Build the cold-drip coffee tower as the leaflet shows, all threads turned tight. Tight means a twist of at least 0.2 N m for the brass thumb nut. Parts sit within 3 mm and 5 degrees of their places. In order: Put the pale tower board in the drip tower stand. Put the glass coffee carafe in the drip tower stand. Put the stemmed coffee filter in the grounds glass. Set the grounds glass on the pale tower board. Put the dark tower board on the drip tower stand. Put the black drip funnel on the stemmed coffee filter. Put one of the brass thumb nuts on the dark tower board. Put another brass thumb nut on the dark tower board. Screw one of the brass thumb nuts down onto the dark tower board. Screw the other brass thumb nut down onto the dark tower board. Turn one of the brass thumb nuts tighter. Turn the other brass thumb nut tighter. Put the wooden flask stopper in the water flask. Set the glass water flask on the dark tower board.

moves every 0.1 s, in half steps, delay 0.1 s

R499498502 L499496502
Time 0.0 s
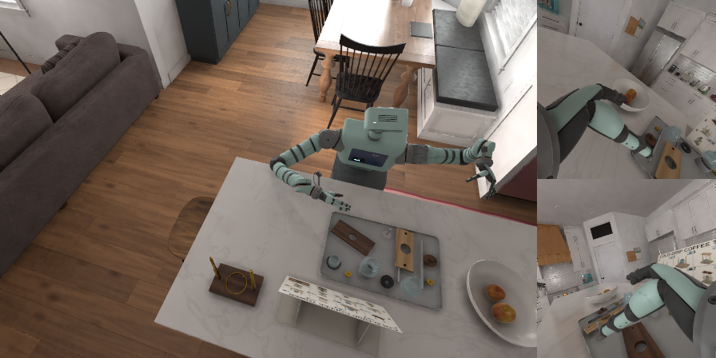C553 R581779426596528497509458410081t513490603i518589604m503590605e508809507 L725762432427535441435488575080t513510603i518411604m503411605e764804515

R497496505499500504500
R494496510498500511500
R491494515497502519500 L501498504
R486492520496502528500
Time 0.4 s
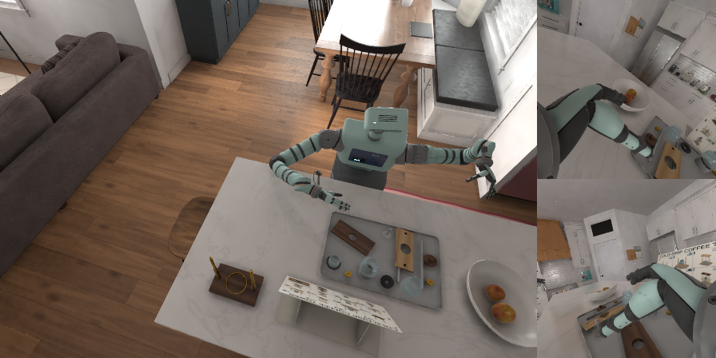C553 R580779427594534497512458410081t513490603i518589604m503590605e507808507 L725762432427535441435488575080t513510603i518411604m503411605e764804515

R485492522496502534500
R483492525494502536500
R483492525494502536500
R483494523496502536500
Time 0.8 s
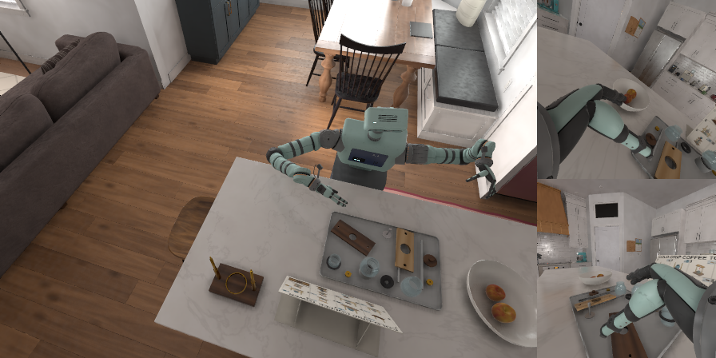C553 R576778432580559493522460411081t513490603i518589604m503590605e502794513 L725762432427535441435488575080t513510603i518411604m503411605e764804515

R483494523496500536500
R485492524494500536500
R485492524494502536500
R485494524496502536500
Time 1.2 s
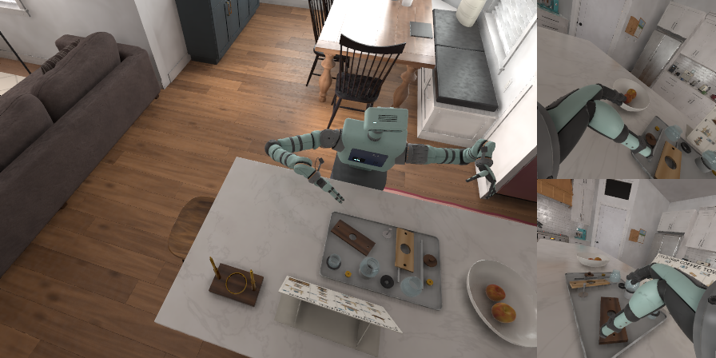C553 R572778436561578490531464412081t513490603i518589604m503590605e501784517 L725762432427535441435488575080t513510603i518411604m503411605e764804515

R485494524496502536500
R485494524494502536500
R485494524494502536500
R485494524496502534500
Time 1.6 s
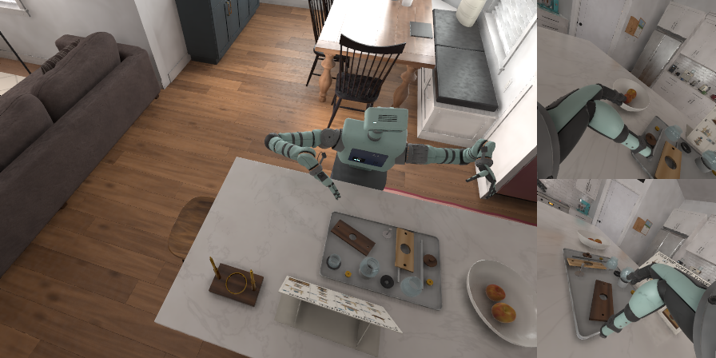C553 R568778441537592486539471413081t513490603i518589604m503590605e501776520 L725762432427535441435488575080t513510603i518411604m503411605e764804515

R485496524496502536500
R485496524496502536500
R485496524494500536500
R487496524494500536500
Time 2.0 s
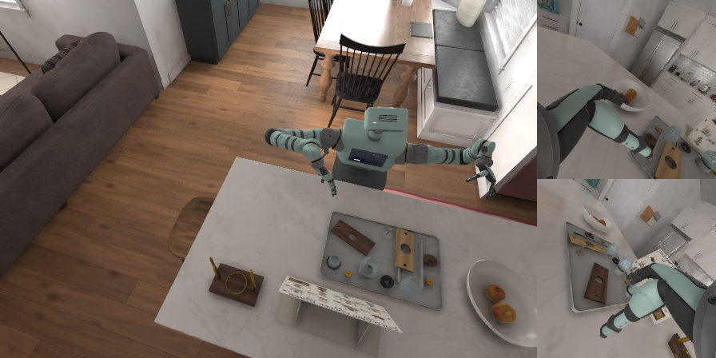C553 R564778446511598482545479413081t513490603i518589604m503590605e502770522 L725762432427535441435488575080t513510603i518411604m503411605e764804515

R487496522496502536500
R487496524496502536500
R485498524496502536500
R485498524494502536500
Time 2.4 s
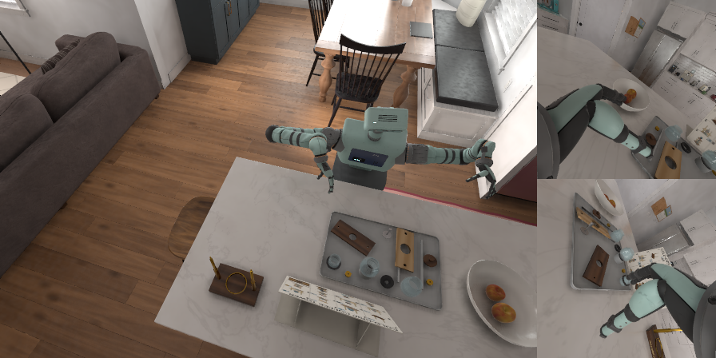C553 R560778450484596479548489413081t513490603i518589604m503590605e503765523 L725762432427535441435488575080t513510603i518411604m503411605e764804515

R485498524494502534500
R487498522496502534500
R490498519498502527500
R493498514498500519500
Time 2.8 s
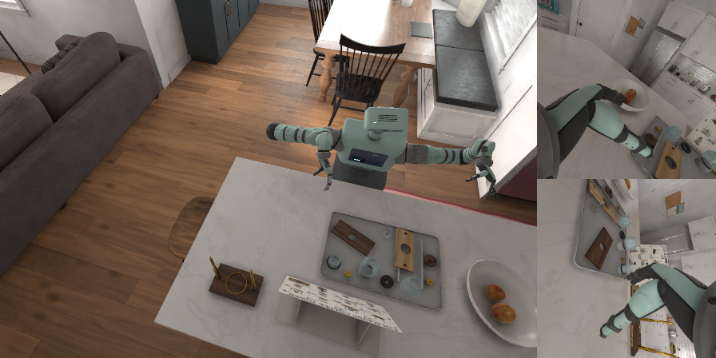C553 R557778454463590476548497412081t513490603i518589604m503590605e503763523 L725762432427535441435488575080t513510603i518411604m503411605e764804515

R494498510499500513500
hold
hold
hold
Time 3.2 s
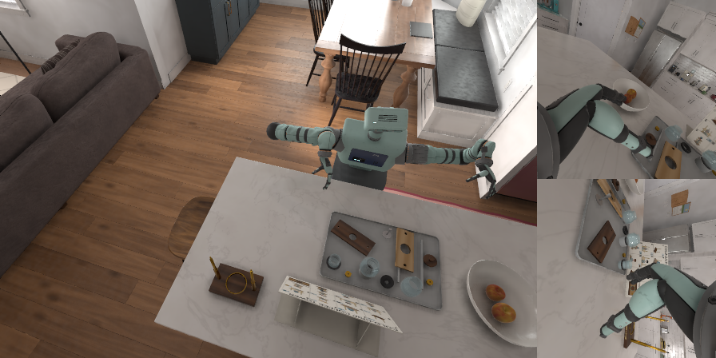C553 R556778455456587476548500412081t513490603i518589604m503590605e504761522 L725762432427535441435488575080t513510603i518411604m503411605e764804515

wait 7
R499496504
hold
hold
hold
L498498500
L493500498500504498500
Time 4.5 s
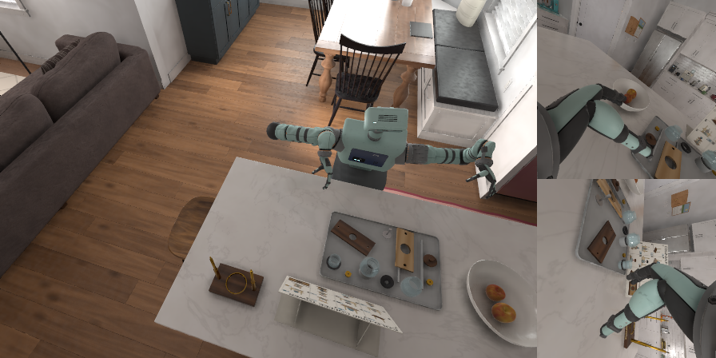C553 R556778456456587476548500412081t513490603i518589604m503590605e504761523 L725762432427535441435488575080t513510603i518411604m503411605e764804515

L485504491499510494500e501508479
L475510481498514492500e501516463
L463516474497520488500e498514451
L451518469496528483500e498518441
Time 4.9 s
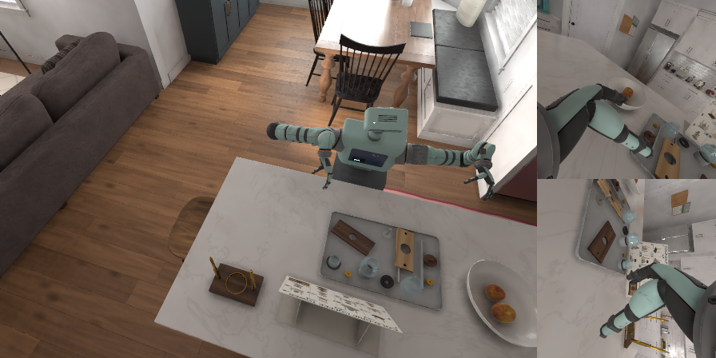C553 R556778456456587476548500412081t513490603i518589604m503590605e504761523 L721765429424538448441492580080t513510603i518411604m503411605e764807507

L439518468494534477500e495514427
L425520465491536473500e490510416
L414518468489540472500e484506409
L400516477489546470500e481502406
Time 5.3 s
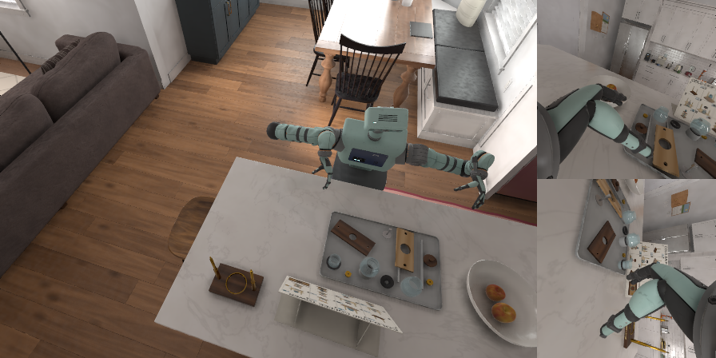C553 R556777456456587476548500412081t513490603i518589604m503590605e504761523 L709769422420548463460503591080t513510603i518411604m503411605e763809495

L390514488488548466500e476492401
L386512497485550463500e471484400
L386508505480550462500e466474403
L392506512477550458500e463462408
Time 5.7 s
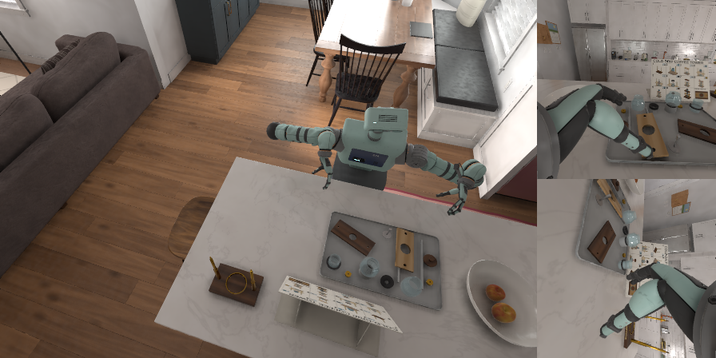C553 R556778456456587476548500412081t513490603i518589604m503590605e504761523 L682774419428568488503520598080t513510603i518411604m503411605e756805469

L399506518474548453500e463452414
L413506521472546451500e461446423
L425506522469544450500e464438437
L439506521469540450500e467430450
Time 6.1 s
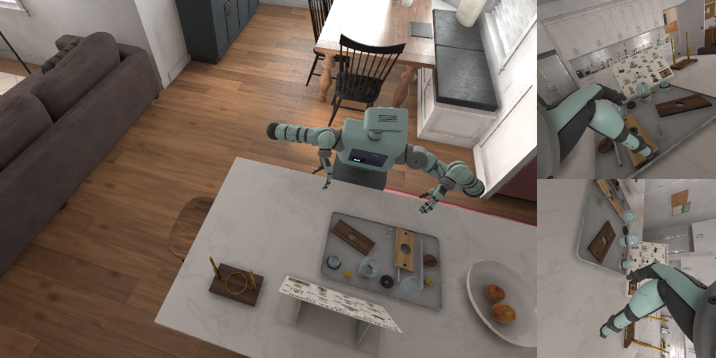C553 R556778456456587476548500412081t513490603i518589604m503590605e504761523 L662777423454588494545529584080t513510603i518411604m503411605e748792453

L455506517469536450500
L470504513470530452500e472434472
L482502511471526456500e478434485
L491500506474522459500e484440492
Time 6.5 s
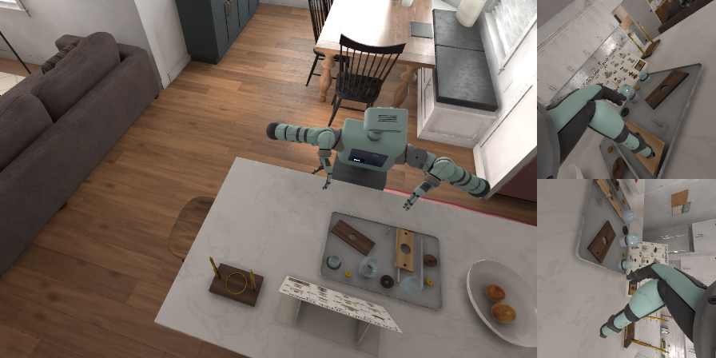C553 R556778456456587476548500412081t513490603i518589604m503590605e504761523 L655779425483597482572524565080t513510603i518411604m503411605e743780447

L500498502476518463500e485448499
L506496499481514465500e493452504
L508494500485512471500e496458507
L510492500486508475500e498466507
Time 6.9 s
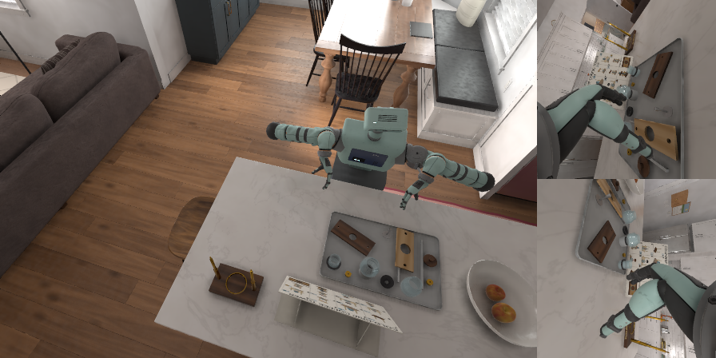C553 R556778456456587476548500412081t513490603i518589604m503590605e504761523 L655780425508594466585511551080t513510603i518411604m503411605e740768447

L512492499489506480500e493474506
L510494500492504485500e499482506
L508496500493502489500e499488504
L504496501497502495500e496494501
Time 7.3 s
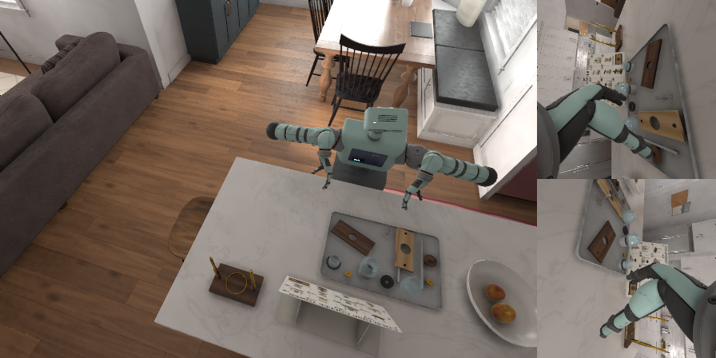C553 R556778456456587476548500412081t513490603i518589604m503590605e504761523 L658778423521587456589501546080t513510603i518411604m503411605e740760449

hold
L500496502500500500500
hold
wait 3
L501494504
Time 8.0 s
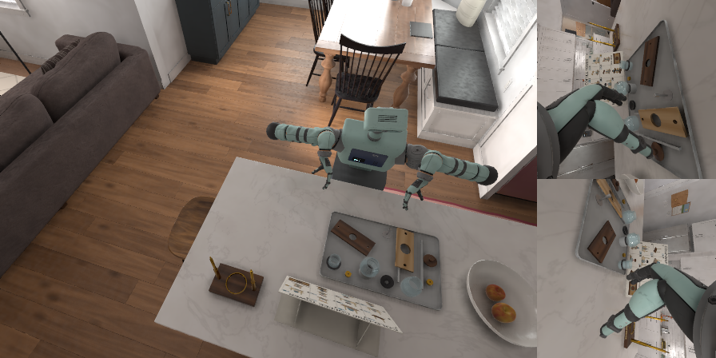C553 R556778456456587476548500412081t513490603i518589604m503590605e504761523 L658778423523587456589500545080t513510603i518411604m503411605e740760449

hold
hold
hold
L499504496502506501500t500495501i500505501m500506500
L497510488505512503500t500489501i500511501m500511500
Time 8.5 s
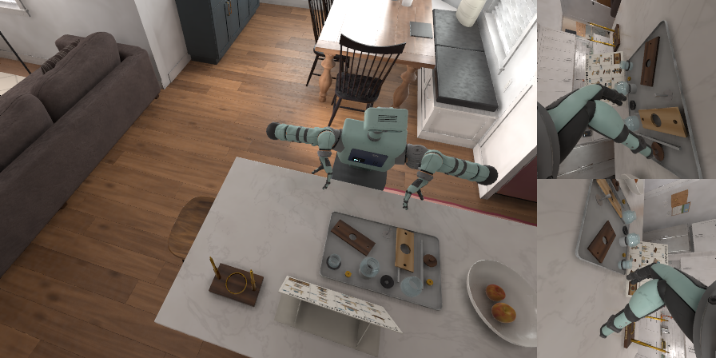C553 R556778456456587476548500412081t513490603i518589604m503590605e504761523 L658778424522587456589500545080t513510603i518411604m503411605e740760449

L497518480510518506500t500489501i500512501m500512500
L496526474514522507500t500488500i500511500m500512500
L495530470515526509500t500489500i500511500m500512500
L492532467515528511500t500496500i500502500m500501500
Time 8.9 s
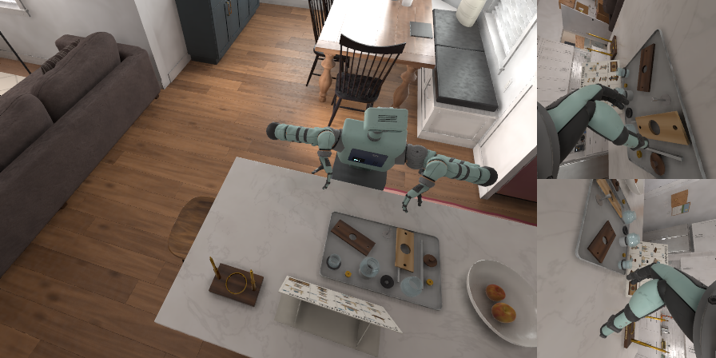C553 R556778456456587476548500412081t513490603i518589604m503590605e504761523 L657784418512591461595500531058t513496605i518426606m503425605e743766451

L492532467515528509500t501482498i500511499m500506499
L494532466515528509500t500496500i500503500m500504500
L493532465515528509500t500489499i500508499m500506499
L492532467515530509500t499504500i500499500m500502500
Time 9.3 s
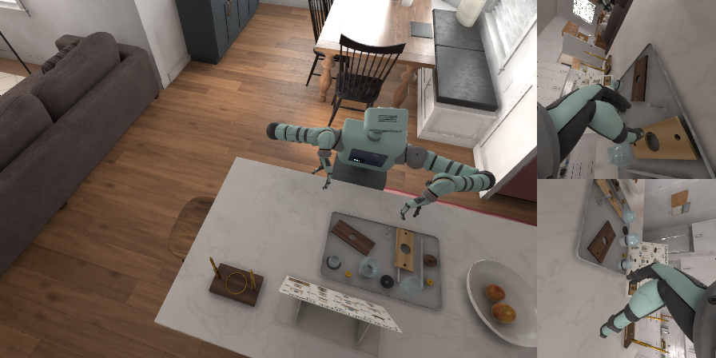C553 R556778456456587476548500412081t513490603i518589604m503590605e504761523 L655791411498596471599505510039t513485604i518434605m504432605e743774448

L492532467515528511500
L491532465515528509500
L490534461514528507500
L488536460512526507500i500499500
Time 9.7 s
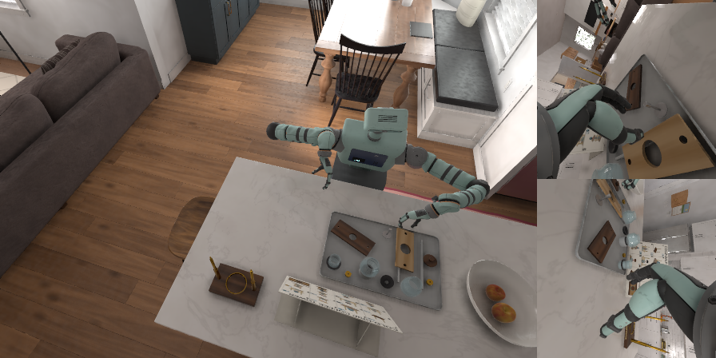C553 R556778456456587476548500412081t513490603i518589604m503590605e504761523 L652799403486598485599512489042t512488604i518434605m504433605e737784441

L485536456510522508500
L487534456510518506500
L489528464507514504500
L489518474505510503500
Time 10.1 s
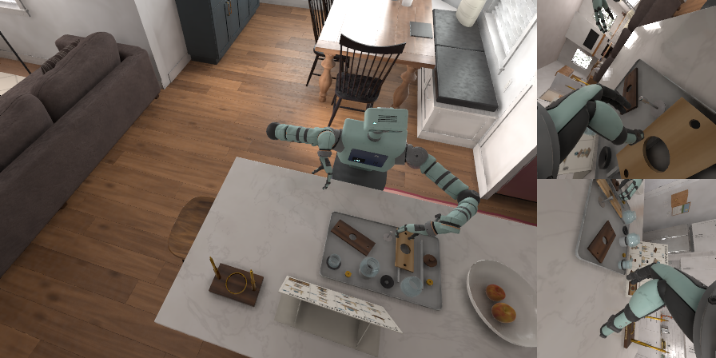C553 R556778456456587476548500412081t513490603i518589604m503590605e504761523 L649807394480598495595519476042t512488604i518433605m504433605e730790436

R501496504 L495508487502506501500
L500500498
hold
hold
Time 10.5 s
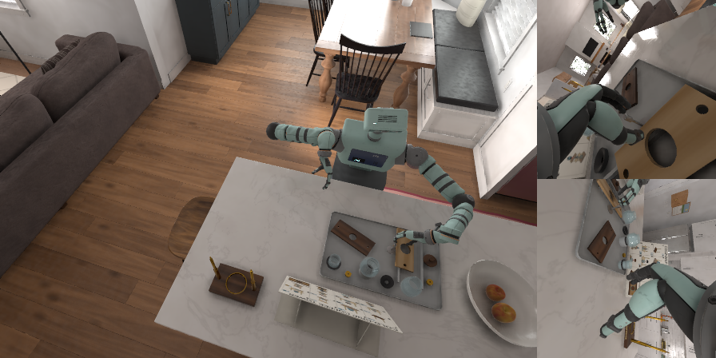C553 R556778456456587476548500412081t513490603i518589604m503590605e504761523 L648810391478598499593521471042t512488604i518433605m504433605e725793433

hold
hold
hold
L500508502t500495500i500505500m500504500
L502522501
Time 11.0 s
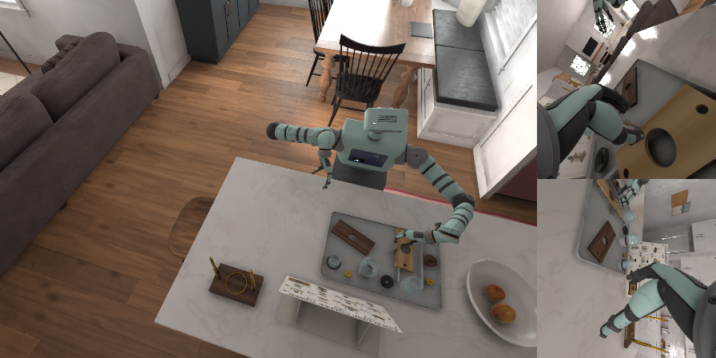C553 R556778456456587476548500412081t513490603i518589604m503590605e504761523 L648811391478598499594521471041t512487604i518434605m504434605e725793433

L502530501i500505500m500504500
L500532502t500496500i500504500m500504500
L500528502t501496500m500501500
L500520502t502483497i500511498m500505499
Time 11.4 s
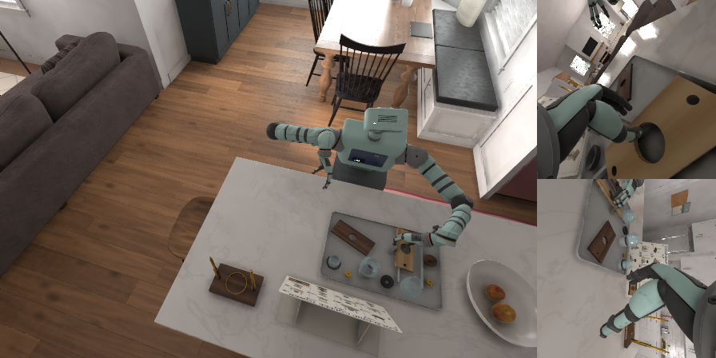C553 R556778456456587476548500412081t513490603i518589604m503590605e504761523 L648817390478598499594521471031t512483604i518439605m504439605e726796434

L500514502t501500500i500501500m500500501
L500508502t501488497i500508498m500505499
Lt499507502i500495501m500500501
Lt499506501
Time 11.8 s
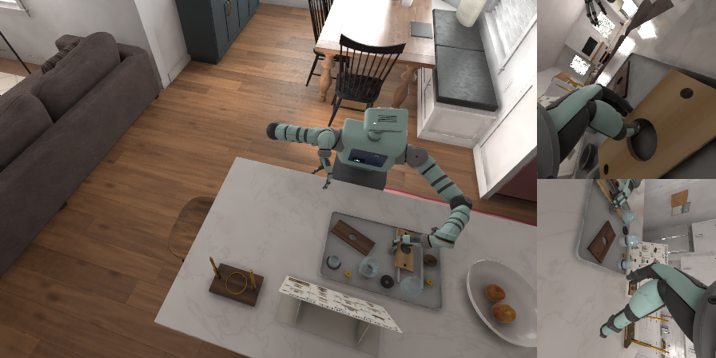C553 R556778456456587476548500412081t513490603i518589604m503590605e504761523 L648820390478598499594521471017t514473603i518446604m504442605e726798434

hold
Lm500499500
Lt500497500i500503500m500503500
L501496504502498500500t500495500i500505500m500506500
Li500505500
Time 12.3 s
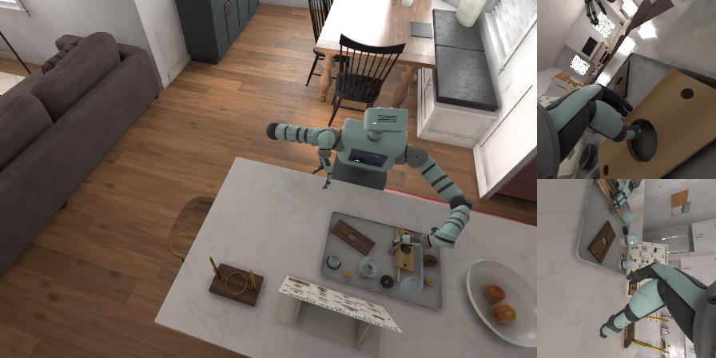C553 R556778456456587476548500412081t513490603i518589604m503590605e504761523 L648820390478598499594521472024t513479604i518442605m504442605e726798434

L499496502500500498500t500496500i500505500m500506500
L499498502t500496500i500505500m500506500
Li500505500m500506500
Lt500501500i500506500m500501499
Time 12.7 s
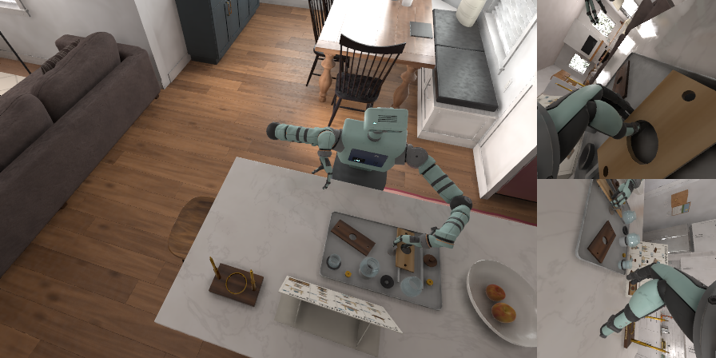C553 R556778456456587476548500412081t513490603i518589604m503590605e504761523 L648820391479598499594520472014t513475604i518448606m504449606e726798434

Li500504500
Lt501492498i500504498m500504498
Lt501483495i499507496m500506498
Lt502478492i499510495m500507497
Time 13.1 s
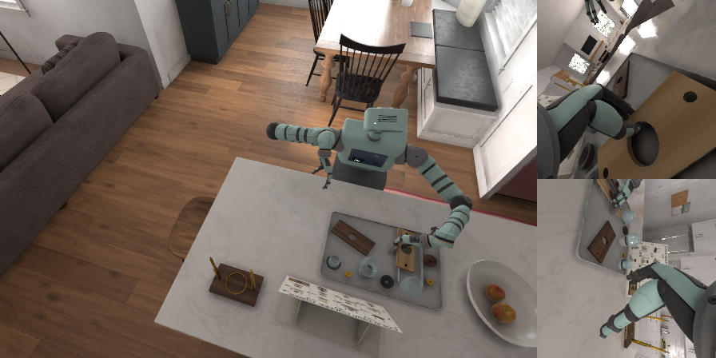C553 R556778456456587476548500412081t513490603i518589604m503590605e504761523 L648820391479598499594520472013t513476605i518451606m504450605e726798434

L500496502t502480493m500507497
L500492502i500511496
L501478504
L502462508500498500500
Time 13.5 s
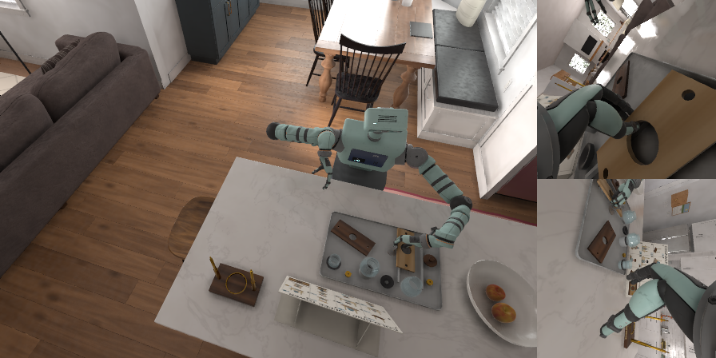C553 R556778456456587476548500412081t513490603i518589604m503590605e504761523 L648820391479598499594520472011t513474604i518451605m503451605e726797434

L507444519500490500500
L510436531501482498500
L511448536503476495500
L511466534503470495500
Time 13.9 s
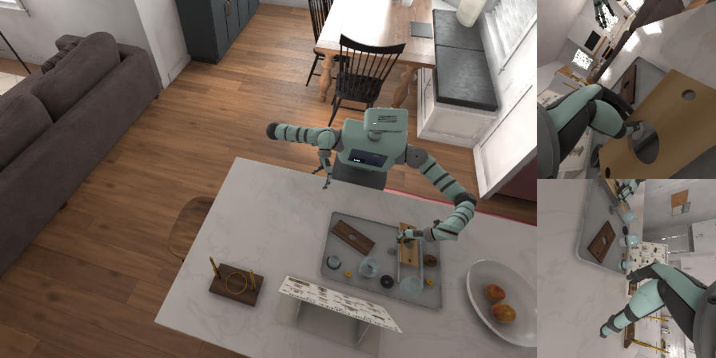C553 R556778456456587476548500412081t513490603i518589604m503590605e504761523 L649808395480598498596519482011t513474604i518451605m503451605e732790437

L510478531501466496500
L507480529501466496500
L508482531503466495500
L508482531503466495500
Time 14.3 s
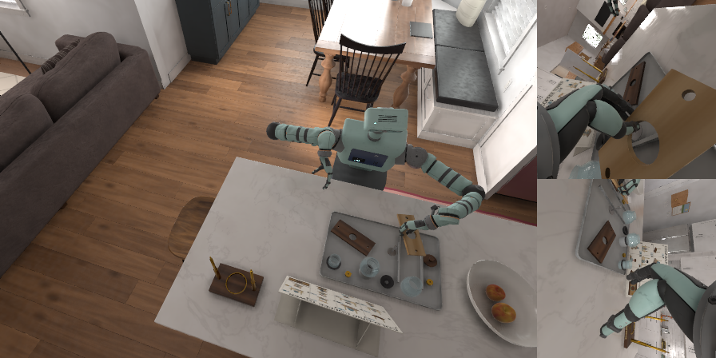C553 R556778456456587476548500412081t513490603i518589604m503590605e504761523 L652804401485599495599515507011t513474604i518451605m503451605e740783443

L508480531503466495500
L510480531503466495500
L510482531502466493500
L508482531502466493500
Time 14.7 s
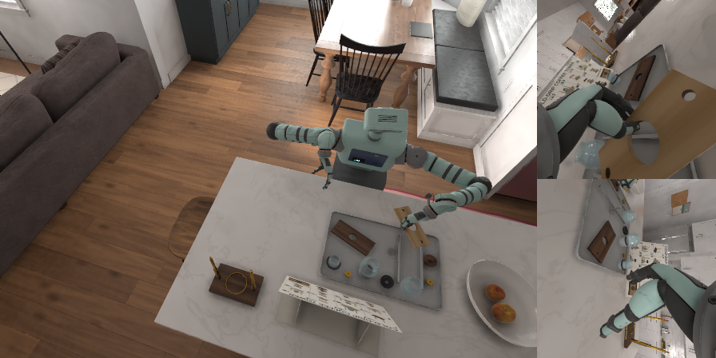C553 R556778456456587476548500412081t513490603i518589604m503590605e504761523 L653801407490599493595512530011t513474604i518451605m503451605e743777448

L507480529503466495500
L507480529503468495500
L508482531502468493500
L508482531502466493500
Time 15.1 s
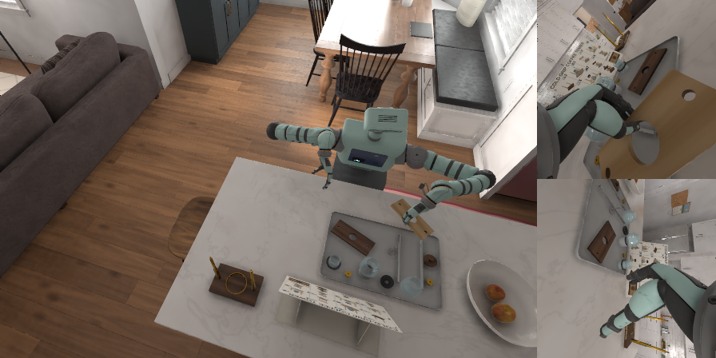C553 R556778456456587476548500412081t513490603i518589604m503590605e504761523 L655798413496600493585507553011t513474604i518451605m503451605e745771451

L507480529503466495500
L509482529503466495500
L509482529503466495500
L507482527503470495500
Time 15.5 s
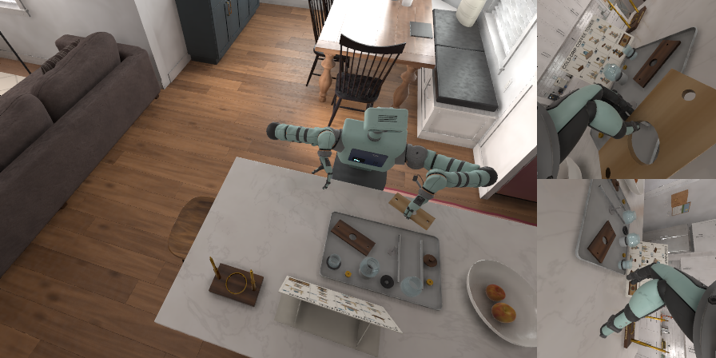C553 R556778456456587476548500412081t513490603i518589604m503590605e504761523 L657794419502600494568503573011t513474604i518451605m503451605e744766452

L505486519501478496500m501508497
L503490514501484498500
hold
L501496504
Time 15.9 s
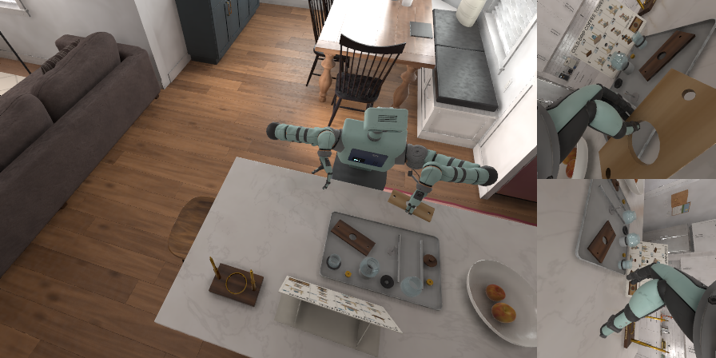C553 R556778456456587476548500412081t513490603i518589604m503590605e504761523 L658792423505600496554500584011t513474604i518451605m504451605e742763451

hold
hold
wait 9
B498501505
B492503518
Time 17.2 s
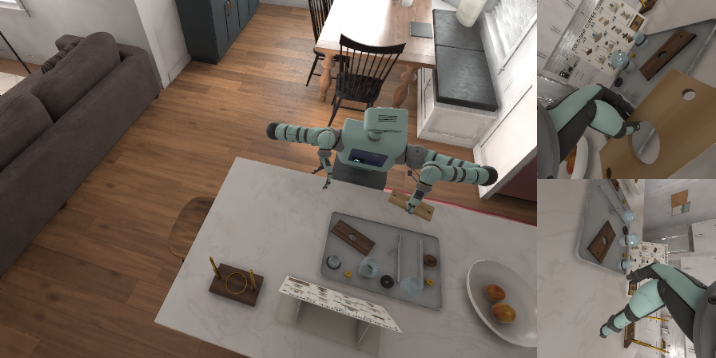C553 R556778456456587476548500412081t513490603i518589604m503590605e504761523 L659792423506600497553500584011t513474604i518451605m504451605e742763451

B483507536
B476509550
L511494510498498500500 B472510558
B472510558
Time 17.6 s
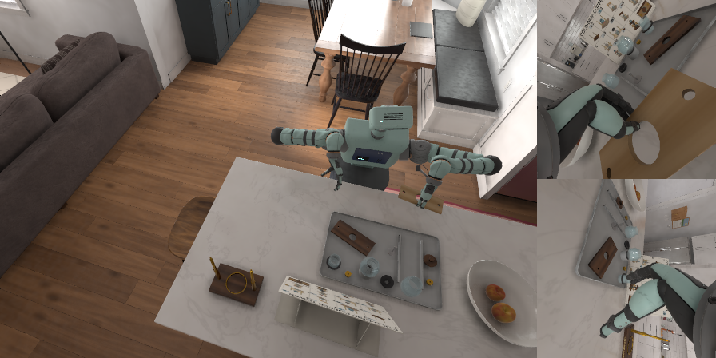C553 R575777453460587470560500420081t513490603i518589604m503590605e513761512 L681792436506600497540500592011t513474604i518451605m504451605e760763475

B476509550
B484507536
B492503518
B498501508
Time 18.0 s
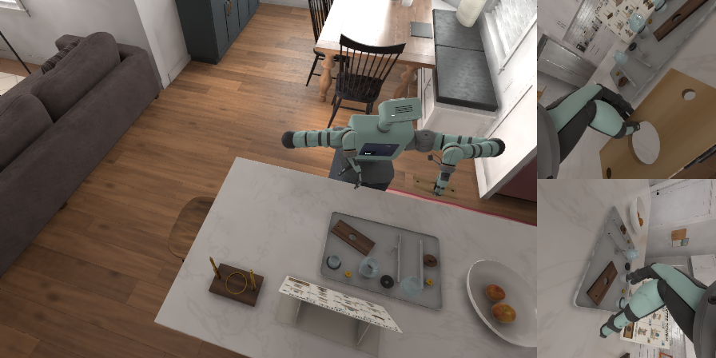C553 R591777454463586466569500427081t513490603i518589604m503590605e522761504 L698792448506600498530501596011t513474604i518451605m504451605e771763494

B501502511
B501503522
B499504533
B499506543
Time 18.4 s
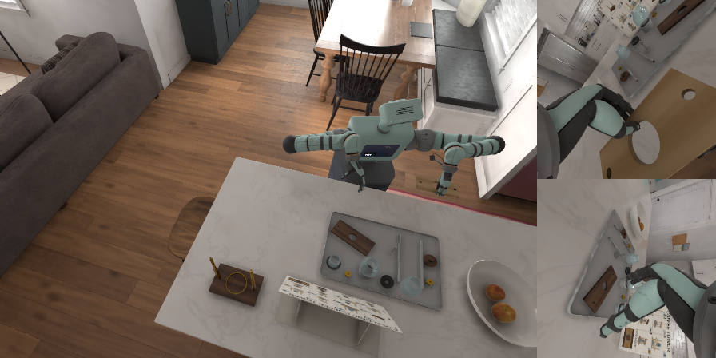C553 R597778449466587464573500432081t513490603i518589604m503590605e527761497 L704792450507600498523500597011t513474604i518451605m504451605e775763503

B499508551
B499509559
B499509566
B499510571
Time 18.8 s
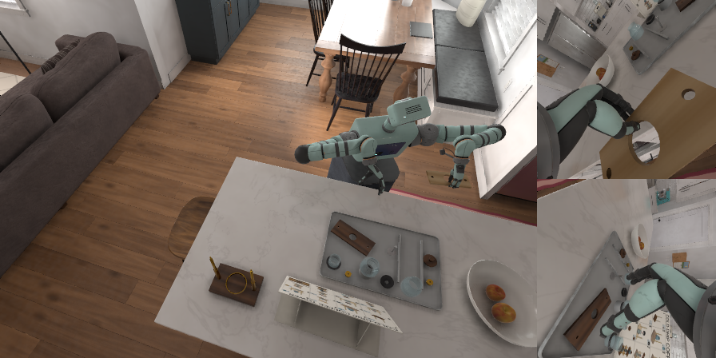C553 R620778442473587458584500446081t513490603i518589604m503590605e543761477 L726792463507600499506500600011t513474604i518451605m504451605e786763526

B499511575
B499511578
B498511579
B498512579
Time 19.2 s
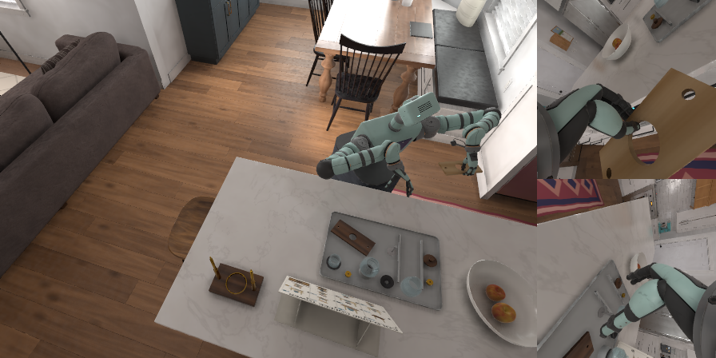C553 R648778440482587453593500464081t513490603i518589604m503590605e561761460 L747792481507600501486500599011t513474604i518451605m504451605e793763551

B498511577
B499510574
B499510569
B499510564
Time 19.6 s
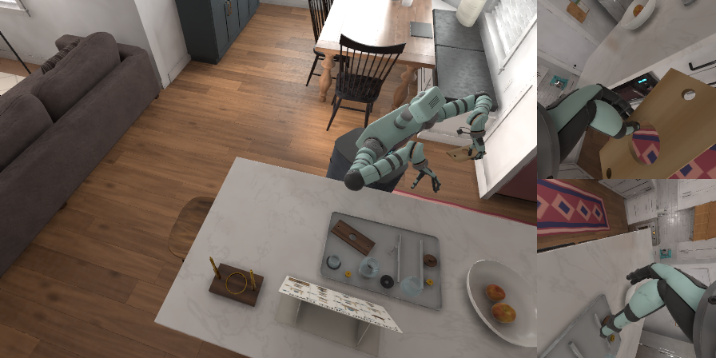C553 R683778444494587450599500489081t513490603i518589604m503590605e598761440 L768792510506600502461500592011t513474604i518451605m504451605e793763593

B499508557
B499507549
B499506540
B500504530
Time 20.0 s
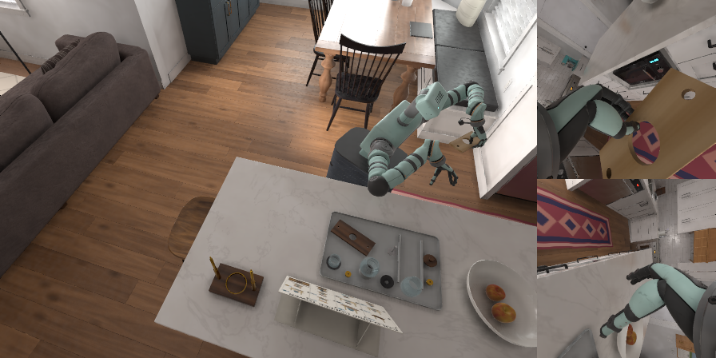C553 R701778451501587450600501503081t513490603i518589604m503590605e615761435 L776792528506600503448500586011t513474604i518451605m504451605e790763611

B500502520
B500501510
hold
hold
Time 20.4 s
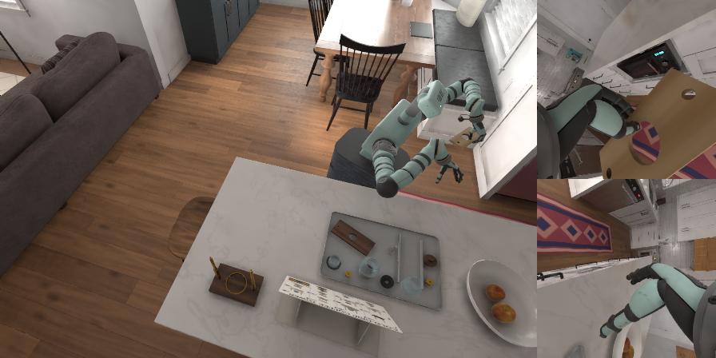C553 R707778453504587450600500509081t513490603i518589604m503590605e625761433 L778792534506600504444500583011t513474604i518451605m504451605e787763621

hold
hold
hold
R490498484500506500500t500504501i500497501m500496500
R478498462500512500500t500505501m500498500
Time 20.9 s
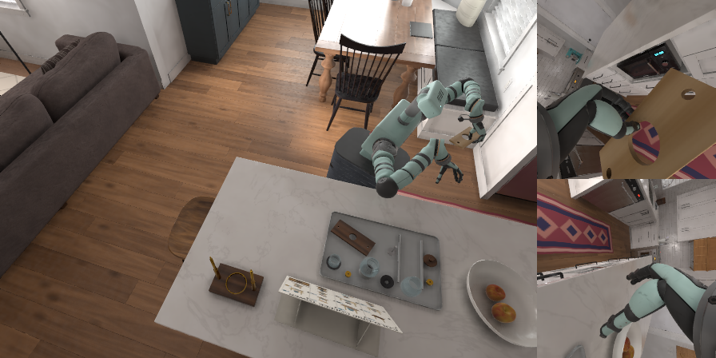C553 R707778453504587450600500509081t513490603i518589604m503590605e625761433 L778792534506600504444500583011t513474604i518451605m504451605e787763621

R464500439500518500500t500519504i500488503m500494501
R456502420500524500500t500504501i500498501m500499500
R451500411500528500500t500497500m500499500
R451500409498528500500
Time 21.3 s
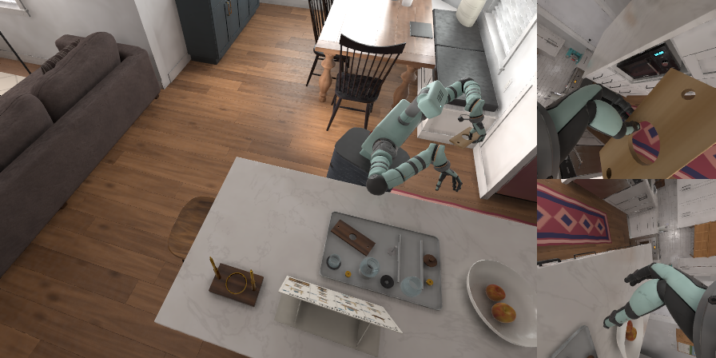C553 R699778438496587451600500493071t513500606i518582606m503585606e609760440 L778792534506600504444500583011t513474604i518451605m504451605e787763621

R452500407498528500500
R452500407498528500500
R452502407498530500500
R450502405498530500500
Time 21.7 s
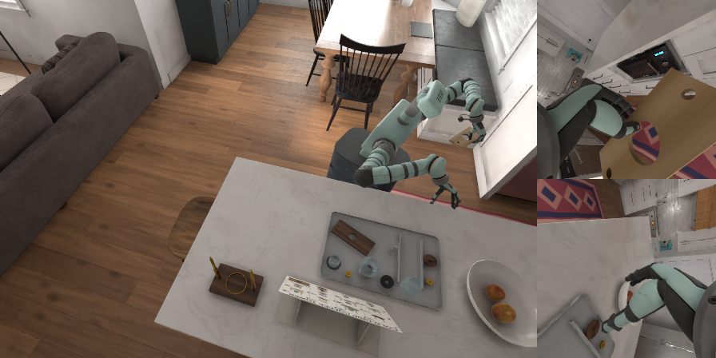C553 R690779420487587452597501474078t513494604i518585606m503585606e601758446 L778792534506600504444500583011t513474604i518451605m504451605e787763621

R450502405498528500500
R450502407500528498500
R452500407498530499500
R452500407498530500500
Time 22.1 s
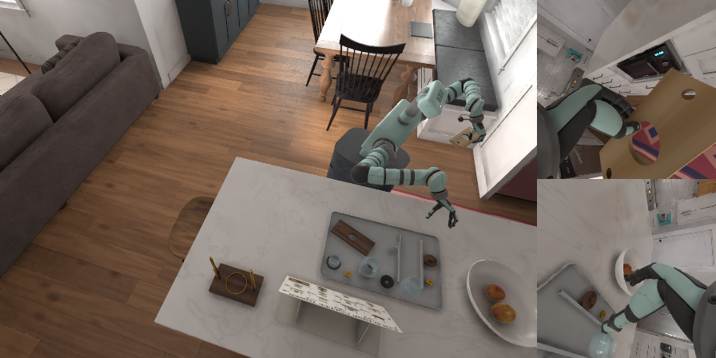C553 R677780396476587457587500452079t513494604i518585606m503585606e599756449 L778792534506600504444500583011t513474604i518451605m504451605e787763621

R452502405498528500500
R452502405498528500500
R452502407498530500500
R452502407498528500500
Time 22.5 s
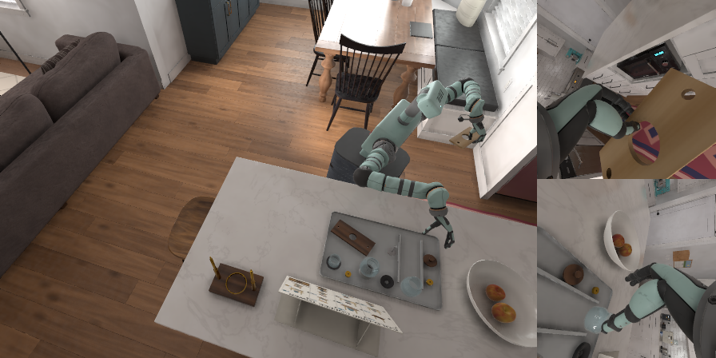C553 R666781375467587463575500434079t513494604i518585606m503585606e603760444 L778792534506600504444500583011t513474604i518451605m504451605e787763621

R452502407498528500500
R455502410498526500500
R458500420498522500500e546522468
R463498433498516500500
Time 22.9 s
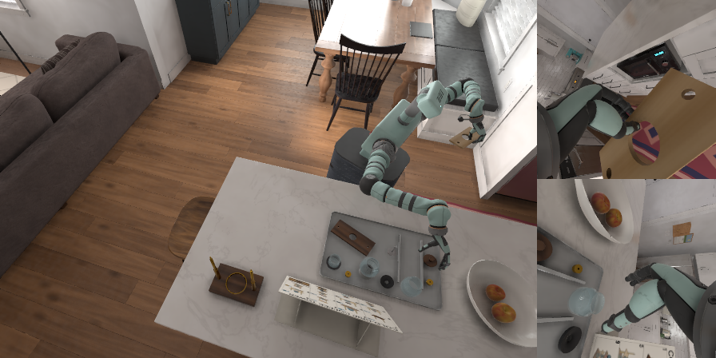C553 R655782355461587470560500420079t513494604i518585606m503585606e612766436 L778792534506600504444500583011t513474604i518451605m504451605e787763621

R472496451498510500500
R481498465498506500500
R491496482498504500500
hold
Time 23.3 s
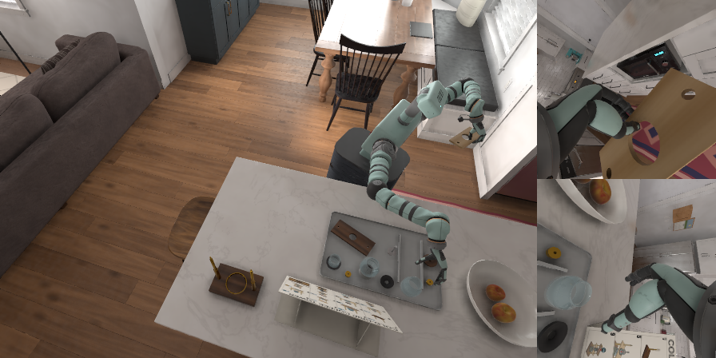C553 R649782345459587473554500416079t513494604i518585606m503585606e618768433 L778792534506600504444500583011t513474604i518451605m504451605e787763621

hold
R499496504
hold
hold
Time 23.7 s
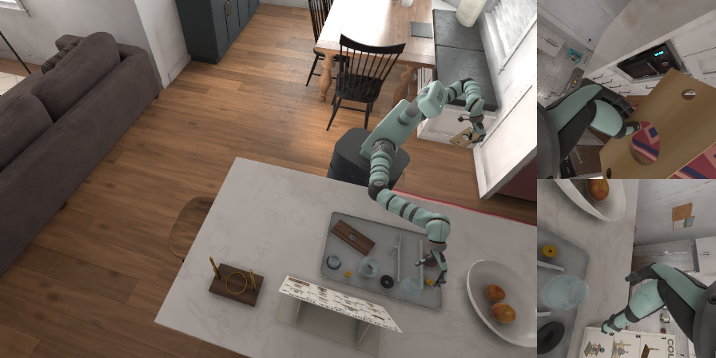C553 R649782344458587473554500416079t513494604i518585606m503585606e617768433 L778792534506600504444500583011t513474604i518451605m504451605e787763621

hold
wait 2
R501494506
hold
R501496504
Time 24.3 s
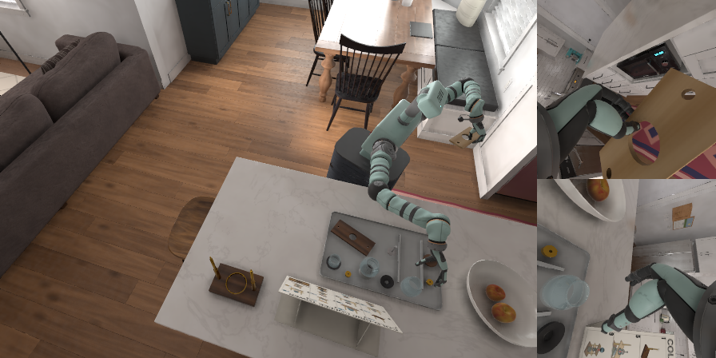C553 R650782345458587473554500416079t513494604i518585606m503585606e617768433 L778792534506600504444500583011t513474604i518451605m504451605e787763621

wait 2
R499514502
R499536502
R498556500
R500566500
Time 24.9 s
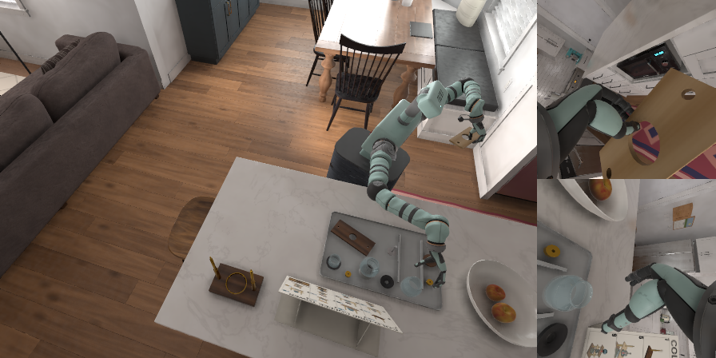C553 R650787344458587473554500416079t513494604i518585606m503585606e615769434 L778792534506600504444500583011t513474604i518451605m504451605e787763621

R498556500
R498538500
R499518502500500502500
hold
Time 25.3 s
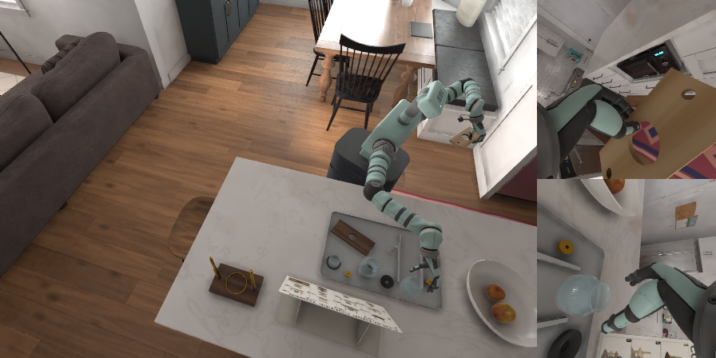C553 R650799344458587473554500416079t513494604i518585606m503585606e613771434 L778792534506600504444500583011t513474604i518451605m504451605e787763621

R501496504
hold
hold
hold
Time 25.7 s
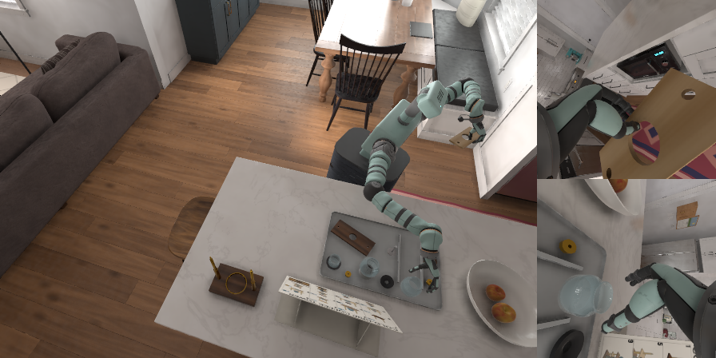C553 R650799344457586473554501416079t513494604i518585606m503585606e613771434 L778792534506600504444500583011t513474604i518451605m504451605e787763621

hold
R499508504500500498500t500506500i500497500m500496500
R499520504
R499528504i500497500m500496500
R499530504t500504500i500497500m500495500
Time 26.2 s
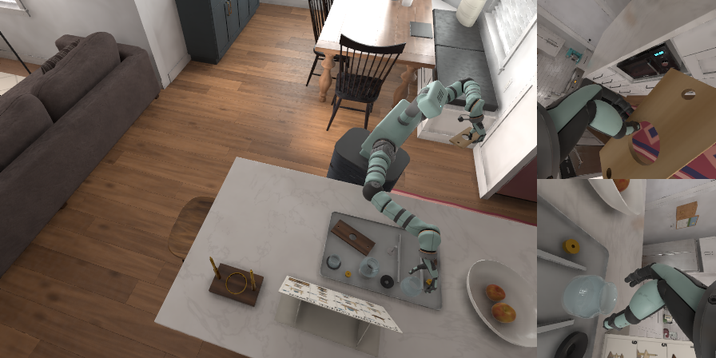C553 R650803344458587473554500416070t513499605i518582606m503582605e613771435 L778792534506600504444500583011t513474604i518451605m504451605e787763621

R499526504t500505500
R499520504t500505500i500497500m500495500
R499512502t500505500i500498499m500495500
R499506502t500505500i500498499m500495500
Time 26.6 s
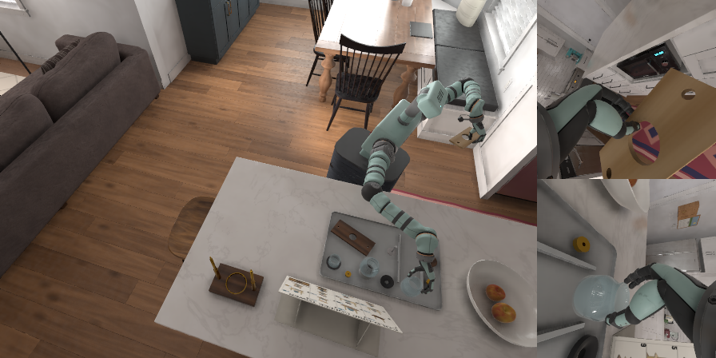C553 R650809344458587473554500416059t513505604i518577606m504576605e612772435 L778792534506600504444500583011t513474604i518451605m504451605e787763621

R499500502500500498500t500505500i500497500m500495500
Rt500504500i500495500m500495500
Rt500504500i500494500m500495500
Rt500499500m500500499
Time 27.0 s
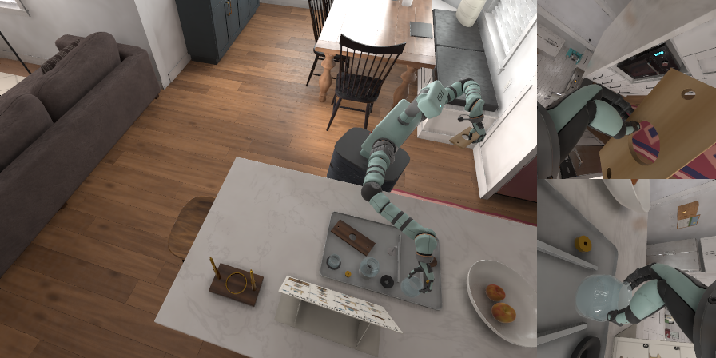C553 R649810344458587473554500416050t513509605i518572605m504571606e611772435 L778792534506600504444500583011t513474604i518451605m504451605e787763621

R501496504i500495500
Ri500495500
Rt500504500i500498500m500499500
Rt501512499i500495500m500496500
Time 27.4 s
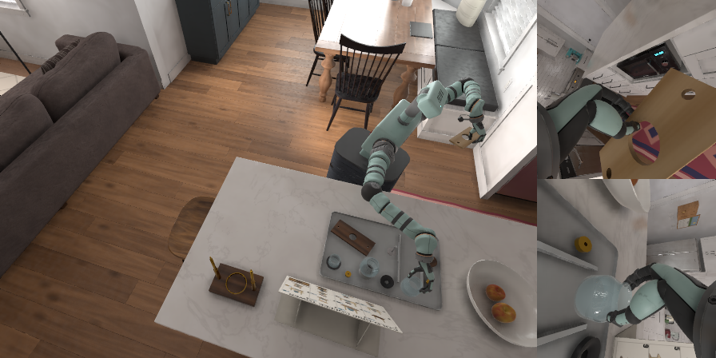C553 R650810344458587473554500416051t513507604i518569605m504571605e611772435 L778792534506600504444500583011t513474604i518451605m504451605e787763621

R499496502t501520498i500491499m500494500
R499492502t501520497i500488499m500494499
R499478502t501520497i500486498m500492499
R501460504
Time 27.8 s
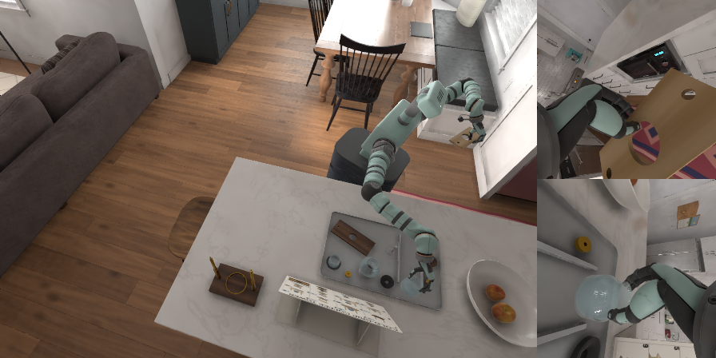C553 R650809344458587473554500416047t513510604i518569605m504571605e611772435 L778792534506600504444500583011t513474604i518451605m504451605e787763621

R508448517500498500500
R517442535500494500500
R531444558500490500500
R542450578500484500500
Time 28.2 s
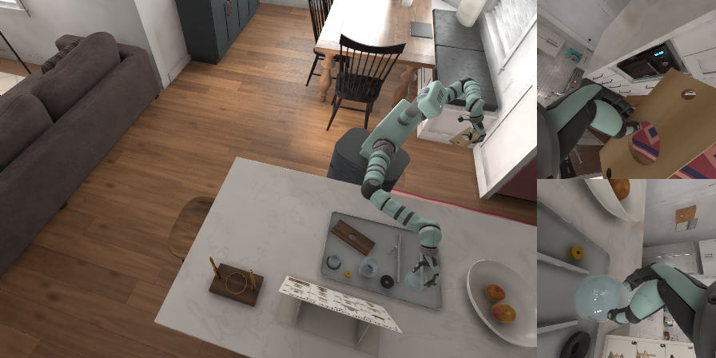C553 R654797351460587471557500418046t513510605i518569605m504570605e609768437 L778792533506600504444500583011t513474604i518451605m504451605e787763621

R547464591500478500500
R549478597500474500500
R549484599500472500500
R549486599502472500500
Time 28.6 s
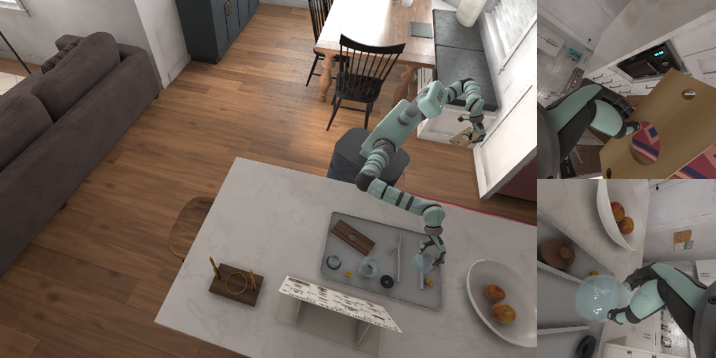C553 R663792368464586464570499428046t513510605i518569605m504570605e604762442 L778792534506600504444500583011t513474604i518451605m504451605e787763621

R547488600502472500500
R547488598502472500500
R549488599502470500500
R549486599502470500500
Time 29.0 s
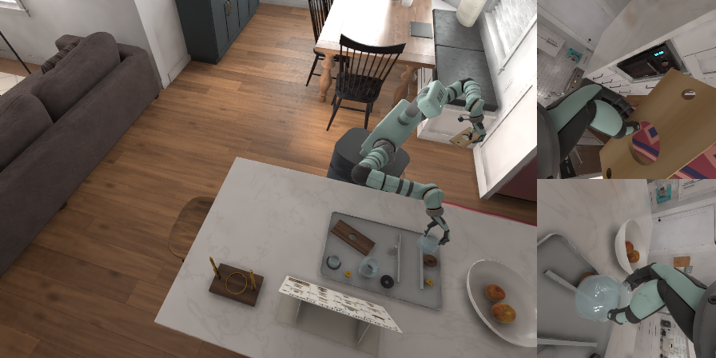C553 R676790391473586457585499447046t513510605i518569605m504570605e599755450 L778792534506600504444500583011t513474604i518451605m504451605e787763621

R547486598502472500500e500504498
R547486598502472500500
R549486597502470500500
R549488597502470500500
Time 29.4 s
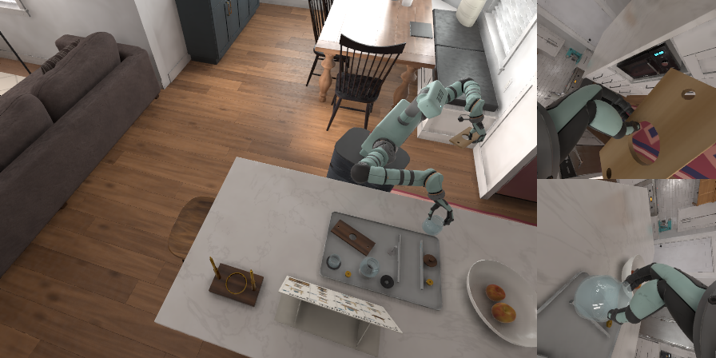C553 R686787412483586452594500466046t513510605i518569605m504570605e599756449 L778792534506600504444500583011t513474604i518451605m504451605e787763621

R549488599502472500500
R549486599502472500500
R549486597502470500500
R549486597502470500500
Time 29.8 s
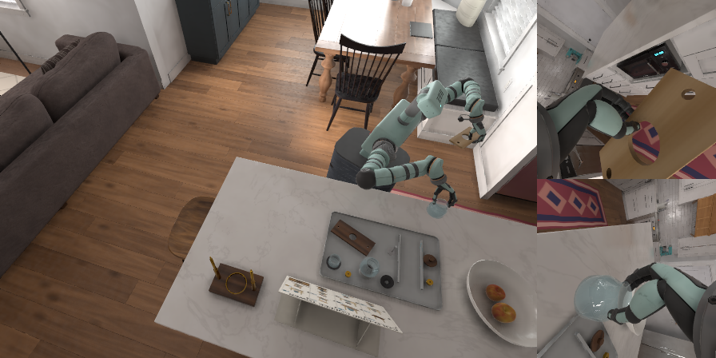C553 R697785433493586450599500487046t513510605i518569605m504570605e607761441 L778792534506600504444500583011t513474604i518451605m504451605e787763621

R546488594502472500500e577522452
R542488587502474500500
R534490570502480500500
R522492548502486500500
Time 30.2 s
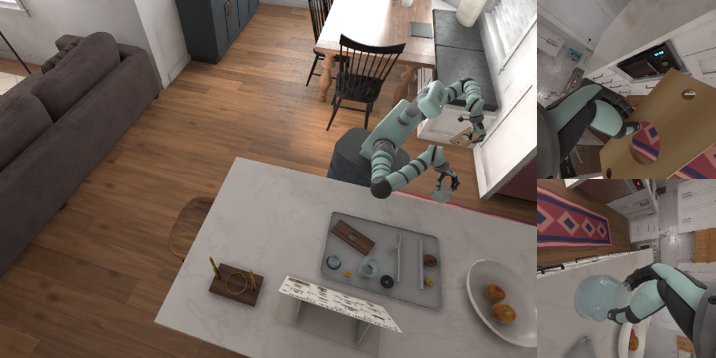C553 R707783450502587450600500505046t513510605i518569605m504570605e623764432 L778792534506600504444500583011t513474604i518451605m504451605e787763621

R510494524
R500496508
R497496503500498498500t500520497
hold
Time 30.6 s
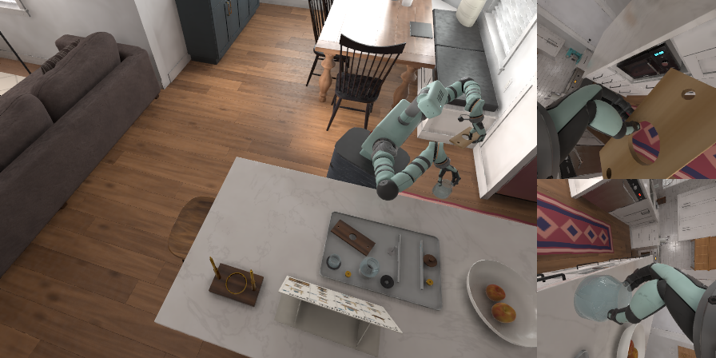C553 R708783453505587450600500509046t513510605i518569605m504570605e625764432 L778792534506600504444500583011t513474604i518451605m504451605e787763621

R498496500500500500500
hold
Rt502520497
hold
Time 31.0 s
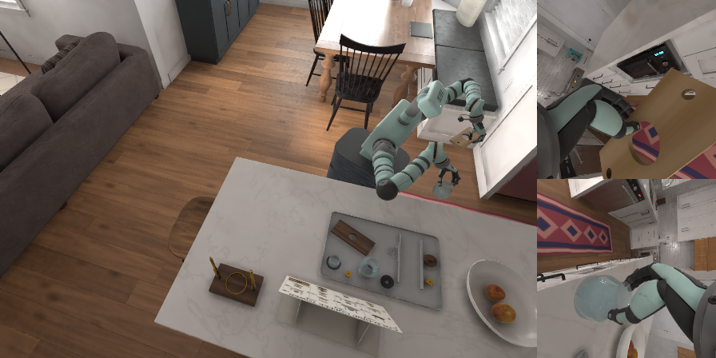C553 R708783453504587450600500509046t513510605i518569605m504570605e625764432 L778792534506600504444500583011t513474604i518451605m504451605e787763621

hold
Rt500520497i499489499
hold
Rt499520497
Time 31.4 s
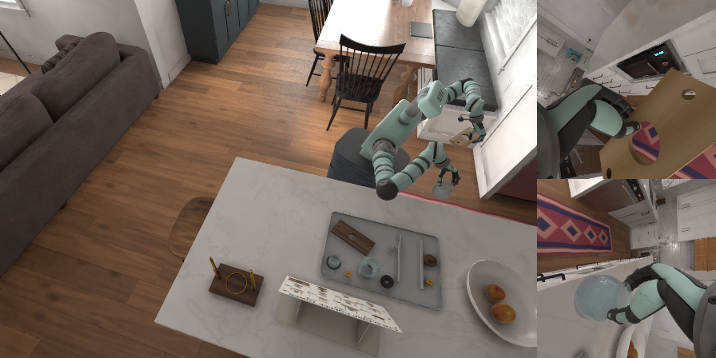C553 R708783453505587450600500509046t513510605i517569605m503570605e625764432 L778792534506600504444500583011t513474604i518451605m504451605e787763621

hold
hold
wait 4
R498498500
hold
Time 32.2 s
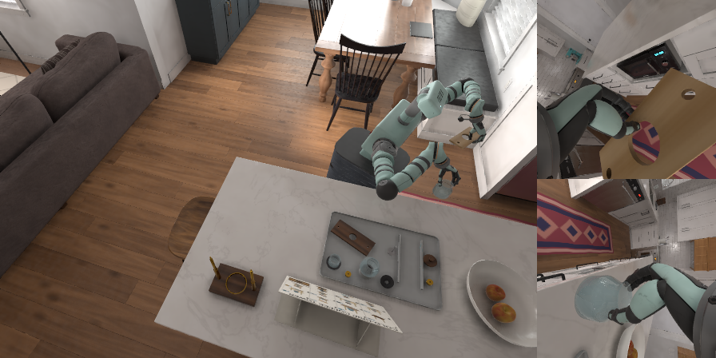C553 R708783453504587451600500509046t512510605i517569605m503570605e625764432 L778792534506600504444500583011t513474604i518451605m504451605e787763621

hold
hold
R497490503 L497492503
R495478503e493478506 L497478503e496482501
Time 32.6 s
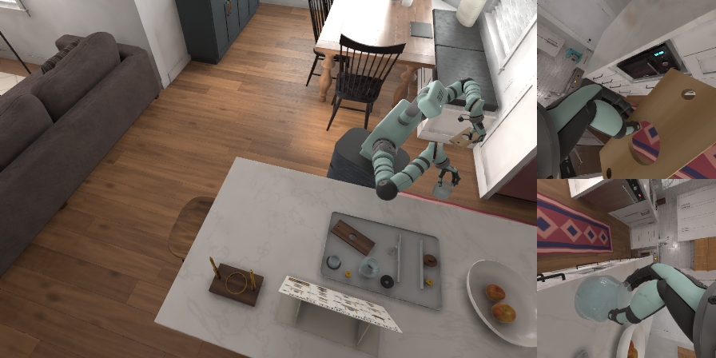C553 R708783453504587451600500509046t512510605i517569605m503570605e625764432 L778792534506600504444500583011t513474604i518451605m504451605e787763621

R495462503500500498500e488460511 L497460503500500498500e493466504
R493446506e492452510 L493446506e492458502
R495448505e496454507 L495450505e494460499
R499458502e498458507 L498458500e494460499
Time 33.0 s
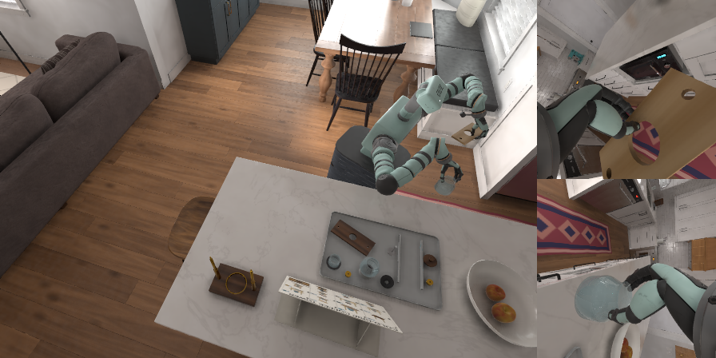C553 R707773454505587450600499509046t512510605i517569605m503570605e623754434 L777782535507600503444501583011t513474604i518451605m504451605e785754622

R500464500e497464505 L500464498e496466499
R500466500e497466505 L500466500e496468501
R500464500e497462505 L500462500e495464503
R499460502e498458507 L499458502e494460501
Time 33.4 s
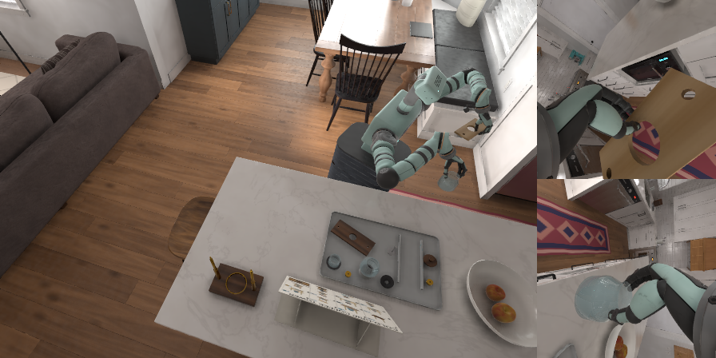C553 R708765453505587451600499509046t512510605i517569605m503570605e621745436 L778774534506600504444501583011t513474604i518451605m504451605e784746622

R499458502e498458507 L499460502e494460501
R500466500e499462504 L500466500e496464499
R501480498e499470502 L501478498e496470499
Re500486502 L500492498500500502500
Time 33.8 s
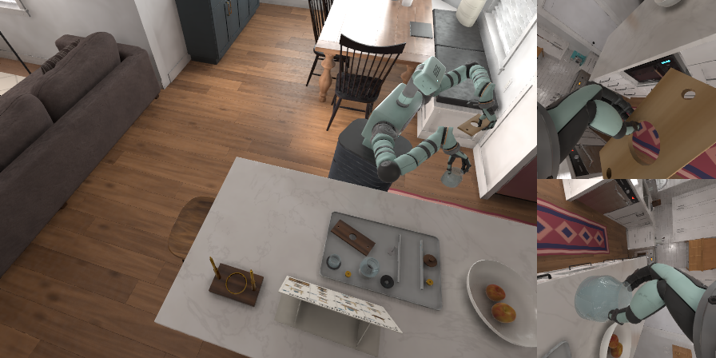C553 R708759453505587450600499509046t512510605i517569605m503570605e621739437 L778767534506600504444501583011t513474604i518451605m504451605e783739622

L498500500
hold
R499494502500500500500
hold
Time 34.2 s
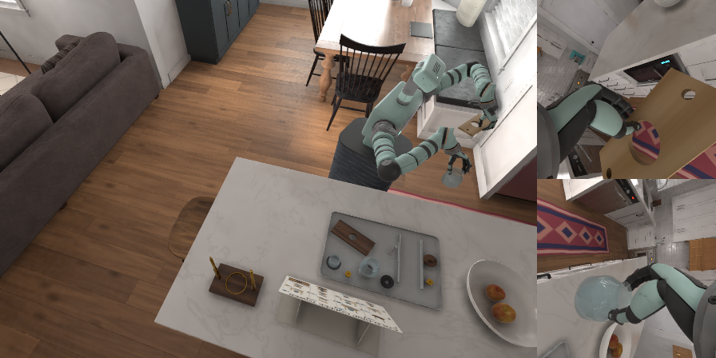C553 R708759453505587451600499509046t512510605i517569605m503570605e620737437 L778768534506600504444500583011t513474604i518451605m504451605e783737622

B499500499
B495497496
B487494490
R492494502500500500500 B478490484
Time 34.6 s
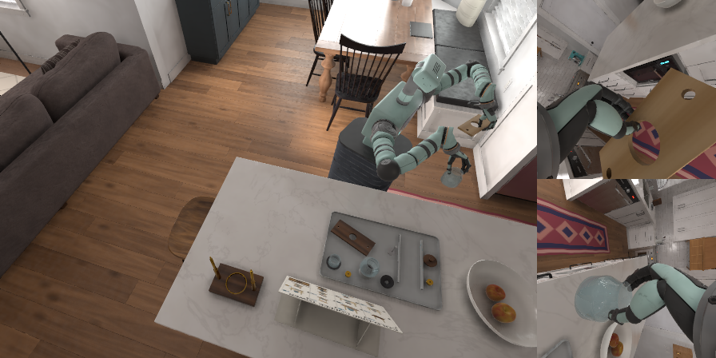C553 R707759453504587451600500508046t512510605i517569605m503570605e619737438 L777768533505600504445500583011t513474604i518451605m504451605e782737622

B470487477
B463483472
B456481467
B450478462
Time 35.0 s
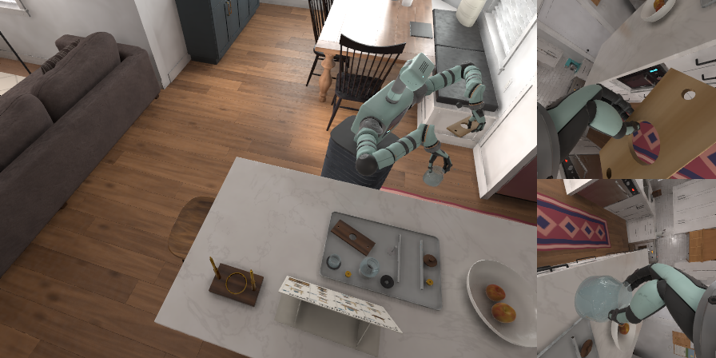C553 R678759456500587450600500499046t512510605i517569605m503570605e589736449 L756768529506600503452500588011t513474604i518451605m504451605e769737617

B445477458
B442475456
B439474454
B437473452
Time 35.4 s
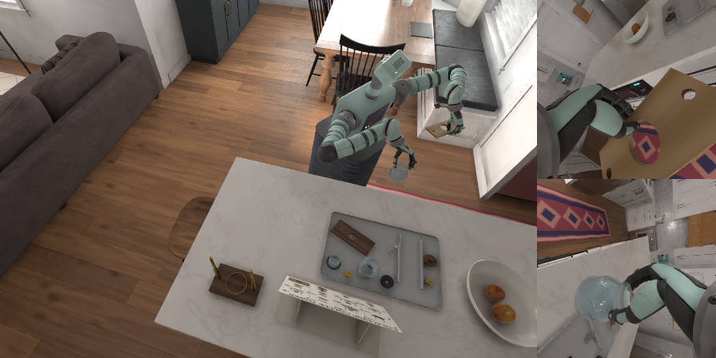C553 R638759464493587451599500486046t512510605i517569605m503570605e549737469 L725768526506600503464500593011t513474604i518451605m504451605e749737612

B437474452
B437474452
B439474454
B442475456
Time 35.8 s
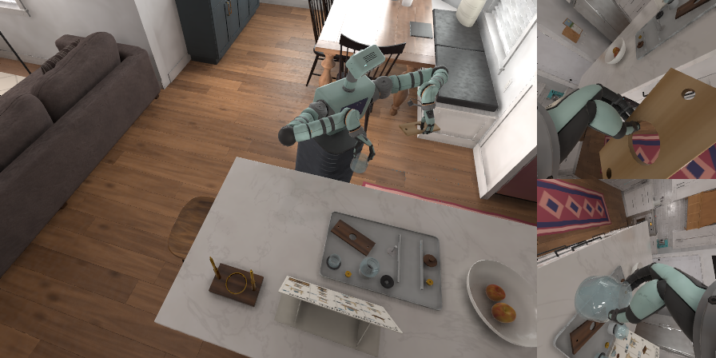C553 R600759477487587452596499473046t512510605i517569605m503570605e518737489 L694768528507600502477500597011t513474604i518451605m504451605e733737609

B447477459
B452479463
B458482468
B464485473
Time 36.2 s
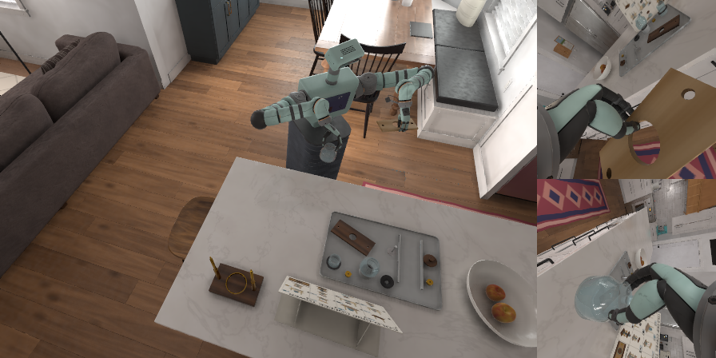C553 R564759495481587454592499460046t512510605i517569605m503570605e480737522 L663767533507600501490500599011t513474604i518451605m504451605e710737609

B472487478
B480490484
B488495491
B495498496
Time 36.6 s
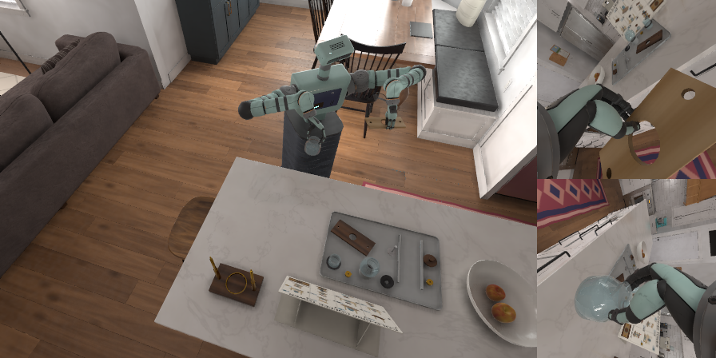C553 R550759504479587455590499456046t512510605i517569605m503570605e468737535 L652767537507600500495500600011t513474604i518451605m504451605e702737609

B499494494
B498486486
B495477476
B493469467
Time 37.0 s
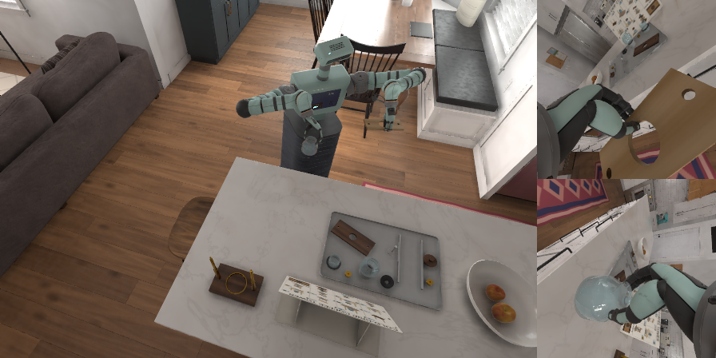C553 R546759503476587456588501453046t512510605i517569605m503570605e463737537 L649769533506600500498500600011t513474604i518451605m504451605e699737606

B491460459
B488453452
B486448445
B485443439
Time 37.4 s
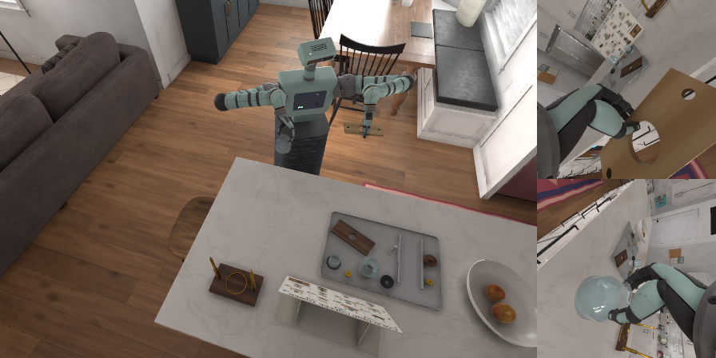C553 R509759507471587460581500442046t512510605i517569605m503570605e436737550 L615768523507600499511500599011t513474604i518451605m504451605e680737590

B484439435
B483436432
B482434430
B482433429
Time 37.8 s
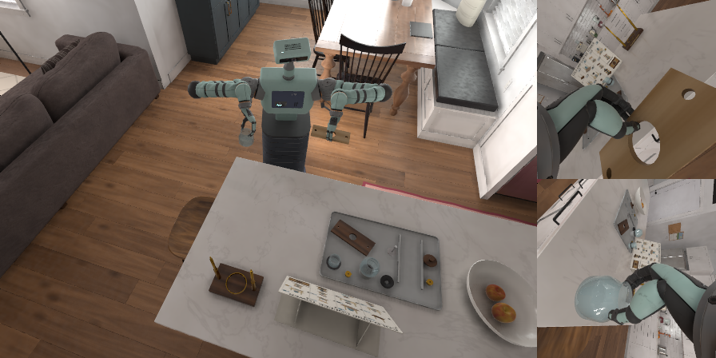C553 R461759521464587466568500427046t512510605i517569605m503570605e399737577 L567768515506600498531500595011t513474604i518451605m504451605e645737569

B482433429
B483435432
B484439435
B485443439
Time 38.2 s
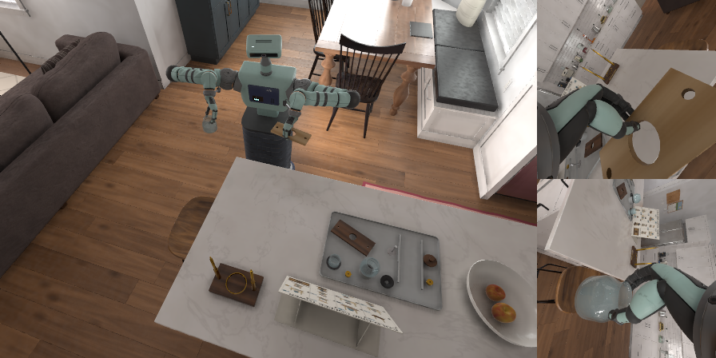C553 R411759547458587474551499414046t512510605i517569605m503570605e363737614 L514767519506600496550500586011t513474604i518451605m504451605e602737555

L508498500 B486448444
B488454451
B490460458
B492468467
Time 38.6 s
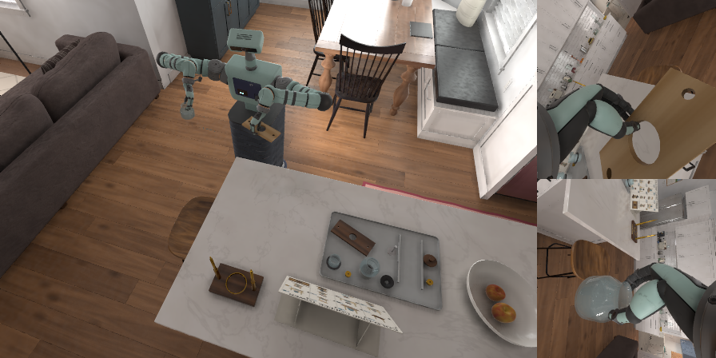C553 R376759576454587482535499406046t512510605i517569605m503570605e338737656 L473767530506600495565500576011t513474604i518451605m504451605e560737549

B495476475
B497485484
B499494493
hold
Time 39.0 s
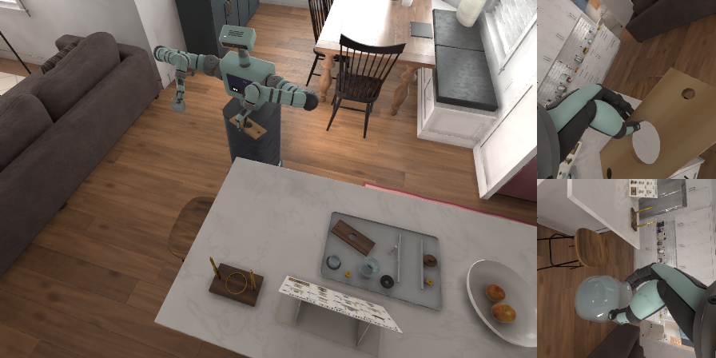C553 R366759586453587485530499405046t512510604i517569605m503570605e333737666 L460767535505600495569500573010t513474604i518451605m504451605e550737549

hold
hold
hold
hold
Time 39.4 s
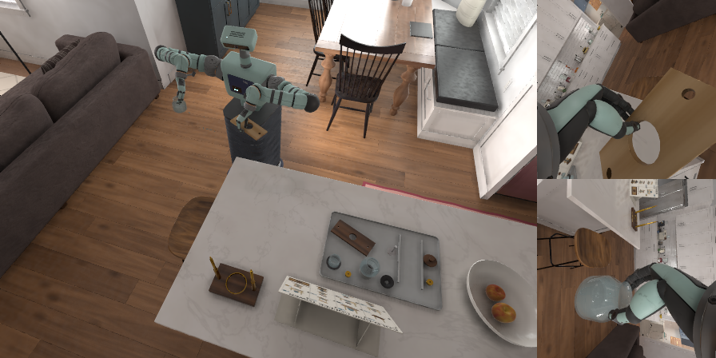C553 R368759585453587485530500405046t512510605i517569605m503570605e333737667 L462768534505600495569500573010t513474604i518451605m504451605e549737549

hold
hold
hold
hold
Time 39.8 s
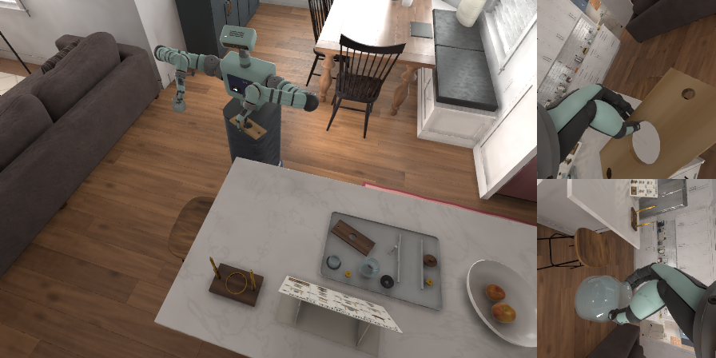C553 R367759585453587485530500405046t512510604i517569605m503570605e333737667 L461768534505600495569500573010t513474604i518451605m504451605e549737549

B501498502
B502493506
B504488510
B506483515
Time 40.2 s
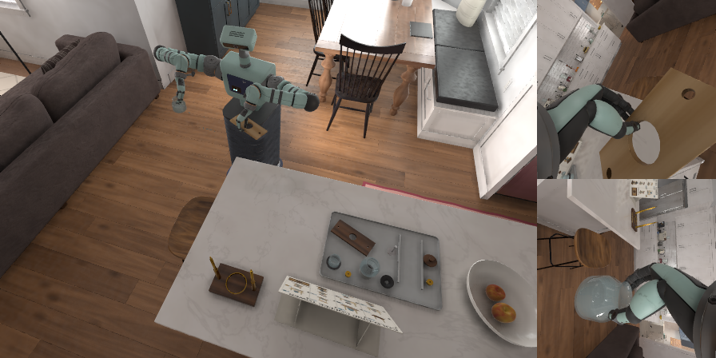C553 R367759584453587484531500405046t512510605i517569605m503570605e330737665 L461768534505600495568500574011t513474604i518451605m504451605e548737551

B508478520
B510472524
B512468528
B514464532
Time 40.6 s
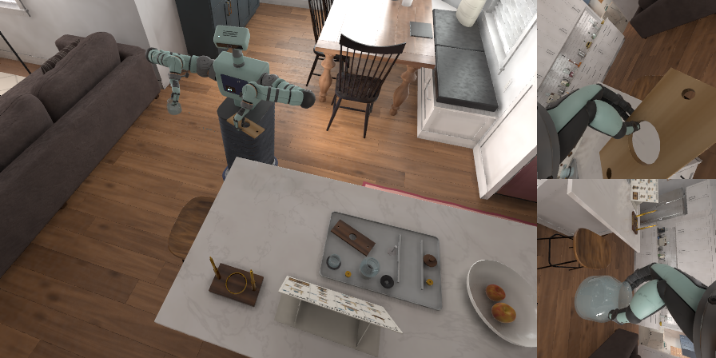C553 R360759579454587481537500407046t512510605i517569605m503570605e321737660 L458768536505600496563500578011t513474604i518451605m504451605e544737556

B515459536
B516455539
B518452543
B520448546
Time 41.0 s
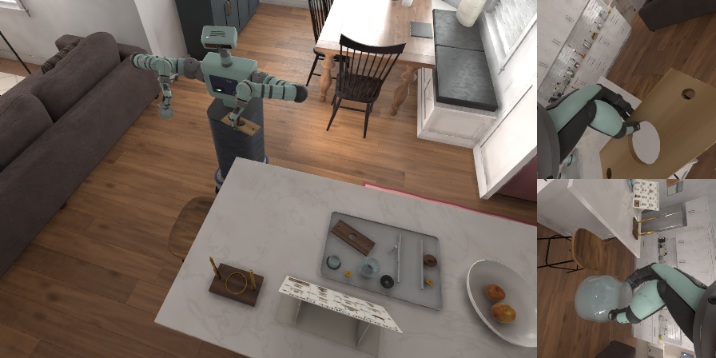C553 R349759570456587476547500412046t512510605i517569605m503570605e302737647 L451768538506600496554500584010t513474604i518451605m504451605e535737568

B522445549
B523442551
B524440553
B525437555
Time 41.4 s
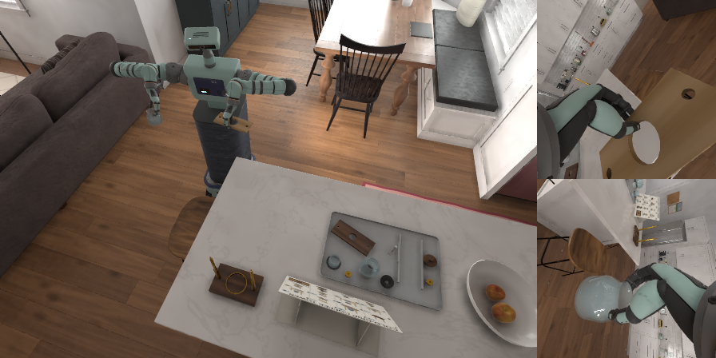C553 R335759554461587469562500421046t512510605i517569605m503570605e273737619 L441768540506600497538500592010t513474604i518451605m504451605e517737585

B526435558
B526434559
B527433560
B527432560
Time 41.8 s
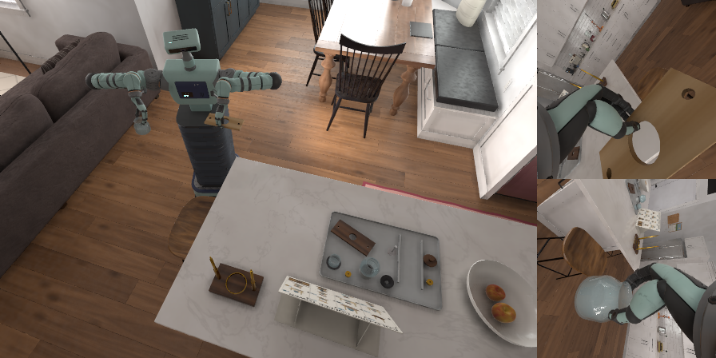C553 R323759535467587463575500434046t512510605i517569605m503570605e251737587 L430768540507600498521500598010t513474604i518451605m504451605e497737598

B527432560
B527432560
B527433560
B527434559
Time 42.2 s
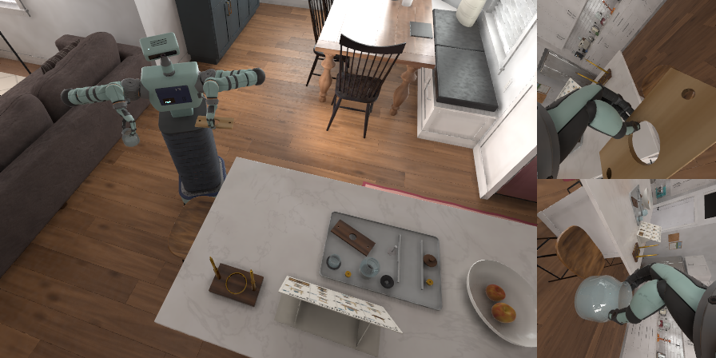C553 R314759514475587457586500449046t512510605i517569605m503570605e234737552 L418768538507600500503500600010t513474604i518451605m504451605e474737607

B526435558
B525436557
B525438555
B524440553
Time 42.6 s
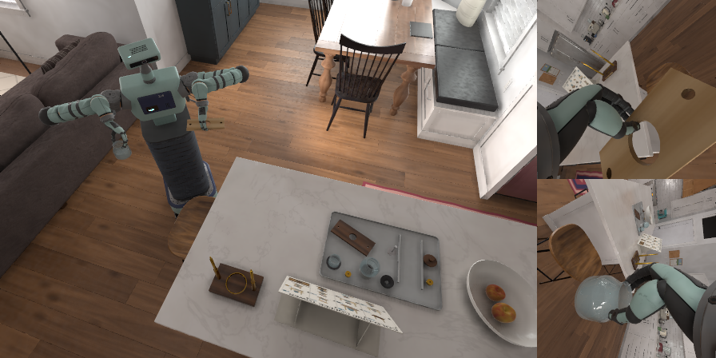C553 R311759495482587454593500463046t512510604i517569605m503570605e227737525 L410768535507600501487500599010t513474604i518451605m504451605e457737612

B522443551
B521446548
B520449545
B518453542
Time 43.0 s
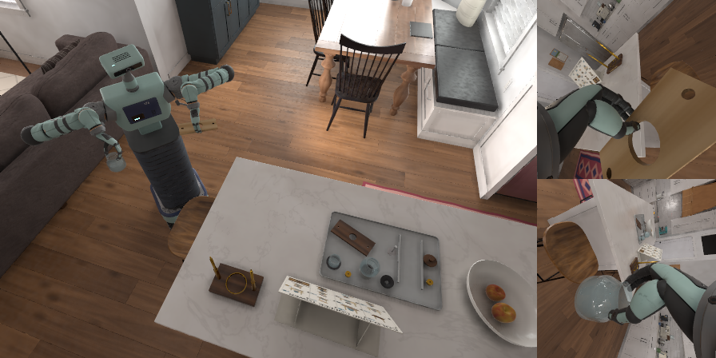C553 R310759473490587452598500479046t512510604i517569605m503570605e222737484 L401768530507600502471500596010t513474604i518451605m504451605e432737613

B516457538
B515461534
B513465531
B511469527
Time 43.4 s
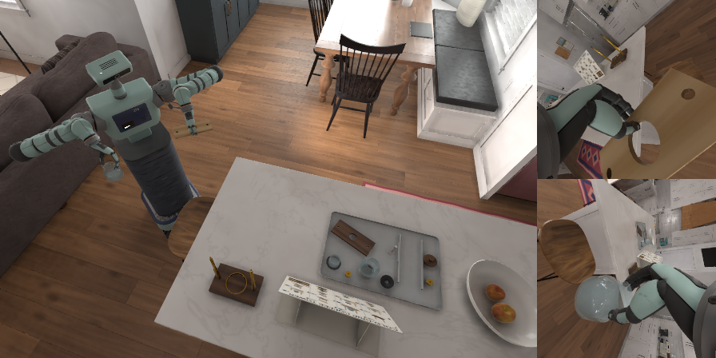C553 R312759460495587451599500490046t512510605i517569605m503570605e223737461 L396768526506600503461500592010t513474604i518451605m504451605e417737612

B509474522
B507480518
B506485514
B504490509
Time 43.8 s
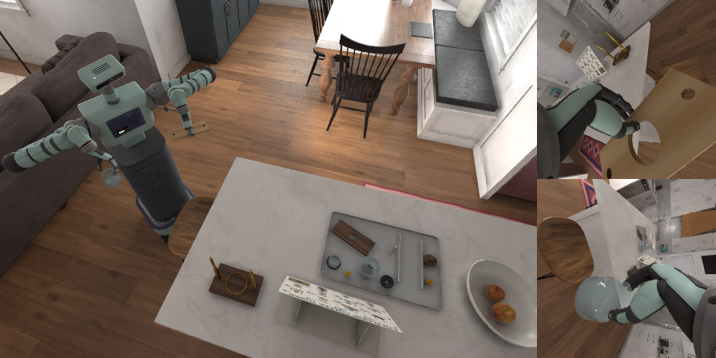C553 R313759453498587451600499495046t512510605i517569605m503570605e225737449 L393768523506600503455500589010t513474604i518451605m504451605e409737611

B502495504
B500497502
B500495503
B501490507
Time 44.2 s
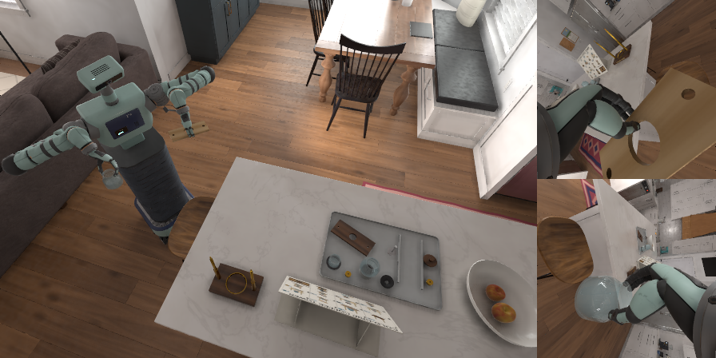C553 R314759452498587450600500497046t512510604i517569605m503570605e224737446 L393768524506600503454500589011t513474604i518451605m504451605e408737611

B502485510
B503479513
B504474516
B504469520
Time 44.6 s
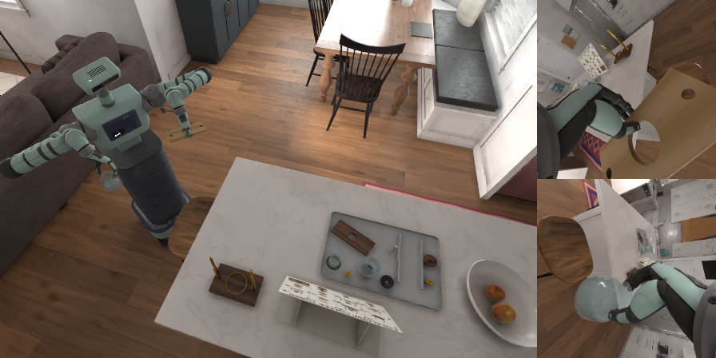C553 R313759447500587450600500500046t512510605i517569605m503570605e224737441 L390768522506600503451500587011t513474604i518451605m504451605e403737609

B504465523
B505461525
B506457528
B507453531
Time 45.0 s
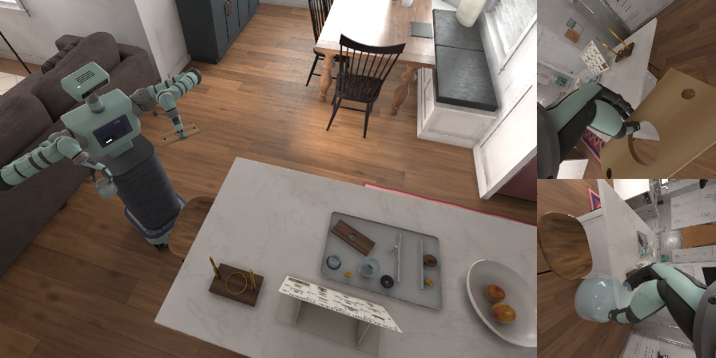C553 R311759436504587450600500508046t512510604i517569605m503570605e223737420 L381768517506600503444500583011t513474604i518451605m504451605e386737605

B508449533
B508445536
B509441538
B510438540
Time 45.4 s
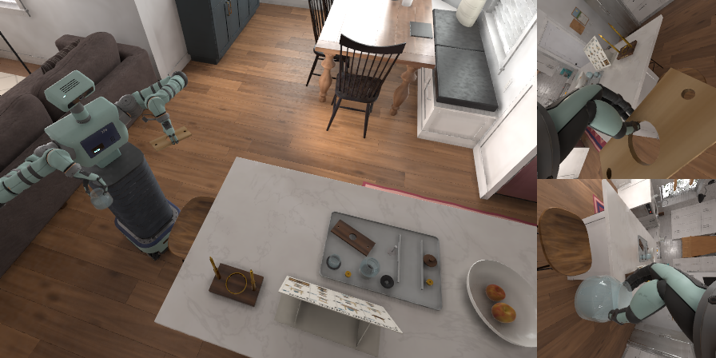C553 R310759423509587451598500517046t512510605i517569605m503570605e224737402 L372768509505600504437500577011t513474604i518451605m504451605e371737599

B510436541
B510434543
B510432544
B511430546
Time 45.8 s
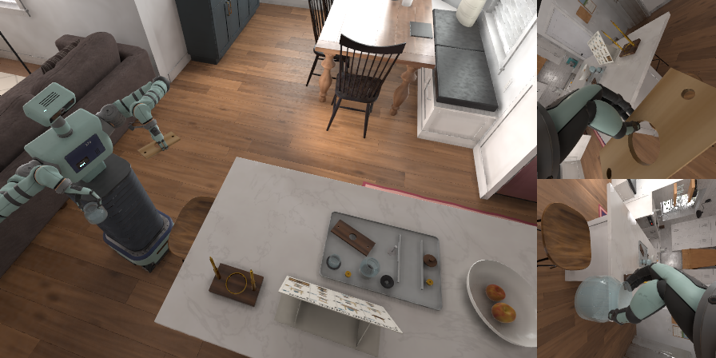C553 R310759402516587453595500532046t512510605i517569605m503570605e229737366 L359768497505600505426500567010t513474604i518451605m504451605e343737584

B512429547
B512428547
B511427547
B511427547
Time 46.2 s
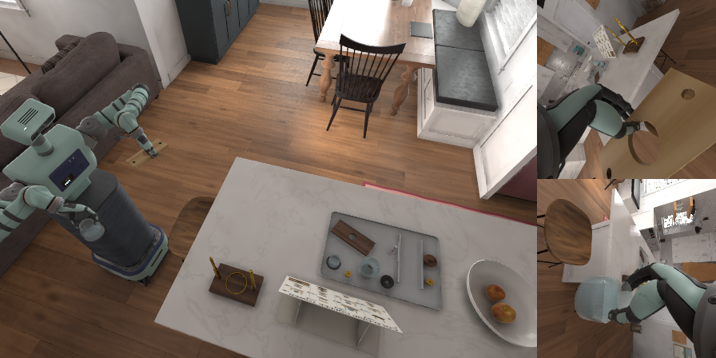C553 R314759384522587455590500543046t512510605i517569605m503570605e236737342 L350768485504600505418500558011t513474604i518451605m504451605e326737571

B512427547
B512427547
B511429547
B511430546
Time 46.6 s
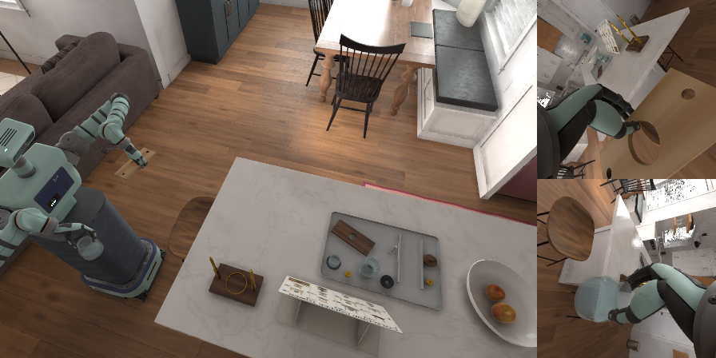C553 R321759362529587460582500557046t512510605i517569605m503570605e253737305 L341768467503600506410500544010t513474604i518451605m504451605e300737546

B511431545
B511433543
B510436542
B509438541
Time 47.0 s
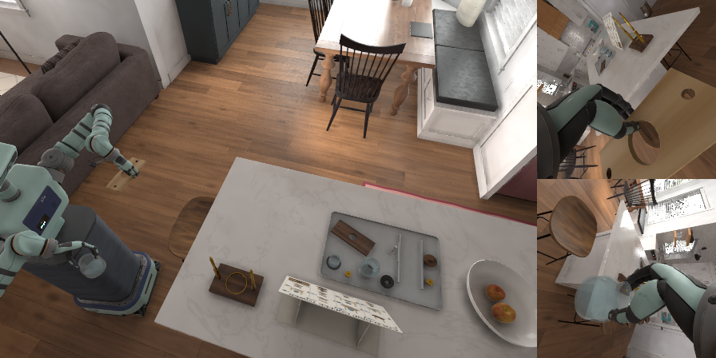C553 R329759345534587464573500568046t512510604i517569605m503570605e270737279 L335768452502600507405500531010t513474604i518451605m504451605e284737525

B509441539
B509444536
B508447534
B507451532
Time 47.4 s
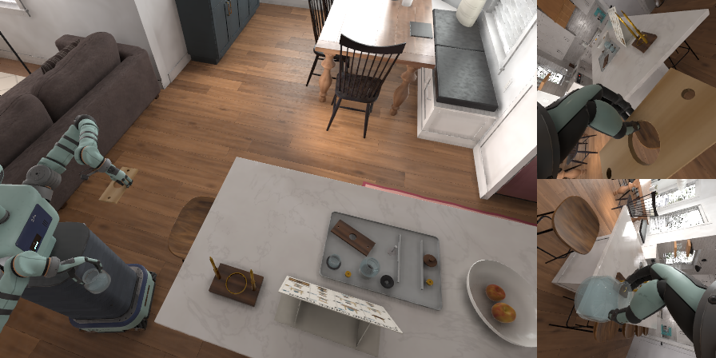C553 R339759332538587468565500576046t512510605i517569605m503570605e287737260 L332768438501600507402500520010t513474604i518451605m504451605e273737505

B506455529
B506459526
B505463524
B504468521
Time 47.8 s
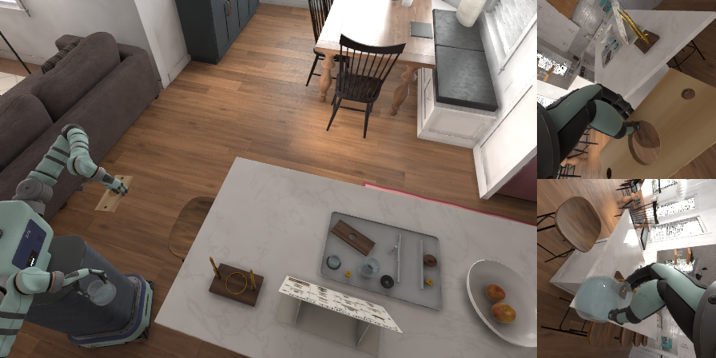C553 R345759324540587471560499580046t512510604i517569605m503570605e298737249 L331767429501600507401500513010t513474604i518451605m504451605e268737494

B504473518
B503478514
B502482511
B501487508
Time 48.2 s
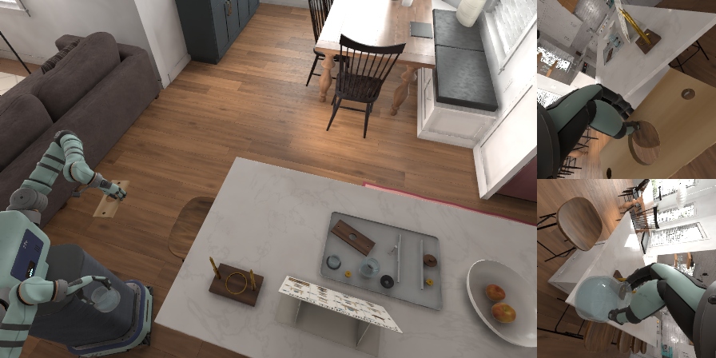C553 R351759318541587473555500584046t512510604i517569605m503570605e309737240 L331768423500600507400500507010t513474604i518451605m504451605e263737482

B501493505
hold
B500496502
B500491505
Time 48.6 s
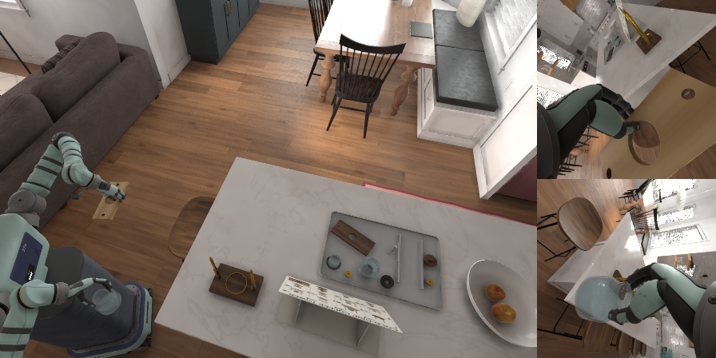C553 R351759317542587473554500584046t512510605i517569605m503570605e310737239 L330768422500600507400500506010t513474604i518451605m504451605e263737480

B500486509
B500480511
B501474514
B501469518
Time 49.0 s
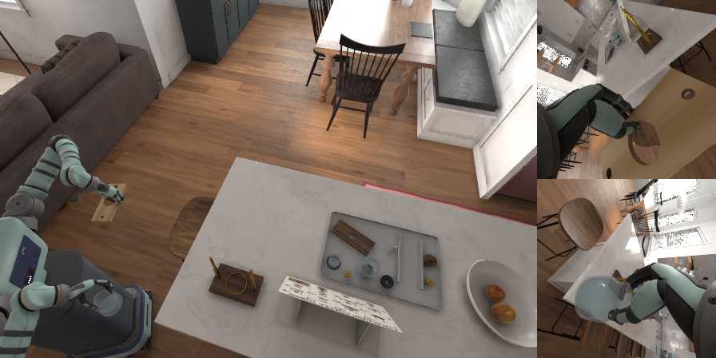C553 R353759314543587474552500586046t512510605i517569605m503570605e314737234 L329768418500600507400500503011t513474604i518451605m504451605e261737475

B501465521
B501460523
B501455525
B502451528
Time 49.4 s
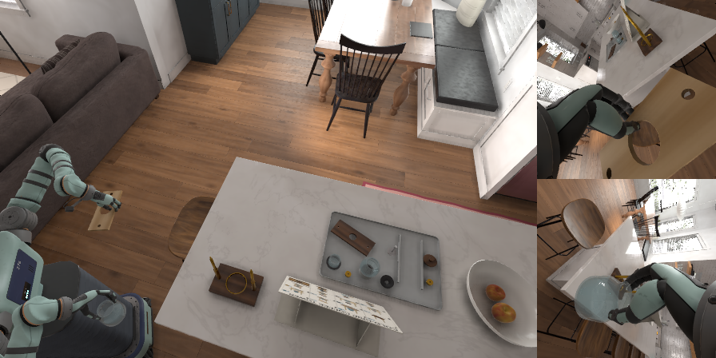C553 R360759305544587478545500589046t512510605i517569605m503570605e328737221 L329768407500600507400500496011t513474604i518451605m504451605e256737457

B502447531
B502443533
B502440535
B503437536
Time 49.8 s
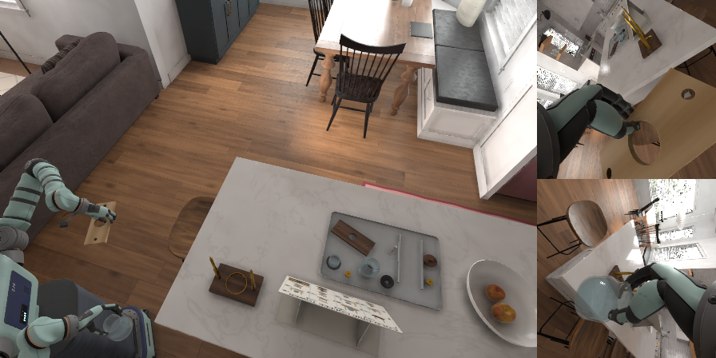C553 R369759295546587482537500593046t512510604i517569605m503570605e341737211 L329768393499600507401500487010t513474604i518451605m504451605e252737440

B503434538
B503432539
B503430540
B503428541
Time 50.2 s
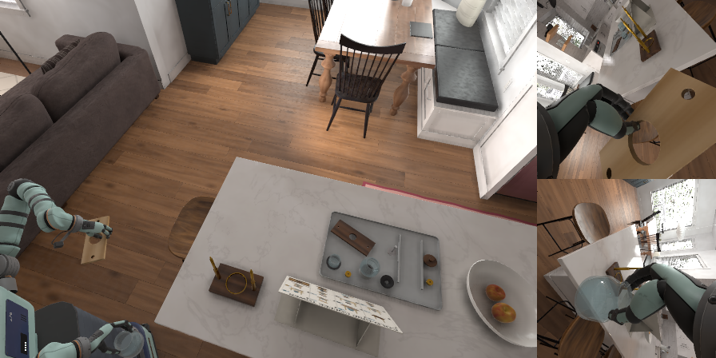C553 R384759280548587488525500597046t512510604i517569605m503570605e371737192 L331768373498600507403500474010t513474604i518451605m504451605e249737406

B503427542
B504427542
B504427542
B503427542
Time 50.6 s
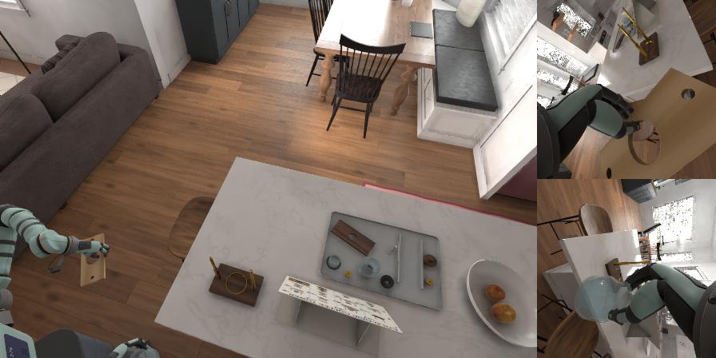C553 R401759268549587494512500599046t512510605i517569605m503570605e398737180 L336768353498600506408500462010t513474604i518451605m504451605e250737376

B503428542
B503429541
B503430540
B503432539
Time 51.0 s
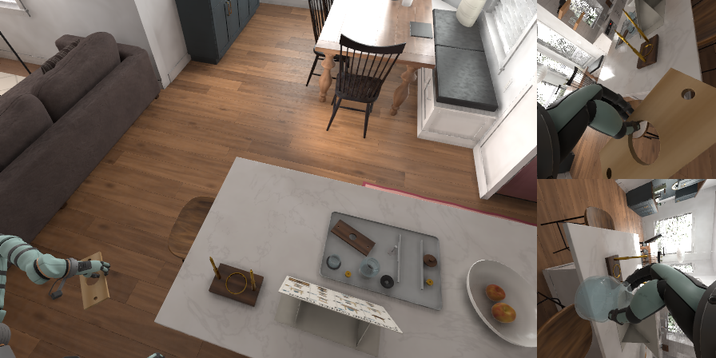C553 R418759259550587501499500600046t512510605i517569605m503570605e427737171 L343768335497600506413500451010t513474604i518451605m504451605e255737347

B503435538
B503437536
B503440534
B502444533
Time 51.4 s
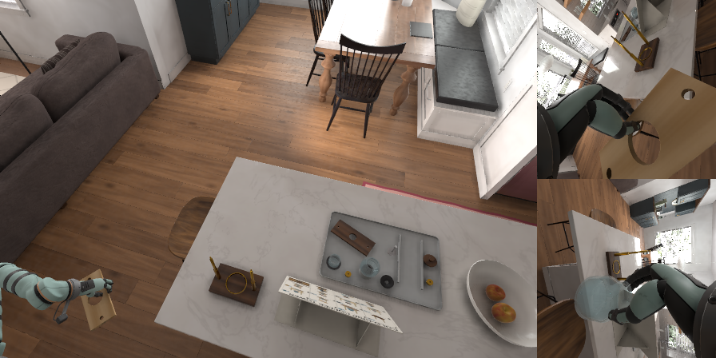C553 R435759253549587506488500599046t512510605i517569605m503570605e453737166 L351768320496600506419500441010t513474604i518451605m504451605e262737322

B502448531
B502452528
B501456525
B501460523
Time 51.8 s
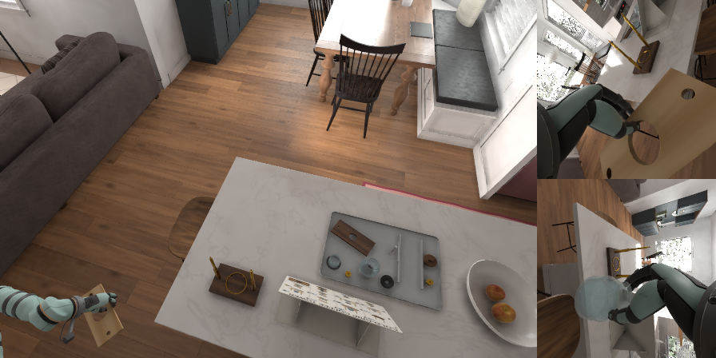C553 R447759249548587511479500598046t512510604i517569605m503570605e473737165 L359768309495600505425500434010t513474604i518451605m504451605e270737303

B501465520
B501470517
B500475514
B500481511
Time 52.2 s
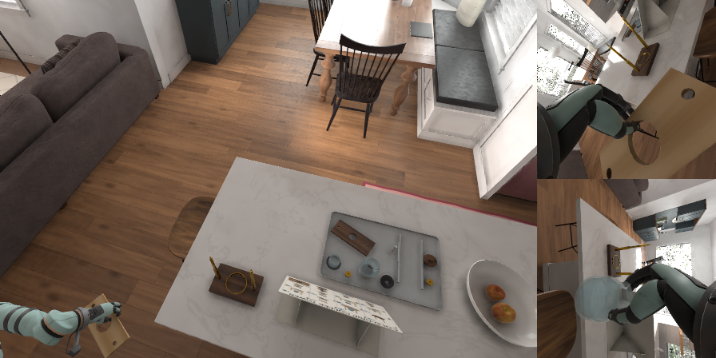C553 R455759248548587513475499597046t512510605i517569605m503570605e484737165 L364768303495600505428500431010t513474604i518451605m504451605e274737294

B500486508
B500492505
hold
hold
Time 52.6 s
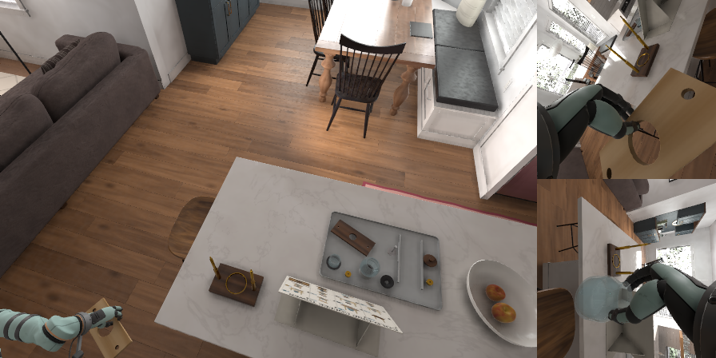C553 R458759247547587514472499596046t512510604i517569605m503570605e490737165 L366768300495600505430500429010t513474604i518451605m504451605e277737288

hold
B503499501
B513497503
B525494505
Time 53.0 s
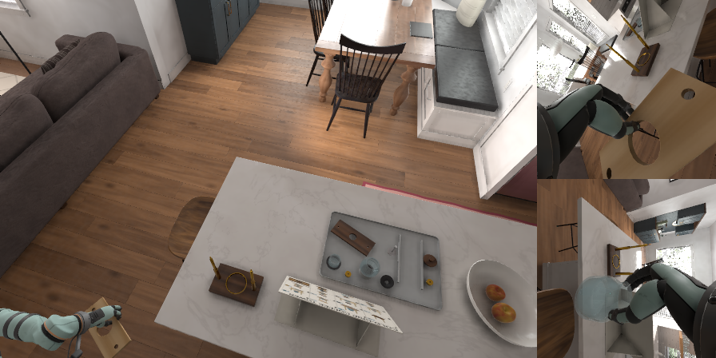C553 R458758249548587514472499596046t512510604i517569605m503570605e492737167 L365767301496600505430501429010t513474604i518451605m504451605e278737289

B537492508
B546491510
B554489511
B559488512
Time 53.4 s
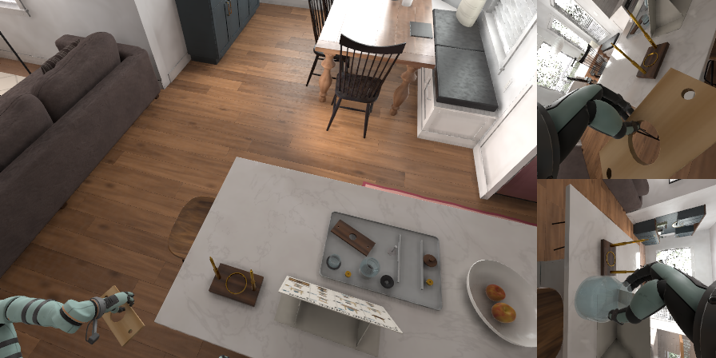C553 R468759264547587515470500595046t512510605i517569605m503570605e501737180 L374768314495600505431500427010t513474604i518451605m504451605e285737298

B560488513
B559488513
B555488511
B549490510
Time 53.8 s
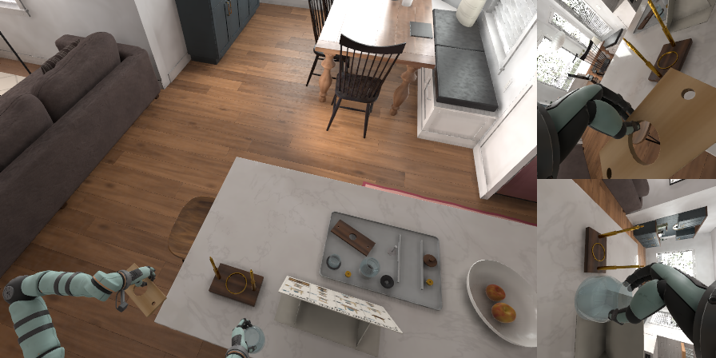C553 R483759289546587517466500594046t512510604i517569605m503570605e518737205 L387768336495600504434500425010t513474604i518451605m504451605e298737315

B540492508
B528494506
B516496504
hold
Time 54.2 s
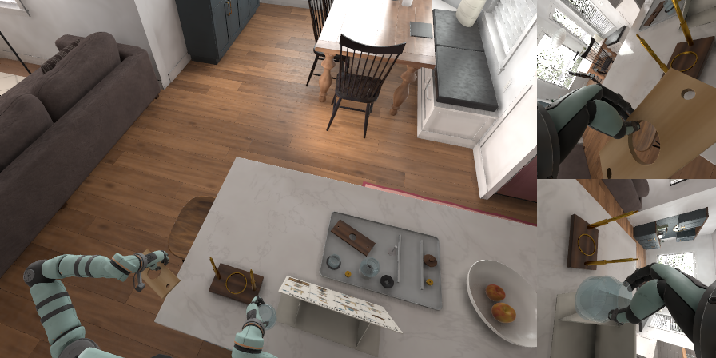C553 R492759305546587518464500593046t512510604i517569605m503570605e531736223 L395768349494600504436500423010t513474604i518451605m504451605e307737327

hold
hold
hold
hold
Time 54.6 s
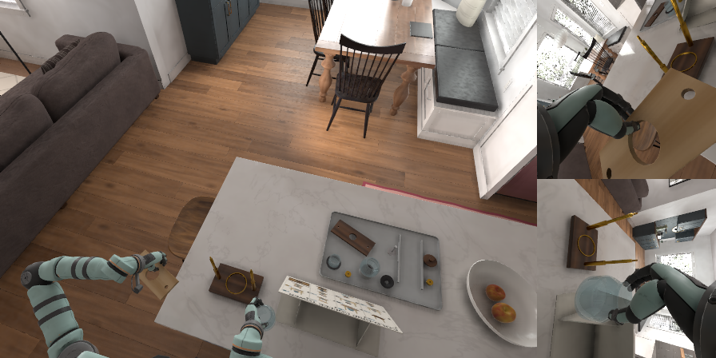C553 R491758302546587519464499593046t512510604i517569605m503570605e531736223 L393767347495600505436501423010t513474604i518451605m504451605e307737327

hold
hold
hold
hold
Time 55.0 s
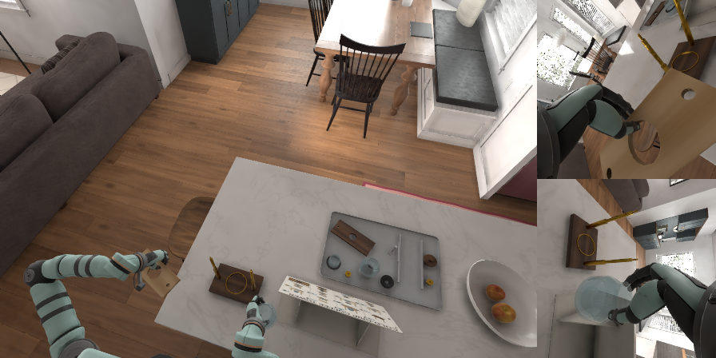C553 R491759304546587518464500593046t512510605i517569605m503570605e531737224 L394768348495600504436500423010t513474604i518451605m504451605e308737328

hold
R484510504500496500500
R469526510500492502500
R452542514500486502500
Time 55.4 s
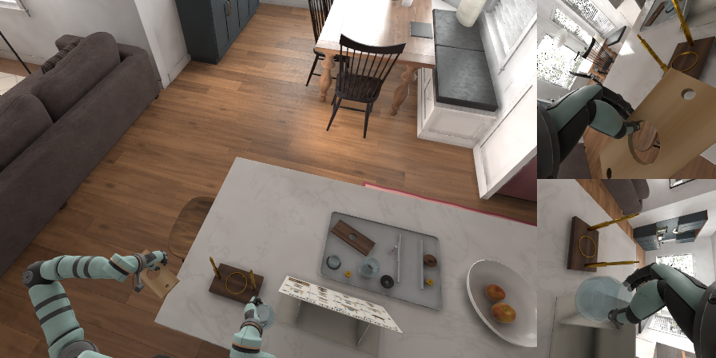C553 R488762305545587520461499592046t512510604i517569605m503570605e531738227 L394768348495600504436500423010t513474604i518451605m504451605e308737328

R436554516500482502500
R428562518501480504500
R427564520501480504500
R429564528501482504500
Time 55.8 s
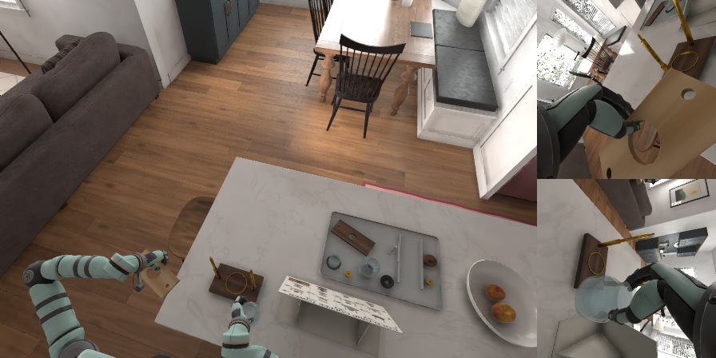C553 R475774309541588525450498587046t512510604i517569605m503570605e531743236 L394768348495600504436500423010t513474604i518451605m504451605e308737328

R433560537501482504500
R444552551500486502500
R460542563500490502500
R476530572500494502500
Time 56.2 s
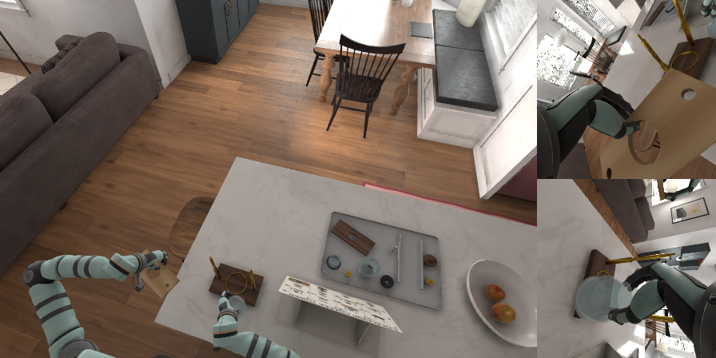C553 R462787319536589529441498580046t512510604i517569605m503570605e526755253 L394768348495600504436500423010t513474604i518451605m504451605e308737328

R486522578
R493518580
R496518577
R498520560
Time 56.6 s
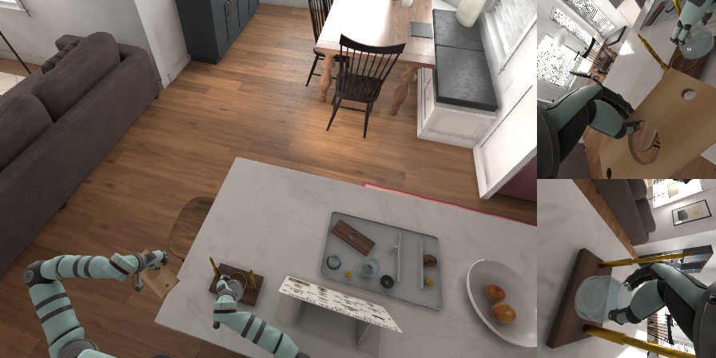C553 R459793336535589529439498579046t512510604i517569605m503570605e520763264 L394768348495600504436500423010t513474604i518451605m504451605e308737328

R502522543
R505522528
R506520517
R506510507
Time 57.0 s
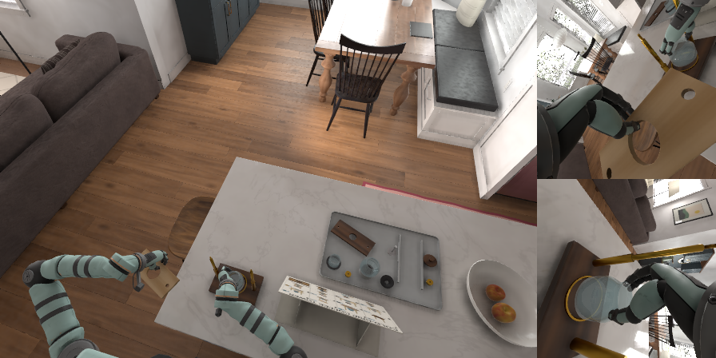C553 R459799346535589530439497579046t512510604i517569605m503570605e515768269 L394768348495600504436500423010t513474604i518451605m504451605e308737328

hold
hold
hold
hold
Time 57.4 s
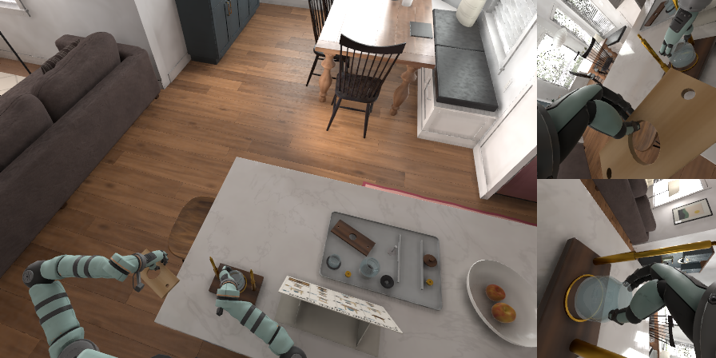C553 R459800346535589530439497579046t512510604i517569605m503570605e515769269 L394768348495600504436500423010t513474604i518451605m504451605e308737328

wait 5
R501496498
hold
R501496496
hold
hold
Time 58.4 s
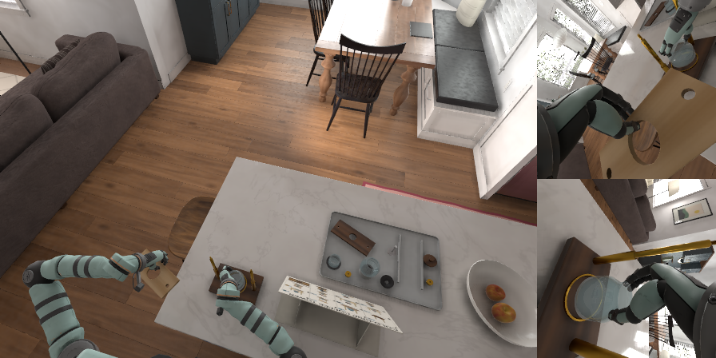C553 R459800346535589530439497579046t512510604i517569605m503570605e515769269 L394768348495600504436500423010t513474604i518451605m504451605e308737328

R502500500
R502502501
hold
R500498498
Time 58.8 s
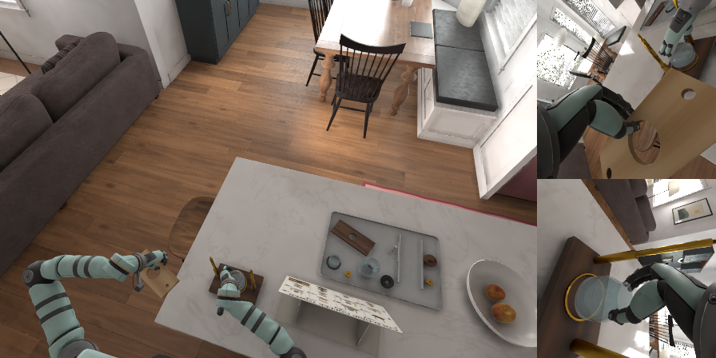C553 R460800347535589530439497579046t512510604i517569605m503570605e515769269 L394768348495600504436500423010t513474604i518451605m504451605e308737328

R499502496
R499506496
R500510498
R501510498
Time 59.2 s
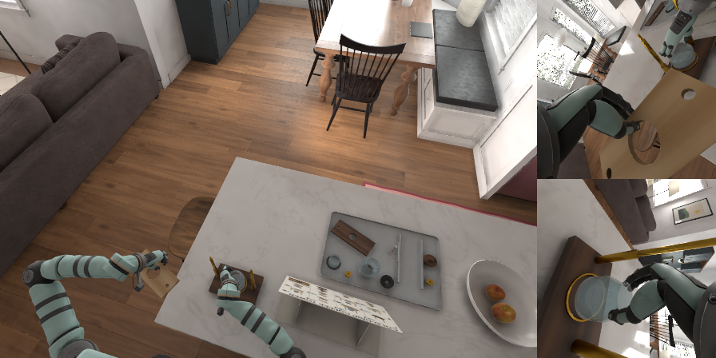C553 R459802347535589530439497579046t512510604i517569605m503570605e515770269 L394768348495600504436500423010t513474604i518451605m504451605e308737328

R501510496
R499508496
hold
R500498498
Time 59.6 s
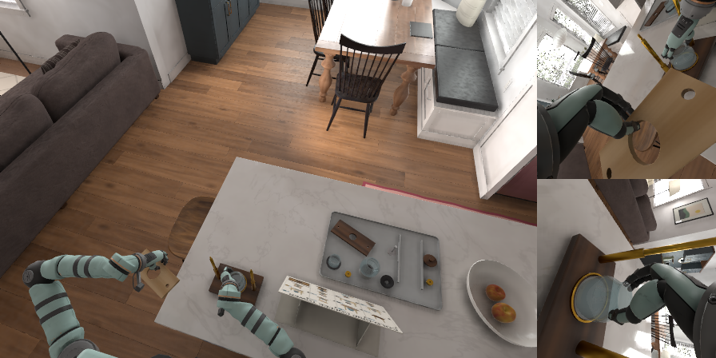C553 R460804347535589530439497579046t512510604i517569605m503570605e515772268 L394768348495600504436500423010t513474604i518451605m504451605e308737328

hold
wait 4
Rt502510499i500494499m500496499
Rt500499500i500500501m500499500
Ri500501500m500501500
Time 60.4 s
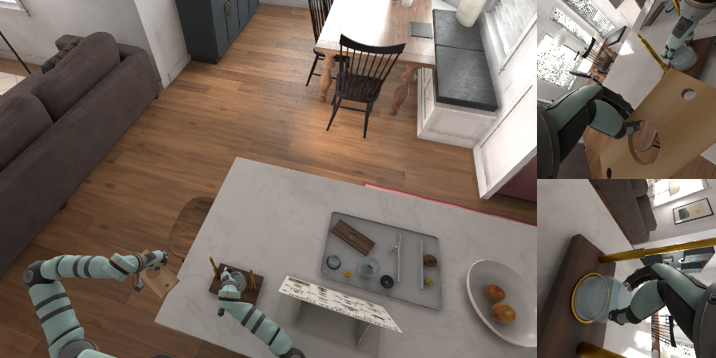C553 R459805347535589530439497579047t512510604i517569605m503570605e515772268 L394768348495600504436500423010t513474604i518451605m504451605e308737328

Rt500499500i500502500m500502500
R501498498t500499500i500502500m500503500
Rt500498500i500503500m500503500
Rt500492500i500507500m500507500
Rt501493500i500506500m500504500
hold
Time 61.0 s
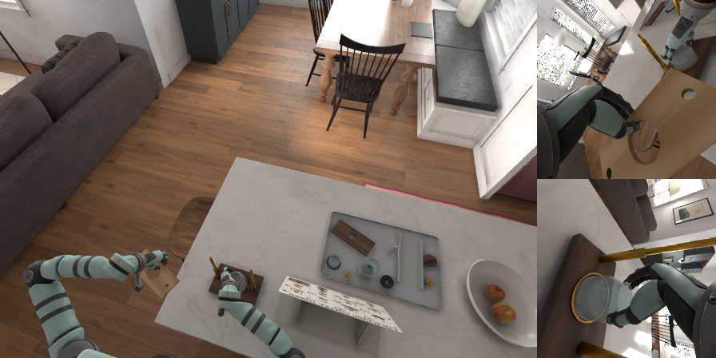C553 R460805347535589530439497579060t512503605i517575606m503577605e515772268 L394768348495600504436500423010t513474604i518451605m504451605e308737328

Rt501499500
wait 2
R499488496
R499472496
R501462485 L509492494500498500500
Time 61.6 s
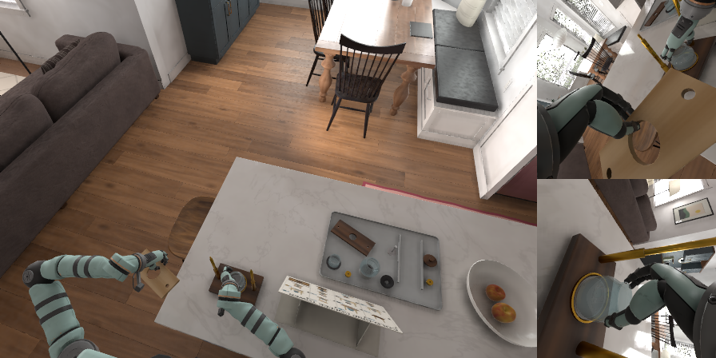C553 R459803347535589530439497579064t513501605i517578606m503577605e515771269 L394768348495600504436500423010t513474604i518451605m504451605e308737328

R502464465 L524486488500494502500
R505470437 L546480478500488502500
R507474412 L569472469500482502500
R510472399 L584464463499478504500
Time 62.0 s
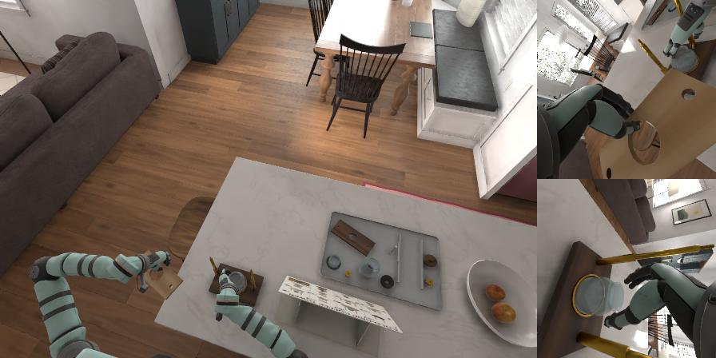C553 R460796337535589530439497579064t513501605i517578606m503577605e520766263 L401765346494600504442499419011t513474604i518451605m504451605e320733334

R516466397500502500500 L587462460499476504500
R524454406500506500500 L588464464501476504500
R536440421498510499500 L589464470500478502500
R547428441498512499500 L588468482500480502500
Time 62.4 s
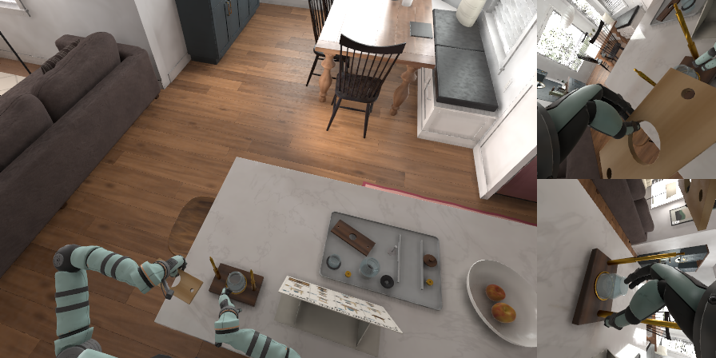C553 R464788317536588530441496581064t513501605i517578606m503577605e528755249 L420758338489599502457497410010t513474604i518451605m504451605e345719335

R554418460497516497500 L586476499500484502500
R557414472497518497500 L582482515500490500500e589498493
R559412479499518496500 L575488529500494498500e578518499
R557412482499518496500 L570492541
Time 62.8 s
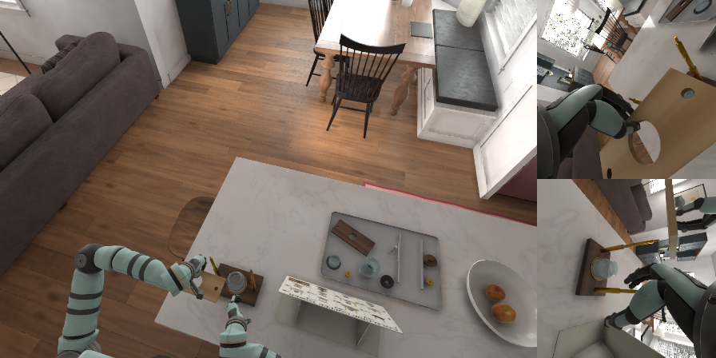C553 R477771308541588525451498587064t513501605i517578606m503577605e531741235 L439753339487599501467496406010t513474604i518451605m504451605e366716333

R555416480499516496500 L563496548
R545428483500514498500 L562496551501500498500
R532448486500510498500 L562496551
R518468491501506498500 L555504546
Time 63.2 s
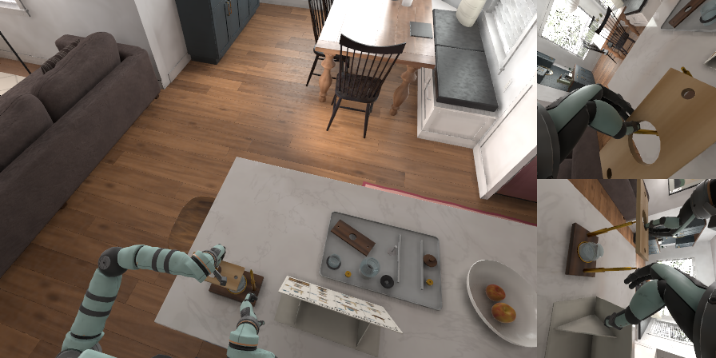C553 R487756305544587520460499592064t513501605i517578606m503577605e530735227 L453753348487599500468496405010t513474604i518451605m504451605e377720332

R505486497 L541514539
L526520529
L510524516
R496496499 L499520506
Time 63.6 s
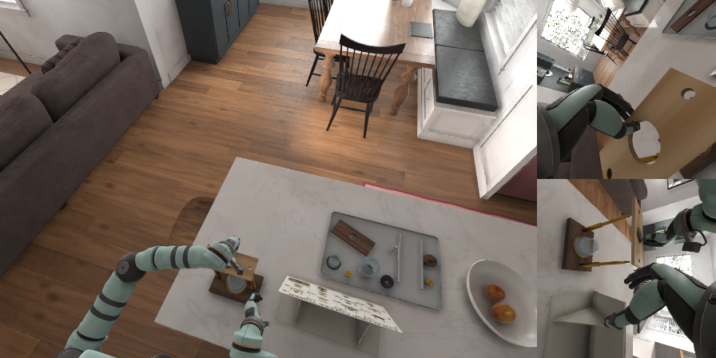C553 R491753304546587519463499593064t513501605i517578606m503577605e530734225 L463755356487599501468497405011t513474604i518451605m504451605e387726329

hold
hold
L495498497
hold
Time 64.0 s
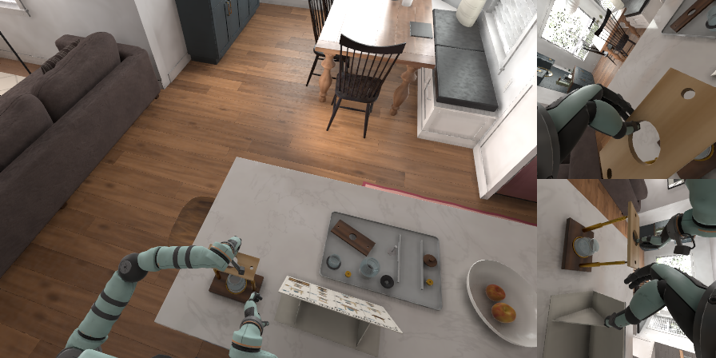C553 R490752304546587519463499593064t513501605i517578606m503577605e530734225 L464758357488599501468497405011t513474604i518451605m504451605e387728330

hold
hold
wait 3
R496498499 L496496499
R494498499 L494496499
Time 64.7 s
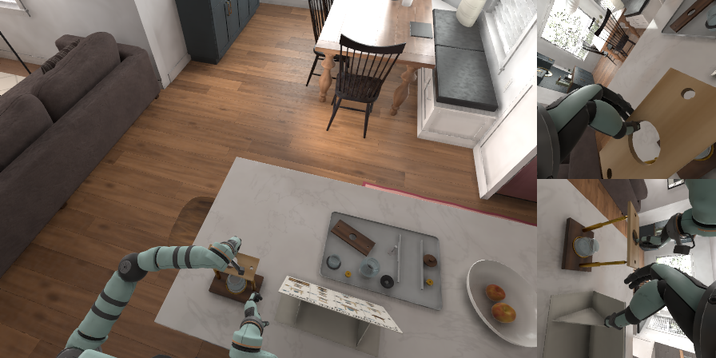C553 R490752304546587519463499593064t513501605i517578606m503577605e530734225 L464758357488599501468497405011t513474604i518451605m504451605e387728330

R494496499
hold
hold
hold
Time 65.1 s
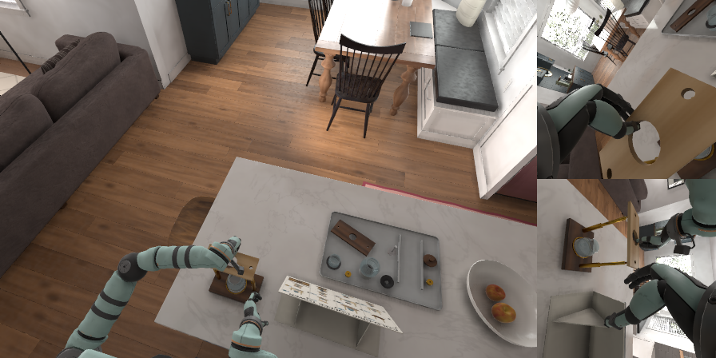C553 R490752304546587519463499593064t513501605i517578606m503577605e530734226 L463758357488599501468497405011t513474604i518451605m504451605e387728331

L497498497498500500500
L497502497
L495502497
L495502497
L496514499
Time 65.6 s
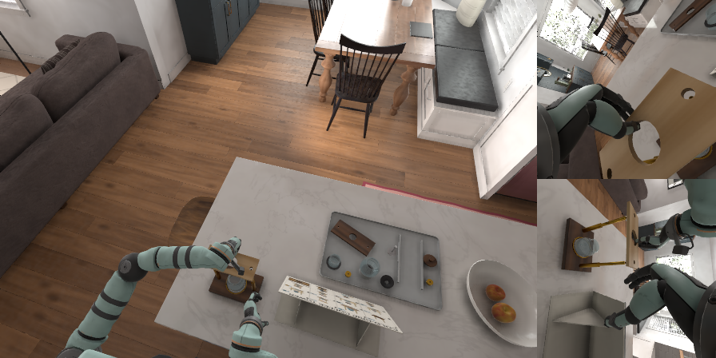C553 R490753304546587519463499593064t513501605i517578606m503577605e530734225 L463759356488599500468496405011t513474604i518451605m504451605e387728331

L496526499
L496526499
L496520499
L497510497
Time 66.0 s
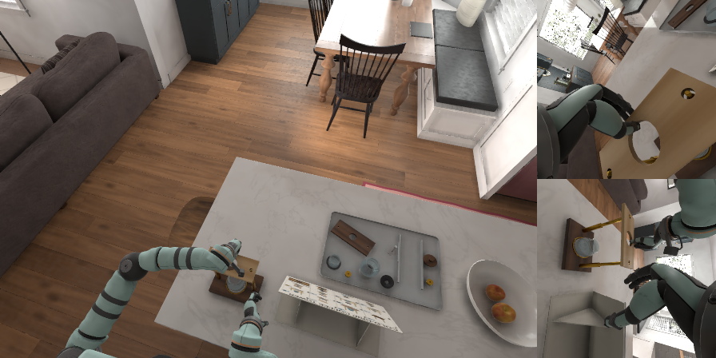C553 R490752304546587519463499593064t513501605i517578606m503577605e530734225 L463764356488599500468496405011t513474604i518451605m504451605e386730332

hold
hold
hold
hold
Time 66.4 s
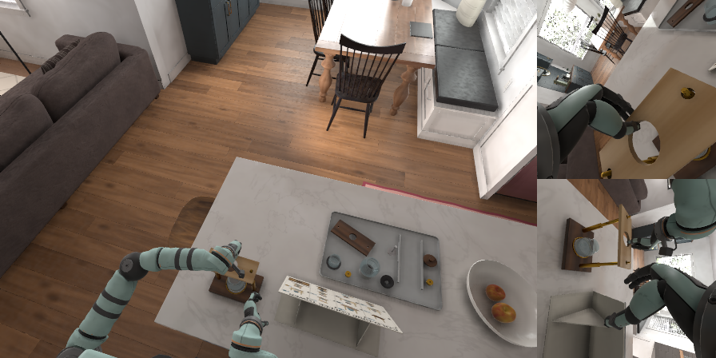C553 R490752304546587519463499593064t513501605i517578606m503577605e530734225 L463766356488599500468496405011t513474604i518451605m504451605e386731332

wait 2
L496512499
L496528499
L496538499
L498542499
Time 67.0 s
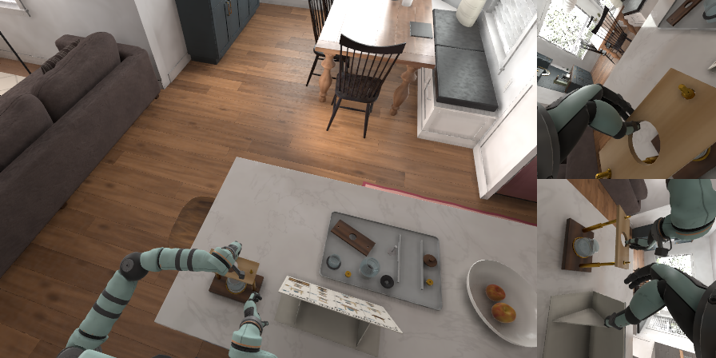C553 R490752304546587519463499593064t513501605i517578606m503577605e530734225 L463771356488599500468496405011t513474604i518451605m504451605e385734334

L498542499
L496544499
L496544499
L496542499
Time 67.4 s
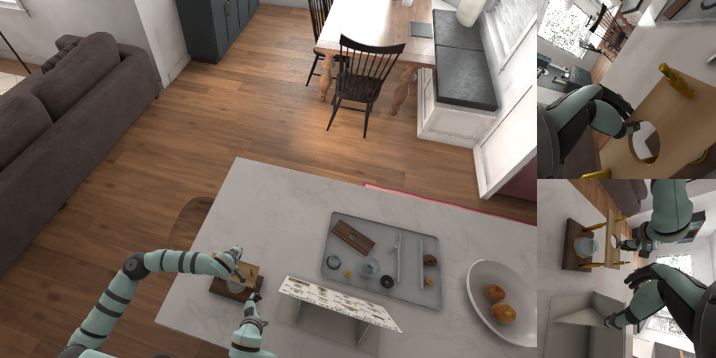C553 R490753304546587519463499593064t513501605i517578606m503577605e530734225 L463781356488599500468496405011t513474604i518451605m504451605e385739335

L498542499
L498542499
L496532499
L496520499
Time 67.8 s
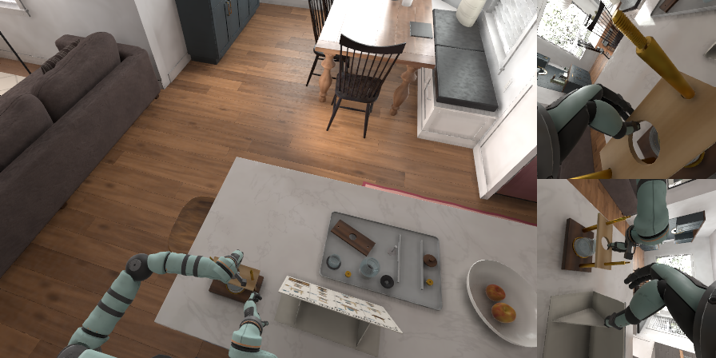C553 R490752304546587519463499593064t513501605i517578606m503577605e530734225 L463791356488599500468496405011t513474604i518451605m504451605e385744336

L498508499
hold
hold
hold
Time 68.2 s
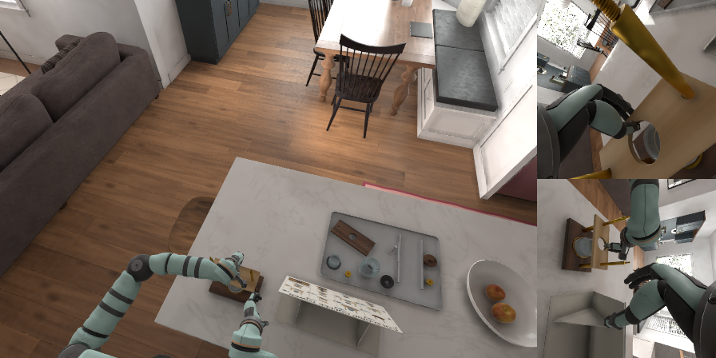C553 R490753304546587519463499593064t513501605i517578606m503577605e530734225 L463793357488599500468496405011t513475604i518451605m504451605e385745337

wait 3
Lt501490497i499505498m500504498
Lt499500500i500501500m500501500
Lt500501500i500499500m500499500
Lt500501500i500498500m500498500
Lt500501500i500498500m500497500
L496498499t500502500i500497500m500497500
Lt500506500i500492500m500491500
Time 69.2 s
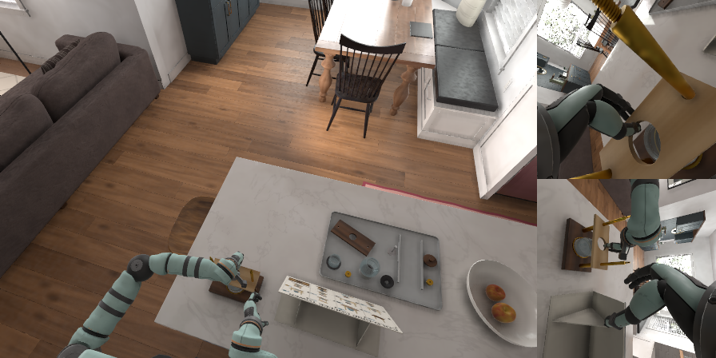C553 R490752304546587519463499593064t513501605i517578606m503577605e530734225 L463793357488599500468496405016t513477605i518449605m504449605e385745337

Lt500505500
Lt500502500
Lm500498500
hold
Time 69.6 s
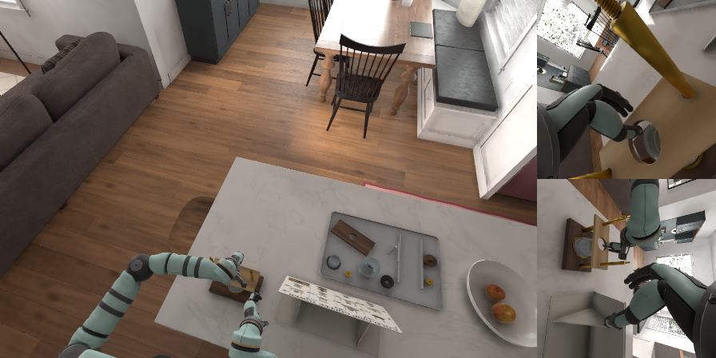C553 R490752304546587519463499593064t513501605i517578606m503577605e530734225 L463793357488599500468496405028t513482605i518442605m504441605e385745337

Li499499500
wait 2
L497488497
L497472497
L486466485
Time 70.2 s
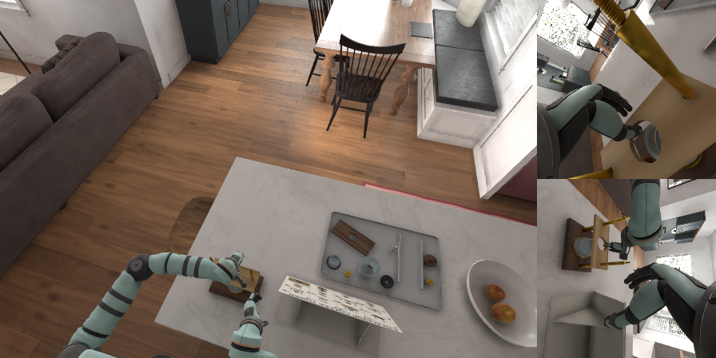C553 R490753304546587519463499593064t513501605i517578606m503577605e530734225 L463791356488599500468496405028t513481605i517440605m504440605e385744336

L471470464
L456474445
L444476429e461468508
Re501506506 L434476425499502502500
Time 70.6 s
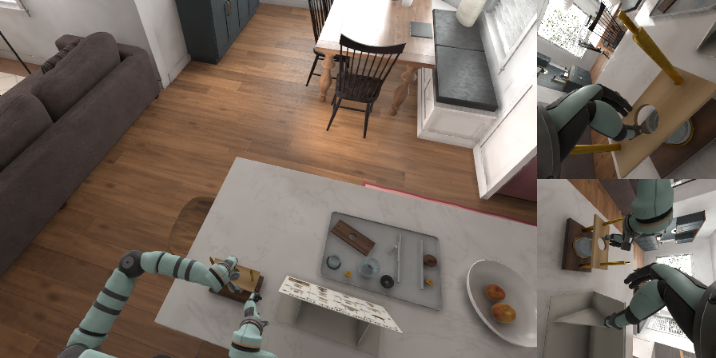C553 R490753304546587519463499593064t513501605i517578606m503577605e530734225 L456786348488599501468497405028t513481605i517440605m504440605e380739337

L429472429501506504500
L425468444503514505500
L419462464506522507500
L419460487509526510500
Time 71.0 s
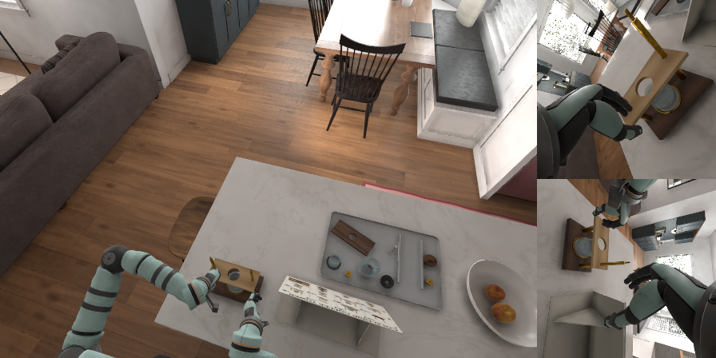C553 R490753304546587519463499593064t513501605i517578606m503577605e530734226 L439779334486599505458499409028t513481605i517440605m504440605e366728339

L425458506509530512500
L433460514509532512500
L436462518511532512500e423516506
L437462520511530510500
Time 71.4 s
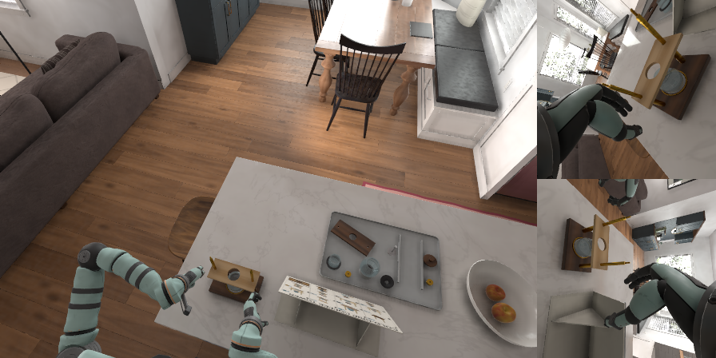C553 R490752304546587519463499593064t513501605i517578606m503577605e530734226 L424771337481597517438502422028t513481605i517440605m504440605e348728340

L435462520511530510500
L436462518513530511500
L436464518513530511500
L437464520511532510500
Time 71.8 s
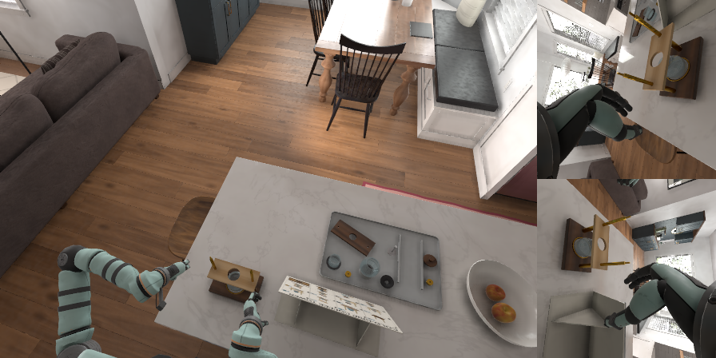C553 R490752304546587519463499593064t513501605i517578606m503577605e530734226 L410763342480593531421503438028t513481605i517440605m504440605e330731337

L437462520511532510500
L438464517511530512500
L440466517511528510500
L452470514508524508500
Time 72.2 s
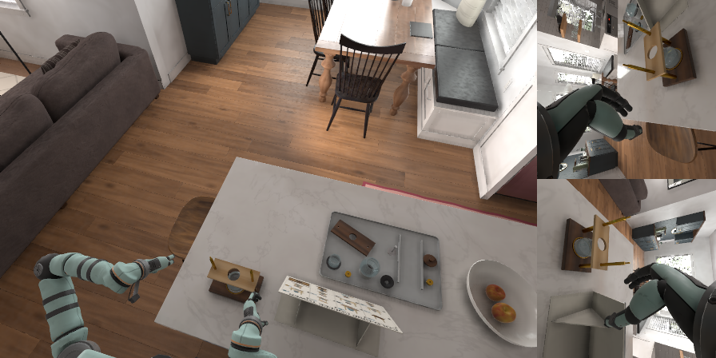C553 R490752304546587519463499593064t513501605i517578606m503577605e530734226 L397755346482589542409502459028t513481605i517440605m504440605e313734330

L466478511508518506500
L479484505505510505500
hold
hold
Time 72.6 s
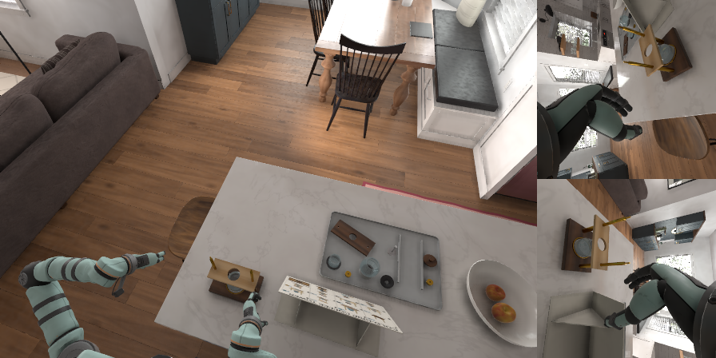C553 R490752304546587519463499593064t513501605i517578606m503577605e530734226 L392752348483587547406500467028t513481605i517440605m504440605e307735326

hold
L500498498
hold
L500500498
L501500498
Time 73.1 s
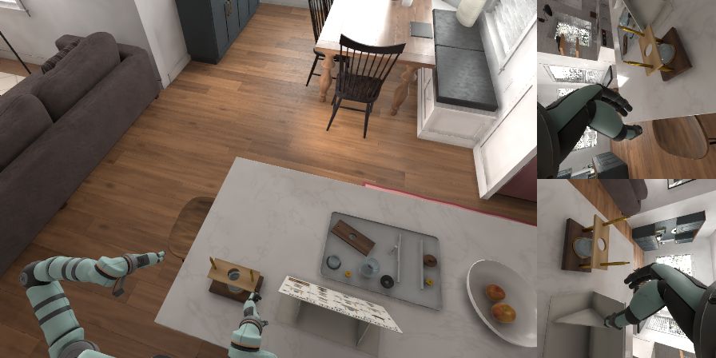C553 R490752304546587519463499593064t513501605i517578606m503577605e530734226 L392752348483587547406499467028t513481605i517440605m504440605e307735327

hold
hold
hold
B500501499
B499505496
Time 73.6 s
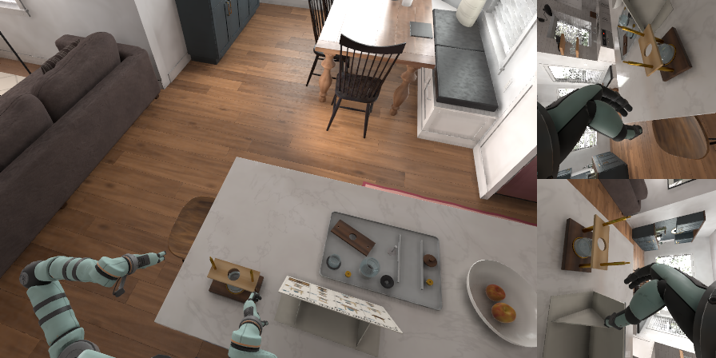C553 R490752304546587519463499593064t513501605i517578606m503577605e530734226 L392753348483587547406499467028t513481605i517440605m504440605e308735327

B496510491
B494515486
R489494497500500498500 B493519482
B492525477
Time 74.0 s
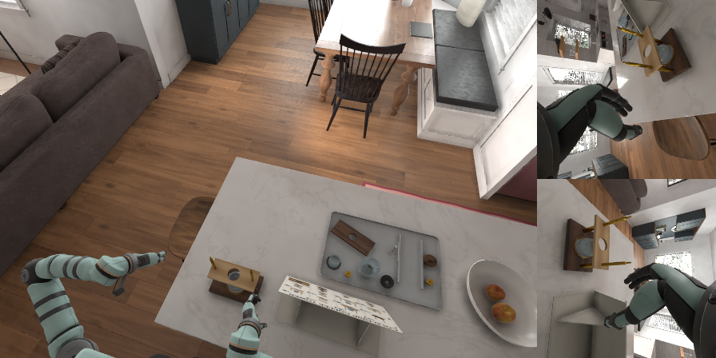C553 R487753301546587518466499594064t513501605i517578606m503577605e523734221 L392753349484587548405499470028t513481605i517440605m504440605e305735331

B490530472
R497498503 B488534468
B487538465
B486543461
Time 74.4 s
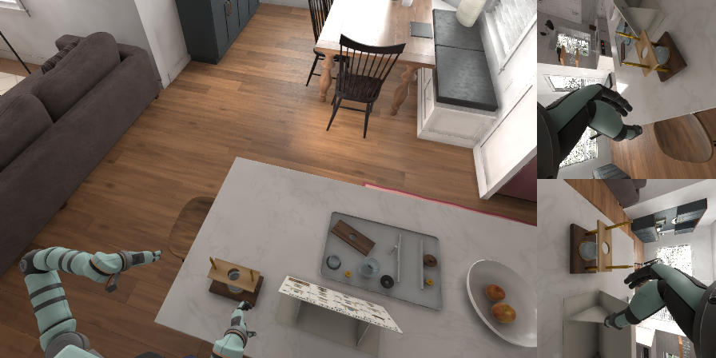C553 R479753295548587513474500597064t513501605i517578606m503577605e506734212 L388753351489587549402499478028t513481605i517440605m504440605e300735341

B485547457
L494498501 B484551453
B483555450
B482558447
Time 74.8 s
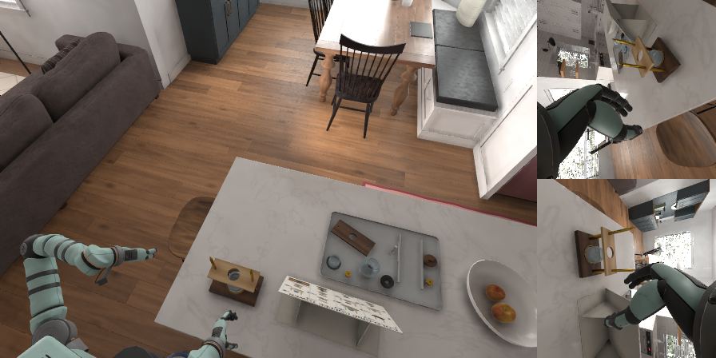C553 R465753287549587507488499599064t513501605i517578606m503577605e480734201 L382752354495587550400499492028t513481605i517440605m504440605e293735358

B481560445
B480563442
B480565440
B480566439
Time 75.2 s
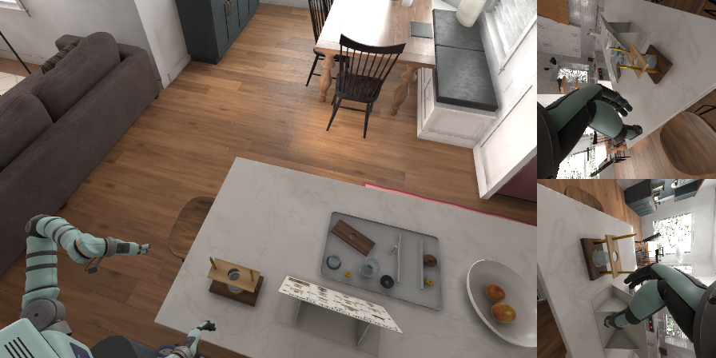C553 R448753280550587499503499600064t513501605i517578606m503577605e454734193 L376753359503587550400499507028t513481605i517440605m504440605e290735374

B479568438
B479569437
B479570436
B479571435
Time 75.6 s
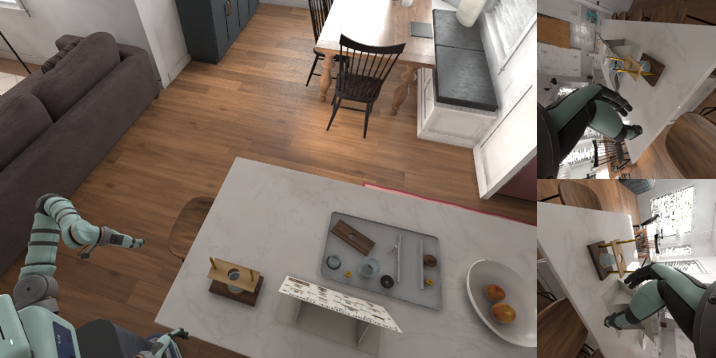C553 R426753275549587490522499598064t513501605i517578606m503577605e415734189 L370753367512587549403499526028t513481605i517440605m504440605e288735397

B478571435
B479570436
B479568437
B479567438
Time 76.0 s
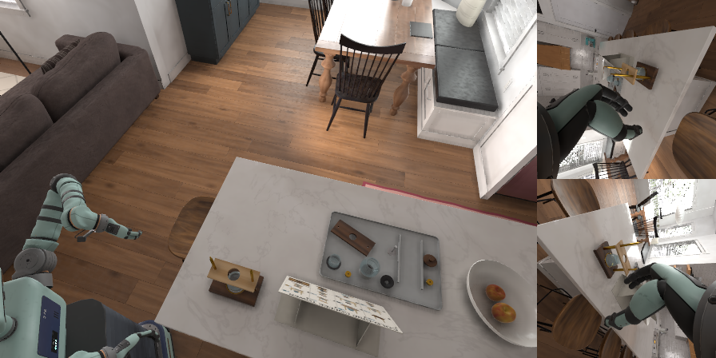C553 R402752275546587480540499591064t513501605i517578606m503577605e374734192 L365753376522587545410499544028t513481605i517440605m504440605e291735421

B480566440
B481564442
B481561444
B481559446
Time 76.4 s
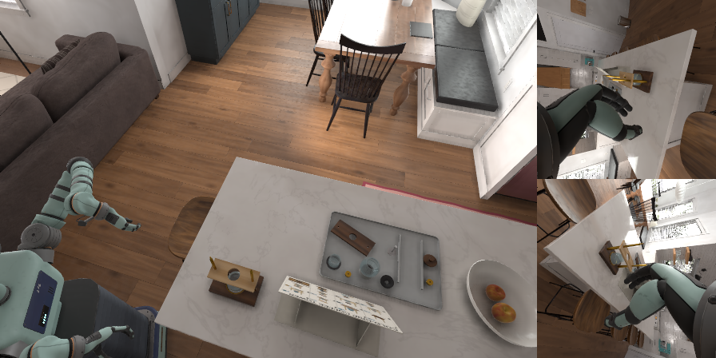C553 R378752280541587471558500581064t513501605i517578606m503577605e330734206 L363753386531587540421499562028t513481605i517440605m504440605e301735448

B482556448
B483552452
B484549455
B486545459
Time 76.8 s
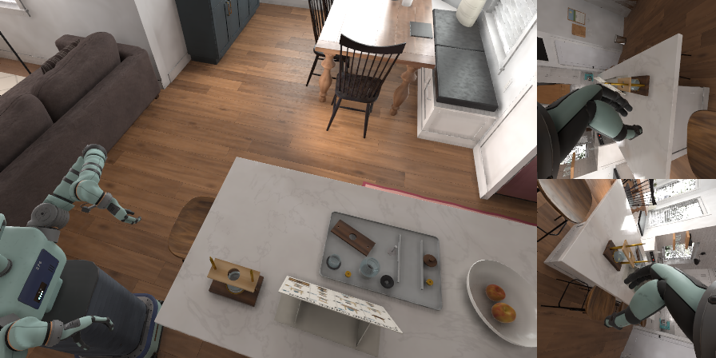C553 R362752286537587466569500572064t513501605i517578606m503577605e308734217 L362753393536587535431500572028t513481605i517440605m504440605e308735460

B487541462
B488536467
B489532471
B491527475
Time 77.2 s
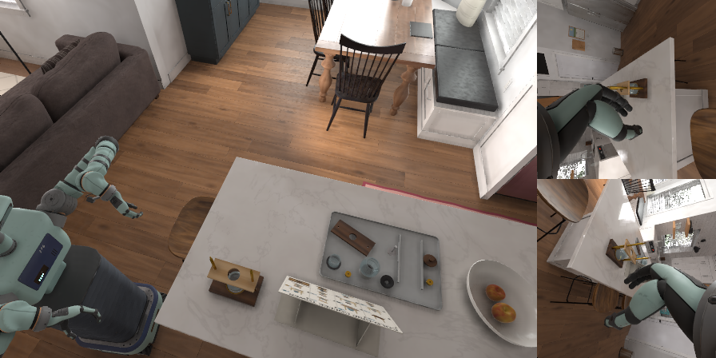C553 R349752294532587461578500563064t513501605i517578606m503577605e285734233 L363753400540587530440500580028t513481605i517440605m504440605e318735474

B492522479
B494517484
B496512488
B498507493
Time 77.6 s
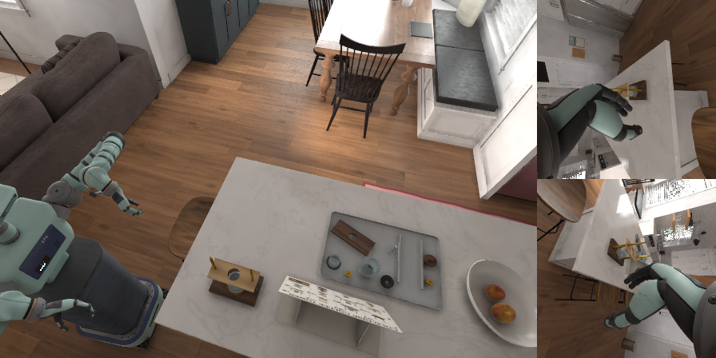C553 R343752297529587459581500558064t513501605i517578606m503577605e277734239 L363753402542587528445500584028t513481605i517440605m504440605e322735479

B499504498
B499504499
B497508497
B496514494
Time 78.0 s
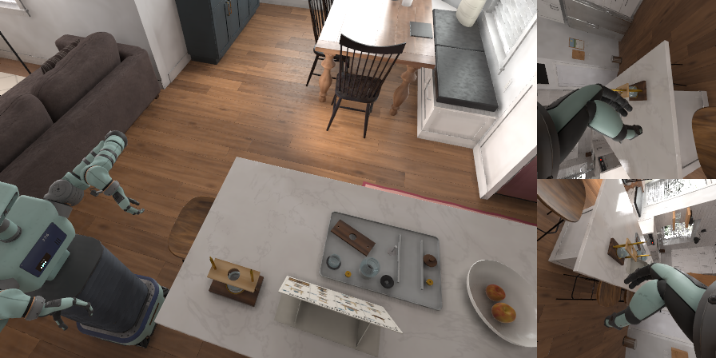C553 R342753298529587459582500557064t513501605i517578606m503577605e276734241 L363753402542587527446499584028t513481605i517440605m504440605e323735480

B494519492
B493525490
B491530488
B490535486
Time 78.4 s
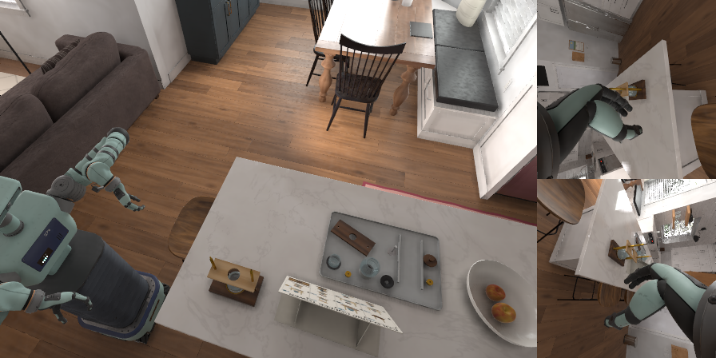C553 R340753304528587459583499556064t513501605i517578606m503577605e272734249 L363752408543587527448499585028t513481605i517440605m504440605e324735487

B489539484
B488544482
B486548481
B485552479
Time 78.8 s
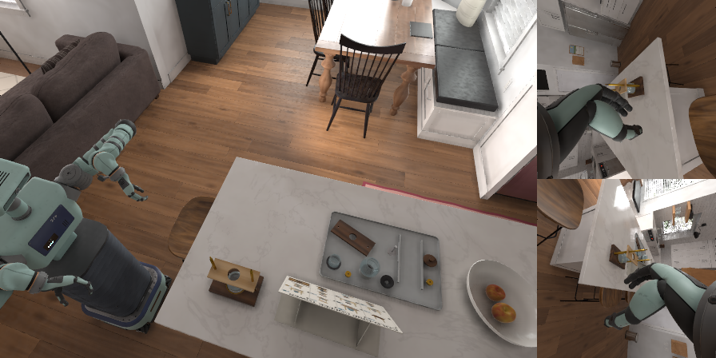C553 R335753319526587457586499551064t513501605i517578606m503577605e263734271 L364753422544587524453499588028t513481605i517440605m504440605e330735505

B485555478
B484559476
B483562475
B482564474
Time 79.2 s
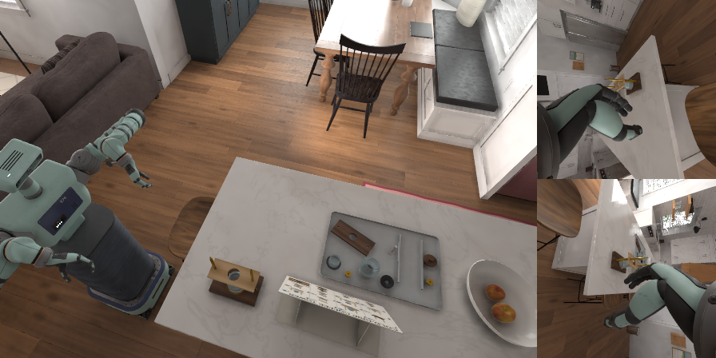C553 R330753337523587456589499546064t513501605i517578606m503577605e256734290 L365752437545587521458499591028t513481605i517440605m504440605e336735520

B482566474
B481568473
B481569472
B481570472
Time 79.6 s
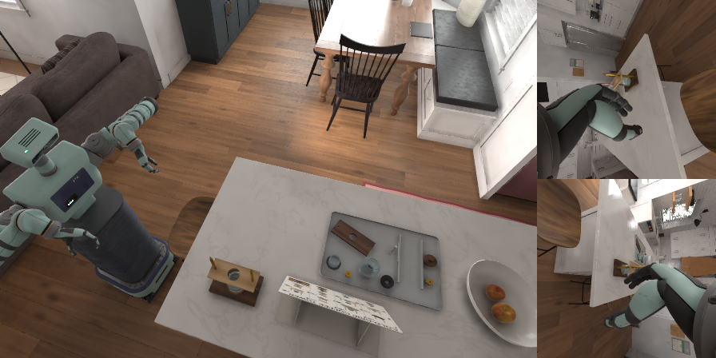C553 R325753364519587454593500537064t513501605i517578606m503577605e247734327 L370753461547587517467499594028t513481605i517440605m504440605e350735548

B481571472
B481571471
B481571471
B481569472
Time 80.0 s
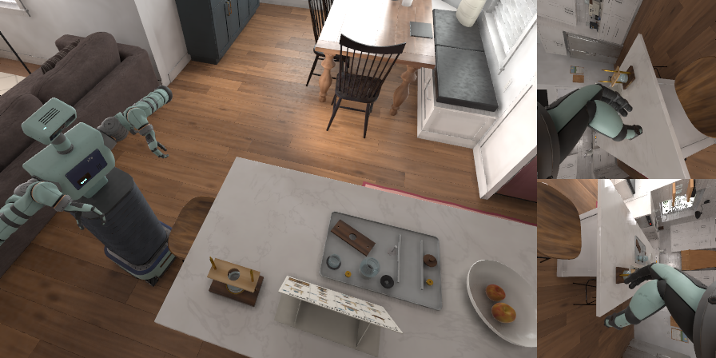C553 R323752389515587452596500529064t513501605i517578606m503577605e242734360 L376753482548587513475499597028t513481605i517440605m504440605e364735571

B481568473
B482566473
B482565474
B483562475
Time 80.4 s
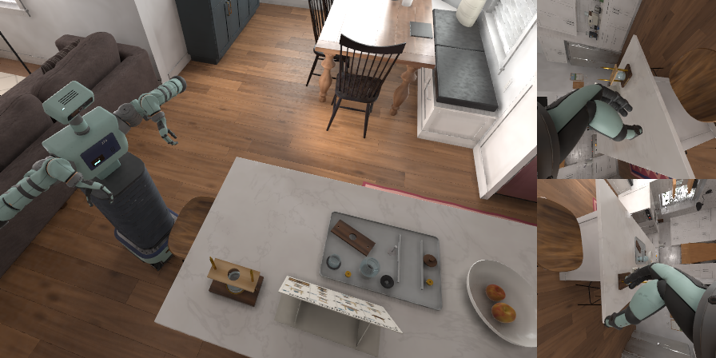C553 R323752414511587451598500521064t513501605i517578606m503577605e239734391 L383753502549587509484500599028t513481605i517440605m504440605e378735592

B483559476
B484556478
B485553479
B487549480
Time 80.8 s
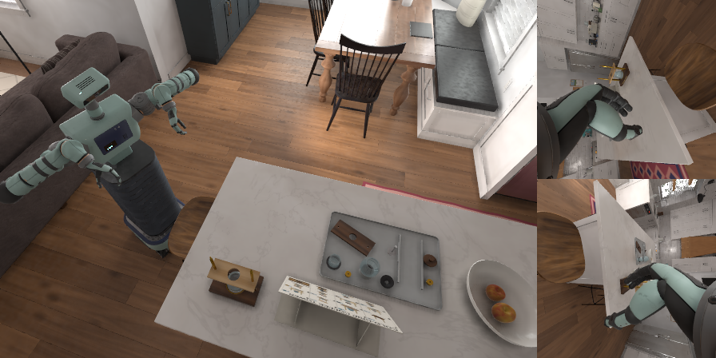C553 R325752436507587450599500514064t513501605i517578606m503577605e240734418 L391753520550587505491500600028t513481605i517440605m504440605e392735608

B488544482
B489539484
B490535486
B491531488
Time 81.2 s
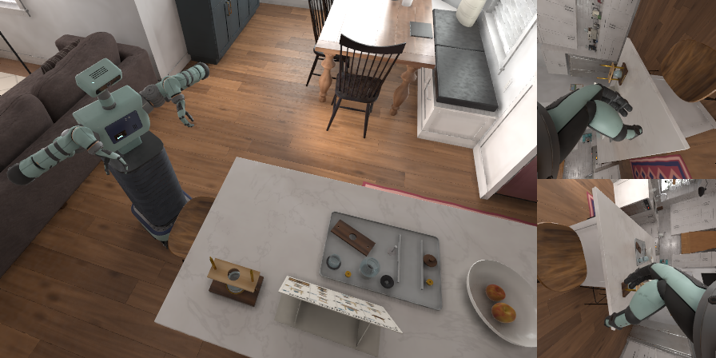C553 R327752451504587450600500508064t513501605i517578606m503577605e241734437 L398753531550587502496500600028t513481605i517440605m504440605e403735619

B492526490
B494521491
B496515494
B497510496
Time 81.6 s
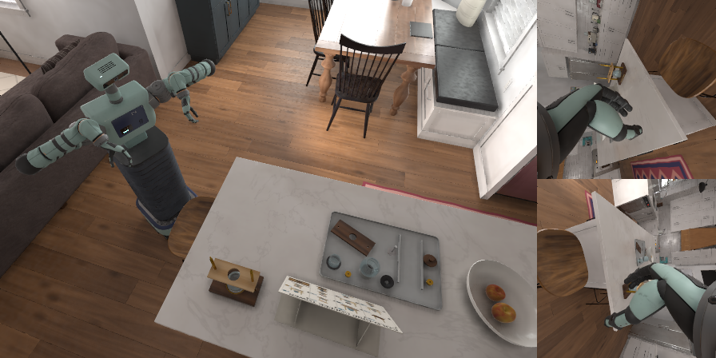C553 R329752460503586450600500505064t513501605i517578606m503577605e242734447 L402753538550587501499500600028t513481605i517440605m504440605e409735625

hold
B500502498
B500505497
B500511494
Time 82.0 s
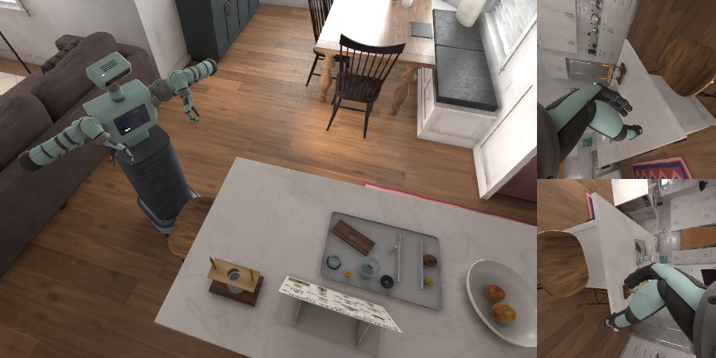C553 R329753461503587450600500505064t513501605i517578606m503577605e242734449 L402753538550587501500499600028t513481605i517440605m504440605e410735626

B501517491
B501522488
B501527485
B501531483
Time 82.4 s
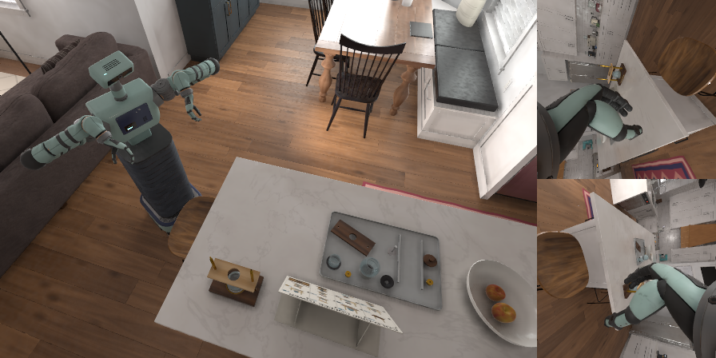C553 R330753465502587450600499502064t513501605i517578606m503577605e244734455 L406752540550587500502499600028t513481605i517440605m504440605e416735627

B501536480
B502540478
B502545475
B502549473
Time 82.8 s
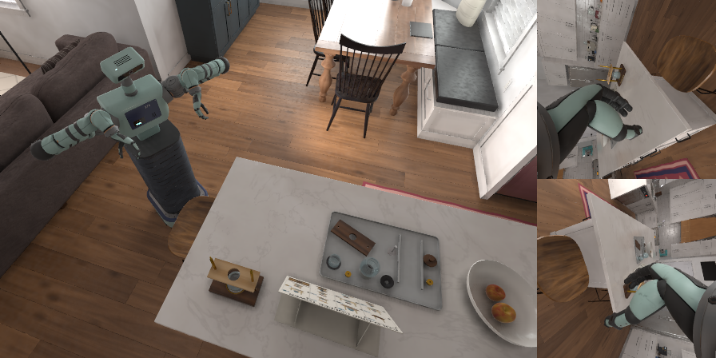C553 R335753473499587450600499496064t513501605i517578606m503577605e248734468 L415752544550587497508499600028t513481605i517440605m504440605e430735630

B503552471
B503556469
B503559467
B503562466
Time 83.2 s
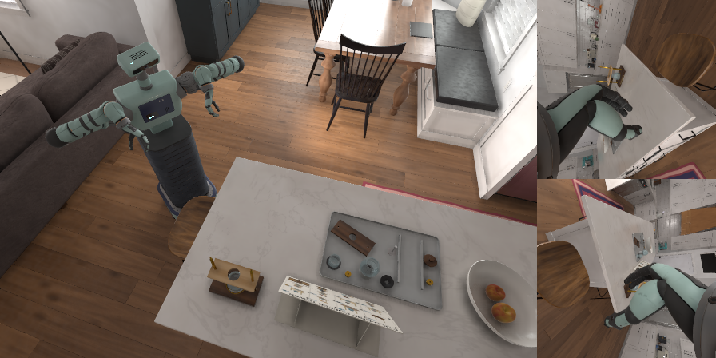C553 R343753485494587450599499487064t513501605i517578606m503577605e256734487 L430753548549587492517499599028t513481605i517440605m504440605e452735633

B504565464
B504567463
B504569462
B504570461
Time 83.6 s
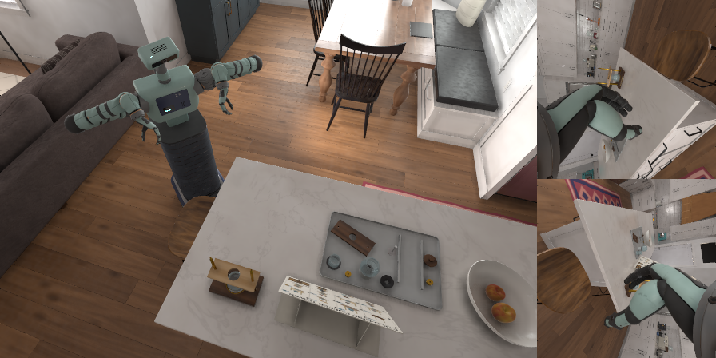C553 R355752498489587451597499477064t513501605i517578606m503577605e268734510 L447752552548587487528499596028t513481605i517440605m504440605e479735633

B504571460
B505573459
B505574459
B504574459
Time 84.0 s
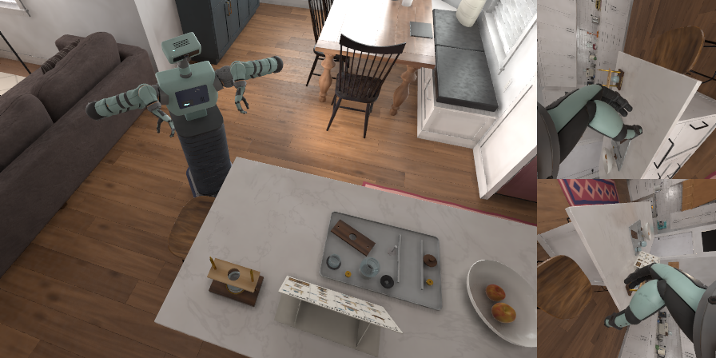C553 R369752512483587453594499465064t513501605i517578606m503577605e285734534 L468753554546587481539499592028t513481605i517440605m504440605e509735630

B504573460
B505573460
B505572460
B504571460
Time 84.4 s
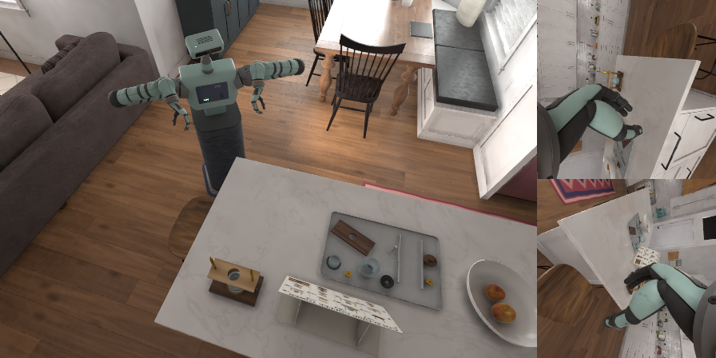C553 R388752525476587456588500452064t513501605i517578606m503577605e310734561 L491753553543587475552500586028t513481605i517440605m504440605e546735622

R498498500 B504570461
B504568463
B504565464
B503562465
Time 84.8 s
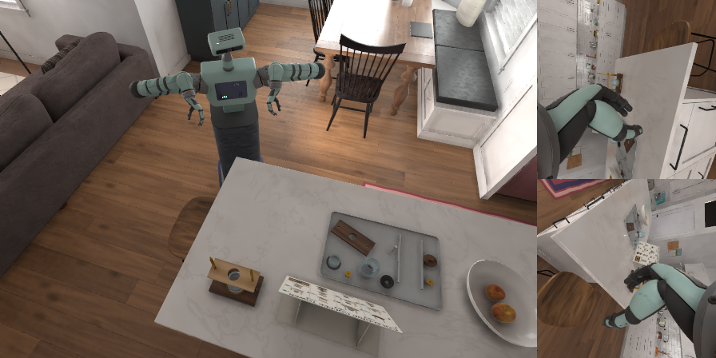C553 R405752534471587459582500442064t513501605i517578606m503577605e331734579 L511753549540587470561500579028t513481605i517440605m504440605e573735611

B503560467
B503557469
B503553470
B503549472
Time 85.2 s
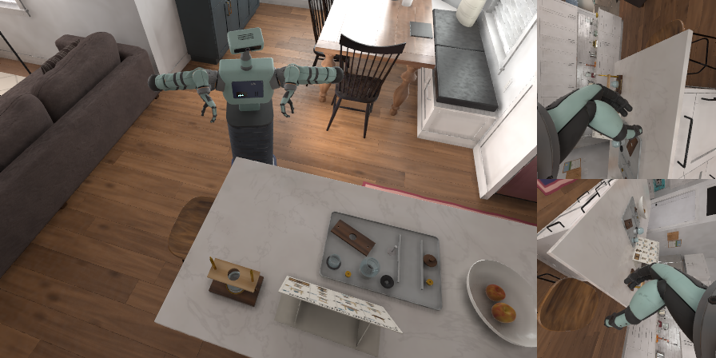C553 R420752540467587462575500434064t513501605i517578606m503577605e351734592 L527753544536587466569500572028t513481605i517440605m504440605e594735600

B502546475
B502542477
B502537479
B501532482
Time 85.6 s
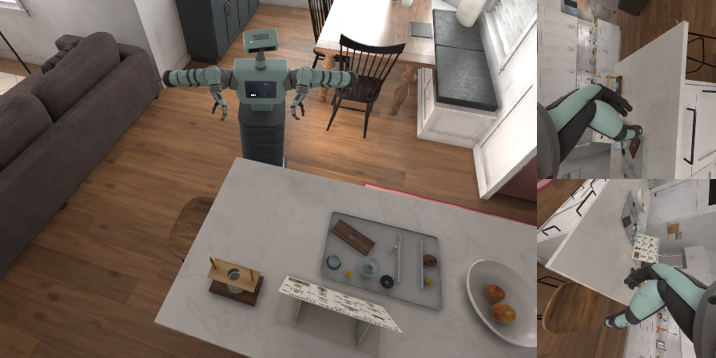C553 R431752542465587464571500429064t513501605i517578606m503577605e363734598 L538753540534587464574500568028t513481605i517440605m504440605e606735593

B501527485
B501523487
B500518490
B500513493
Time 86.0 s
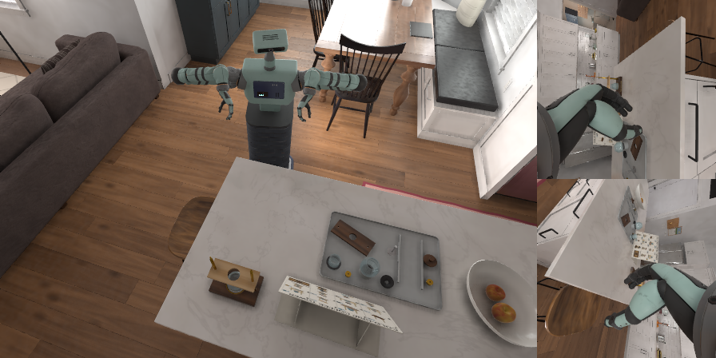C553 R438752544463587466567500426064t513501605i517578606m503577605e373734604 L545753536532587462577500564028t513481605i517440605m504440605e616735586

B500508496
B501504498
B504509499
B508521498
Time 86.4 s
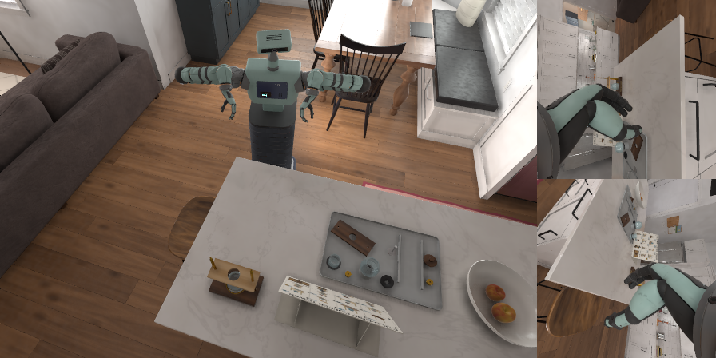C553 R441752545463587467566500425064t513501605i517578606m503577605e377734604 L547753535532587461578500563028t513481605i517440605m504440605e620735583

B513535497
B517545496
B519552495
B519553495
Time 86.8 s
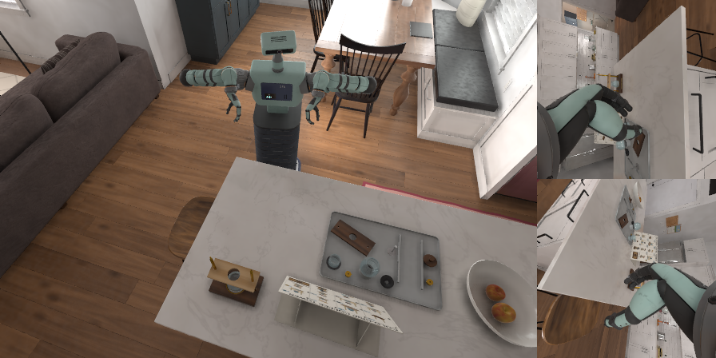C553 R455753538463587467565499424064t513501605i517578606m503577605e395734596 L561753527531587461579499562028t513481605i517440605m504440605e638735574

B518548495
B515539496
B511528497
B505514499
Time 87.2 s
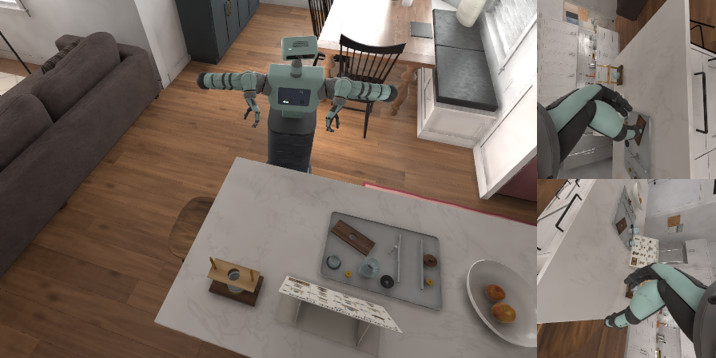C553 R474752529461586468564500423064t513501605i517578606m503577605e411734591 L580753516530587461579500561028t513481605i517440605m504440605e653734563

hold
hold
hold
hold
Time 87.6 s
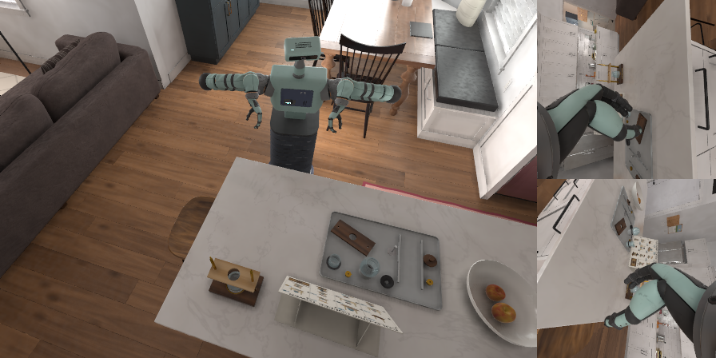C553 R473752529462587468564499423064t513501605i517578606m503577605e412734590 L580752517531586460580499561028t513481605i517440605m504440605e654735563

hold
hold
hold
hold
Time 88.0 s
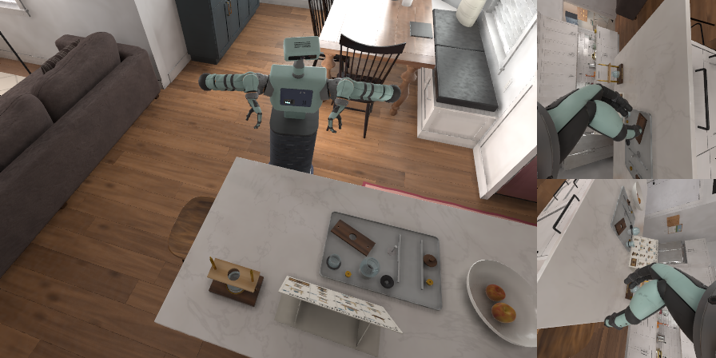C553 R475753528462587468564500423064t513501605i517578606m503577605e412734590 L581753516531587461579499561028t513481605i517440605m504440605e654735563

hold
hold
B501502500
B503507499
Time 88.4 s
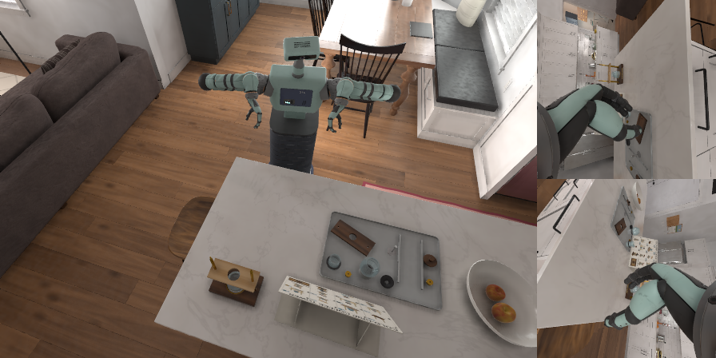C553 R474752528462587468564500423064t513501605i517578606m503577605e412734590 L580753516531587461579499561028t513481605i517440605m504440605e654735563

B506514499
B508521498
B511527497
B514533497
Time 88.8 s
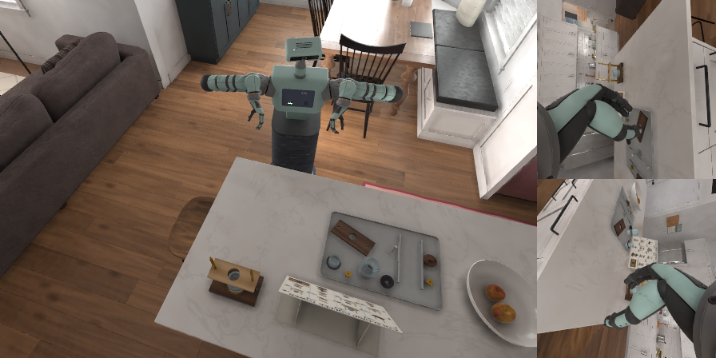C553 R478753526462587468564499423064t513501605i517578606m503577605e417734587 L584752513531586460580499560028t513481605i517440605m504440605e659735560

B516538497
B518543496
B520548495
B521553495
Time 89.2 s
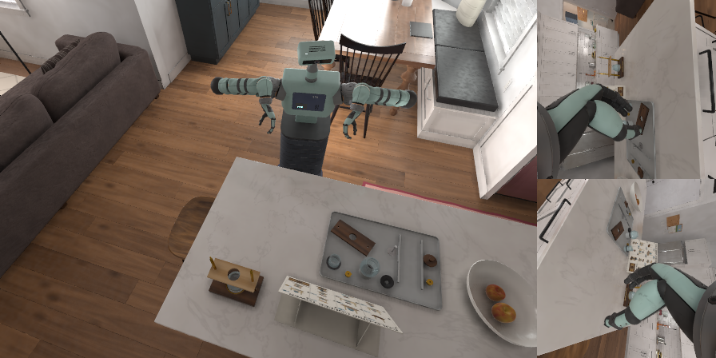C553 R495753516462587468563499422064t513501605i517578606m503577605e437734577 L601752502530587460580499559028t513481605i517440605m504440605e679735546

B523556495
B525560494
B526562494
B526564494
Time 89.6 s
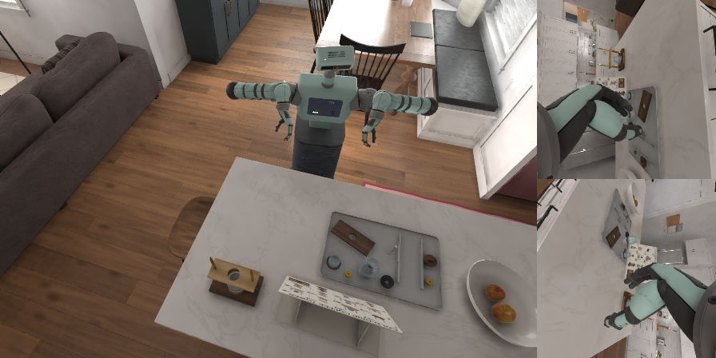C553 R518752504461587469561499421064t513501605i517578606m503577605e461734565 L623753488529587460581499558028t513481605i517440605m504440605e702735530

B527565494
B528566493
B527566493
B527566494
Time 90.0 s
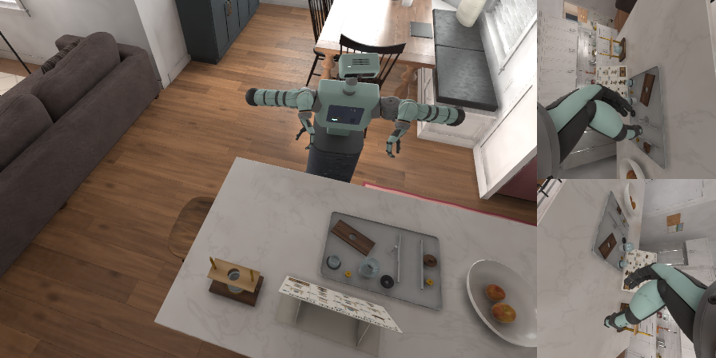C553 R539752490460587470560500420064t513501605i517578606m503577605e480734555 L645753473529587459582499557028t513481605i517440605m504440605e721735516

B526564494
B526562494
B525559494
B523555495
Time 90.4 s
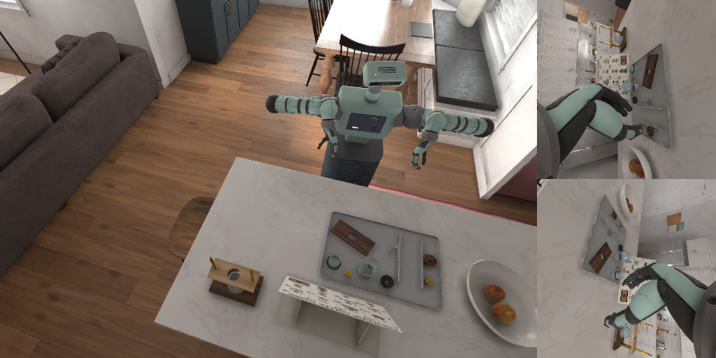C553 R567752473459587471558500419064t513501605i517578606m503577605e511734538 L672753454528587458584500555028t513481605i517440605m504440605e751735493

B521552495
B520548495
B518543496
B515537497
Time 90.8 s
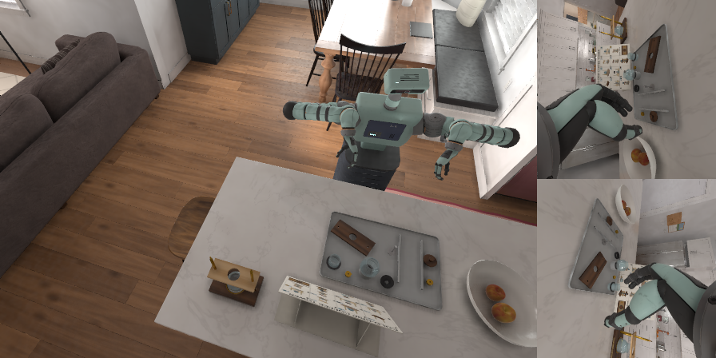C553 R585752461459587471557500418064t513501605i517578606m503577605e530734527 L690753440527587458584500553028t513481605i517440605m504440605e769735479

B513532497
B511526497
B508520498
B505513499
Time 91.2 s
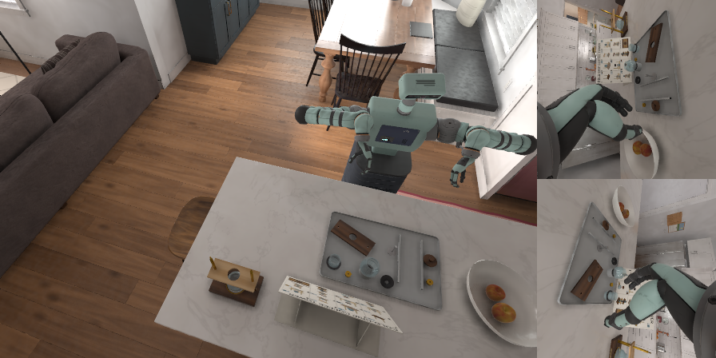C553 R596752454459587472556500417064t513501605i517578606m503577605e539734522 L700753432527587458585500553028t513481605i517440605m504440605e777735472

B503506499
hold
hold
hold
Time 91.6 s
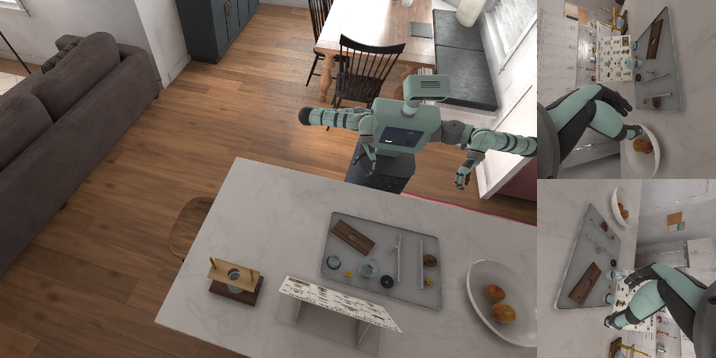C553 R598752452459587472556500417064t513501605i517578606m503577605e542734520 L703753430527587458585500553028t513481605i517440605m504440605e780735469

hold
hold
R504498501 L504500501
R500510500e500510498 L500510500e500510498
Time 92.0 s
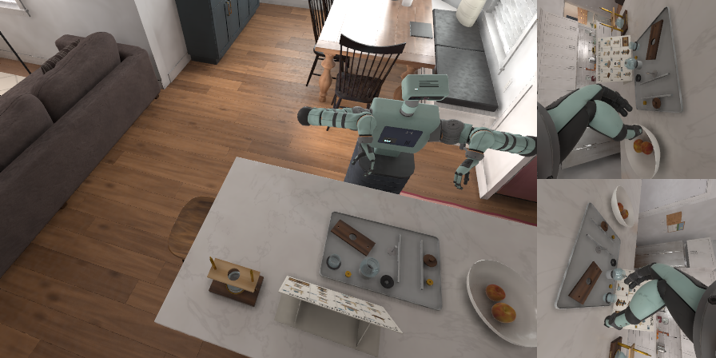C553 R598752452459587472556500417064t513501605i517578606m503577605e542734520 L702753430527587458585499553028t513481605i517440605m504440605e780735469

R498526500e499524496 L498526500e499524494
R498542500502500500500e496538493 L498540500502500500500e500538492
R498550499e494542493 L500548498e502542493
R500542500e497538495 L500542500e501540494
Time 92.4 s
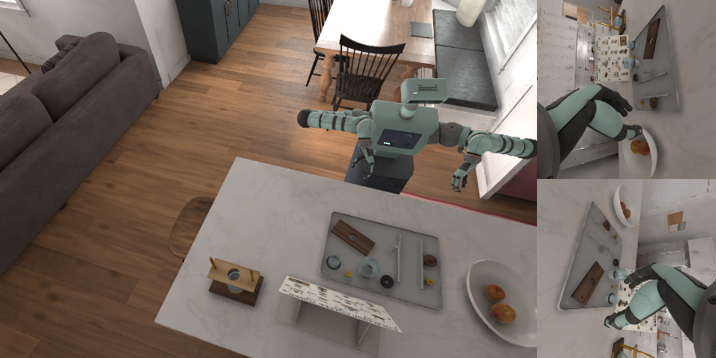C553 R598760452459587472556500417064t513501605i517578606m503577605e541741519 L702760429527587459585499553028t513481605i517440605m504440605e781742468

R502536501e496540493 L500538502e500540492
R501538504e496544491 L501538504e500544492
R501536504e496544491 L501536504e500544492
R501532506e496544491 L501532506e500544490
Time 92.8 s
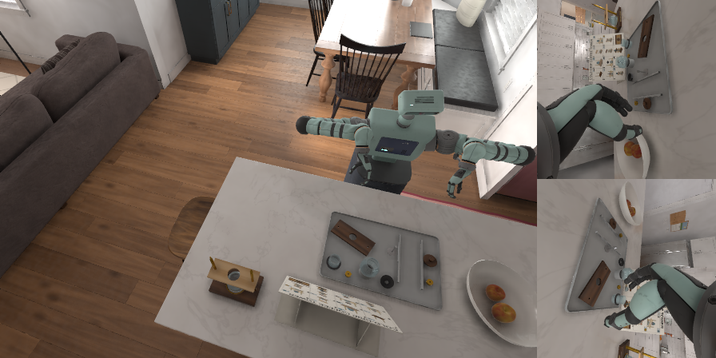C553 R598770452459587472556500417064t513501605i517578606m503577605e540750517 L702770429527587459585499553028t513481605i517440605m504440605e781751467

R499520506498500500500e498538490 L501518506498500500500e498540490
R502502508 L501502506
L501494506
R501494506
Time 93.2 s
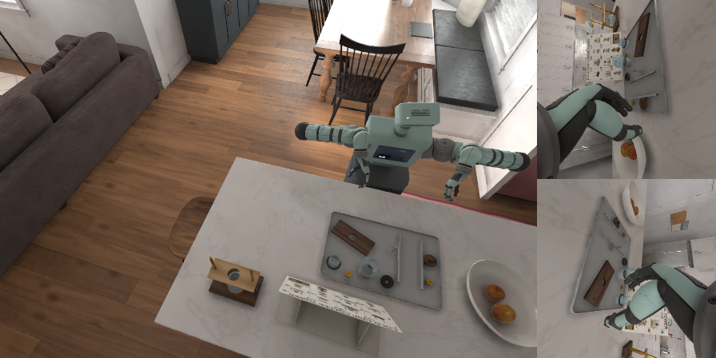C553 R598774452459587472556500417064t513501605i517578606m503577605e540755517 L702774429527587458585499553028t513481605i517440605m504440605e781756465

hold
hold
R493506481t500497500i500503500m500504500 L485506489503496503500t499503500i500498500m500497500
R487510462500502500500t500494500i500506500m500507500 L468510477505494505500t499505500i500495500m500495500
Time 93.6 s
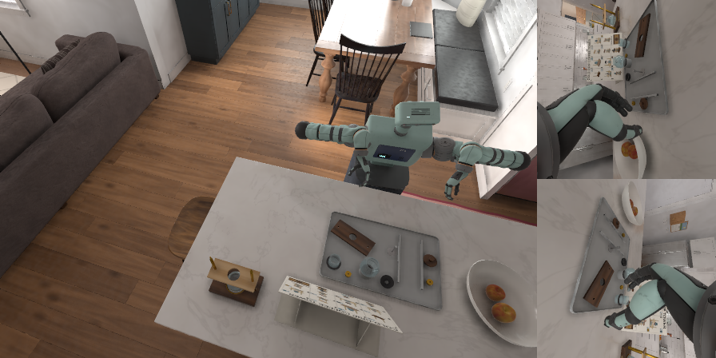C553 R598773453459587472556500417064t513501605i517578606m503577605e540755517 L702774430527587458585499553028t513481605i517440605m504440605e781755466

R479514441500504500500t500494500 L448516463508490508500m500495500
R473518424500504500500 L435522454511486512500t500503500
R469520415498504500500 L426524448514484515500
R468520411498504500500 L423524447514484515500
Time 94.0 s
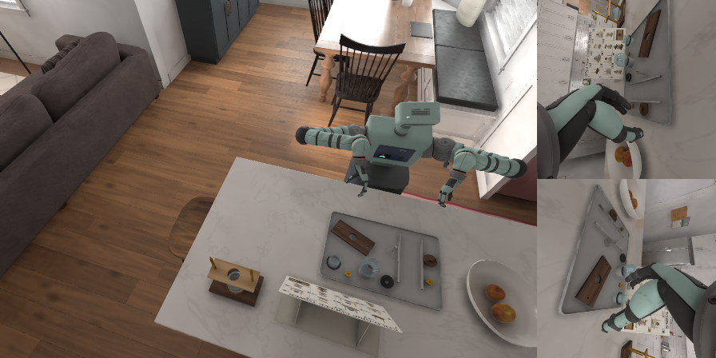C553 R593777438458587473554500416077t513494605i517584605m503584605e541760508 L690778421524592468580501560038t512486605i517435605m504435605e767758450

R470520411498504500500 L423526447512484516500
R470520411498504500500 L423526447512484516500
R470522411499504502500 L423526445512484516500
R469522409498504500500 L423526445512484516500
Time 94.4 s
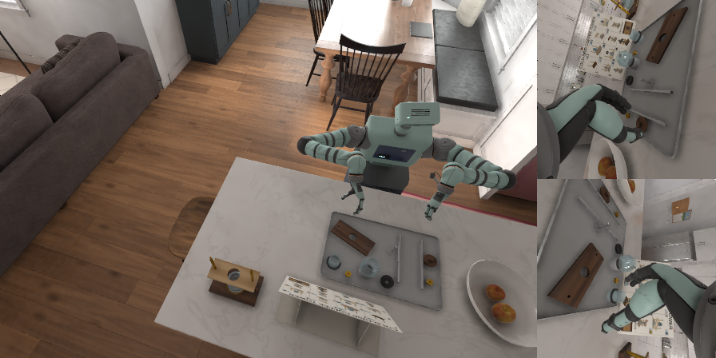C553 R586782420458587475552500414077t513494605i517584606m503584605e543765500 L675784411518596479572502569038t513486605i517435605m504435605e755761442

R469520409498504500500 L423528445514484517500
R469520409 L423528445513484518500
R469520409497504503500 L427528446510484516500
R469520409 L432530451510486514500
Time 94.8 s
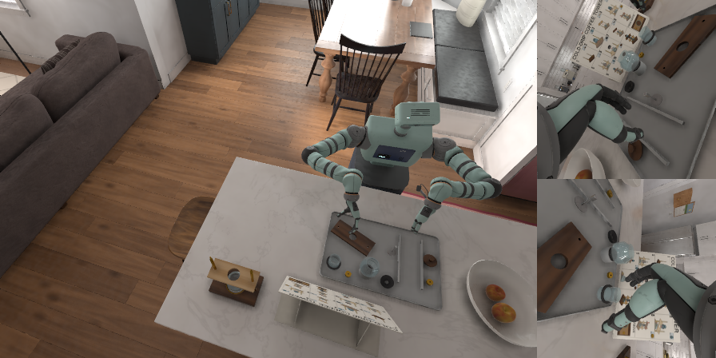C553 R578788397457587477549501413077t513494605i517584606m503584605e551773485 L655791397508599493562501578038t513486605i517435605m504435605e734767434

R472520410498504500500 L442534457509490510500
R472520412498504500500 L452536462506492507500
R475528424497504503500 L465530474501494506500
R481538439 L477522483
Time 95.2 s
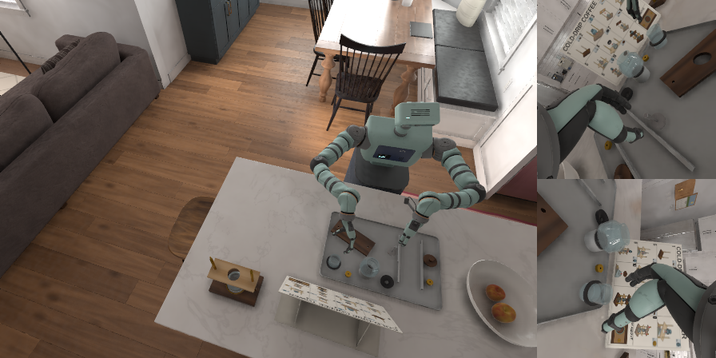C553 R571793377456587478546501411077t513494605i517584606m503584605e563776473 L642799388502600500556499583038t513486605i517435605m504435605e722772432

R489538466498502500500 L492510492499498504500
R499532488 L498502499
R502516500
L503496503
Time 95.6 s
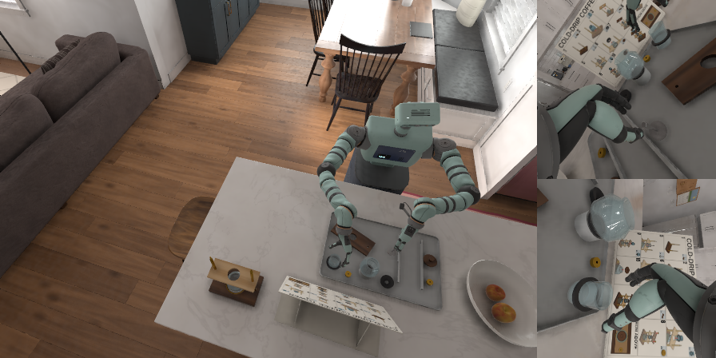C553 R569801370456587479545501411077t513494605i517584606m503584605e566779470 L640802386500600500555500584038t513486605i517435605m504435605e721774432

R501498504498500500500
hold
hold
R503496503
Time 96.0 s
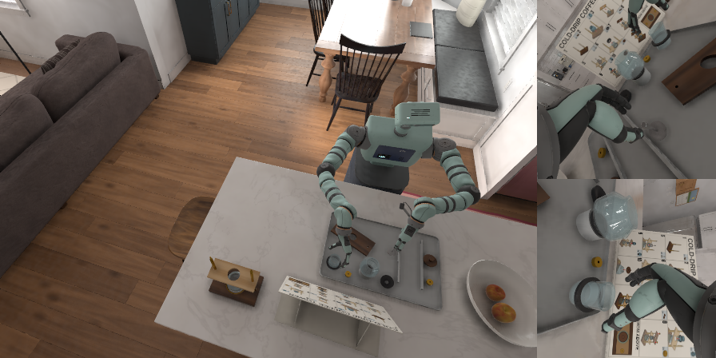C553 R569802370456587478545500411077t513494605i517584606m503584605e566779471 L640802386500600500555500584038t513486605i517435605m504435605e721774432

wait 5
L503494503
hold
hold
hold
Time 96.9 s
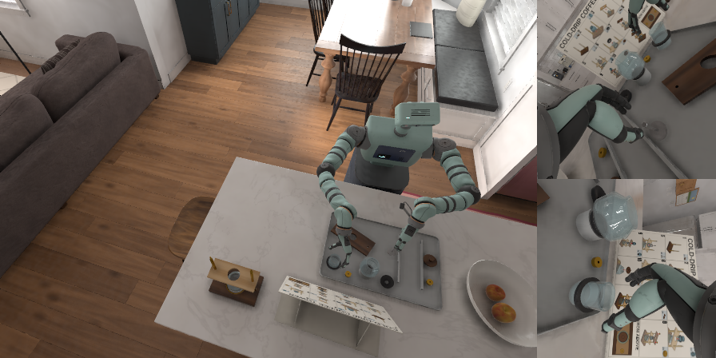C553 R569802370456587478545500411077t513494605i517584606m503584605e566779471 L640801386500600500555500584038t513486605i517435605m504435605e721774432

R503508503t500505500i500496500m500495500 L502510501t500494500i500504500m500505500
R505520505 L503522503
R505528505i500496500m500495500 L503528503t500494500i500505500m500505500
R503528505t500503500i500496500m500495500 L503530503t500495500i500504500m500505500
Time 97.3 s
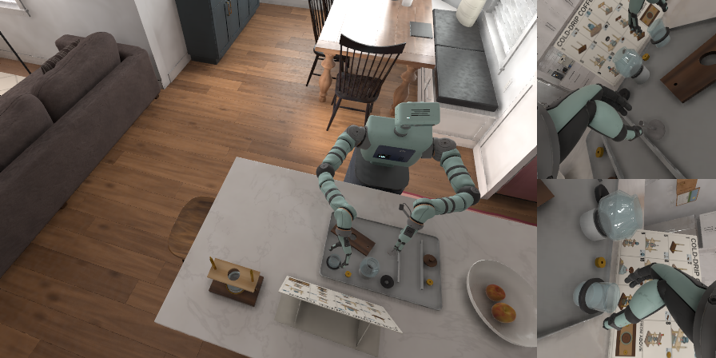C553 R569805370455587478545500411068t513499605i517580606m503580605e566781471 L640805386500600500555500584030t513481605i517439605m504439605e722775432

R503526505t500504500m500495500 L501528504t500495500i500504500m500505500
R503520503t500504500i500496500m500495500 L501522504t500495500i500504500m500505500
R503512503t500504500i501496500m500495500 L502514501t500495500i500504500m500505500
R501506504t500504500m500495500 L502506501t500495500i500504500m500505500
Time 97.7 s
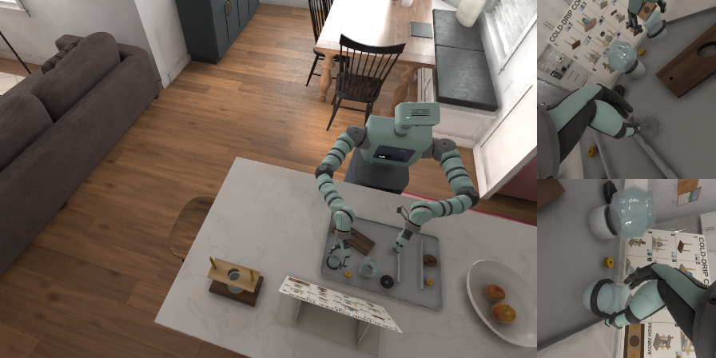C553 R570812371456587478545500411058t513503605i517575606m503574605e564784472 L640811386500600500555500584017t513475605i517444605m504445606e722779432

R501500504t500504500i500496500m500495500 Lt500495500i500504500m500506500
Rt500504500i500496500m500495500 Lt500495500i500504500m500506500
Rt500504500i500496500m500495500 Lt500495500i500505500m500506500
Rt500504500i500496500m500495500 Lt500494500i500505500m500506500
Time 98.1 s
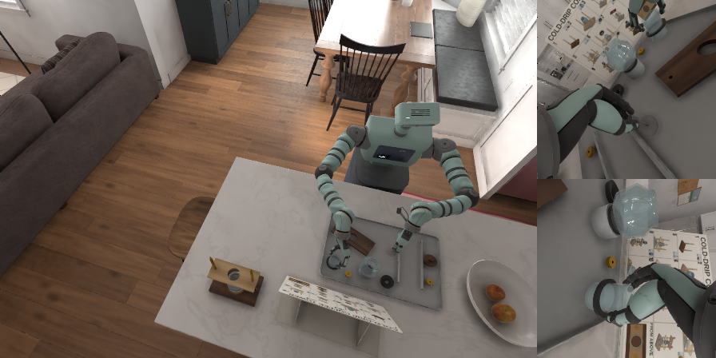C553 R570812371456587478545500411049t513508605i518570606m503568605e564785472 L640812386500600500555500584007t513470605i517449605m504452606e722780432

Rt500504500i500496500m500499500 Lt500498499i500502500m500501499
Rt500499500i500495500 Lt500493497i500503498m500502498
Ri500495500 Lt501488495i500506497m500503497
Rt500503500i500499500m500498500 Lt501485494i500508497m500505498
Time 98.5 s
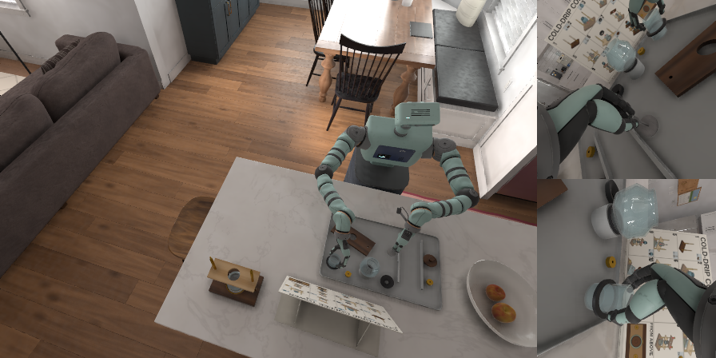C553 R570812371456587478545500411047t513507605i518566606m503567606e564785472 L640812386500600500555500584004t513468604i518450605m503453605e722780432

Rt500511499i500497499m500496499 Lt501488496i500507498m500504499
R503494503t501516499i500494499m500495499 L503494503t500492497i499506498m500503499
R503478503i500492499 L503480503i499507498
R503458505t501515498i499491499m500493499 L503462505
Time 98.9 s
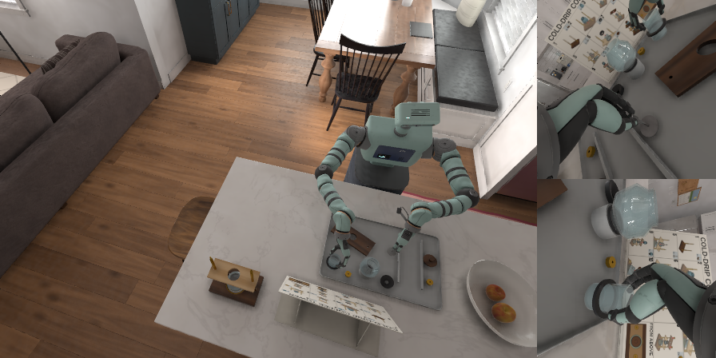C553 R570812371456587478545500411044t513510605i518566605m503566605e564785472 L640811386500600500555500584003t513467604i518449605m503454605e723780432

R507448519 L516454517
R511444536 L534454531
R519444561500498502500t500514498e464476529 L556456544500498500500
R526448582e453476542 L572460557501496498500t501489497i499508497
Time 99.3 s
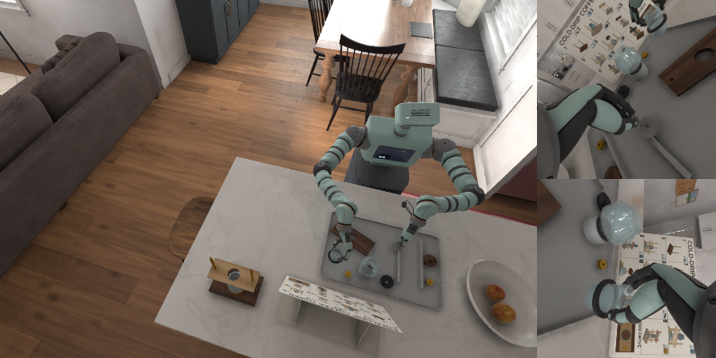C553 R571801376455587477545500411044t514510605i517566605m503566606e562781474 L645802390500600500555501584003t513468604i518450605m503454605e727775432

R531460593500496500500e450482549 L579462561501494498500t501488496i499509497
R532470599 L581464561502494500500m501503499
R531476602502496500500 L583466560502494500500t501488495
R533478601502496500500 L584468558502492500500
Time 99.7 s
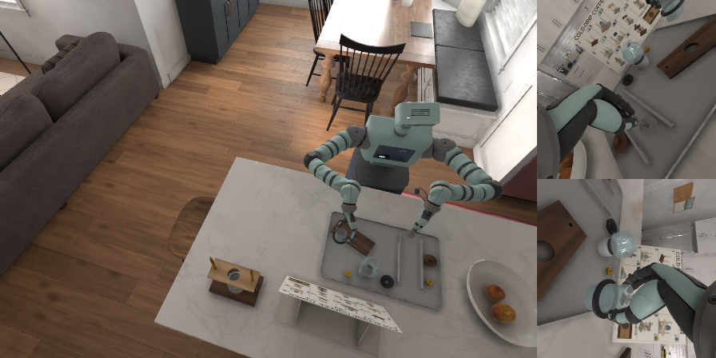C553 R578793396455586475547499412044t514509605i517566605m503566606e551776485 L662795403500600500551500586003t513467604i518449605m503454605e744769436

R533478601502496500500 L584468558502490500500m500503498
R533476601504494499500 L586468557502492500500
R533476601t499515498m501494498 L586468557501492498500
R533476601501496498500 L584468558501492498500
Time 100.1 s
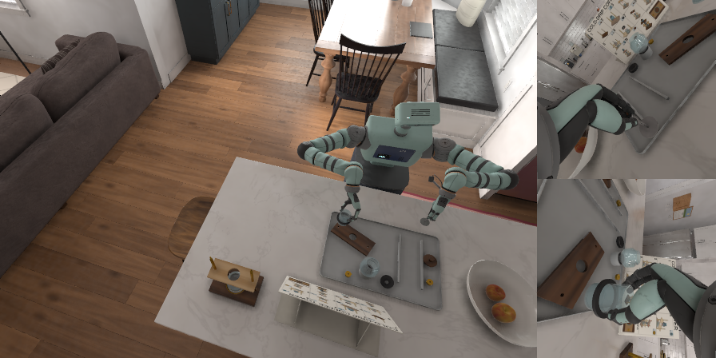C553 R585789417456586474551500414044t514509605i517566605m503566606e543770498 L681789415499600499546501589002t513467604i518449605m503454605e762762445

R531476602501496498500 L579468555502492500500
R533476601502496500500 L572470550502492500500
R532478597502496500500 L557478540502494500500t501489496i499510496
R528478588502496500500 L540484527502496500500
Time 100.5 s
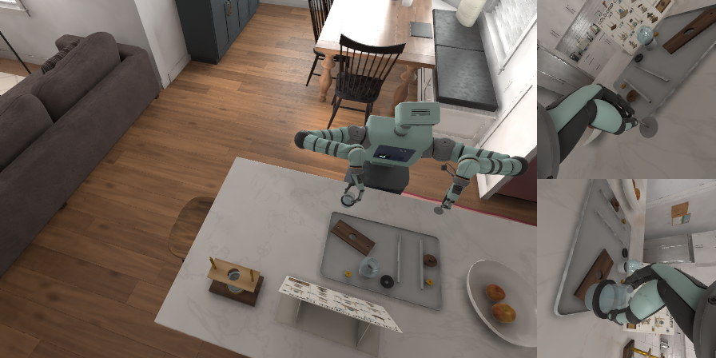C553 R592784439457586472553500415044t513510604i517566605m503566605e539763510 L697783426500600499540501592002t513467604i518449605m503454605e777757460

R521484569 L520490514
R513488546502498500500 Lt500493498i500507498m501501500
R508492523
hold
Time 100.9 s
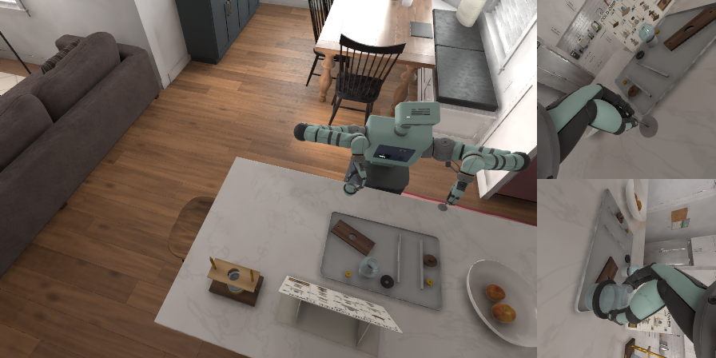C553 R596782452458586472555500416044t513510604i517566605m503566605e538758518 L701782428500600500539500592003t513468604i518449605m504454605e781756465

R501498504
hold
Rt501514499i500491499 Lt500491497i499508497m500502499
hold
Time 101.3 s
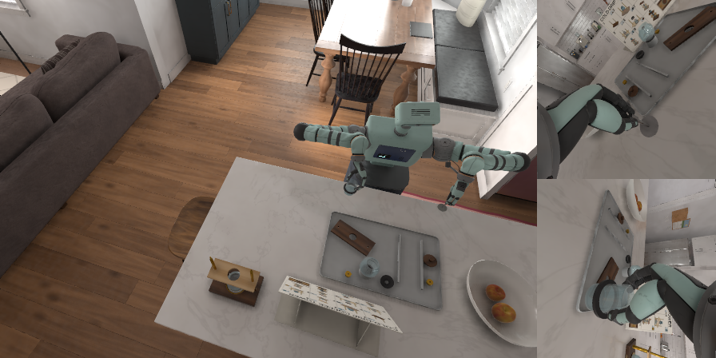C553 R596782452458586472555500416044t513509604i518566605m503566605e538758518 L701782428500600500539500592003t513468604i518449605m504454605e781756465

hold
Rt501515498i500492499 Lt501490497
Rt500515498
Li500509497
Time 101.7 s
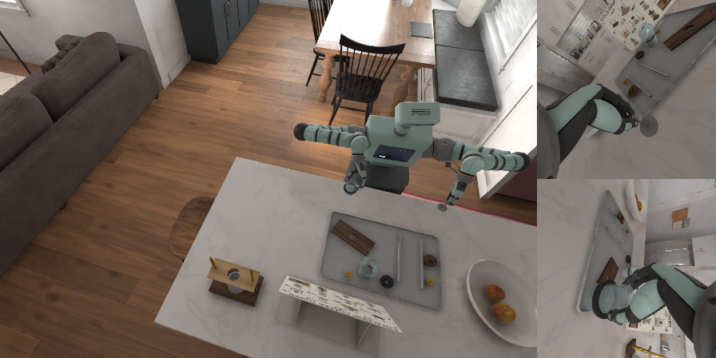C553 R596782452458586472555500416044t513509605i518566605m503566605e538758518 L700782428500600500539500592003t513468604i517449605m504454605e781756465

hold
hold
R500496502
Lt501492497i499507497
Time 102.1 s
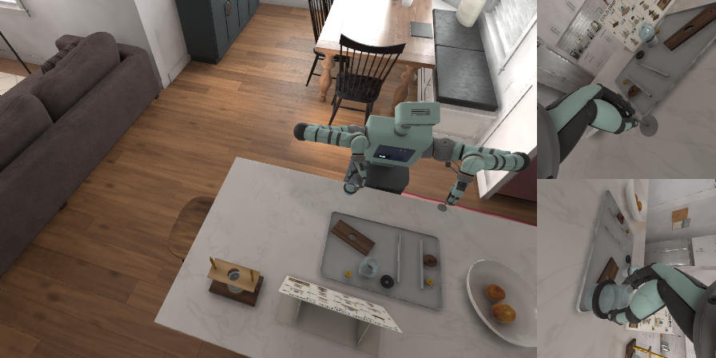C553 R596782452458586472555500416044t513509605i518565605m503566605e538758518 L700782428500600500539500592003t513468604i518450605m504454605e781756465

hold
hold
hold
hold
hold
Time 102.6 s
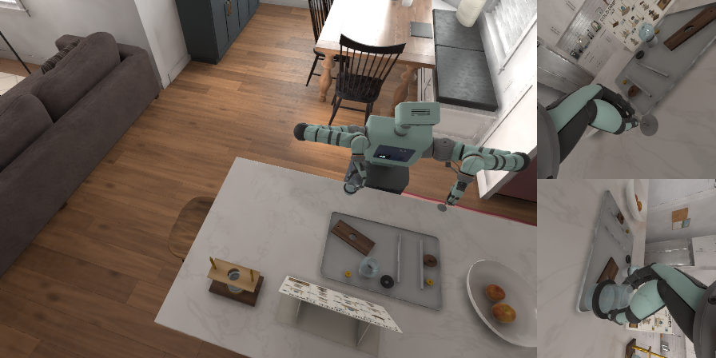C553 R596782452458586472555500416044t513509605i518565605m503566605e538758518 L700782428500600500539500592003t513468604i518450605m504454605e781756465

R499496502
hold
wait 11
R501492504 L501492504
R501478506e501482504 L501476506e498486500
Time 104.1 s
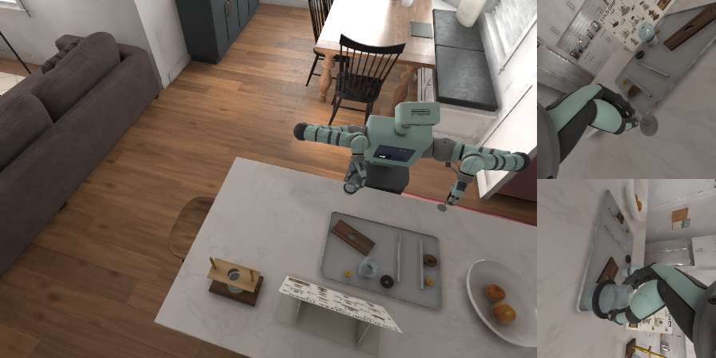C553 R596781452458586472555500416044t513509605i518565605m503566605e538758519 L701782428500600500539500592003t513468604i518450605m504454605e781756465

R501460506e504466507 L501458506498500500500e499468504
R502446508498500500500e505458505 L502448508e497458505
R502446508e505460503 L501450506e497458503
R500452502e505460503 L500454502e495458503
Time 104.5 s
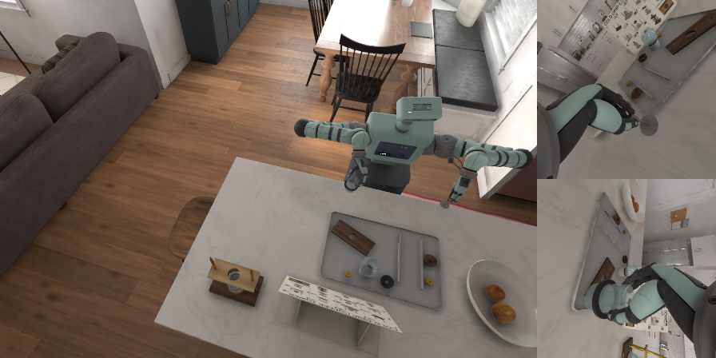C553 R596772453458586472555500416044t513509605i518565605m503566605e539749521 L701772429500600500539501592003t513468604i518450605m504454605e780747467

R500464498e503464503 L500464500e497462503
R501464498e503462503 L500462498e497460505
R500460500e503462503 L500460500e497458505
R500462502e503462503 L500462502e497460505
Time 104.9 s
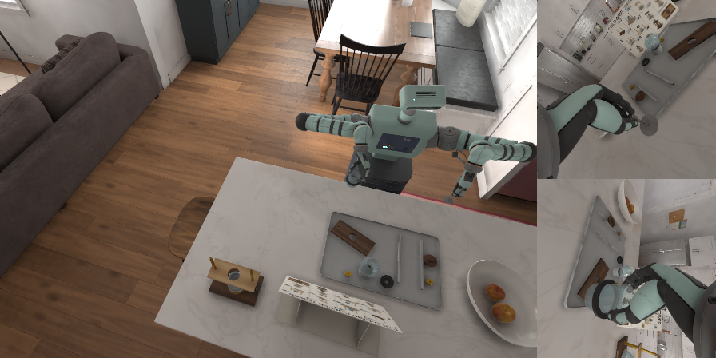C553 R596764452458586472555500416044t513509605i518565605m503566605e540741522 L701764429500600500539500592003t513468604i518450605m504454605e780738468

R500474502500500500500e503466503 L500474500e499464502
R500490500
L500500500
hold
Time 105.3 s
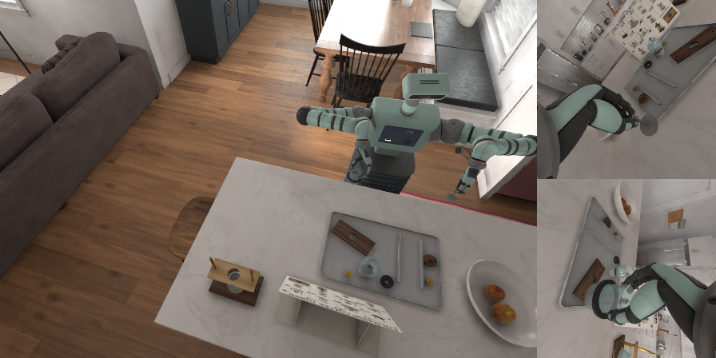C553 R596760452458586472555500416044t513509605i518565605m503566605e540736522 L701760429500600500539500592003t513468604i518450605m504454605e780733469

hold
R501494504500500500500
hold
B499497500
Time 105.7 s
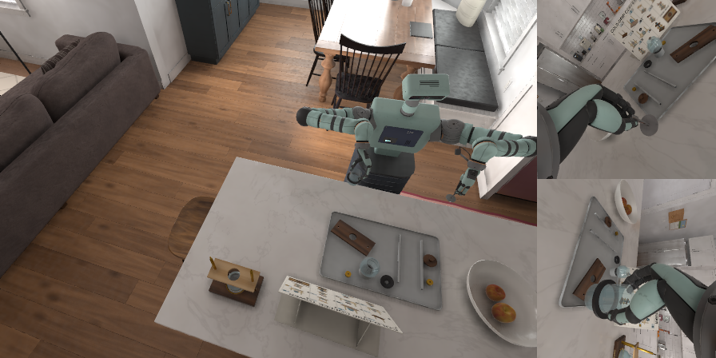C553 R596760452458586473555500416044t513509605i518565605m503566605e540736522 L701760428500600500539500592003t513468604i518450605m504454605e780734469

B498493501
B497487501
R495498503 B496482501
L493494504501500498500 B495477502
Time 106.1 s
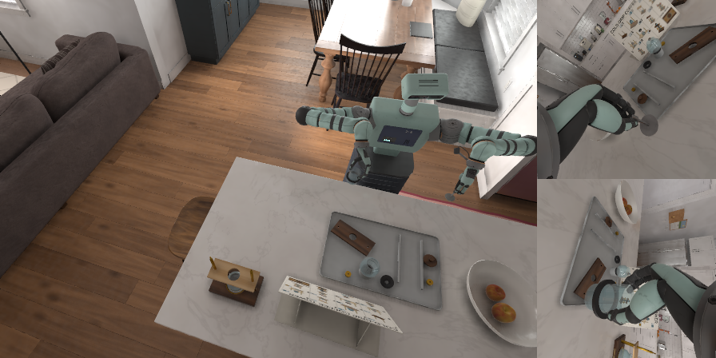C553 R594760453458586472555500417044t513509605i518565605m503566605e538736523 L699760429499600500539500592003t513468604i518450605m504454605e778734471

B494472503
B493467503
B492462503
B491458504
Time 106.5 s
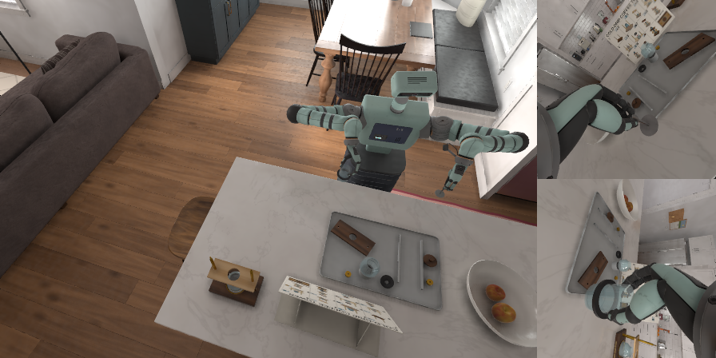C553 R581760458458586472556500417044t513509605i518565605m503566605e523736529 L687760435500600501538499592003t513468604i518450605m504454605e763734478

B490454504
B489450504
B488446504
B488442505
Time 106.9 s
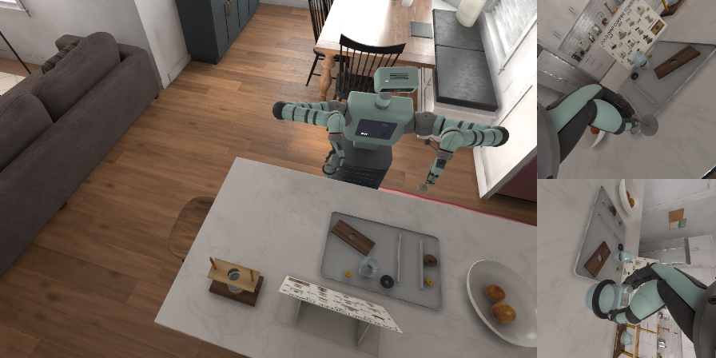C553 R563760466458586472557500418044t513509605i518565605m503566605e503736536 L668760445500600501537499593003t513468604i518450605m504454605e743734489

B487440505
L497496503 B486437506
B486434506
B486432506
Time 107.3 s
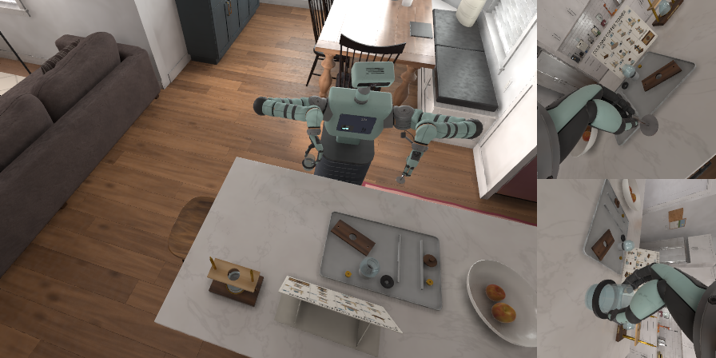C553 R539760476459586471558500419044t513509605i518565605m503566605e477736545 L645760456500600501535499594003t513468604i518450605m504454605e718734502

B485431506
B485430506
B485429506
B484428506
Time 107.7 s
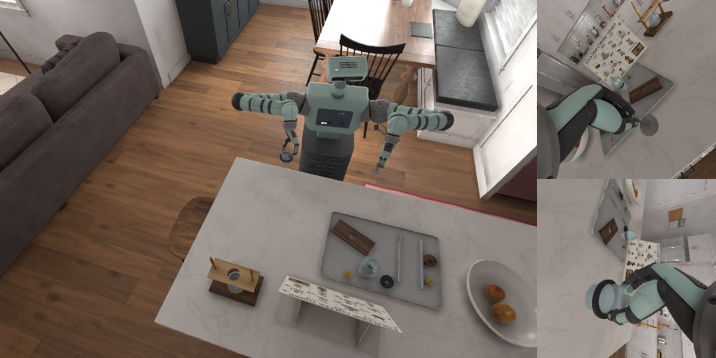C553 R515760485459586470559500420044t513509605i518565605m503566605e456736552 L621760467500600501534499594003t513468604i518450605m504454605e698734512

B484428506
B485429506
B485429506
B485430506
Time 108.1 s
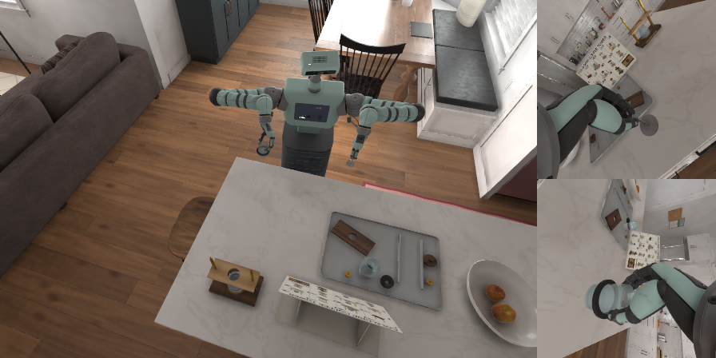C553 R483760497460586469561500421044t513509605i518565605m503566605e419736564 L589760481500600500532499595003t513468604i518450605m504454605e661734529

B485432506
B486434506
B486436506
B487438505
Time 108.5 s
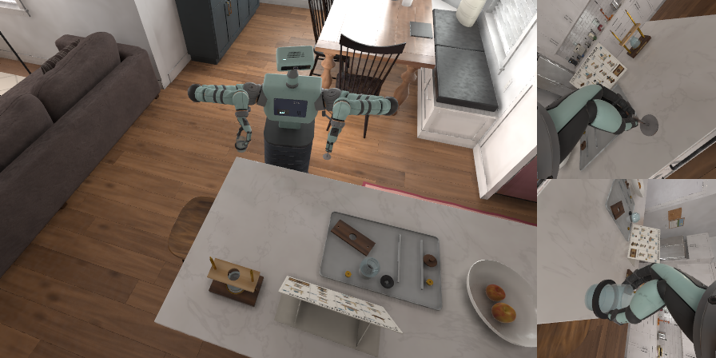C553 R459760505461586469562500422044t513509605i518565605m503566605e398736570 L565760491501600501530499595003t513468604i518450605m504454605e641734539

B488441505
B488445505
B488448504
B489452504
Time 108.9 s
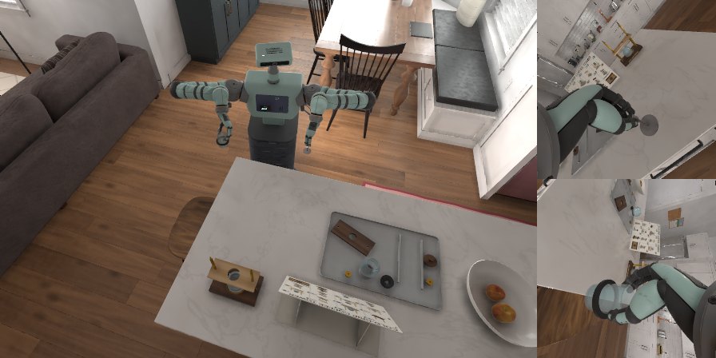C553 R432760513461587468564500423044t513509605i518565605m503566605e367736578 L539760501501600501529499596003t513468604i518450605m504454605e611734551

B491456504
B492460504
B492465503
B493470502
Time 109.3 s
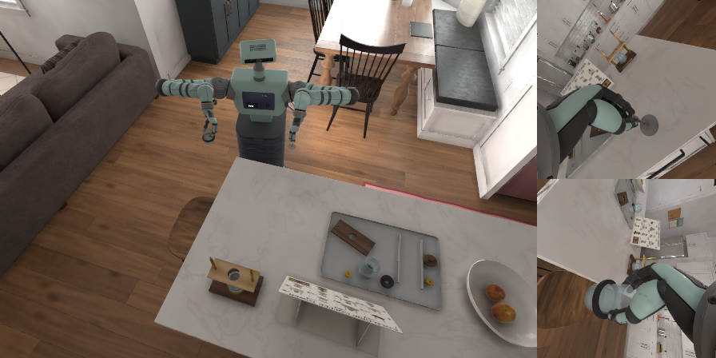C553 R417760518462586467565500424044t513509605i518565605m503566605e354736581 L524760507501600500528499596003t513468604i518450605m504454605e598734557

B495474502
B496479502
B496485502
B497490501
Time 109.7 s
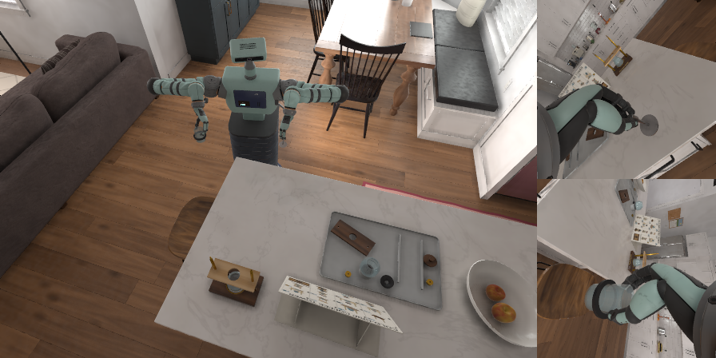C553 R406760521462586467565500424044t513509605i518565605m503566605e343736584 L513760511501600500527499596003t513468604i518450605m504454605e587734561

hold
B500497501
B500494504
B499489508
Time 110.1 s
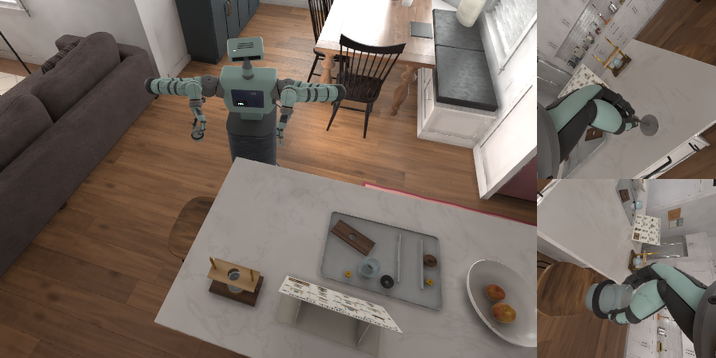C553 R404760522462586467565500424044t513509605i518565605m503566605e340736584 L511760512500600501527499596003t513468604i518450605m504454605e584734563

B498484512
B498478516
B497473519
B497468522
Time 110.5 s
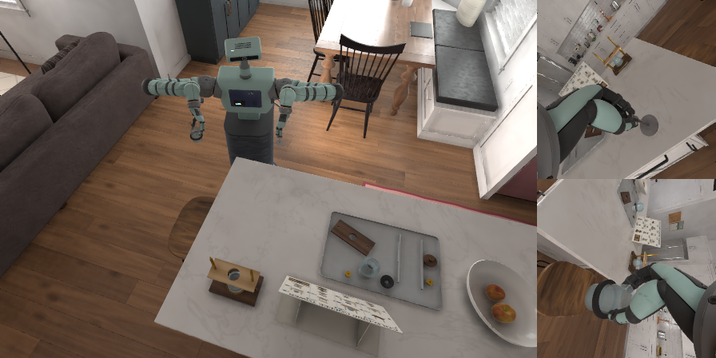C553 R402760521463586466568500427044t513509605i518565605m503566605e335736582 L509760515500600501523499597003t513468604i518450605m504454605e580734568

B497464526
B496459530
B496454533
B496450535
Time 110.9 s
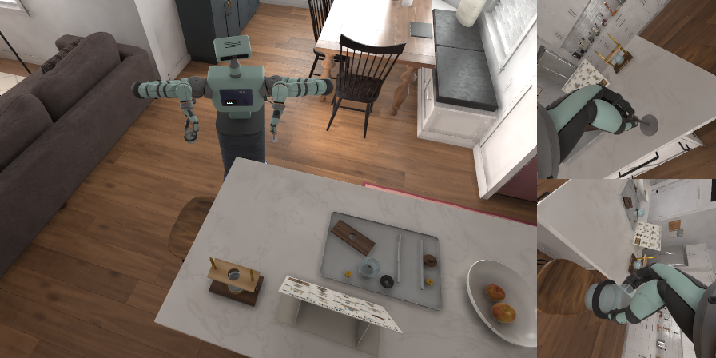C553 R394760519466586463573500432044t513509605i518565605m503566605e323736574 L502760521500600501516499599003t513468604i518450605m504454605e568734580

B496447538
B495443541
B495439543
B495436545
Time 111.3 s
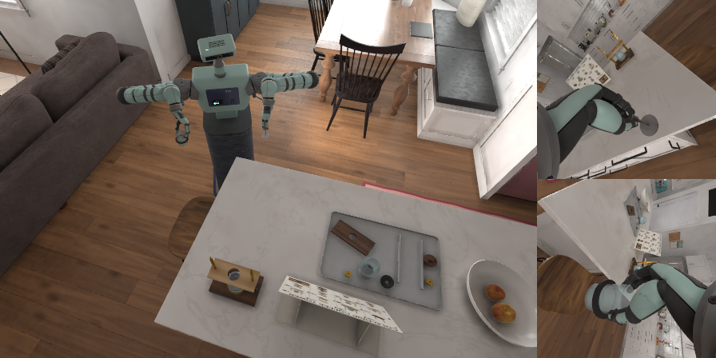C553 R382760514471586459582500442044t513509605i518565605m503566605e302736557 L488760530500600501503499600003t513468604i518450605m504454605e543734599

B495434547
B495433548
B495431550
B495429551
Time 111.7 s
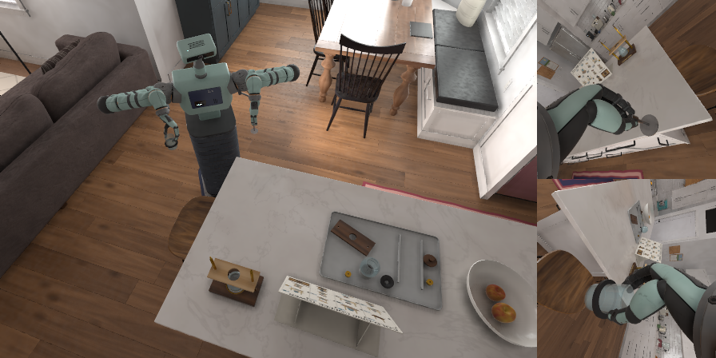C553 R371760508476586455588500453044t513509605i518565605m503566605e288736542 L474760537500600501490499599003t513468604i518450605m504454605e524734611

B495427552
B495426552
B495426552
B495426552
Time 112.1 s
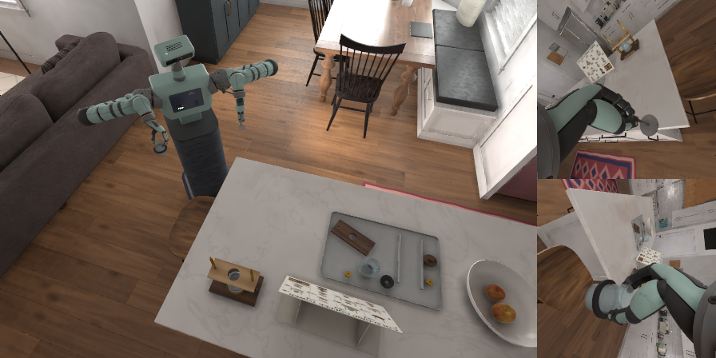C553 R358760498484586452595500468044t513509605i518565605m503566605e272736519 L456760544500600501474499597003t513468604i518450605m504454605e493734624

B495427552
B495428552
B495429551
B495431549
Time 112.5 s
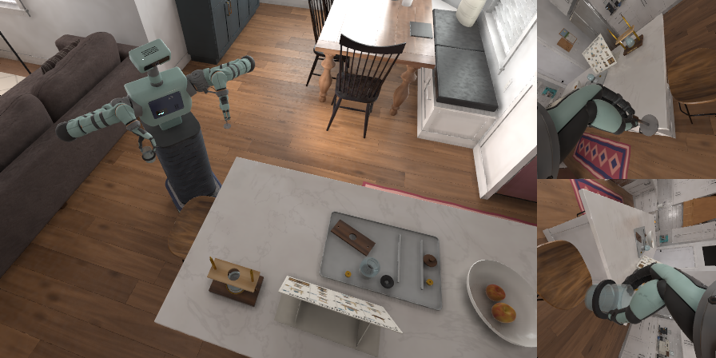C553 R346760484492586450599500485044t513509605i518565605m503566605e256736487 L434760547500600501457499590003t513468604i518450605m504454605e453734633

B496433548
B496435546
B495438544
B495441542
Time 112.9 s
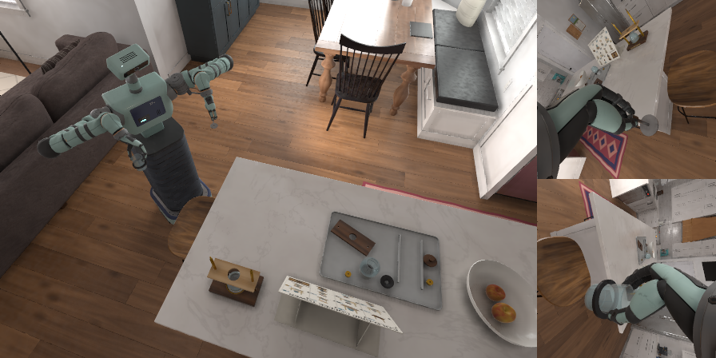C553 R339760473499586450600500498044t513509605i518565605m503566605e251736467 L418760547500600501446499584003t513468604i518450605m504454605e430734635

B496444540
B496448537
B496452534
B496457531
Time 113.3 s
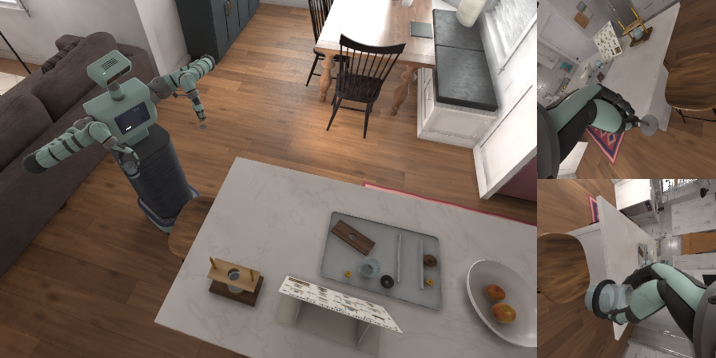C553 R333760461506586450599500512044t513509605i518565605m503566605e246736441 L402760544500600501435499576003t513468604i518450605m504454605e399734633

B496461528
B497465525
B497470522
B498475518
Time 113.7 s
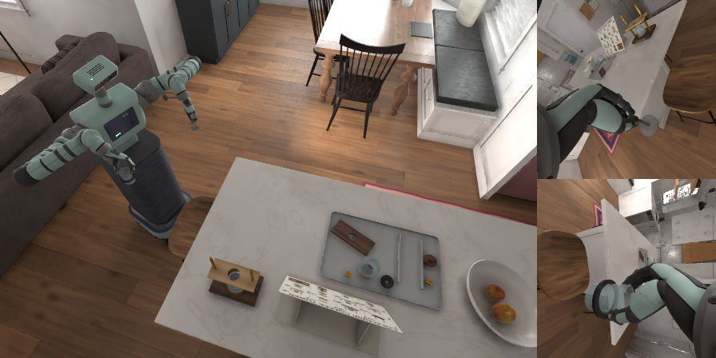C553 R331760453510586451598500520044t513509605i518565605m503566605e246736427 L392760542500600501429499571003t513468604i518450605m504454605e382734630

B498481514
B498486510
B499491506
hold
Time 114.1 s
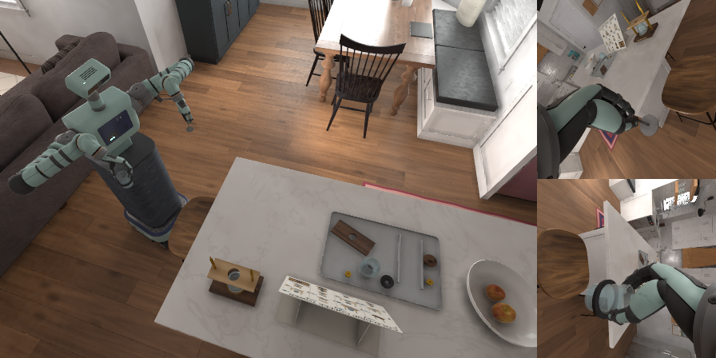C553 R330760449512586451597500524044t513509605i518565605m503566605e246736421 L387760540500600501426499568003t513468604i518450605m504454605e376734629

B500497501
B501493503
B501487505
B502481506
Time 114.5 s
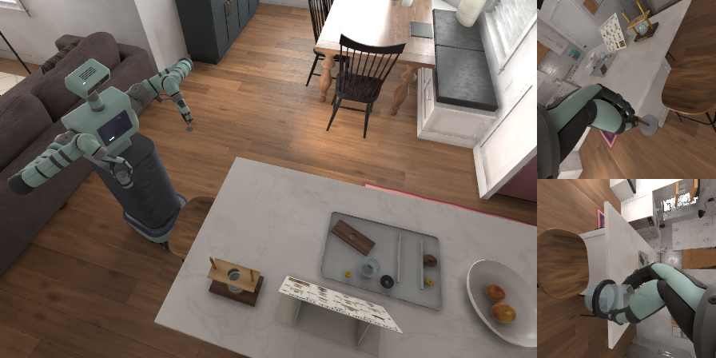C553 R330760449512586451597500525044t513509605i518566605m503566605e245736418 L387760540499600500426499567003t513468604i518450605m504454605e374734627

B503475508
B503469510
B503464512
B504460514
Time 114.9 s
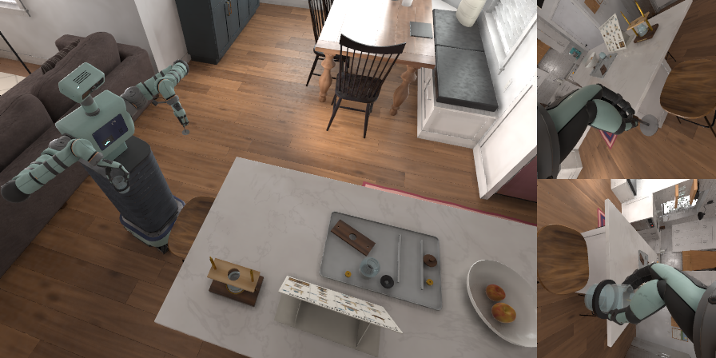C553 R328760441513586451596500527044t513509605i518565605m503566605e244736409 L383760533500600501424499565003t513468604i518450605m504454605e368734620

B505455516
B506451517
B506446518
B506443519
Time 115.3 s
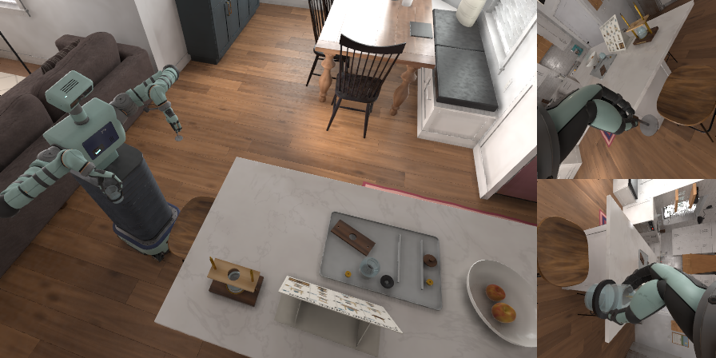C553 R325760426516586452595500531044t513509605i518565605m503566605e242736391 L375760521500600500421499562003t513468604i518450605m504454605e356734608

B507439520
B508436522
B508433523
B508432523
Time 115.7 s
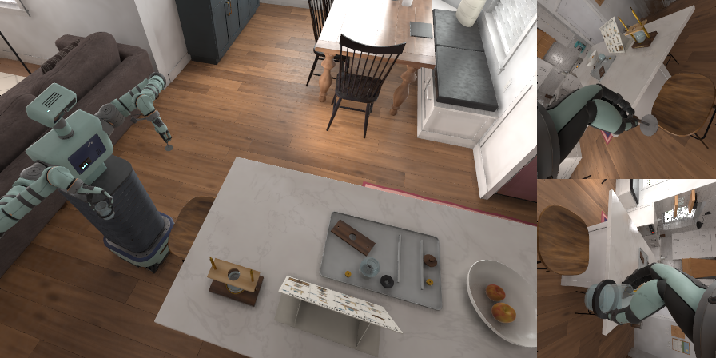C553 R321760405519586453593500537044t513509605i518565605m503566605e241736365 L365760503500600500418499557003t513468604i518450605m504454605e342734589

B508430523
B508429524
B508428525
B508428525
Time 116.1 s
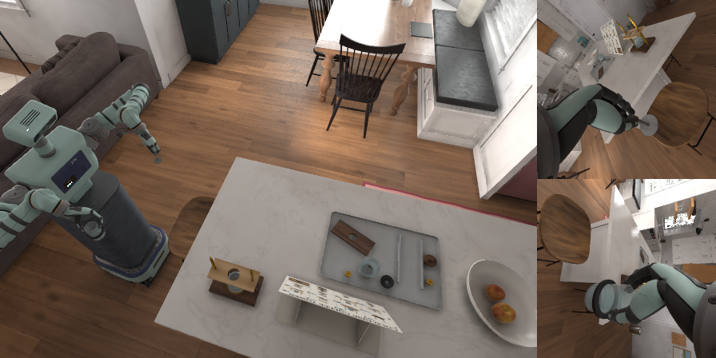C553 R318760378522586455590500545044t513509605i518565605m503566605e243736328 L355760479500600500413499550003t513468604i518450605m504454605e322734560

B509428524
B509428524
B508429524
B508431524
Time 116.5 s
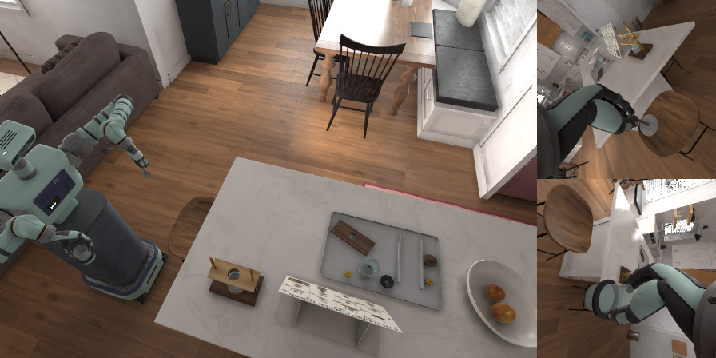C553 R318760353526586457586500551044t513509605i518566605m503566605e246736297 L347760457500600501410499543003t513468604i518450605m504454605e308734534

B508433523
B507435522
B507438521
B507442520
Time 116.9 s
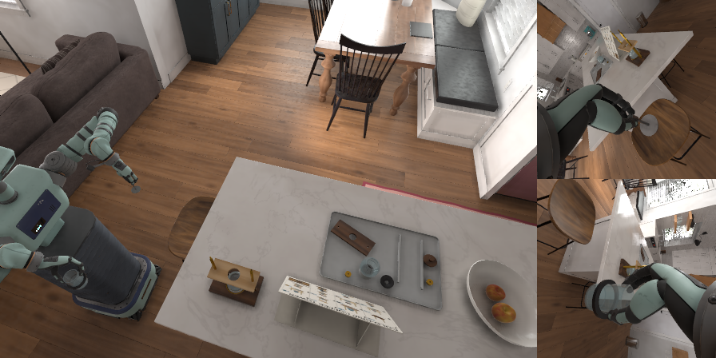C553 R319760330529586459582500557044t513509605i518565605m503566605e251736270 L340760435500600501407499537003t513468604i518450605m504454605e297734511

B506445518
B505449517
B505453516
B505458514
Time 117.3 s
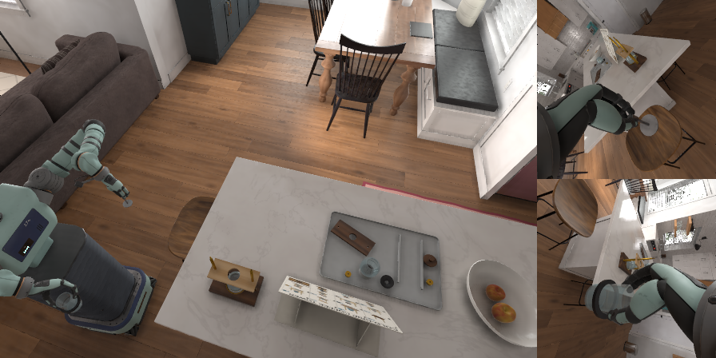C553 R322760313531586460579500561044t513509605i518565605m503566605e256736253 L337760419499600501405499532003t513468604i518450605m504454605e291734496

B504463512
B503468511
B503473510
B502479507
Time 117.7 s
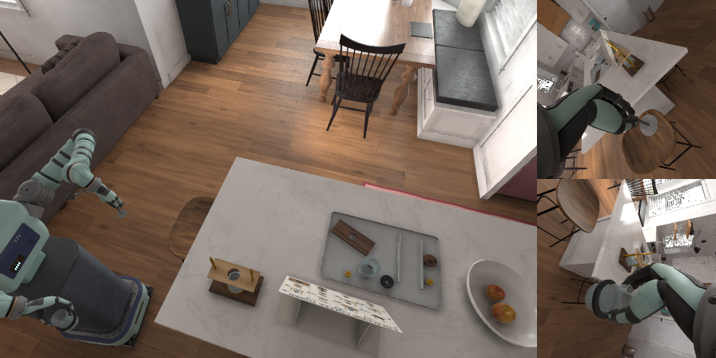C553 R324760300532586461577500564044t513509605i518565605m503566605e260736238 L335760407499600501404499528003t513468604i518450605m504454605e286734482

B502485505
B501490503
B501495502
B502495504
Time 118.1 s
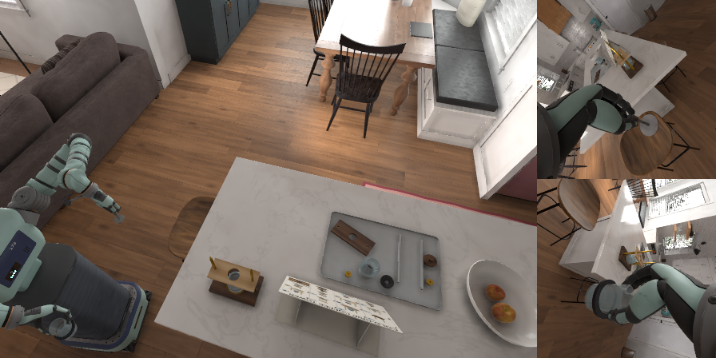C553 R325760294533586462576500565044t513509605i518565605m503566605e263736231 L335760402499600501404499527003t513468604i518450605m504454605e284734475

B506489510
B510479518
B515469526
B520461533
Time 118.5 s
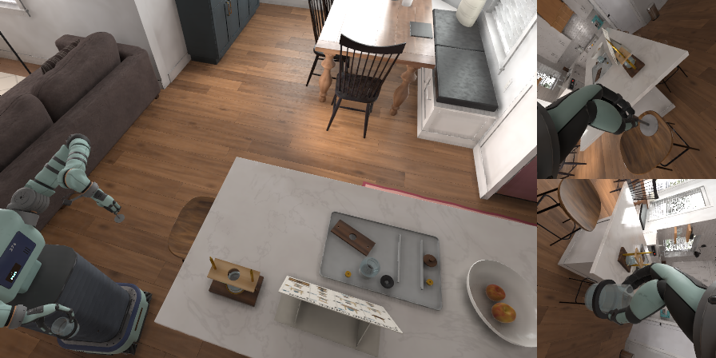C553 R328760295534586462574500568044t513509605i518566605m503566605e268736227 L335760402500600500403500524003t513468604i518450605m504454605e282734472

B524455539
B526449544
B528445547
B530443550
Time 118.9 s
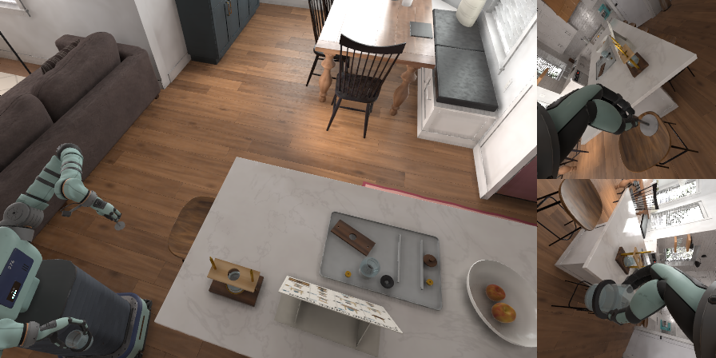C553 R347760284539586468564500577044t513509605i518565605m503566605e300736209 L339760391499600500401499511003t513468604i518450605m504454605e276734453

B531442551
B532441551
B531442550
B529446547
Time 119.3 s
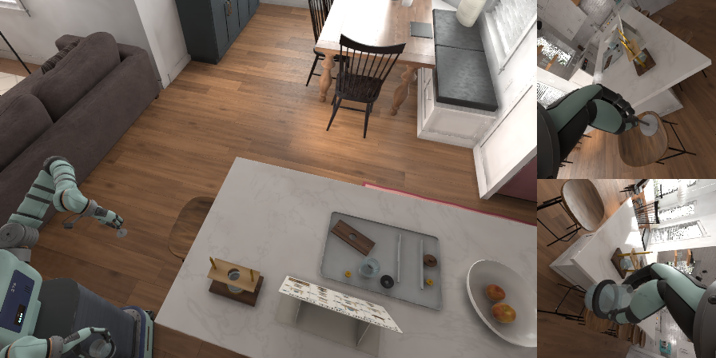C553 R369760278543586474551500586044t513509605i518565605m503566605e334736196 L344760382499600500400499495003t513468604i518450605m504454605e273734434

B526450543
B523456538
B519463532
B514470525
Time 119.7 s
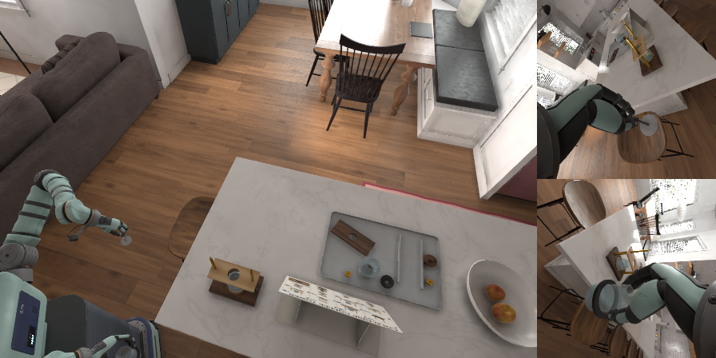C553 R386760274546587479541500591044t513509605i518565605m503566605e356736191 L350760376499600500401499484003t513468604i518450605m504454605e272734422

B510479518
B506489510
hold
hold
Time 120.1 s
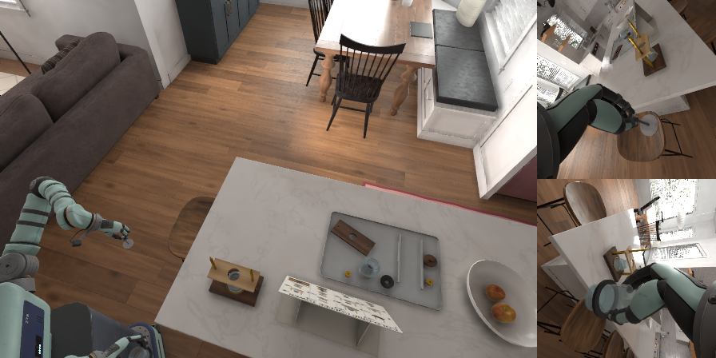C553 R395760274547587482536500593044t513509605i518565605m503566605e370736189 L353760373499600500402499478003t513468604i518450605m504454605e272734414

hold
hold
hold
hold
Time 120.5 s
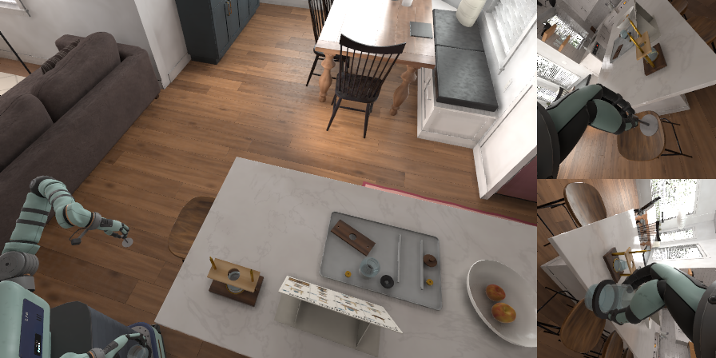C553 R394760275547586482536500593044t513509605i518566605m503566605e369736189 L351760374499600500402499478003t513468604i518450605m504454605e273734414

hold
hold
hold
B501498502
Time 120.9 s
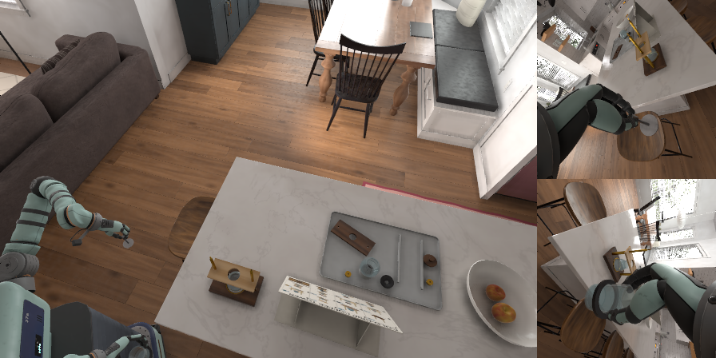C553 R394760275547586482536500593044t513509605i518566605m503566605e369736189 L352760374499600500402499478003t513468604i518450605m504454605e273734414

B503490509
B506478519
B510467529
B513457537
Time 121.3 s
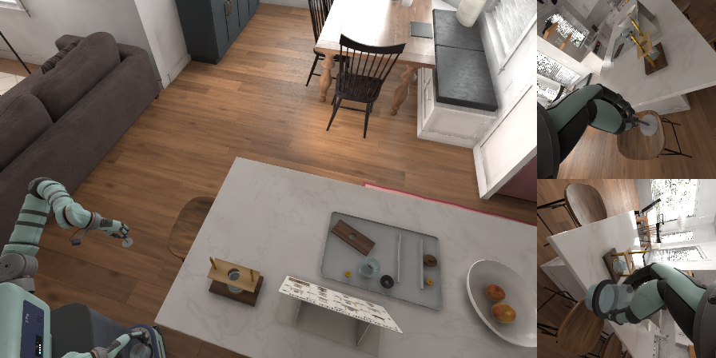C553 R396760276548586483533501594044t513509605i518566605m503566605e375736188 L351760374500600499403500475003t513468604i518450605m504454605e272734410

B516449545
B518444550
B520441553
B520440553
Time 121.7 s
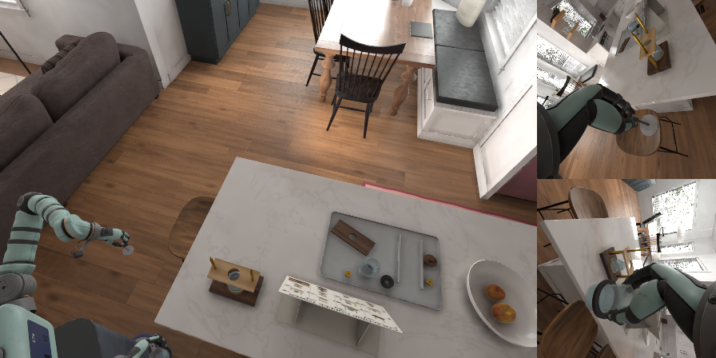C553 R415760274549586491518500598044t513509605i518565605m503566605e410736185 L356760363499600500408499461003t513468604i518450605m504454605e271734387

B519442552
B517447547
B515453541
B512462534
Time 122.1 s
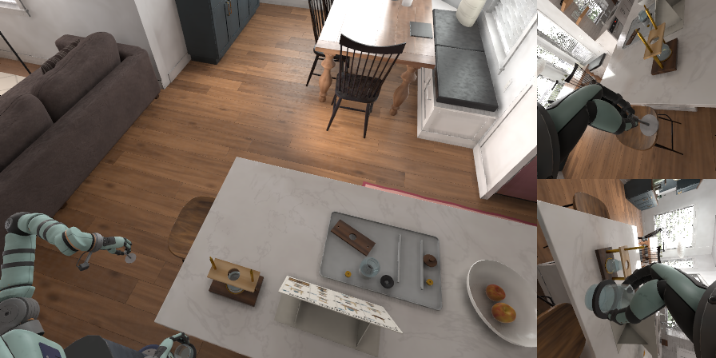C553 R433760276550587498503500600044t513509605i518565605m503566605e440736188 L361760356499600500415499447003t513468604i518450605m504454605e272734367

B509473525
B505484514
B502493506
B504492506
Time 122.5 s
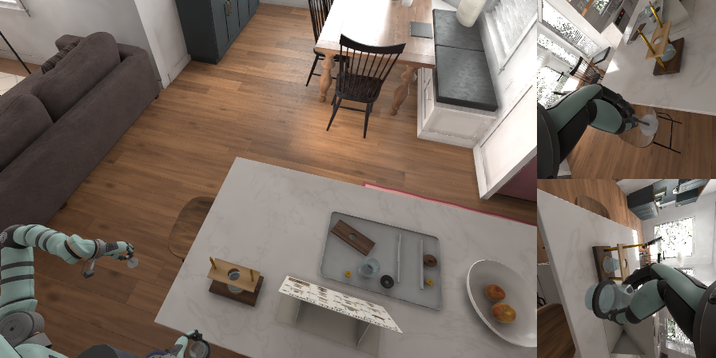C553 R440760278550587502497500600044t513509605i518565605m503566605e450736190 L363760353499600500419499442003t513468604i518450605m504454605e273734359

B509483512
B514472520
B520463528
B525455534
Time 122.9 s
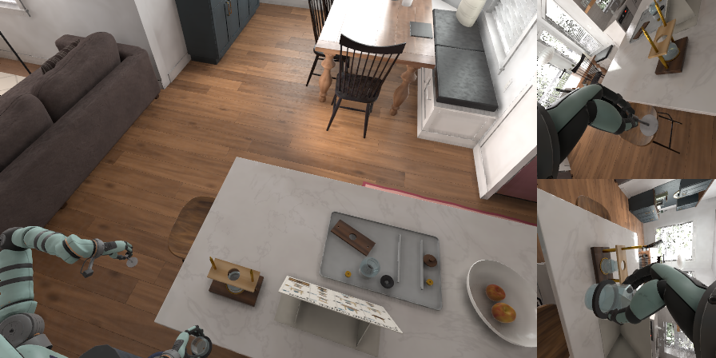C553 R443759281551586503493501600044t513509605i518566605m503566605e459736192 L363760353500600499421500439003t513468604i518450605m504454605e277734356

B528450538
B530446540
B531444542
B531444542
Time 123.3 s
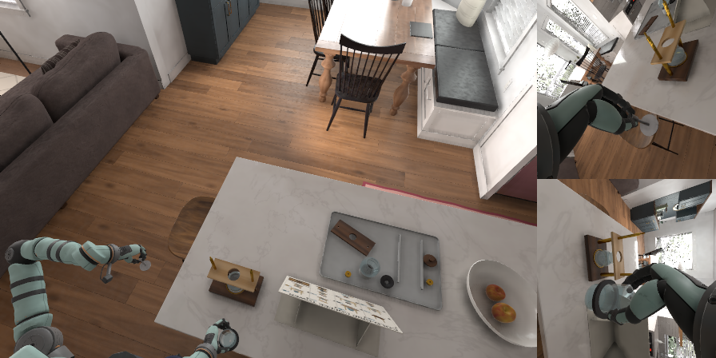C553 R465760287549587509482500598044t513509605i518566605m503566605e488736201 L377760350499600500428499430003t513468604i518450605m504454605e288734344

B529447541
B527450538
B524456533
B520464527
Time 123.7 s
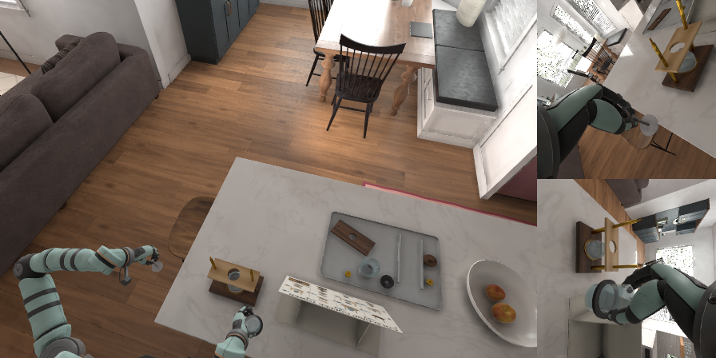C553 R484760297548587515470500595044t513509605i518565605m503566605e517736215 L389760349499600500437499422003t513468604i518450605m504454605e301734331

B514473520
B509483513
B504493505
hold
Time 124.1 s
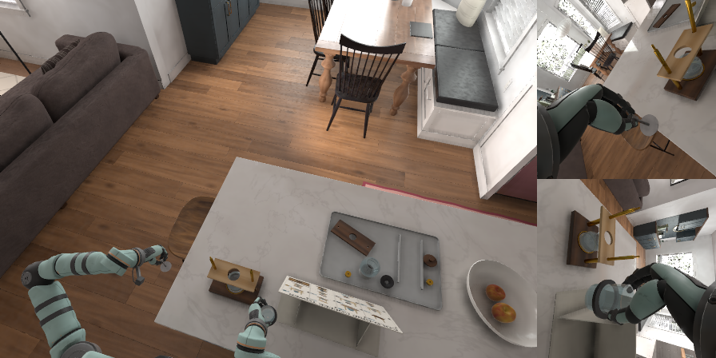C553 R494760304547587518463500593044t513509605i518566605m503566605e533736224 L396760349499600500443499418003t513468604i518450605m504454605e309734325

hold
hold
hold
hold
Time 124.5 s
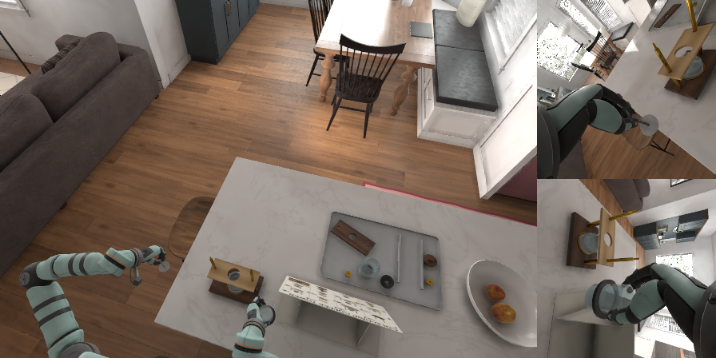C553 R492760304547586518464500593044t513509605i518566605m503566605e532736224 L394760349500600500443500418003t513468604i518450605m504454605e309734326

hold
hold
hold
R478502503500496500500
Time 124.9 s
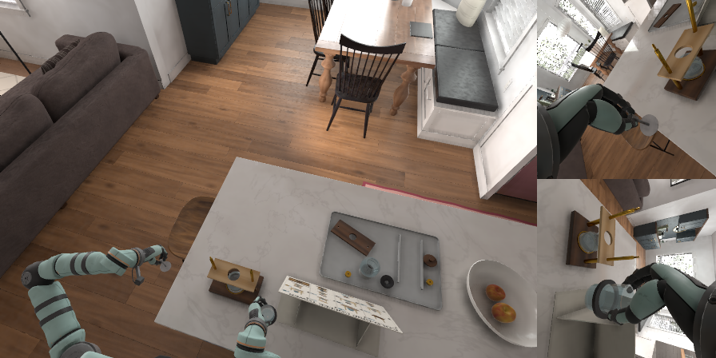C553 R493760304547586518464500593044t513509605i518565605m503566605e532736224 L395760349499600500443499418003t513468604i518450605m504454605e309734326

R461508510500490500500
R440516517499484502500
R421522521499480504500
R410524528499478502500
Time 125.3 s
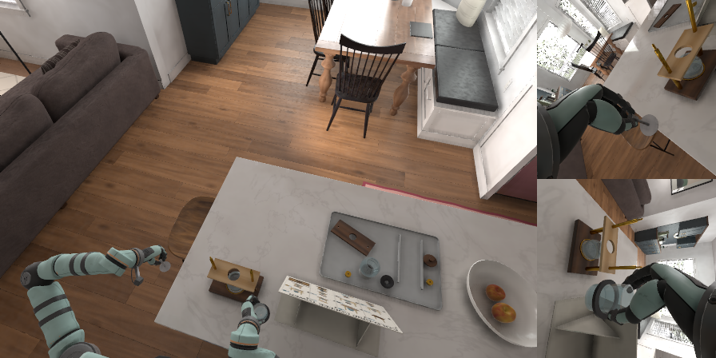C553 R485763306545587521457500590044t513509605i518566605m503566605e532737231 L395760349499600500443499418003t513468604i518450605m504454605e309734326

R409524533499478502500
R420524544499480502500
R436520557500484502500
R455516569500490502500
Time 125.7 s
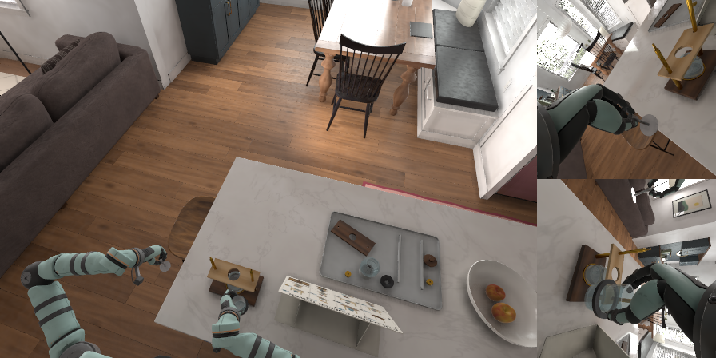C553 R465769317539588527442501582044t513509605i518566605m503566605e525742255 L395760349499600500443499418003t513468604i518450605m504454605e309734326

R471512575500494502500
R485508580
R493506580502498501500
R497506573
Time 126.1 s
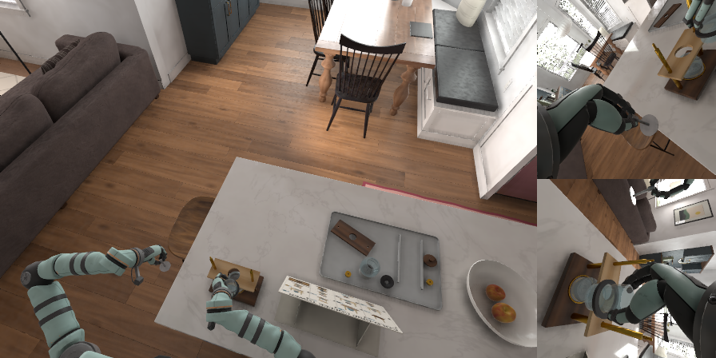C553 R459772332538588528439501580044t513509605i518565605m503566605e519746265 L395760349499600500443499418003t513468604i518450605m504454605e309734326

R500508560
R504512542
R509514527
R509508510
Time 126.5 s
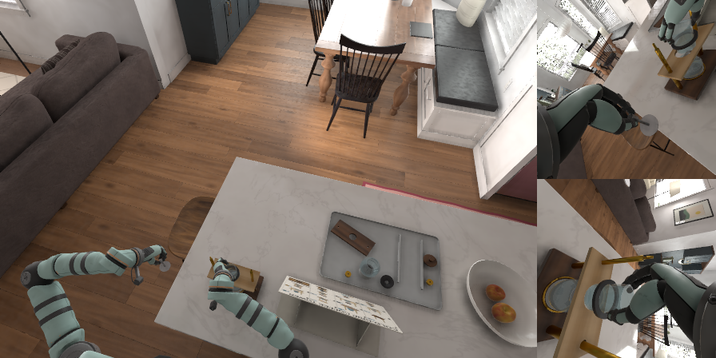C553 R458776346537588528439501579044t513509605i518565605m503566605e514751272 L395760349499600500443499418003t513468604i518450605m504454605e309734326

R504500501
hold
hold
hold
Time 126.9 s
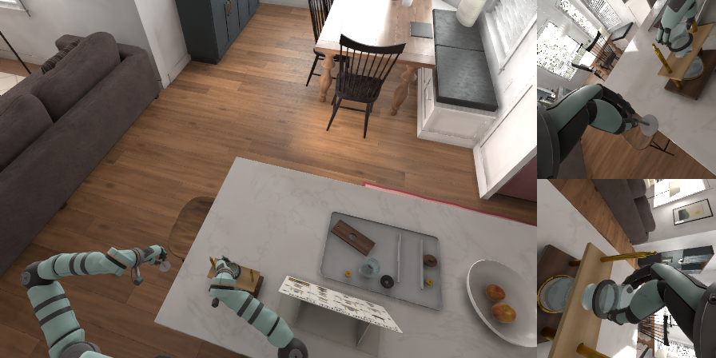C553 R459776347537588529439500579044t513509605i518565605m503566605e514752272 L395760349500600500443499418003t513468604i518450605m504454605e309734326

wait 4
R503496495
hold
hold
hold
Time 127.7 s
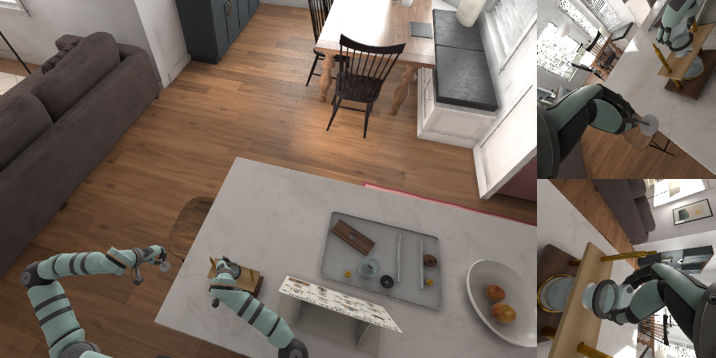C553 R459776347537588529439500579044t513509605i518565605m503566605e514752272 L395760349499600500443499418003t513468604i518450605m504454605e309734326

R500498498
R500504498498500500500
R500512498
R500520498
R499526496
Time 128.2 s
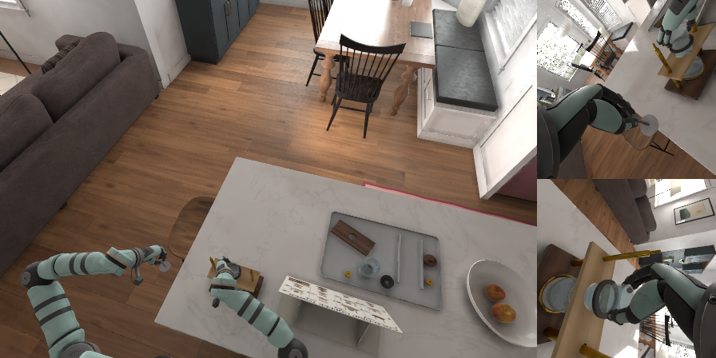C553 R459779348537589528439501579044t513509605i518565605m503566605e514753272 L395760349499600500443499418003t513468604i518450605m504454605e309734326

R501526496
R501520498
R501512498
R499504496
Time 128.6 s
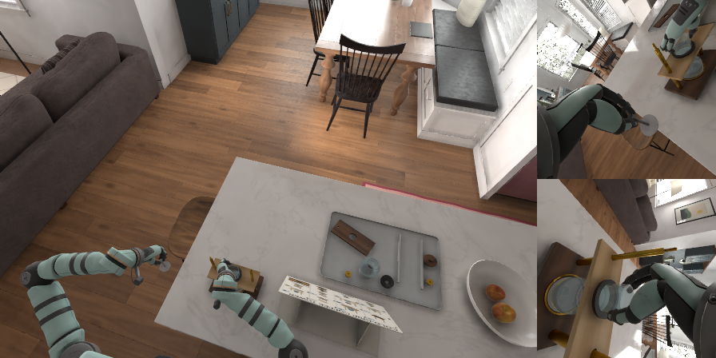C553 R459785348537589528439501579044t513509605i518565605m503566605e514757272 L395760349499600500443499418003t513468604i518450605m504454605e309734326

R499498496
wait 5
Rt501507499i500496499m500497499
Rt501500500i500499500m500499500
Rt500499500i500501500m500501500
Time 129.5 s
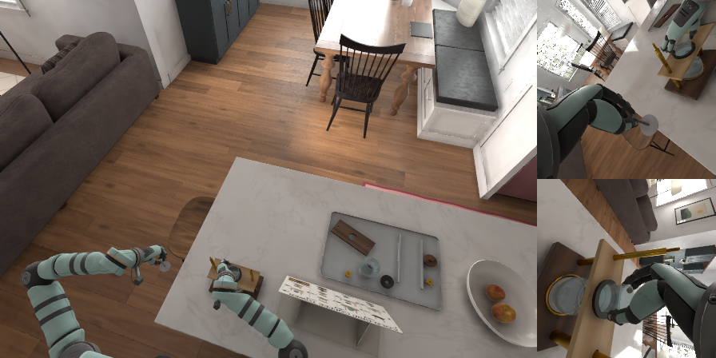C553 R459785347537589528439501579045t513509604i518566605m503566605e514757272 L395760349499600500443499418003t513468604i518450605m504454605e309734326

Rt499499500i500502500m500502500
Rt499499500i500502500m500503500
Rt500498500i500503500m500503500
Rt500493500i500509500m500509500
Rt500494500
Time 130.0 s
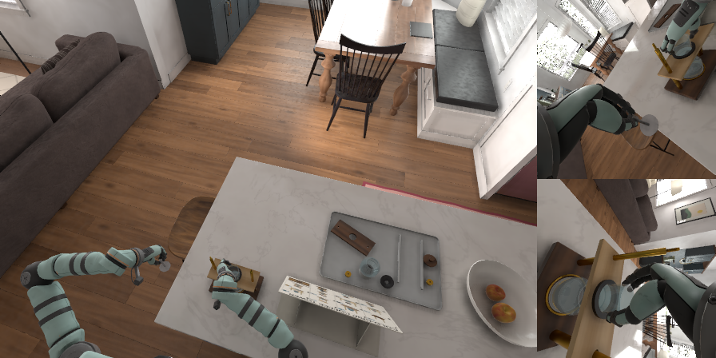C553 R459785347537589528439501579051t513506605i519569605m503570605e514757272 L395760349499600500443499418003t513468604i518450605m504454605e309734326

Rt500497500i499506500
hold
hold
hold
R501488498
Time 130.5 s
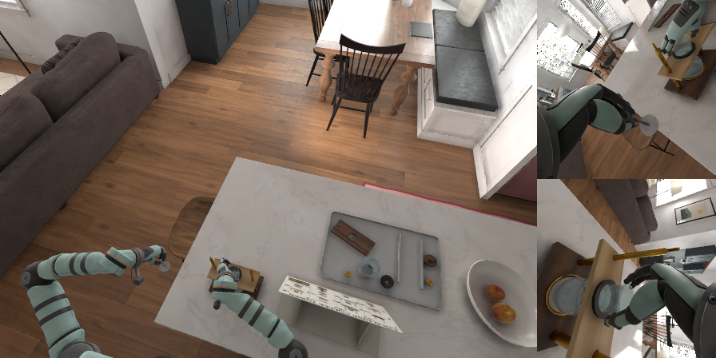C553 R459785347537589528439501579063t513502605i518577605m503577605e514757272 L395760349499600500443499418003t513468604i518450605m504454605e309734326

R501474498
R500464492 L510496491500502500500
R500460484 L526496481500506500500
R503464462e511484487 L550496467502512500500
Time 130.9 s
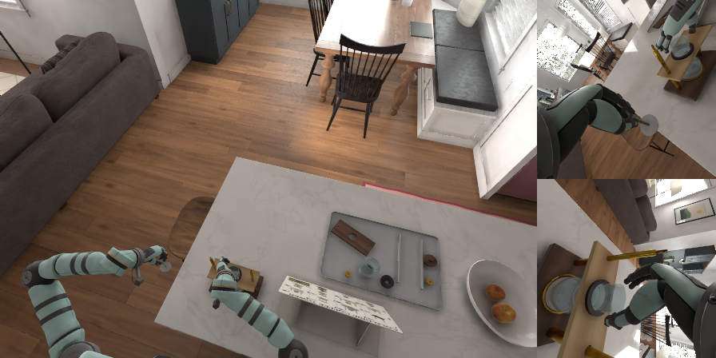C553 R459779346537589528439501579063t513502605i518577605m503577605e515753272 L397760348499600499441499419003t513468604i518450605m504454605e311734327

R504474433 L573496451502518500500
R507478412 L587496444502522500500
R509476403500502500500 L591496441502522500500
R517474403500504500500 L592496438502522500500
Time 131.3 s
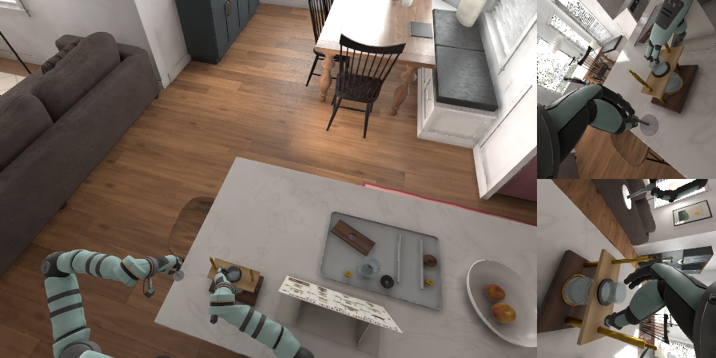C553 R460774332537588528439500579063t513502605i518577605m503577605e519750266 L412760339499600501431500428003t513468604i518450605m504454605e322733333

R527468409500506500500 L590498439502522500500
R542462420500510498500 L591498451502522500500
R558456434500514498500 L595500468501520498500
R570452448500518498500 L592502496501516498500
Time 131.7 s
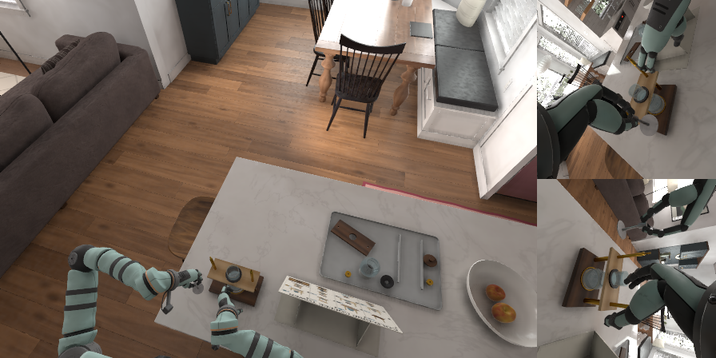C553 R467767314539588527444500583063t513502605i518577605m503577605e527741251 L433760327499600502420501440003t513468604i518450605m504454605e343730339

R575450461500520498500 L582504525501512498500e573534511
R575450469500522498500 L569506547e562542510
R571452472501520496500 L558506562500502498500e551540506
R560458477501516496500 L547508567e538532503
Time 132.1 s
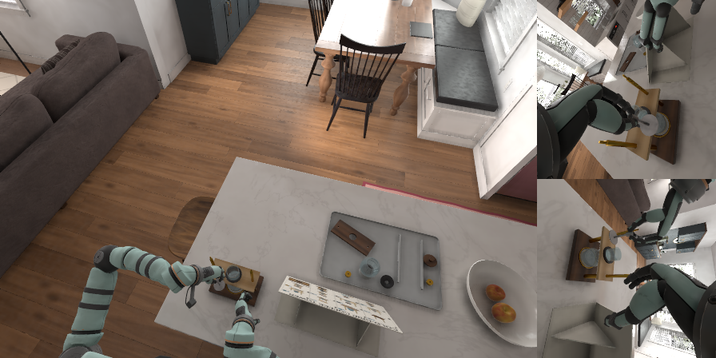C553 R484757305544587521457500590063t513502605i518577605m503577605e531735233 L451762333499600503416501446003t513468604i518450605m504454605e361735341

R541468482500512498500 L540508562
R522482488500508498500 L529512551
R507492496 L515516537
L504512524
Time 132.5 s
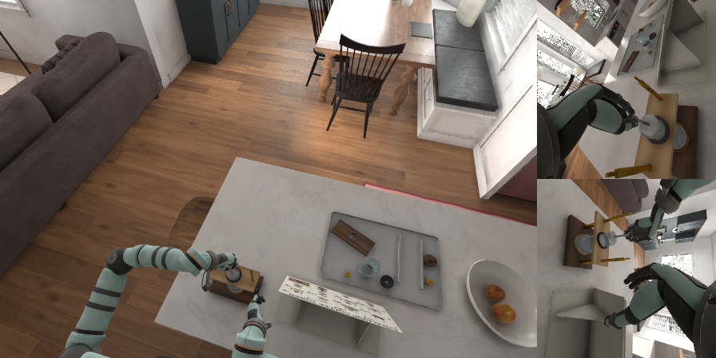C553 R493752302547586518464500593063t513502605i518577605m503577605e531732223 L460764345500600502416501446003t513468604i518450605m504454605e369741341

L498504511
hold
R497496497
hold
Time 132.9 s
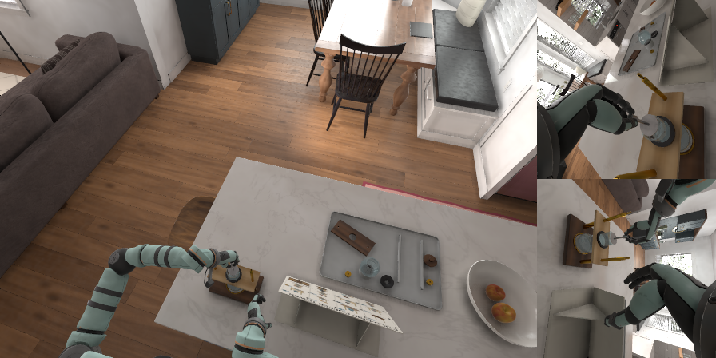C553 R493752302547586518464500593063t513502605i518577605m503577605e531732223 L460766347500600503416502446003t513468604i518450605m504454605e369743341

hold
hold
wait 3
R494496499
R492496500
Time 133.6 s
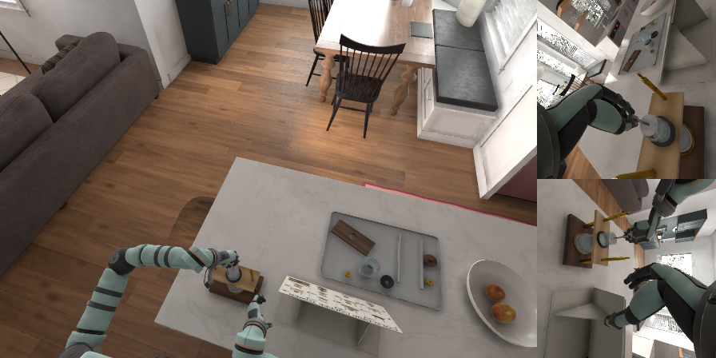C553 R493752302547586518464500593063t513502605i518577605m503577605e531732223 L460766347500600503416502446003t513468604i518450605m504454605e369743341

hold
L496498499
hold
hold
L495498497
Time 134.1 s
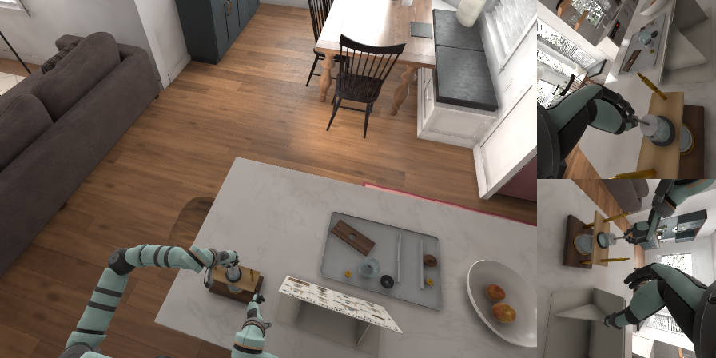C553 R492752303547586518464500593063t513502605i518577605m503577605e531732224 L460766347500600503416502446003t513468604i518450605m504454605e369743341

L491500498
L491500498
hold
L496502499
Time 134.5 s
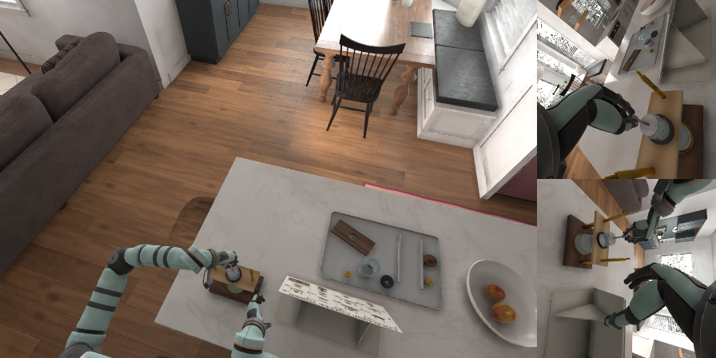C553 R492752303547586518464500593063t513502605i518577605m503577605e531732224 L459767347500600503416502446003t513468604i518450605m504454605e368743341

L498506499
L498508499
L498508499
hold
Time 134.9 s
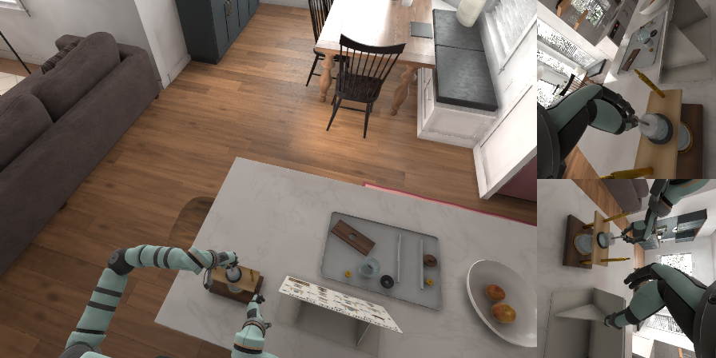C553 R492752303547586518464500593063t513502605i518577605m503577605e531732224 L459769347500600503416502446003t513468604i518450605m504454605e368744342

hold
hold
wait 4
L496516499501500498500
L496534499
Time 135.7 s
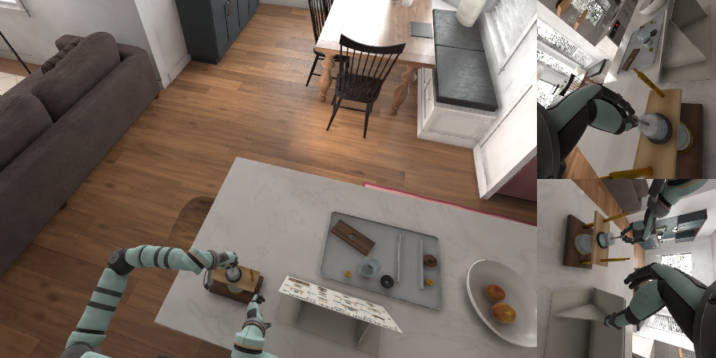C553 R492752303547586518464500593063t513502605i518577605m503577605e531732224 L459769347501600503416502446003t513468604i518450605m504454605e367746342

L498542499
L498544499
L498536499
L497524497
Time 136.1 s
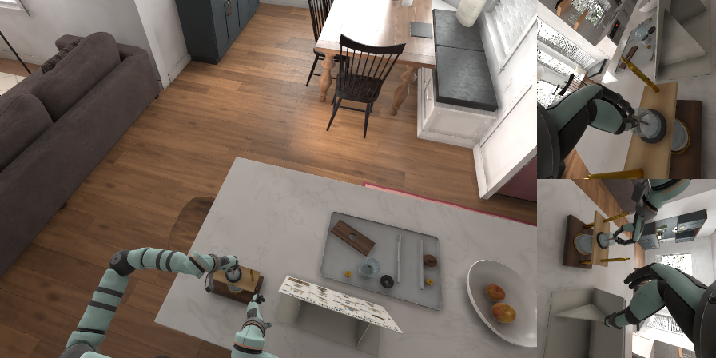C553 R492752303547586518464500593063t513502605i518577605m503577605e531732224 L459779347501600503416503446003t513468604i518450605m504454605e366751343

L497512497
hold
hold
hold
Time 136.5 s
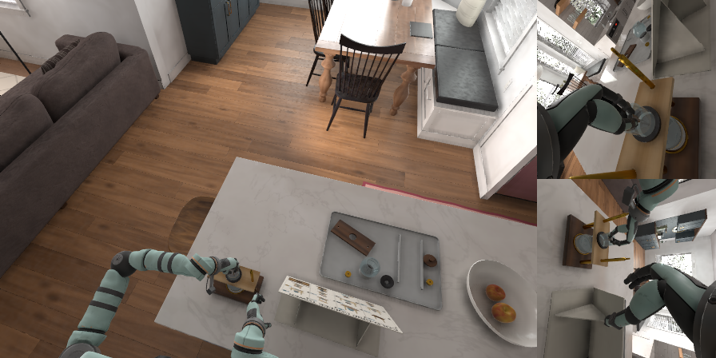C553 R492752303547586518464500593063t513502605i518577605m503577605e531732224 L459782347501600503416503446003t513468604i518450605m504454605e366753343

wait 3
Lt501496499i500504499m500501500
Lt500501500i500501500m500501500
Li500499500m500499500
Lt500501500i500498500m500498500
Lt500502500i500498500m500497500
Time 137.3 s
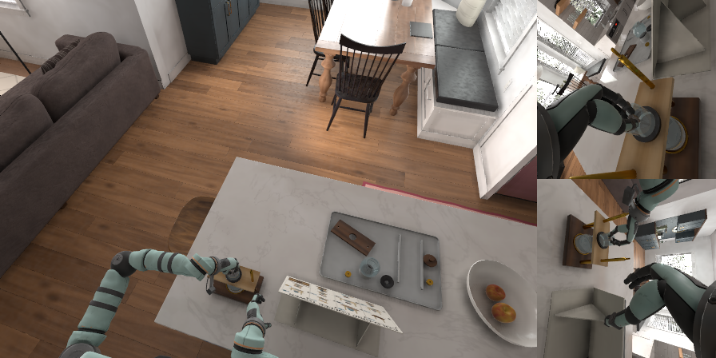C553 R492752303547586518464500593063t513502605i518577605m503577605e531732224 L459782347501600503416503446006t513470605i519449605m503453605e366753343

Lt500503500i500497500m500496500
Lm500496500
Li500500499m500496500
Lt500503500i500502500
Li500503500m500497500
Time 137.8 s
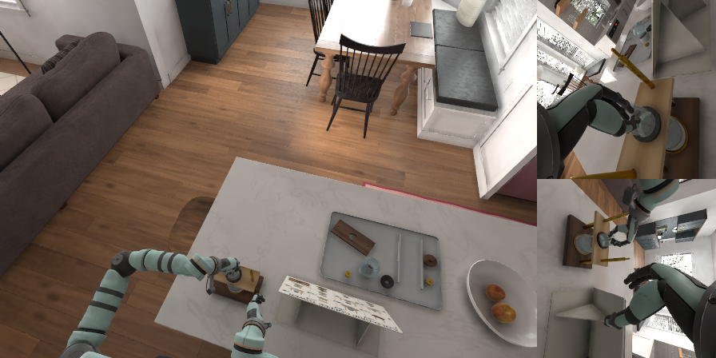C553 R492752303547586518464500593063t513502605i518577605m503577605e531732224 L459782347501600503416503446010t513471604i519446605m504450605e366752343

L496490499
L496474499t500504501
L492464494t500502501m500500501
L485464481t500501500i499500500m500499500
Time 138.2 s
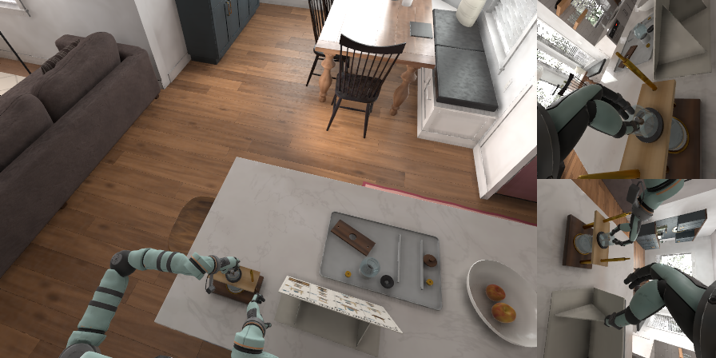C553 R492752303547586518464500593063t513502605i518577605m503577605e531732224 L459778347501600503416503446013t513474605i519449605m503447605e366750343

L470468462i499499500
L453474442
L441476428i500499500
L434476425500500502500
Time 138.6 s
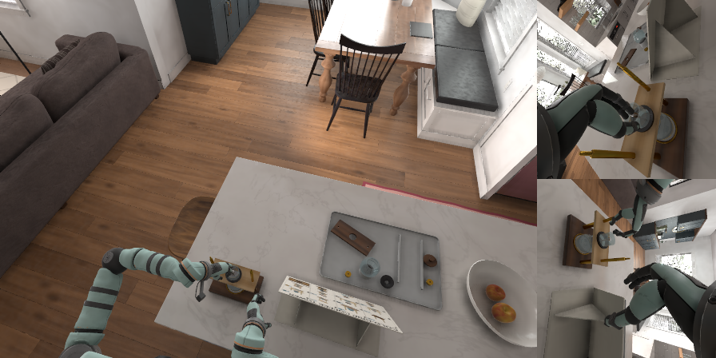C553 R493752303547586518464500593063t513502605i518577605m503577605e531732224 L452773338502600504416503446014t513474604i518448605m503446605e362745343

L425474438505502503500m500501500
L415470457510506506500e442466491
L412466485513508511500e434474489
L410466512517510512500
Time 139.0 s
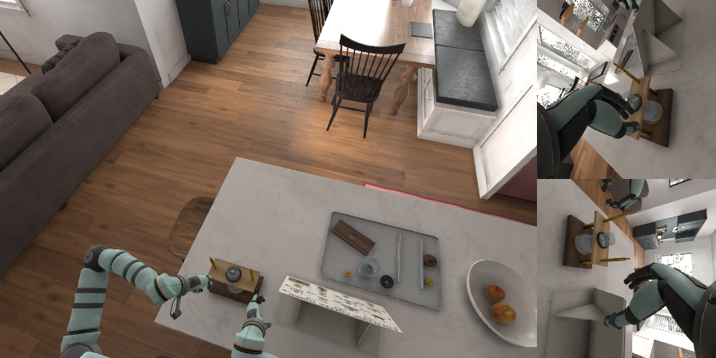C553 R492752302547586518464500593063t513502605i518577605m503577605e531732224 L435767327499600510414504449014t513474604i518448605m503447605e350737342

L413466530520512514500
L415464539522512515500
L416466545524510515500
L416468545524510515500
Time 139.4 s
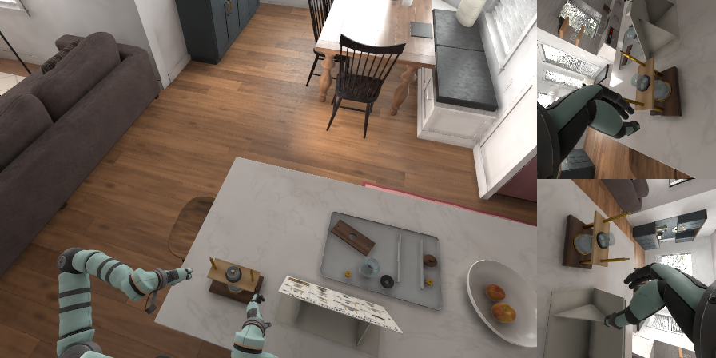C553 R492752303547586518464500593063t513502605i518577605m503577605e531733224 L417760334492596526410504457014t513474604i518448605m503447605e333734338

L420468542522512515500
L423470539522510513500
L436474534519508512500
L455480525513506509500
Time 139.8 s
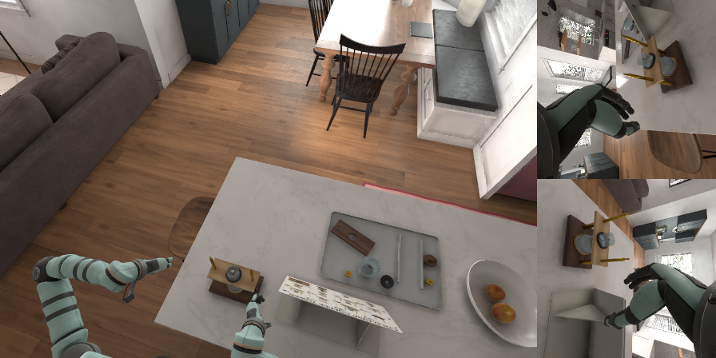C553 R492752303547586518464500593063t513502605i518577605m503577605e531733224 L400754344486589543406502465014t513474604i518448605m503447605e316734330

L475486514507504504500
hold
L498498499
hold
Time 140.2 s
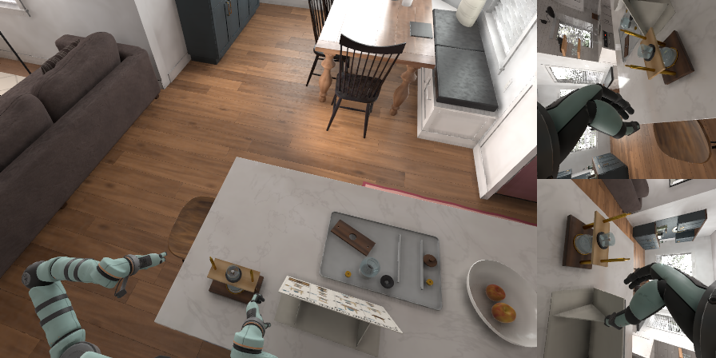C553 R492752303547586518464500593063t513502605i518577605m503577605e531733224 L395752347484587547406501467014t513474604i518448605m503447605e310734326

hold
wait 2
B499502498
B498507494
B496512489
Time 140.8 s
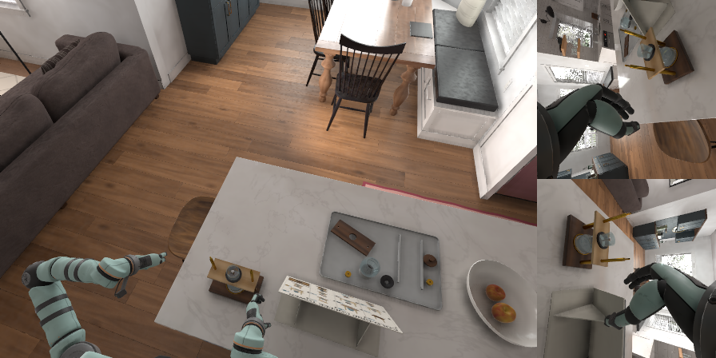C553 R492752302547586518464500593063t513502605i518577605m503577605e530733223 L395752347484587547405500468014t513474604i518448605m503447605e309734327

Li500499500 B494517485
B492522482
B490528478
B489532473
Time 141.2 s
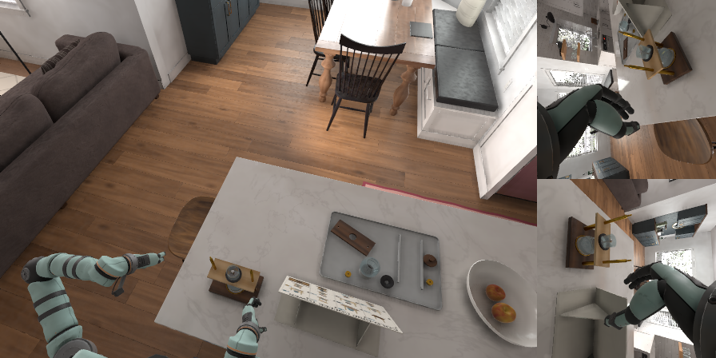C553 R487752298548586516469500595063t513502605i518577605m503577605e519733217 L392752348487587548404500472014t513474604i518447605m503447605e305734333

B488536469
B486540466
B485545462
B484548459
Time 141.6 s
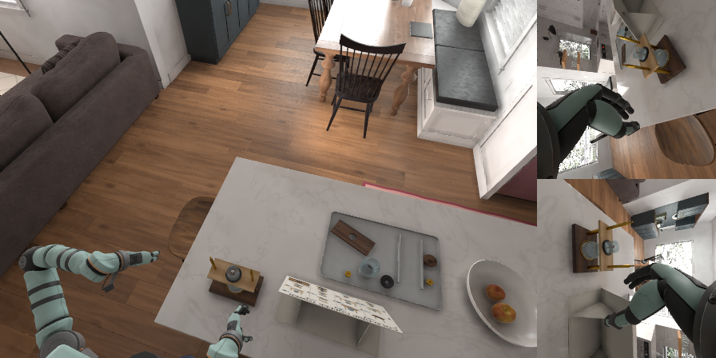C553 R476752292549586511478500598063t513502605i518577605m503577605e499733207 L387752350491587549402500482014t513474604i518447605m503447605e298734345

B483552456
B482555454
B482559451
B481561449
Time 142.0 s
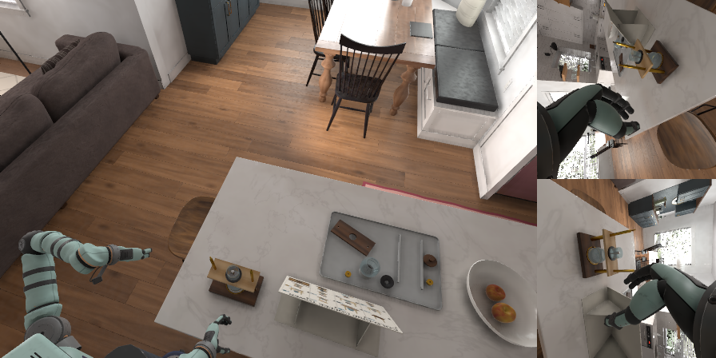C553 R461752285550586505490500599063t513502605i518577605m503577605e478733199 L380752354497587550400500493014t513474604i518447605m503447605e292734357

B480563447
B479565445
B479568443
B479569442
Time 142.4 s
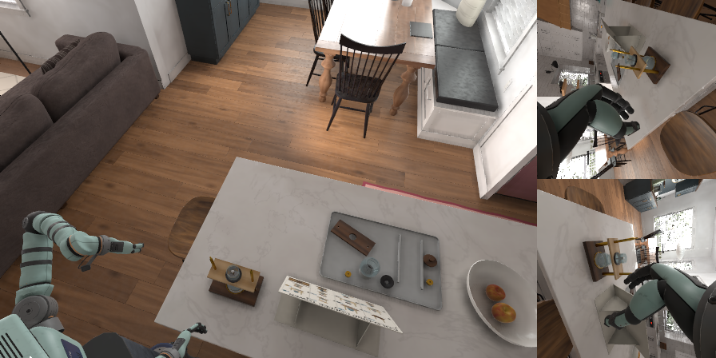C553 R438752278550586496508500600063t513502605i518577605m503577605e433733190 L370752361506587549401500512014t513474604i518447605m503447605e284734383

B479569442
L499498502 B478570441
B478571441
B478571441
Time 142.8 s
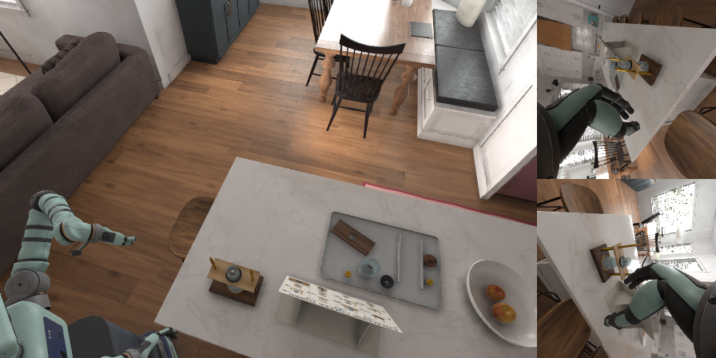C553 R417752276549586488524500597063t513502605i518577605m503577605e404733190 L363752369514587548404500527014t513474604i518447605m503447605e282734401

B479570441
B479568442
B479567443
B479565445
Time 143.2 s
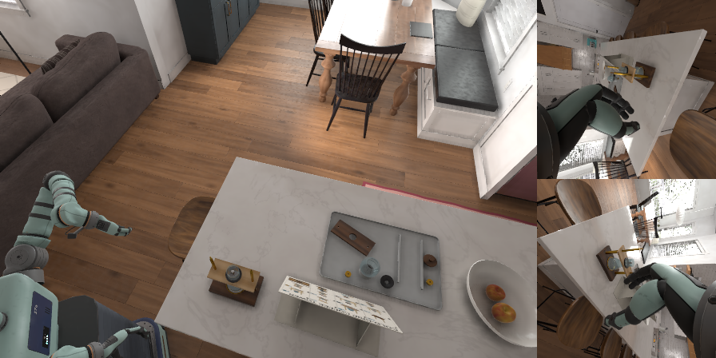C553 R390752278546586478543500590063t513502605i518577605m503577605e356733197 L356752380523587544411501546014t513474604i518447605m503447605e284734430

B480564447
B481561449
B482558451
B482555454
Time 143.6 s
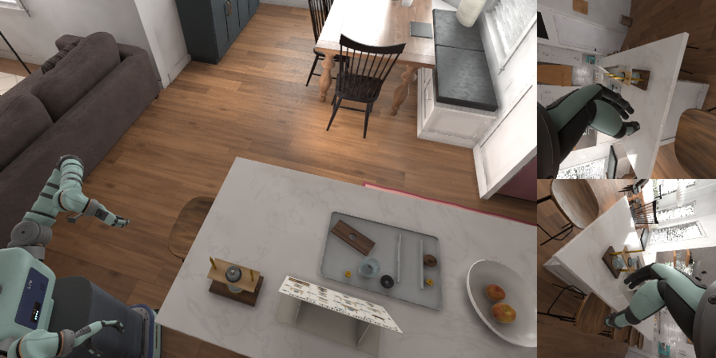C553 R369752284542586471557500582063t513502605i518577605m503577605e323733209 L352752389530587539420501560014t513474604i518447605m503447605e289734450

B483553456
B484549459
B485545462
B486541465
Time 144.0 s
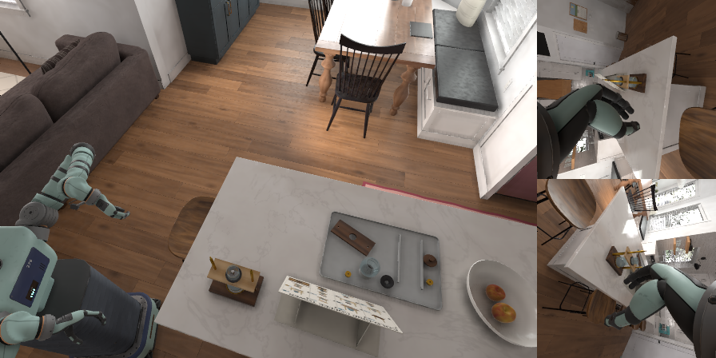C553 R354752291537586466567500574063t513502605i518577605m503577605e298733222 L350752398535587535429501570014t513474604i518447605m503447605e295734466

B488536469
B490531473
B491527477
B492523481
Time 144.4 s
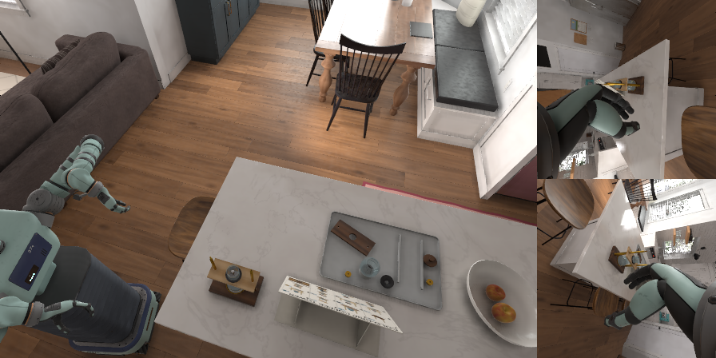C553 R343752297534586462574500568063t513502605i518577605m503577605e283733233 L350752404538587532435501576014t513474604i518447605m503447605e300734476

B494518485
B496512489
B497507494
L499496494502500500500 B498503498
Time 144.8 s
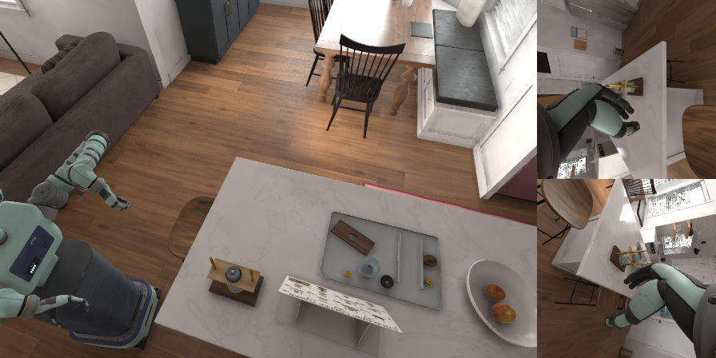C553 R339751300532586461577500564063t513502605i518577605m503577605e277733237 L350752407539587530438501579014t513474604i518447605m503447605e303734480

B499504499
B499508497
B497514495
B496519493
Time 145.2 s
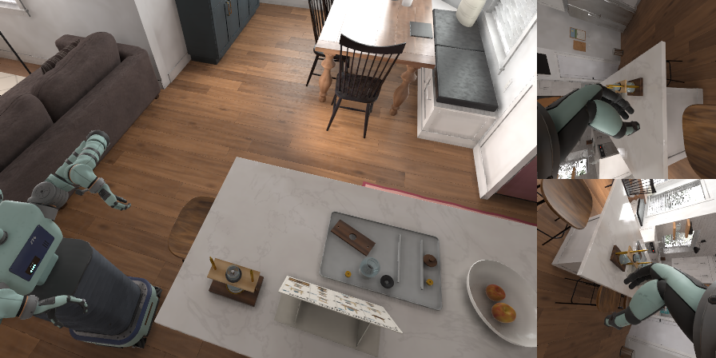C553 R338752300532587461577500564063t513502605i518577605m503577605e275733241 L350751407540586531439500579014t513474604i518447605m503447605e303734483

B495525492
B494530490
B493535488
B492540486
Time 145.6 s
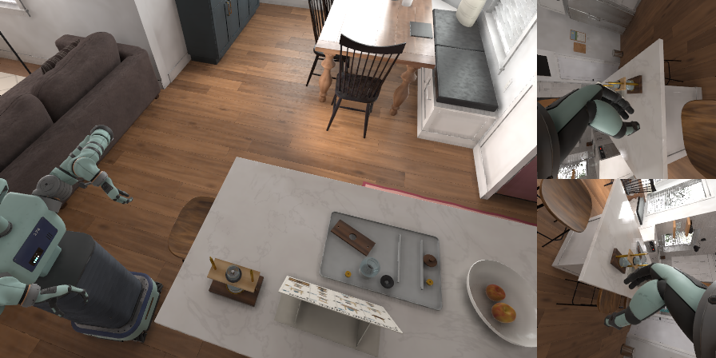C553 R335752310531586460579500562063t513502605i518577605m503577605e270733253 L349751417541587529441500581014t513474604i518447605m503447605e305734494

B491544485
B491549484
B490553482
B489557480
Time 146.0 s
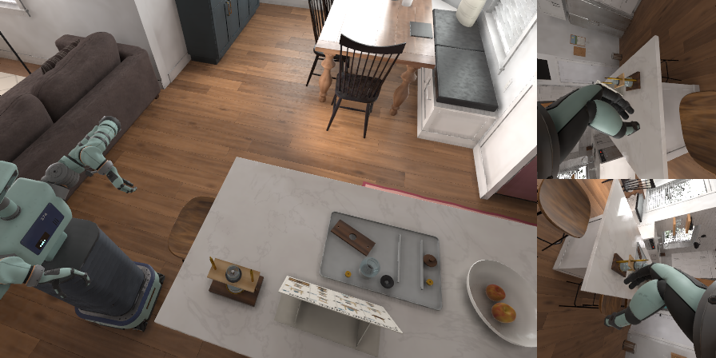C553 R331752324529586459581500558063t513502605i518577605m503577605e265733267 L350751429542587528445500583014t513474604i518447605m503447605e309734507

B489559480
B488562479
B488565478
B488567477
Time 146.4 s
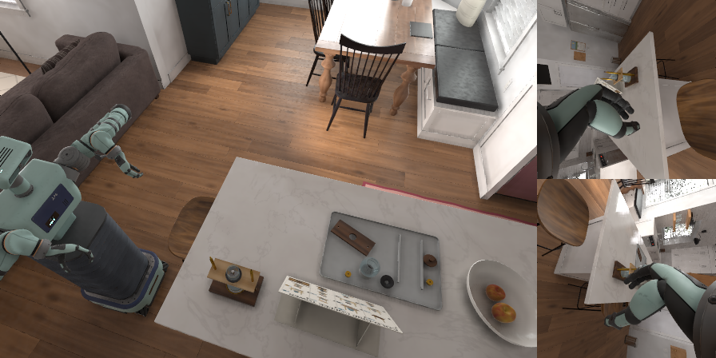C553 R327752345527586457585500553063t513502605i518577605m503577605e257733292 L352751449543587525450500587014t513474604i518447605m503447605e316734529

B487570476
B486571476
B487572476
B487572476
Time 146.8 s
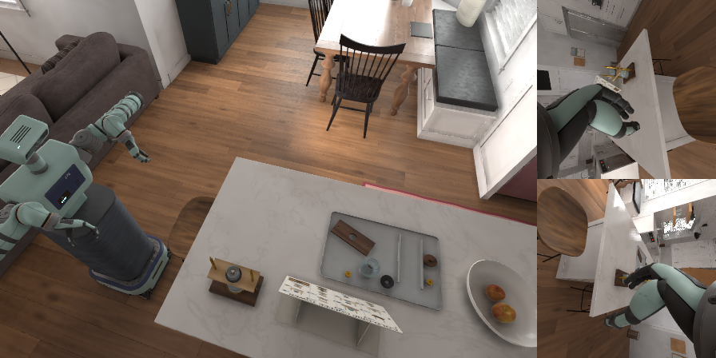C553 R323752373523586455589500546063t513502605i518577605m503577605e248733330 L356752475545587521457500590014t513474604i518447605m503447605e328734560

B487571475
B487571475
B487571476
B487570477
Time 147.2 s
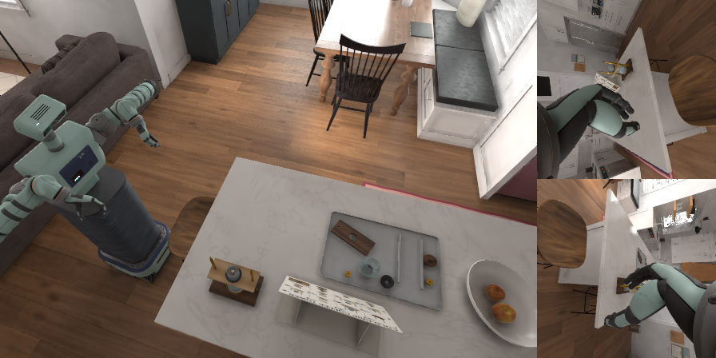C553 R321752396520586454592500540063t513502605i518577605m503577605e244733353 L362752495547587518463500593014t513474604i518447605m503447605e337734579

B487568477
L498498500 B487565477
B488563478
B489560480
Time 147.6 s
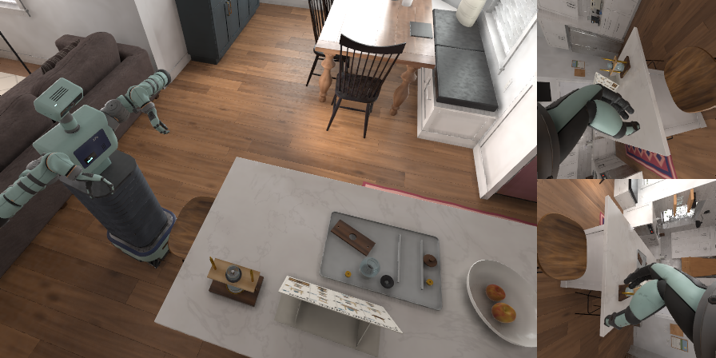C553 R321752421517586452594500533063t513502605i518577605m503577605e241733384 L369752517548587515470500595014t513474604i518447605m503447605e350734602

B489557481
B490553482
B491549483
B491545485
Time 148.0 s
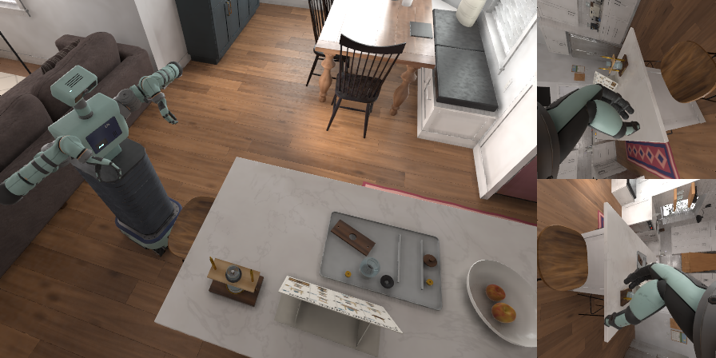C553 R323752444513586451596500527063t513502605i518577605m503577605e241733415 L377752536549587511476500597014t513474604i518447605m503447605e365734624

B492541486
B493536488
B494531489
B495525491
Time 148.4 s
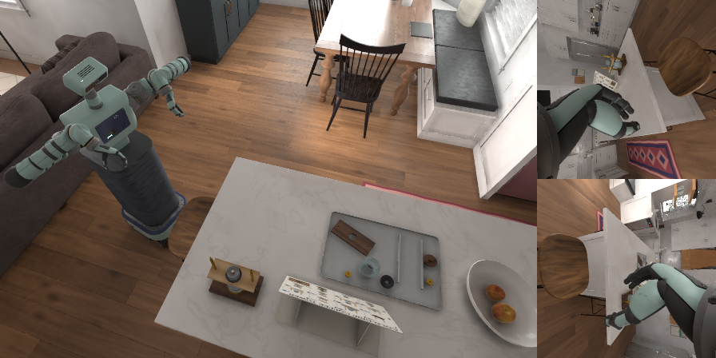C553 R324752457512586451597500524063t513502605i518577605m503577605e241733428 L382752547549587510480500598014t513474604i518447605m503447605e372734633

B496520493
B497515495
B498509497
B499504499
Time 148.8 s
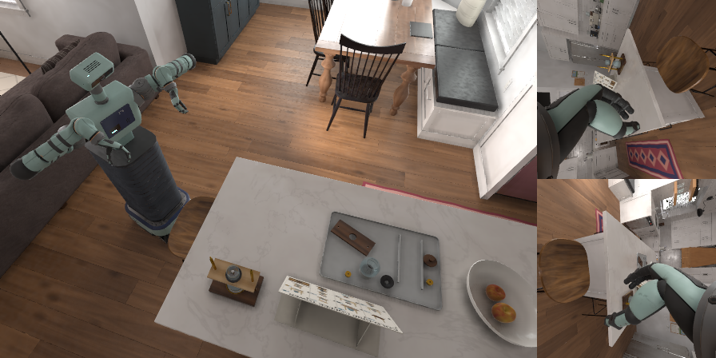C553 R326752464510586451598500521063t513502605i518577605m503577605e241733437 L385752553549587509482500598014t513474604i518447605m503447605e377734640

B500503498
B500507495
B500512491
B500517487
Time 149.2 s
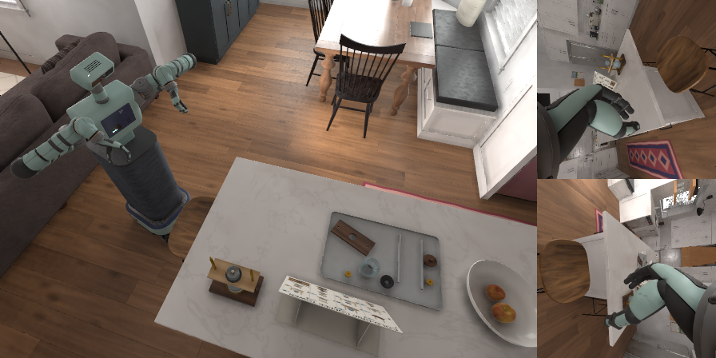C553 R325752464510587451598500520063t513502605i518577605m503577605e241733441 L385751553549587508483500599014t513474604i518447605m503447605e380734641

B500523484
B500528481
B501533477
B501538473
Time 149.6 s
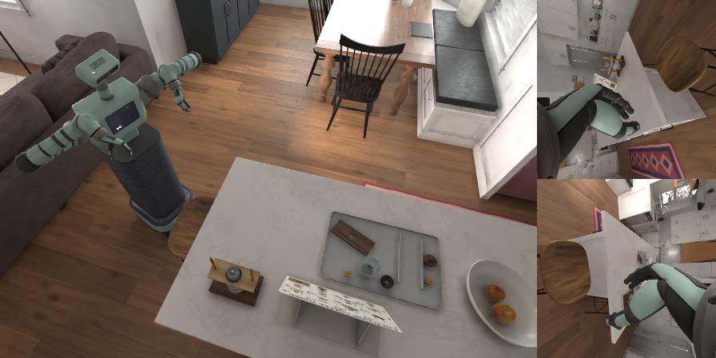C553 R326752470508586450599500516063t513502605i518577605m503577605e241733449 L390752556550587506488500599014t513474604i518447605m503447605e388734644

B501542470
B501546467
B501550464
B502554461
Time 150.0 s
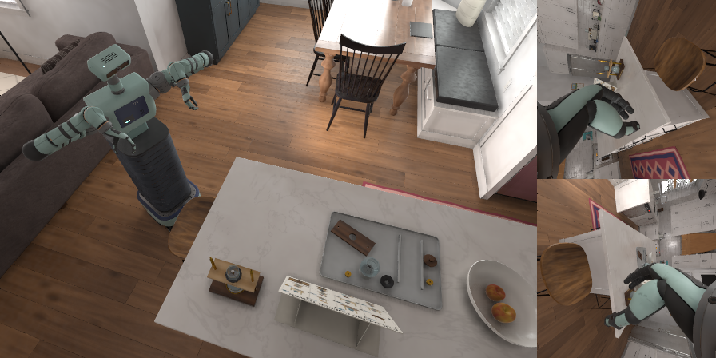C553 R328752481503586450600500505063t513502605i518577605m503577605e241733472 L401752560550587501498500600014t513474604i518447605m503447605e410734648

B502558459
B502562457
B502564455
B503566453
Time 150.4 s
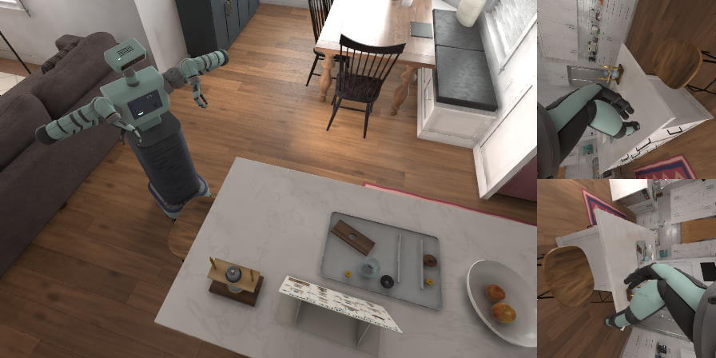C553 R332752496496586450600500493063t513502605i518577605m503577605e245733498 L414752564550587494511500599014t513474604i518447605m503447605e436734650

B503568451
B503570450
B503572449
B503573448
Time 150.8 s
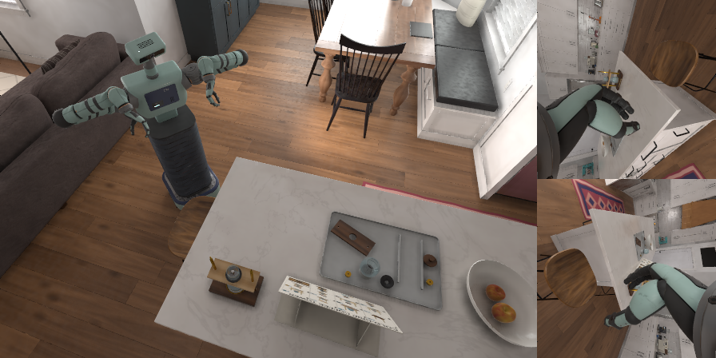C553 R338752509490586451598500480063t513502605i518577605m503577605e251733519 L429752566549587488524500597014t513474604i518447605m503447605e458734648

B503573448
B503573448
B503573448
B503573448
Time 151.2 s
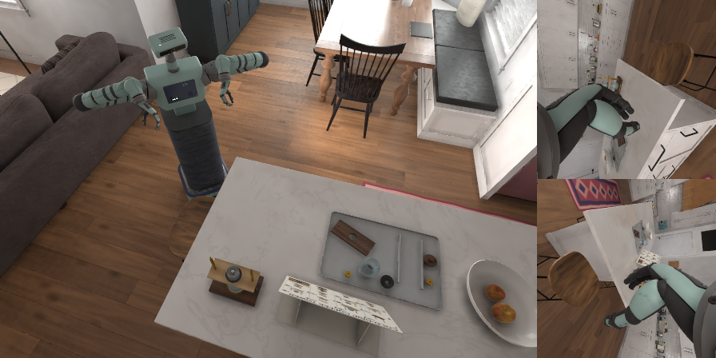C553 R348752524482586453593500464063t513502605i518577605m503577605e264733548 L447752566546587480539500592014t513474604i518447605m503447605e488734643

B503573449
B503571450
B503569451
R498498500 B503567452
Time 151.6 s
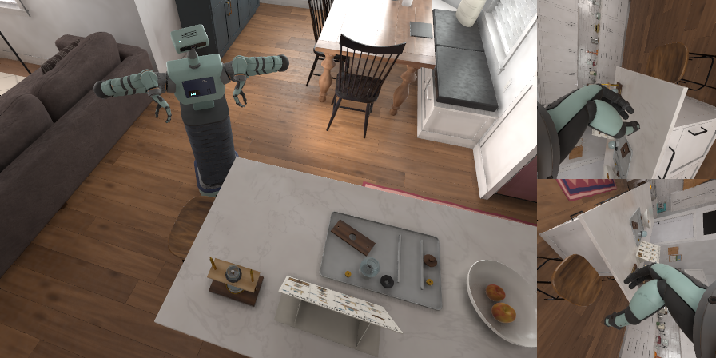C553 R360752537475586456587500450063t513502605i518577605m503577605e280733574 L464752563542587473553500585014t513474604i518447605m503447605e517734632

B503565454
B503562456
B502559458
B502556460
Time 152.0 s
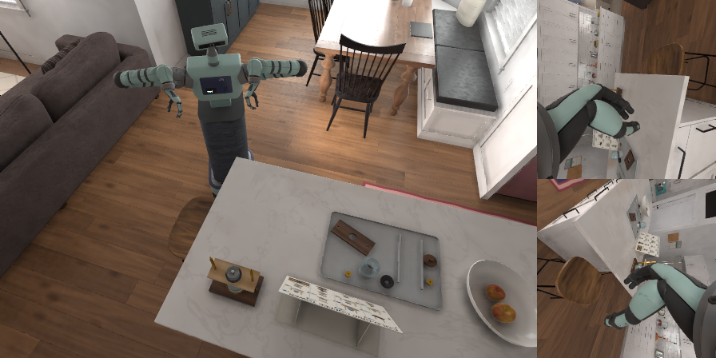C553 R374752548468586461578500437063t513502605i518577605m503577605e303733599 L481752557537587467566500575014t513474604i518447605m503447605e546734616

B502552463
B501548466
B501543469
B501539472
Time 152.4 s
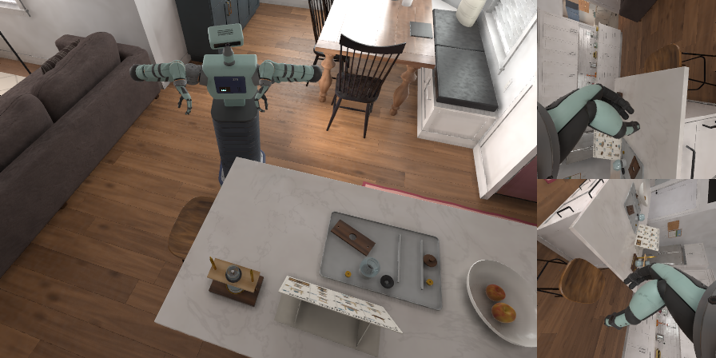C553 R384752554464586464571500430063t513502605i518577605m503577605e316733610 L491752553534587463573500568014t513474604i518447605m503447605e559734606

B501535476
B500530479
B500524482
B500519486
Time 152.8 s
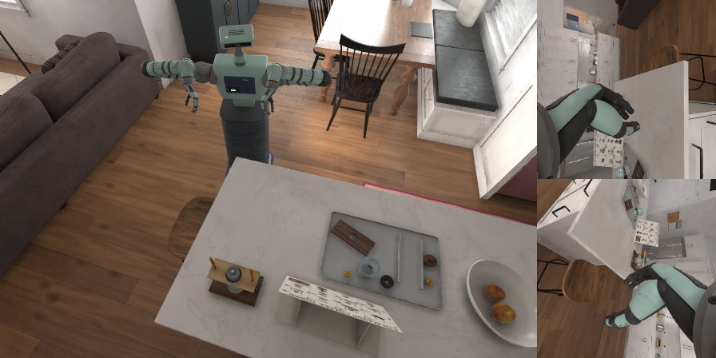C553 R392752558461586467565500424063t513502605i518577605m503577605e328733619 L498752548531587461578500563014t513474604i518447605m503447605e571734596

B500514490
B500509494
B500505497
B502508498
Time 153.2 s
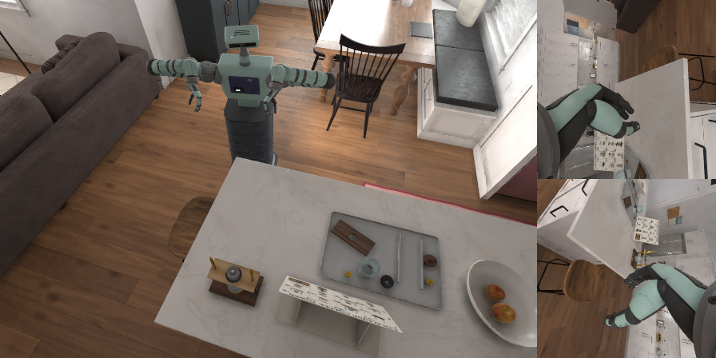C553 R395752559460586469563500422063t513502605i518577605m503577605e334733623 L501752546530587460580500560014t513474604i518447605m503447605e575734591

B506519497
B509534496
B512546494
B514553493
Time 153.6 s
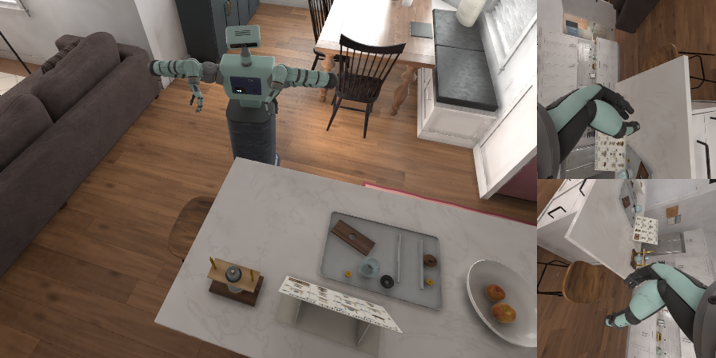C553 R401752557461587469562500421063t513502605i518577605m503577605e347733618 L507751542530586459581500559014t513474604i518447605m503447605e588735585

B515554493
B514551493
B512543494
B509532495
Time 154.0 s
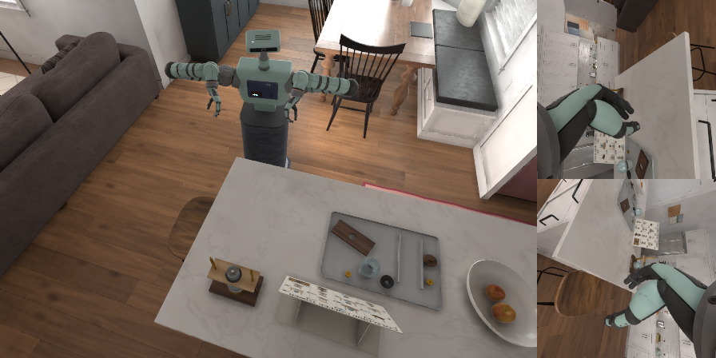C553 R425752547459586470560501420063t513502605i518577605m503577605e366733613 L531752531528587459582501557014t513474604i518447605m503447605e607734573

B505517497
hold
hold
hold
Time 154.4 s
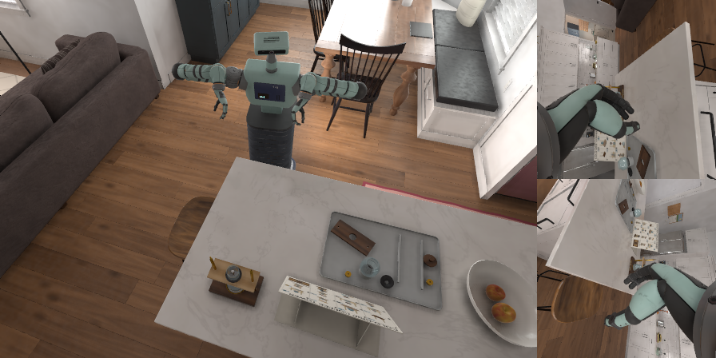C553 R429752546459586470559500420063t513502605i518577605m503577605e370733612 L535752528528587459582500557014t513474604i518447605m503447605e610734570

hold
hold
hold
hold
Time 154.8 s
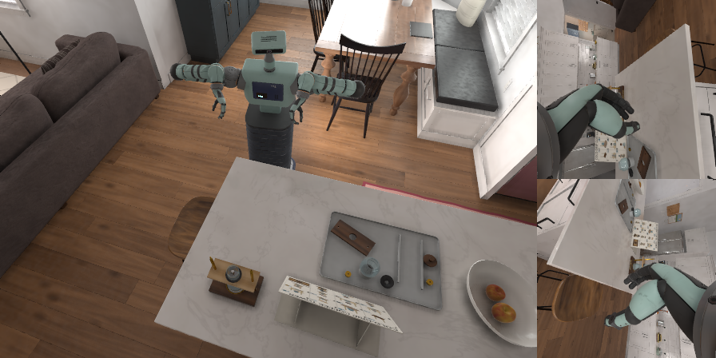C553 R429752546459586470560500420063t513502605i518577605m503577605e370733611 L534752528528587459582500557014t513474604i518447605m503447605e611734571

hold
hold
hold
B500501500
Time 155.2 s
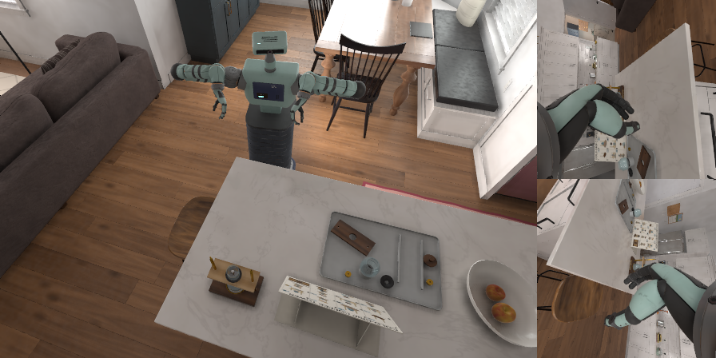C553 R429752546459586470560500420063t513502605i518577605m503577605e370733611 L534752528528587459582500557014t513474604i518447605m503447605e611734571

B502505499
B503512499
B505518498
B507524497
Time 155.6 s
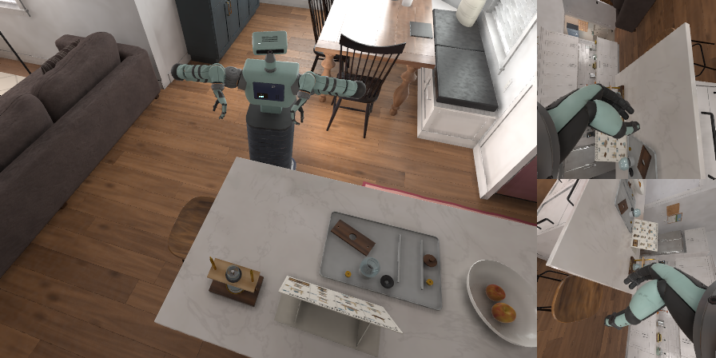C553 R430752545460586470559500420063t513502605i518577605m503577605e373733611 L535751528528586458583500556014t513474604i518447605m503447605e613734569

B508529496
B510535496
B512540495
B513545494
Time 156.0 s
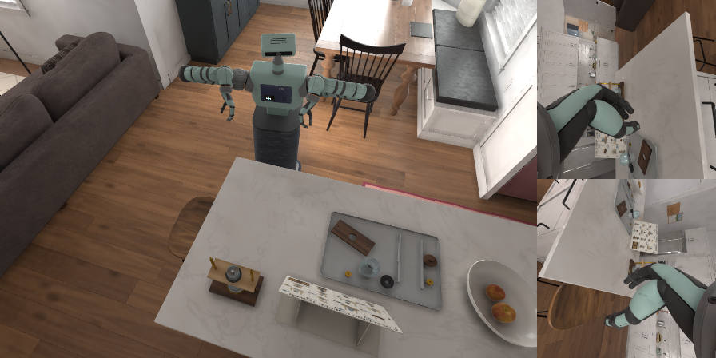C553 R443752539459586471558500419063t513502605i518577605m503577605e388733605 L548751520528587458583500555014t513474604i518447605m503447605e628734560

B513549494
B515553494
B517557493
B517560493
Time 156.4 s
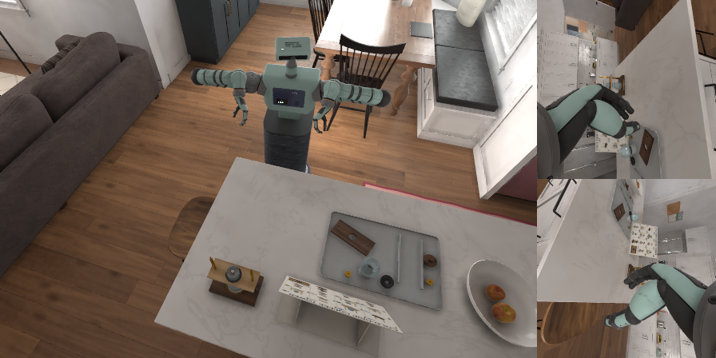C553 R459752532459586471557500418063t513502605i518577605m503577605e403733599 L564752511527587458584500554014t513474604i518447605m503447605e642734551

B518563492
B519565492
B519567492
B520569492
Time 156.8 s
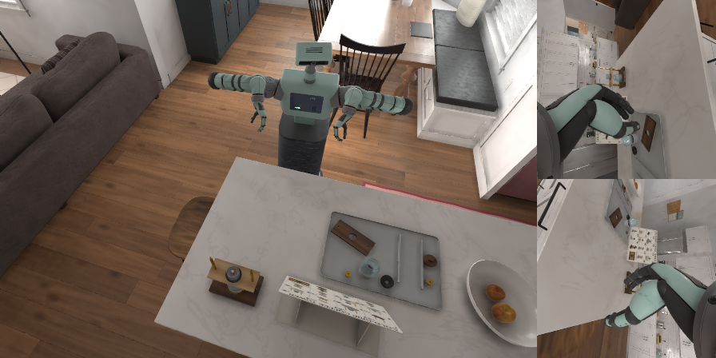C553 R486752519458586472555500416063t513502605i518577605m503577605e435733586 L590752495526587457586500552014t513474604i518447605m503447605e673734531

B520570491
B520570491
B520569492
B520569492
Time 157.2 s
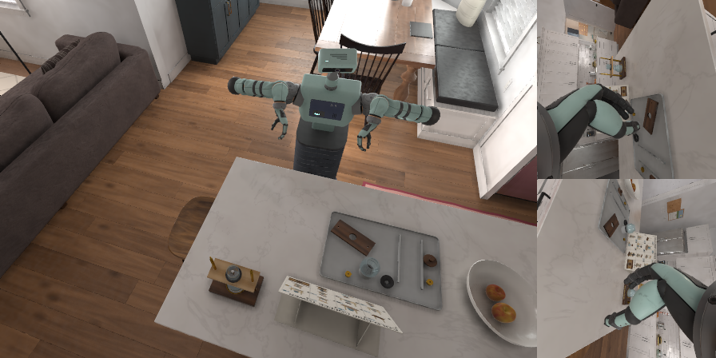C553 R509752507457586474553500415063t513502605i518577605m503577605e456733577 L613752481525587457587500550014t513474604i518447605m503447605e692734517

B519567492
B519566492
B518563492
B517560492
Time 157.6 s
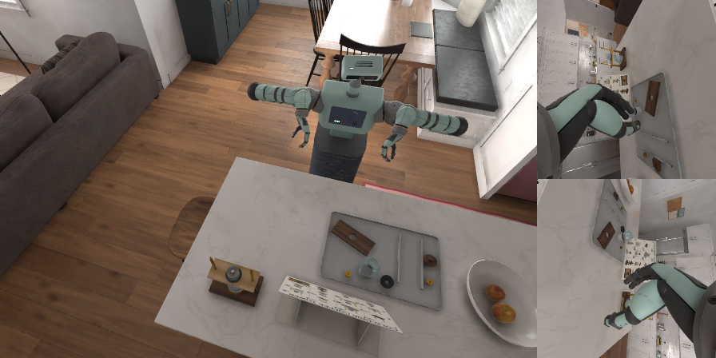C553 R533752493456586475551500414063t513502605i518577605m503577605e482733565 L637752465524587456588500548014t513474604i518447605m503447605e717734499

B516557493
B515553494
B514549494
B513544495
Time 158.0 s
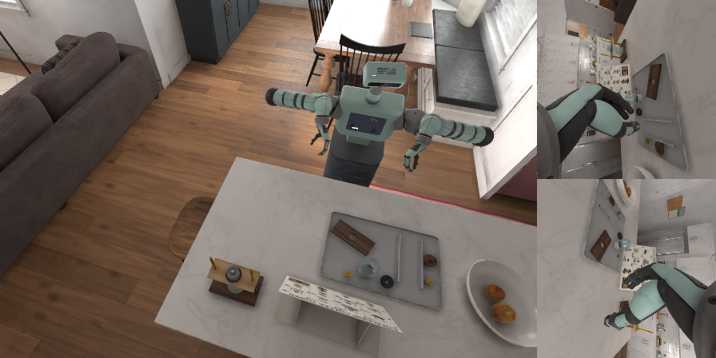C553 R557752480456586476549500413063t513502605i518577605m503577605e509733552 L659752449522587455589500545014t513474604i518447605m503447605e742734480

B512540495
B510534496
B508529496
B506523497
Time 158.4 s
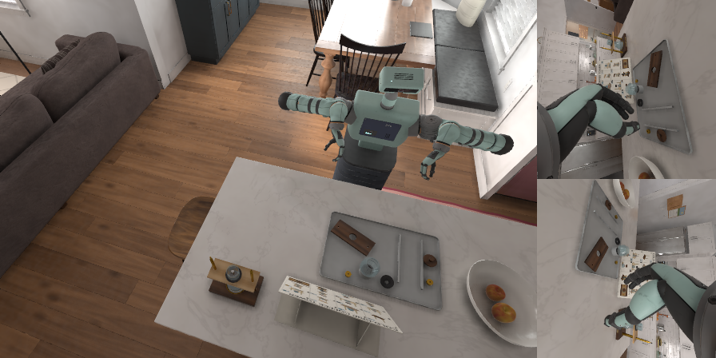C553 R569752472455586476548501412063t513502605i518577605m503577605e520733546 L671752440522587455590500544014t513474604i518447605m503447605e752734471

B505517498
B504511499
B502506499
hold
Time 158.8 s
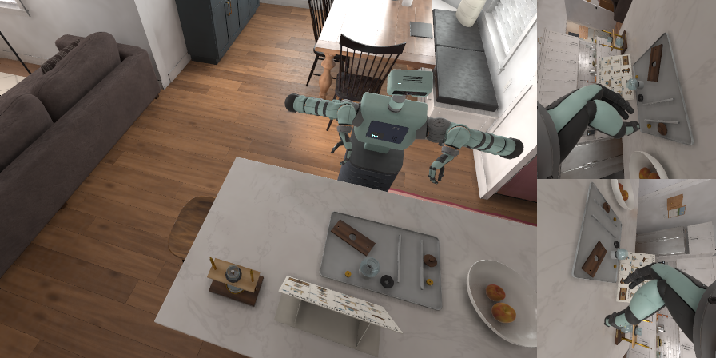C553 R575752468455586477547500412063t513502605i518577605m503577605e527733542 L677752435521587455590500544014t513474604i518447605m503447605e758734466

hold
hold
hold
hold
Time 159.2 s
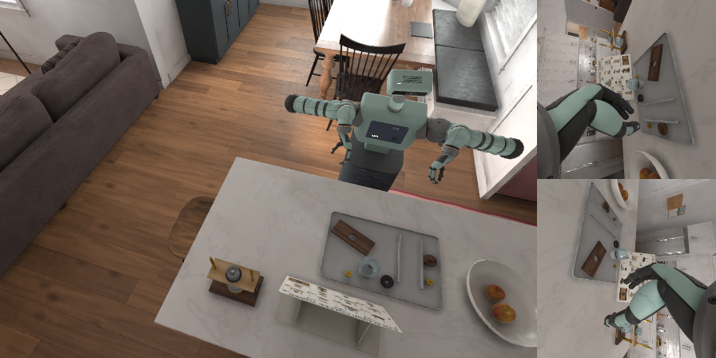C553 R575752469455586476547500412063t513502605i518577605m503577605e527733542 L677752435522587455590500544014t513474604i518447605m503447605e759734466

hold
B503502494
B509506483
B513508477
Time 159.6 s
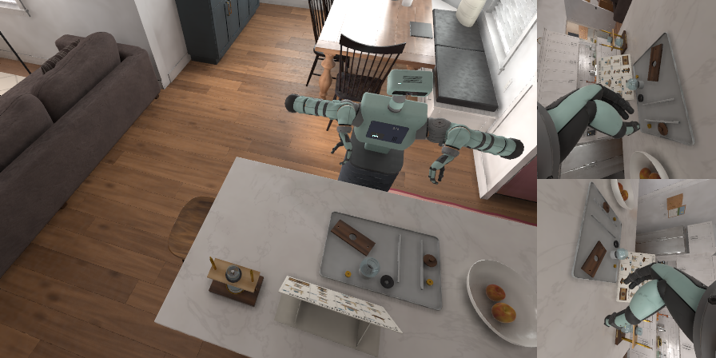C553 R575752469455586477546500411063t513502605i518577605m503577605e527733542 L676752435521587455590500543014t513474604i518447605m503447605e758734465

B510506482
hold
hold
hold
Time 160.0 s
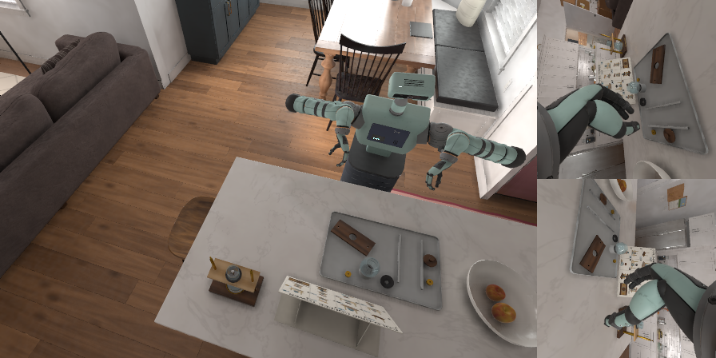C553 R572752466454587480542501409063t513502605i518577605m503577605e528733544 L671753427519587455592500539014t513474604i518447605m503447605e755734455

hold
hold
hold
hold
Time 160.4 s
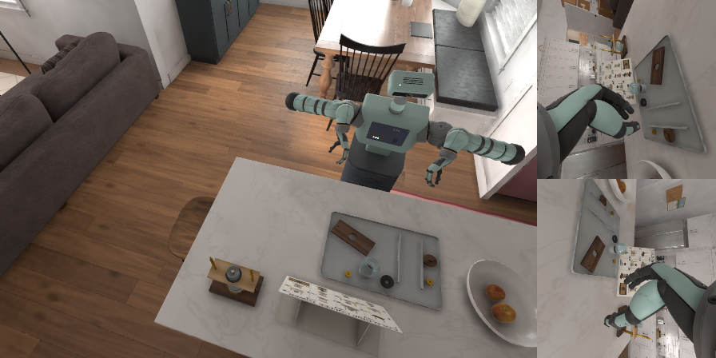C553 R572752469454586479542500409063t513502605i518577605m503577605e528733544 L671751430519587454592500539014t513474604i518447605m503447605e755734455

hold
hold
hold
R501500504 L501500504
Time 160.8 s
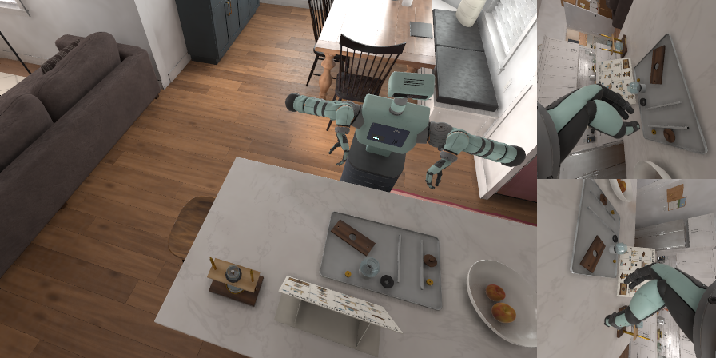C553 R572752468454586479542500409063t513502605i518577605m503577605e528733544 L672752429519587454592500539014t513474604i518447605m503447605e755734456

R500514498e499514494 L500514498e499514496
R499528496e496530493 L499528496e499526494
R499540496502500500500e496540493 L500540498502500500500e498536492
R500548498e494546493 L500548500e500542492
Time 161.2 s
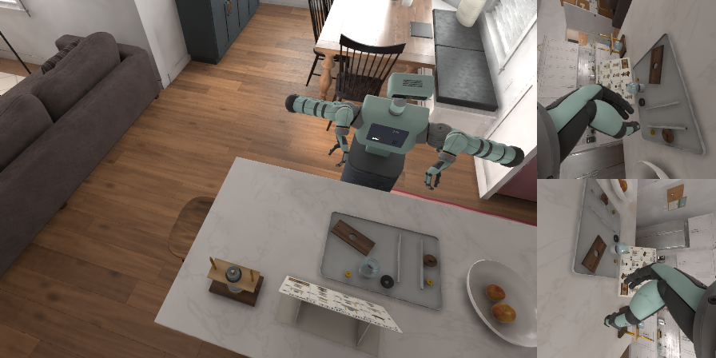C553 R572756468454586479542500409063t513502605i518577605m503577605e527736544 L671755429519587454592500539014t513474604i518447605m503447605e755737455

R500546502e494546493 L500546500e500544492
R501542504e494544493 L500542502e500542492
R501538504e494544491 L501538504e498542490
R501534504e496542491 L501534504e497540488
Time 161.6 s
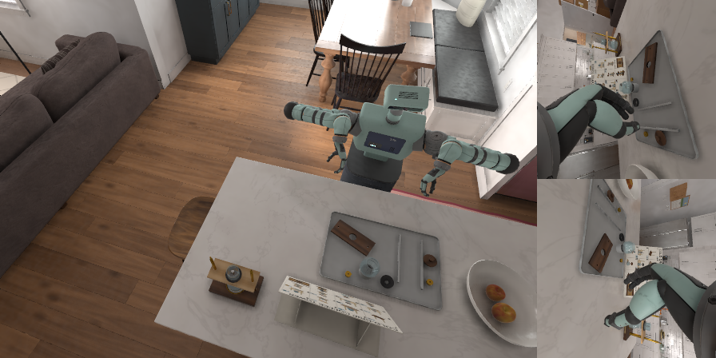C553 R571767467454587480542501409063t513502605i518577605m503577605e526746542 L671767428519587455592500539014t513474604i518447605m503447605e755746454

R500534502e496540491 L500534502e498540490
R500536502e495544489 L500536502e497542488
R500536502e495544487 L500536502e497544488
R500532502e495542489 L500532502e497540488
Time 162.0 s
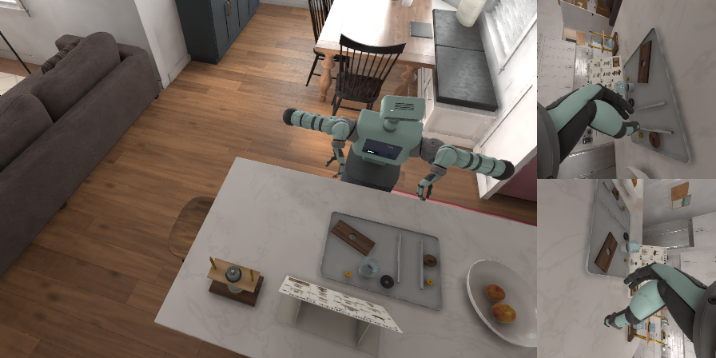C553 R571776467454587480542501409063t513502605i518577605m503577605e525757540 L671776429519587455592500539014t513474604i518447605m503447605e755758451

R501532504e495542489 L503532503e497542488
R501534504e495542489 L503532503e497542488
R503532503e495540489 L501532504e497540488
R503524505e497540486 L501524506e495540487
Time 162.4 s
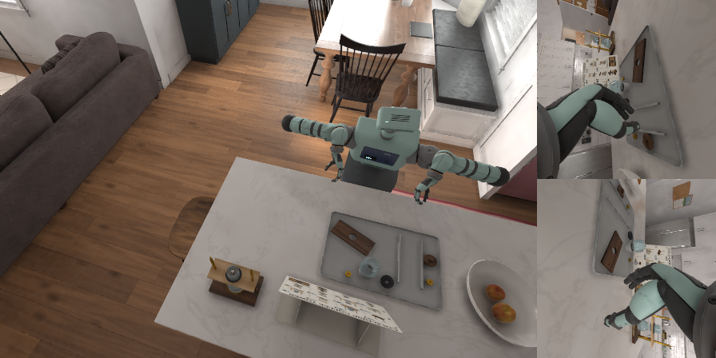C553 R571784467454587480542501409063t513502605i518577605m503577605e524764539 L671783429519587455592500539014t513474604i518447605m503447605e755764450

R502512508e496538484 L504514507e493536487
R501500506498500500500 L501500506498500500500
hold
hold
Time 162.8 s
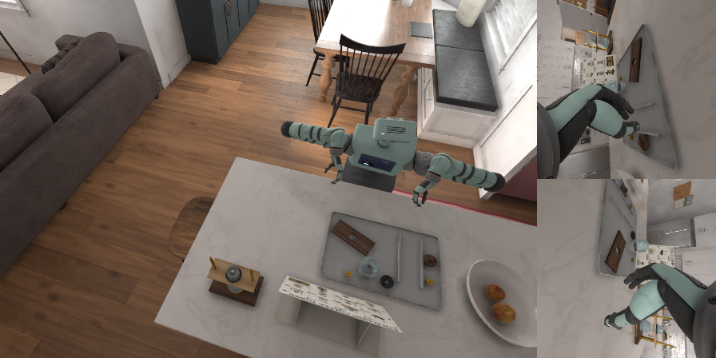C553 R571787468454586479542500409063t513502605i518577605m503577605e523770537 L671787429519587454592500539014t513474604i518447605m503447605e754771448

hold
hold
R502506481501506496500t500503500i500497500m500497500 L495504489503494503500t500505500i500496500m500496500
R506512464501512494500t500505500i500496500m500495500 L488504478504488509500t500510500i500491500m500490500
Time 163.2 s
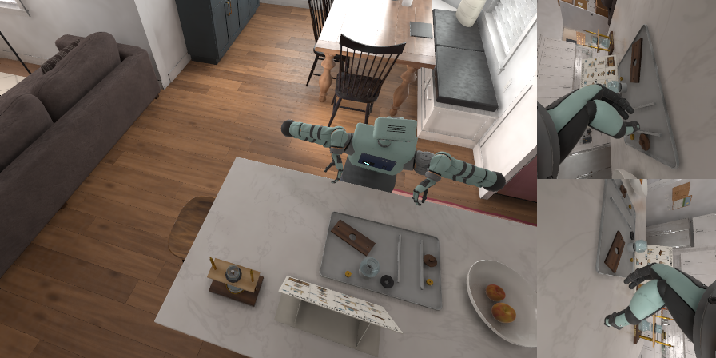C553 R572787468454586479542500409063t513502605i518577605m503577605e523770537 L672787430519586454592500539014t513474604i518447605m503447605e754771448

R508518440498520490500i500496500m500495500 L482506467505482513500t500515500i500486500m500485500
R508524424497526486500t500501500i501500500m500499500 L477510458506478517500t500517500i500483500m500483500
R510528415497530486500t500505500i500497500m500498500 L474512451509476520500t500518500i500482500m500482500
R512530413497532486500t499502500i500498500 L474510451510474522500t500519500i500482500m500482500
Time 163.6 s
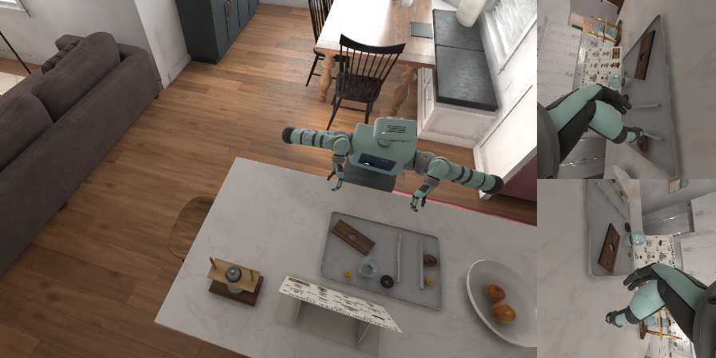C553 R573792454459590486526497403054t513506605i518573605m503572605e525772518 L667789421516591461585508552048t513491605i518430605m503430605e749773443

R511530411496532484500t500504500 L474510451508472523500t500515499i500489500m500486500
R511528411496530484500t500509500i500494500m500496500 L474510451507472521500i500493500
R512528413496530484500t500499500i500499500m500499500 L474510451507474521500i500496500
R512528415496532484500t500497500m500501500 L474510451507474521500
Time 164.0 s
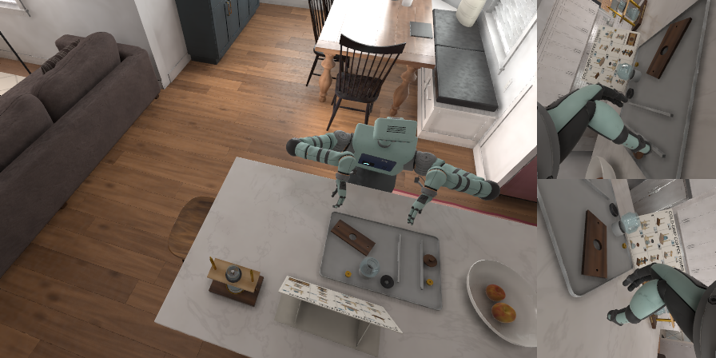C553 R576799434467594494501494400044t513512605i518569606m503569605e532775501 L660792410508595471570516570080t513507604i518414605m503414605e744776437

R513528421494532485500 L474510451508472523500m500499500
R515526428494530485500m500501500 L472510451508472523500
R516520440497526486500i500501500 L472510451507472521500
R517516453497524488500 L472512453507474521500
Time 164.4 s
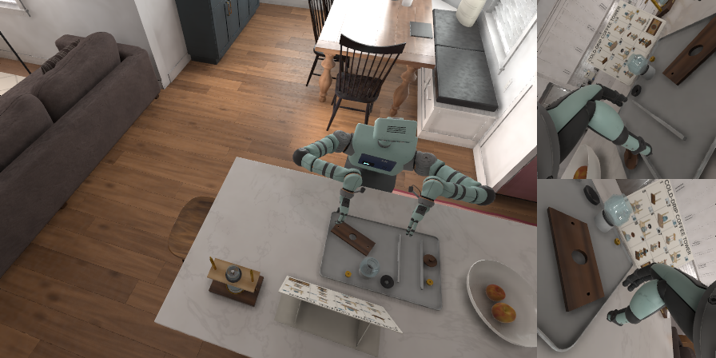C553 R579805417477597499477494403050t513508605i518570605m503571605e541778489 L654795399498598478551520584080t513508604i518414605m503413605e738779432

R517514461495522489500 L472510453508474523500
R519512467495522489500 L474510451508472523500
R520512471497522488500 L474510451507472521500
R522512474497522488500 L472510453507474521500
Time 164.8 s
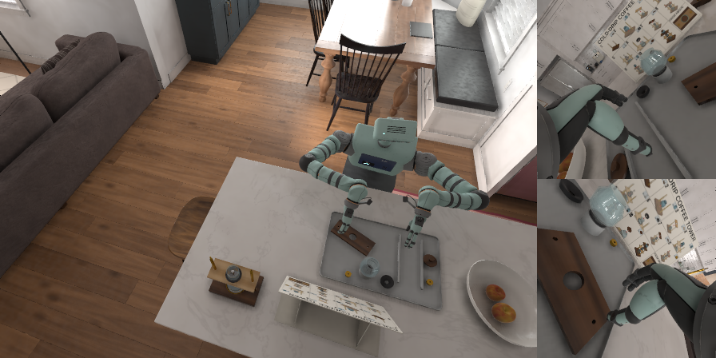C553 R583809409485599500462495408050t513508605i518571605m503571605e546778483 L648798389487598483532521593080t513508604i518414605m503413605e733781429

R523510478497522488500 L472510453507474521500
R524510480497522488500 L474510453507472521500
R524510480497522488500 L474510453510472522500
R523510478498520490500 L472512451510472522500
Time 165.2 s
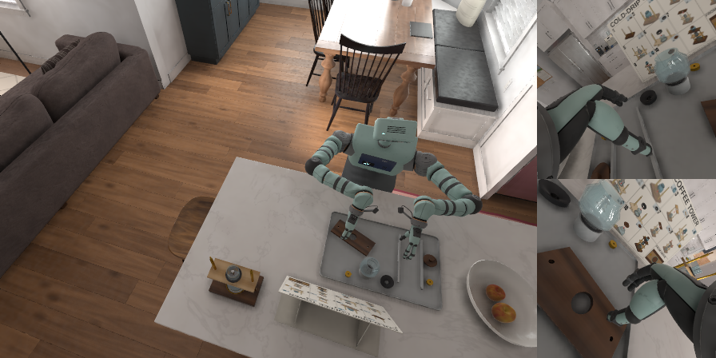C553 R588812403494600501447498415050t513508605i518571605m503571605e553778478 L642800378476596485509517598080t513508604i518414605m503413605e725784426

R519506483498516492500 L472512451507474521500
R514504488499512494500 L472512453507474521500
R507502496499508496500 L470514452507472521500
L469518448507474521500
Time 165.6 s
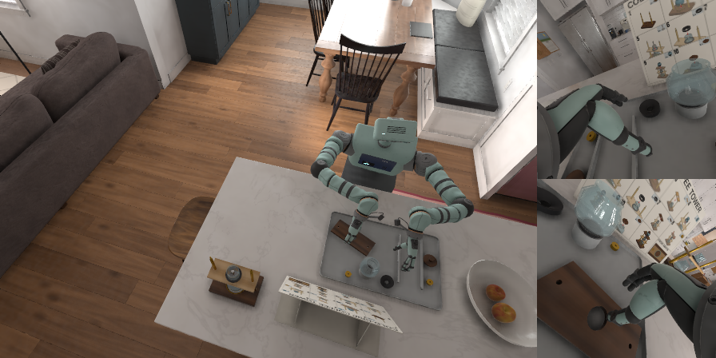C553 R592814398500600501436500423050t513508605i518571605m503571605e559779474 L636804367463592486487509599080t513508604i518414605m503413605e716787423

L468526446504478517500
L469530450503482514500
L474528461502488510500
L483520473501494506500
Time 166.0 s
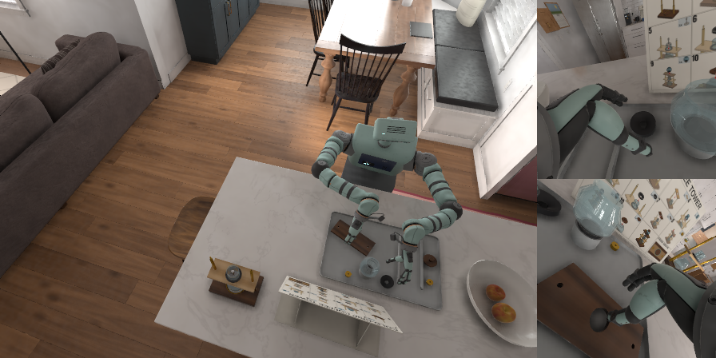C553 R593814398501600500435501424050t513508605i518571605m503571605e560779474 L628811353454587484468500595080t513508604i518414605m503413605e702792421

L493508487499496502500
hold
hold
hold
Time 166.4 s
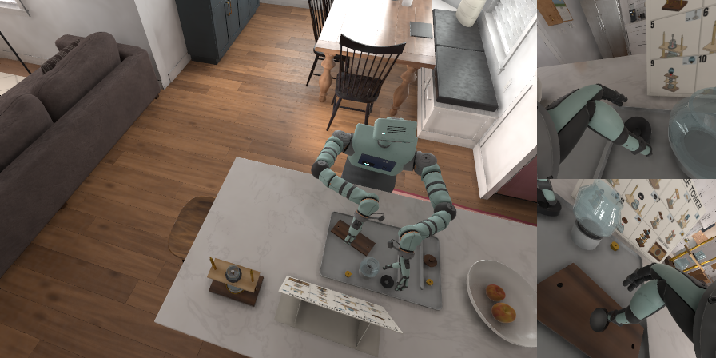C553 R593814398501600500435501424050t513508605i518571605m503571605e559779474 L626813350453586483466500594080t513508604i518414605m503413605e700793422

hold
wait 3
L499496504
R497496505
L499496504
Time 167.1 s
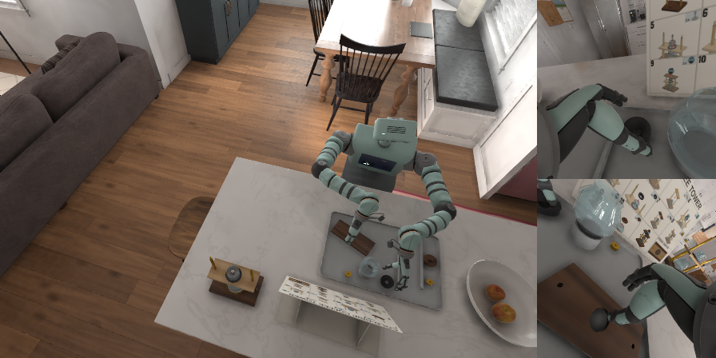C553 R592814398501600500435501424050t513508605i518571605m503571605e559779474 L626813350453586483466500594080t513508604i518414605m503413605e700793421

hold
hold
hold
R501508504498500500500t500505500i500495500m500495500 L499508504t500493501i500503500m500505500
R503520505 L497520505i500503500
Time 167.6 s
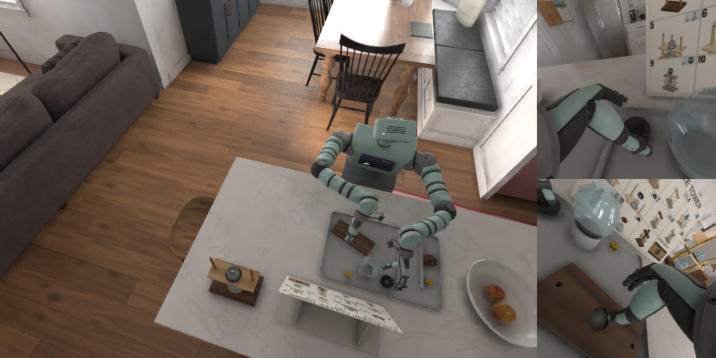C553 R592814398501600500435501424050t513508605i518571605m503571605e559779474 L626813350453586483466500594080t513508604i518414605m503413605e700793421

R503528503m500495500 L497528503i500502500m500505500
R503528503t500504500i500496500m500496500 L499530502i500499499m500504500
R503526503t500502500i500498500m500499500 L501526504i500497498
R501520504t500506499i500495499m500498499 L501518504
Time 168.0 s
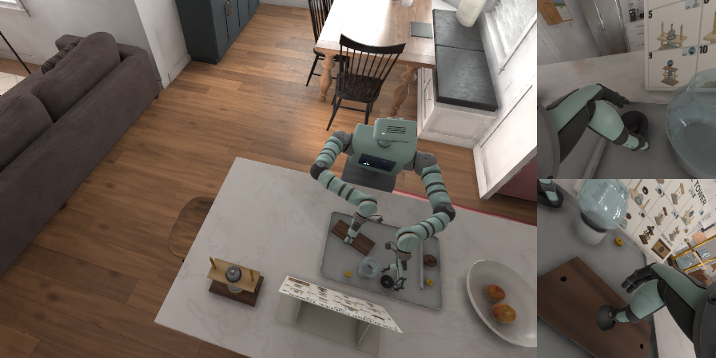C553 R593821399500600500435500424039t513513605i518565606m503564605e558783474 L625820350453587483466500594069t513501605i518421607m503419605e700797421

R501512504t499500500i500499500m500499500 L501510504t500496500i500495499m500501500
R500506502t500505500i500496500m500497500 L501506504t500499500i500494498
Rt500499500i500501500m500500501 L501502504i500498499
Lt500502500i500500499
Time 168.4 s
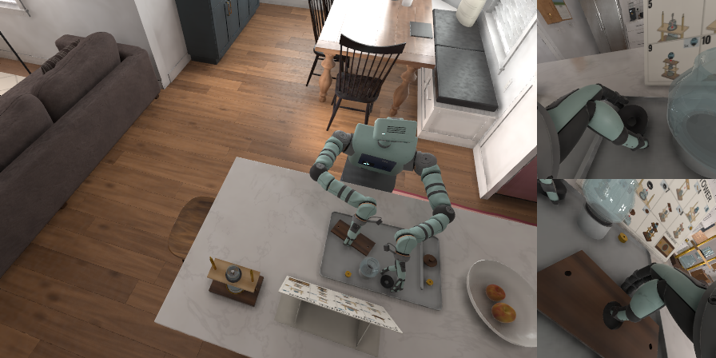C553 R593824399500600500435500424034t513516604i518562605m503563605e558784473 L626823351453586483466500594067t513499605i518418606m503420605e701798421

Rm500501500 Li500499499
Li500497498
R499498504t500503500i500498500m500497500 Lt500497500m500503500
R499498504500500502500t500505500i500496500m500495500 L499496504502500500500t500496500i500492498m500505500
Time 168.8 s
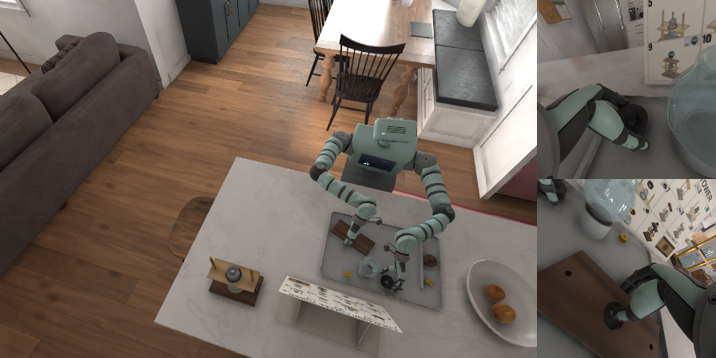C553 R593824399500600500435500424035t513515604i518563605m503563605e558784473 L626823351453586483466500594067t513501605i517421607m503421605e701798421

Ri500496500m500495500 Lt500496500m500505500
Rt500504500i500496500m500495500 Lt500496500m500505500
Rt500504500i500496500m500495500 L500496502t500496500m500505500
Rt500504500i500496500m500495500 Lt500496500m500505500
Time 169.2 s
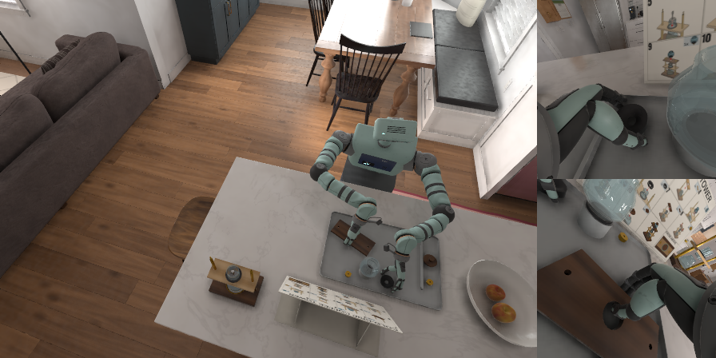C553 R593824399500600500435500424025t513520604i518558605m503557605e558784473 L625823351453587484466499594063t513496605i517414605m503427605e700798421

Rt500504500i500496500m500495500 Lt500496500m500505500
Rt500499500i500496500m500500499 Lt500501500m500501500
Rt500501500i500499500m500499500 Lt500493500i500505502m500502500
Rt500508498i500497499m500497499 Lt500485499i500510502m500504499
Rt501516496i500493497m500494498 Lt501480498i500512503m500506499
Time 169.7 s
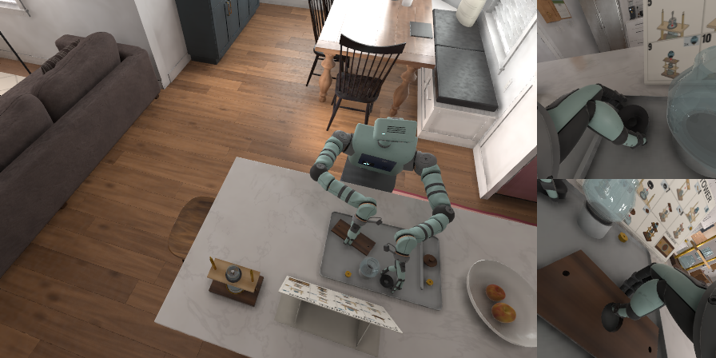C553 R593824399500600500435500424022t513520605i518555605m503555606e558784473 L625823351453587483466499594058t513493605i517416606m503429605e700798421

Rt502521493i499489496m500493497 Lt500483498m500508499
R499494504t502519494 L501494504t500485498i500508501m500513498
R499480504m500493497 L501480504m501515498
R500464508 L501460504t499485498
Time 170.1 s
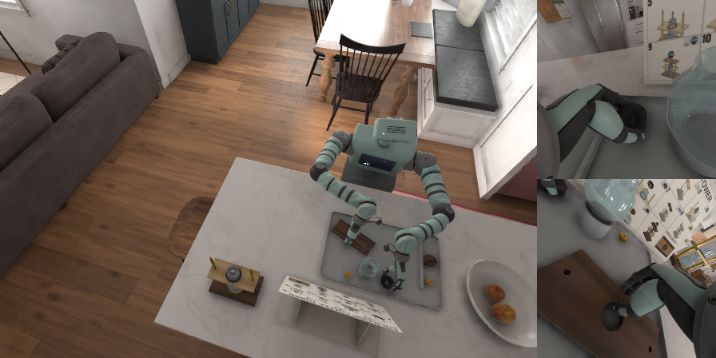C553 R593824399500600500435500424019t513523604i517554605m503554605e558784473 L626823351453587483466499594050t514488605i517424608m503427605e700798421

R495450528500498500500 L502442510500502500500i500504500
R488444550500494500500 L509434520e502466501
R480450571500490500500 L524450548500504500500
R474462587500484500500e436490551 L541472574500506500500
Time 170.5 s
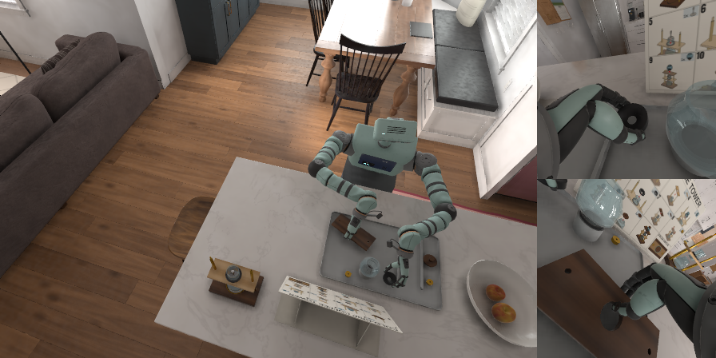C553 R591814406499600500438499422019t514523604i517554605m503554605e551776480 L627811353453587484467499594050t514489605i518426608m503428606e705791422

R473476593500480500500 L550488585500508500500
R469484594502480500500 L552490586500510500500
R468484596502480500500t500518494m501493498 L550490589502510500500
R468486596502478500500 L551490590502508500500
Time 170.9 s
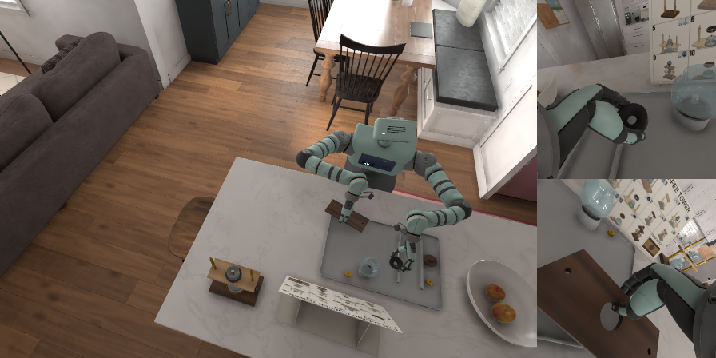C553 R585810426500600499449499414019t514523604i517554605m503554605e536775495 L638808371452586486473501596050t513489605i518426608m503428606e723790425

R470486596502478500500 L551490590502508500500
R470486596502478501500 L550492589502510500500
R470486596502480501500 L550492587503510497500
R469486594504480499500 L550490589502508500500
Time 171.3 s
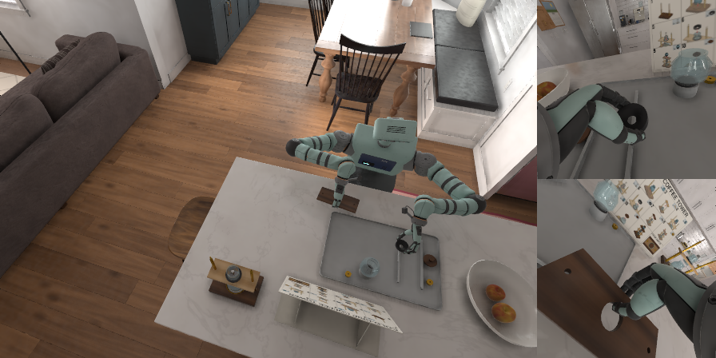C553 R579807444499600498463498407019t513523604i517554605m503554605e528775510 L647807388451586488478500598050t513489605i518426608m503428606e736787430

R470486590504480499500 L550492589502508500500
R473486583502480500500 L550492589502508500500
R479488565502486500500 L550492589502510500500
R488492544502490500500 L549490583502510500500
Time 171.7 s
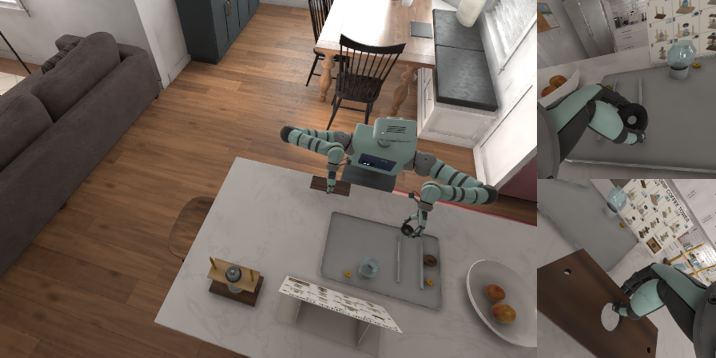C553 R572805465500600499478499402019t513523604i517554605m503554605e522774539 L659805410450586492484501599050t513489605i518426608m503428606e753780443

R495496522 L540492564
L526496547503506497500e519516518
L516496531e503570477
L511498512t498484497i500503500e495570470
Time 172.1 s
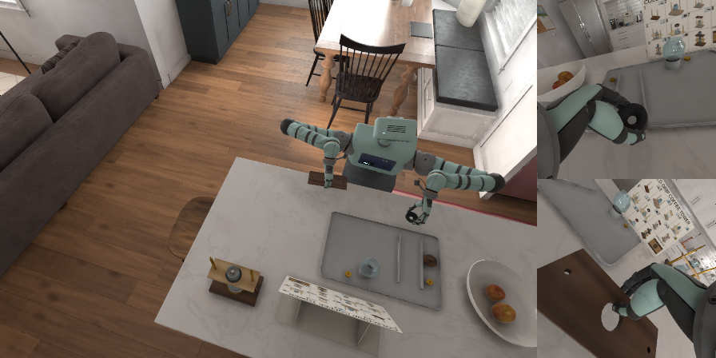C553 R571804469500600499481499402019t513523604i517554605m503554605e522773544 L666804422450587494489500599050t513489605i518426608m503428606e759779450

L507498502500500502500e494538485
R501494504 Le497512495
hold
hold
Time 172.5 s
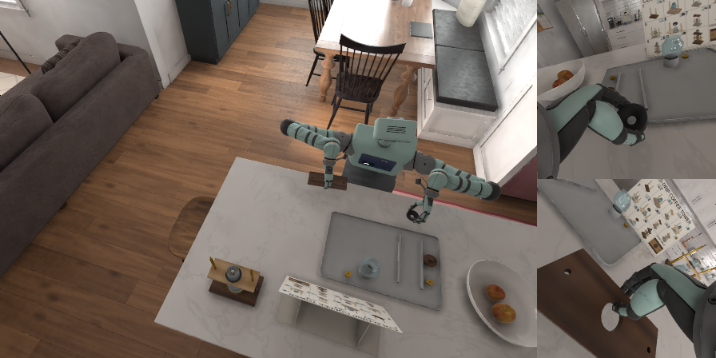C553 R571804468500600500481500402019t513523604i517554605m503554605e522773544 L668804423450587495490499599050t512490604i518427607m503428606e759787447

hold
hold
R500498500 L500498500
L502498500
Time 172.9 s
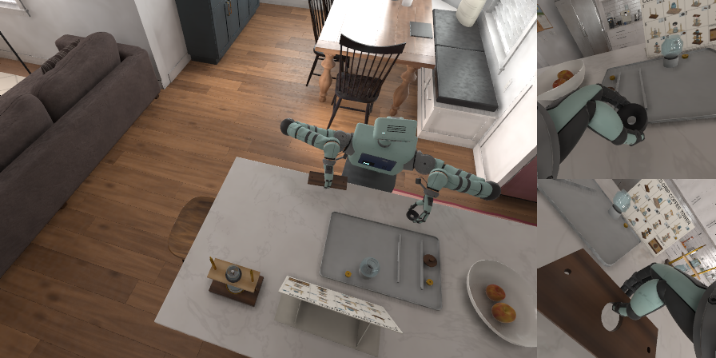C553 R571804468500600500481500402019t513523604i517554605m503554605e522773543 L668804423450587495490499599050t512490604i518427607m503428606e759788447

hold
R500496502
hold
L500498502t500483498i499502500
Lt502484498m501510498
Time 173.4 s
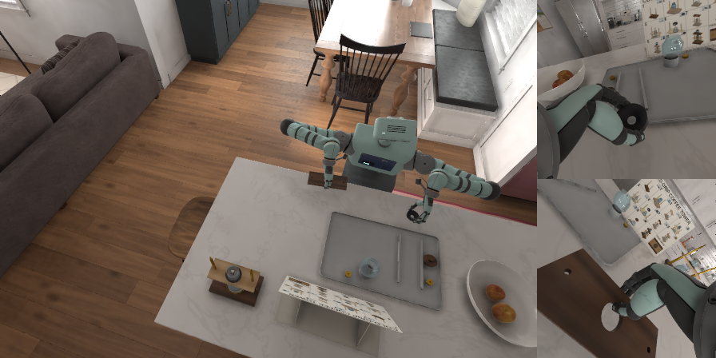C553 R571805468500600500481500402019t513523604i517554605m503554605e522773543 L668804423450587495490499599050t512490604i518426607m503428606e759788447

Lt503484498
hold
Lt500484498i500503500
Lt497484497
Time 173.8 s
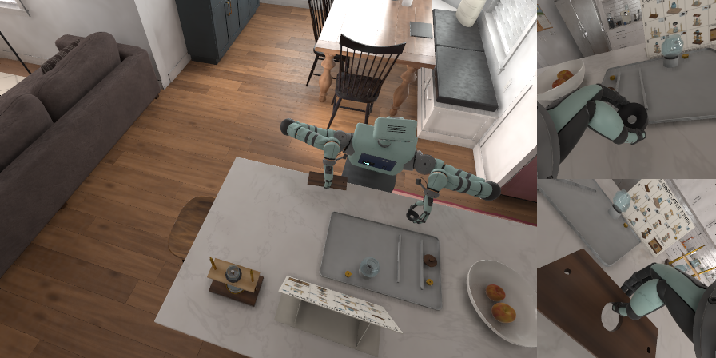C553 R571805468500600500481500402019t513523604i517554605m503554605e522773543 L668804423450587496490499599050t515489604i517426607m504427605e759788447

Lt496484497
hold
hold
hold
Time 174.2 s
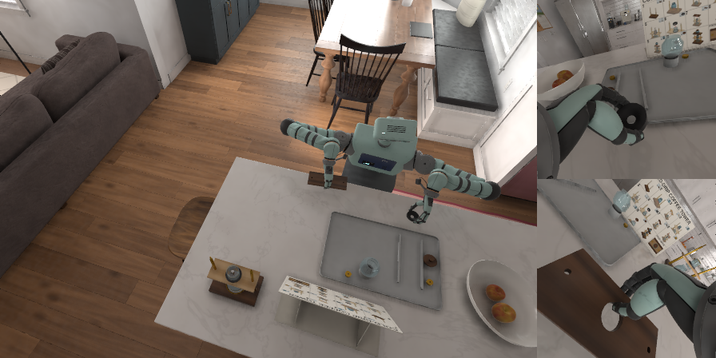C553 R571805468500600500481500402019t513523604i517554605m503554605e522773543 L668804423450587496490499599050t511488604i517426607m504426605e759788447

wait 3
L501496504
hold
hold
Rt502518495
hold
hold
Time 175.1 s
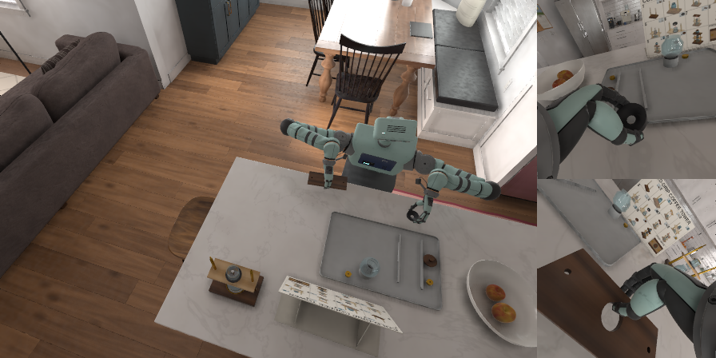C553 R571805468500600500481500402019t513523604i517554605m503554605e522773543 L668804423450587495490499599050t511488604i517426607m504426605e759788447

hold
Rt501518494
Rt500518494i500490497
hold
hold
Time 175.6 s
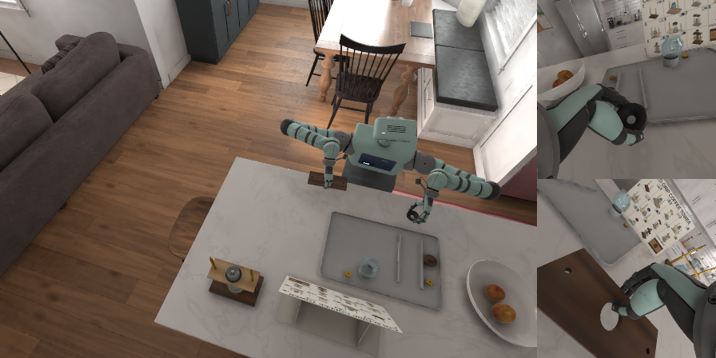C553 R571805468500600500481500402019t514523604i517554605m503554605e522773543 L668804423450587496490499599050t511488604i517426607m504426605e759788447

hold
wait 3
R501496504
hold
hold
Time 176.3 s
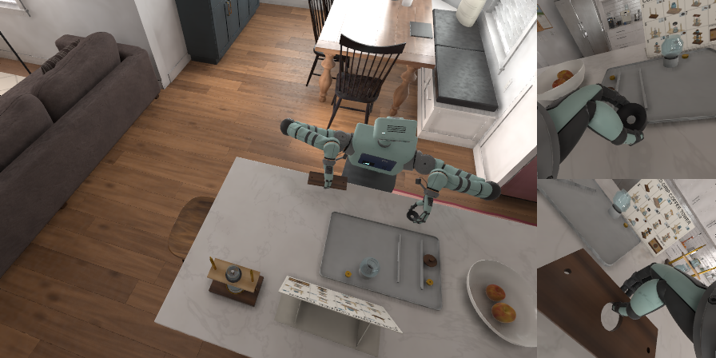C553 R571805468500600500481500402019t513523604i517554605m503554605e522773544 L668804423450587496490499599050t511488604i517426607m504426605e759788447

hold
R502492501 L503492503e501492504
R503480503499500502500e499492494 L503480503e505466513
R501464506e502476500 L501464506498500500500e507446519
R502454508e502466501 L502452508e504442517
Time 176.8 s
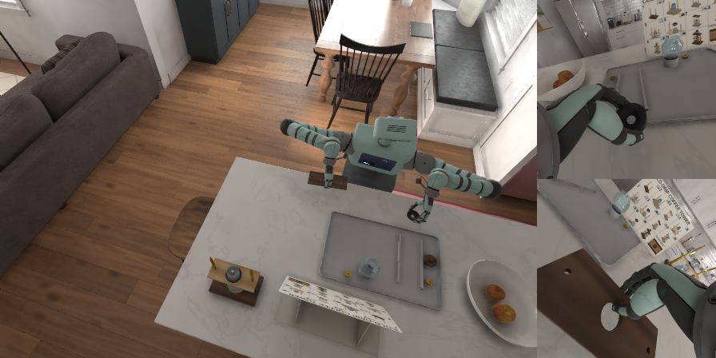C553 R571802468499600499481499402019t513523604i517554605m503554605e523770544 L668802423450587495490500599050t511488604i517426607m504426605e760780450

R504448507e502464500 L503448505e501448512
R503454503e502464500 L502454501e499456506
R500460500500500500500e502464501 L500460502e499462504
R500464500e502464501 L500464500e499462504
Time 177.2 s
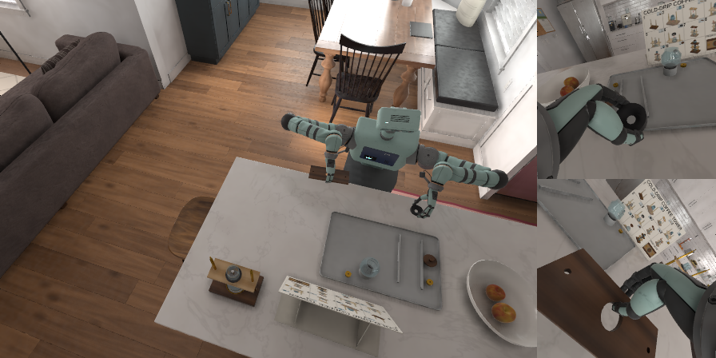C553 R571793469499600499481499402019t513523604i517554605m503554605e523764544 L668792424450586495490500599050t511488604i517426607m504426605e761772453

R500458500e503460503 L500460502e499460506
R500458502e504462501 L501460504e499462504
R500460502e502466501 L500460502e499464504
R500464502e502466501 L500462500e499464504
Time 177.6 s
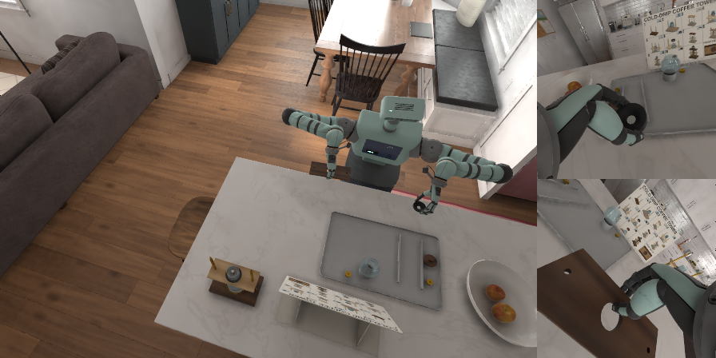C553 R571784469499600499481499402019t513523604i517554605m503554605e524755545 L668784424450587495490500599050t511488604i517426607m504426605e761763454

R500462500e504464501 L500462500e499462504
R500464500e504464501 L500464502e499464504
R502466501e502466501 L500466502e499466502
R500460502e504462501 L500462500e497460505
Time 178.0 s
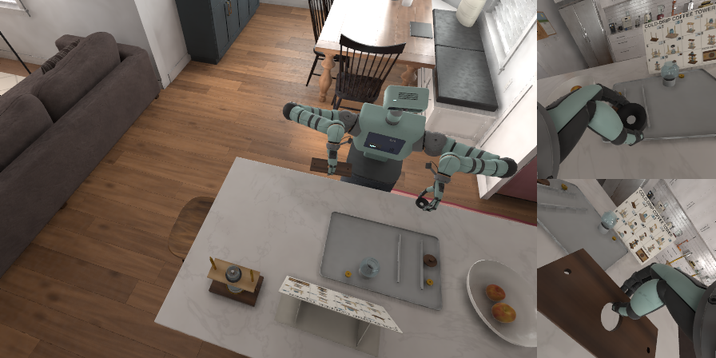C553 R571777469499600499481499402019t513523604i517554605m503554605e525747546 L668776424450587495490500599050t511488604i517426607m504426605e761754456

R500462500e504464501 L500464500e499460502
R500474500e502468500 L500474500e499468504
R500488500502500500500e502482500 Le500478500
hold
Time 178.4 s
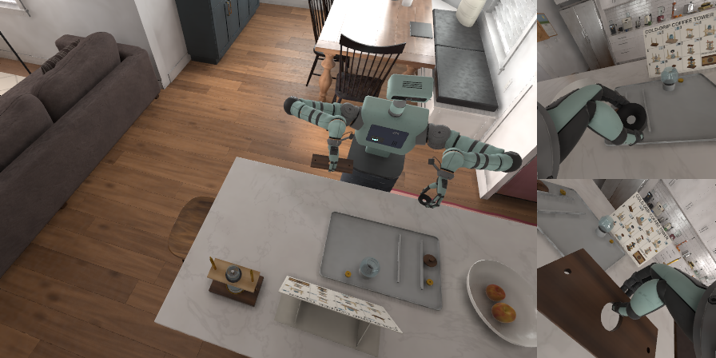C553 R571769468499600499481499402019t513523604i517554605m503554605e526738547 L668769423450586495490500599050t511488604i517426607m504426605e761744457

hold
R500494500 L502494500500500500500
hold
hold
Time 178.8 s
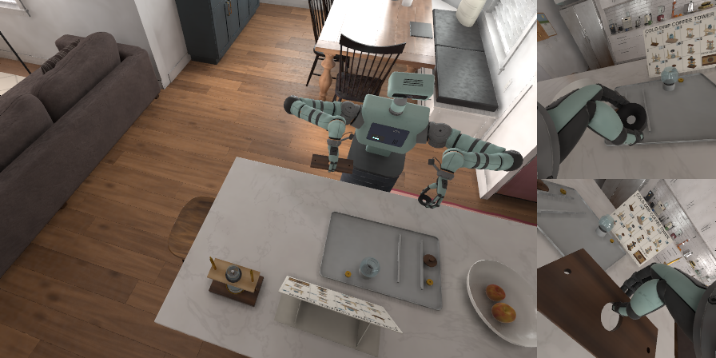C553 R571770468500600500481500402019t513523604i517554605m503554605e526739546 L668770423450587495490500599050t511488604i517426607m504426605e761745457

B500498500
B500494501
B499489502
B498483503
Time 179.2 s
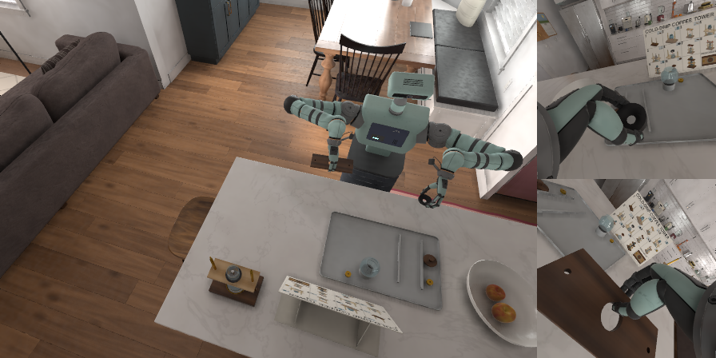C553 R571770468499600500481500402019t513523604i517554605m503554605e525739547 L668770423450587495490500599050t511488604i517426607m504426605e760745458

L493494506 B498477503
B498472504
B498468505
B497463506
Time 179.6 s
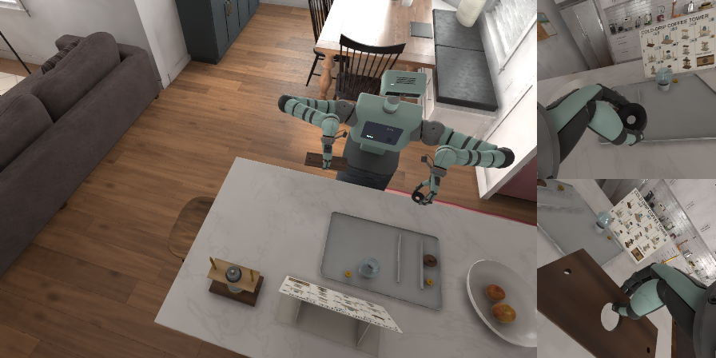C553 R561770472499600500482500402019t513523604i517554605m503554605e513739550 L658770428450587495489500599050t511488604i517426607m504426605e749745465

B497458507
B496453507
B496449508
B496446509
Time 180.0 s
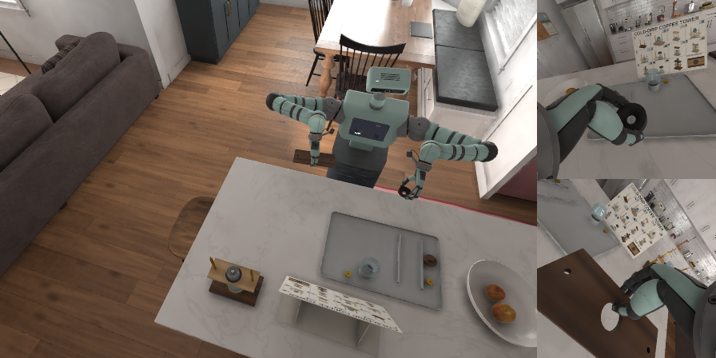C553 R548770477499600500484500401019t513523604i517554605m503554605e500738554 L646770435450587494487500599050t511488604i517426607m504426605e737745473

B496442509
B496438509
B495436510
B495434511
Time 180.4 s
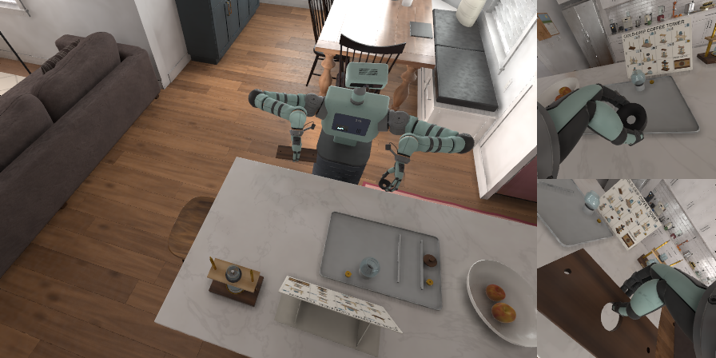C553 R527770485499600500487500401019t513523604i517554605m503554605e477739560 L626770446451587492484500599050t511488604i517426607m504426605e716745485

B495431511
B495429511
B495429511
B495428511
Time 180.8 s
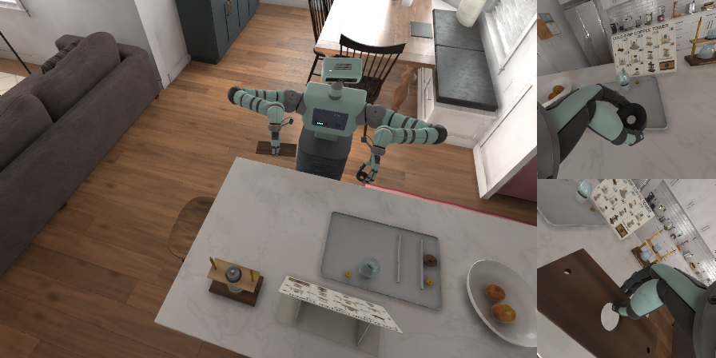C553 R501770493499600500490500400019t513523604i517554605m503554605e449738567 L602770457451587491481500598050t511488604i517426607m504426605e691745500

B495427512
B495426512
B495427511
B495428511
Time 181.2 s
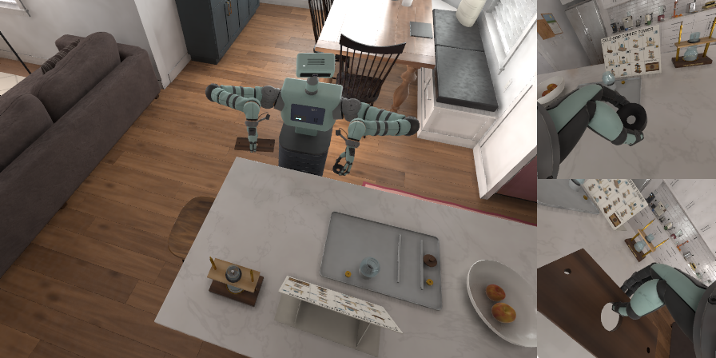C553 R474770501499600500494500400019t513523604i517554605m503554605e419739573 L576770469451587489477500597050t511488604i517426607m504426605e663745515

B495429511
B495430511
B495433511
B495435510
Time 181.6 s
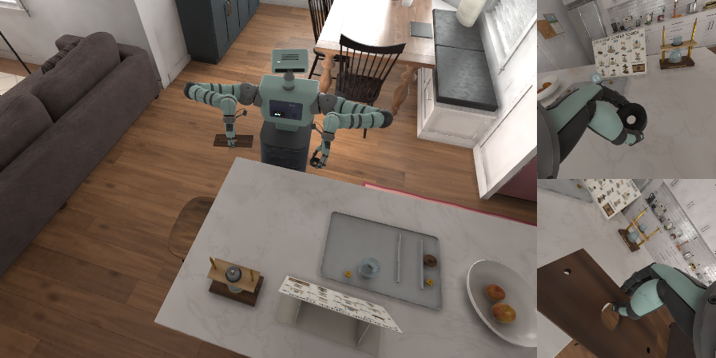C553 R446770508500600500497500400019t513523604i517554605m503554605e389739578 L549769479452587487474500597050t511488604i517426607m504426605e635745528

B495437510
B496440510
B496444509
B496448508
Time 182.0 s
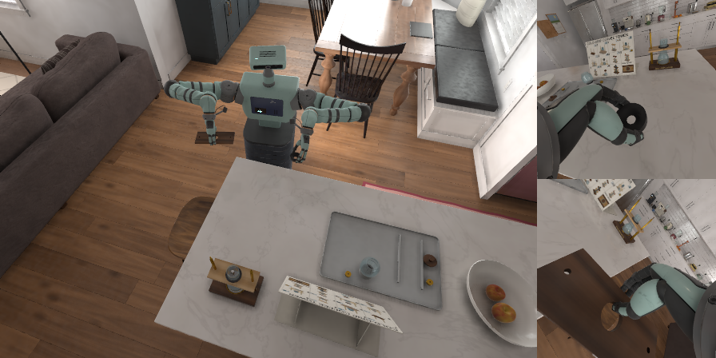C553 R419770514500600500501500400019t513523604i517554605m503554605e358738582 L523769488452587485471500596050t511488604i517426607m504426605e605745541

B496452507
B497456507
B497460506
B497465505
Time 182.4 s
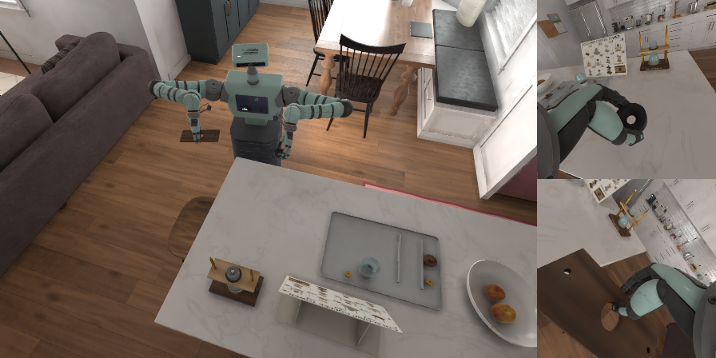C553 R403770517500600500503500400019t513523604i517554605m503554605e343738583 L507769494453587484469500595050t511488604i517426607m504426605e591745547

B498470505
B498475504
B498481503
B499486502
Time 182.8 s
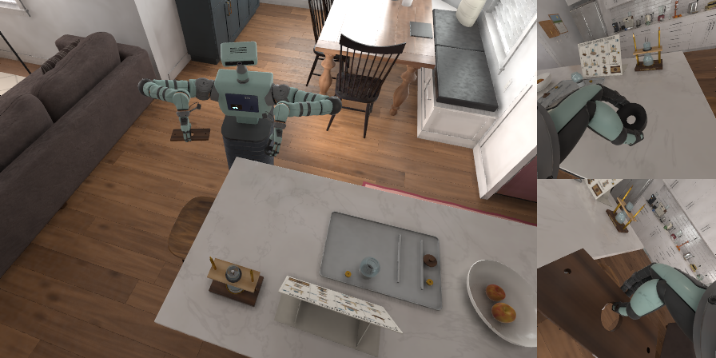C553 R391770519500600500504500400019t513523604i517554605m503554605e330738584 L496769497453587484467500595050t511488604i517426607m504426605e579745552

B500491502
hold
B500497502
B499493505
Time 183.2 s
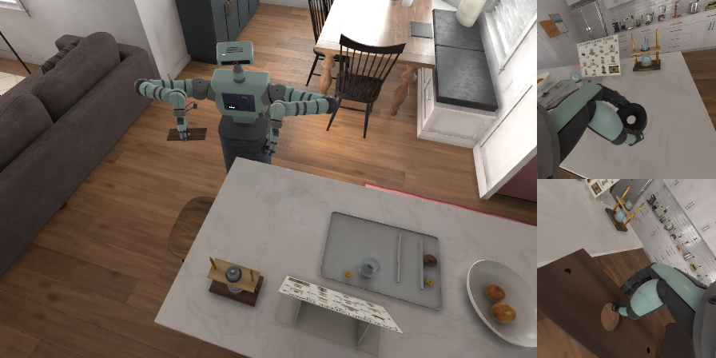C553 R388770519500600500505500400019t513523604i517554605m503554605e326738584 L492769498453587484467500594050t511488604i517426607m504426605e575745554

B499487510
B499482515
B498476519
B498471522
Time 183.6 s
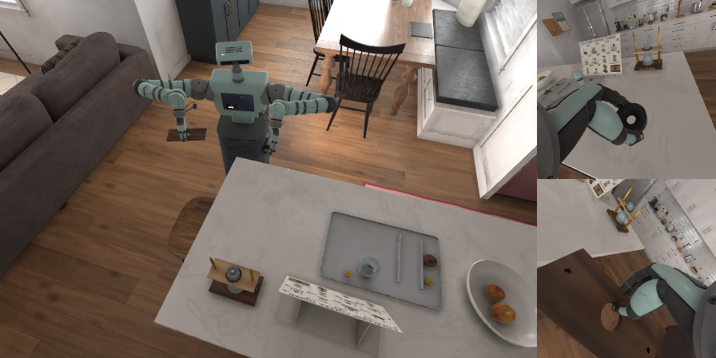C553 R387770518499600500508500400019t513523604i517554605m503554605e322738582 L492770500453586482464500593050t511488604i517426607m504426605e572745558

B498467526
B498462530
B498457534
B498453538
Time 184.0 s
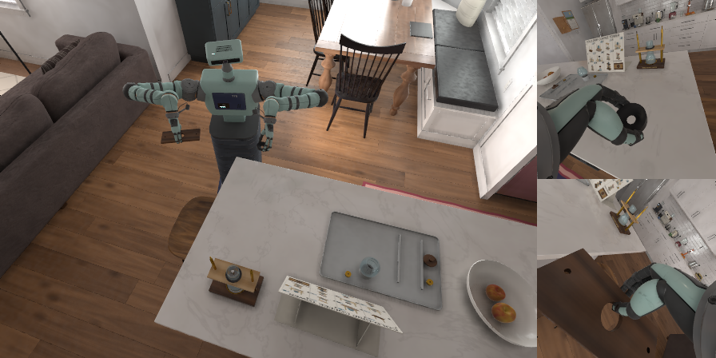C553 R379770515499600500517500401019t513523604i517554605m503554605e307738571 L486770507455587478456500590050t511488604i517426607m504426605e558745573

B497449541
B497445543
B497441546
B498438548
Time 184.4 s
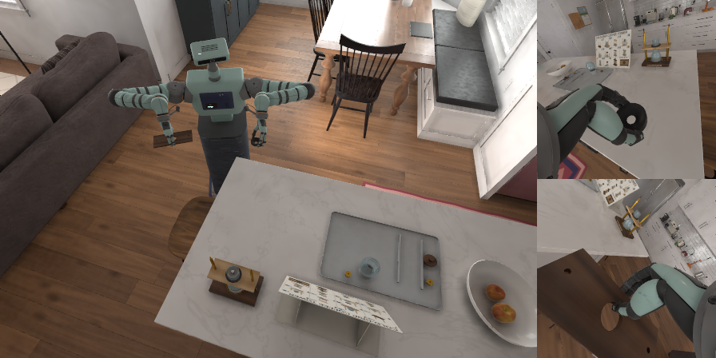C553 R371770511499600500527500404019t513523604i517554605m503554605e295738560 L478770514458587473446500584050t511488604i517426607m504426605e544745586

B498436550
B498433553
B497431555
B497429555
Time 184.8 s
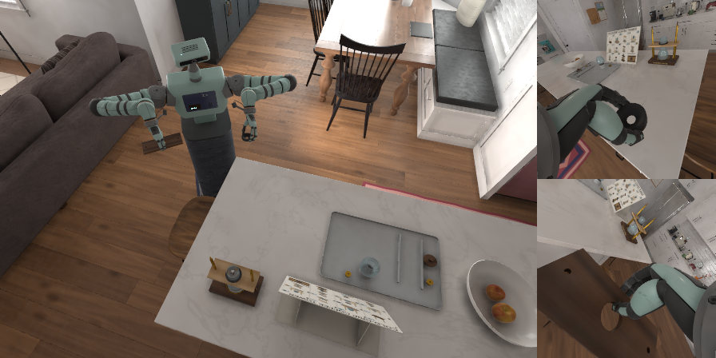C553 R358770501499600499544500410019t513523604i517554605m503554605e273739533 L463770523463587466432500573050t511488604i517426607m504426605e513745608

B498428556
B498427557
B498427558
B498427558
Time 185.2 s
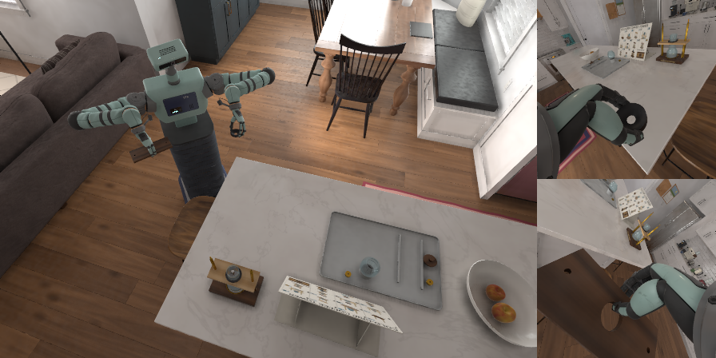C553 R349770492500600499557500418019t513523604i517554605m503554605e262739514 L449769529469587461422500562050t511488604i517426607m504426605e489745619

B498427558
B497427557
B497428556
B498430555
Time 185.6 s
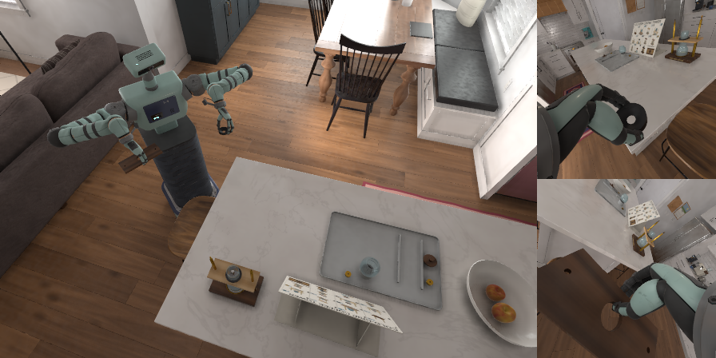C553 R341770479500600499571500429019t513523604i517554605m503554605e251739485 L433770533476587456412500548050t511488604i517426607m504426605e456745629

B498432554
B498434552
B498437550
B497440547
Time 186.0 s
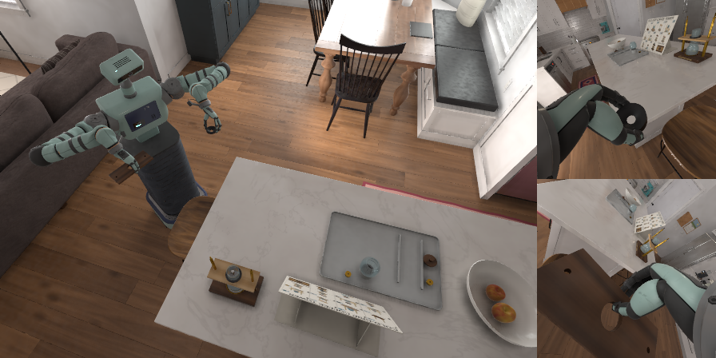C553 R335770465500600499581500442019t513523604i517554605m503554605e246739457 L416769534484587453405500532050t511488604i517426607m504426605e424745633

B497443545
B498446542
B498450539
B497455536
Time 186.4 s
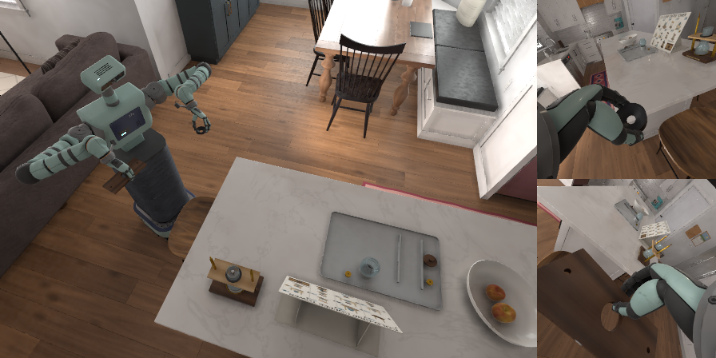C553 R331770454500600499589500454019t513523604i517554605m503554605e244739433 L403769533491587451402500519050t511488604i517426607m504426605e397745632

B498460532
B498463528
B498468525
B498474521
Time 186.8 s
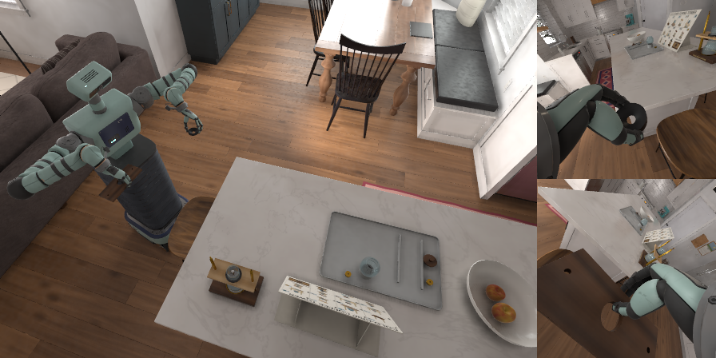C553 R330770445500600500593500463019t513523604i517554605m503554605e246739416 L393769531495587450400500509050t511488604i517426607m504426605e377745629

B499479517
B499484512
B499489508
B499495504
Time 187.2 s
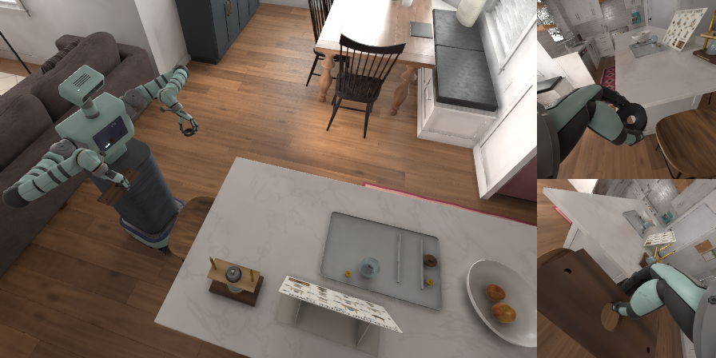C553 R330770440500600500595500468019t513523604i517554605m503554605e247738406 L388769529498587450400500503050t511488604i517426607m504426605e366745627

B500497502
B501494502
B501489504
B501483506
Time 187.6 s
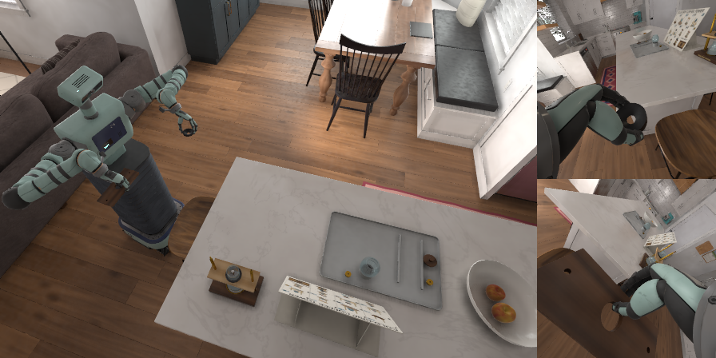C553 R330770440500600499595500469019t513523604i517554605m503554605e247738404 L387770530499587450400500503050t511488604i517426607m504426605e365745626

B501477507
B502471509
B502465511
B503460513
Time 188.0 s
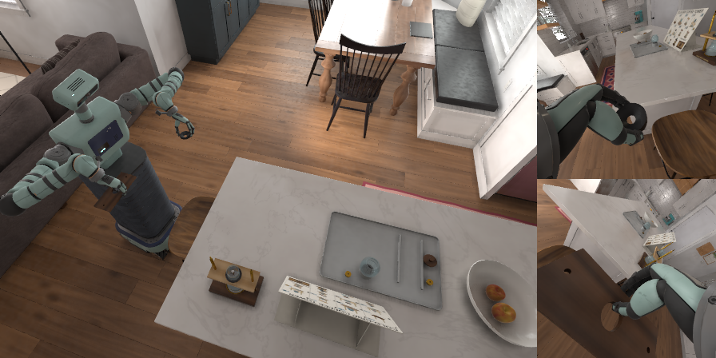C553 R328770430500600499596500471019t513523604i517554605m503554605e245738391 L383769522500587450400500500050t511488604i517426607m504426605e357745616

B503456515
B504452516
B504447517
B504443519
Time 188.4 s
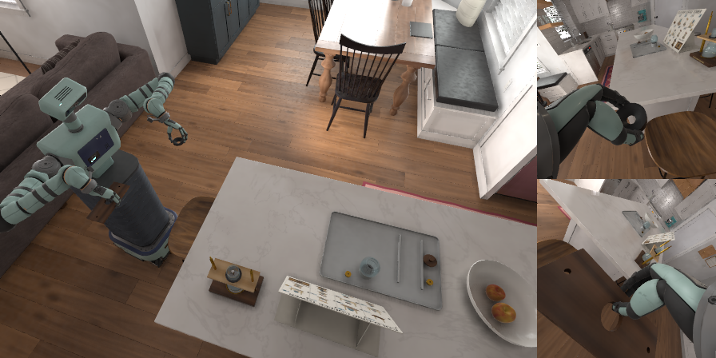C553 R325770417500600499597500475019t513523604i517554605m503554605e245739377 L376770511502587450400500496050t511488604i517426607m504426605e347745606

B504440520
B505437521
B505434522
B506431523
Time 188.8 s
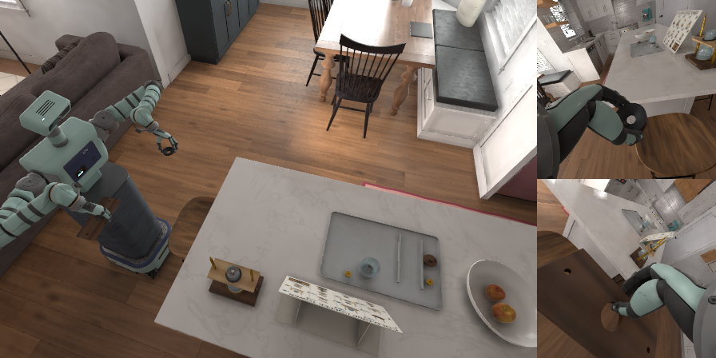C553 R321770394500600499598500482019t513523604i517554605m503554605e244738345 L366769491505587450401500489050t511488604i517426607m504426605e329745581

B506430523
B506428523
B505428524
B506427524
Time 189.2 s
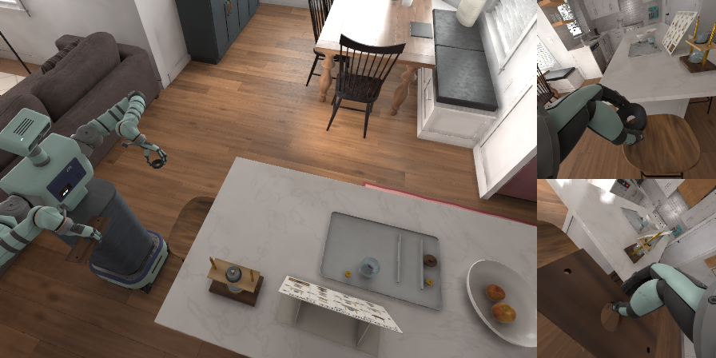C553 R320770373500600499599500488019t513523604i517554605m503554605e245739322 L358770473508587451401500483050t511488604i517426607m504426605e317745563

B506427524
B506428524
B505429524
B505431523
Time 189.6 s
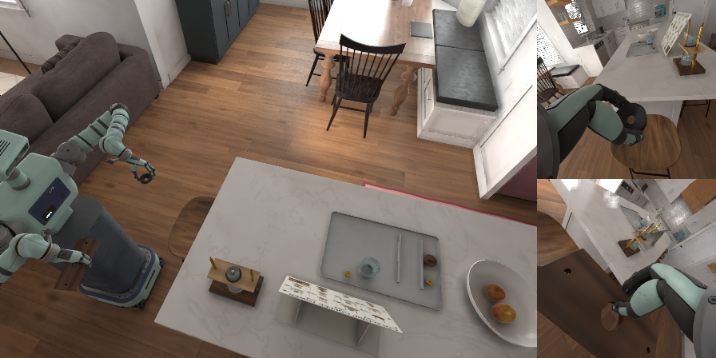C553 R319770344500600500600500496019t513523604i517554605m503554605e250739285 L349769447513587452403500475050t511488604i517426607m504426605e299745530

B505432522
B505435521
B505438520
B505441520
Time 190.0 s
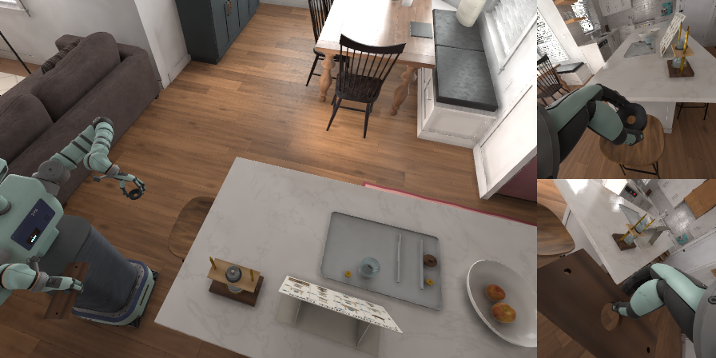C553 R320770324500600500600500502019t513523604i517554605m503554605e253738264 L344769428515587453405500469050t511488604i517426607m504426605e290745512

B504444519
B504449517
B504453515
B503457514
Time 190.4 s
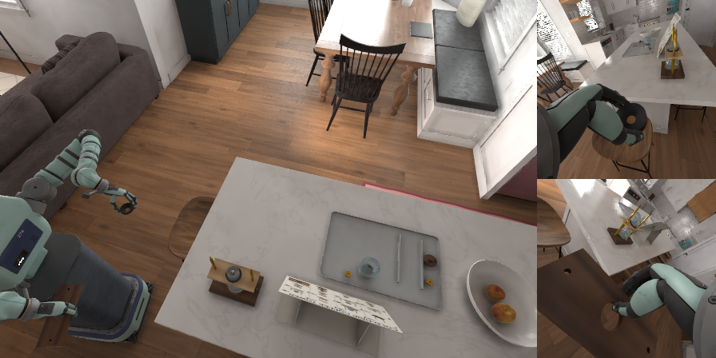C553 R323770302500600500600500509019t513523604i517554605m503554605e261738236 L340769408518587454407500463050t511488604i517426607m504426605e281745486

B502463512
B502468511
B502473509
B502478507
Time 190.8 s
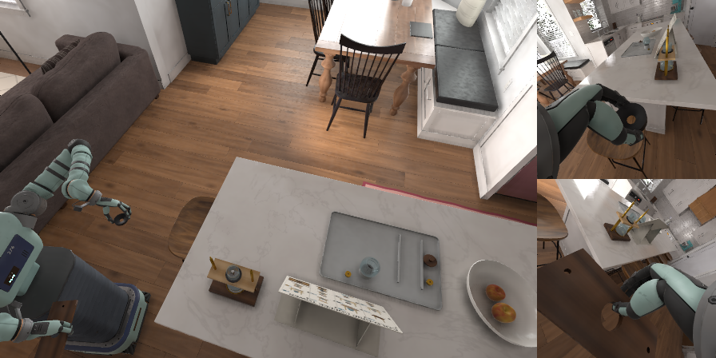C553 R325770290500600500599500512019t513523604i517554605m503554605e265738223 L338769396520587454409500460050t511488604i517426607m504426605e276745473

B501484505
B500490503
B500496502
B502495504
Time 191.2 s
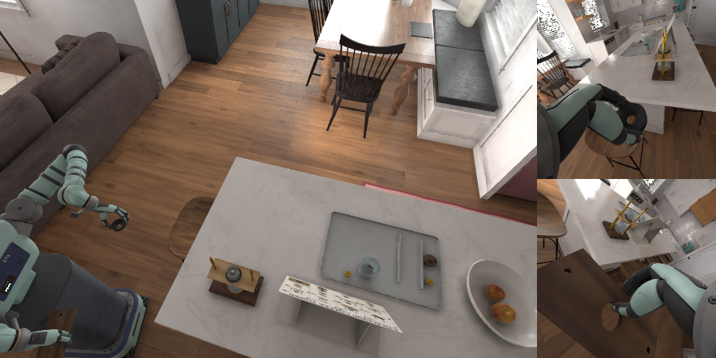C553 R326770285500600500599500514019t513523604i517554605m503554605e266738218 L337769391521587455409500458050t511488604i517426607m504426605e275745469

B506488510
B511479519
B516470527
B520461533
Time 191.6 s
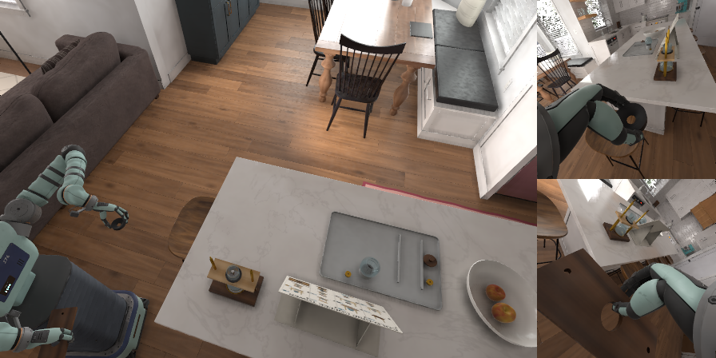C553 R331769285501600499598500518019t513523604i517554605m503554605e277739212 L338770392523586455411500455050t511488604i517426607m504426605e273745463

B523454539
B526449544
B529445548
B530443551
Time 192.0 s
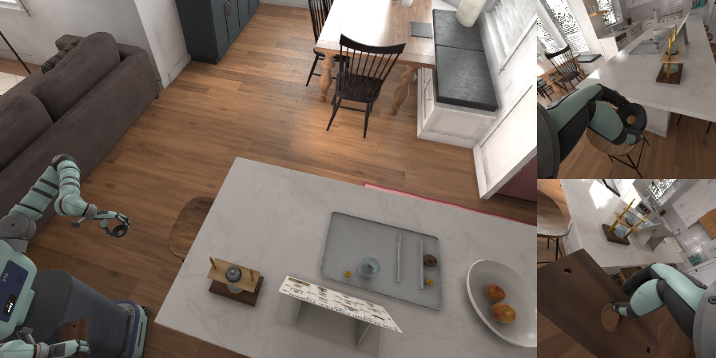C553 R346770277500600500596500528019t513523604i517554605m503554605e297739202 L342769384527587458416500446050t511488604i517426607m504426605e269745451

B531442551
B531442551
B530443549
B528447546
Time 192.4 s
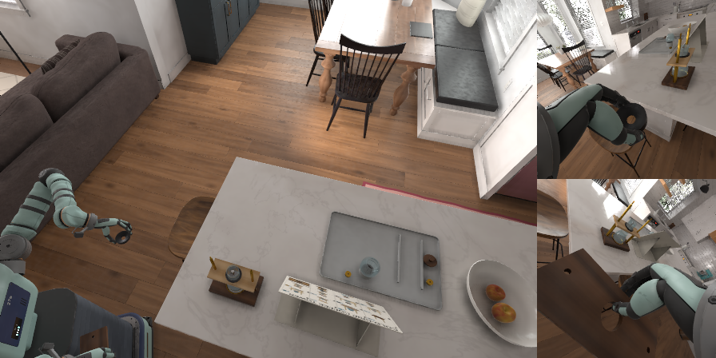C553 R371770271500600500590500544019t513523604i517554605m503554605e340739187 L348770375534587464427500432050t511488604i517426607m504426605e264745426

B525452542
B522458537
B518465530
B513474523
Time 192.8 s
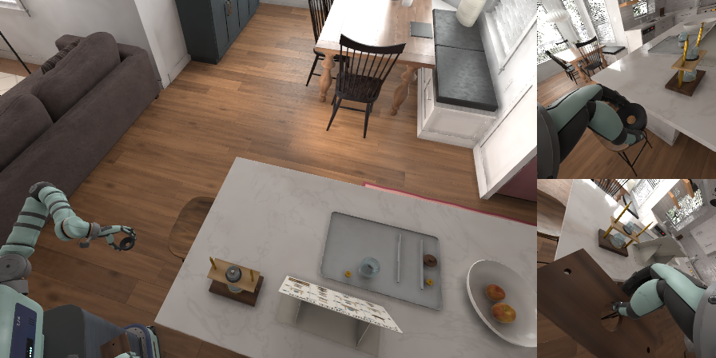C553 R388770269500600500584500554019t513523604i517554605m503554605e362738183 L354769370538587468435500424050t511488604i517426607m504426605e264745414

B508483515
B504492507
hold
hold
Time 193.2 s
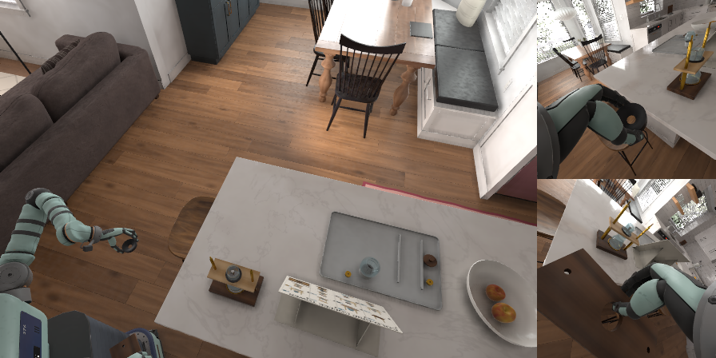C553 R395770269500600500581500558019t513523604i517554605m503554605e374738182 L356769368539587470439500421050t511488604i517426607m504426605e264744408

hold
hold
hold
hold
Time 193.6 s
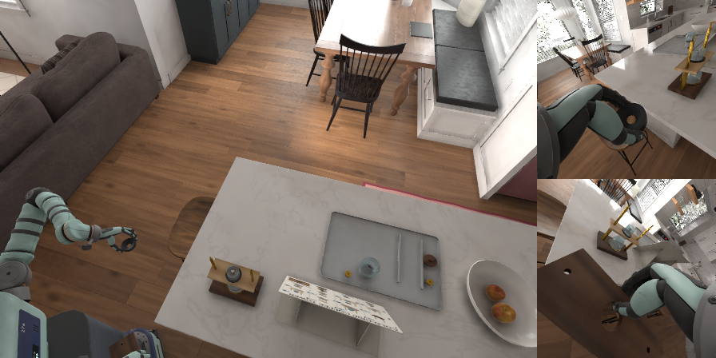C553 R394770270501600500581500558019t513523604i517554605m503554605e373738182 L355769369539587469439500421050t511488604i517426607m504426605e264745408

hold
hold
hold
B502495504
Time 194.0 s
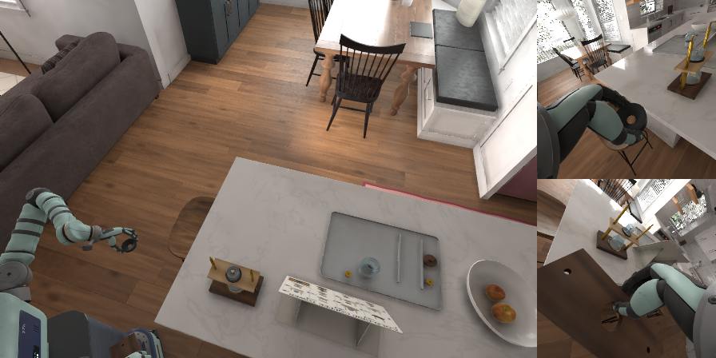C553 R394770269501600500581500558019t513523604i517554605m503554605e373738182 L355769369539587469439500421050t511488604i517426607m504426605e264745408

B505485513
B510474524
B514463533
B518454541
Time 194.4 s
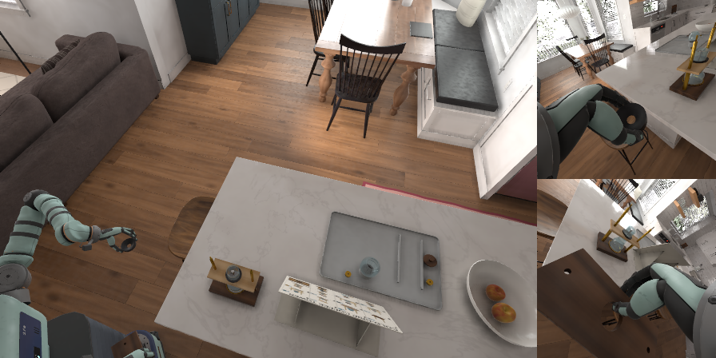C553 R400769270501600499578500562019t513523604i517554605m503554605e387739180 L356770368541586471443500418050t511488604i517426607m504426605e265745399

B521447547
B523443551
B523442553
B523444552
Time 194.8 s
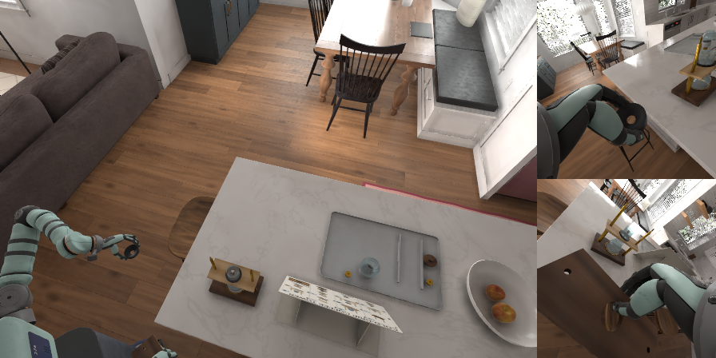C553 R417770270501600500570500572019t513523604i517554605m503554605e411739181 L361769361544587477454500411050t511488604i517426607m504426605e265745384

B521447548
B518453542
B515462535
B511471526
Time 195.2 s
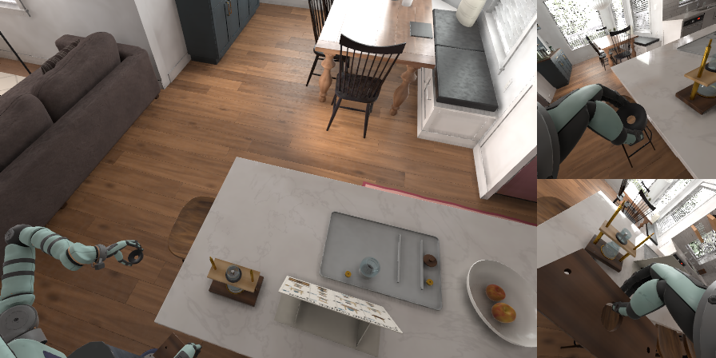C553 R435770274500600500558500581019t513523604i517554605m503554605e442739185 L366769356547587484467500405050t511488604i517426607m504426605e267745364

B506482516
B503493507
B504493506
B509484512
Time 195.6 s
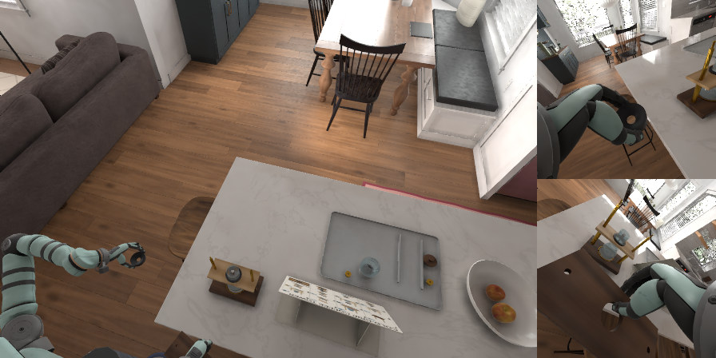C553 R442770276500600500554500584019t513523604i517554605m503554605e454738188 L368769354548587486473500404050t511488604i517426607m504426605e268744357

B515472521
B520462529
B525455536
B528450540
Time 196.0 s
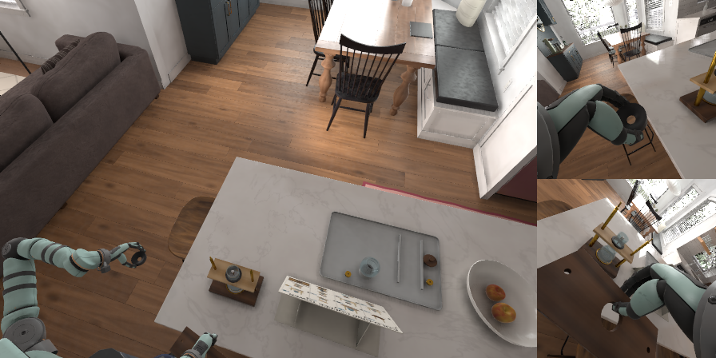C553 R452770281501600500547500588019t513523604i517554605m503554605e476739194 L373769354549586490480500402050t511488604i517426607m504426605e277745348

B530446543
B531445544
B531446544
B529448541
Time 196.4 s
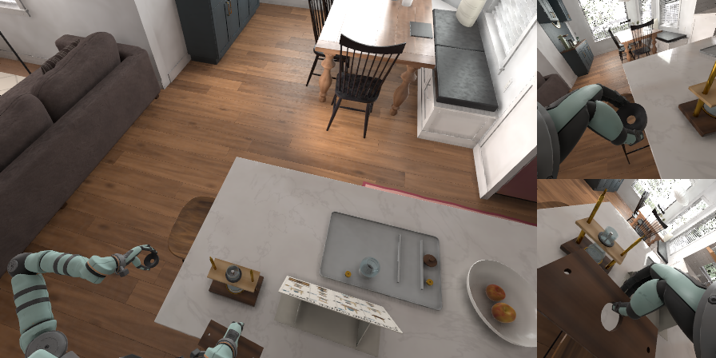C553 R472770291501600500536500593019t513523604i517554605m503554605e507739209 L385769353550587496493500400050t511488604i517426607m504426605e289745333

B526453537
B522461531
B517469524
B511479516
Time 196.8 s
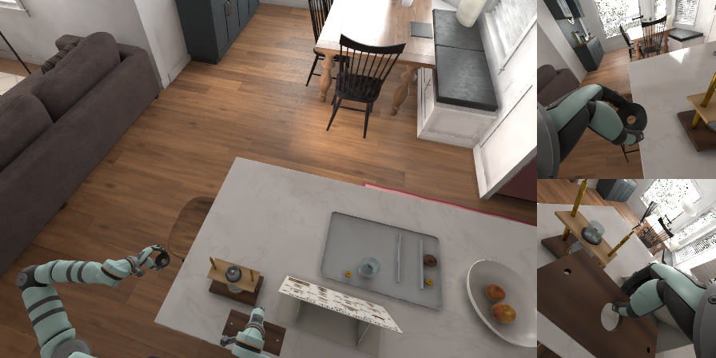C553 R488770301500600500526500596019t513523604i517554605m503554605e525738220 L394769353549587501503500400050t511488604i517426607m504426605e298745326

B505490508
hold
hold
hold
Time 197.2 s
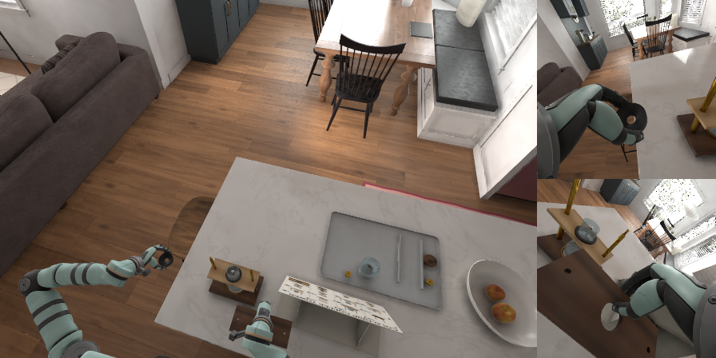C553 R490770304501600500523500597019t513523604i517554605m503554605e532738224 L395769353550587503506500400050t511488604i517426607m504426605e301744323

hold
hold
hold
hold
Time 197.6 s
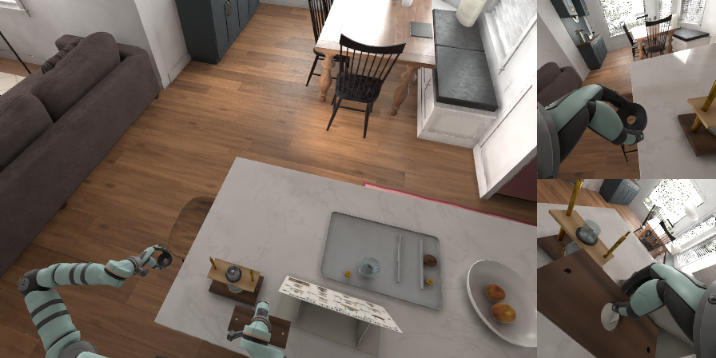C553 R490770304500600500523500597019t513523604i517554605m503554605e532739224 L396770354550587503506500400050t511488604i517426607m504426605e301745323

hold
hold
L515498486500506500500
L538498472500512502500
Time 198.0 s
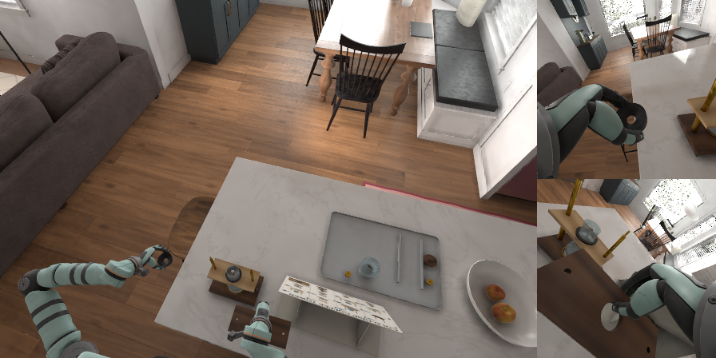C553 R490770304501600500523500597019t513523604i517554605m503554605e532738224 L395769353550587503506500400050t511488604i517426607m504426605e301745323

L559498457501520504500
L577500444501526504500
L585498436501530504500
L587498433501532504500
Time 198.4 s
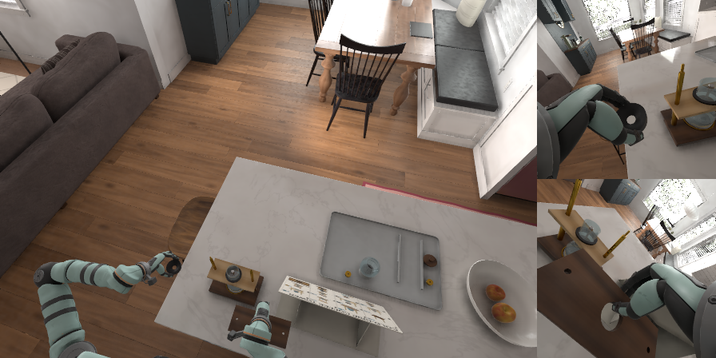C553 R490770304501600500523500597019t513523604i517554605m503554605e532738224 L410770343547588495489500401050t511488604i517426607m504426605e316747334

L587500433501530504500
L586500438501530504500
L591500451500530502500
L596500470500526502500e600526521
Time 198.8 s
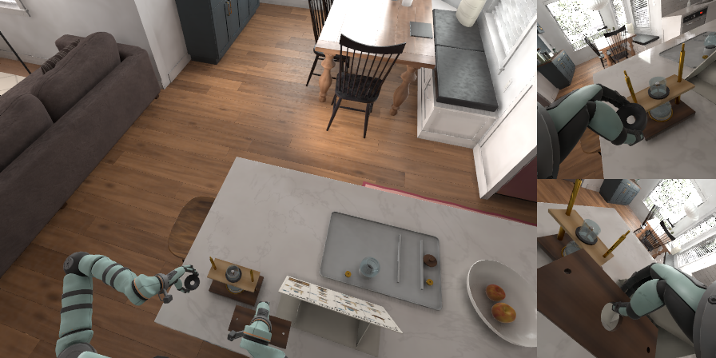C553 R490770304501600500523500597019t513523604i517554605m503554605e532738224 L429771329541590485466500406050t511488604i517426607m504426605e338747342

L589504503500518502500
L578506532500512500500
L565506554
L553506565
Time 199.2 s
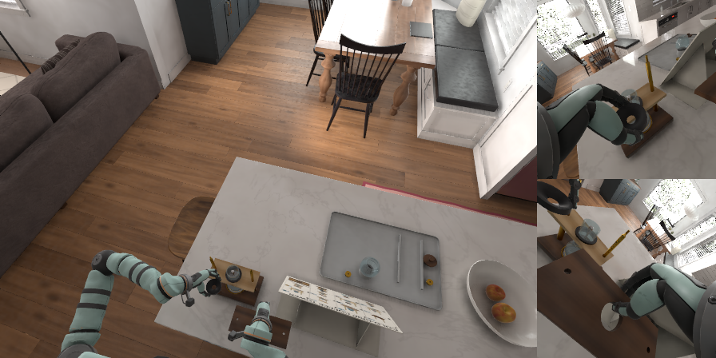C553 R491770304501600500523500597019t513523604i517554605m503554605e532738224 L449772331537591480454499411050t511488604i518426607m504426605e354753343

L545508565
L537510559
L523514544
L510514531
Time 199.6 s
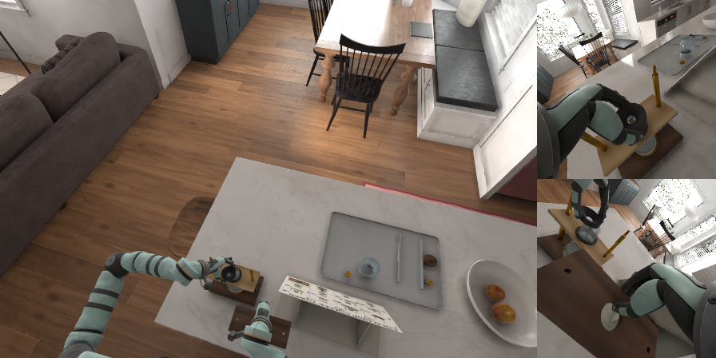C553 R490770304501600500523500597019t513523604i517554605m503554605e531738224 L459775344537591480454499411050t511488604i518426607m504426605e361758343

L500508518
hold
hold
hold
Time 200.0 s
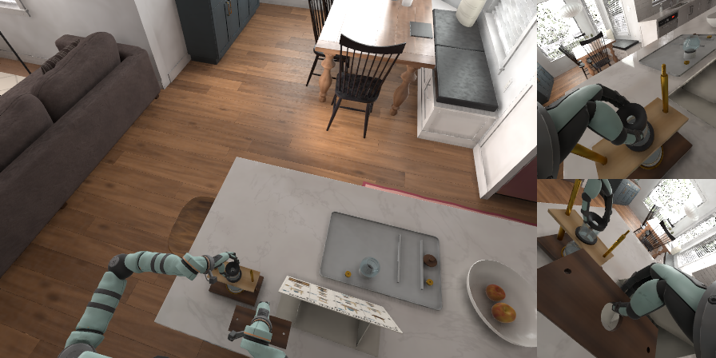C553 R490770304501600500523500597019t513523604i517554605m503554605e532738224 L460777347538590480454500411050t511488604i518426607m504426605e361759343

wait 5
L496496499
hold
hold
L495500497
L495502495
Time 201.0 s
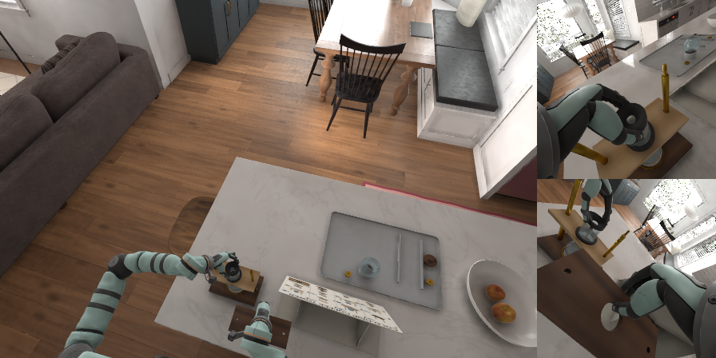C553 R490770304501600500523500597019t513523604i517554605m503554605e532738224 L460777347538590480454500411050t511488604i518426607m504426605e361759343

hold
hold
L498502499
L498506499
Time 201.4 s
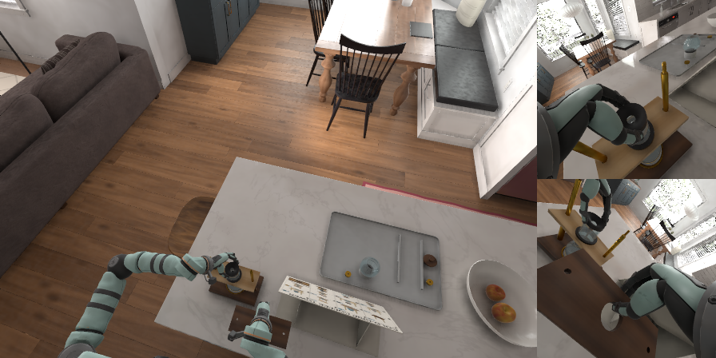C553 R490770304501600500523500597019t513523604i517554605m503554605e532738224 L459778347538590480454500411050t511488604i518426607m504426605e360760343

L498508499
L496508499
hold
hold
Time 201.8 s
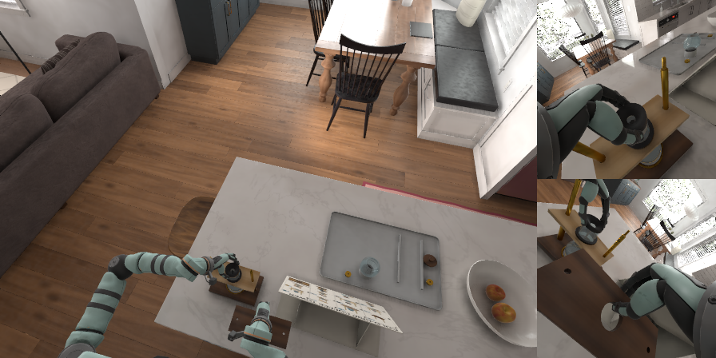C553 R490770304500600500523500597019t513523604i517554605m503554605e532738224 L459780347538590480454500411050t511488604i518426607m504426605e360761343

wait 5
Lt501492499i500502500m500506499
Lt499500500i500501500m500501500
Lt500501500i500499500m500499500
Lt500501500i500498500m500498500
Lt500501500i500497500m500498500
Lt500502500i500497500m500497500
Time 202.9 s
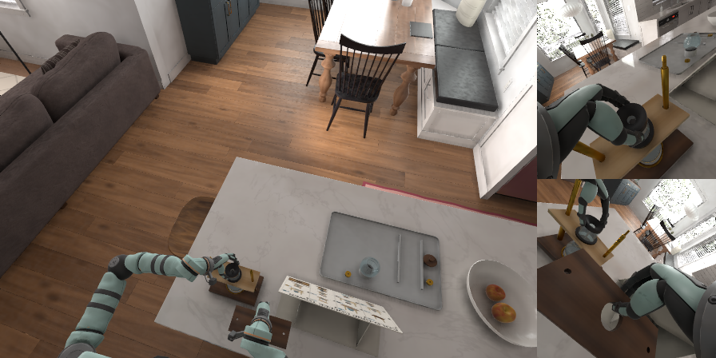C553 R490770304500600500523500597019t513523604i517554605m503554605e532738224 L459780347538590480454500411054t511491604i518424607m504424605e360761343

Lt500509500i500493499m500495500
Lt501510500i500493499m500497500
hold
hold
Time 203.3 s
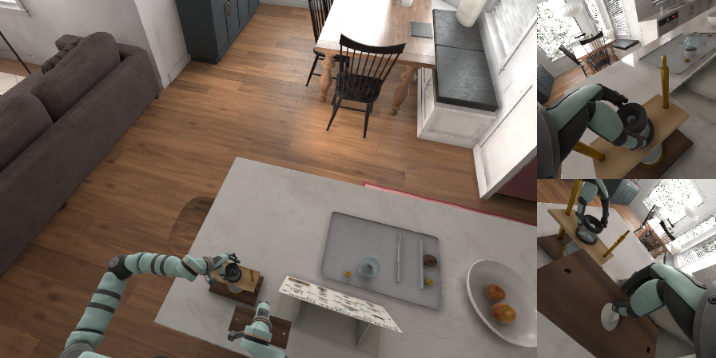C553 R490770304501600500523500597019t513523604i517554605m503554605e532738224 L459780347538590480454500411069t512500604i518416606m504420605e360761343

Li500501500
Li500502499
L497488497i500502499
L497472497i500499499
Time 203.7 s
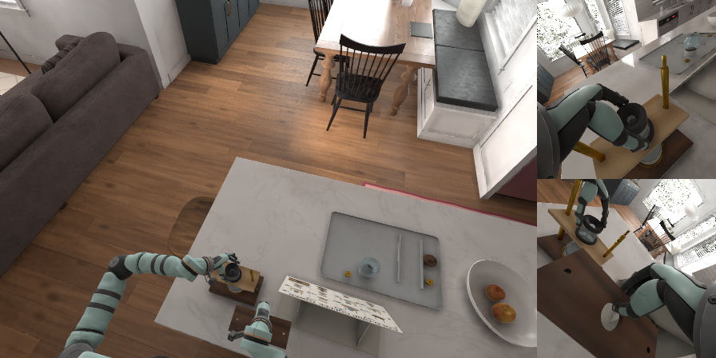C553 R490770304501600500523500597019t513523604i517554605m503554605e532738224 L459779347538590480454500411068t512501604i518421607m504420605e360761343

L488464486i500497498
L473468465i500496498
L456474445i500496498
L443474427i500496498
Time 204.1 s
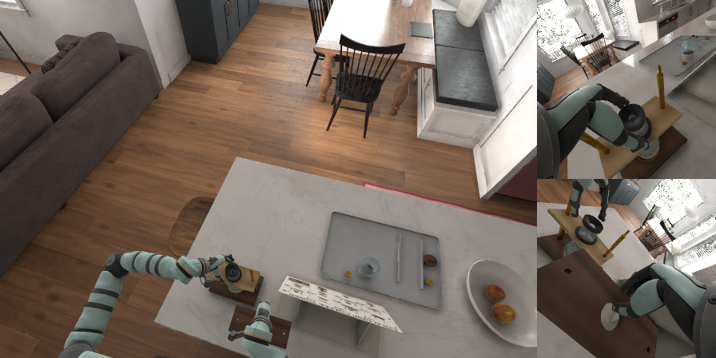C553 R491770304500600500523500597019t513523604i517554605m503554605e532738224 L454773340538590481455500411067t512501604i517422607m504420605e356755343

L433474422500502502500i500497498e461470499
L426474425503506505500i501497498e456468498
R491490504 L422474443511512512500i501497498
R479478515 L425474471516516517500i500496498
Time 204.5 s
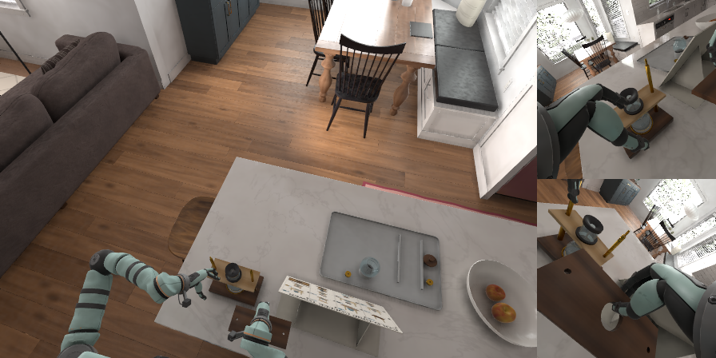C553 R490769304500600500523500597019t513523604i517554605m503554605e531739225 L439768325534592484451503413067t512501604i518422607m504420605e346748343

R462460530498502499500 L431472496519520520500i500496498
R445448544498504499500 L438478515522522521500i500496498
R438444556498504499500 L444480522522522521500i500496498
R438448567 L446480524522520521500i500496498
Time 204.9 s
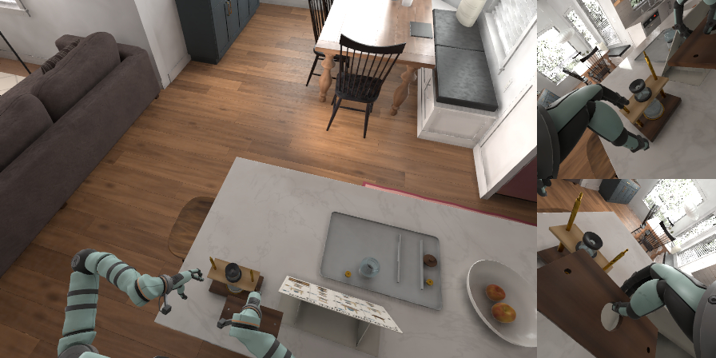C553 R482761312501600499525501597019t513523604i517554605m503554605e529735237 L427764327520598493439507421067t512501604i517422607m504420605e338743341

R446456573498502500500 L448480523522520521500i500497498
R455468575 L450480523522520521500i500497498
R461482575 L450482523522520521500i500497498e467502492
R468490580502500500500 L450480523523520519500i501496498
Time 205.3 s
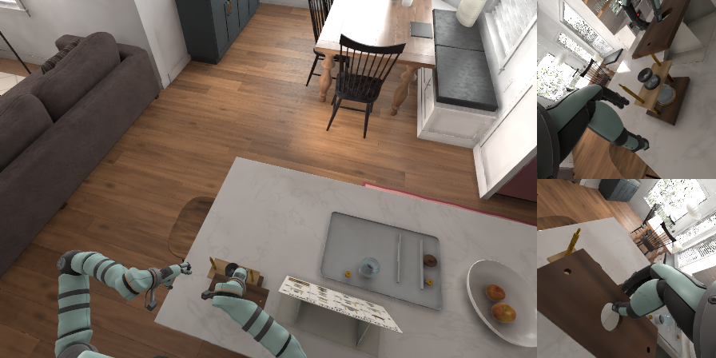C553 R470753330501600496526503596019t513523604i517554605m503554605e516729261 L414760334503599510425509435067t512501604i517422607m504420605e327741338

R473494583 L450482523521520520500i501496498
R473498583 L450482523522520521500i500496498
R475502576 L450482523524520521500i500496498
R481510564 L449482521523520519500i500496498
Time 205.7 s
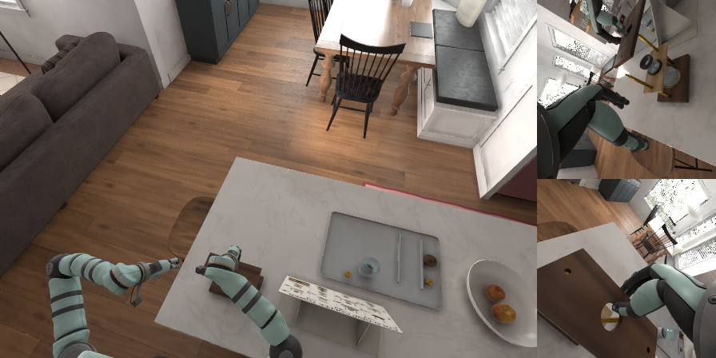C553 R463753349501600496527503596019t513523604i517554605m503554605e505731275 L402757341491596527414507449067t512501604i517422607m504420605e319741334

R488518544 L451482520521520520500i500497498
R495526520 L455482519521520520500i500497498e470514487
R501522504e500522508 L463484515519516518500i500497498
L474488511514510513500i500496498
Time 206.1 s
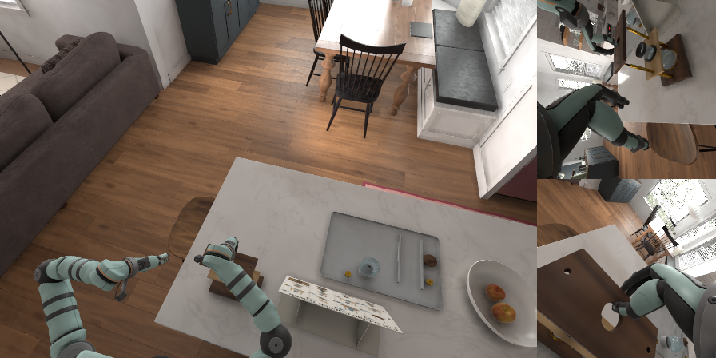C553 R461758355501600497526503596019t513523604i517554605m503554605e501734279 L392753346484589544407502462067t512501604i517422607m504420605e311743330

L485494506508506506500i501496498
L494494501503502503500i501496498
Li500496498
Li500497498
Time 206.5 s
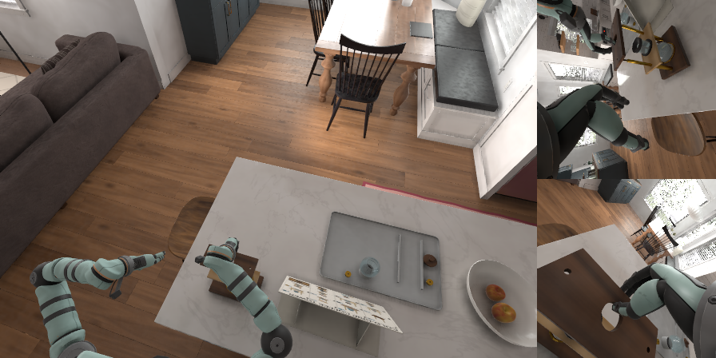C553 R462758355501600497526502596019t513523604i517554605m503554605e502735279 L390753347482587547406500465067t512501604i517422607m504420605e309743329

Li500497498
Li500497498
Li500496498
Li500496498
Li500496498
Li501496498
Li501496498
L505498495i500497498
R503496495 Li500497498
L503496495i500497498
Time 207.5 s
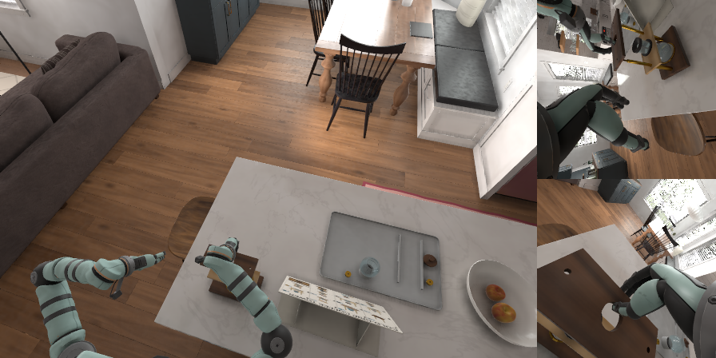C553 R462758355501600497526502596019t513523604i517554605m503554605e502735279 L390753347482587547406500465067t512501604i517422607m504420605e310743330

Li500496498
Li500496498
Li500496498
R499500496 Li500496498
R501504496 Li500496498
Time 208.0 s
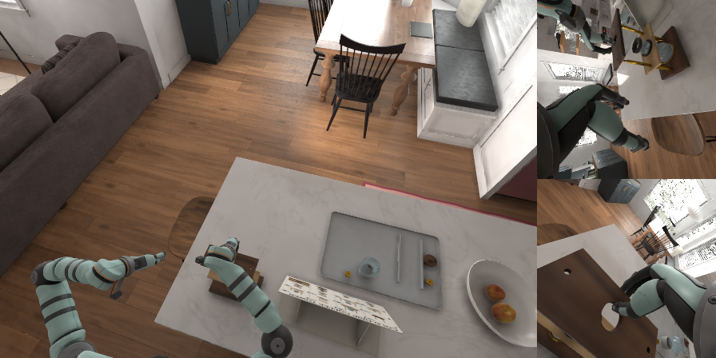C553 R462758355501600497526502596019t513523604i517554605m503554605e502735279 L390753347482587547406500465067t512501604i517422607m504420605e310743330

R501514496 Li501497498
R501524498 Li501497498
R501526498 Li500497498
R501520496 Li500496498
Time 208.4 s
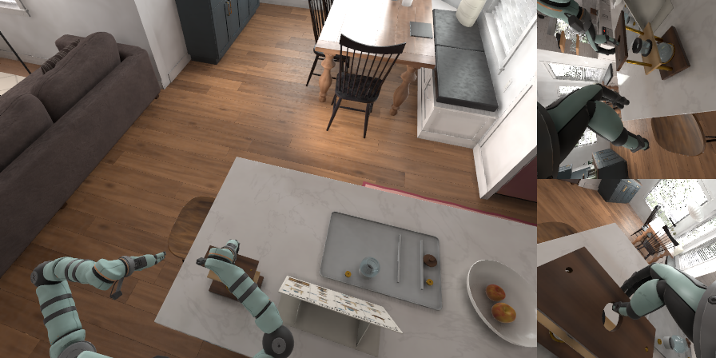C553 R462764355501600497526502596019t513523604i517554605m503554606e503738279 L390753347482587547406500465067t512501604i518422607m504420605e310743330

R501510496 Li500496498
Li500496498
Li500496498
Li500497498
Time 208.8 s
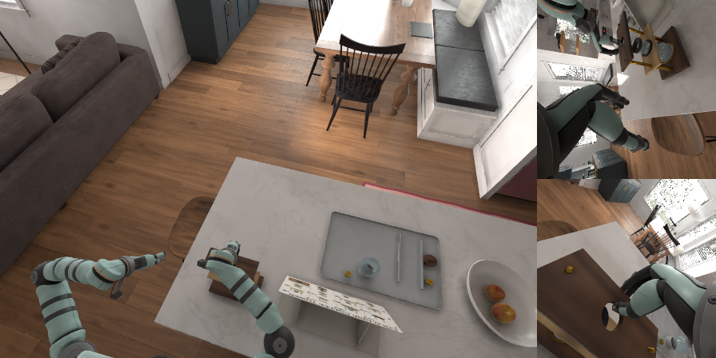C553 R462765355501600497526502596019t513523604i517554605m503554606e504739279 L390753347482587547406500465067t512501604i517422607m504420605e310743330

Li500497498
Li501497498
Li501496498
Li500496498
Li500496498
Li500496498
Rt502515496i500491498m500494498 Li500496498
Rt501506498i500496499m500497499 Li500497498
Rt500499500i500501500m500501500 Li500497498
Li500497498
Rt500499500i500502500m500502500 Li500496498
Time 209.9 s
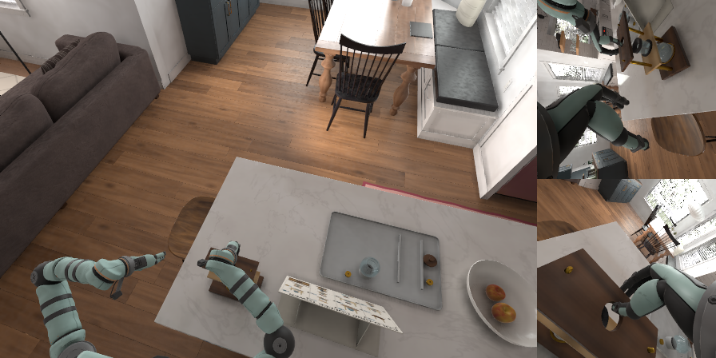C553 R462765355501600497526502596021t513521604i518555605m503555606e503739279 L390753347482587547406500465067t512501604i517422607m504420605e310743330

Rt500498500i500502500m500502500 Li501496498
Rt500496500i500504500m500505500 Li501496498
Rt499494500i500506500m500507500 Li500496498
Rt500496500 Li500497498
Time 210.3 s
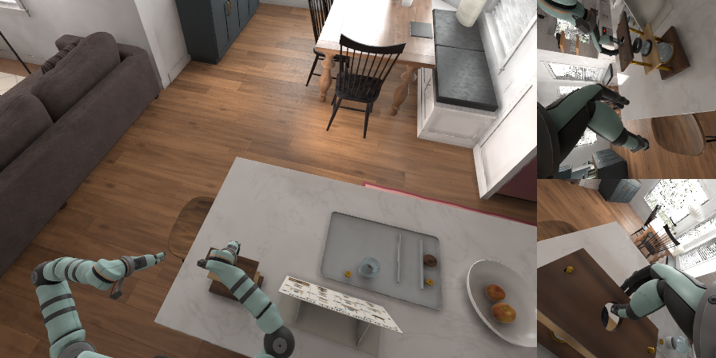C553 R462765355501600497526502596030t513517604i518560605m503560606e504739279 L390753347482587547406500465067t512501604i518422607m504420605e310743330

Rt500498500 Li500497498
Li500497498
Rm500500499 Li500496498
Li500496498
Li500496498
Li501496498
R501484496 Li501496498
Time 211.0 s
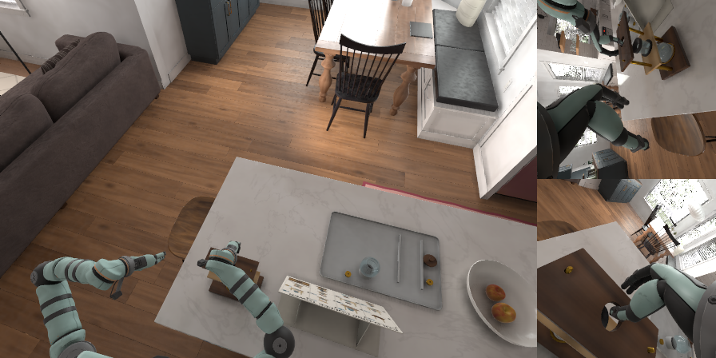C553 R462765355501600497526502596035t513515604i518563605m503563605e504739279 L390753347482587547406500465067t512501604i517422607m504420605e310743330

R502468493 Li500497498
R512466474 Li500497498
R525472449 Li500497498
R538478427 Li500496498
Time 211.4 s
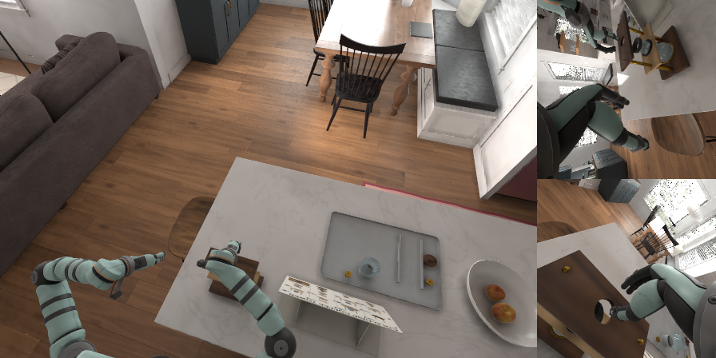C553 R464760352501600497526502596035t513515604i518563605m503563605e504736277 L390753347482587547406500465067t512501604i517422607m504420605e310743330

R547482412500498498500 Li500496498
R548484408500490492500 Li500496498
R543484413501482485500 Li500496498
R534486428500476482500 Li501496498
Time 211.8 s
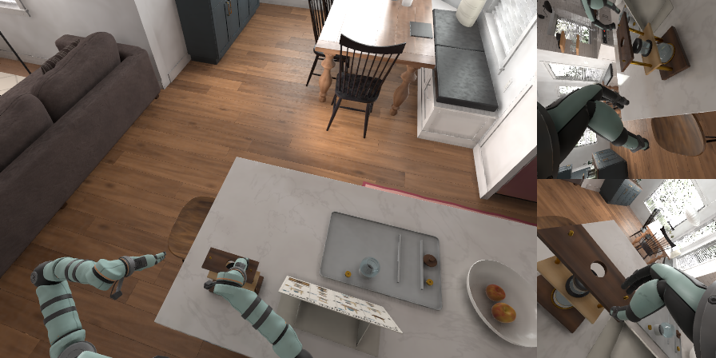C553 R474756332507600499519499598035t513515604i518563605m503563605e519733259 L390753347482587547406500465067t512501604i517422607m504420605e310743330

R525490444499474480500 Li501497498
R520492454501474479500 Li500497498
R520492456501472479500 Li500497498
R520492454501472477500e522516464 Li500496498
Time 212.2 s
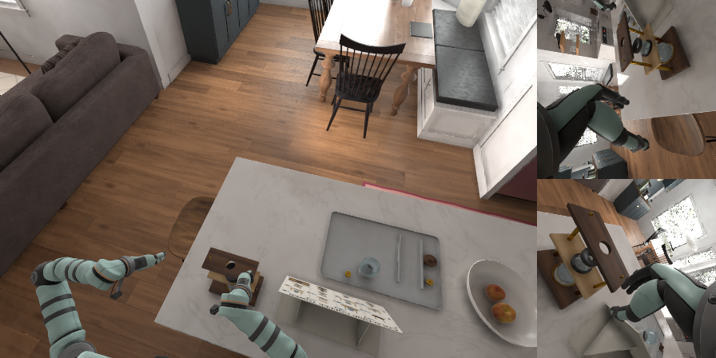C553 R480755321523597504499497600035t513515604i518563605m503563605e524734249 L390753347482587547406500465067t512501604i517422607m504420605e310743330

R520492454501472477500e522516462 Li500496498
R520494454501472479500 Li500496498
R520492454503472479500 Li500496498
R518492456501474479500 Li500497498
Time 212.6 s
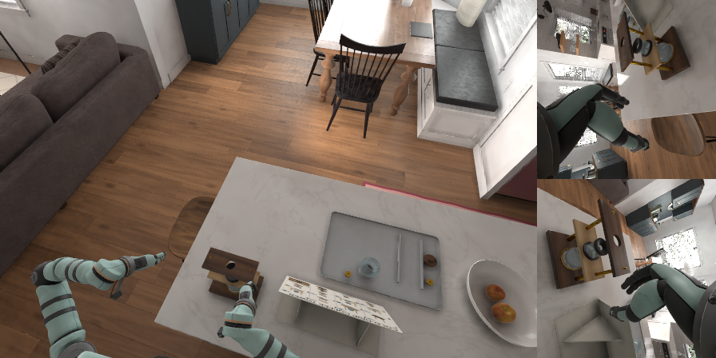C553 R485754312537592512477496597035t513515604i518563605m503563605e529736239 L390753347482587547406500465067t512501604i517422607m504420605e310743330

R519494458501476479500 Li500497498
R514496466501480485500 Li501497498
R509496477500486490500 Li501496498
R505496486501494494500 Li500496498
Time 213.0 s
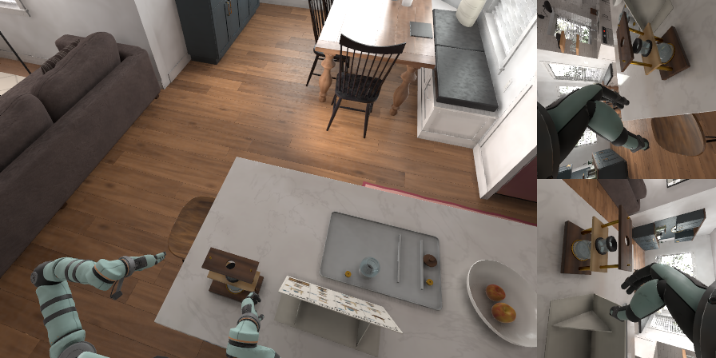C553 R488753305545587519462499592035t513515604i518563605m503563605e531737230 L390753347482587547406500465067t512501604i518422607m504420605e310743330

Li500496498
Li500496498
Li500496498
Li500497498
Li500497498
R498496499 Li500497498
Li501496498
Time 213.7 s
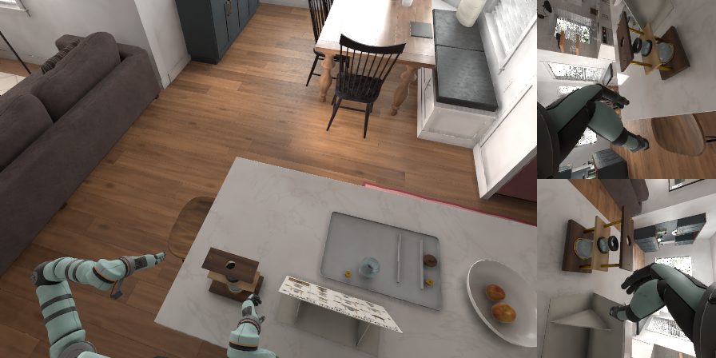C553 R489753304546586520462500592035t513515604i518563605m503563605e531737230 L390753347482587547406500465067t512501604i517422607m504420605e310743330

Li501496498
Li500496498
Li500496498
Li500496498
Li500497498
Li500497498 B499504498
Li500497498 B498509495
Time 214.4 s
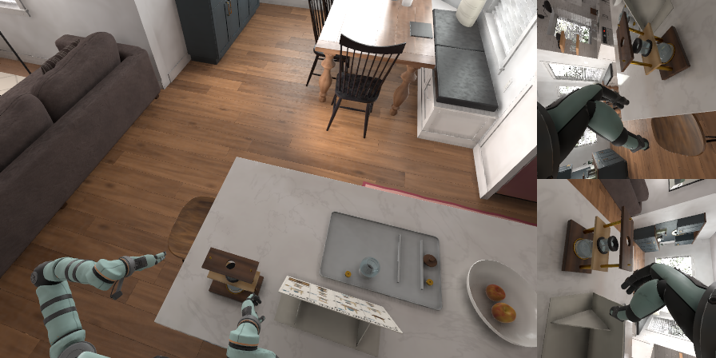C553 R488753305546586520462500592035t513515604i518563605m503563605e531737230 L390753347482587547406500465067t512501604i517422607m504420605e310743330

Li500496498 B497514492
Li500496498 B496518489
R492496500 Li501496498 B495524486
Li501496498 B494529483
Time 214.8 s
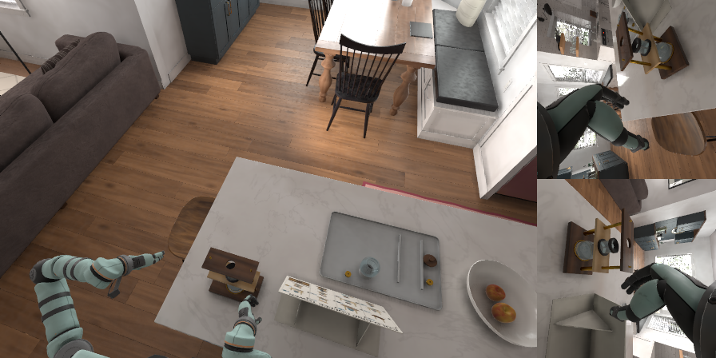C553 R484753303547587518464500593035t513515604i518563605m503563605e522737227 L387752348483586547405499467067t512501604i517422607m504420605e305743334

Li500497498 B493533480
Li500497498 B492537478
Li500497498 B491542476
Li500496498 B491546473
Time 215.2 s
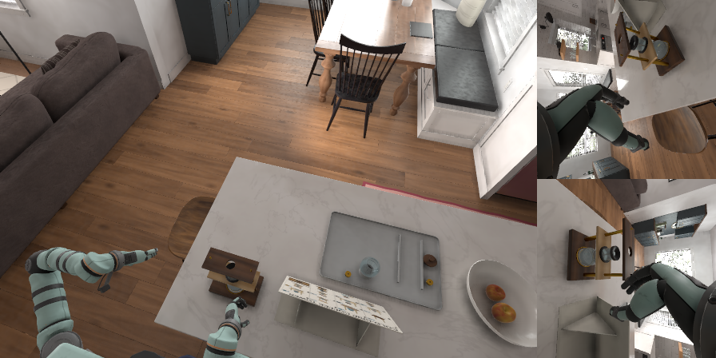C553 R475753301548587516469500595035t513515604i518563605m503563605e510737223 L381753351486586548404499472067t512501604i517422607m504420605e299743341

Li500496498 B490550470
Li500496498 B489554468
Li500496498 B488557467
Li501496498 B488560465
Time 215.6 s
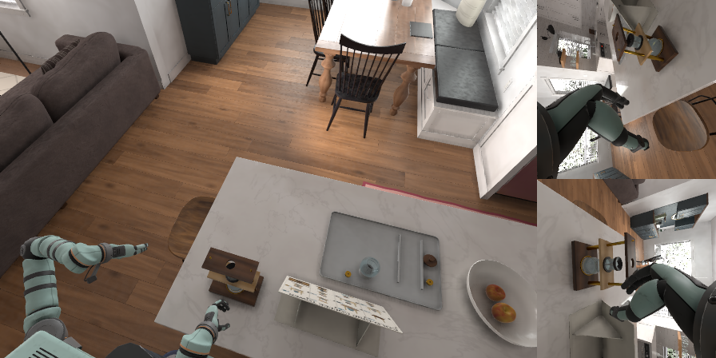C553 R459753299549587512478500598035t513515604i518563605m503563605e488737218 L370753358490586549402499481067t512501604i517422607m504420605e287743355

Li501497498 B488562464
Li500497498 B488565462
Li500497498 B487567461
Li500496498 B487569459
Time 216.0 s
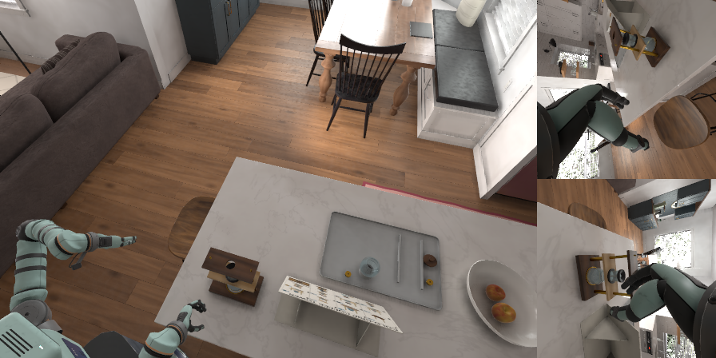C553 R439753299550586506489499599035t513515604i518563605m503563605e459737215 L357752366496586550400499492067t512501604i518422607m504420605e275743373

Li500496498 B487570459
Li500496498 B486572458
Li500496498 B486572458
Li500497498 B486572457
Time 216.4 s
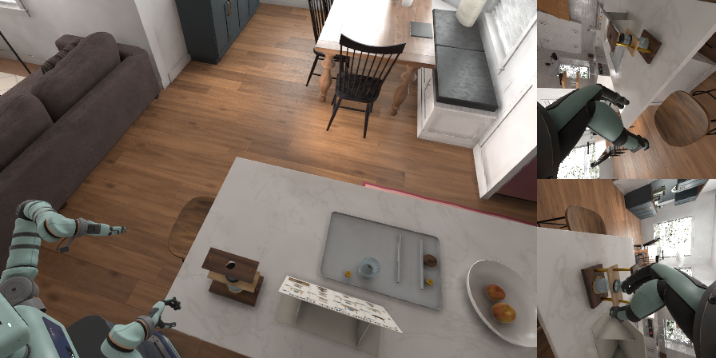C553 R414753301550586499503500600035t513515604i518563605m503563605e418737216 L342753380503587550400499506067t512501604i517422607m504420605e261743401

Li500497498 B486572457
Li501497498 B487572458
Li501496498 B487572459
Li500496498 B486571459
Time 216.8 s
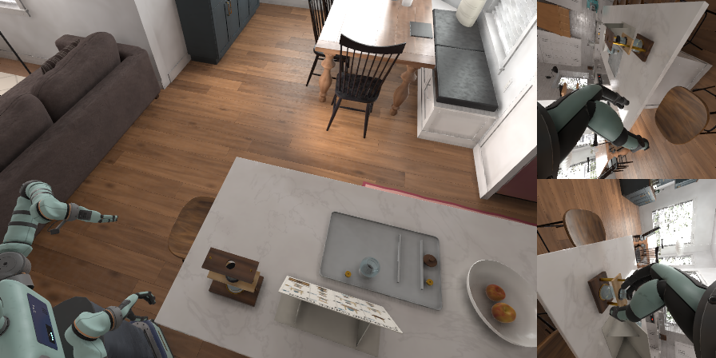C553 R395753306550586493514500599035t513515604i518563605m503563605e393737220 L332752392509586549402500518067t512501604i517422607m504420605e255743419

Li500496498 B487569459
Li500496498 B487566461
Li500496498 B487564462
Li500496498 B488562463
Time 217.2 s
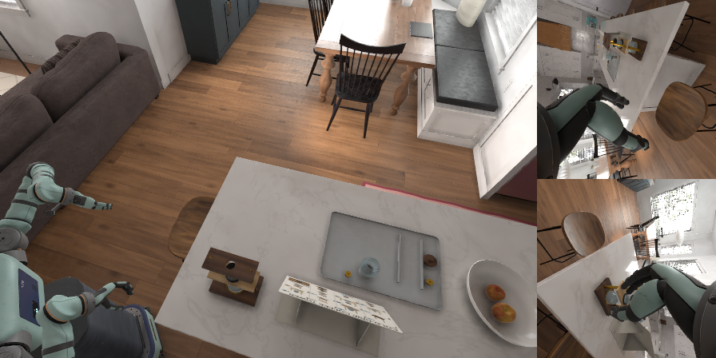C553 R371753315548586486528500596035t513515604i518563605m503563605e354737231 L322753409515587548405500531067t512501604i517422607m504420605e249743449

Li500497498 B489560465
Li500497498 B489557467
Li501497498 B489553469
Li501496498 B490549471
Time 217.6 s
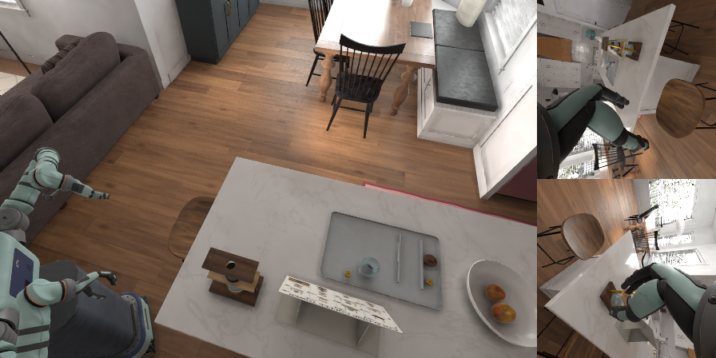C553 R355753323547586481538500592035t513515604i518563605m503563605e330737242 L316753423520587546409500541067t512501604i517422607m504420605e247743469

Li500496498 B491545474
Li500496498 B492541476
Li500497498 B492537478
Li500497498 B493533481
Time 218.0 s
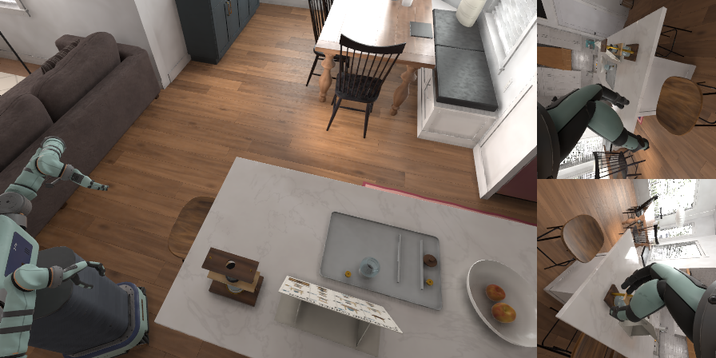C553 R343753331545586477545500589035t513515604i518563605m503563605e312737251 L312753433524587544412500548067t512501604i517422607m504420605e247743484

Li500497498 B494528484
Li500496498 B495523486
Li500496498 B496518489
Li501496498 B497513492
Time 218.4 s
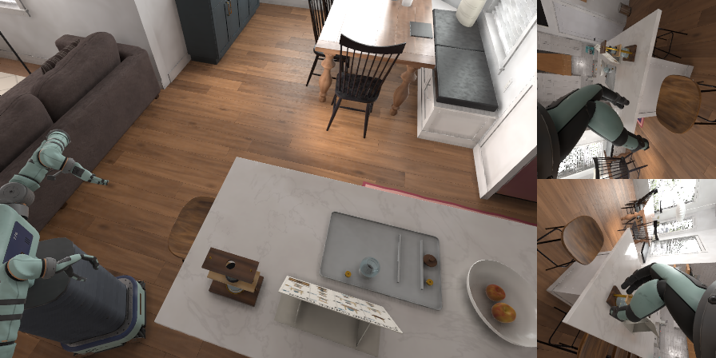C553 R337753336544586475549500587035t513515604i518563605m503563605e304737256 L310753439526587543415500552067t512501604i517422607m504420605e248743491

Li501496498 B498508495
Li500496498
Li500496498 B501503500
Li500497498 B503506501
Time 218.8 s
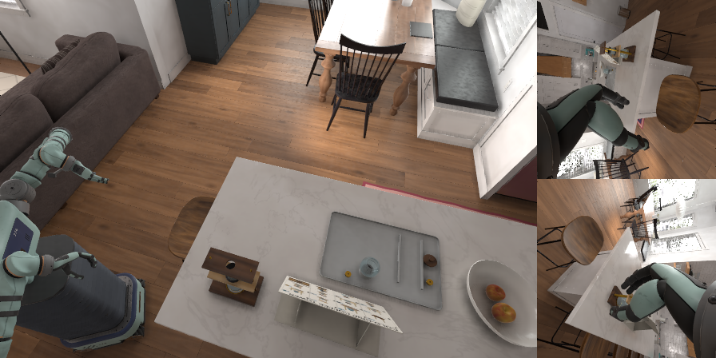C553 R335753337544586475551500586035t513515604i518563605m503563605e301737259 L310753441526587542416500553067t512501604i518422607m504420605e248743495

Li500497498 B505511500
Li500497498 B508516500
Li500496498 B510522500
Li500496498 B512527500
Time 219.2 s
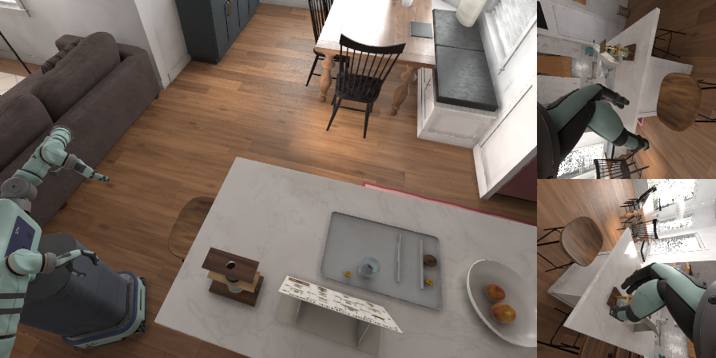C553 R336753342544587475551499586035t513515604i518563605m503563605e303737266 L311752446526586543415499553067t512501604i517422607m504420605e249743502

Li500496498 B513530500
Li501496498 B515534500
Li501497498 B517539500
Li500497498 B519543500
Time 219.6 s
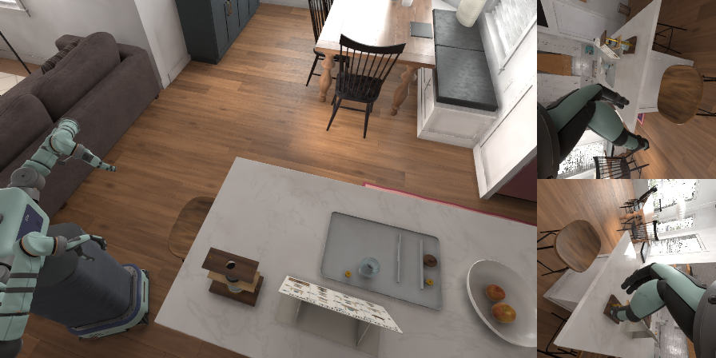C553 R339753358544586475551499586035t513515604i518563605m503563605e305737282 L314752461526586543415499553067t512501604i518422607m504420605e252743518

Li500497498 B521546500
Li500496498 B522550500
Li500496498 B523553500
Li500496498 B525556500
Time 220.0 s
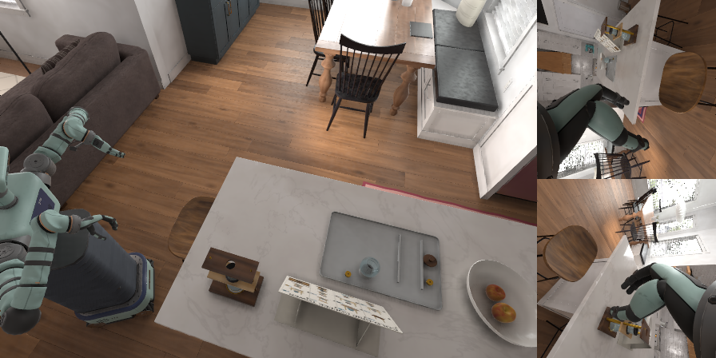C553 R343753377543587475551500586035t513515604i518563605m503563605e308737299 L318753481526586543415499553067t512501604i517422607m504420605e255743535

Li500496498 B526559500
Li500496498 B527561500
Li501497498 B528563500
Li501497498 B529564500
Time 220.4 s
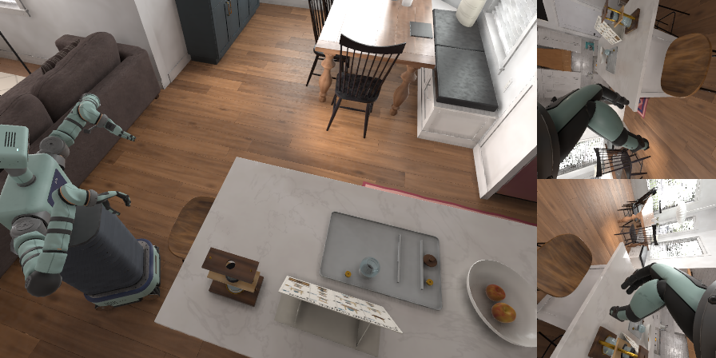C553 R348753409544586475551500586035t513515604i518563605m503563605e315737334 L323752512526586543415499553067t512501604i517421607m504420605e262743570

Li500497498 B529565500
Li500496498 B529567500
Li500496498 B529567500
Li500496498 B530567501
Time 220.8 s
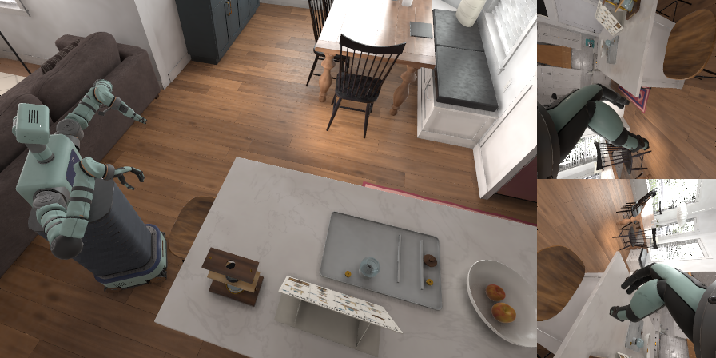C553 R354753440543587475551500586035t513515604i518563605m503563605e320737366 L329753544526587543415499553067t512501604i517422607m504420605e268743602

Li500496498 B530567501
Li500497498 B530567500
Li500497498 B529566500
Li500497498 B529564500
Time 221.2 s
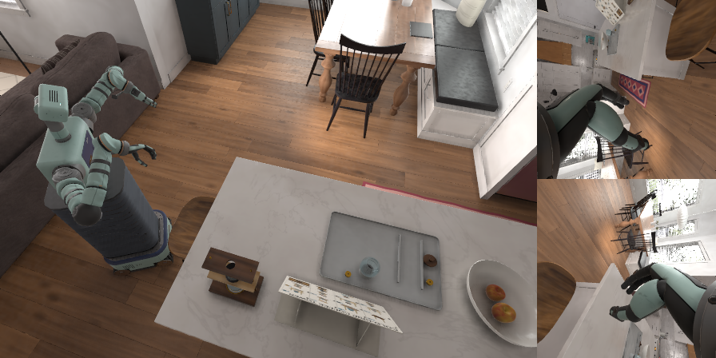C553 R359753468544586475550500586035t513515604i518563605m503563605e325737390 L334753572526587543415500553067t512501604i517422607m504420605e272743626

Li501496498 B528563500
Li501496498 B527562500
Li500496498 B526559500
Li500496498 B525556500
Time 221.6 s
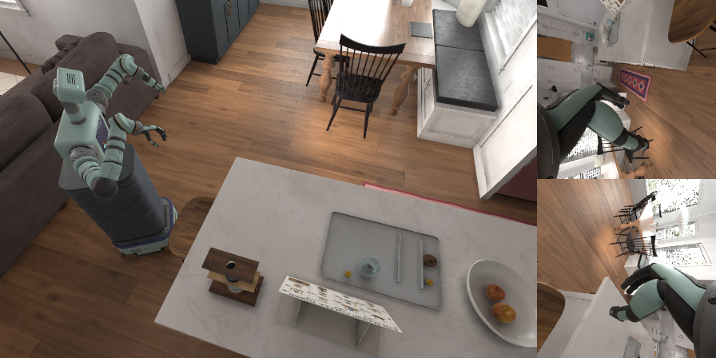C553 R365753499544586475550500586035t513515604i518563605m503563605e331737420 L340753602526587543415500553067t512501604i518422607m504420605e277743656

Li500496498 B524553500
Li500497498 B522550500
Li500497498 B521547500
Li500497498 B519543500
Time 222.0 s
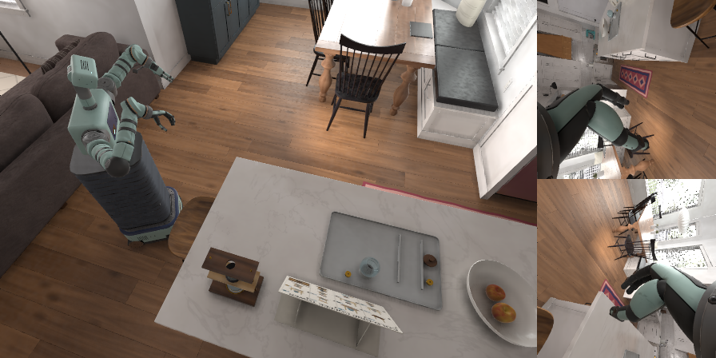C553 R370753525544586475550500586035t513515604i518563605m503563605e335737445 L344753628526587542415500553067t512501604i517422607m504420605e282743681

Li500496498 B517540500
Li501496498 B516536500
Li501496498 B514531500
Li500496498 B512526500
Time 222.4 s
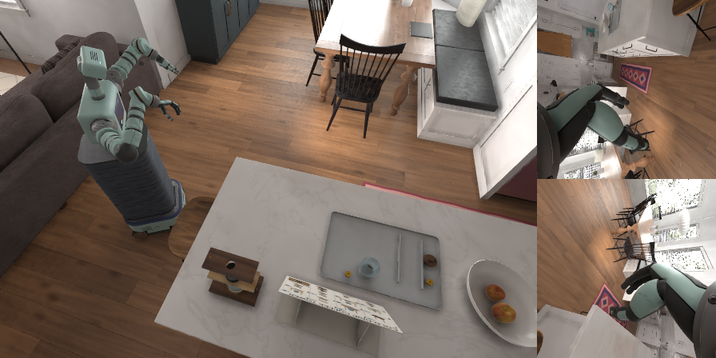C553 R373753546544586475550500586035t513515604i518563605m503563605e339737468 L348753649526587542415500553067t512501604i518422607m504420605e286743704

Li500497498 B510522500
Li500497498 B508518500
Li500497498 B505513500
Li500496498 B503508500
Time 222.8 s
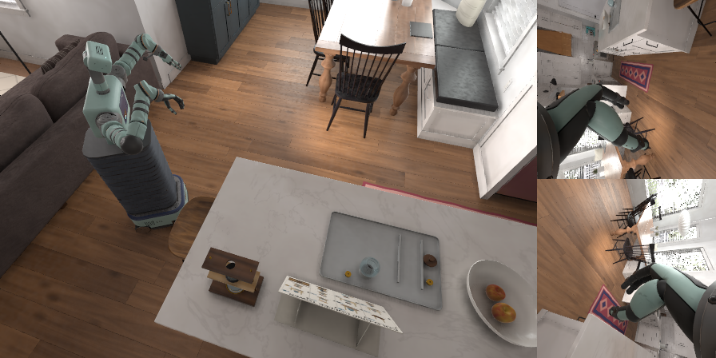C553 R375753555543586475550500586035t513515604i518563605m503563605e341737475 L350753658526587542415500553067t512501604i517422607m504420605e288743711

Li500496498
Li500496498 B503501499
Li501496498 B508503497
Li501496498 B513506494
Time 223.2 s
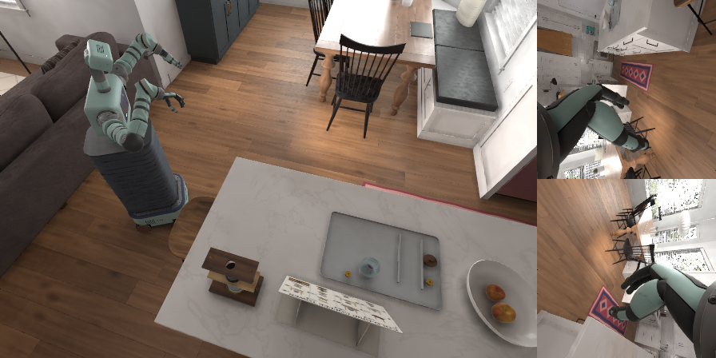C553 R375752557544586475551500586035t513515604i518563605m503563605e341737477 L350752660527587543415500553067t512501604i517422607m504420605e288743714

Li500496498 B518508492
Li500497498 B524511490
Li500497498 B530514487
Li500497498 B534516485
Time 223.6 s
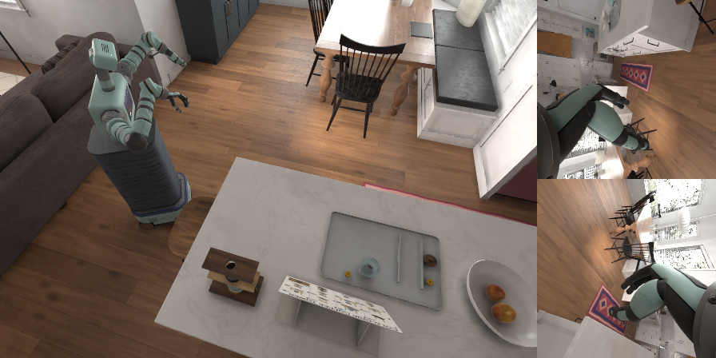C553 R383753559543586474553500585035t513515604i518563605m503563605e348737483 L361753664528586542417499556067t512501604i517422607m504420605e303743720

Li500496498 B538517483
Li500496498 B543519481
Li500496498 B547521480
Li500496498 B550523478
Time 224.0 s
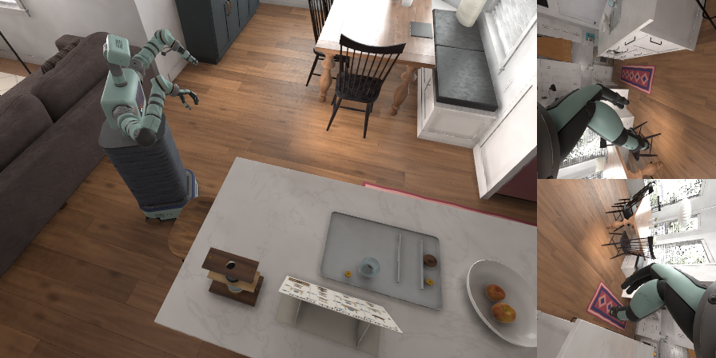C553 R397753564541586471557500582035t513515604i518563605m503563605e358737490 L380752670530586540420500560067t512501604i517422607m504420605e327743730

Li501497498 B554524477
Li501497498 B558525475
Li500497498 B560527474
Li500496498 B562528473
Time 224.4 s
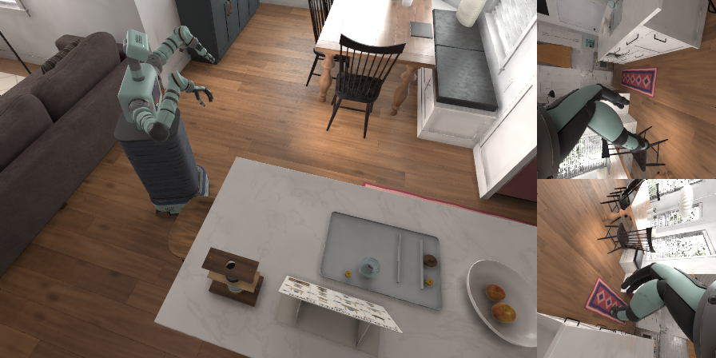C553 R414753570539586469562500578035t513515604i518563605m503563605e369737497 L404753676532587538424500565067t512501604i518422607m504420605e351743738

Li500496498 B564528473
Li500496498 B565529472
Li500496498 B566529471
Li500496498 B567529471
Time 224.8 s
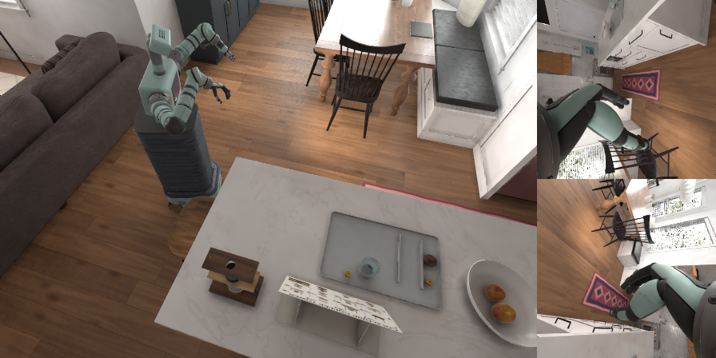C553 R437753576537586466569500573035t513515604i518563605m503563605e386737507 L436753682535587535430500571067t512501604i517422607m504420605e388743749

Li500497498 B567529471
Li501497498 B566529471
Li501497498 B565529472
Li500496498 B564529473
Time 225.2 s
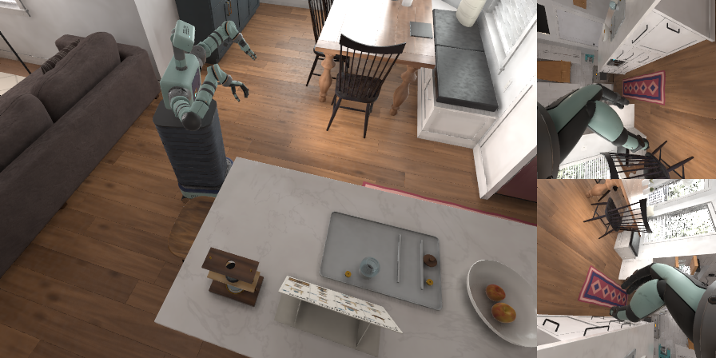C553 R462753579533586462575500566035t513515604i518563605m503563605e404737515 L470753685538587532437499577067t512501604i517422607m504420605e428743756

Li500496498 B562527473
Li500496498 B560526474
Li500496498 B557525475
Li500497498 B553524477
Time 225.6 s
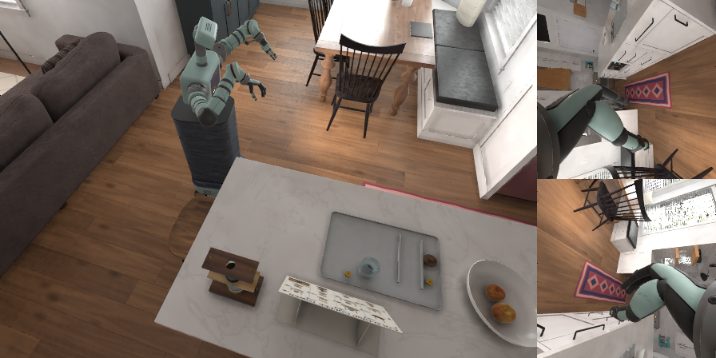C553 R485753581530586460580500560035t513515604i518563605m503563605e422737521 L502753686541587529443500582067t512501604i517422607m504420605e466743759

Li500497498 B550523478
Li500497498 B546521480
Li500496498 B543519482
Li501496498 B538517484
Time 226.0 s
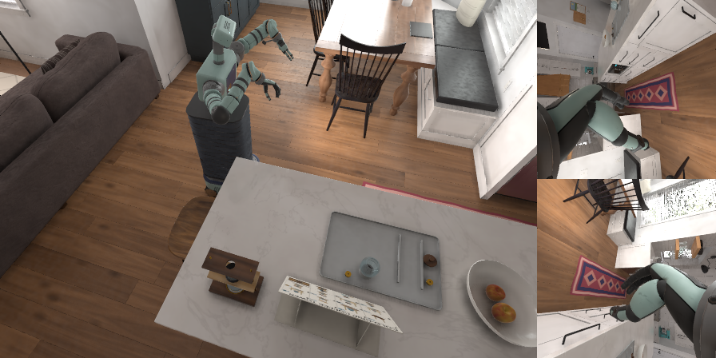C553 R504753580527586458584500554035t513515604i518563605m503563605e437737525 L528753684543587526449500586067t512501604i517422607m504420605e497743760

Li501496498 B533515485
Li500496498 B528513487
Li500496498 B523511490
Li500497498 B518508492
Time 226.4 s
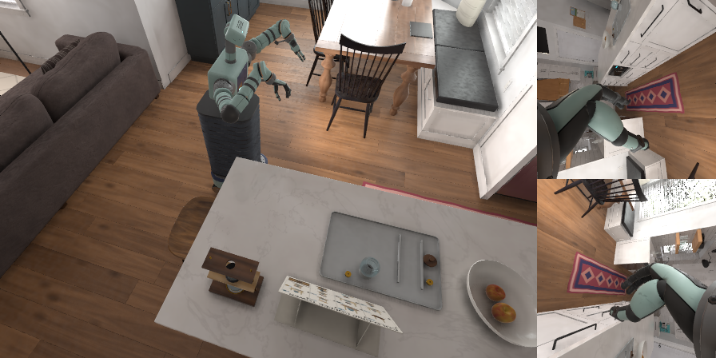C553 R517753579525586457587500550035t513515604i518563605m503563605e447737527 L546753682544587524453499588067t512501604i518422607m504420605e518743759

Li500497498 B513506495
Li500497498 B507503497
Li500496498 B504501498
Li500496498 B509501497
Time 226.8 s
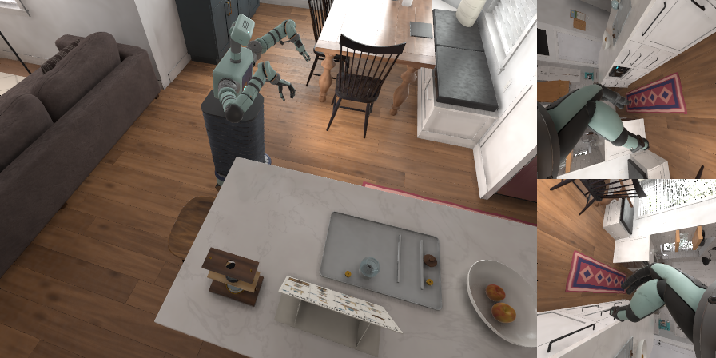C553 R522753578524586456587500549035t513515604i518563605m503563605e452737528 L553753681544587523454500589067t512501604i517422607m504420605e527743758

Li501496498 B520502495
Li501496498 B532503491
Li500497498 B543503488
Li500497498 B551504486
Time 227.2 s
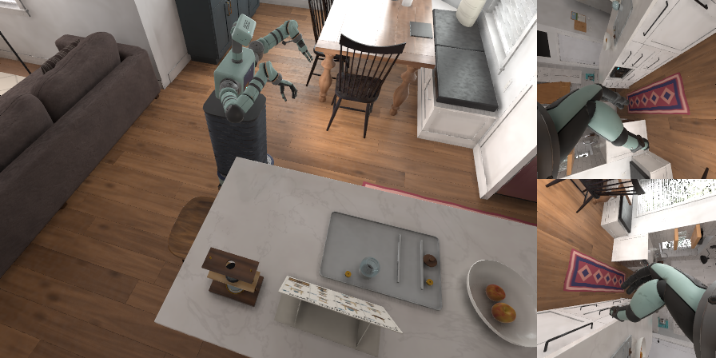C553 R526752576525586456588499547035t513515604i518563605m503563605e458737526 L558752677545586522456500590067t512501604i518422607m504420605e536743755

Li500497498 B557505484
Li500496498 B560505483
Li500496498 B559504483
Li500496498 B556504484
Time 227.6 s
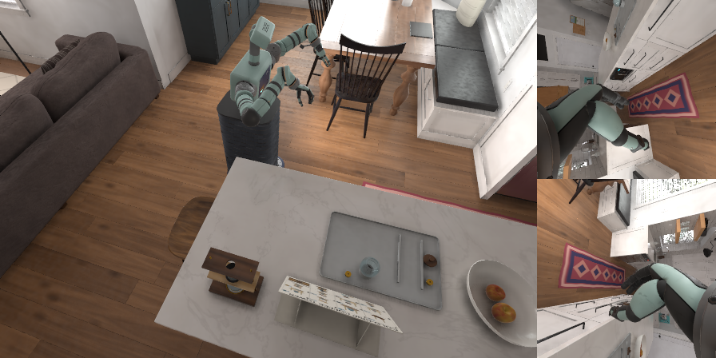C553 R551753564521587455591500542035t513515604i518563605m503563605e479737518 L589753664546587520461499592067t512501604i517422607m504420605e571743742

Li500496498 B551504486
Li501496498 B544504488
Li501497498 B534503490
Li500497498 B522502494
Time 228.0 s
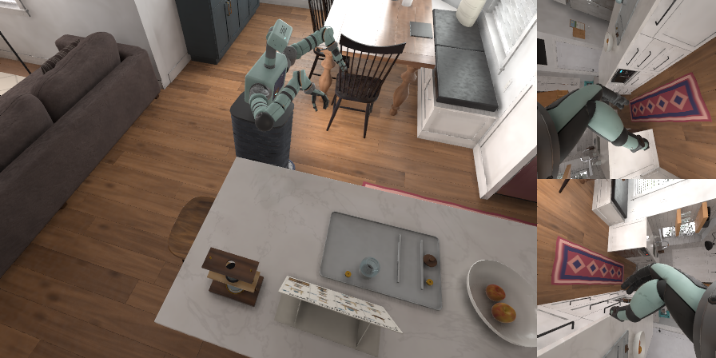C553 R568753554519587454592500539035t513515604i518563605m503563605e493737512 L610753652547587518465499594067t512501604i518422607m504420605e593743732

Li500497498 B510501497
Li500496498
Li500496498
Li500496498
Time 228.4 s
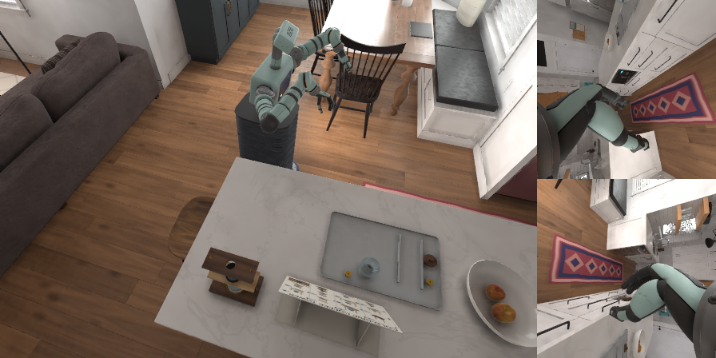C553 R570753553519586454593500538035t513515604i518563605m503563605e494737511 L613753650547587518465499594067t512501604i517422607m504420605e596742731

Li500496498
Li500496498
Li500497498
Li501497498
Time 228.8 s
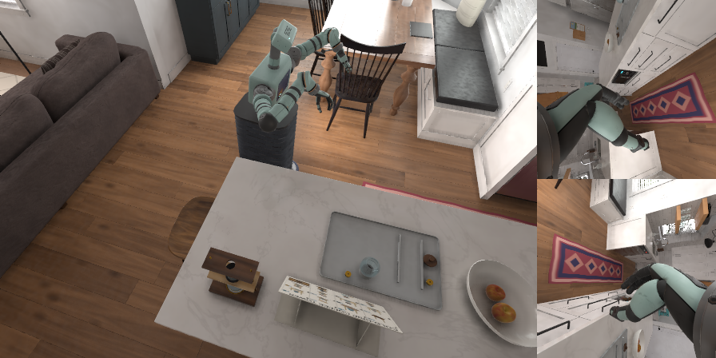C553 R570753553519586454593500538035t513515604i518563605m503563605e495737511 L613753650547587518465499594067t512501604i517421607m504420605e596743731

Li501497498
Li500496498
Li500496498
Li500496498 B502500499
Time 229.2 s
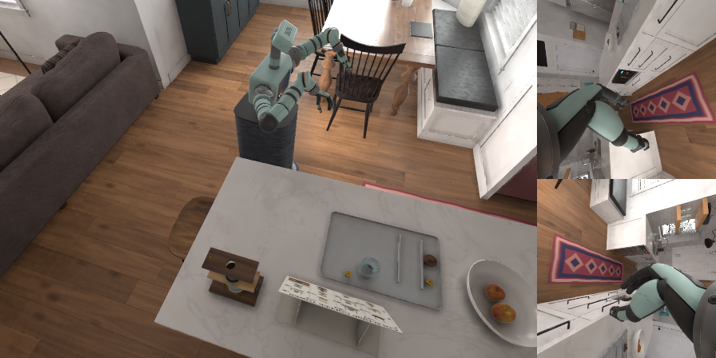C553 R570753553519586453593500538035t513515604i518563605m503563605e495737511 L613752651547586518465500594067t512501604i518422607m504420605e596743731

Li500496498 B507501497
Li500497498 B514503495
Li500497498 B520504494
Li500497498 B525505492
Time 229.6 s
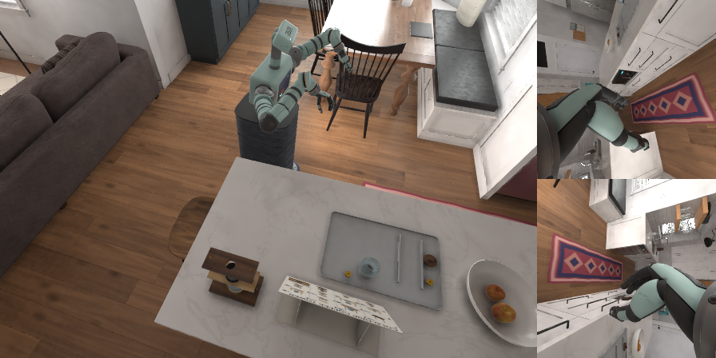C553 R571752551519586453593499537035t513515604i518563605m503563605e497737510 L615752649547586517466500594067t512501604i517422607m504420605e600743729

Li501496498 B531506489
Li501496498 B537507487
Li500496498 B541507486
Li500496498 B546508484
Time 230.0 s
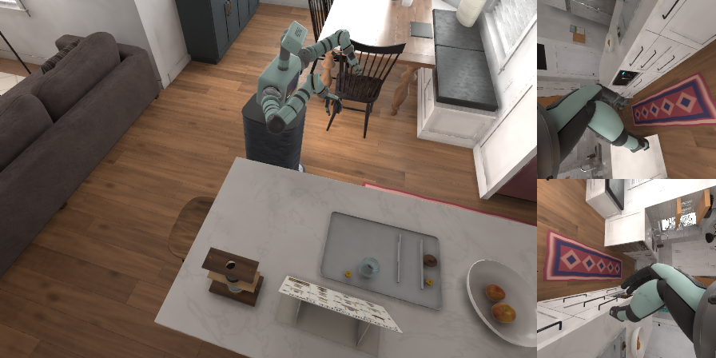C553 R584753545517586453594500534035t513515604i518563605m503563605e509737506 L631753641548587516470500595067t512501604i518422607m504420605e621743720

Li500496498 B551509482
Li500497498 B555510481
Li500497498 B558510480
Li500497498 B561510479
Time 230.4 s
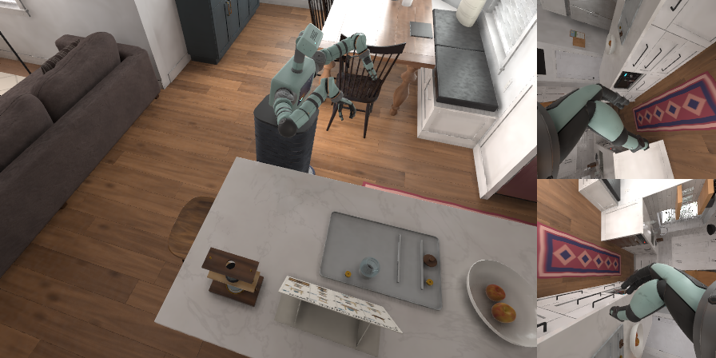C553 R598753536515586452596500529035t513515604i518563605m503563605e520737501 L650753629548586513474500597067t512501604i517422607m504420605e642743711

Li500496498 B564511478
Li500496498 B567512477
Li501496498 B568512476
Li501496498 B569512476
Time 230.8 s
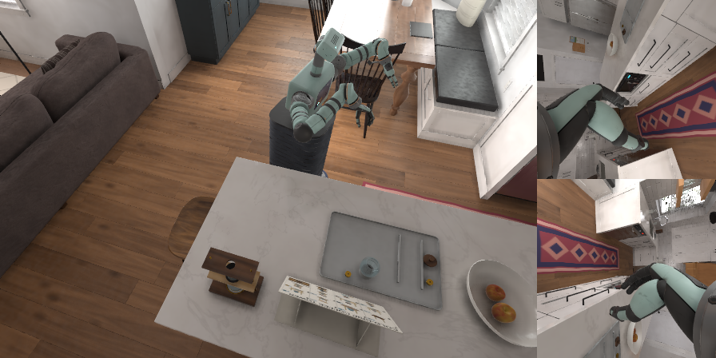C553 R621753520511586451598500522035t513515604i518563605m503563605e542737490 L680753609549587510482500598067t512501604i517422607m504420605e682743688

Li500496498 B569512476
Li500497498 B569512476
Li500497498 B569511476
Li500497498 B568511476
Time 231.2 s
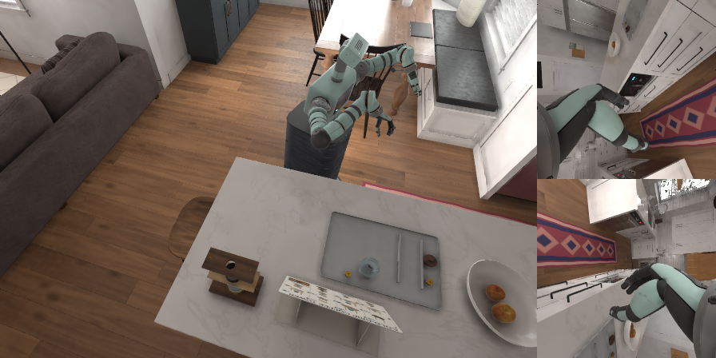C553 R639753505508586450599500515035t513515604i518563605m503563605e556737482 L704753590550587506488500599067t512501604i517422607m504420605e706743672

Li500496498 B567511477
Li500496498 B565511478
Li500496498 B562511478
Li501496498 B558511479
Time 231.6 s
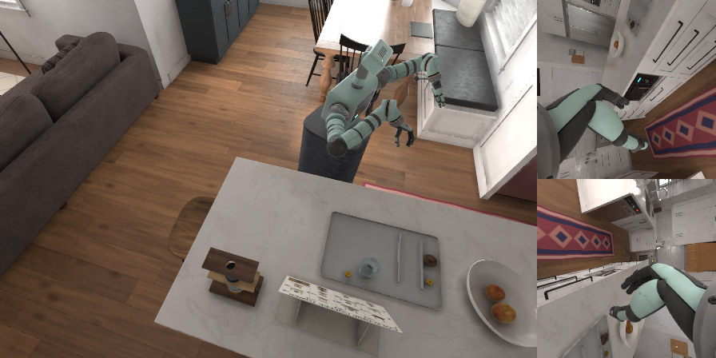C553 R660753485504586450600500507035t513515604i518563605m503563605e577737467 L731753565550587502496499600067t512501604i517422607m504420605e743743644

Li501497498 B555510481
Li500497498 B550509483
Li500497498 B546508484
Li500496498 B542507485
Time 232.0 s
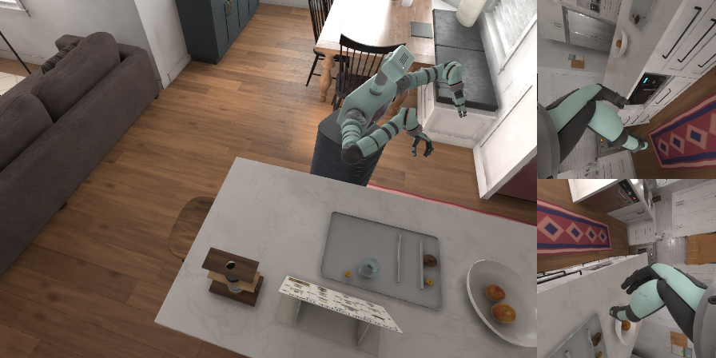C553 R673753472501586450600500502035t513515604i518563605m503563605e587737460 L748753548550587500501500600067t512501604i518422607m504420605e760743629

Li500496498 B537506487
Li500496498 B531506489
Li500496498 B526505491
Li500496498 B520504493
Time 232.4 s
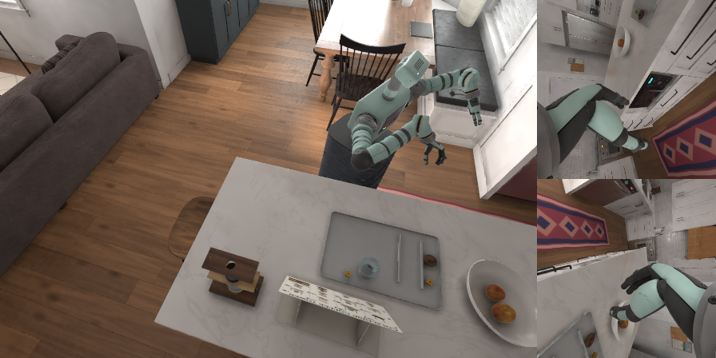C553 R682753459499587450600500498035t513515604i518563605m503563605e597737451 L761753532550587498506499600067t512501604i517422607m504420605e778743612

Li501497498 B513503496
Li501497498 B507502498
Li500497498
Li500496498
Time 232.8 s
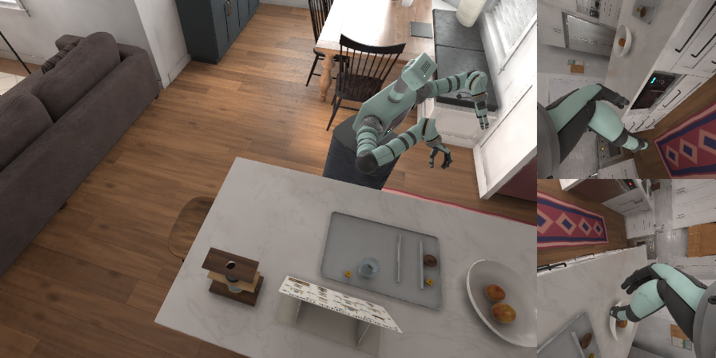C553 R685753456498586450600500497035t513515604i518563605m503563605e599737449 L764753528550587497507499600067t512501604i518422607m504420605e782743608

Li500496498
Li500496498
Li500496498
Li500497498
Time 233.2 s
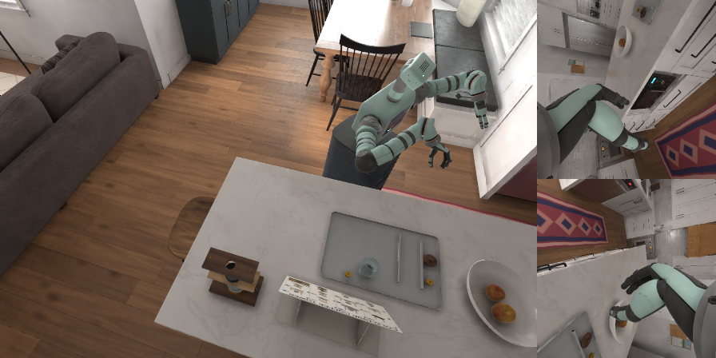C553 R685753456499586450600500497035t513515604i518563605m503563605e599737449 L764752528550587497507500600067t512501604i517422607m504420605e782743608

Li500497498
Li500497498
Li501496498
Li501496498
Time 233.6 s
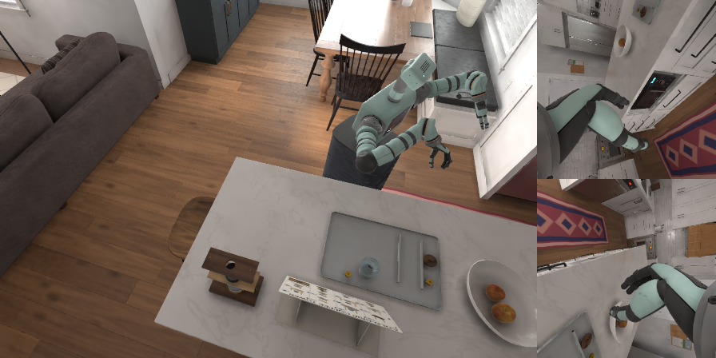C553 R685753456499586450600500497035t513515604i518563605m503563605e599737449 L764753528550587497507500600067t512501604i517422607m504420605e782743608

R495496497500502500500t500495500i500505500m500505500 Li500496498
R486494487501508498500t500491500i500509500m500509500 Li500496498
R475488475503518495500 Li500496498
R464482463504526493500i500505500 Li500497498
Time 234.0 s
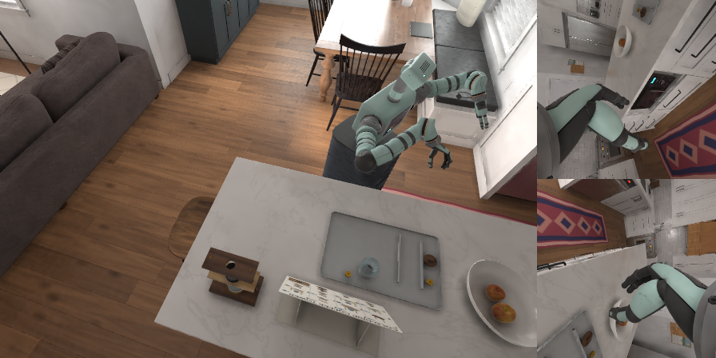C553 R683752454497587451600499492046t513510605i518569605m503569605e596736450 L764753528550587497507499600067t512501604i517422607m504420605e782743608

R456480453504532491500 Li500497498
R452480448506534490500 Li500497498
R452478448506536490500 Li500496498
R452478448504536491500 Li501496498
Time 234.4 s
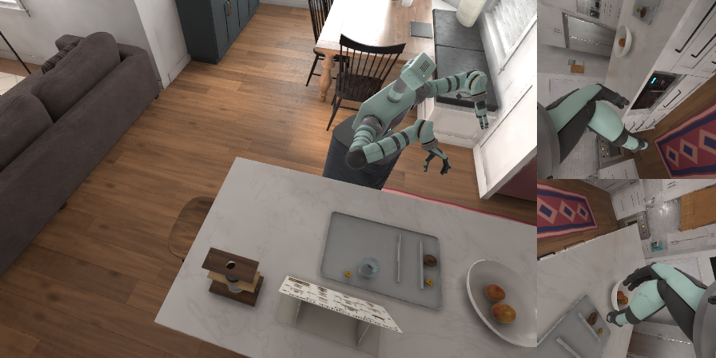C553 R675749445493589455596493472052t513507604i518572605m503572605e588735454 L764753528550587497507500600067t512501604i517422607m504420605e782743608

R452478446504536491500 Li501496498
R452478446506536490500 Li500496498
R450478448506536490500 Li500496498
R450478448504536491500 Li500497498
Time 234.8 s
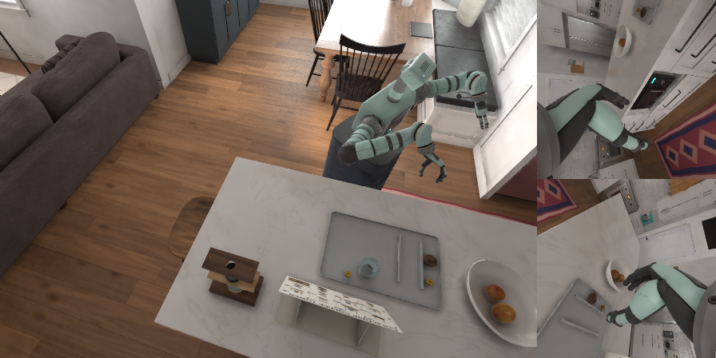C553 R663744432488592463582488443053t513507604i518572605m503572605e580733460 L764753528550587497507500600067t512501604i518422607m504420605e782743608

R452478448504534491500 Li500497498
R452478446504534491500 Li500497498
R452480446506536490500 Li500496498
R450480446506536490500 Li500496498
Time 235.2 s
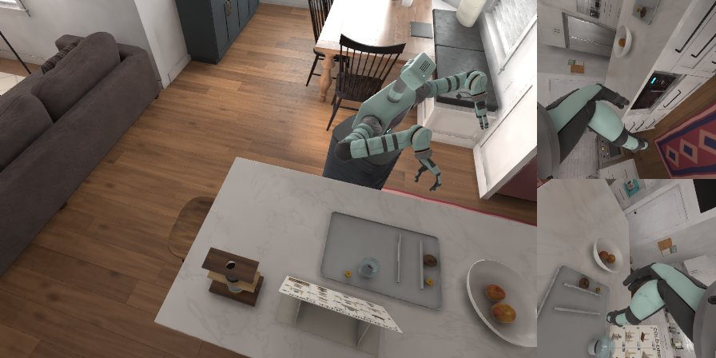C553 R654741421486594469566486426053t513507604i518572605m503572605e578733462 L764753528550587497507500600067t512501604i517422607m504420605e782743608

R448484449504536493500 Li500496498
R442492448504536493500 Li501496498
R436504450504536491500 Li501497498
R428518450504536491500 Li500497498
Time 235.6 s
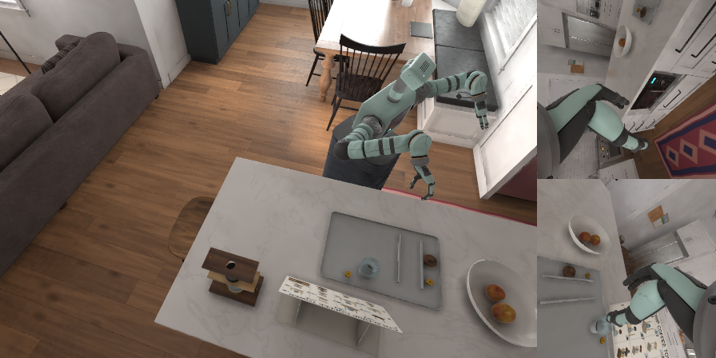C553 R642738409485597478542486410053t513507604i518572605m503572605e577733463 L764753528550587497507500600067t512501604i517422607m504420605e782743608

R421530454504534491500 Li500497498
R418542458504532493500 Li500496498
R416550461504530493500 Li500496498
R418552460504530493500 Li500496498
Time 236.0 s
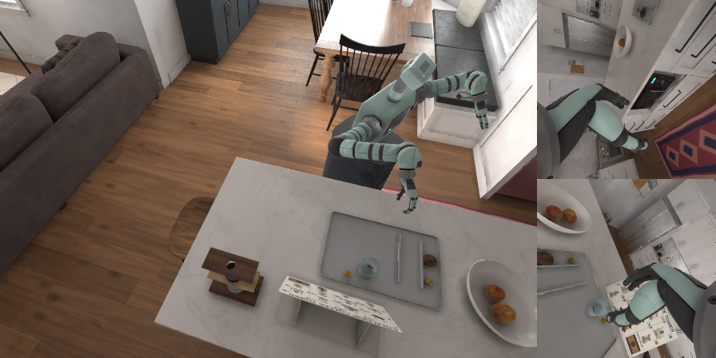C553 R625745399487598486516488402053t513507604i518572605m503572605e571732469 L764753528550587497507500600067t512501604i517422607m504420605e782743608

R419554462502530493500 Li500496498
R419554462502528493500 Li500496498
R419554464504528493500 Li501497498
R419558464504528493500 Li501497498
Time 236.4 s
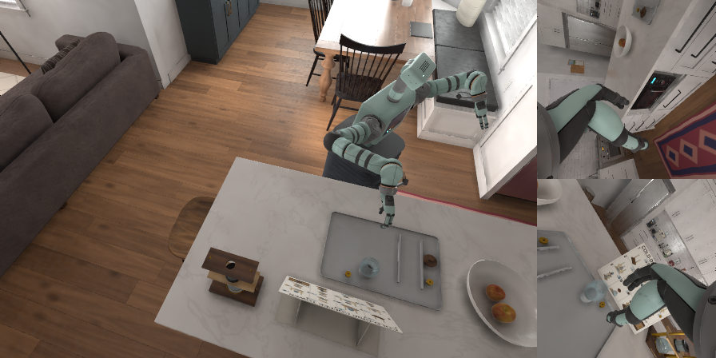C553 R605760389491599493491492401053t513507604i518572605m503572605e566730474 L764753528550587497507500600067t512501604i517422607m504420605e782743608

R424562465502526493500 Li500497498
R434566467502524493500 Li500496498
R449568469503522495500 Li500496498
R463566474501518496500 Li500496498
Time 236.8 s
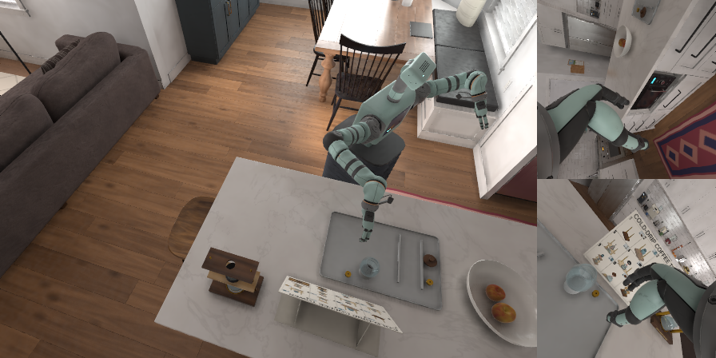C553 R589774381496600497471496404053t513507604i518572605m503572605e567732472 L764752528550587497507500600067t512501604i517422607m504420605e782743608

R474566480501512498500 Li500496498
R484566483501510498500 Li500496498
R490568484501508498500 Li500497498
R494570485500508498500 Li500497498
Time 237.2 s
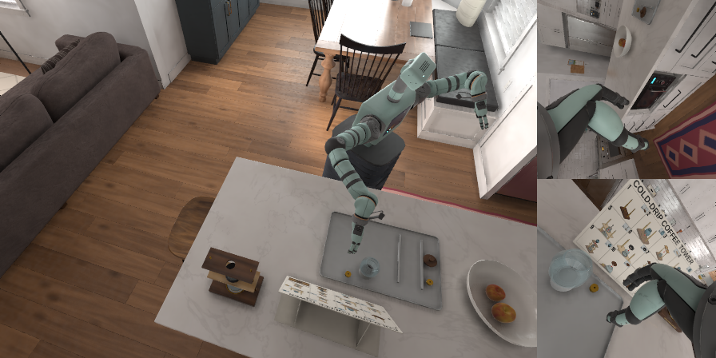C553 R584790376498600499462499408053t513507604i518572605m503572605e570737467 L764753528550587497507499600067t512501604i517421607m504420605e782743608

R495570487500508498500 Li501497498
R497570486500506500500 Li501496498
R497564488500504500500 Li500496498
R498552490500504498500 Li500496498
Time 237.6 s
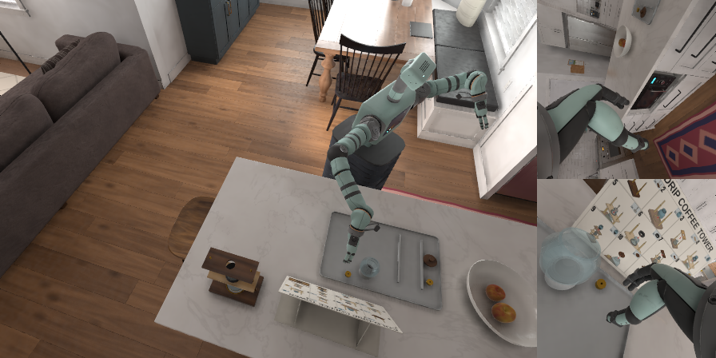C553 R583806372499600500457500410053t513507604i518572605m503572605e573743462 L764753528550587497507499600067t512501604i518422607m504420605e782743608

R499534494500504498500 Li500496498
R500514500 Li500497498
Li500497498
Li500497498
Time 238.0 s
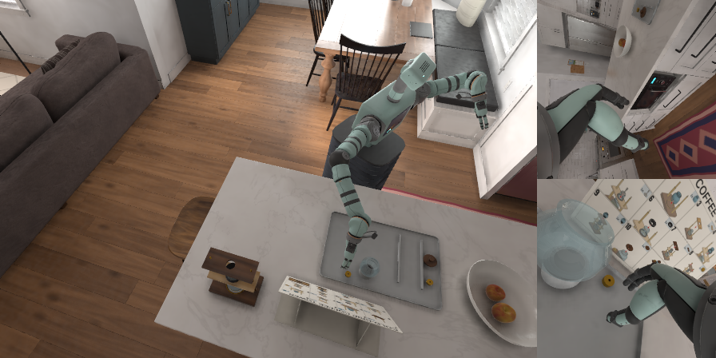C553 R583813370500600500455500411053t513507604i518572605m503572605e574746460 L764753528550586497507499600067t512501604i517422607m504420605e782743608

Li500496498
Li501496498
Li501496498
Li500496498
Li500496498
Li500497498
Li500497498
Li500497498
Li500496498
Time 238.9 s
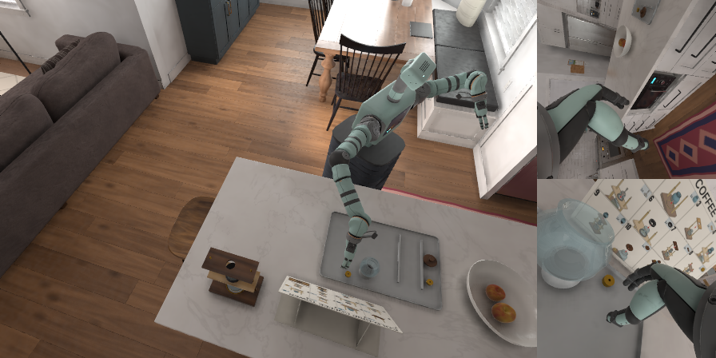C553 R583813370500600500455500410053t513507604i518572605m503572605e574746460 L764753528550586497507499600067t512501604i517422607m504420605e782743608

R500494502 Li500496498
R503494503 Li500496498
Li501496498
Li501497498
Li501497498
Li500497498
R500496492 Li500496498
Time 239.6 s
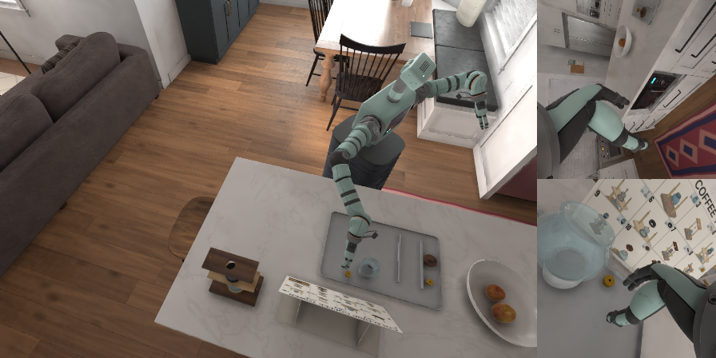C553 R583813371500600500455500410053t513507604i518572605m503572605e574746460 L764753528550587497507499600067t512501604i518422607m504420605e782743608

R503496479e522512480 Li500496498
R506496466 Li500496498
R507494455 Li500496498
R505496460 Li500496498
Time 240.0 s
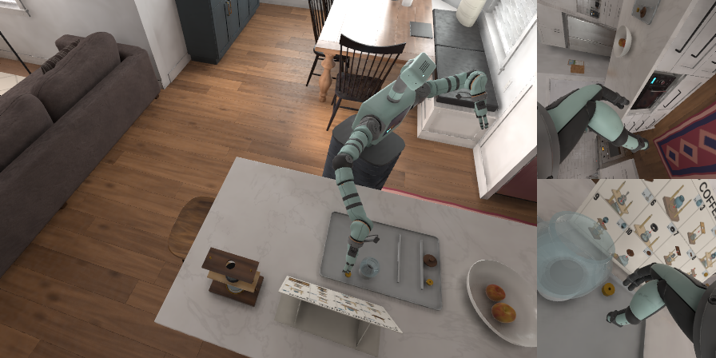C553 R584813363500600501455501410053t513507604i518572605m503572605e580750455 L764753528550587497507499600067t512501604i518422607m504420605e782743608

R503496470 Li500497498
R502496485499500502500 Li500497498
Li500497498
Li500496498
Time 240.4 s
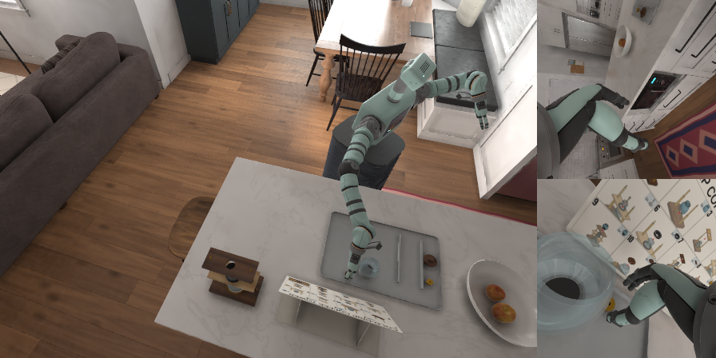C553 R584813358500600501455500410053t513507604i518572605m503572605e585754452 L764753528550586497507499600067t512501604i517422607m504420605e782743608

R499494504 Li500496498
Li501496498
Li501496498
Li500496498
Li500497498
Li500497498
Li500497498
Rt500503500i500498500m500498500 Li500496498
R501506504t500506500i500495500m500495500 Li500496498
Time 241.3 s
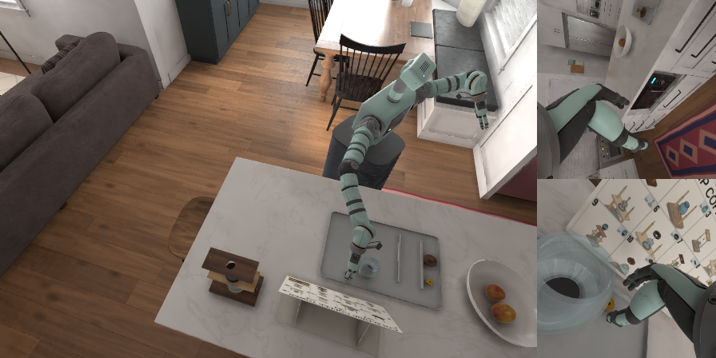C553 R584813358500600500455500410053t513507604i518572605m503572605e585754452 L764753528550586497507499600067t512501604i517422607m504420605e782743608

R501518504i500495500 Li500496498
R501526504500500498500t500505500i500495500m500495500 Li501496498
R500530502i500498500m500499500 Li501497498
R500528502t499500500 Li500497498
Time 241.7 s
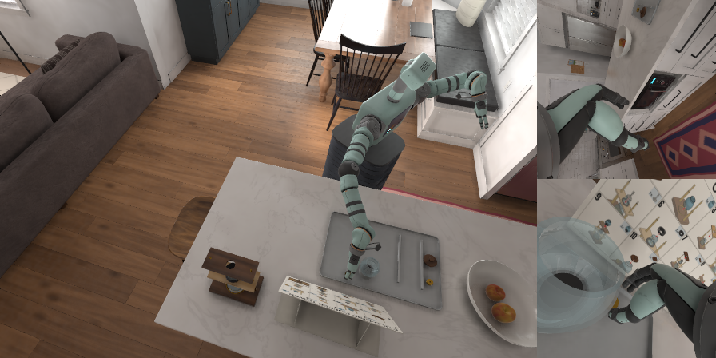C553 R584818359500600500455500410041t513513605i518566605m503566605e585757452 L764753528550587497507499600067t512501604i518422607m504420605e782743608

R499522504t500502500i500498500m500499500 Li500497498
R501512504t501510499i500493500m500496500 Li500496498
R501506504t500501500i500499500m500500501 Li500496498
R501502504m500499500 Li500496498
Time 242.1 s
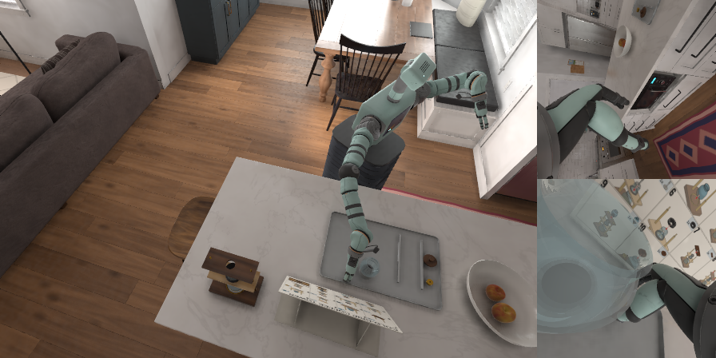C553 R584823358500600500456500410033t513518604i518562605m503564605e586759451 L764752528550586497507499600067t512501604i517422607m504420605e782743608

Li500496498
Li500496498
Li500497498
Rt500502500i500498500m500499500 Li501497498
Rt500505500i500495500m500495500 Li501497498
R499494502 Li500496498
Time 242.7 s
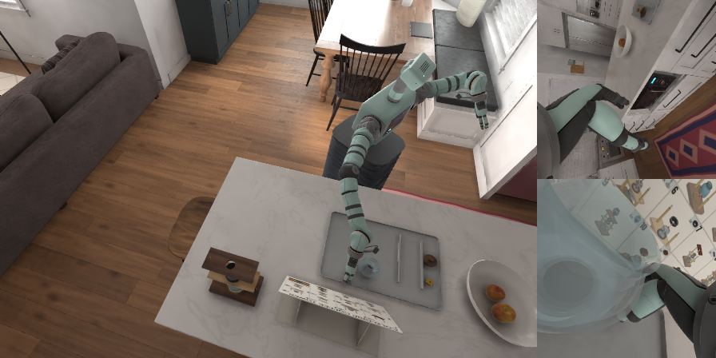C553 R585824359500600500455500410036t513515605i518564605m503564605e586759451 L764753528550586497507499600067t512501604i518422607m504420605e782743608

Rt500505500i500495500m500495500 Li500496498
Rt500504500i500495500m500495500 Li500496498
Rt500504500i500495500m500495500 Li500496498
Rt500504500i500495500m500495500 Li500496498
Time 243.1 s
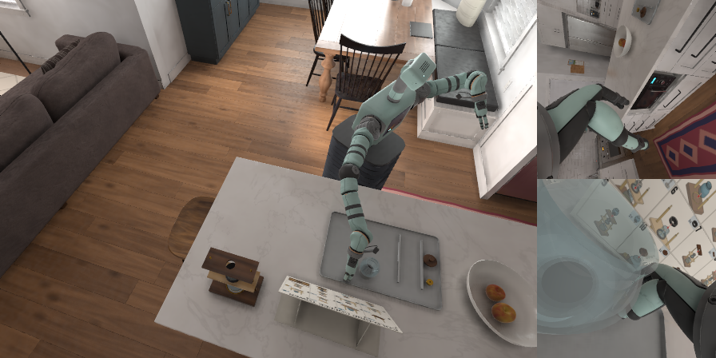C553 R584823358500600500455500410024t513521605i518557605m503557605e586759451 L764753528550586497507499600067t512501604i517422607m504420605e782743608

Rt500499500i501500500m500498500 Li500497498
Rt500505499i500498500m500500499 Li500497498
Rt501509498i500496499m500499499 Li501497498
Rt501513497i499493498m500498499 Li501496498
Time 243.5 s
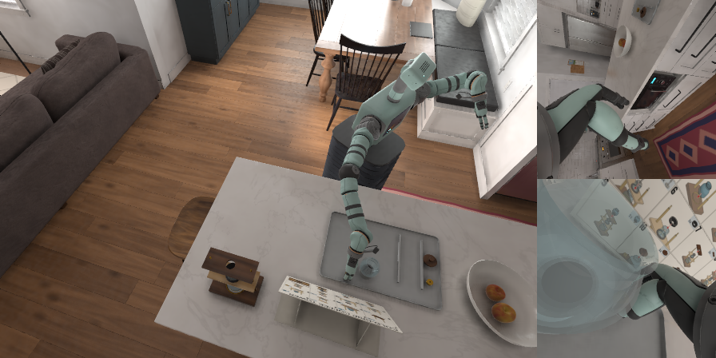C553 R584823358500600500455500410022t513521605i518556606m503556605e586759451 L764753528550587497507499600067t512501604i517422607m504420605e782743608

Rt501511497m500497499 Li500496498
R501494504t501511497i499492498m500495499 Li500496498
R501480504 Li500496498
R501462504i500492498 Li500497498
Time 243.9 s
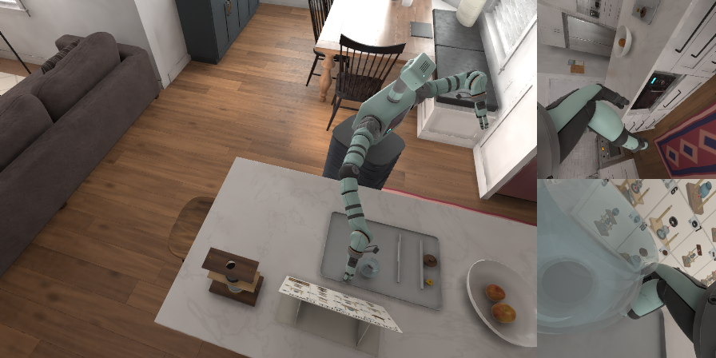C553 R584822358500600500455500410020t513523604i517555605m503556605e586758451 L764753528550587497507499600067t512501604i517422607m504420605e782743608

R501440504 Li500497498
R499420502 Li500497498
R501408504 Li500496498
R501398504 Li500496498
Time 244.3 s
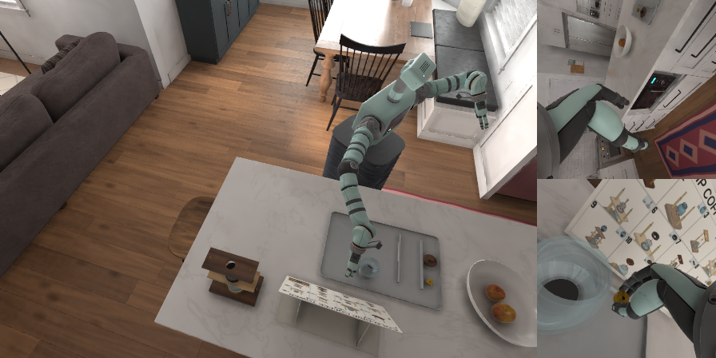C553 R584807358500600500455500410020t513523604i518555605m503556605e584752453 L764752528550586497507499600067t512501604i517422607m504420605e782743608

R507394511500498502500 Li501496498
R517396519500494502500 Li501496498
R531408534500488500500 Li500496498
R547426550500480500500 Li500497498
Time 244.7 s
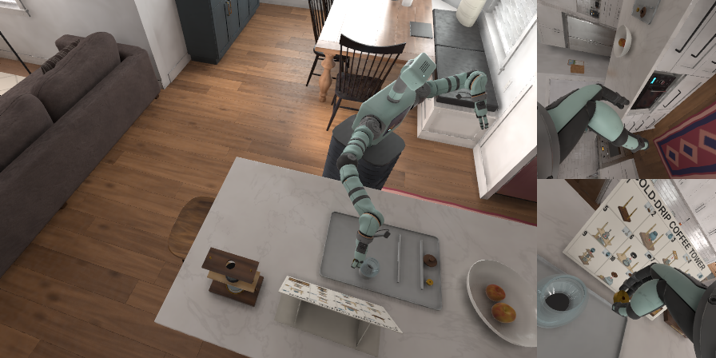C553 R587788361500600500458500409020t513523604i518555605m503556605e582746455 L764753528550587497507499600067t512501604i518422607m504420605e782743608

R561448563500476500500 Li500497498
R569468572500472498500 Li500497498
R572480575501470498500 Li500496498
R574486577502470500500 Li500496498
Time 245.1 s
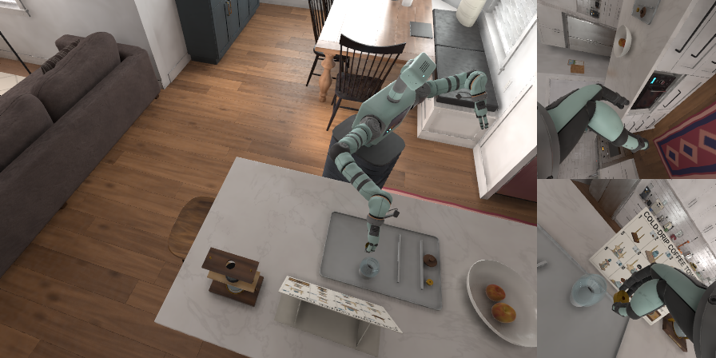C553 R600778374499600499476499403020t513523604i518555605m503556605e573738463 L764753528550587497507499600067t512501604i517422607m504420605e782743608

R576488576502470500500 Li500496498
R576488576501472498500 Li501496498
R576488576501472498500t500511498 Li501497498
R576486576501470498500 Li500497498
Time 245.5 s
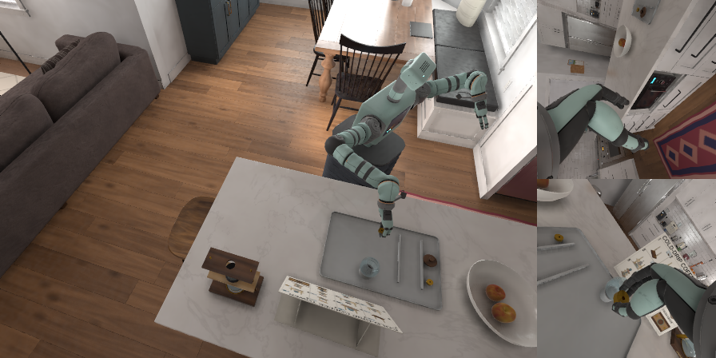C553 R619775392499600499500499400020t513522604i518555605m503556605e568733471 L764753528550587497507499600067t512501604i518422607m504420605e782743608

R574488577502470500500 Li500497498
R574488577502470500500 Li500496498
R576488576501470498500 Li500496498
R576488576503470497500 Li500496498
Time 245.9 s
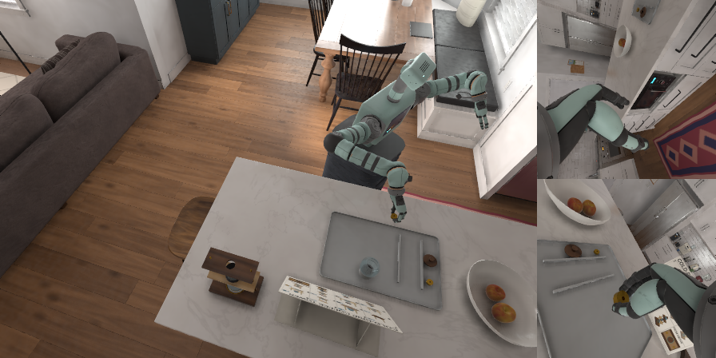C553 R635773408500600498522498403020t512522605i518555605m503556605e567731473 L764753528550587497507499600067t512501604i517422607m504420605e782743608

R576488576504470499500 Li500496498
R576488574502470500500 Li500496498
R576488576501470498500 Li500496498
R574488577501470498500 Li501497498
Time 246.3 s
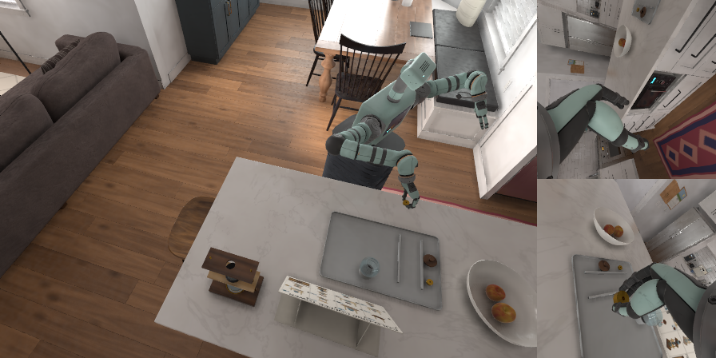C553 R649771422500600499541499409020t512522605i518555605m503556605e569732470 L764753528550587497507499600067t512501604i517421607m504420605e782743608

R574488577502470500500 Li501497498
R574488577502470500500e543508458 Li500497498
R576488576502470500500e549504457 Li500496498
R576488574502470500500 Li500496498
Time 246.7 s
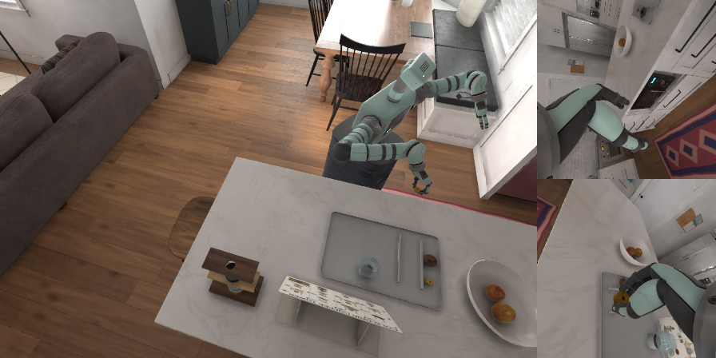C553 R666769438500600499560499420020t512522605i518555605m503556605e576734463 L764752528550586497507499600067t512501604i518422607m504420605e782743608

R571488573502472500500 Li500496498
R566488568501474498500 Li500497498
R551490556501478498500 Li500497498
R534492539500484500500 Li500497498
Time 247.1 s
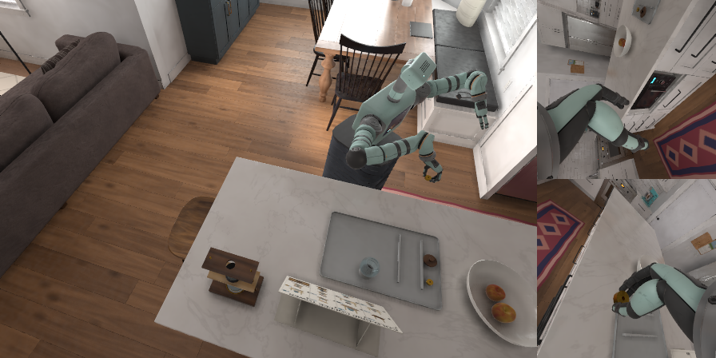C553 R681767453500600499575500434020t512522605i518555605m503556605e589735453 L764753528550587497507499600067t512501604i517422607m504420605e782743608

R518494522500492500500 Li501496498
Li501496498
Li500496498
Li500496498
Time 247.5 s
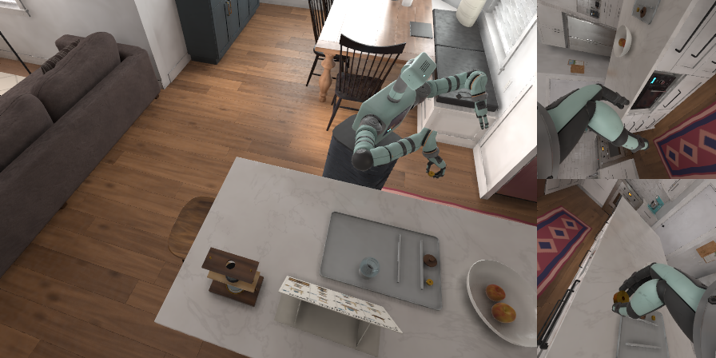C553 R685766456500600499579500438020t512522605i518555605m503556605e595735451 L764753528550587497507500600067t512501604i518422607m504420605e782743608

Li500496498
Li500496498
Li500497498
R498498500 Li500497498
Li500497498
Li500496498
Li501496498
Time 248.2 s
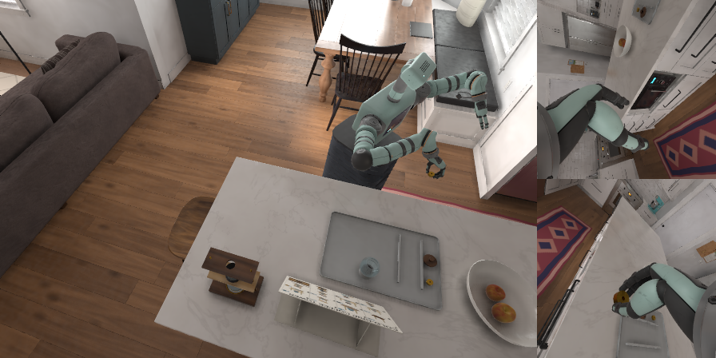C553 R684766456500600500578500438020t512522605i518555605m503556605e595736451 L764753528550587497507500600067t512501604i517422607m504420605e782743608

Li501496498
Rt502511497i499493498 Li500496498
Li500497498
Li500497498
Ri500495498 Li500497498
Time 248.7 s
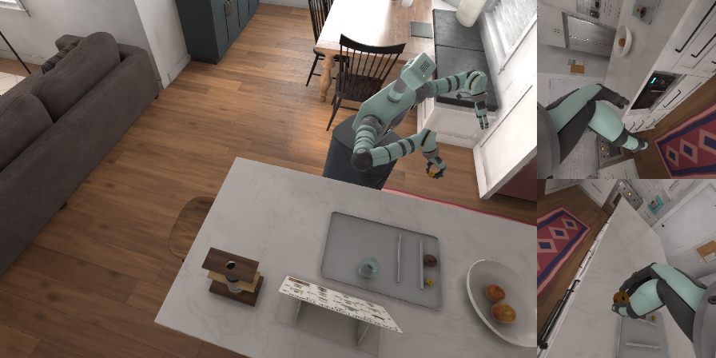C553 R685766456500600500578500438020t513522605i517555605m503555605e595736451 L764753528550587497507500600067t512501604i517422607m504420605e782743608

Li500496498
Rt500511497 Li500496498
Li500496498
Li501496498
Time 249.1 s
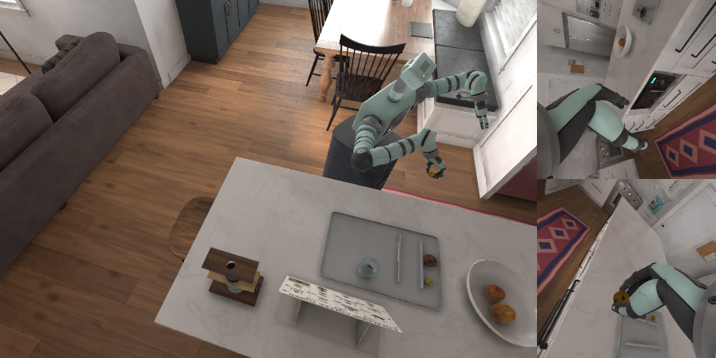C553 R685766456500600500578500438020t513523605i518555605m503555605e595736451 L764753528550587497507499600067t512501604i517422607m504420605e782743608

Li501496498
Li500497498
Li500497498
Li500497498
Li500496498
Li500496498 B500500499
Li500496498 B500501496
Li500496498 B501502490
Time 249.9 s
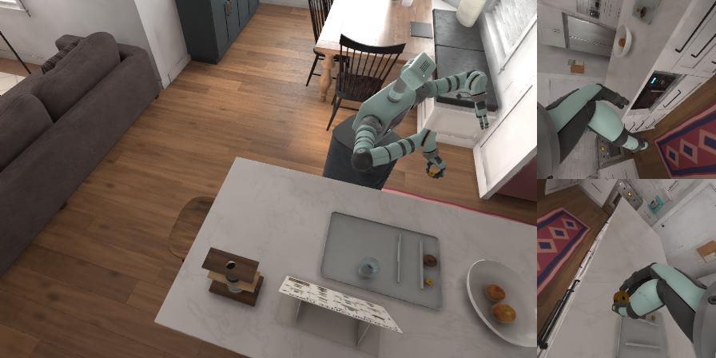C553 R684766456500600500578500438020t513523605i518555605m503556605e595736451 L764753528550587497507500600067t512501604i517422607m504420605e782743608

Li501497498 B501504483
Li501497498 B501505477
Li500497498 B502506472
Li500496498 B502507466
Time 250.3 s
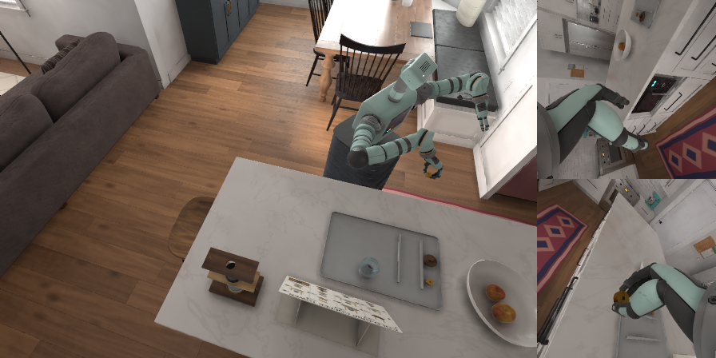C553 R679766455500600500575500434020t513523605i518555605m503556605e589736456 L763753522550587494513499599067t512501604i518422607m504420605e786743600

Li500496498 B502509460
Li500496498 B503510455
Li500496498 B503511450
Li500496498 B503512446
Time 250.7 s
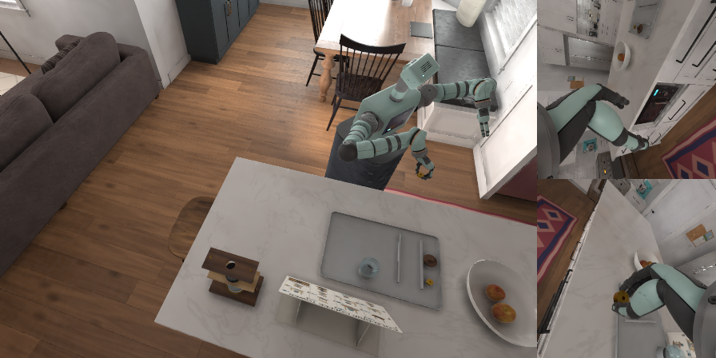C553 R668766455500600500566500425020t513523605i518555605m503556605e578736468 L760752511549587488525499597067t512501604i517422607m504420605e793743584

Li500497498 B504513441
Li500497498 B505514437
Li501497498 B505515432
Li501496498 B505515429
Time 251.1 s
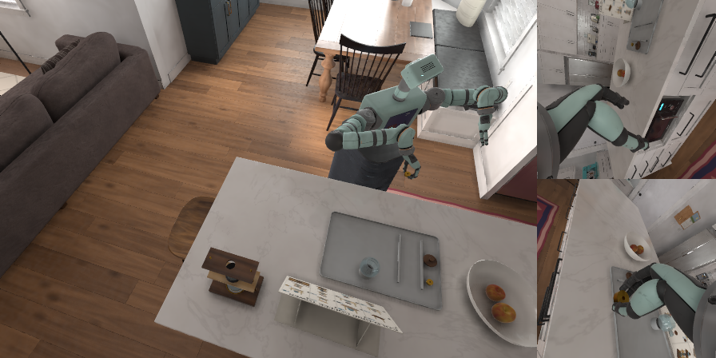C553 R653766457500600500551500414020t513523605i518555605m503556605e566736487 L753753495546587479543499590067t512501604i517422607m504420605e799743559

Li500496498 B505516426
Li500496498 B505517424
Li500496498 B505517421
Li500497498 B506517419
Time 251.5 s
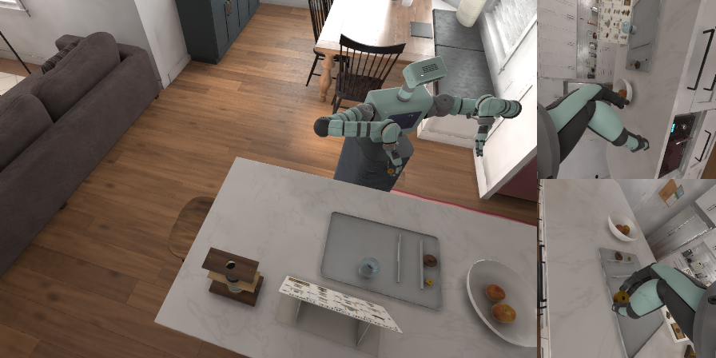C553 R636766462500600500532500405020t513523605i518555605m503556605e559736506 L742753479541587470560499580067t512501604i517422607m504420605e801743537

Li500497498 B506518417
Li500497498 B506518416
Li500496498 B506518416
Li501496498 B506518416
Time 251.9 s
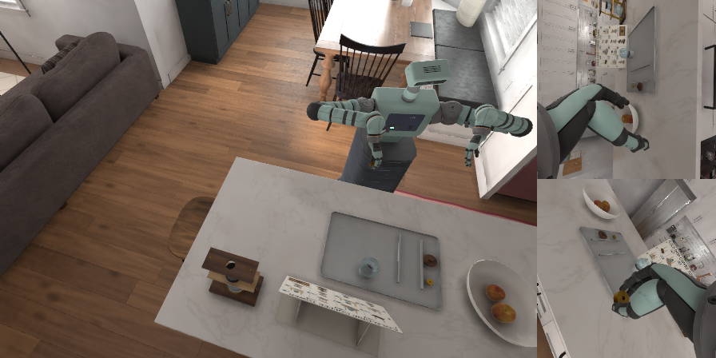C553 R618766473500600500508500400020t513523605i518555605m503556605e553736535 L725753463532587461578499563067t512501604i517422607m504420605e796743504

Li501496498 B506518416
Li500496498 B506518417
Li500496498 B506518418
Li500497498 B505517419
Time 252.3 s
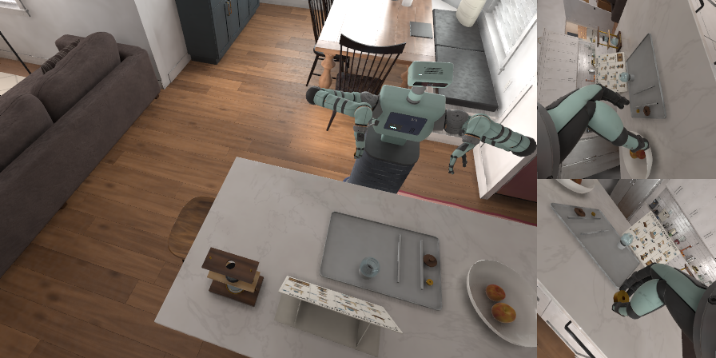C553 R601766490500600500479500402020t513523605i518555605m503556605e558736572 L700753450519587454593499538067t512501604i518422607m504420605e778743466

Li500497498 B505517421
Li500497498 B505517424
Li500496498 B505516427
Li500496498 B505515430
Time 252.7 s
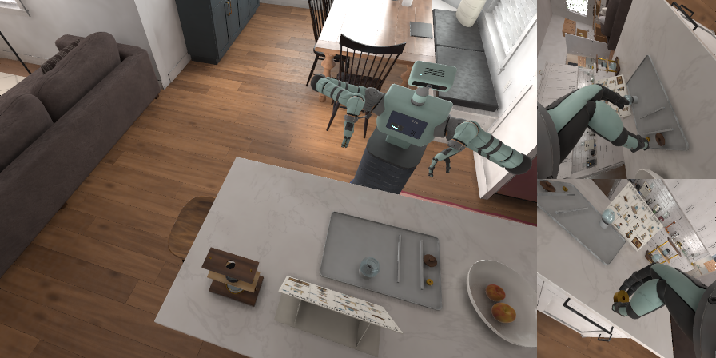C553 R592766506500600500459500409020t513523605i518555605m503556605e565736592 L681753446509587451598499517067t512501604i517422607m504420605e763743448

Li500496498 B505514434
Li501496498 B504513438
Li501496498 B504513442
Li501497498 B504512446
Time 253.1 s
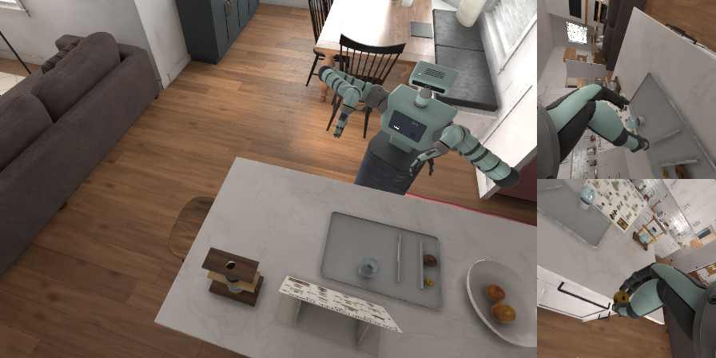C553 R586766523500600500441500419020t513523605i518555605m503556605e578736612 L661753446499587450600499497067t512501604i517422607m504420605e742743431

Li500497498 B503511451
Li500497498 B502509456
Li500496498 B502508461
Li500496498 B502507467
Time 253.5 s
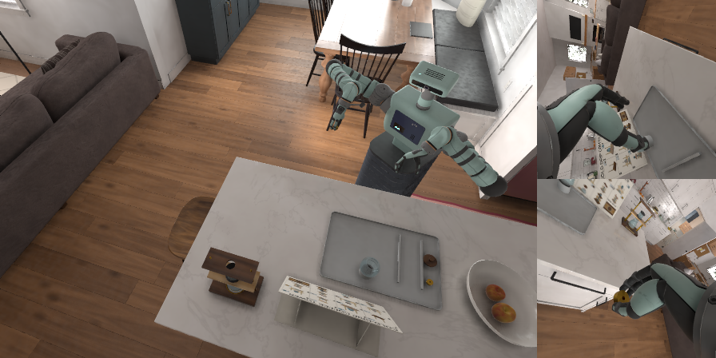C553 R585766537500600500428500430020t513523605i518555605m503556605e592736628 L645753449490587451598500480067t512501604i518422607m504420605e721743420

Li500496498 B502506473
Li500496498 B501505479
Li500497498 B501504485
Li500497498 B501502491
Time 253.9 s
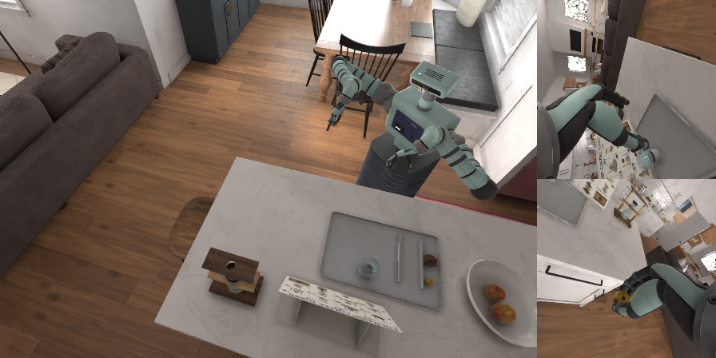C553 R584766544500600500423500436020t513523605i518555605m503556605e599736633 L638753451487587452596499473067t512501604i517422607m504420605e712743417

Li500497498
Li500496498
Li500496498
Li501496498
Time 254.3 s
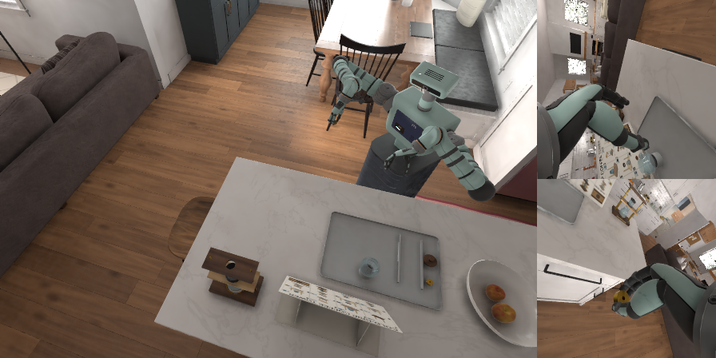C553 R584766545500600500422500437020t513523605i518555605m503555605e599736633 L637753451486587452596499472067t512501604i517422607m504420605e711743416

Li501496498
Li500496498
Li500497498
Li500497498
Li500497498
Li500496498
L504498499500498500500t500496500i500494498m500503500
L507506488502492501500t500494500i500500498m500505500
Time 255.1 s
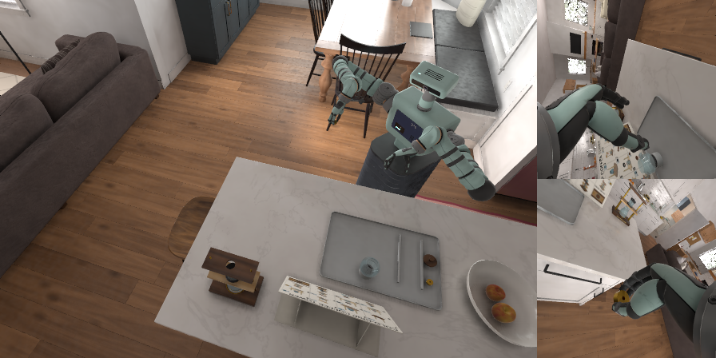C553 R584766545500600500422500437020t513523605i518555605m503556605e599736633 L637753451486587452596499472067t512501604i517422607m504420605e712743416

L510514475503486503500t500494500i500503498m500505500
L515524459505478505500t500495500m500505500
L520532448508470506500t500498500i500498499m500501500
L523534441508466508500t501492500i500499501m500503500
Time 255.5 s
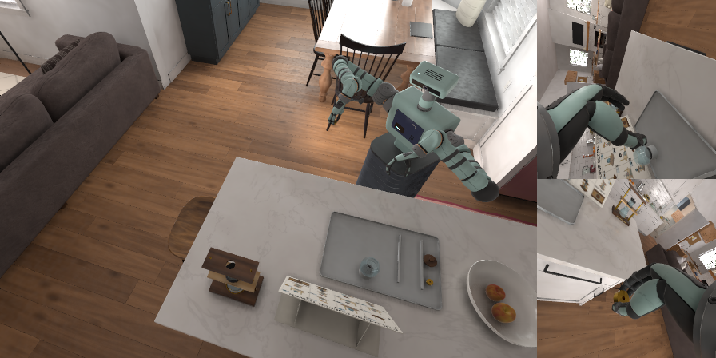C553 R584766545500600500422500437020t513523605i518555605m503556605e599736633 L639757444490588453599503485056t512494604i517424605m504426605e721745416

L523536441508464508500t500499500i500503500m500502500
L521536441508464506500t500496500i500504500
L520536439508466506500t500490499i500509499m500504499
L522536439508466508500t500502500i500502500m499500500
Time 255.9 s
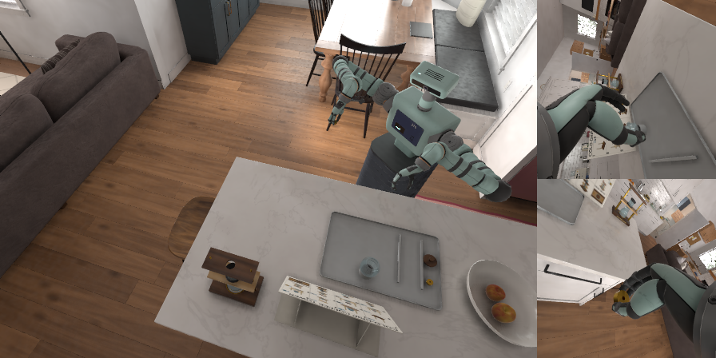C553 R584766545500600500422500437020t513523605i518555605m503556605e599736633 L644766431497591458599508512050t513490604i517426606m504428605e733745418

L523536441508466508500t500505500m500499500
L523538441508464506500
L522538439508464506500m500499500
L522536439508466508500
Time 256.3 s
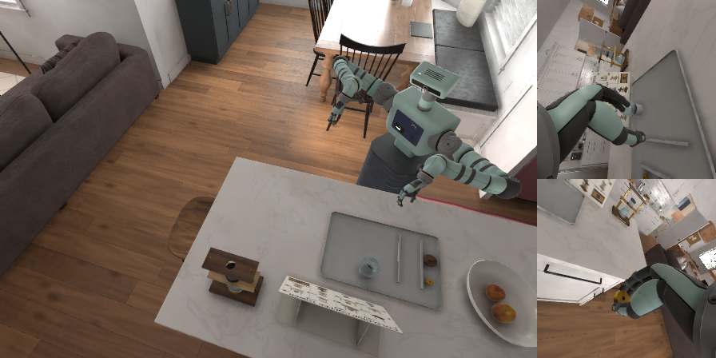C553 R584766545500600500422500437020t513523605i518555605m503556605e599736633 L649775417503593464591512539052t513492604i517428606m504428605e740742420

L522536439508466508500
L523536441508464506500
L523536441508464506500
L520536439508466506500
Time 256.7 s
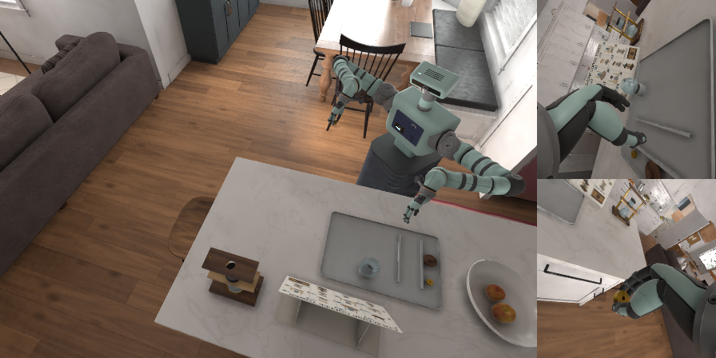C553 R584766545500600500422500437020t513523605i518555605m503556605e599736633 L653784404506596472577513562052t513493604i517428606m503428605e743742421

L522536439508466506500
L523538441508464508500
L523536441508464508500
L523536441508466506500
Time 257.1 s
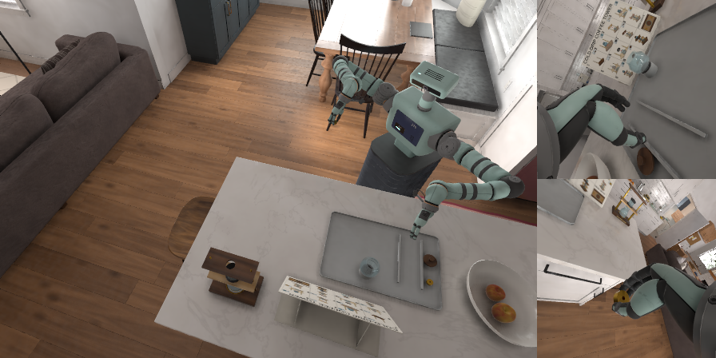C553 R584766544500600500422500437020t513523605i518555605m503556605e599736633 L657793390507598481557512581052t513493604i517428606m503428605e743745420

L522536439506466507500
L524536437506466507500
L526534436508466506500
L527530436508468506500
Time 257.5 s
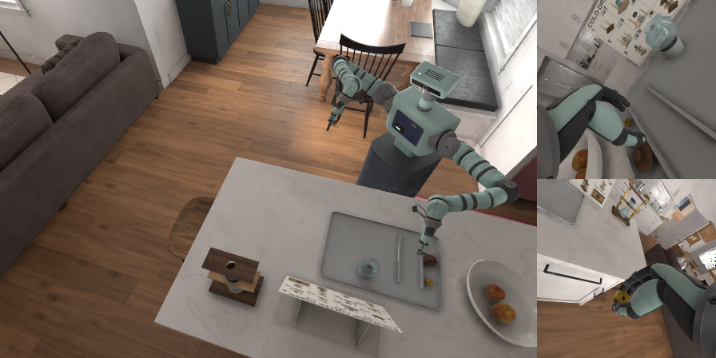C553 R584766544500600500422500437020t513523605i518555605m503556605e599736633 L662802376506599489533509594052t513493604i517428606m503428605e740751419

L526526438506472507500
L526524440505474505500
L527522442505474505500
L527520442505476505500
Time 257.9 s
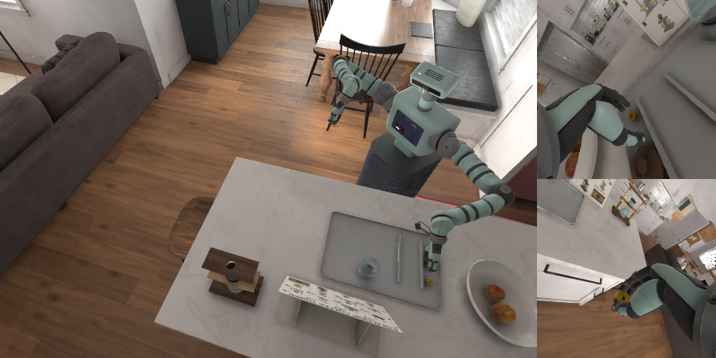C553 R584766544500600500422500437020t513523605i518555605m503556605e599736633 L668808363504600496512504599052t513493604i517428606m503428605e738757417

L525518442503476505500
L521512452503480503500
L516508465501486504500
L508502484500494502500
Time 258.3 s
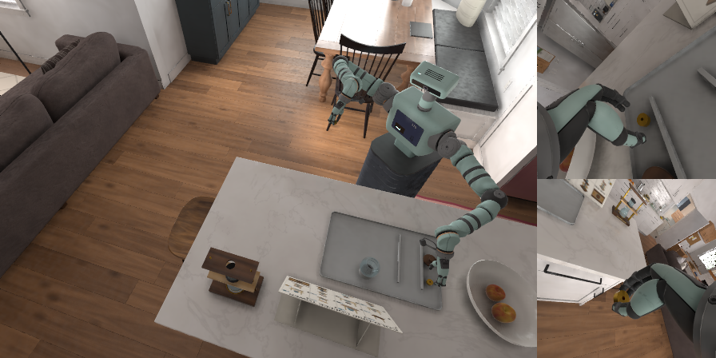C553 R584766544500600500422500437020t513523605i518555605m503556605e599736633 L673813351501600500495500600052t513493604i517428606m503428605e734762416

L503496497
hold
hold
hold
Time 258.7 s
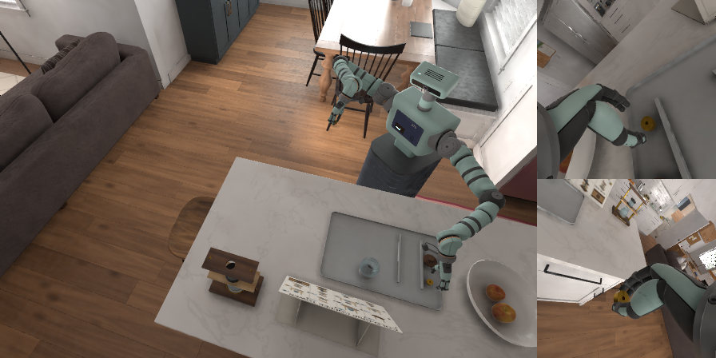C553 R585766544500600500422500437020t513523605i518555605m503556605e599736633 L674813349500600500494500600052t513493604i517428606m503428605e733762416

hold
L500496502
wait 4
L500496502
L500494502
hold
hold
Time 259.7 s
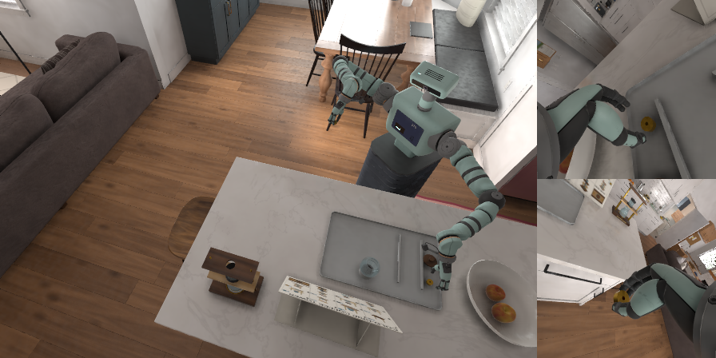C553 R584766544500600500422500437020t513523605i518555605m503556605e599736633 L673813349500600500494500600052t513493604i517428606m503428605e733762416

L500498502498502500500t500499500m500501500
L499508502498512500500t500494500i500504500m500505500
L495520505500522500500
L496528507500522500500t500494500m500505500
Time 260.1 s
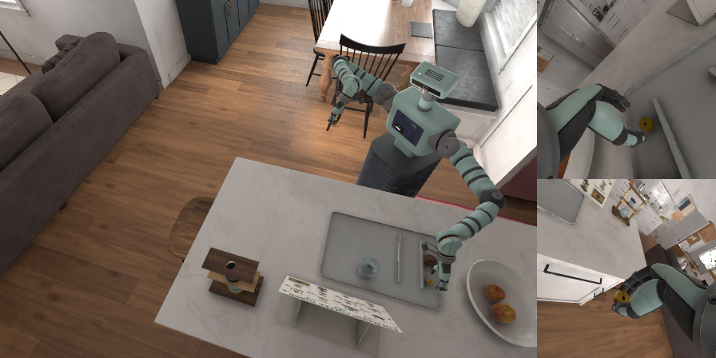C553 R584766544500600500422500437020t513523605i518555605m503556605e599736633 L673815349500600500502500600045t513489604i517431606m503432605e734763416

L495532505500518500500t500496500i500504500m500505500
L497528505500512502500t500496500i500505500m500505500
L501520504t500496500m500505500
L502512501t500496500i501506500m500505500
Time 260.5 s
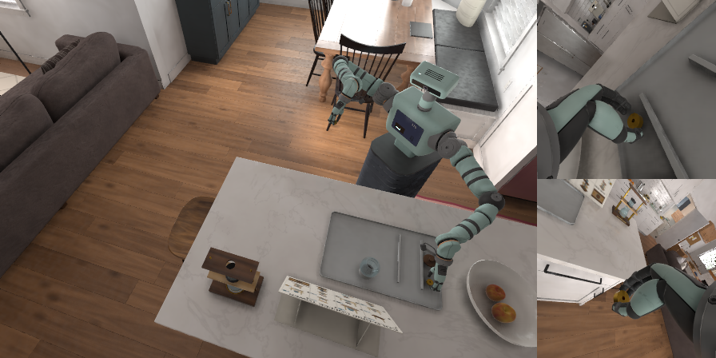C553 R584766544500600500422500437020t513523605i518555605m503556605e599736633 L672822350500600500512500599035t513485604i517436606m503437605e735765417

L500506502t500497500i501506500m500505500
Lt500497500i500506500m500505500
Lt500496500i500507500m500505500
Lt500496500i500507500m500505500
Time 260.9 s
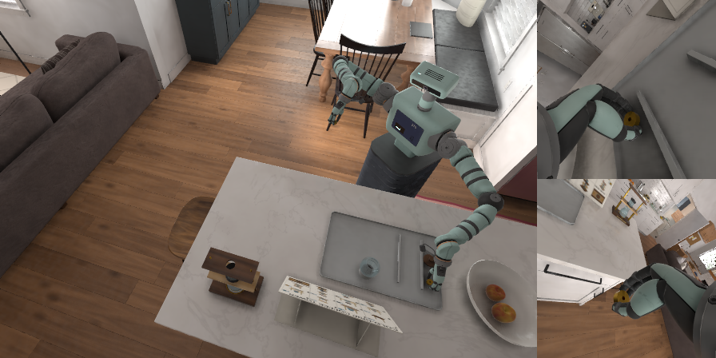C553 R584766544500600500422500437020t513523605i518555605m503555605e599736633 L672823350500600500512500599026t513481604i518442606m503443605e735766417

Lt500496500i500507499m500505500
Lt500499500i500502499m500501500
Lt500495499i500504499
Lt501490498i499505499m500501499
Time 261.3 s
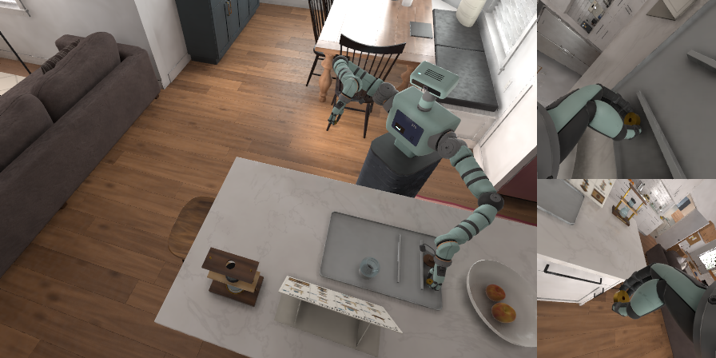C553 R584766544500600500422500437020t513523605i518555605m503556605e599736633 L672823350500600500512500599022t513480605i518446605m503445606e735766417

Lt501488497i499507498m500503498
Lt501491498i499506498
L502494501i500507498m500504499
L502478501
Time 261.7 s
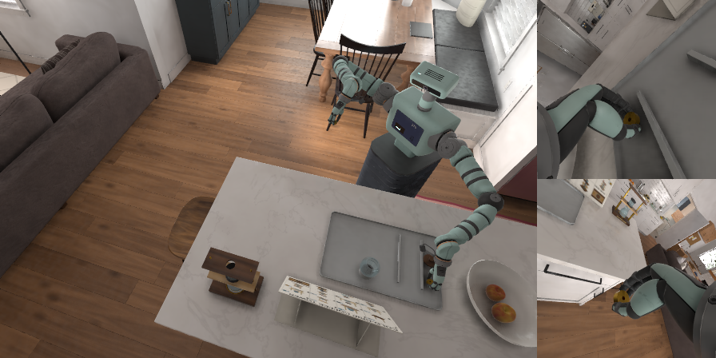C553 R584766544500600500422500437020t513523605i518555605m503556605e599736633 L672823350500600500512500599020t513479604i518446606m503446605e735766417

L501458504t500492498
L498440511
L495430520500504498500
L485434547500514500500
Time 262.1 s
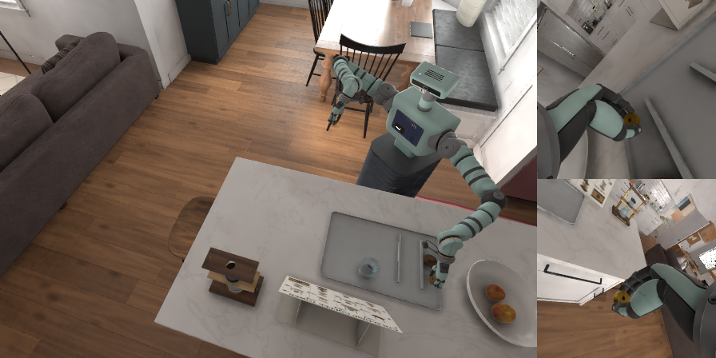C553 R585766544500600500422500437020t513523605i518555605m503556605e599736633 L671812351500600500513500599020t513479604i518447605m503446605e736760417

L475446574500524500500t501490498
L472454587500528500500t501489498i499507498
L471456592500528500500t501488497i499508498
L469458592502528500500
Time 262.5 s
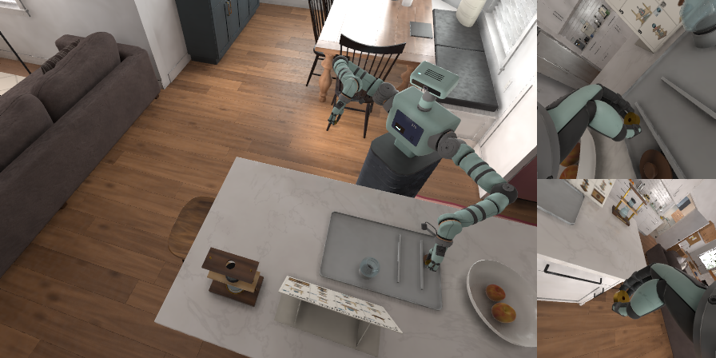C553 R585766544500600500422500437020t513523605i518555605m503556605e599736633 L665802369500600499531501595020t513479604i518447606m503446605e742750419

L469458592502530500500
L469458592502530501500
L469458592502528501500
L469458592502528500500
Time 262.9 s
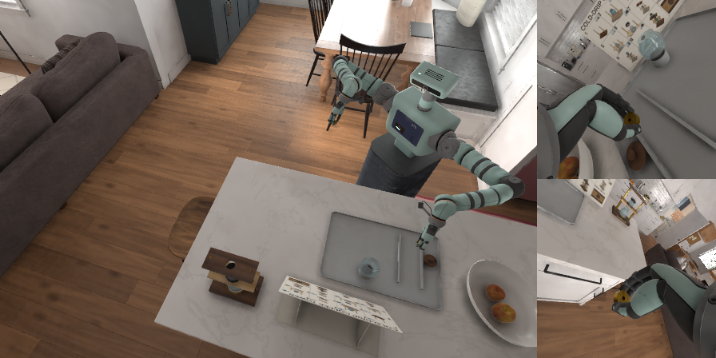C553 R584766544500600500422500437020t513523605i518555605m503556605e599736633 L658794388500600499551501586020t513479604i518447606m503446605e744744422

L469458592502530500500
L469456592500530502500
L469458590500528502500
L469458590502528500500
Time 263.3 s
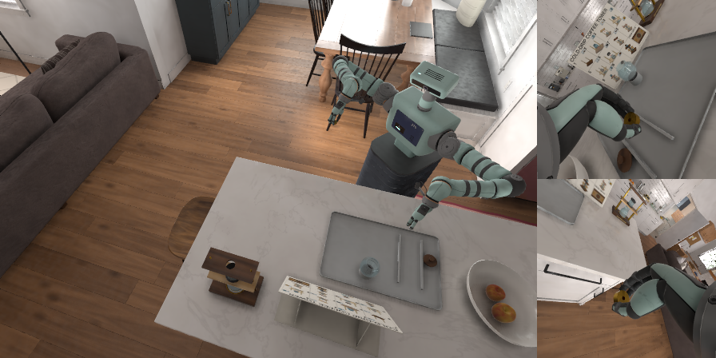C553 R584766545500600500422500437020t513523605i518555605m503556605e599736633 L651785408499600499568501573020t513479604i518447606m503446605e743743421

L469458590502530500500
L469458590502530500500
L469458592502530501500
L467458592502528501500
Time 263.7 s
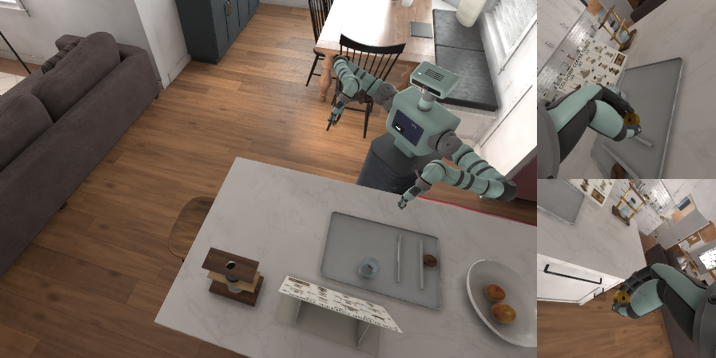C553 R584766544500600500422500437020t513523605i518555605m503556605e599736633 L644777427500600499583501556020t513479604i518447606m503446605e734747418

L469458590500528500500
L470460588500528500500
L474462580502526500500
L480470562502520500500
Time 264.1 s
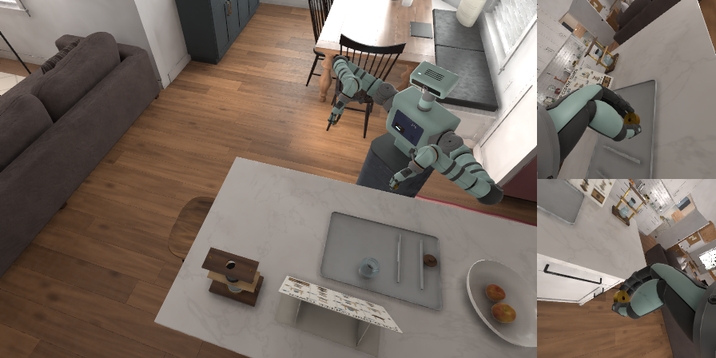C553 R584766545500600500422500437020t513523605i518555605m503556605e599736633 L638769444500600499591500541020t513479604i518447606m503446605e722749416

L487480540500512502500
L495488520500506502500
hold
hold
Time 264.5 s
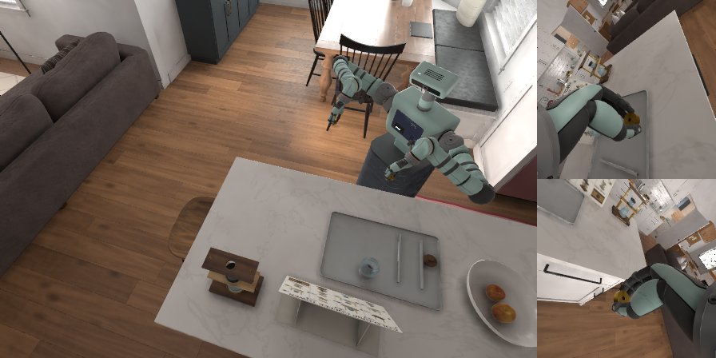C553 R584766545500600500422500437020t513523605i518555605m503556605e599736633 L636766451500600499594501533020t513479604i518447606m503446605e714747416

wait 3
L502498501
hold
L504498501
hold
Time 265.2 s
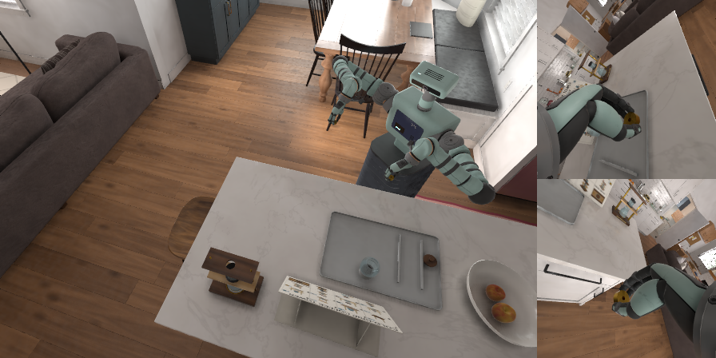C553 R584766545500600500422500437020t513523605i518555605m503556605e599736633 L636766451499600500594501533020t513479604i518447606m503446605e714747416

hold
hold
Lt501489498i500506498m501504498
hold
hold
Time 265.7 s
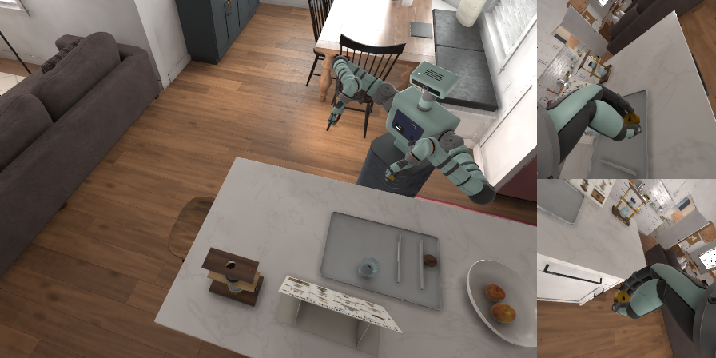C553 R584766545500600500422500437020t513523605i518555605m503556605e599736633 L636766451499600500594501533020t513479604i518447606m504446605e714748416

hold
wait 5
B501499500
B503497498
B507495496
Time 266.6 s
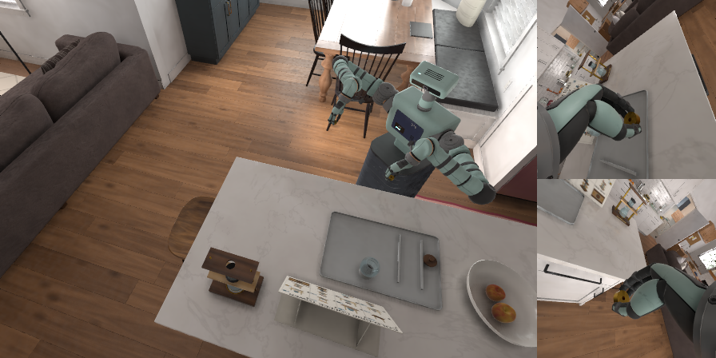C553 R584766545500600500422500437020t513523605i518555605m503556605e599736633 L636766451499600500594501533020t513479605i518447606m504446605e714748416

B510492495
B514488493
L497498503 B518485491
B521483489
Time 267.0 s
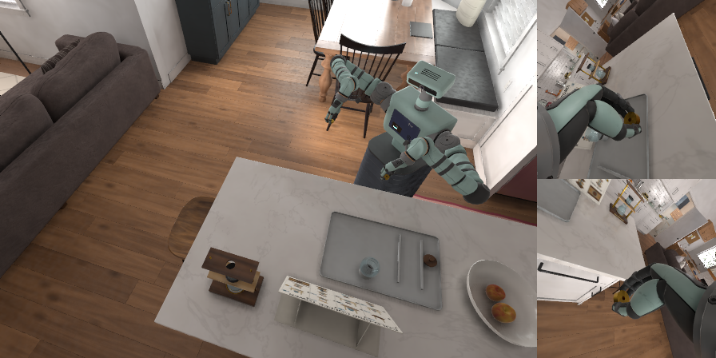C553 R578766548499600500421500438020t513523605i518555605m503555605e592736637 L628766453499600500595501531020t513479605i518447606m504446605e702748417

B524480487
B527477486
B530474484
B533472483
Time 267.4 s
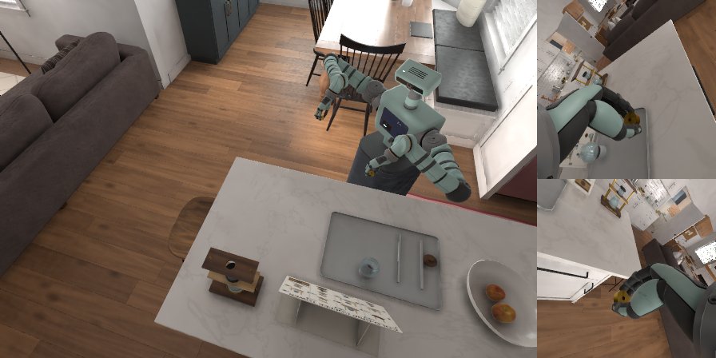C553 R564766556499600500419500442020t513523605i518555605m503556605e581736645 L610767459499600500596501527020t513479605i518447606m504446605e682748420

B536469481
B538467480
B541464478
B543463477
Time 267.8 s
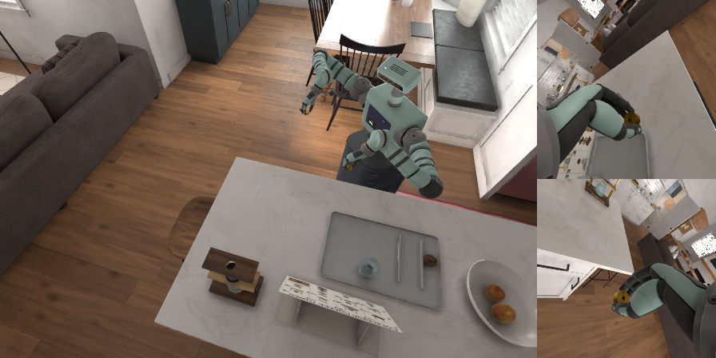C553 R546766566500600500416500446020t513523605i518555605m503556605e570736653 L587767468499600500597501522020t513479605i518447606m504446605e660748424

B545461476
B547459475
B549457474
B551456473
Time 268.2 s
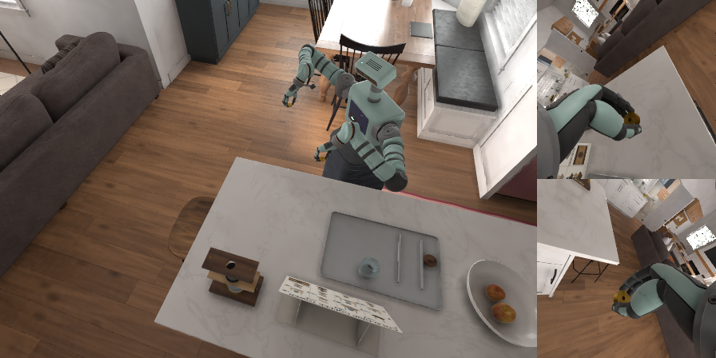C553 R522766583499600500412500452020t513523605i518555605m503555605e553736668 L556766482499600500599501515020t513479605i518447606m504446605e626748433

B552455472
B553454471
B554453471
B555452471
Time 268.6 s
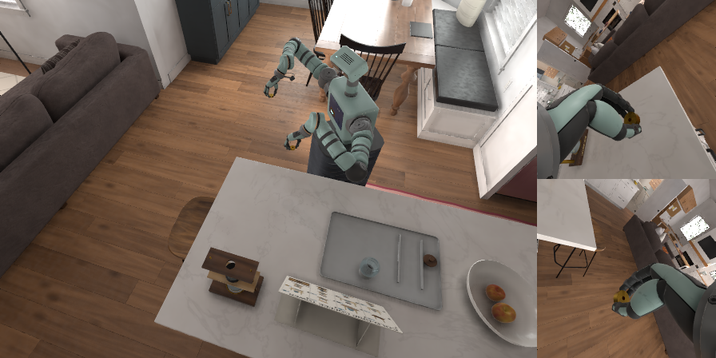C553 R493766608500600500408500461020t513523605i518555605m503556605e529736692 L516767504499600500600501505020t513479605i518447606m504446605e577748451

B556451471
B556451470
B556451470
B556451470
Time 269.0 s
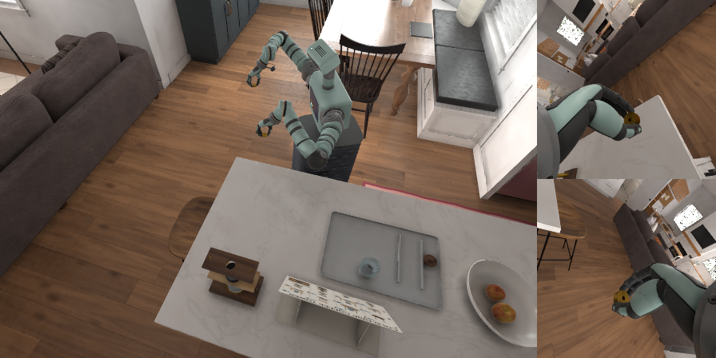C553 R467766635500600500405500469020t513523605i518555605m503556605e511736715 L481767529499600500600501496020t513479605i518447606m504446605e536748470

B556451470
B555452470
B554453471
B554453472
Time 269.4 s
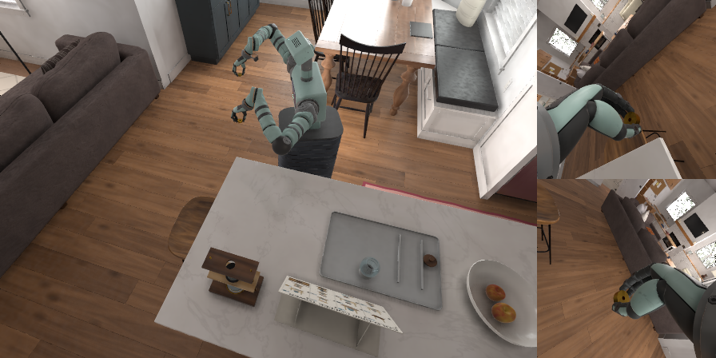C553 R447766659500600500403500477020t513523605i518555605m503556605e499736733 L452767553499600500599501488020t513479605i518447606m504446605e507748487

B553454472
B551455473
B549457474
B547459475
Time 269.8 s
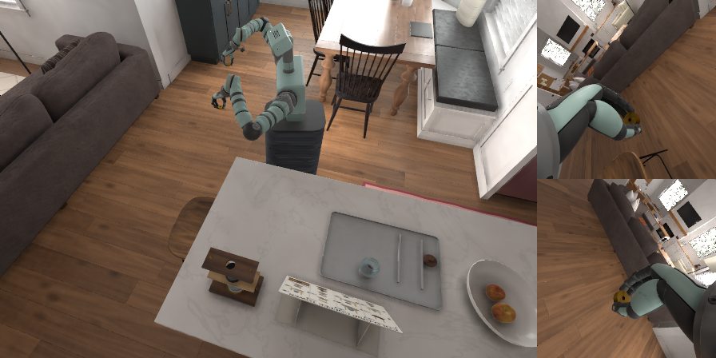C553 R425766691500600500401500487020t513523605i518555605m503556605e483736762 L420767585500600500598500479020t513479605i518447606m504446605e465747516

B545461475
B544462477
B542464478
B539466479
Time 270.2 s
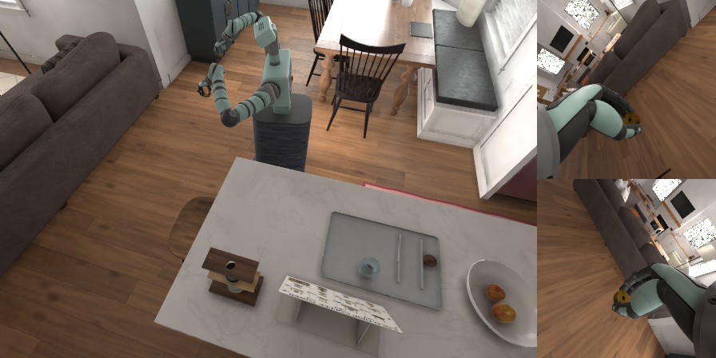C553 R411766717500600500400500494020t513523605i518555605m503556605e473736783 L398766611499600500596501472020t513479605i518447606m504446605e438747539

B536469481
B534471482
B531474483
B528476485
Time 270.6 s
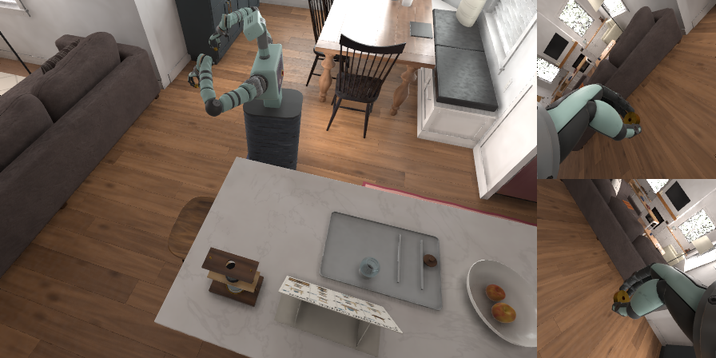C553 R401766738500600500400500500020t513523605i518555605m503555605e468736799 L382766633499600500594501466020t513479605i518447606m504446605e418747558

B524479488
B521482489
B518485490
B515488492
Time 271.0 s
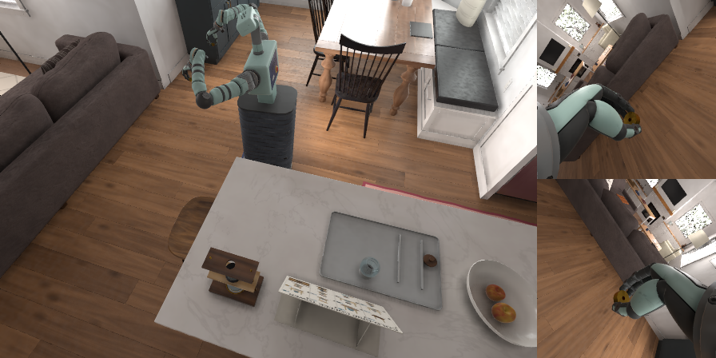C553 R395766751500600500400500503020t513523605i518555605m503556605e465736808 L373766646500600500593500463020t513479605i518447606m504446605e409747568

B512490494
B508493496
B504497498
hold
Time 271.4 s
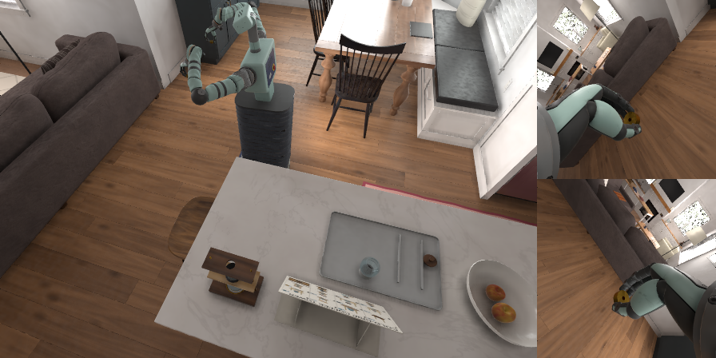C553 R392767758500600500400500505020t513523605i518555605m503556605e463736814 L368767655500600500592500461020t513479605i518447606m504446605e402747575

B501504497
B503508494
B505513490
B506517487
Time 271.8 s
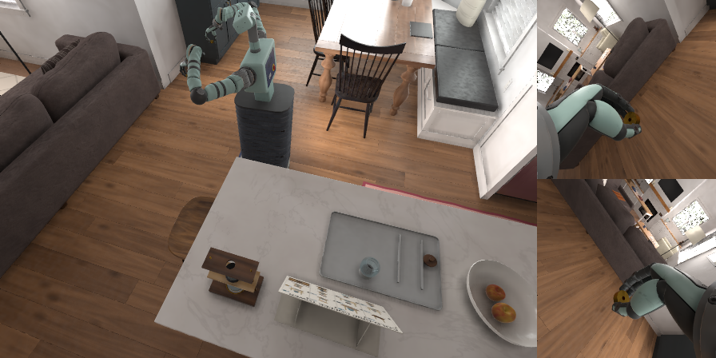C553 R393766758499600500400499506020t513523605i518555605m503555605e463736813 L367766654499600500592501460020t513479605i518447606m504446605e400747575

B507522483
B509526480
B511530477
B512533474
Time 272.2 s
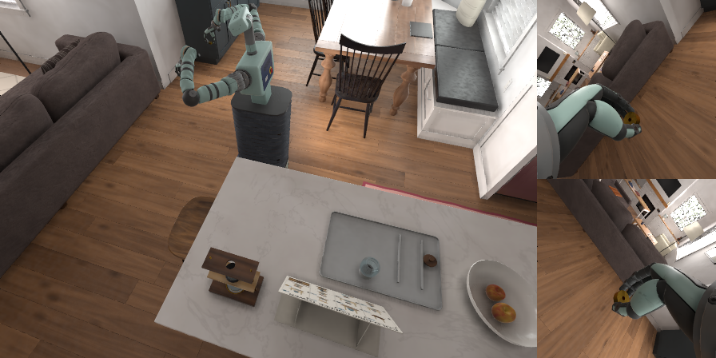C553 R391766754500600500401500511020t513523605i518555605m503555605e464736805 L360766652499600500590500456020t513479605i518447606m504446605e389748571

B514537470
B516541467
B517545465
B518548463
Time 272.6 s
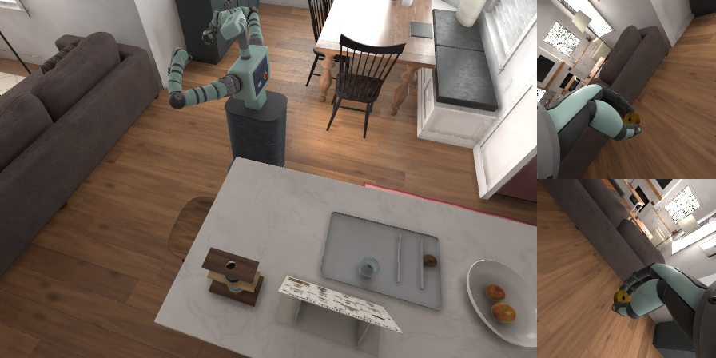C553 R388766748500600500402500520020t513523605i518555605m503556605e465736792 L348766649499600500585501448020t513479605i518447606m504446605e370748565

B519551460
B521555457
B522557455
B523559454
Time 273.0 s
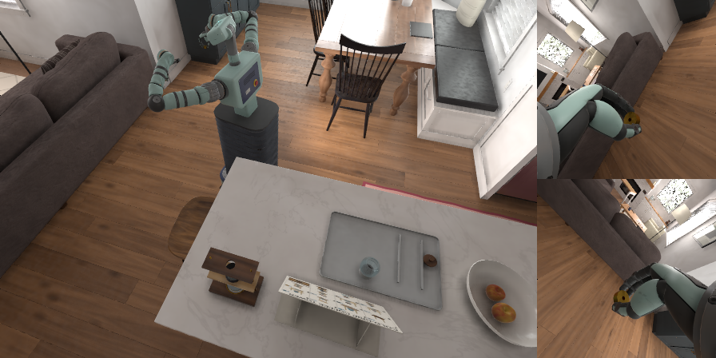C553 R382766738500600500406499533020t513523605i518555605m503555605e464736769 L329766645499600500577501436020t513479605i518447606m504446605e335748560

B524561452
B525563450
B525565448
B526566447
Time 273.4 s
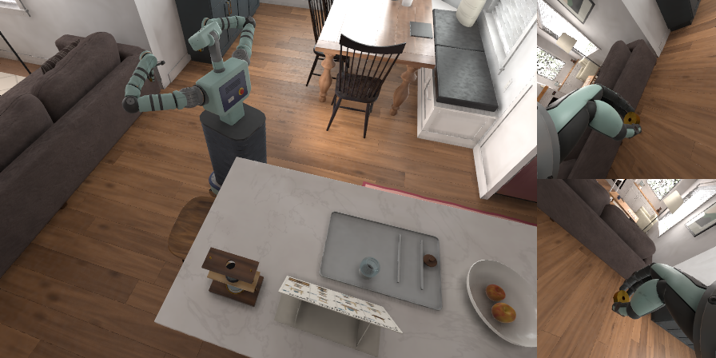C553 R374766728500600500412500547020t513523605i518555605m503555605e460736746 L307766645500600500567501426020t513479605i518447606m504446605e300748559

B527567447
B527568446
B527569446
B527569445
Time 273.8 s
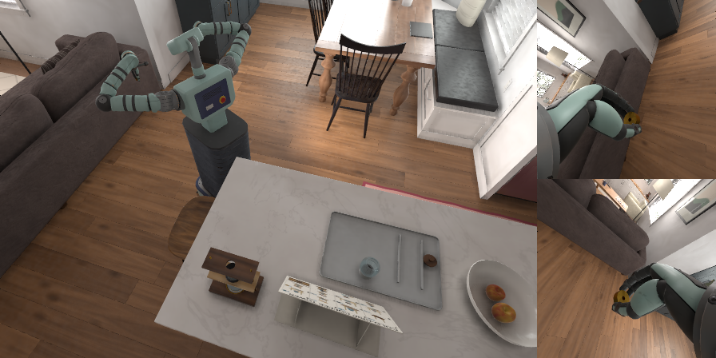C553 R365766721500600500420500559020t513523605i518555605m503555605e454736729 L287766647500600500555501417020t513479605i518447606m504446605e272748563

B527569445
B527569445
B527569446
B527567447
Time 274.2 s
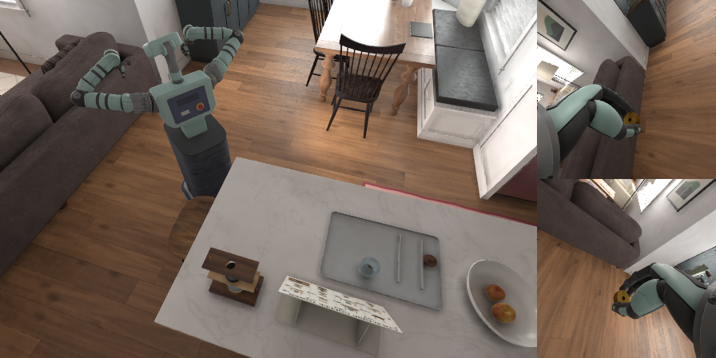C553 R354766713500600501431500572020t513523605i518555605m503555605e443736706 L265766654500600501541501409020t513479605i518447606m504446605e236748574

B527566448
B526565449
B524563450
B524562451
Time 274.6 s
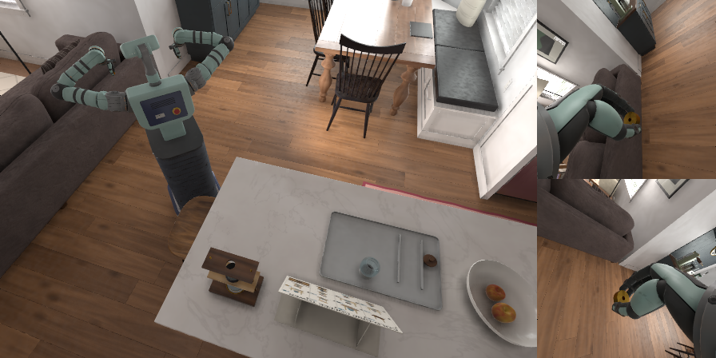C553 R341766708500600500443500582020t513523605i518555605m503556605e429736687 L244767664500600501525501403020t513479605i518447606m504446605e203748590

B523560453
B522557455
B521554457
B520551460
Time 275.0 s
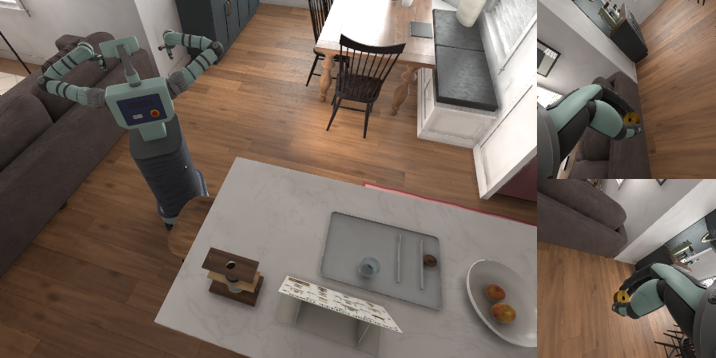C553 R330766705500600501456500590020t513523605i518555605m503555605e413736672 L227767676500600501511501401020t513479605i518447606m504446605e175748608

B518548463
B517545465
B516541467
B514537470
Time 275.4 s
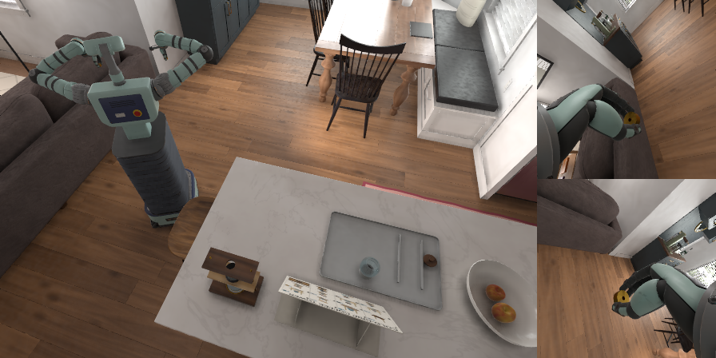C553 R320766705500600500467500594020t513523605i518555605m503555605e399736661 L215767688500600501499501400020t513479605i518447606m504446605e155748626

B512534473
B511530476
B509526480
B508522483
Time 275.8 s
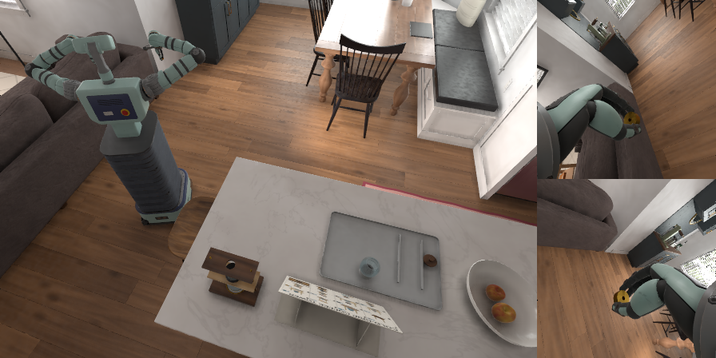C553 R314766704500600500475500597020t513523605i518555605m503555605e389736654 L207767696500600501491501400020t513479605i518447606m504446605e143748640

B506517487
B505513490
B503509493
hold
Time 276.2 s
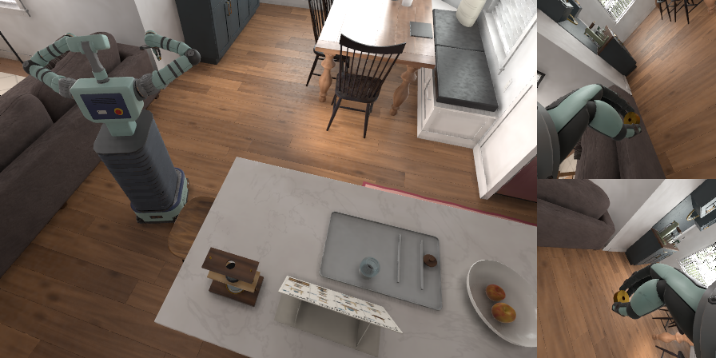C553 R310766705500600500479500598020t513523605i518555605m503556605e383736652 L203767701500600501487501401020t513479605i518447606m504446605e137748648

B499500499
B495499497
B490498494
B486497491
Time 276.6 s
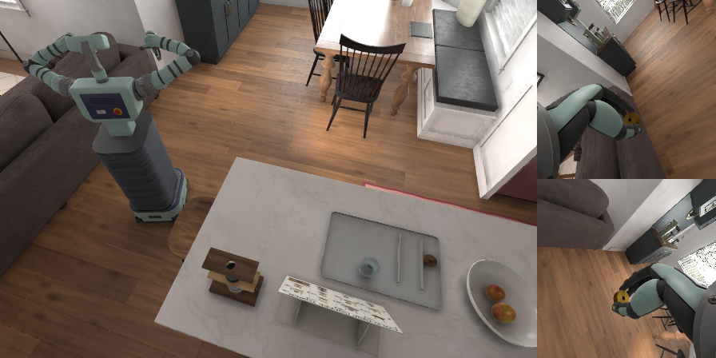C553 R311767704500600500480500598020t513523605i518555605m503556605e383736648 L204767701500600500485500401020t513479605i518447606m504446605e137747647

B482496488
B477495485
B473495482
B469494480
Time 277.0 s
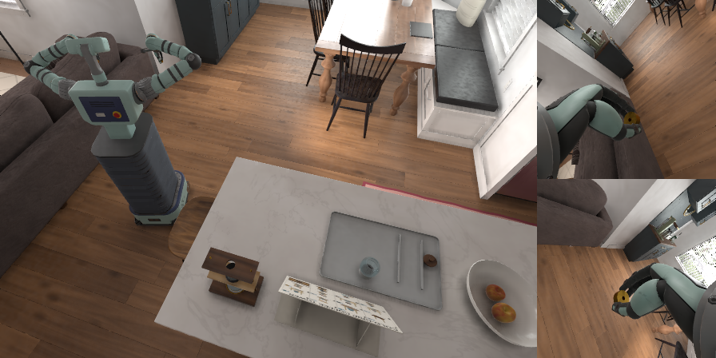C553 R317766692500600500484500599020t513523605i518555605m503556605e387736633 L210767694500600501481501402020t513479605i518447606m504446605e141747643

B464493477
B460493475
B457492472
B454491470
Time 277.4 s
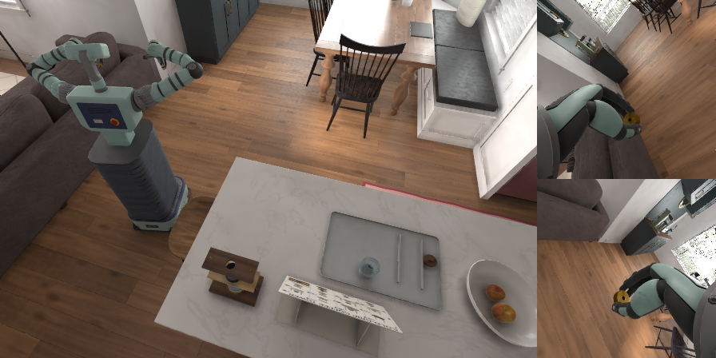C553 R327766672500600500491500600020t513523605i518555605m503556605e393736606 L221767682500600500474500403020t513479605i518447606m504446605e149747635

B450491468
B447491466
B444490463
B441490461
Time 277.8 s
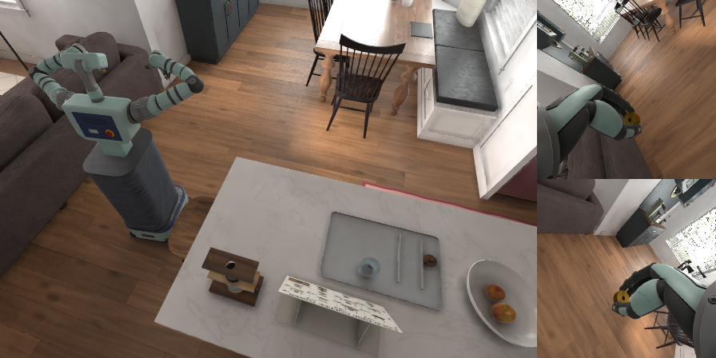C553 R337766647500600500500500600020t513523605i518555605m503556605e397736579 L232767666500600500466500406020t513479605i518447606m504446605e155747627

B438489460
B436489459
B433489458
B432488456
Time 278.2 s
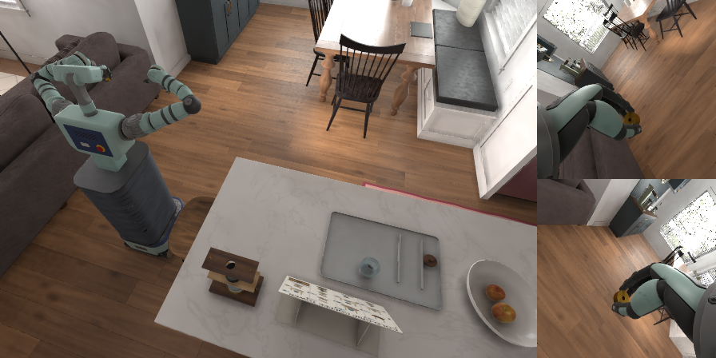C553 R349766605500600500514500599020t513523605i518555605m503556605e398736524 L247766638500600501453501412020t513479605i518447606m504446605e166747609

B430488455
B429488454
B428488454
B427488453
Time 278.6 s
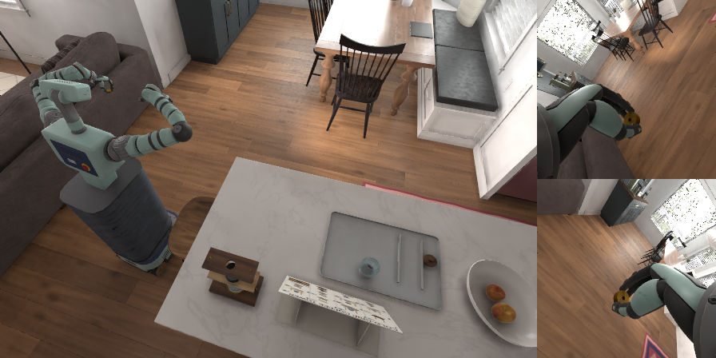C553 R354766561500600500527500596020t513523605i518555605m503555605e392736474 L258766609500600501442501419020t513479605i518447606m504446605e174747590

B427488452
B427488453
B427488453
B426488453
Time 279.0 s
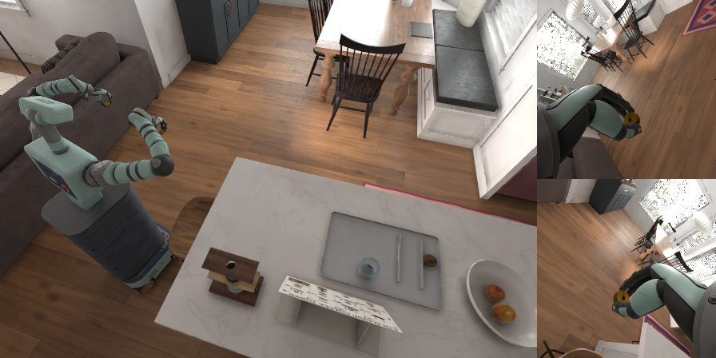C553 R354766522500600500539500592020t513523605i518555605m503556605e382736437 L265766581500600501432501427020t513479605i518447606m504446605e179748576

B428488453
B429488454
B430488455
B431488456
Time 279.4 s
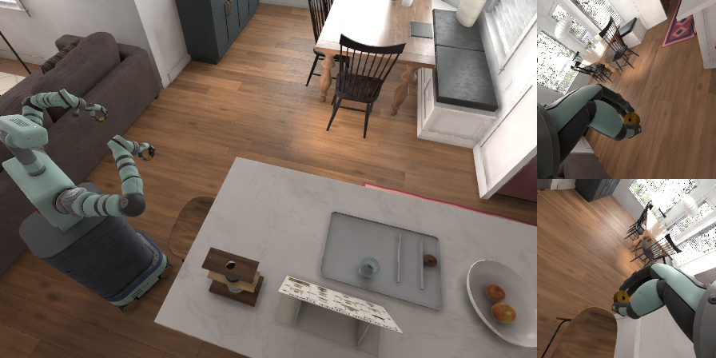C553 R346766472500600500554500584020t513523605i518555605m503555605e357736378 L268766544500600501421501439020t513479605i518447606m504446605e182748551

B433488456
B435489458
B437489459
B440490461
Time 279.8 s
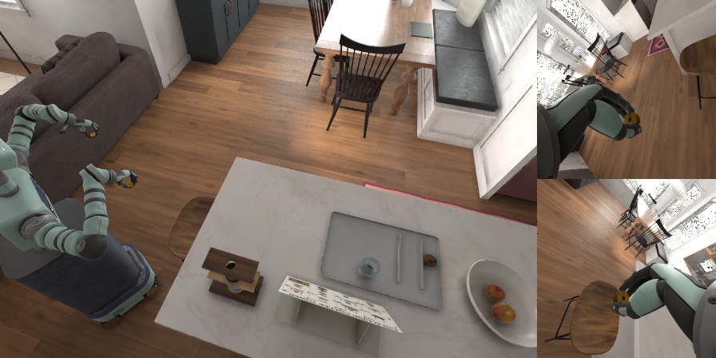C553 R336766437500600500563500578020t513523605i518555605m503556605e339736347 L266766518500600500414501449020t513479605i518447606m504446605e182748537

B442490463
B445490465
B448491467
B452492469
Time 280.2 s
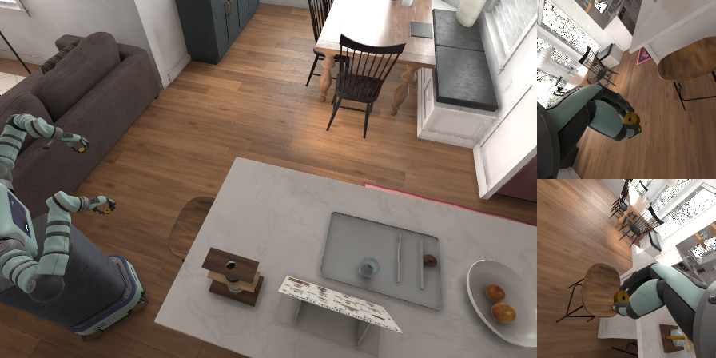C553 R319766400500600500572500569020t513523605i518555605m503555605e309736308 L261766490501600500408501460020t513479605i518447606m504446605e180748518

B455492471
B459492473
B463493476
B467494479
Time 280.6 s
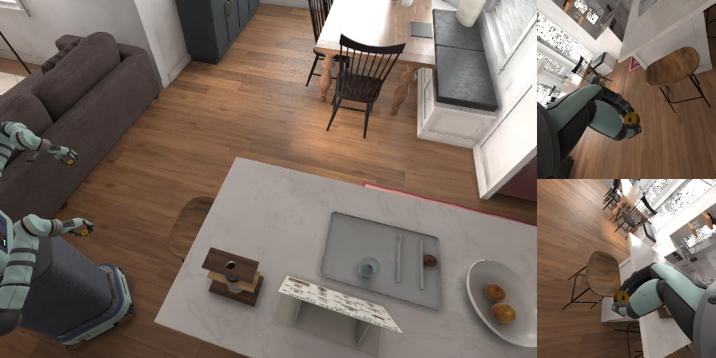C553 R306766377500600500578500562020t513523605i518555605m503555605e288736287 L255766471501600500405501468020t513479605i518447606m504446605e177748506

B471494481
B475495484
B479496487
B484497489
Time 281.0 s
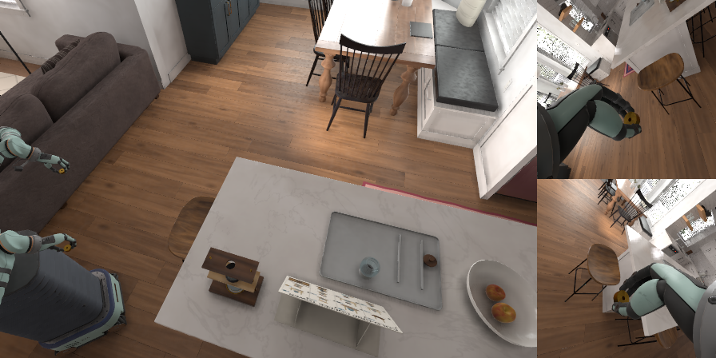C553 R296766363500600500581500558020t513523605i518555605m503555605e275736274 L251766459501600500404501473020t513479605i518447606m504446605e175748499

B489498492
B493498495
hold
B501496502
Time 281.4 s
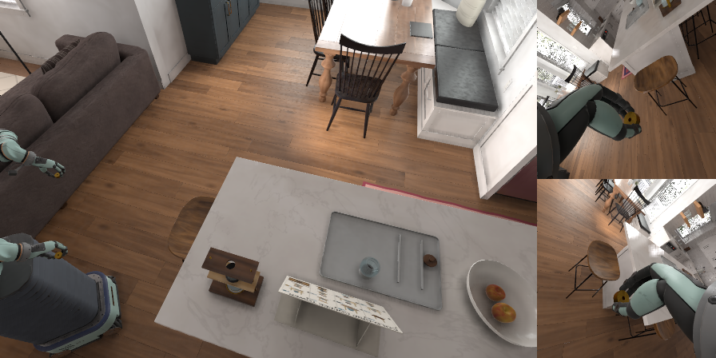C553 R292766357500600500583500556020t513523605i518555605m503555605e270736271 L249766455501600500403501475020t513479605i518447606m504446605e175748497

B503490505
B504483507
B506476509
B508468512
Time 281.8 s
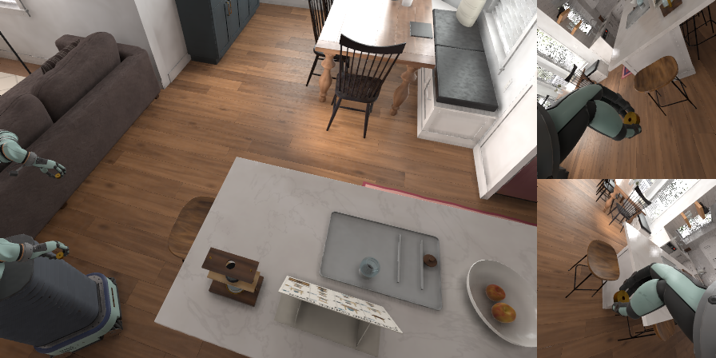C553 R295766356501600500582500558020t513523605i518555605m503556605e276736267 L251767453501600500404501474020t513479605i518447606m504446605e176748492

B509461515
B510456517
B512451519
B514446521
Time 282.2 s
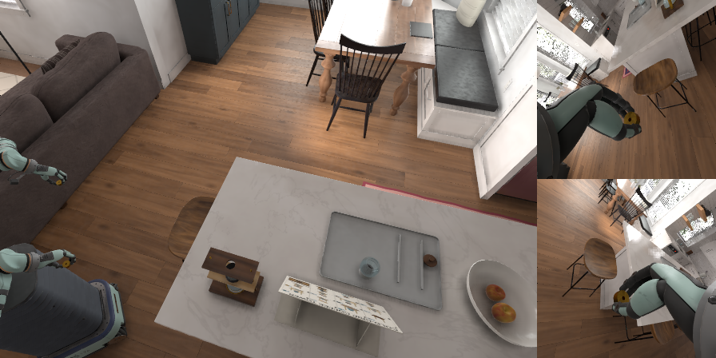C553 R305766348500600500579500561020t513523605i518555605m503555605e288736259 L257766443501600500405501470020t513479605i518447606m504446605e180748481

B515442523
B516438524
B516435525
B517433526
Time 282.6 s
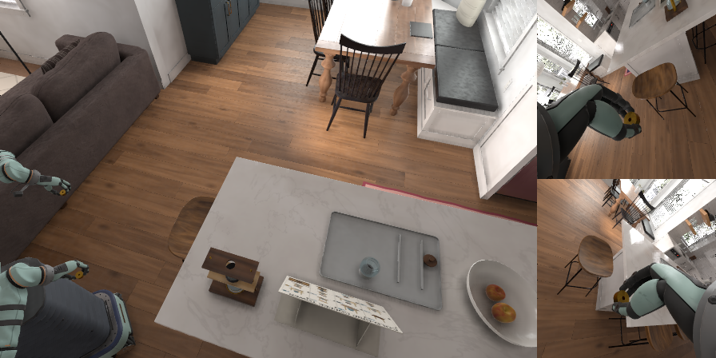C553 R323766337501600500575500566020t513523605i518555605m503555605e312736248 L267767429501600500407501463020t513479605i518447606m504446605e188748461

B517432527
B518431527
B518431527
B517433526
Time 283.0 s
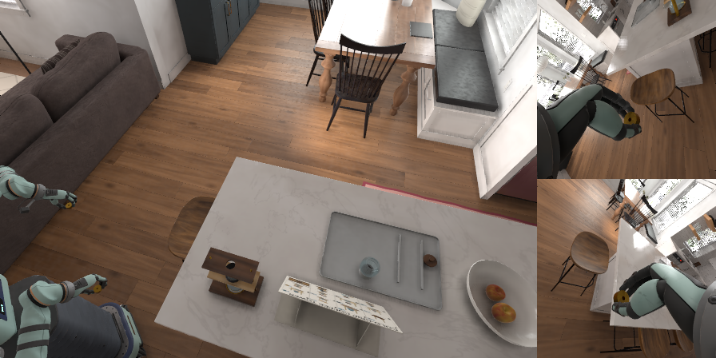C553 R344766325500600500569500572020t513523605i518555605m503555605e341736235 L282766412501600500410501456020t513479605i518447606m504446605e200748437

B516435525
B516437525
B515440524
B514444522
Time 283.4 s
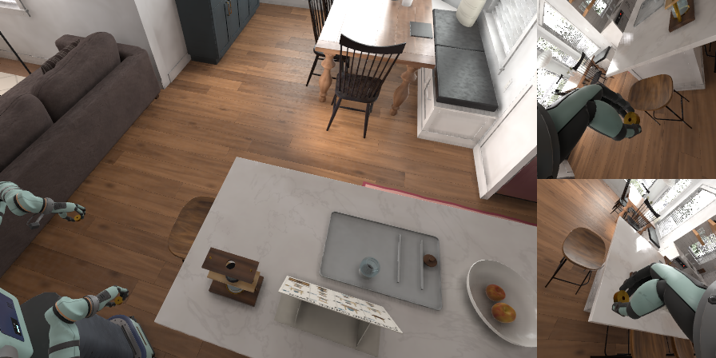C553 R368766314500600500563500578020t513523605i518555605m503556605e376736224 L299766395500600501415501448020t513479605i518447606m504446605e216748411

B513449519
B512454517
B510460516
B508466514
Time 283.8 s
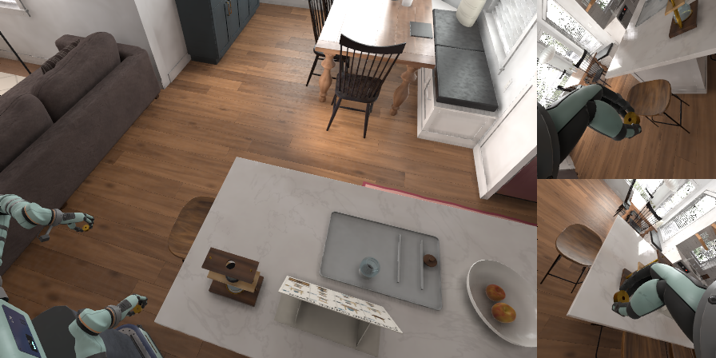C553 R386766308500600500558500581020t513523605i518555605m503555605e397736219 L311766385500600501418501443020t513479605i518447606m504446605e227748397

B506473511
B505480508
B503487505
B501494502
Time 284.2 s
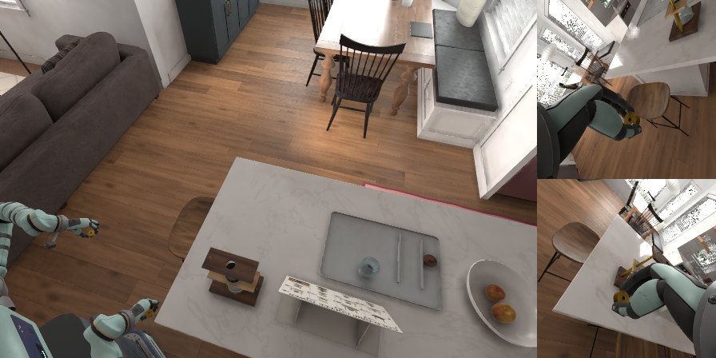C553 R394766305500600500556500583020t513523605i518555605m503555605e406736217 L317766380500600501419501441020t513479605i518447606m504446605e232748391

hold
hold
B500498501
B502490505
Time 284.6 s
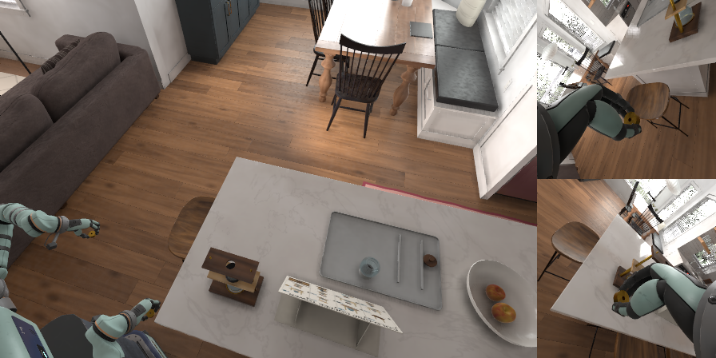C553 R394766306501600500555500583020t513523605i518555605m503555605e407736217 L317766380501600500420501441020t513479605i518447606m504446605e232748390

B504478510
B506465516
B509454521
B511446525
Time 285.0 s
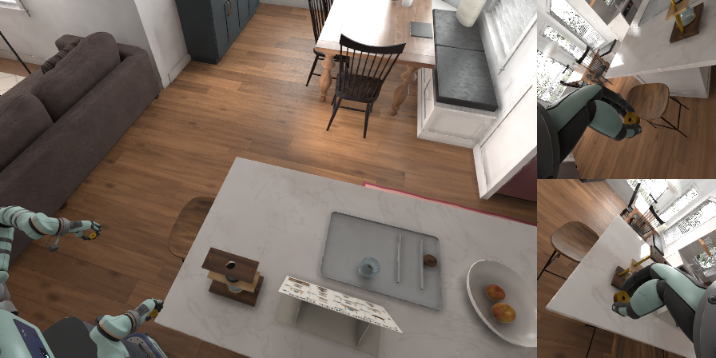C553 R401766304501600500552500585020t513523605i518555605m503555605e421736214 L322767375501600500422501438020t513479605i518447606m504446605e240748381

B511441528
B511439529
B512441528
B511444526
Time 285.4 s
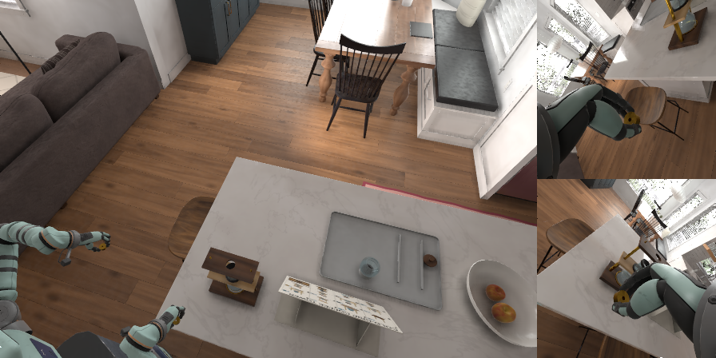C553 R422766299500600500545500589020t513523605i518555605m503555605e448736213 L336766363500600501427501431020t513479605i518447606m504446605e252748362

B509451523
B508460519
B506471513
B503483507
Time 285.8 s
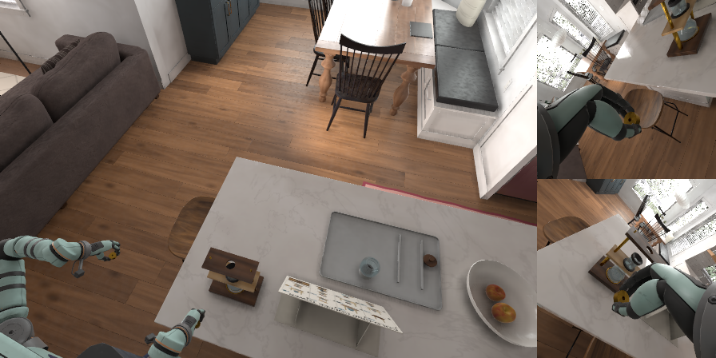C553 R437767297500600500539500592020t513523605i518555605m503555605e466736213 L348766356500600501432501427020t513479605i518447606m504446605e262748350

B501492503
B503490504
B508479508
B513467512
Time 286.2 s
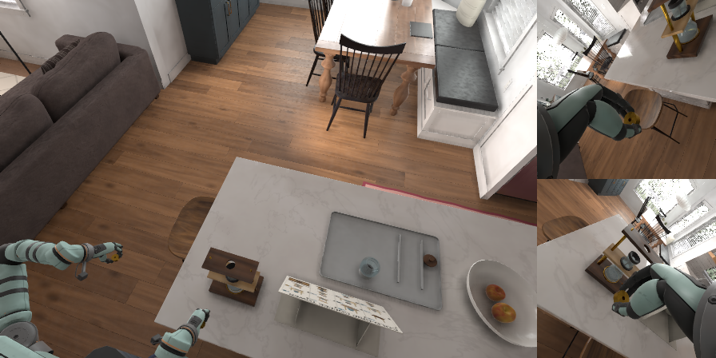C553 R438766298501600500538500593020t513523605i518555605m503555605e470736213 L348767355501600500433501426020t513479605i518447606m504446605e264748348

B517457515
B520448518
B522443520
B523442521
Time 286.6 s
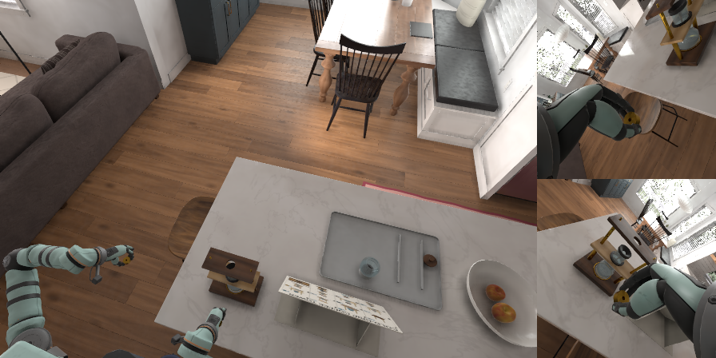C553 R460767299500600500533500594020t513523605i518555605m503556605e497736216 L367766351500600500437500422020t513479605i518447606m504446605e284748340

B523444520
B521447519
B518453517
B515461514
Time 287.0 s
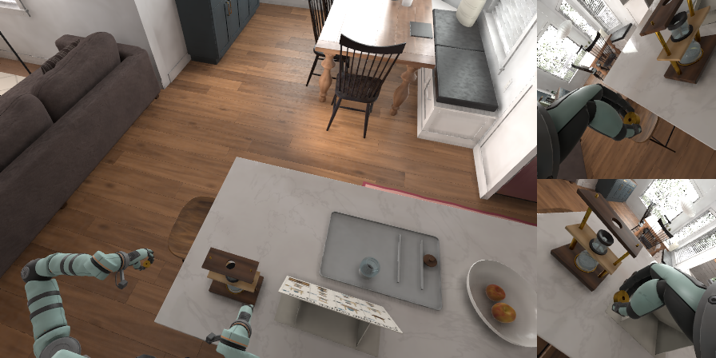C553 R479766301500600500528500596020t513523605i518555605m503556605e517736220 L383766348500600501441501419020t513479605i518447606m504446605e298748333

B511471510
B506483506
hold
hold
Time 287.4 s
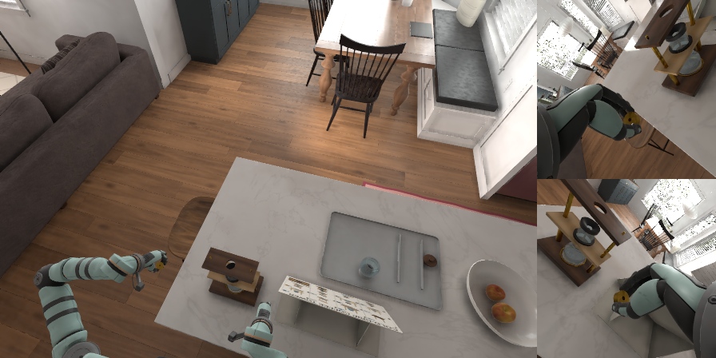C553 R492767303500600500524500597020t513523605i518555605m503556605e531735224 L394766347500600501444500417020t513479605i518447606m504446605e308748328

hold
hold
hold
hold
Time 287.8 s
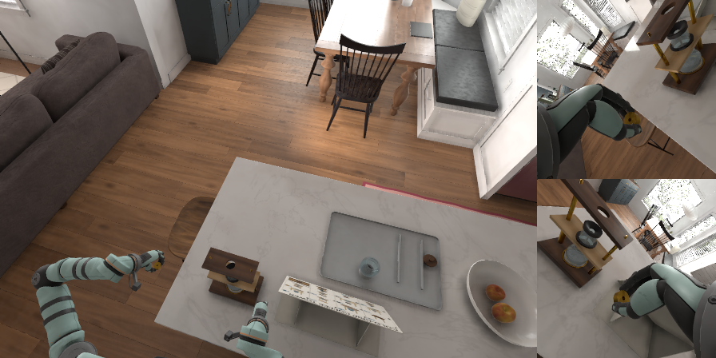C553 R489766303501600500525500597020t513523605i518555605m503555605e531736223 L392767347501600500444501417020t513479605i518447606m504446605e309748329

hold
hold
hold
R495492503500494500500 L512490497500492500500
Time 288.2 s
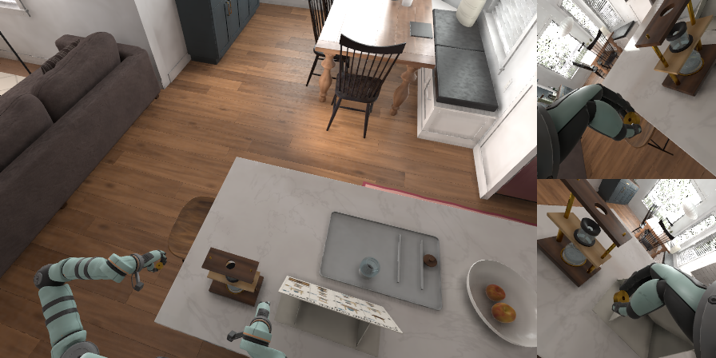C553 R490766303500600500525500597020t513523605i518555605m503555605e531736223 L393766347500600501444501417020t513479605i518447606m504446605e309748329

R497490511500486498500 L533484498500484500500
R500488518501478498500 L555478497500476500500
R499484523501472498500 L571470495500468500500
R496480526501468498500 L579464493500464500500
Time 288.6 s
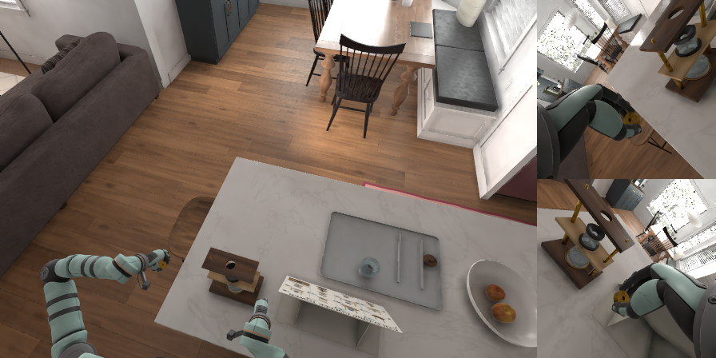C553 R489765305502600500515499599020t513523605i518555605m503556605e531736225 L399764347500600500454500411020t513479605i518447606m504446605e318743333

R494478526501466498500 L579464493500464500500
R492478527501464498500 L579466495500464500500
R493480529501464498500 L580466497500464500500
R493480529501466498500 L580474509502472500500e604468495
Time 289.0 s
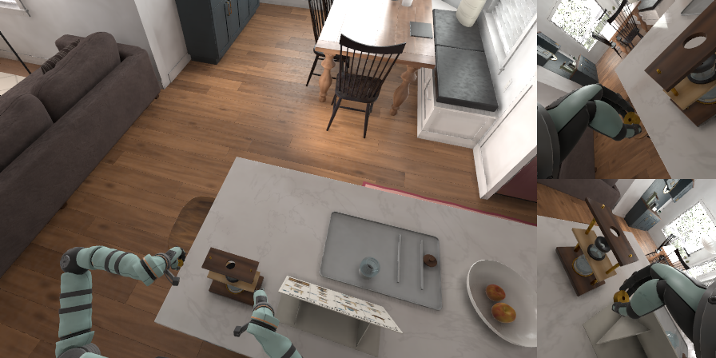C553 R489761312503600501489499599020t513523605i518555605m503556605e531739230 L417757346499600499479499402020t513479605i518447606m504446605e340729337

R493480529501466498500 L583486521502480500500
R493478529501466498500 L577500530500490498500
R493478529501466498500 L564508536
R491480531501466498500 L539518525
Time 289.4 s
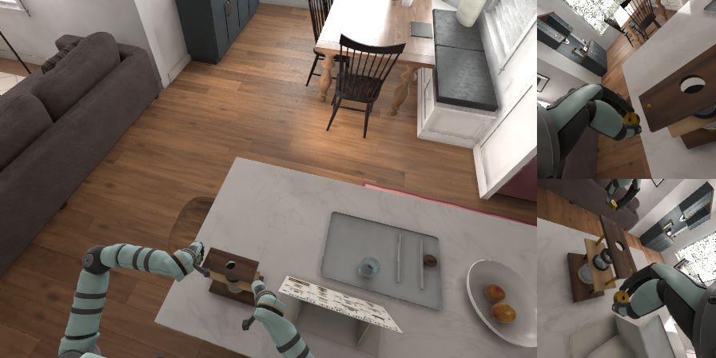C553 R488757319504600503460499592020t513523605i518555605m503556605e530741240 L437754352498600499496499400020t513479605i518447606m504446605e365726335

R486480534503466495500 L517524510
R477486549503474495500 L503514503
R470494563501482498500
R467502568 L496498499
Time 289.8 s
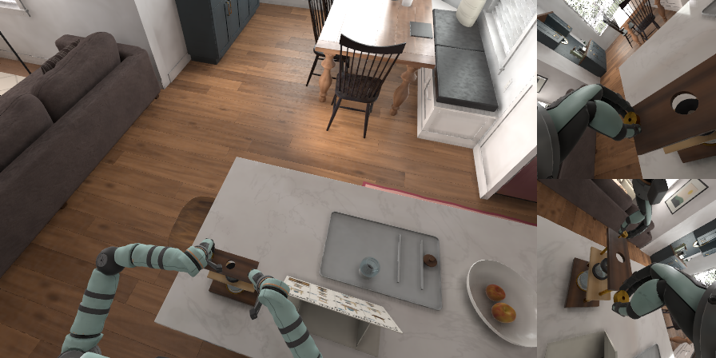C553 R486754328506600505442499582020t513523605i518555605m503556605e527742249 L442758354499600499495499400020t513479605i518447606m504446605e367728336

R470508561
R478516538
R490520517
R497512503
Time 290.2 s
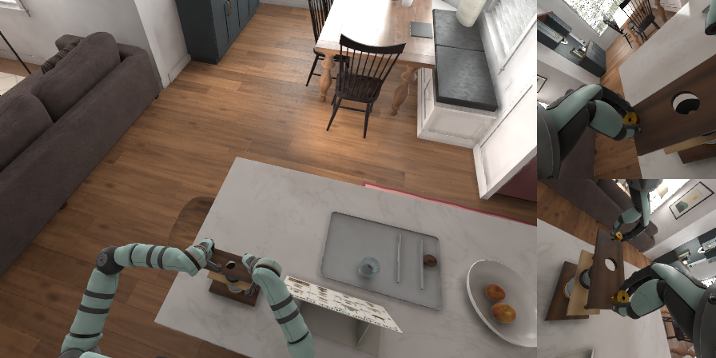C553 R480757341506600505439500579020t513523605i518555605m503556605e520745262 L441759355499600499495499400020t513479605i518447606m504446605e367729336

hold
R497498497
hold
hold
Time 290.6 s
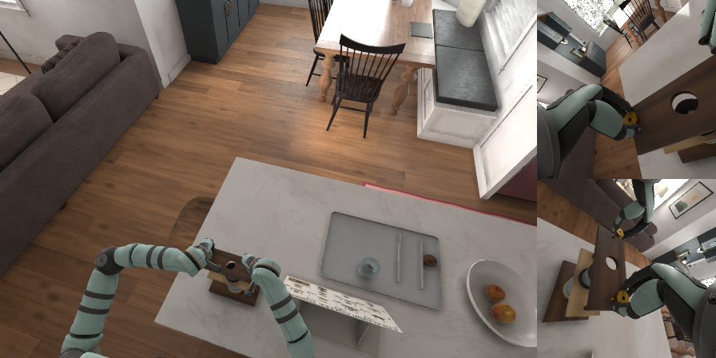C553 R480758341506600505439499579020t513523605i518555605m503556605e521745262 L442758354499600499495499400020t513479605i518447606m504446605e367729336

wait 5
R497496497
hold
hold
R498496499
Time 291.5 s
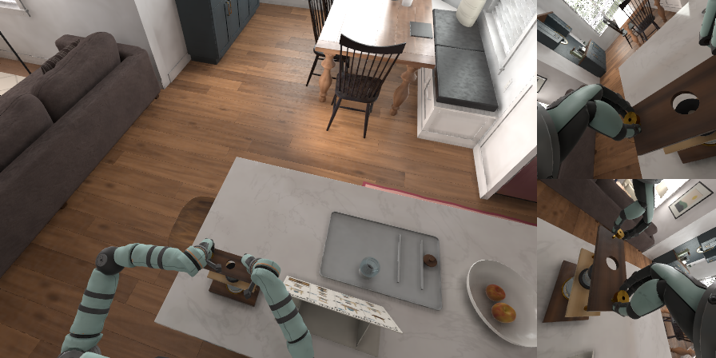C553 R479758341506600505439499579020t513523605i518555605m503556605e521745262 L441758355499600499495499400020t513479605i518447606m504446605e367729336

hold
R498498499498498500500 L495498497
R496500499496498501500 L495500495501500498500
R496500499496500501500 L495502497501500496500
R496498499
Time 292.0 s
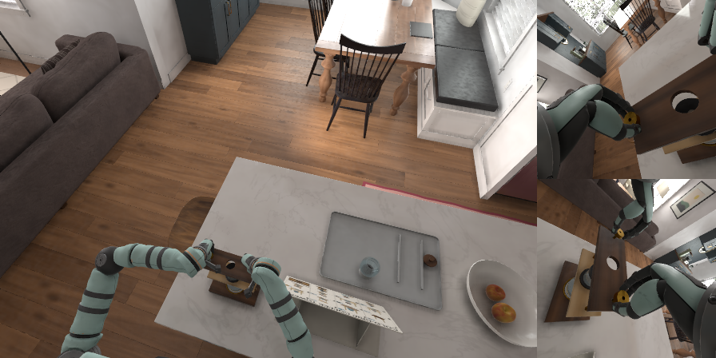C553 R479759341505600503439501579020t513523605i518555605m503556605e520745262 L441759354501600500495500400020t513479605i518447606m504446605e366729336

R496500499 L495500497
R498504499 L497502497
R500506498 L497506497
R500506498 L500506498
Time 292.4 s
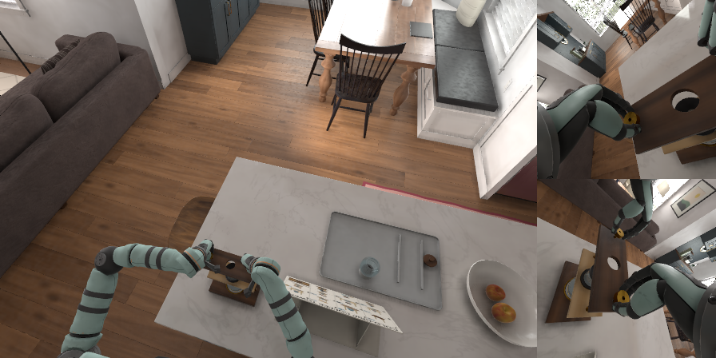C553 R479760341505600503439501579020t513523605i518555605m503556605e520746262 L441760354501600500495500400020t513479605i518447606m504446605e365730337

L498504499
R497498497
hold
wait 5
R498500500498536507500e499502504 L497498497500538502500e486548518
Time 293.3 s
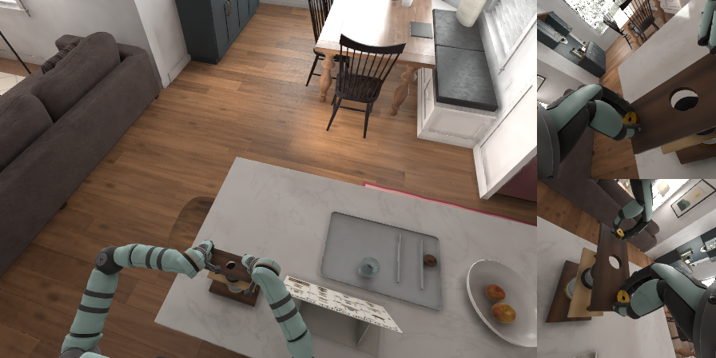C553 R479761341505600503439501579020t513523604i518556605m503556605e520746262 L441761354501600500495500400020t513479605i518446606m504446605e365730337

R500500502497574511500e505478486 L499500494500576502500
R499500502498586507500 L497500495500590500500
R498500500500586502500 L495500497500592500500
R500500498500588500500 L497500497500592500500
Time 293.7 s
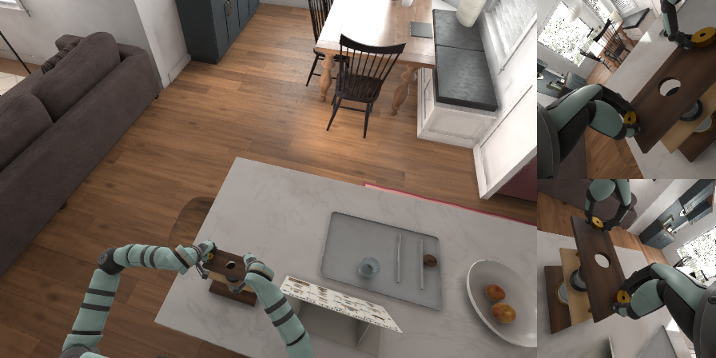C553 R479761342500600500486500599020t512522604i518555605m503555605e520739259 L441761354500600500445499417020t513477604i518445606m504445605e359748342

R500498500500588500500 L497500497500590500500e495574505
R500498500502588500500 L497500497500592500500
R500500498502588500500 L498500499500592500500
R500500498500586500500 L498500499500592498500
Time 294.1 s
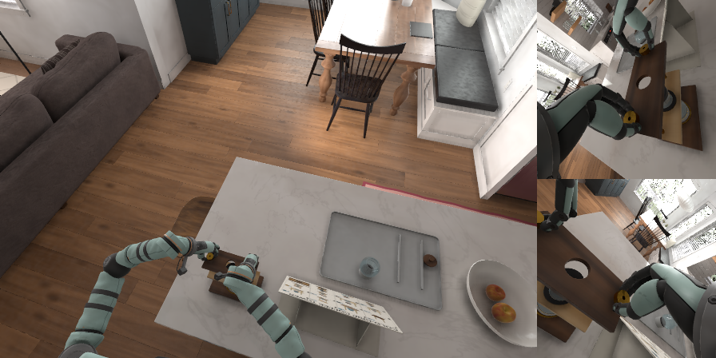C553 R479761342500600500550500587020t512523604i518555605m503555605e512726264 L441761354499600500404499470020t514477605i518445606m504445605e359760343

R500498500500586500500 L498500499500592498500e540518494
R500498500500588500500 L498500499500592500500
R500498498500582500500 L498500499500586500500
R500498498500550500500 L498500499500554500500
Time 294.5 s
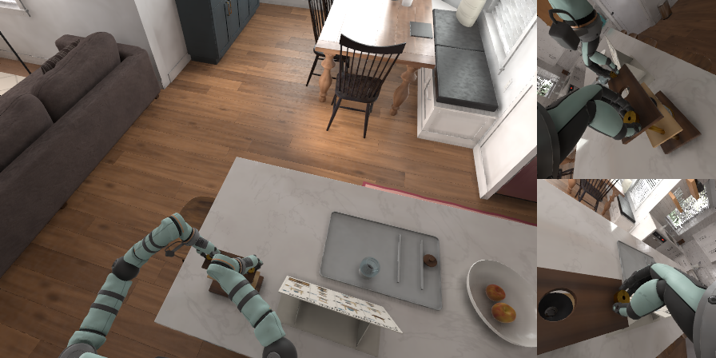C553 R479761342500600500589500546020t512523604i518555605m503555605e501717269 L440761354500600500405500530020t514477605i518445606m504445605e365761342

L500500498500520500500
R499498496501502498500
hold
R500498498500500500500
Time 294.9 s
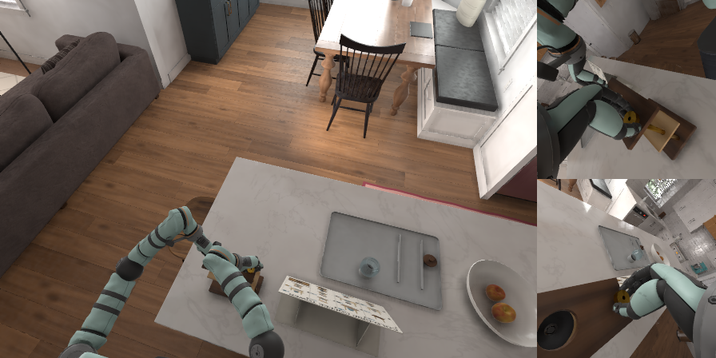C553 R479761342501600500597499525020t512523604i518555605m503555605e494713271 L440761354500600500415501552020t514478605i518445606m504445605e369759341

hold
hold
R500500498500498502500t502508498i500496499m500497499 L498500499502498501500t500493499i500506499m500504499
R501500498500496502500t501503500i500499500m500499500 L498500499502496501500t500498500i500502500m500501500
R501498496500492500500t500499500i500501500m500501500 L498500499500492502500t500501500i500499500m500499500
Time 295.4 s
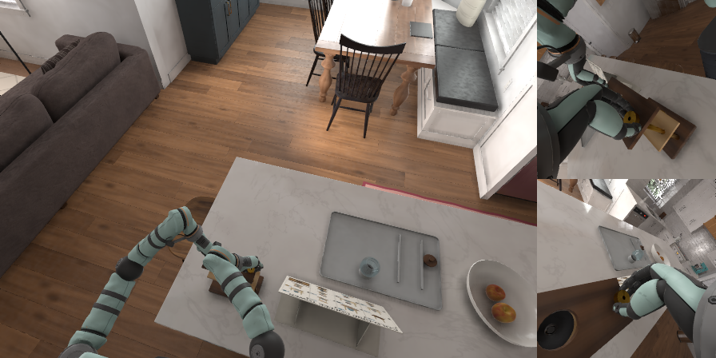C553 R480761342500600500597500526021t512522604i518555605m503555605e495714271 L440761354500600501414500551020t514478605i519445606m503445605e369759341

R500500498500482500500t500499500i500502500m500502500 L498500499500482500500t500501500m500499500
R498500499498450500500t499499500i500502500m500503500 L500500498500446500500t500502500i500498500m500498500e474522504
R497498497500418500500t499498500i500502500m500503500 L500498498500412502500t500503500i500498500m500498500
R499496494500402502500 L499498496500396500500t500503500i500497500m500497500
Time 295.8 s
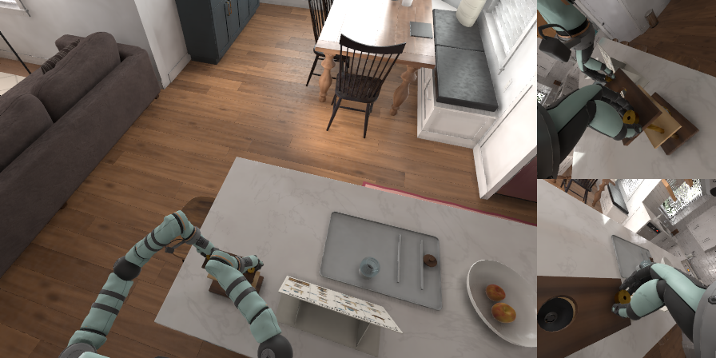C553 R479762342500600499581501559025t512520605i518558605m503558605e505720267 L440762354499600500401499514025t514480605i519442606m503442605e363761342

R501496494500400502500t500499500m500502500 L501496496500394500500i499498499e464482505
R501496496500400500500t501499500 L501496496500394500500t500501500m500499500
R501496498500400500500i499501500m501500500 L501496498500394498500i500498500
R500498498500400502500 L502496500500394498500t499500500i500499500e511430493
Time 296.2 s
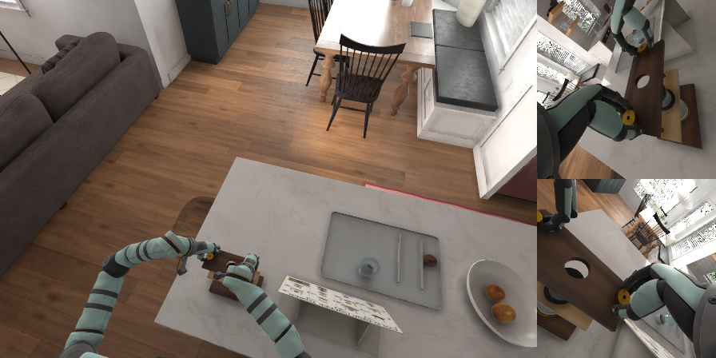C553 R479761341501600499528501596028t512519605i518559605m503560605e516731262 L440762354498600500416499446029t514482605i518440605m503440605e358756343

R500498498500400502500e522566497 L500496500500394500500
R501498498500398502500 L500496498500394500500i500501500
R501498498500400502500 L500498498500394500500
R498498499500400502500 L500496498500392500500t500499500
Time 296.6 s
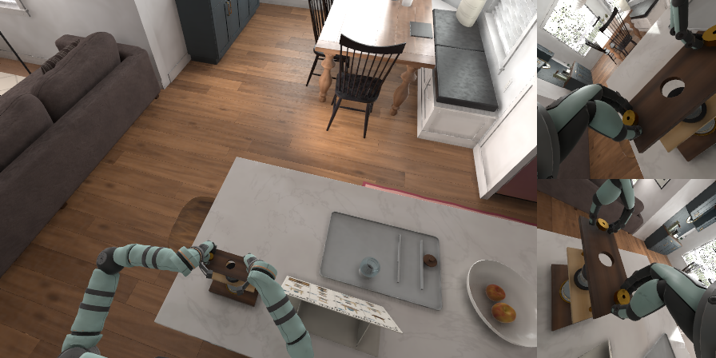C553 R480762341500600499454501589028t512519605i517559605m504560605e521744260 L441762354499600499480499402029t513482605i518440606m503440605e362738340

R497498497500400500500 L498496500502400500500
R497498497502400500500 L496494501503438497500e545444458
R496496499502406500500 L494494499501478498500
R494496499501442498500
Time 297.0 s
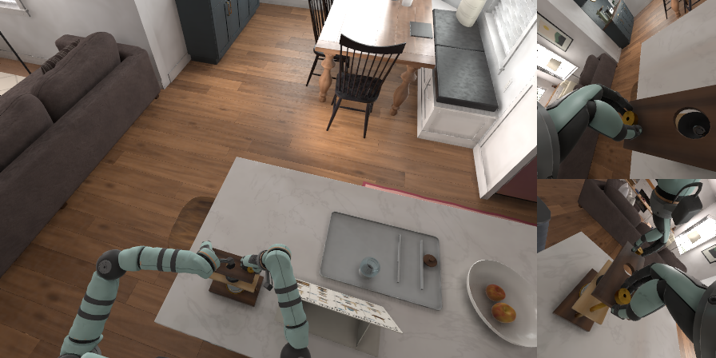C553 R480762341500600500403500525029t512519605i517560605m504560605e512748273 L441761354500600499537499407028t513481605i518440606m503440605e374718329

R494496499500480498500
hold
hold
hold
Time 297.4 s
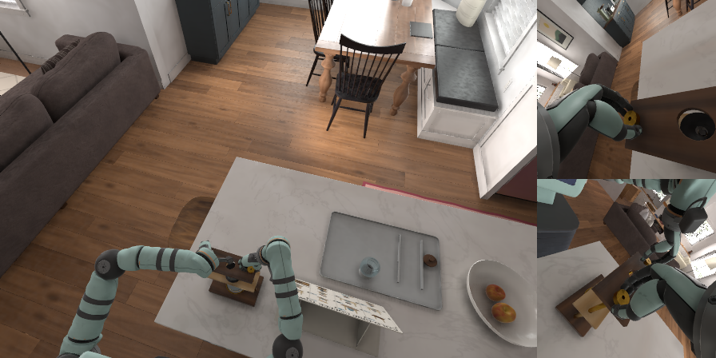C553 R480762341500600500401500516028t512519605i517560605m504560605e510747275 L441761354500600499537499407028t513481605i518440606m503440605e374718329

hold
R498498499 L498500499
hold
R498498499 L498498499
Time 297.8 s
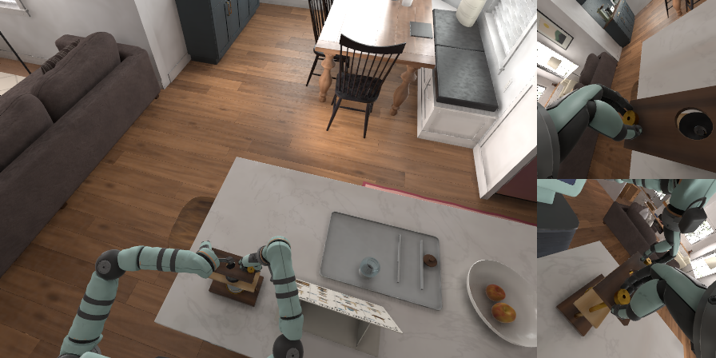C553 R480762341500600500401500516028t512519605i517560605m504560605e510747275 L441762354500600499537499407028t513481605i518440606m503440605e374718329

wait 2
R497496497t500503500i500498500m500497500 L497496497t499496500i500504500m500503500
R495494495502502500500t500506500i500496500m500495500 L497494497502502501500t499494500i500506500m500505500e503496497
R495494497502504500500m500495500 L498494499502504501500t500494500i500507500m500505500e501490494
R497496497500508500500t500501500i500496500m500494500 L498496499500506500500t500499500i500507500m500506500e498496499
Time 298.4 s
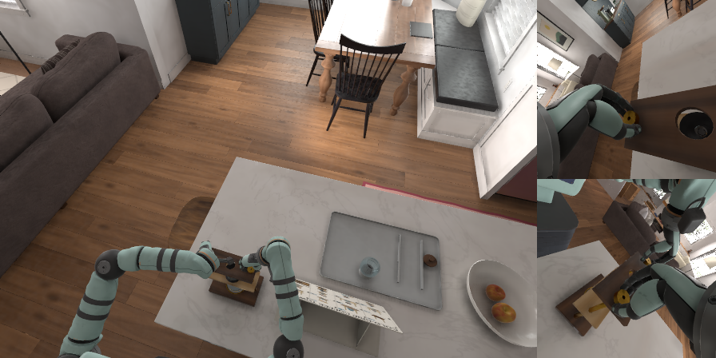C553 R480761341501600500402500517023t512521605i517557605m504557606e510747274 L441761354500600500536500407023t513479605i518444606m503443606e374717328

R497498497500512500500t500502499i500499500m500499499 L497496497500512500500t500496499i499504499m500501499
R498498499500522500500t501507498i500498499m500498498 L497496497500522500500t500491498i499506498m500502499
R500496498500554500500t502512497i500496499m500497498 L499498496500554500500t500486496i499508497m500502498
R497496497500588500500 L499498496500588500500
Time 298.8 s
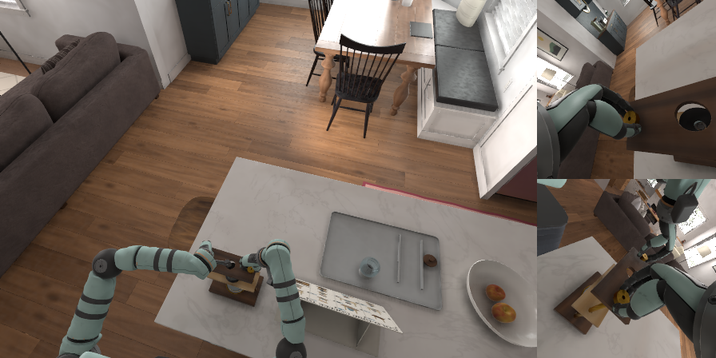C553 R480762341501600500405501532022t512522604i518556605m504556605e512748273 L441761354499600500522500402021t513478605i518445606m503444606e372717329

R495496497500604500500i500494499 L497496495500604498500m500504498e431594554
R496496499502606500500m500496499e530480456 L495496497500604498500t501489497e441612545
R498496499502606501500t502510498 L496498499500604500500i500509497
R498496499502606501500 L496496499500606500500
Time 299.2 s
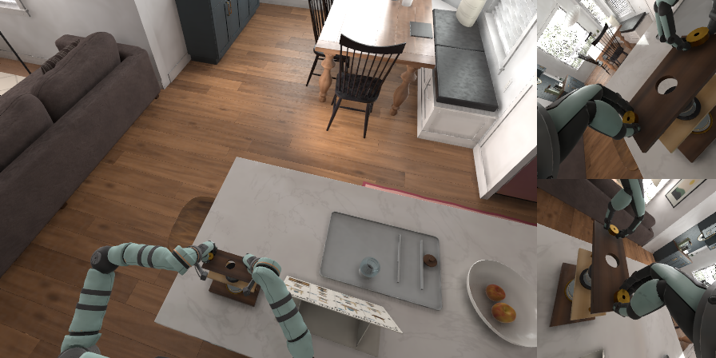C553 R480762341501600500464501593020t512523604i518556605m503555605e521743260 L441762354500600500440500420020t513477605i518445606m503444605e356741341

R498496499500606500500i499494498 L495496497500606500500
R496498499500606500500 L496496499500606500500
R496498499500606500500 L498496499498606500500e525552502
R498496499500606500500 L498496499498606500500
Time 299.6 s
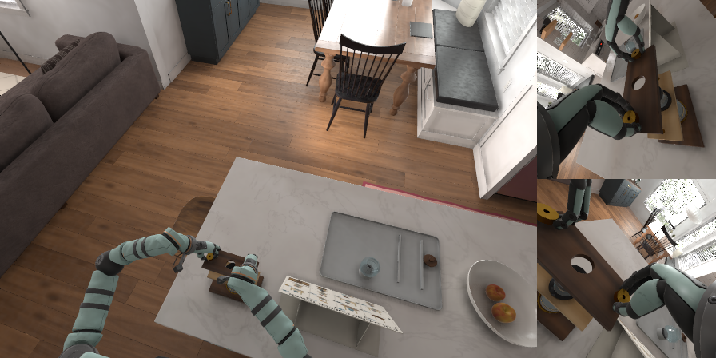C553 R479762341500600499533501595020t512523604i518556605m503555605e518733260 L440762354500600501403500478020t514477605i518444606m503444605e353752343

R498496500500606500500 L498496499500606500500
R500496500500600500500 L497496497500598500500
R500496498502562500500 L499496496500562500500t498489497
R498496499501522498500 L499496496500524500500
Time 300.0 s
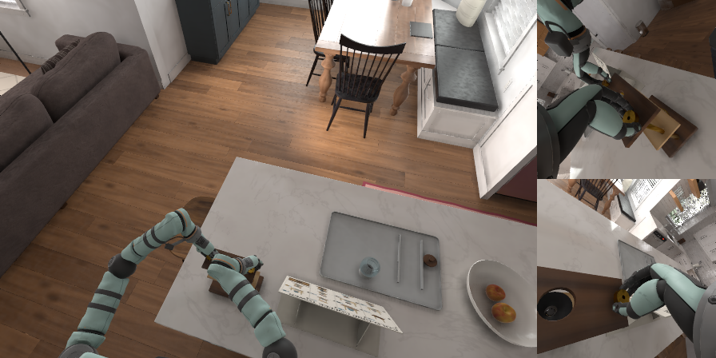C553 R479762342500600500588500548020t512523605i518556605m503555605e503718268 L440762354501600500412500548020t514477604i518444606m503444605e363756342

hold
hold
R500496498500498502500t502508498i500496499m500498499 L501494498499498502500t499492498i499507498m501503499
R500496500500496502500t500503500i500499500m500499500 L501494498499494502500t500497500i500502500m500501500
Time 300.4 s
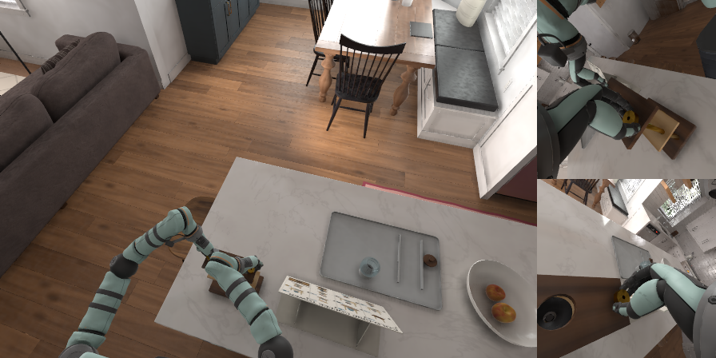C553 R479761342500600500589500545020t512523605i518556605m503555605e501716269 L440762354500600500415500552020t513477605i518444605m503444605e365755342

R500496500500492500500t500499500i500501500m500501500 L501494498500490502500t501500500i500499500m500499500
R500496498500480500500t500499500i500501500m500501500 L501496496500482502500t500501500i500498500m500498500
R497498497498446500500t500499500i500502500m500502500 L499496496500448502500t500501500i500498500m500498500e474510504
R497498497498412500500t500498500i500503500m500503500 L500496498500412500500t500502500i500497500m500497500
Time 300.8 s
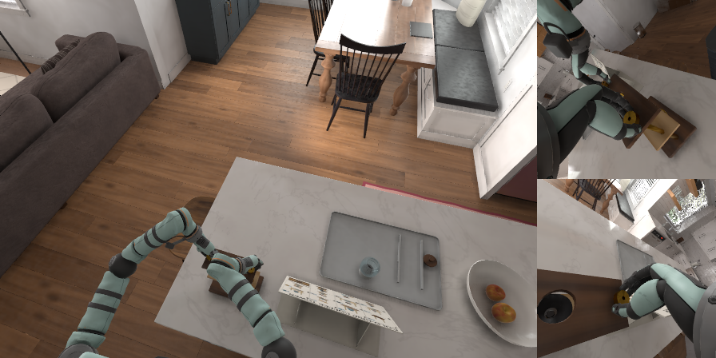C553 R479761342500600499578501563024t512520605i518557605m503557605e506720267 L440761354499600500405499533024t513479605i518442606m503442605e362755342

R501496496500396502500 L501496496500398500500m500498500
R501496494502392501500i500501500 L501496496500394500500i500498500m500499500
R501498496502392501500t501499500m500501500e547580480 L501496496500394498500e479456497
R501498498500392500500 L501498498500394498500
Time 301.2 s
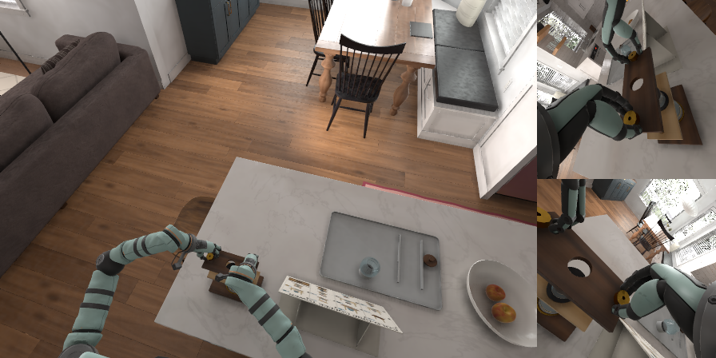C553 R479761342500600499520501598028t512519605i518559605m503559605e517732261 L441761354499600499406499465028t513481605i518440606m503440605e354751343

R501498498500392500500 L500498500500394500500i499500500
R500498498500392502500 L500496500500394500500
R500498498500392502500 L500496500500392500500
R500498498500392500500 L500496498500392500500
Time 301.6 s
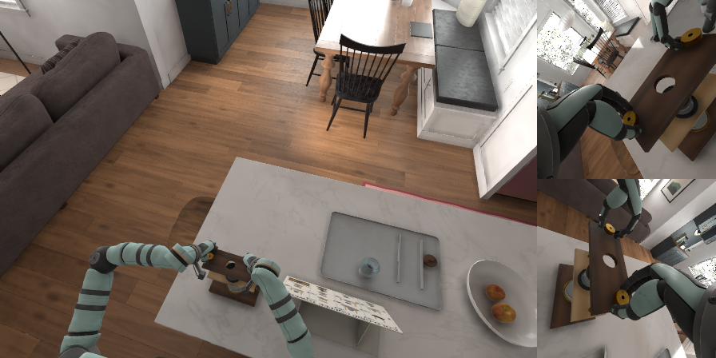C553 R480761341500600499442501582028t513519605i518559605m503560605e521745261 L441761354500600499460499408028t513481605i518440606m503440605e357736340

R499498496500392500500 L498496499502392500500e577424452
R497498497502400500500 L498494499502400500500
R496496499502438500500 L498494499502438500500
R496496499500478498500 L497494497
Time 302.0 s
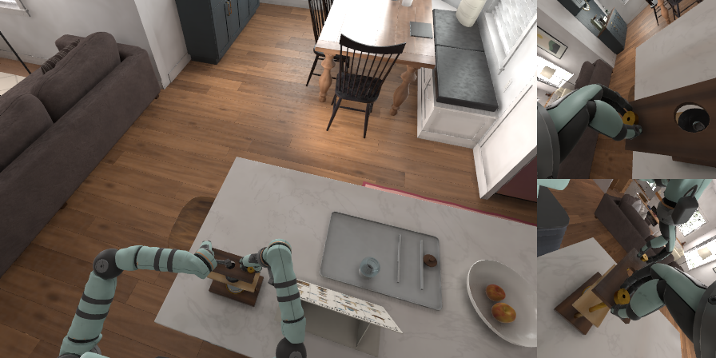C553 R480761342499600500402499518028t513519605i518560605m503560605e510747274 L441761354500600500536500407028t513481605i517440606m503440605e374716328

hold
L497498497500500498500
R497496497
hold
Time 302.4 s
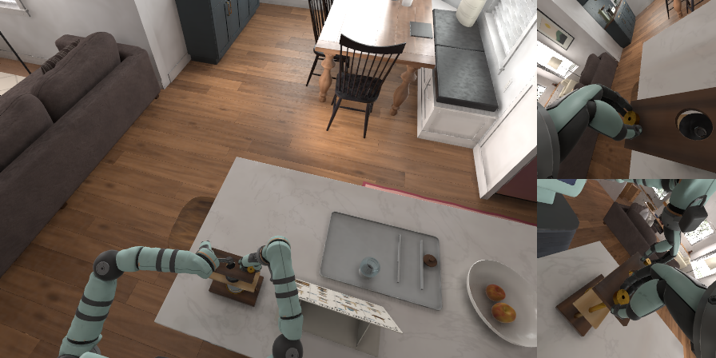C553 R480761341500600500401500516028t513519605i518559605m503560605e510747275 L441761354501600500537500407028t513481605i517440606m503440605e374716328

hold
Rt500507500i500496501m501494500 L497498497499502502500t500493499i500506499m500505500
R497498497502502500500
R497498497502504500500t500507500i500495500m500494500 L497498497500504502500i500506500m500505500
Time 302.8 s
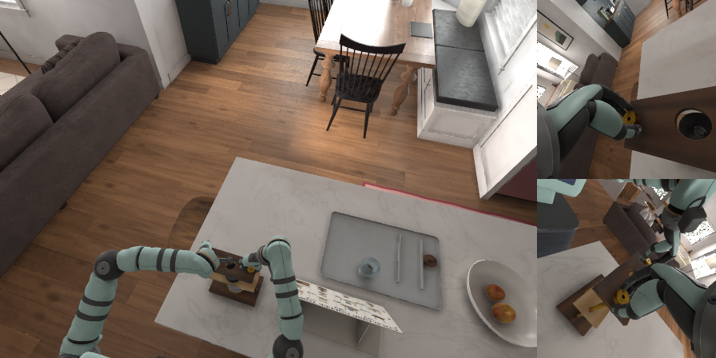C553 R480761341500600500401500516024t513521605i518558606m503557606e510747275 L441761354500600499537499407023t513478605i517442605m503443605e374716328

R497498497500508500500t500503499i500497499m500499499 L498498499500508502500t500499500i500501500m501500500
R497498497500512500500t501507498i500495499m500498499 L498498499500512500500t500494499i500503499m500501499
R498498499500522500500t502512496i499493498m500497498 L498498499500522498500t500490497i500506498m500502498
R498498499500556500500t502513497i499492498m500496499 L497498497500554500500t500489497i500507498m500503499
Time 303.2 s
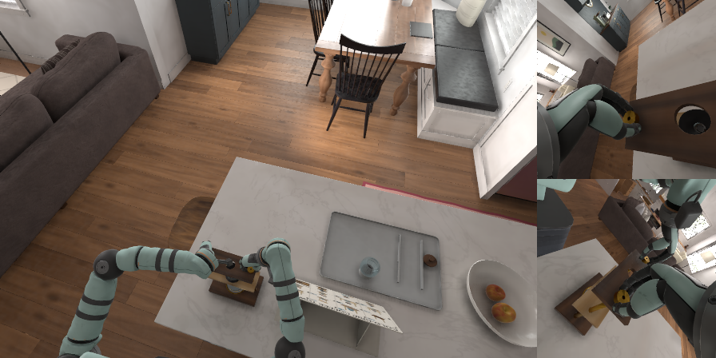C553 R480761341500600500403500524021t512522605i518556606m503556605e511747273 L441761354499600500529500404021t514478605i518443605m503443605e373717329

R498498499500588500500t502512497 L497498497500588500500t500489497m500504499e437576553
R498498499500602500500m500496499 L497498497500602500500
R496498499502606500500e529484458 L496498499500604498500
R498498499502608500500 L498498499500606498500
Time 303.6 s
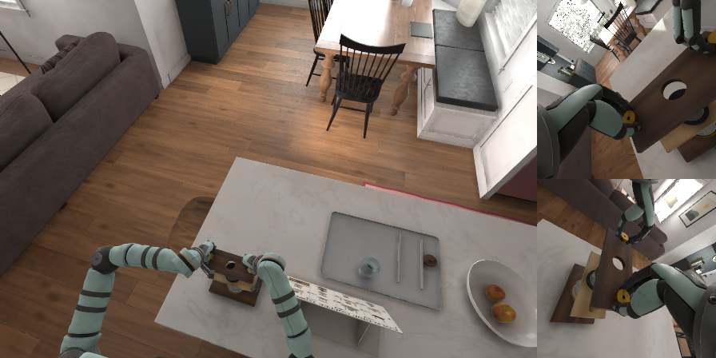C553 R479762341501600500446501584020t512523605i518556606m503555605e521746262 L441761353499600500456500410020t514476604i518444605m503444605e358735340

R498498500500606502500 L498498499500606500500
R498498500500606502500 L498498499500606500500e487580514
R498498500500606500500 L498498499500604500500
R498498500500606500500 L498498499500604500500
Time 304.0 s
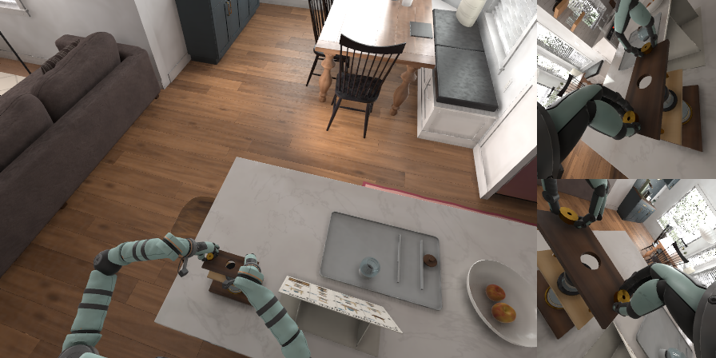C553 R479762342500600499523501597020t512523605i518556606m503555605e518734261 L440761353499600500405500468020t514476604i518444605m503444605e354752343

R500498500500606500500 L498498499500606500500
R500498500500608500500 L498498499500606500500e554518495
R500496498500600500500 L500498498500600500500
R500496498501562498500 L501498498502562500500
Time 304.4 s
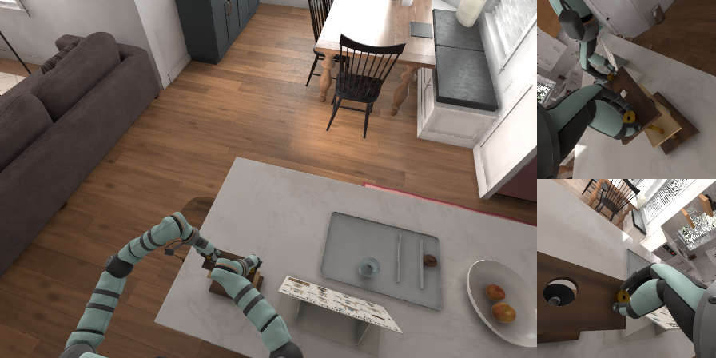C553 R479762342499600500585501553020t512523605i518556606m503555605e503719268 L440762354500600500410500544020t514476604i518444605m503444605e364756342

L501498498502522500500
R499496496500504500500
hold
Lt498490497
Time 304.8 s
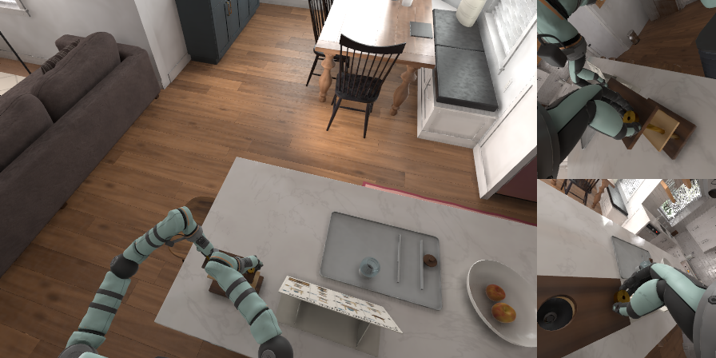C553 R479762342500600500590500544020t512523605i518556606m503555605e500717269 L440762354501600500415500553020t515477604i518444605m503444605e366755342

Rt502509498i500495499m501497499 Lt498492498i499505499m501502499
R501498498498498500500t501503500i500498500m500499500 L501496498500496502500t499497500i500502500m500501500
R501498498498496500500t500499500i500501500m500501500 L501496498500494502500t500501500i500499500m500499500
R501498498500492500500t500499500i500501500 L501496498500492502500t500501500i500498500m500498500
R500498498500482500500t500498500i500502500m500502500 L501498498500482500500t500501500i500498500m500498500
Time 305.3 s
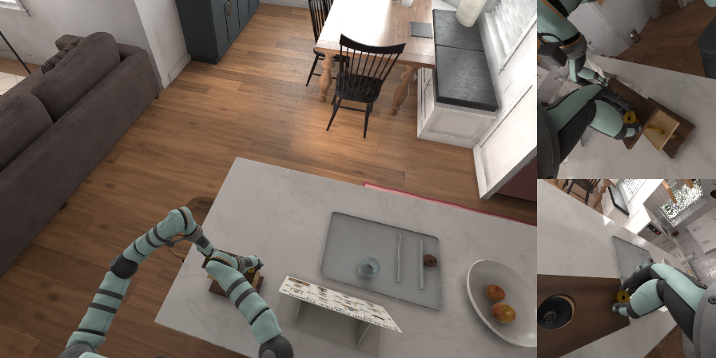C553 R479762342500600499589500546023t512521605i518557606m503556606e501717269 L440761354500600500414499550022t515479605i518443605m503444605e365755342

R500498498499448502500t500498500i500503500m500503500 L501498498500448500500t500502500i500498500m500497500
R499498496499412502500t500497500i500503500m500504500 L501496496500412500500i500498500
R501496494502396500500 L501496496500396500500i500499500e451490504
R501496494502392500500 L501496496500394500500t499501500
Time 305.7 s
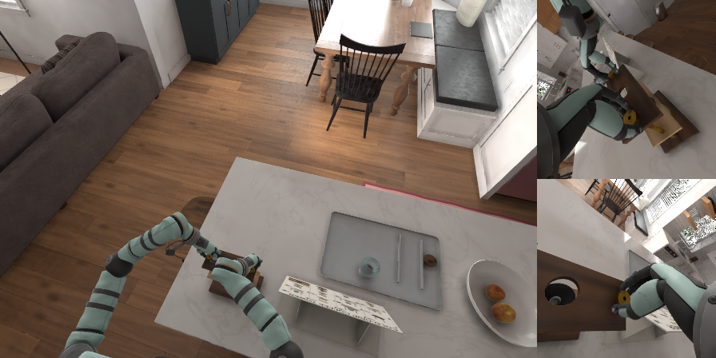C553 R479762342500600498566502575027t512519605i518559606m503559606e510724265 L441762354499600500401499515026t514480605i518441605m503441605e359755343

R501496496500390500500t501500500 L501496496500394500500
R501498498500392502500 L500498498500394498500
R501498498500392502500 L500498500500392498500t499500500e522434488
R500498498500392502500 L500496500500392498500m501500500
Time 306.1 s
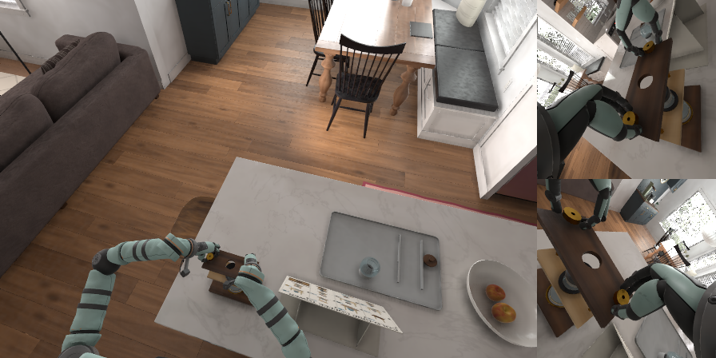C553 R480761341501600499480501598030t512518605i518560606m503560606e521742260 L441762353499600499428499431028t514481605i518441605m503440605e355741341

R500498498500392500500 L500496500500394500500
R500498498500392500500 L500496498500394500500
R497498497500392500500 L498496499500392500500
R497496497502398500500 L498494499500398500500
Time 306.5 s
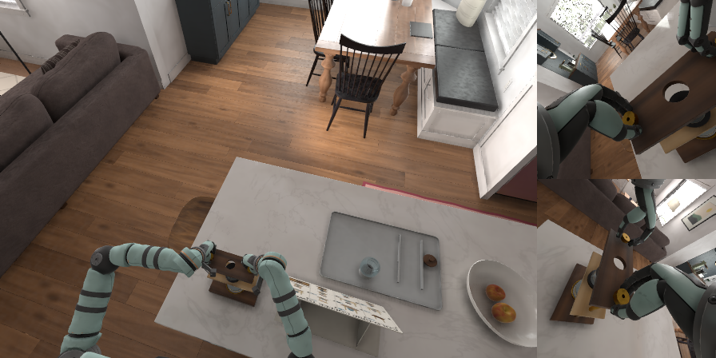C553 R480762341501600499421501561030t513518605i518560606m503560606e518748266 L441762354500600499489499401028t513481605i518441605m504440605e364726336

R498496499502436500500 L497492497502438500500
L497494497502478500500i500499500
R495496497500498498500
hold
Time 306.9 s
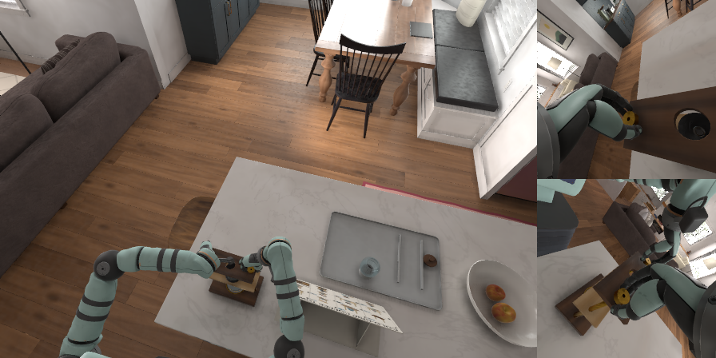C553 R480762341500600501401500516030t513518605i518560606m503561606e510747274 L441761354500600500538499407028t513481605i518440605m504440605e375716327

hold
R498498499
Rt500507500i500493500m500494500 L498498499t500494500i500505500m500505500
R497498497498502500500 L496498499500502500500
R495498497498504500500t500507499i500492499m500494499 L496498499500504500500t500494500i500505500m500505500
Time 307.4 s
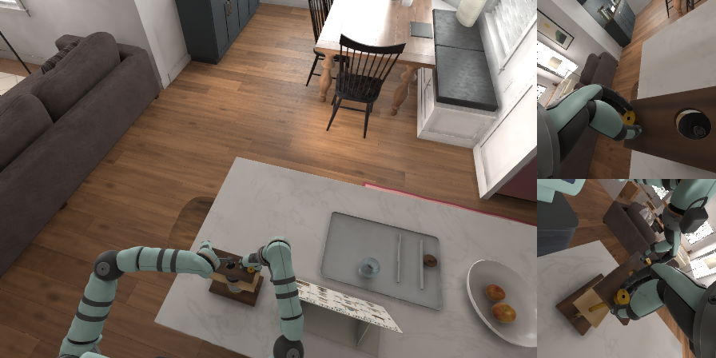C553 R480762341500600500401500517024t513521605i518558606m503558606e510747274 L441761354500600500537499407024t513479605i518442605m504442605e374716327

R497498497500504500500t500503499i500495499m501499499 L498498499500506500500t499500500m500499500
R497498497500508500500t501507498i499494498m501498499 L498498499500508500500t500495498m500501499
R498496499500514500500t501512497i499492498m500497499 L498498499502514500500t500490497i499504499m500503499
R498496499500538500500t502514496i499491497m500496499 L497498497500538500500t500489497i499505498e470536530
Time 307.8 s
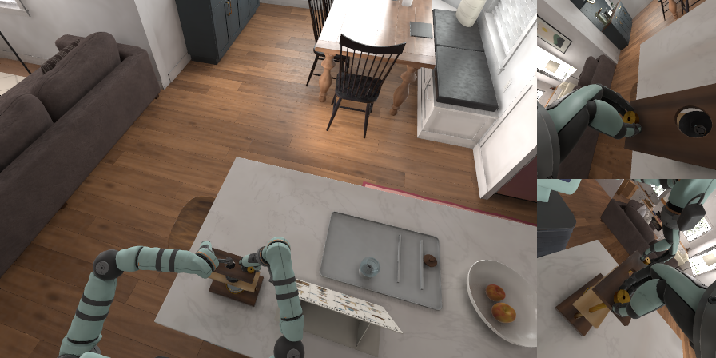C553 R480762341500600500402500521022t512522605i518556606m504556605e511747274 L441762354500600499533499406022t513478605i518444606m504443605e374717328

R498498499500574500500 L497498497500574500500t500491498
R498496499500598500500 L498498499500596500500
R496496499502604500500i500490498e536490452 L495498497500604500500t500491498i500506499m500504499
R496496499502606500500 L495498497500606498500t500490498
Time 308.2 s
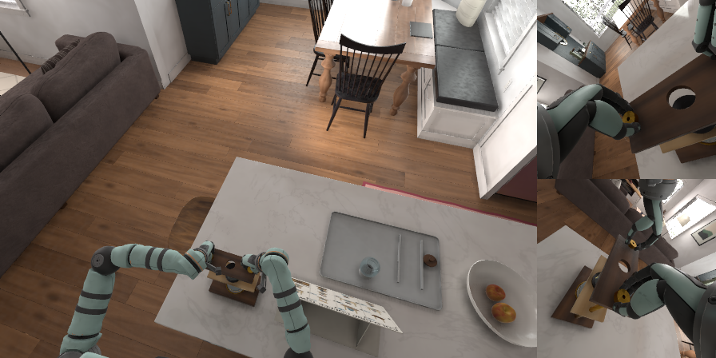C553 R480762341501600499430501572020t512523604i518556606m503556605e520746263 L441762354499600500475500403020t514477604i517444605m504443605e360733339

R498496499500606502500 L496498499500606498500t499489497i500507498
R498498499500606502500 L496498499500606500500
R498498499500604500500 L496498499500606500500e498576511
R498498500500606500500 L498498500498606499500
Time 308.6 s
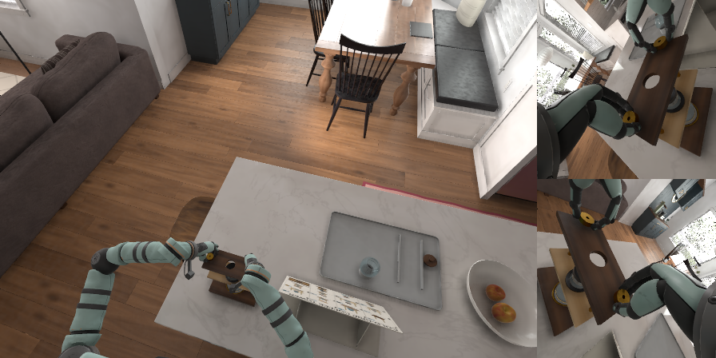C553 R479762341500600499503501600020t512523604i519556606m503556605e519735259 L441762353499600500413499450020t514476605i518444605m503444605e353750343

R498498500500606500500 L498498500498606499500
R498498500500606500500 L498498500500606500500
R498498500500606498500t504513497 L498498500500606500500
R500496500500582498500 L500498498498582500500
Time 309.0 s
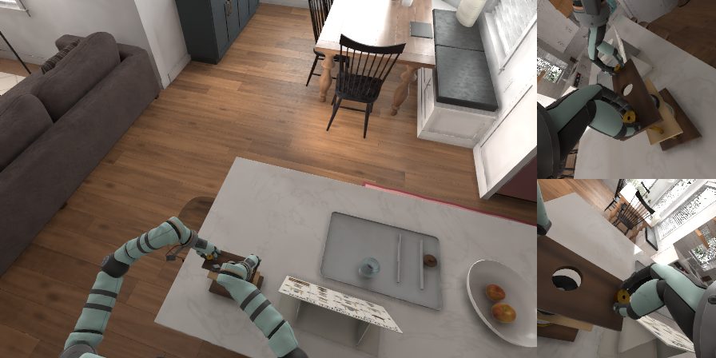C553 R479762342499600500566501575020t512522604i519555606m503556605e510724264 L440762354500600501402499518020t514476604i518444605m503444606e359755343

R500496498500540498500 L501498498498540500500
L501498498t497490497m500504498
R499496496500502500500t503511498i499493498m500497499
Rt503510498i499494498 L501498498500500500500
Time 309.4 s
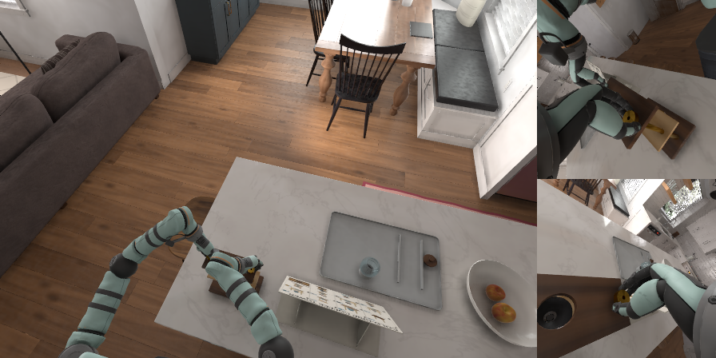C553 R480762342500600500589500545020t513522605i519555606m503555605e501716269 L440762354500600500415500553020t514476604i518444605m503443605e365754342

Rm500498499
Ri499493498
R500498500500498500500t501505499i500496499m500499499 L501496498t499495499i500504500m500502500
R500498500500496500500t500499500i500499500m500499500 L503496497500496502500t500501500i500501500m500501500
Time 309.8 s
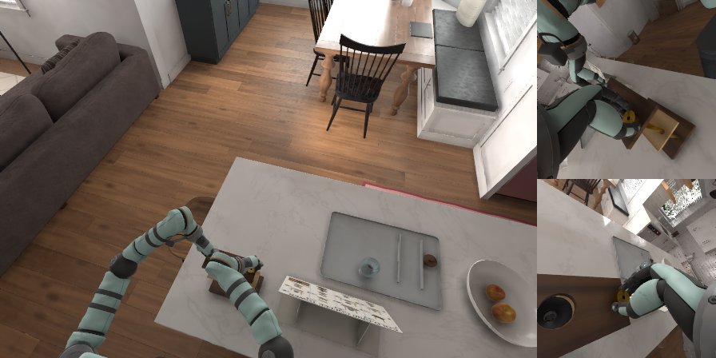C553 R479762342500600500589500545021t513522605i518556606m503556605e501717269 L440762354500600500415500553020t514476604i518444605m503443605e365754342

R500496498500494500500i500501500m500501500 L503496497500492502500i500499500m500499500
R500496498500490500500t500499500i500502500m500502500 L501496498500490502500t500501500i500498500m500498500
R500498498500466500500t500498500i500502500m500503500 L501498498498466500500t499501500i500497500m500497500e486510503
R498498499500428500500t500497500i500503500m500503500 L501498496500428500500t499501500m500498500
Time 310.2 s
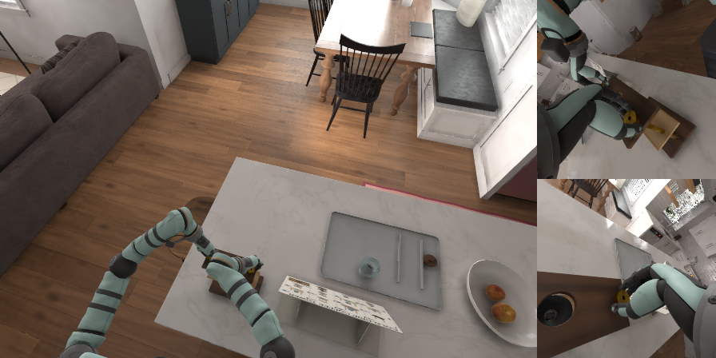C553 R479762342500600500587500550024t513520605i518557606m503557605e502717268 L440762354499600500413499549023t515479605i518442605m503442605e365754342

R499498496500402500500t500496500i500504500m500503500 L501496496500402500500t499501500i500499500
R501496494500394502500t500498500 L502494493500394500500i500501500e457480502
R501496494500392502500t500500499 L502496493500394500500
R503496495500392500500i499500499 L501496498500394500500
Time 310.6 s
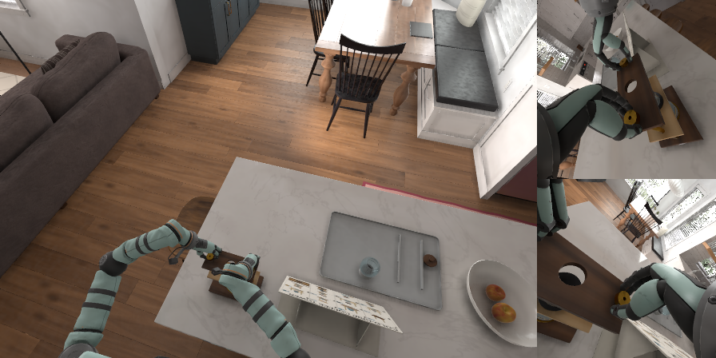C553 R479762342500600499529501596031t513517605i518561606m503560605e518734260 L441762354499600500403499475026t514480605i518441605m503441605e354750343

R501498498500392500500t500501500i499499499m500499500 L500496500500394498500
R500498498500392502500 L500498500500394498500t500501500i500499500
R500498498500392502500e490554533 L500498500500394498500
R500498498500392500500 L500496500500394500500
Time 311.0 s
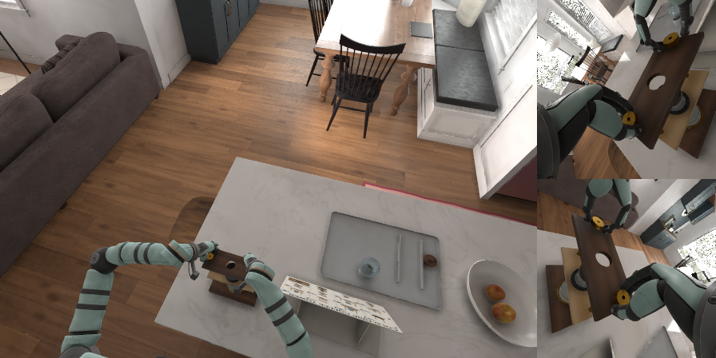C553 R480761341500600499450501587029t513518605i518560605m503560605e520746262 L441762354499600499451499413027t514480605i518441605m503441605e358733339

R500500498500394500500 L500496498500394500500t499501500
R500498498500394500500 L497496497500392500500
R497496497502416500500 L497494497502416500500e569450454
R495496497502460500500 L498492499502460500500
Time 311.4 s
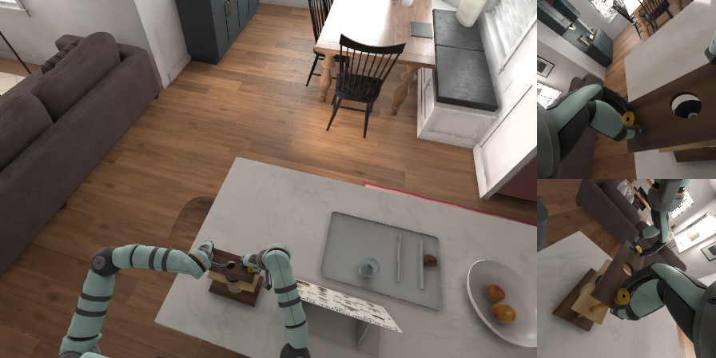C553 R480762341500600499406500534029t513518605i517560605m503560605e513748272 L441762354500600499519499402028t513481605i518441605m503441605e370719331

hold
R496496499500500498500
hold
hold
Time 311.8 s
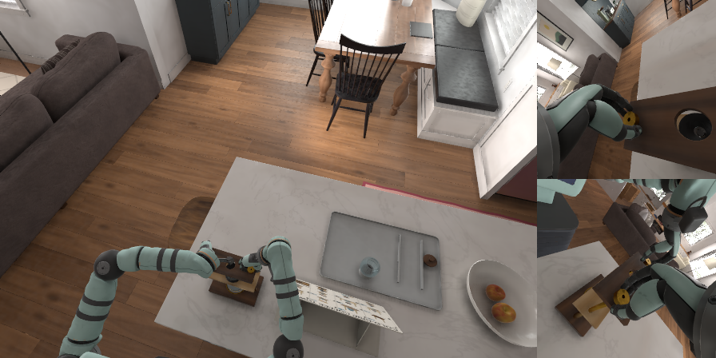C553 R480762342500600500401500516029t513518605i517560605m503560605e510747275 L441761354500600500536500407028t513481605i518441605m503441605e374716328

R497498497t499506500i500496500m500495500 L497500497t500494500i500505500m500505500
R497498495500502498500 L497500497500502500500
R497498495500504498500t500506500i500496500m500495500 L497498497500504500500t500494500i500506500m500505500
R497496497500508500500t500500499i500495500m500499500 L497498497500506500500t500498499i500502499m500501499
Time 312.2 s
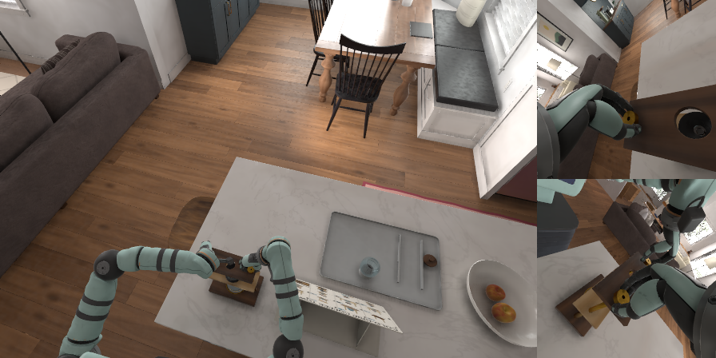C553 R480762341501600500401501517023t512522605i517557605m503556606e510747274 L441762354500600500535500406022t513478605i518443606m503443606e374717328

R497496497500512500500t501505498i500498499m500498499 L497498497500512500500t500494498i499504499m500502499
R497498497500522500500t501509498i500497499m500497499 L497498497500522500500t500489497i499507498m501503499
R498498499500554500500t501510498 L497498497500554500500m501504499
R498496499500588500500i500497499 L497498497500588500500t500489497i500508498
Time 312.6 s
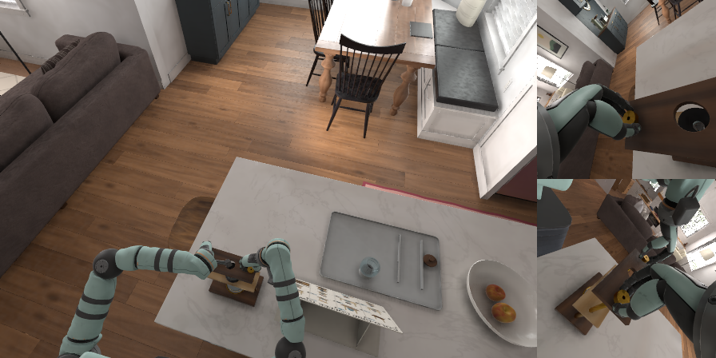C553 R480762341501600499404501527021t512522604i518556605m503556605e512748273 L441762354500600500526500403021t513477604i518444606m503444605e372718330

R496496499500602500500i500496499 L497498497500602498500e432592552
R496496499502606500500t502509498i500495499m501496499 L497498497500606498500m500505498
R498498499502606500500t502511498i499495499 L498498499500606498500
R498498499500604502500t502511497i499495499m501496498 L498498499500604500500e466588521
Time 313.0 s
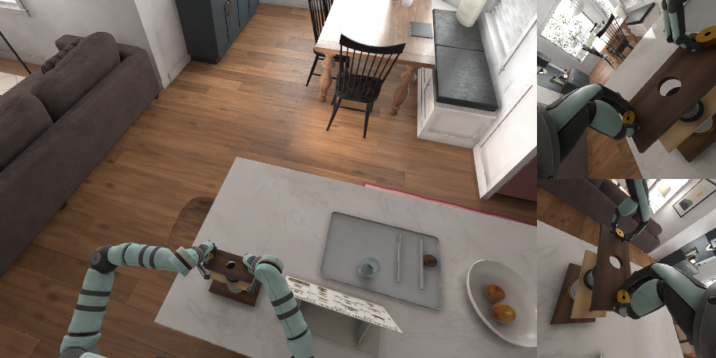C553 R479762341501600499446501584020t512523604i518556605m503555606e521745261 L441762353500600500456499410020t513477604i518444605m503443605e358735340

R498496499500604502500m500496498 L498498499500604500500
R498496500500606500500 L498498499500604500500
R498496500500606500500 L498498499500606500500e521554503
R498498500500606498500 L498498499500606500500
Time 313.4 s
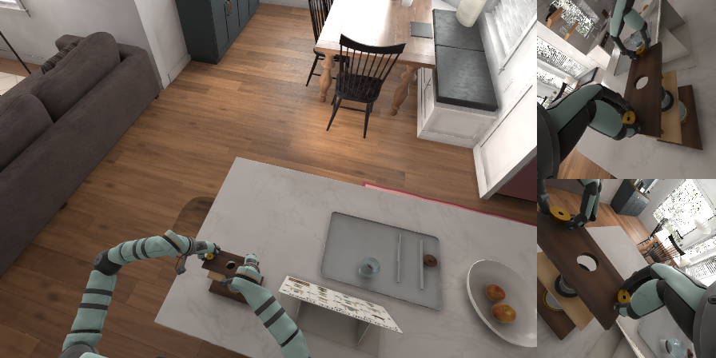C553 R479762342499600499532501595020t512523604i518556605m503556605e515729261 L441762353500600500403499478020t513477604i518445605m503444605e355754343

R500498500500606498500 L498498499500606500500
R500496498500600498500 L498498499500598500500
R500494498500564498500 L500496498502562500500
L499496496502522500500
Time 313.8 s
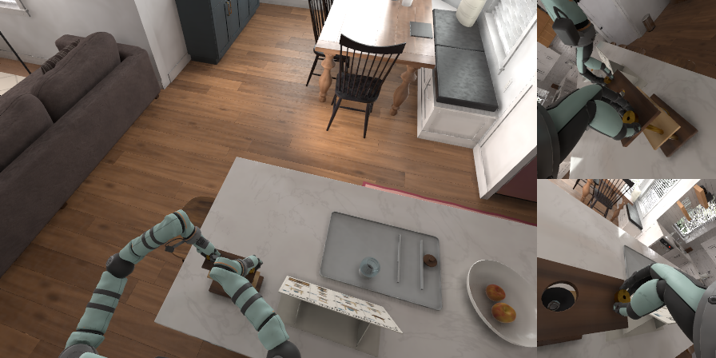C553 R479762342499600500584501554020t512523604i518556605m503556605e504718267 L440762354500600499410500544020t514477604i518445605m503444605e363755342

L501496496
hold
R500496498t503507499i500496499m500497499
hold
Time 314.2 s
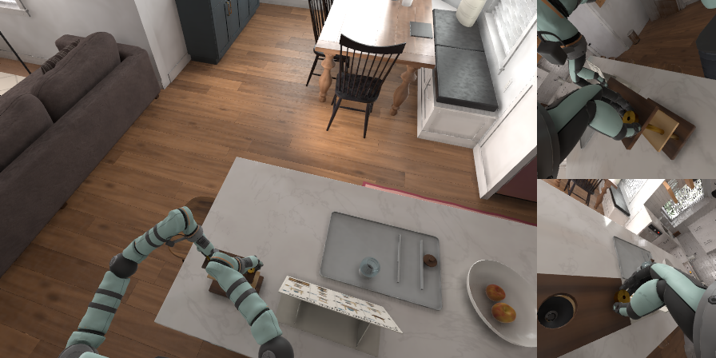C553 R479762342499600500589501546020t512523604i518556605m503556605e501716268 L440762354500600500415500552020t514477604i518445605m503445605e365754342

Rt502504499i500498499m500498499 Lt499494499i499503499m500502500
R501496498500498498500t500501500i499500500m501500500 L500496498502498500500t500499500i500500501m500501500
R501496498500494498500t500499500i500501500m500501500 L500494498502494500500t500501500i500499500m500499500
R501496498500490500500t500499500i500502500m500502500 L500496498500490500500t500501500i500499500m500498500
R500496498500466500500t500499499i500503500m500503500 L501496498500466500500t500502499i500498499m500497499
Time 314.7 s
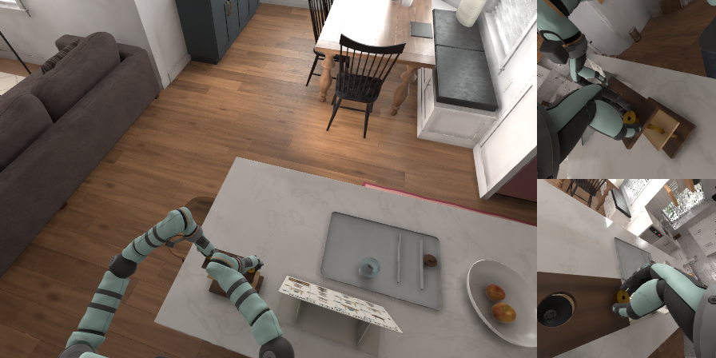C553 R480762342500600500587500549024t512521605i518557605m503557605e502717268 L440762354500600500413500549023t514479605i518443606m503443605e364754342

R499498496500428500500t500499499e563556478 L501498498500428502500t500502500i500497500e462510505
R499498494500402500500i500501500 L501498496500402500500t500502500m500498500
R501496496500394502500 L501496496500394500500t500501500i500498500
R501496496500392502500t500499500m500501500 L501496496500394500500e473462498
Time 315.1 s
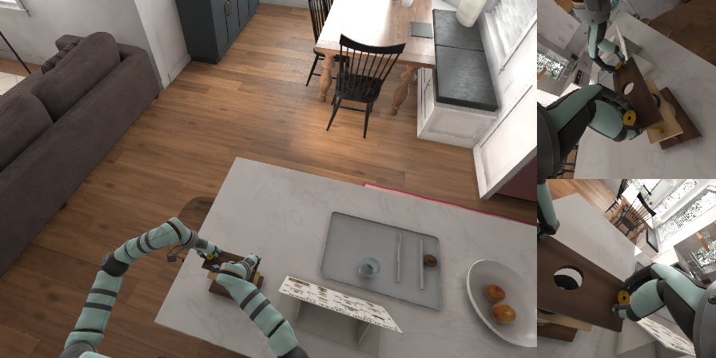C553 R479762342500600499548501588027t512520604i517559605m503559605e512726263 L441762354499600500400499495027t514481604i518441606m503441605e357754343

R501498496500392500500 L501496498500394498500t499500500
R501498498500392500500 L500496498500394498500
R500498498500392502500 L500496498500394498500i499500500
R500498498500392502500t501500501 L500496500500394500500
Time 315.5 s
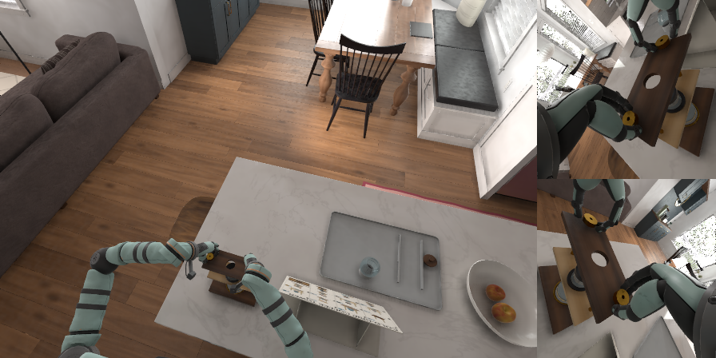C553 R480762341501600499469501595028t512519604i518559605m503560605e521740259 L441762353499600500434499425028t513481604i518440605m503441605e354743342

R501498498500394502500 L500496500500394500500
R500498498500394500500 L500496498500394500500
R497496497502392500500 L498496499500392500500
R497496497502416500500 L498494499502416500500e569450454
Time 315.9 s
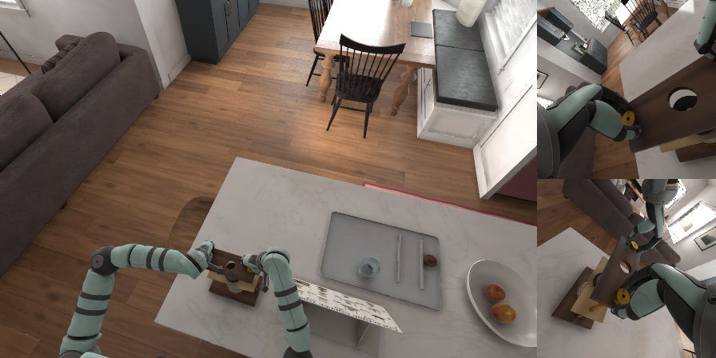C553 R480762341500600499410500543028t513519605i518560605m503560605e517748268 L441762354499600499509499400028t513481604i517440605m503441605e366723334

R498498499502460500500 L497494497502460500500
hold
R495496497500500498500 L497498497500500500500
hold
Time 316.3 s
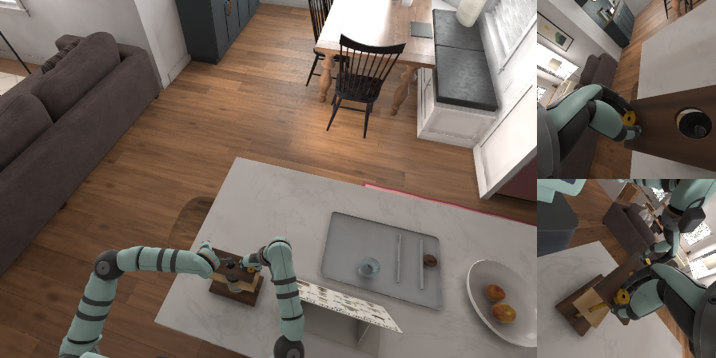C553 R480762341500600501401499516028t513519605i518560605m503560605e510747274 L441762354500600500536500407028t513481604i517440605m503441605e374716328

hold
R498498499t500506500i500496500m500495500 Lt500495500i500506500m500505500
R495498497498504499500 L498498499500502498500
R495498497498506499500t500506500i500498500m500495500 L496498499500504498500t500495500i500506500m500505500
R497498497500506500500t500502499m500499500 L495498497500508500500t500499500i500502500m501500500
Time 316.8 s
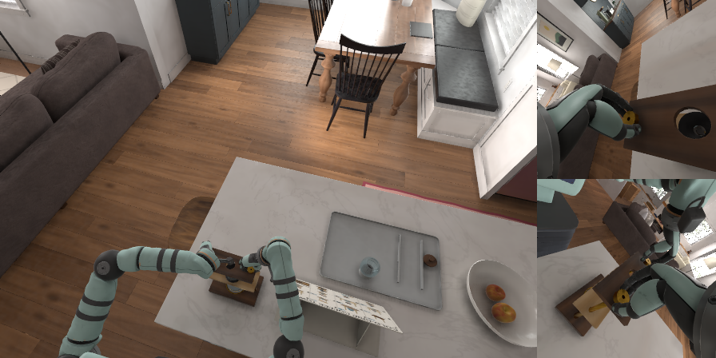C553 R480762341500600500402500517023t513522605i518558605m503557605e510746274 L441762354500600500535500407022t513478605i517443606m503443605e374716328

R497498497500510500500t501507498i500497499m500499499 L497498497500512500500t500495499i500504499m501501500
R497498497500522500500t501511497i500495499m500498499 L497498497500522500500t500491498i500506498m500502499
R498498499500556500500t502510498 L497498497500554500500i500507498m500503499
R498496499500588500500t502509498 L499498496500588500500t499493498i500505498
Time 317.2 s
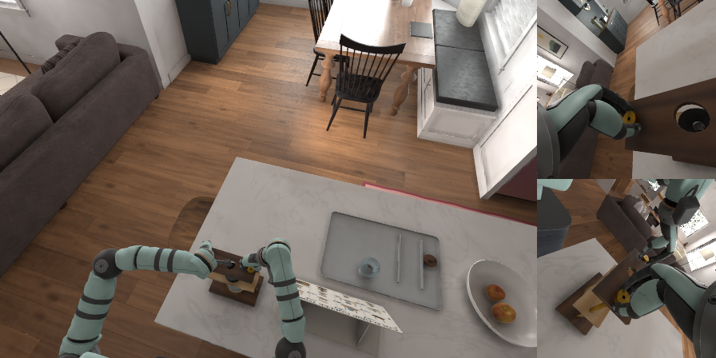C553 R480762341500600499404500527021t512523605i518557605m503556605e512747272 L441762354500600500525500403021t514478605i518444606m503443606e372718330

R495496497502602500500t502509498i500495499m500497499 L497498497500602498500t499493498i500506498e434592551
R496498499502604500500t502510498i499494499m500496499 L495498497500604498500t500492498i500507498m500504499
R496498499500606500500t502512497i499493499 L495498497500606500500t501491497
R498498499500604502500e499456486 L496498499500604500500e470592522
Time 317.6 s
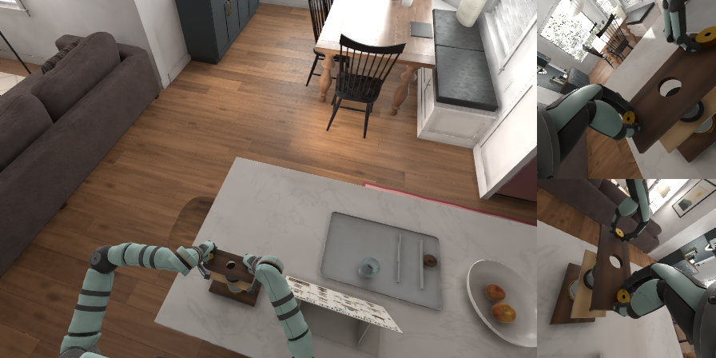C553 R480762341501600499454501589021t512523605i518557605m503556605e521741259 L441762353499600500447499415020t513477604i518445605m503443605e355739341

R498498500500604502500i500494498 L496498499500604498500
R498498500500606500500 L498498499500604498500t500491498
R498498500500606500500 L498498499500606500500
R498498500500606500500 L496498501500606500500
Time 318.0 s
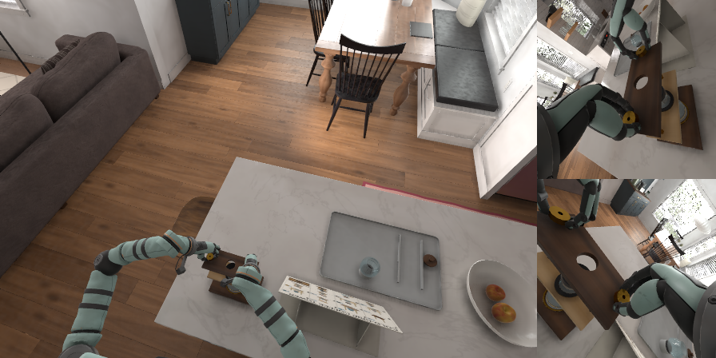C553 R479762341499600499522501598020t512523605i518557605m503556605e518732260 L441762353500600500405499468020t514477604i518445605m503444605e353751343

R500498500500606498500 L498498500500606500500
R500496500500600498500 L498498499502598500500
R500496500500562498500 L500498498502560500500
R500496500500522498500 L500498498500522500500
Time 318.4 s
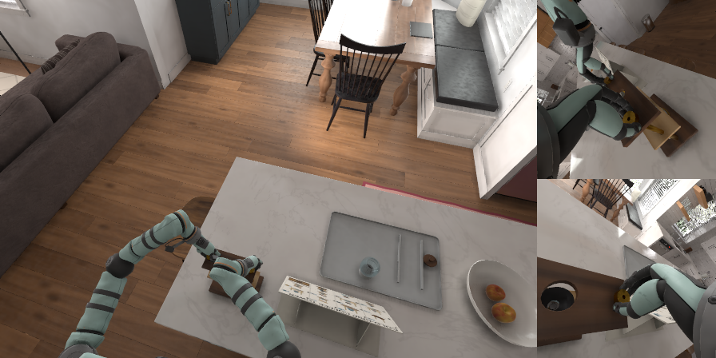C553 R479762342499600501587501549020t511523605i518556605m503556605e502717268 L440762354500600500413500549020t514477604i518445605m503444605e365754342

Rt504512497 Lt498492498i499506498
Lt498494499i499505499m501502499
R500498498500500500500
hold
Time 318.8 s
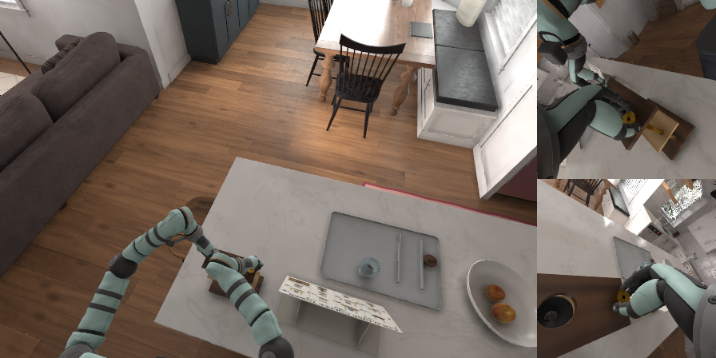C553 R479762342500600501589500546021t512523605i518556605m503556605e501716268 L440762353500600499415500553020t514477604i518445605m503444605e365754342

Lt499493498
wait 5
L500496500i500504499
R500496500500498498500t502506499i500497500m500499500 L500496500502498500500t499497499i500502499m500501499
R502496500498496499500t500499500i500501500m500501500 L502496500502496501500t500501500i499500500m500499500
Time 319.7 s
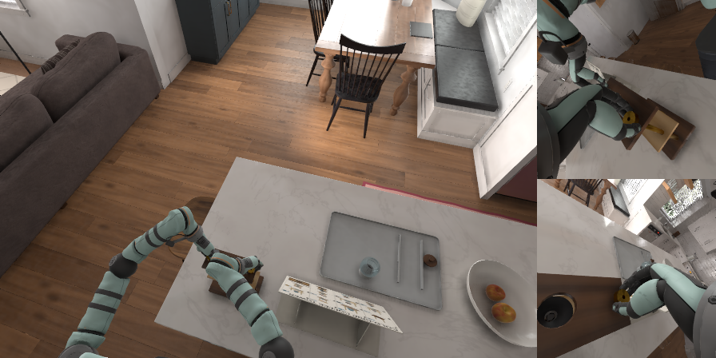C553 R479762342499600501589500546020t512523605i518557605m503556605e501716268 L440762354500600500415500553021t513478604i518445605m504444605e365754342

R502496500498492500500 L502496500502492501500i500499500
R500498498500482500500t500499500i500502500m500502500 L501496498500480500500t500502500i500498500m500498500
R500498498500448500500t500499500i500503500m500503500 L500498498500446500500t500502500i500498500m500497500
R500498498500412500500t500498500m500503500 L500498498500412500500i500498500
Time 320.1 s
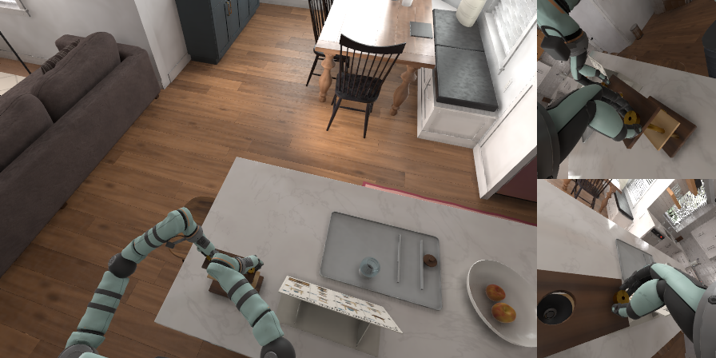C553 R480762342500600500585500552024t512520605i518558605m503557605e503717268 L441762354499600501411499545024t514480604i518443605m504443605e364754342

R501498494500396500500i500500499 L501498496500398500500
R501496494500392500500i500499500 L503496495500396500500i500499500e463470499
R501496496500392502500t500498499 L501496496500394498500t499500500i500499500
R501498496500392502500t500499500 L500496498500394498500
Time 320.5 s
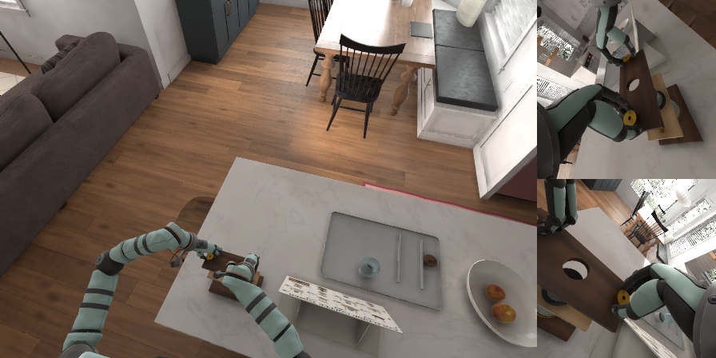C553 R479762342501600499519501598028t512519605i518559605m503560605e519734259 L441762354498600500406498466028t514481604i518441606m504440605e353747342

R501498498500392502500i500500501 L500496500500394500500t499500500
R500498498500392502500t500501500i500501500 L500496500500394500500e544426479
R500498498502392500500 L500496500500392500500
R500498498502392500500 L500496498500392500500
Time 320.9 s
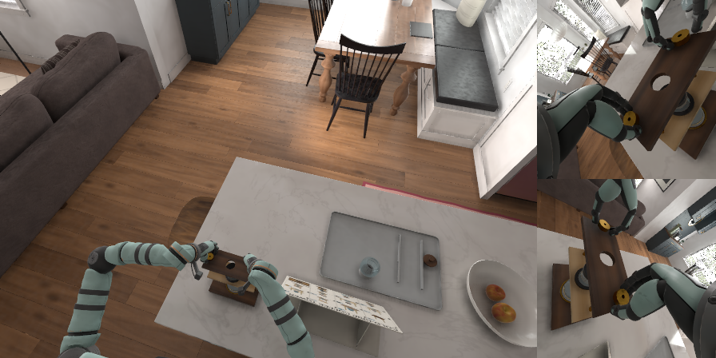C553 R480762341501600499450501587029t512518605i518559606m503560605e521744260 L441762354499600499451499413028t513481604i518440606m504440605e357734339

R500496498500392500500 L500496498502394500500
R497496497500400500500 L498496499502402500500
R495498497502438500500 L495494497500438500500
L497494497500476500500
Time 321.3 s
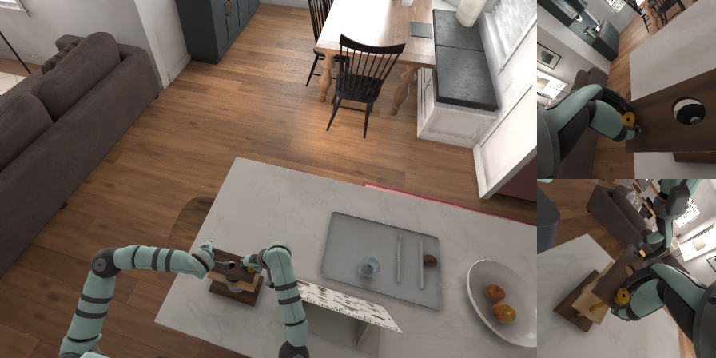C553 R480762341500600501402500520029t512519605i518560605m503560605e511747274 L441762354500600499532500405028t513481604i518440606m504440605e374716327

R495496497500498498500
hold
hold
R498498499498502500500t500503500i500498500m501497500 L497498497500502500500t500498500i500504500m500503500
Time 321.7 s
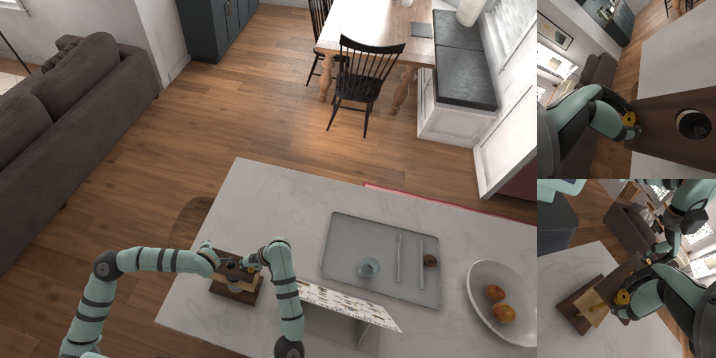C553 R480762341500600501401500516029t512519605i518560605m503560605e510746274 L441762354500600499536499407028t513481604i518440606m504440605e375715327

R496496499t500506500i500496500m501494500 L495500497502504500500t500495500i500506500m500505500
R496496499500504500500i500496500 L495498497501506498500i500506500
R495496497500508500500t500503500i500496500m500499500 L495498497500506498500t500501500i500501500m500505500
R497496497500512500500t500502499i499500500m500498499 L498498499500510500500t500498500i500503499m500501500
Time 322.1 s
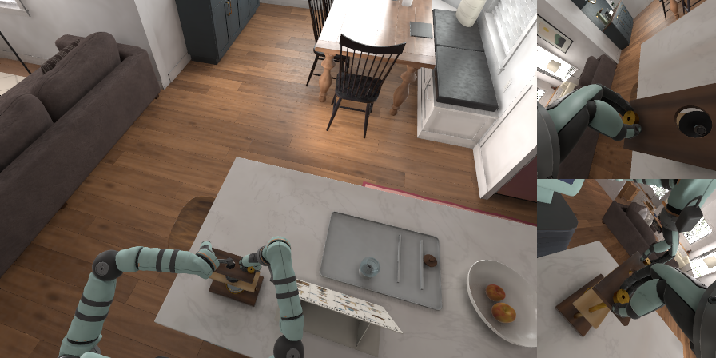C553 R480762342500600500402500519023t512521605i518557605m504556606e511746274 L441762354500600500533500406022t513479605i518444606m504444605e373716328

R498498499500522500500t501507498i500498499m500497498 L497498497500522500500t500494498i500506498m500501499e486524520
R497498497500554498500t501511497i500496498m500495498 L497498497500556500500t500489498i500508498m500501499
R497496497500588498500t501509498i500496499m500497499 L499498496500588500500t500492498i500507498
R495496497500602500500 L497498497500602500500m500502499
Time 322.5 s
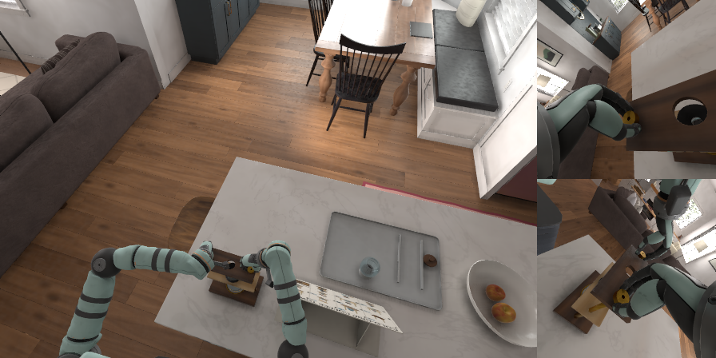C553 R480762341501600499412501548021t512523604i518557605m504555605e517746267 L441762354500600500503500400021t513478604i518445605m504444605e364724335

R496496499502606501500t502509498i499495499m500496499 L495496497500604498500t500492498m500503499
R496496499502606501500t503510498 L495498497500604498500t500491498i499507498m500504499
R496496499500604500500t503511497i499495499 L496498499500606500500t500490498e466590523
R496496499500604500500e484452502 L496498499500606500500
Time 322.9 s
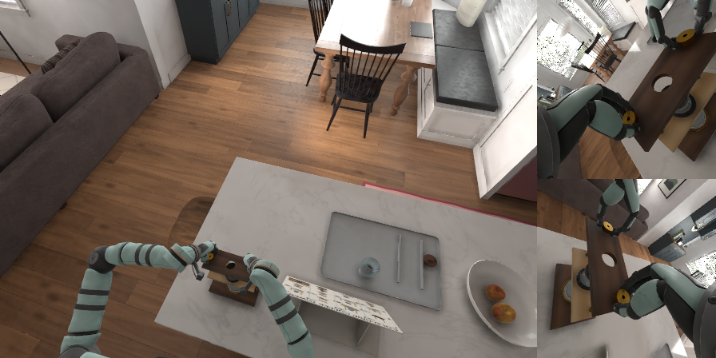C553 R480762341500600499473501596020t512523604i518556605m503555605e521738258 L441762354500600500431500427020t513478604i518445605m503444605e353743342

R498498500500604500500 L496498499500604500500
R498498500500604500500i500494499 L496498499500604500500
R498496500500606500500 L496498499500606500500
R498496500500606498500 L498498499498606500500
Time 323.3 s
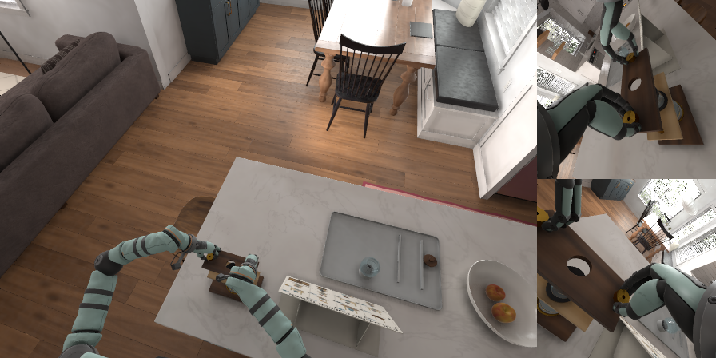C553 R479762342499600500549501587020t512523604i518556605m503555605e512725263 L440762354500600500400500498020t514477604i518444605m503444605e356754343

R498496500500598498500 L498498499498598500500
R498496500500562498500 L500498498500562500500
R498496499500522498500 L500496498502522500500t498491498i500509498
hold
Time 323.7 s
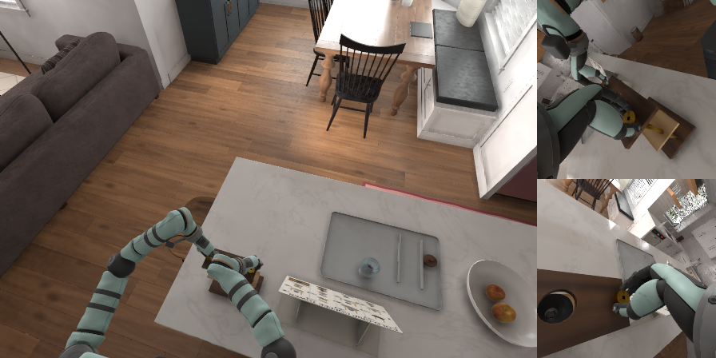C553 R479762342499600500588500547020t511523604i518556605m503555605e501716268 L440762354500600500415500552020t514477604i518445605m503444605e364753342

R500496498 L500498498500500500500
Rt503510498i499496499m500497499
Rt502506499i500498499m500498499 Lt499493498i499505499m500502499
Rt501502500i500499500m500499500 L500496500500498502500t500498500i500502500m500501500
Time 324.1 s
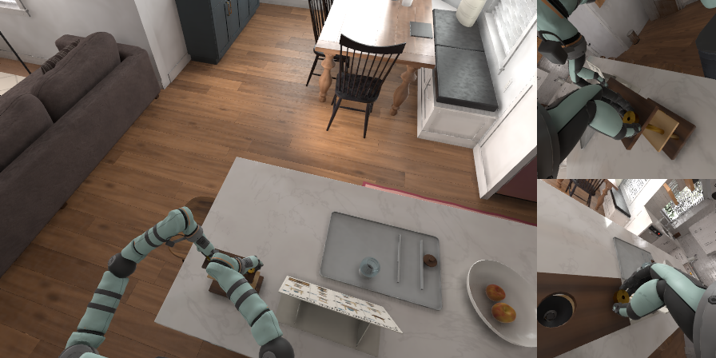C553 R480762342500600500588500547020t512522604i518556605m503555605e501716268 L440762354500600500415500553020t513478605i518445606m503444605e364753342

R498496500500496500500t500499500i500501500m500501500 L500496500500496502500t500501500i500499500m500499500
R498498500500492498500i500501500m500501500 L500498498500492500500t500501500m500499500
R498498499500482498500t500499500i500502500m500502500 L500498498500482500500t500502500i500498500m500498500
R498498499498448500500t500498500i500503500m500503500 L500498498500448500500t500502500i500498500m500497500e470512503
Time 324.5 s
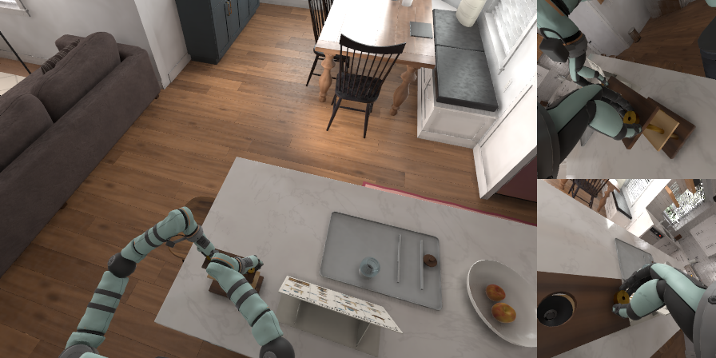C553 R480762342500600500587500549024t511520605i518557605m503556605e501717268 L440762354499600500413499550023t514479605i519444606m503443605e364753342

R499498496499412502500i500502500 L500496498500412500500t500503500i500497500m500497500
R501496494500396502500 L501494496500396500500t500502500i500498499
R501496494502394500500 L501496496500394500500i500498499
R501498496502392500500t501500500m500501500 L501498496500394498500e481458497
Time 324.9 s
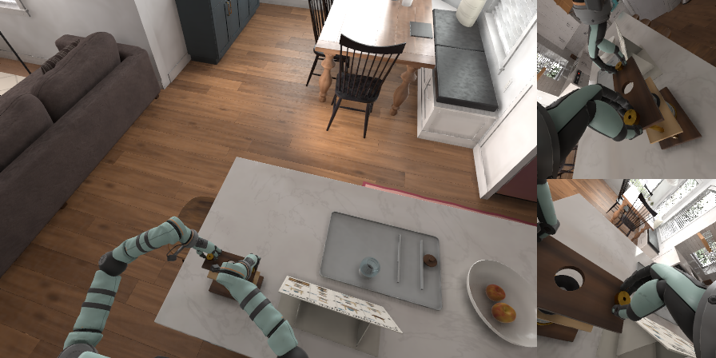C553 R479762342500600499547501588028t511519605i518559605m503559605e514727262 L440762354499600500400499495028t514482605i519441606m503440605e355752343

R501498498500392502500 L501498498500394498500t499500500i499499500
R501498498500392502500 L500496500500394498500i499500500
R500498498500394502500t501500500 L500494500500394500500
R500498498500394500500 L500496498500392500500i500501500
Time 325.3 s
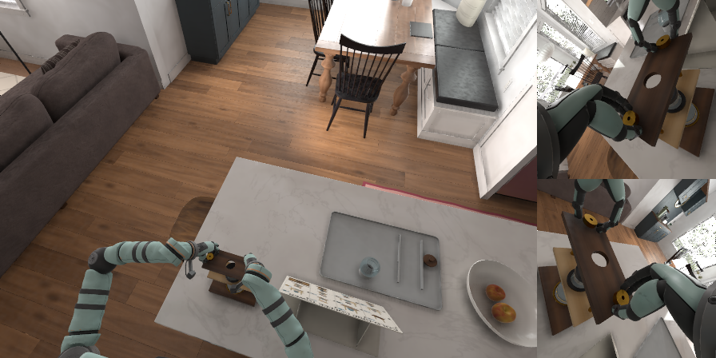C553 R479762342501600500468500595028t512519604i518559605m503560605e521741259 L441762354500600499434499425029t513482605i518439605m503440605e354739341

R500498498500392500500 L500496498500392500500t500499500
R497498497500392500500 L498496499500392500500
R497498497500402500500 L498496499502400500500
R498496499502440500500 L498494499502438500500
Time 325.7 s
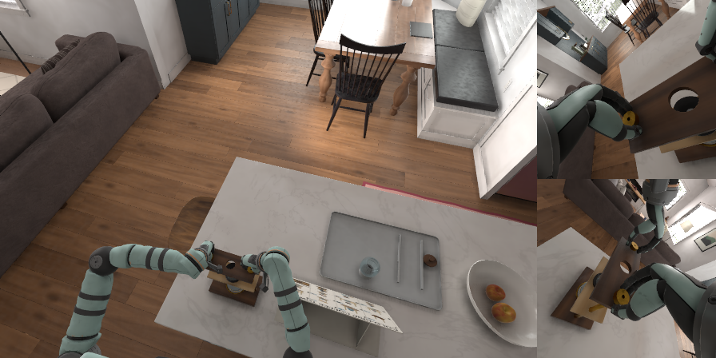C553 R480762341500600500410500543028t513519604i518559605m503560605e515747269 L441762354500600499509499400028t513481605i518440605m503440605e367720332

R496496499501478498500
R495496497500496498500
L497498497500500500500
L497498497
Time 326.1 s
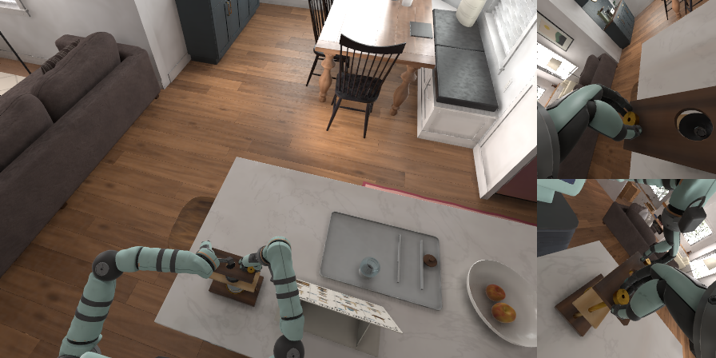C553 R480762342500600500401500516028t513519604i518559605m503560605e510746274 L441762354501600500536500407028t513481605i518440605m503440605e374715327

hold
Rt500503500i500498500m500497500 Lt500496500i500502500m500503500
R497498497t500505500i500495500m500494500 Lt500494500i500504500m500505500
R497498497500502498500t500505500 L497498497498502500500t500494500i500504500m500505500
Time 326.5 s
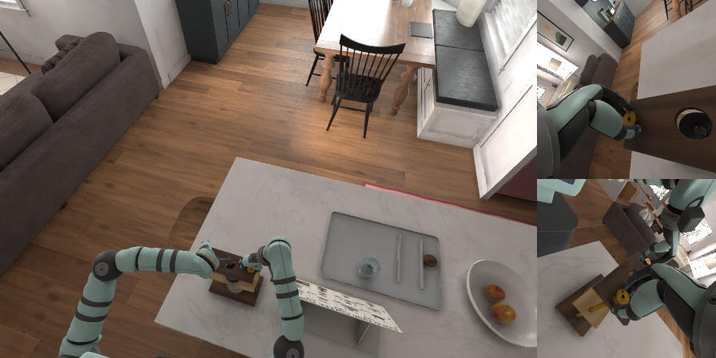C553 R480762342500600500401500516024t513521605i518558605m503557606e510746274 L441762354500600500536500407024t513479605i518442605m503442605e374715327

R497498497500506498500t500505500i500501500m500494500 L497498497498504500500t500500499i500504500m500506500e500514510
R497498497500508500500t500502499i500498499m500499499 L498498499500508500500t500497499i500501500m500501499
R500498498500512500500t501506499i500495499m501498499 L500498498500512500500t500493498i500503499m501502499
R499498496500522500500t501508498i500494499 L499498496500522500500t500488497i500505498m501502498
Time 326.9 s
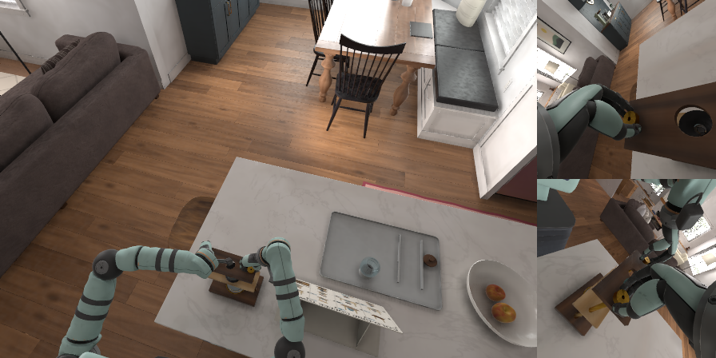C553 R480762341500600500403500523022t512522605i518557605m503556606e511746273 L441762354500600499531499405021t513478605i518444605m503444605e373717329

R497498497500554500500m500497499 L499498496500554500500m501503499
R498498499500588500500t502508498i499494499m500496499 L499498496500588500500m500504499
R498498499500602500500t503509498 L497496497500602498500t500489498i499505499
R498498499502604500500t503510497i499493498m500495498 L497496497500604498500t501489497i499506499m500506498
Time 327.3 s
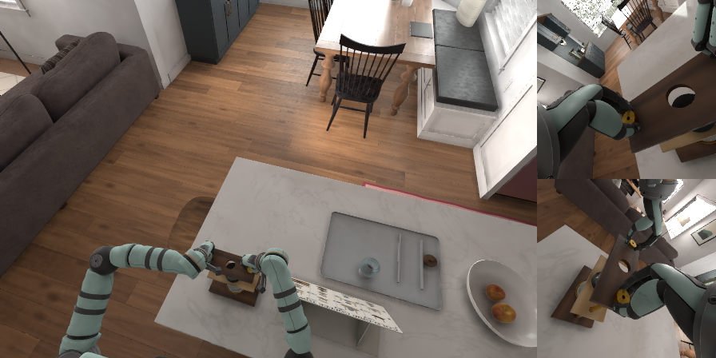C553 R480762341501600499423501564021t512523604i518556605m503555606e517746266 L441762354499600499484499401020t513476604i518444605m503443606e365724334

R498498499502606500500t503511497 L498498499500604500500e452596532
R498498499500606500500 L498498499500606500500
R498496499500604502500 L498498499500606500500t500489497
R498496499502604500500m500497499 L498498499500604500500
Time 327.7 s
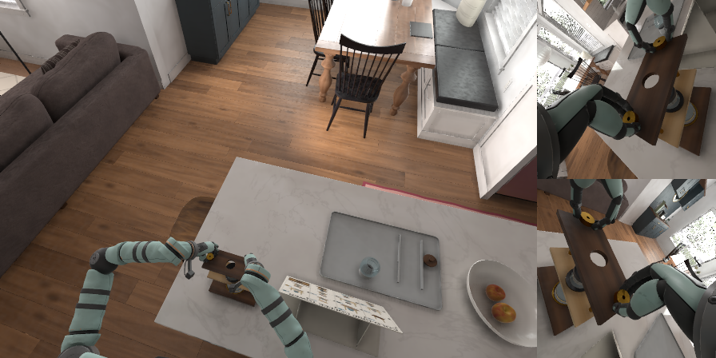C553 R479762342500600499502501600020t512522604i518556605m503555605e520734258 L441762353499600500413499451020t514477604i517444605m503444605e352746342

R500498498500606500500 L498498499500604500500
R498498499500606500500 L498498499500606500500
R498498500500606498500 L498498499500606500500
R500496500500598498500 L500498498500598500500e566508492
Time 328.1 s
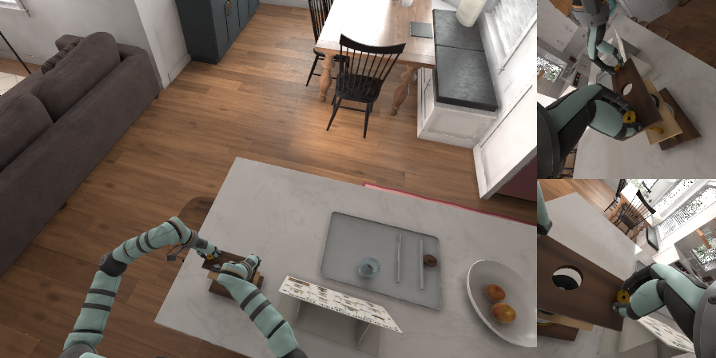C553 R480762342499600499573501568020t512522604i518556605m503555605e507720265 L440762354499600500404499527020t514477604i518444605m503444605e359754343

R500496498500562498500 L500498498500562500500
R500496498500522498500 L500498498500522500500
R500496498500504498500 L501496496t497491498i500505499m501504499
hold
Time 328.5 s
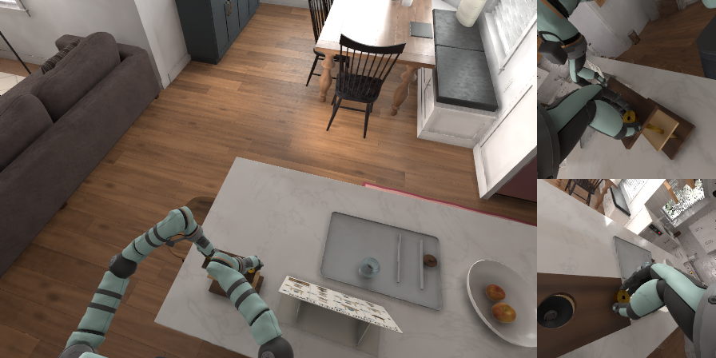C553 R480762342499600500589501546020t512522604i518556605m503555605e500715268 L440762354500600500415500552020t514477605i518444605m503444605e365754342

Rt502509498i500495499 Lt498493498i500504499m500503499
R500496498500498498500t501503500i500498500m500499500 L501496498502498500500t500497500i500501500m500501500
R500496500500496498500t500499500i500501500m500501500 L501496498502496500500t501500500i500499500m499500500
R498496500500492500500t500499500i500501500 L500496498502492500500t501500500i500498500m500499500
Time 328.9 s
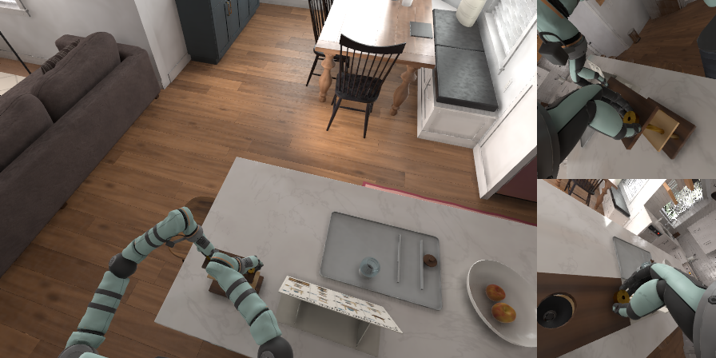C553 R480762342500600500588500547022t512521605i518556605m503555605e500715268 L440762354500600500414500551022t514478605i518444605m503444606e365754342

R498496499500482500500t500499500i500502500m500502500 L500496498500482500500t501501500i500497500m500498500
R499498496500446500500t501498500i500503500m500503500 L501498498500448502500t500502500i500497500m500497500
R499498496500412500500i500501500 L501498496500414502500
R501496494500396500500 L501496496500398500500
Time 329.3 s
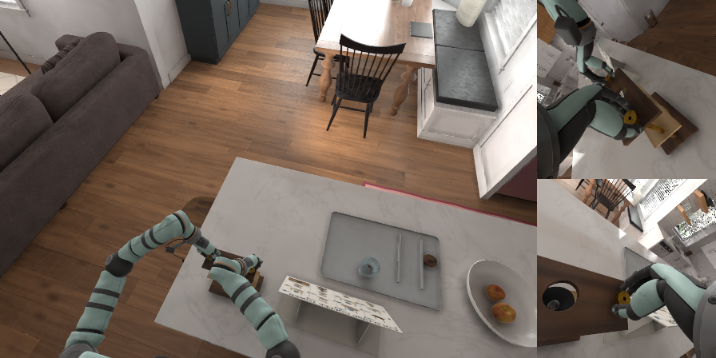C553 R479762342501600499564500577027t512519605i518559605m503558605e509722264 L441762354499600501401498515027t514480605i518441605m503441606e358753343

R501496494500394500500i500501500m500502500 L501496496500396498500
R501498496500392502500i500501500 L501496496500396498500t499501500e484454496
R501498498500392502500 L500498498500394500500
R501498498500392502500 L500498500500394500500
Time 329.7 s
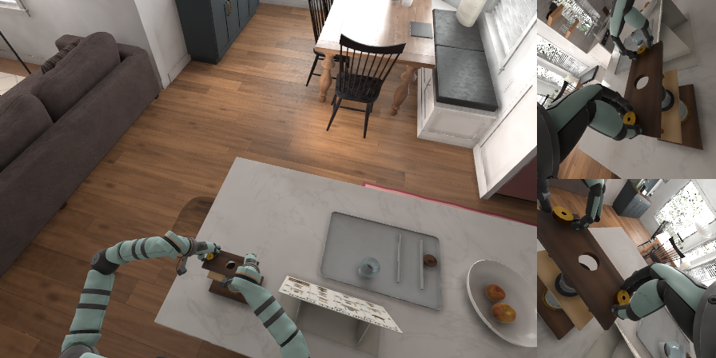C553 R479762342501600500489501599029t512518605i518559605m503560605e520737258 L441762353498600500420499440028t514481605i518440605m503440606e353743342

R500498498500392502500m501500500 L500496500500394498500
R500498498500392502500 L500496500500394498500
R500498498500394500500 L500496498500394500500
R500498498502394500500 L500496498500394500500
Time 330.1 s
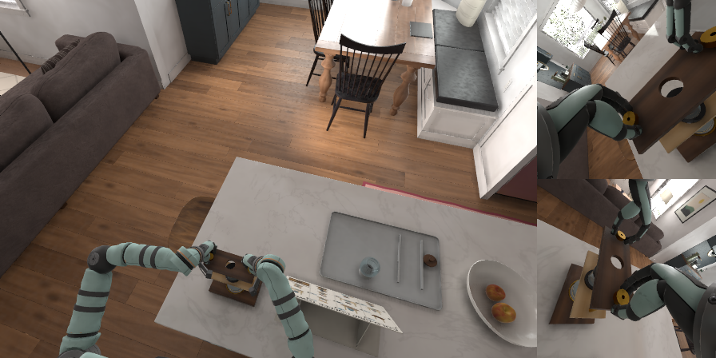C553 R480762342500600500420500560029t512518605i518560605m504560605e518746265 L441762354499600499487499401028t513481605i518440605m503440606e363725335

R497498497502400500500 L498494499502400500500
R495496497502438500500 L498494499502438500500e554470466
R496496499500478500500 L497494497
hold
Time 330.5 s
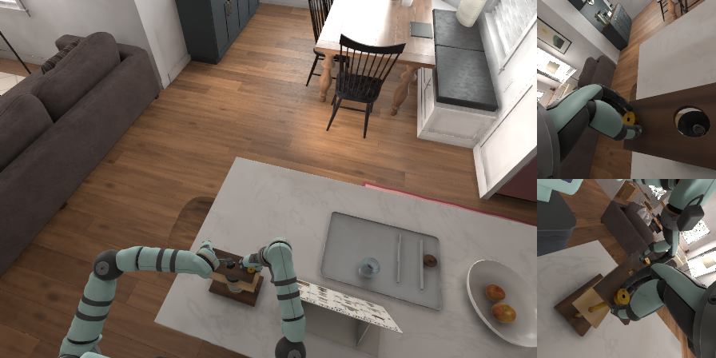C553 R480762342499600501401499516029t512518605i518560605m504560605e511746274 L441762354500600500534500406028t513481605i518440605m503440606e374716327

L495496497500500500500
R497496497
Rt500503500i500497500m500497500 Lt499495500i500503500m500504500
R499496496500502498500t500505500i500495500m500495500 L500500498t499493500i500505500m500506500
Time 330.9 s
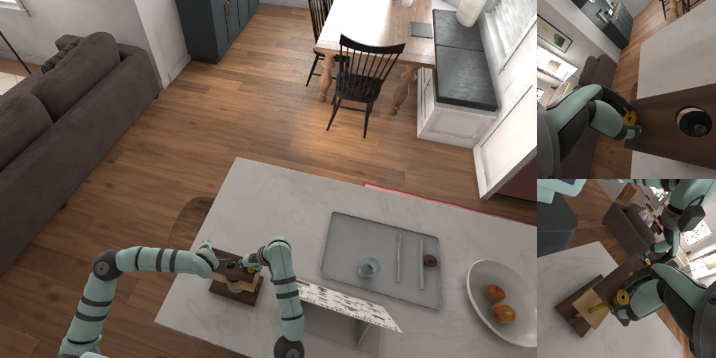C553 R480762341499600500401499516028t513519605i518559605m504559605e510746274 L441762354500600500535500406027t513481605i518441605m503441606e374716327

R497496497499502496500t500505500i500495500m500495500 L498500499500502500500t500493499i500505500m500506499
R497496497499504496500t500505500i500499500m500494500 L495500497500504500500t500499499m501501499
R497498497500508498500t500502499i500498499m500499499 L497500497500508500500t500494498m501502499
R497498497500512500500t501506499i500495499m500498499 L498498499500512500500t500489497i499505498m500503498
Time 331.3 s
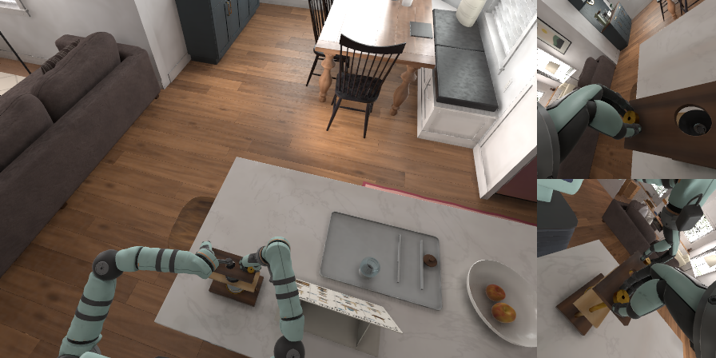C553 R480762341501600500402501520022t512521605i518557605m504556606e511745273 L441762354500600500531500405022t513478605i518443606m504444605e373716328

R499498496500522500500t501510497i500493498m500497498 L497498497500522500500t500486497i499507498m500505499
R499498496500554500500t501511497m500496498 L497498497500554498500
R498498499500586500500i499493498m500495498 L497498497500586498500i500507498
R498496499500602500500 L497498497500600500500t500488497
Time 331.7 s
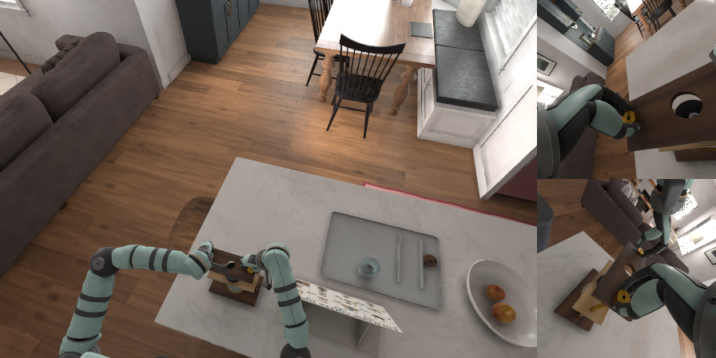C553 R480762341501600499417502556020t512523604i518556605m504557605e517746266 L441762354500600499493499400020t513476605i518443605m503444606e364724334

R498496499502604500500t502509498 L498498499500604500500e439598546
R498496499502604500500 L498498499500606498500
R500496500502604501500 L498500499500606498500
R500498500502604501500 L498498499500604500500
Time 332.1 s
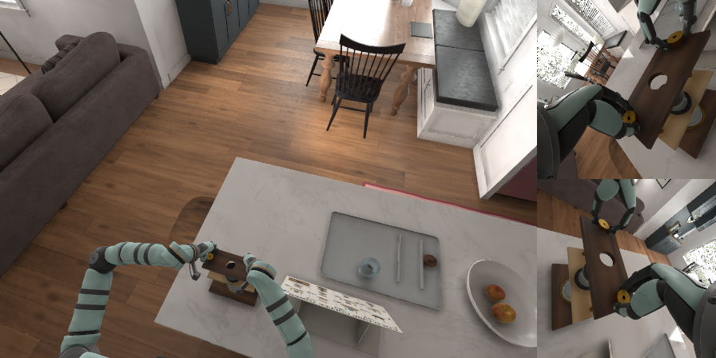C553 R479762341501600498471502596021t512523604i518556605m504556605e521740259 L441762353499600500431499428020t514476605i518444605m503444606e355738341

R500498498500604500500 L500498498500604500500
R500496498500604500500 L500500498500604498500
R500496498500604500500 L498498499500604498500
R500498498500604500500 L500498498500604500500e559524498
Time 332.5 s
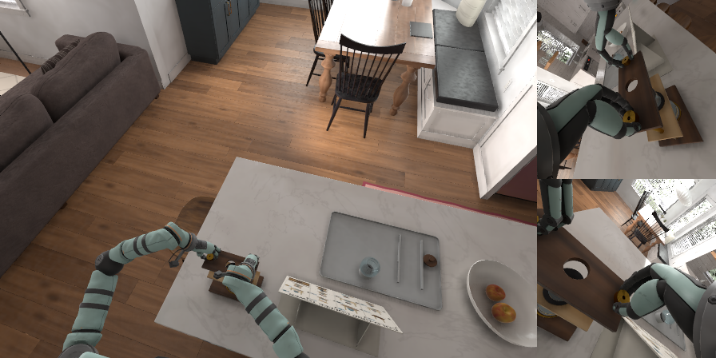C553 R479762342499600499556501583020t512523604i518556605m504556605e512723262 L440762354500600500400500508020t514476605i518444605m503444606e355753343

R501496498502598500500 L500500498500598500500t498489497
R501496498501562498500 L499498496500562500500
L501498496
R499496496500504500500
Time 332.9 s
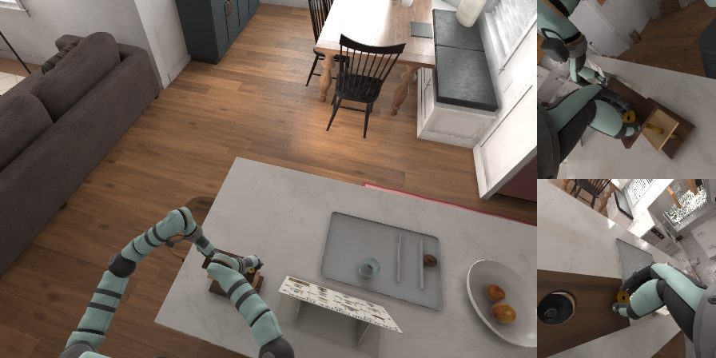C553 R479762342500600499587500549020t512522604i518555605m504556605e501715267 L440762354500600500415500552020t513476605i518444605m503444606e364754342

L501498496500500500500
hold
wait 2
R501496496t502511497m500497499
R501496494
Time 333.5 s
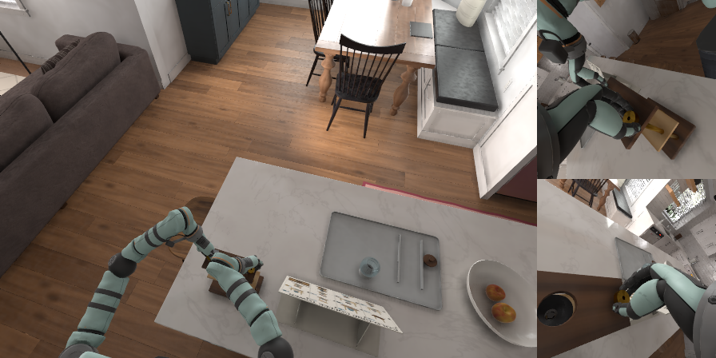C553 R479762342500600499588501548020t512522604i518555605m504556605e500715267 L440762354500600500415500552020t513477605i518444605m503444606e364754342

hold
Rt501509498i500495499
Rt501510497i500494498
hold
R501496498500498500500t501505499i499497499m500498499 Lt499494498i500503499m500502499
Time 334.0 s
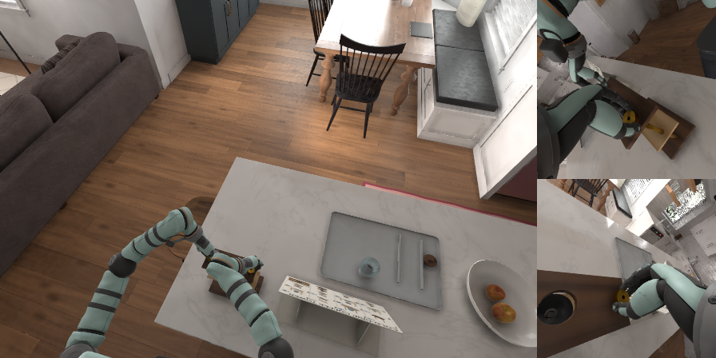C553 R479762342500600499588501548020t513523604i518556605m503556605e501715267 L440762354500600500415500552020t513477605i518444605m503444606e364754342

R501496498500496500500t500500501i499500500m500499500 L501498498500498502500t501500500i500501500m500501500
R501496498502494500500t500499500i500501500m500501500 L503496497500494502500t500501500i500499500m500499500
R501496498502490500500t500499500i500502500m500502500 L501496496502490500500t500501500i500498500m500498500
R499498496500466500500t500499499i500503500m500503500 L501498496502466500500t499501500i500497500m500497500
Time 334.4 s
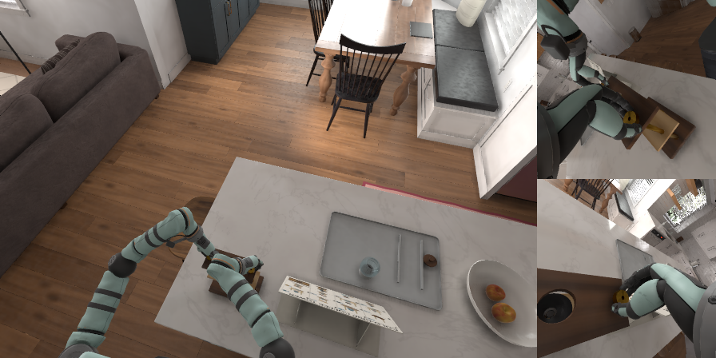C553 R480762342500600500585500553024t513520605i518557605m503557605e502715267 L440762354500600501412499548024t514479605i518443605m503444606e364753342

R499498496498428500500m500503500 L501498498500428500500t500502500i500497500m500497500
R501498496500404500500t500499500i500501500 L501496498500404500500t500502500i500499500m500497500
R501498494500396502500 L501496496500398500500t500502500
R501498494500394502500 L501496496500396498500e472462496
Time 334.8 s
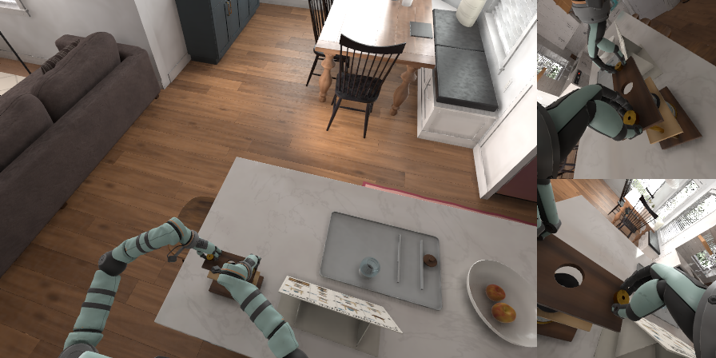C553 R479762342500600499545501589027t513520604i518559605m503560605e512723262 L441762354498600500400498496028t513481605i518440605m503440606e356752343

R501496496500394502500e542578486 L501496498500396498500
R500496498500394502500 L500496498500396498500
R500500500500394502500 L500498500500396500500t499500499
R500498498502394500500 L500496500500396500500i500499500
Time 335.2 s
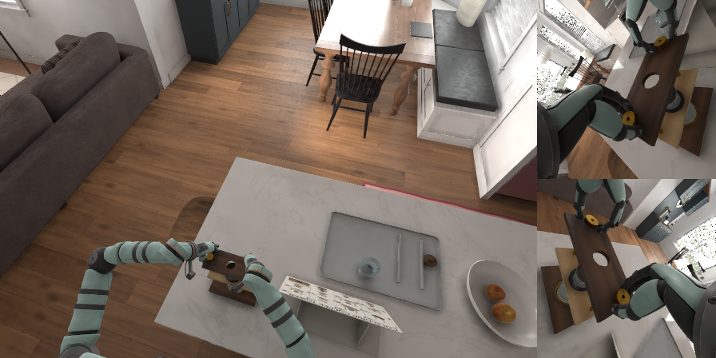C553 R480762341500600499458501591028t513519604i518560605m503560605e521741259 L441762354499600500440499420029t513482605i518441605m503440606e355736340

R500498498502394500500 L500496498500396498500
R500498498500394500500 L500496498500394500500
R499498496500394500500 L498496499500394500500
R497498497502418500500 L498494499502418500500
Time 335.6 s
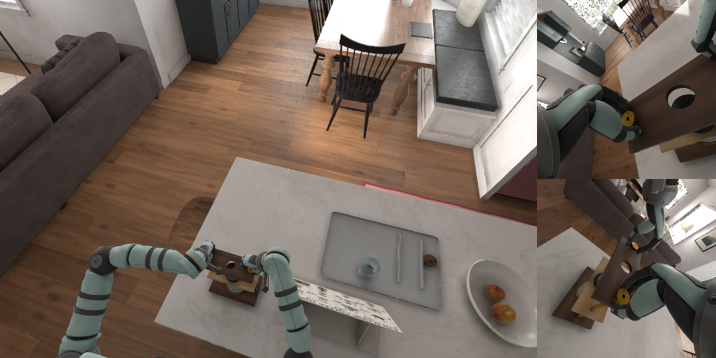C553 R480762341500600499409500542028t513519604i518560605m503560605e517746267 L441762354500600499505499400029t512482604i518440605m503440606e365723334

R496496499502460500500 L498494499502460500500e536486481
hold
hold
hold
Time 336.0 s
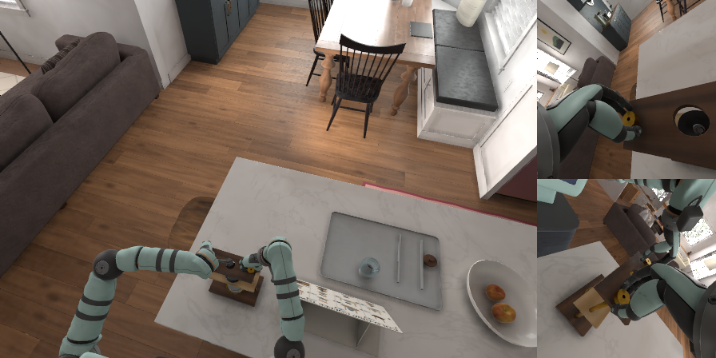C553 R480762341500600500401500516028t513519604i518560605m503560605e510746274 L441762354500600500532500405029t512482604i518440605m503440606e373716328

hold
Rt500503500i500498500m500497500 L497498497500502500500t500498500i500502500m501504499
R498498499498502499500t500505500i500496500m500495500 Lt500496500i500504500m501506499
R495498497498506499500i500496500m500495500 L498498499500504500500
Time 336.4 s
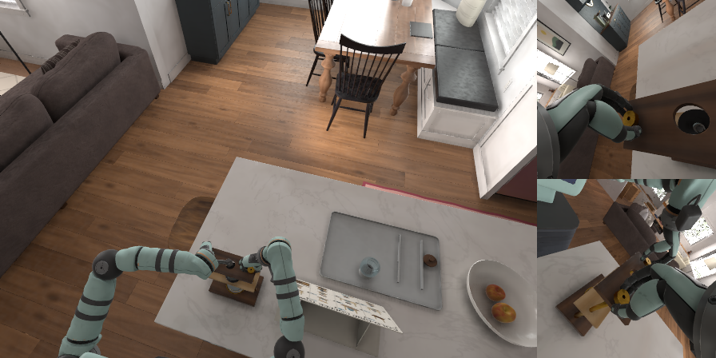C553 R480762341500600500401500516025t513521604i518559605m503558605e510746274 L441762354500600500532500405027t513481604i518441605m503442605e373716328

R495498497500508500500t500505500i500501500m501500500 L498496499500508500500t500497500i500504500m500499500
R498498499502512500500t500503500i500499500m500500499 L499496496500512500500t500502500i500504500m500499500
R500498498500522500500t501507498i500497499m500498499 L499496496500522500500t500501500i499500500m499500500
R497498497500554500500t501510497i500493498m500496499 L497498497500554500500t500497499i499502499m500503499
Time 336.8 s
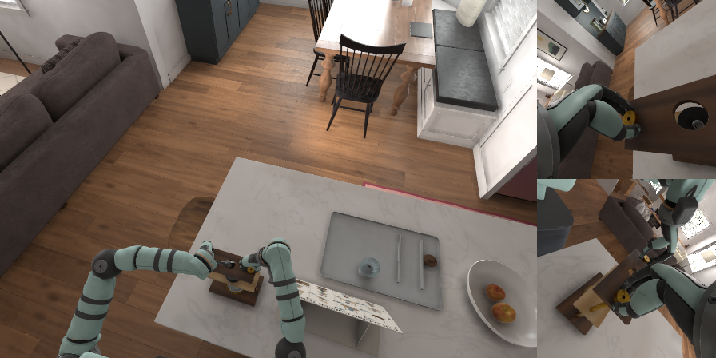C553 R480762341500600499404501527022t513523605i518558605m503557605e512746272 L441762354500600500521500402024t513480604i518443606m503442605e371718330

R497498497500586500500t501510497 L497498497500586500500t501492498i499505498m500504499
R496496499502600500500t501510497i499493498m500496499 L497498497500600498500t501491498i500506498
R498498499502602500500 L497498497500602498500i500506499m500504499
R498498499500602502500 L495496497500604500500t500492499i500506499e450594531
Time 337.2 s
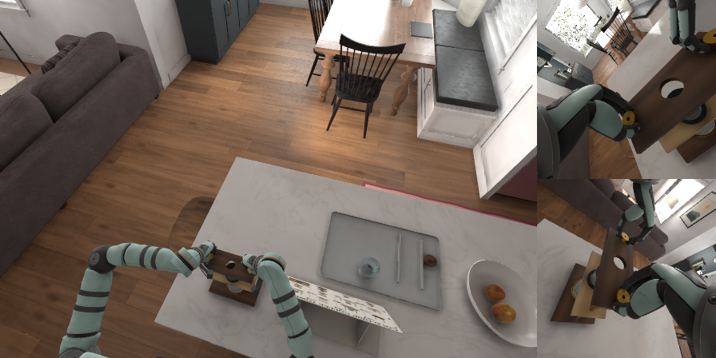C553 R480762341501600499437501577020t513523604i518557605m503556605e519745263 L441762354500600500462500408021t513477603i518444605m503443605e360729337

R498496499500602502500 L497498497500604500500
R498496500500604500500 L498498499500602500500
R500498500500604500500 L498498499500602500500
R500498500502604500500 L498498499500604500500t499490498i500507498m501505499
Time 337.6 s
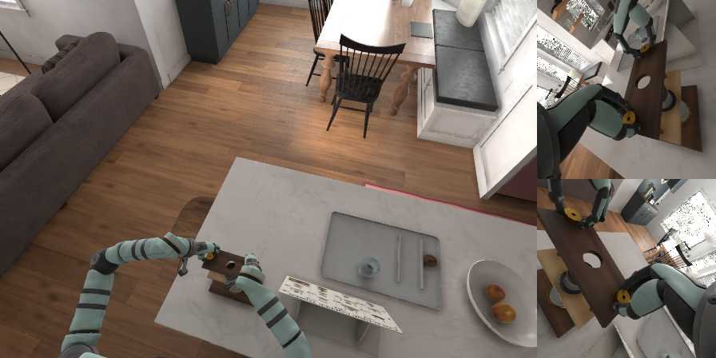C553 R479762341500600499519501598020t513523604i518557605m503556605e518731259 L441762353500600500405500470020t514477604i518445605m503444605e352749343

R500498500502604500500 L498498499500604500500
R500496500500604502500 L498498499502604500500e557522498
R502496500500598500500 L500498498502596500500
R501496498501562498500 L500498498502560500500
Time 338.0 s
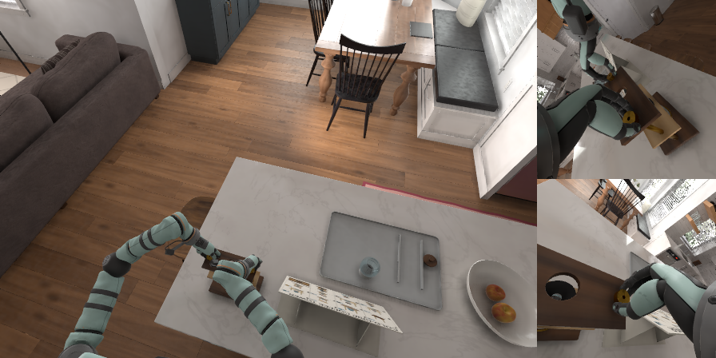C553 R480762342499600499582501558020t513522604i518556605m503555605e504717266 L440762354500600500411500545020t513477604i518445605m504444605e363754342

hold
L501498496502504501500
R500496498500500502500 Lt499492498i499506499
Lt499494498i499504499m500504498
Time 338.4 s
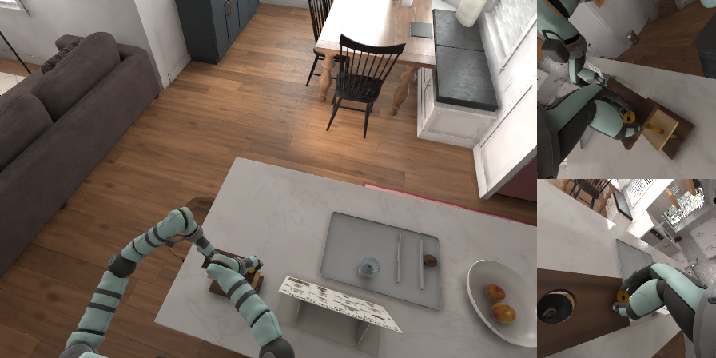C553 R479762342500600500587500550020t513522604i518556605m503555605e501715267 L440762354500600500415500553020t513477605i518445605m504444606e364753342

hold
Lm500503499
hold
L501496498
hold
Rt502512497i500495499
Lt499491498i500505499
Lt499490498m500504499
Rt501506499i500497500m500499500 L500498498498498500500t500495499i500503499m500502499
R501498498500496500500t500499500i499500500m500499500 L500498498498496500500t500501500i499500500m500499500
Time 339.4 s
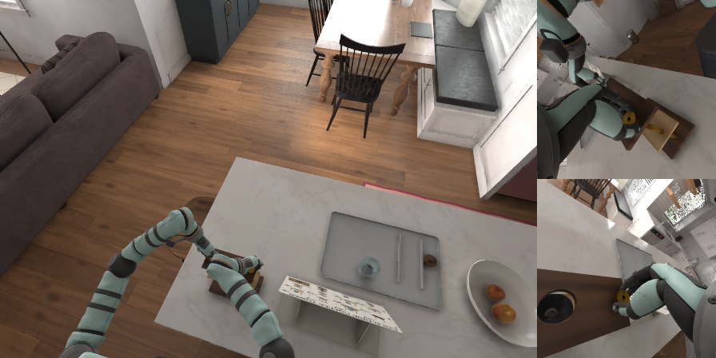C553 R479762342500600500587500550020t513523604i518556605m503555605e501715267 L440762353500600501415500553020t513478604i518445605m503445605e365753342

R501498498498492500500t500499500i500501500m500501500 L502496500500494500500i500499500
R501498498498490500500t500499500i500502500m500502500 L502496500500490500500t500502500i500498500m500498500
R500498498500468500500t500499500i500502500m500503500 L500498498500468500500t500502500i500497500m500498500
R499498496500430500500 L499498496500432500500m500498500
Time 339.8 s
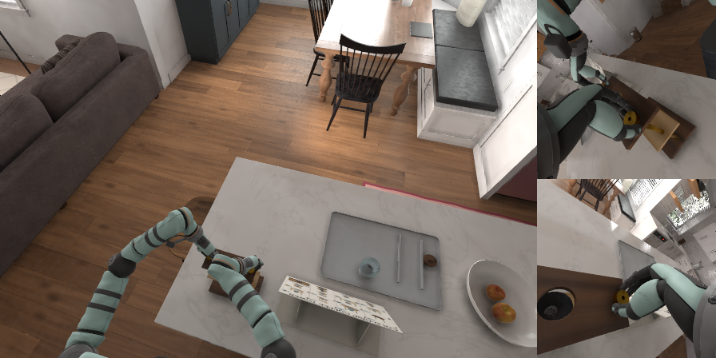C553 R480762342500600499582501557024t513520604i518558605m503557605e505718266 L441762354500600500411500546024t513480604i518443605m503443605e362754342

R499498494500404500500i500499500 L501496496500408500500
R501496494500396502500 L501496496500402500500i500499500m500498500
R501496496500394502500t500499500 L501496496502402500500e475468498
R501498496502394501500i500501500m500501500 L501496498500402498500
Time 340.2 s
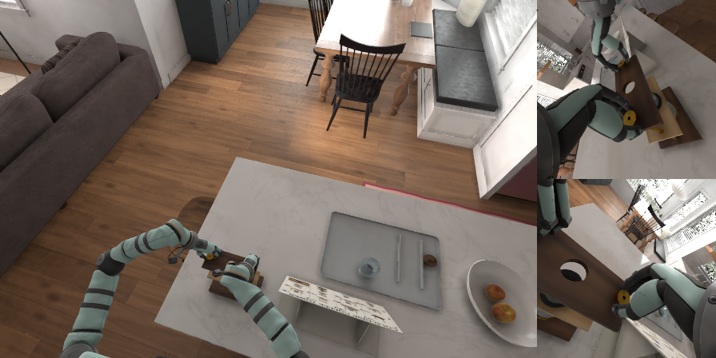C553 R479762342500600499535501594026t513520604i518558605m503559605e516728260 L441762354499600500401499489027t513481604i518441605m503441605e353751343

R501498498500394502500 L501498498500402498500t499500500
R500498498500394500500 L500498498500402500500
R500498498500396502500 L498496500500402500500
R500498498500396502500 L500496498500400498500
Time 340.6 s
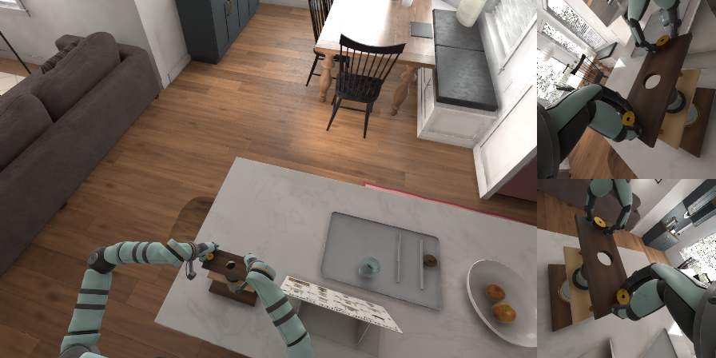C553 R480762341501600499457501591027t513519604i518559605m503559605e521741259 L441763354499600500434500425028t513481604i518441605m503440605e354738341

R499498496500394500500 L500496498500400500500
R499496496502394500500 L500496498500400500500
R498496499502418500500i500499500 L498496499500400500500
R496498499502462500500 L498496499500400500500
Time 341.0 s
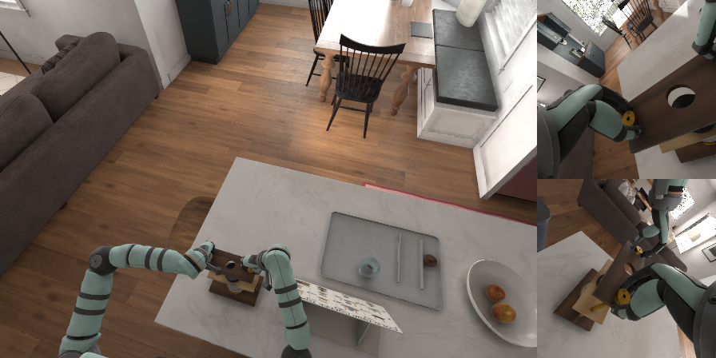C553 R480762341500600500403500525028t513519604i518559605m503560605e511746273 L441763354500600499513499401028t512481604i518441605m503440605e371717329

L499494496502424500500
R499496494500500498500 L499494496502464500500i500499500
hold
L496498499500500500500
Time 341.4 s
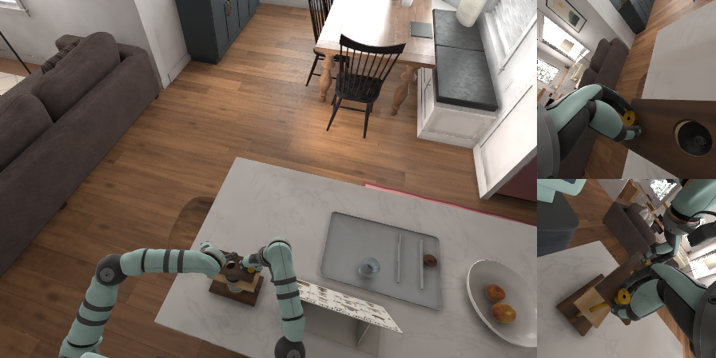C553 R480762341500600500401500516028t513519604i518559605m503560605e511745273 L441762354500600500555500416028t512481604i518440605m503440605e380712322

hold
R498498499500500500500
Rt500503500i500497500m500497500 Lt500497500i500503500m500503500
R498496499t500505500i500495500m500495500 L497498497t500495500i500505500m500505500
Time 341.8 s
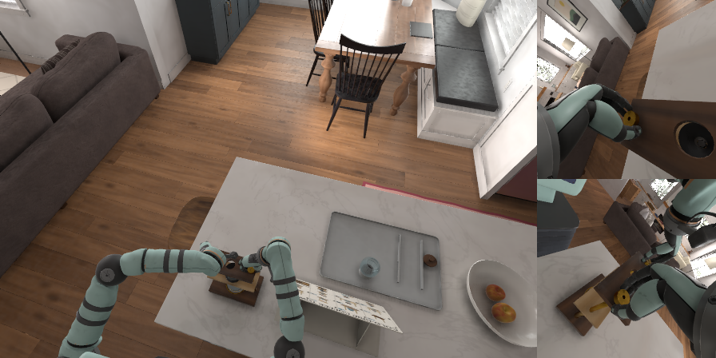C553 R480762341500600500401500516028t513519604i518559605m503560605e511745273 L441762354500600500555500416028t512481604i518440605m503440605e380712322

R496496499500502500500t500505500i499500500m500495500 L496500499500502500500i500505500m500505500e501498498
R496498499500506500500t500505500i500501500m500499500 L496500499500506500500t500496500i500501500m501500500e501494496
R497498497500508500500t500503499i500497499m500499499 L497498497500508500500t501498500i500501500m500501500
R497496497500510500500t500507498i500493499m500498499 L498496499500512500500t501494498i500504499m500502499
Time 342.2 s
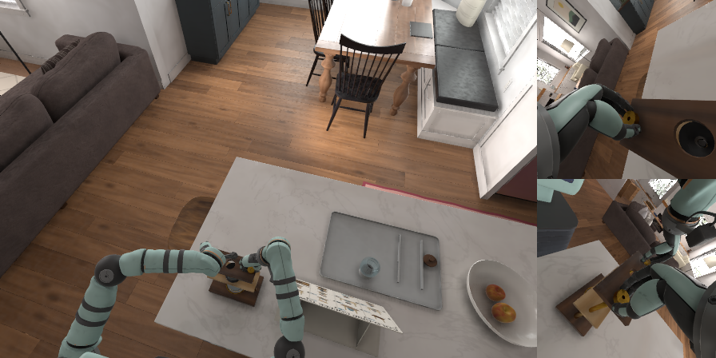C553 R480762341500600500402500519023t513522605i518558606m503557606e511745273 L441762354500600500552500415022t513478605i518443606m503443606e379711322

R498496499500522500500t501511497i500491498m501496498 L498498499500522500500t501490497i499508498m500504498
R498498499500552500500 L498498499500550500500
R498498499500584500500t501507498i499495499m500496499 L497498497500580500500t500490498m501504499
R498496499500598500500t502508498 L497498497500596498500i500507498e419568563
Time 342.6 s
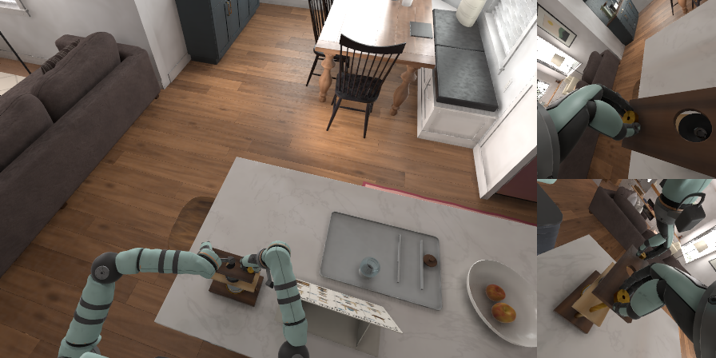C553 R480762341500600499412501547020t512523604i519556605m504556605e517746266 L441762354499600500526500403020t513477604i517444605m503444605e370715328

R498496499500600500500t502509498i499494498 L498498499500598498500
R498498500500600500500t502510498i499493498 L498498499500598500500
R498498500502600500500t502511497i500493498 L497498497500598500500
R498498499502598500500 L498498499498598500500
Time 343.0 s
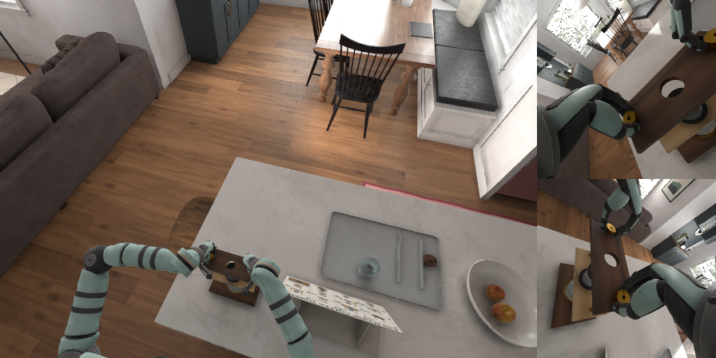C553 R479762341501600499468501595020t513522604i518556605m503556605e521737258 L441762354499600500454500411020t513477604i518444605m504444605e354731338

R498496499500598502500 L498498499500598500500
R498496500500600502500 L498498499500598498500e488574517
R500498500500602500500 L498498499500598500500
R500498500500602500500 L498498499500598500500
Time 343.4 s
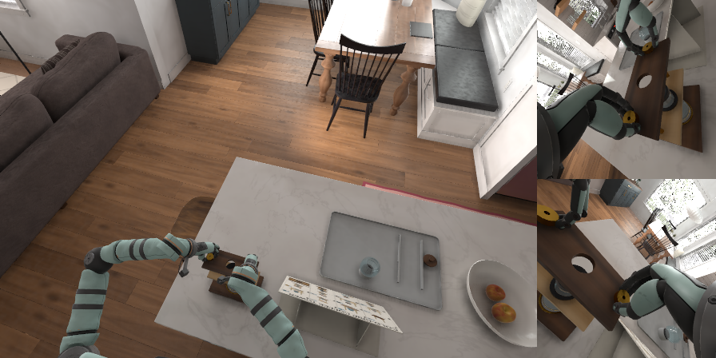C553 R479762342500600499532501595020t512523604i518555605m503556605e516728259 L441762354500600500410500457020t513477605i518444605m504444605e350743342

R500496500500594498500 L498498499500598500500
R500496498500558498500 L498498499500598500500
R500496498 L500498498502590500500
R501496498500504500500 L501498496502556500500
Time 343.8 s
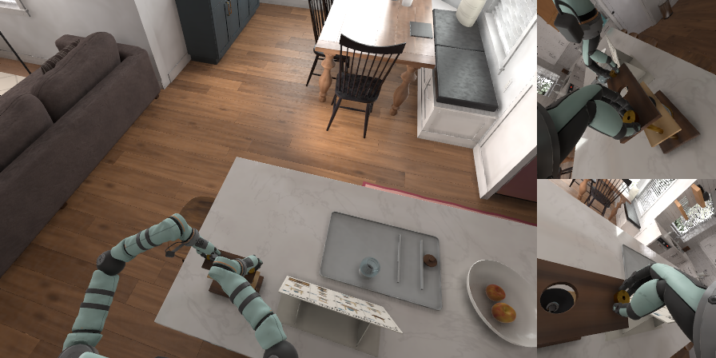C553 R479762342500600500582500558020t511522604i518555605m503556605e503716266 L440762354500600499404500530020t514476604i518444605m504443605e357750343

L501498496500520500500t498491497
Rt504512498i499495499
hold
Rt504509498i499496499m500498499 Lt498493498i500505499m500503499
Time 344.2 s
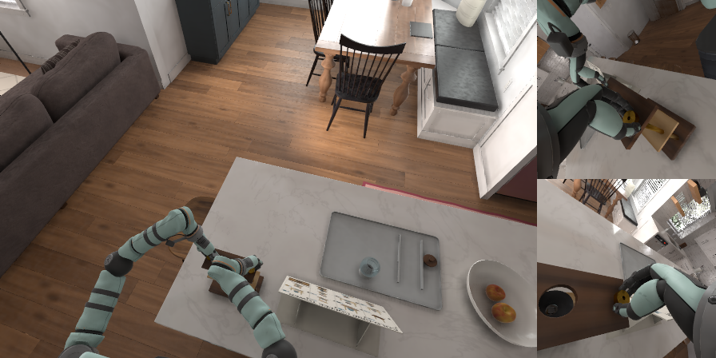C553 R479762342500600500583500556020t511522604i518555605m503555605e503716266 L440762354500600499415501553020t514477604i518444605m504444605e362750342

R501496496t501503499i500498500m500499500 L501498498502500501500t500497500i500502500m500501500
R501498496500498500500t500499500i501500500m500501500 L501498498502498501500t501500500i500499500m500499500
R501498496500496500500t499499500i500501500 L501498498502496501500t500501500i500499500m500498500
R501498496500488500500t500498500i500502500m500502500 L501498498500490500500t500501500i500498500m500497500
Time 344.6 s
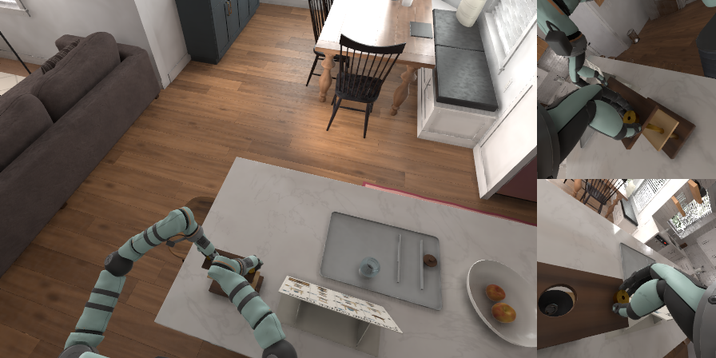C553 R480762342500600500582500557022t512521605i519556606m503556605e503716266 L440762354500600500414499552022t514478605i518443605m503444605e362750342

R499498496499458502500t500498500i500502500m500503500 L499498496500462500500t499502500i500497500m500497500
R499498496499426502500t500495500i500505500m500506500 L499496496500434500500t499505500i500494500m500495500
R499496496500412500500t500496500 L501496496500422500500t499505500
R501496496502408500500t501498500i499504500 L501496498500420500500i499495500
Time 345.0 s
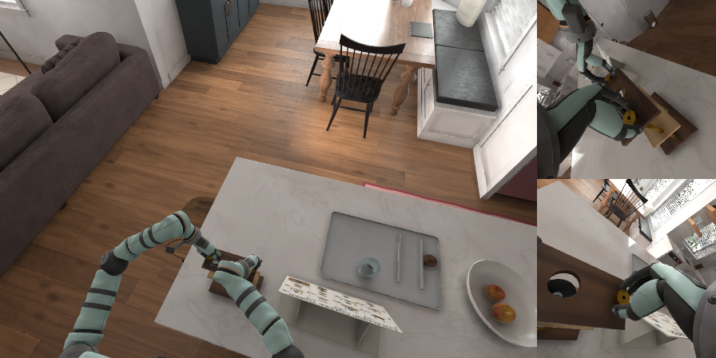C553 R479762342500600499554501584030t512517605i519560606m503560605e514725261 L440763354499600500402499519030t514482605i518439605m503439605e354749343

R501498496500408502500 L500498498500420500500i499499500e472476496
R500498498500408502500t501500500 L500498498500426498500
R500498500500408500500 L500496498500454498500i500501500
R500498498500414500500 L498496499500484500500
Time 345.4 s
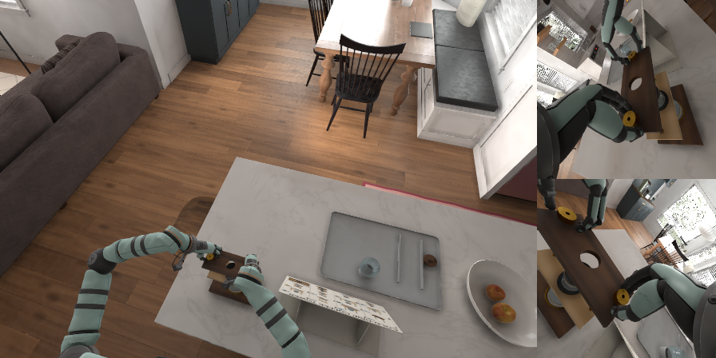C553 R480762341500600499488501599033t512516605i518562606m503562605e521737258 L441762354499600500407499464034t513484605i517437605m503437605e350743342

R498498499502446501500m501500500
L498498499
R497496497500498500500
hold
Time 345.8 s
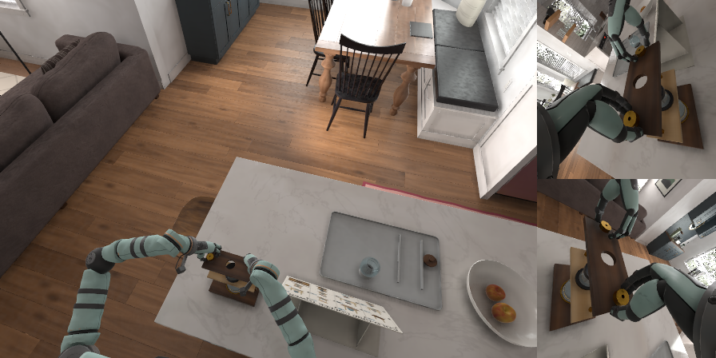C553 R480762342500600500456500590034t512516605i518562606m504563605e522741258 L441763354499600500408499461034t513484605i518437605m503437605e350742342

hold
hold
R500498500
hold
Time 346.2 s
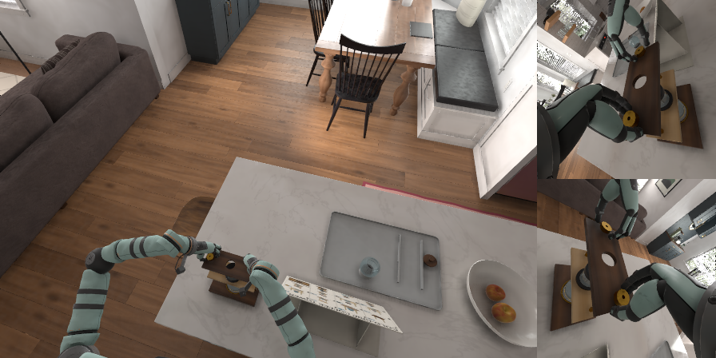C553 R480762341500600500457500590034t512516605i518562606m504563605e522740258 L441763354499600500408499461034t513484605i518437605m503437605e350743342

R498498499
hold
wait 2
L500504498
L500510498
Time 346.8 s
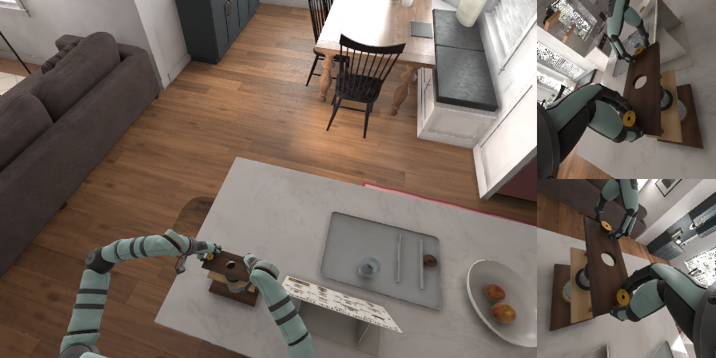C553 R480762342500600500457500590034t512516605i518562606m504563605e521740259 L441763354499600500408499461034t513484605i518438605m503438605e350743342

L498516499
Lt500499500
hold
L500514500
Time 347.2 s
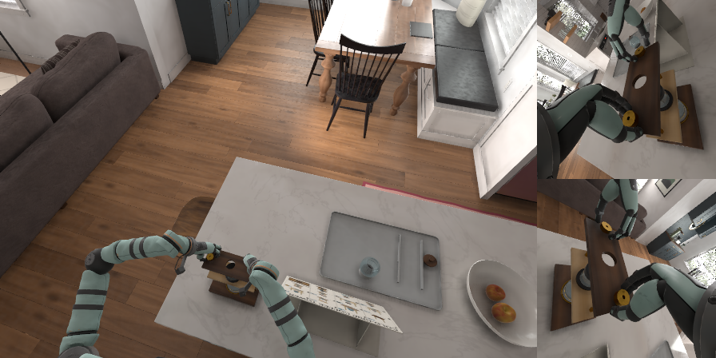C553 R480762341500600500457500590034t512516605i518562606m504563605e521741259 L441763354500600500408500461034t513484604i517437605m503437605e350743342

hold
hold
R500496502t500503500i500496500m500497500
Rt500509500i500490500m500492500
R499498502t500508500i500492500
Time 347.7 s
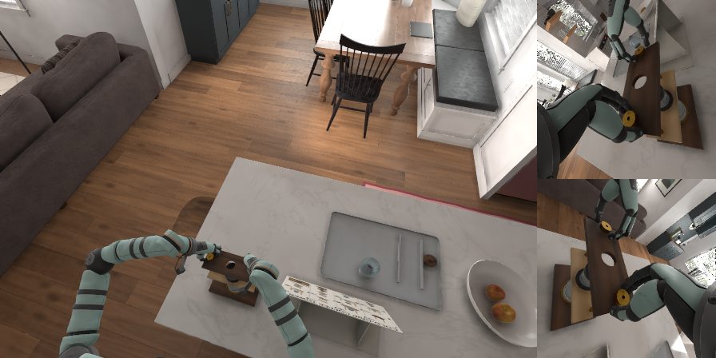C553 R480762342500600500457500590032t513517605i518562606m504562605e521741259 L441763354500600500408500461034t513484604i517437605m503437605e350743342

Rt501509498i500494498m500497499
Rt502518494i499490496m500496498 Li501501500
R500498500t503527489i499484493m500494497 Li501501501
R500496500500502500500t503527489i499484494
Rt503527490i499482494m500494498
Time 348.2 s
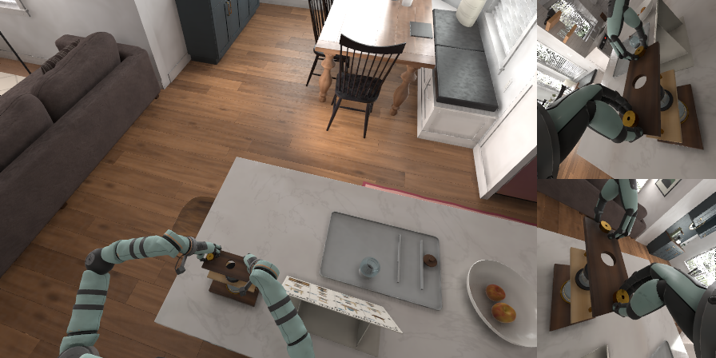C553 R480762342500600500457500590019t513523604i518556605m504554604e521741259 L441763354500600500408500461034t513484604i518438605m503438605e350743342

R498496500500502500500 Lt500499500
R498496500500504500500 Li501500500
R499496502500508500500
R499496502500514500500
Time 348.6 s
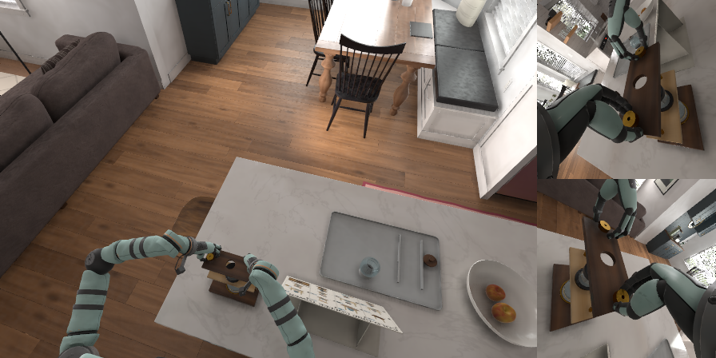C553 R480762342500600500459500591019t512523604i517556605m504554604e521740259 L441763354500600500408500461034t513485605i518438605m503437605e350743342

R498496500500520500500 Lt499499500
R499496502500526500500
R500496502500534500500 Li501500500
R500496502500538500500
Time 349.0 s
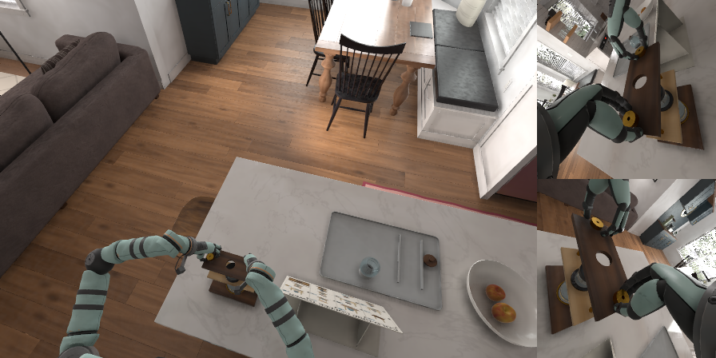C553 R480762342500600499475500597019t510523604i517555605m504554604e521737258 L441763354500600500408500461034t513484604i518438605m503437605e350743342

R500496502501540498500 Lt499498500
R500496502501542498500t508527489m500493497
R500496502500540500500
R500496502500538500500
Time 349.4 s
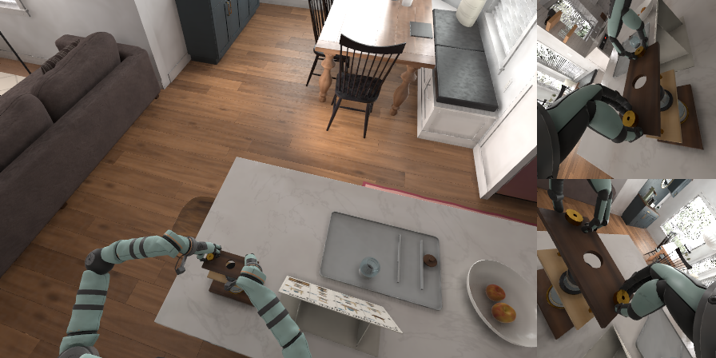C553 R479762342500600500505500600019t508523604i517554605m503555604e519732258 L441763354500600500408500461034t513484604i518437605m503437605e350743342

R500496502500538500500
R500496502500538500500 Lm500501500
R500496502500536500500t511527489
R500496500500534500500
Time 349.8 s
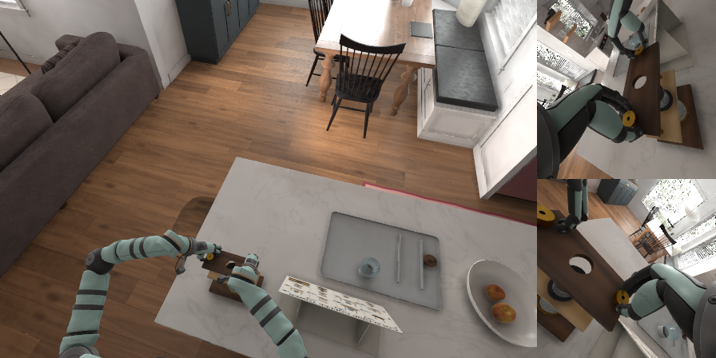C553 R480762342500600500532500595018t507523604i518554605m503554604e516728260 L441763354500600500408500461034t513484604i518437605m503437605e350743342

R500496500500532498500t513527489
R500496502500528498500 Li500500501
R500496502500524500500 Lm500501501
R500496500500520500500t515527489 Lt500499500
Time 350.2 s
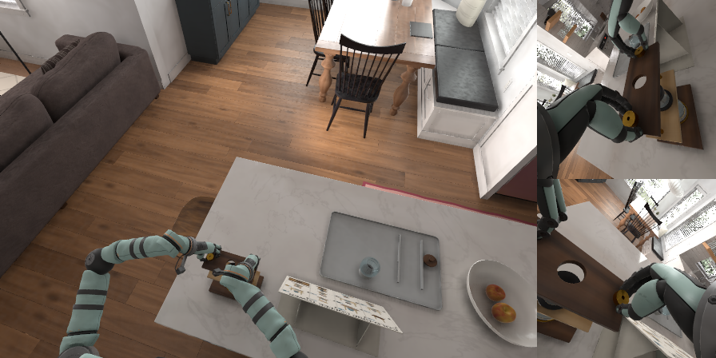C553 R480762342500600500551500586018t506524604i518554605m503554604e512724262 L441763354500600500408500461034t512484604i518437605m503437605e350743342

R500496500500514500500
hold
Rt516528489
hold
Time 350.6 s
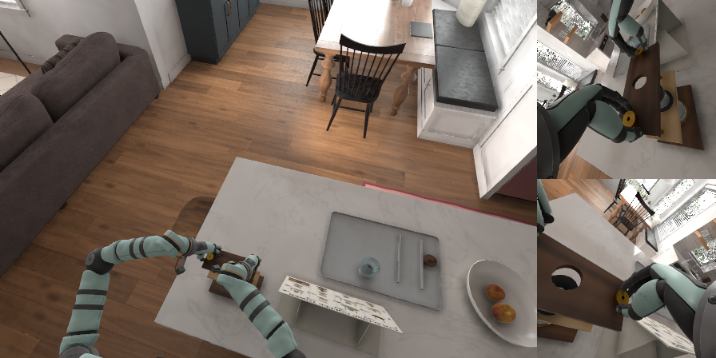C553 R480762342500600500558500582018t507524604i518554605m503554604e511723262 L441763354500600500408500461033t512484605i518438606m503438605e350743342

Rt513521492i499487495m500495498 Lm500499500
Rt504508499i500496499m500498500 Li500499500
Rt499500500i500501500m500501500
Rt500499500m500501500
Rt501499500i499502500m500502500
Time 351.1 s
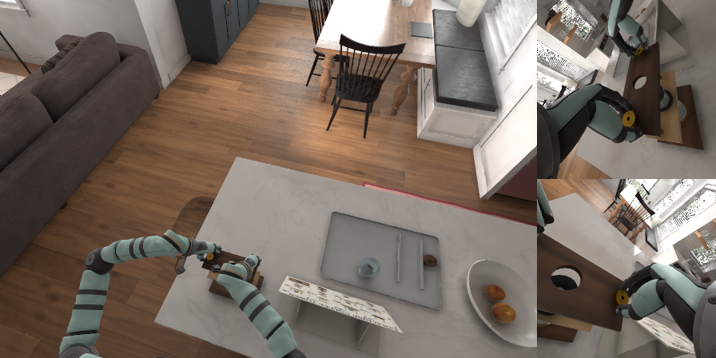C553 R480762342500600500558500582022t505521604i518556605m503555604e511723263 L441763353500600500408500461034t512484604i518437605m503438605e350743342

R500498500t501498500i500502500m500503500
Rt502495500i500505500m500505500
Rt505495500
Rt505497500i500502500m500502501
Rt504500500
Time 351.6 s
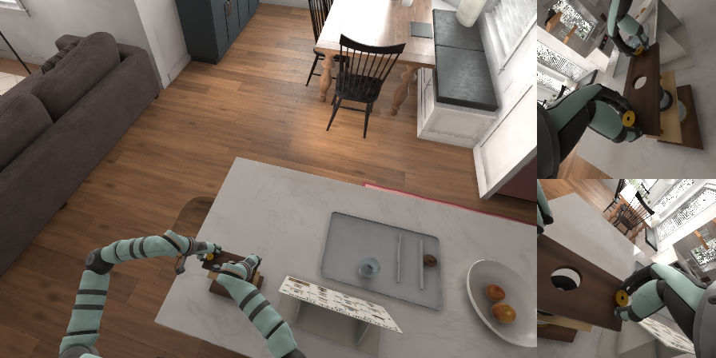C553 R480762342500600500558500581031t509517604i518561605m503560604e511723263 L441763353500600500408500461034t512484604i518437605m503438605e350743342

Rm500500501
Rt502501500
Lm500499500
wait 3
Lt501499500m501499500
hold
R500500502 Li499500500
hold
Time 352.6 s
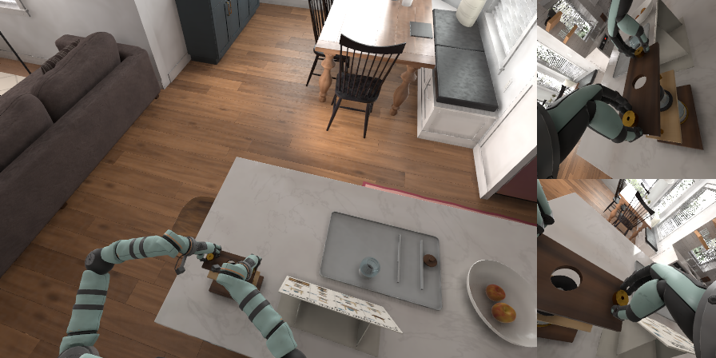C553 R480762342500600500558500581030t513517604i518560605m503560606e511723263 L441763353500600500408500462034t513484604i518437605m504437605e350743342

Lm499501500
hold
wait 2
R501498498500498500500
R501498498500496500500
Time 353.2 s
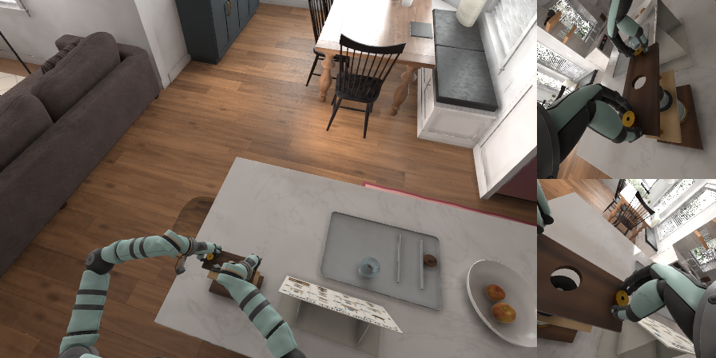C553 R480762342500600500558500582030t513517604i518560605m503560606e511723262 L441763353500600500408500462034t512484604i517437605m503437605e350743342

R500498500500490500500 Lt502499501i500500501
R500498500500466500500 Lm500500501
R500500500500440500500 Li501500500
R502500501500428500500 Lt502500500
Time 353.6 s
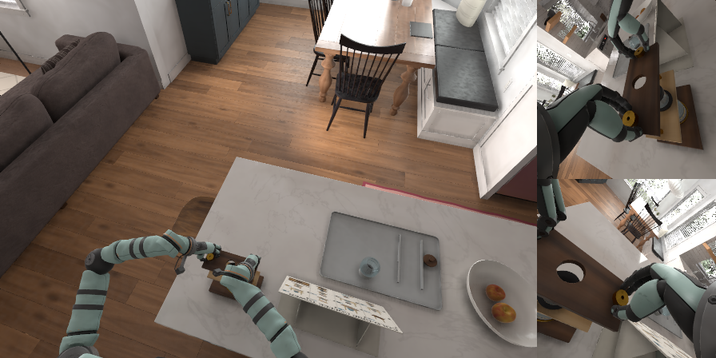C553 R480762342500600500535500594030t513517604i518560605m503560606e516727260 L441763353500600500408500462033t513483605i518437606m503437605e350743342

R502498501500430500500
R500498500500456500500
Lm500499500
hold
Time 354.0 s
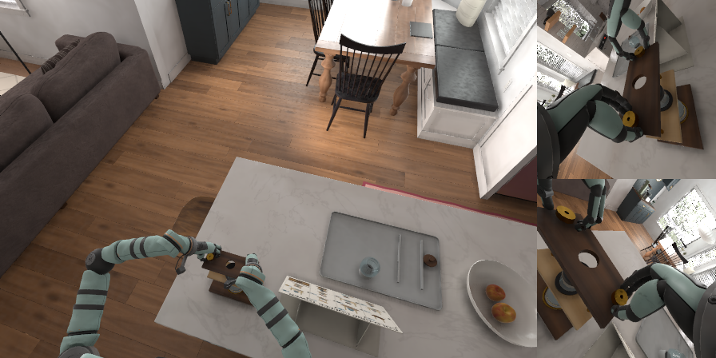C553 R480762342500600500502500600030t513517604i518560605m503560606e520733258 L441763354499600500408499462034t513484605i518438605m503438605e350743342

hold
Rt500502500i499497500m500497500
Rt500504500i499495500m500494500 Li499500500
Ri500495500
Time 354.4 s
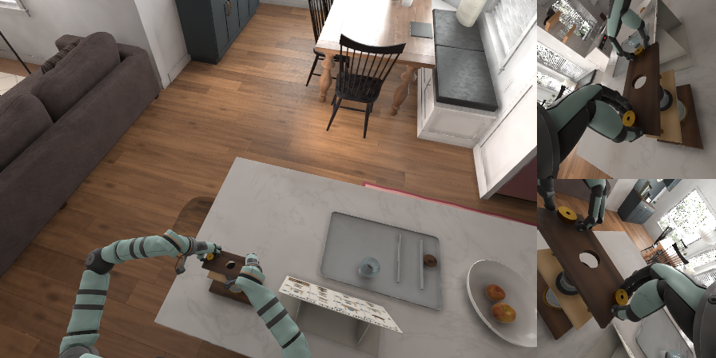C553 R480762342500600500502500600026t513519604i518558605m503558606e520733258 L441763354500600500408500462034t513484605i518437605m503438605e350743342

Rt500504501i500495500m500495500
Rt500506499i500495499m500498499
R498498500499502502500t502522493i499485495m501494497
Rt504535483i499476489m501489494 Li500501501m500499501
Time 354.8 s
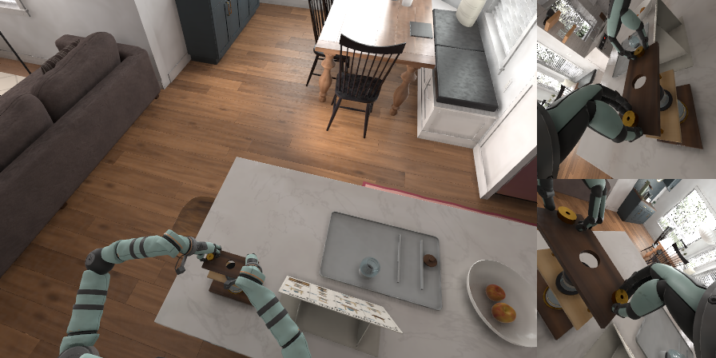C553 R480762342500600500503500600020t513522604i518556605m503553605e520733258 L441763353499600500408499462034t513484605i518437605m503438605e350743342

R500498500500504500500t505537480i499474487m501488494 Lt502500500
R500498500502510500500t505538480i499472487m500486494
R498496500500514500500m500487495
R498496500500518500500
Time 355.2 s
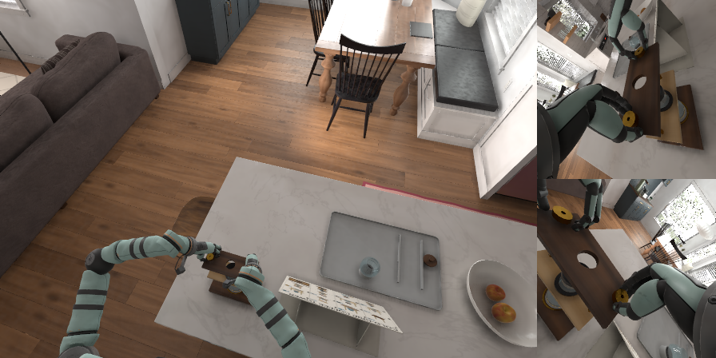C553 R480762342499600500510500600017t512523604i519555605m503552604e519732258 L441763353500600500408500462034t513484604i518438606m503438605e350743342

R500498500500522498500t505532486i498477491m501490496
R500498500500524498500t506525490i498483494m501492497
R500498500500524500500t506521493i497486495m501494498 Li500499500m500498500
R502498500500526500500t507519494i497487496 Lt501500500
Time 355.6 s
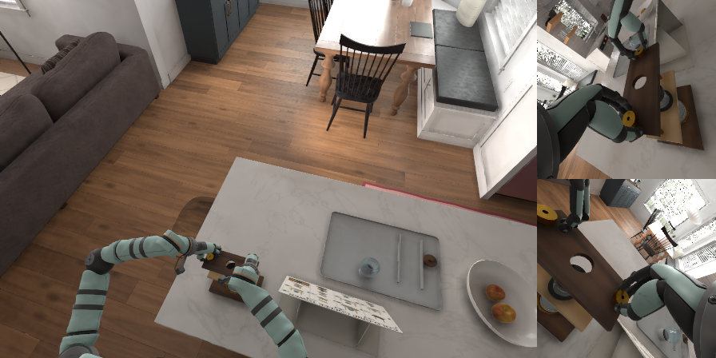C553 R480762342500600500525500597018t510523604i520554605m503552605e518730259 L441763353500600500408500462034t513484604i518438606m503438605e350743342

R500498500500526500500t507517495i498488496m501495498
R498498500500524500500t507516495i499489496
R498498500500522500500t508515496m500496498
R498498500500516500500t509518495i499488496m500495498
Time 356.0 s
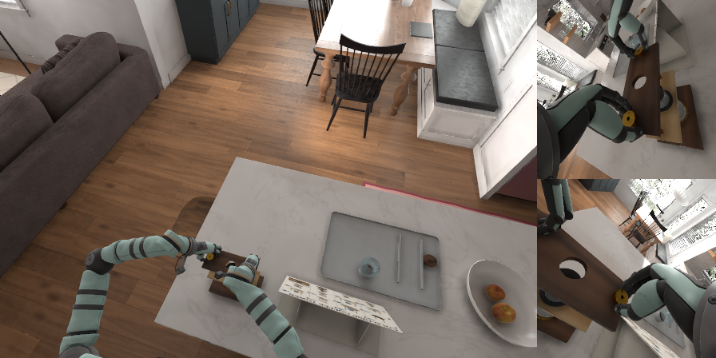C553 R480762342500600500542500591018t509523604i518554605m504552605e515727260 L441763353500600500408500462034t513484604i518438605m503437605e350743342

Rt510523492i498485494m500493497 Lm500499501
Rt511526490i498483493
Rt511527490i498482493m500493497
Rt509521493i499486495m500494498
Rt503507499i500495499m500498500 Lt500499501
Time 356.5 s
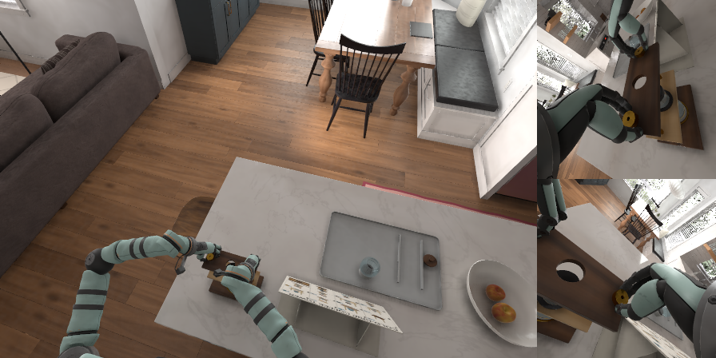C553 R480762342500600500546500589018t508523604i518554605m503552605e514725261 L441763354500600500408500462034t513484604i518438605m503437605e350743342

Rt500499500i500501500m500501500
Rt501499500i500501500m501502500
R500498500t501498500i500502500
Rt501498500i500502500m500502500
Rt502496500i500505500m500506500
Rt503496500m500507500
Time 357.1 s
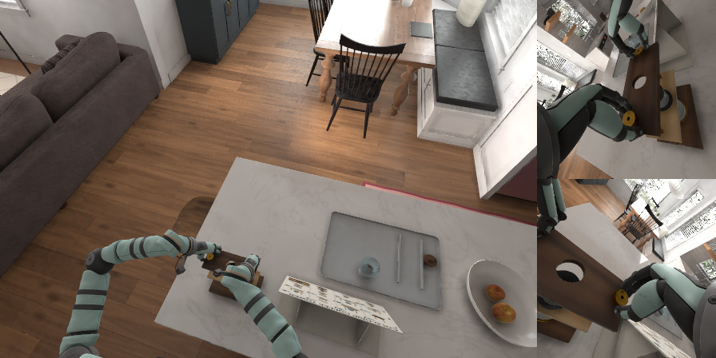C553 R480762342500600500546500589025t508519604i518558605m503556605e514725261 L441763353499600500408499461034t513483605i518437605m503437605e350743342

Rt504499500i499502500m500505500
Lt500500499
Lm500500501
Lt500501499
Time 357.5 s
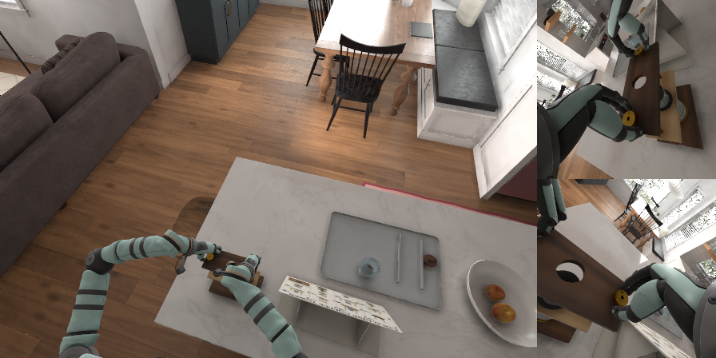C553 R480762342500600500546500589030t512518604i518560605m503561605e514725261 L441763353500600500408500462034t513484605i518437605m503437605e350743342

Rt501500501
hold
hold
Lt500499501
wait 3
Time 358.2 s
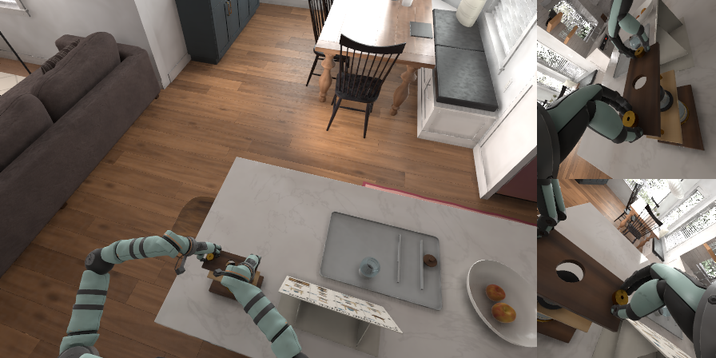C553 R480762342500600500546500589030t513518605i517560605m503561605e514725261 L441763353500600500408500462034t513484605i518438605m503437605e350743342

R498498500498498500500
R498498500498496500500 Lt499500500
R498498500500490500500 Li500498500m500499500
R500498500502470500500
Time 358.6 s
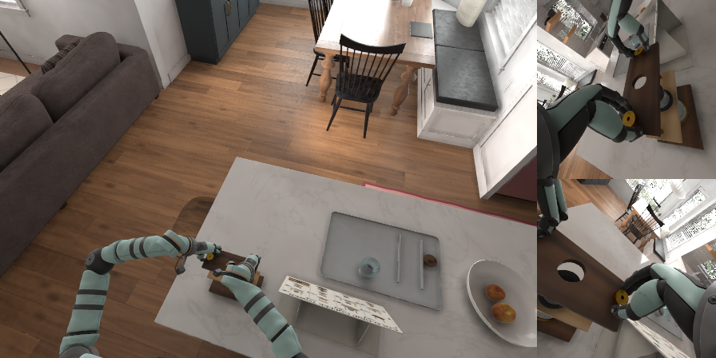C553 R480762342500600499545501589030t513518605i517560605m503561605e514725261 L441763353500600500408500462034t513484605i518438605m503437605e350743342

R500498500500448500500
R500498500500438500500 Lt499500500m500501500
R500500500500442500500
R502498500500464500500
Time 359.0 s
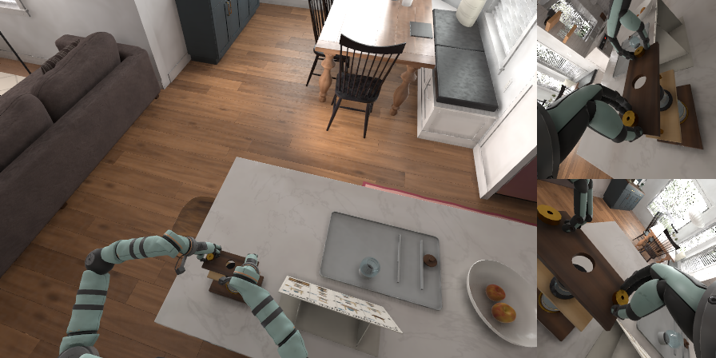C553 R480762342500600500513500599030t513518605i517560605m503561605e518731259 L441763353500600500408500461034t513484604i518437605m503437605e350743342

R500498500 Li501499501
Lm500500501
hold
Rt500504500i500497500m500497500
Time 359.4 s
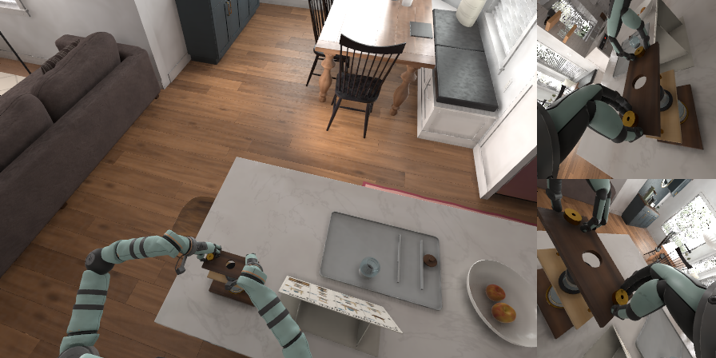C553 R480762342500600500497500600030t513518605i517560605m503561605e520734258 L441763353500600500408500461034t513484604i518438605m503437605e350743342

Rt500506500i500495500m500495500
Rt500506500i500495500m500495500
Rt500501500i500495500m500495500
Rt500503499i500498500m501500500
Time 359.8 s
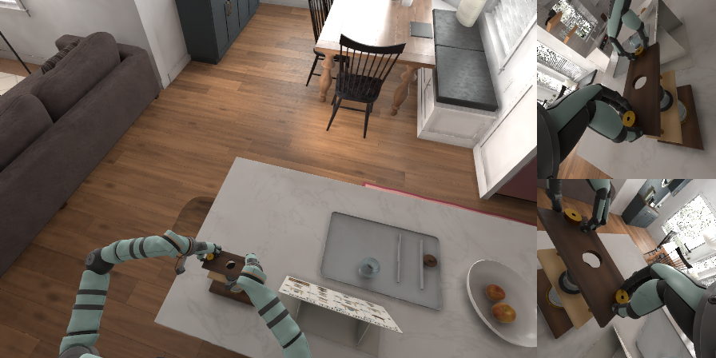C553 R480762342500600500497500600023t513521605i518557606m503556605e520734258 L441763353500600500408500461034t513484604i518438606m504437605e350743342

R500500500t502518494i500489496m500496498
Rt504533486i499480492m500491496 Li500498500
R500498500500502500500t505541478i499473487m500487494
R500498502500506500500t505539479m501489495
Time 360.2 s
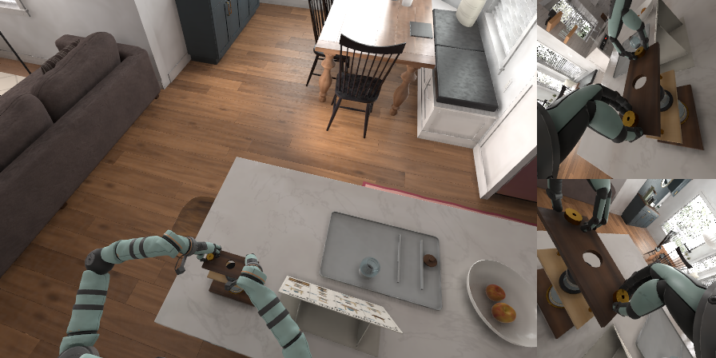C553 R480762342500600500498500600018t513523604i517555605m503554604e520734258 L441763353500600500408500461034t513484604i518438605m503437605e350743342

R500498502500510500500t505539479i499473487m501488495 Lm500501500
R500498502500514500500m501489495
R500498502500520500500t505537481i499475489
R500498502500526500500t505534483i498477490m501490496
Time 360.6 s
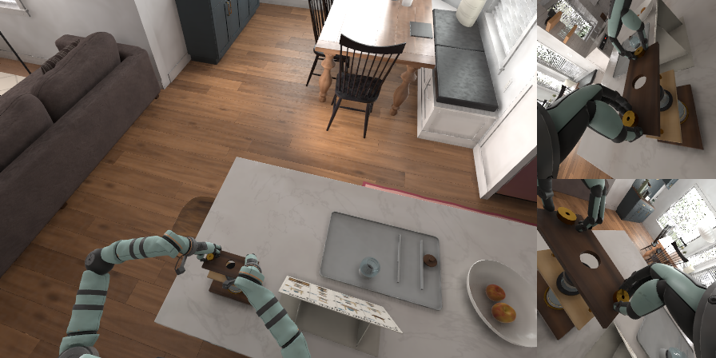C553 R480762342500600500508500600018t511524604i518555605m503554604e519732258 L441763353500600500408500461034t513484604i518437605m503437605e350743342

R502498501500528500500t505532486i499479492m501491497
R504498501500530500500t507530488i500481493m501492497
R502498501500530500500t508528489i498483494
R502498501500530500500t508525490i496485494m500492497 Li501499501
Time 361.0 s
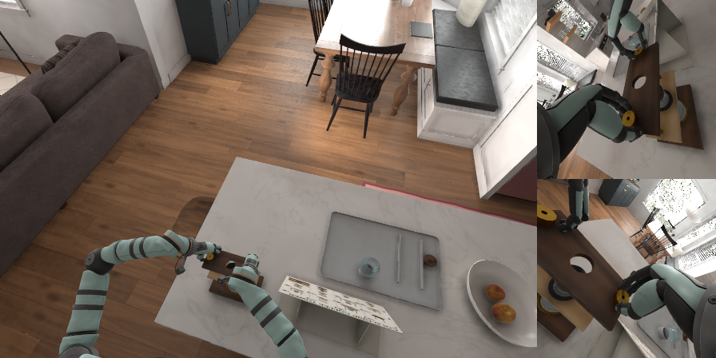C553 R480762342500600500529500596018t508524604i520554605m504554605e517729260 L441763353500600500408500461034t513484604i518437605m503437605e350743342

R502498500500530500500t509524491i497486495m500493497 Lt498501501
R502498500500528500500t510523492i498487495
R500498500500518500500t511524492i498485495 Lm500501500
Rt511526490i498483494 Lt498501500
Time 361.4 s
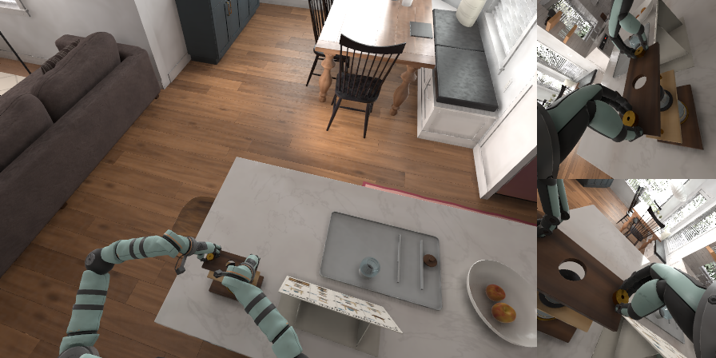C553 R480762342499600500546500589018t508524604i519555605m504553604e514726261 L441763353500600500408500461033t513484605i518438606m503438605e350743342

Rt512527489i498482493m500493497 Lm500499500
Lm500499500
Rt510521493i499486495m500495498
Rt504507499i500495499m500498500 Li500498500
Rt500499500i500501500m500501500
Rt500499500m500502500
Rt501499500i500502500m500502500 Lt498501499
Rt501498500i500502500m500503500
Rt502495500i500505500m500505500 Li501498500
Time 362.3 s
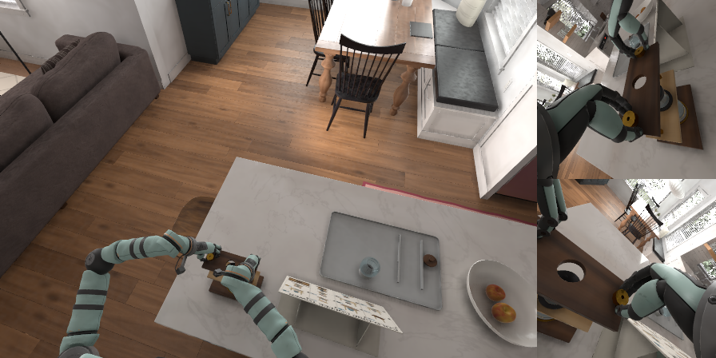C553 R480762342499600500546500589022t507521604i518557606m503556605e514725261 L441763353500600500408500461034t513484604i518438605m503437605e350743342

Rt504495500m500504500
Rt504497500i500502500
Rt503500500 Lt500500501i500499500
Rm500501501 Lt500496500i500502500m500501500
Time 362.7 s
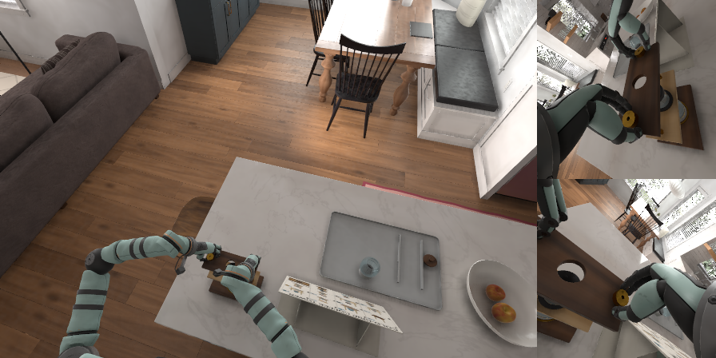C553 R480762342499600500546500589031t511517604i518561606m503560605e514725261 L441763353500600500408500461034t512484604i518437605m504437605e350743342

Lt501491499i500505500m500503500
Lt501489498i500506499
Rt501500500 Li500507499
Lt500495500i500506500m500502500
Lt500497500i500502500
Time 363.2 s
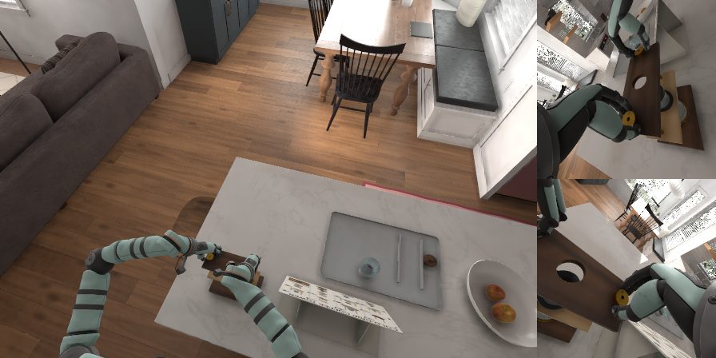C553 R480762342499600500546500589031t512518604i518561606m503561606e514725261 L441763354500600500408500461026t513479603i518442604m504439604e350743342

Lt500499500
L500514500t500501500i500499500
Lt500502501i500499501m500500501
Rt500498501i500502500m500502500 L498514500t500502501i500498501
R500500500 L497512503t500503501
R500500500500498498500t500499500 L497510503500498502500
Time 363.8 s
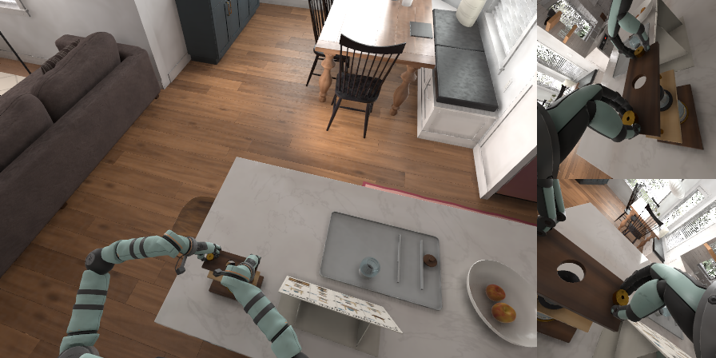C553 R480762342499600500546500589032t512517605i518562606m503562606e514725261 L441763354500600500408500462024t513478604i518442605m504440605e350743342

R500500502500496498500 L497510503500496502500
R500498502500488500500 L497510503500488502500i500497501
R498498500500458500500 L497510503499452502500
R498498499500428500500 L498510500499416502500
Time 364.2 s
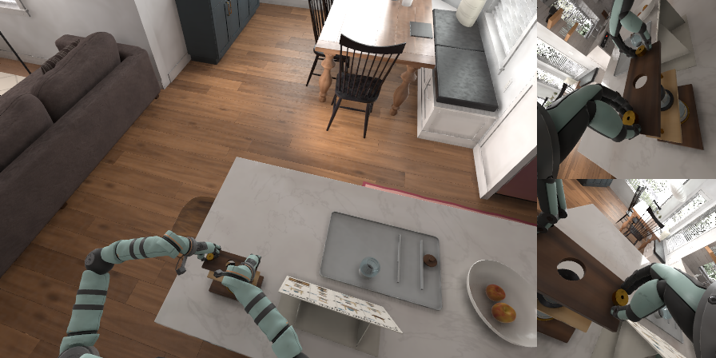C553 R480762342500600500538500592034t512516604i518563606m503563606e516728260 L441763354500600500412500453025t513479604i518442605m504441605e350740341

R501498498500414500500 L498510500500400502500t500501500i499499500
R502500500500410500500 L499510502500396502500
R500500502500410502500 L497510505500396500500
R499498502500418502500 L495510503500396500500i500498501
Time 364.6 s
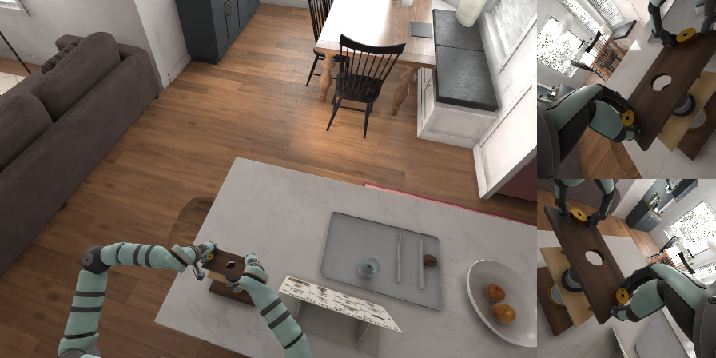C553 R480763341500600500475500597034t512516604i518563606m503563606e521739258 L441763354500600499466499406026t511481604i518443604m504441604e360724335

R497498503502448500500 L494510501500394502500
L496510501500400502500t504499501
L494508499500438502500
hold
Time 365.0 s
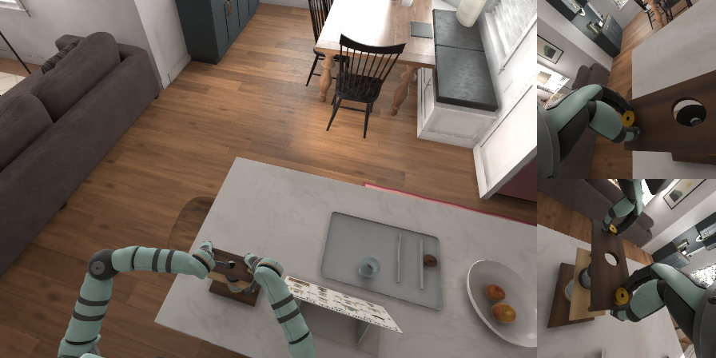C553 R481763342500600501446499584034t512516604i518563606m503563606e521742260 L441763354500600499536499407025t510481604i518444605m504441605e375713325

L492510500500496500500
L494510501500498500500
hold
Lm500500501
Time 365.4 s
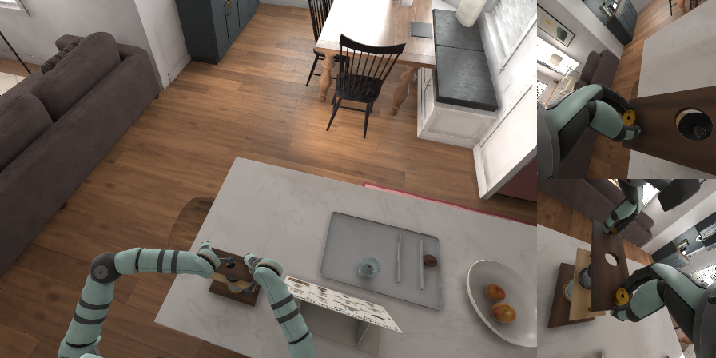C553 R480762342500600501446499584034t512516604i518563606m503563606e521742260 L441763354501600499540499408026t511481604i518442605m504441605e375712325

R500500500 Lt501502500i500496500m500497500
R498506500 Lt501499500i500499500m500501500
R498512500 Lt501502500i500497500m500498500
R498516500 Li500496500m500497500
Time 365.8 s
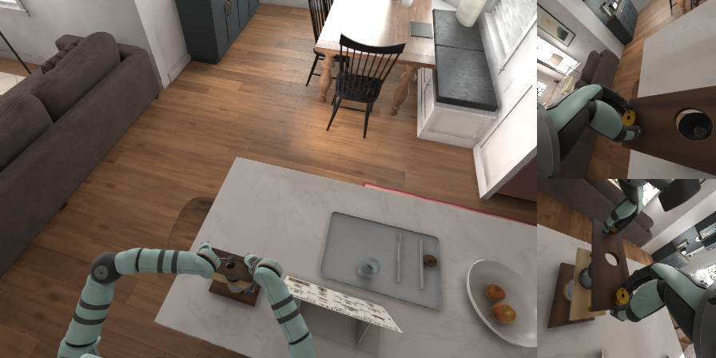C553 R480763342500600501446499584034t512516604i518563605m503563605e521742260 L441763354501600499540499408027t511481604i518442605m504441605e375712325

R498518500
hold
R499518502495498497500
Rm501501500
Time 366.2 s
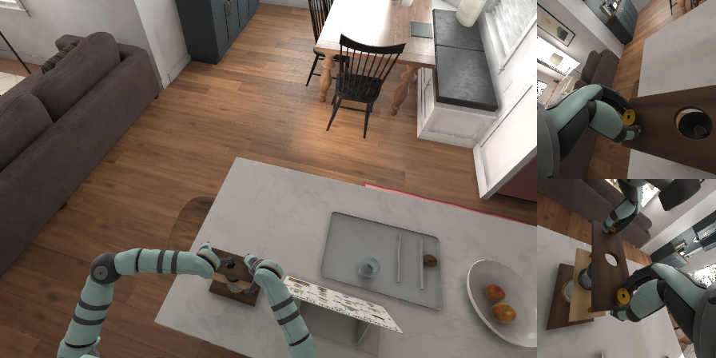C553 R480763342499600502447497585033t512516604i518562605m503562605e521743260 L441763354501600499540499408028t512481604i518440604m504439604e375713325

hold
Rm501501501
R500516500
Rm500501501 Lt501497500i500503501m500503501
L497506503500500502500t502488498i499508499m500506500
Ri500501501 L497504503t503479494i499514497m500509498
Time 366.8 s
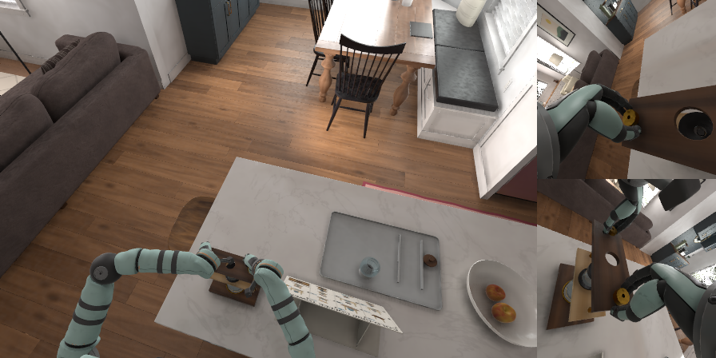C553 R480763342499600502446498584033t512516604i518562605m504562605e521743260 L441763354501600499540499408027t512480604i518441605m504440605e376713325

L496504501500500502500t503474490i499517494m500510497
L497504503i499516495m500507498
Rm500501501 L497504503t502476491
Lt502476491i500516495
hold
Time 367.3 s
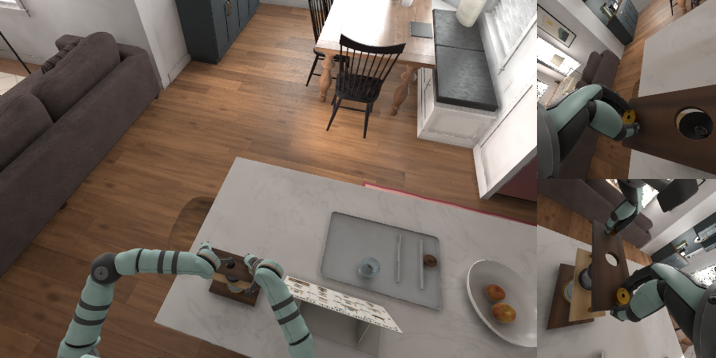C553 R480763342499600502446498584034t512516604i518562605m504563605e521743260 L440763354500600500540500408019t513476603i518444604m503445604e376712325

L497504503500502502500
L497504503500504502500
Ri501501501 L497504503500504500500
Rm499501501 L497504503500508500500
L497504503500514500500
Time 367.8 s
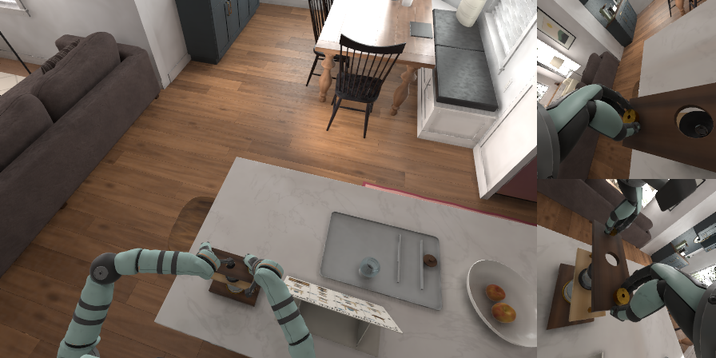C553 R480763342499600502446498584034t512516604i518562605m504563605e521743260 L440763354500600500538500408019t514476603i519444604m503445604e375713325

L497504503498520500500
R499518502 L497504503498526500500e477522522
L497504503500536500500
Ri501502500 L499504502500542500500
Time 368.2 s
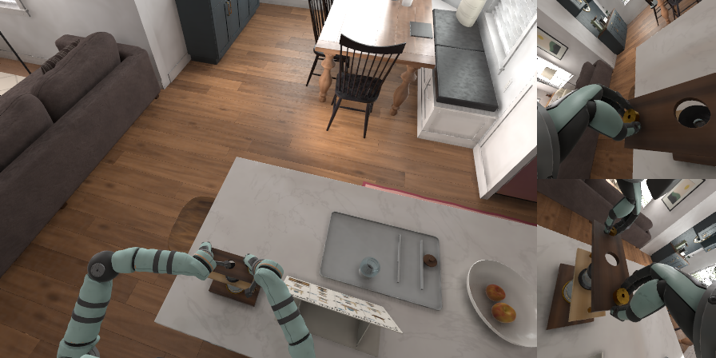C553 R480763342499600502446498584033t512516604i518562606m503562605e521743260 L440763354500600500522500402018t515476604i519444605m503446604e369716329

L499504502500546502500t498476491
R500516500m500502501 L499504502500546502500
L499504502500542500500
L499504502498540500500
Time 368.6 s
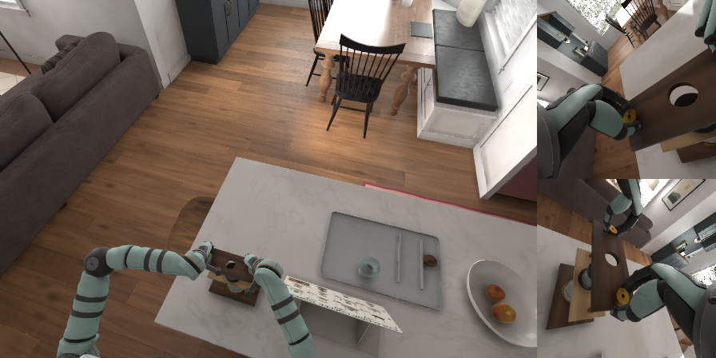C553 R480763342499600502446498584033t512516604i518562605m503562605e521743260 L440763354499600501493501400018t516476604i518444605m503446604e364720333

L499504502498540500500
Ri500503501 L500504502500538500500t497476490i499517494
L502504501500536500500
L502504501500536500500
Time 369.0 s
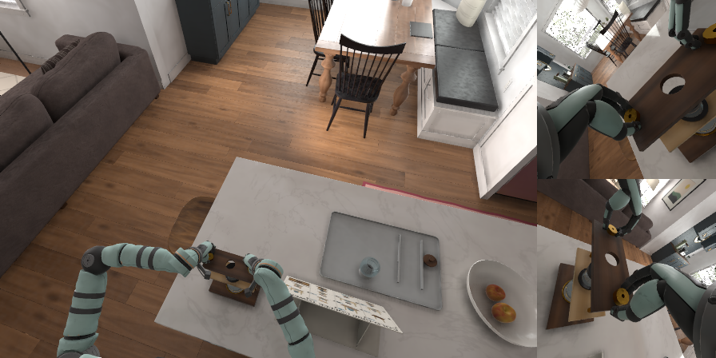C553 R480763342499600502446498584033t512516604i518562605m503562605e521743260 L440763354500600501466501406018t516476604i518443605m503447604e357726337

R500516500m500503501 L502504500500532500500t496476490m501503498
L500504500500530502500
Rm501503501 L500504502499526502500e492530510
L500504502498522500500t495477491m501505498
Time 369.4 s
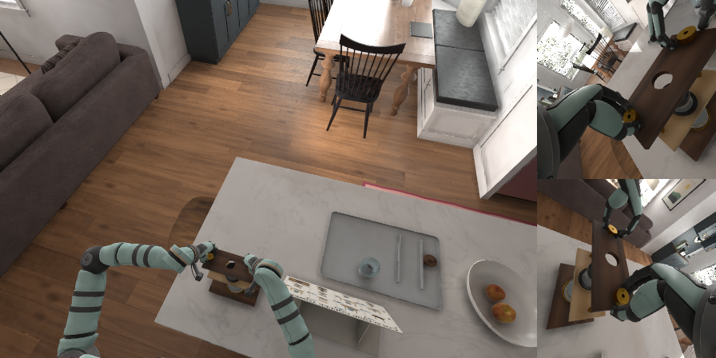C553 R480763342499600502446498584034t512516604i518562605m503563605e521743260 L440763354500600501445501417018t516475603i519443605m503446604e353731339

hold
hold
Ri501504501
Lt493477491
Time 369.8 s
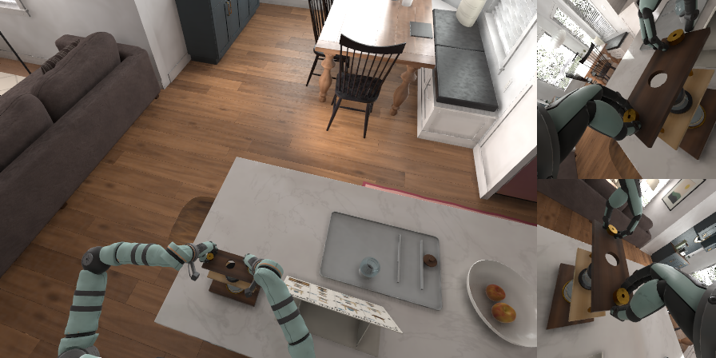C553 R480763342499600502446498584034t512516604i518562605m504563605e521743260 L440763354500600501438501422018t516475603i519444605m504446604e352734340

L500498502500500500500
Rm500501501
hold
Rm499501501
Ri500504501 L498498500500500500500
hold
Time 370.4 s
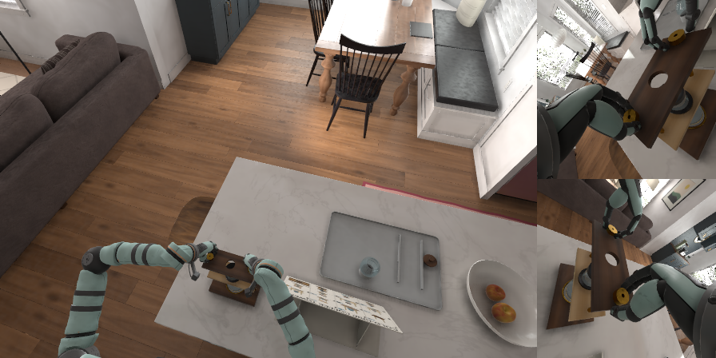C553 R480763342499600502446498584034t512516604i518562605m504563605e521743260 L440763354500600501438501421018t516476604i519444605m504446604e352734340

Lt492477490
hold
Lt495478491i498516495m501504499
Lt497489497i499508498m500502500
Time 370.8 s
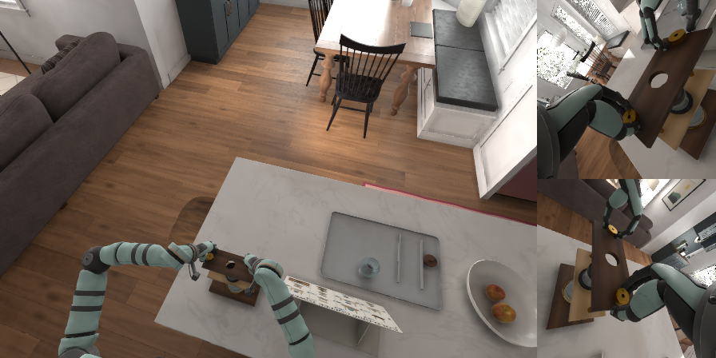C553 R480763342499600502446498584034t512516604i518562606m503563605e521743260 L440763354500600501439501421018t514475604i519444605m504445604e352734339

Rm500500501 Lt501500500i501500500m500501500
L500500502t501501500i501500500m500500499
Ri501505500 Lt500501500i500499500m500498500
Lt499502500i500498500m500497500
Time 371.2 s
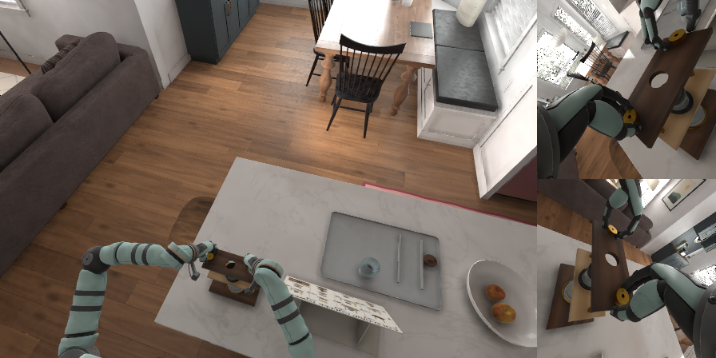C553 R480763342499600502446498584033t512516604i518562605m504563605e521743260 L440763354500600501439501421023t516478604i519442605m503443604e352734339

Li500498500m500497500
Lt499502500i500498500
Li500498500
hold
Ri500505501m499501501 Lt499502500m500501500
hold
hold
Lt499501500
Rm500500501
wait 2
L500500502498502500500i500499499
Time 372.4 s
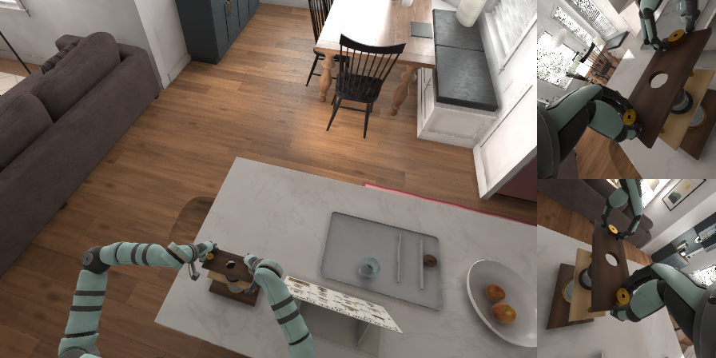C553 R480763342499600502446498584034t512516604i518562605m503563605e521743260 L440763354500600501438501421026t515480604i519440605m503442604e352734340

L500500502499504502500
L500500500500500502500
L500500500500490500500t499500499i500502500
L500500500500462500500i500503501
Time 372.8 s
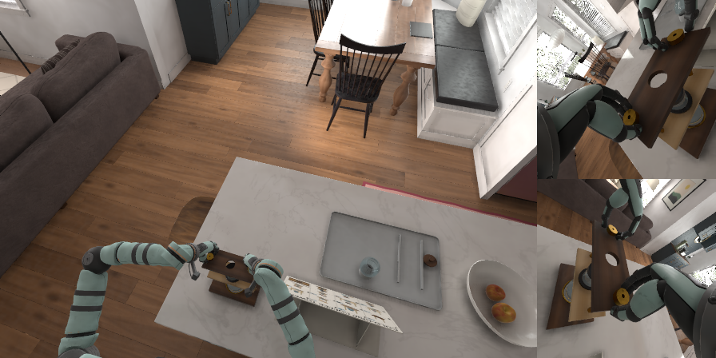C553 R480763342499600502446498584034t512516604i518562605m503563605e521743260 L440763354499600500440500420027t514480603i519439604m503442604e353734339

L500500500500434500500t500499500
L500500500500420500500t499501501i499498501m500497501
Ri501506501 L500500500500422500500t499502501i499498501
L499500502500452500500t499502501i498497501
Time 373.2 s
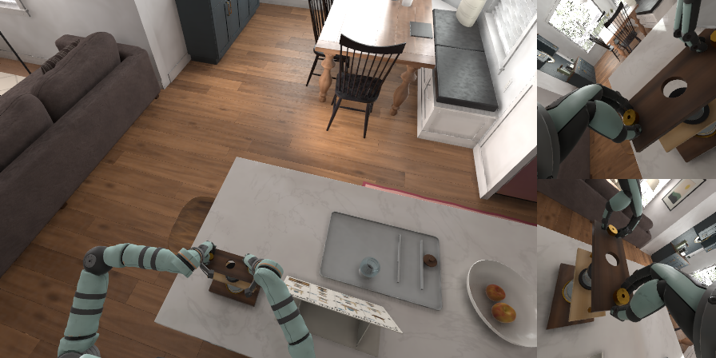C553 R480763342499600502446498584034t512516604i518563605m503563605e521743260 L440763354500600499489499401028t513481604i519441605m503441605e363722334

Ri501505501
L497500503500498502500
Li499497500
Rm500499501 L499502502500500500500
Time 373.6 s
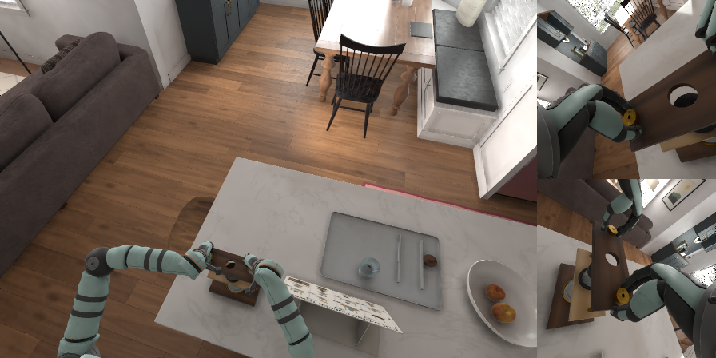C553 R480763342499600502446498584034t512516604i518563605m503563605e521743260 L440763354499600500497500400030t513482604i517440605m503440605e365720333

Rm500499501
Lt500497500i501502500m500502500
Ri500505501 L500500502t500491500i501509500m500508500
L500498502500502498500t500495500i501503500m500501500
Ri500505501 Lt501483496i500510498m500505499
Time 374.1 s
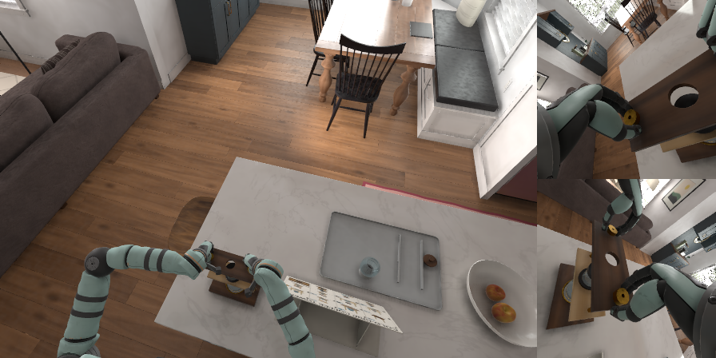C553 R480763342499600502446498584034t512516604i518563606m504563605e521743260 L440763354500600500497500400023t513479605i518442606m503444605e365720333

Rm500499501 Lt502475490i499515494m500506497
Lt502480493i499513496m500506498
Lt502480493i499513496
L499498502500502500500t502477491i500515495m501506498
Rm500498500 L499498502500506500500t503474489i500517494
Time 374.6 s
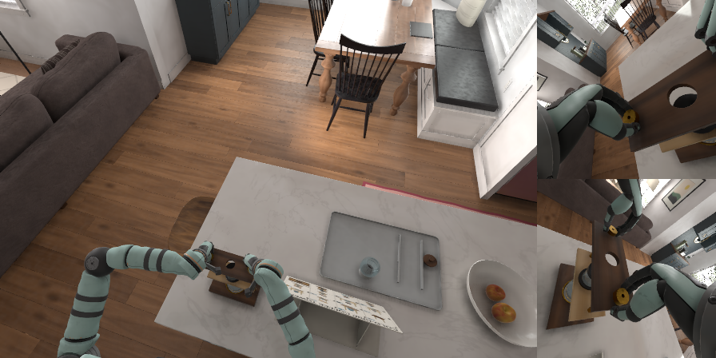C553 R480763342499600502446498584034t512516604i518563606m503563606e521743260 L440763354500600500496500400019t513476604i517444605m503445604e364720333

Ri500505500 L499498502500510500500
L499498502500512500500
L500498502500520500500t502475490m500507497
L500498502500526500500
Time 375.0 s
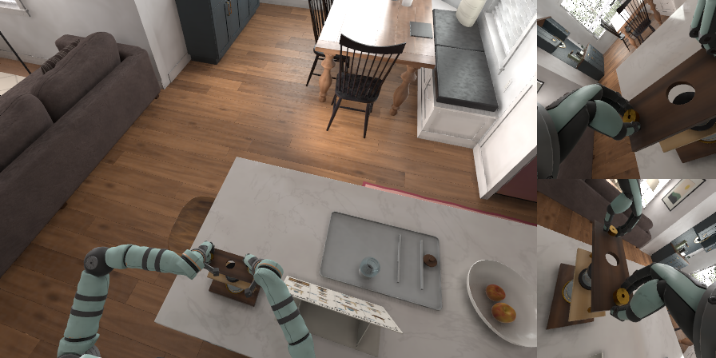C553 R480763342499600502446498584034t512516604i518563605m503563605e521743260 L440763354500600500490500400018t514476604i519444605m504445604e363722334

L500498502500530500500
L500498502500530500500
L500498502500530500500t498475489m501505498
L502498501500532500500
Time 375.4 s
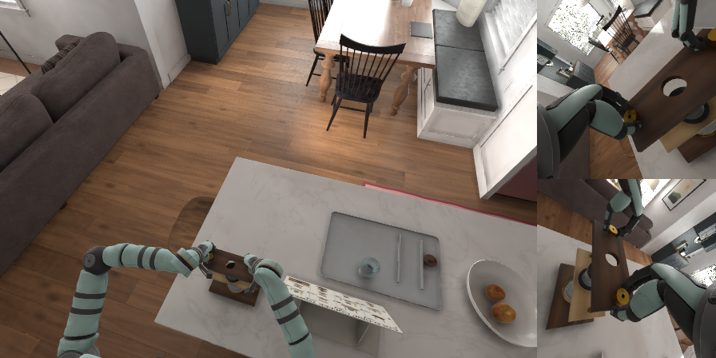C553 R480763342499600502446498584033t512516604i518562605m503562605e521743260 L440763354500600500468500405018t518476604i518444605m503447604e357727337

L502498500500532498500
L502498500500528498500t494475490
L500496502500518500500
hold
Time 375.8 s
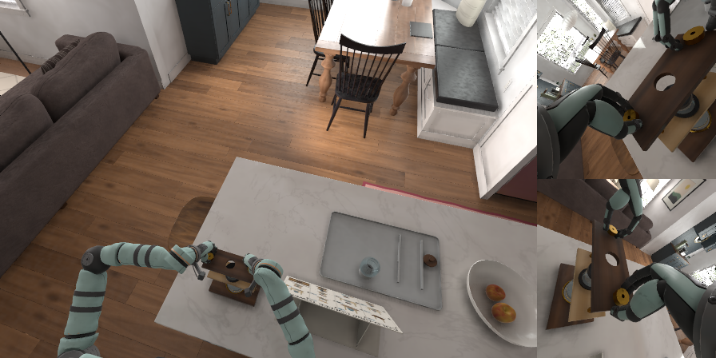C553 R480763342499600502446498584033t512516604i518562605m503563605e521743260 L440763354500600500450500413017t519475604i519444605m503446604e355730338

Ri501506501 Lt492476490
hold
L498498500500500500500
hold
Ri500505501 L499498502t491476490
hold
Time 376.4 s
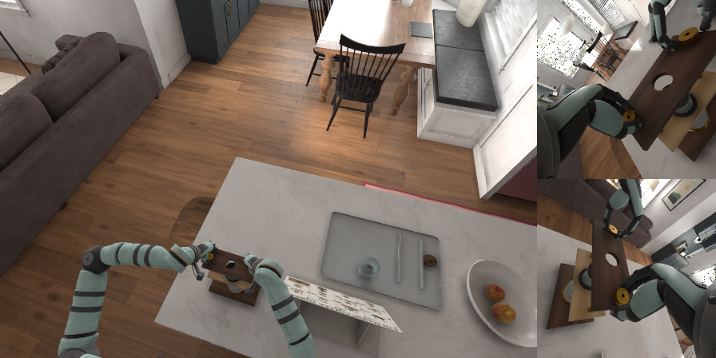C553 R480763342499600502446498584034t512516604i518563605m504563605e521743260 L440763354500600500449500414017t518475604i519444605m503445604e354731338

Lt493479492i499513495
Lt500491497i499506498m500503499
Lt504500500i499500500m500499500
Lt504500500i500499500
Lt502501500i500499500m500498500
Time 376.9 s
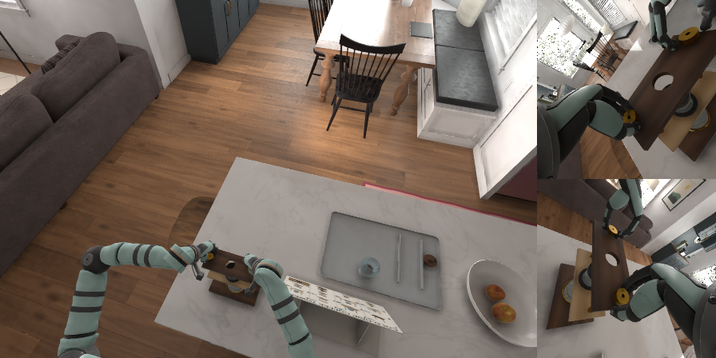C553 R480763342499600502446498584034t512516604i518562605m503563605e521743260 L440763354500600500448500414021t516477604i518443605m503445604e354731338

Lt501501499i500498500m500497500
Lt501502499i500497500m500496500
Lm500498500
Li500499500
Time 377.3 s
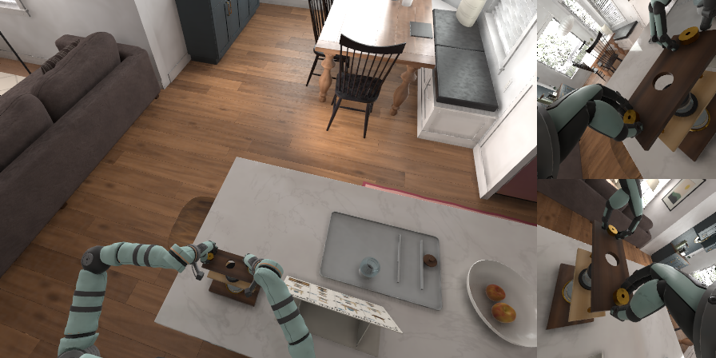C553 R480763342499600502446498584034t512516604i518562605m503563605e521743260 L440763354500600500448500414027t518480603i519440605m503441604e354731338

Lt498502500i500501500
Lt496502501i499501500m500499501
Lt496502501i499500500
Lt497501501
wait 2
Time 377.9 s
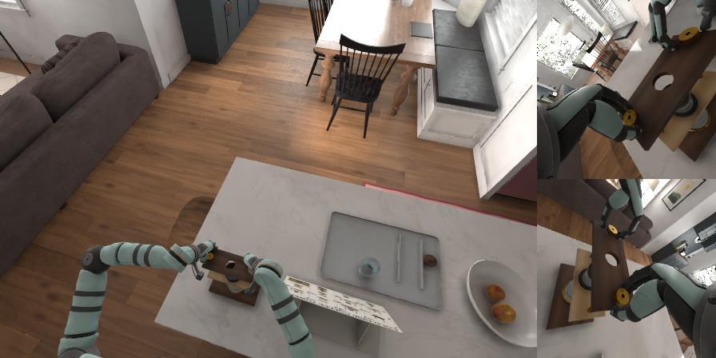C553 R480763342499600502446498584034t512516604i518562605m503563605e521743260 L440763354500600500448500414029t514482605i518440605m503440605e354731338

Lt499500500
hold
L500500502t498500500
L501500504498502500500
hold
Ri500506500 L499500502500500500500t499500500
Lm501499500
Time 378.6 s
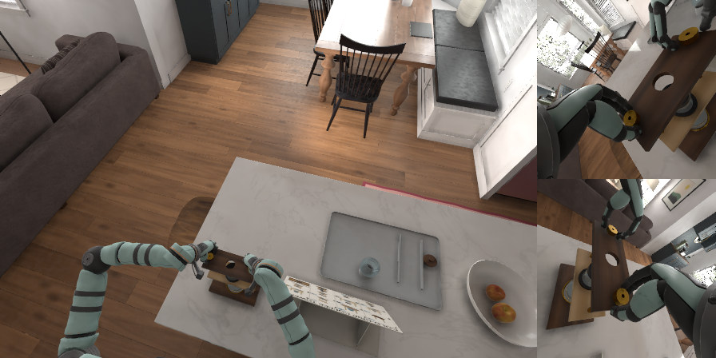C553 R480763342499600502446498584034t512516604i518562605m503563605e521743260 L440763354500600499447499415029t512482605i518440605m503440605e354731339

R500516500
Ri500506501 L500498500
L500496498502498500500
L500496498502496500500
L498496500500494500500t501500500
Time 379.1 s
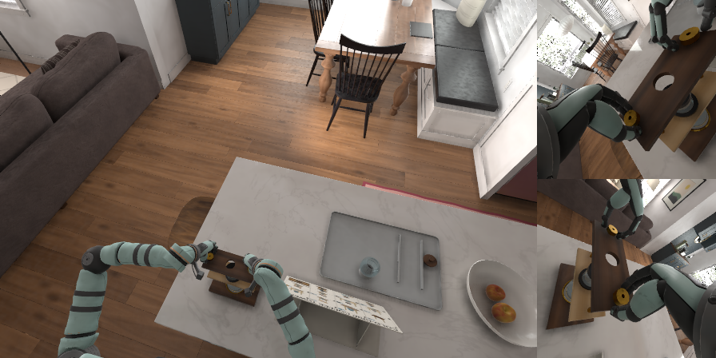C553 R480763342499600502446498584034t512516604i518563605m503563605e521743260 L440762354500600500449500414030t512482605i518440605m504439605e354731338

L500498500500474500500
L500498500500448500500
L500498500500436500500
L501498498500434500500
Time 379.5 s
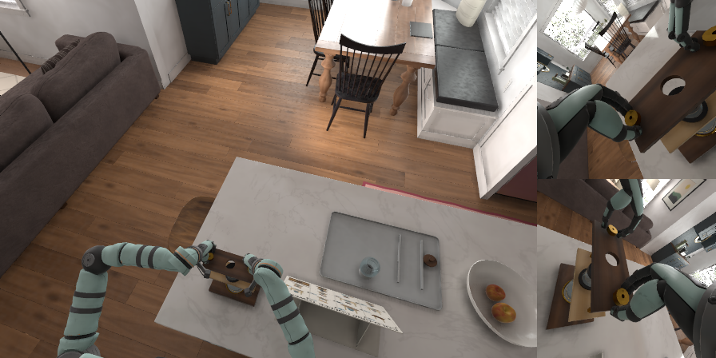C553 R480763342499600502446498584034t512516604i518562605m503562605e521743260 L440762354500600500479500402030t513482605i518440605m504439605e360724335

Rm500499501 L500496500500454500500
hold
Ri500506501
L498500500
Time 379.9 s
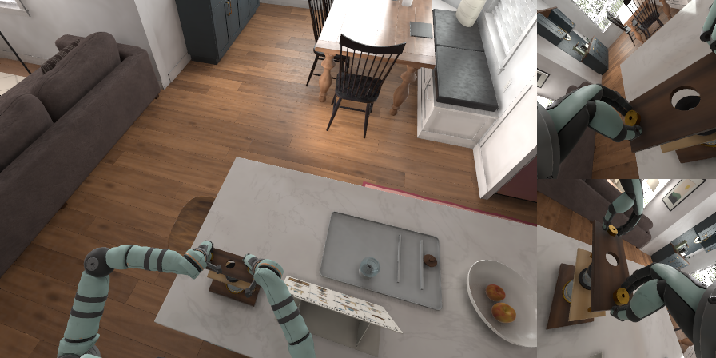C553 R480763342499600502446498584034t512516604i518563605m503563605e521743260 L440762354500600500499500400030t513482605i518440605m504439605e365719332

Lt500498500m500501500
Lt500492500i500506500m500507500
L502500500t500492500i500508500m500508500
Lt500493499i500503500m500502500
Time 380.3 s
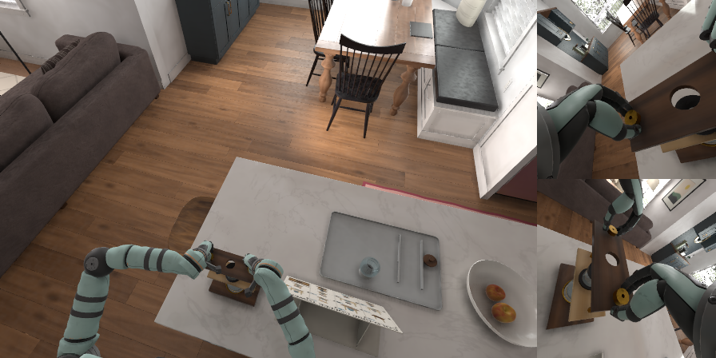C553 R480763342499600502446498584034t512516604i518563605m503563605e521743260 L440762354500600500499500400023t513479605i518442605m504443605e365719332

Rm501499500 L500500500t502484495i500509497m500502498
Lt503474489i499515494m500506496
Lt503473488i499517493m500508496
L499498502500502502500t503472488i499519493m500509497
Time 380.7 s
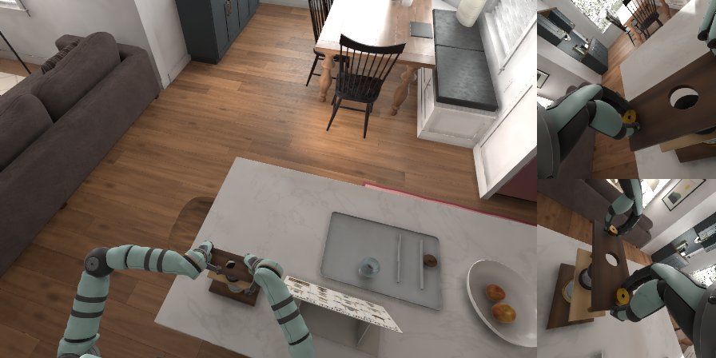C553 R480763342499600502446498584034t512516604i518563605m504563605e521743260 L440762354500600500499500400019t513475604i518443605m504445604e365719332

Rm500499500 L499498502500504502500
Ri500505501 L499498502500508500500
L499498502500512498500
L499498502500518500500
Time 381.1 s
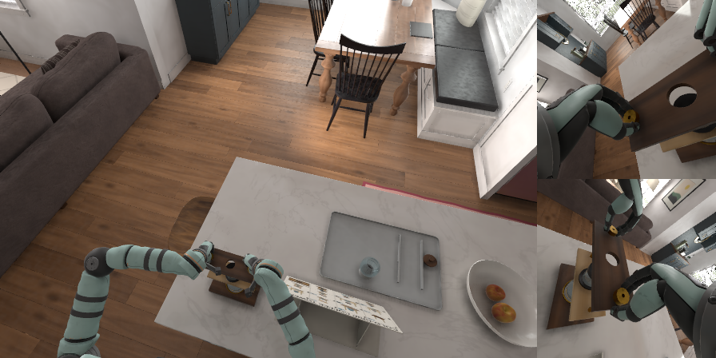C553 R480763342499600502446498584034t512516604i518563606m504562605e521743260 L440762354500600500494500400018t513476604i518444605m503445604e364720332

Rm499500500 L498498500500522500500
L498498500500524500500
Ri501505500 L500498502500524500500
L500498502500524500500
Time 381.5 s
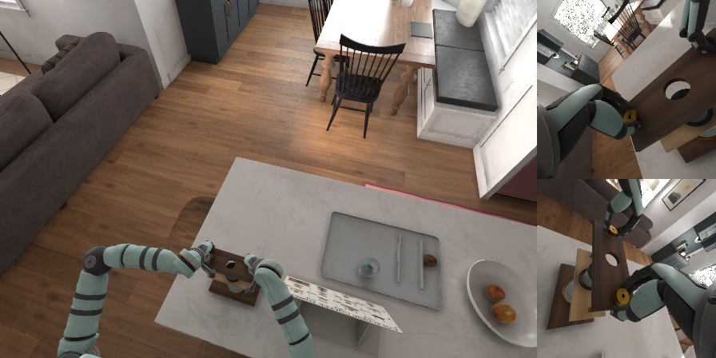C553 R480763342499600502446498584034t512516604i518563605m503562605e521743260 L440762354499600501476500403018t516475604i518444605m503446604e360724335

L500498500500526500500
Ri501504501m500501501 L500498500500526500500t497473488i499519493
R500516500 L500498500500526500500
L502498500498526500500
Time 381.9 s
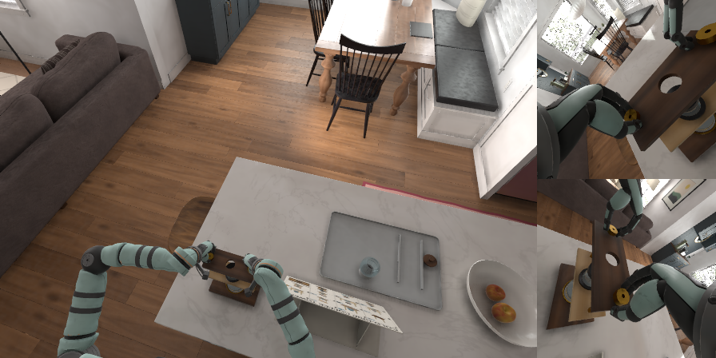C553 R480763342499600502446498584033t512516604i518563605m503561605e521743260 L440762354499600501459501409017t519475604i516443605m503447604e356728337

Rm500502501 L502498500498524500500t494473489i500520493m501506498
L502498500500518498500
Lt492473489
Rm500503501 L500500500500502500500t491474488
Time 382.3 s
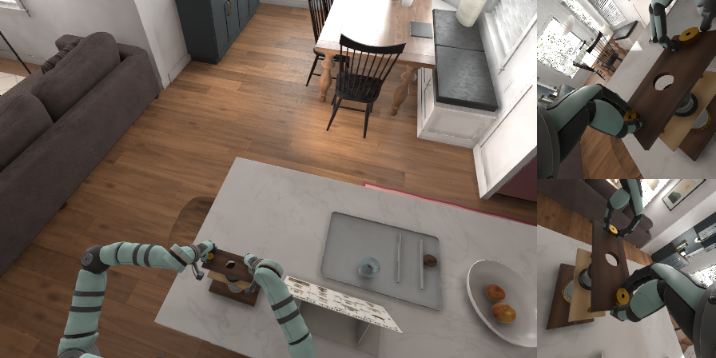C553 R480763342499600502446498584033t512516604i518563605m504561605e521743260 L440762354500600500448500415017t520475604i515443605m503446604e354730338

hold
Lt491477491i502518494m501506498
Lt496490497i501508498m501503499
Ri500504502m500503502 Lt501500500i499500500m500500499
Lt500501500i499499500m500499500
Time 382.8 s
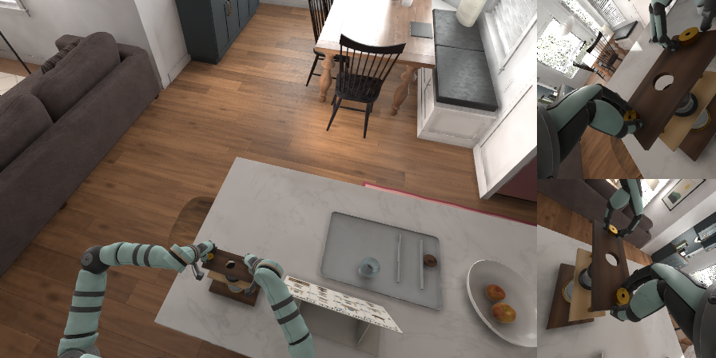C553 R480763342499600502446498584034t512516604i518563605m504562605e521743260 L440762354500600500448500414018t519475604i516443605m503446605e354730338

Lt500501500i500498500m500498500
Lt499502500i500498500m500498500
Lt499504500i500497500m500496500
Ri500504500
Rm499503500 Li500499500
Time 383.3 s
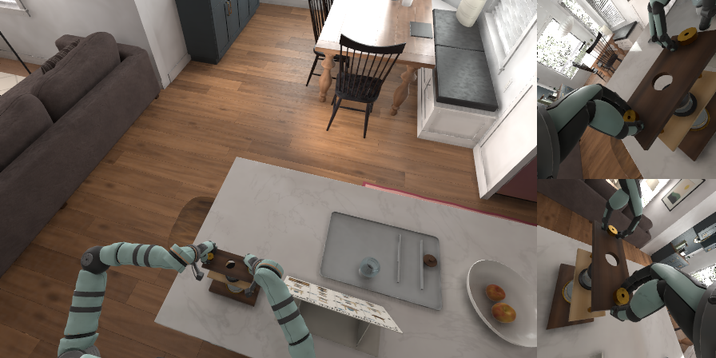C553 R480763342499600502446498584034t512516604i518563606m504563606e521743260 L440763354500600500448500415027t520479604i515438605m503441605e354730338

R498516500 Lt497503500i501501500
Lt495502500i502502500m501499500
R500516502i501503500 Lt495502500i502501500
Rm500502500 Lt496501500i502501500
Li501500500
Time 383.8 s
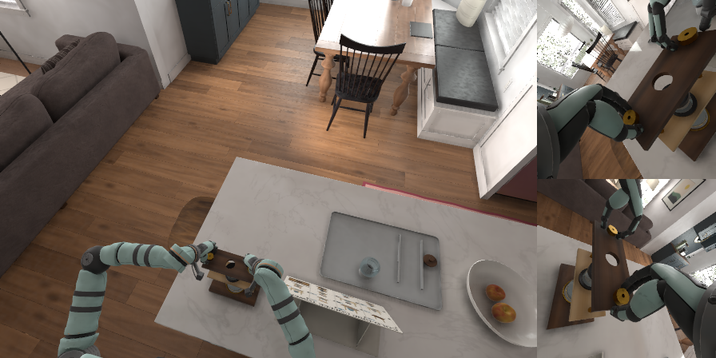C553 R480763342499600502446498584034t512516604i518563605m503563605e521743260 L440763354500600500448500415030t515482604i517439605m503440605e354730338

hold
Rm500501501 Lt499500500
hold
Ri500503501
hold
Rt500499500i500504501m501502501 Lt500502500i500498500m500497500
Lt500503500i500497500
hold
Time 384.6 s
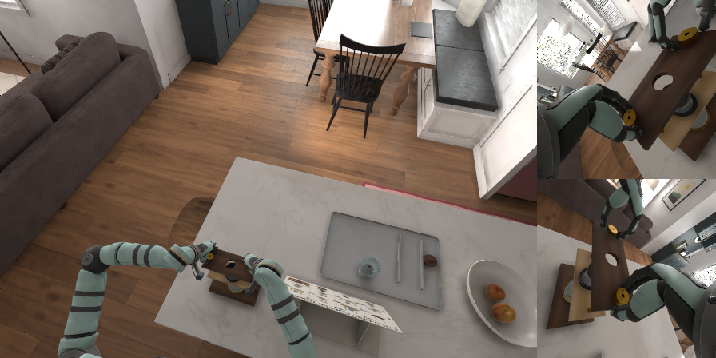C553 R480763342499600502446498584035t512516604i518563605m504563605e521743260 L440763354500600500448500415033t513483604i517438605m503438605e354730338

hold
Ri499505501m500502501 L498496500
R500502500 L498484500
R500486498 L498470500
R505476480 L481466488
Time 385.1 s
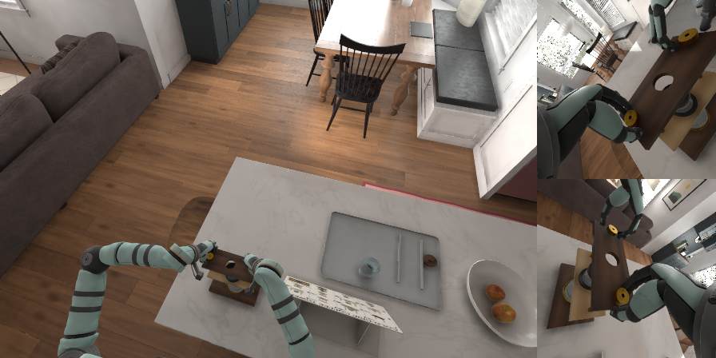C553 R480763342499600501446499584036t512516604i518564606m504564606e521743260 L440761354500600500448500415035t513485604i517437605m503437605e354730338

R516470455i500498499m500499499 L458468471
R524472428i500497499 L433472455
R530476410501502498500i501495499m500496499 L419476446502502501500
R530480404506504490500 L416480453506510507500e429496487
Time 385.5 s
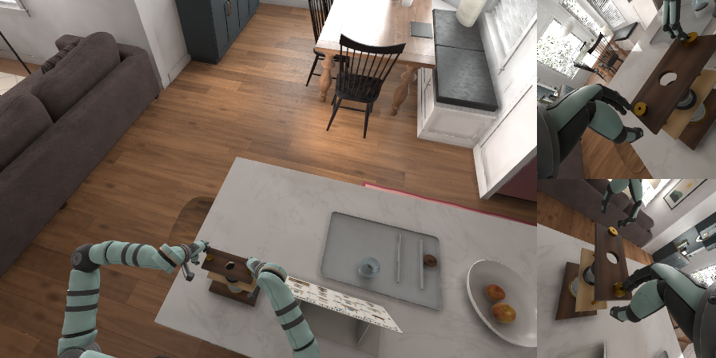C553 R485757332500600501446500584038t512515604i517565605m504566605e527739247 L430755348500600501448501415035t513485604i517437605m503437605e342724335

R524486412508506482500i500499500 L420486468509520512500
R512492433508510475500 L433494488514524515500
R503496452511512470500 L449498502516526515500
R496498460513512470500 L456500507516528515500
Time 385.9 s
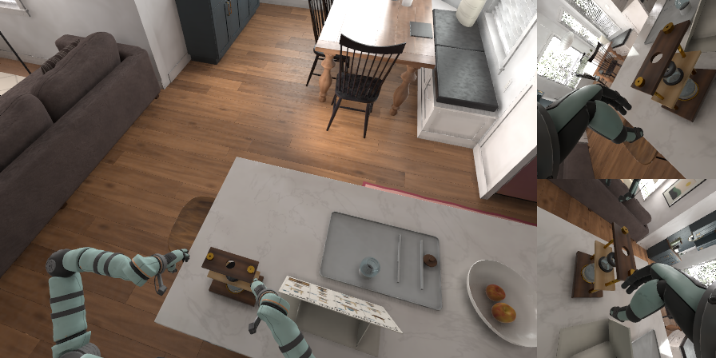C553 R490755315516598508452501588036t512515604i518564605m504563605e530736232 L414752343493599511435504424036t513485604i517437605m503437605e328725332

R496498460511512470500 L458500504516528517500
R496498458512510472500 L457500500516526517500
R496498460512510474500 L457498500516526515500
R498498467509508479500 L457498502516528515500
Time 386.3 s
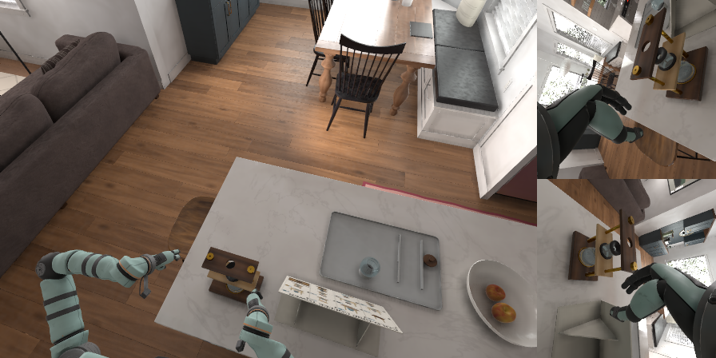C553 R490755308535592514459502591036t512515604i517564605m504563605e530733226 L406753345487596524422505437036t513485604i517437605m503437605e322728330

R497498480506506484500 L457500502518528514500
R498498490 L460500504516526515500
L462500503515524513500
L469498501513520509500
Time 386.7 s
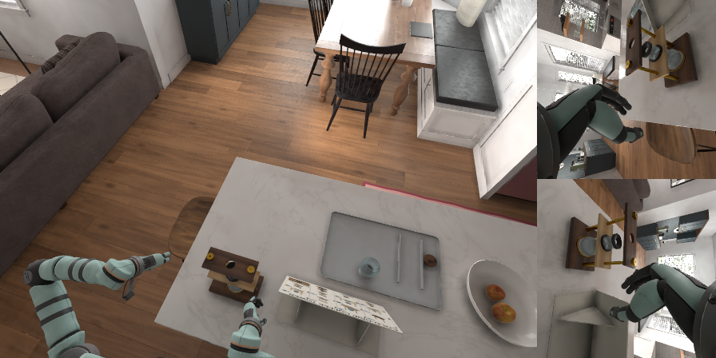C553 R490755303547586518463501593036t512515604i517564605m504563605e530731224 L396753346483590541409502458036t513485604i517436605m503437605e310732325

L479498499508514508500
L489498498
hold
L500498498500500500500
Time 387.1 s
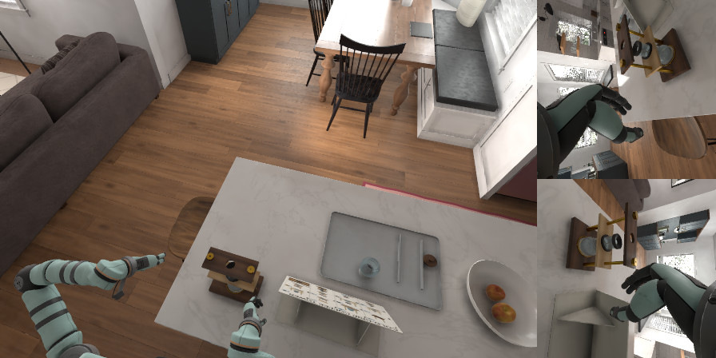C553 R490755303547587517463501593036t512515604i517564605m504563605e530731224 L392753347483587547406500466036t513485604i517437605m503437605e307733323

L500498498
hold
hold
R499496496 L497496497
R499496494 L497496495
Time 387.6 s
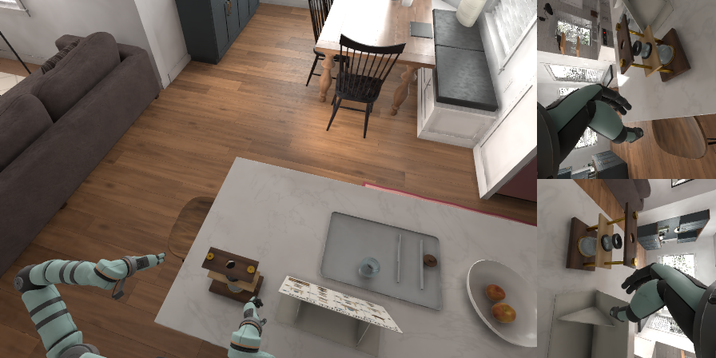C553 R490755303547587517463501593036t512515604i517564605m504563605e530731224 L392753347483587547406500466036t513485604i517437605m503437605e306732323

hold
hold
hold
L517506492504506501500t500505500i500496500m500495500
L537518485511512502500t500510500i500490500m500490500
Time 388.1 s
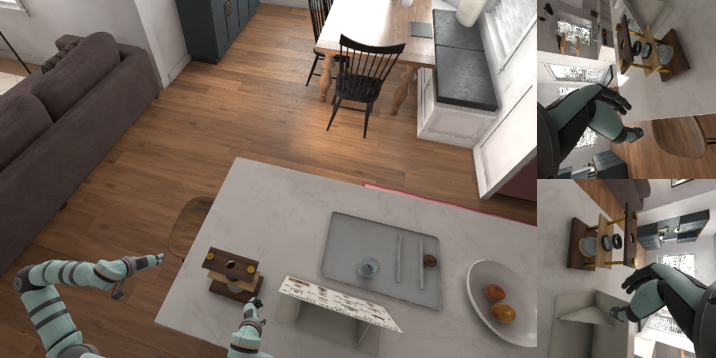C553 R490755303547587517463501593036t512515604i517564605m504563605e530731223 L392753346483586547406500466036t513485604i517436605m503437605e307733323

L560530477516518500500t500513500i500487500m500487500
L577540471522522499500
L585546467525526500500
L587546466527528500500
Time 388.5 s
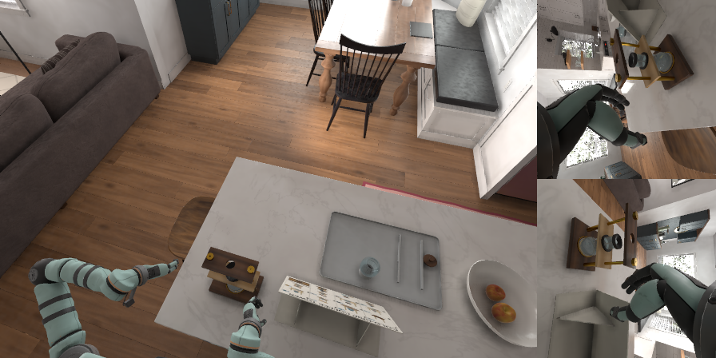C553 R490755303547587517463501593036t512515604i517564605m504563605e530731223 L407760342490579561402503480061t513497604i517424605m503424605e321737333

L587546466527528500500
L587548466525528500500
L588548466525528500500
L587548468527528500500
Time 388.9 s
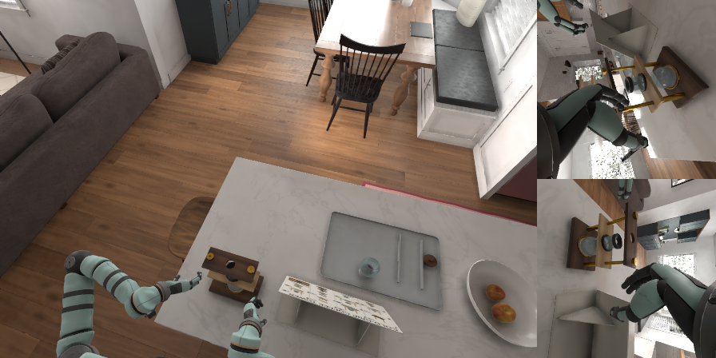C553 R490755303547587517463501593036t512515604i517564605m504563605e530731223 L427771335504566575400504502063t513499604i517423605m503423605e341747342

L585548469527528500500
L584548471525528500500
L576544483523524501500
L566536500518520500500
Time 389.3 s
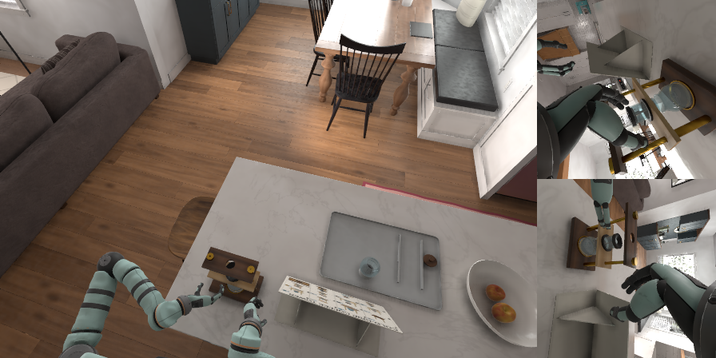C553 R490755302547587517463501593036t512515604i517564605m504563605e530731223 L446781330520550584403502522063t513499604i517423605m503423605e358760343

L546526522512514499500
L531516542
L519510553502502500500
L513506552
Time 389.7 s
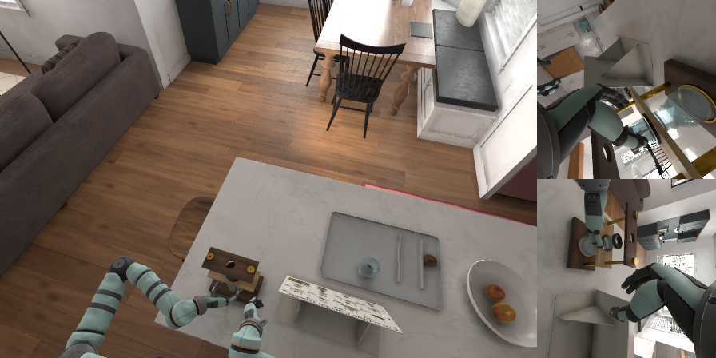C553 R490755302547587517463501593036t512515604i517564605m504563605e530731223 L457787336527544586405500530063t513499604i517423605m503423605e360763343

L510504543
L508500533
L505496528
L503496522
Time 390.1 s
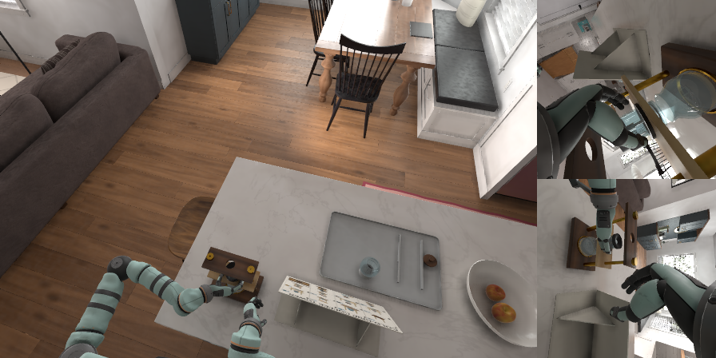C553 R490755302547587517463501593036t512515604i517564605m504563605e530731223 L459788345527544586405500530063t513499604i517423605m503423605e358763343

L501496512
Le500492500
hold
hold
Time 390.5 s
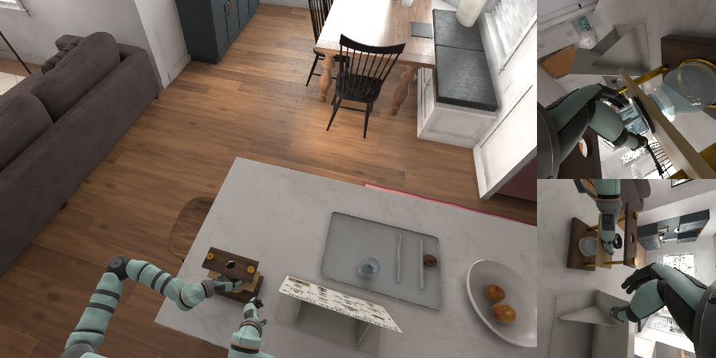C553 R490755302547587517463501593036t512515604i517564605m504563605e530731223 L460787347527544586405500530063t513499604i517423605m503423605e358762343

hold
L498498499
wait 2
Lt500496500i500503500m500503500
L496498499t500494500i500506500m500505500
Lt500494500m500505500
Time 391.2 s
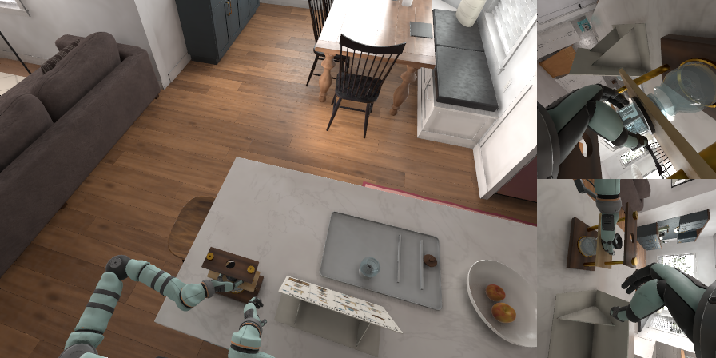C553 R490755302547587517463501593036t512515604i517564605m504563605e530731223 L460788347527544586405500530058t513496604i517426605m503425605e358762343

Lt500494500i500506500m500505500
Lt500495500i500506500m500505500
Lt500495500i500505500m500505500
Lt500501500i501500500m500505500
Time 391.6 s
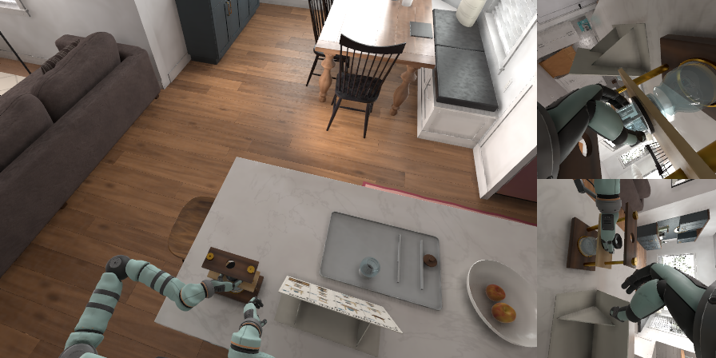C553 R490755302547587517463501593036t512515604i517564605m504563605e530731223 L460788347527544586405500530047t513491604i518431605m503432605e358762343

Lt500499500m500499500
Lt500495500i500503500m500500501
Lt500491500i500505500m500501500
Lt500492500
Li500505499m500503499
hold
Li499505500
hold
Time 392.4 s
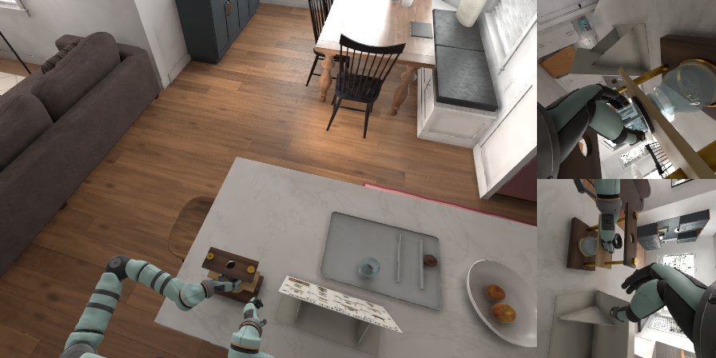C553 R490755302547587517463501593036t512515604i517564605m504563605e530731223 L460788347527544586405500530045t513490605i518432605m503432605e358762343

hold
L498496499
hold
L497496497
hold
L497496497
hold
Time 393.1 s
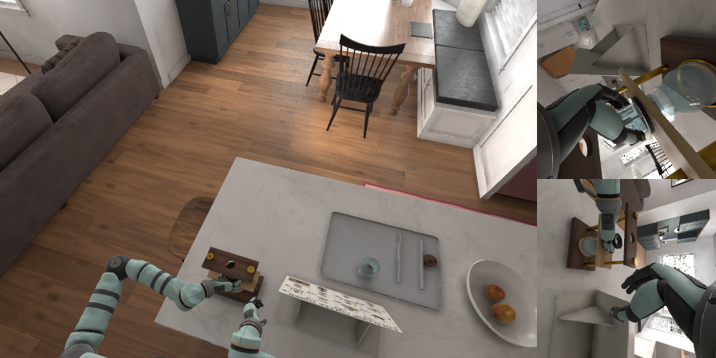C553 R490755303547587517463501593036t512515604i517564605m504563605e530731223 L460788347527544586405500530045t513490605i518432605m503432605e358762343

hold
hold
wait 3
L497498497
hold
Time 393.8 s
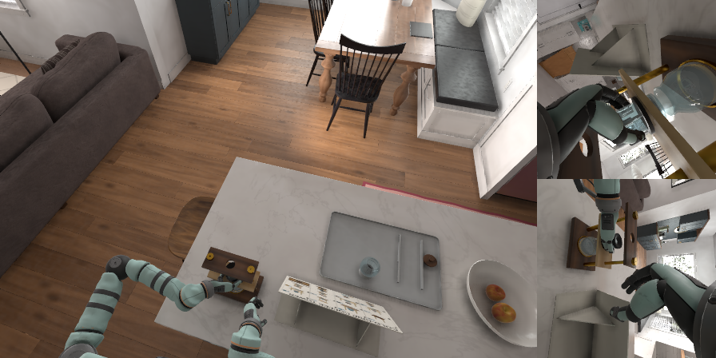C553 R490755302547587517463501593036t512515604i517564605m504563605e530731223 L460788347527544586405500530045t513490605i518432605m503432605e358762343

L497496497
L497496497
L497496497
hold
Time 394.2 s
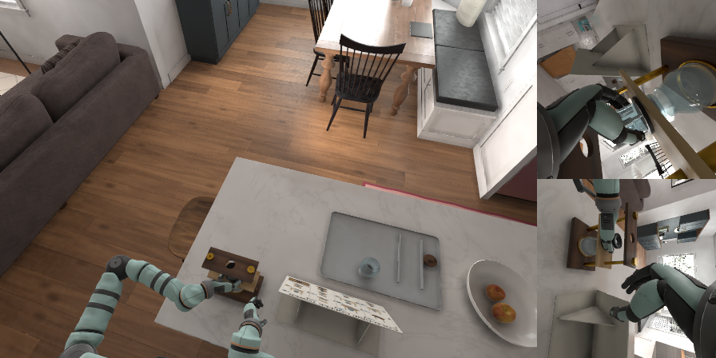C553 R490755302547587517463501593036t512515604i517564605m504563605e530731223 L460788347527544586405500530045t513490605i517432605m503432605e358762343

hold
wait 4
Lt500496500i500503500m500501500
Lt499500500i500501500m500501500
Lt500501500i500499500m500499500
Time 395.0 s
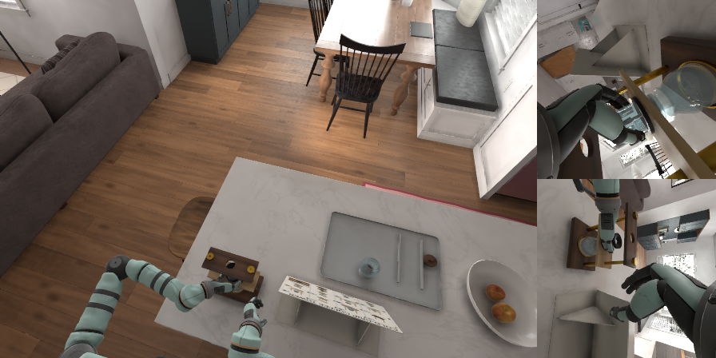C553 R490755302547587517463501593036t512515604i517564605m504563605e530731223 L460788346527544586405500530046t513490605i518432606m503432605e358762343

Lt500502500i500498500m500498500
Lt500502500i500497500m500497500
Lt500503500i500497500m500497500
Lt500508500i500492500m500492500
hold
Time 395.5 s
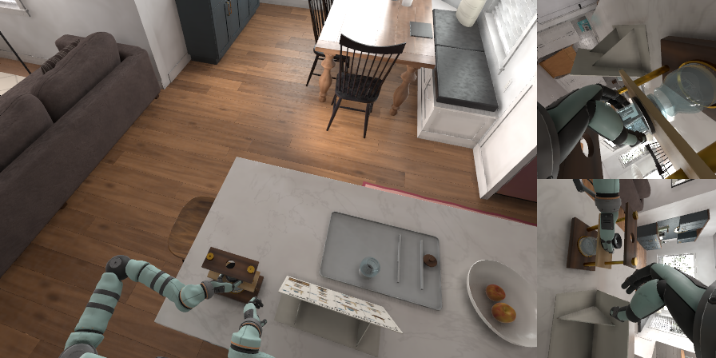C553 R490755302547587517463501593036t512515604i517564605m504563605e530731223 L460788346527544586405500530053t513494605i518428606m503428605e358762343

Lm500494500
hold
hold
hold
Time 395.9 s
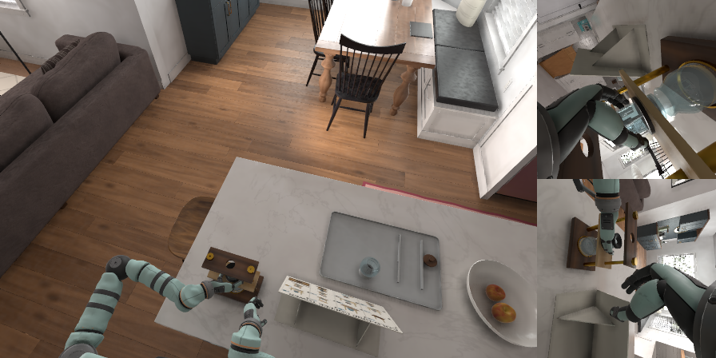C553 R490755302547587517463501593036t512515604i517564605m504563605e530731223 L460788346527544586405500530066t513500605i518422606m503421605e358762343

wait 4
L496498491
L490498478
L488496468
L487494462
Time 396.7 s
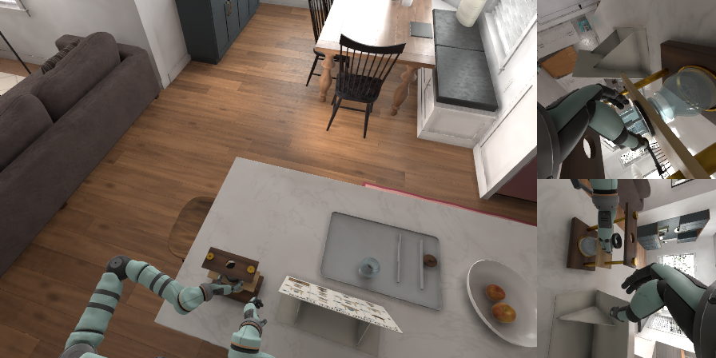C553 R490755302547587517463501593036t512515604i517564605m504563605e530731223 L458788342527544586405500530066t513500605i518422606m503421605e358763343

L482490451
L473486432
L458476436496494499500
L434462458485486499500e484474502
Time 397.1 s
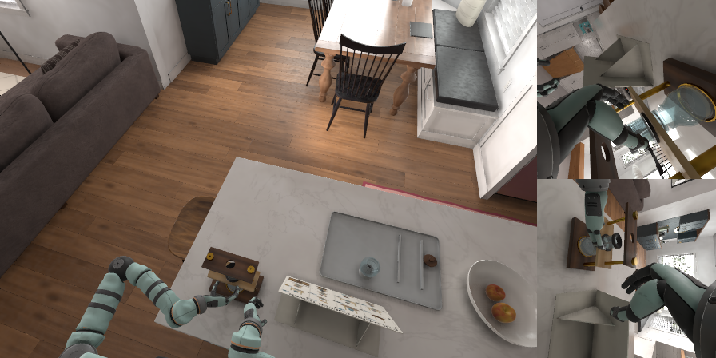C553 R490755302547587517463501593036t512515604i517564605m504563605e530731223 L453785330526545585404501529066t513500605i518422606m503421605e360764342

L417450489480478501500
L409448516477474499500
L408446529475472500500
L409446533473472500500
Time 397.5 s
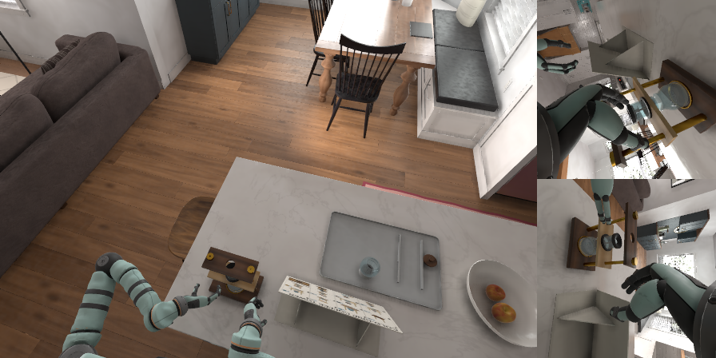C553 R490755302547587517463501593036t512515604i517564605m504563605e530731223 L434775331512559580401504511066t513500605i518422606m503421605e346753343

L409446533473470500500
L409446533473470500500
L409444533473472498500
L410444534473472498500
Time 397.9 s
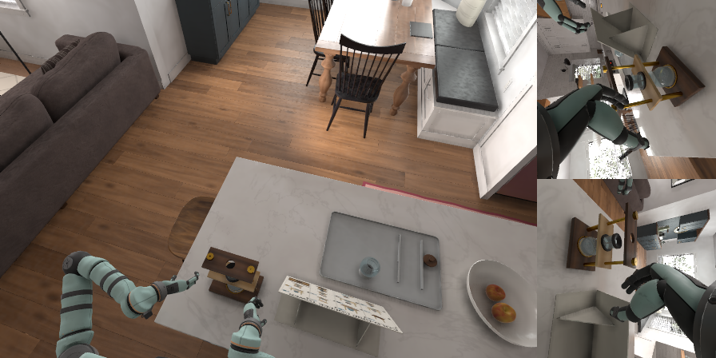C553 R490755303547587517463501593036t512515604i517564605m504563605e530731223 L416766338498572569400505493066t513500605i518422606m503421605e331744339

L412446534475472500500
L415448531475472500500
L428456526479476499500
L447466519485484499500
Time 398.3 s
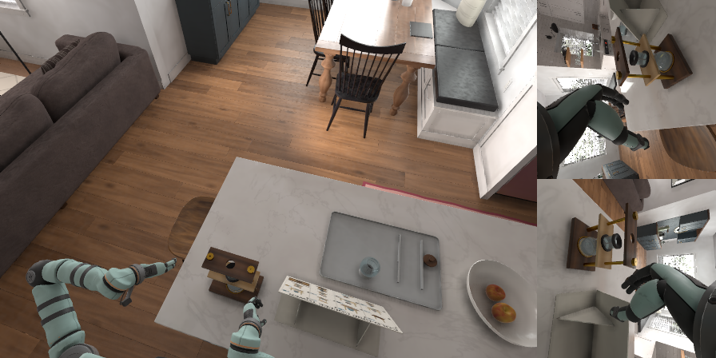C553 R490755302547587517463501593036t512515604i517564605m504563605e530731223 L398756344487584553404502472066t513500605i518422606m503421605e312735328

L467480510492490502500
L486490503
L498496500500498500500
hold
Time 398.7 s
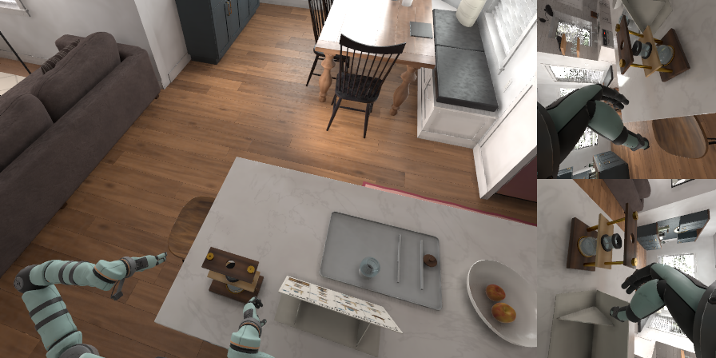C553 R490755303547587517463501593036t512515604i517564605m504563605e530731223 L392753346483586548406500466066t513500605i518422606m503421605e306733323

hold
B500501499
B499504496
B497509493
B496514489
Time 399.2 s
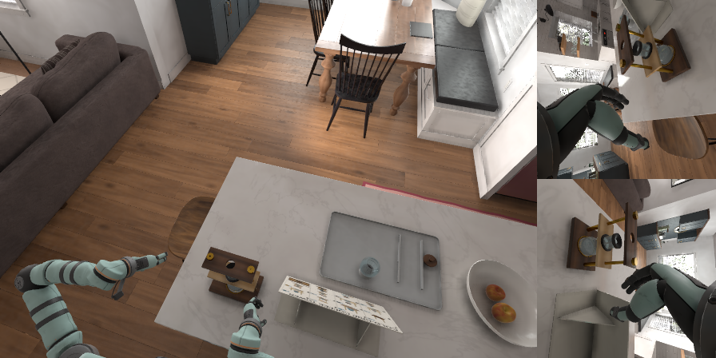C553 R490755302547587517464501593036t512515604i517564605m504563605e529731223 L392753347483586548406500467066t513500605i518422606m503421605e306733324

B495519485
B493524481
L494498499 B492528477
B491532473
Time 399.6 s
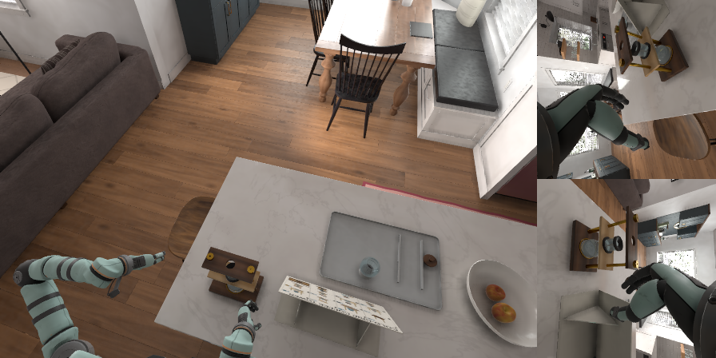C553 R485755299547587515468501595036t512515604i517564605m504563605e520731218 L389753348485586548404500471066t513500605i518422606m503421605e302733329

B490537470
B490541467
B489545464
B487548461
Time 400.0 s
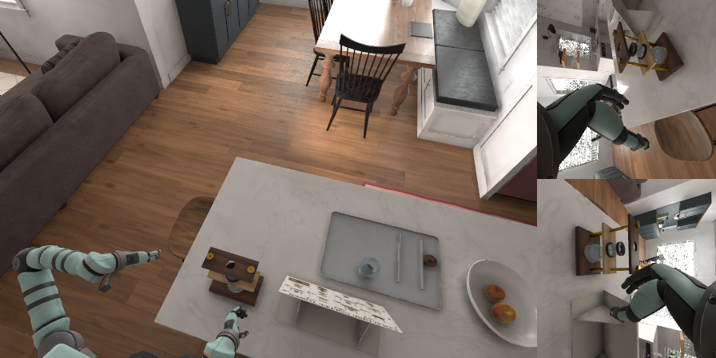C553 R475755294549587511476501597036t512515604i517564605m504563605e503731210 L384752351490586550402500479066t513500605i518422606m503421605e296733340

B487552458
B486556455
B485558453
B485560451
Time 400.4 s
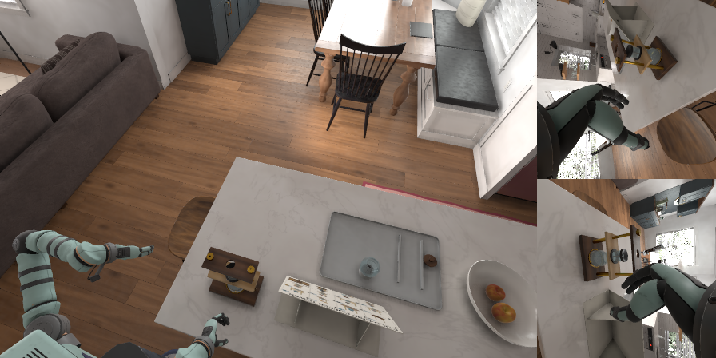C553 R457755288550587503491501600036t512515604i517564605m504563605e469731200 L375753357497586550400500494066t513500605i518422606m503421605e286733362

B485563449
B484566447
B484568446
B483569445
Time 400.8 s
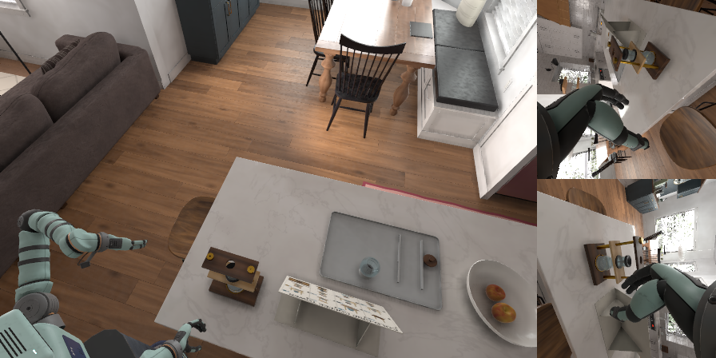C553 R437755284550587496507501600036t512515604i517564605m504563605e434731196 L368753366505586550400500510066t513500605i518422606m503421605e280733385

B483570444
B483571443
B483572442
B483572442
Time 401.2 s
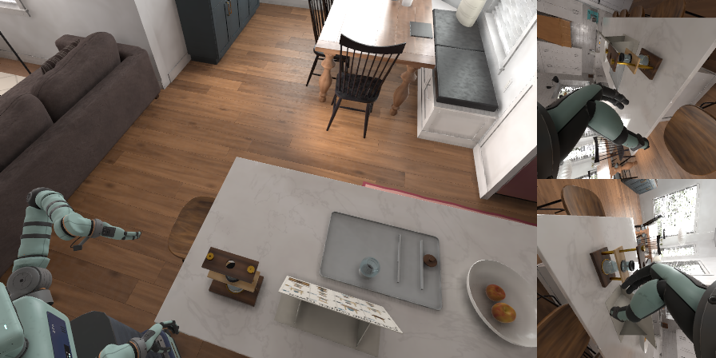C553 R417755283548587488522501598036t512515604i517564605m504563605e406731196 L361752375513586549403500525066t513500605i518422606m503421605e277733404

B483572442
B483571442
B483571443
B484569444
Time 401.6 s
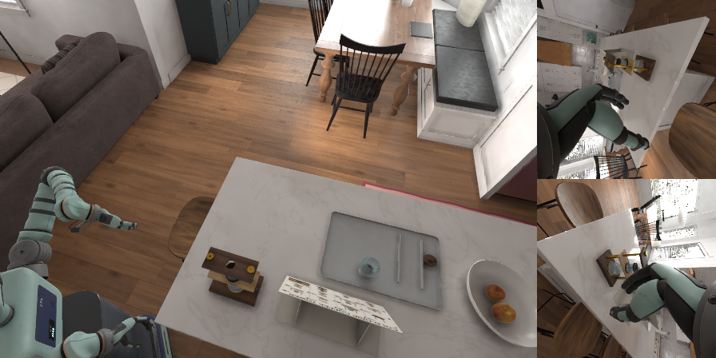C553 R392755287545587479541501591036t512515604i517564605m504563605e359731205 L355753388522586545410500544066t513500605i518422606m503421605e280733436

B484568445
B484566447
B484564448
B485562450
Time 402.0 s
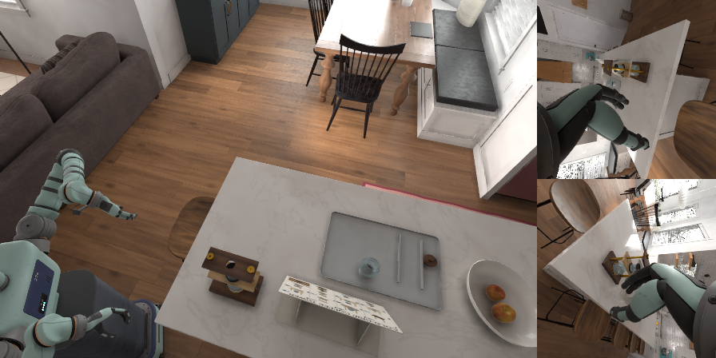C553 R375755293541587472554501584036t512515604i517564605m504563605e334731215 L353753398529586542417500556066t513500605i518422606m503421605e284734454

B485560452
B486556455
B487553457
B487550460
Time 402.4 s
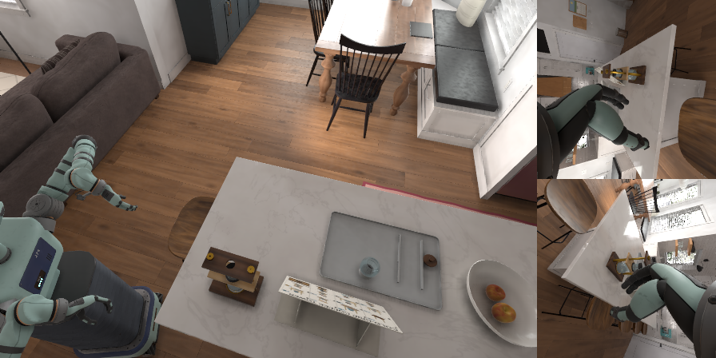C553 R358755302537587466566501575036t512515604i517564605m504563605e306731230 L351753409534586537427500568066t513500605i518422606m503421605e292733474

B488546463
B489542466
B490538469
B491534472
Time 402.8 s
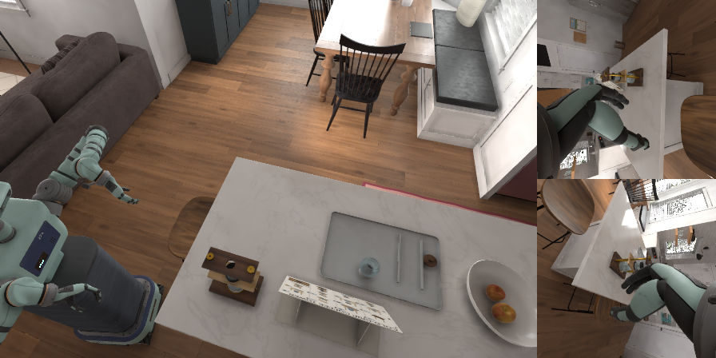C553 R346755311533587462574501567036t512515604i517564605m504563605e286731245 L352753418538586532435500576066t513500605i518422606m503421605e300733489

B492530476
B493525480
B494520483
B496516487
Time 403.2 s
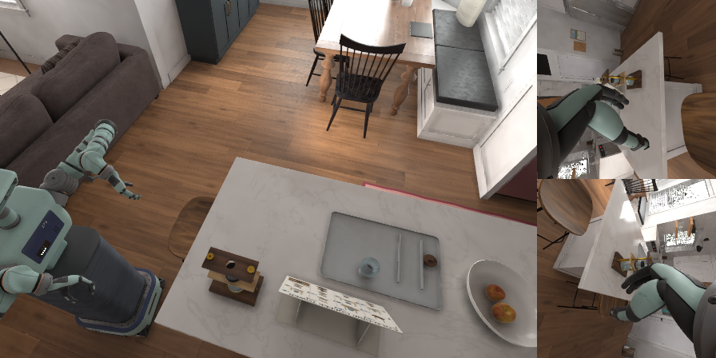C553 R338755317530587460579502561036t512515604i517564605m504563605e274731256 L353753423541586529441500581066t513500605i518422606m503421605e306733498

B497511491
B498506495
B499503498
B499504498
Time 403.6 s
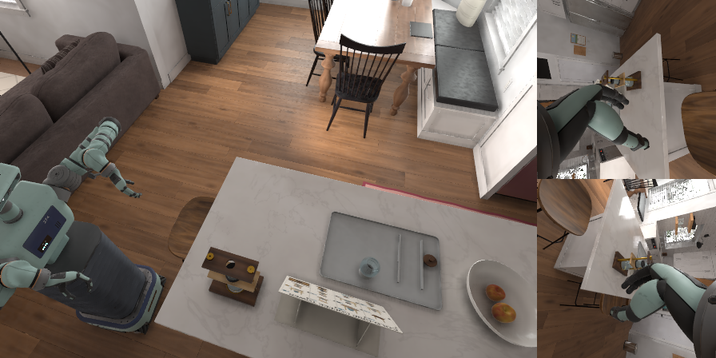C553 R335755319528587459581502559036t512515604i517564605m504563605e269731260 L353753425542586528443500582066t513500605i518422606m503421605e309733501

B498509496
B497514494
B495520492
B494525490
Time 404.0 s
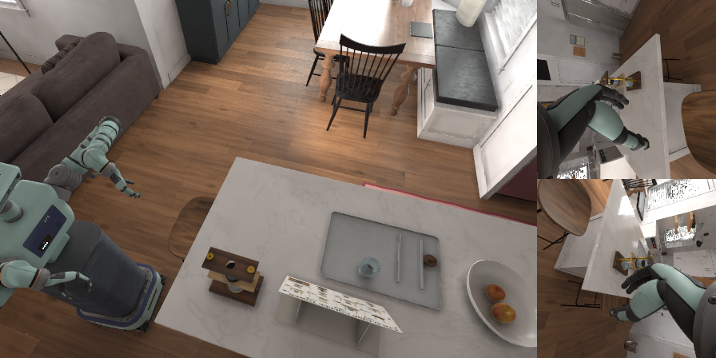C553 R334755320528587459581501558036t512515604i517564605m504563605e267731264 L353752426542586528444500583066t513500605i518422606m503421605e310733504

B493530488
B492535486
B490540484
B489544482
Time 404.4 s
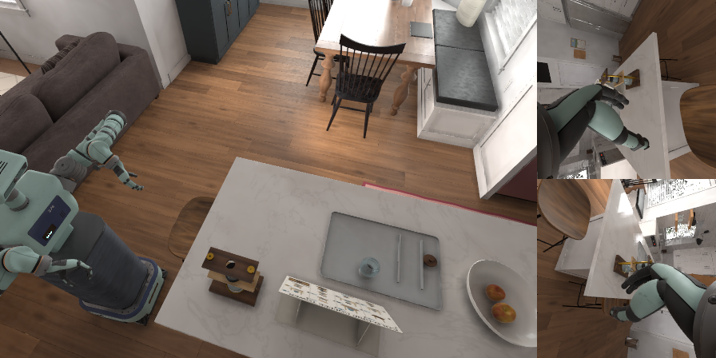C553 R330755333526587458584501555036t512515604i517564605m504563605e260731281 L354753437543586526448500585066t513500605i518422606m503421605e315733519

B489548481
B488552479
B487556477
B487559476
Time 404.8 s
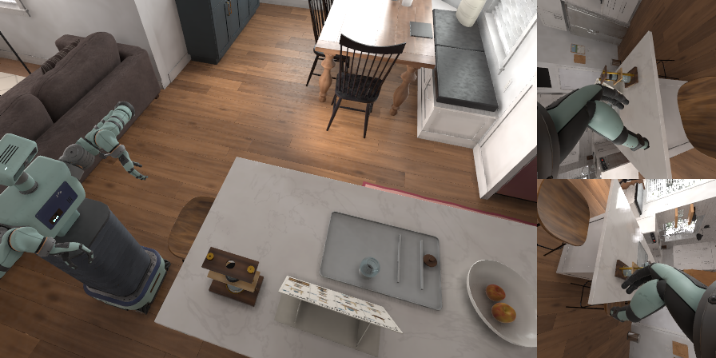C553 R326755347524587456586501550036t512515604i517564605m504563605e254731297 L355752451545586524452500588066t513500605i518422606m503421605e319733532

B486562475
B485565474
B485567473
B485568473
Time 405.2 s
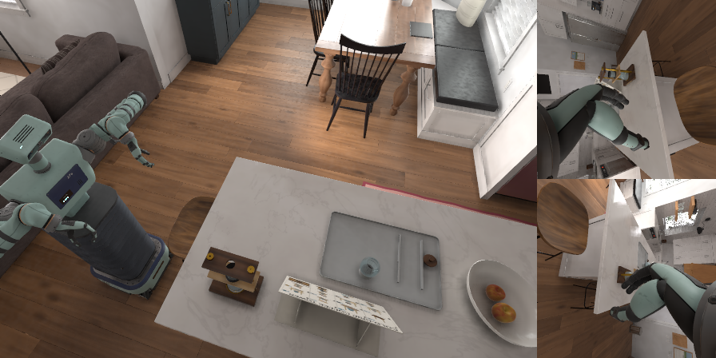C553 R322755369521587455590501543036t512515604i517564605m504563605e246731324 L358753470546586520459500591066t513500605i518422606m503421605e329733553

B484570472
B484571471
B484571471
B484572471
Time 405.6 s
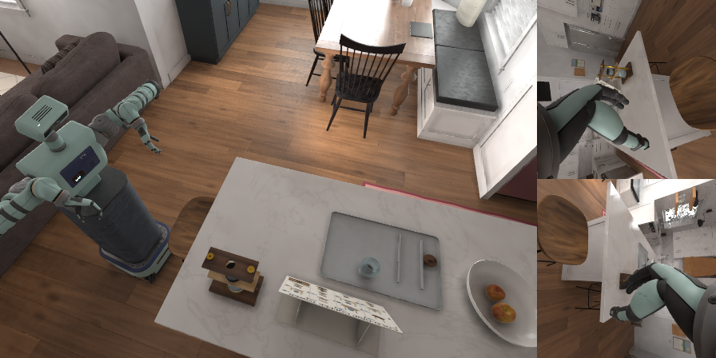C553 R319755394517587453593501535036t512515604i517564605m504563605e239731355 L364753491548586516467500595066t513500605i518422606m503421605e342733577

B484571471
B484571471
B485570472
B485568473
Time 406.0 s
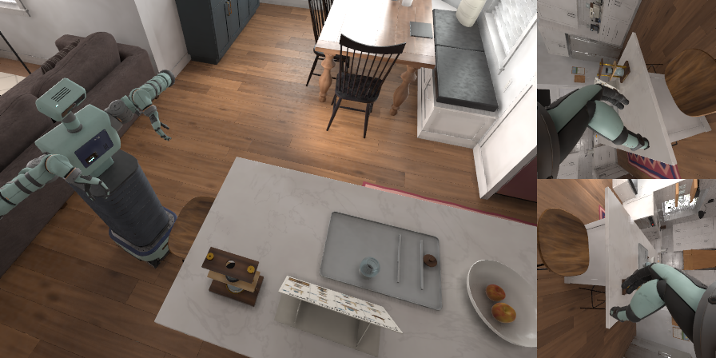C553 R318755419512587452596501527036t512515604i517564605m504563605e235731388 L371753512549586512476500597066t513500605i518422606m503421605e357733599

B485566473
B485564474
B486562475
B487558477
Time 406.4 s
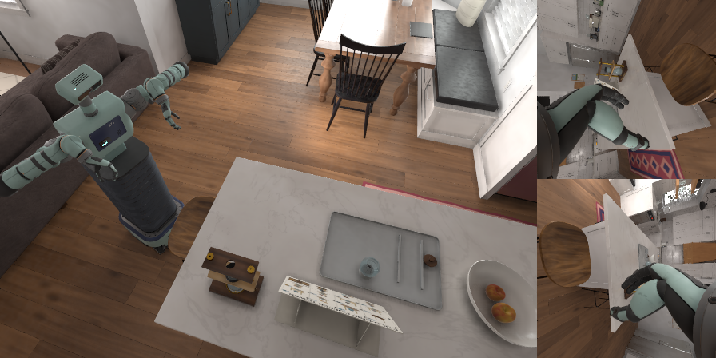C553 R319755443508587451598501519036t512515604i517564605m504563605e234731418 L380753531550586508484500599066t513500605i518422606m503421605e373733619

B488555478
B488551479
B489547480
B490543482
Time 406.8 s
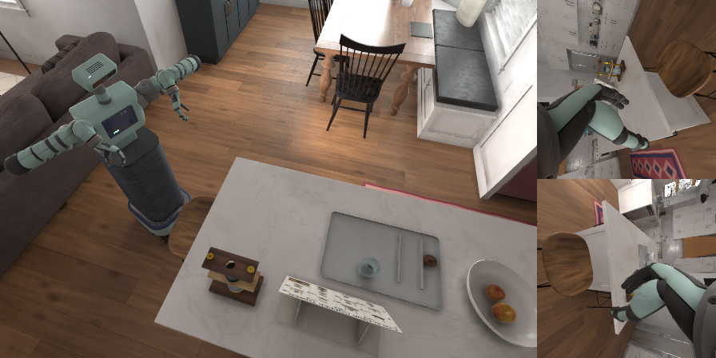C553 R322755463505587450599502512036t512515604i517564605m504563605e235731444 L389753547550586504491500600066t513500605i518422606m503421605e387733634

B491539485
B492534487
B493529488
B494524490
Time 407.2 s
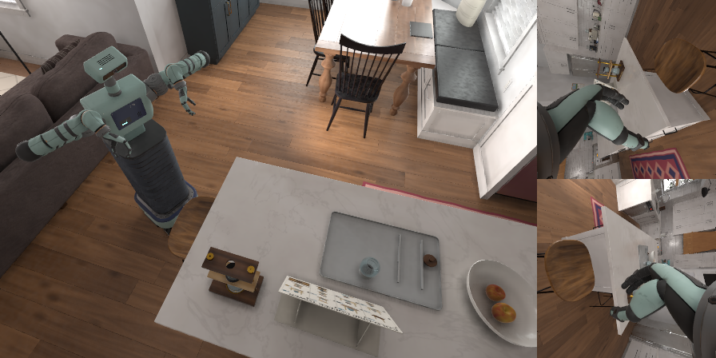C553 R324755477502587450600502507036t512515604i517564605m504563605e236731462 L395753557550586502496500600066t513500605i518422606m503421605e398733645

B495519492
B497513495
B498507497
B499503498
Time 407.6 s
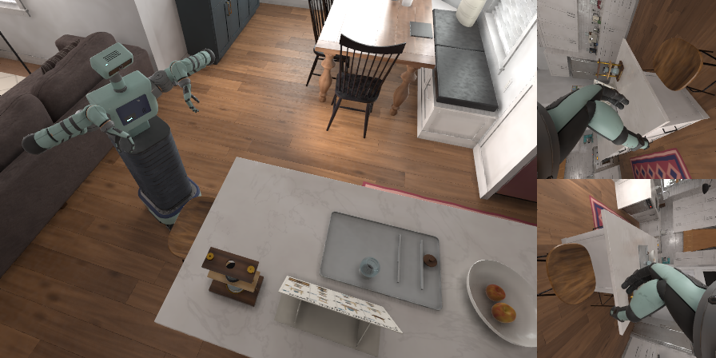C553 R326755484501587450600502505036t512515604i517564605m504563605e237731472 L399753563550586500498501600066t513500605i518422606m503421605e404733650

B500503498
B501507496
B502513494
B503518491
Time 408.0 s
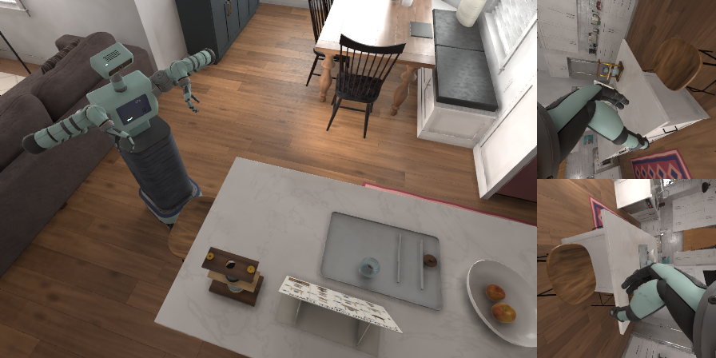C553 R325755484501587450600501504036t512515604i517564605m504563605e239731474 L399752561551586500499500600066t513500605i518422606m503421605e407733651

B504523488
B505528486
B505533483
B506537481
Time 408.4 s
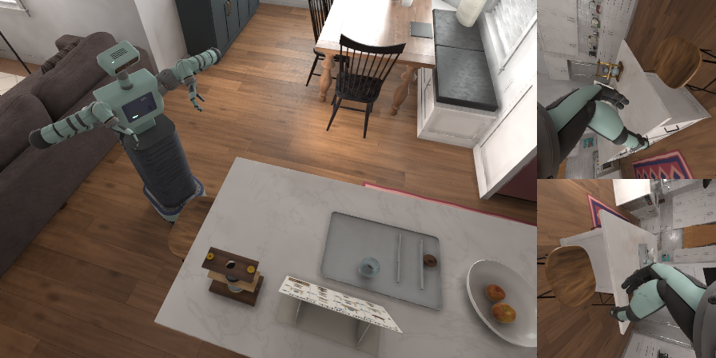C553 R331755490499587450600501500036t512515604i517564605m504563605e243731484 L408753565550586498503500600066t513500605i518422606m503421605e419733653

B507541479
B508546476
B509550474
B509553473
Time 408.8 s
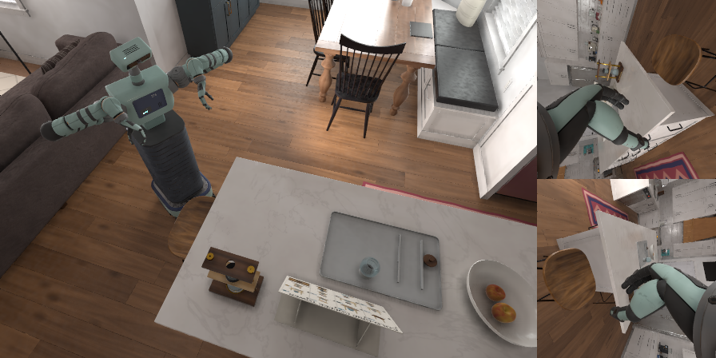C553 R337755497496587450600501494036t512515604i517564605m504563605e249731495 L418752567550586495509500600066t513500605i518422606m503421605e434733655

B510556471
B511560469
B511563467
B511565466
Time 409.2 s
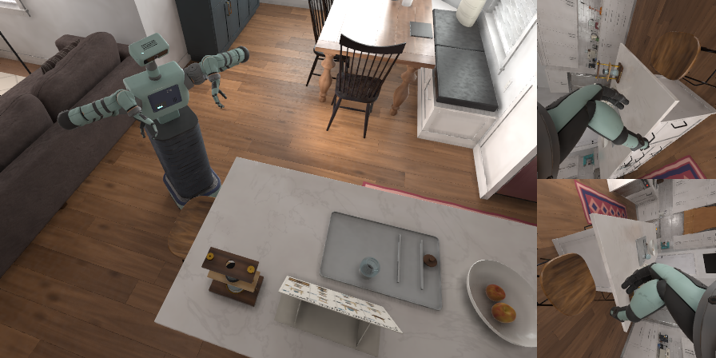C553 R350755509491587451599501484036t512515604i517564605m504563605e264731518 L438752571550586490519500598066t513500605i518422606m503421605e466733656

B512566466
B513568465
B513570464
B513571463
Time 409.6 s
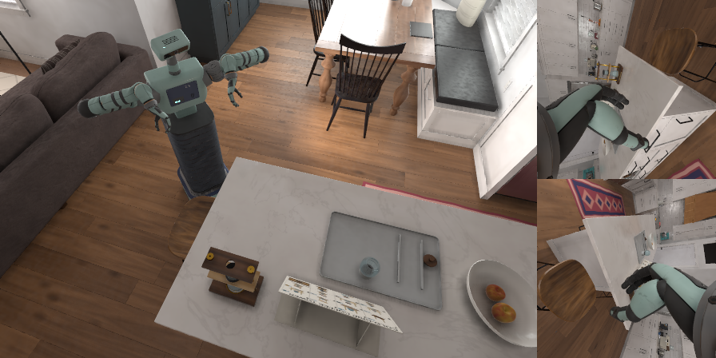C553 R364755519486587452597501475036t512515604i517564605m504563605e277731533 L457752572548586485528500596066t513500605i518422606m503421605e489733654

B513572462
B514573462
B514573463
B513572463
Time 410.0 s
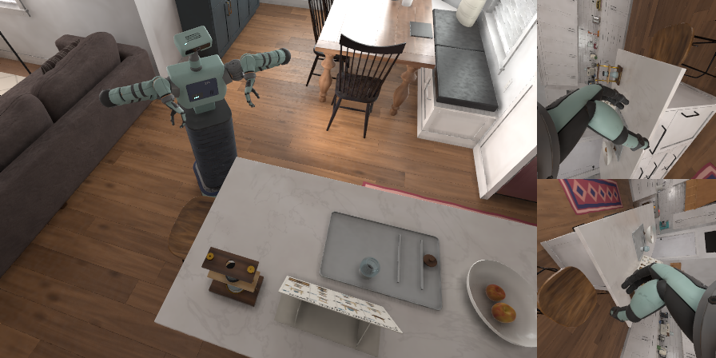C553 R383755530480587454593501462036t512515604i517564605m504563605e301731558 L483753571546586479540500591066t513500605i518422606m503421605e529733647

B513572463
B513570463
B513569464
B512567465
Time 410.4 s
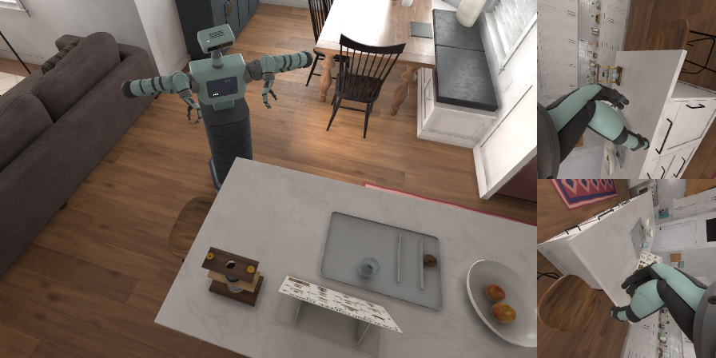C553 R400755537476587456588501453036t512515604i517564605m504563605e318731571 L503753568544586475549500587066t513500605i518422606m503421605e552733641

B511565466
B511563468
B511560469
B510557470
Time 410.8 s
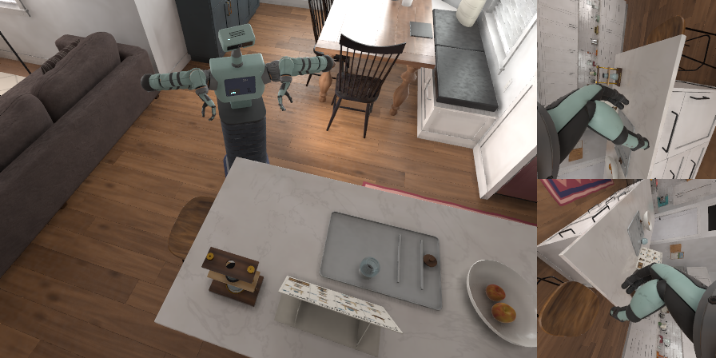C553 R419755543471587459582501443036t512515604i517564605m504563605e344731588 L525753562540586470559500581066t513500605i518422606m503421605e585733627

B510554472
B509550475
B508546476
B507541478
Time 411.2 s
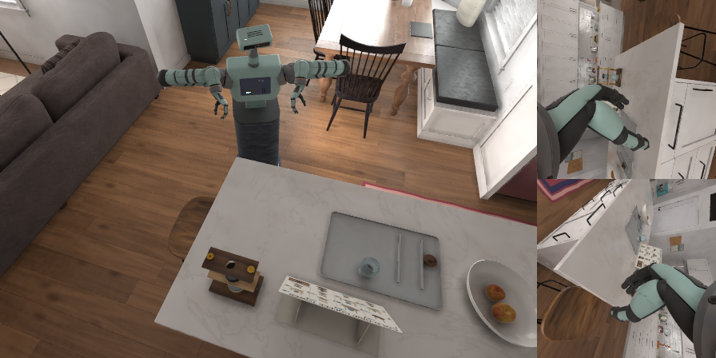C553 R434755546467587462577502437036t512515604i517564605m504563605e362731596 L541753555538586467566500575066t513500605i518422606m503421605e605733616

B506537480
B505533483
B505529485
B504524488
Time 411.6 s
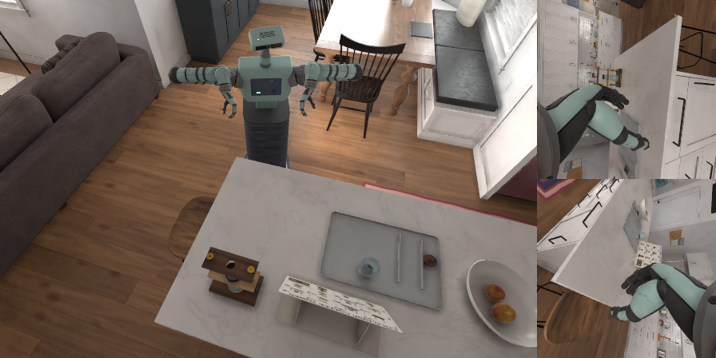C553 R443755547465587464574501432036t512515604i517564605m504563605e374731601 L551753550536586465570500571066t513500605i518422606m503421605e618733607

B503519491
B502514493
B501509495
B501504498
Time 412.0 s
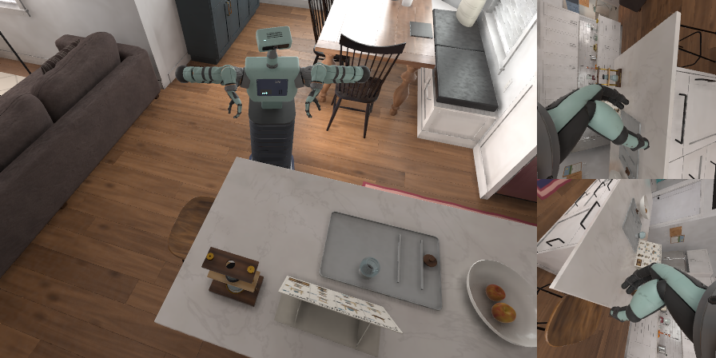C553 R449755547464587465572502430036t512515604i517564605m504563605e379731603 L556753548535586464572500570066t513500605i518422606m503421605e623733604

B504508499
B509521499
B515534499
B518539498
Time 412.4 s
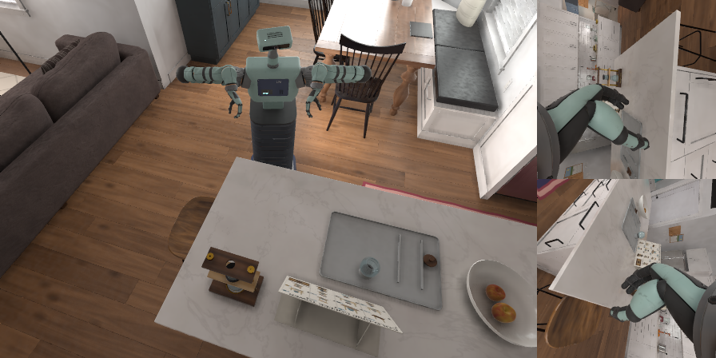C553 R449755547465587465571500430036t512515604i517564605m504563605e384731602 L557752547536586463572500569066t513500605i518422606m503421605e628733602

B517537498
B512528499
hold
hold
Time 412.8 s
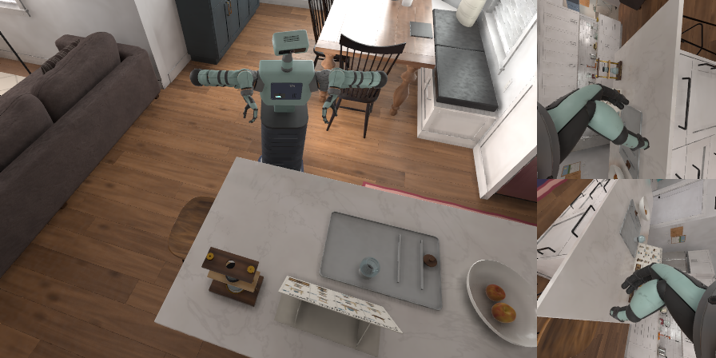C553 R471755537463586466571503430036t512515604i517564605m504563605e399731595 L578754537534587464572501569066t513500605i518422606m503421605e643733594

hold
hold
R513498495500500502500
hold
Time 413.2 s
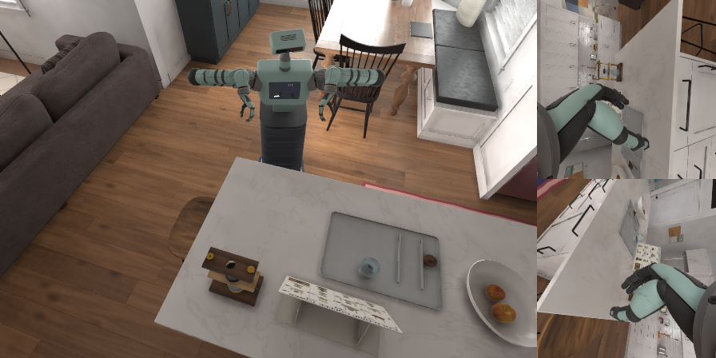C553 R464755540465587465571500430036t512515604i517564605m504563605e398731596 L572752540535586463573500569066t513500605i518422606m503421605e643733594

hold
hold
hold
hold
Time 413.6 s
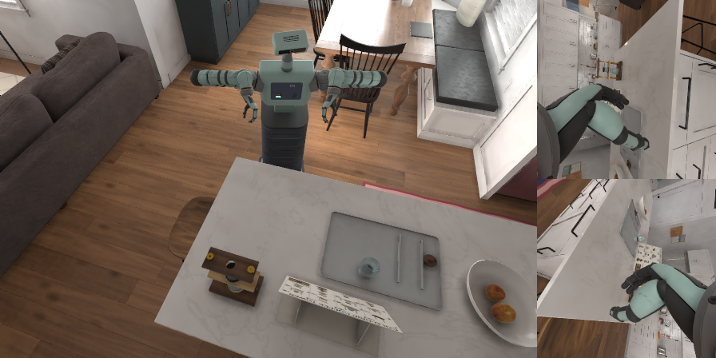C553 R468755539463586466571502430036t512515604i517564605m504563605e399731595 L576753538534587463572500569066t513500605i518422606m503421605e643733594

hold
B501503500
B504507500
B506512499
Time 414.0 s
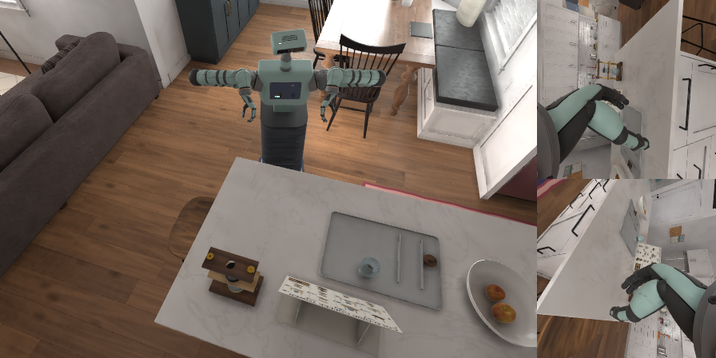C553 R467755539464587465571501430036t512515604i517564605m504563605e400731595 L575752538535586463572500569066t513500605i518422606m503421605e645733593

B508518498
B511523498
B513527498
B515531498
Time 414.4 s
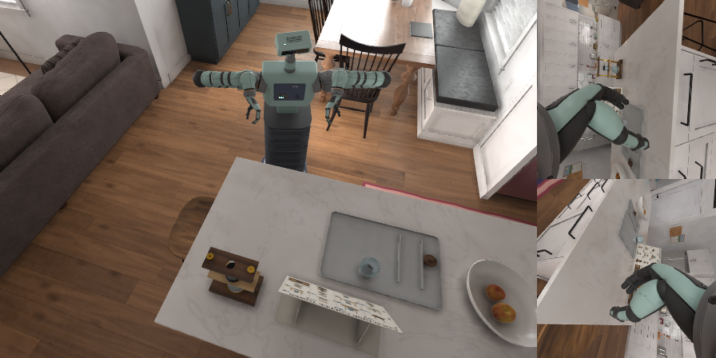C553 R475755535464587466571501429036t512515604i517564605m504563605e410731591 L583752534535586463573500569066t513500605i518422606m503421605e654733588

B517536497
B520540497
B522544496
B523548496
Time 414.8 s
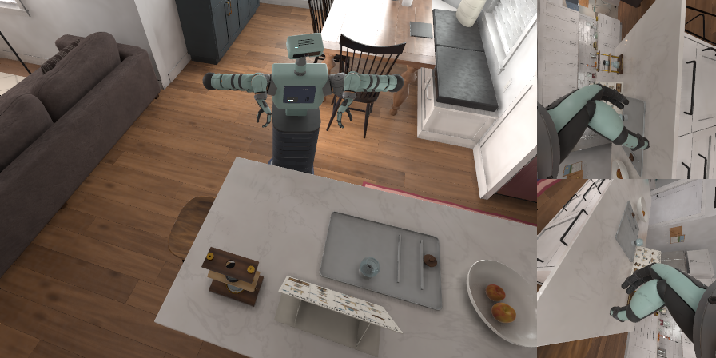C553 R491755527463587466570501429036t512515604i517564605m504563605e426731583 L598752525534586463573500568066t513500605i518422606m503421605e670733578

B524551496
B526554496
B528557496
B529560495
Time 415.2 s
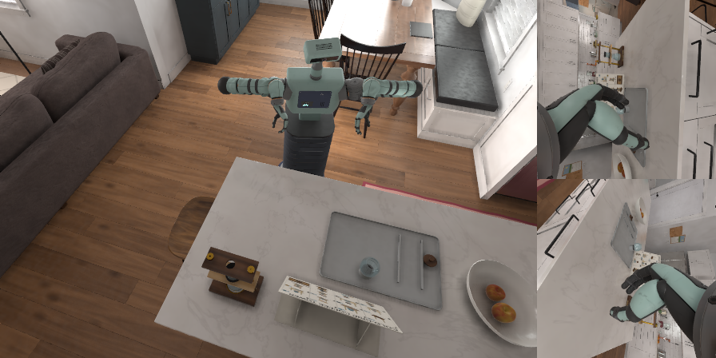C553 R509755518463587466569502428036t512515604i517564605m504563605e443731576 L617753515534586462574500567066t513500605i518422606m503421605e687733569

B530561495
B531563495
B531564495
B532566494
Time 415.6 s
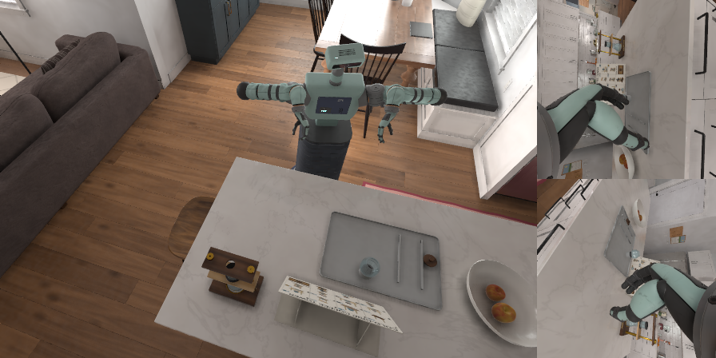C553 R538755503462587467568502427036t512515604i517564605m504563605e476731560 L645753498533586462575500566066t513500605i518422606m503421605e720733548

B532566495
B532566495
B532566495
B531565495
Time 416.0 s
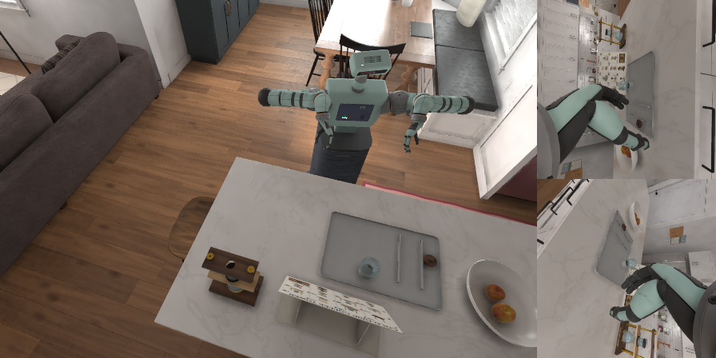C553 R565755488462587468567502426036t512515604i517564605m504563605e503731547 L672753481532586461576500565066t513500605i518422606m503421605e747733531

B531564495
B531563495
B529560495
B528558495
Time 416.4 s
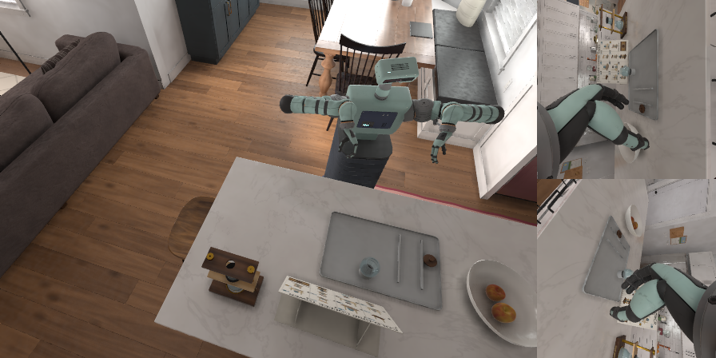C553 R591755474461586468566502425036t512515604i517564605m504563605e529731534 L698753465532586461577500563066t513500605i518422606m503421605e773733514

B527556495
B526554496
B524550496
B523547496
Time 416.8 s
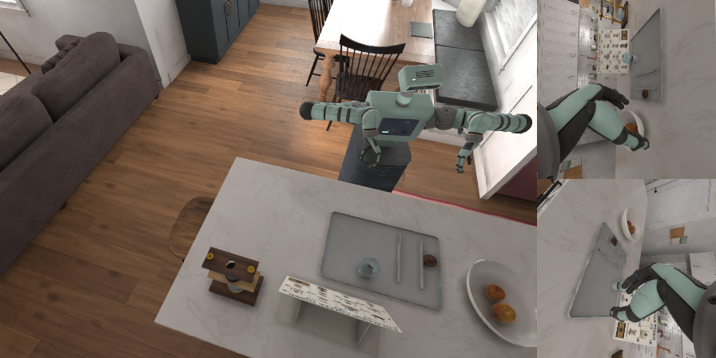C553 R613755461461586469565502424036t512515604i517564605m504563605e551731522 L720753451531586460578500562066t513500605i518422606m503421605e795733499

B521543496
B519538497
B516534498
B514530498
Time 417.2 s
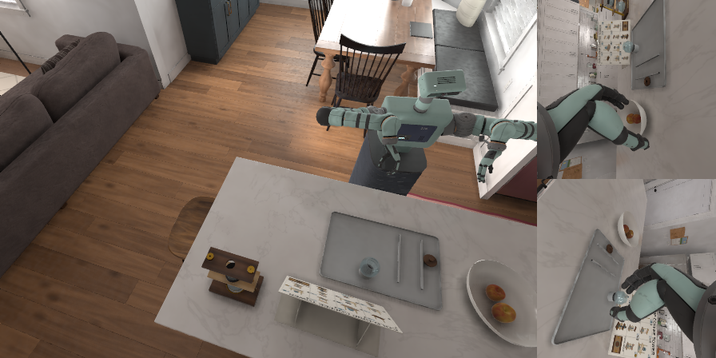C553 R629755451460586469564502423036t512515604i517564605m504563605e568731513 L736753440531586460579500562066t513500605i518422606m503421605e811733488

B512526498
B510521498
B508516498
B505510499
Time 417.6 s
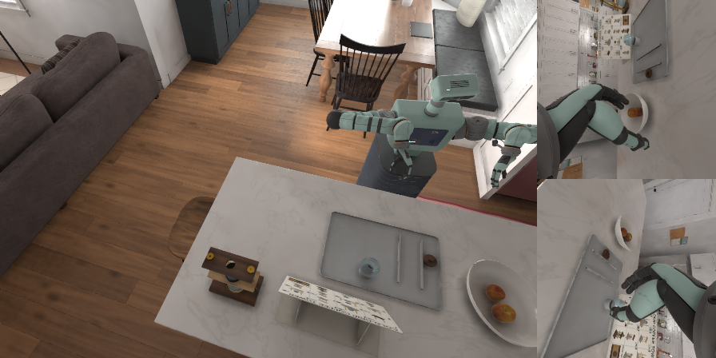C553 R638755446460586469563502423036t512515604i517564605m504563605e575731509 L745753434530586460579500561066t513500605i518422606m503421605e818733483

B503505500
hold
hold
hold
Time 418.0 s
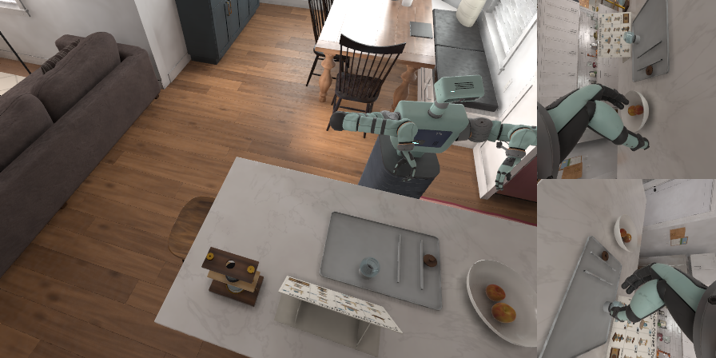C553 R640755444460587469563502423036t512515604i517564605m504563605e578731508 L747753432530586460579500561066t513500605i518422606m503421605e821733481

hold
hold
hold
R500508500e499512494 L500508500e499510496
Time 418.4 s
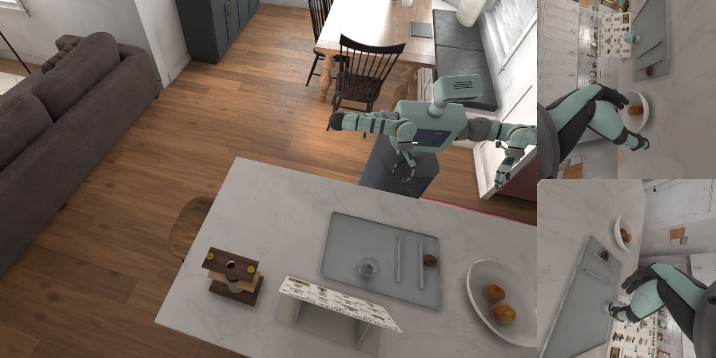C553 R640755444460587469563502423036t512515604i517564605m504563605e578731507 L747753432531586460579500561066t513500605i518422606m503421605e821733481

R498526500e498530490 L498524500e501526494
R498540500e497544488 L498540500502500500500e500540492
R500550498502500500500e497552486 L500550498e502548489
R500548498e497552486 L500550500e502548491
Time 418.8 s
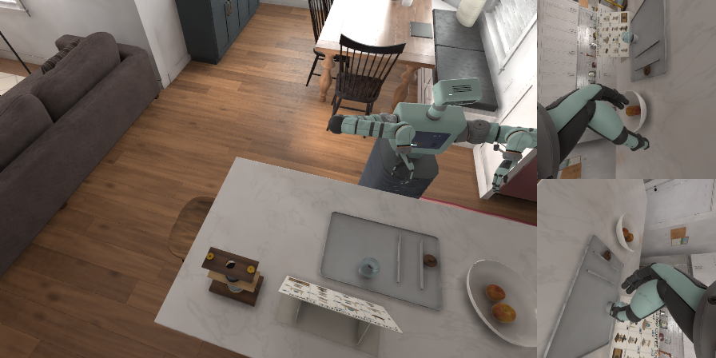C553 R640761444460587470563502423036t512515604i517564605m504563605e577737506 L746759432531587460579500561066t513500605i518422606m503421605e821738480

R500540502e497548488 L500542502e502546491
R501536506e497546488 L501536504e502546489
R501534506e497546488 L501534506e502544489
R499530506498500500500e497544488 L501528506e500544490
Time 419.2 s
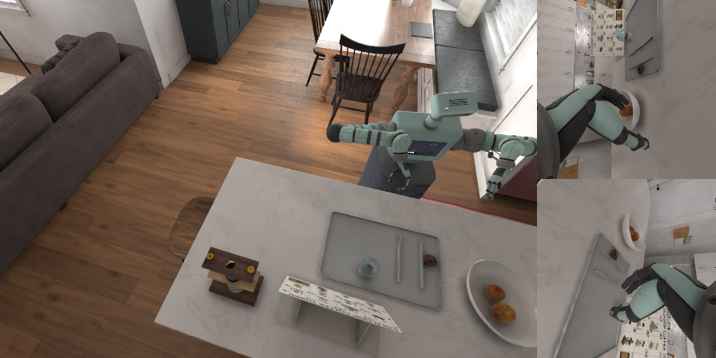C553 R640773443461587470563502423036t512515604i517564605m504563605e576750503 L746771432531587461579500561066t513500605i518422606m503421605e821751477

R499516506e499538488 L501516506498500500500e500536490
R501500506 L499500506
hold
hold
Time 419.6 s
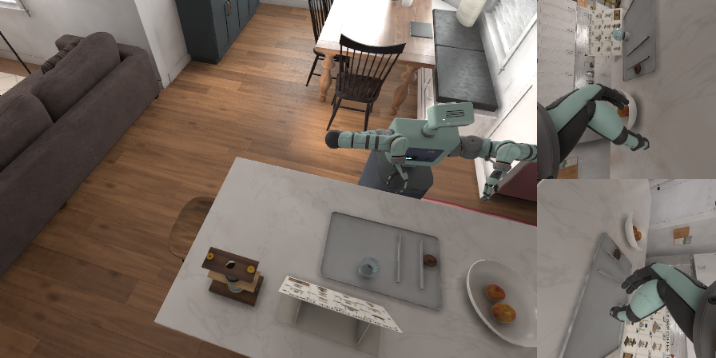C553 R640776444460587470563502423036t512515604i517564605m504563605e576754502 L746773432530586460579500561066t513500605i518422606m503421605e821755476

hold
hold
L486508487t500498500i500503500m500504500
L471514474502500501500t500497500i500504500m500505500
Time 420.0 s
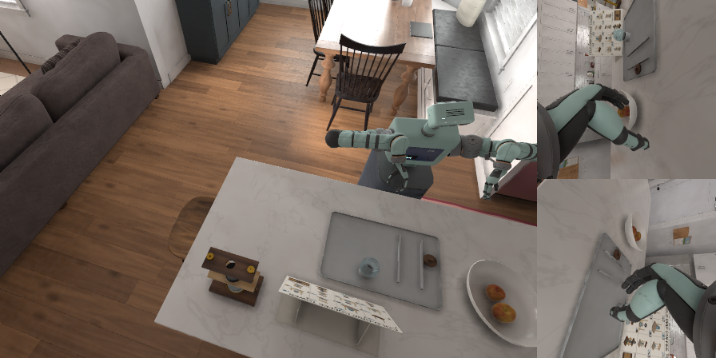C553 R640776444460587470563502423036t512515604i517564605m504563605e576754502 L746774432530586460579500561066t513500605i518422606m503421605e820755475

L453520460505500503500t500497500i500504500m500505500
R499498502 L438528449505502503500t500497500i500504500m500504500
L430532441503502505500t500497500
L428534439503502505500t500497500
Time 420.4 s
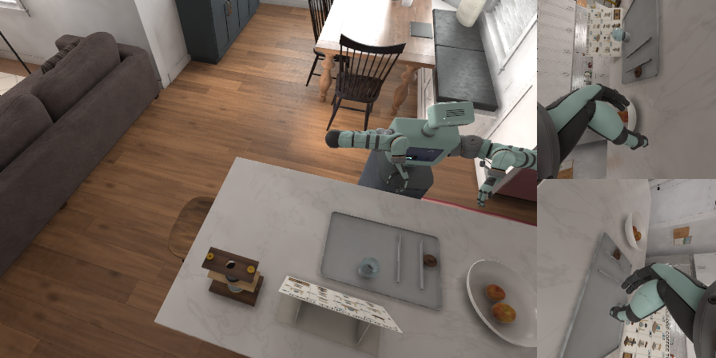C553 R640776444460587470563502423036t512515604i517564605m504563605e576754502 L737778424529588463579499561058t513497605i518427606m503427605e813758464

L428534439505502505500t500497500
L428534439505502505500t500499500i500502500m500501500
L427534438503502505500t500495500i500504500m500503500
L427534438503502505500t500501500i500499500m500501500
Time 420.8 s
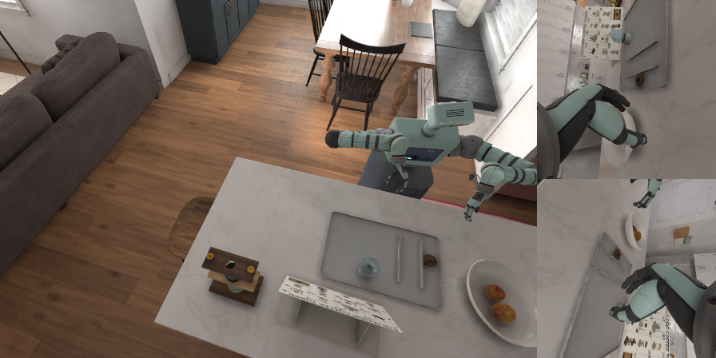C553 R640776444460587470563502423036t512515604i517564605m504563605e576754502 L721786410526591467580499560053t513494605i518428606m503428605e799764449

L428534439503502505500t500496500i500502500m500501500
L427534438503502505500t500501500i500498500m500499500
L429534437503502505500
L429534439503502505500
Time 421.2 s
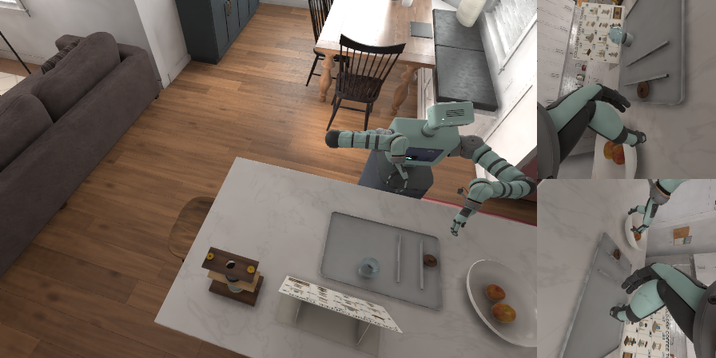C553 R640776444460587470563502423036t512515604i517564605m504563605e576754502 L702795394522593471581499559050t513492605i518430606m503429605e778773439

L432534440503502505500m500499500
L437536443503502505500
L446538449
L457536457
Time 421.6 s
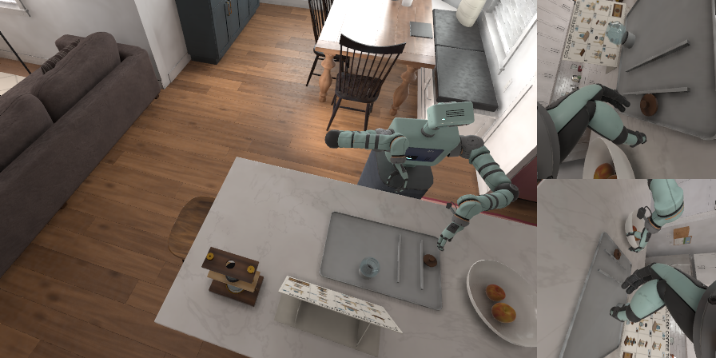C553 R640776444460587470563502423036t512515604i517564605m504563605e576754502 L689802383520595475582499558052t513493605i518429606m503428605e765777436

L467528467499500502500
L478522477
L491512488
L500502498
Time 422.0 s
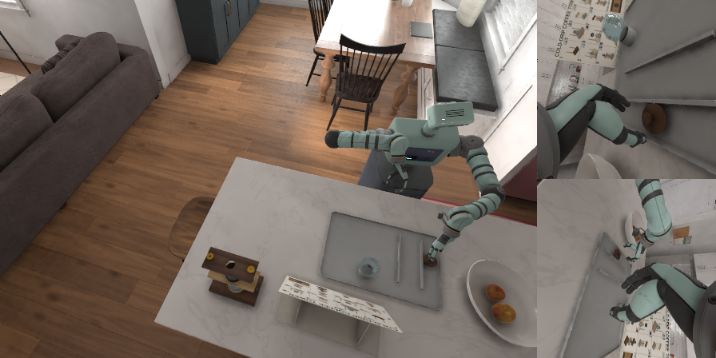C553 R639776444460587470563502423036t512515604i517564605m504563605e576754502 L680810375519595475582499558052t513493605i518428606m503428605e753781436

hold
hold
hold
hold
hold
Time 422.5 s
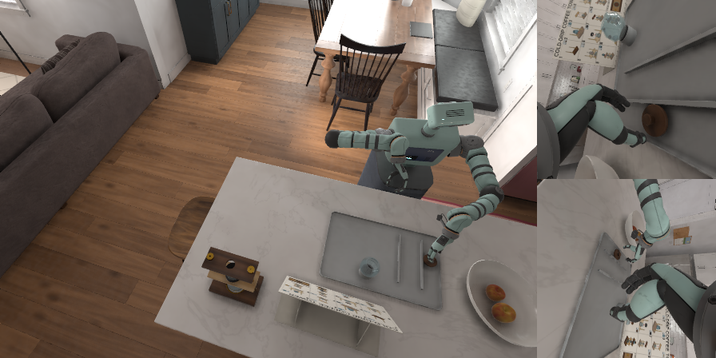C553 R640776444460587470563502423036t512515604i517564605m504563605e576754502 L680810375518595474582500558052t513493605i518428606m503428605e753781436

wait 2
L504496501
hold
L503496503
L503496503
hold
L503498503t500499500i500502500m500503500
L501508504500500502500t500493500i500507500m500508500
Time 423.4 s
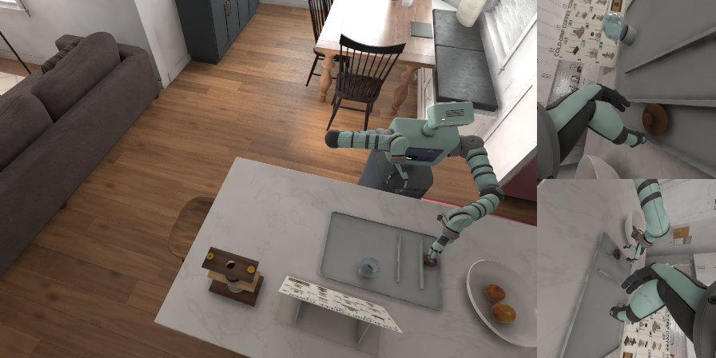C553 R640776444460587470563502423036t512515604i517564605m504563605e576754502 L681810374518595474582500558052t513493605i518429606m503428605e754781436

L501520504t500498500i500504500m500505500
L499526504t500496500m500501500
L501528504t500500499i500502500m500502500
L503526503t500497500i500505500m500505500
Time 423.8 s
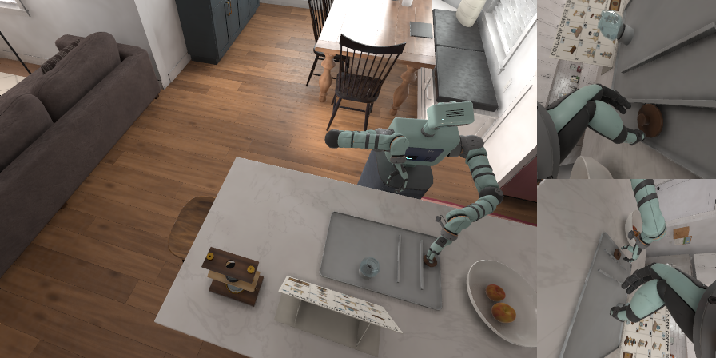C553 R640776444460587470563502423036t512515604i517564605m504563605e576754502 L680814375518595475582500558043t513490605i518433606m503434605e754784436

L503520503t500496500i500505500
L503514503t500495500i500504500
L503506503t500495500
L502500501t500496499i500504499m500502499
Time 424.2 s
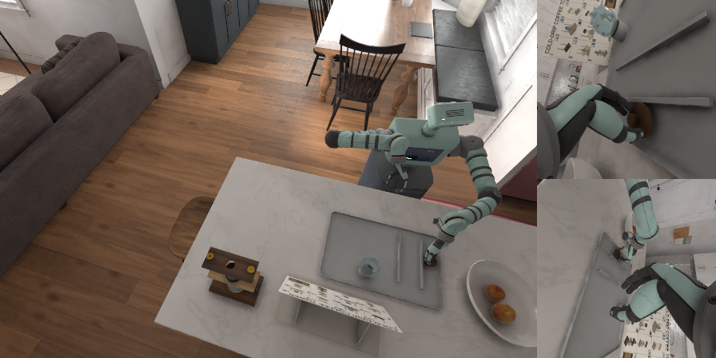C553 R640776444460587470563502423036t512515604i517564605m504563605e576754502 L680820375518595475582500558035t513486605i518438606m503438605e754787437

Lt500494499i500505499m500503499
Lt500499500i501500500m500500501
Li500498500m500499500
Lt500500501i500501500m500502500
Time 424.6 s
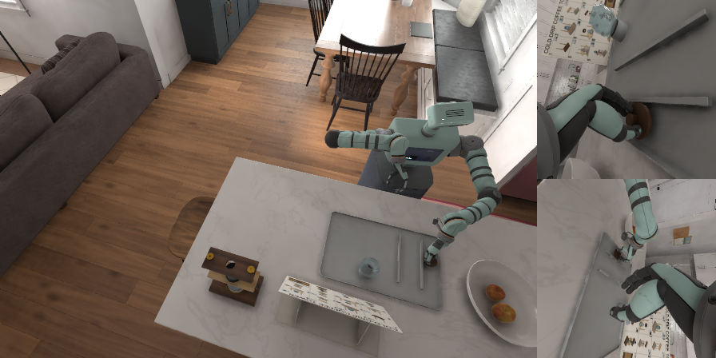C553 R639776444460587470563502423036t512515604i517564605m504563605e576754502 L680820375518595475582500558027t513481604i518441605m503440605e754787437

L501498504t500496500i500504500m500505500
Lt500495500
L503496503502500500500t500494500i500504500m500505500
Lt500495500i500504500m500505500
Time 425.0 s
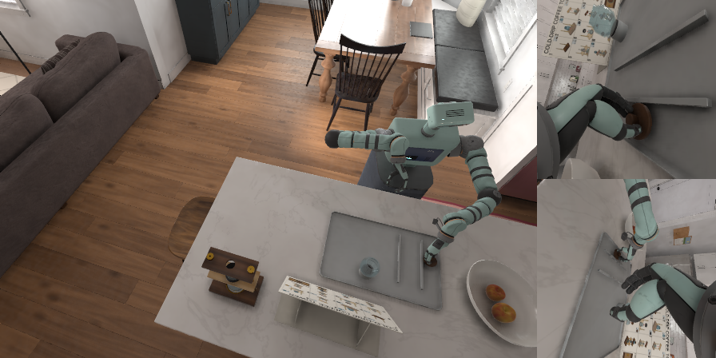C553 R640776444460587470563502423036t512515604i517564605m504563605e576754502 L680820375518595475582500558021t513478605i518444605m503444605e754787437

Lt500496500i500504500m500505500
Lt500495500i500504500m500505500
Lt499500500i500504500m500500499
Lt500498499i500501500m500502499
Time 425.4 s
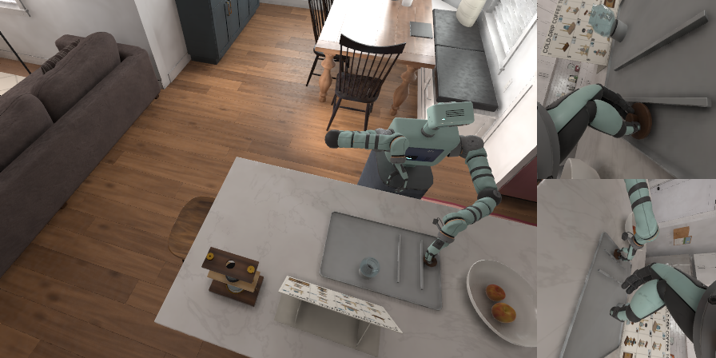C553 R640776444460587470563502423036t512515604i517564605m504563605e576754502 L680820375518595476582499558015t513475605i518448605m503448606e754787437

Lt500493498i500502499m500503499
Lt501487496i500505498m500505499
Lt501484495i499508497m500506498
L502494501
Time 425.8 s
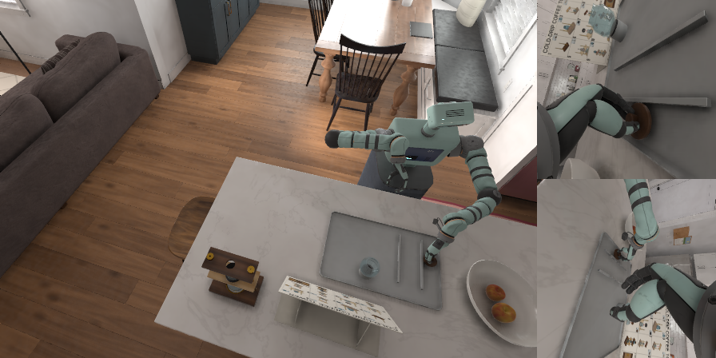C553 R640776444460587470563502423036t512515604i517564605m504563605e576754502 L680820375518595476582499558013t513474604i518449605m503448606e754787437

L503480503
L506462509t500491497i500505498m501505498
L525458525
L545462542500498500500
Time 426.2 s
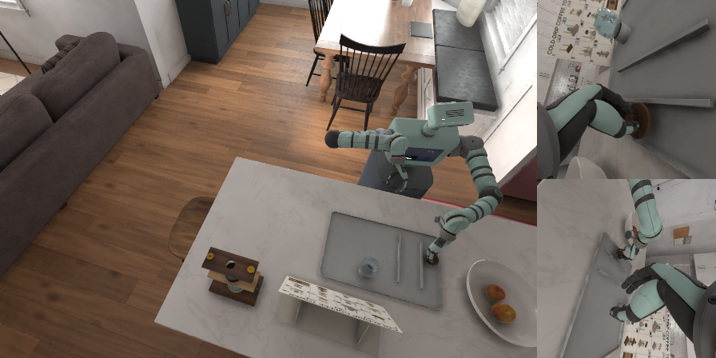C553 R639776444460587470563502423036t512515604i517564605m504563605e576754502 L681815376518595475582499558012t513473604i517449605m503448606e755785436

L563466557500494500500t500490497
L574466566500494500500t500488497i500506499
L577466570500494500500t500487496i500507498m500506497
L576466568502492500500t501486496
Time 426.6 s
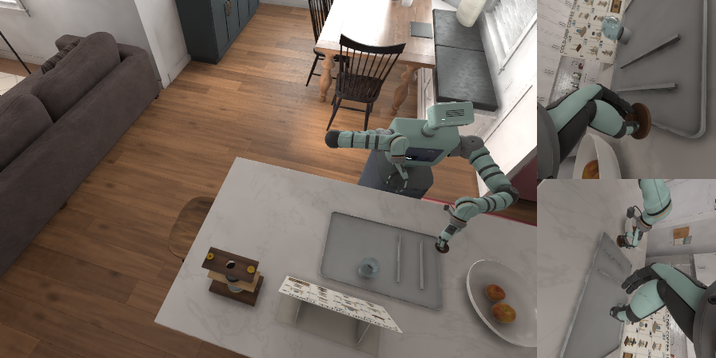C553 R640776444460587470563502423036t512515604i517564605m504563605e576754502 L695808388518595475580501561012t513473604i518449605m504448606e771782437

L576466568502490500500
L576466568502490500500
L578464565504490499500
L578464565504488499500
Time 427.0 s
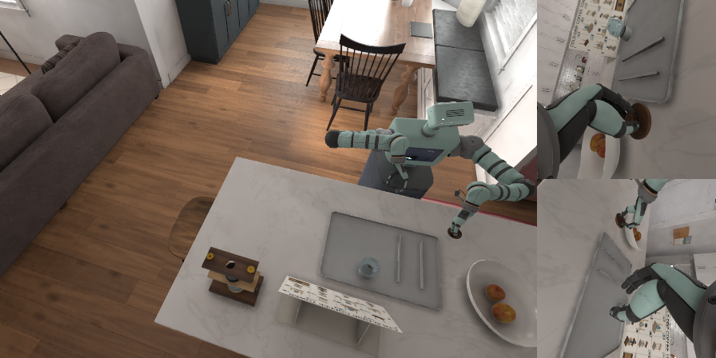C553 R640776444460587470563502423036t512515604i517564605m504563605e576754502 L713800404520595477575501566012t513473604i518449605m503448605e793774444

L578464565502488500500
L578464565501488498500
L576464566502488500500
L576464566502488500500
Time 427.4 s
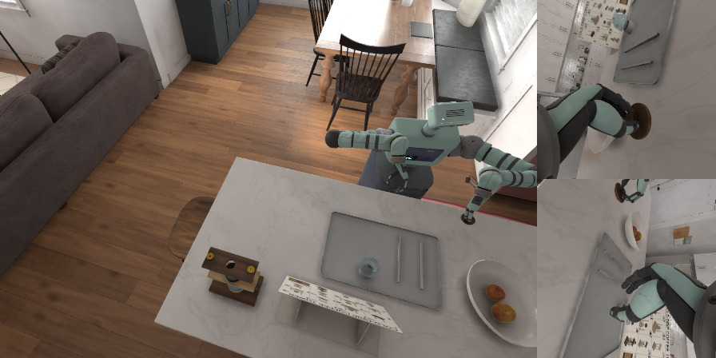C553 R640776444460587470563502423036t512515604i517564605m504563605e576754502 L728794416522595478569501572012t513473604i518449605m503448605e805768452

L573466564502490500500
L568468558502490500500
L552476545502492500500
L534482531501494498500
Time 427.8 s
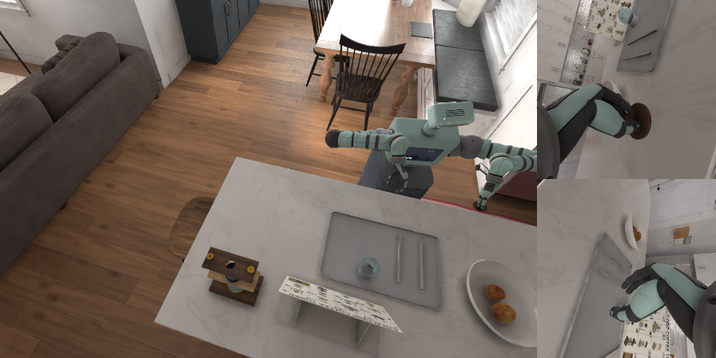C553 R640776444460587470563502423036t512515604i517564605m504563605e576754502 L744787430523595480563501577012t513473604i518449605m503448605e820759472

L518490516
Lt500489497i499506498m500505498
Lt500491497i499505498
hold
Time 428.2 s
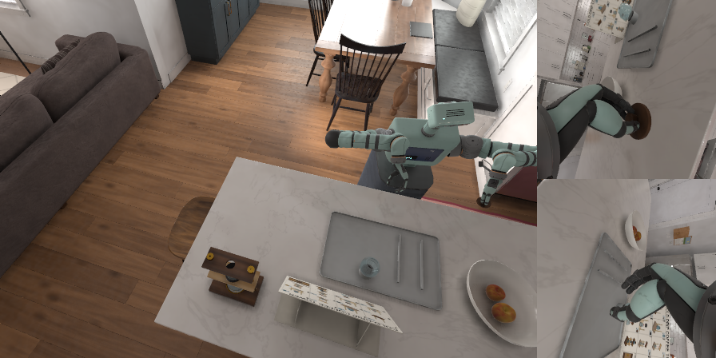C553 R640776444460587470563502423036t512515604i517564605m504563605e576755502 L746786432524595481562500578012t513473604i518449605m503448605e821758475

hold
Lm501504499
hold
L499498502
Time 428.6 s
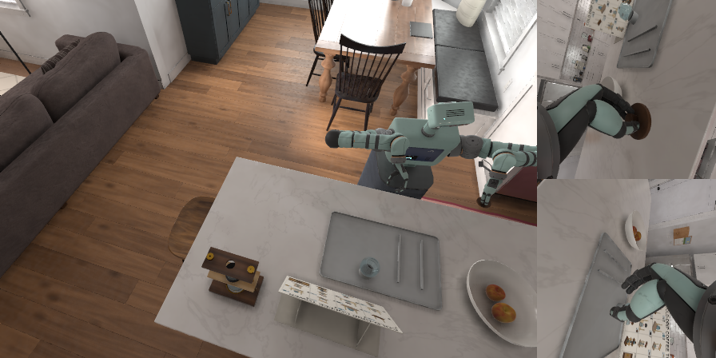C553 R640776444460587470563502423036t512515604i517564605m504563605e576754502 L746786432524595481562500578012t513474604i518449605m503448605e821758475

hold
L499496502
hold
hold
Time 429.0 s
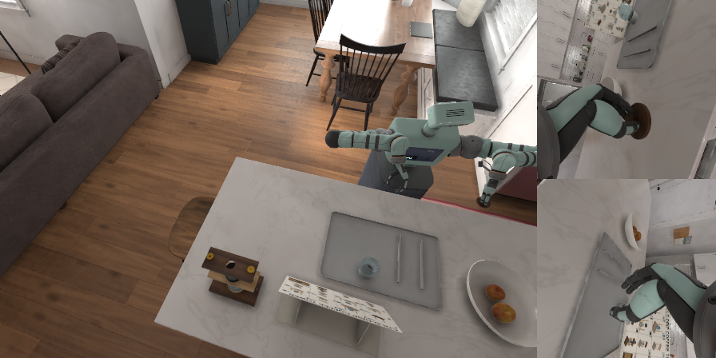C553 R640776444460587470563502423036t512515604i517564605m504563605e576754502 L746786432524595481562500578013t513474604i518449605m504448606e821758474

Li500505499m500505498
hold
hold
hold
hold
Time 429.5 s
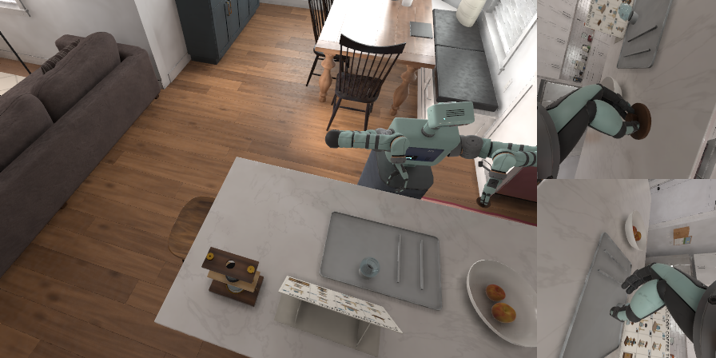C553 R640776444460587470563502423036t512515604i517564605m504563605e576754502 L746786432524595481562500578012t513474604i518449605m503448606e821758474

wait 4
B499499503
B496495512
B492490525
B489486537
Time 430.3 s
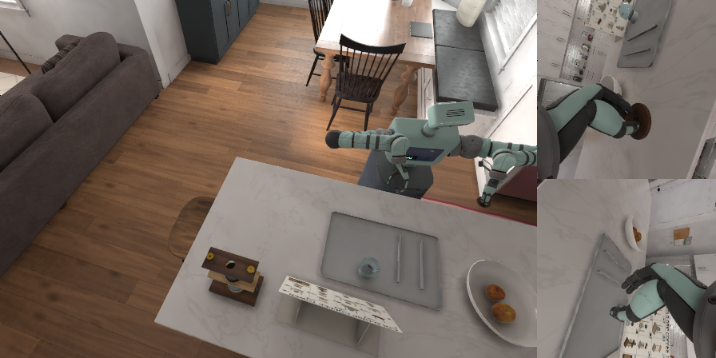C553 R642776443461587469565502424036t512515604i517564605m504563605e576754499 L748786434525595482560500580012t513474604i518449605m503448606e822758481

B486481548
B483477558
B480474566
B479472571
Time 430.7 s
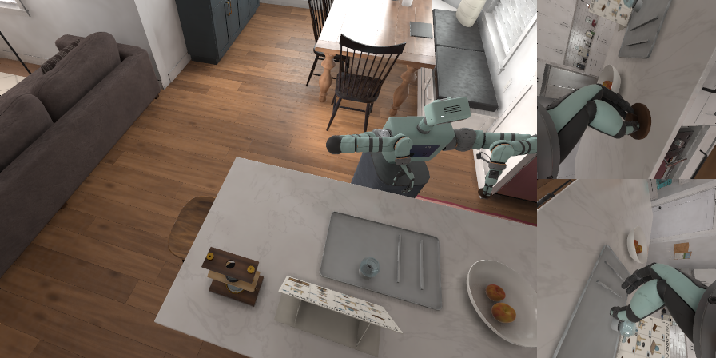C553 R649776443466587463576502435036t512515604i517564605m504563605e576754486 L756786450527595486547500588012t513474604i518449605m503448606e821758510

B478470574
B478470575
B479471573
B480472569
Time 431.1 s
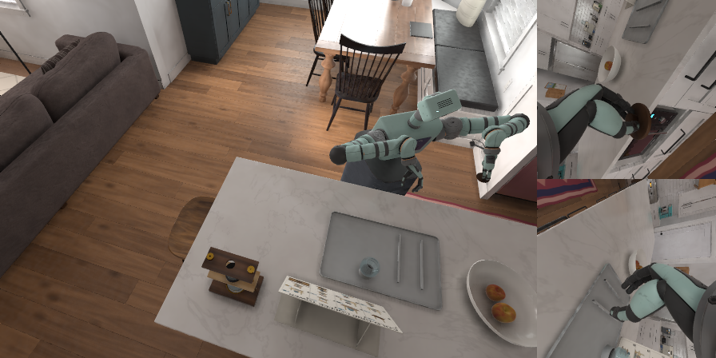C553 R660776443476587456589502454036t512515604i517564605m504563605e579754468 L763786474530595492526500597012t513474604i518449605m503448606e813758547

B482475562
B484479553
B487483543
B491488532
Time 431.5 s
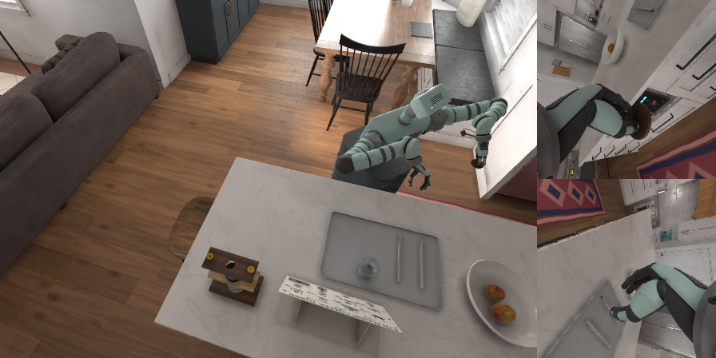C553 R668776445483587453595502469036t512515604i517564605m504563605e583755459 L764786492531595497510500599012t513474604i518449605m503448606e804758568

B495493519
hold
hold
hold
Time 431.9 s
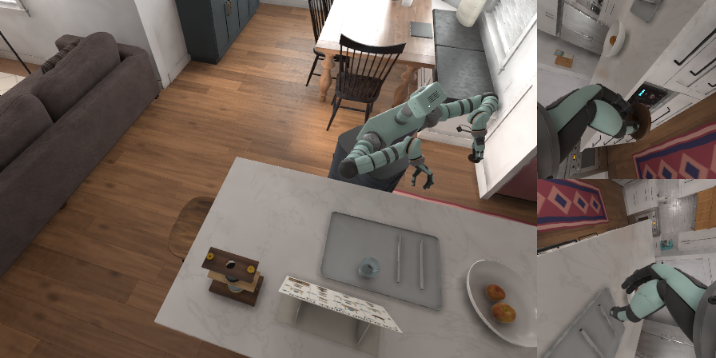C553 R671776446486587452597502475036t512515604i517564605m504563605e586755454 L764786499531595499504500600012t513474604i518449605m503448606e799758577

hold
hold
hold
hold
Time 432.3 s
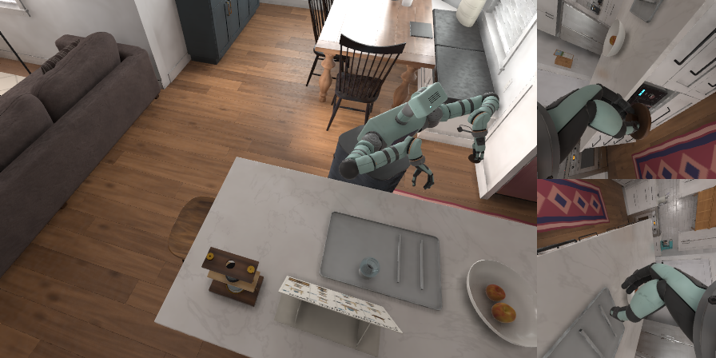C553 R671776446486587452597502475036t512515604i517564605m504563605e585754454 L764786499531595499504500600012t513474604i518449605m503448606e799758578

hold
R488498486500504500500t500498500i500501500m500502500
R472500468500510500500t500493500i500507500m500507500
R456500447501518498500t501487500i500512500m500512500
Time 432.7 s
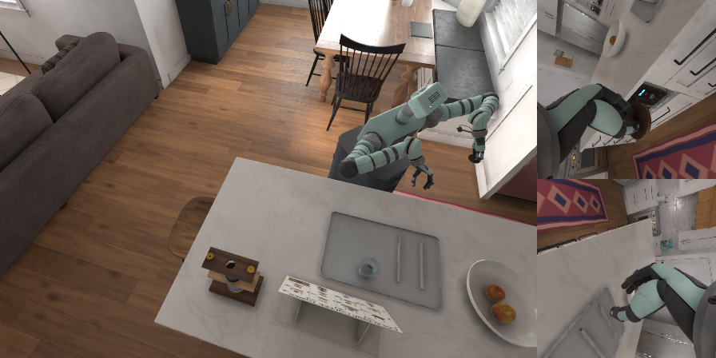C553 R670776444485587452597502474036t512515604i517564605m504564605e584755455 L764786499531595499504500600012t513474604i518449605m503448606e799758577

R444500431501522498500t501484500i500516500m500516500
R438502423500526498500t500483500i500513501m500516500
R435504419500526498500i500509500
R437502419501526498500i500505499
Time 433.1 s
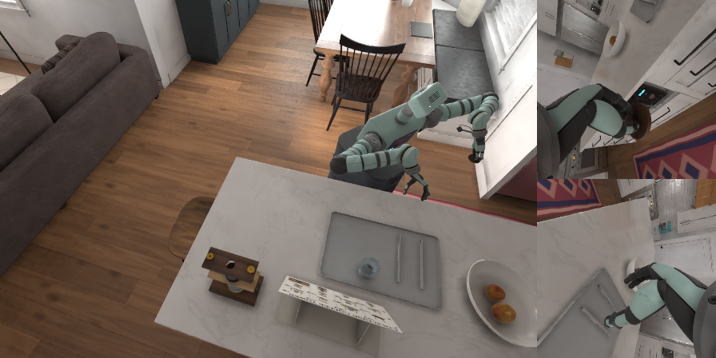C553 R657777428479588457590500457075t513496605i518583606m504583606e573756464 L764786499531595499504500600012t513474604i518449605m503448606e799758578

R437502419501526498500
R436502417500528500500m500501500
R434502417500528500500
R434502417500526498500
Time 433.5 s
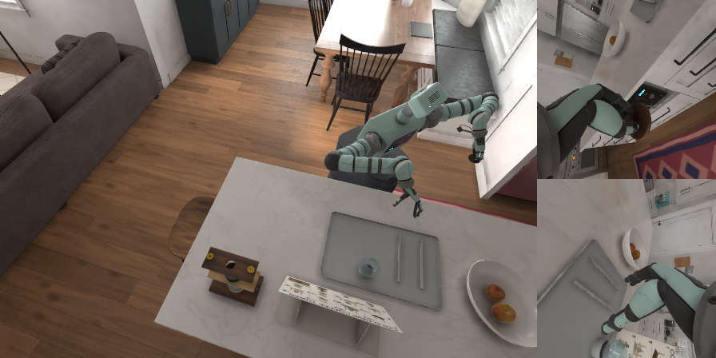C553 R645778412473589462581500442079t512493604i517582606m504586605e571757467 L764786499531595499504500600012t513474604i518449605m503448606e799758578

R437502419500526498500
R437502419500526498500
R437502419500526500500
R437502419500528498500
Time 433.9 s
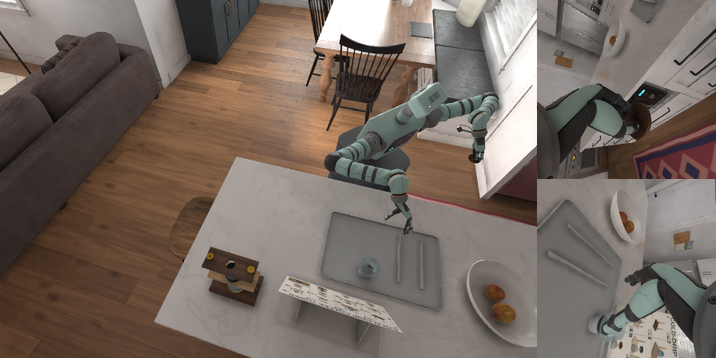C553 R628779391467590470567500425079t512493604i517582606m504586605e572759465 L764786499531595499504500600012t513474604i518449605m503448606e799758578

R437504419500528498500
R439508420500524500500
R442512424500522500500e531514466
R451520434500518498500
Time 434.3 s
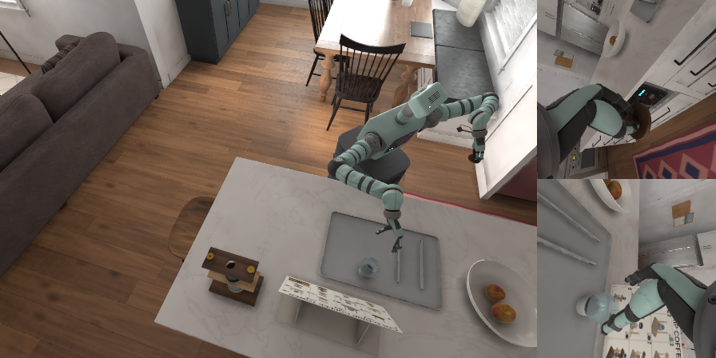C553 R616781376463590478553500415079t512493604i517582606m504586605e575761460 L764786499531595499504500600012t513474604i518449605m503448606e799758578

R460524446498514500500
R470524460498510500500
R479520474
R491510488
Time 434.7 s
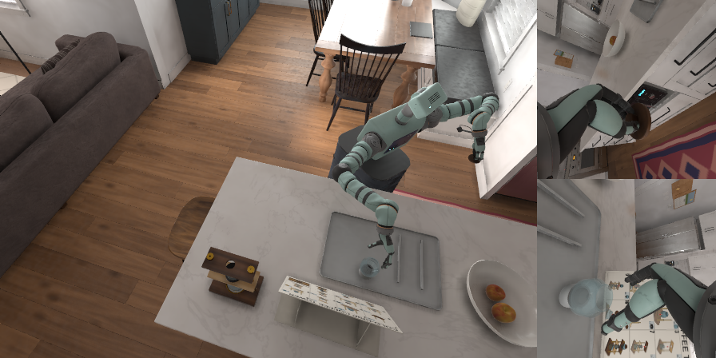C553 R606787362462591482543500410079t512493604i517582606m504586605e580765455 L764786499531595499504500600012t513474604i518449605m503448606e799758578

hold
hold
hold
hold
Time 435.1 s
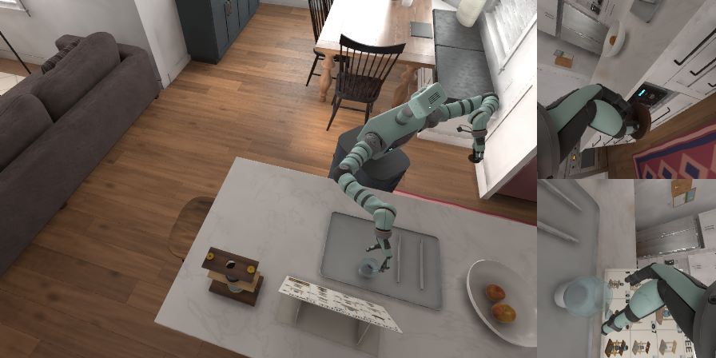C553 R605788361462591482543500410079t512493604i517582606m504586605e580765454 L764786499531595499504500600012t513474604i518449605m503448606e799758578

R500498502500502500500
hold
R501496504500500500500
hold
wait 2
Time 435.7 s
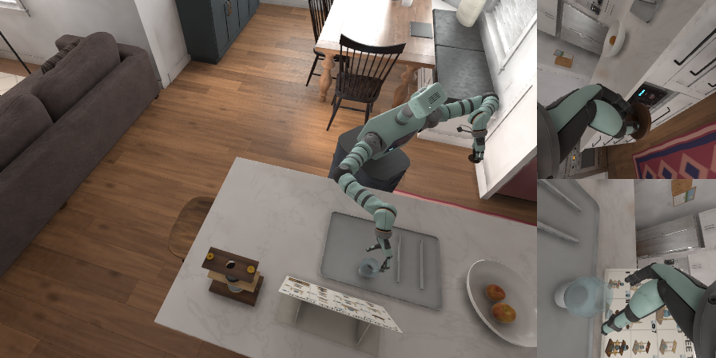C553 R605788361462591482542500409079t512493604i517582606m504586605e580765454 L764786499531595499504500600012t513474604i518449605m503448606e799758578

hold
R500496502
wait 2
R503508503t500504500i500502499m500498500
R505520503t500506500i500500499m500495500
R502526501t500506500i500500499
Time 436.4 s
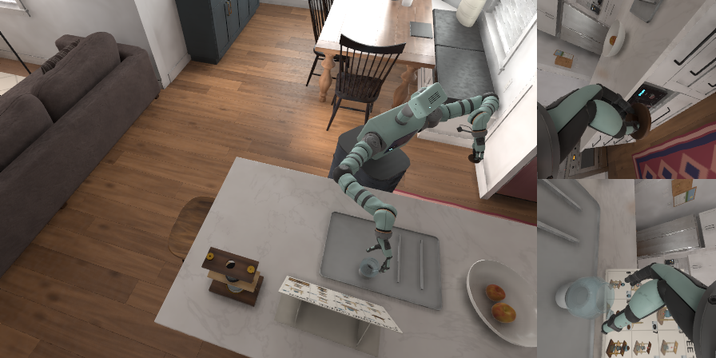C553 R605791361462591482542500409074t513496604i517581607m504584605e580765454 L764786499531595499504500600012t513474604i518449605m503448606e799758578

R502528501t500505500i500502499m500495500
R500526502t500506500m500495500
R500520502t500506500m500495500
R500512502t500506500i501508498m500495500
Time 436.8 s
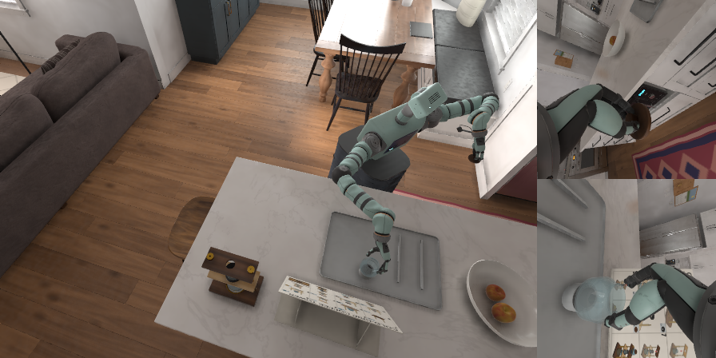C553 R606797361462591482542500409063t513503604i517579607m504578605e579767455 L764786499531595499504500600012t513474604i518449605m503448606e799758578

R501506504t500505500m500495500
Rt500505500m500495500
Rt501500500i500503499m500495500
Rt500499500m500495500
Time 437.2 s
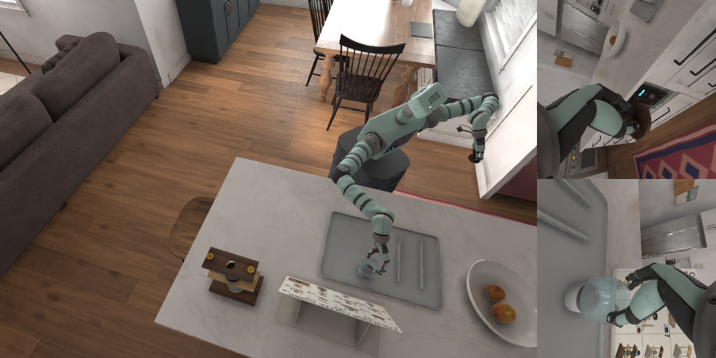C553 R606798361462591482542500409060t512507604i518587605m504572605e579767455 L764786499531595499504500600012t513474604i518449605m503448606e799758578

Rm500495500
Rt500501500m500500499
Rt500508500i500496501m500498499
Rt501516499i500491502m500496499
Rt501520497i499488502m500494499
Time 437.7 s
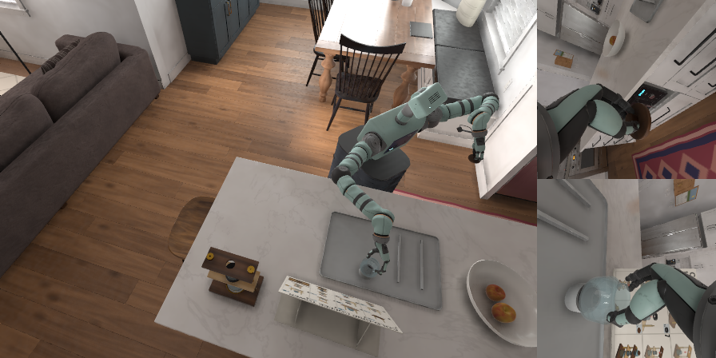C553 R606798361462591482542500409054t513509604i518581607m504570605e579767455 L764786499531595499504500600012t513474604i518449605m503448606e799758578

Rt501518498m500493499
R500494502i500496500m500489498
R500478502t500516498m500488498
R500458502t500517497m500488498
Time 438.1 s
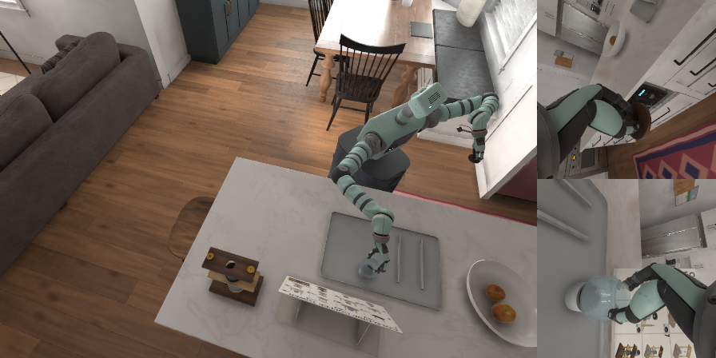C553 R606797361462591482542500409048t514511605i517573608m503571605e579767455 L764786499531595499504500600012t513474604i518449605m503448606e799758577

R501440504
R504432507498498500500
R519436528498494500500
R537444551500488500500
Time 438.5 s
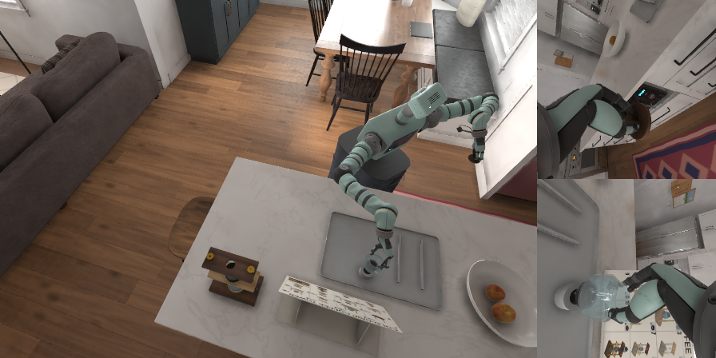C553 R606786362462591481543500410046t513512604i518573608m503569605e581765454 L764786499531595499504500600012t513474604i518449605m503448606e799758578

R553462572500482500500
R562478586500478500500
R566486591500476500500
R567488591502476500500
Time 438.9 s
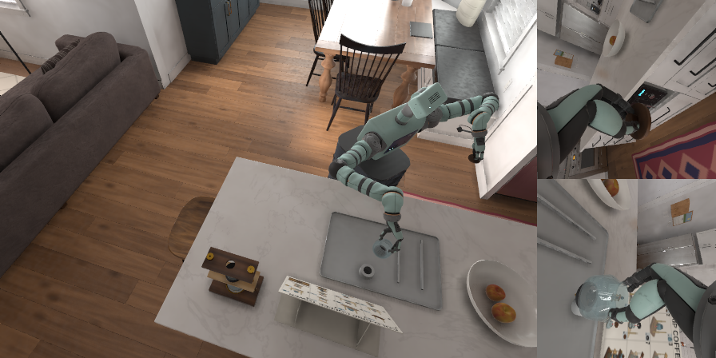C553 R618780377465590476556499417046t513512604i518573608m503569605e576761460 L764786499531595499504500600012t513474604i518449605m503448606e799758578

R567490591502476500500
R567490589502476500500
R567488591502476500500t499517497i500497499m501490498
R567488591502476500500
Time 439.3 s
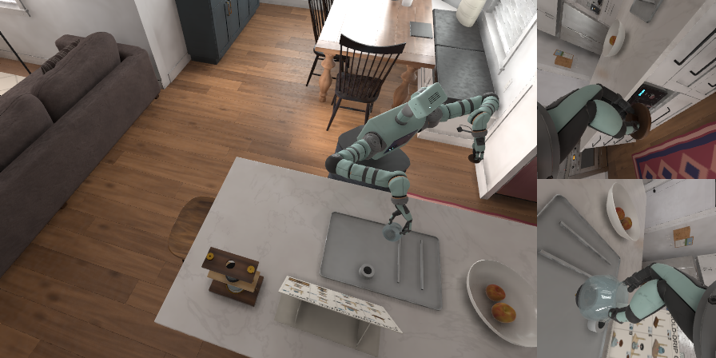C553 R633778396469590470569500428046t513512604i518573608m503569605e572758465 L764786499531595499504500600012t513474604i518449605m503448606e799758577

R567488591501476498500
R567488591501476498500
R566490591502476500500e515494486
R565490589502476500500e521496478
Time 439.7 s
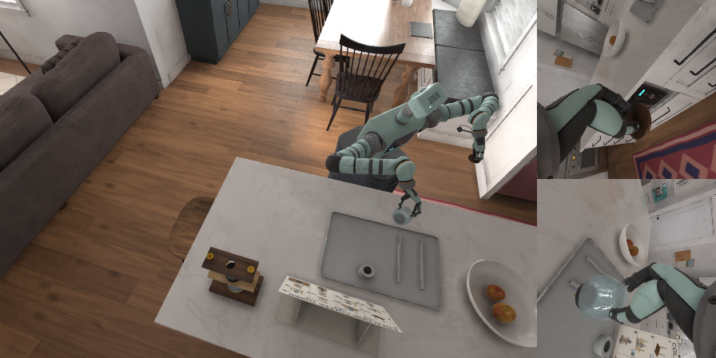C553 R648776414475590465581500441046t512512604i518573608m503569605e572757465 L764786499531595499504500600012t513474604i518449605m503448606e799758577

R567488591502476500500e530496470
R567490591502476500500
R565490587502478500500
R561490580502478500500
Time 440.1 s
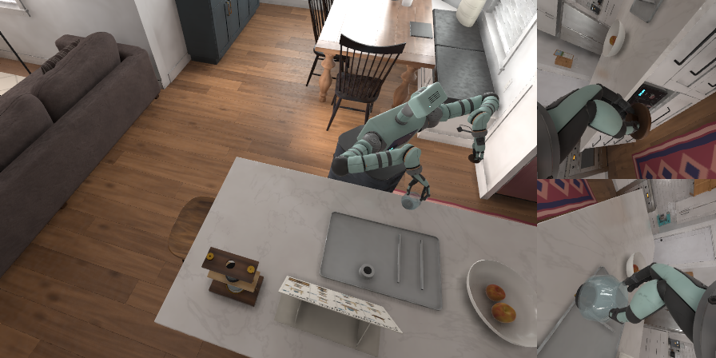C553 R664774435482590461591500458046t512512604i518573608m503569605e580756458 L764786499531595499504500600012t513474604i518449605m503448606e799758577

R546490563502482500500
R531494544501488498500
R514496525
hold
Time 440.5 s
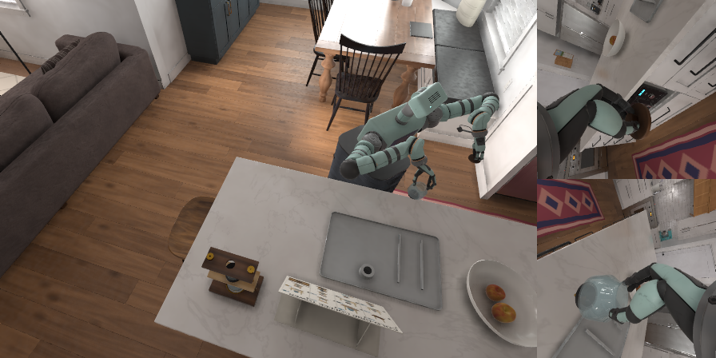C553 R672773445486590460594500467046t512512604i518573608m503569605e587754453 L764786499531595499504500600012t513474604i518449605m503448606e799758578

hold
R500496502
R500496502
Rt502516498i499497500
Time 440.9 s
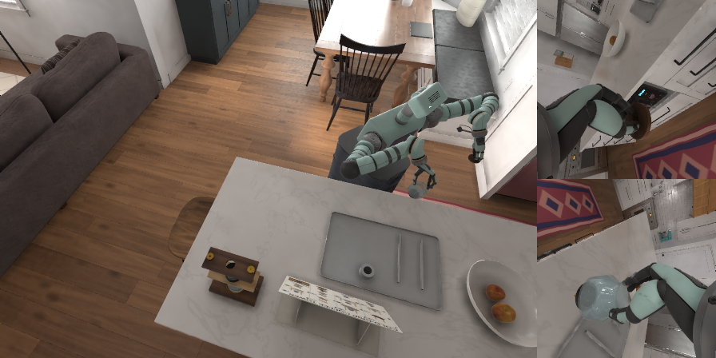C553 R672773445486591460594500467046t512512604i518573608m503569605e587754453 L764786499531595499504500600012t513474604i518449605m503448606e799758578

hold
Rt503516498m501490498
Rt501516497
Rt500517497
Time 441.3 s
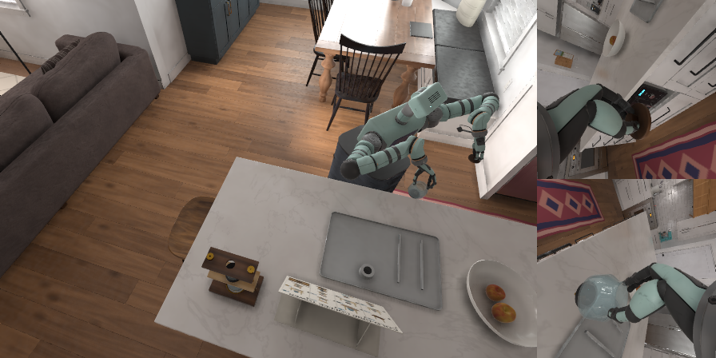C553 R672773445486591460594500467046t514512605i518573608m503568605e587754453 L764786499531595499504500600012t513474604i518449605m503448606e799758578

Rt498517497
hold
hold
hold
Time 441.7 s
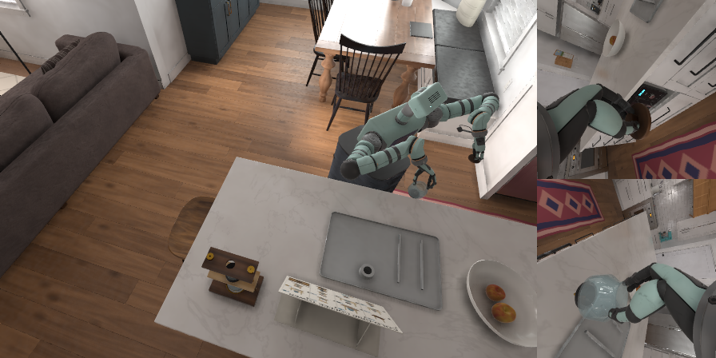C553 R672774445486591460594500467046t513512605i518573608m504569605e587754453 L764786499531595499504500600012t513474604i518449605m503448606e799758578

hold
R489496490498502500500
R477496475498506500500
R463496460498510500500
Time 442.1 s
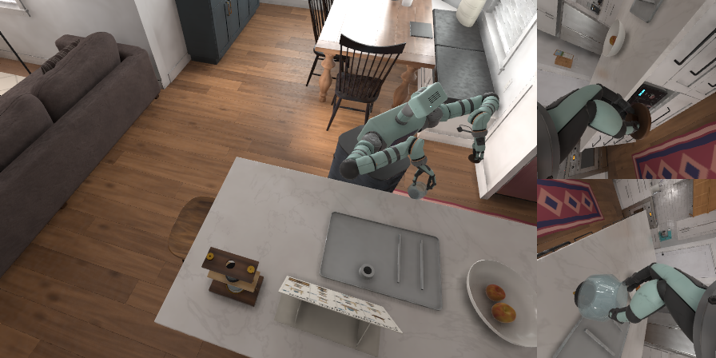C553 R670773442485590460594500465046t513512605i518573608m504569605e585755455 L764786499531595499504500600012t513474604i518449605m503448606e799758578

R454496447498512500500
R448496441498514500500
R447498437496514501500
R447496435496514501500
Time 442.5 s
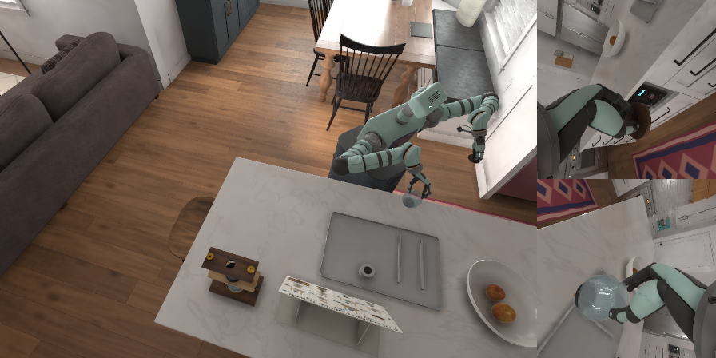C553 R660774431482590460590499457046t512512605i518573608m504569605e578756459 L764786499531595499504500600012t513474604i518449605m503448606e799758578

R447496435496516501500
R445496435496516501500
R445496437496516501500
R447496437496516501500
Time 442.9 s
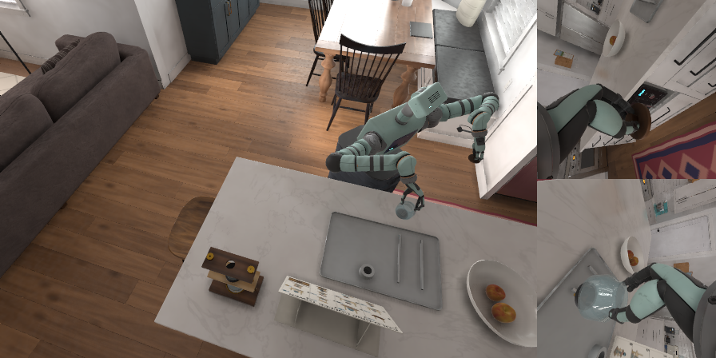C553 R647774414476589461584499446046t512512605i518573608m504569606e571756466 L764786499531595499504500600012t513474604i518449605m503448606e799758578

R447496435496514501500
R447498435496514501500
R447498437494516501500
R447496437494516501500
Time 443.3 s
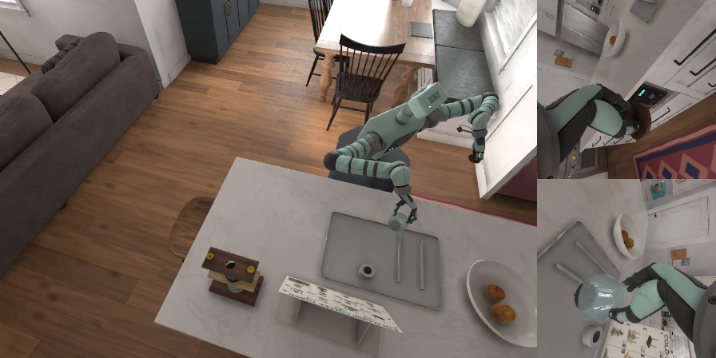C553 R635774399471588462577498437046t512512605i518573608m504569606e570757468 L764786499531595499504500600012t513474604i518449605m503448606e799758578

R447496437496516501500
R449496434496514501500
R449496434496514501500
R449496436496516501500
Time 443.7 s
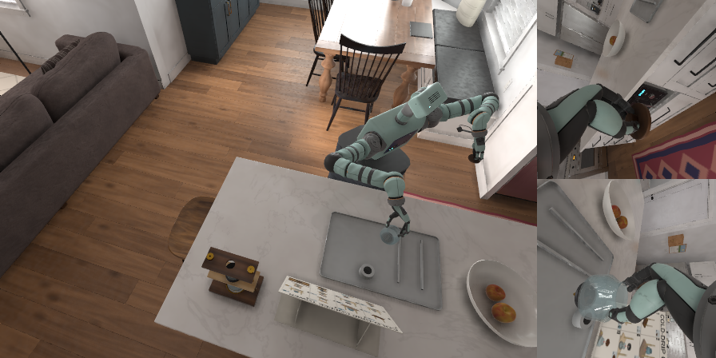C553 R624774386467587463571497430046t512512605i518573608m504569606e571758466 L764786499531595499504500600012t513474604i518449605m503448606e799758578

R449496436496516499500
R450502438496514499500
R453508442496512501500
R460520448496510501500e516508482
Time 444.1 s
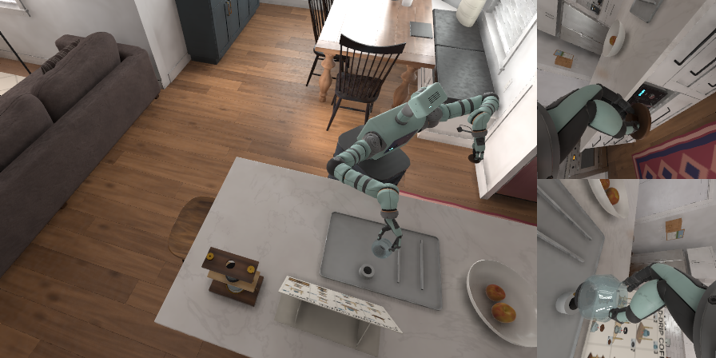C553 R611776370463586465562495422046t512512605i518573608m504569606e574761461 L764786499531595499504500600012t513474604i518449605m503448606e799758578

R467528457496506501500e513508485
R479528472496504501500
R488528484
R495526495
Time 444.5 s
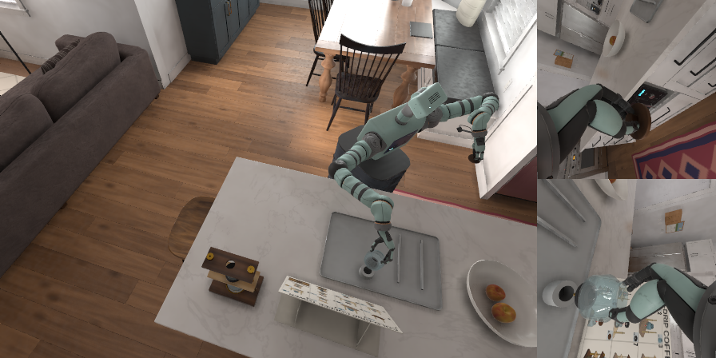C553 R605783362461585465559494419046t512512605i518573608m504569606e575763459 L764786499531595499504500600012t513474604i518449605m503448606e799758578

R500526500500500500500
R500524502
R501524504
R501522504
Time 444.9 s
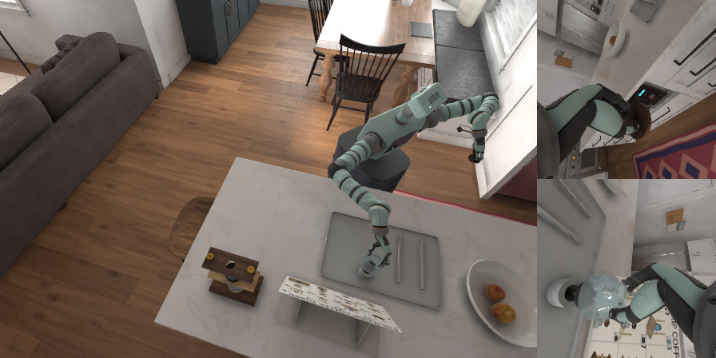C553 R605789362461586465559494419046t512512605i518573608m504569606e575763460 L764786499531595499504500600012t513474604i518449605m503448606e799758578

R501520504
R501510504
hold
hold
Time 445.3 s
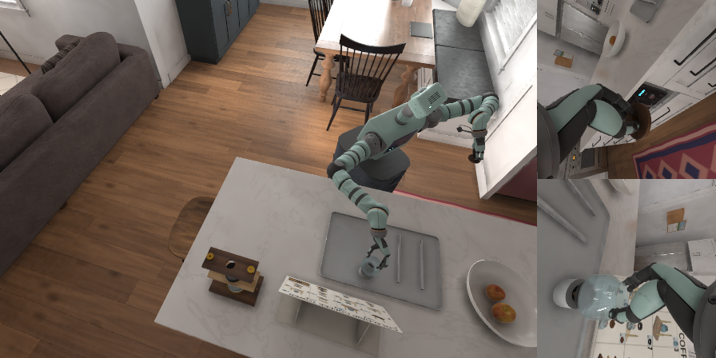C553 R605793362461586466559494419046t512512605i518573608m504569606e574764460 L764786499531595499504500600012t513474604i518449605m503448606e799758578

hold
hold
hold
hold
R504500507492502502500
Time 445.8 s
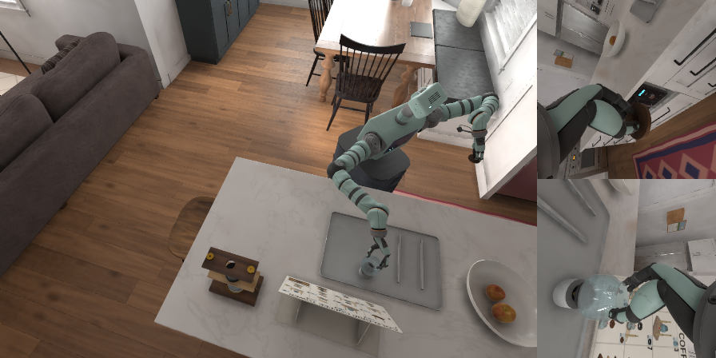C553 R605793362461586466559494419046t512512605i518573608m504569606e574764460 L764786499531595499504500600012t513474604i518449605m503448606e799758578

R504504509486500503500
R504500507490498502500
R501496506496500501500
hold
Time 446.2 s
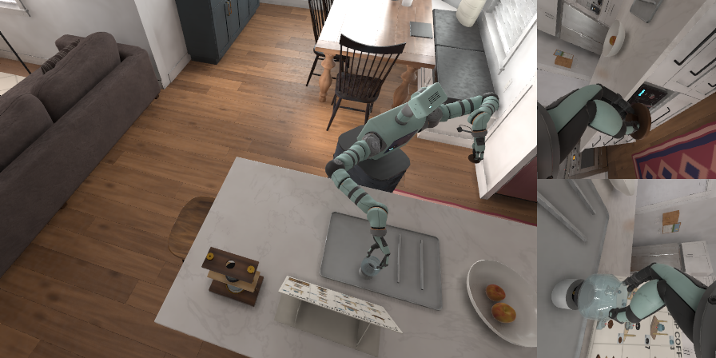C553 R605794362460582460559490420046t512512605i518573608m504569606e572764462 L764786499531595499504500600012t513474604i518449605m503448606e799758578

hold
R501500504
R501504504
R501506504
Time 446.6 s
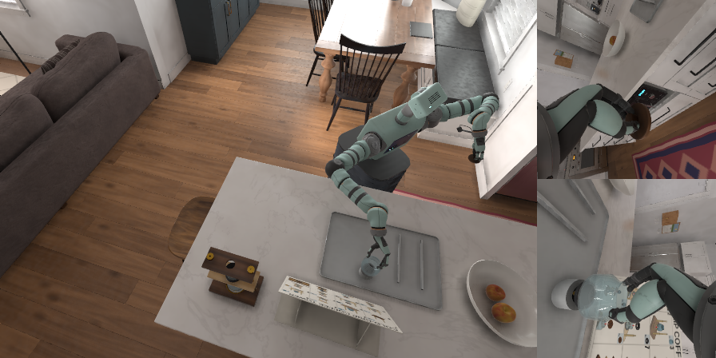C553 R606795362460582460559490420046t512512605i518573608m504569606e572764462 L764786499531595499504500600012t513474604i518449605m503448606e799758578

R501508504
R500510502
R500508502
hold
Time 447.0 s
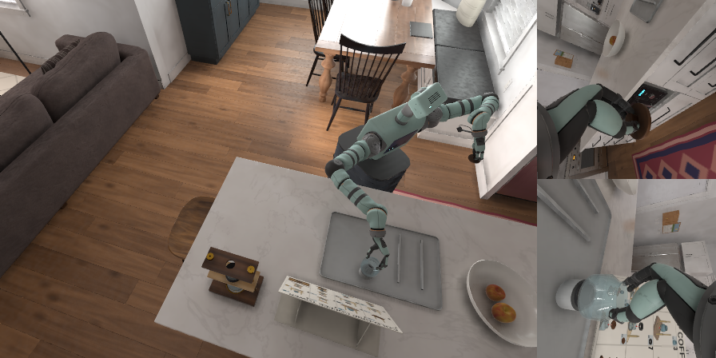C553 R606798362460582460559490420046t512512605i518573608m504569606e572764462 L764786499531595499504500600012t513474604i518449605m503448606e799758578

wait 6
R501496504t501508499i500499500m500495499
Rt500499500i500501500m500499500
Rm500501500
Rt500499500i500502500m500502500
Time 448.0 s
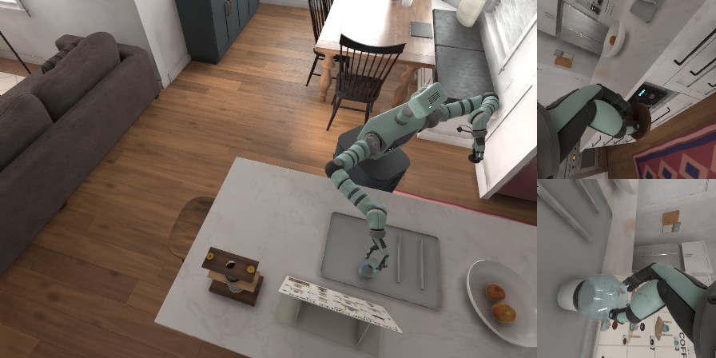C553 R606798363460582460559490420049t512510604i518574608m504570606e572764462 L764786499531595499504500600012t513474604i518449605m503448606e799758578

Rt500498500m500503500
Rt500497500i500501500m500504500
Rt501489500i500506499m500510500
Rt501489500i500510498
Ri500511498
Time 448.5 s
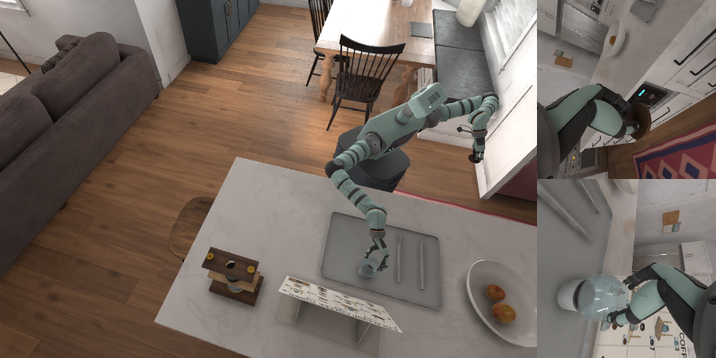C553 R606798362460582460559490420061t512504605i518578607m504577606e572764462 L764786499531595499504500600012t513474604i518449605m503448606e799758577

Ri500508498
Ri500505499
hold
Ri500499500
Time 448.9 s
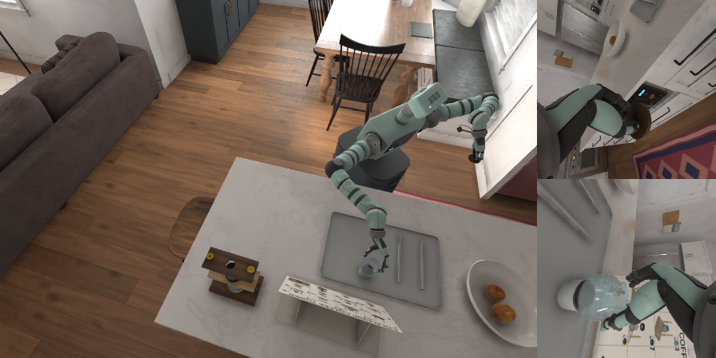C553 R606798363460582460559490420073t512498605i518587605m504580606e572764462 L764786499531595499504500600012t513474604i518449605m503448606e799758578

Ri500499500
Ri500499500
Ri500499500
R499496502501502498500i500499499
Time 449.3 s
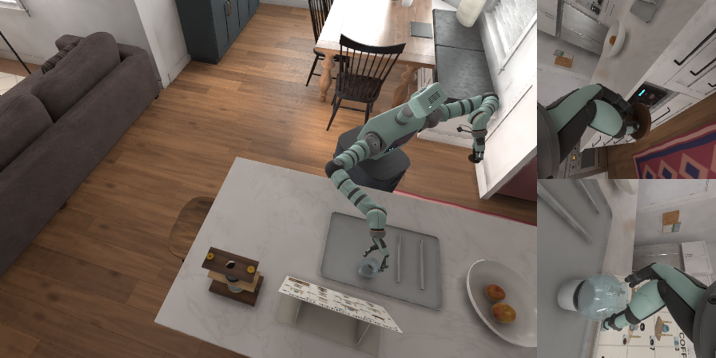C553 R606798362460582460559490420070t513498605i518582606m504581606e572764462 L764786499531595499504500600012t513474604i518449605m503448606e799758578

R499496502505506495500i500500499
R500496500508510490500i500501499
R501494498511514487500i500502498
R500492498512516483500
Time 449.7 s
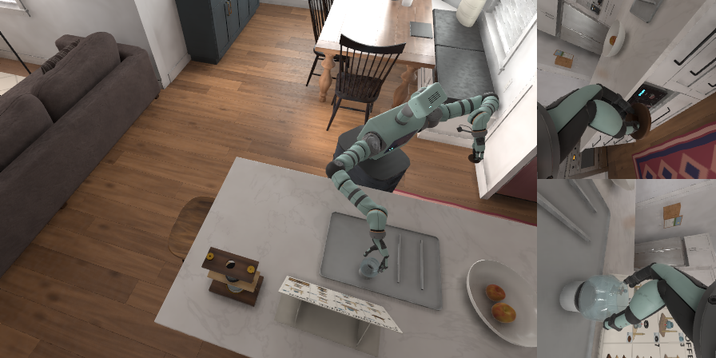C553 R606798362462586466554491416068t512498605i517578607m504581606e573765461 L764786499531595499504500600012t513474604i518449605m503448606e799758578

R500494498514518480500
R499494496516520482500
R499494496516520482500
R500494498514520482500
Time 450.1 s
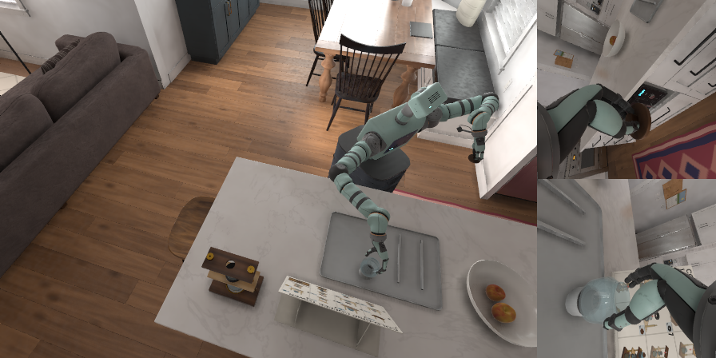C553 R606798361473595483538495408070t512498605i517580605m504581606e578767456 L764786499531595499504500600012t513474604i518449605m503448606e799758578

R498494499514518482500
R498494499511514485500
R498496500508510490500
R500496502505506495500
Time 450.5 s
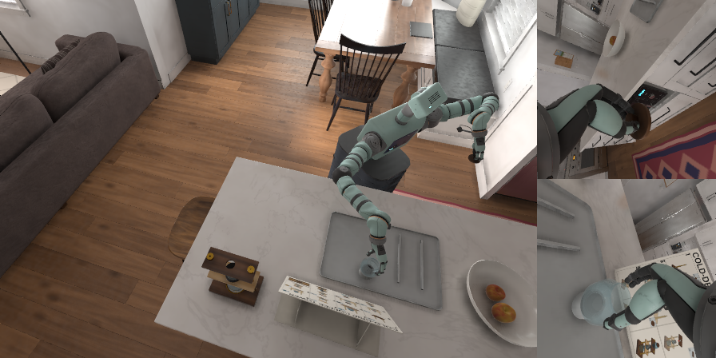C553 R606798361483598495527500404070t512498605i517580605m504581606e581767453 L764786499531595499504500600012t513474604i518449605m503448606e799758578

hold
R500496502500502500500
hold
hold
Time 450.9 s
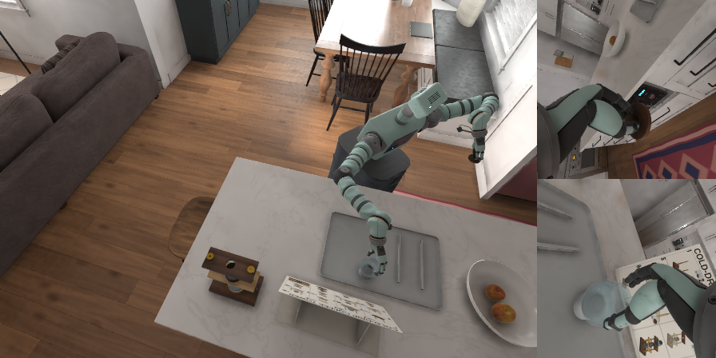C553 R606798361483599496526500403070t512498605i517580605m504581606e581768453 L764786499531595499504500600012t513474604i518449605m503448606e799758578

hold
R499496504
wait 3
R500498502t500505500i500495500m500496500
R500500502
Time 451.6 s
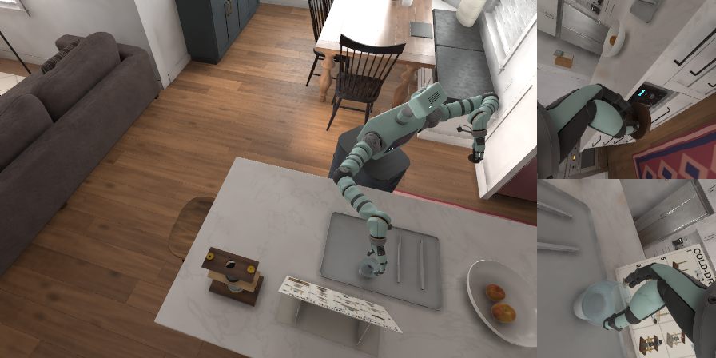C553 R606798361483599496526500403069t513498605i517580605m504580606e581767453 L764786499531595499504500600012t513474604i518449605m503448606e799758578

R500500502i500495500m500496500
R500500502t500504500i500495500m500495500
Rt500504500i500495500m500495500
Rt500504500i500495500m500495500
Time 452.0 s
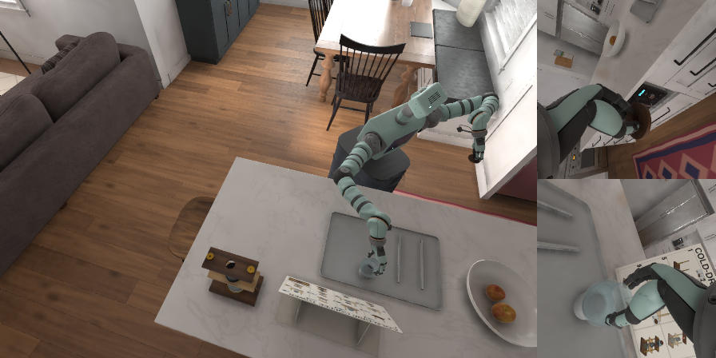C553 R606799361483599496526500403056t513505605i517572605m504574606e581768453 L764786499531595499504500600012t513474604i518449605m503448606e799758578

Rt500504500i500495500m500495500
Rt500499500i500495500m500495500
Ri501500500m500495500
Rm500494500
Rt500502500i500499500m500500499
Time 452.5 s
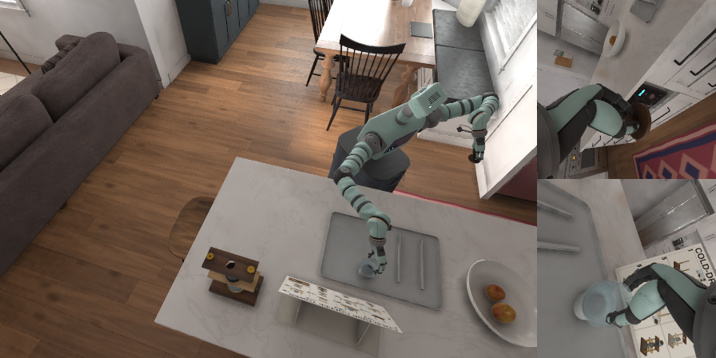C553 R606799361483599496526500403051t513504605i518569605m504568606e581768453 L764786499531595499504500600012t513474604i518449605m503448606e799758578

Rt500509500i500494500m500498499
Rt501517499i499489499m500496499
Rt501520498i499488498m500493498
hold
Rt501520497i500487498m500491498
hold
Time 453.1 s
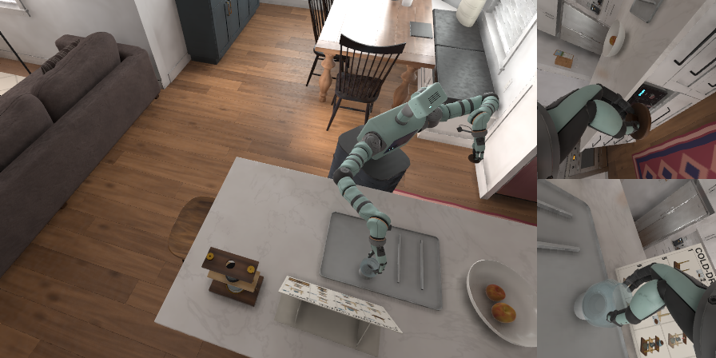C553 R606799361483599496526500403047t513507604i518567605m503567605e581768453 L764786499531595499504500600012t513474604i518449605m503448606e799758578

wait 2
Rt503520498
Rt504520498
Rt504520498
hold
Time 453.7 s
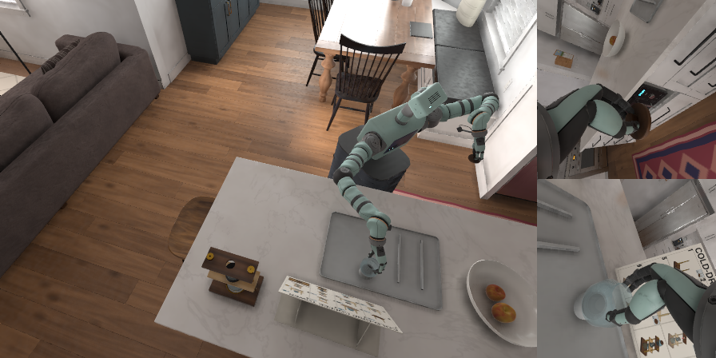C553 R605799361483599496526500403047t515507605i518567605m503566605e581768453 L764786499531595499504500600012t513474604i518449605m503448606e799758578

Rt501520498m501493499
Rt499520498i499489499
hold
hold
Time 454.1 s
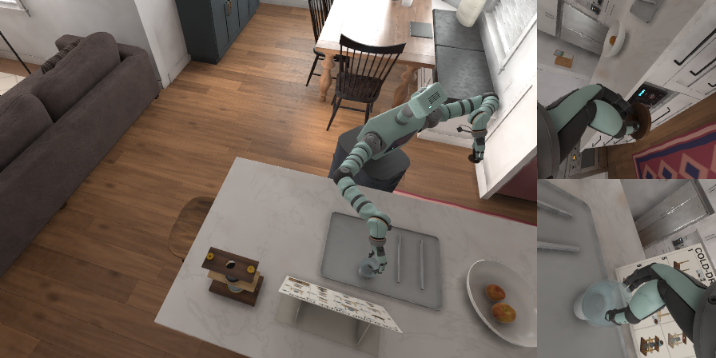C553 R606799361483599496526500403047t515507605i518567605m504567605e581768453 L764786499531595499504500600012t513474604i518449605m503448606e799758578

hold
R499480504
R501462504
R504448507
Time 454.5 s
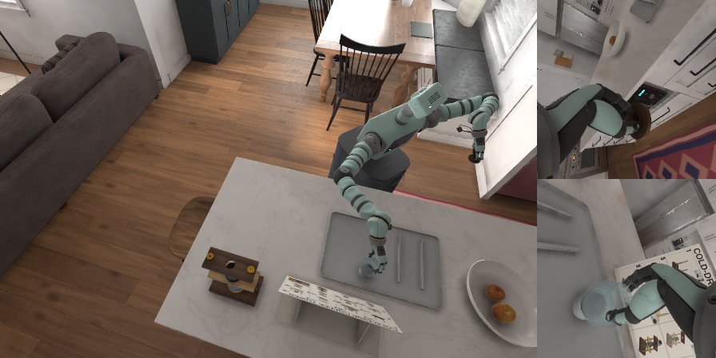C553 R605796361483599496526500403047t515507605i518567606m504567606e581768453 L764786499531595499504500600012t513474604i518449605m503448606e799758578

R510440516498498500500
R525438535500496500500
R538446555500492500500
R549458566500488500500
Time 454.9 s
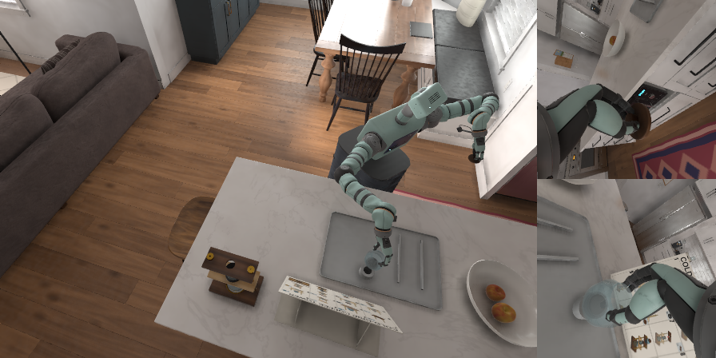C553 R610784367483598495529500404047t515508605i518567606m504567606e580763455 L764786499531595499504500600012t513474604i518449605m503448606e799758578

R555472575500486500500
R559482580500484500500
R561486582502482500500
R561488580502480500500
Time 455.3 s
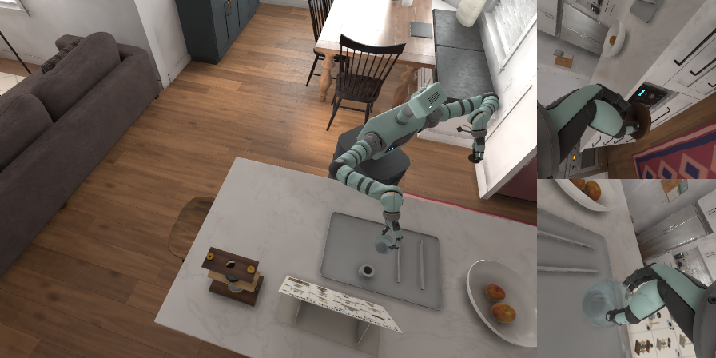C553 R623780383483598492540500408047t515508605i518567606m504567606e575760461 L764786499531595499504500600012t513474604i518449605m503448606e799758578

R561488580502480500500
R561488580502482500500
R561488582501482498500
R559488580501482498500
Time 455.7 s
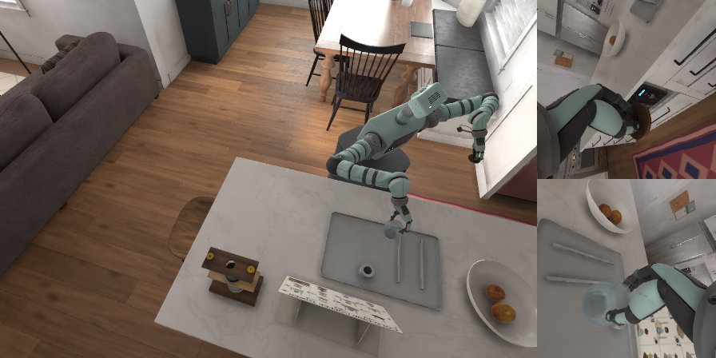C553 R635778398484598490551500414047t515508605i518567606m504567606e573759463 L764786499531595499504500600012t513474604i518449605m503448606e799758577

R559488580502482500500
R561488582502480500500e512492491
R561488580502480500500e514492488
R561490580502482500500
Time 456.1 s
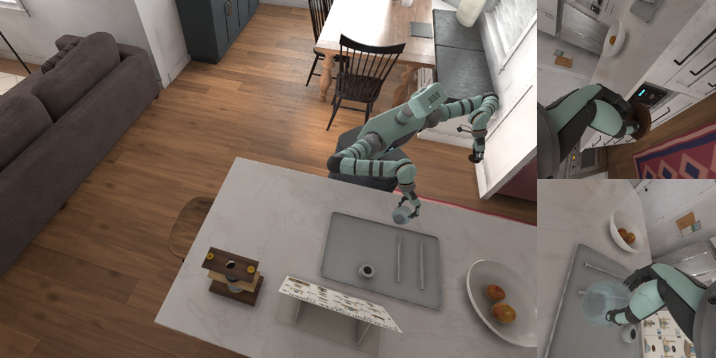C553 R649776417486598488564500423047t515508605i518567606m504567606e574756463 L764786499531595499504500600012t513474604i518449605m503448606e799758577

R561490580502482500500
R561488580502482500500
R559488580502482500500
R555490575502482500500
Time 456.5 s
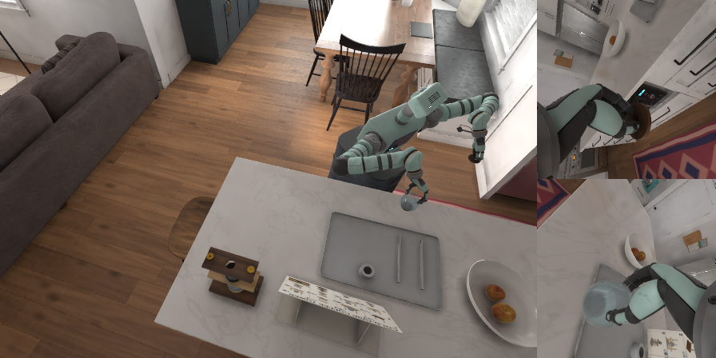C553 R661775431487598487572500431047t515508605i518567606m504567606e578756459 L764786499531595499504500600012t513474604i518449605m503448606e799758577

R550490568501484498500
R538490553501488498500
R525494535500492500500
R513496518500496500500
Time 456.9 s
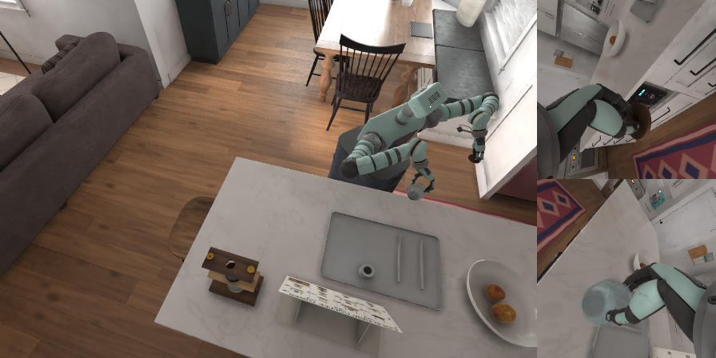C553 R671774444489598486579500439047t515508605i518567606m504567606e586754454 L764786499531595499504500600012t513474604i518449605m503448606e799758577

hold
hold
hold
hold
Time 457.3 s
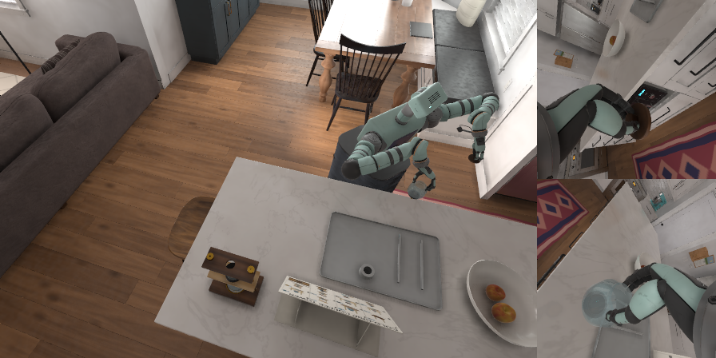C553 R672774445489598486580500439047t515508605i518567606m504567606e588753453 L764786499531595499504500600012t513474604i518449605m503448606e799758578

hold
R499494504 L499496502
R497488505e500492502 L499488502e500494500
R497476505e498478507 L497476505e497482503
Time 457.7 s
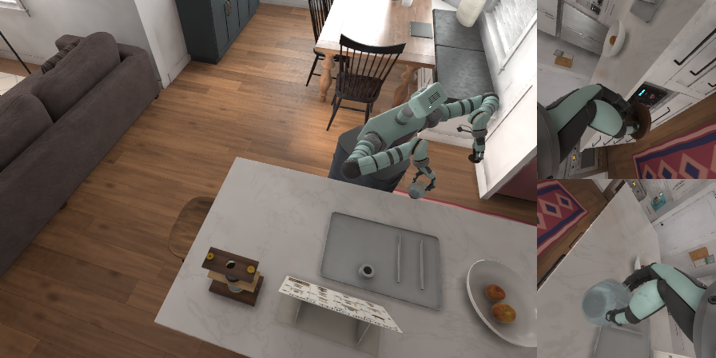C553 R672773445489598486580500440047t515508605i518567606m504567606e588753453 L764786499531595499504500600012t513474604i518449605m503448606e799758578

R497464505e498468507 L497466505498500499500e495470503
R498454507e500460508 L497456505e495462503
R497448505e500456508 L497450505e494460501
R499452502e499460506 L497454505e494462501
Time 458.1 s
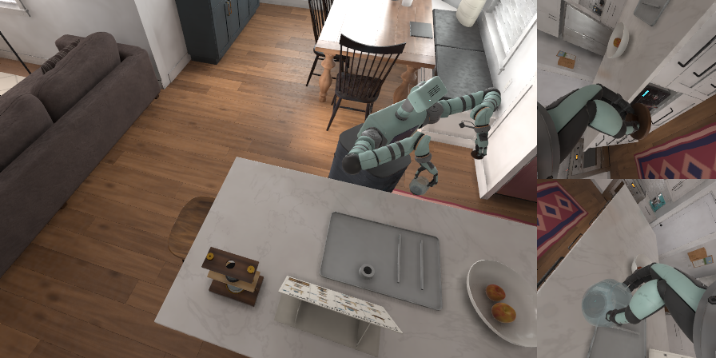C553 R671764446489598486580500439047t515508605i518567606m504567606e587744456 L764776500531595498504501600012t513474604i518449605m503448606e798750579

R500458500498498499500e499460506 L500458500e494462501
R500460500e498460507 L500460500e494460501
R499454502500500500500e500454508 L499456502e495456503
R499454504e502452508 L499454502e495456503
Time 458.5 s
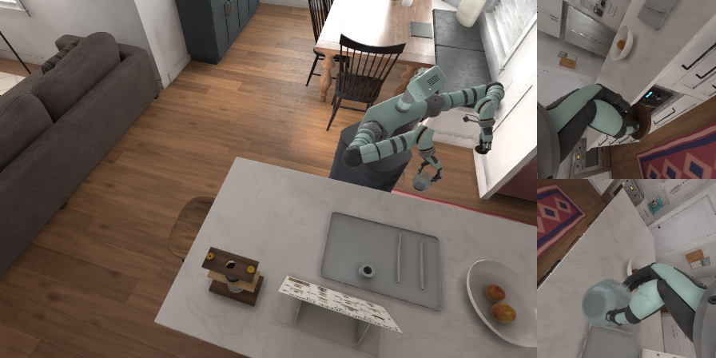C553 R671756445490598485580499440047t515508605i518567606m504567606e587737457 L764768499531595499504500600012t513474604i518449605m503448606e797743580

R499454504e502454508 L499454502e494458501
R500454502e501458506 L499458502e494460501
R500460500e501460506 L500460500e496462501
R500458500e501458506 L500456500e496460501
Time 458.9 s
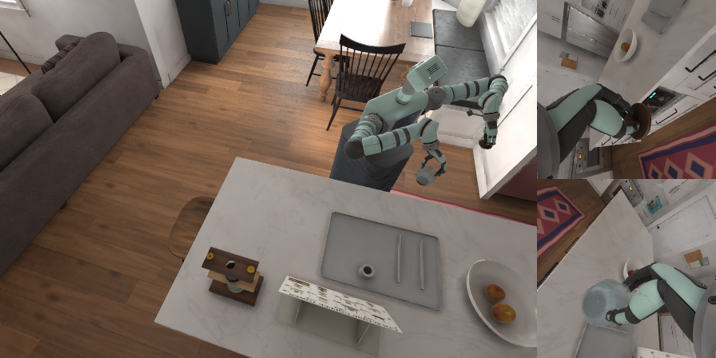C553 R671746446490598486580500440047t515508605i518567606m504567606e587727459 L764759500531595498504500600012t513474604i518449605m503448606e795733581

R498456500e501458506 L499456502e494458501
R499456502e501458506 L499460502e496460501
R499458502e501458504 L499460502e496460501
R500454502e501456504 L500454502e496456501
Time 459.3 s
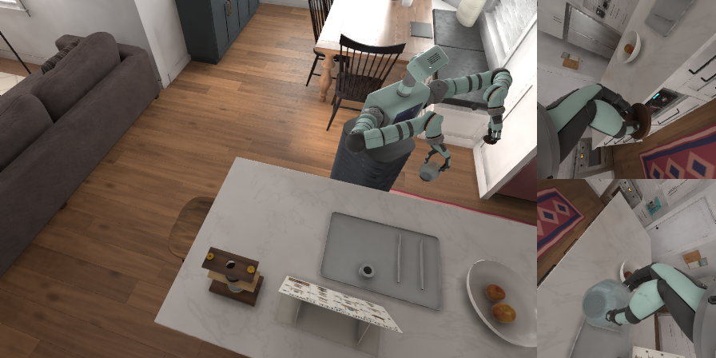C553 R671737445490598485580500440047t515508605i518567606m504567606e586715461 L764749499531595498504500600012t513474604i518449605m503448606e794722582

R500454502e503454503 L500456500e496456501
R500458500e501456504 L500460500e496458501
R500468500e499460504 L498468500e498462500
R499478502e500472502 L499480502e498474500
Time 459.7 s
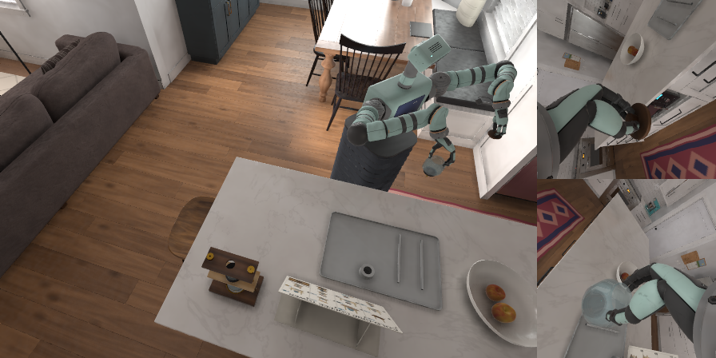C553 R672729445490598486580500440047t515508605i518567606m504567606e586706462 L764741499531595498504500600012t513474604i518449605m503448606e793712582

R499488502500500500500e502488500 L500490502502500501500
R498496500
L498496500500500500500
hold
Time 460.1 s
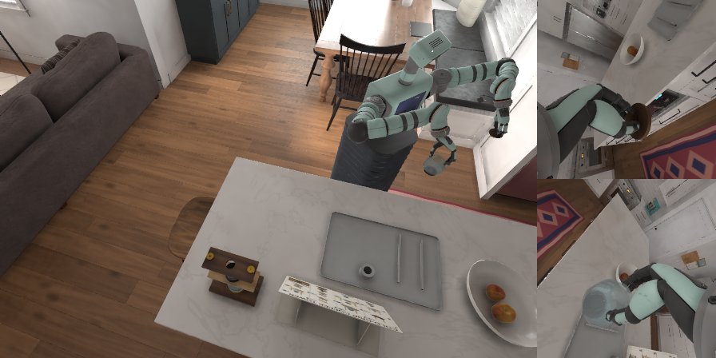C553 R672728445489598486580500440047t515508605i518567606m504567606e586704462 L764740499531595500504499600012t513474604i518449605m503448606e793711582

R499492504500500500500
L499494504
B498499501
B494496501
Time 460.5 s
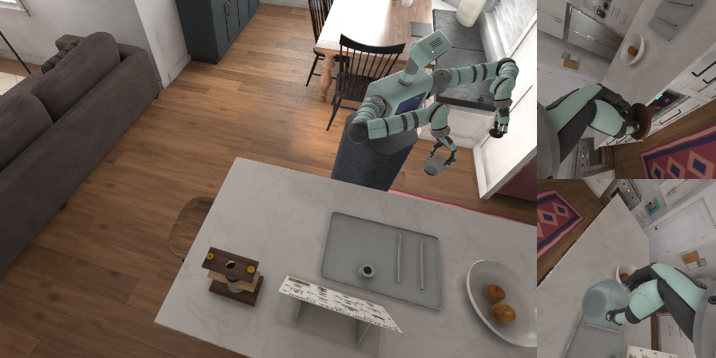C553 R672728445489598486580500440047t515508605i518567606m504567606e586704462 L764740499531595499504499600012t513474604i518449605m503448606e793711583

R497494503500500500500 B490493502
B485491504
B481488505
R491494506 B477485506
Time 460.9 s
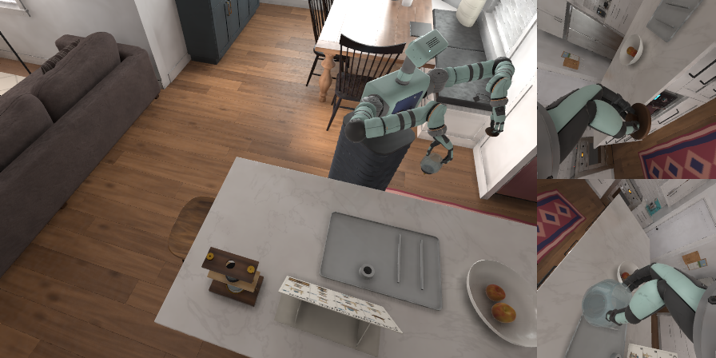C553 R667728448489598486581500441047t515508605i518567606m504567606e580704465 L758740503531595500503499600012t513474604i518449605m503448606e786711588

B473482507
B468479508
B464477509
B461475510
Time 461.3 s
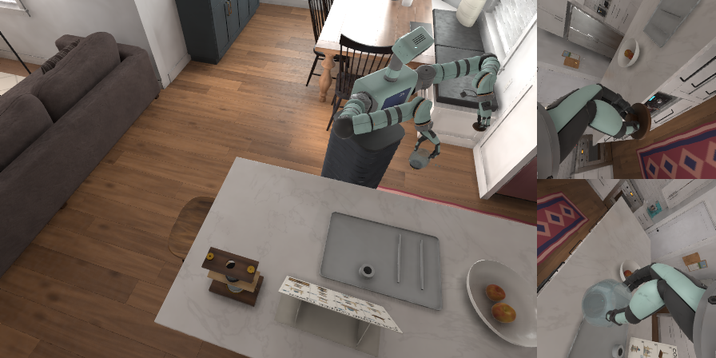C553 R655728456490598486582500443047t515508605i518567606m504567606e568704470 L745740513531595501500499600012t513474604i518449605m503448606e771711598

B458472511
B455470512
B452468513
B450467513
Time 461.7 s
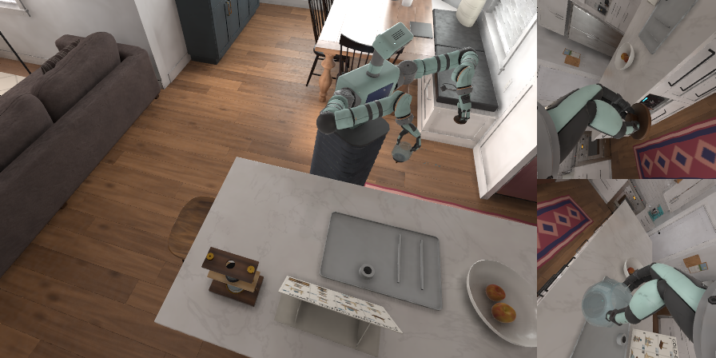C553 R640728465490598485584500445047t515508605i518567606m504567606e555704475 L728740525531595501497500600012t513474604i518449605m503448606e755711608

B447465514
B445463514
B443462515
B441461515
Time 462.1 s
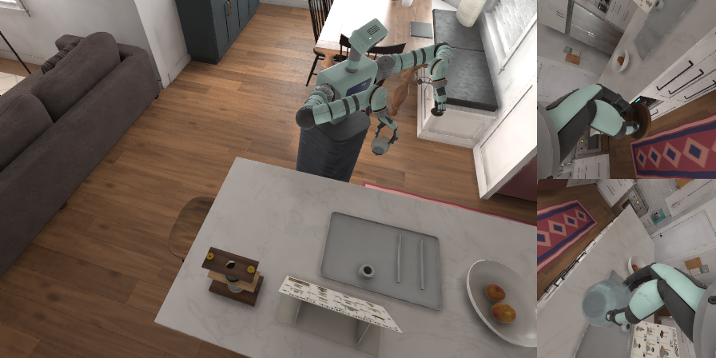C553 R619728476491598485586500449047t515508605i518567606m504567606e534704482 L705740539530595503493500600012t513474604i518449605m503448606e728711624

B440461516
B439460516
B439460516
B439459516
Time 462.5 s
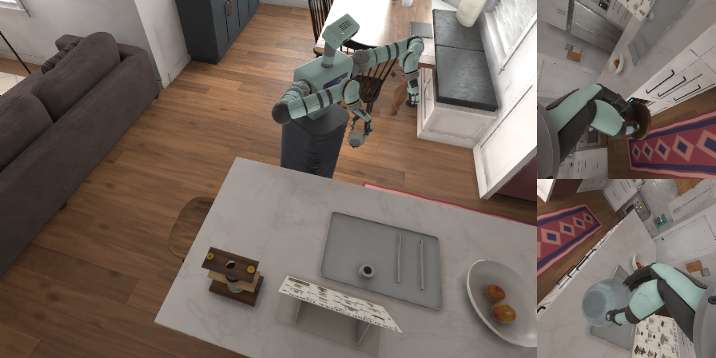C553 R594728488492598485588500453047t515508605i518567606m504567606e510704490 L677740555530595504488500599012t513474604i518449605m503448606e697711640

B439459516
B439459516
B440460516
B441461515
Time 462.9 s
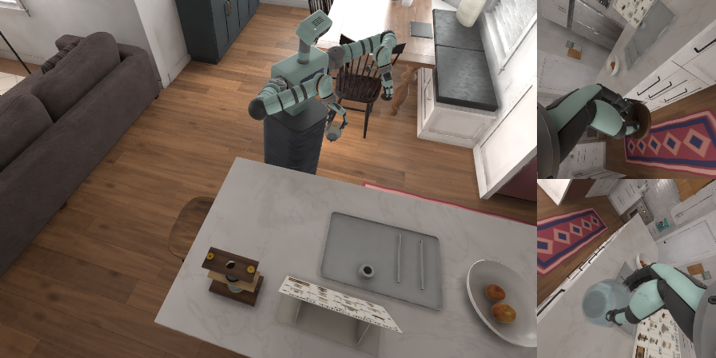C553 R565728499493598484591500458047t515508605i518567606m504567606e478704498 L644740572530595506482500598012t513474604i518449605m503448606e655711659

B442462515
B444463515
B446464514
B448466513
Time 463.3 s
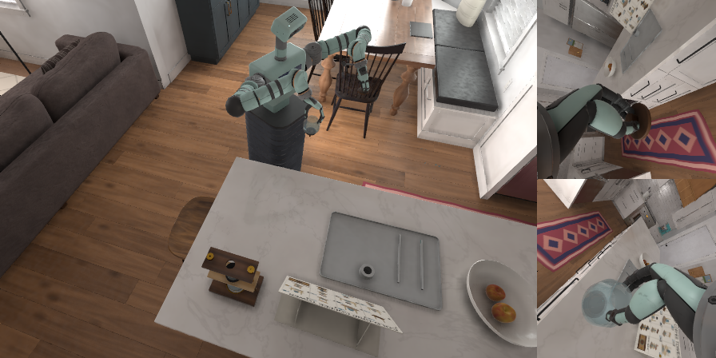C553 R541728508493598484593500462047t515508605i518567606m504567606e455704502 L617740584530595507478500598012t513474604i518449605m503448606e624711672

B450467513
B453469512
B456471511
B459473511
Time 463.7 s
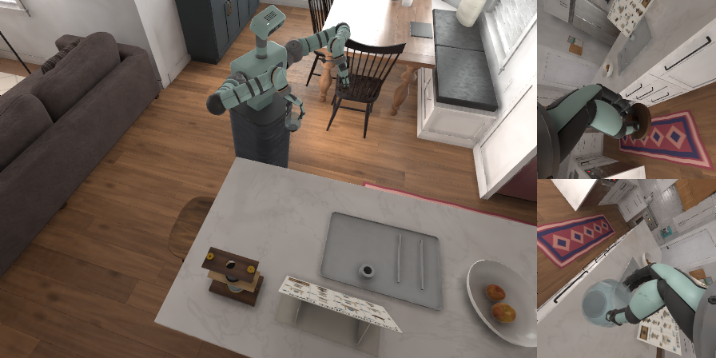C553 R523728513494598484594500465047t515508605i518567606m504567606e439704505 L596740592530595508475500597012t513474604i518449605m503448606e603711679

B463476510
B467478509
B471481508
B474483507
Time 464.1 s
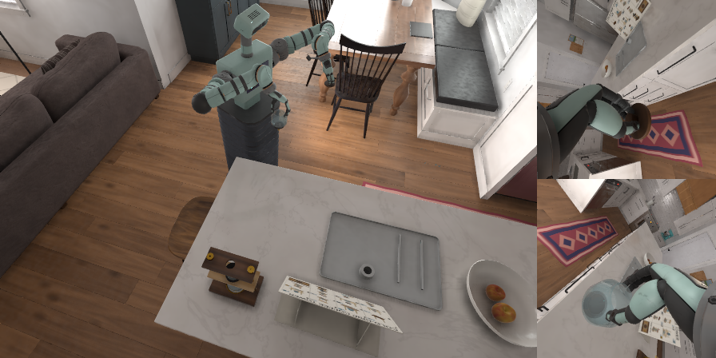C553 R506728518495598483595500469047t515508605i518567606m504567606e420704507 L576740599530595509472500596012t513474604i518449605m503448606e578711687

B478486505
B483489504
B487492503
B491494502
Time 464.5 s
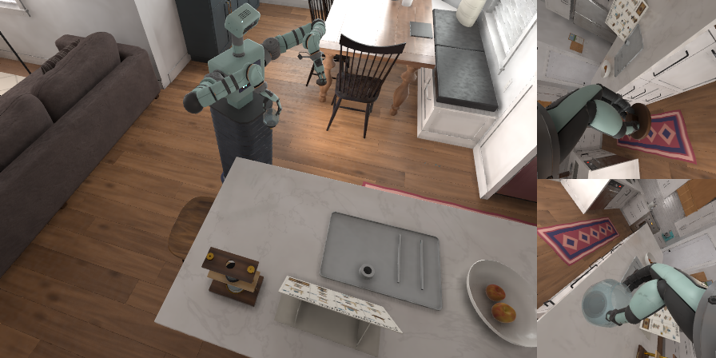C553 R498728520495598483595500470047t515508605i518567606m504567606e414704508 L568740601529595510470500596012t513474604i518449605m503448606e569711690

hold
B498499502
B496497504
B491493506
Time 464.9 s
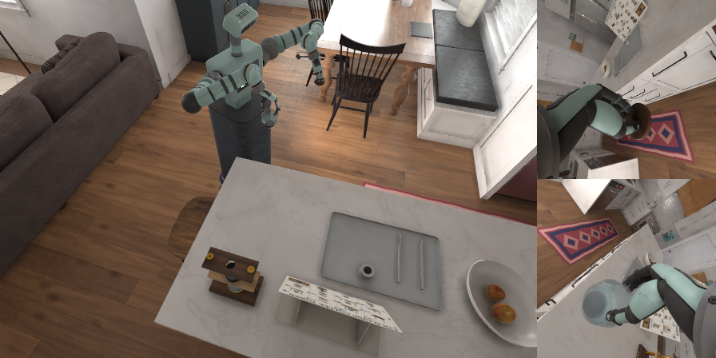C553 R498728520494598483596500470047t515508605i518567606m504567606e411704508 L566740602529595510470499595012t513474604i518449605m503448606e565711691

B487489509
B482486512
B478483515
B474480518
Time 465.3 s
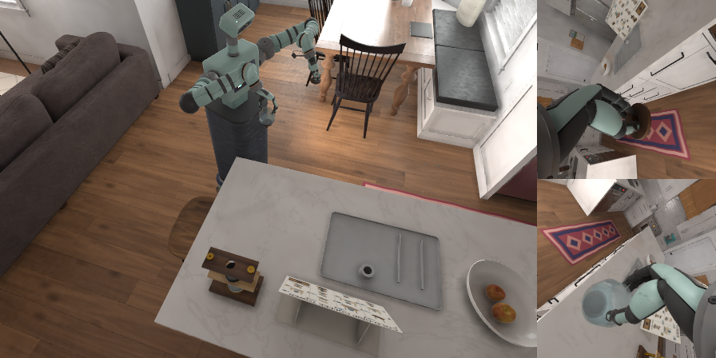C553 R493728523495598483596500473047t515508605i518567606m504567606e407704507 L559740606529595511467500594012t513474604i518449605m503448606e557710694

B471476521
B467473524
B463471526
B460469528
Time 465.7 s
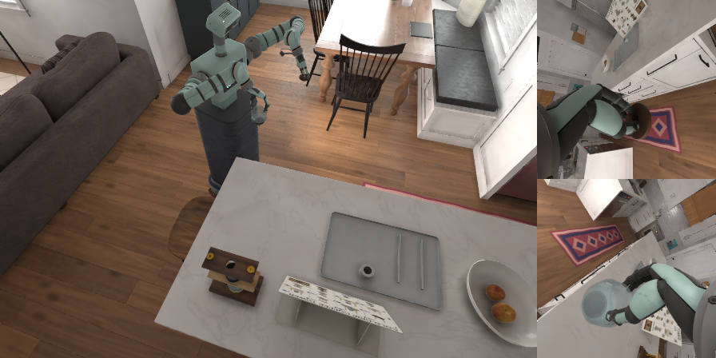C553 R481728526496598483598501481047t515508605i518567606m504567606e396704504 L541740615528595513460499591012t513474604i518449605m503448606e530711703

B458466530
B455463532
B452461533
B450459535
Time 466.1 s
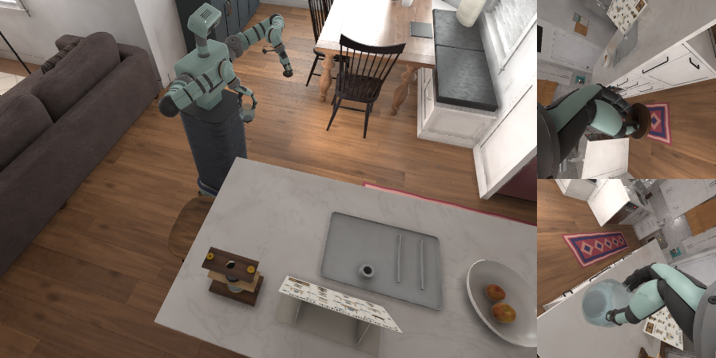C553 R465728530498598482600500490047t515508605i518567606m504567606e383704499 L516740624527595515451500587012t513474604i518449605m503448606e497711710

B448457537
B447456538
B446455539
B445454540
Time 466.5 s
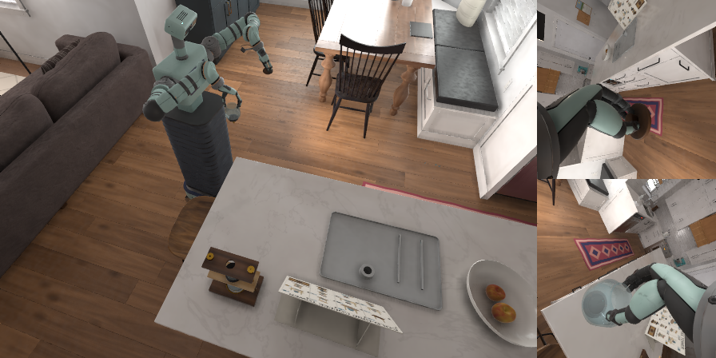C553 R446728532500598482600500502047t515508605i518567606m504567606e368704492 L486740631525595518441500581012t513474604i518449605m503448606e457711714

B444454540
B443454540
B443453541
B443453541
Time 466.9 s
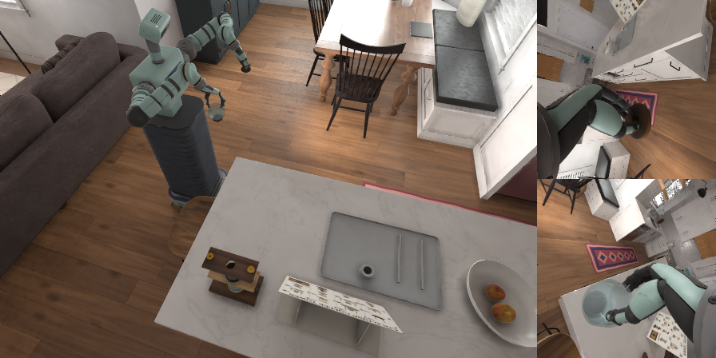C553 R426728531502598483599500514047t515508605i518567606m504567606e354704482 L453740635522595521432500573012t513474604i518449605m503448606e414711714

B444454540
B445455539
B446455538
B448457537
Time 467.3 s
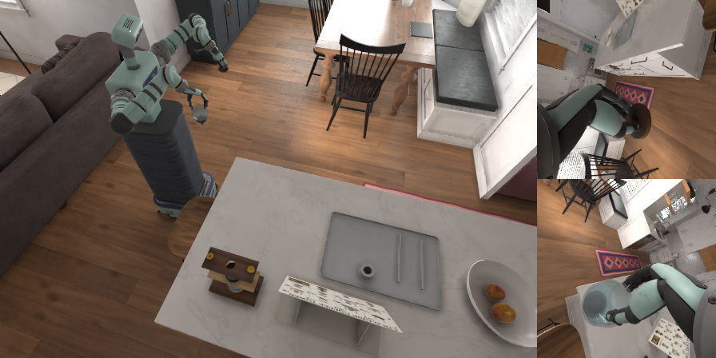C553 R409728529504598483597500525047t515508605i518567606m504567606e344704474 L424740635520595523424500565012t513474604i518449605m503448606e383711710

B450459536
B452461535
B454462533
B456464531
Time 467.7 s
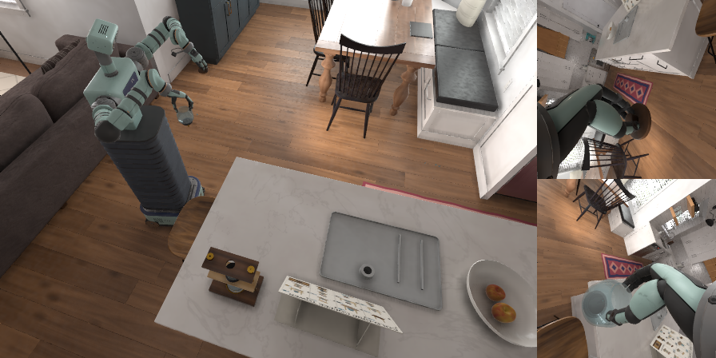C553 R390728524506598484593500536047t515508605i518567606m504567606e331704460 L392740631517595526417500556012t513474604i518449605m503448606e337711699

B459467529
B463470526
B466473524
B469476522
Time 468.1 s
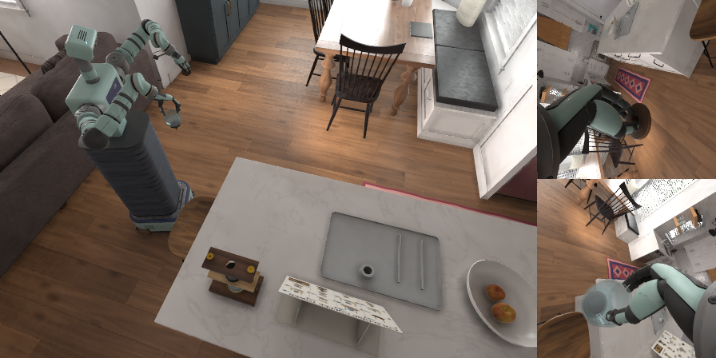C553 R378728519508598484590500543047t515508605i518567606m504567606e325704453 L373740626515595527413500549012t513474604i518449605m503448606e316711692

B473478519
B477481516
B481485513
B485489511
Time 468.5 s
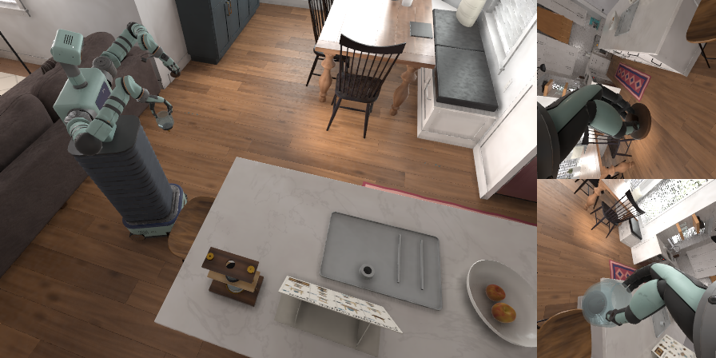C553 R369728515508598485587500549047t515508605i518567606m504567606e319704445 L357740621513595528410500544012t513474604i518449605m503448606e293711683

B489492508
B493495505
hold
B499497500
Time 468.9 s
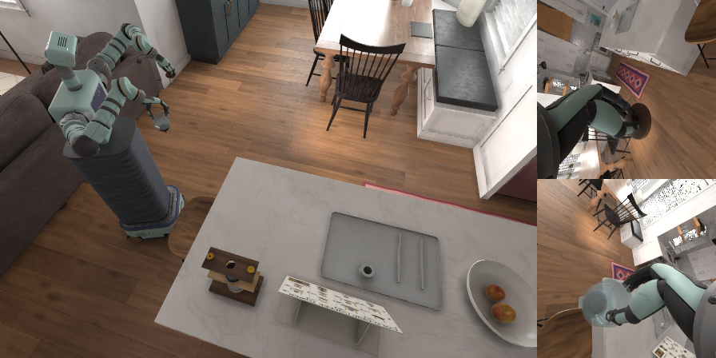C553 R367728514509598485587500550047t515508605i518567606m504567606e318704443 L353740620513595528409500542012t513474604i518449605m503448606e288711681

B498493500
B496488502
B494483503
B492479503
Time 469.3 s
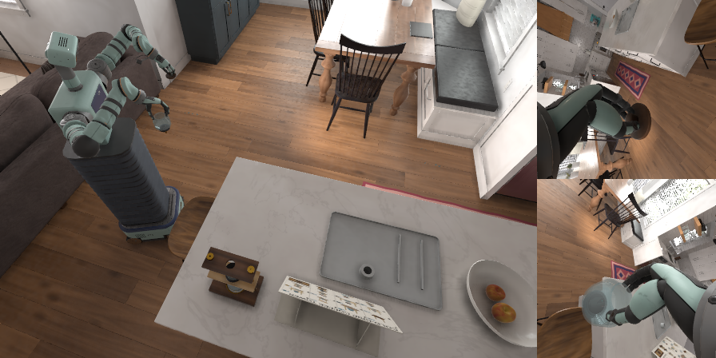C553 R367728512509598484586501550047t515508605i518567606m504567606e317704438 L353740618512595528409500542012t513474604i518449605m503448606e286711676

B491474503
B490470504
B488466505
B486462506
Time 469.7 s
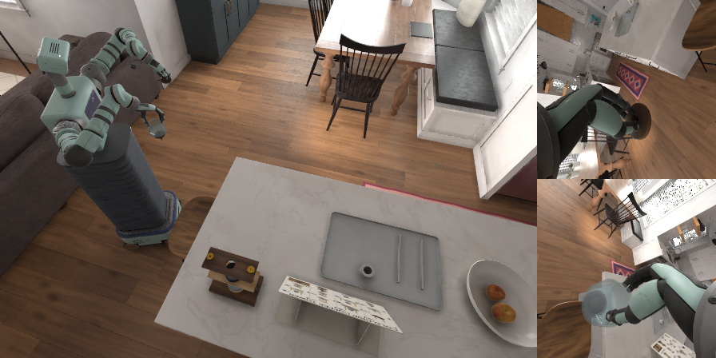C553 R364728499509598485586500551047t515508605i518567606m504567606e316704425 L348740604512595528409500541012t513474604i518449605m503448606e282711663

B485458507
B484454507
B483450507
B482447508
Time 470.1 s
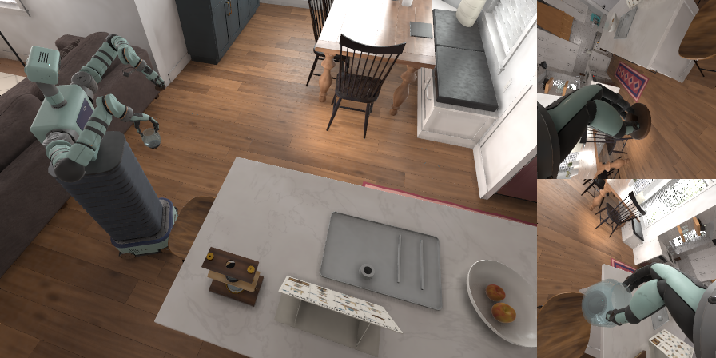C553 R361728483509598485585500553047t515508605i518567606m504567606e315704411 L344740589512595528408500539012t513474604i518449605m503448606e277711648

B480445508
B479442508
B479439509
B478437510
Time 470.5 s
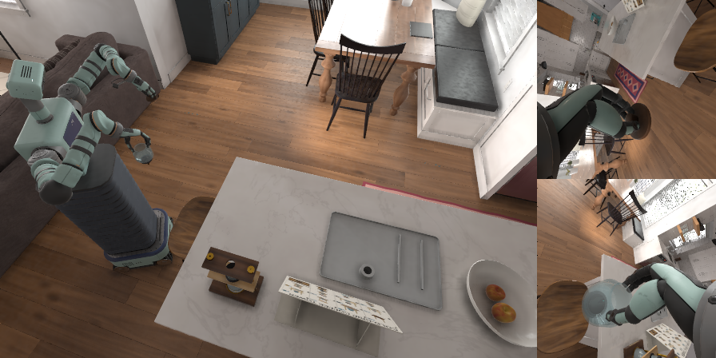C553 R357728457510598485583500555047t515508605i518567606m504567606e313704381 L337740562511595529407500537012t513474604i518449605m503448606e268711617

B477434510
B477433509
B476432510
B476431510
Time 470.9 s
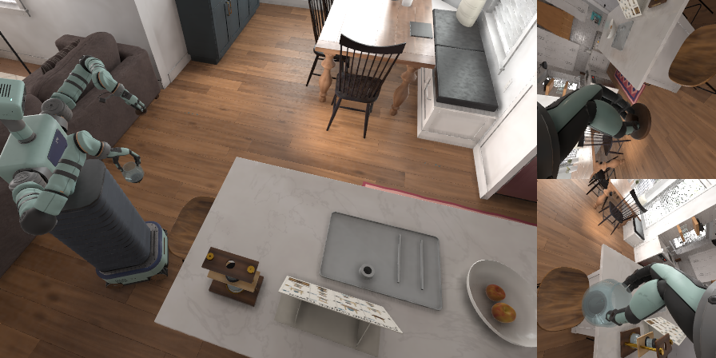C553 R354728433510598486582500558047t515508605i518567606m504567606e312704360 L331740537510595529406500534012t513474604i518449605m503448606e261711594

B476431510
B476431510
B476430510
B476430510
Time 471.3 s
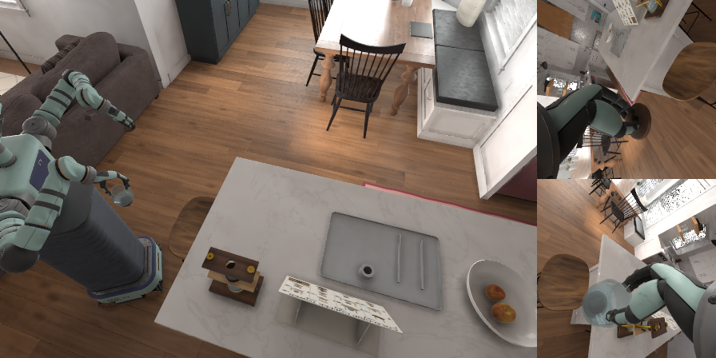C553 R351728404510598486580500560047t515508605i518567606m504567606e311704330 L325740507509595529405500531012t513474604i518449605m503448606e254711563

B476431510
B476432510
B477434510
B477435510
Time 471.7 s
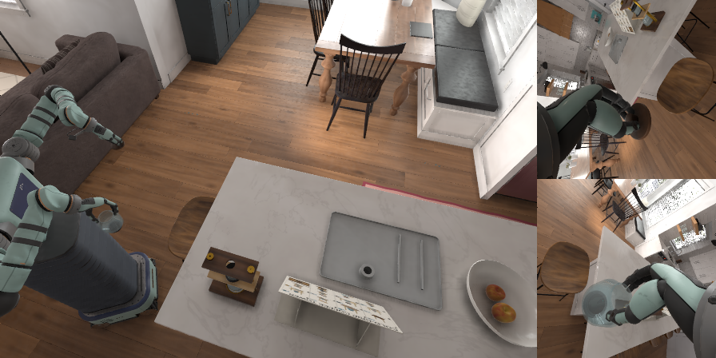C553 R349728372511598486578500563047t515508605i518567606m504567606e312704293 L319740474508595530404499528012t513474604i518449605m503448606e245711523

B478437509
B479439509
B480442509
B480445508
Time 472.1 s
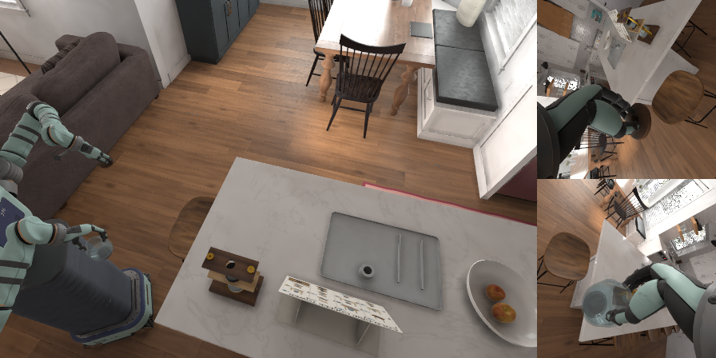C553 R348728349511598487576500565047t515508605i518567606m504567606e313704273 L316740451507595530403500525012t513474604i518449605m503448606e241711502

B481447508
B483451507
B484455507
B485458506
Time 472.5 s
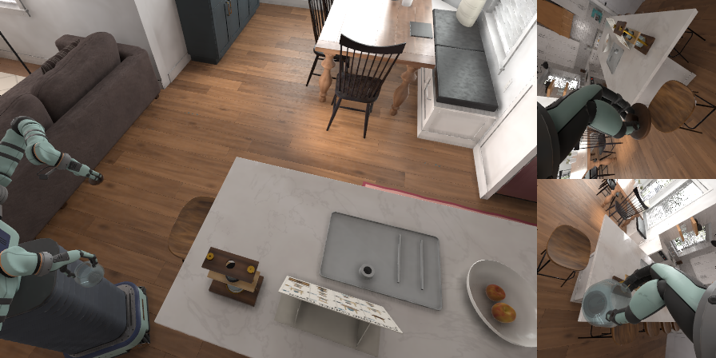C553 R348728325512598487574500567047t515508605i518567606m504567606e315704245 L313740426507595530403499523012t513474604i518449605m503448606e237711472

B487461506
B488465505
B489470504
B491475503
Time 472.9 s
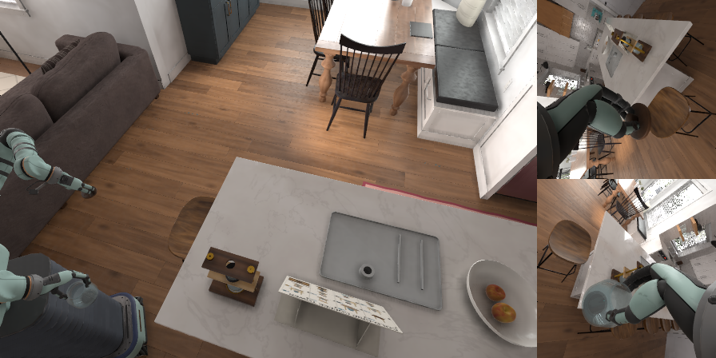C553 R348728312512598487573500568047t515508605i518567606m504567606e316704233 L312740413506595530402499521012t513474604i518449605m503448606e235711459

B493479503
B494484503
B496489502
B498493501
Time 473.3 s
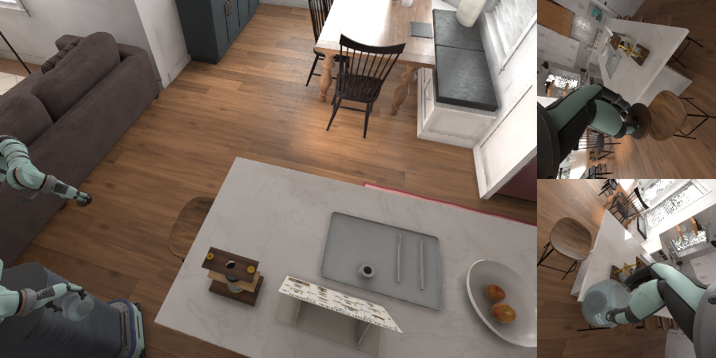C553 R348728304512598487573500569047t515508605i518567606m504567606e317704223 L311740404506595530402499521012t513474604i518449605m503448606e234711448

B499496501
B502494504
B506485510
B511474516
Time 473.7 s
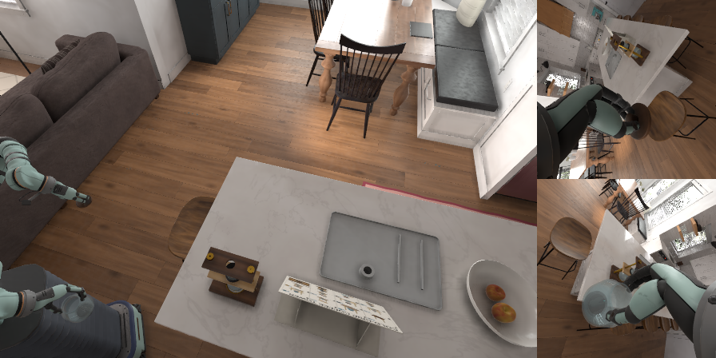C553 R349727304512598487572500569047t515508605i518567606m504567606e318704222 L311740404506595530402500520012t513474604i518449605m503448606e234711446

B515465522
B519457527
B522450532
B525445536
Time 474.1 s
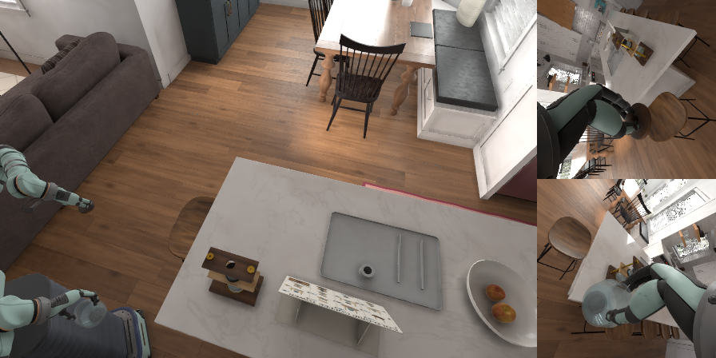C553 R363728299513598488567500574047t515508605i518567606m504567606e335705216 L317740396504595531401500513012t513474604i518449605m503448606e237711435

B527442538
B527440538
B527440538
B526443537
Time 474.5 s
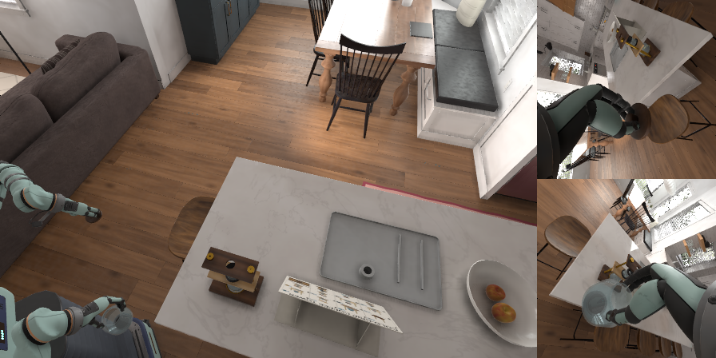C553 R387728295514598490557500582047t515508605i518567606m504567606e374704208 L330740385499595531400499500012t513474604i518449605m503448606e245711410

B524446535
B522451532
B519458527
B515466522
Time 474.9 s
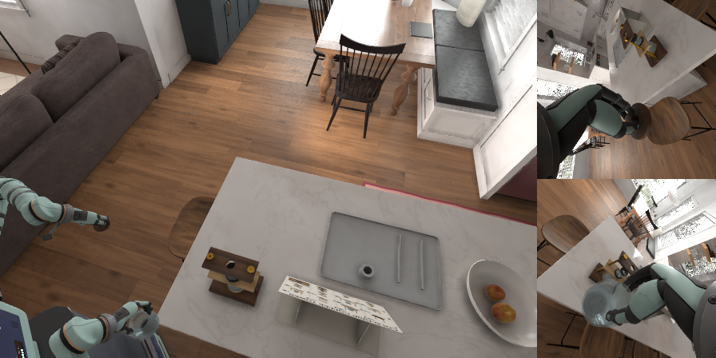C553 R405728292515599492549500587047t515508605i518567606m504567606e395704206 L339740377496595531400499491012t513474604i518449605m503448606e251711398

B510475516
B506486509
hold
hold
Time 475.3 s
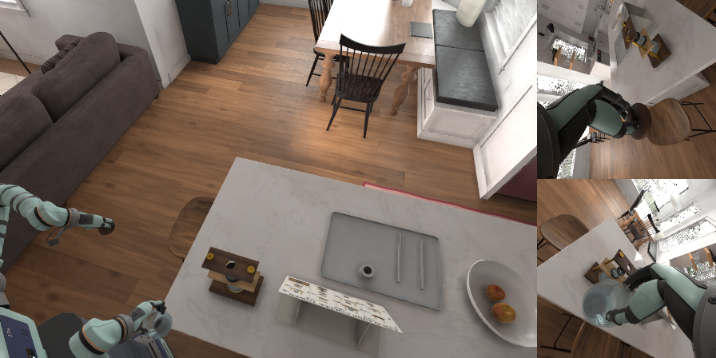C553 R413728293515599492546500589047t515508605i518567606m504567606e409704206 L344740374495595531401499487012t513474604i518449605m503448606e255711390

hold
hold
hold
hold
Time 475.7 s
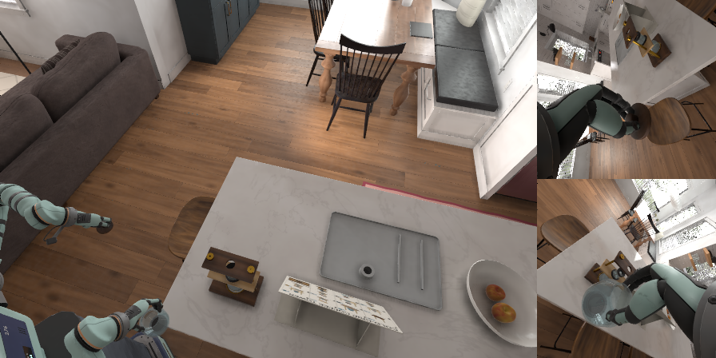C553 R411727294516598492546500589047t515508605i518567606m504567606e409704206 L342740375496595530401500487012t513474604i518449605m503448606e256711390

B500495503
B501485511
B503472520
B505459528
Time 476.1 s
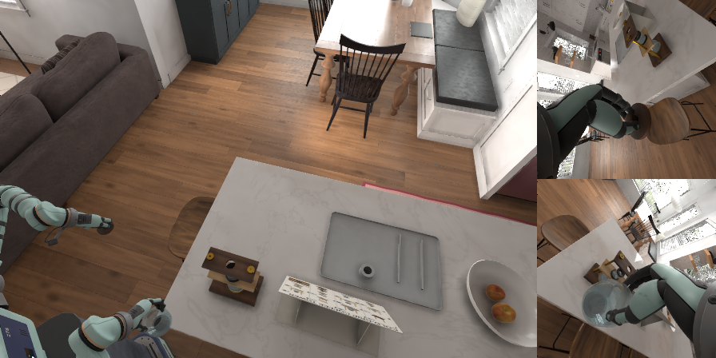C553 R413727294516598492544500590047t515508605i518567606m504567606e412704205 L342740374495595530401500484012t513474604i518449605m503448606e256711387

B506449534
B507443539
B508440541
B508440542
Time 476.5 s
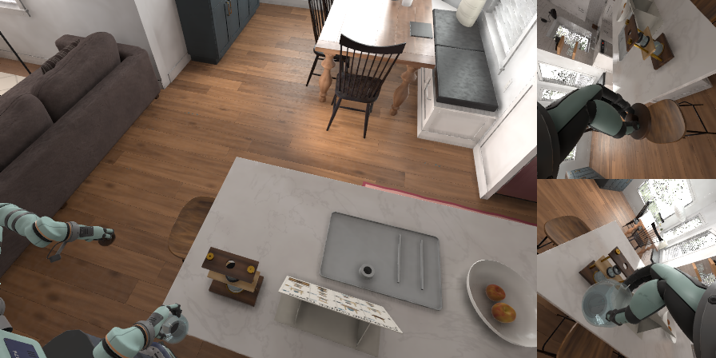C553 R428728289516598494534500594047t515508605i518567606m504567606e433705202 L349740361491595530403499474012t513474604i518449605m503448606e261711369

R489494507 B507443540
B506450535
B505460528
B503471520
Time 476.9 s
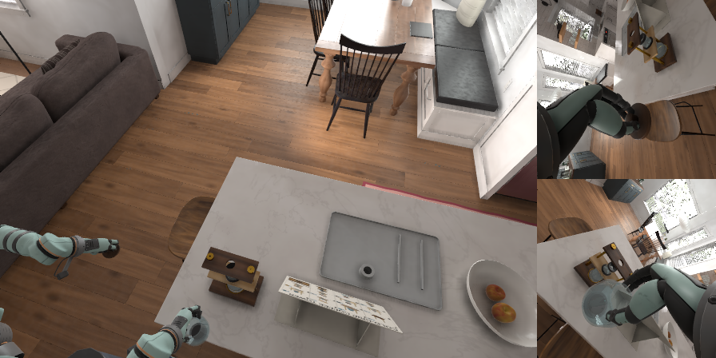C553 R444728288517599496522500598047t515508605i518567606m504567606e463704204 L357740350488595528407499462012t513474604i518449605m503448606e267711343

B501484511
B502492504
B505489505
B510478511
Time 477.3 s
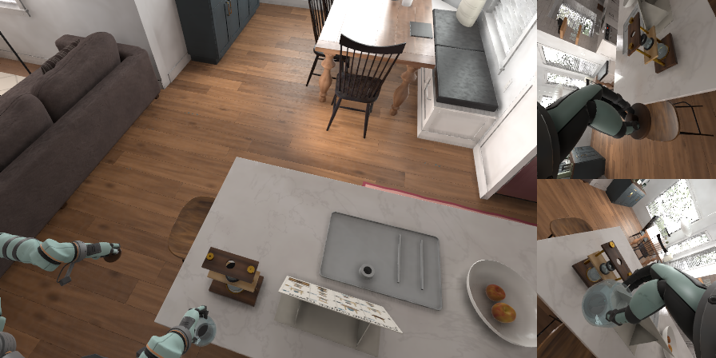C553 R446727289518598496519500598047t515508605i518567606m504567606e469704205 L357740349488595528408500460012t513474604i518449605m503448606e270711338

B516466517
B520456521
B523449524
B525445526
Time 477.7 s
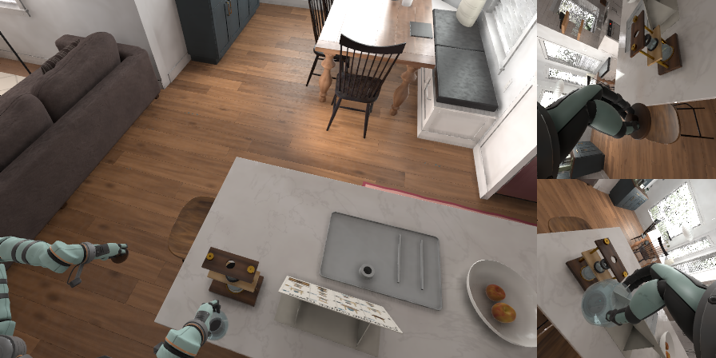C553 R463728292517598498513500599047t515508605i518567606m504567606e490705208 L371740346486595527411500454012t513474604i518449605m503448606e285711332

B526444527
B525447526
B523452524
B519459521
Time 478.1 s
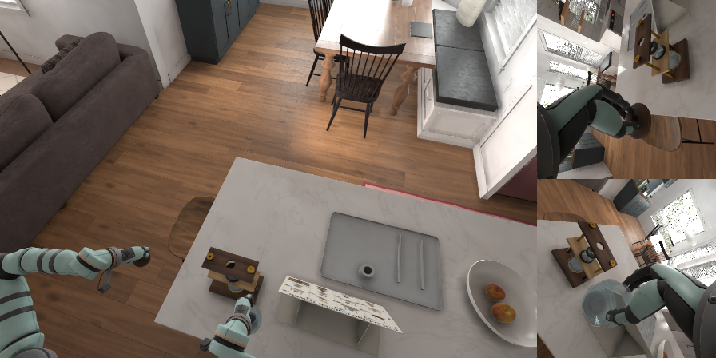C553 R484728298517599499505500600047t515508605i518567606m504567606e517704217 L388740344483595526415499447012t513474604i518449605m503448606e301711322

B514469516
B509480509
B504491504
hold
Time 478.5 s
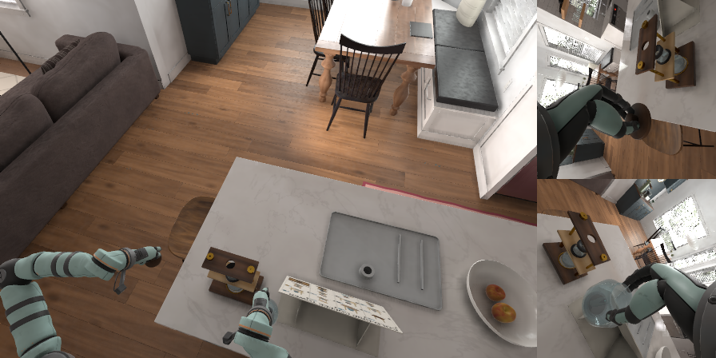C553 R493728300517599499502500600047t515508605i518567606m504567606e527704221 L396740344482595525417499445012t513474604i518449605m503448606e308711319

hold
hold
hold
hold
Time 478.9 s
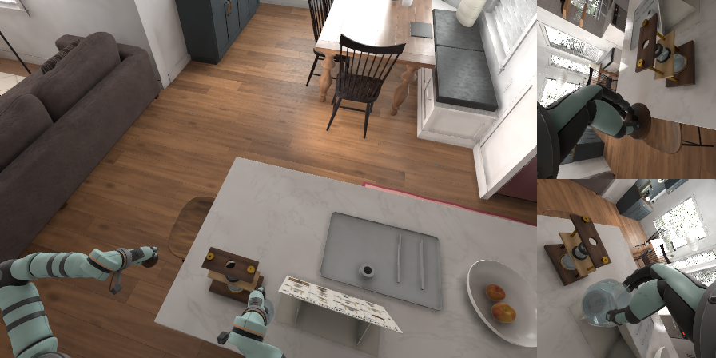C553 R490727300518598499502500600047t515508605i518567606m504567606e528704221 L393740344483595525417500445012t513474604i518449605m503448606e309711319

hold
hold
hold
hold
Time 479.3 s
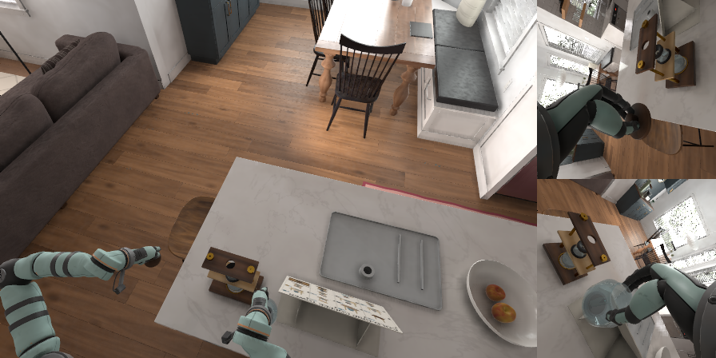C553 R492728300517598499502500600047t515508605i518567606m504567606e528704221 L394740344482595525417499445012t513474604i518449605m503448606e309711319

R480496511500496500500
R468498528500492500500
R452500549500490500500
R439500562500488502500
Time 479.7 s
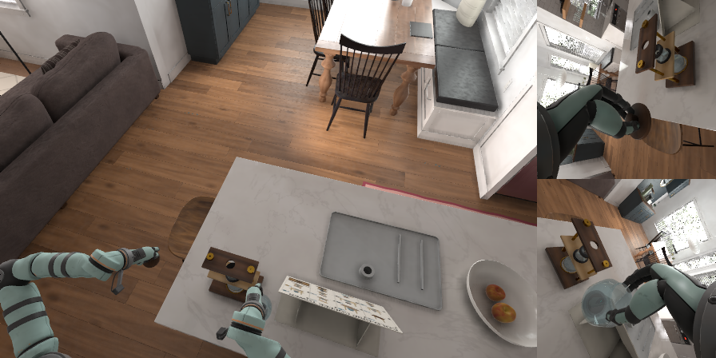C553 R485728307517598500497501600047t515508605i518567606m504567606e526704230 L394740344483595525417500445012t513474604i518449605m503448606e309711319

R433498572500486502500
R434498574500488500500
R441498572502492500500
R449496570502494501500
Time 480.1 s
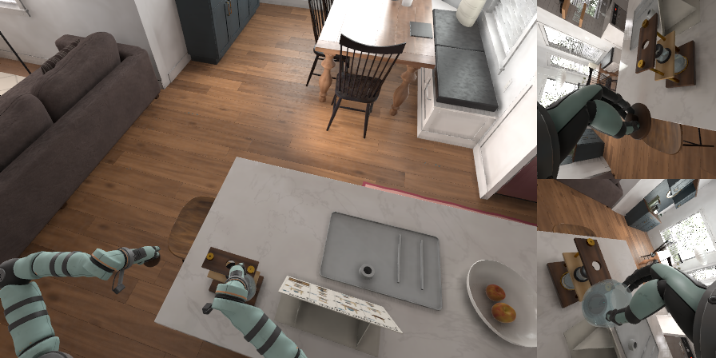C553 R472729323517599501489501599047t515508605i518567606m504567606e518704249 L394740344483595525417499445012t513474604i518449605m503448606e309711319

R456496571
R460496574
R464498573
R467502566
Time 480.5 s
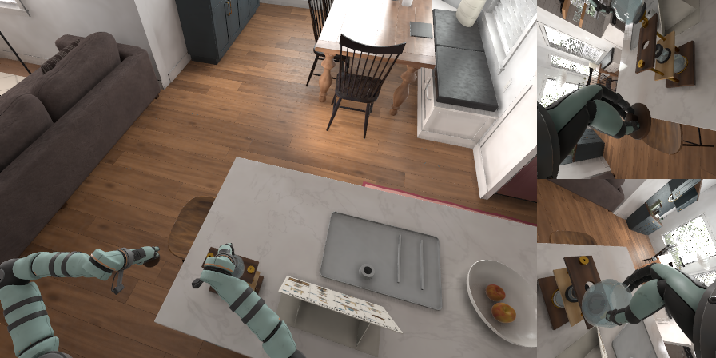C553 R463729340516599501488501599047t515508605i518567606m504567606e507705263 L394740344483595525417500445012t513474604i518449605m503448606e309711319

R475514547
R484524529
R494530510
R500532500
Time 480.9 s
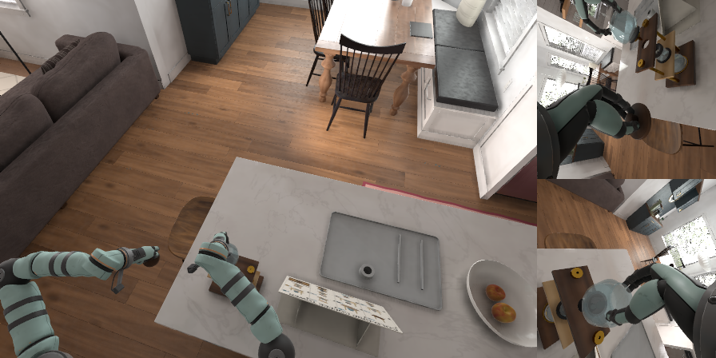C553 R459734348516599501488501599047t515508605i518567606m504567606e501708269 L393740344483595525417500445012t513474604i518449605m503448606e309711319

R503532495
R501528496
R501514498
hold
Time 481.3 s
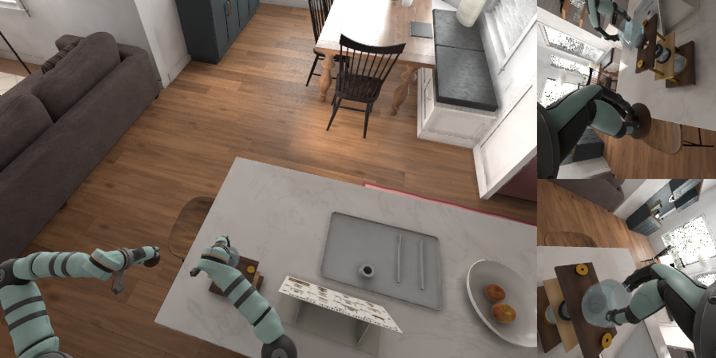C553 R459741348516599502488500599047t515508605i518567606m504567606e503712269 L394740344483595525417500445012t513474604i518449605m503448606e309711319

R499496496
hold
hold
hold
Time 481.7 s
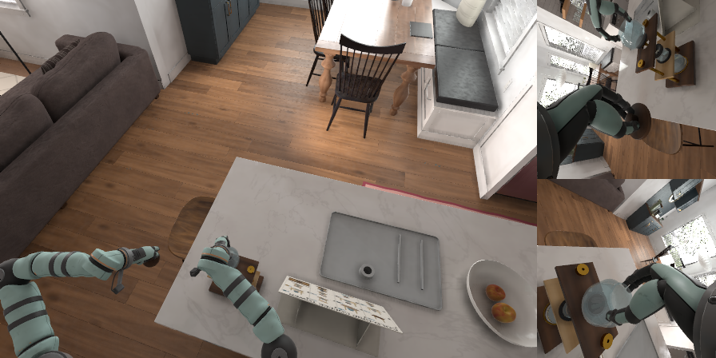C553 R459741348516599502488500599047t515508605i518567606m504567606e503712269 L394740344483595525417500445012t513474604i518449605m503448606e309711319

hold
hold
hold
R503496495
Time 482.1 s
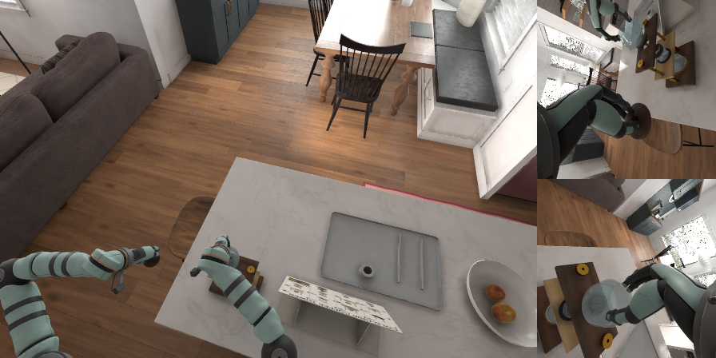C553 R459741348516599502488500599047t515508605i518567606m504567606e503712269 L394740344483595525417500445012t513474604i518449605m503448606e309711319

hold
R503496495
hold
hold
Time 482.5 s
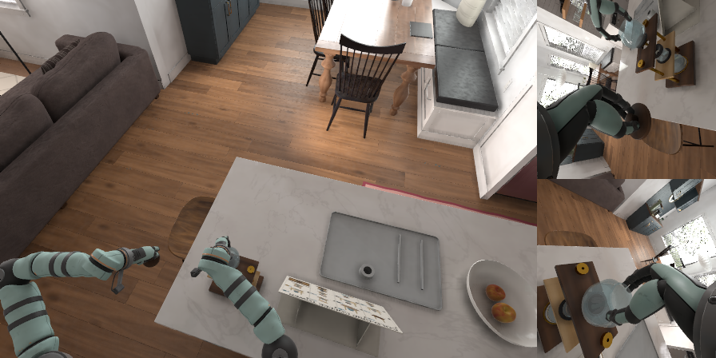C553 R459741348516599502488500599047t515508605i518567606m504567606e503712269 L394740344483595525417500445012t513474604i518449605m503448606e309711319

R501498498
R502500500500500502500
R502500500
hold
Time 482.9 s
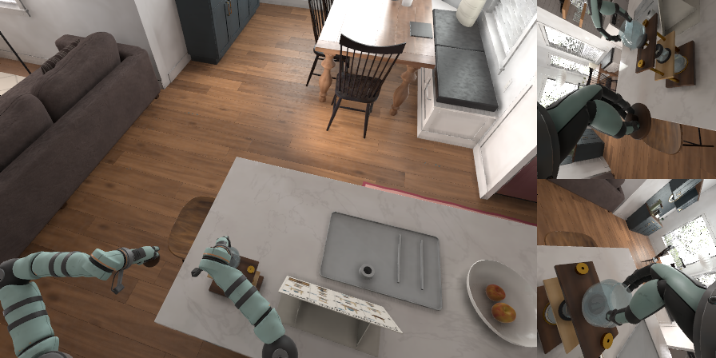C553 R460741348515599502488500599047t515508605i518567606m504567606e503713269 L394740344483595525417500445012t513474604i518449605m503448606e309711319

R501502498
R501508496
R501510496
R501510496
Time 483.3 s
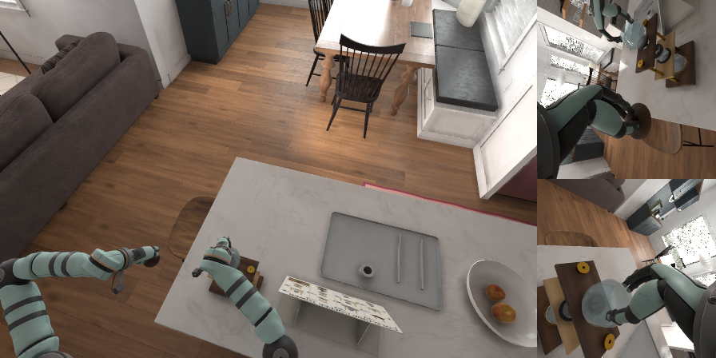C553 R460744348515599502488500599047t515508605i518567606m504567606e504714269 L394740344483595525417500445012t513474604i518449605m503448606e309711319

R501510496
R501508496
hold
R500498498
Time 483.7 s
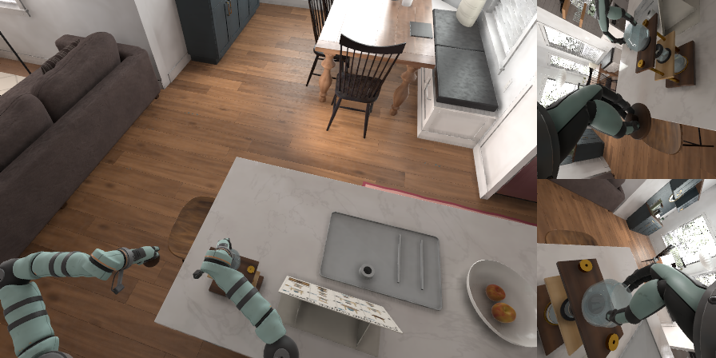C553 R460746348515599502488500599047t515508605i518567606m504567606e504715269 L394740344483595525417500445012t513474604i518449605m503448606e309711319

hold
hold
R501496496
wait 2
R501498496t501515499i500491499m500494499
Rt500505500i500497500m500498500
Rt500499500i500501500m500501500
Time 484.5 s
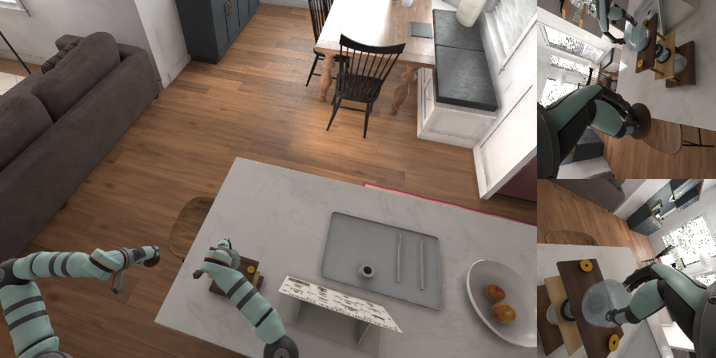C553 R460746348515599502488500599050t515506605i518569606m504569606e504715269 L394740344483595525417500445012t513474604i518449605m503448606e309711319

Rt500499500i500501500m500501500
Rt500498500i500502500m500502500
Rt500498500i500502500m500502500
Rt500495500i500507500m500507500
Rt499494500i500509500m500509500
Rt499496500
hold
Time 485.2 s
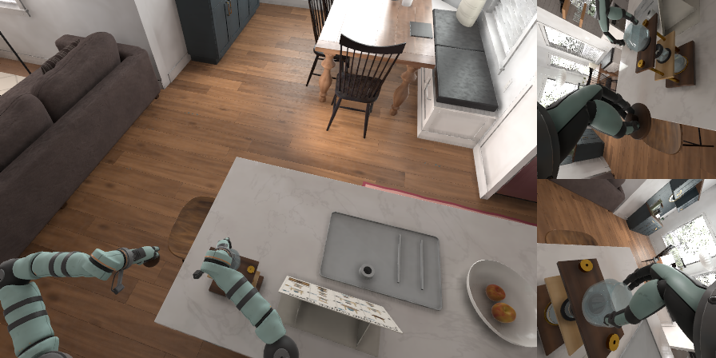C553 R460746348515599502488500599064t514500605i518577606m504576606e504715269 L394740344483595525417500445012t513474604i518449605m503448606e309711319

Rt499500500
hold
R501494498
R501482498
R502468493 L503496495
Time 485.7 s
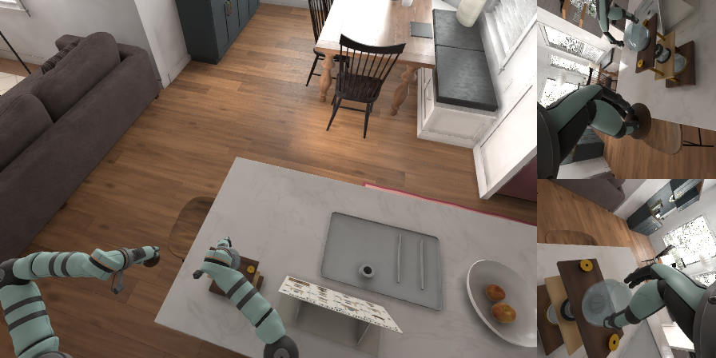C553 R460746348515599502488500599066t513500605i518579606m504578606e504715269 L394740344483595525417500445012t513474604i518449605m503448606e309711319

R511468477 L518494491500504500500
R522474455 L537490485501510498500
R535478434 L560486477501518498500
R544480419500498500500 L579482470501522498500
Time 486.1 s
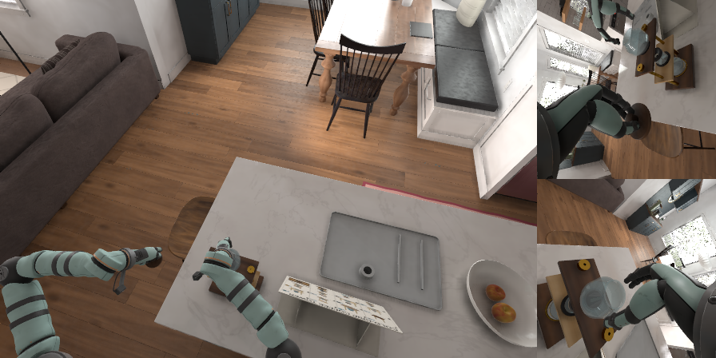C553 R462740342516599502487500599066t513500605i518579606m504578606e510711262 L399739342485595526414501449012t513474604i518449605m503448606e315711323

R549480414501496496500 L590480466501524498500
R551478413502494491500 L593480467501526496500
R552476417502490485500 L592482473501526496500
R551474422503484479500 L592484482503522495500
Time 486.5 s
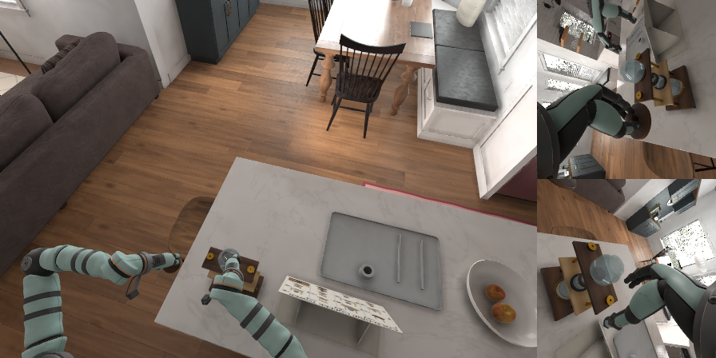C553 R472736327519598504485499599066t513500605i518579606m504578606e519709250 L416736337491595529407502464012t513474604i518449605m503448606e327710328

R550474426504482476500 L587486495503516497500
R551474430506482474500 L582490509501512498500
R550474434506482474500 L579492520501508498500
R545476440504484476500 L575494527501506498500
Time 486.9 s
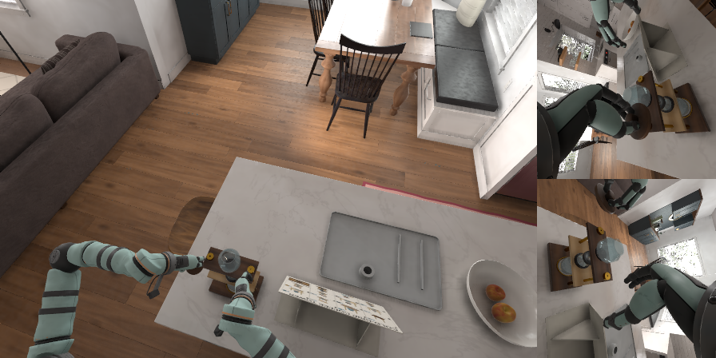C553 R485730309537592514470498595066t513500605i518579606m504578606e527707228 L439733336496595530403504477012t513474604i518449605m503448606e350711332

R532482455502488483500 L572496534
R520486471501492487500 L567500537
R509492485 L559504537
L547508532
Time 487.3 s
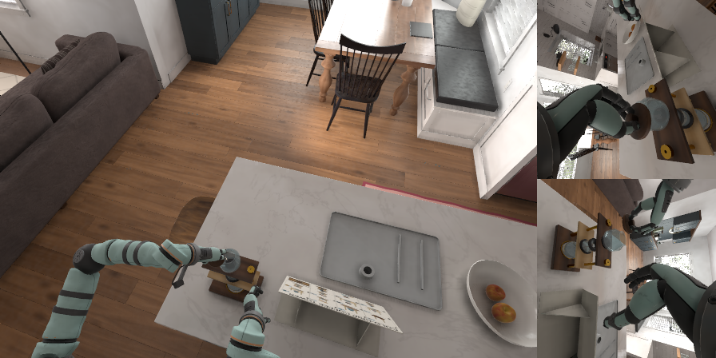C553 R493727301546587519462499593066t513500605i518579606m504578606e529707218 L455733343497595530402504479012t513474604i518449605m503448606e365714331

R496496499 L528516520
L509520510
L499512502
hold
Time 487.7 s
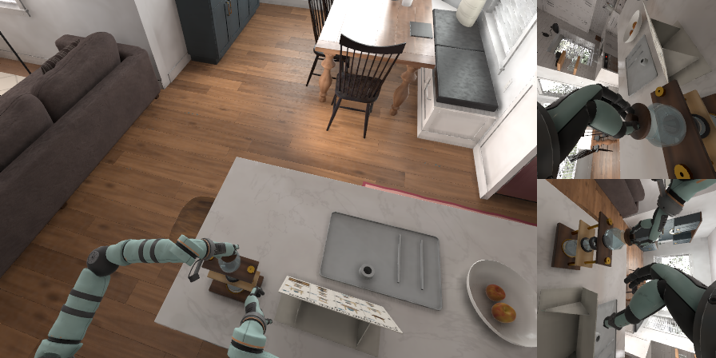C553 R493727301546587519462500593066t513500605i518579606m504578606e529707218 L461737347497595531402504479012t513474604i518449605m503448606e368716331

hold
hold
hold
hold
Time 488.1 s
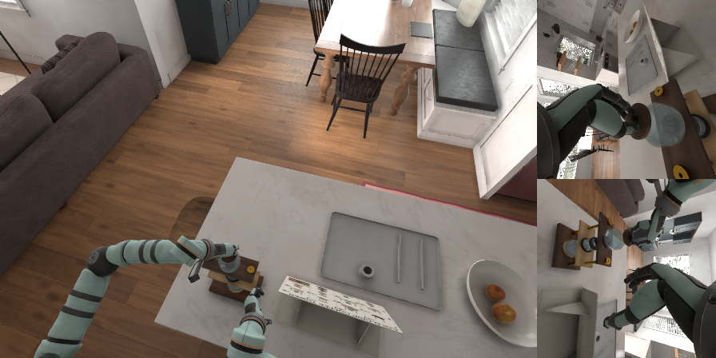C553 R493727301546587519462500593066t513500605i518579606m504578606e529707218 L461738347498595531402505479012t513474604i518449605m503448606e368716331

hold
hold
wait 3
R494496499 L496498499
hold
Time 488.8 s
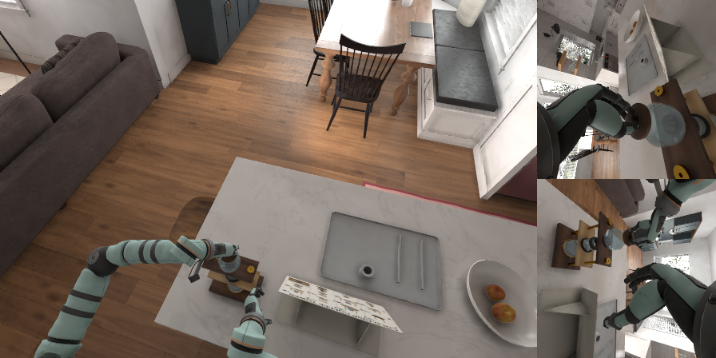C553 R493727301546587519462500593066t513500605i518579606m504578606e529707218 L461738347498595531402505479012t513474604i518449605m503448606e368716331

hold
L496496499
hold
hold
L493500498498500500500
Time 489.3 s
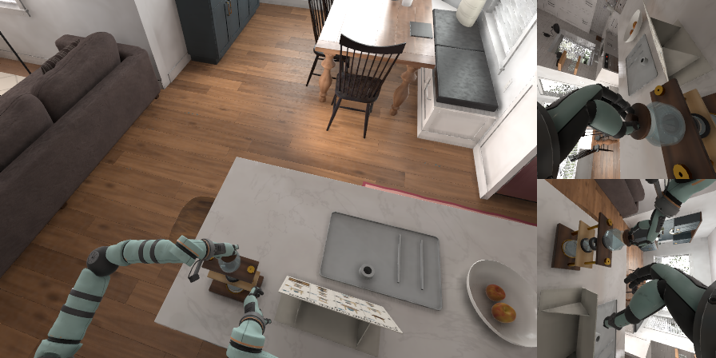C553 R492727301546587519462500593066t513500605i518579606m504578606e529707219 L461738347498595531402505479012t513474604i518449605m503448606e368717331

L491502498496500499500
hold
L496498499498500500500
L497502497
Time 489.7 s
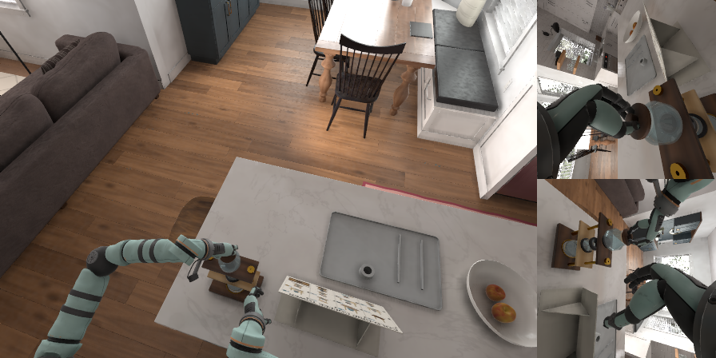C553 R492727301546587519462500593066t513500605i518579606m504578606e529707219 L460738347498596529402504479012t513474604i518449605m503448606e367717332

L497508497
L498510499
L498510499
hold
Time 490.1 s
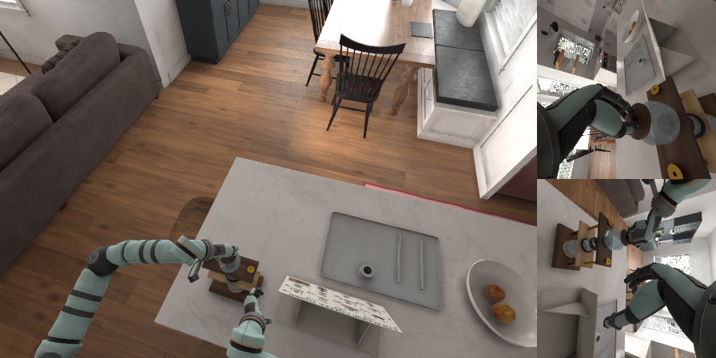C553 R492727301546587519462500593066t513500605i518579606m504578606e529707219 L460741347498596529402504479012t513473604i518449605m503448606e367718332

L496504499
hold
hold
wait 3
L496504501
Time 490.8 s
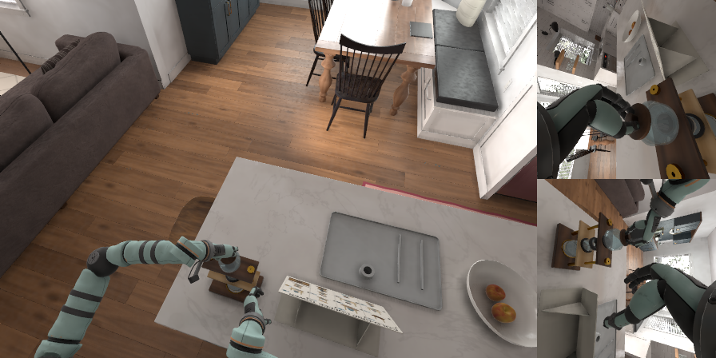C553 R492727301546587519462500593066t513500605i518579606m504578606e529707219 L460741347498596529402504479012t513473604i518449605m503448606e367718332

hold
L496506499
L496508499t501491497i500504499
hold
hold
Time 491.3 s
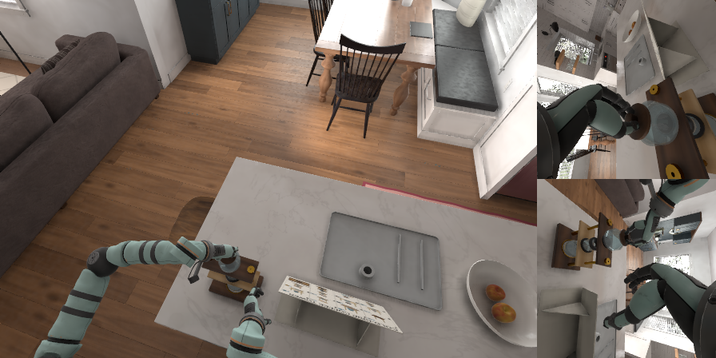C553 R492727301546587519462500593066t513500605i518579606m504578606e529707219 L460741347498596529402504479012t513473604i518448605m503448606e367719332

hold
hold
Li500503499
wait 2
Lt501496499i500502500m500503499
L498506500t500501500i500501500m500501500
Li500499500m500499500
Lt500502500i500498500m500498500
Lt500502500i500497500m500497500
Lt500503500i500496500m500497499
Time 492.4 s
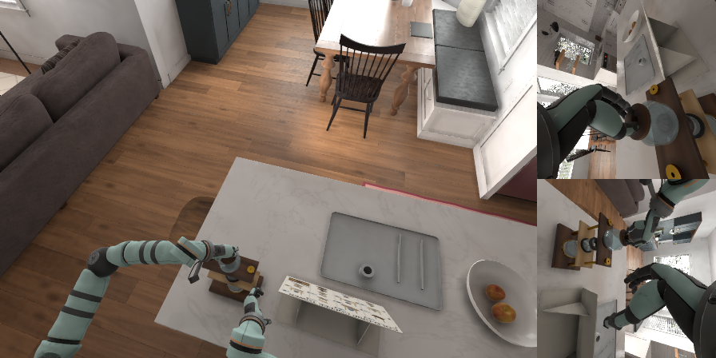C553 R492727301546587519462500593066t513500605i518579606m504578606e529707219 L460741347498596529402504479015t513475603i518448605m503446606e367719332

Lt500509501i500490501m500493500
Lt500511501i500489501
Lt501513501i500488501
Lt501512501i500491501
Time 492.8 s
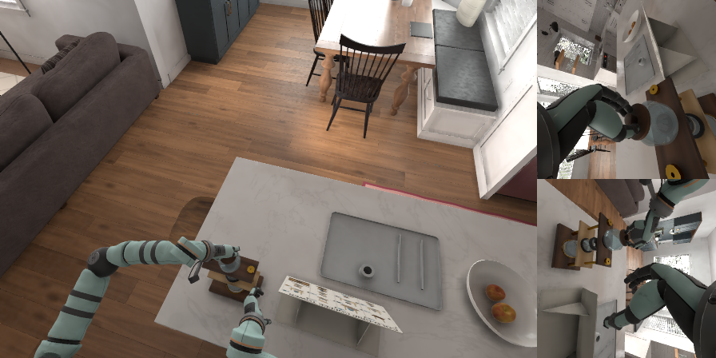C553 R492727301546587519462500593066t513500605i518579606m504578606e529707219 L460741347498596529402504479026t512479603i518441605m503440606e367719332

Lt502510501i500493500
Lt502509501
Li500497500
Lt501501500i500501500
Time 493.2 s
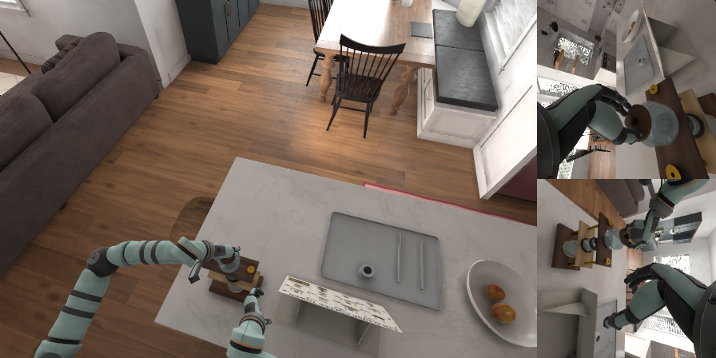C553 R492727301546587519462500593066t513500605i518579606m504578606e529707219 L460741347497596529402504479039t511488604i518433605m503439606e367719332

L496494499t502492500i500504500m500501499
L496478499t502488499i500506500m501503499
L482466492t501491499i500504500m500502499
L460468479t500493499i500504500
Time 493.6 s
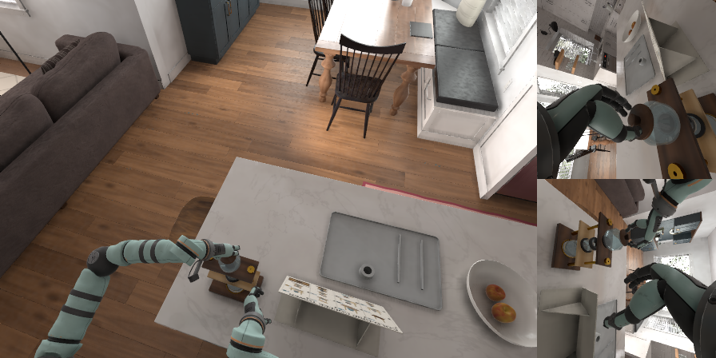C553 R492727301546587519462500593066t513500605i518579606m504578606e529707219 L460739347497596529402504479028t513480604i517438605m503441605e367718332

L436474466t499504501i500501501m500497501
L416478459m500497501
L400480463502498501500i500499500
L394482472505496503500t500502500
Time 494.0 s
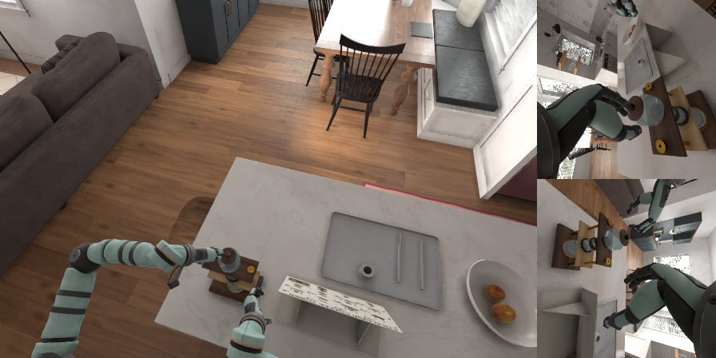C553 R492727301546587519462500593066t513500605i518579606m504578606e529707219 L442733339498595530402505479030t512482605i517439606m503439605e351713332

L394484487508494506500e409486489
L394486503510492508500e414492484
L394488512510490508500
L395488515513490509500
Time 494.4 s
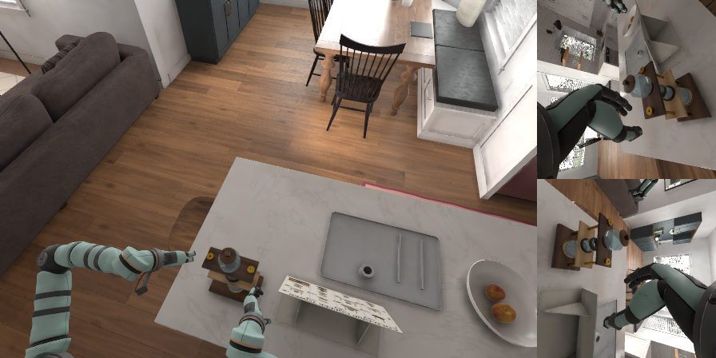C553 R492727301546587519462500593066t513500605i518579606m504578606e529707219 L422731339493593536403503474031t512482604i517439605m503439605e335711330

L397486517513490509500
L401488516513490509500
L415490515512492507500
L438492509508494506500
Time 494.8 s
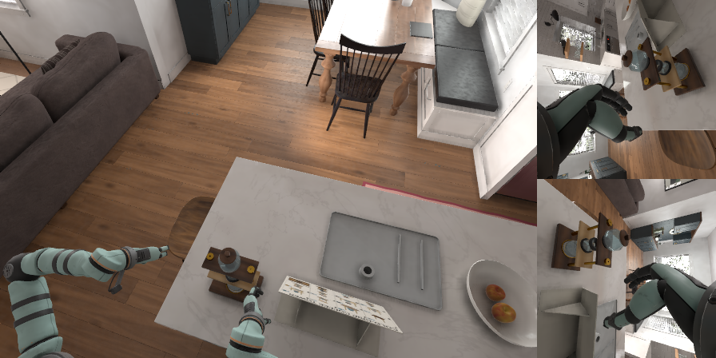C553 R492727301546587519462500593066t513500605i518579606m504578606e529707219 L399729344485588546405501468031t512482604i517439605m503439605e313709321

L462494505503496505500
hold
L498498500500498500500
hold
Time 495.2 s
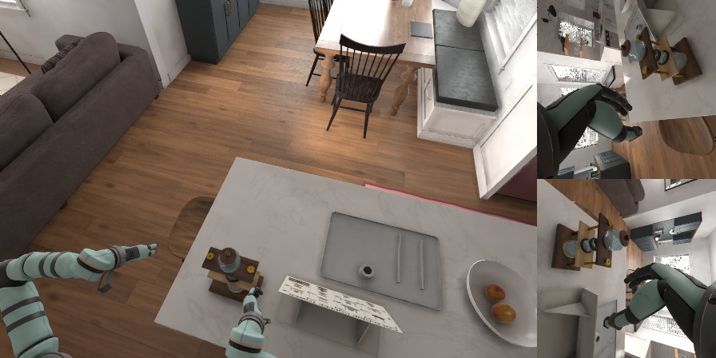C553 R492727301546587519462500593066t513500605i518579606m504578606e529707219 L394728345483587547406500466031t512482604i517439605m503439605e309709318

hold
L499496496
hold
hold
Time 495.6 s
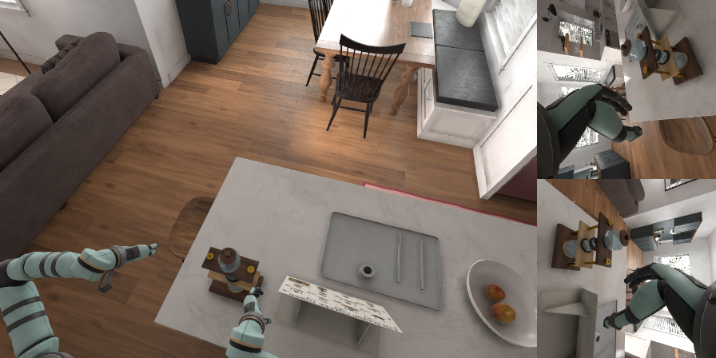C553 R492727301546587519462500593066t513500605i518579606m504578606e529707219 L394728345482587546406500465031t512482604i517439605m503439605e309708318

hold
hold
hold
hold
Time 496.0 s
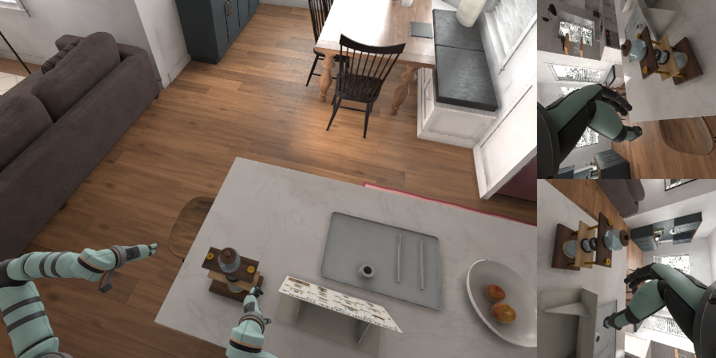C553 R492727301546587519462500593066t513500605i518579606m504578606e529707219 L394728345482587546406500465031t512482604i517439605m503439605e309708318

hold
hold
hold
hold
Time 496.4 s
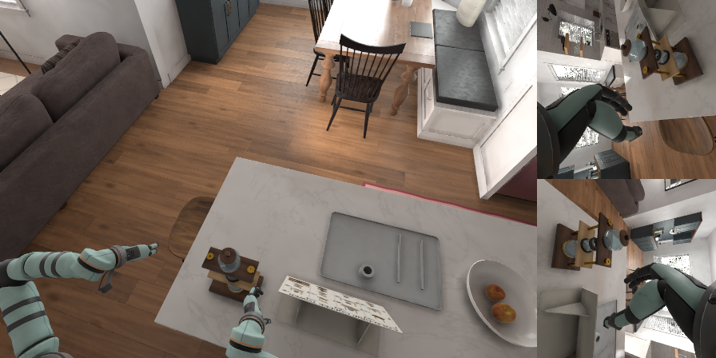C553 R492727301546587519462500593066t513500605i518579606m504578606e529707219 L394728345482587546406500465031t512482604i517439605m503439605e309708318

done
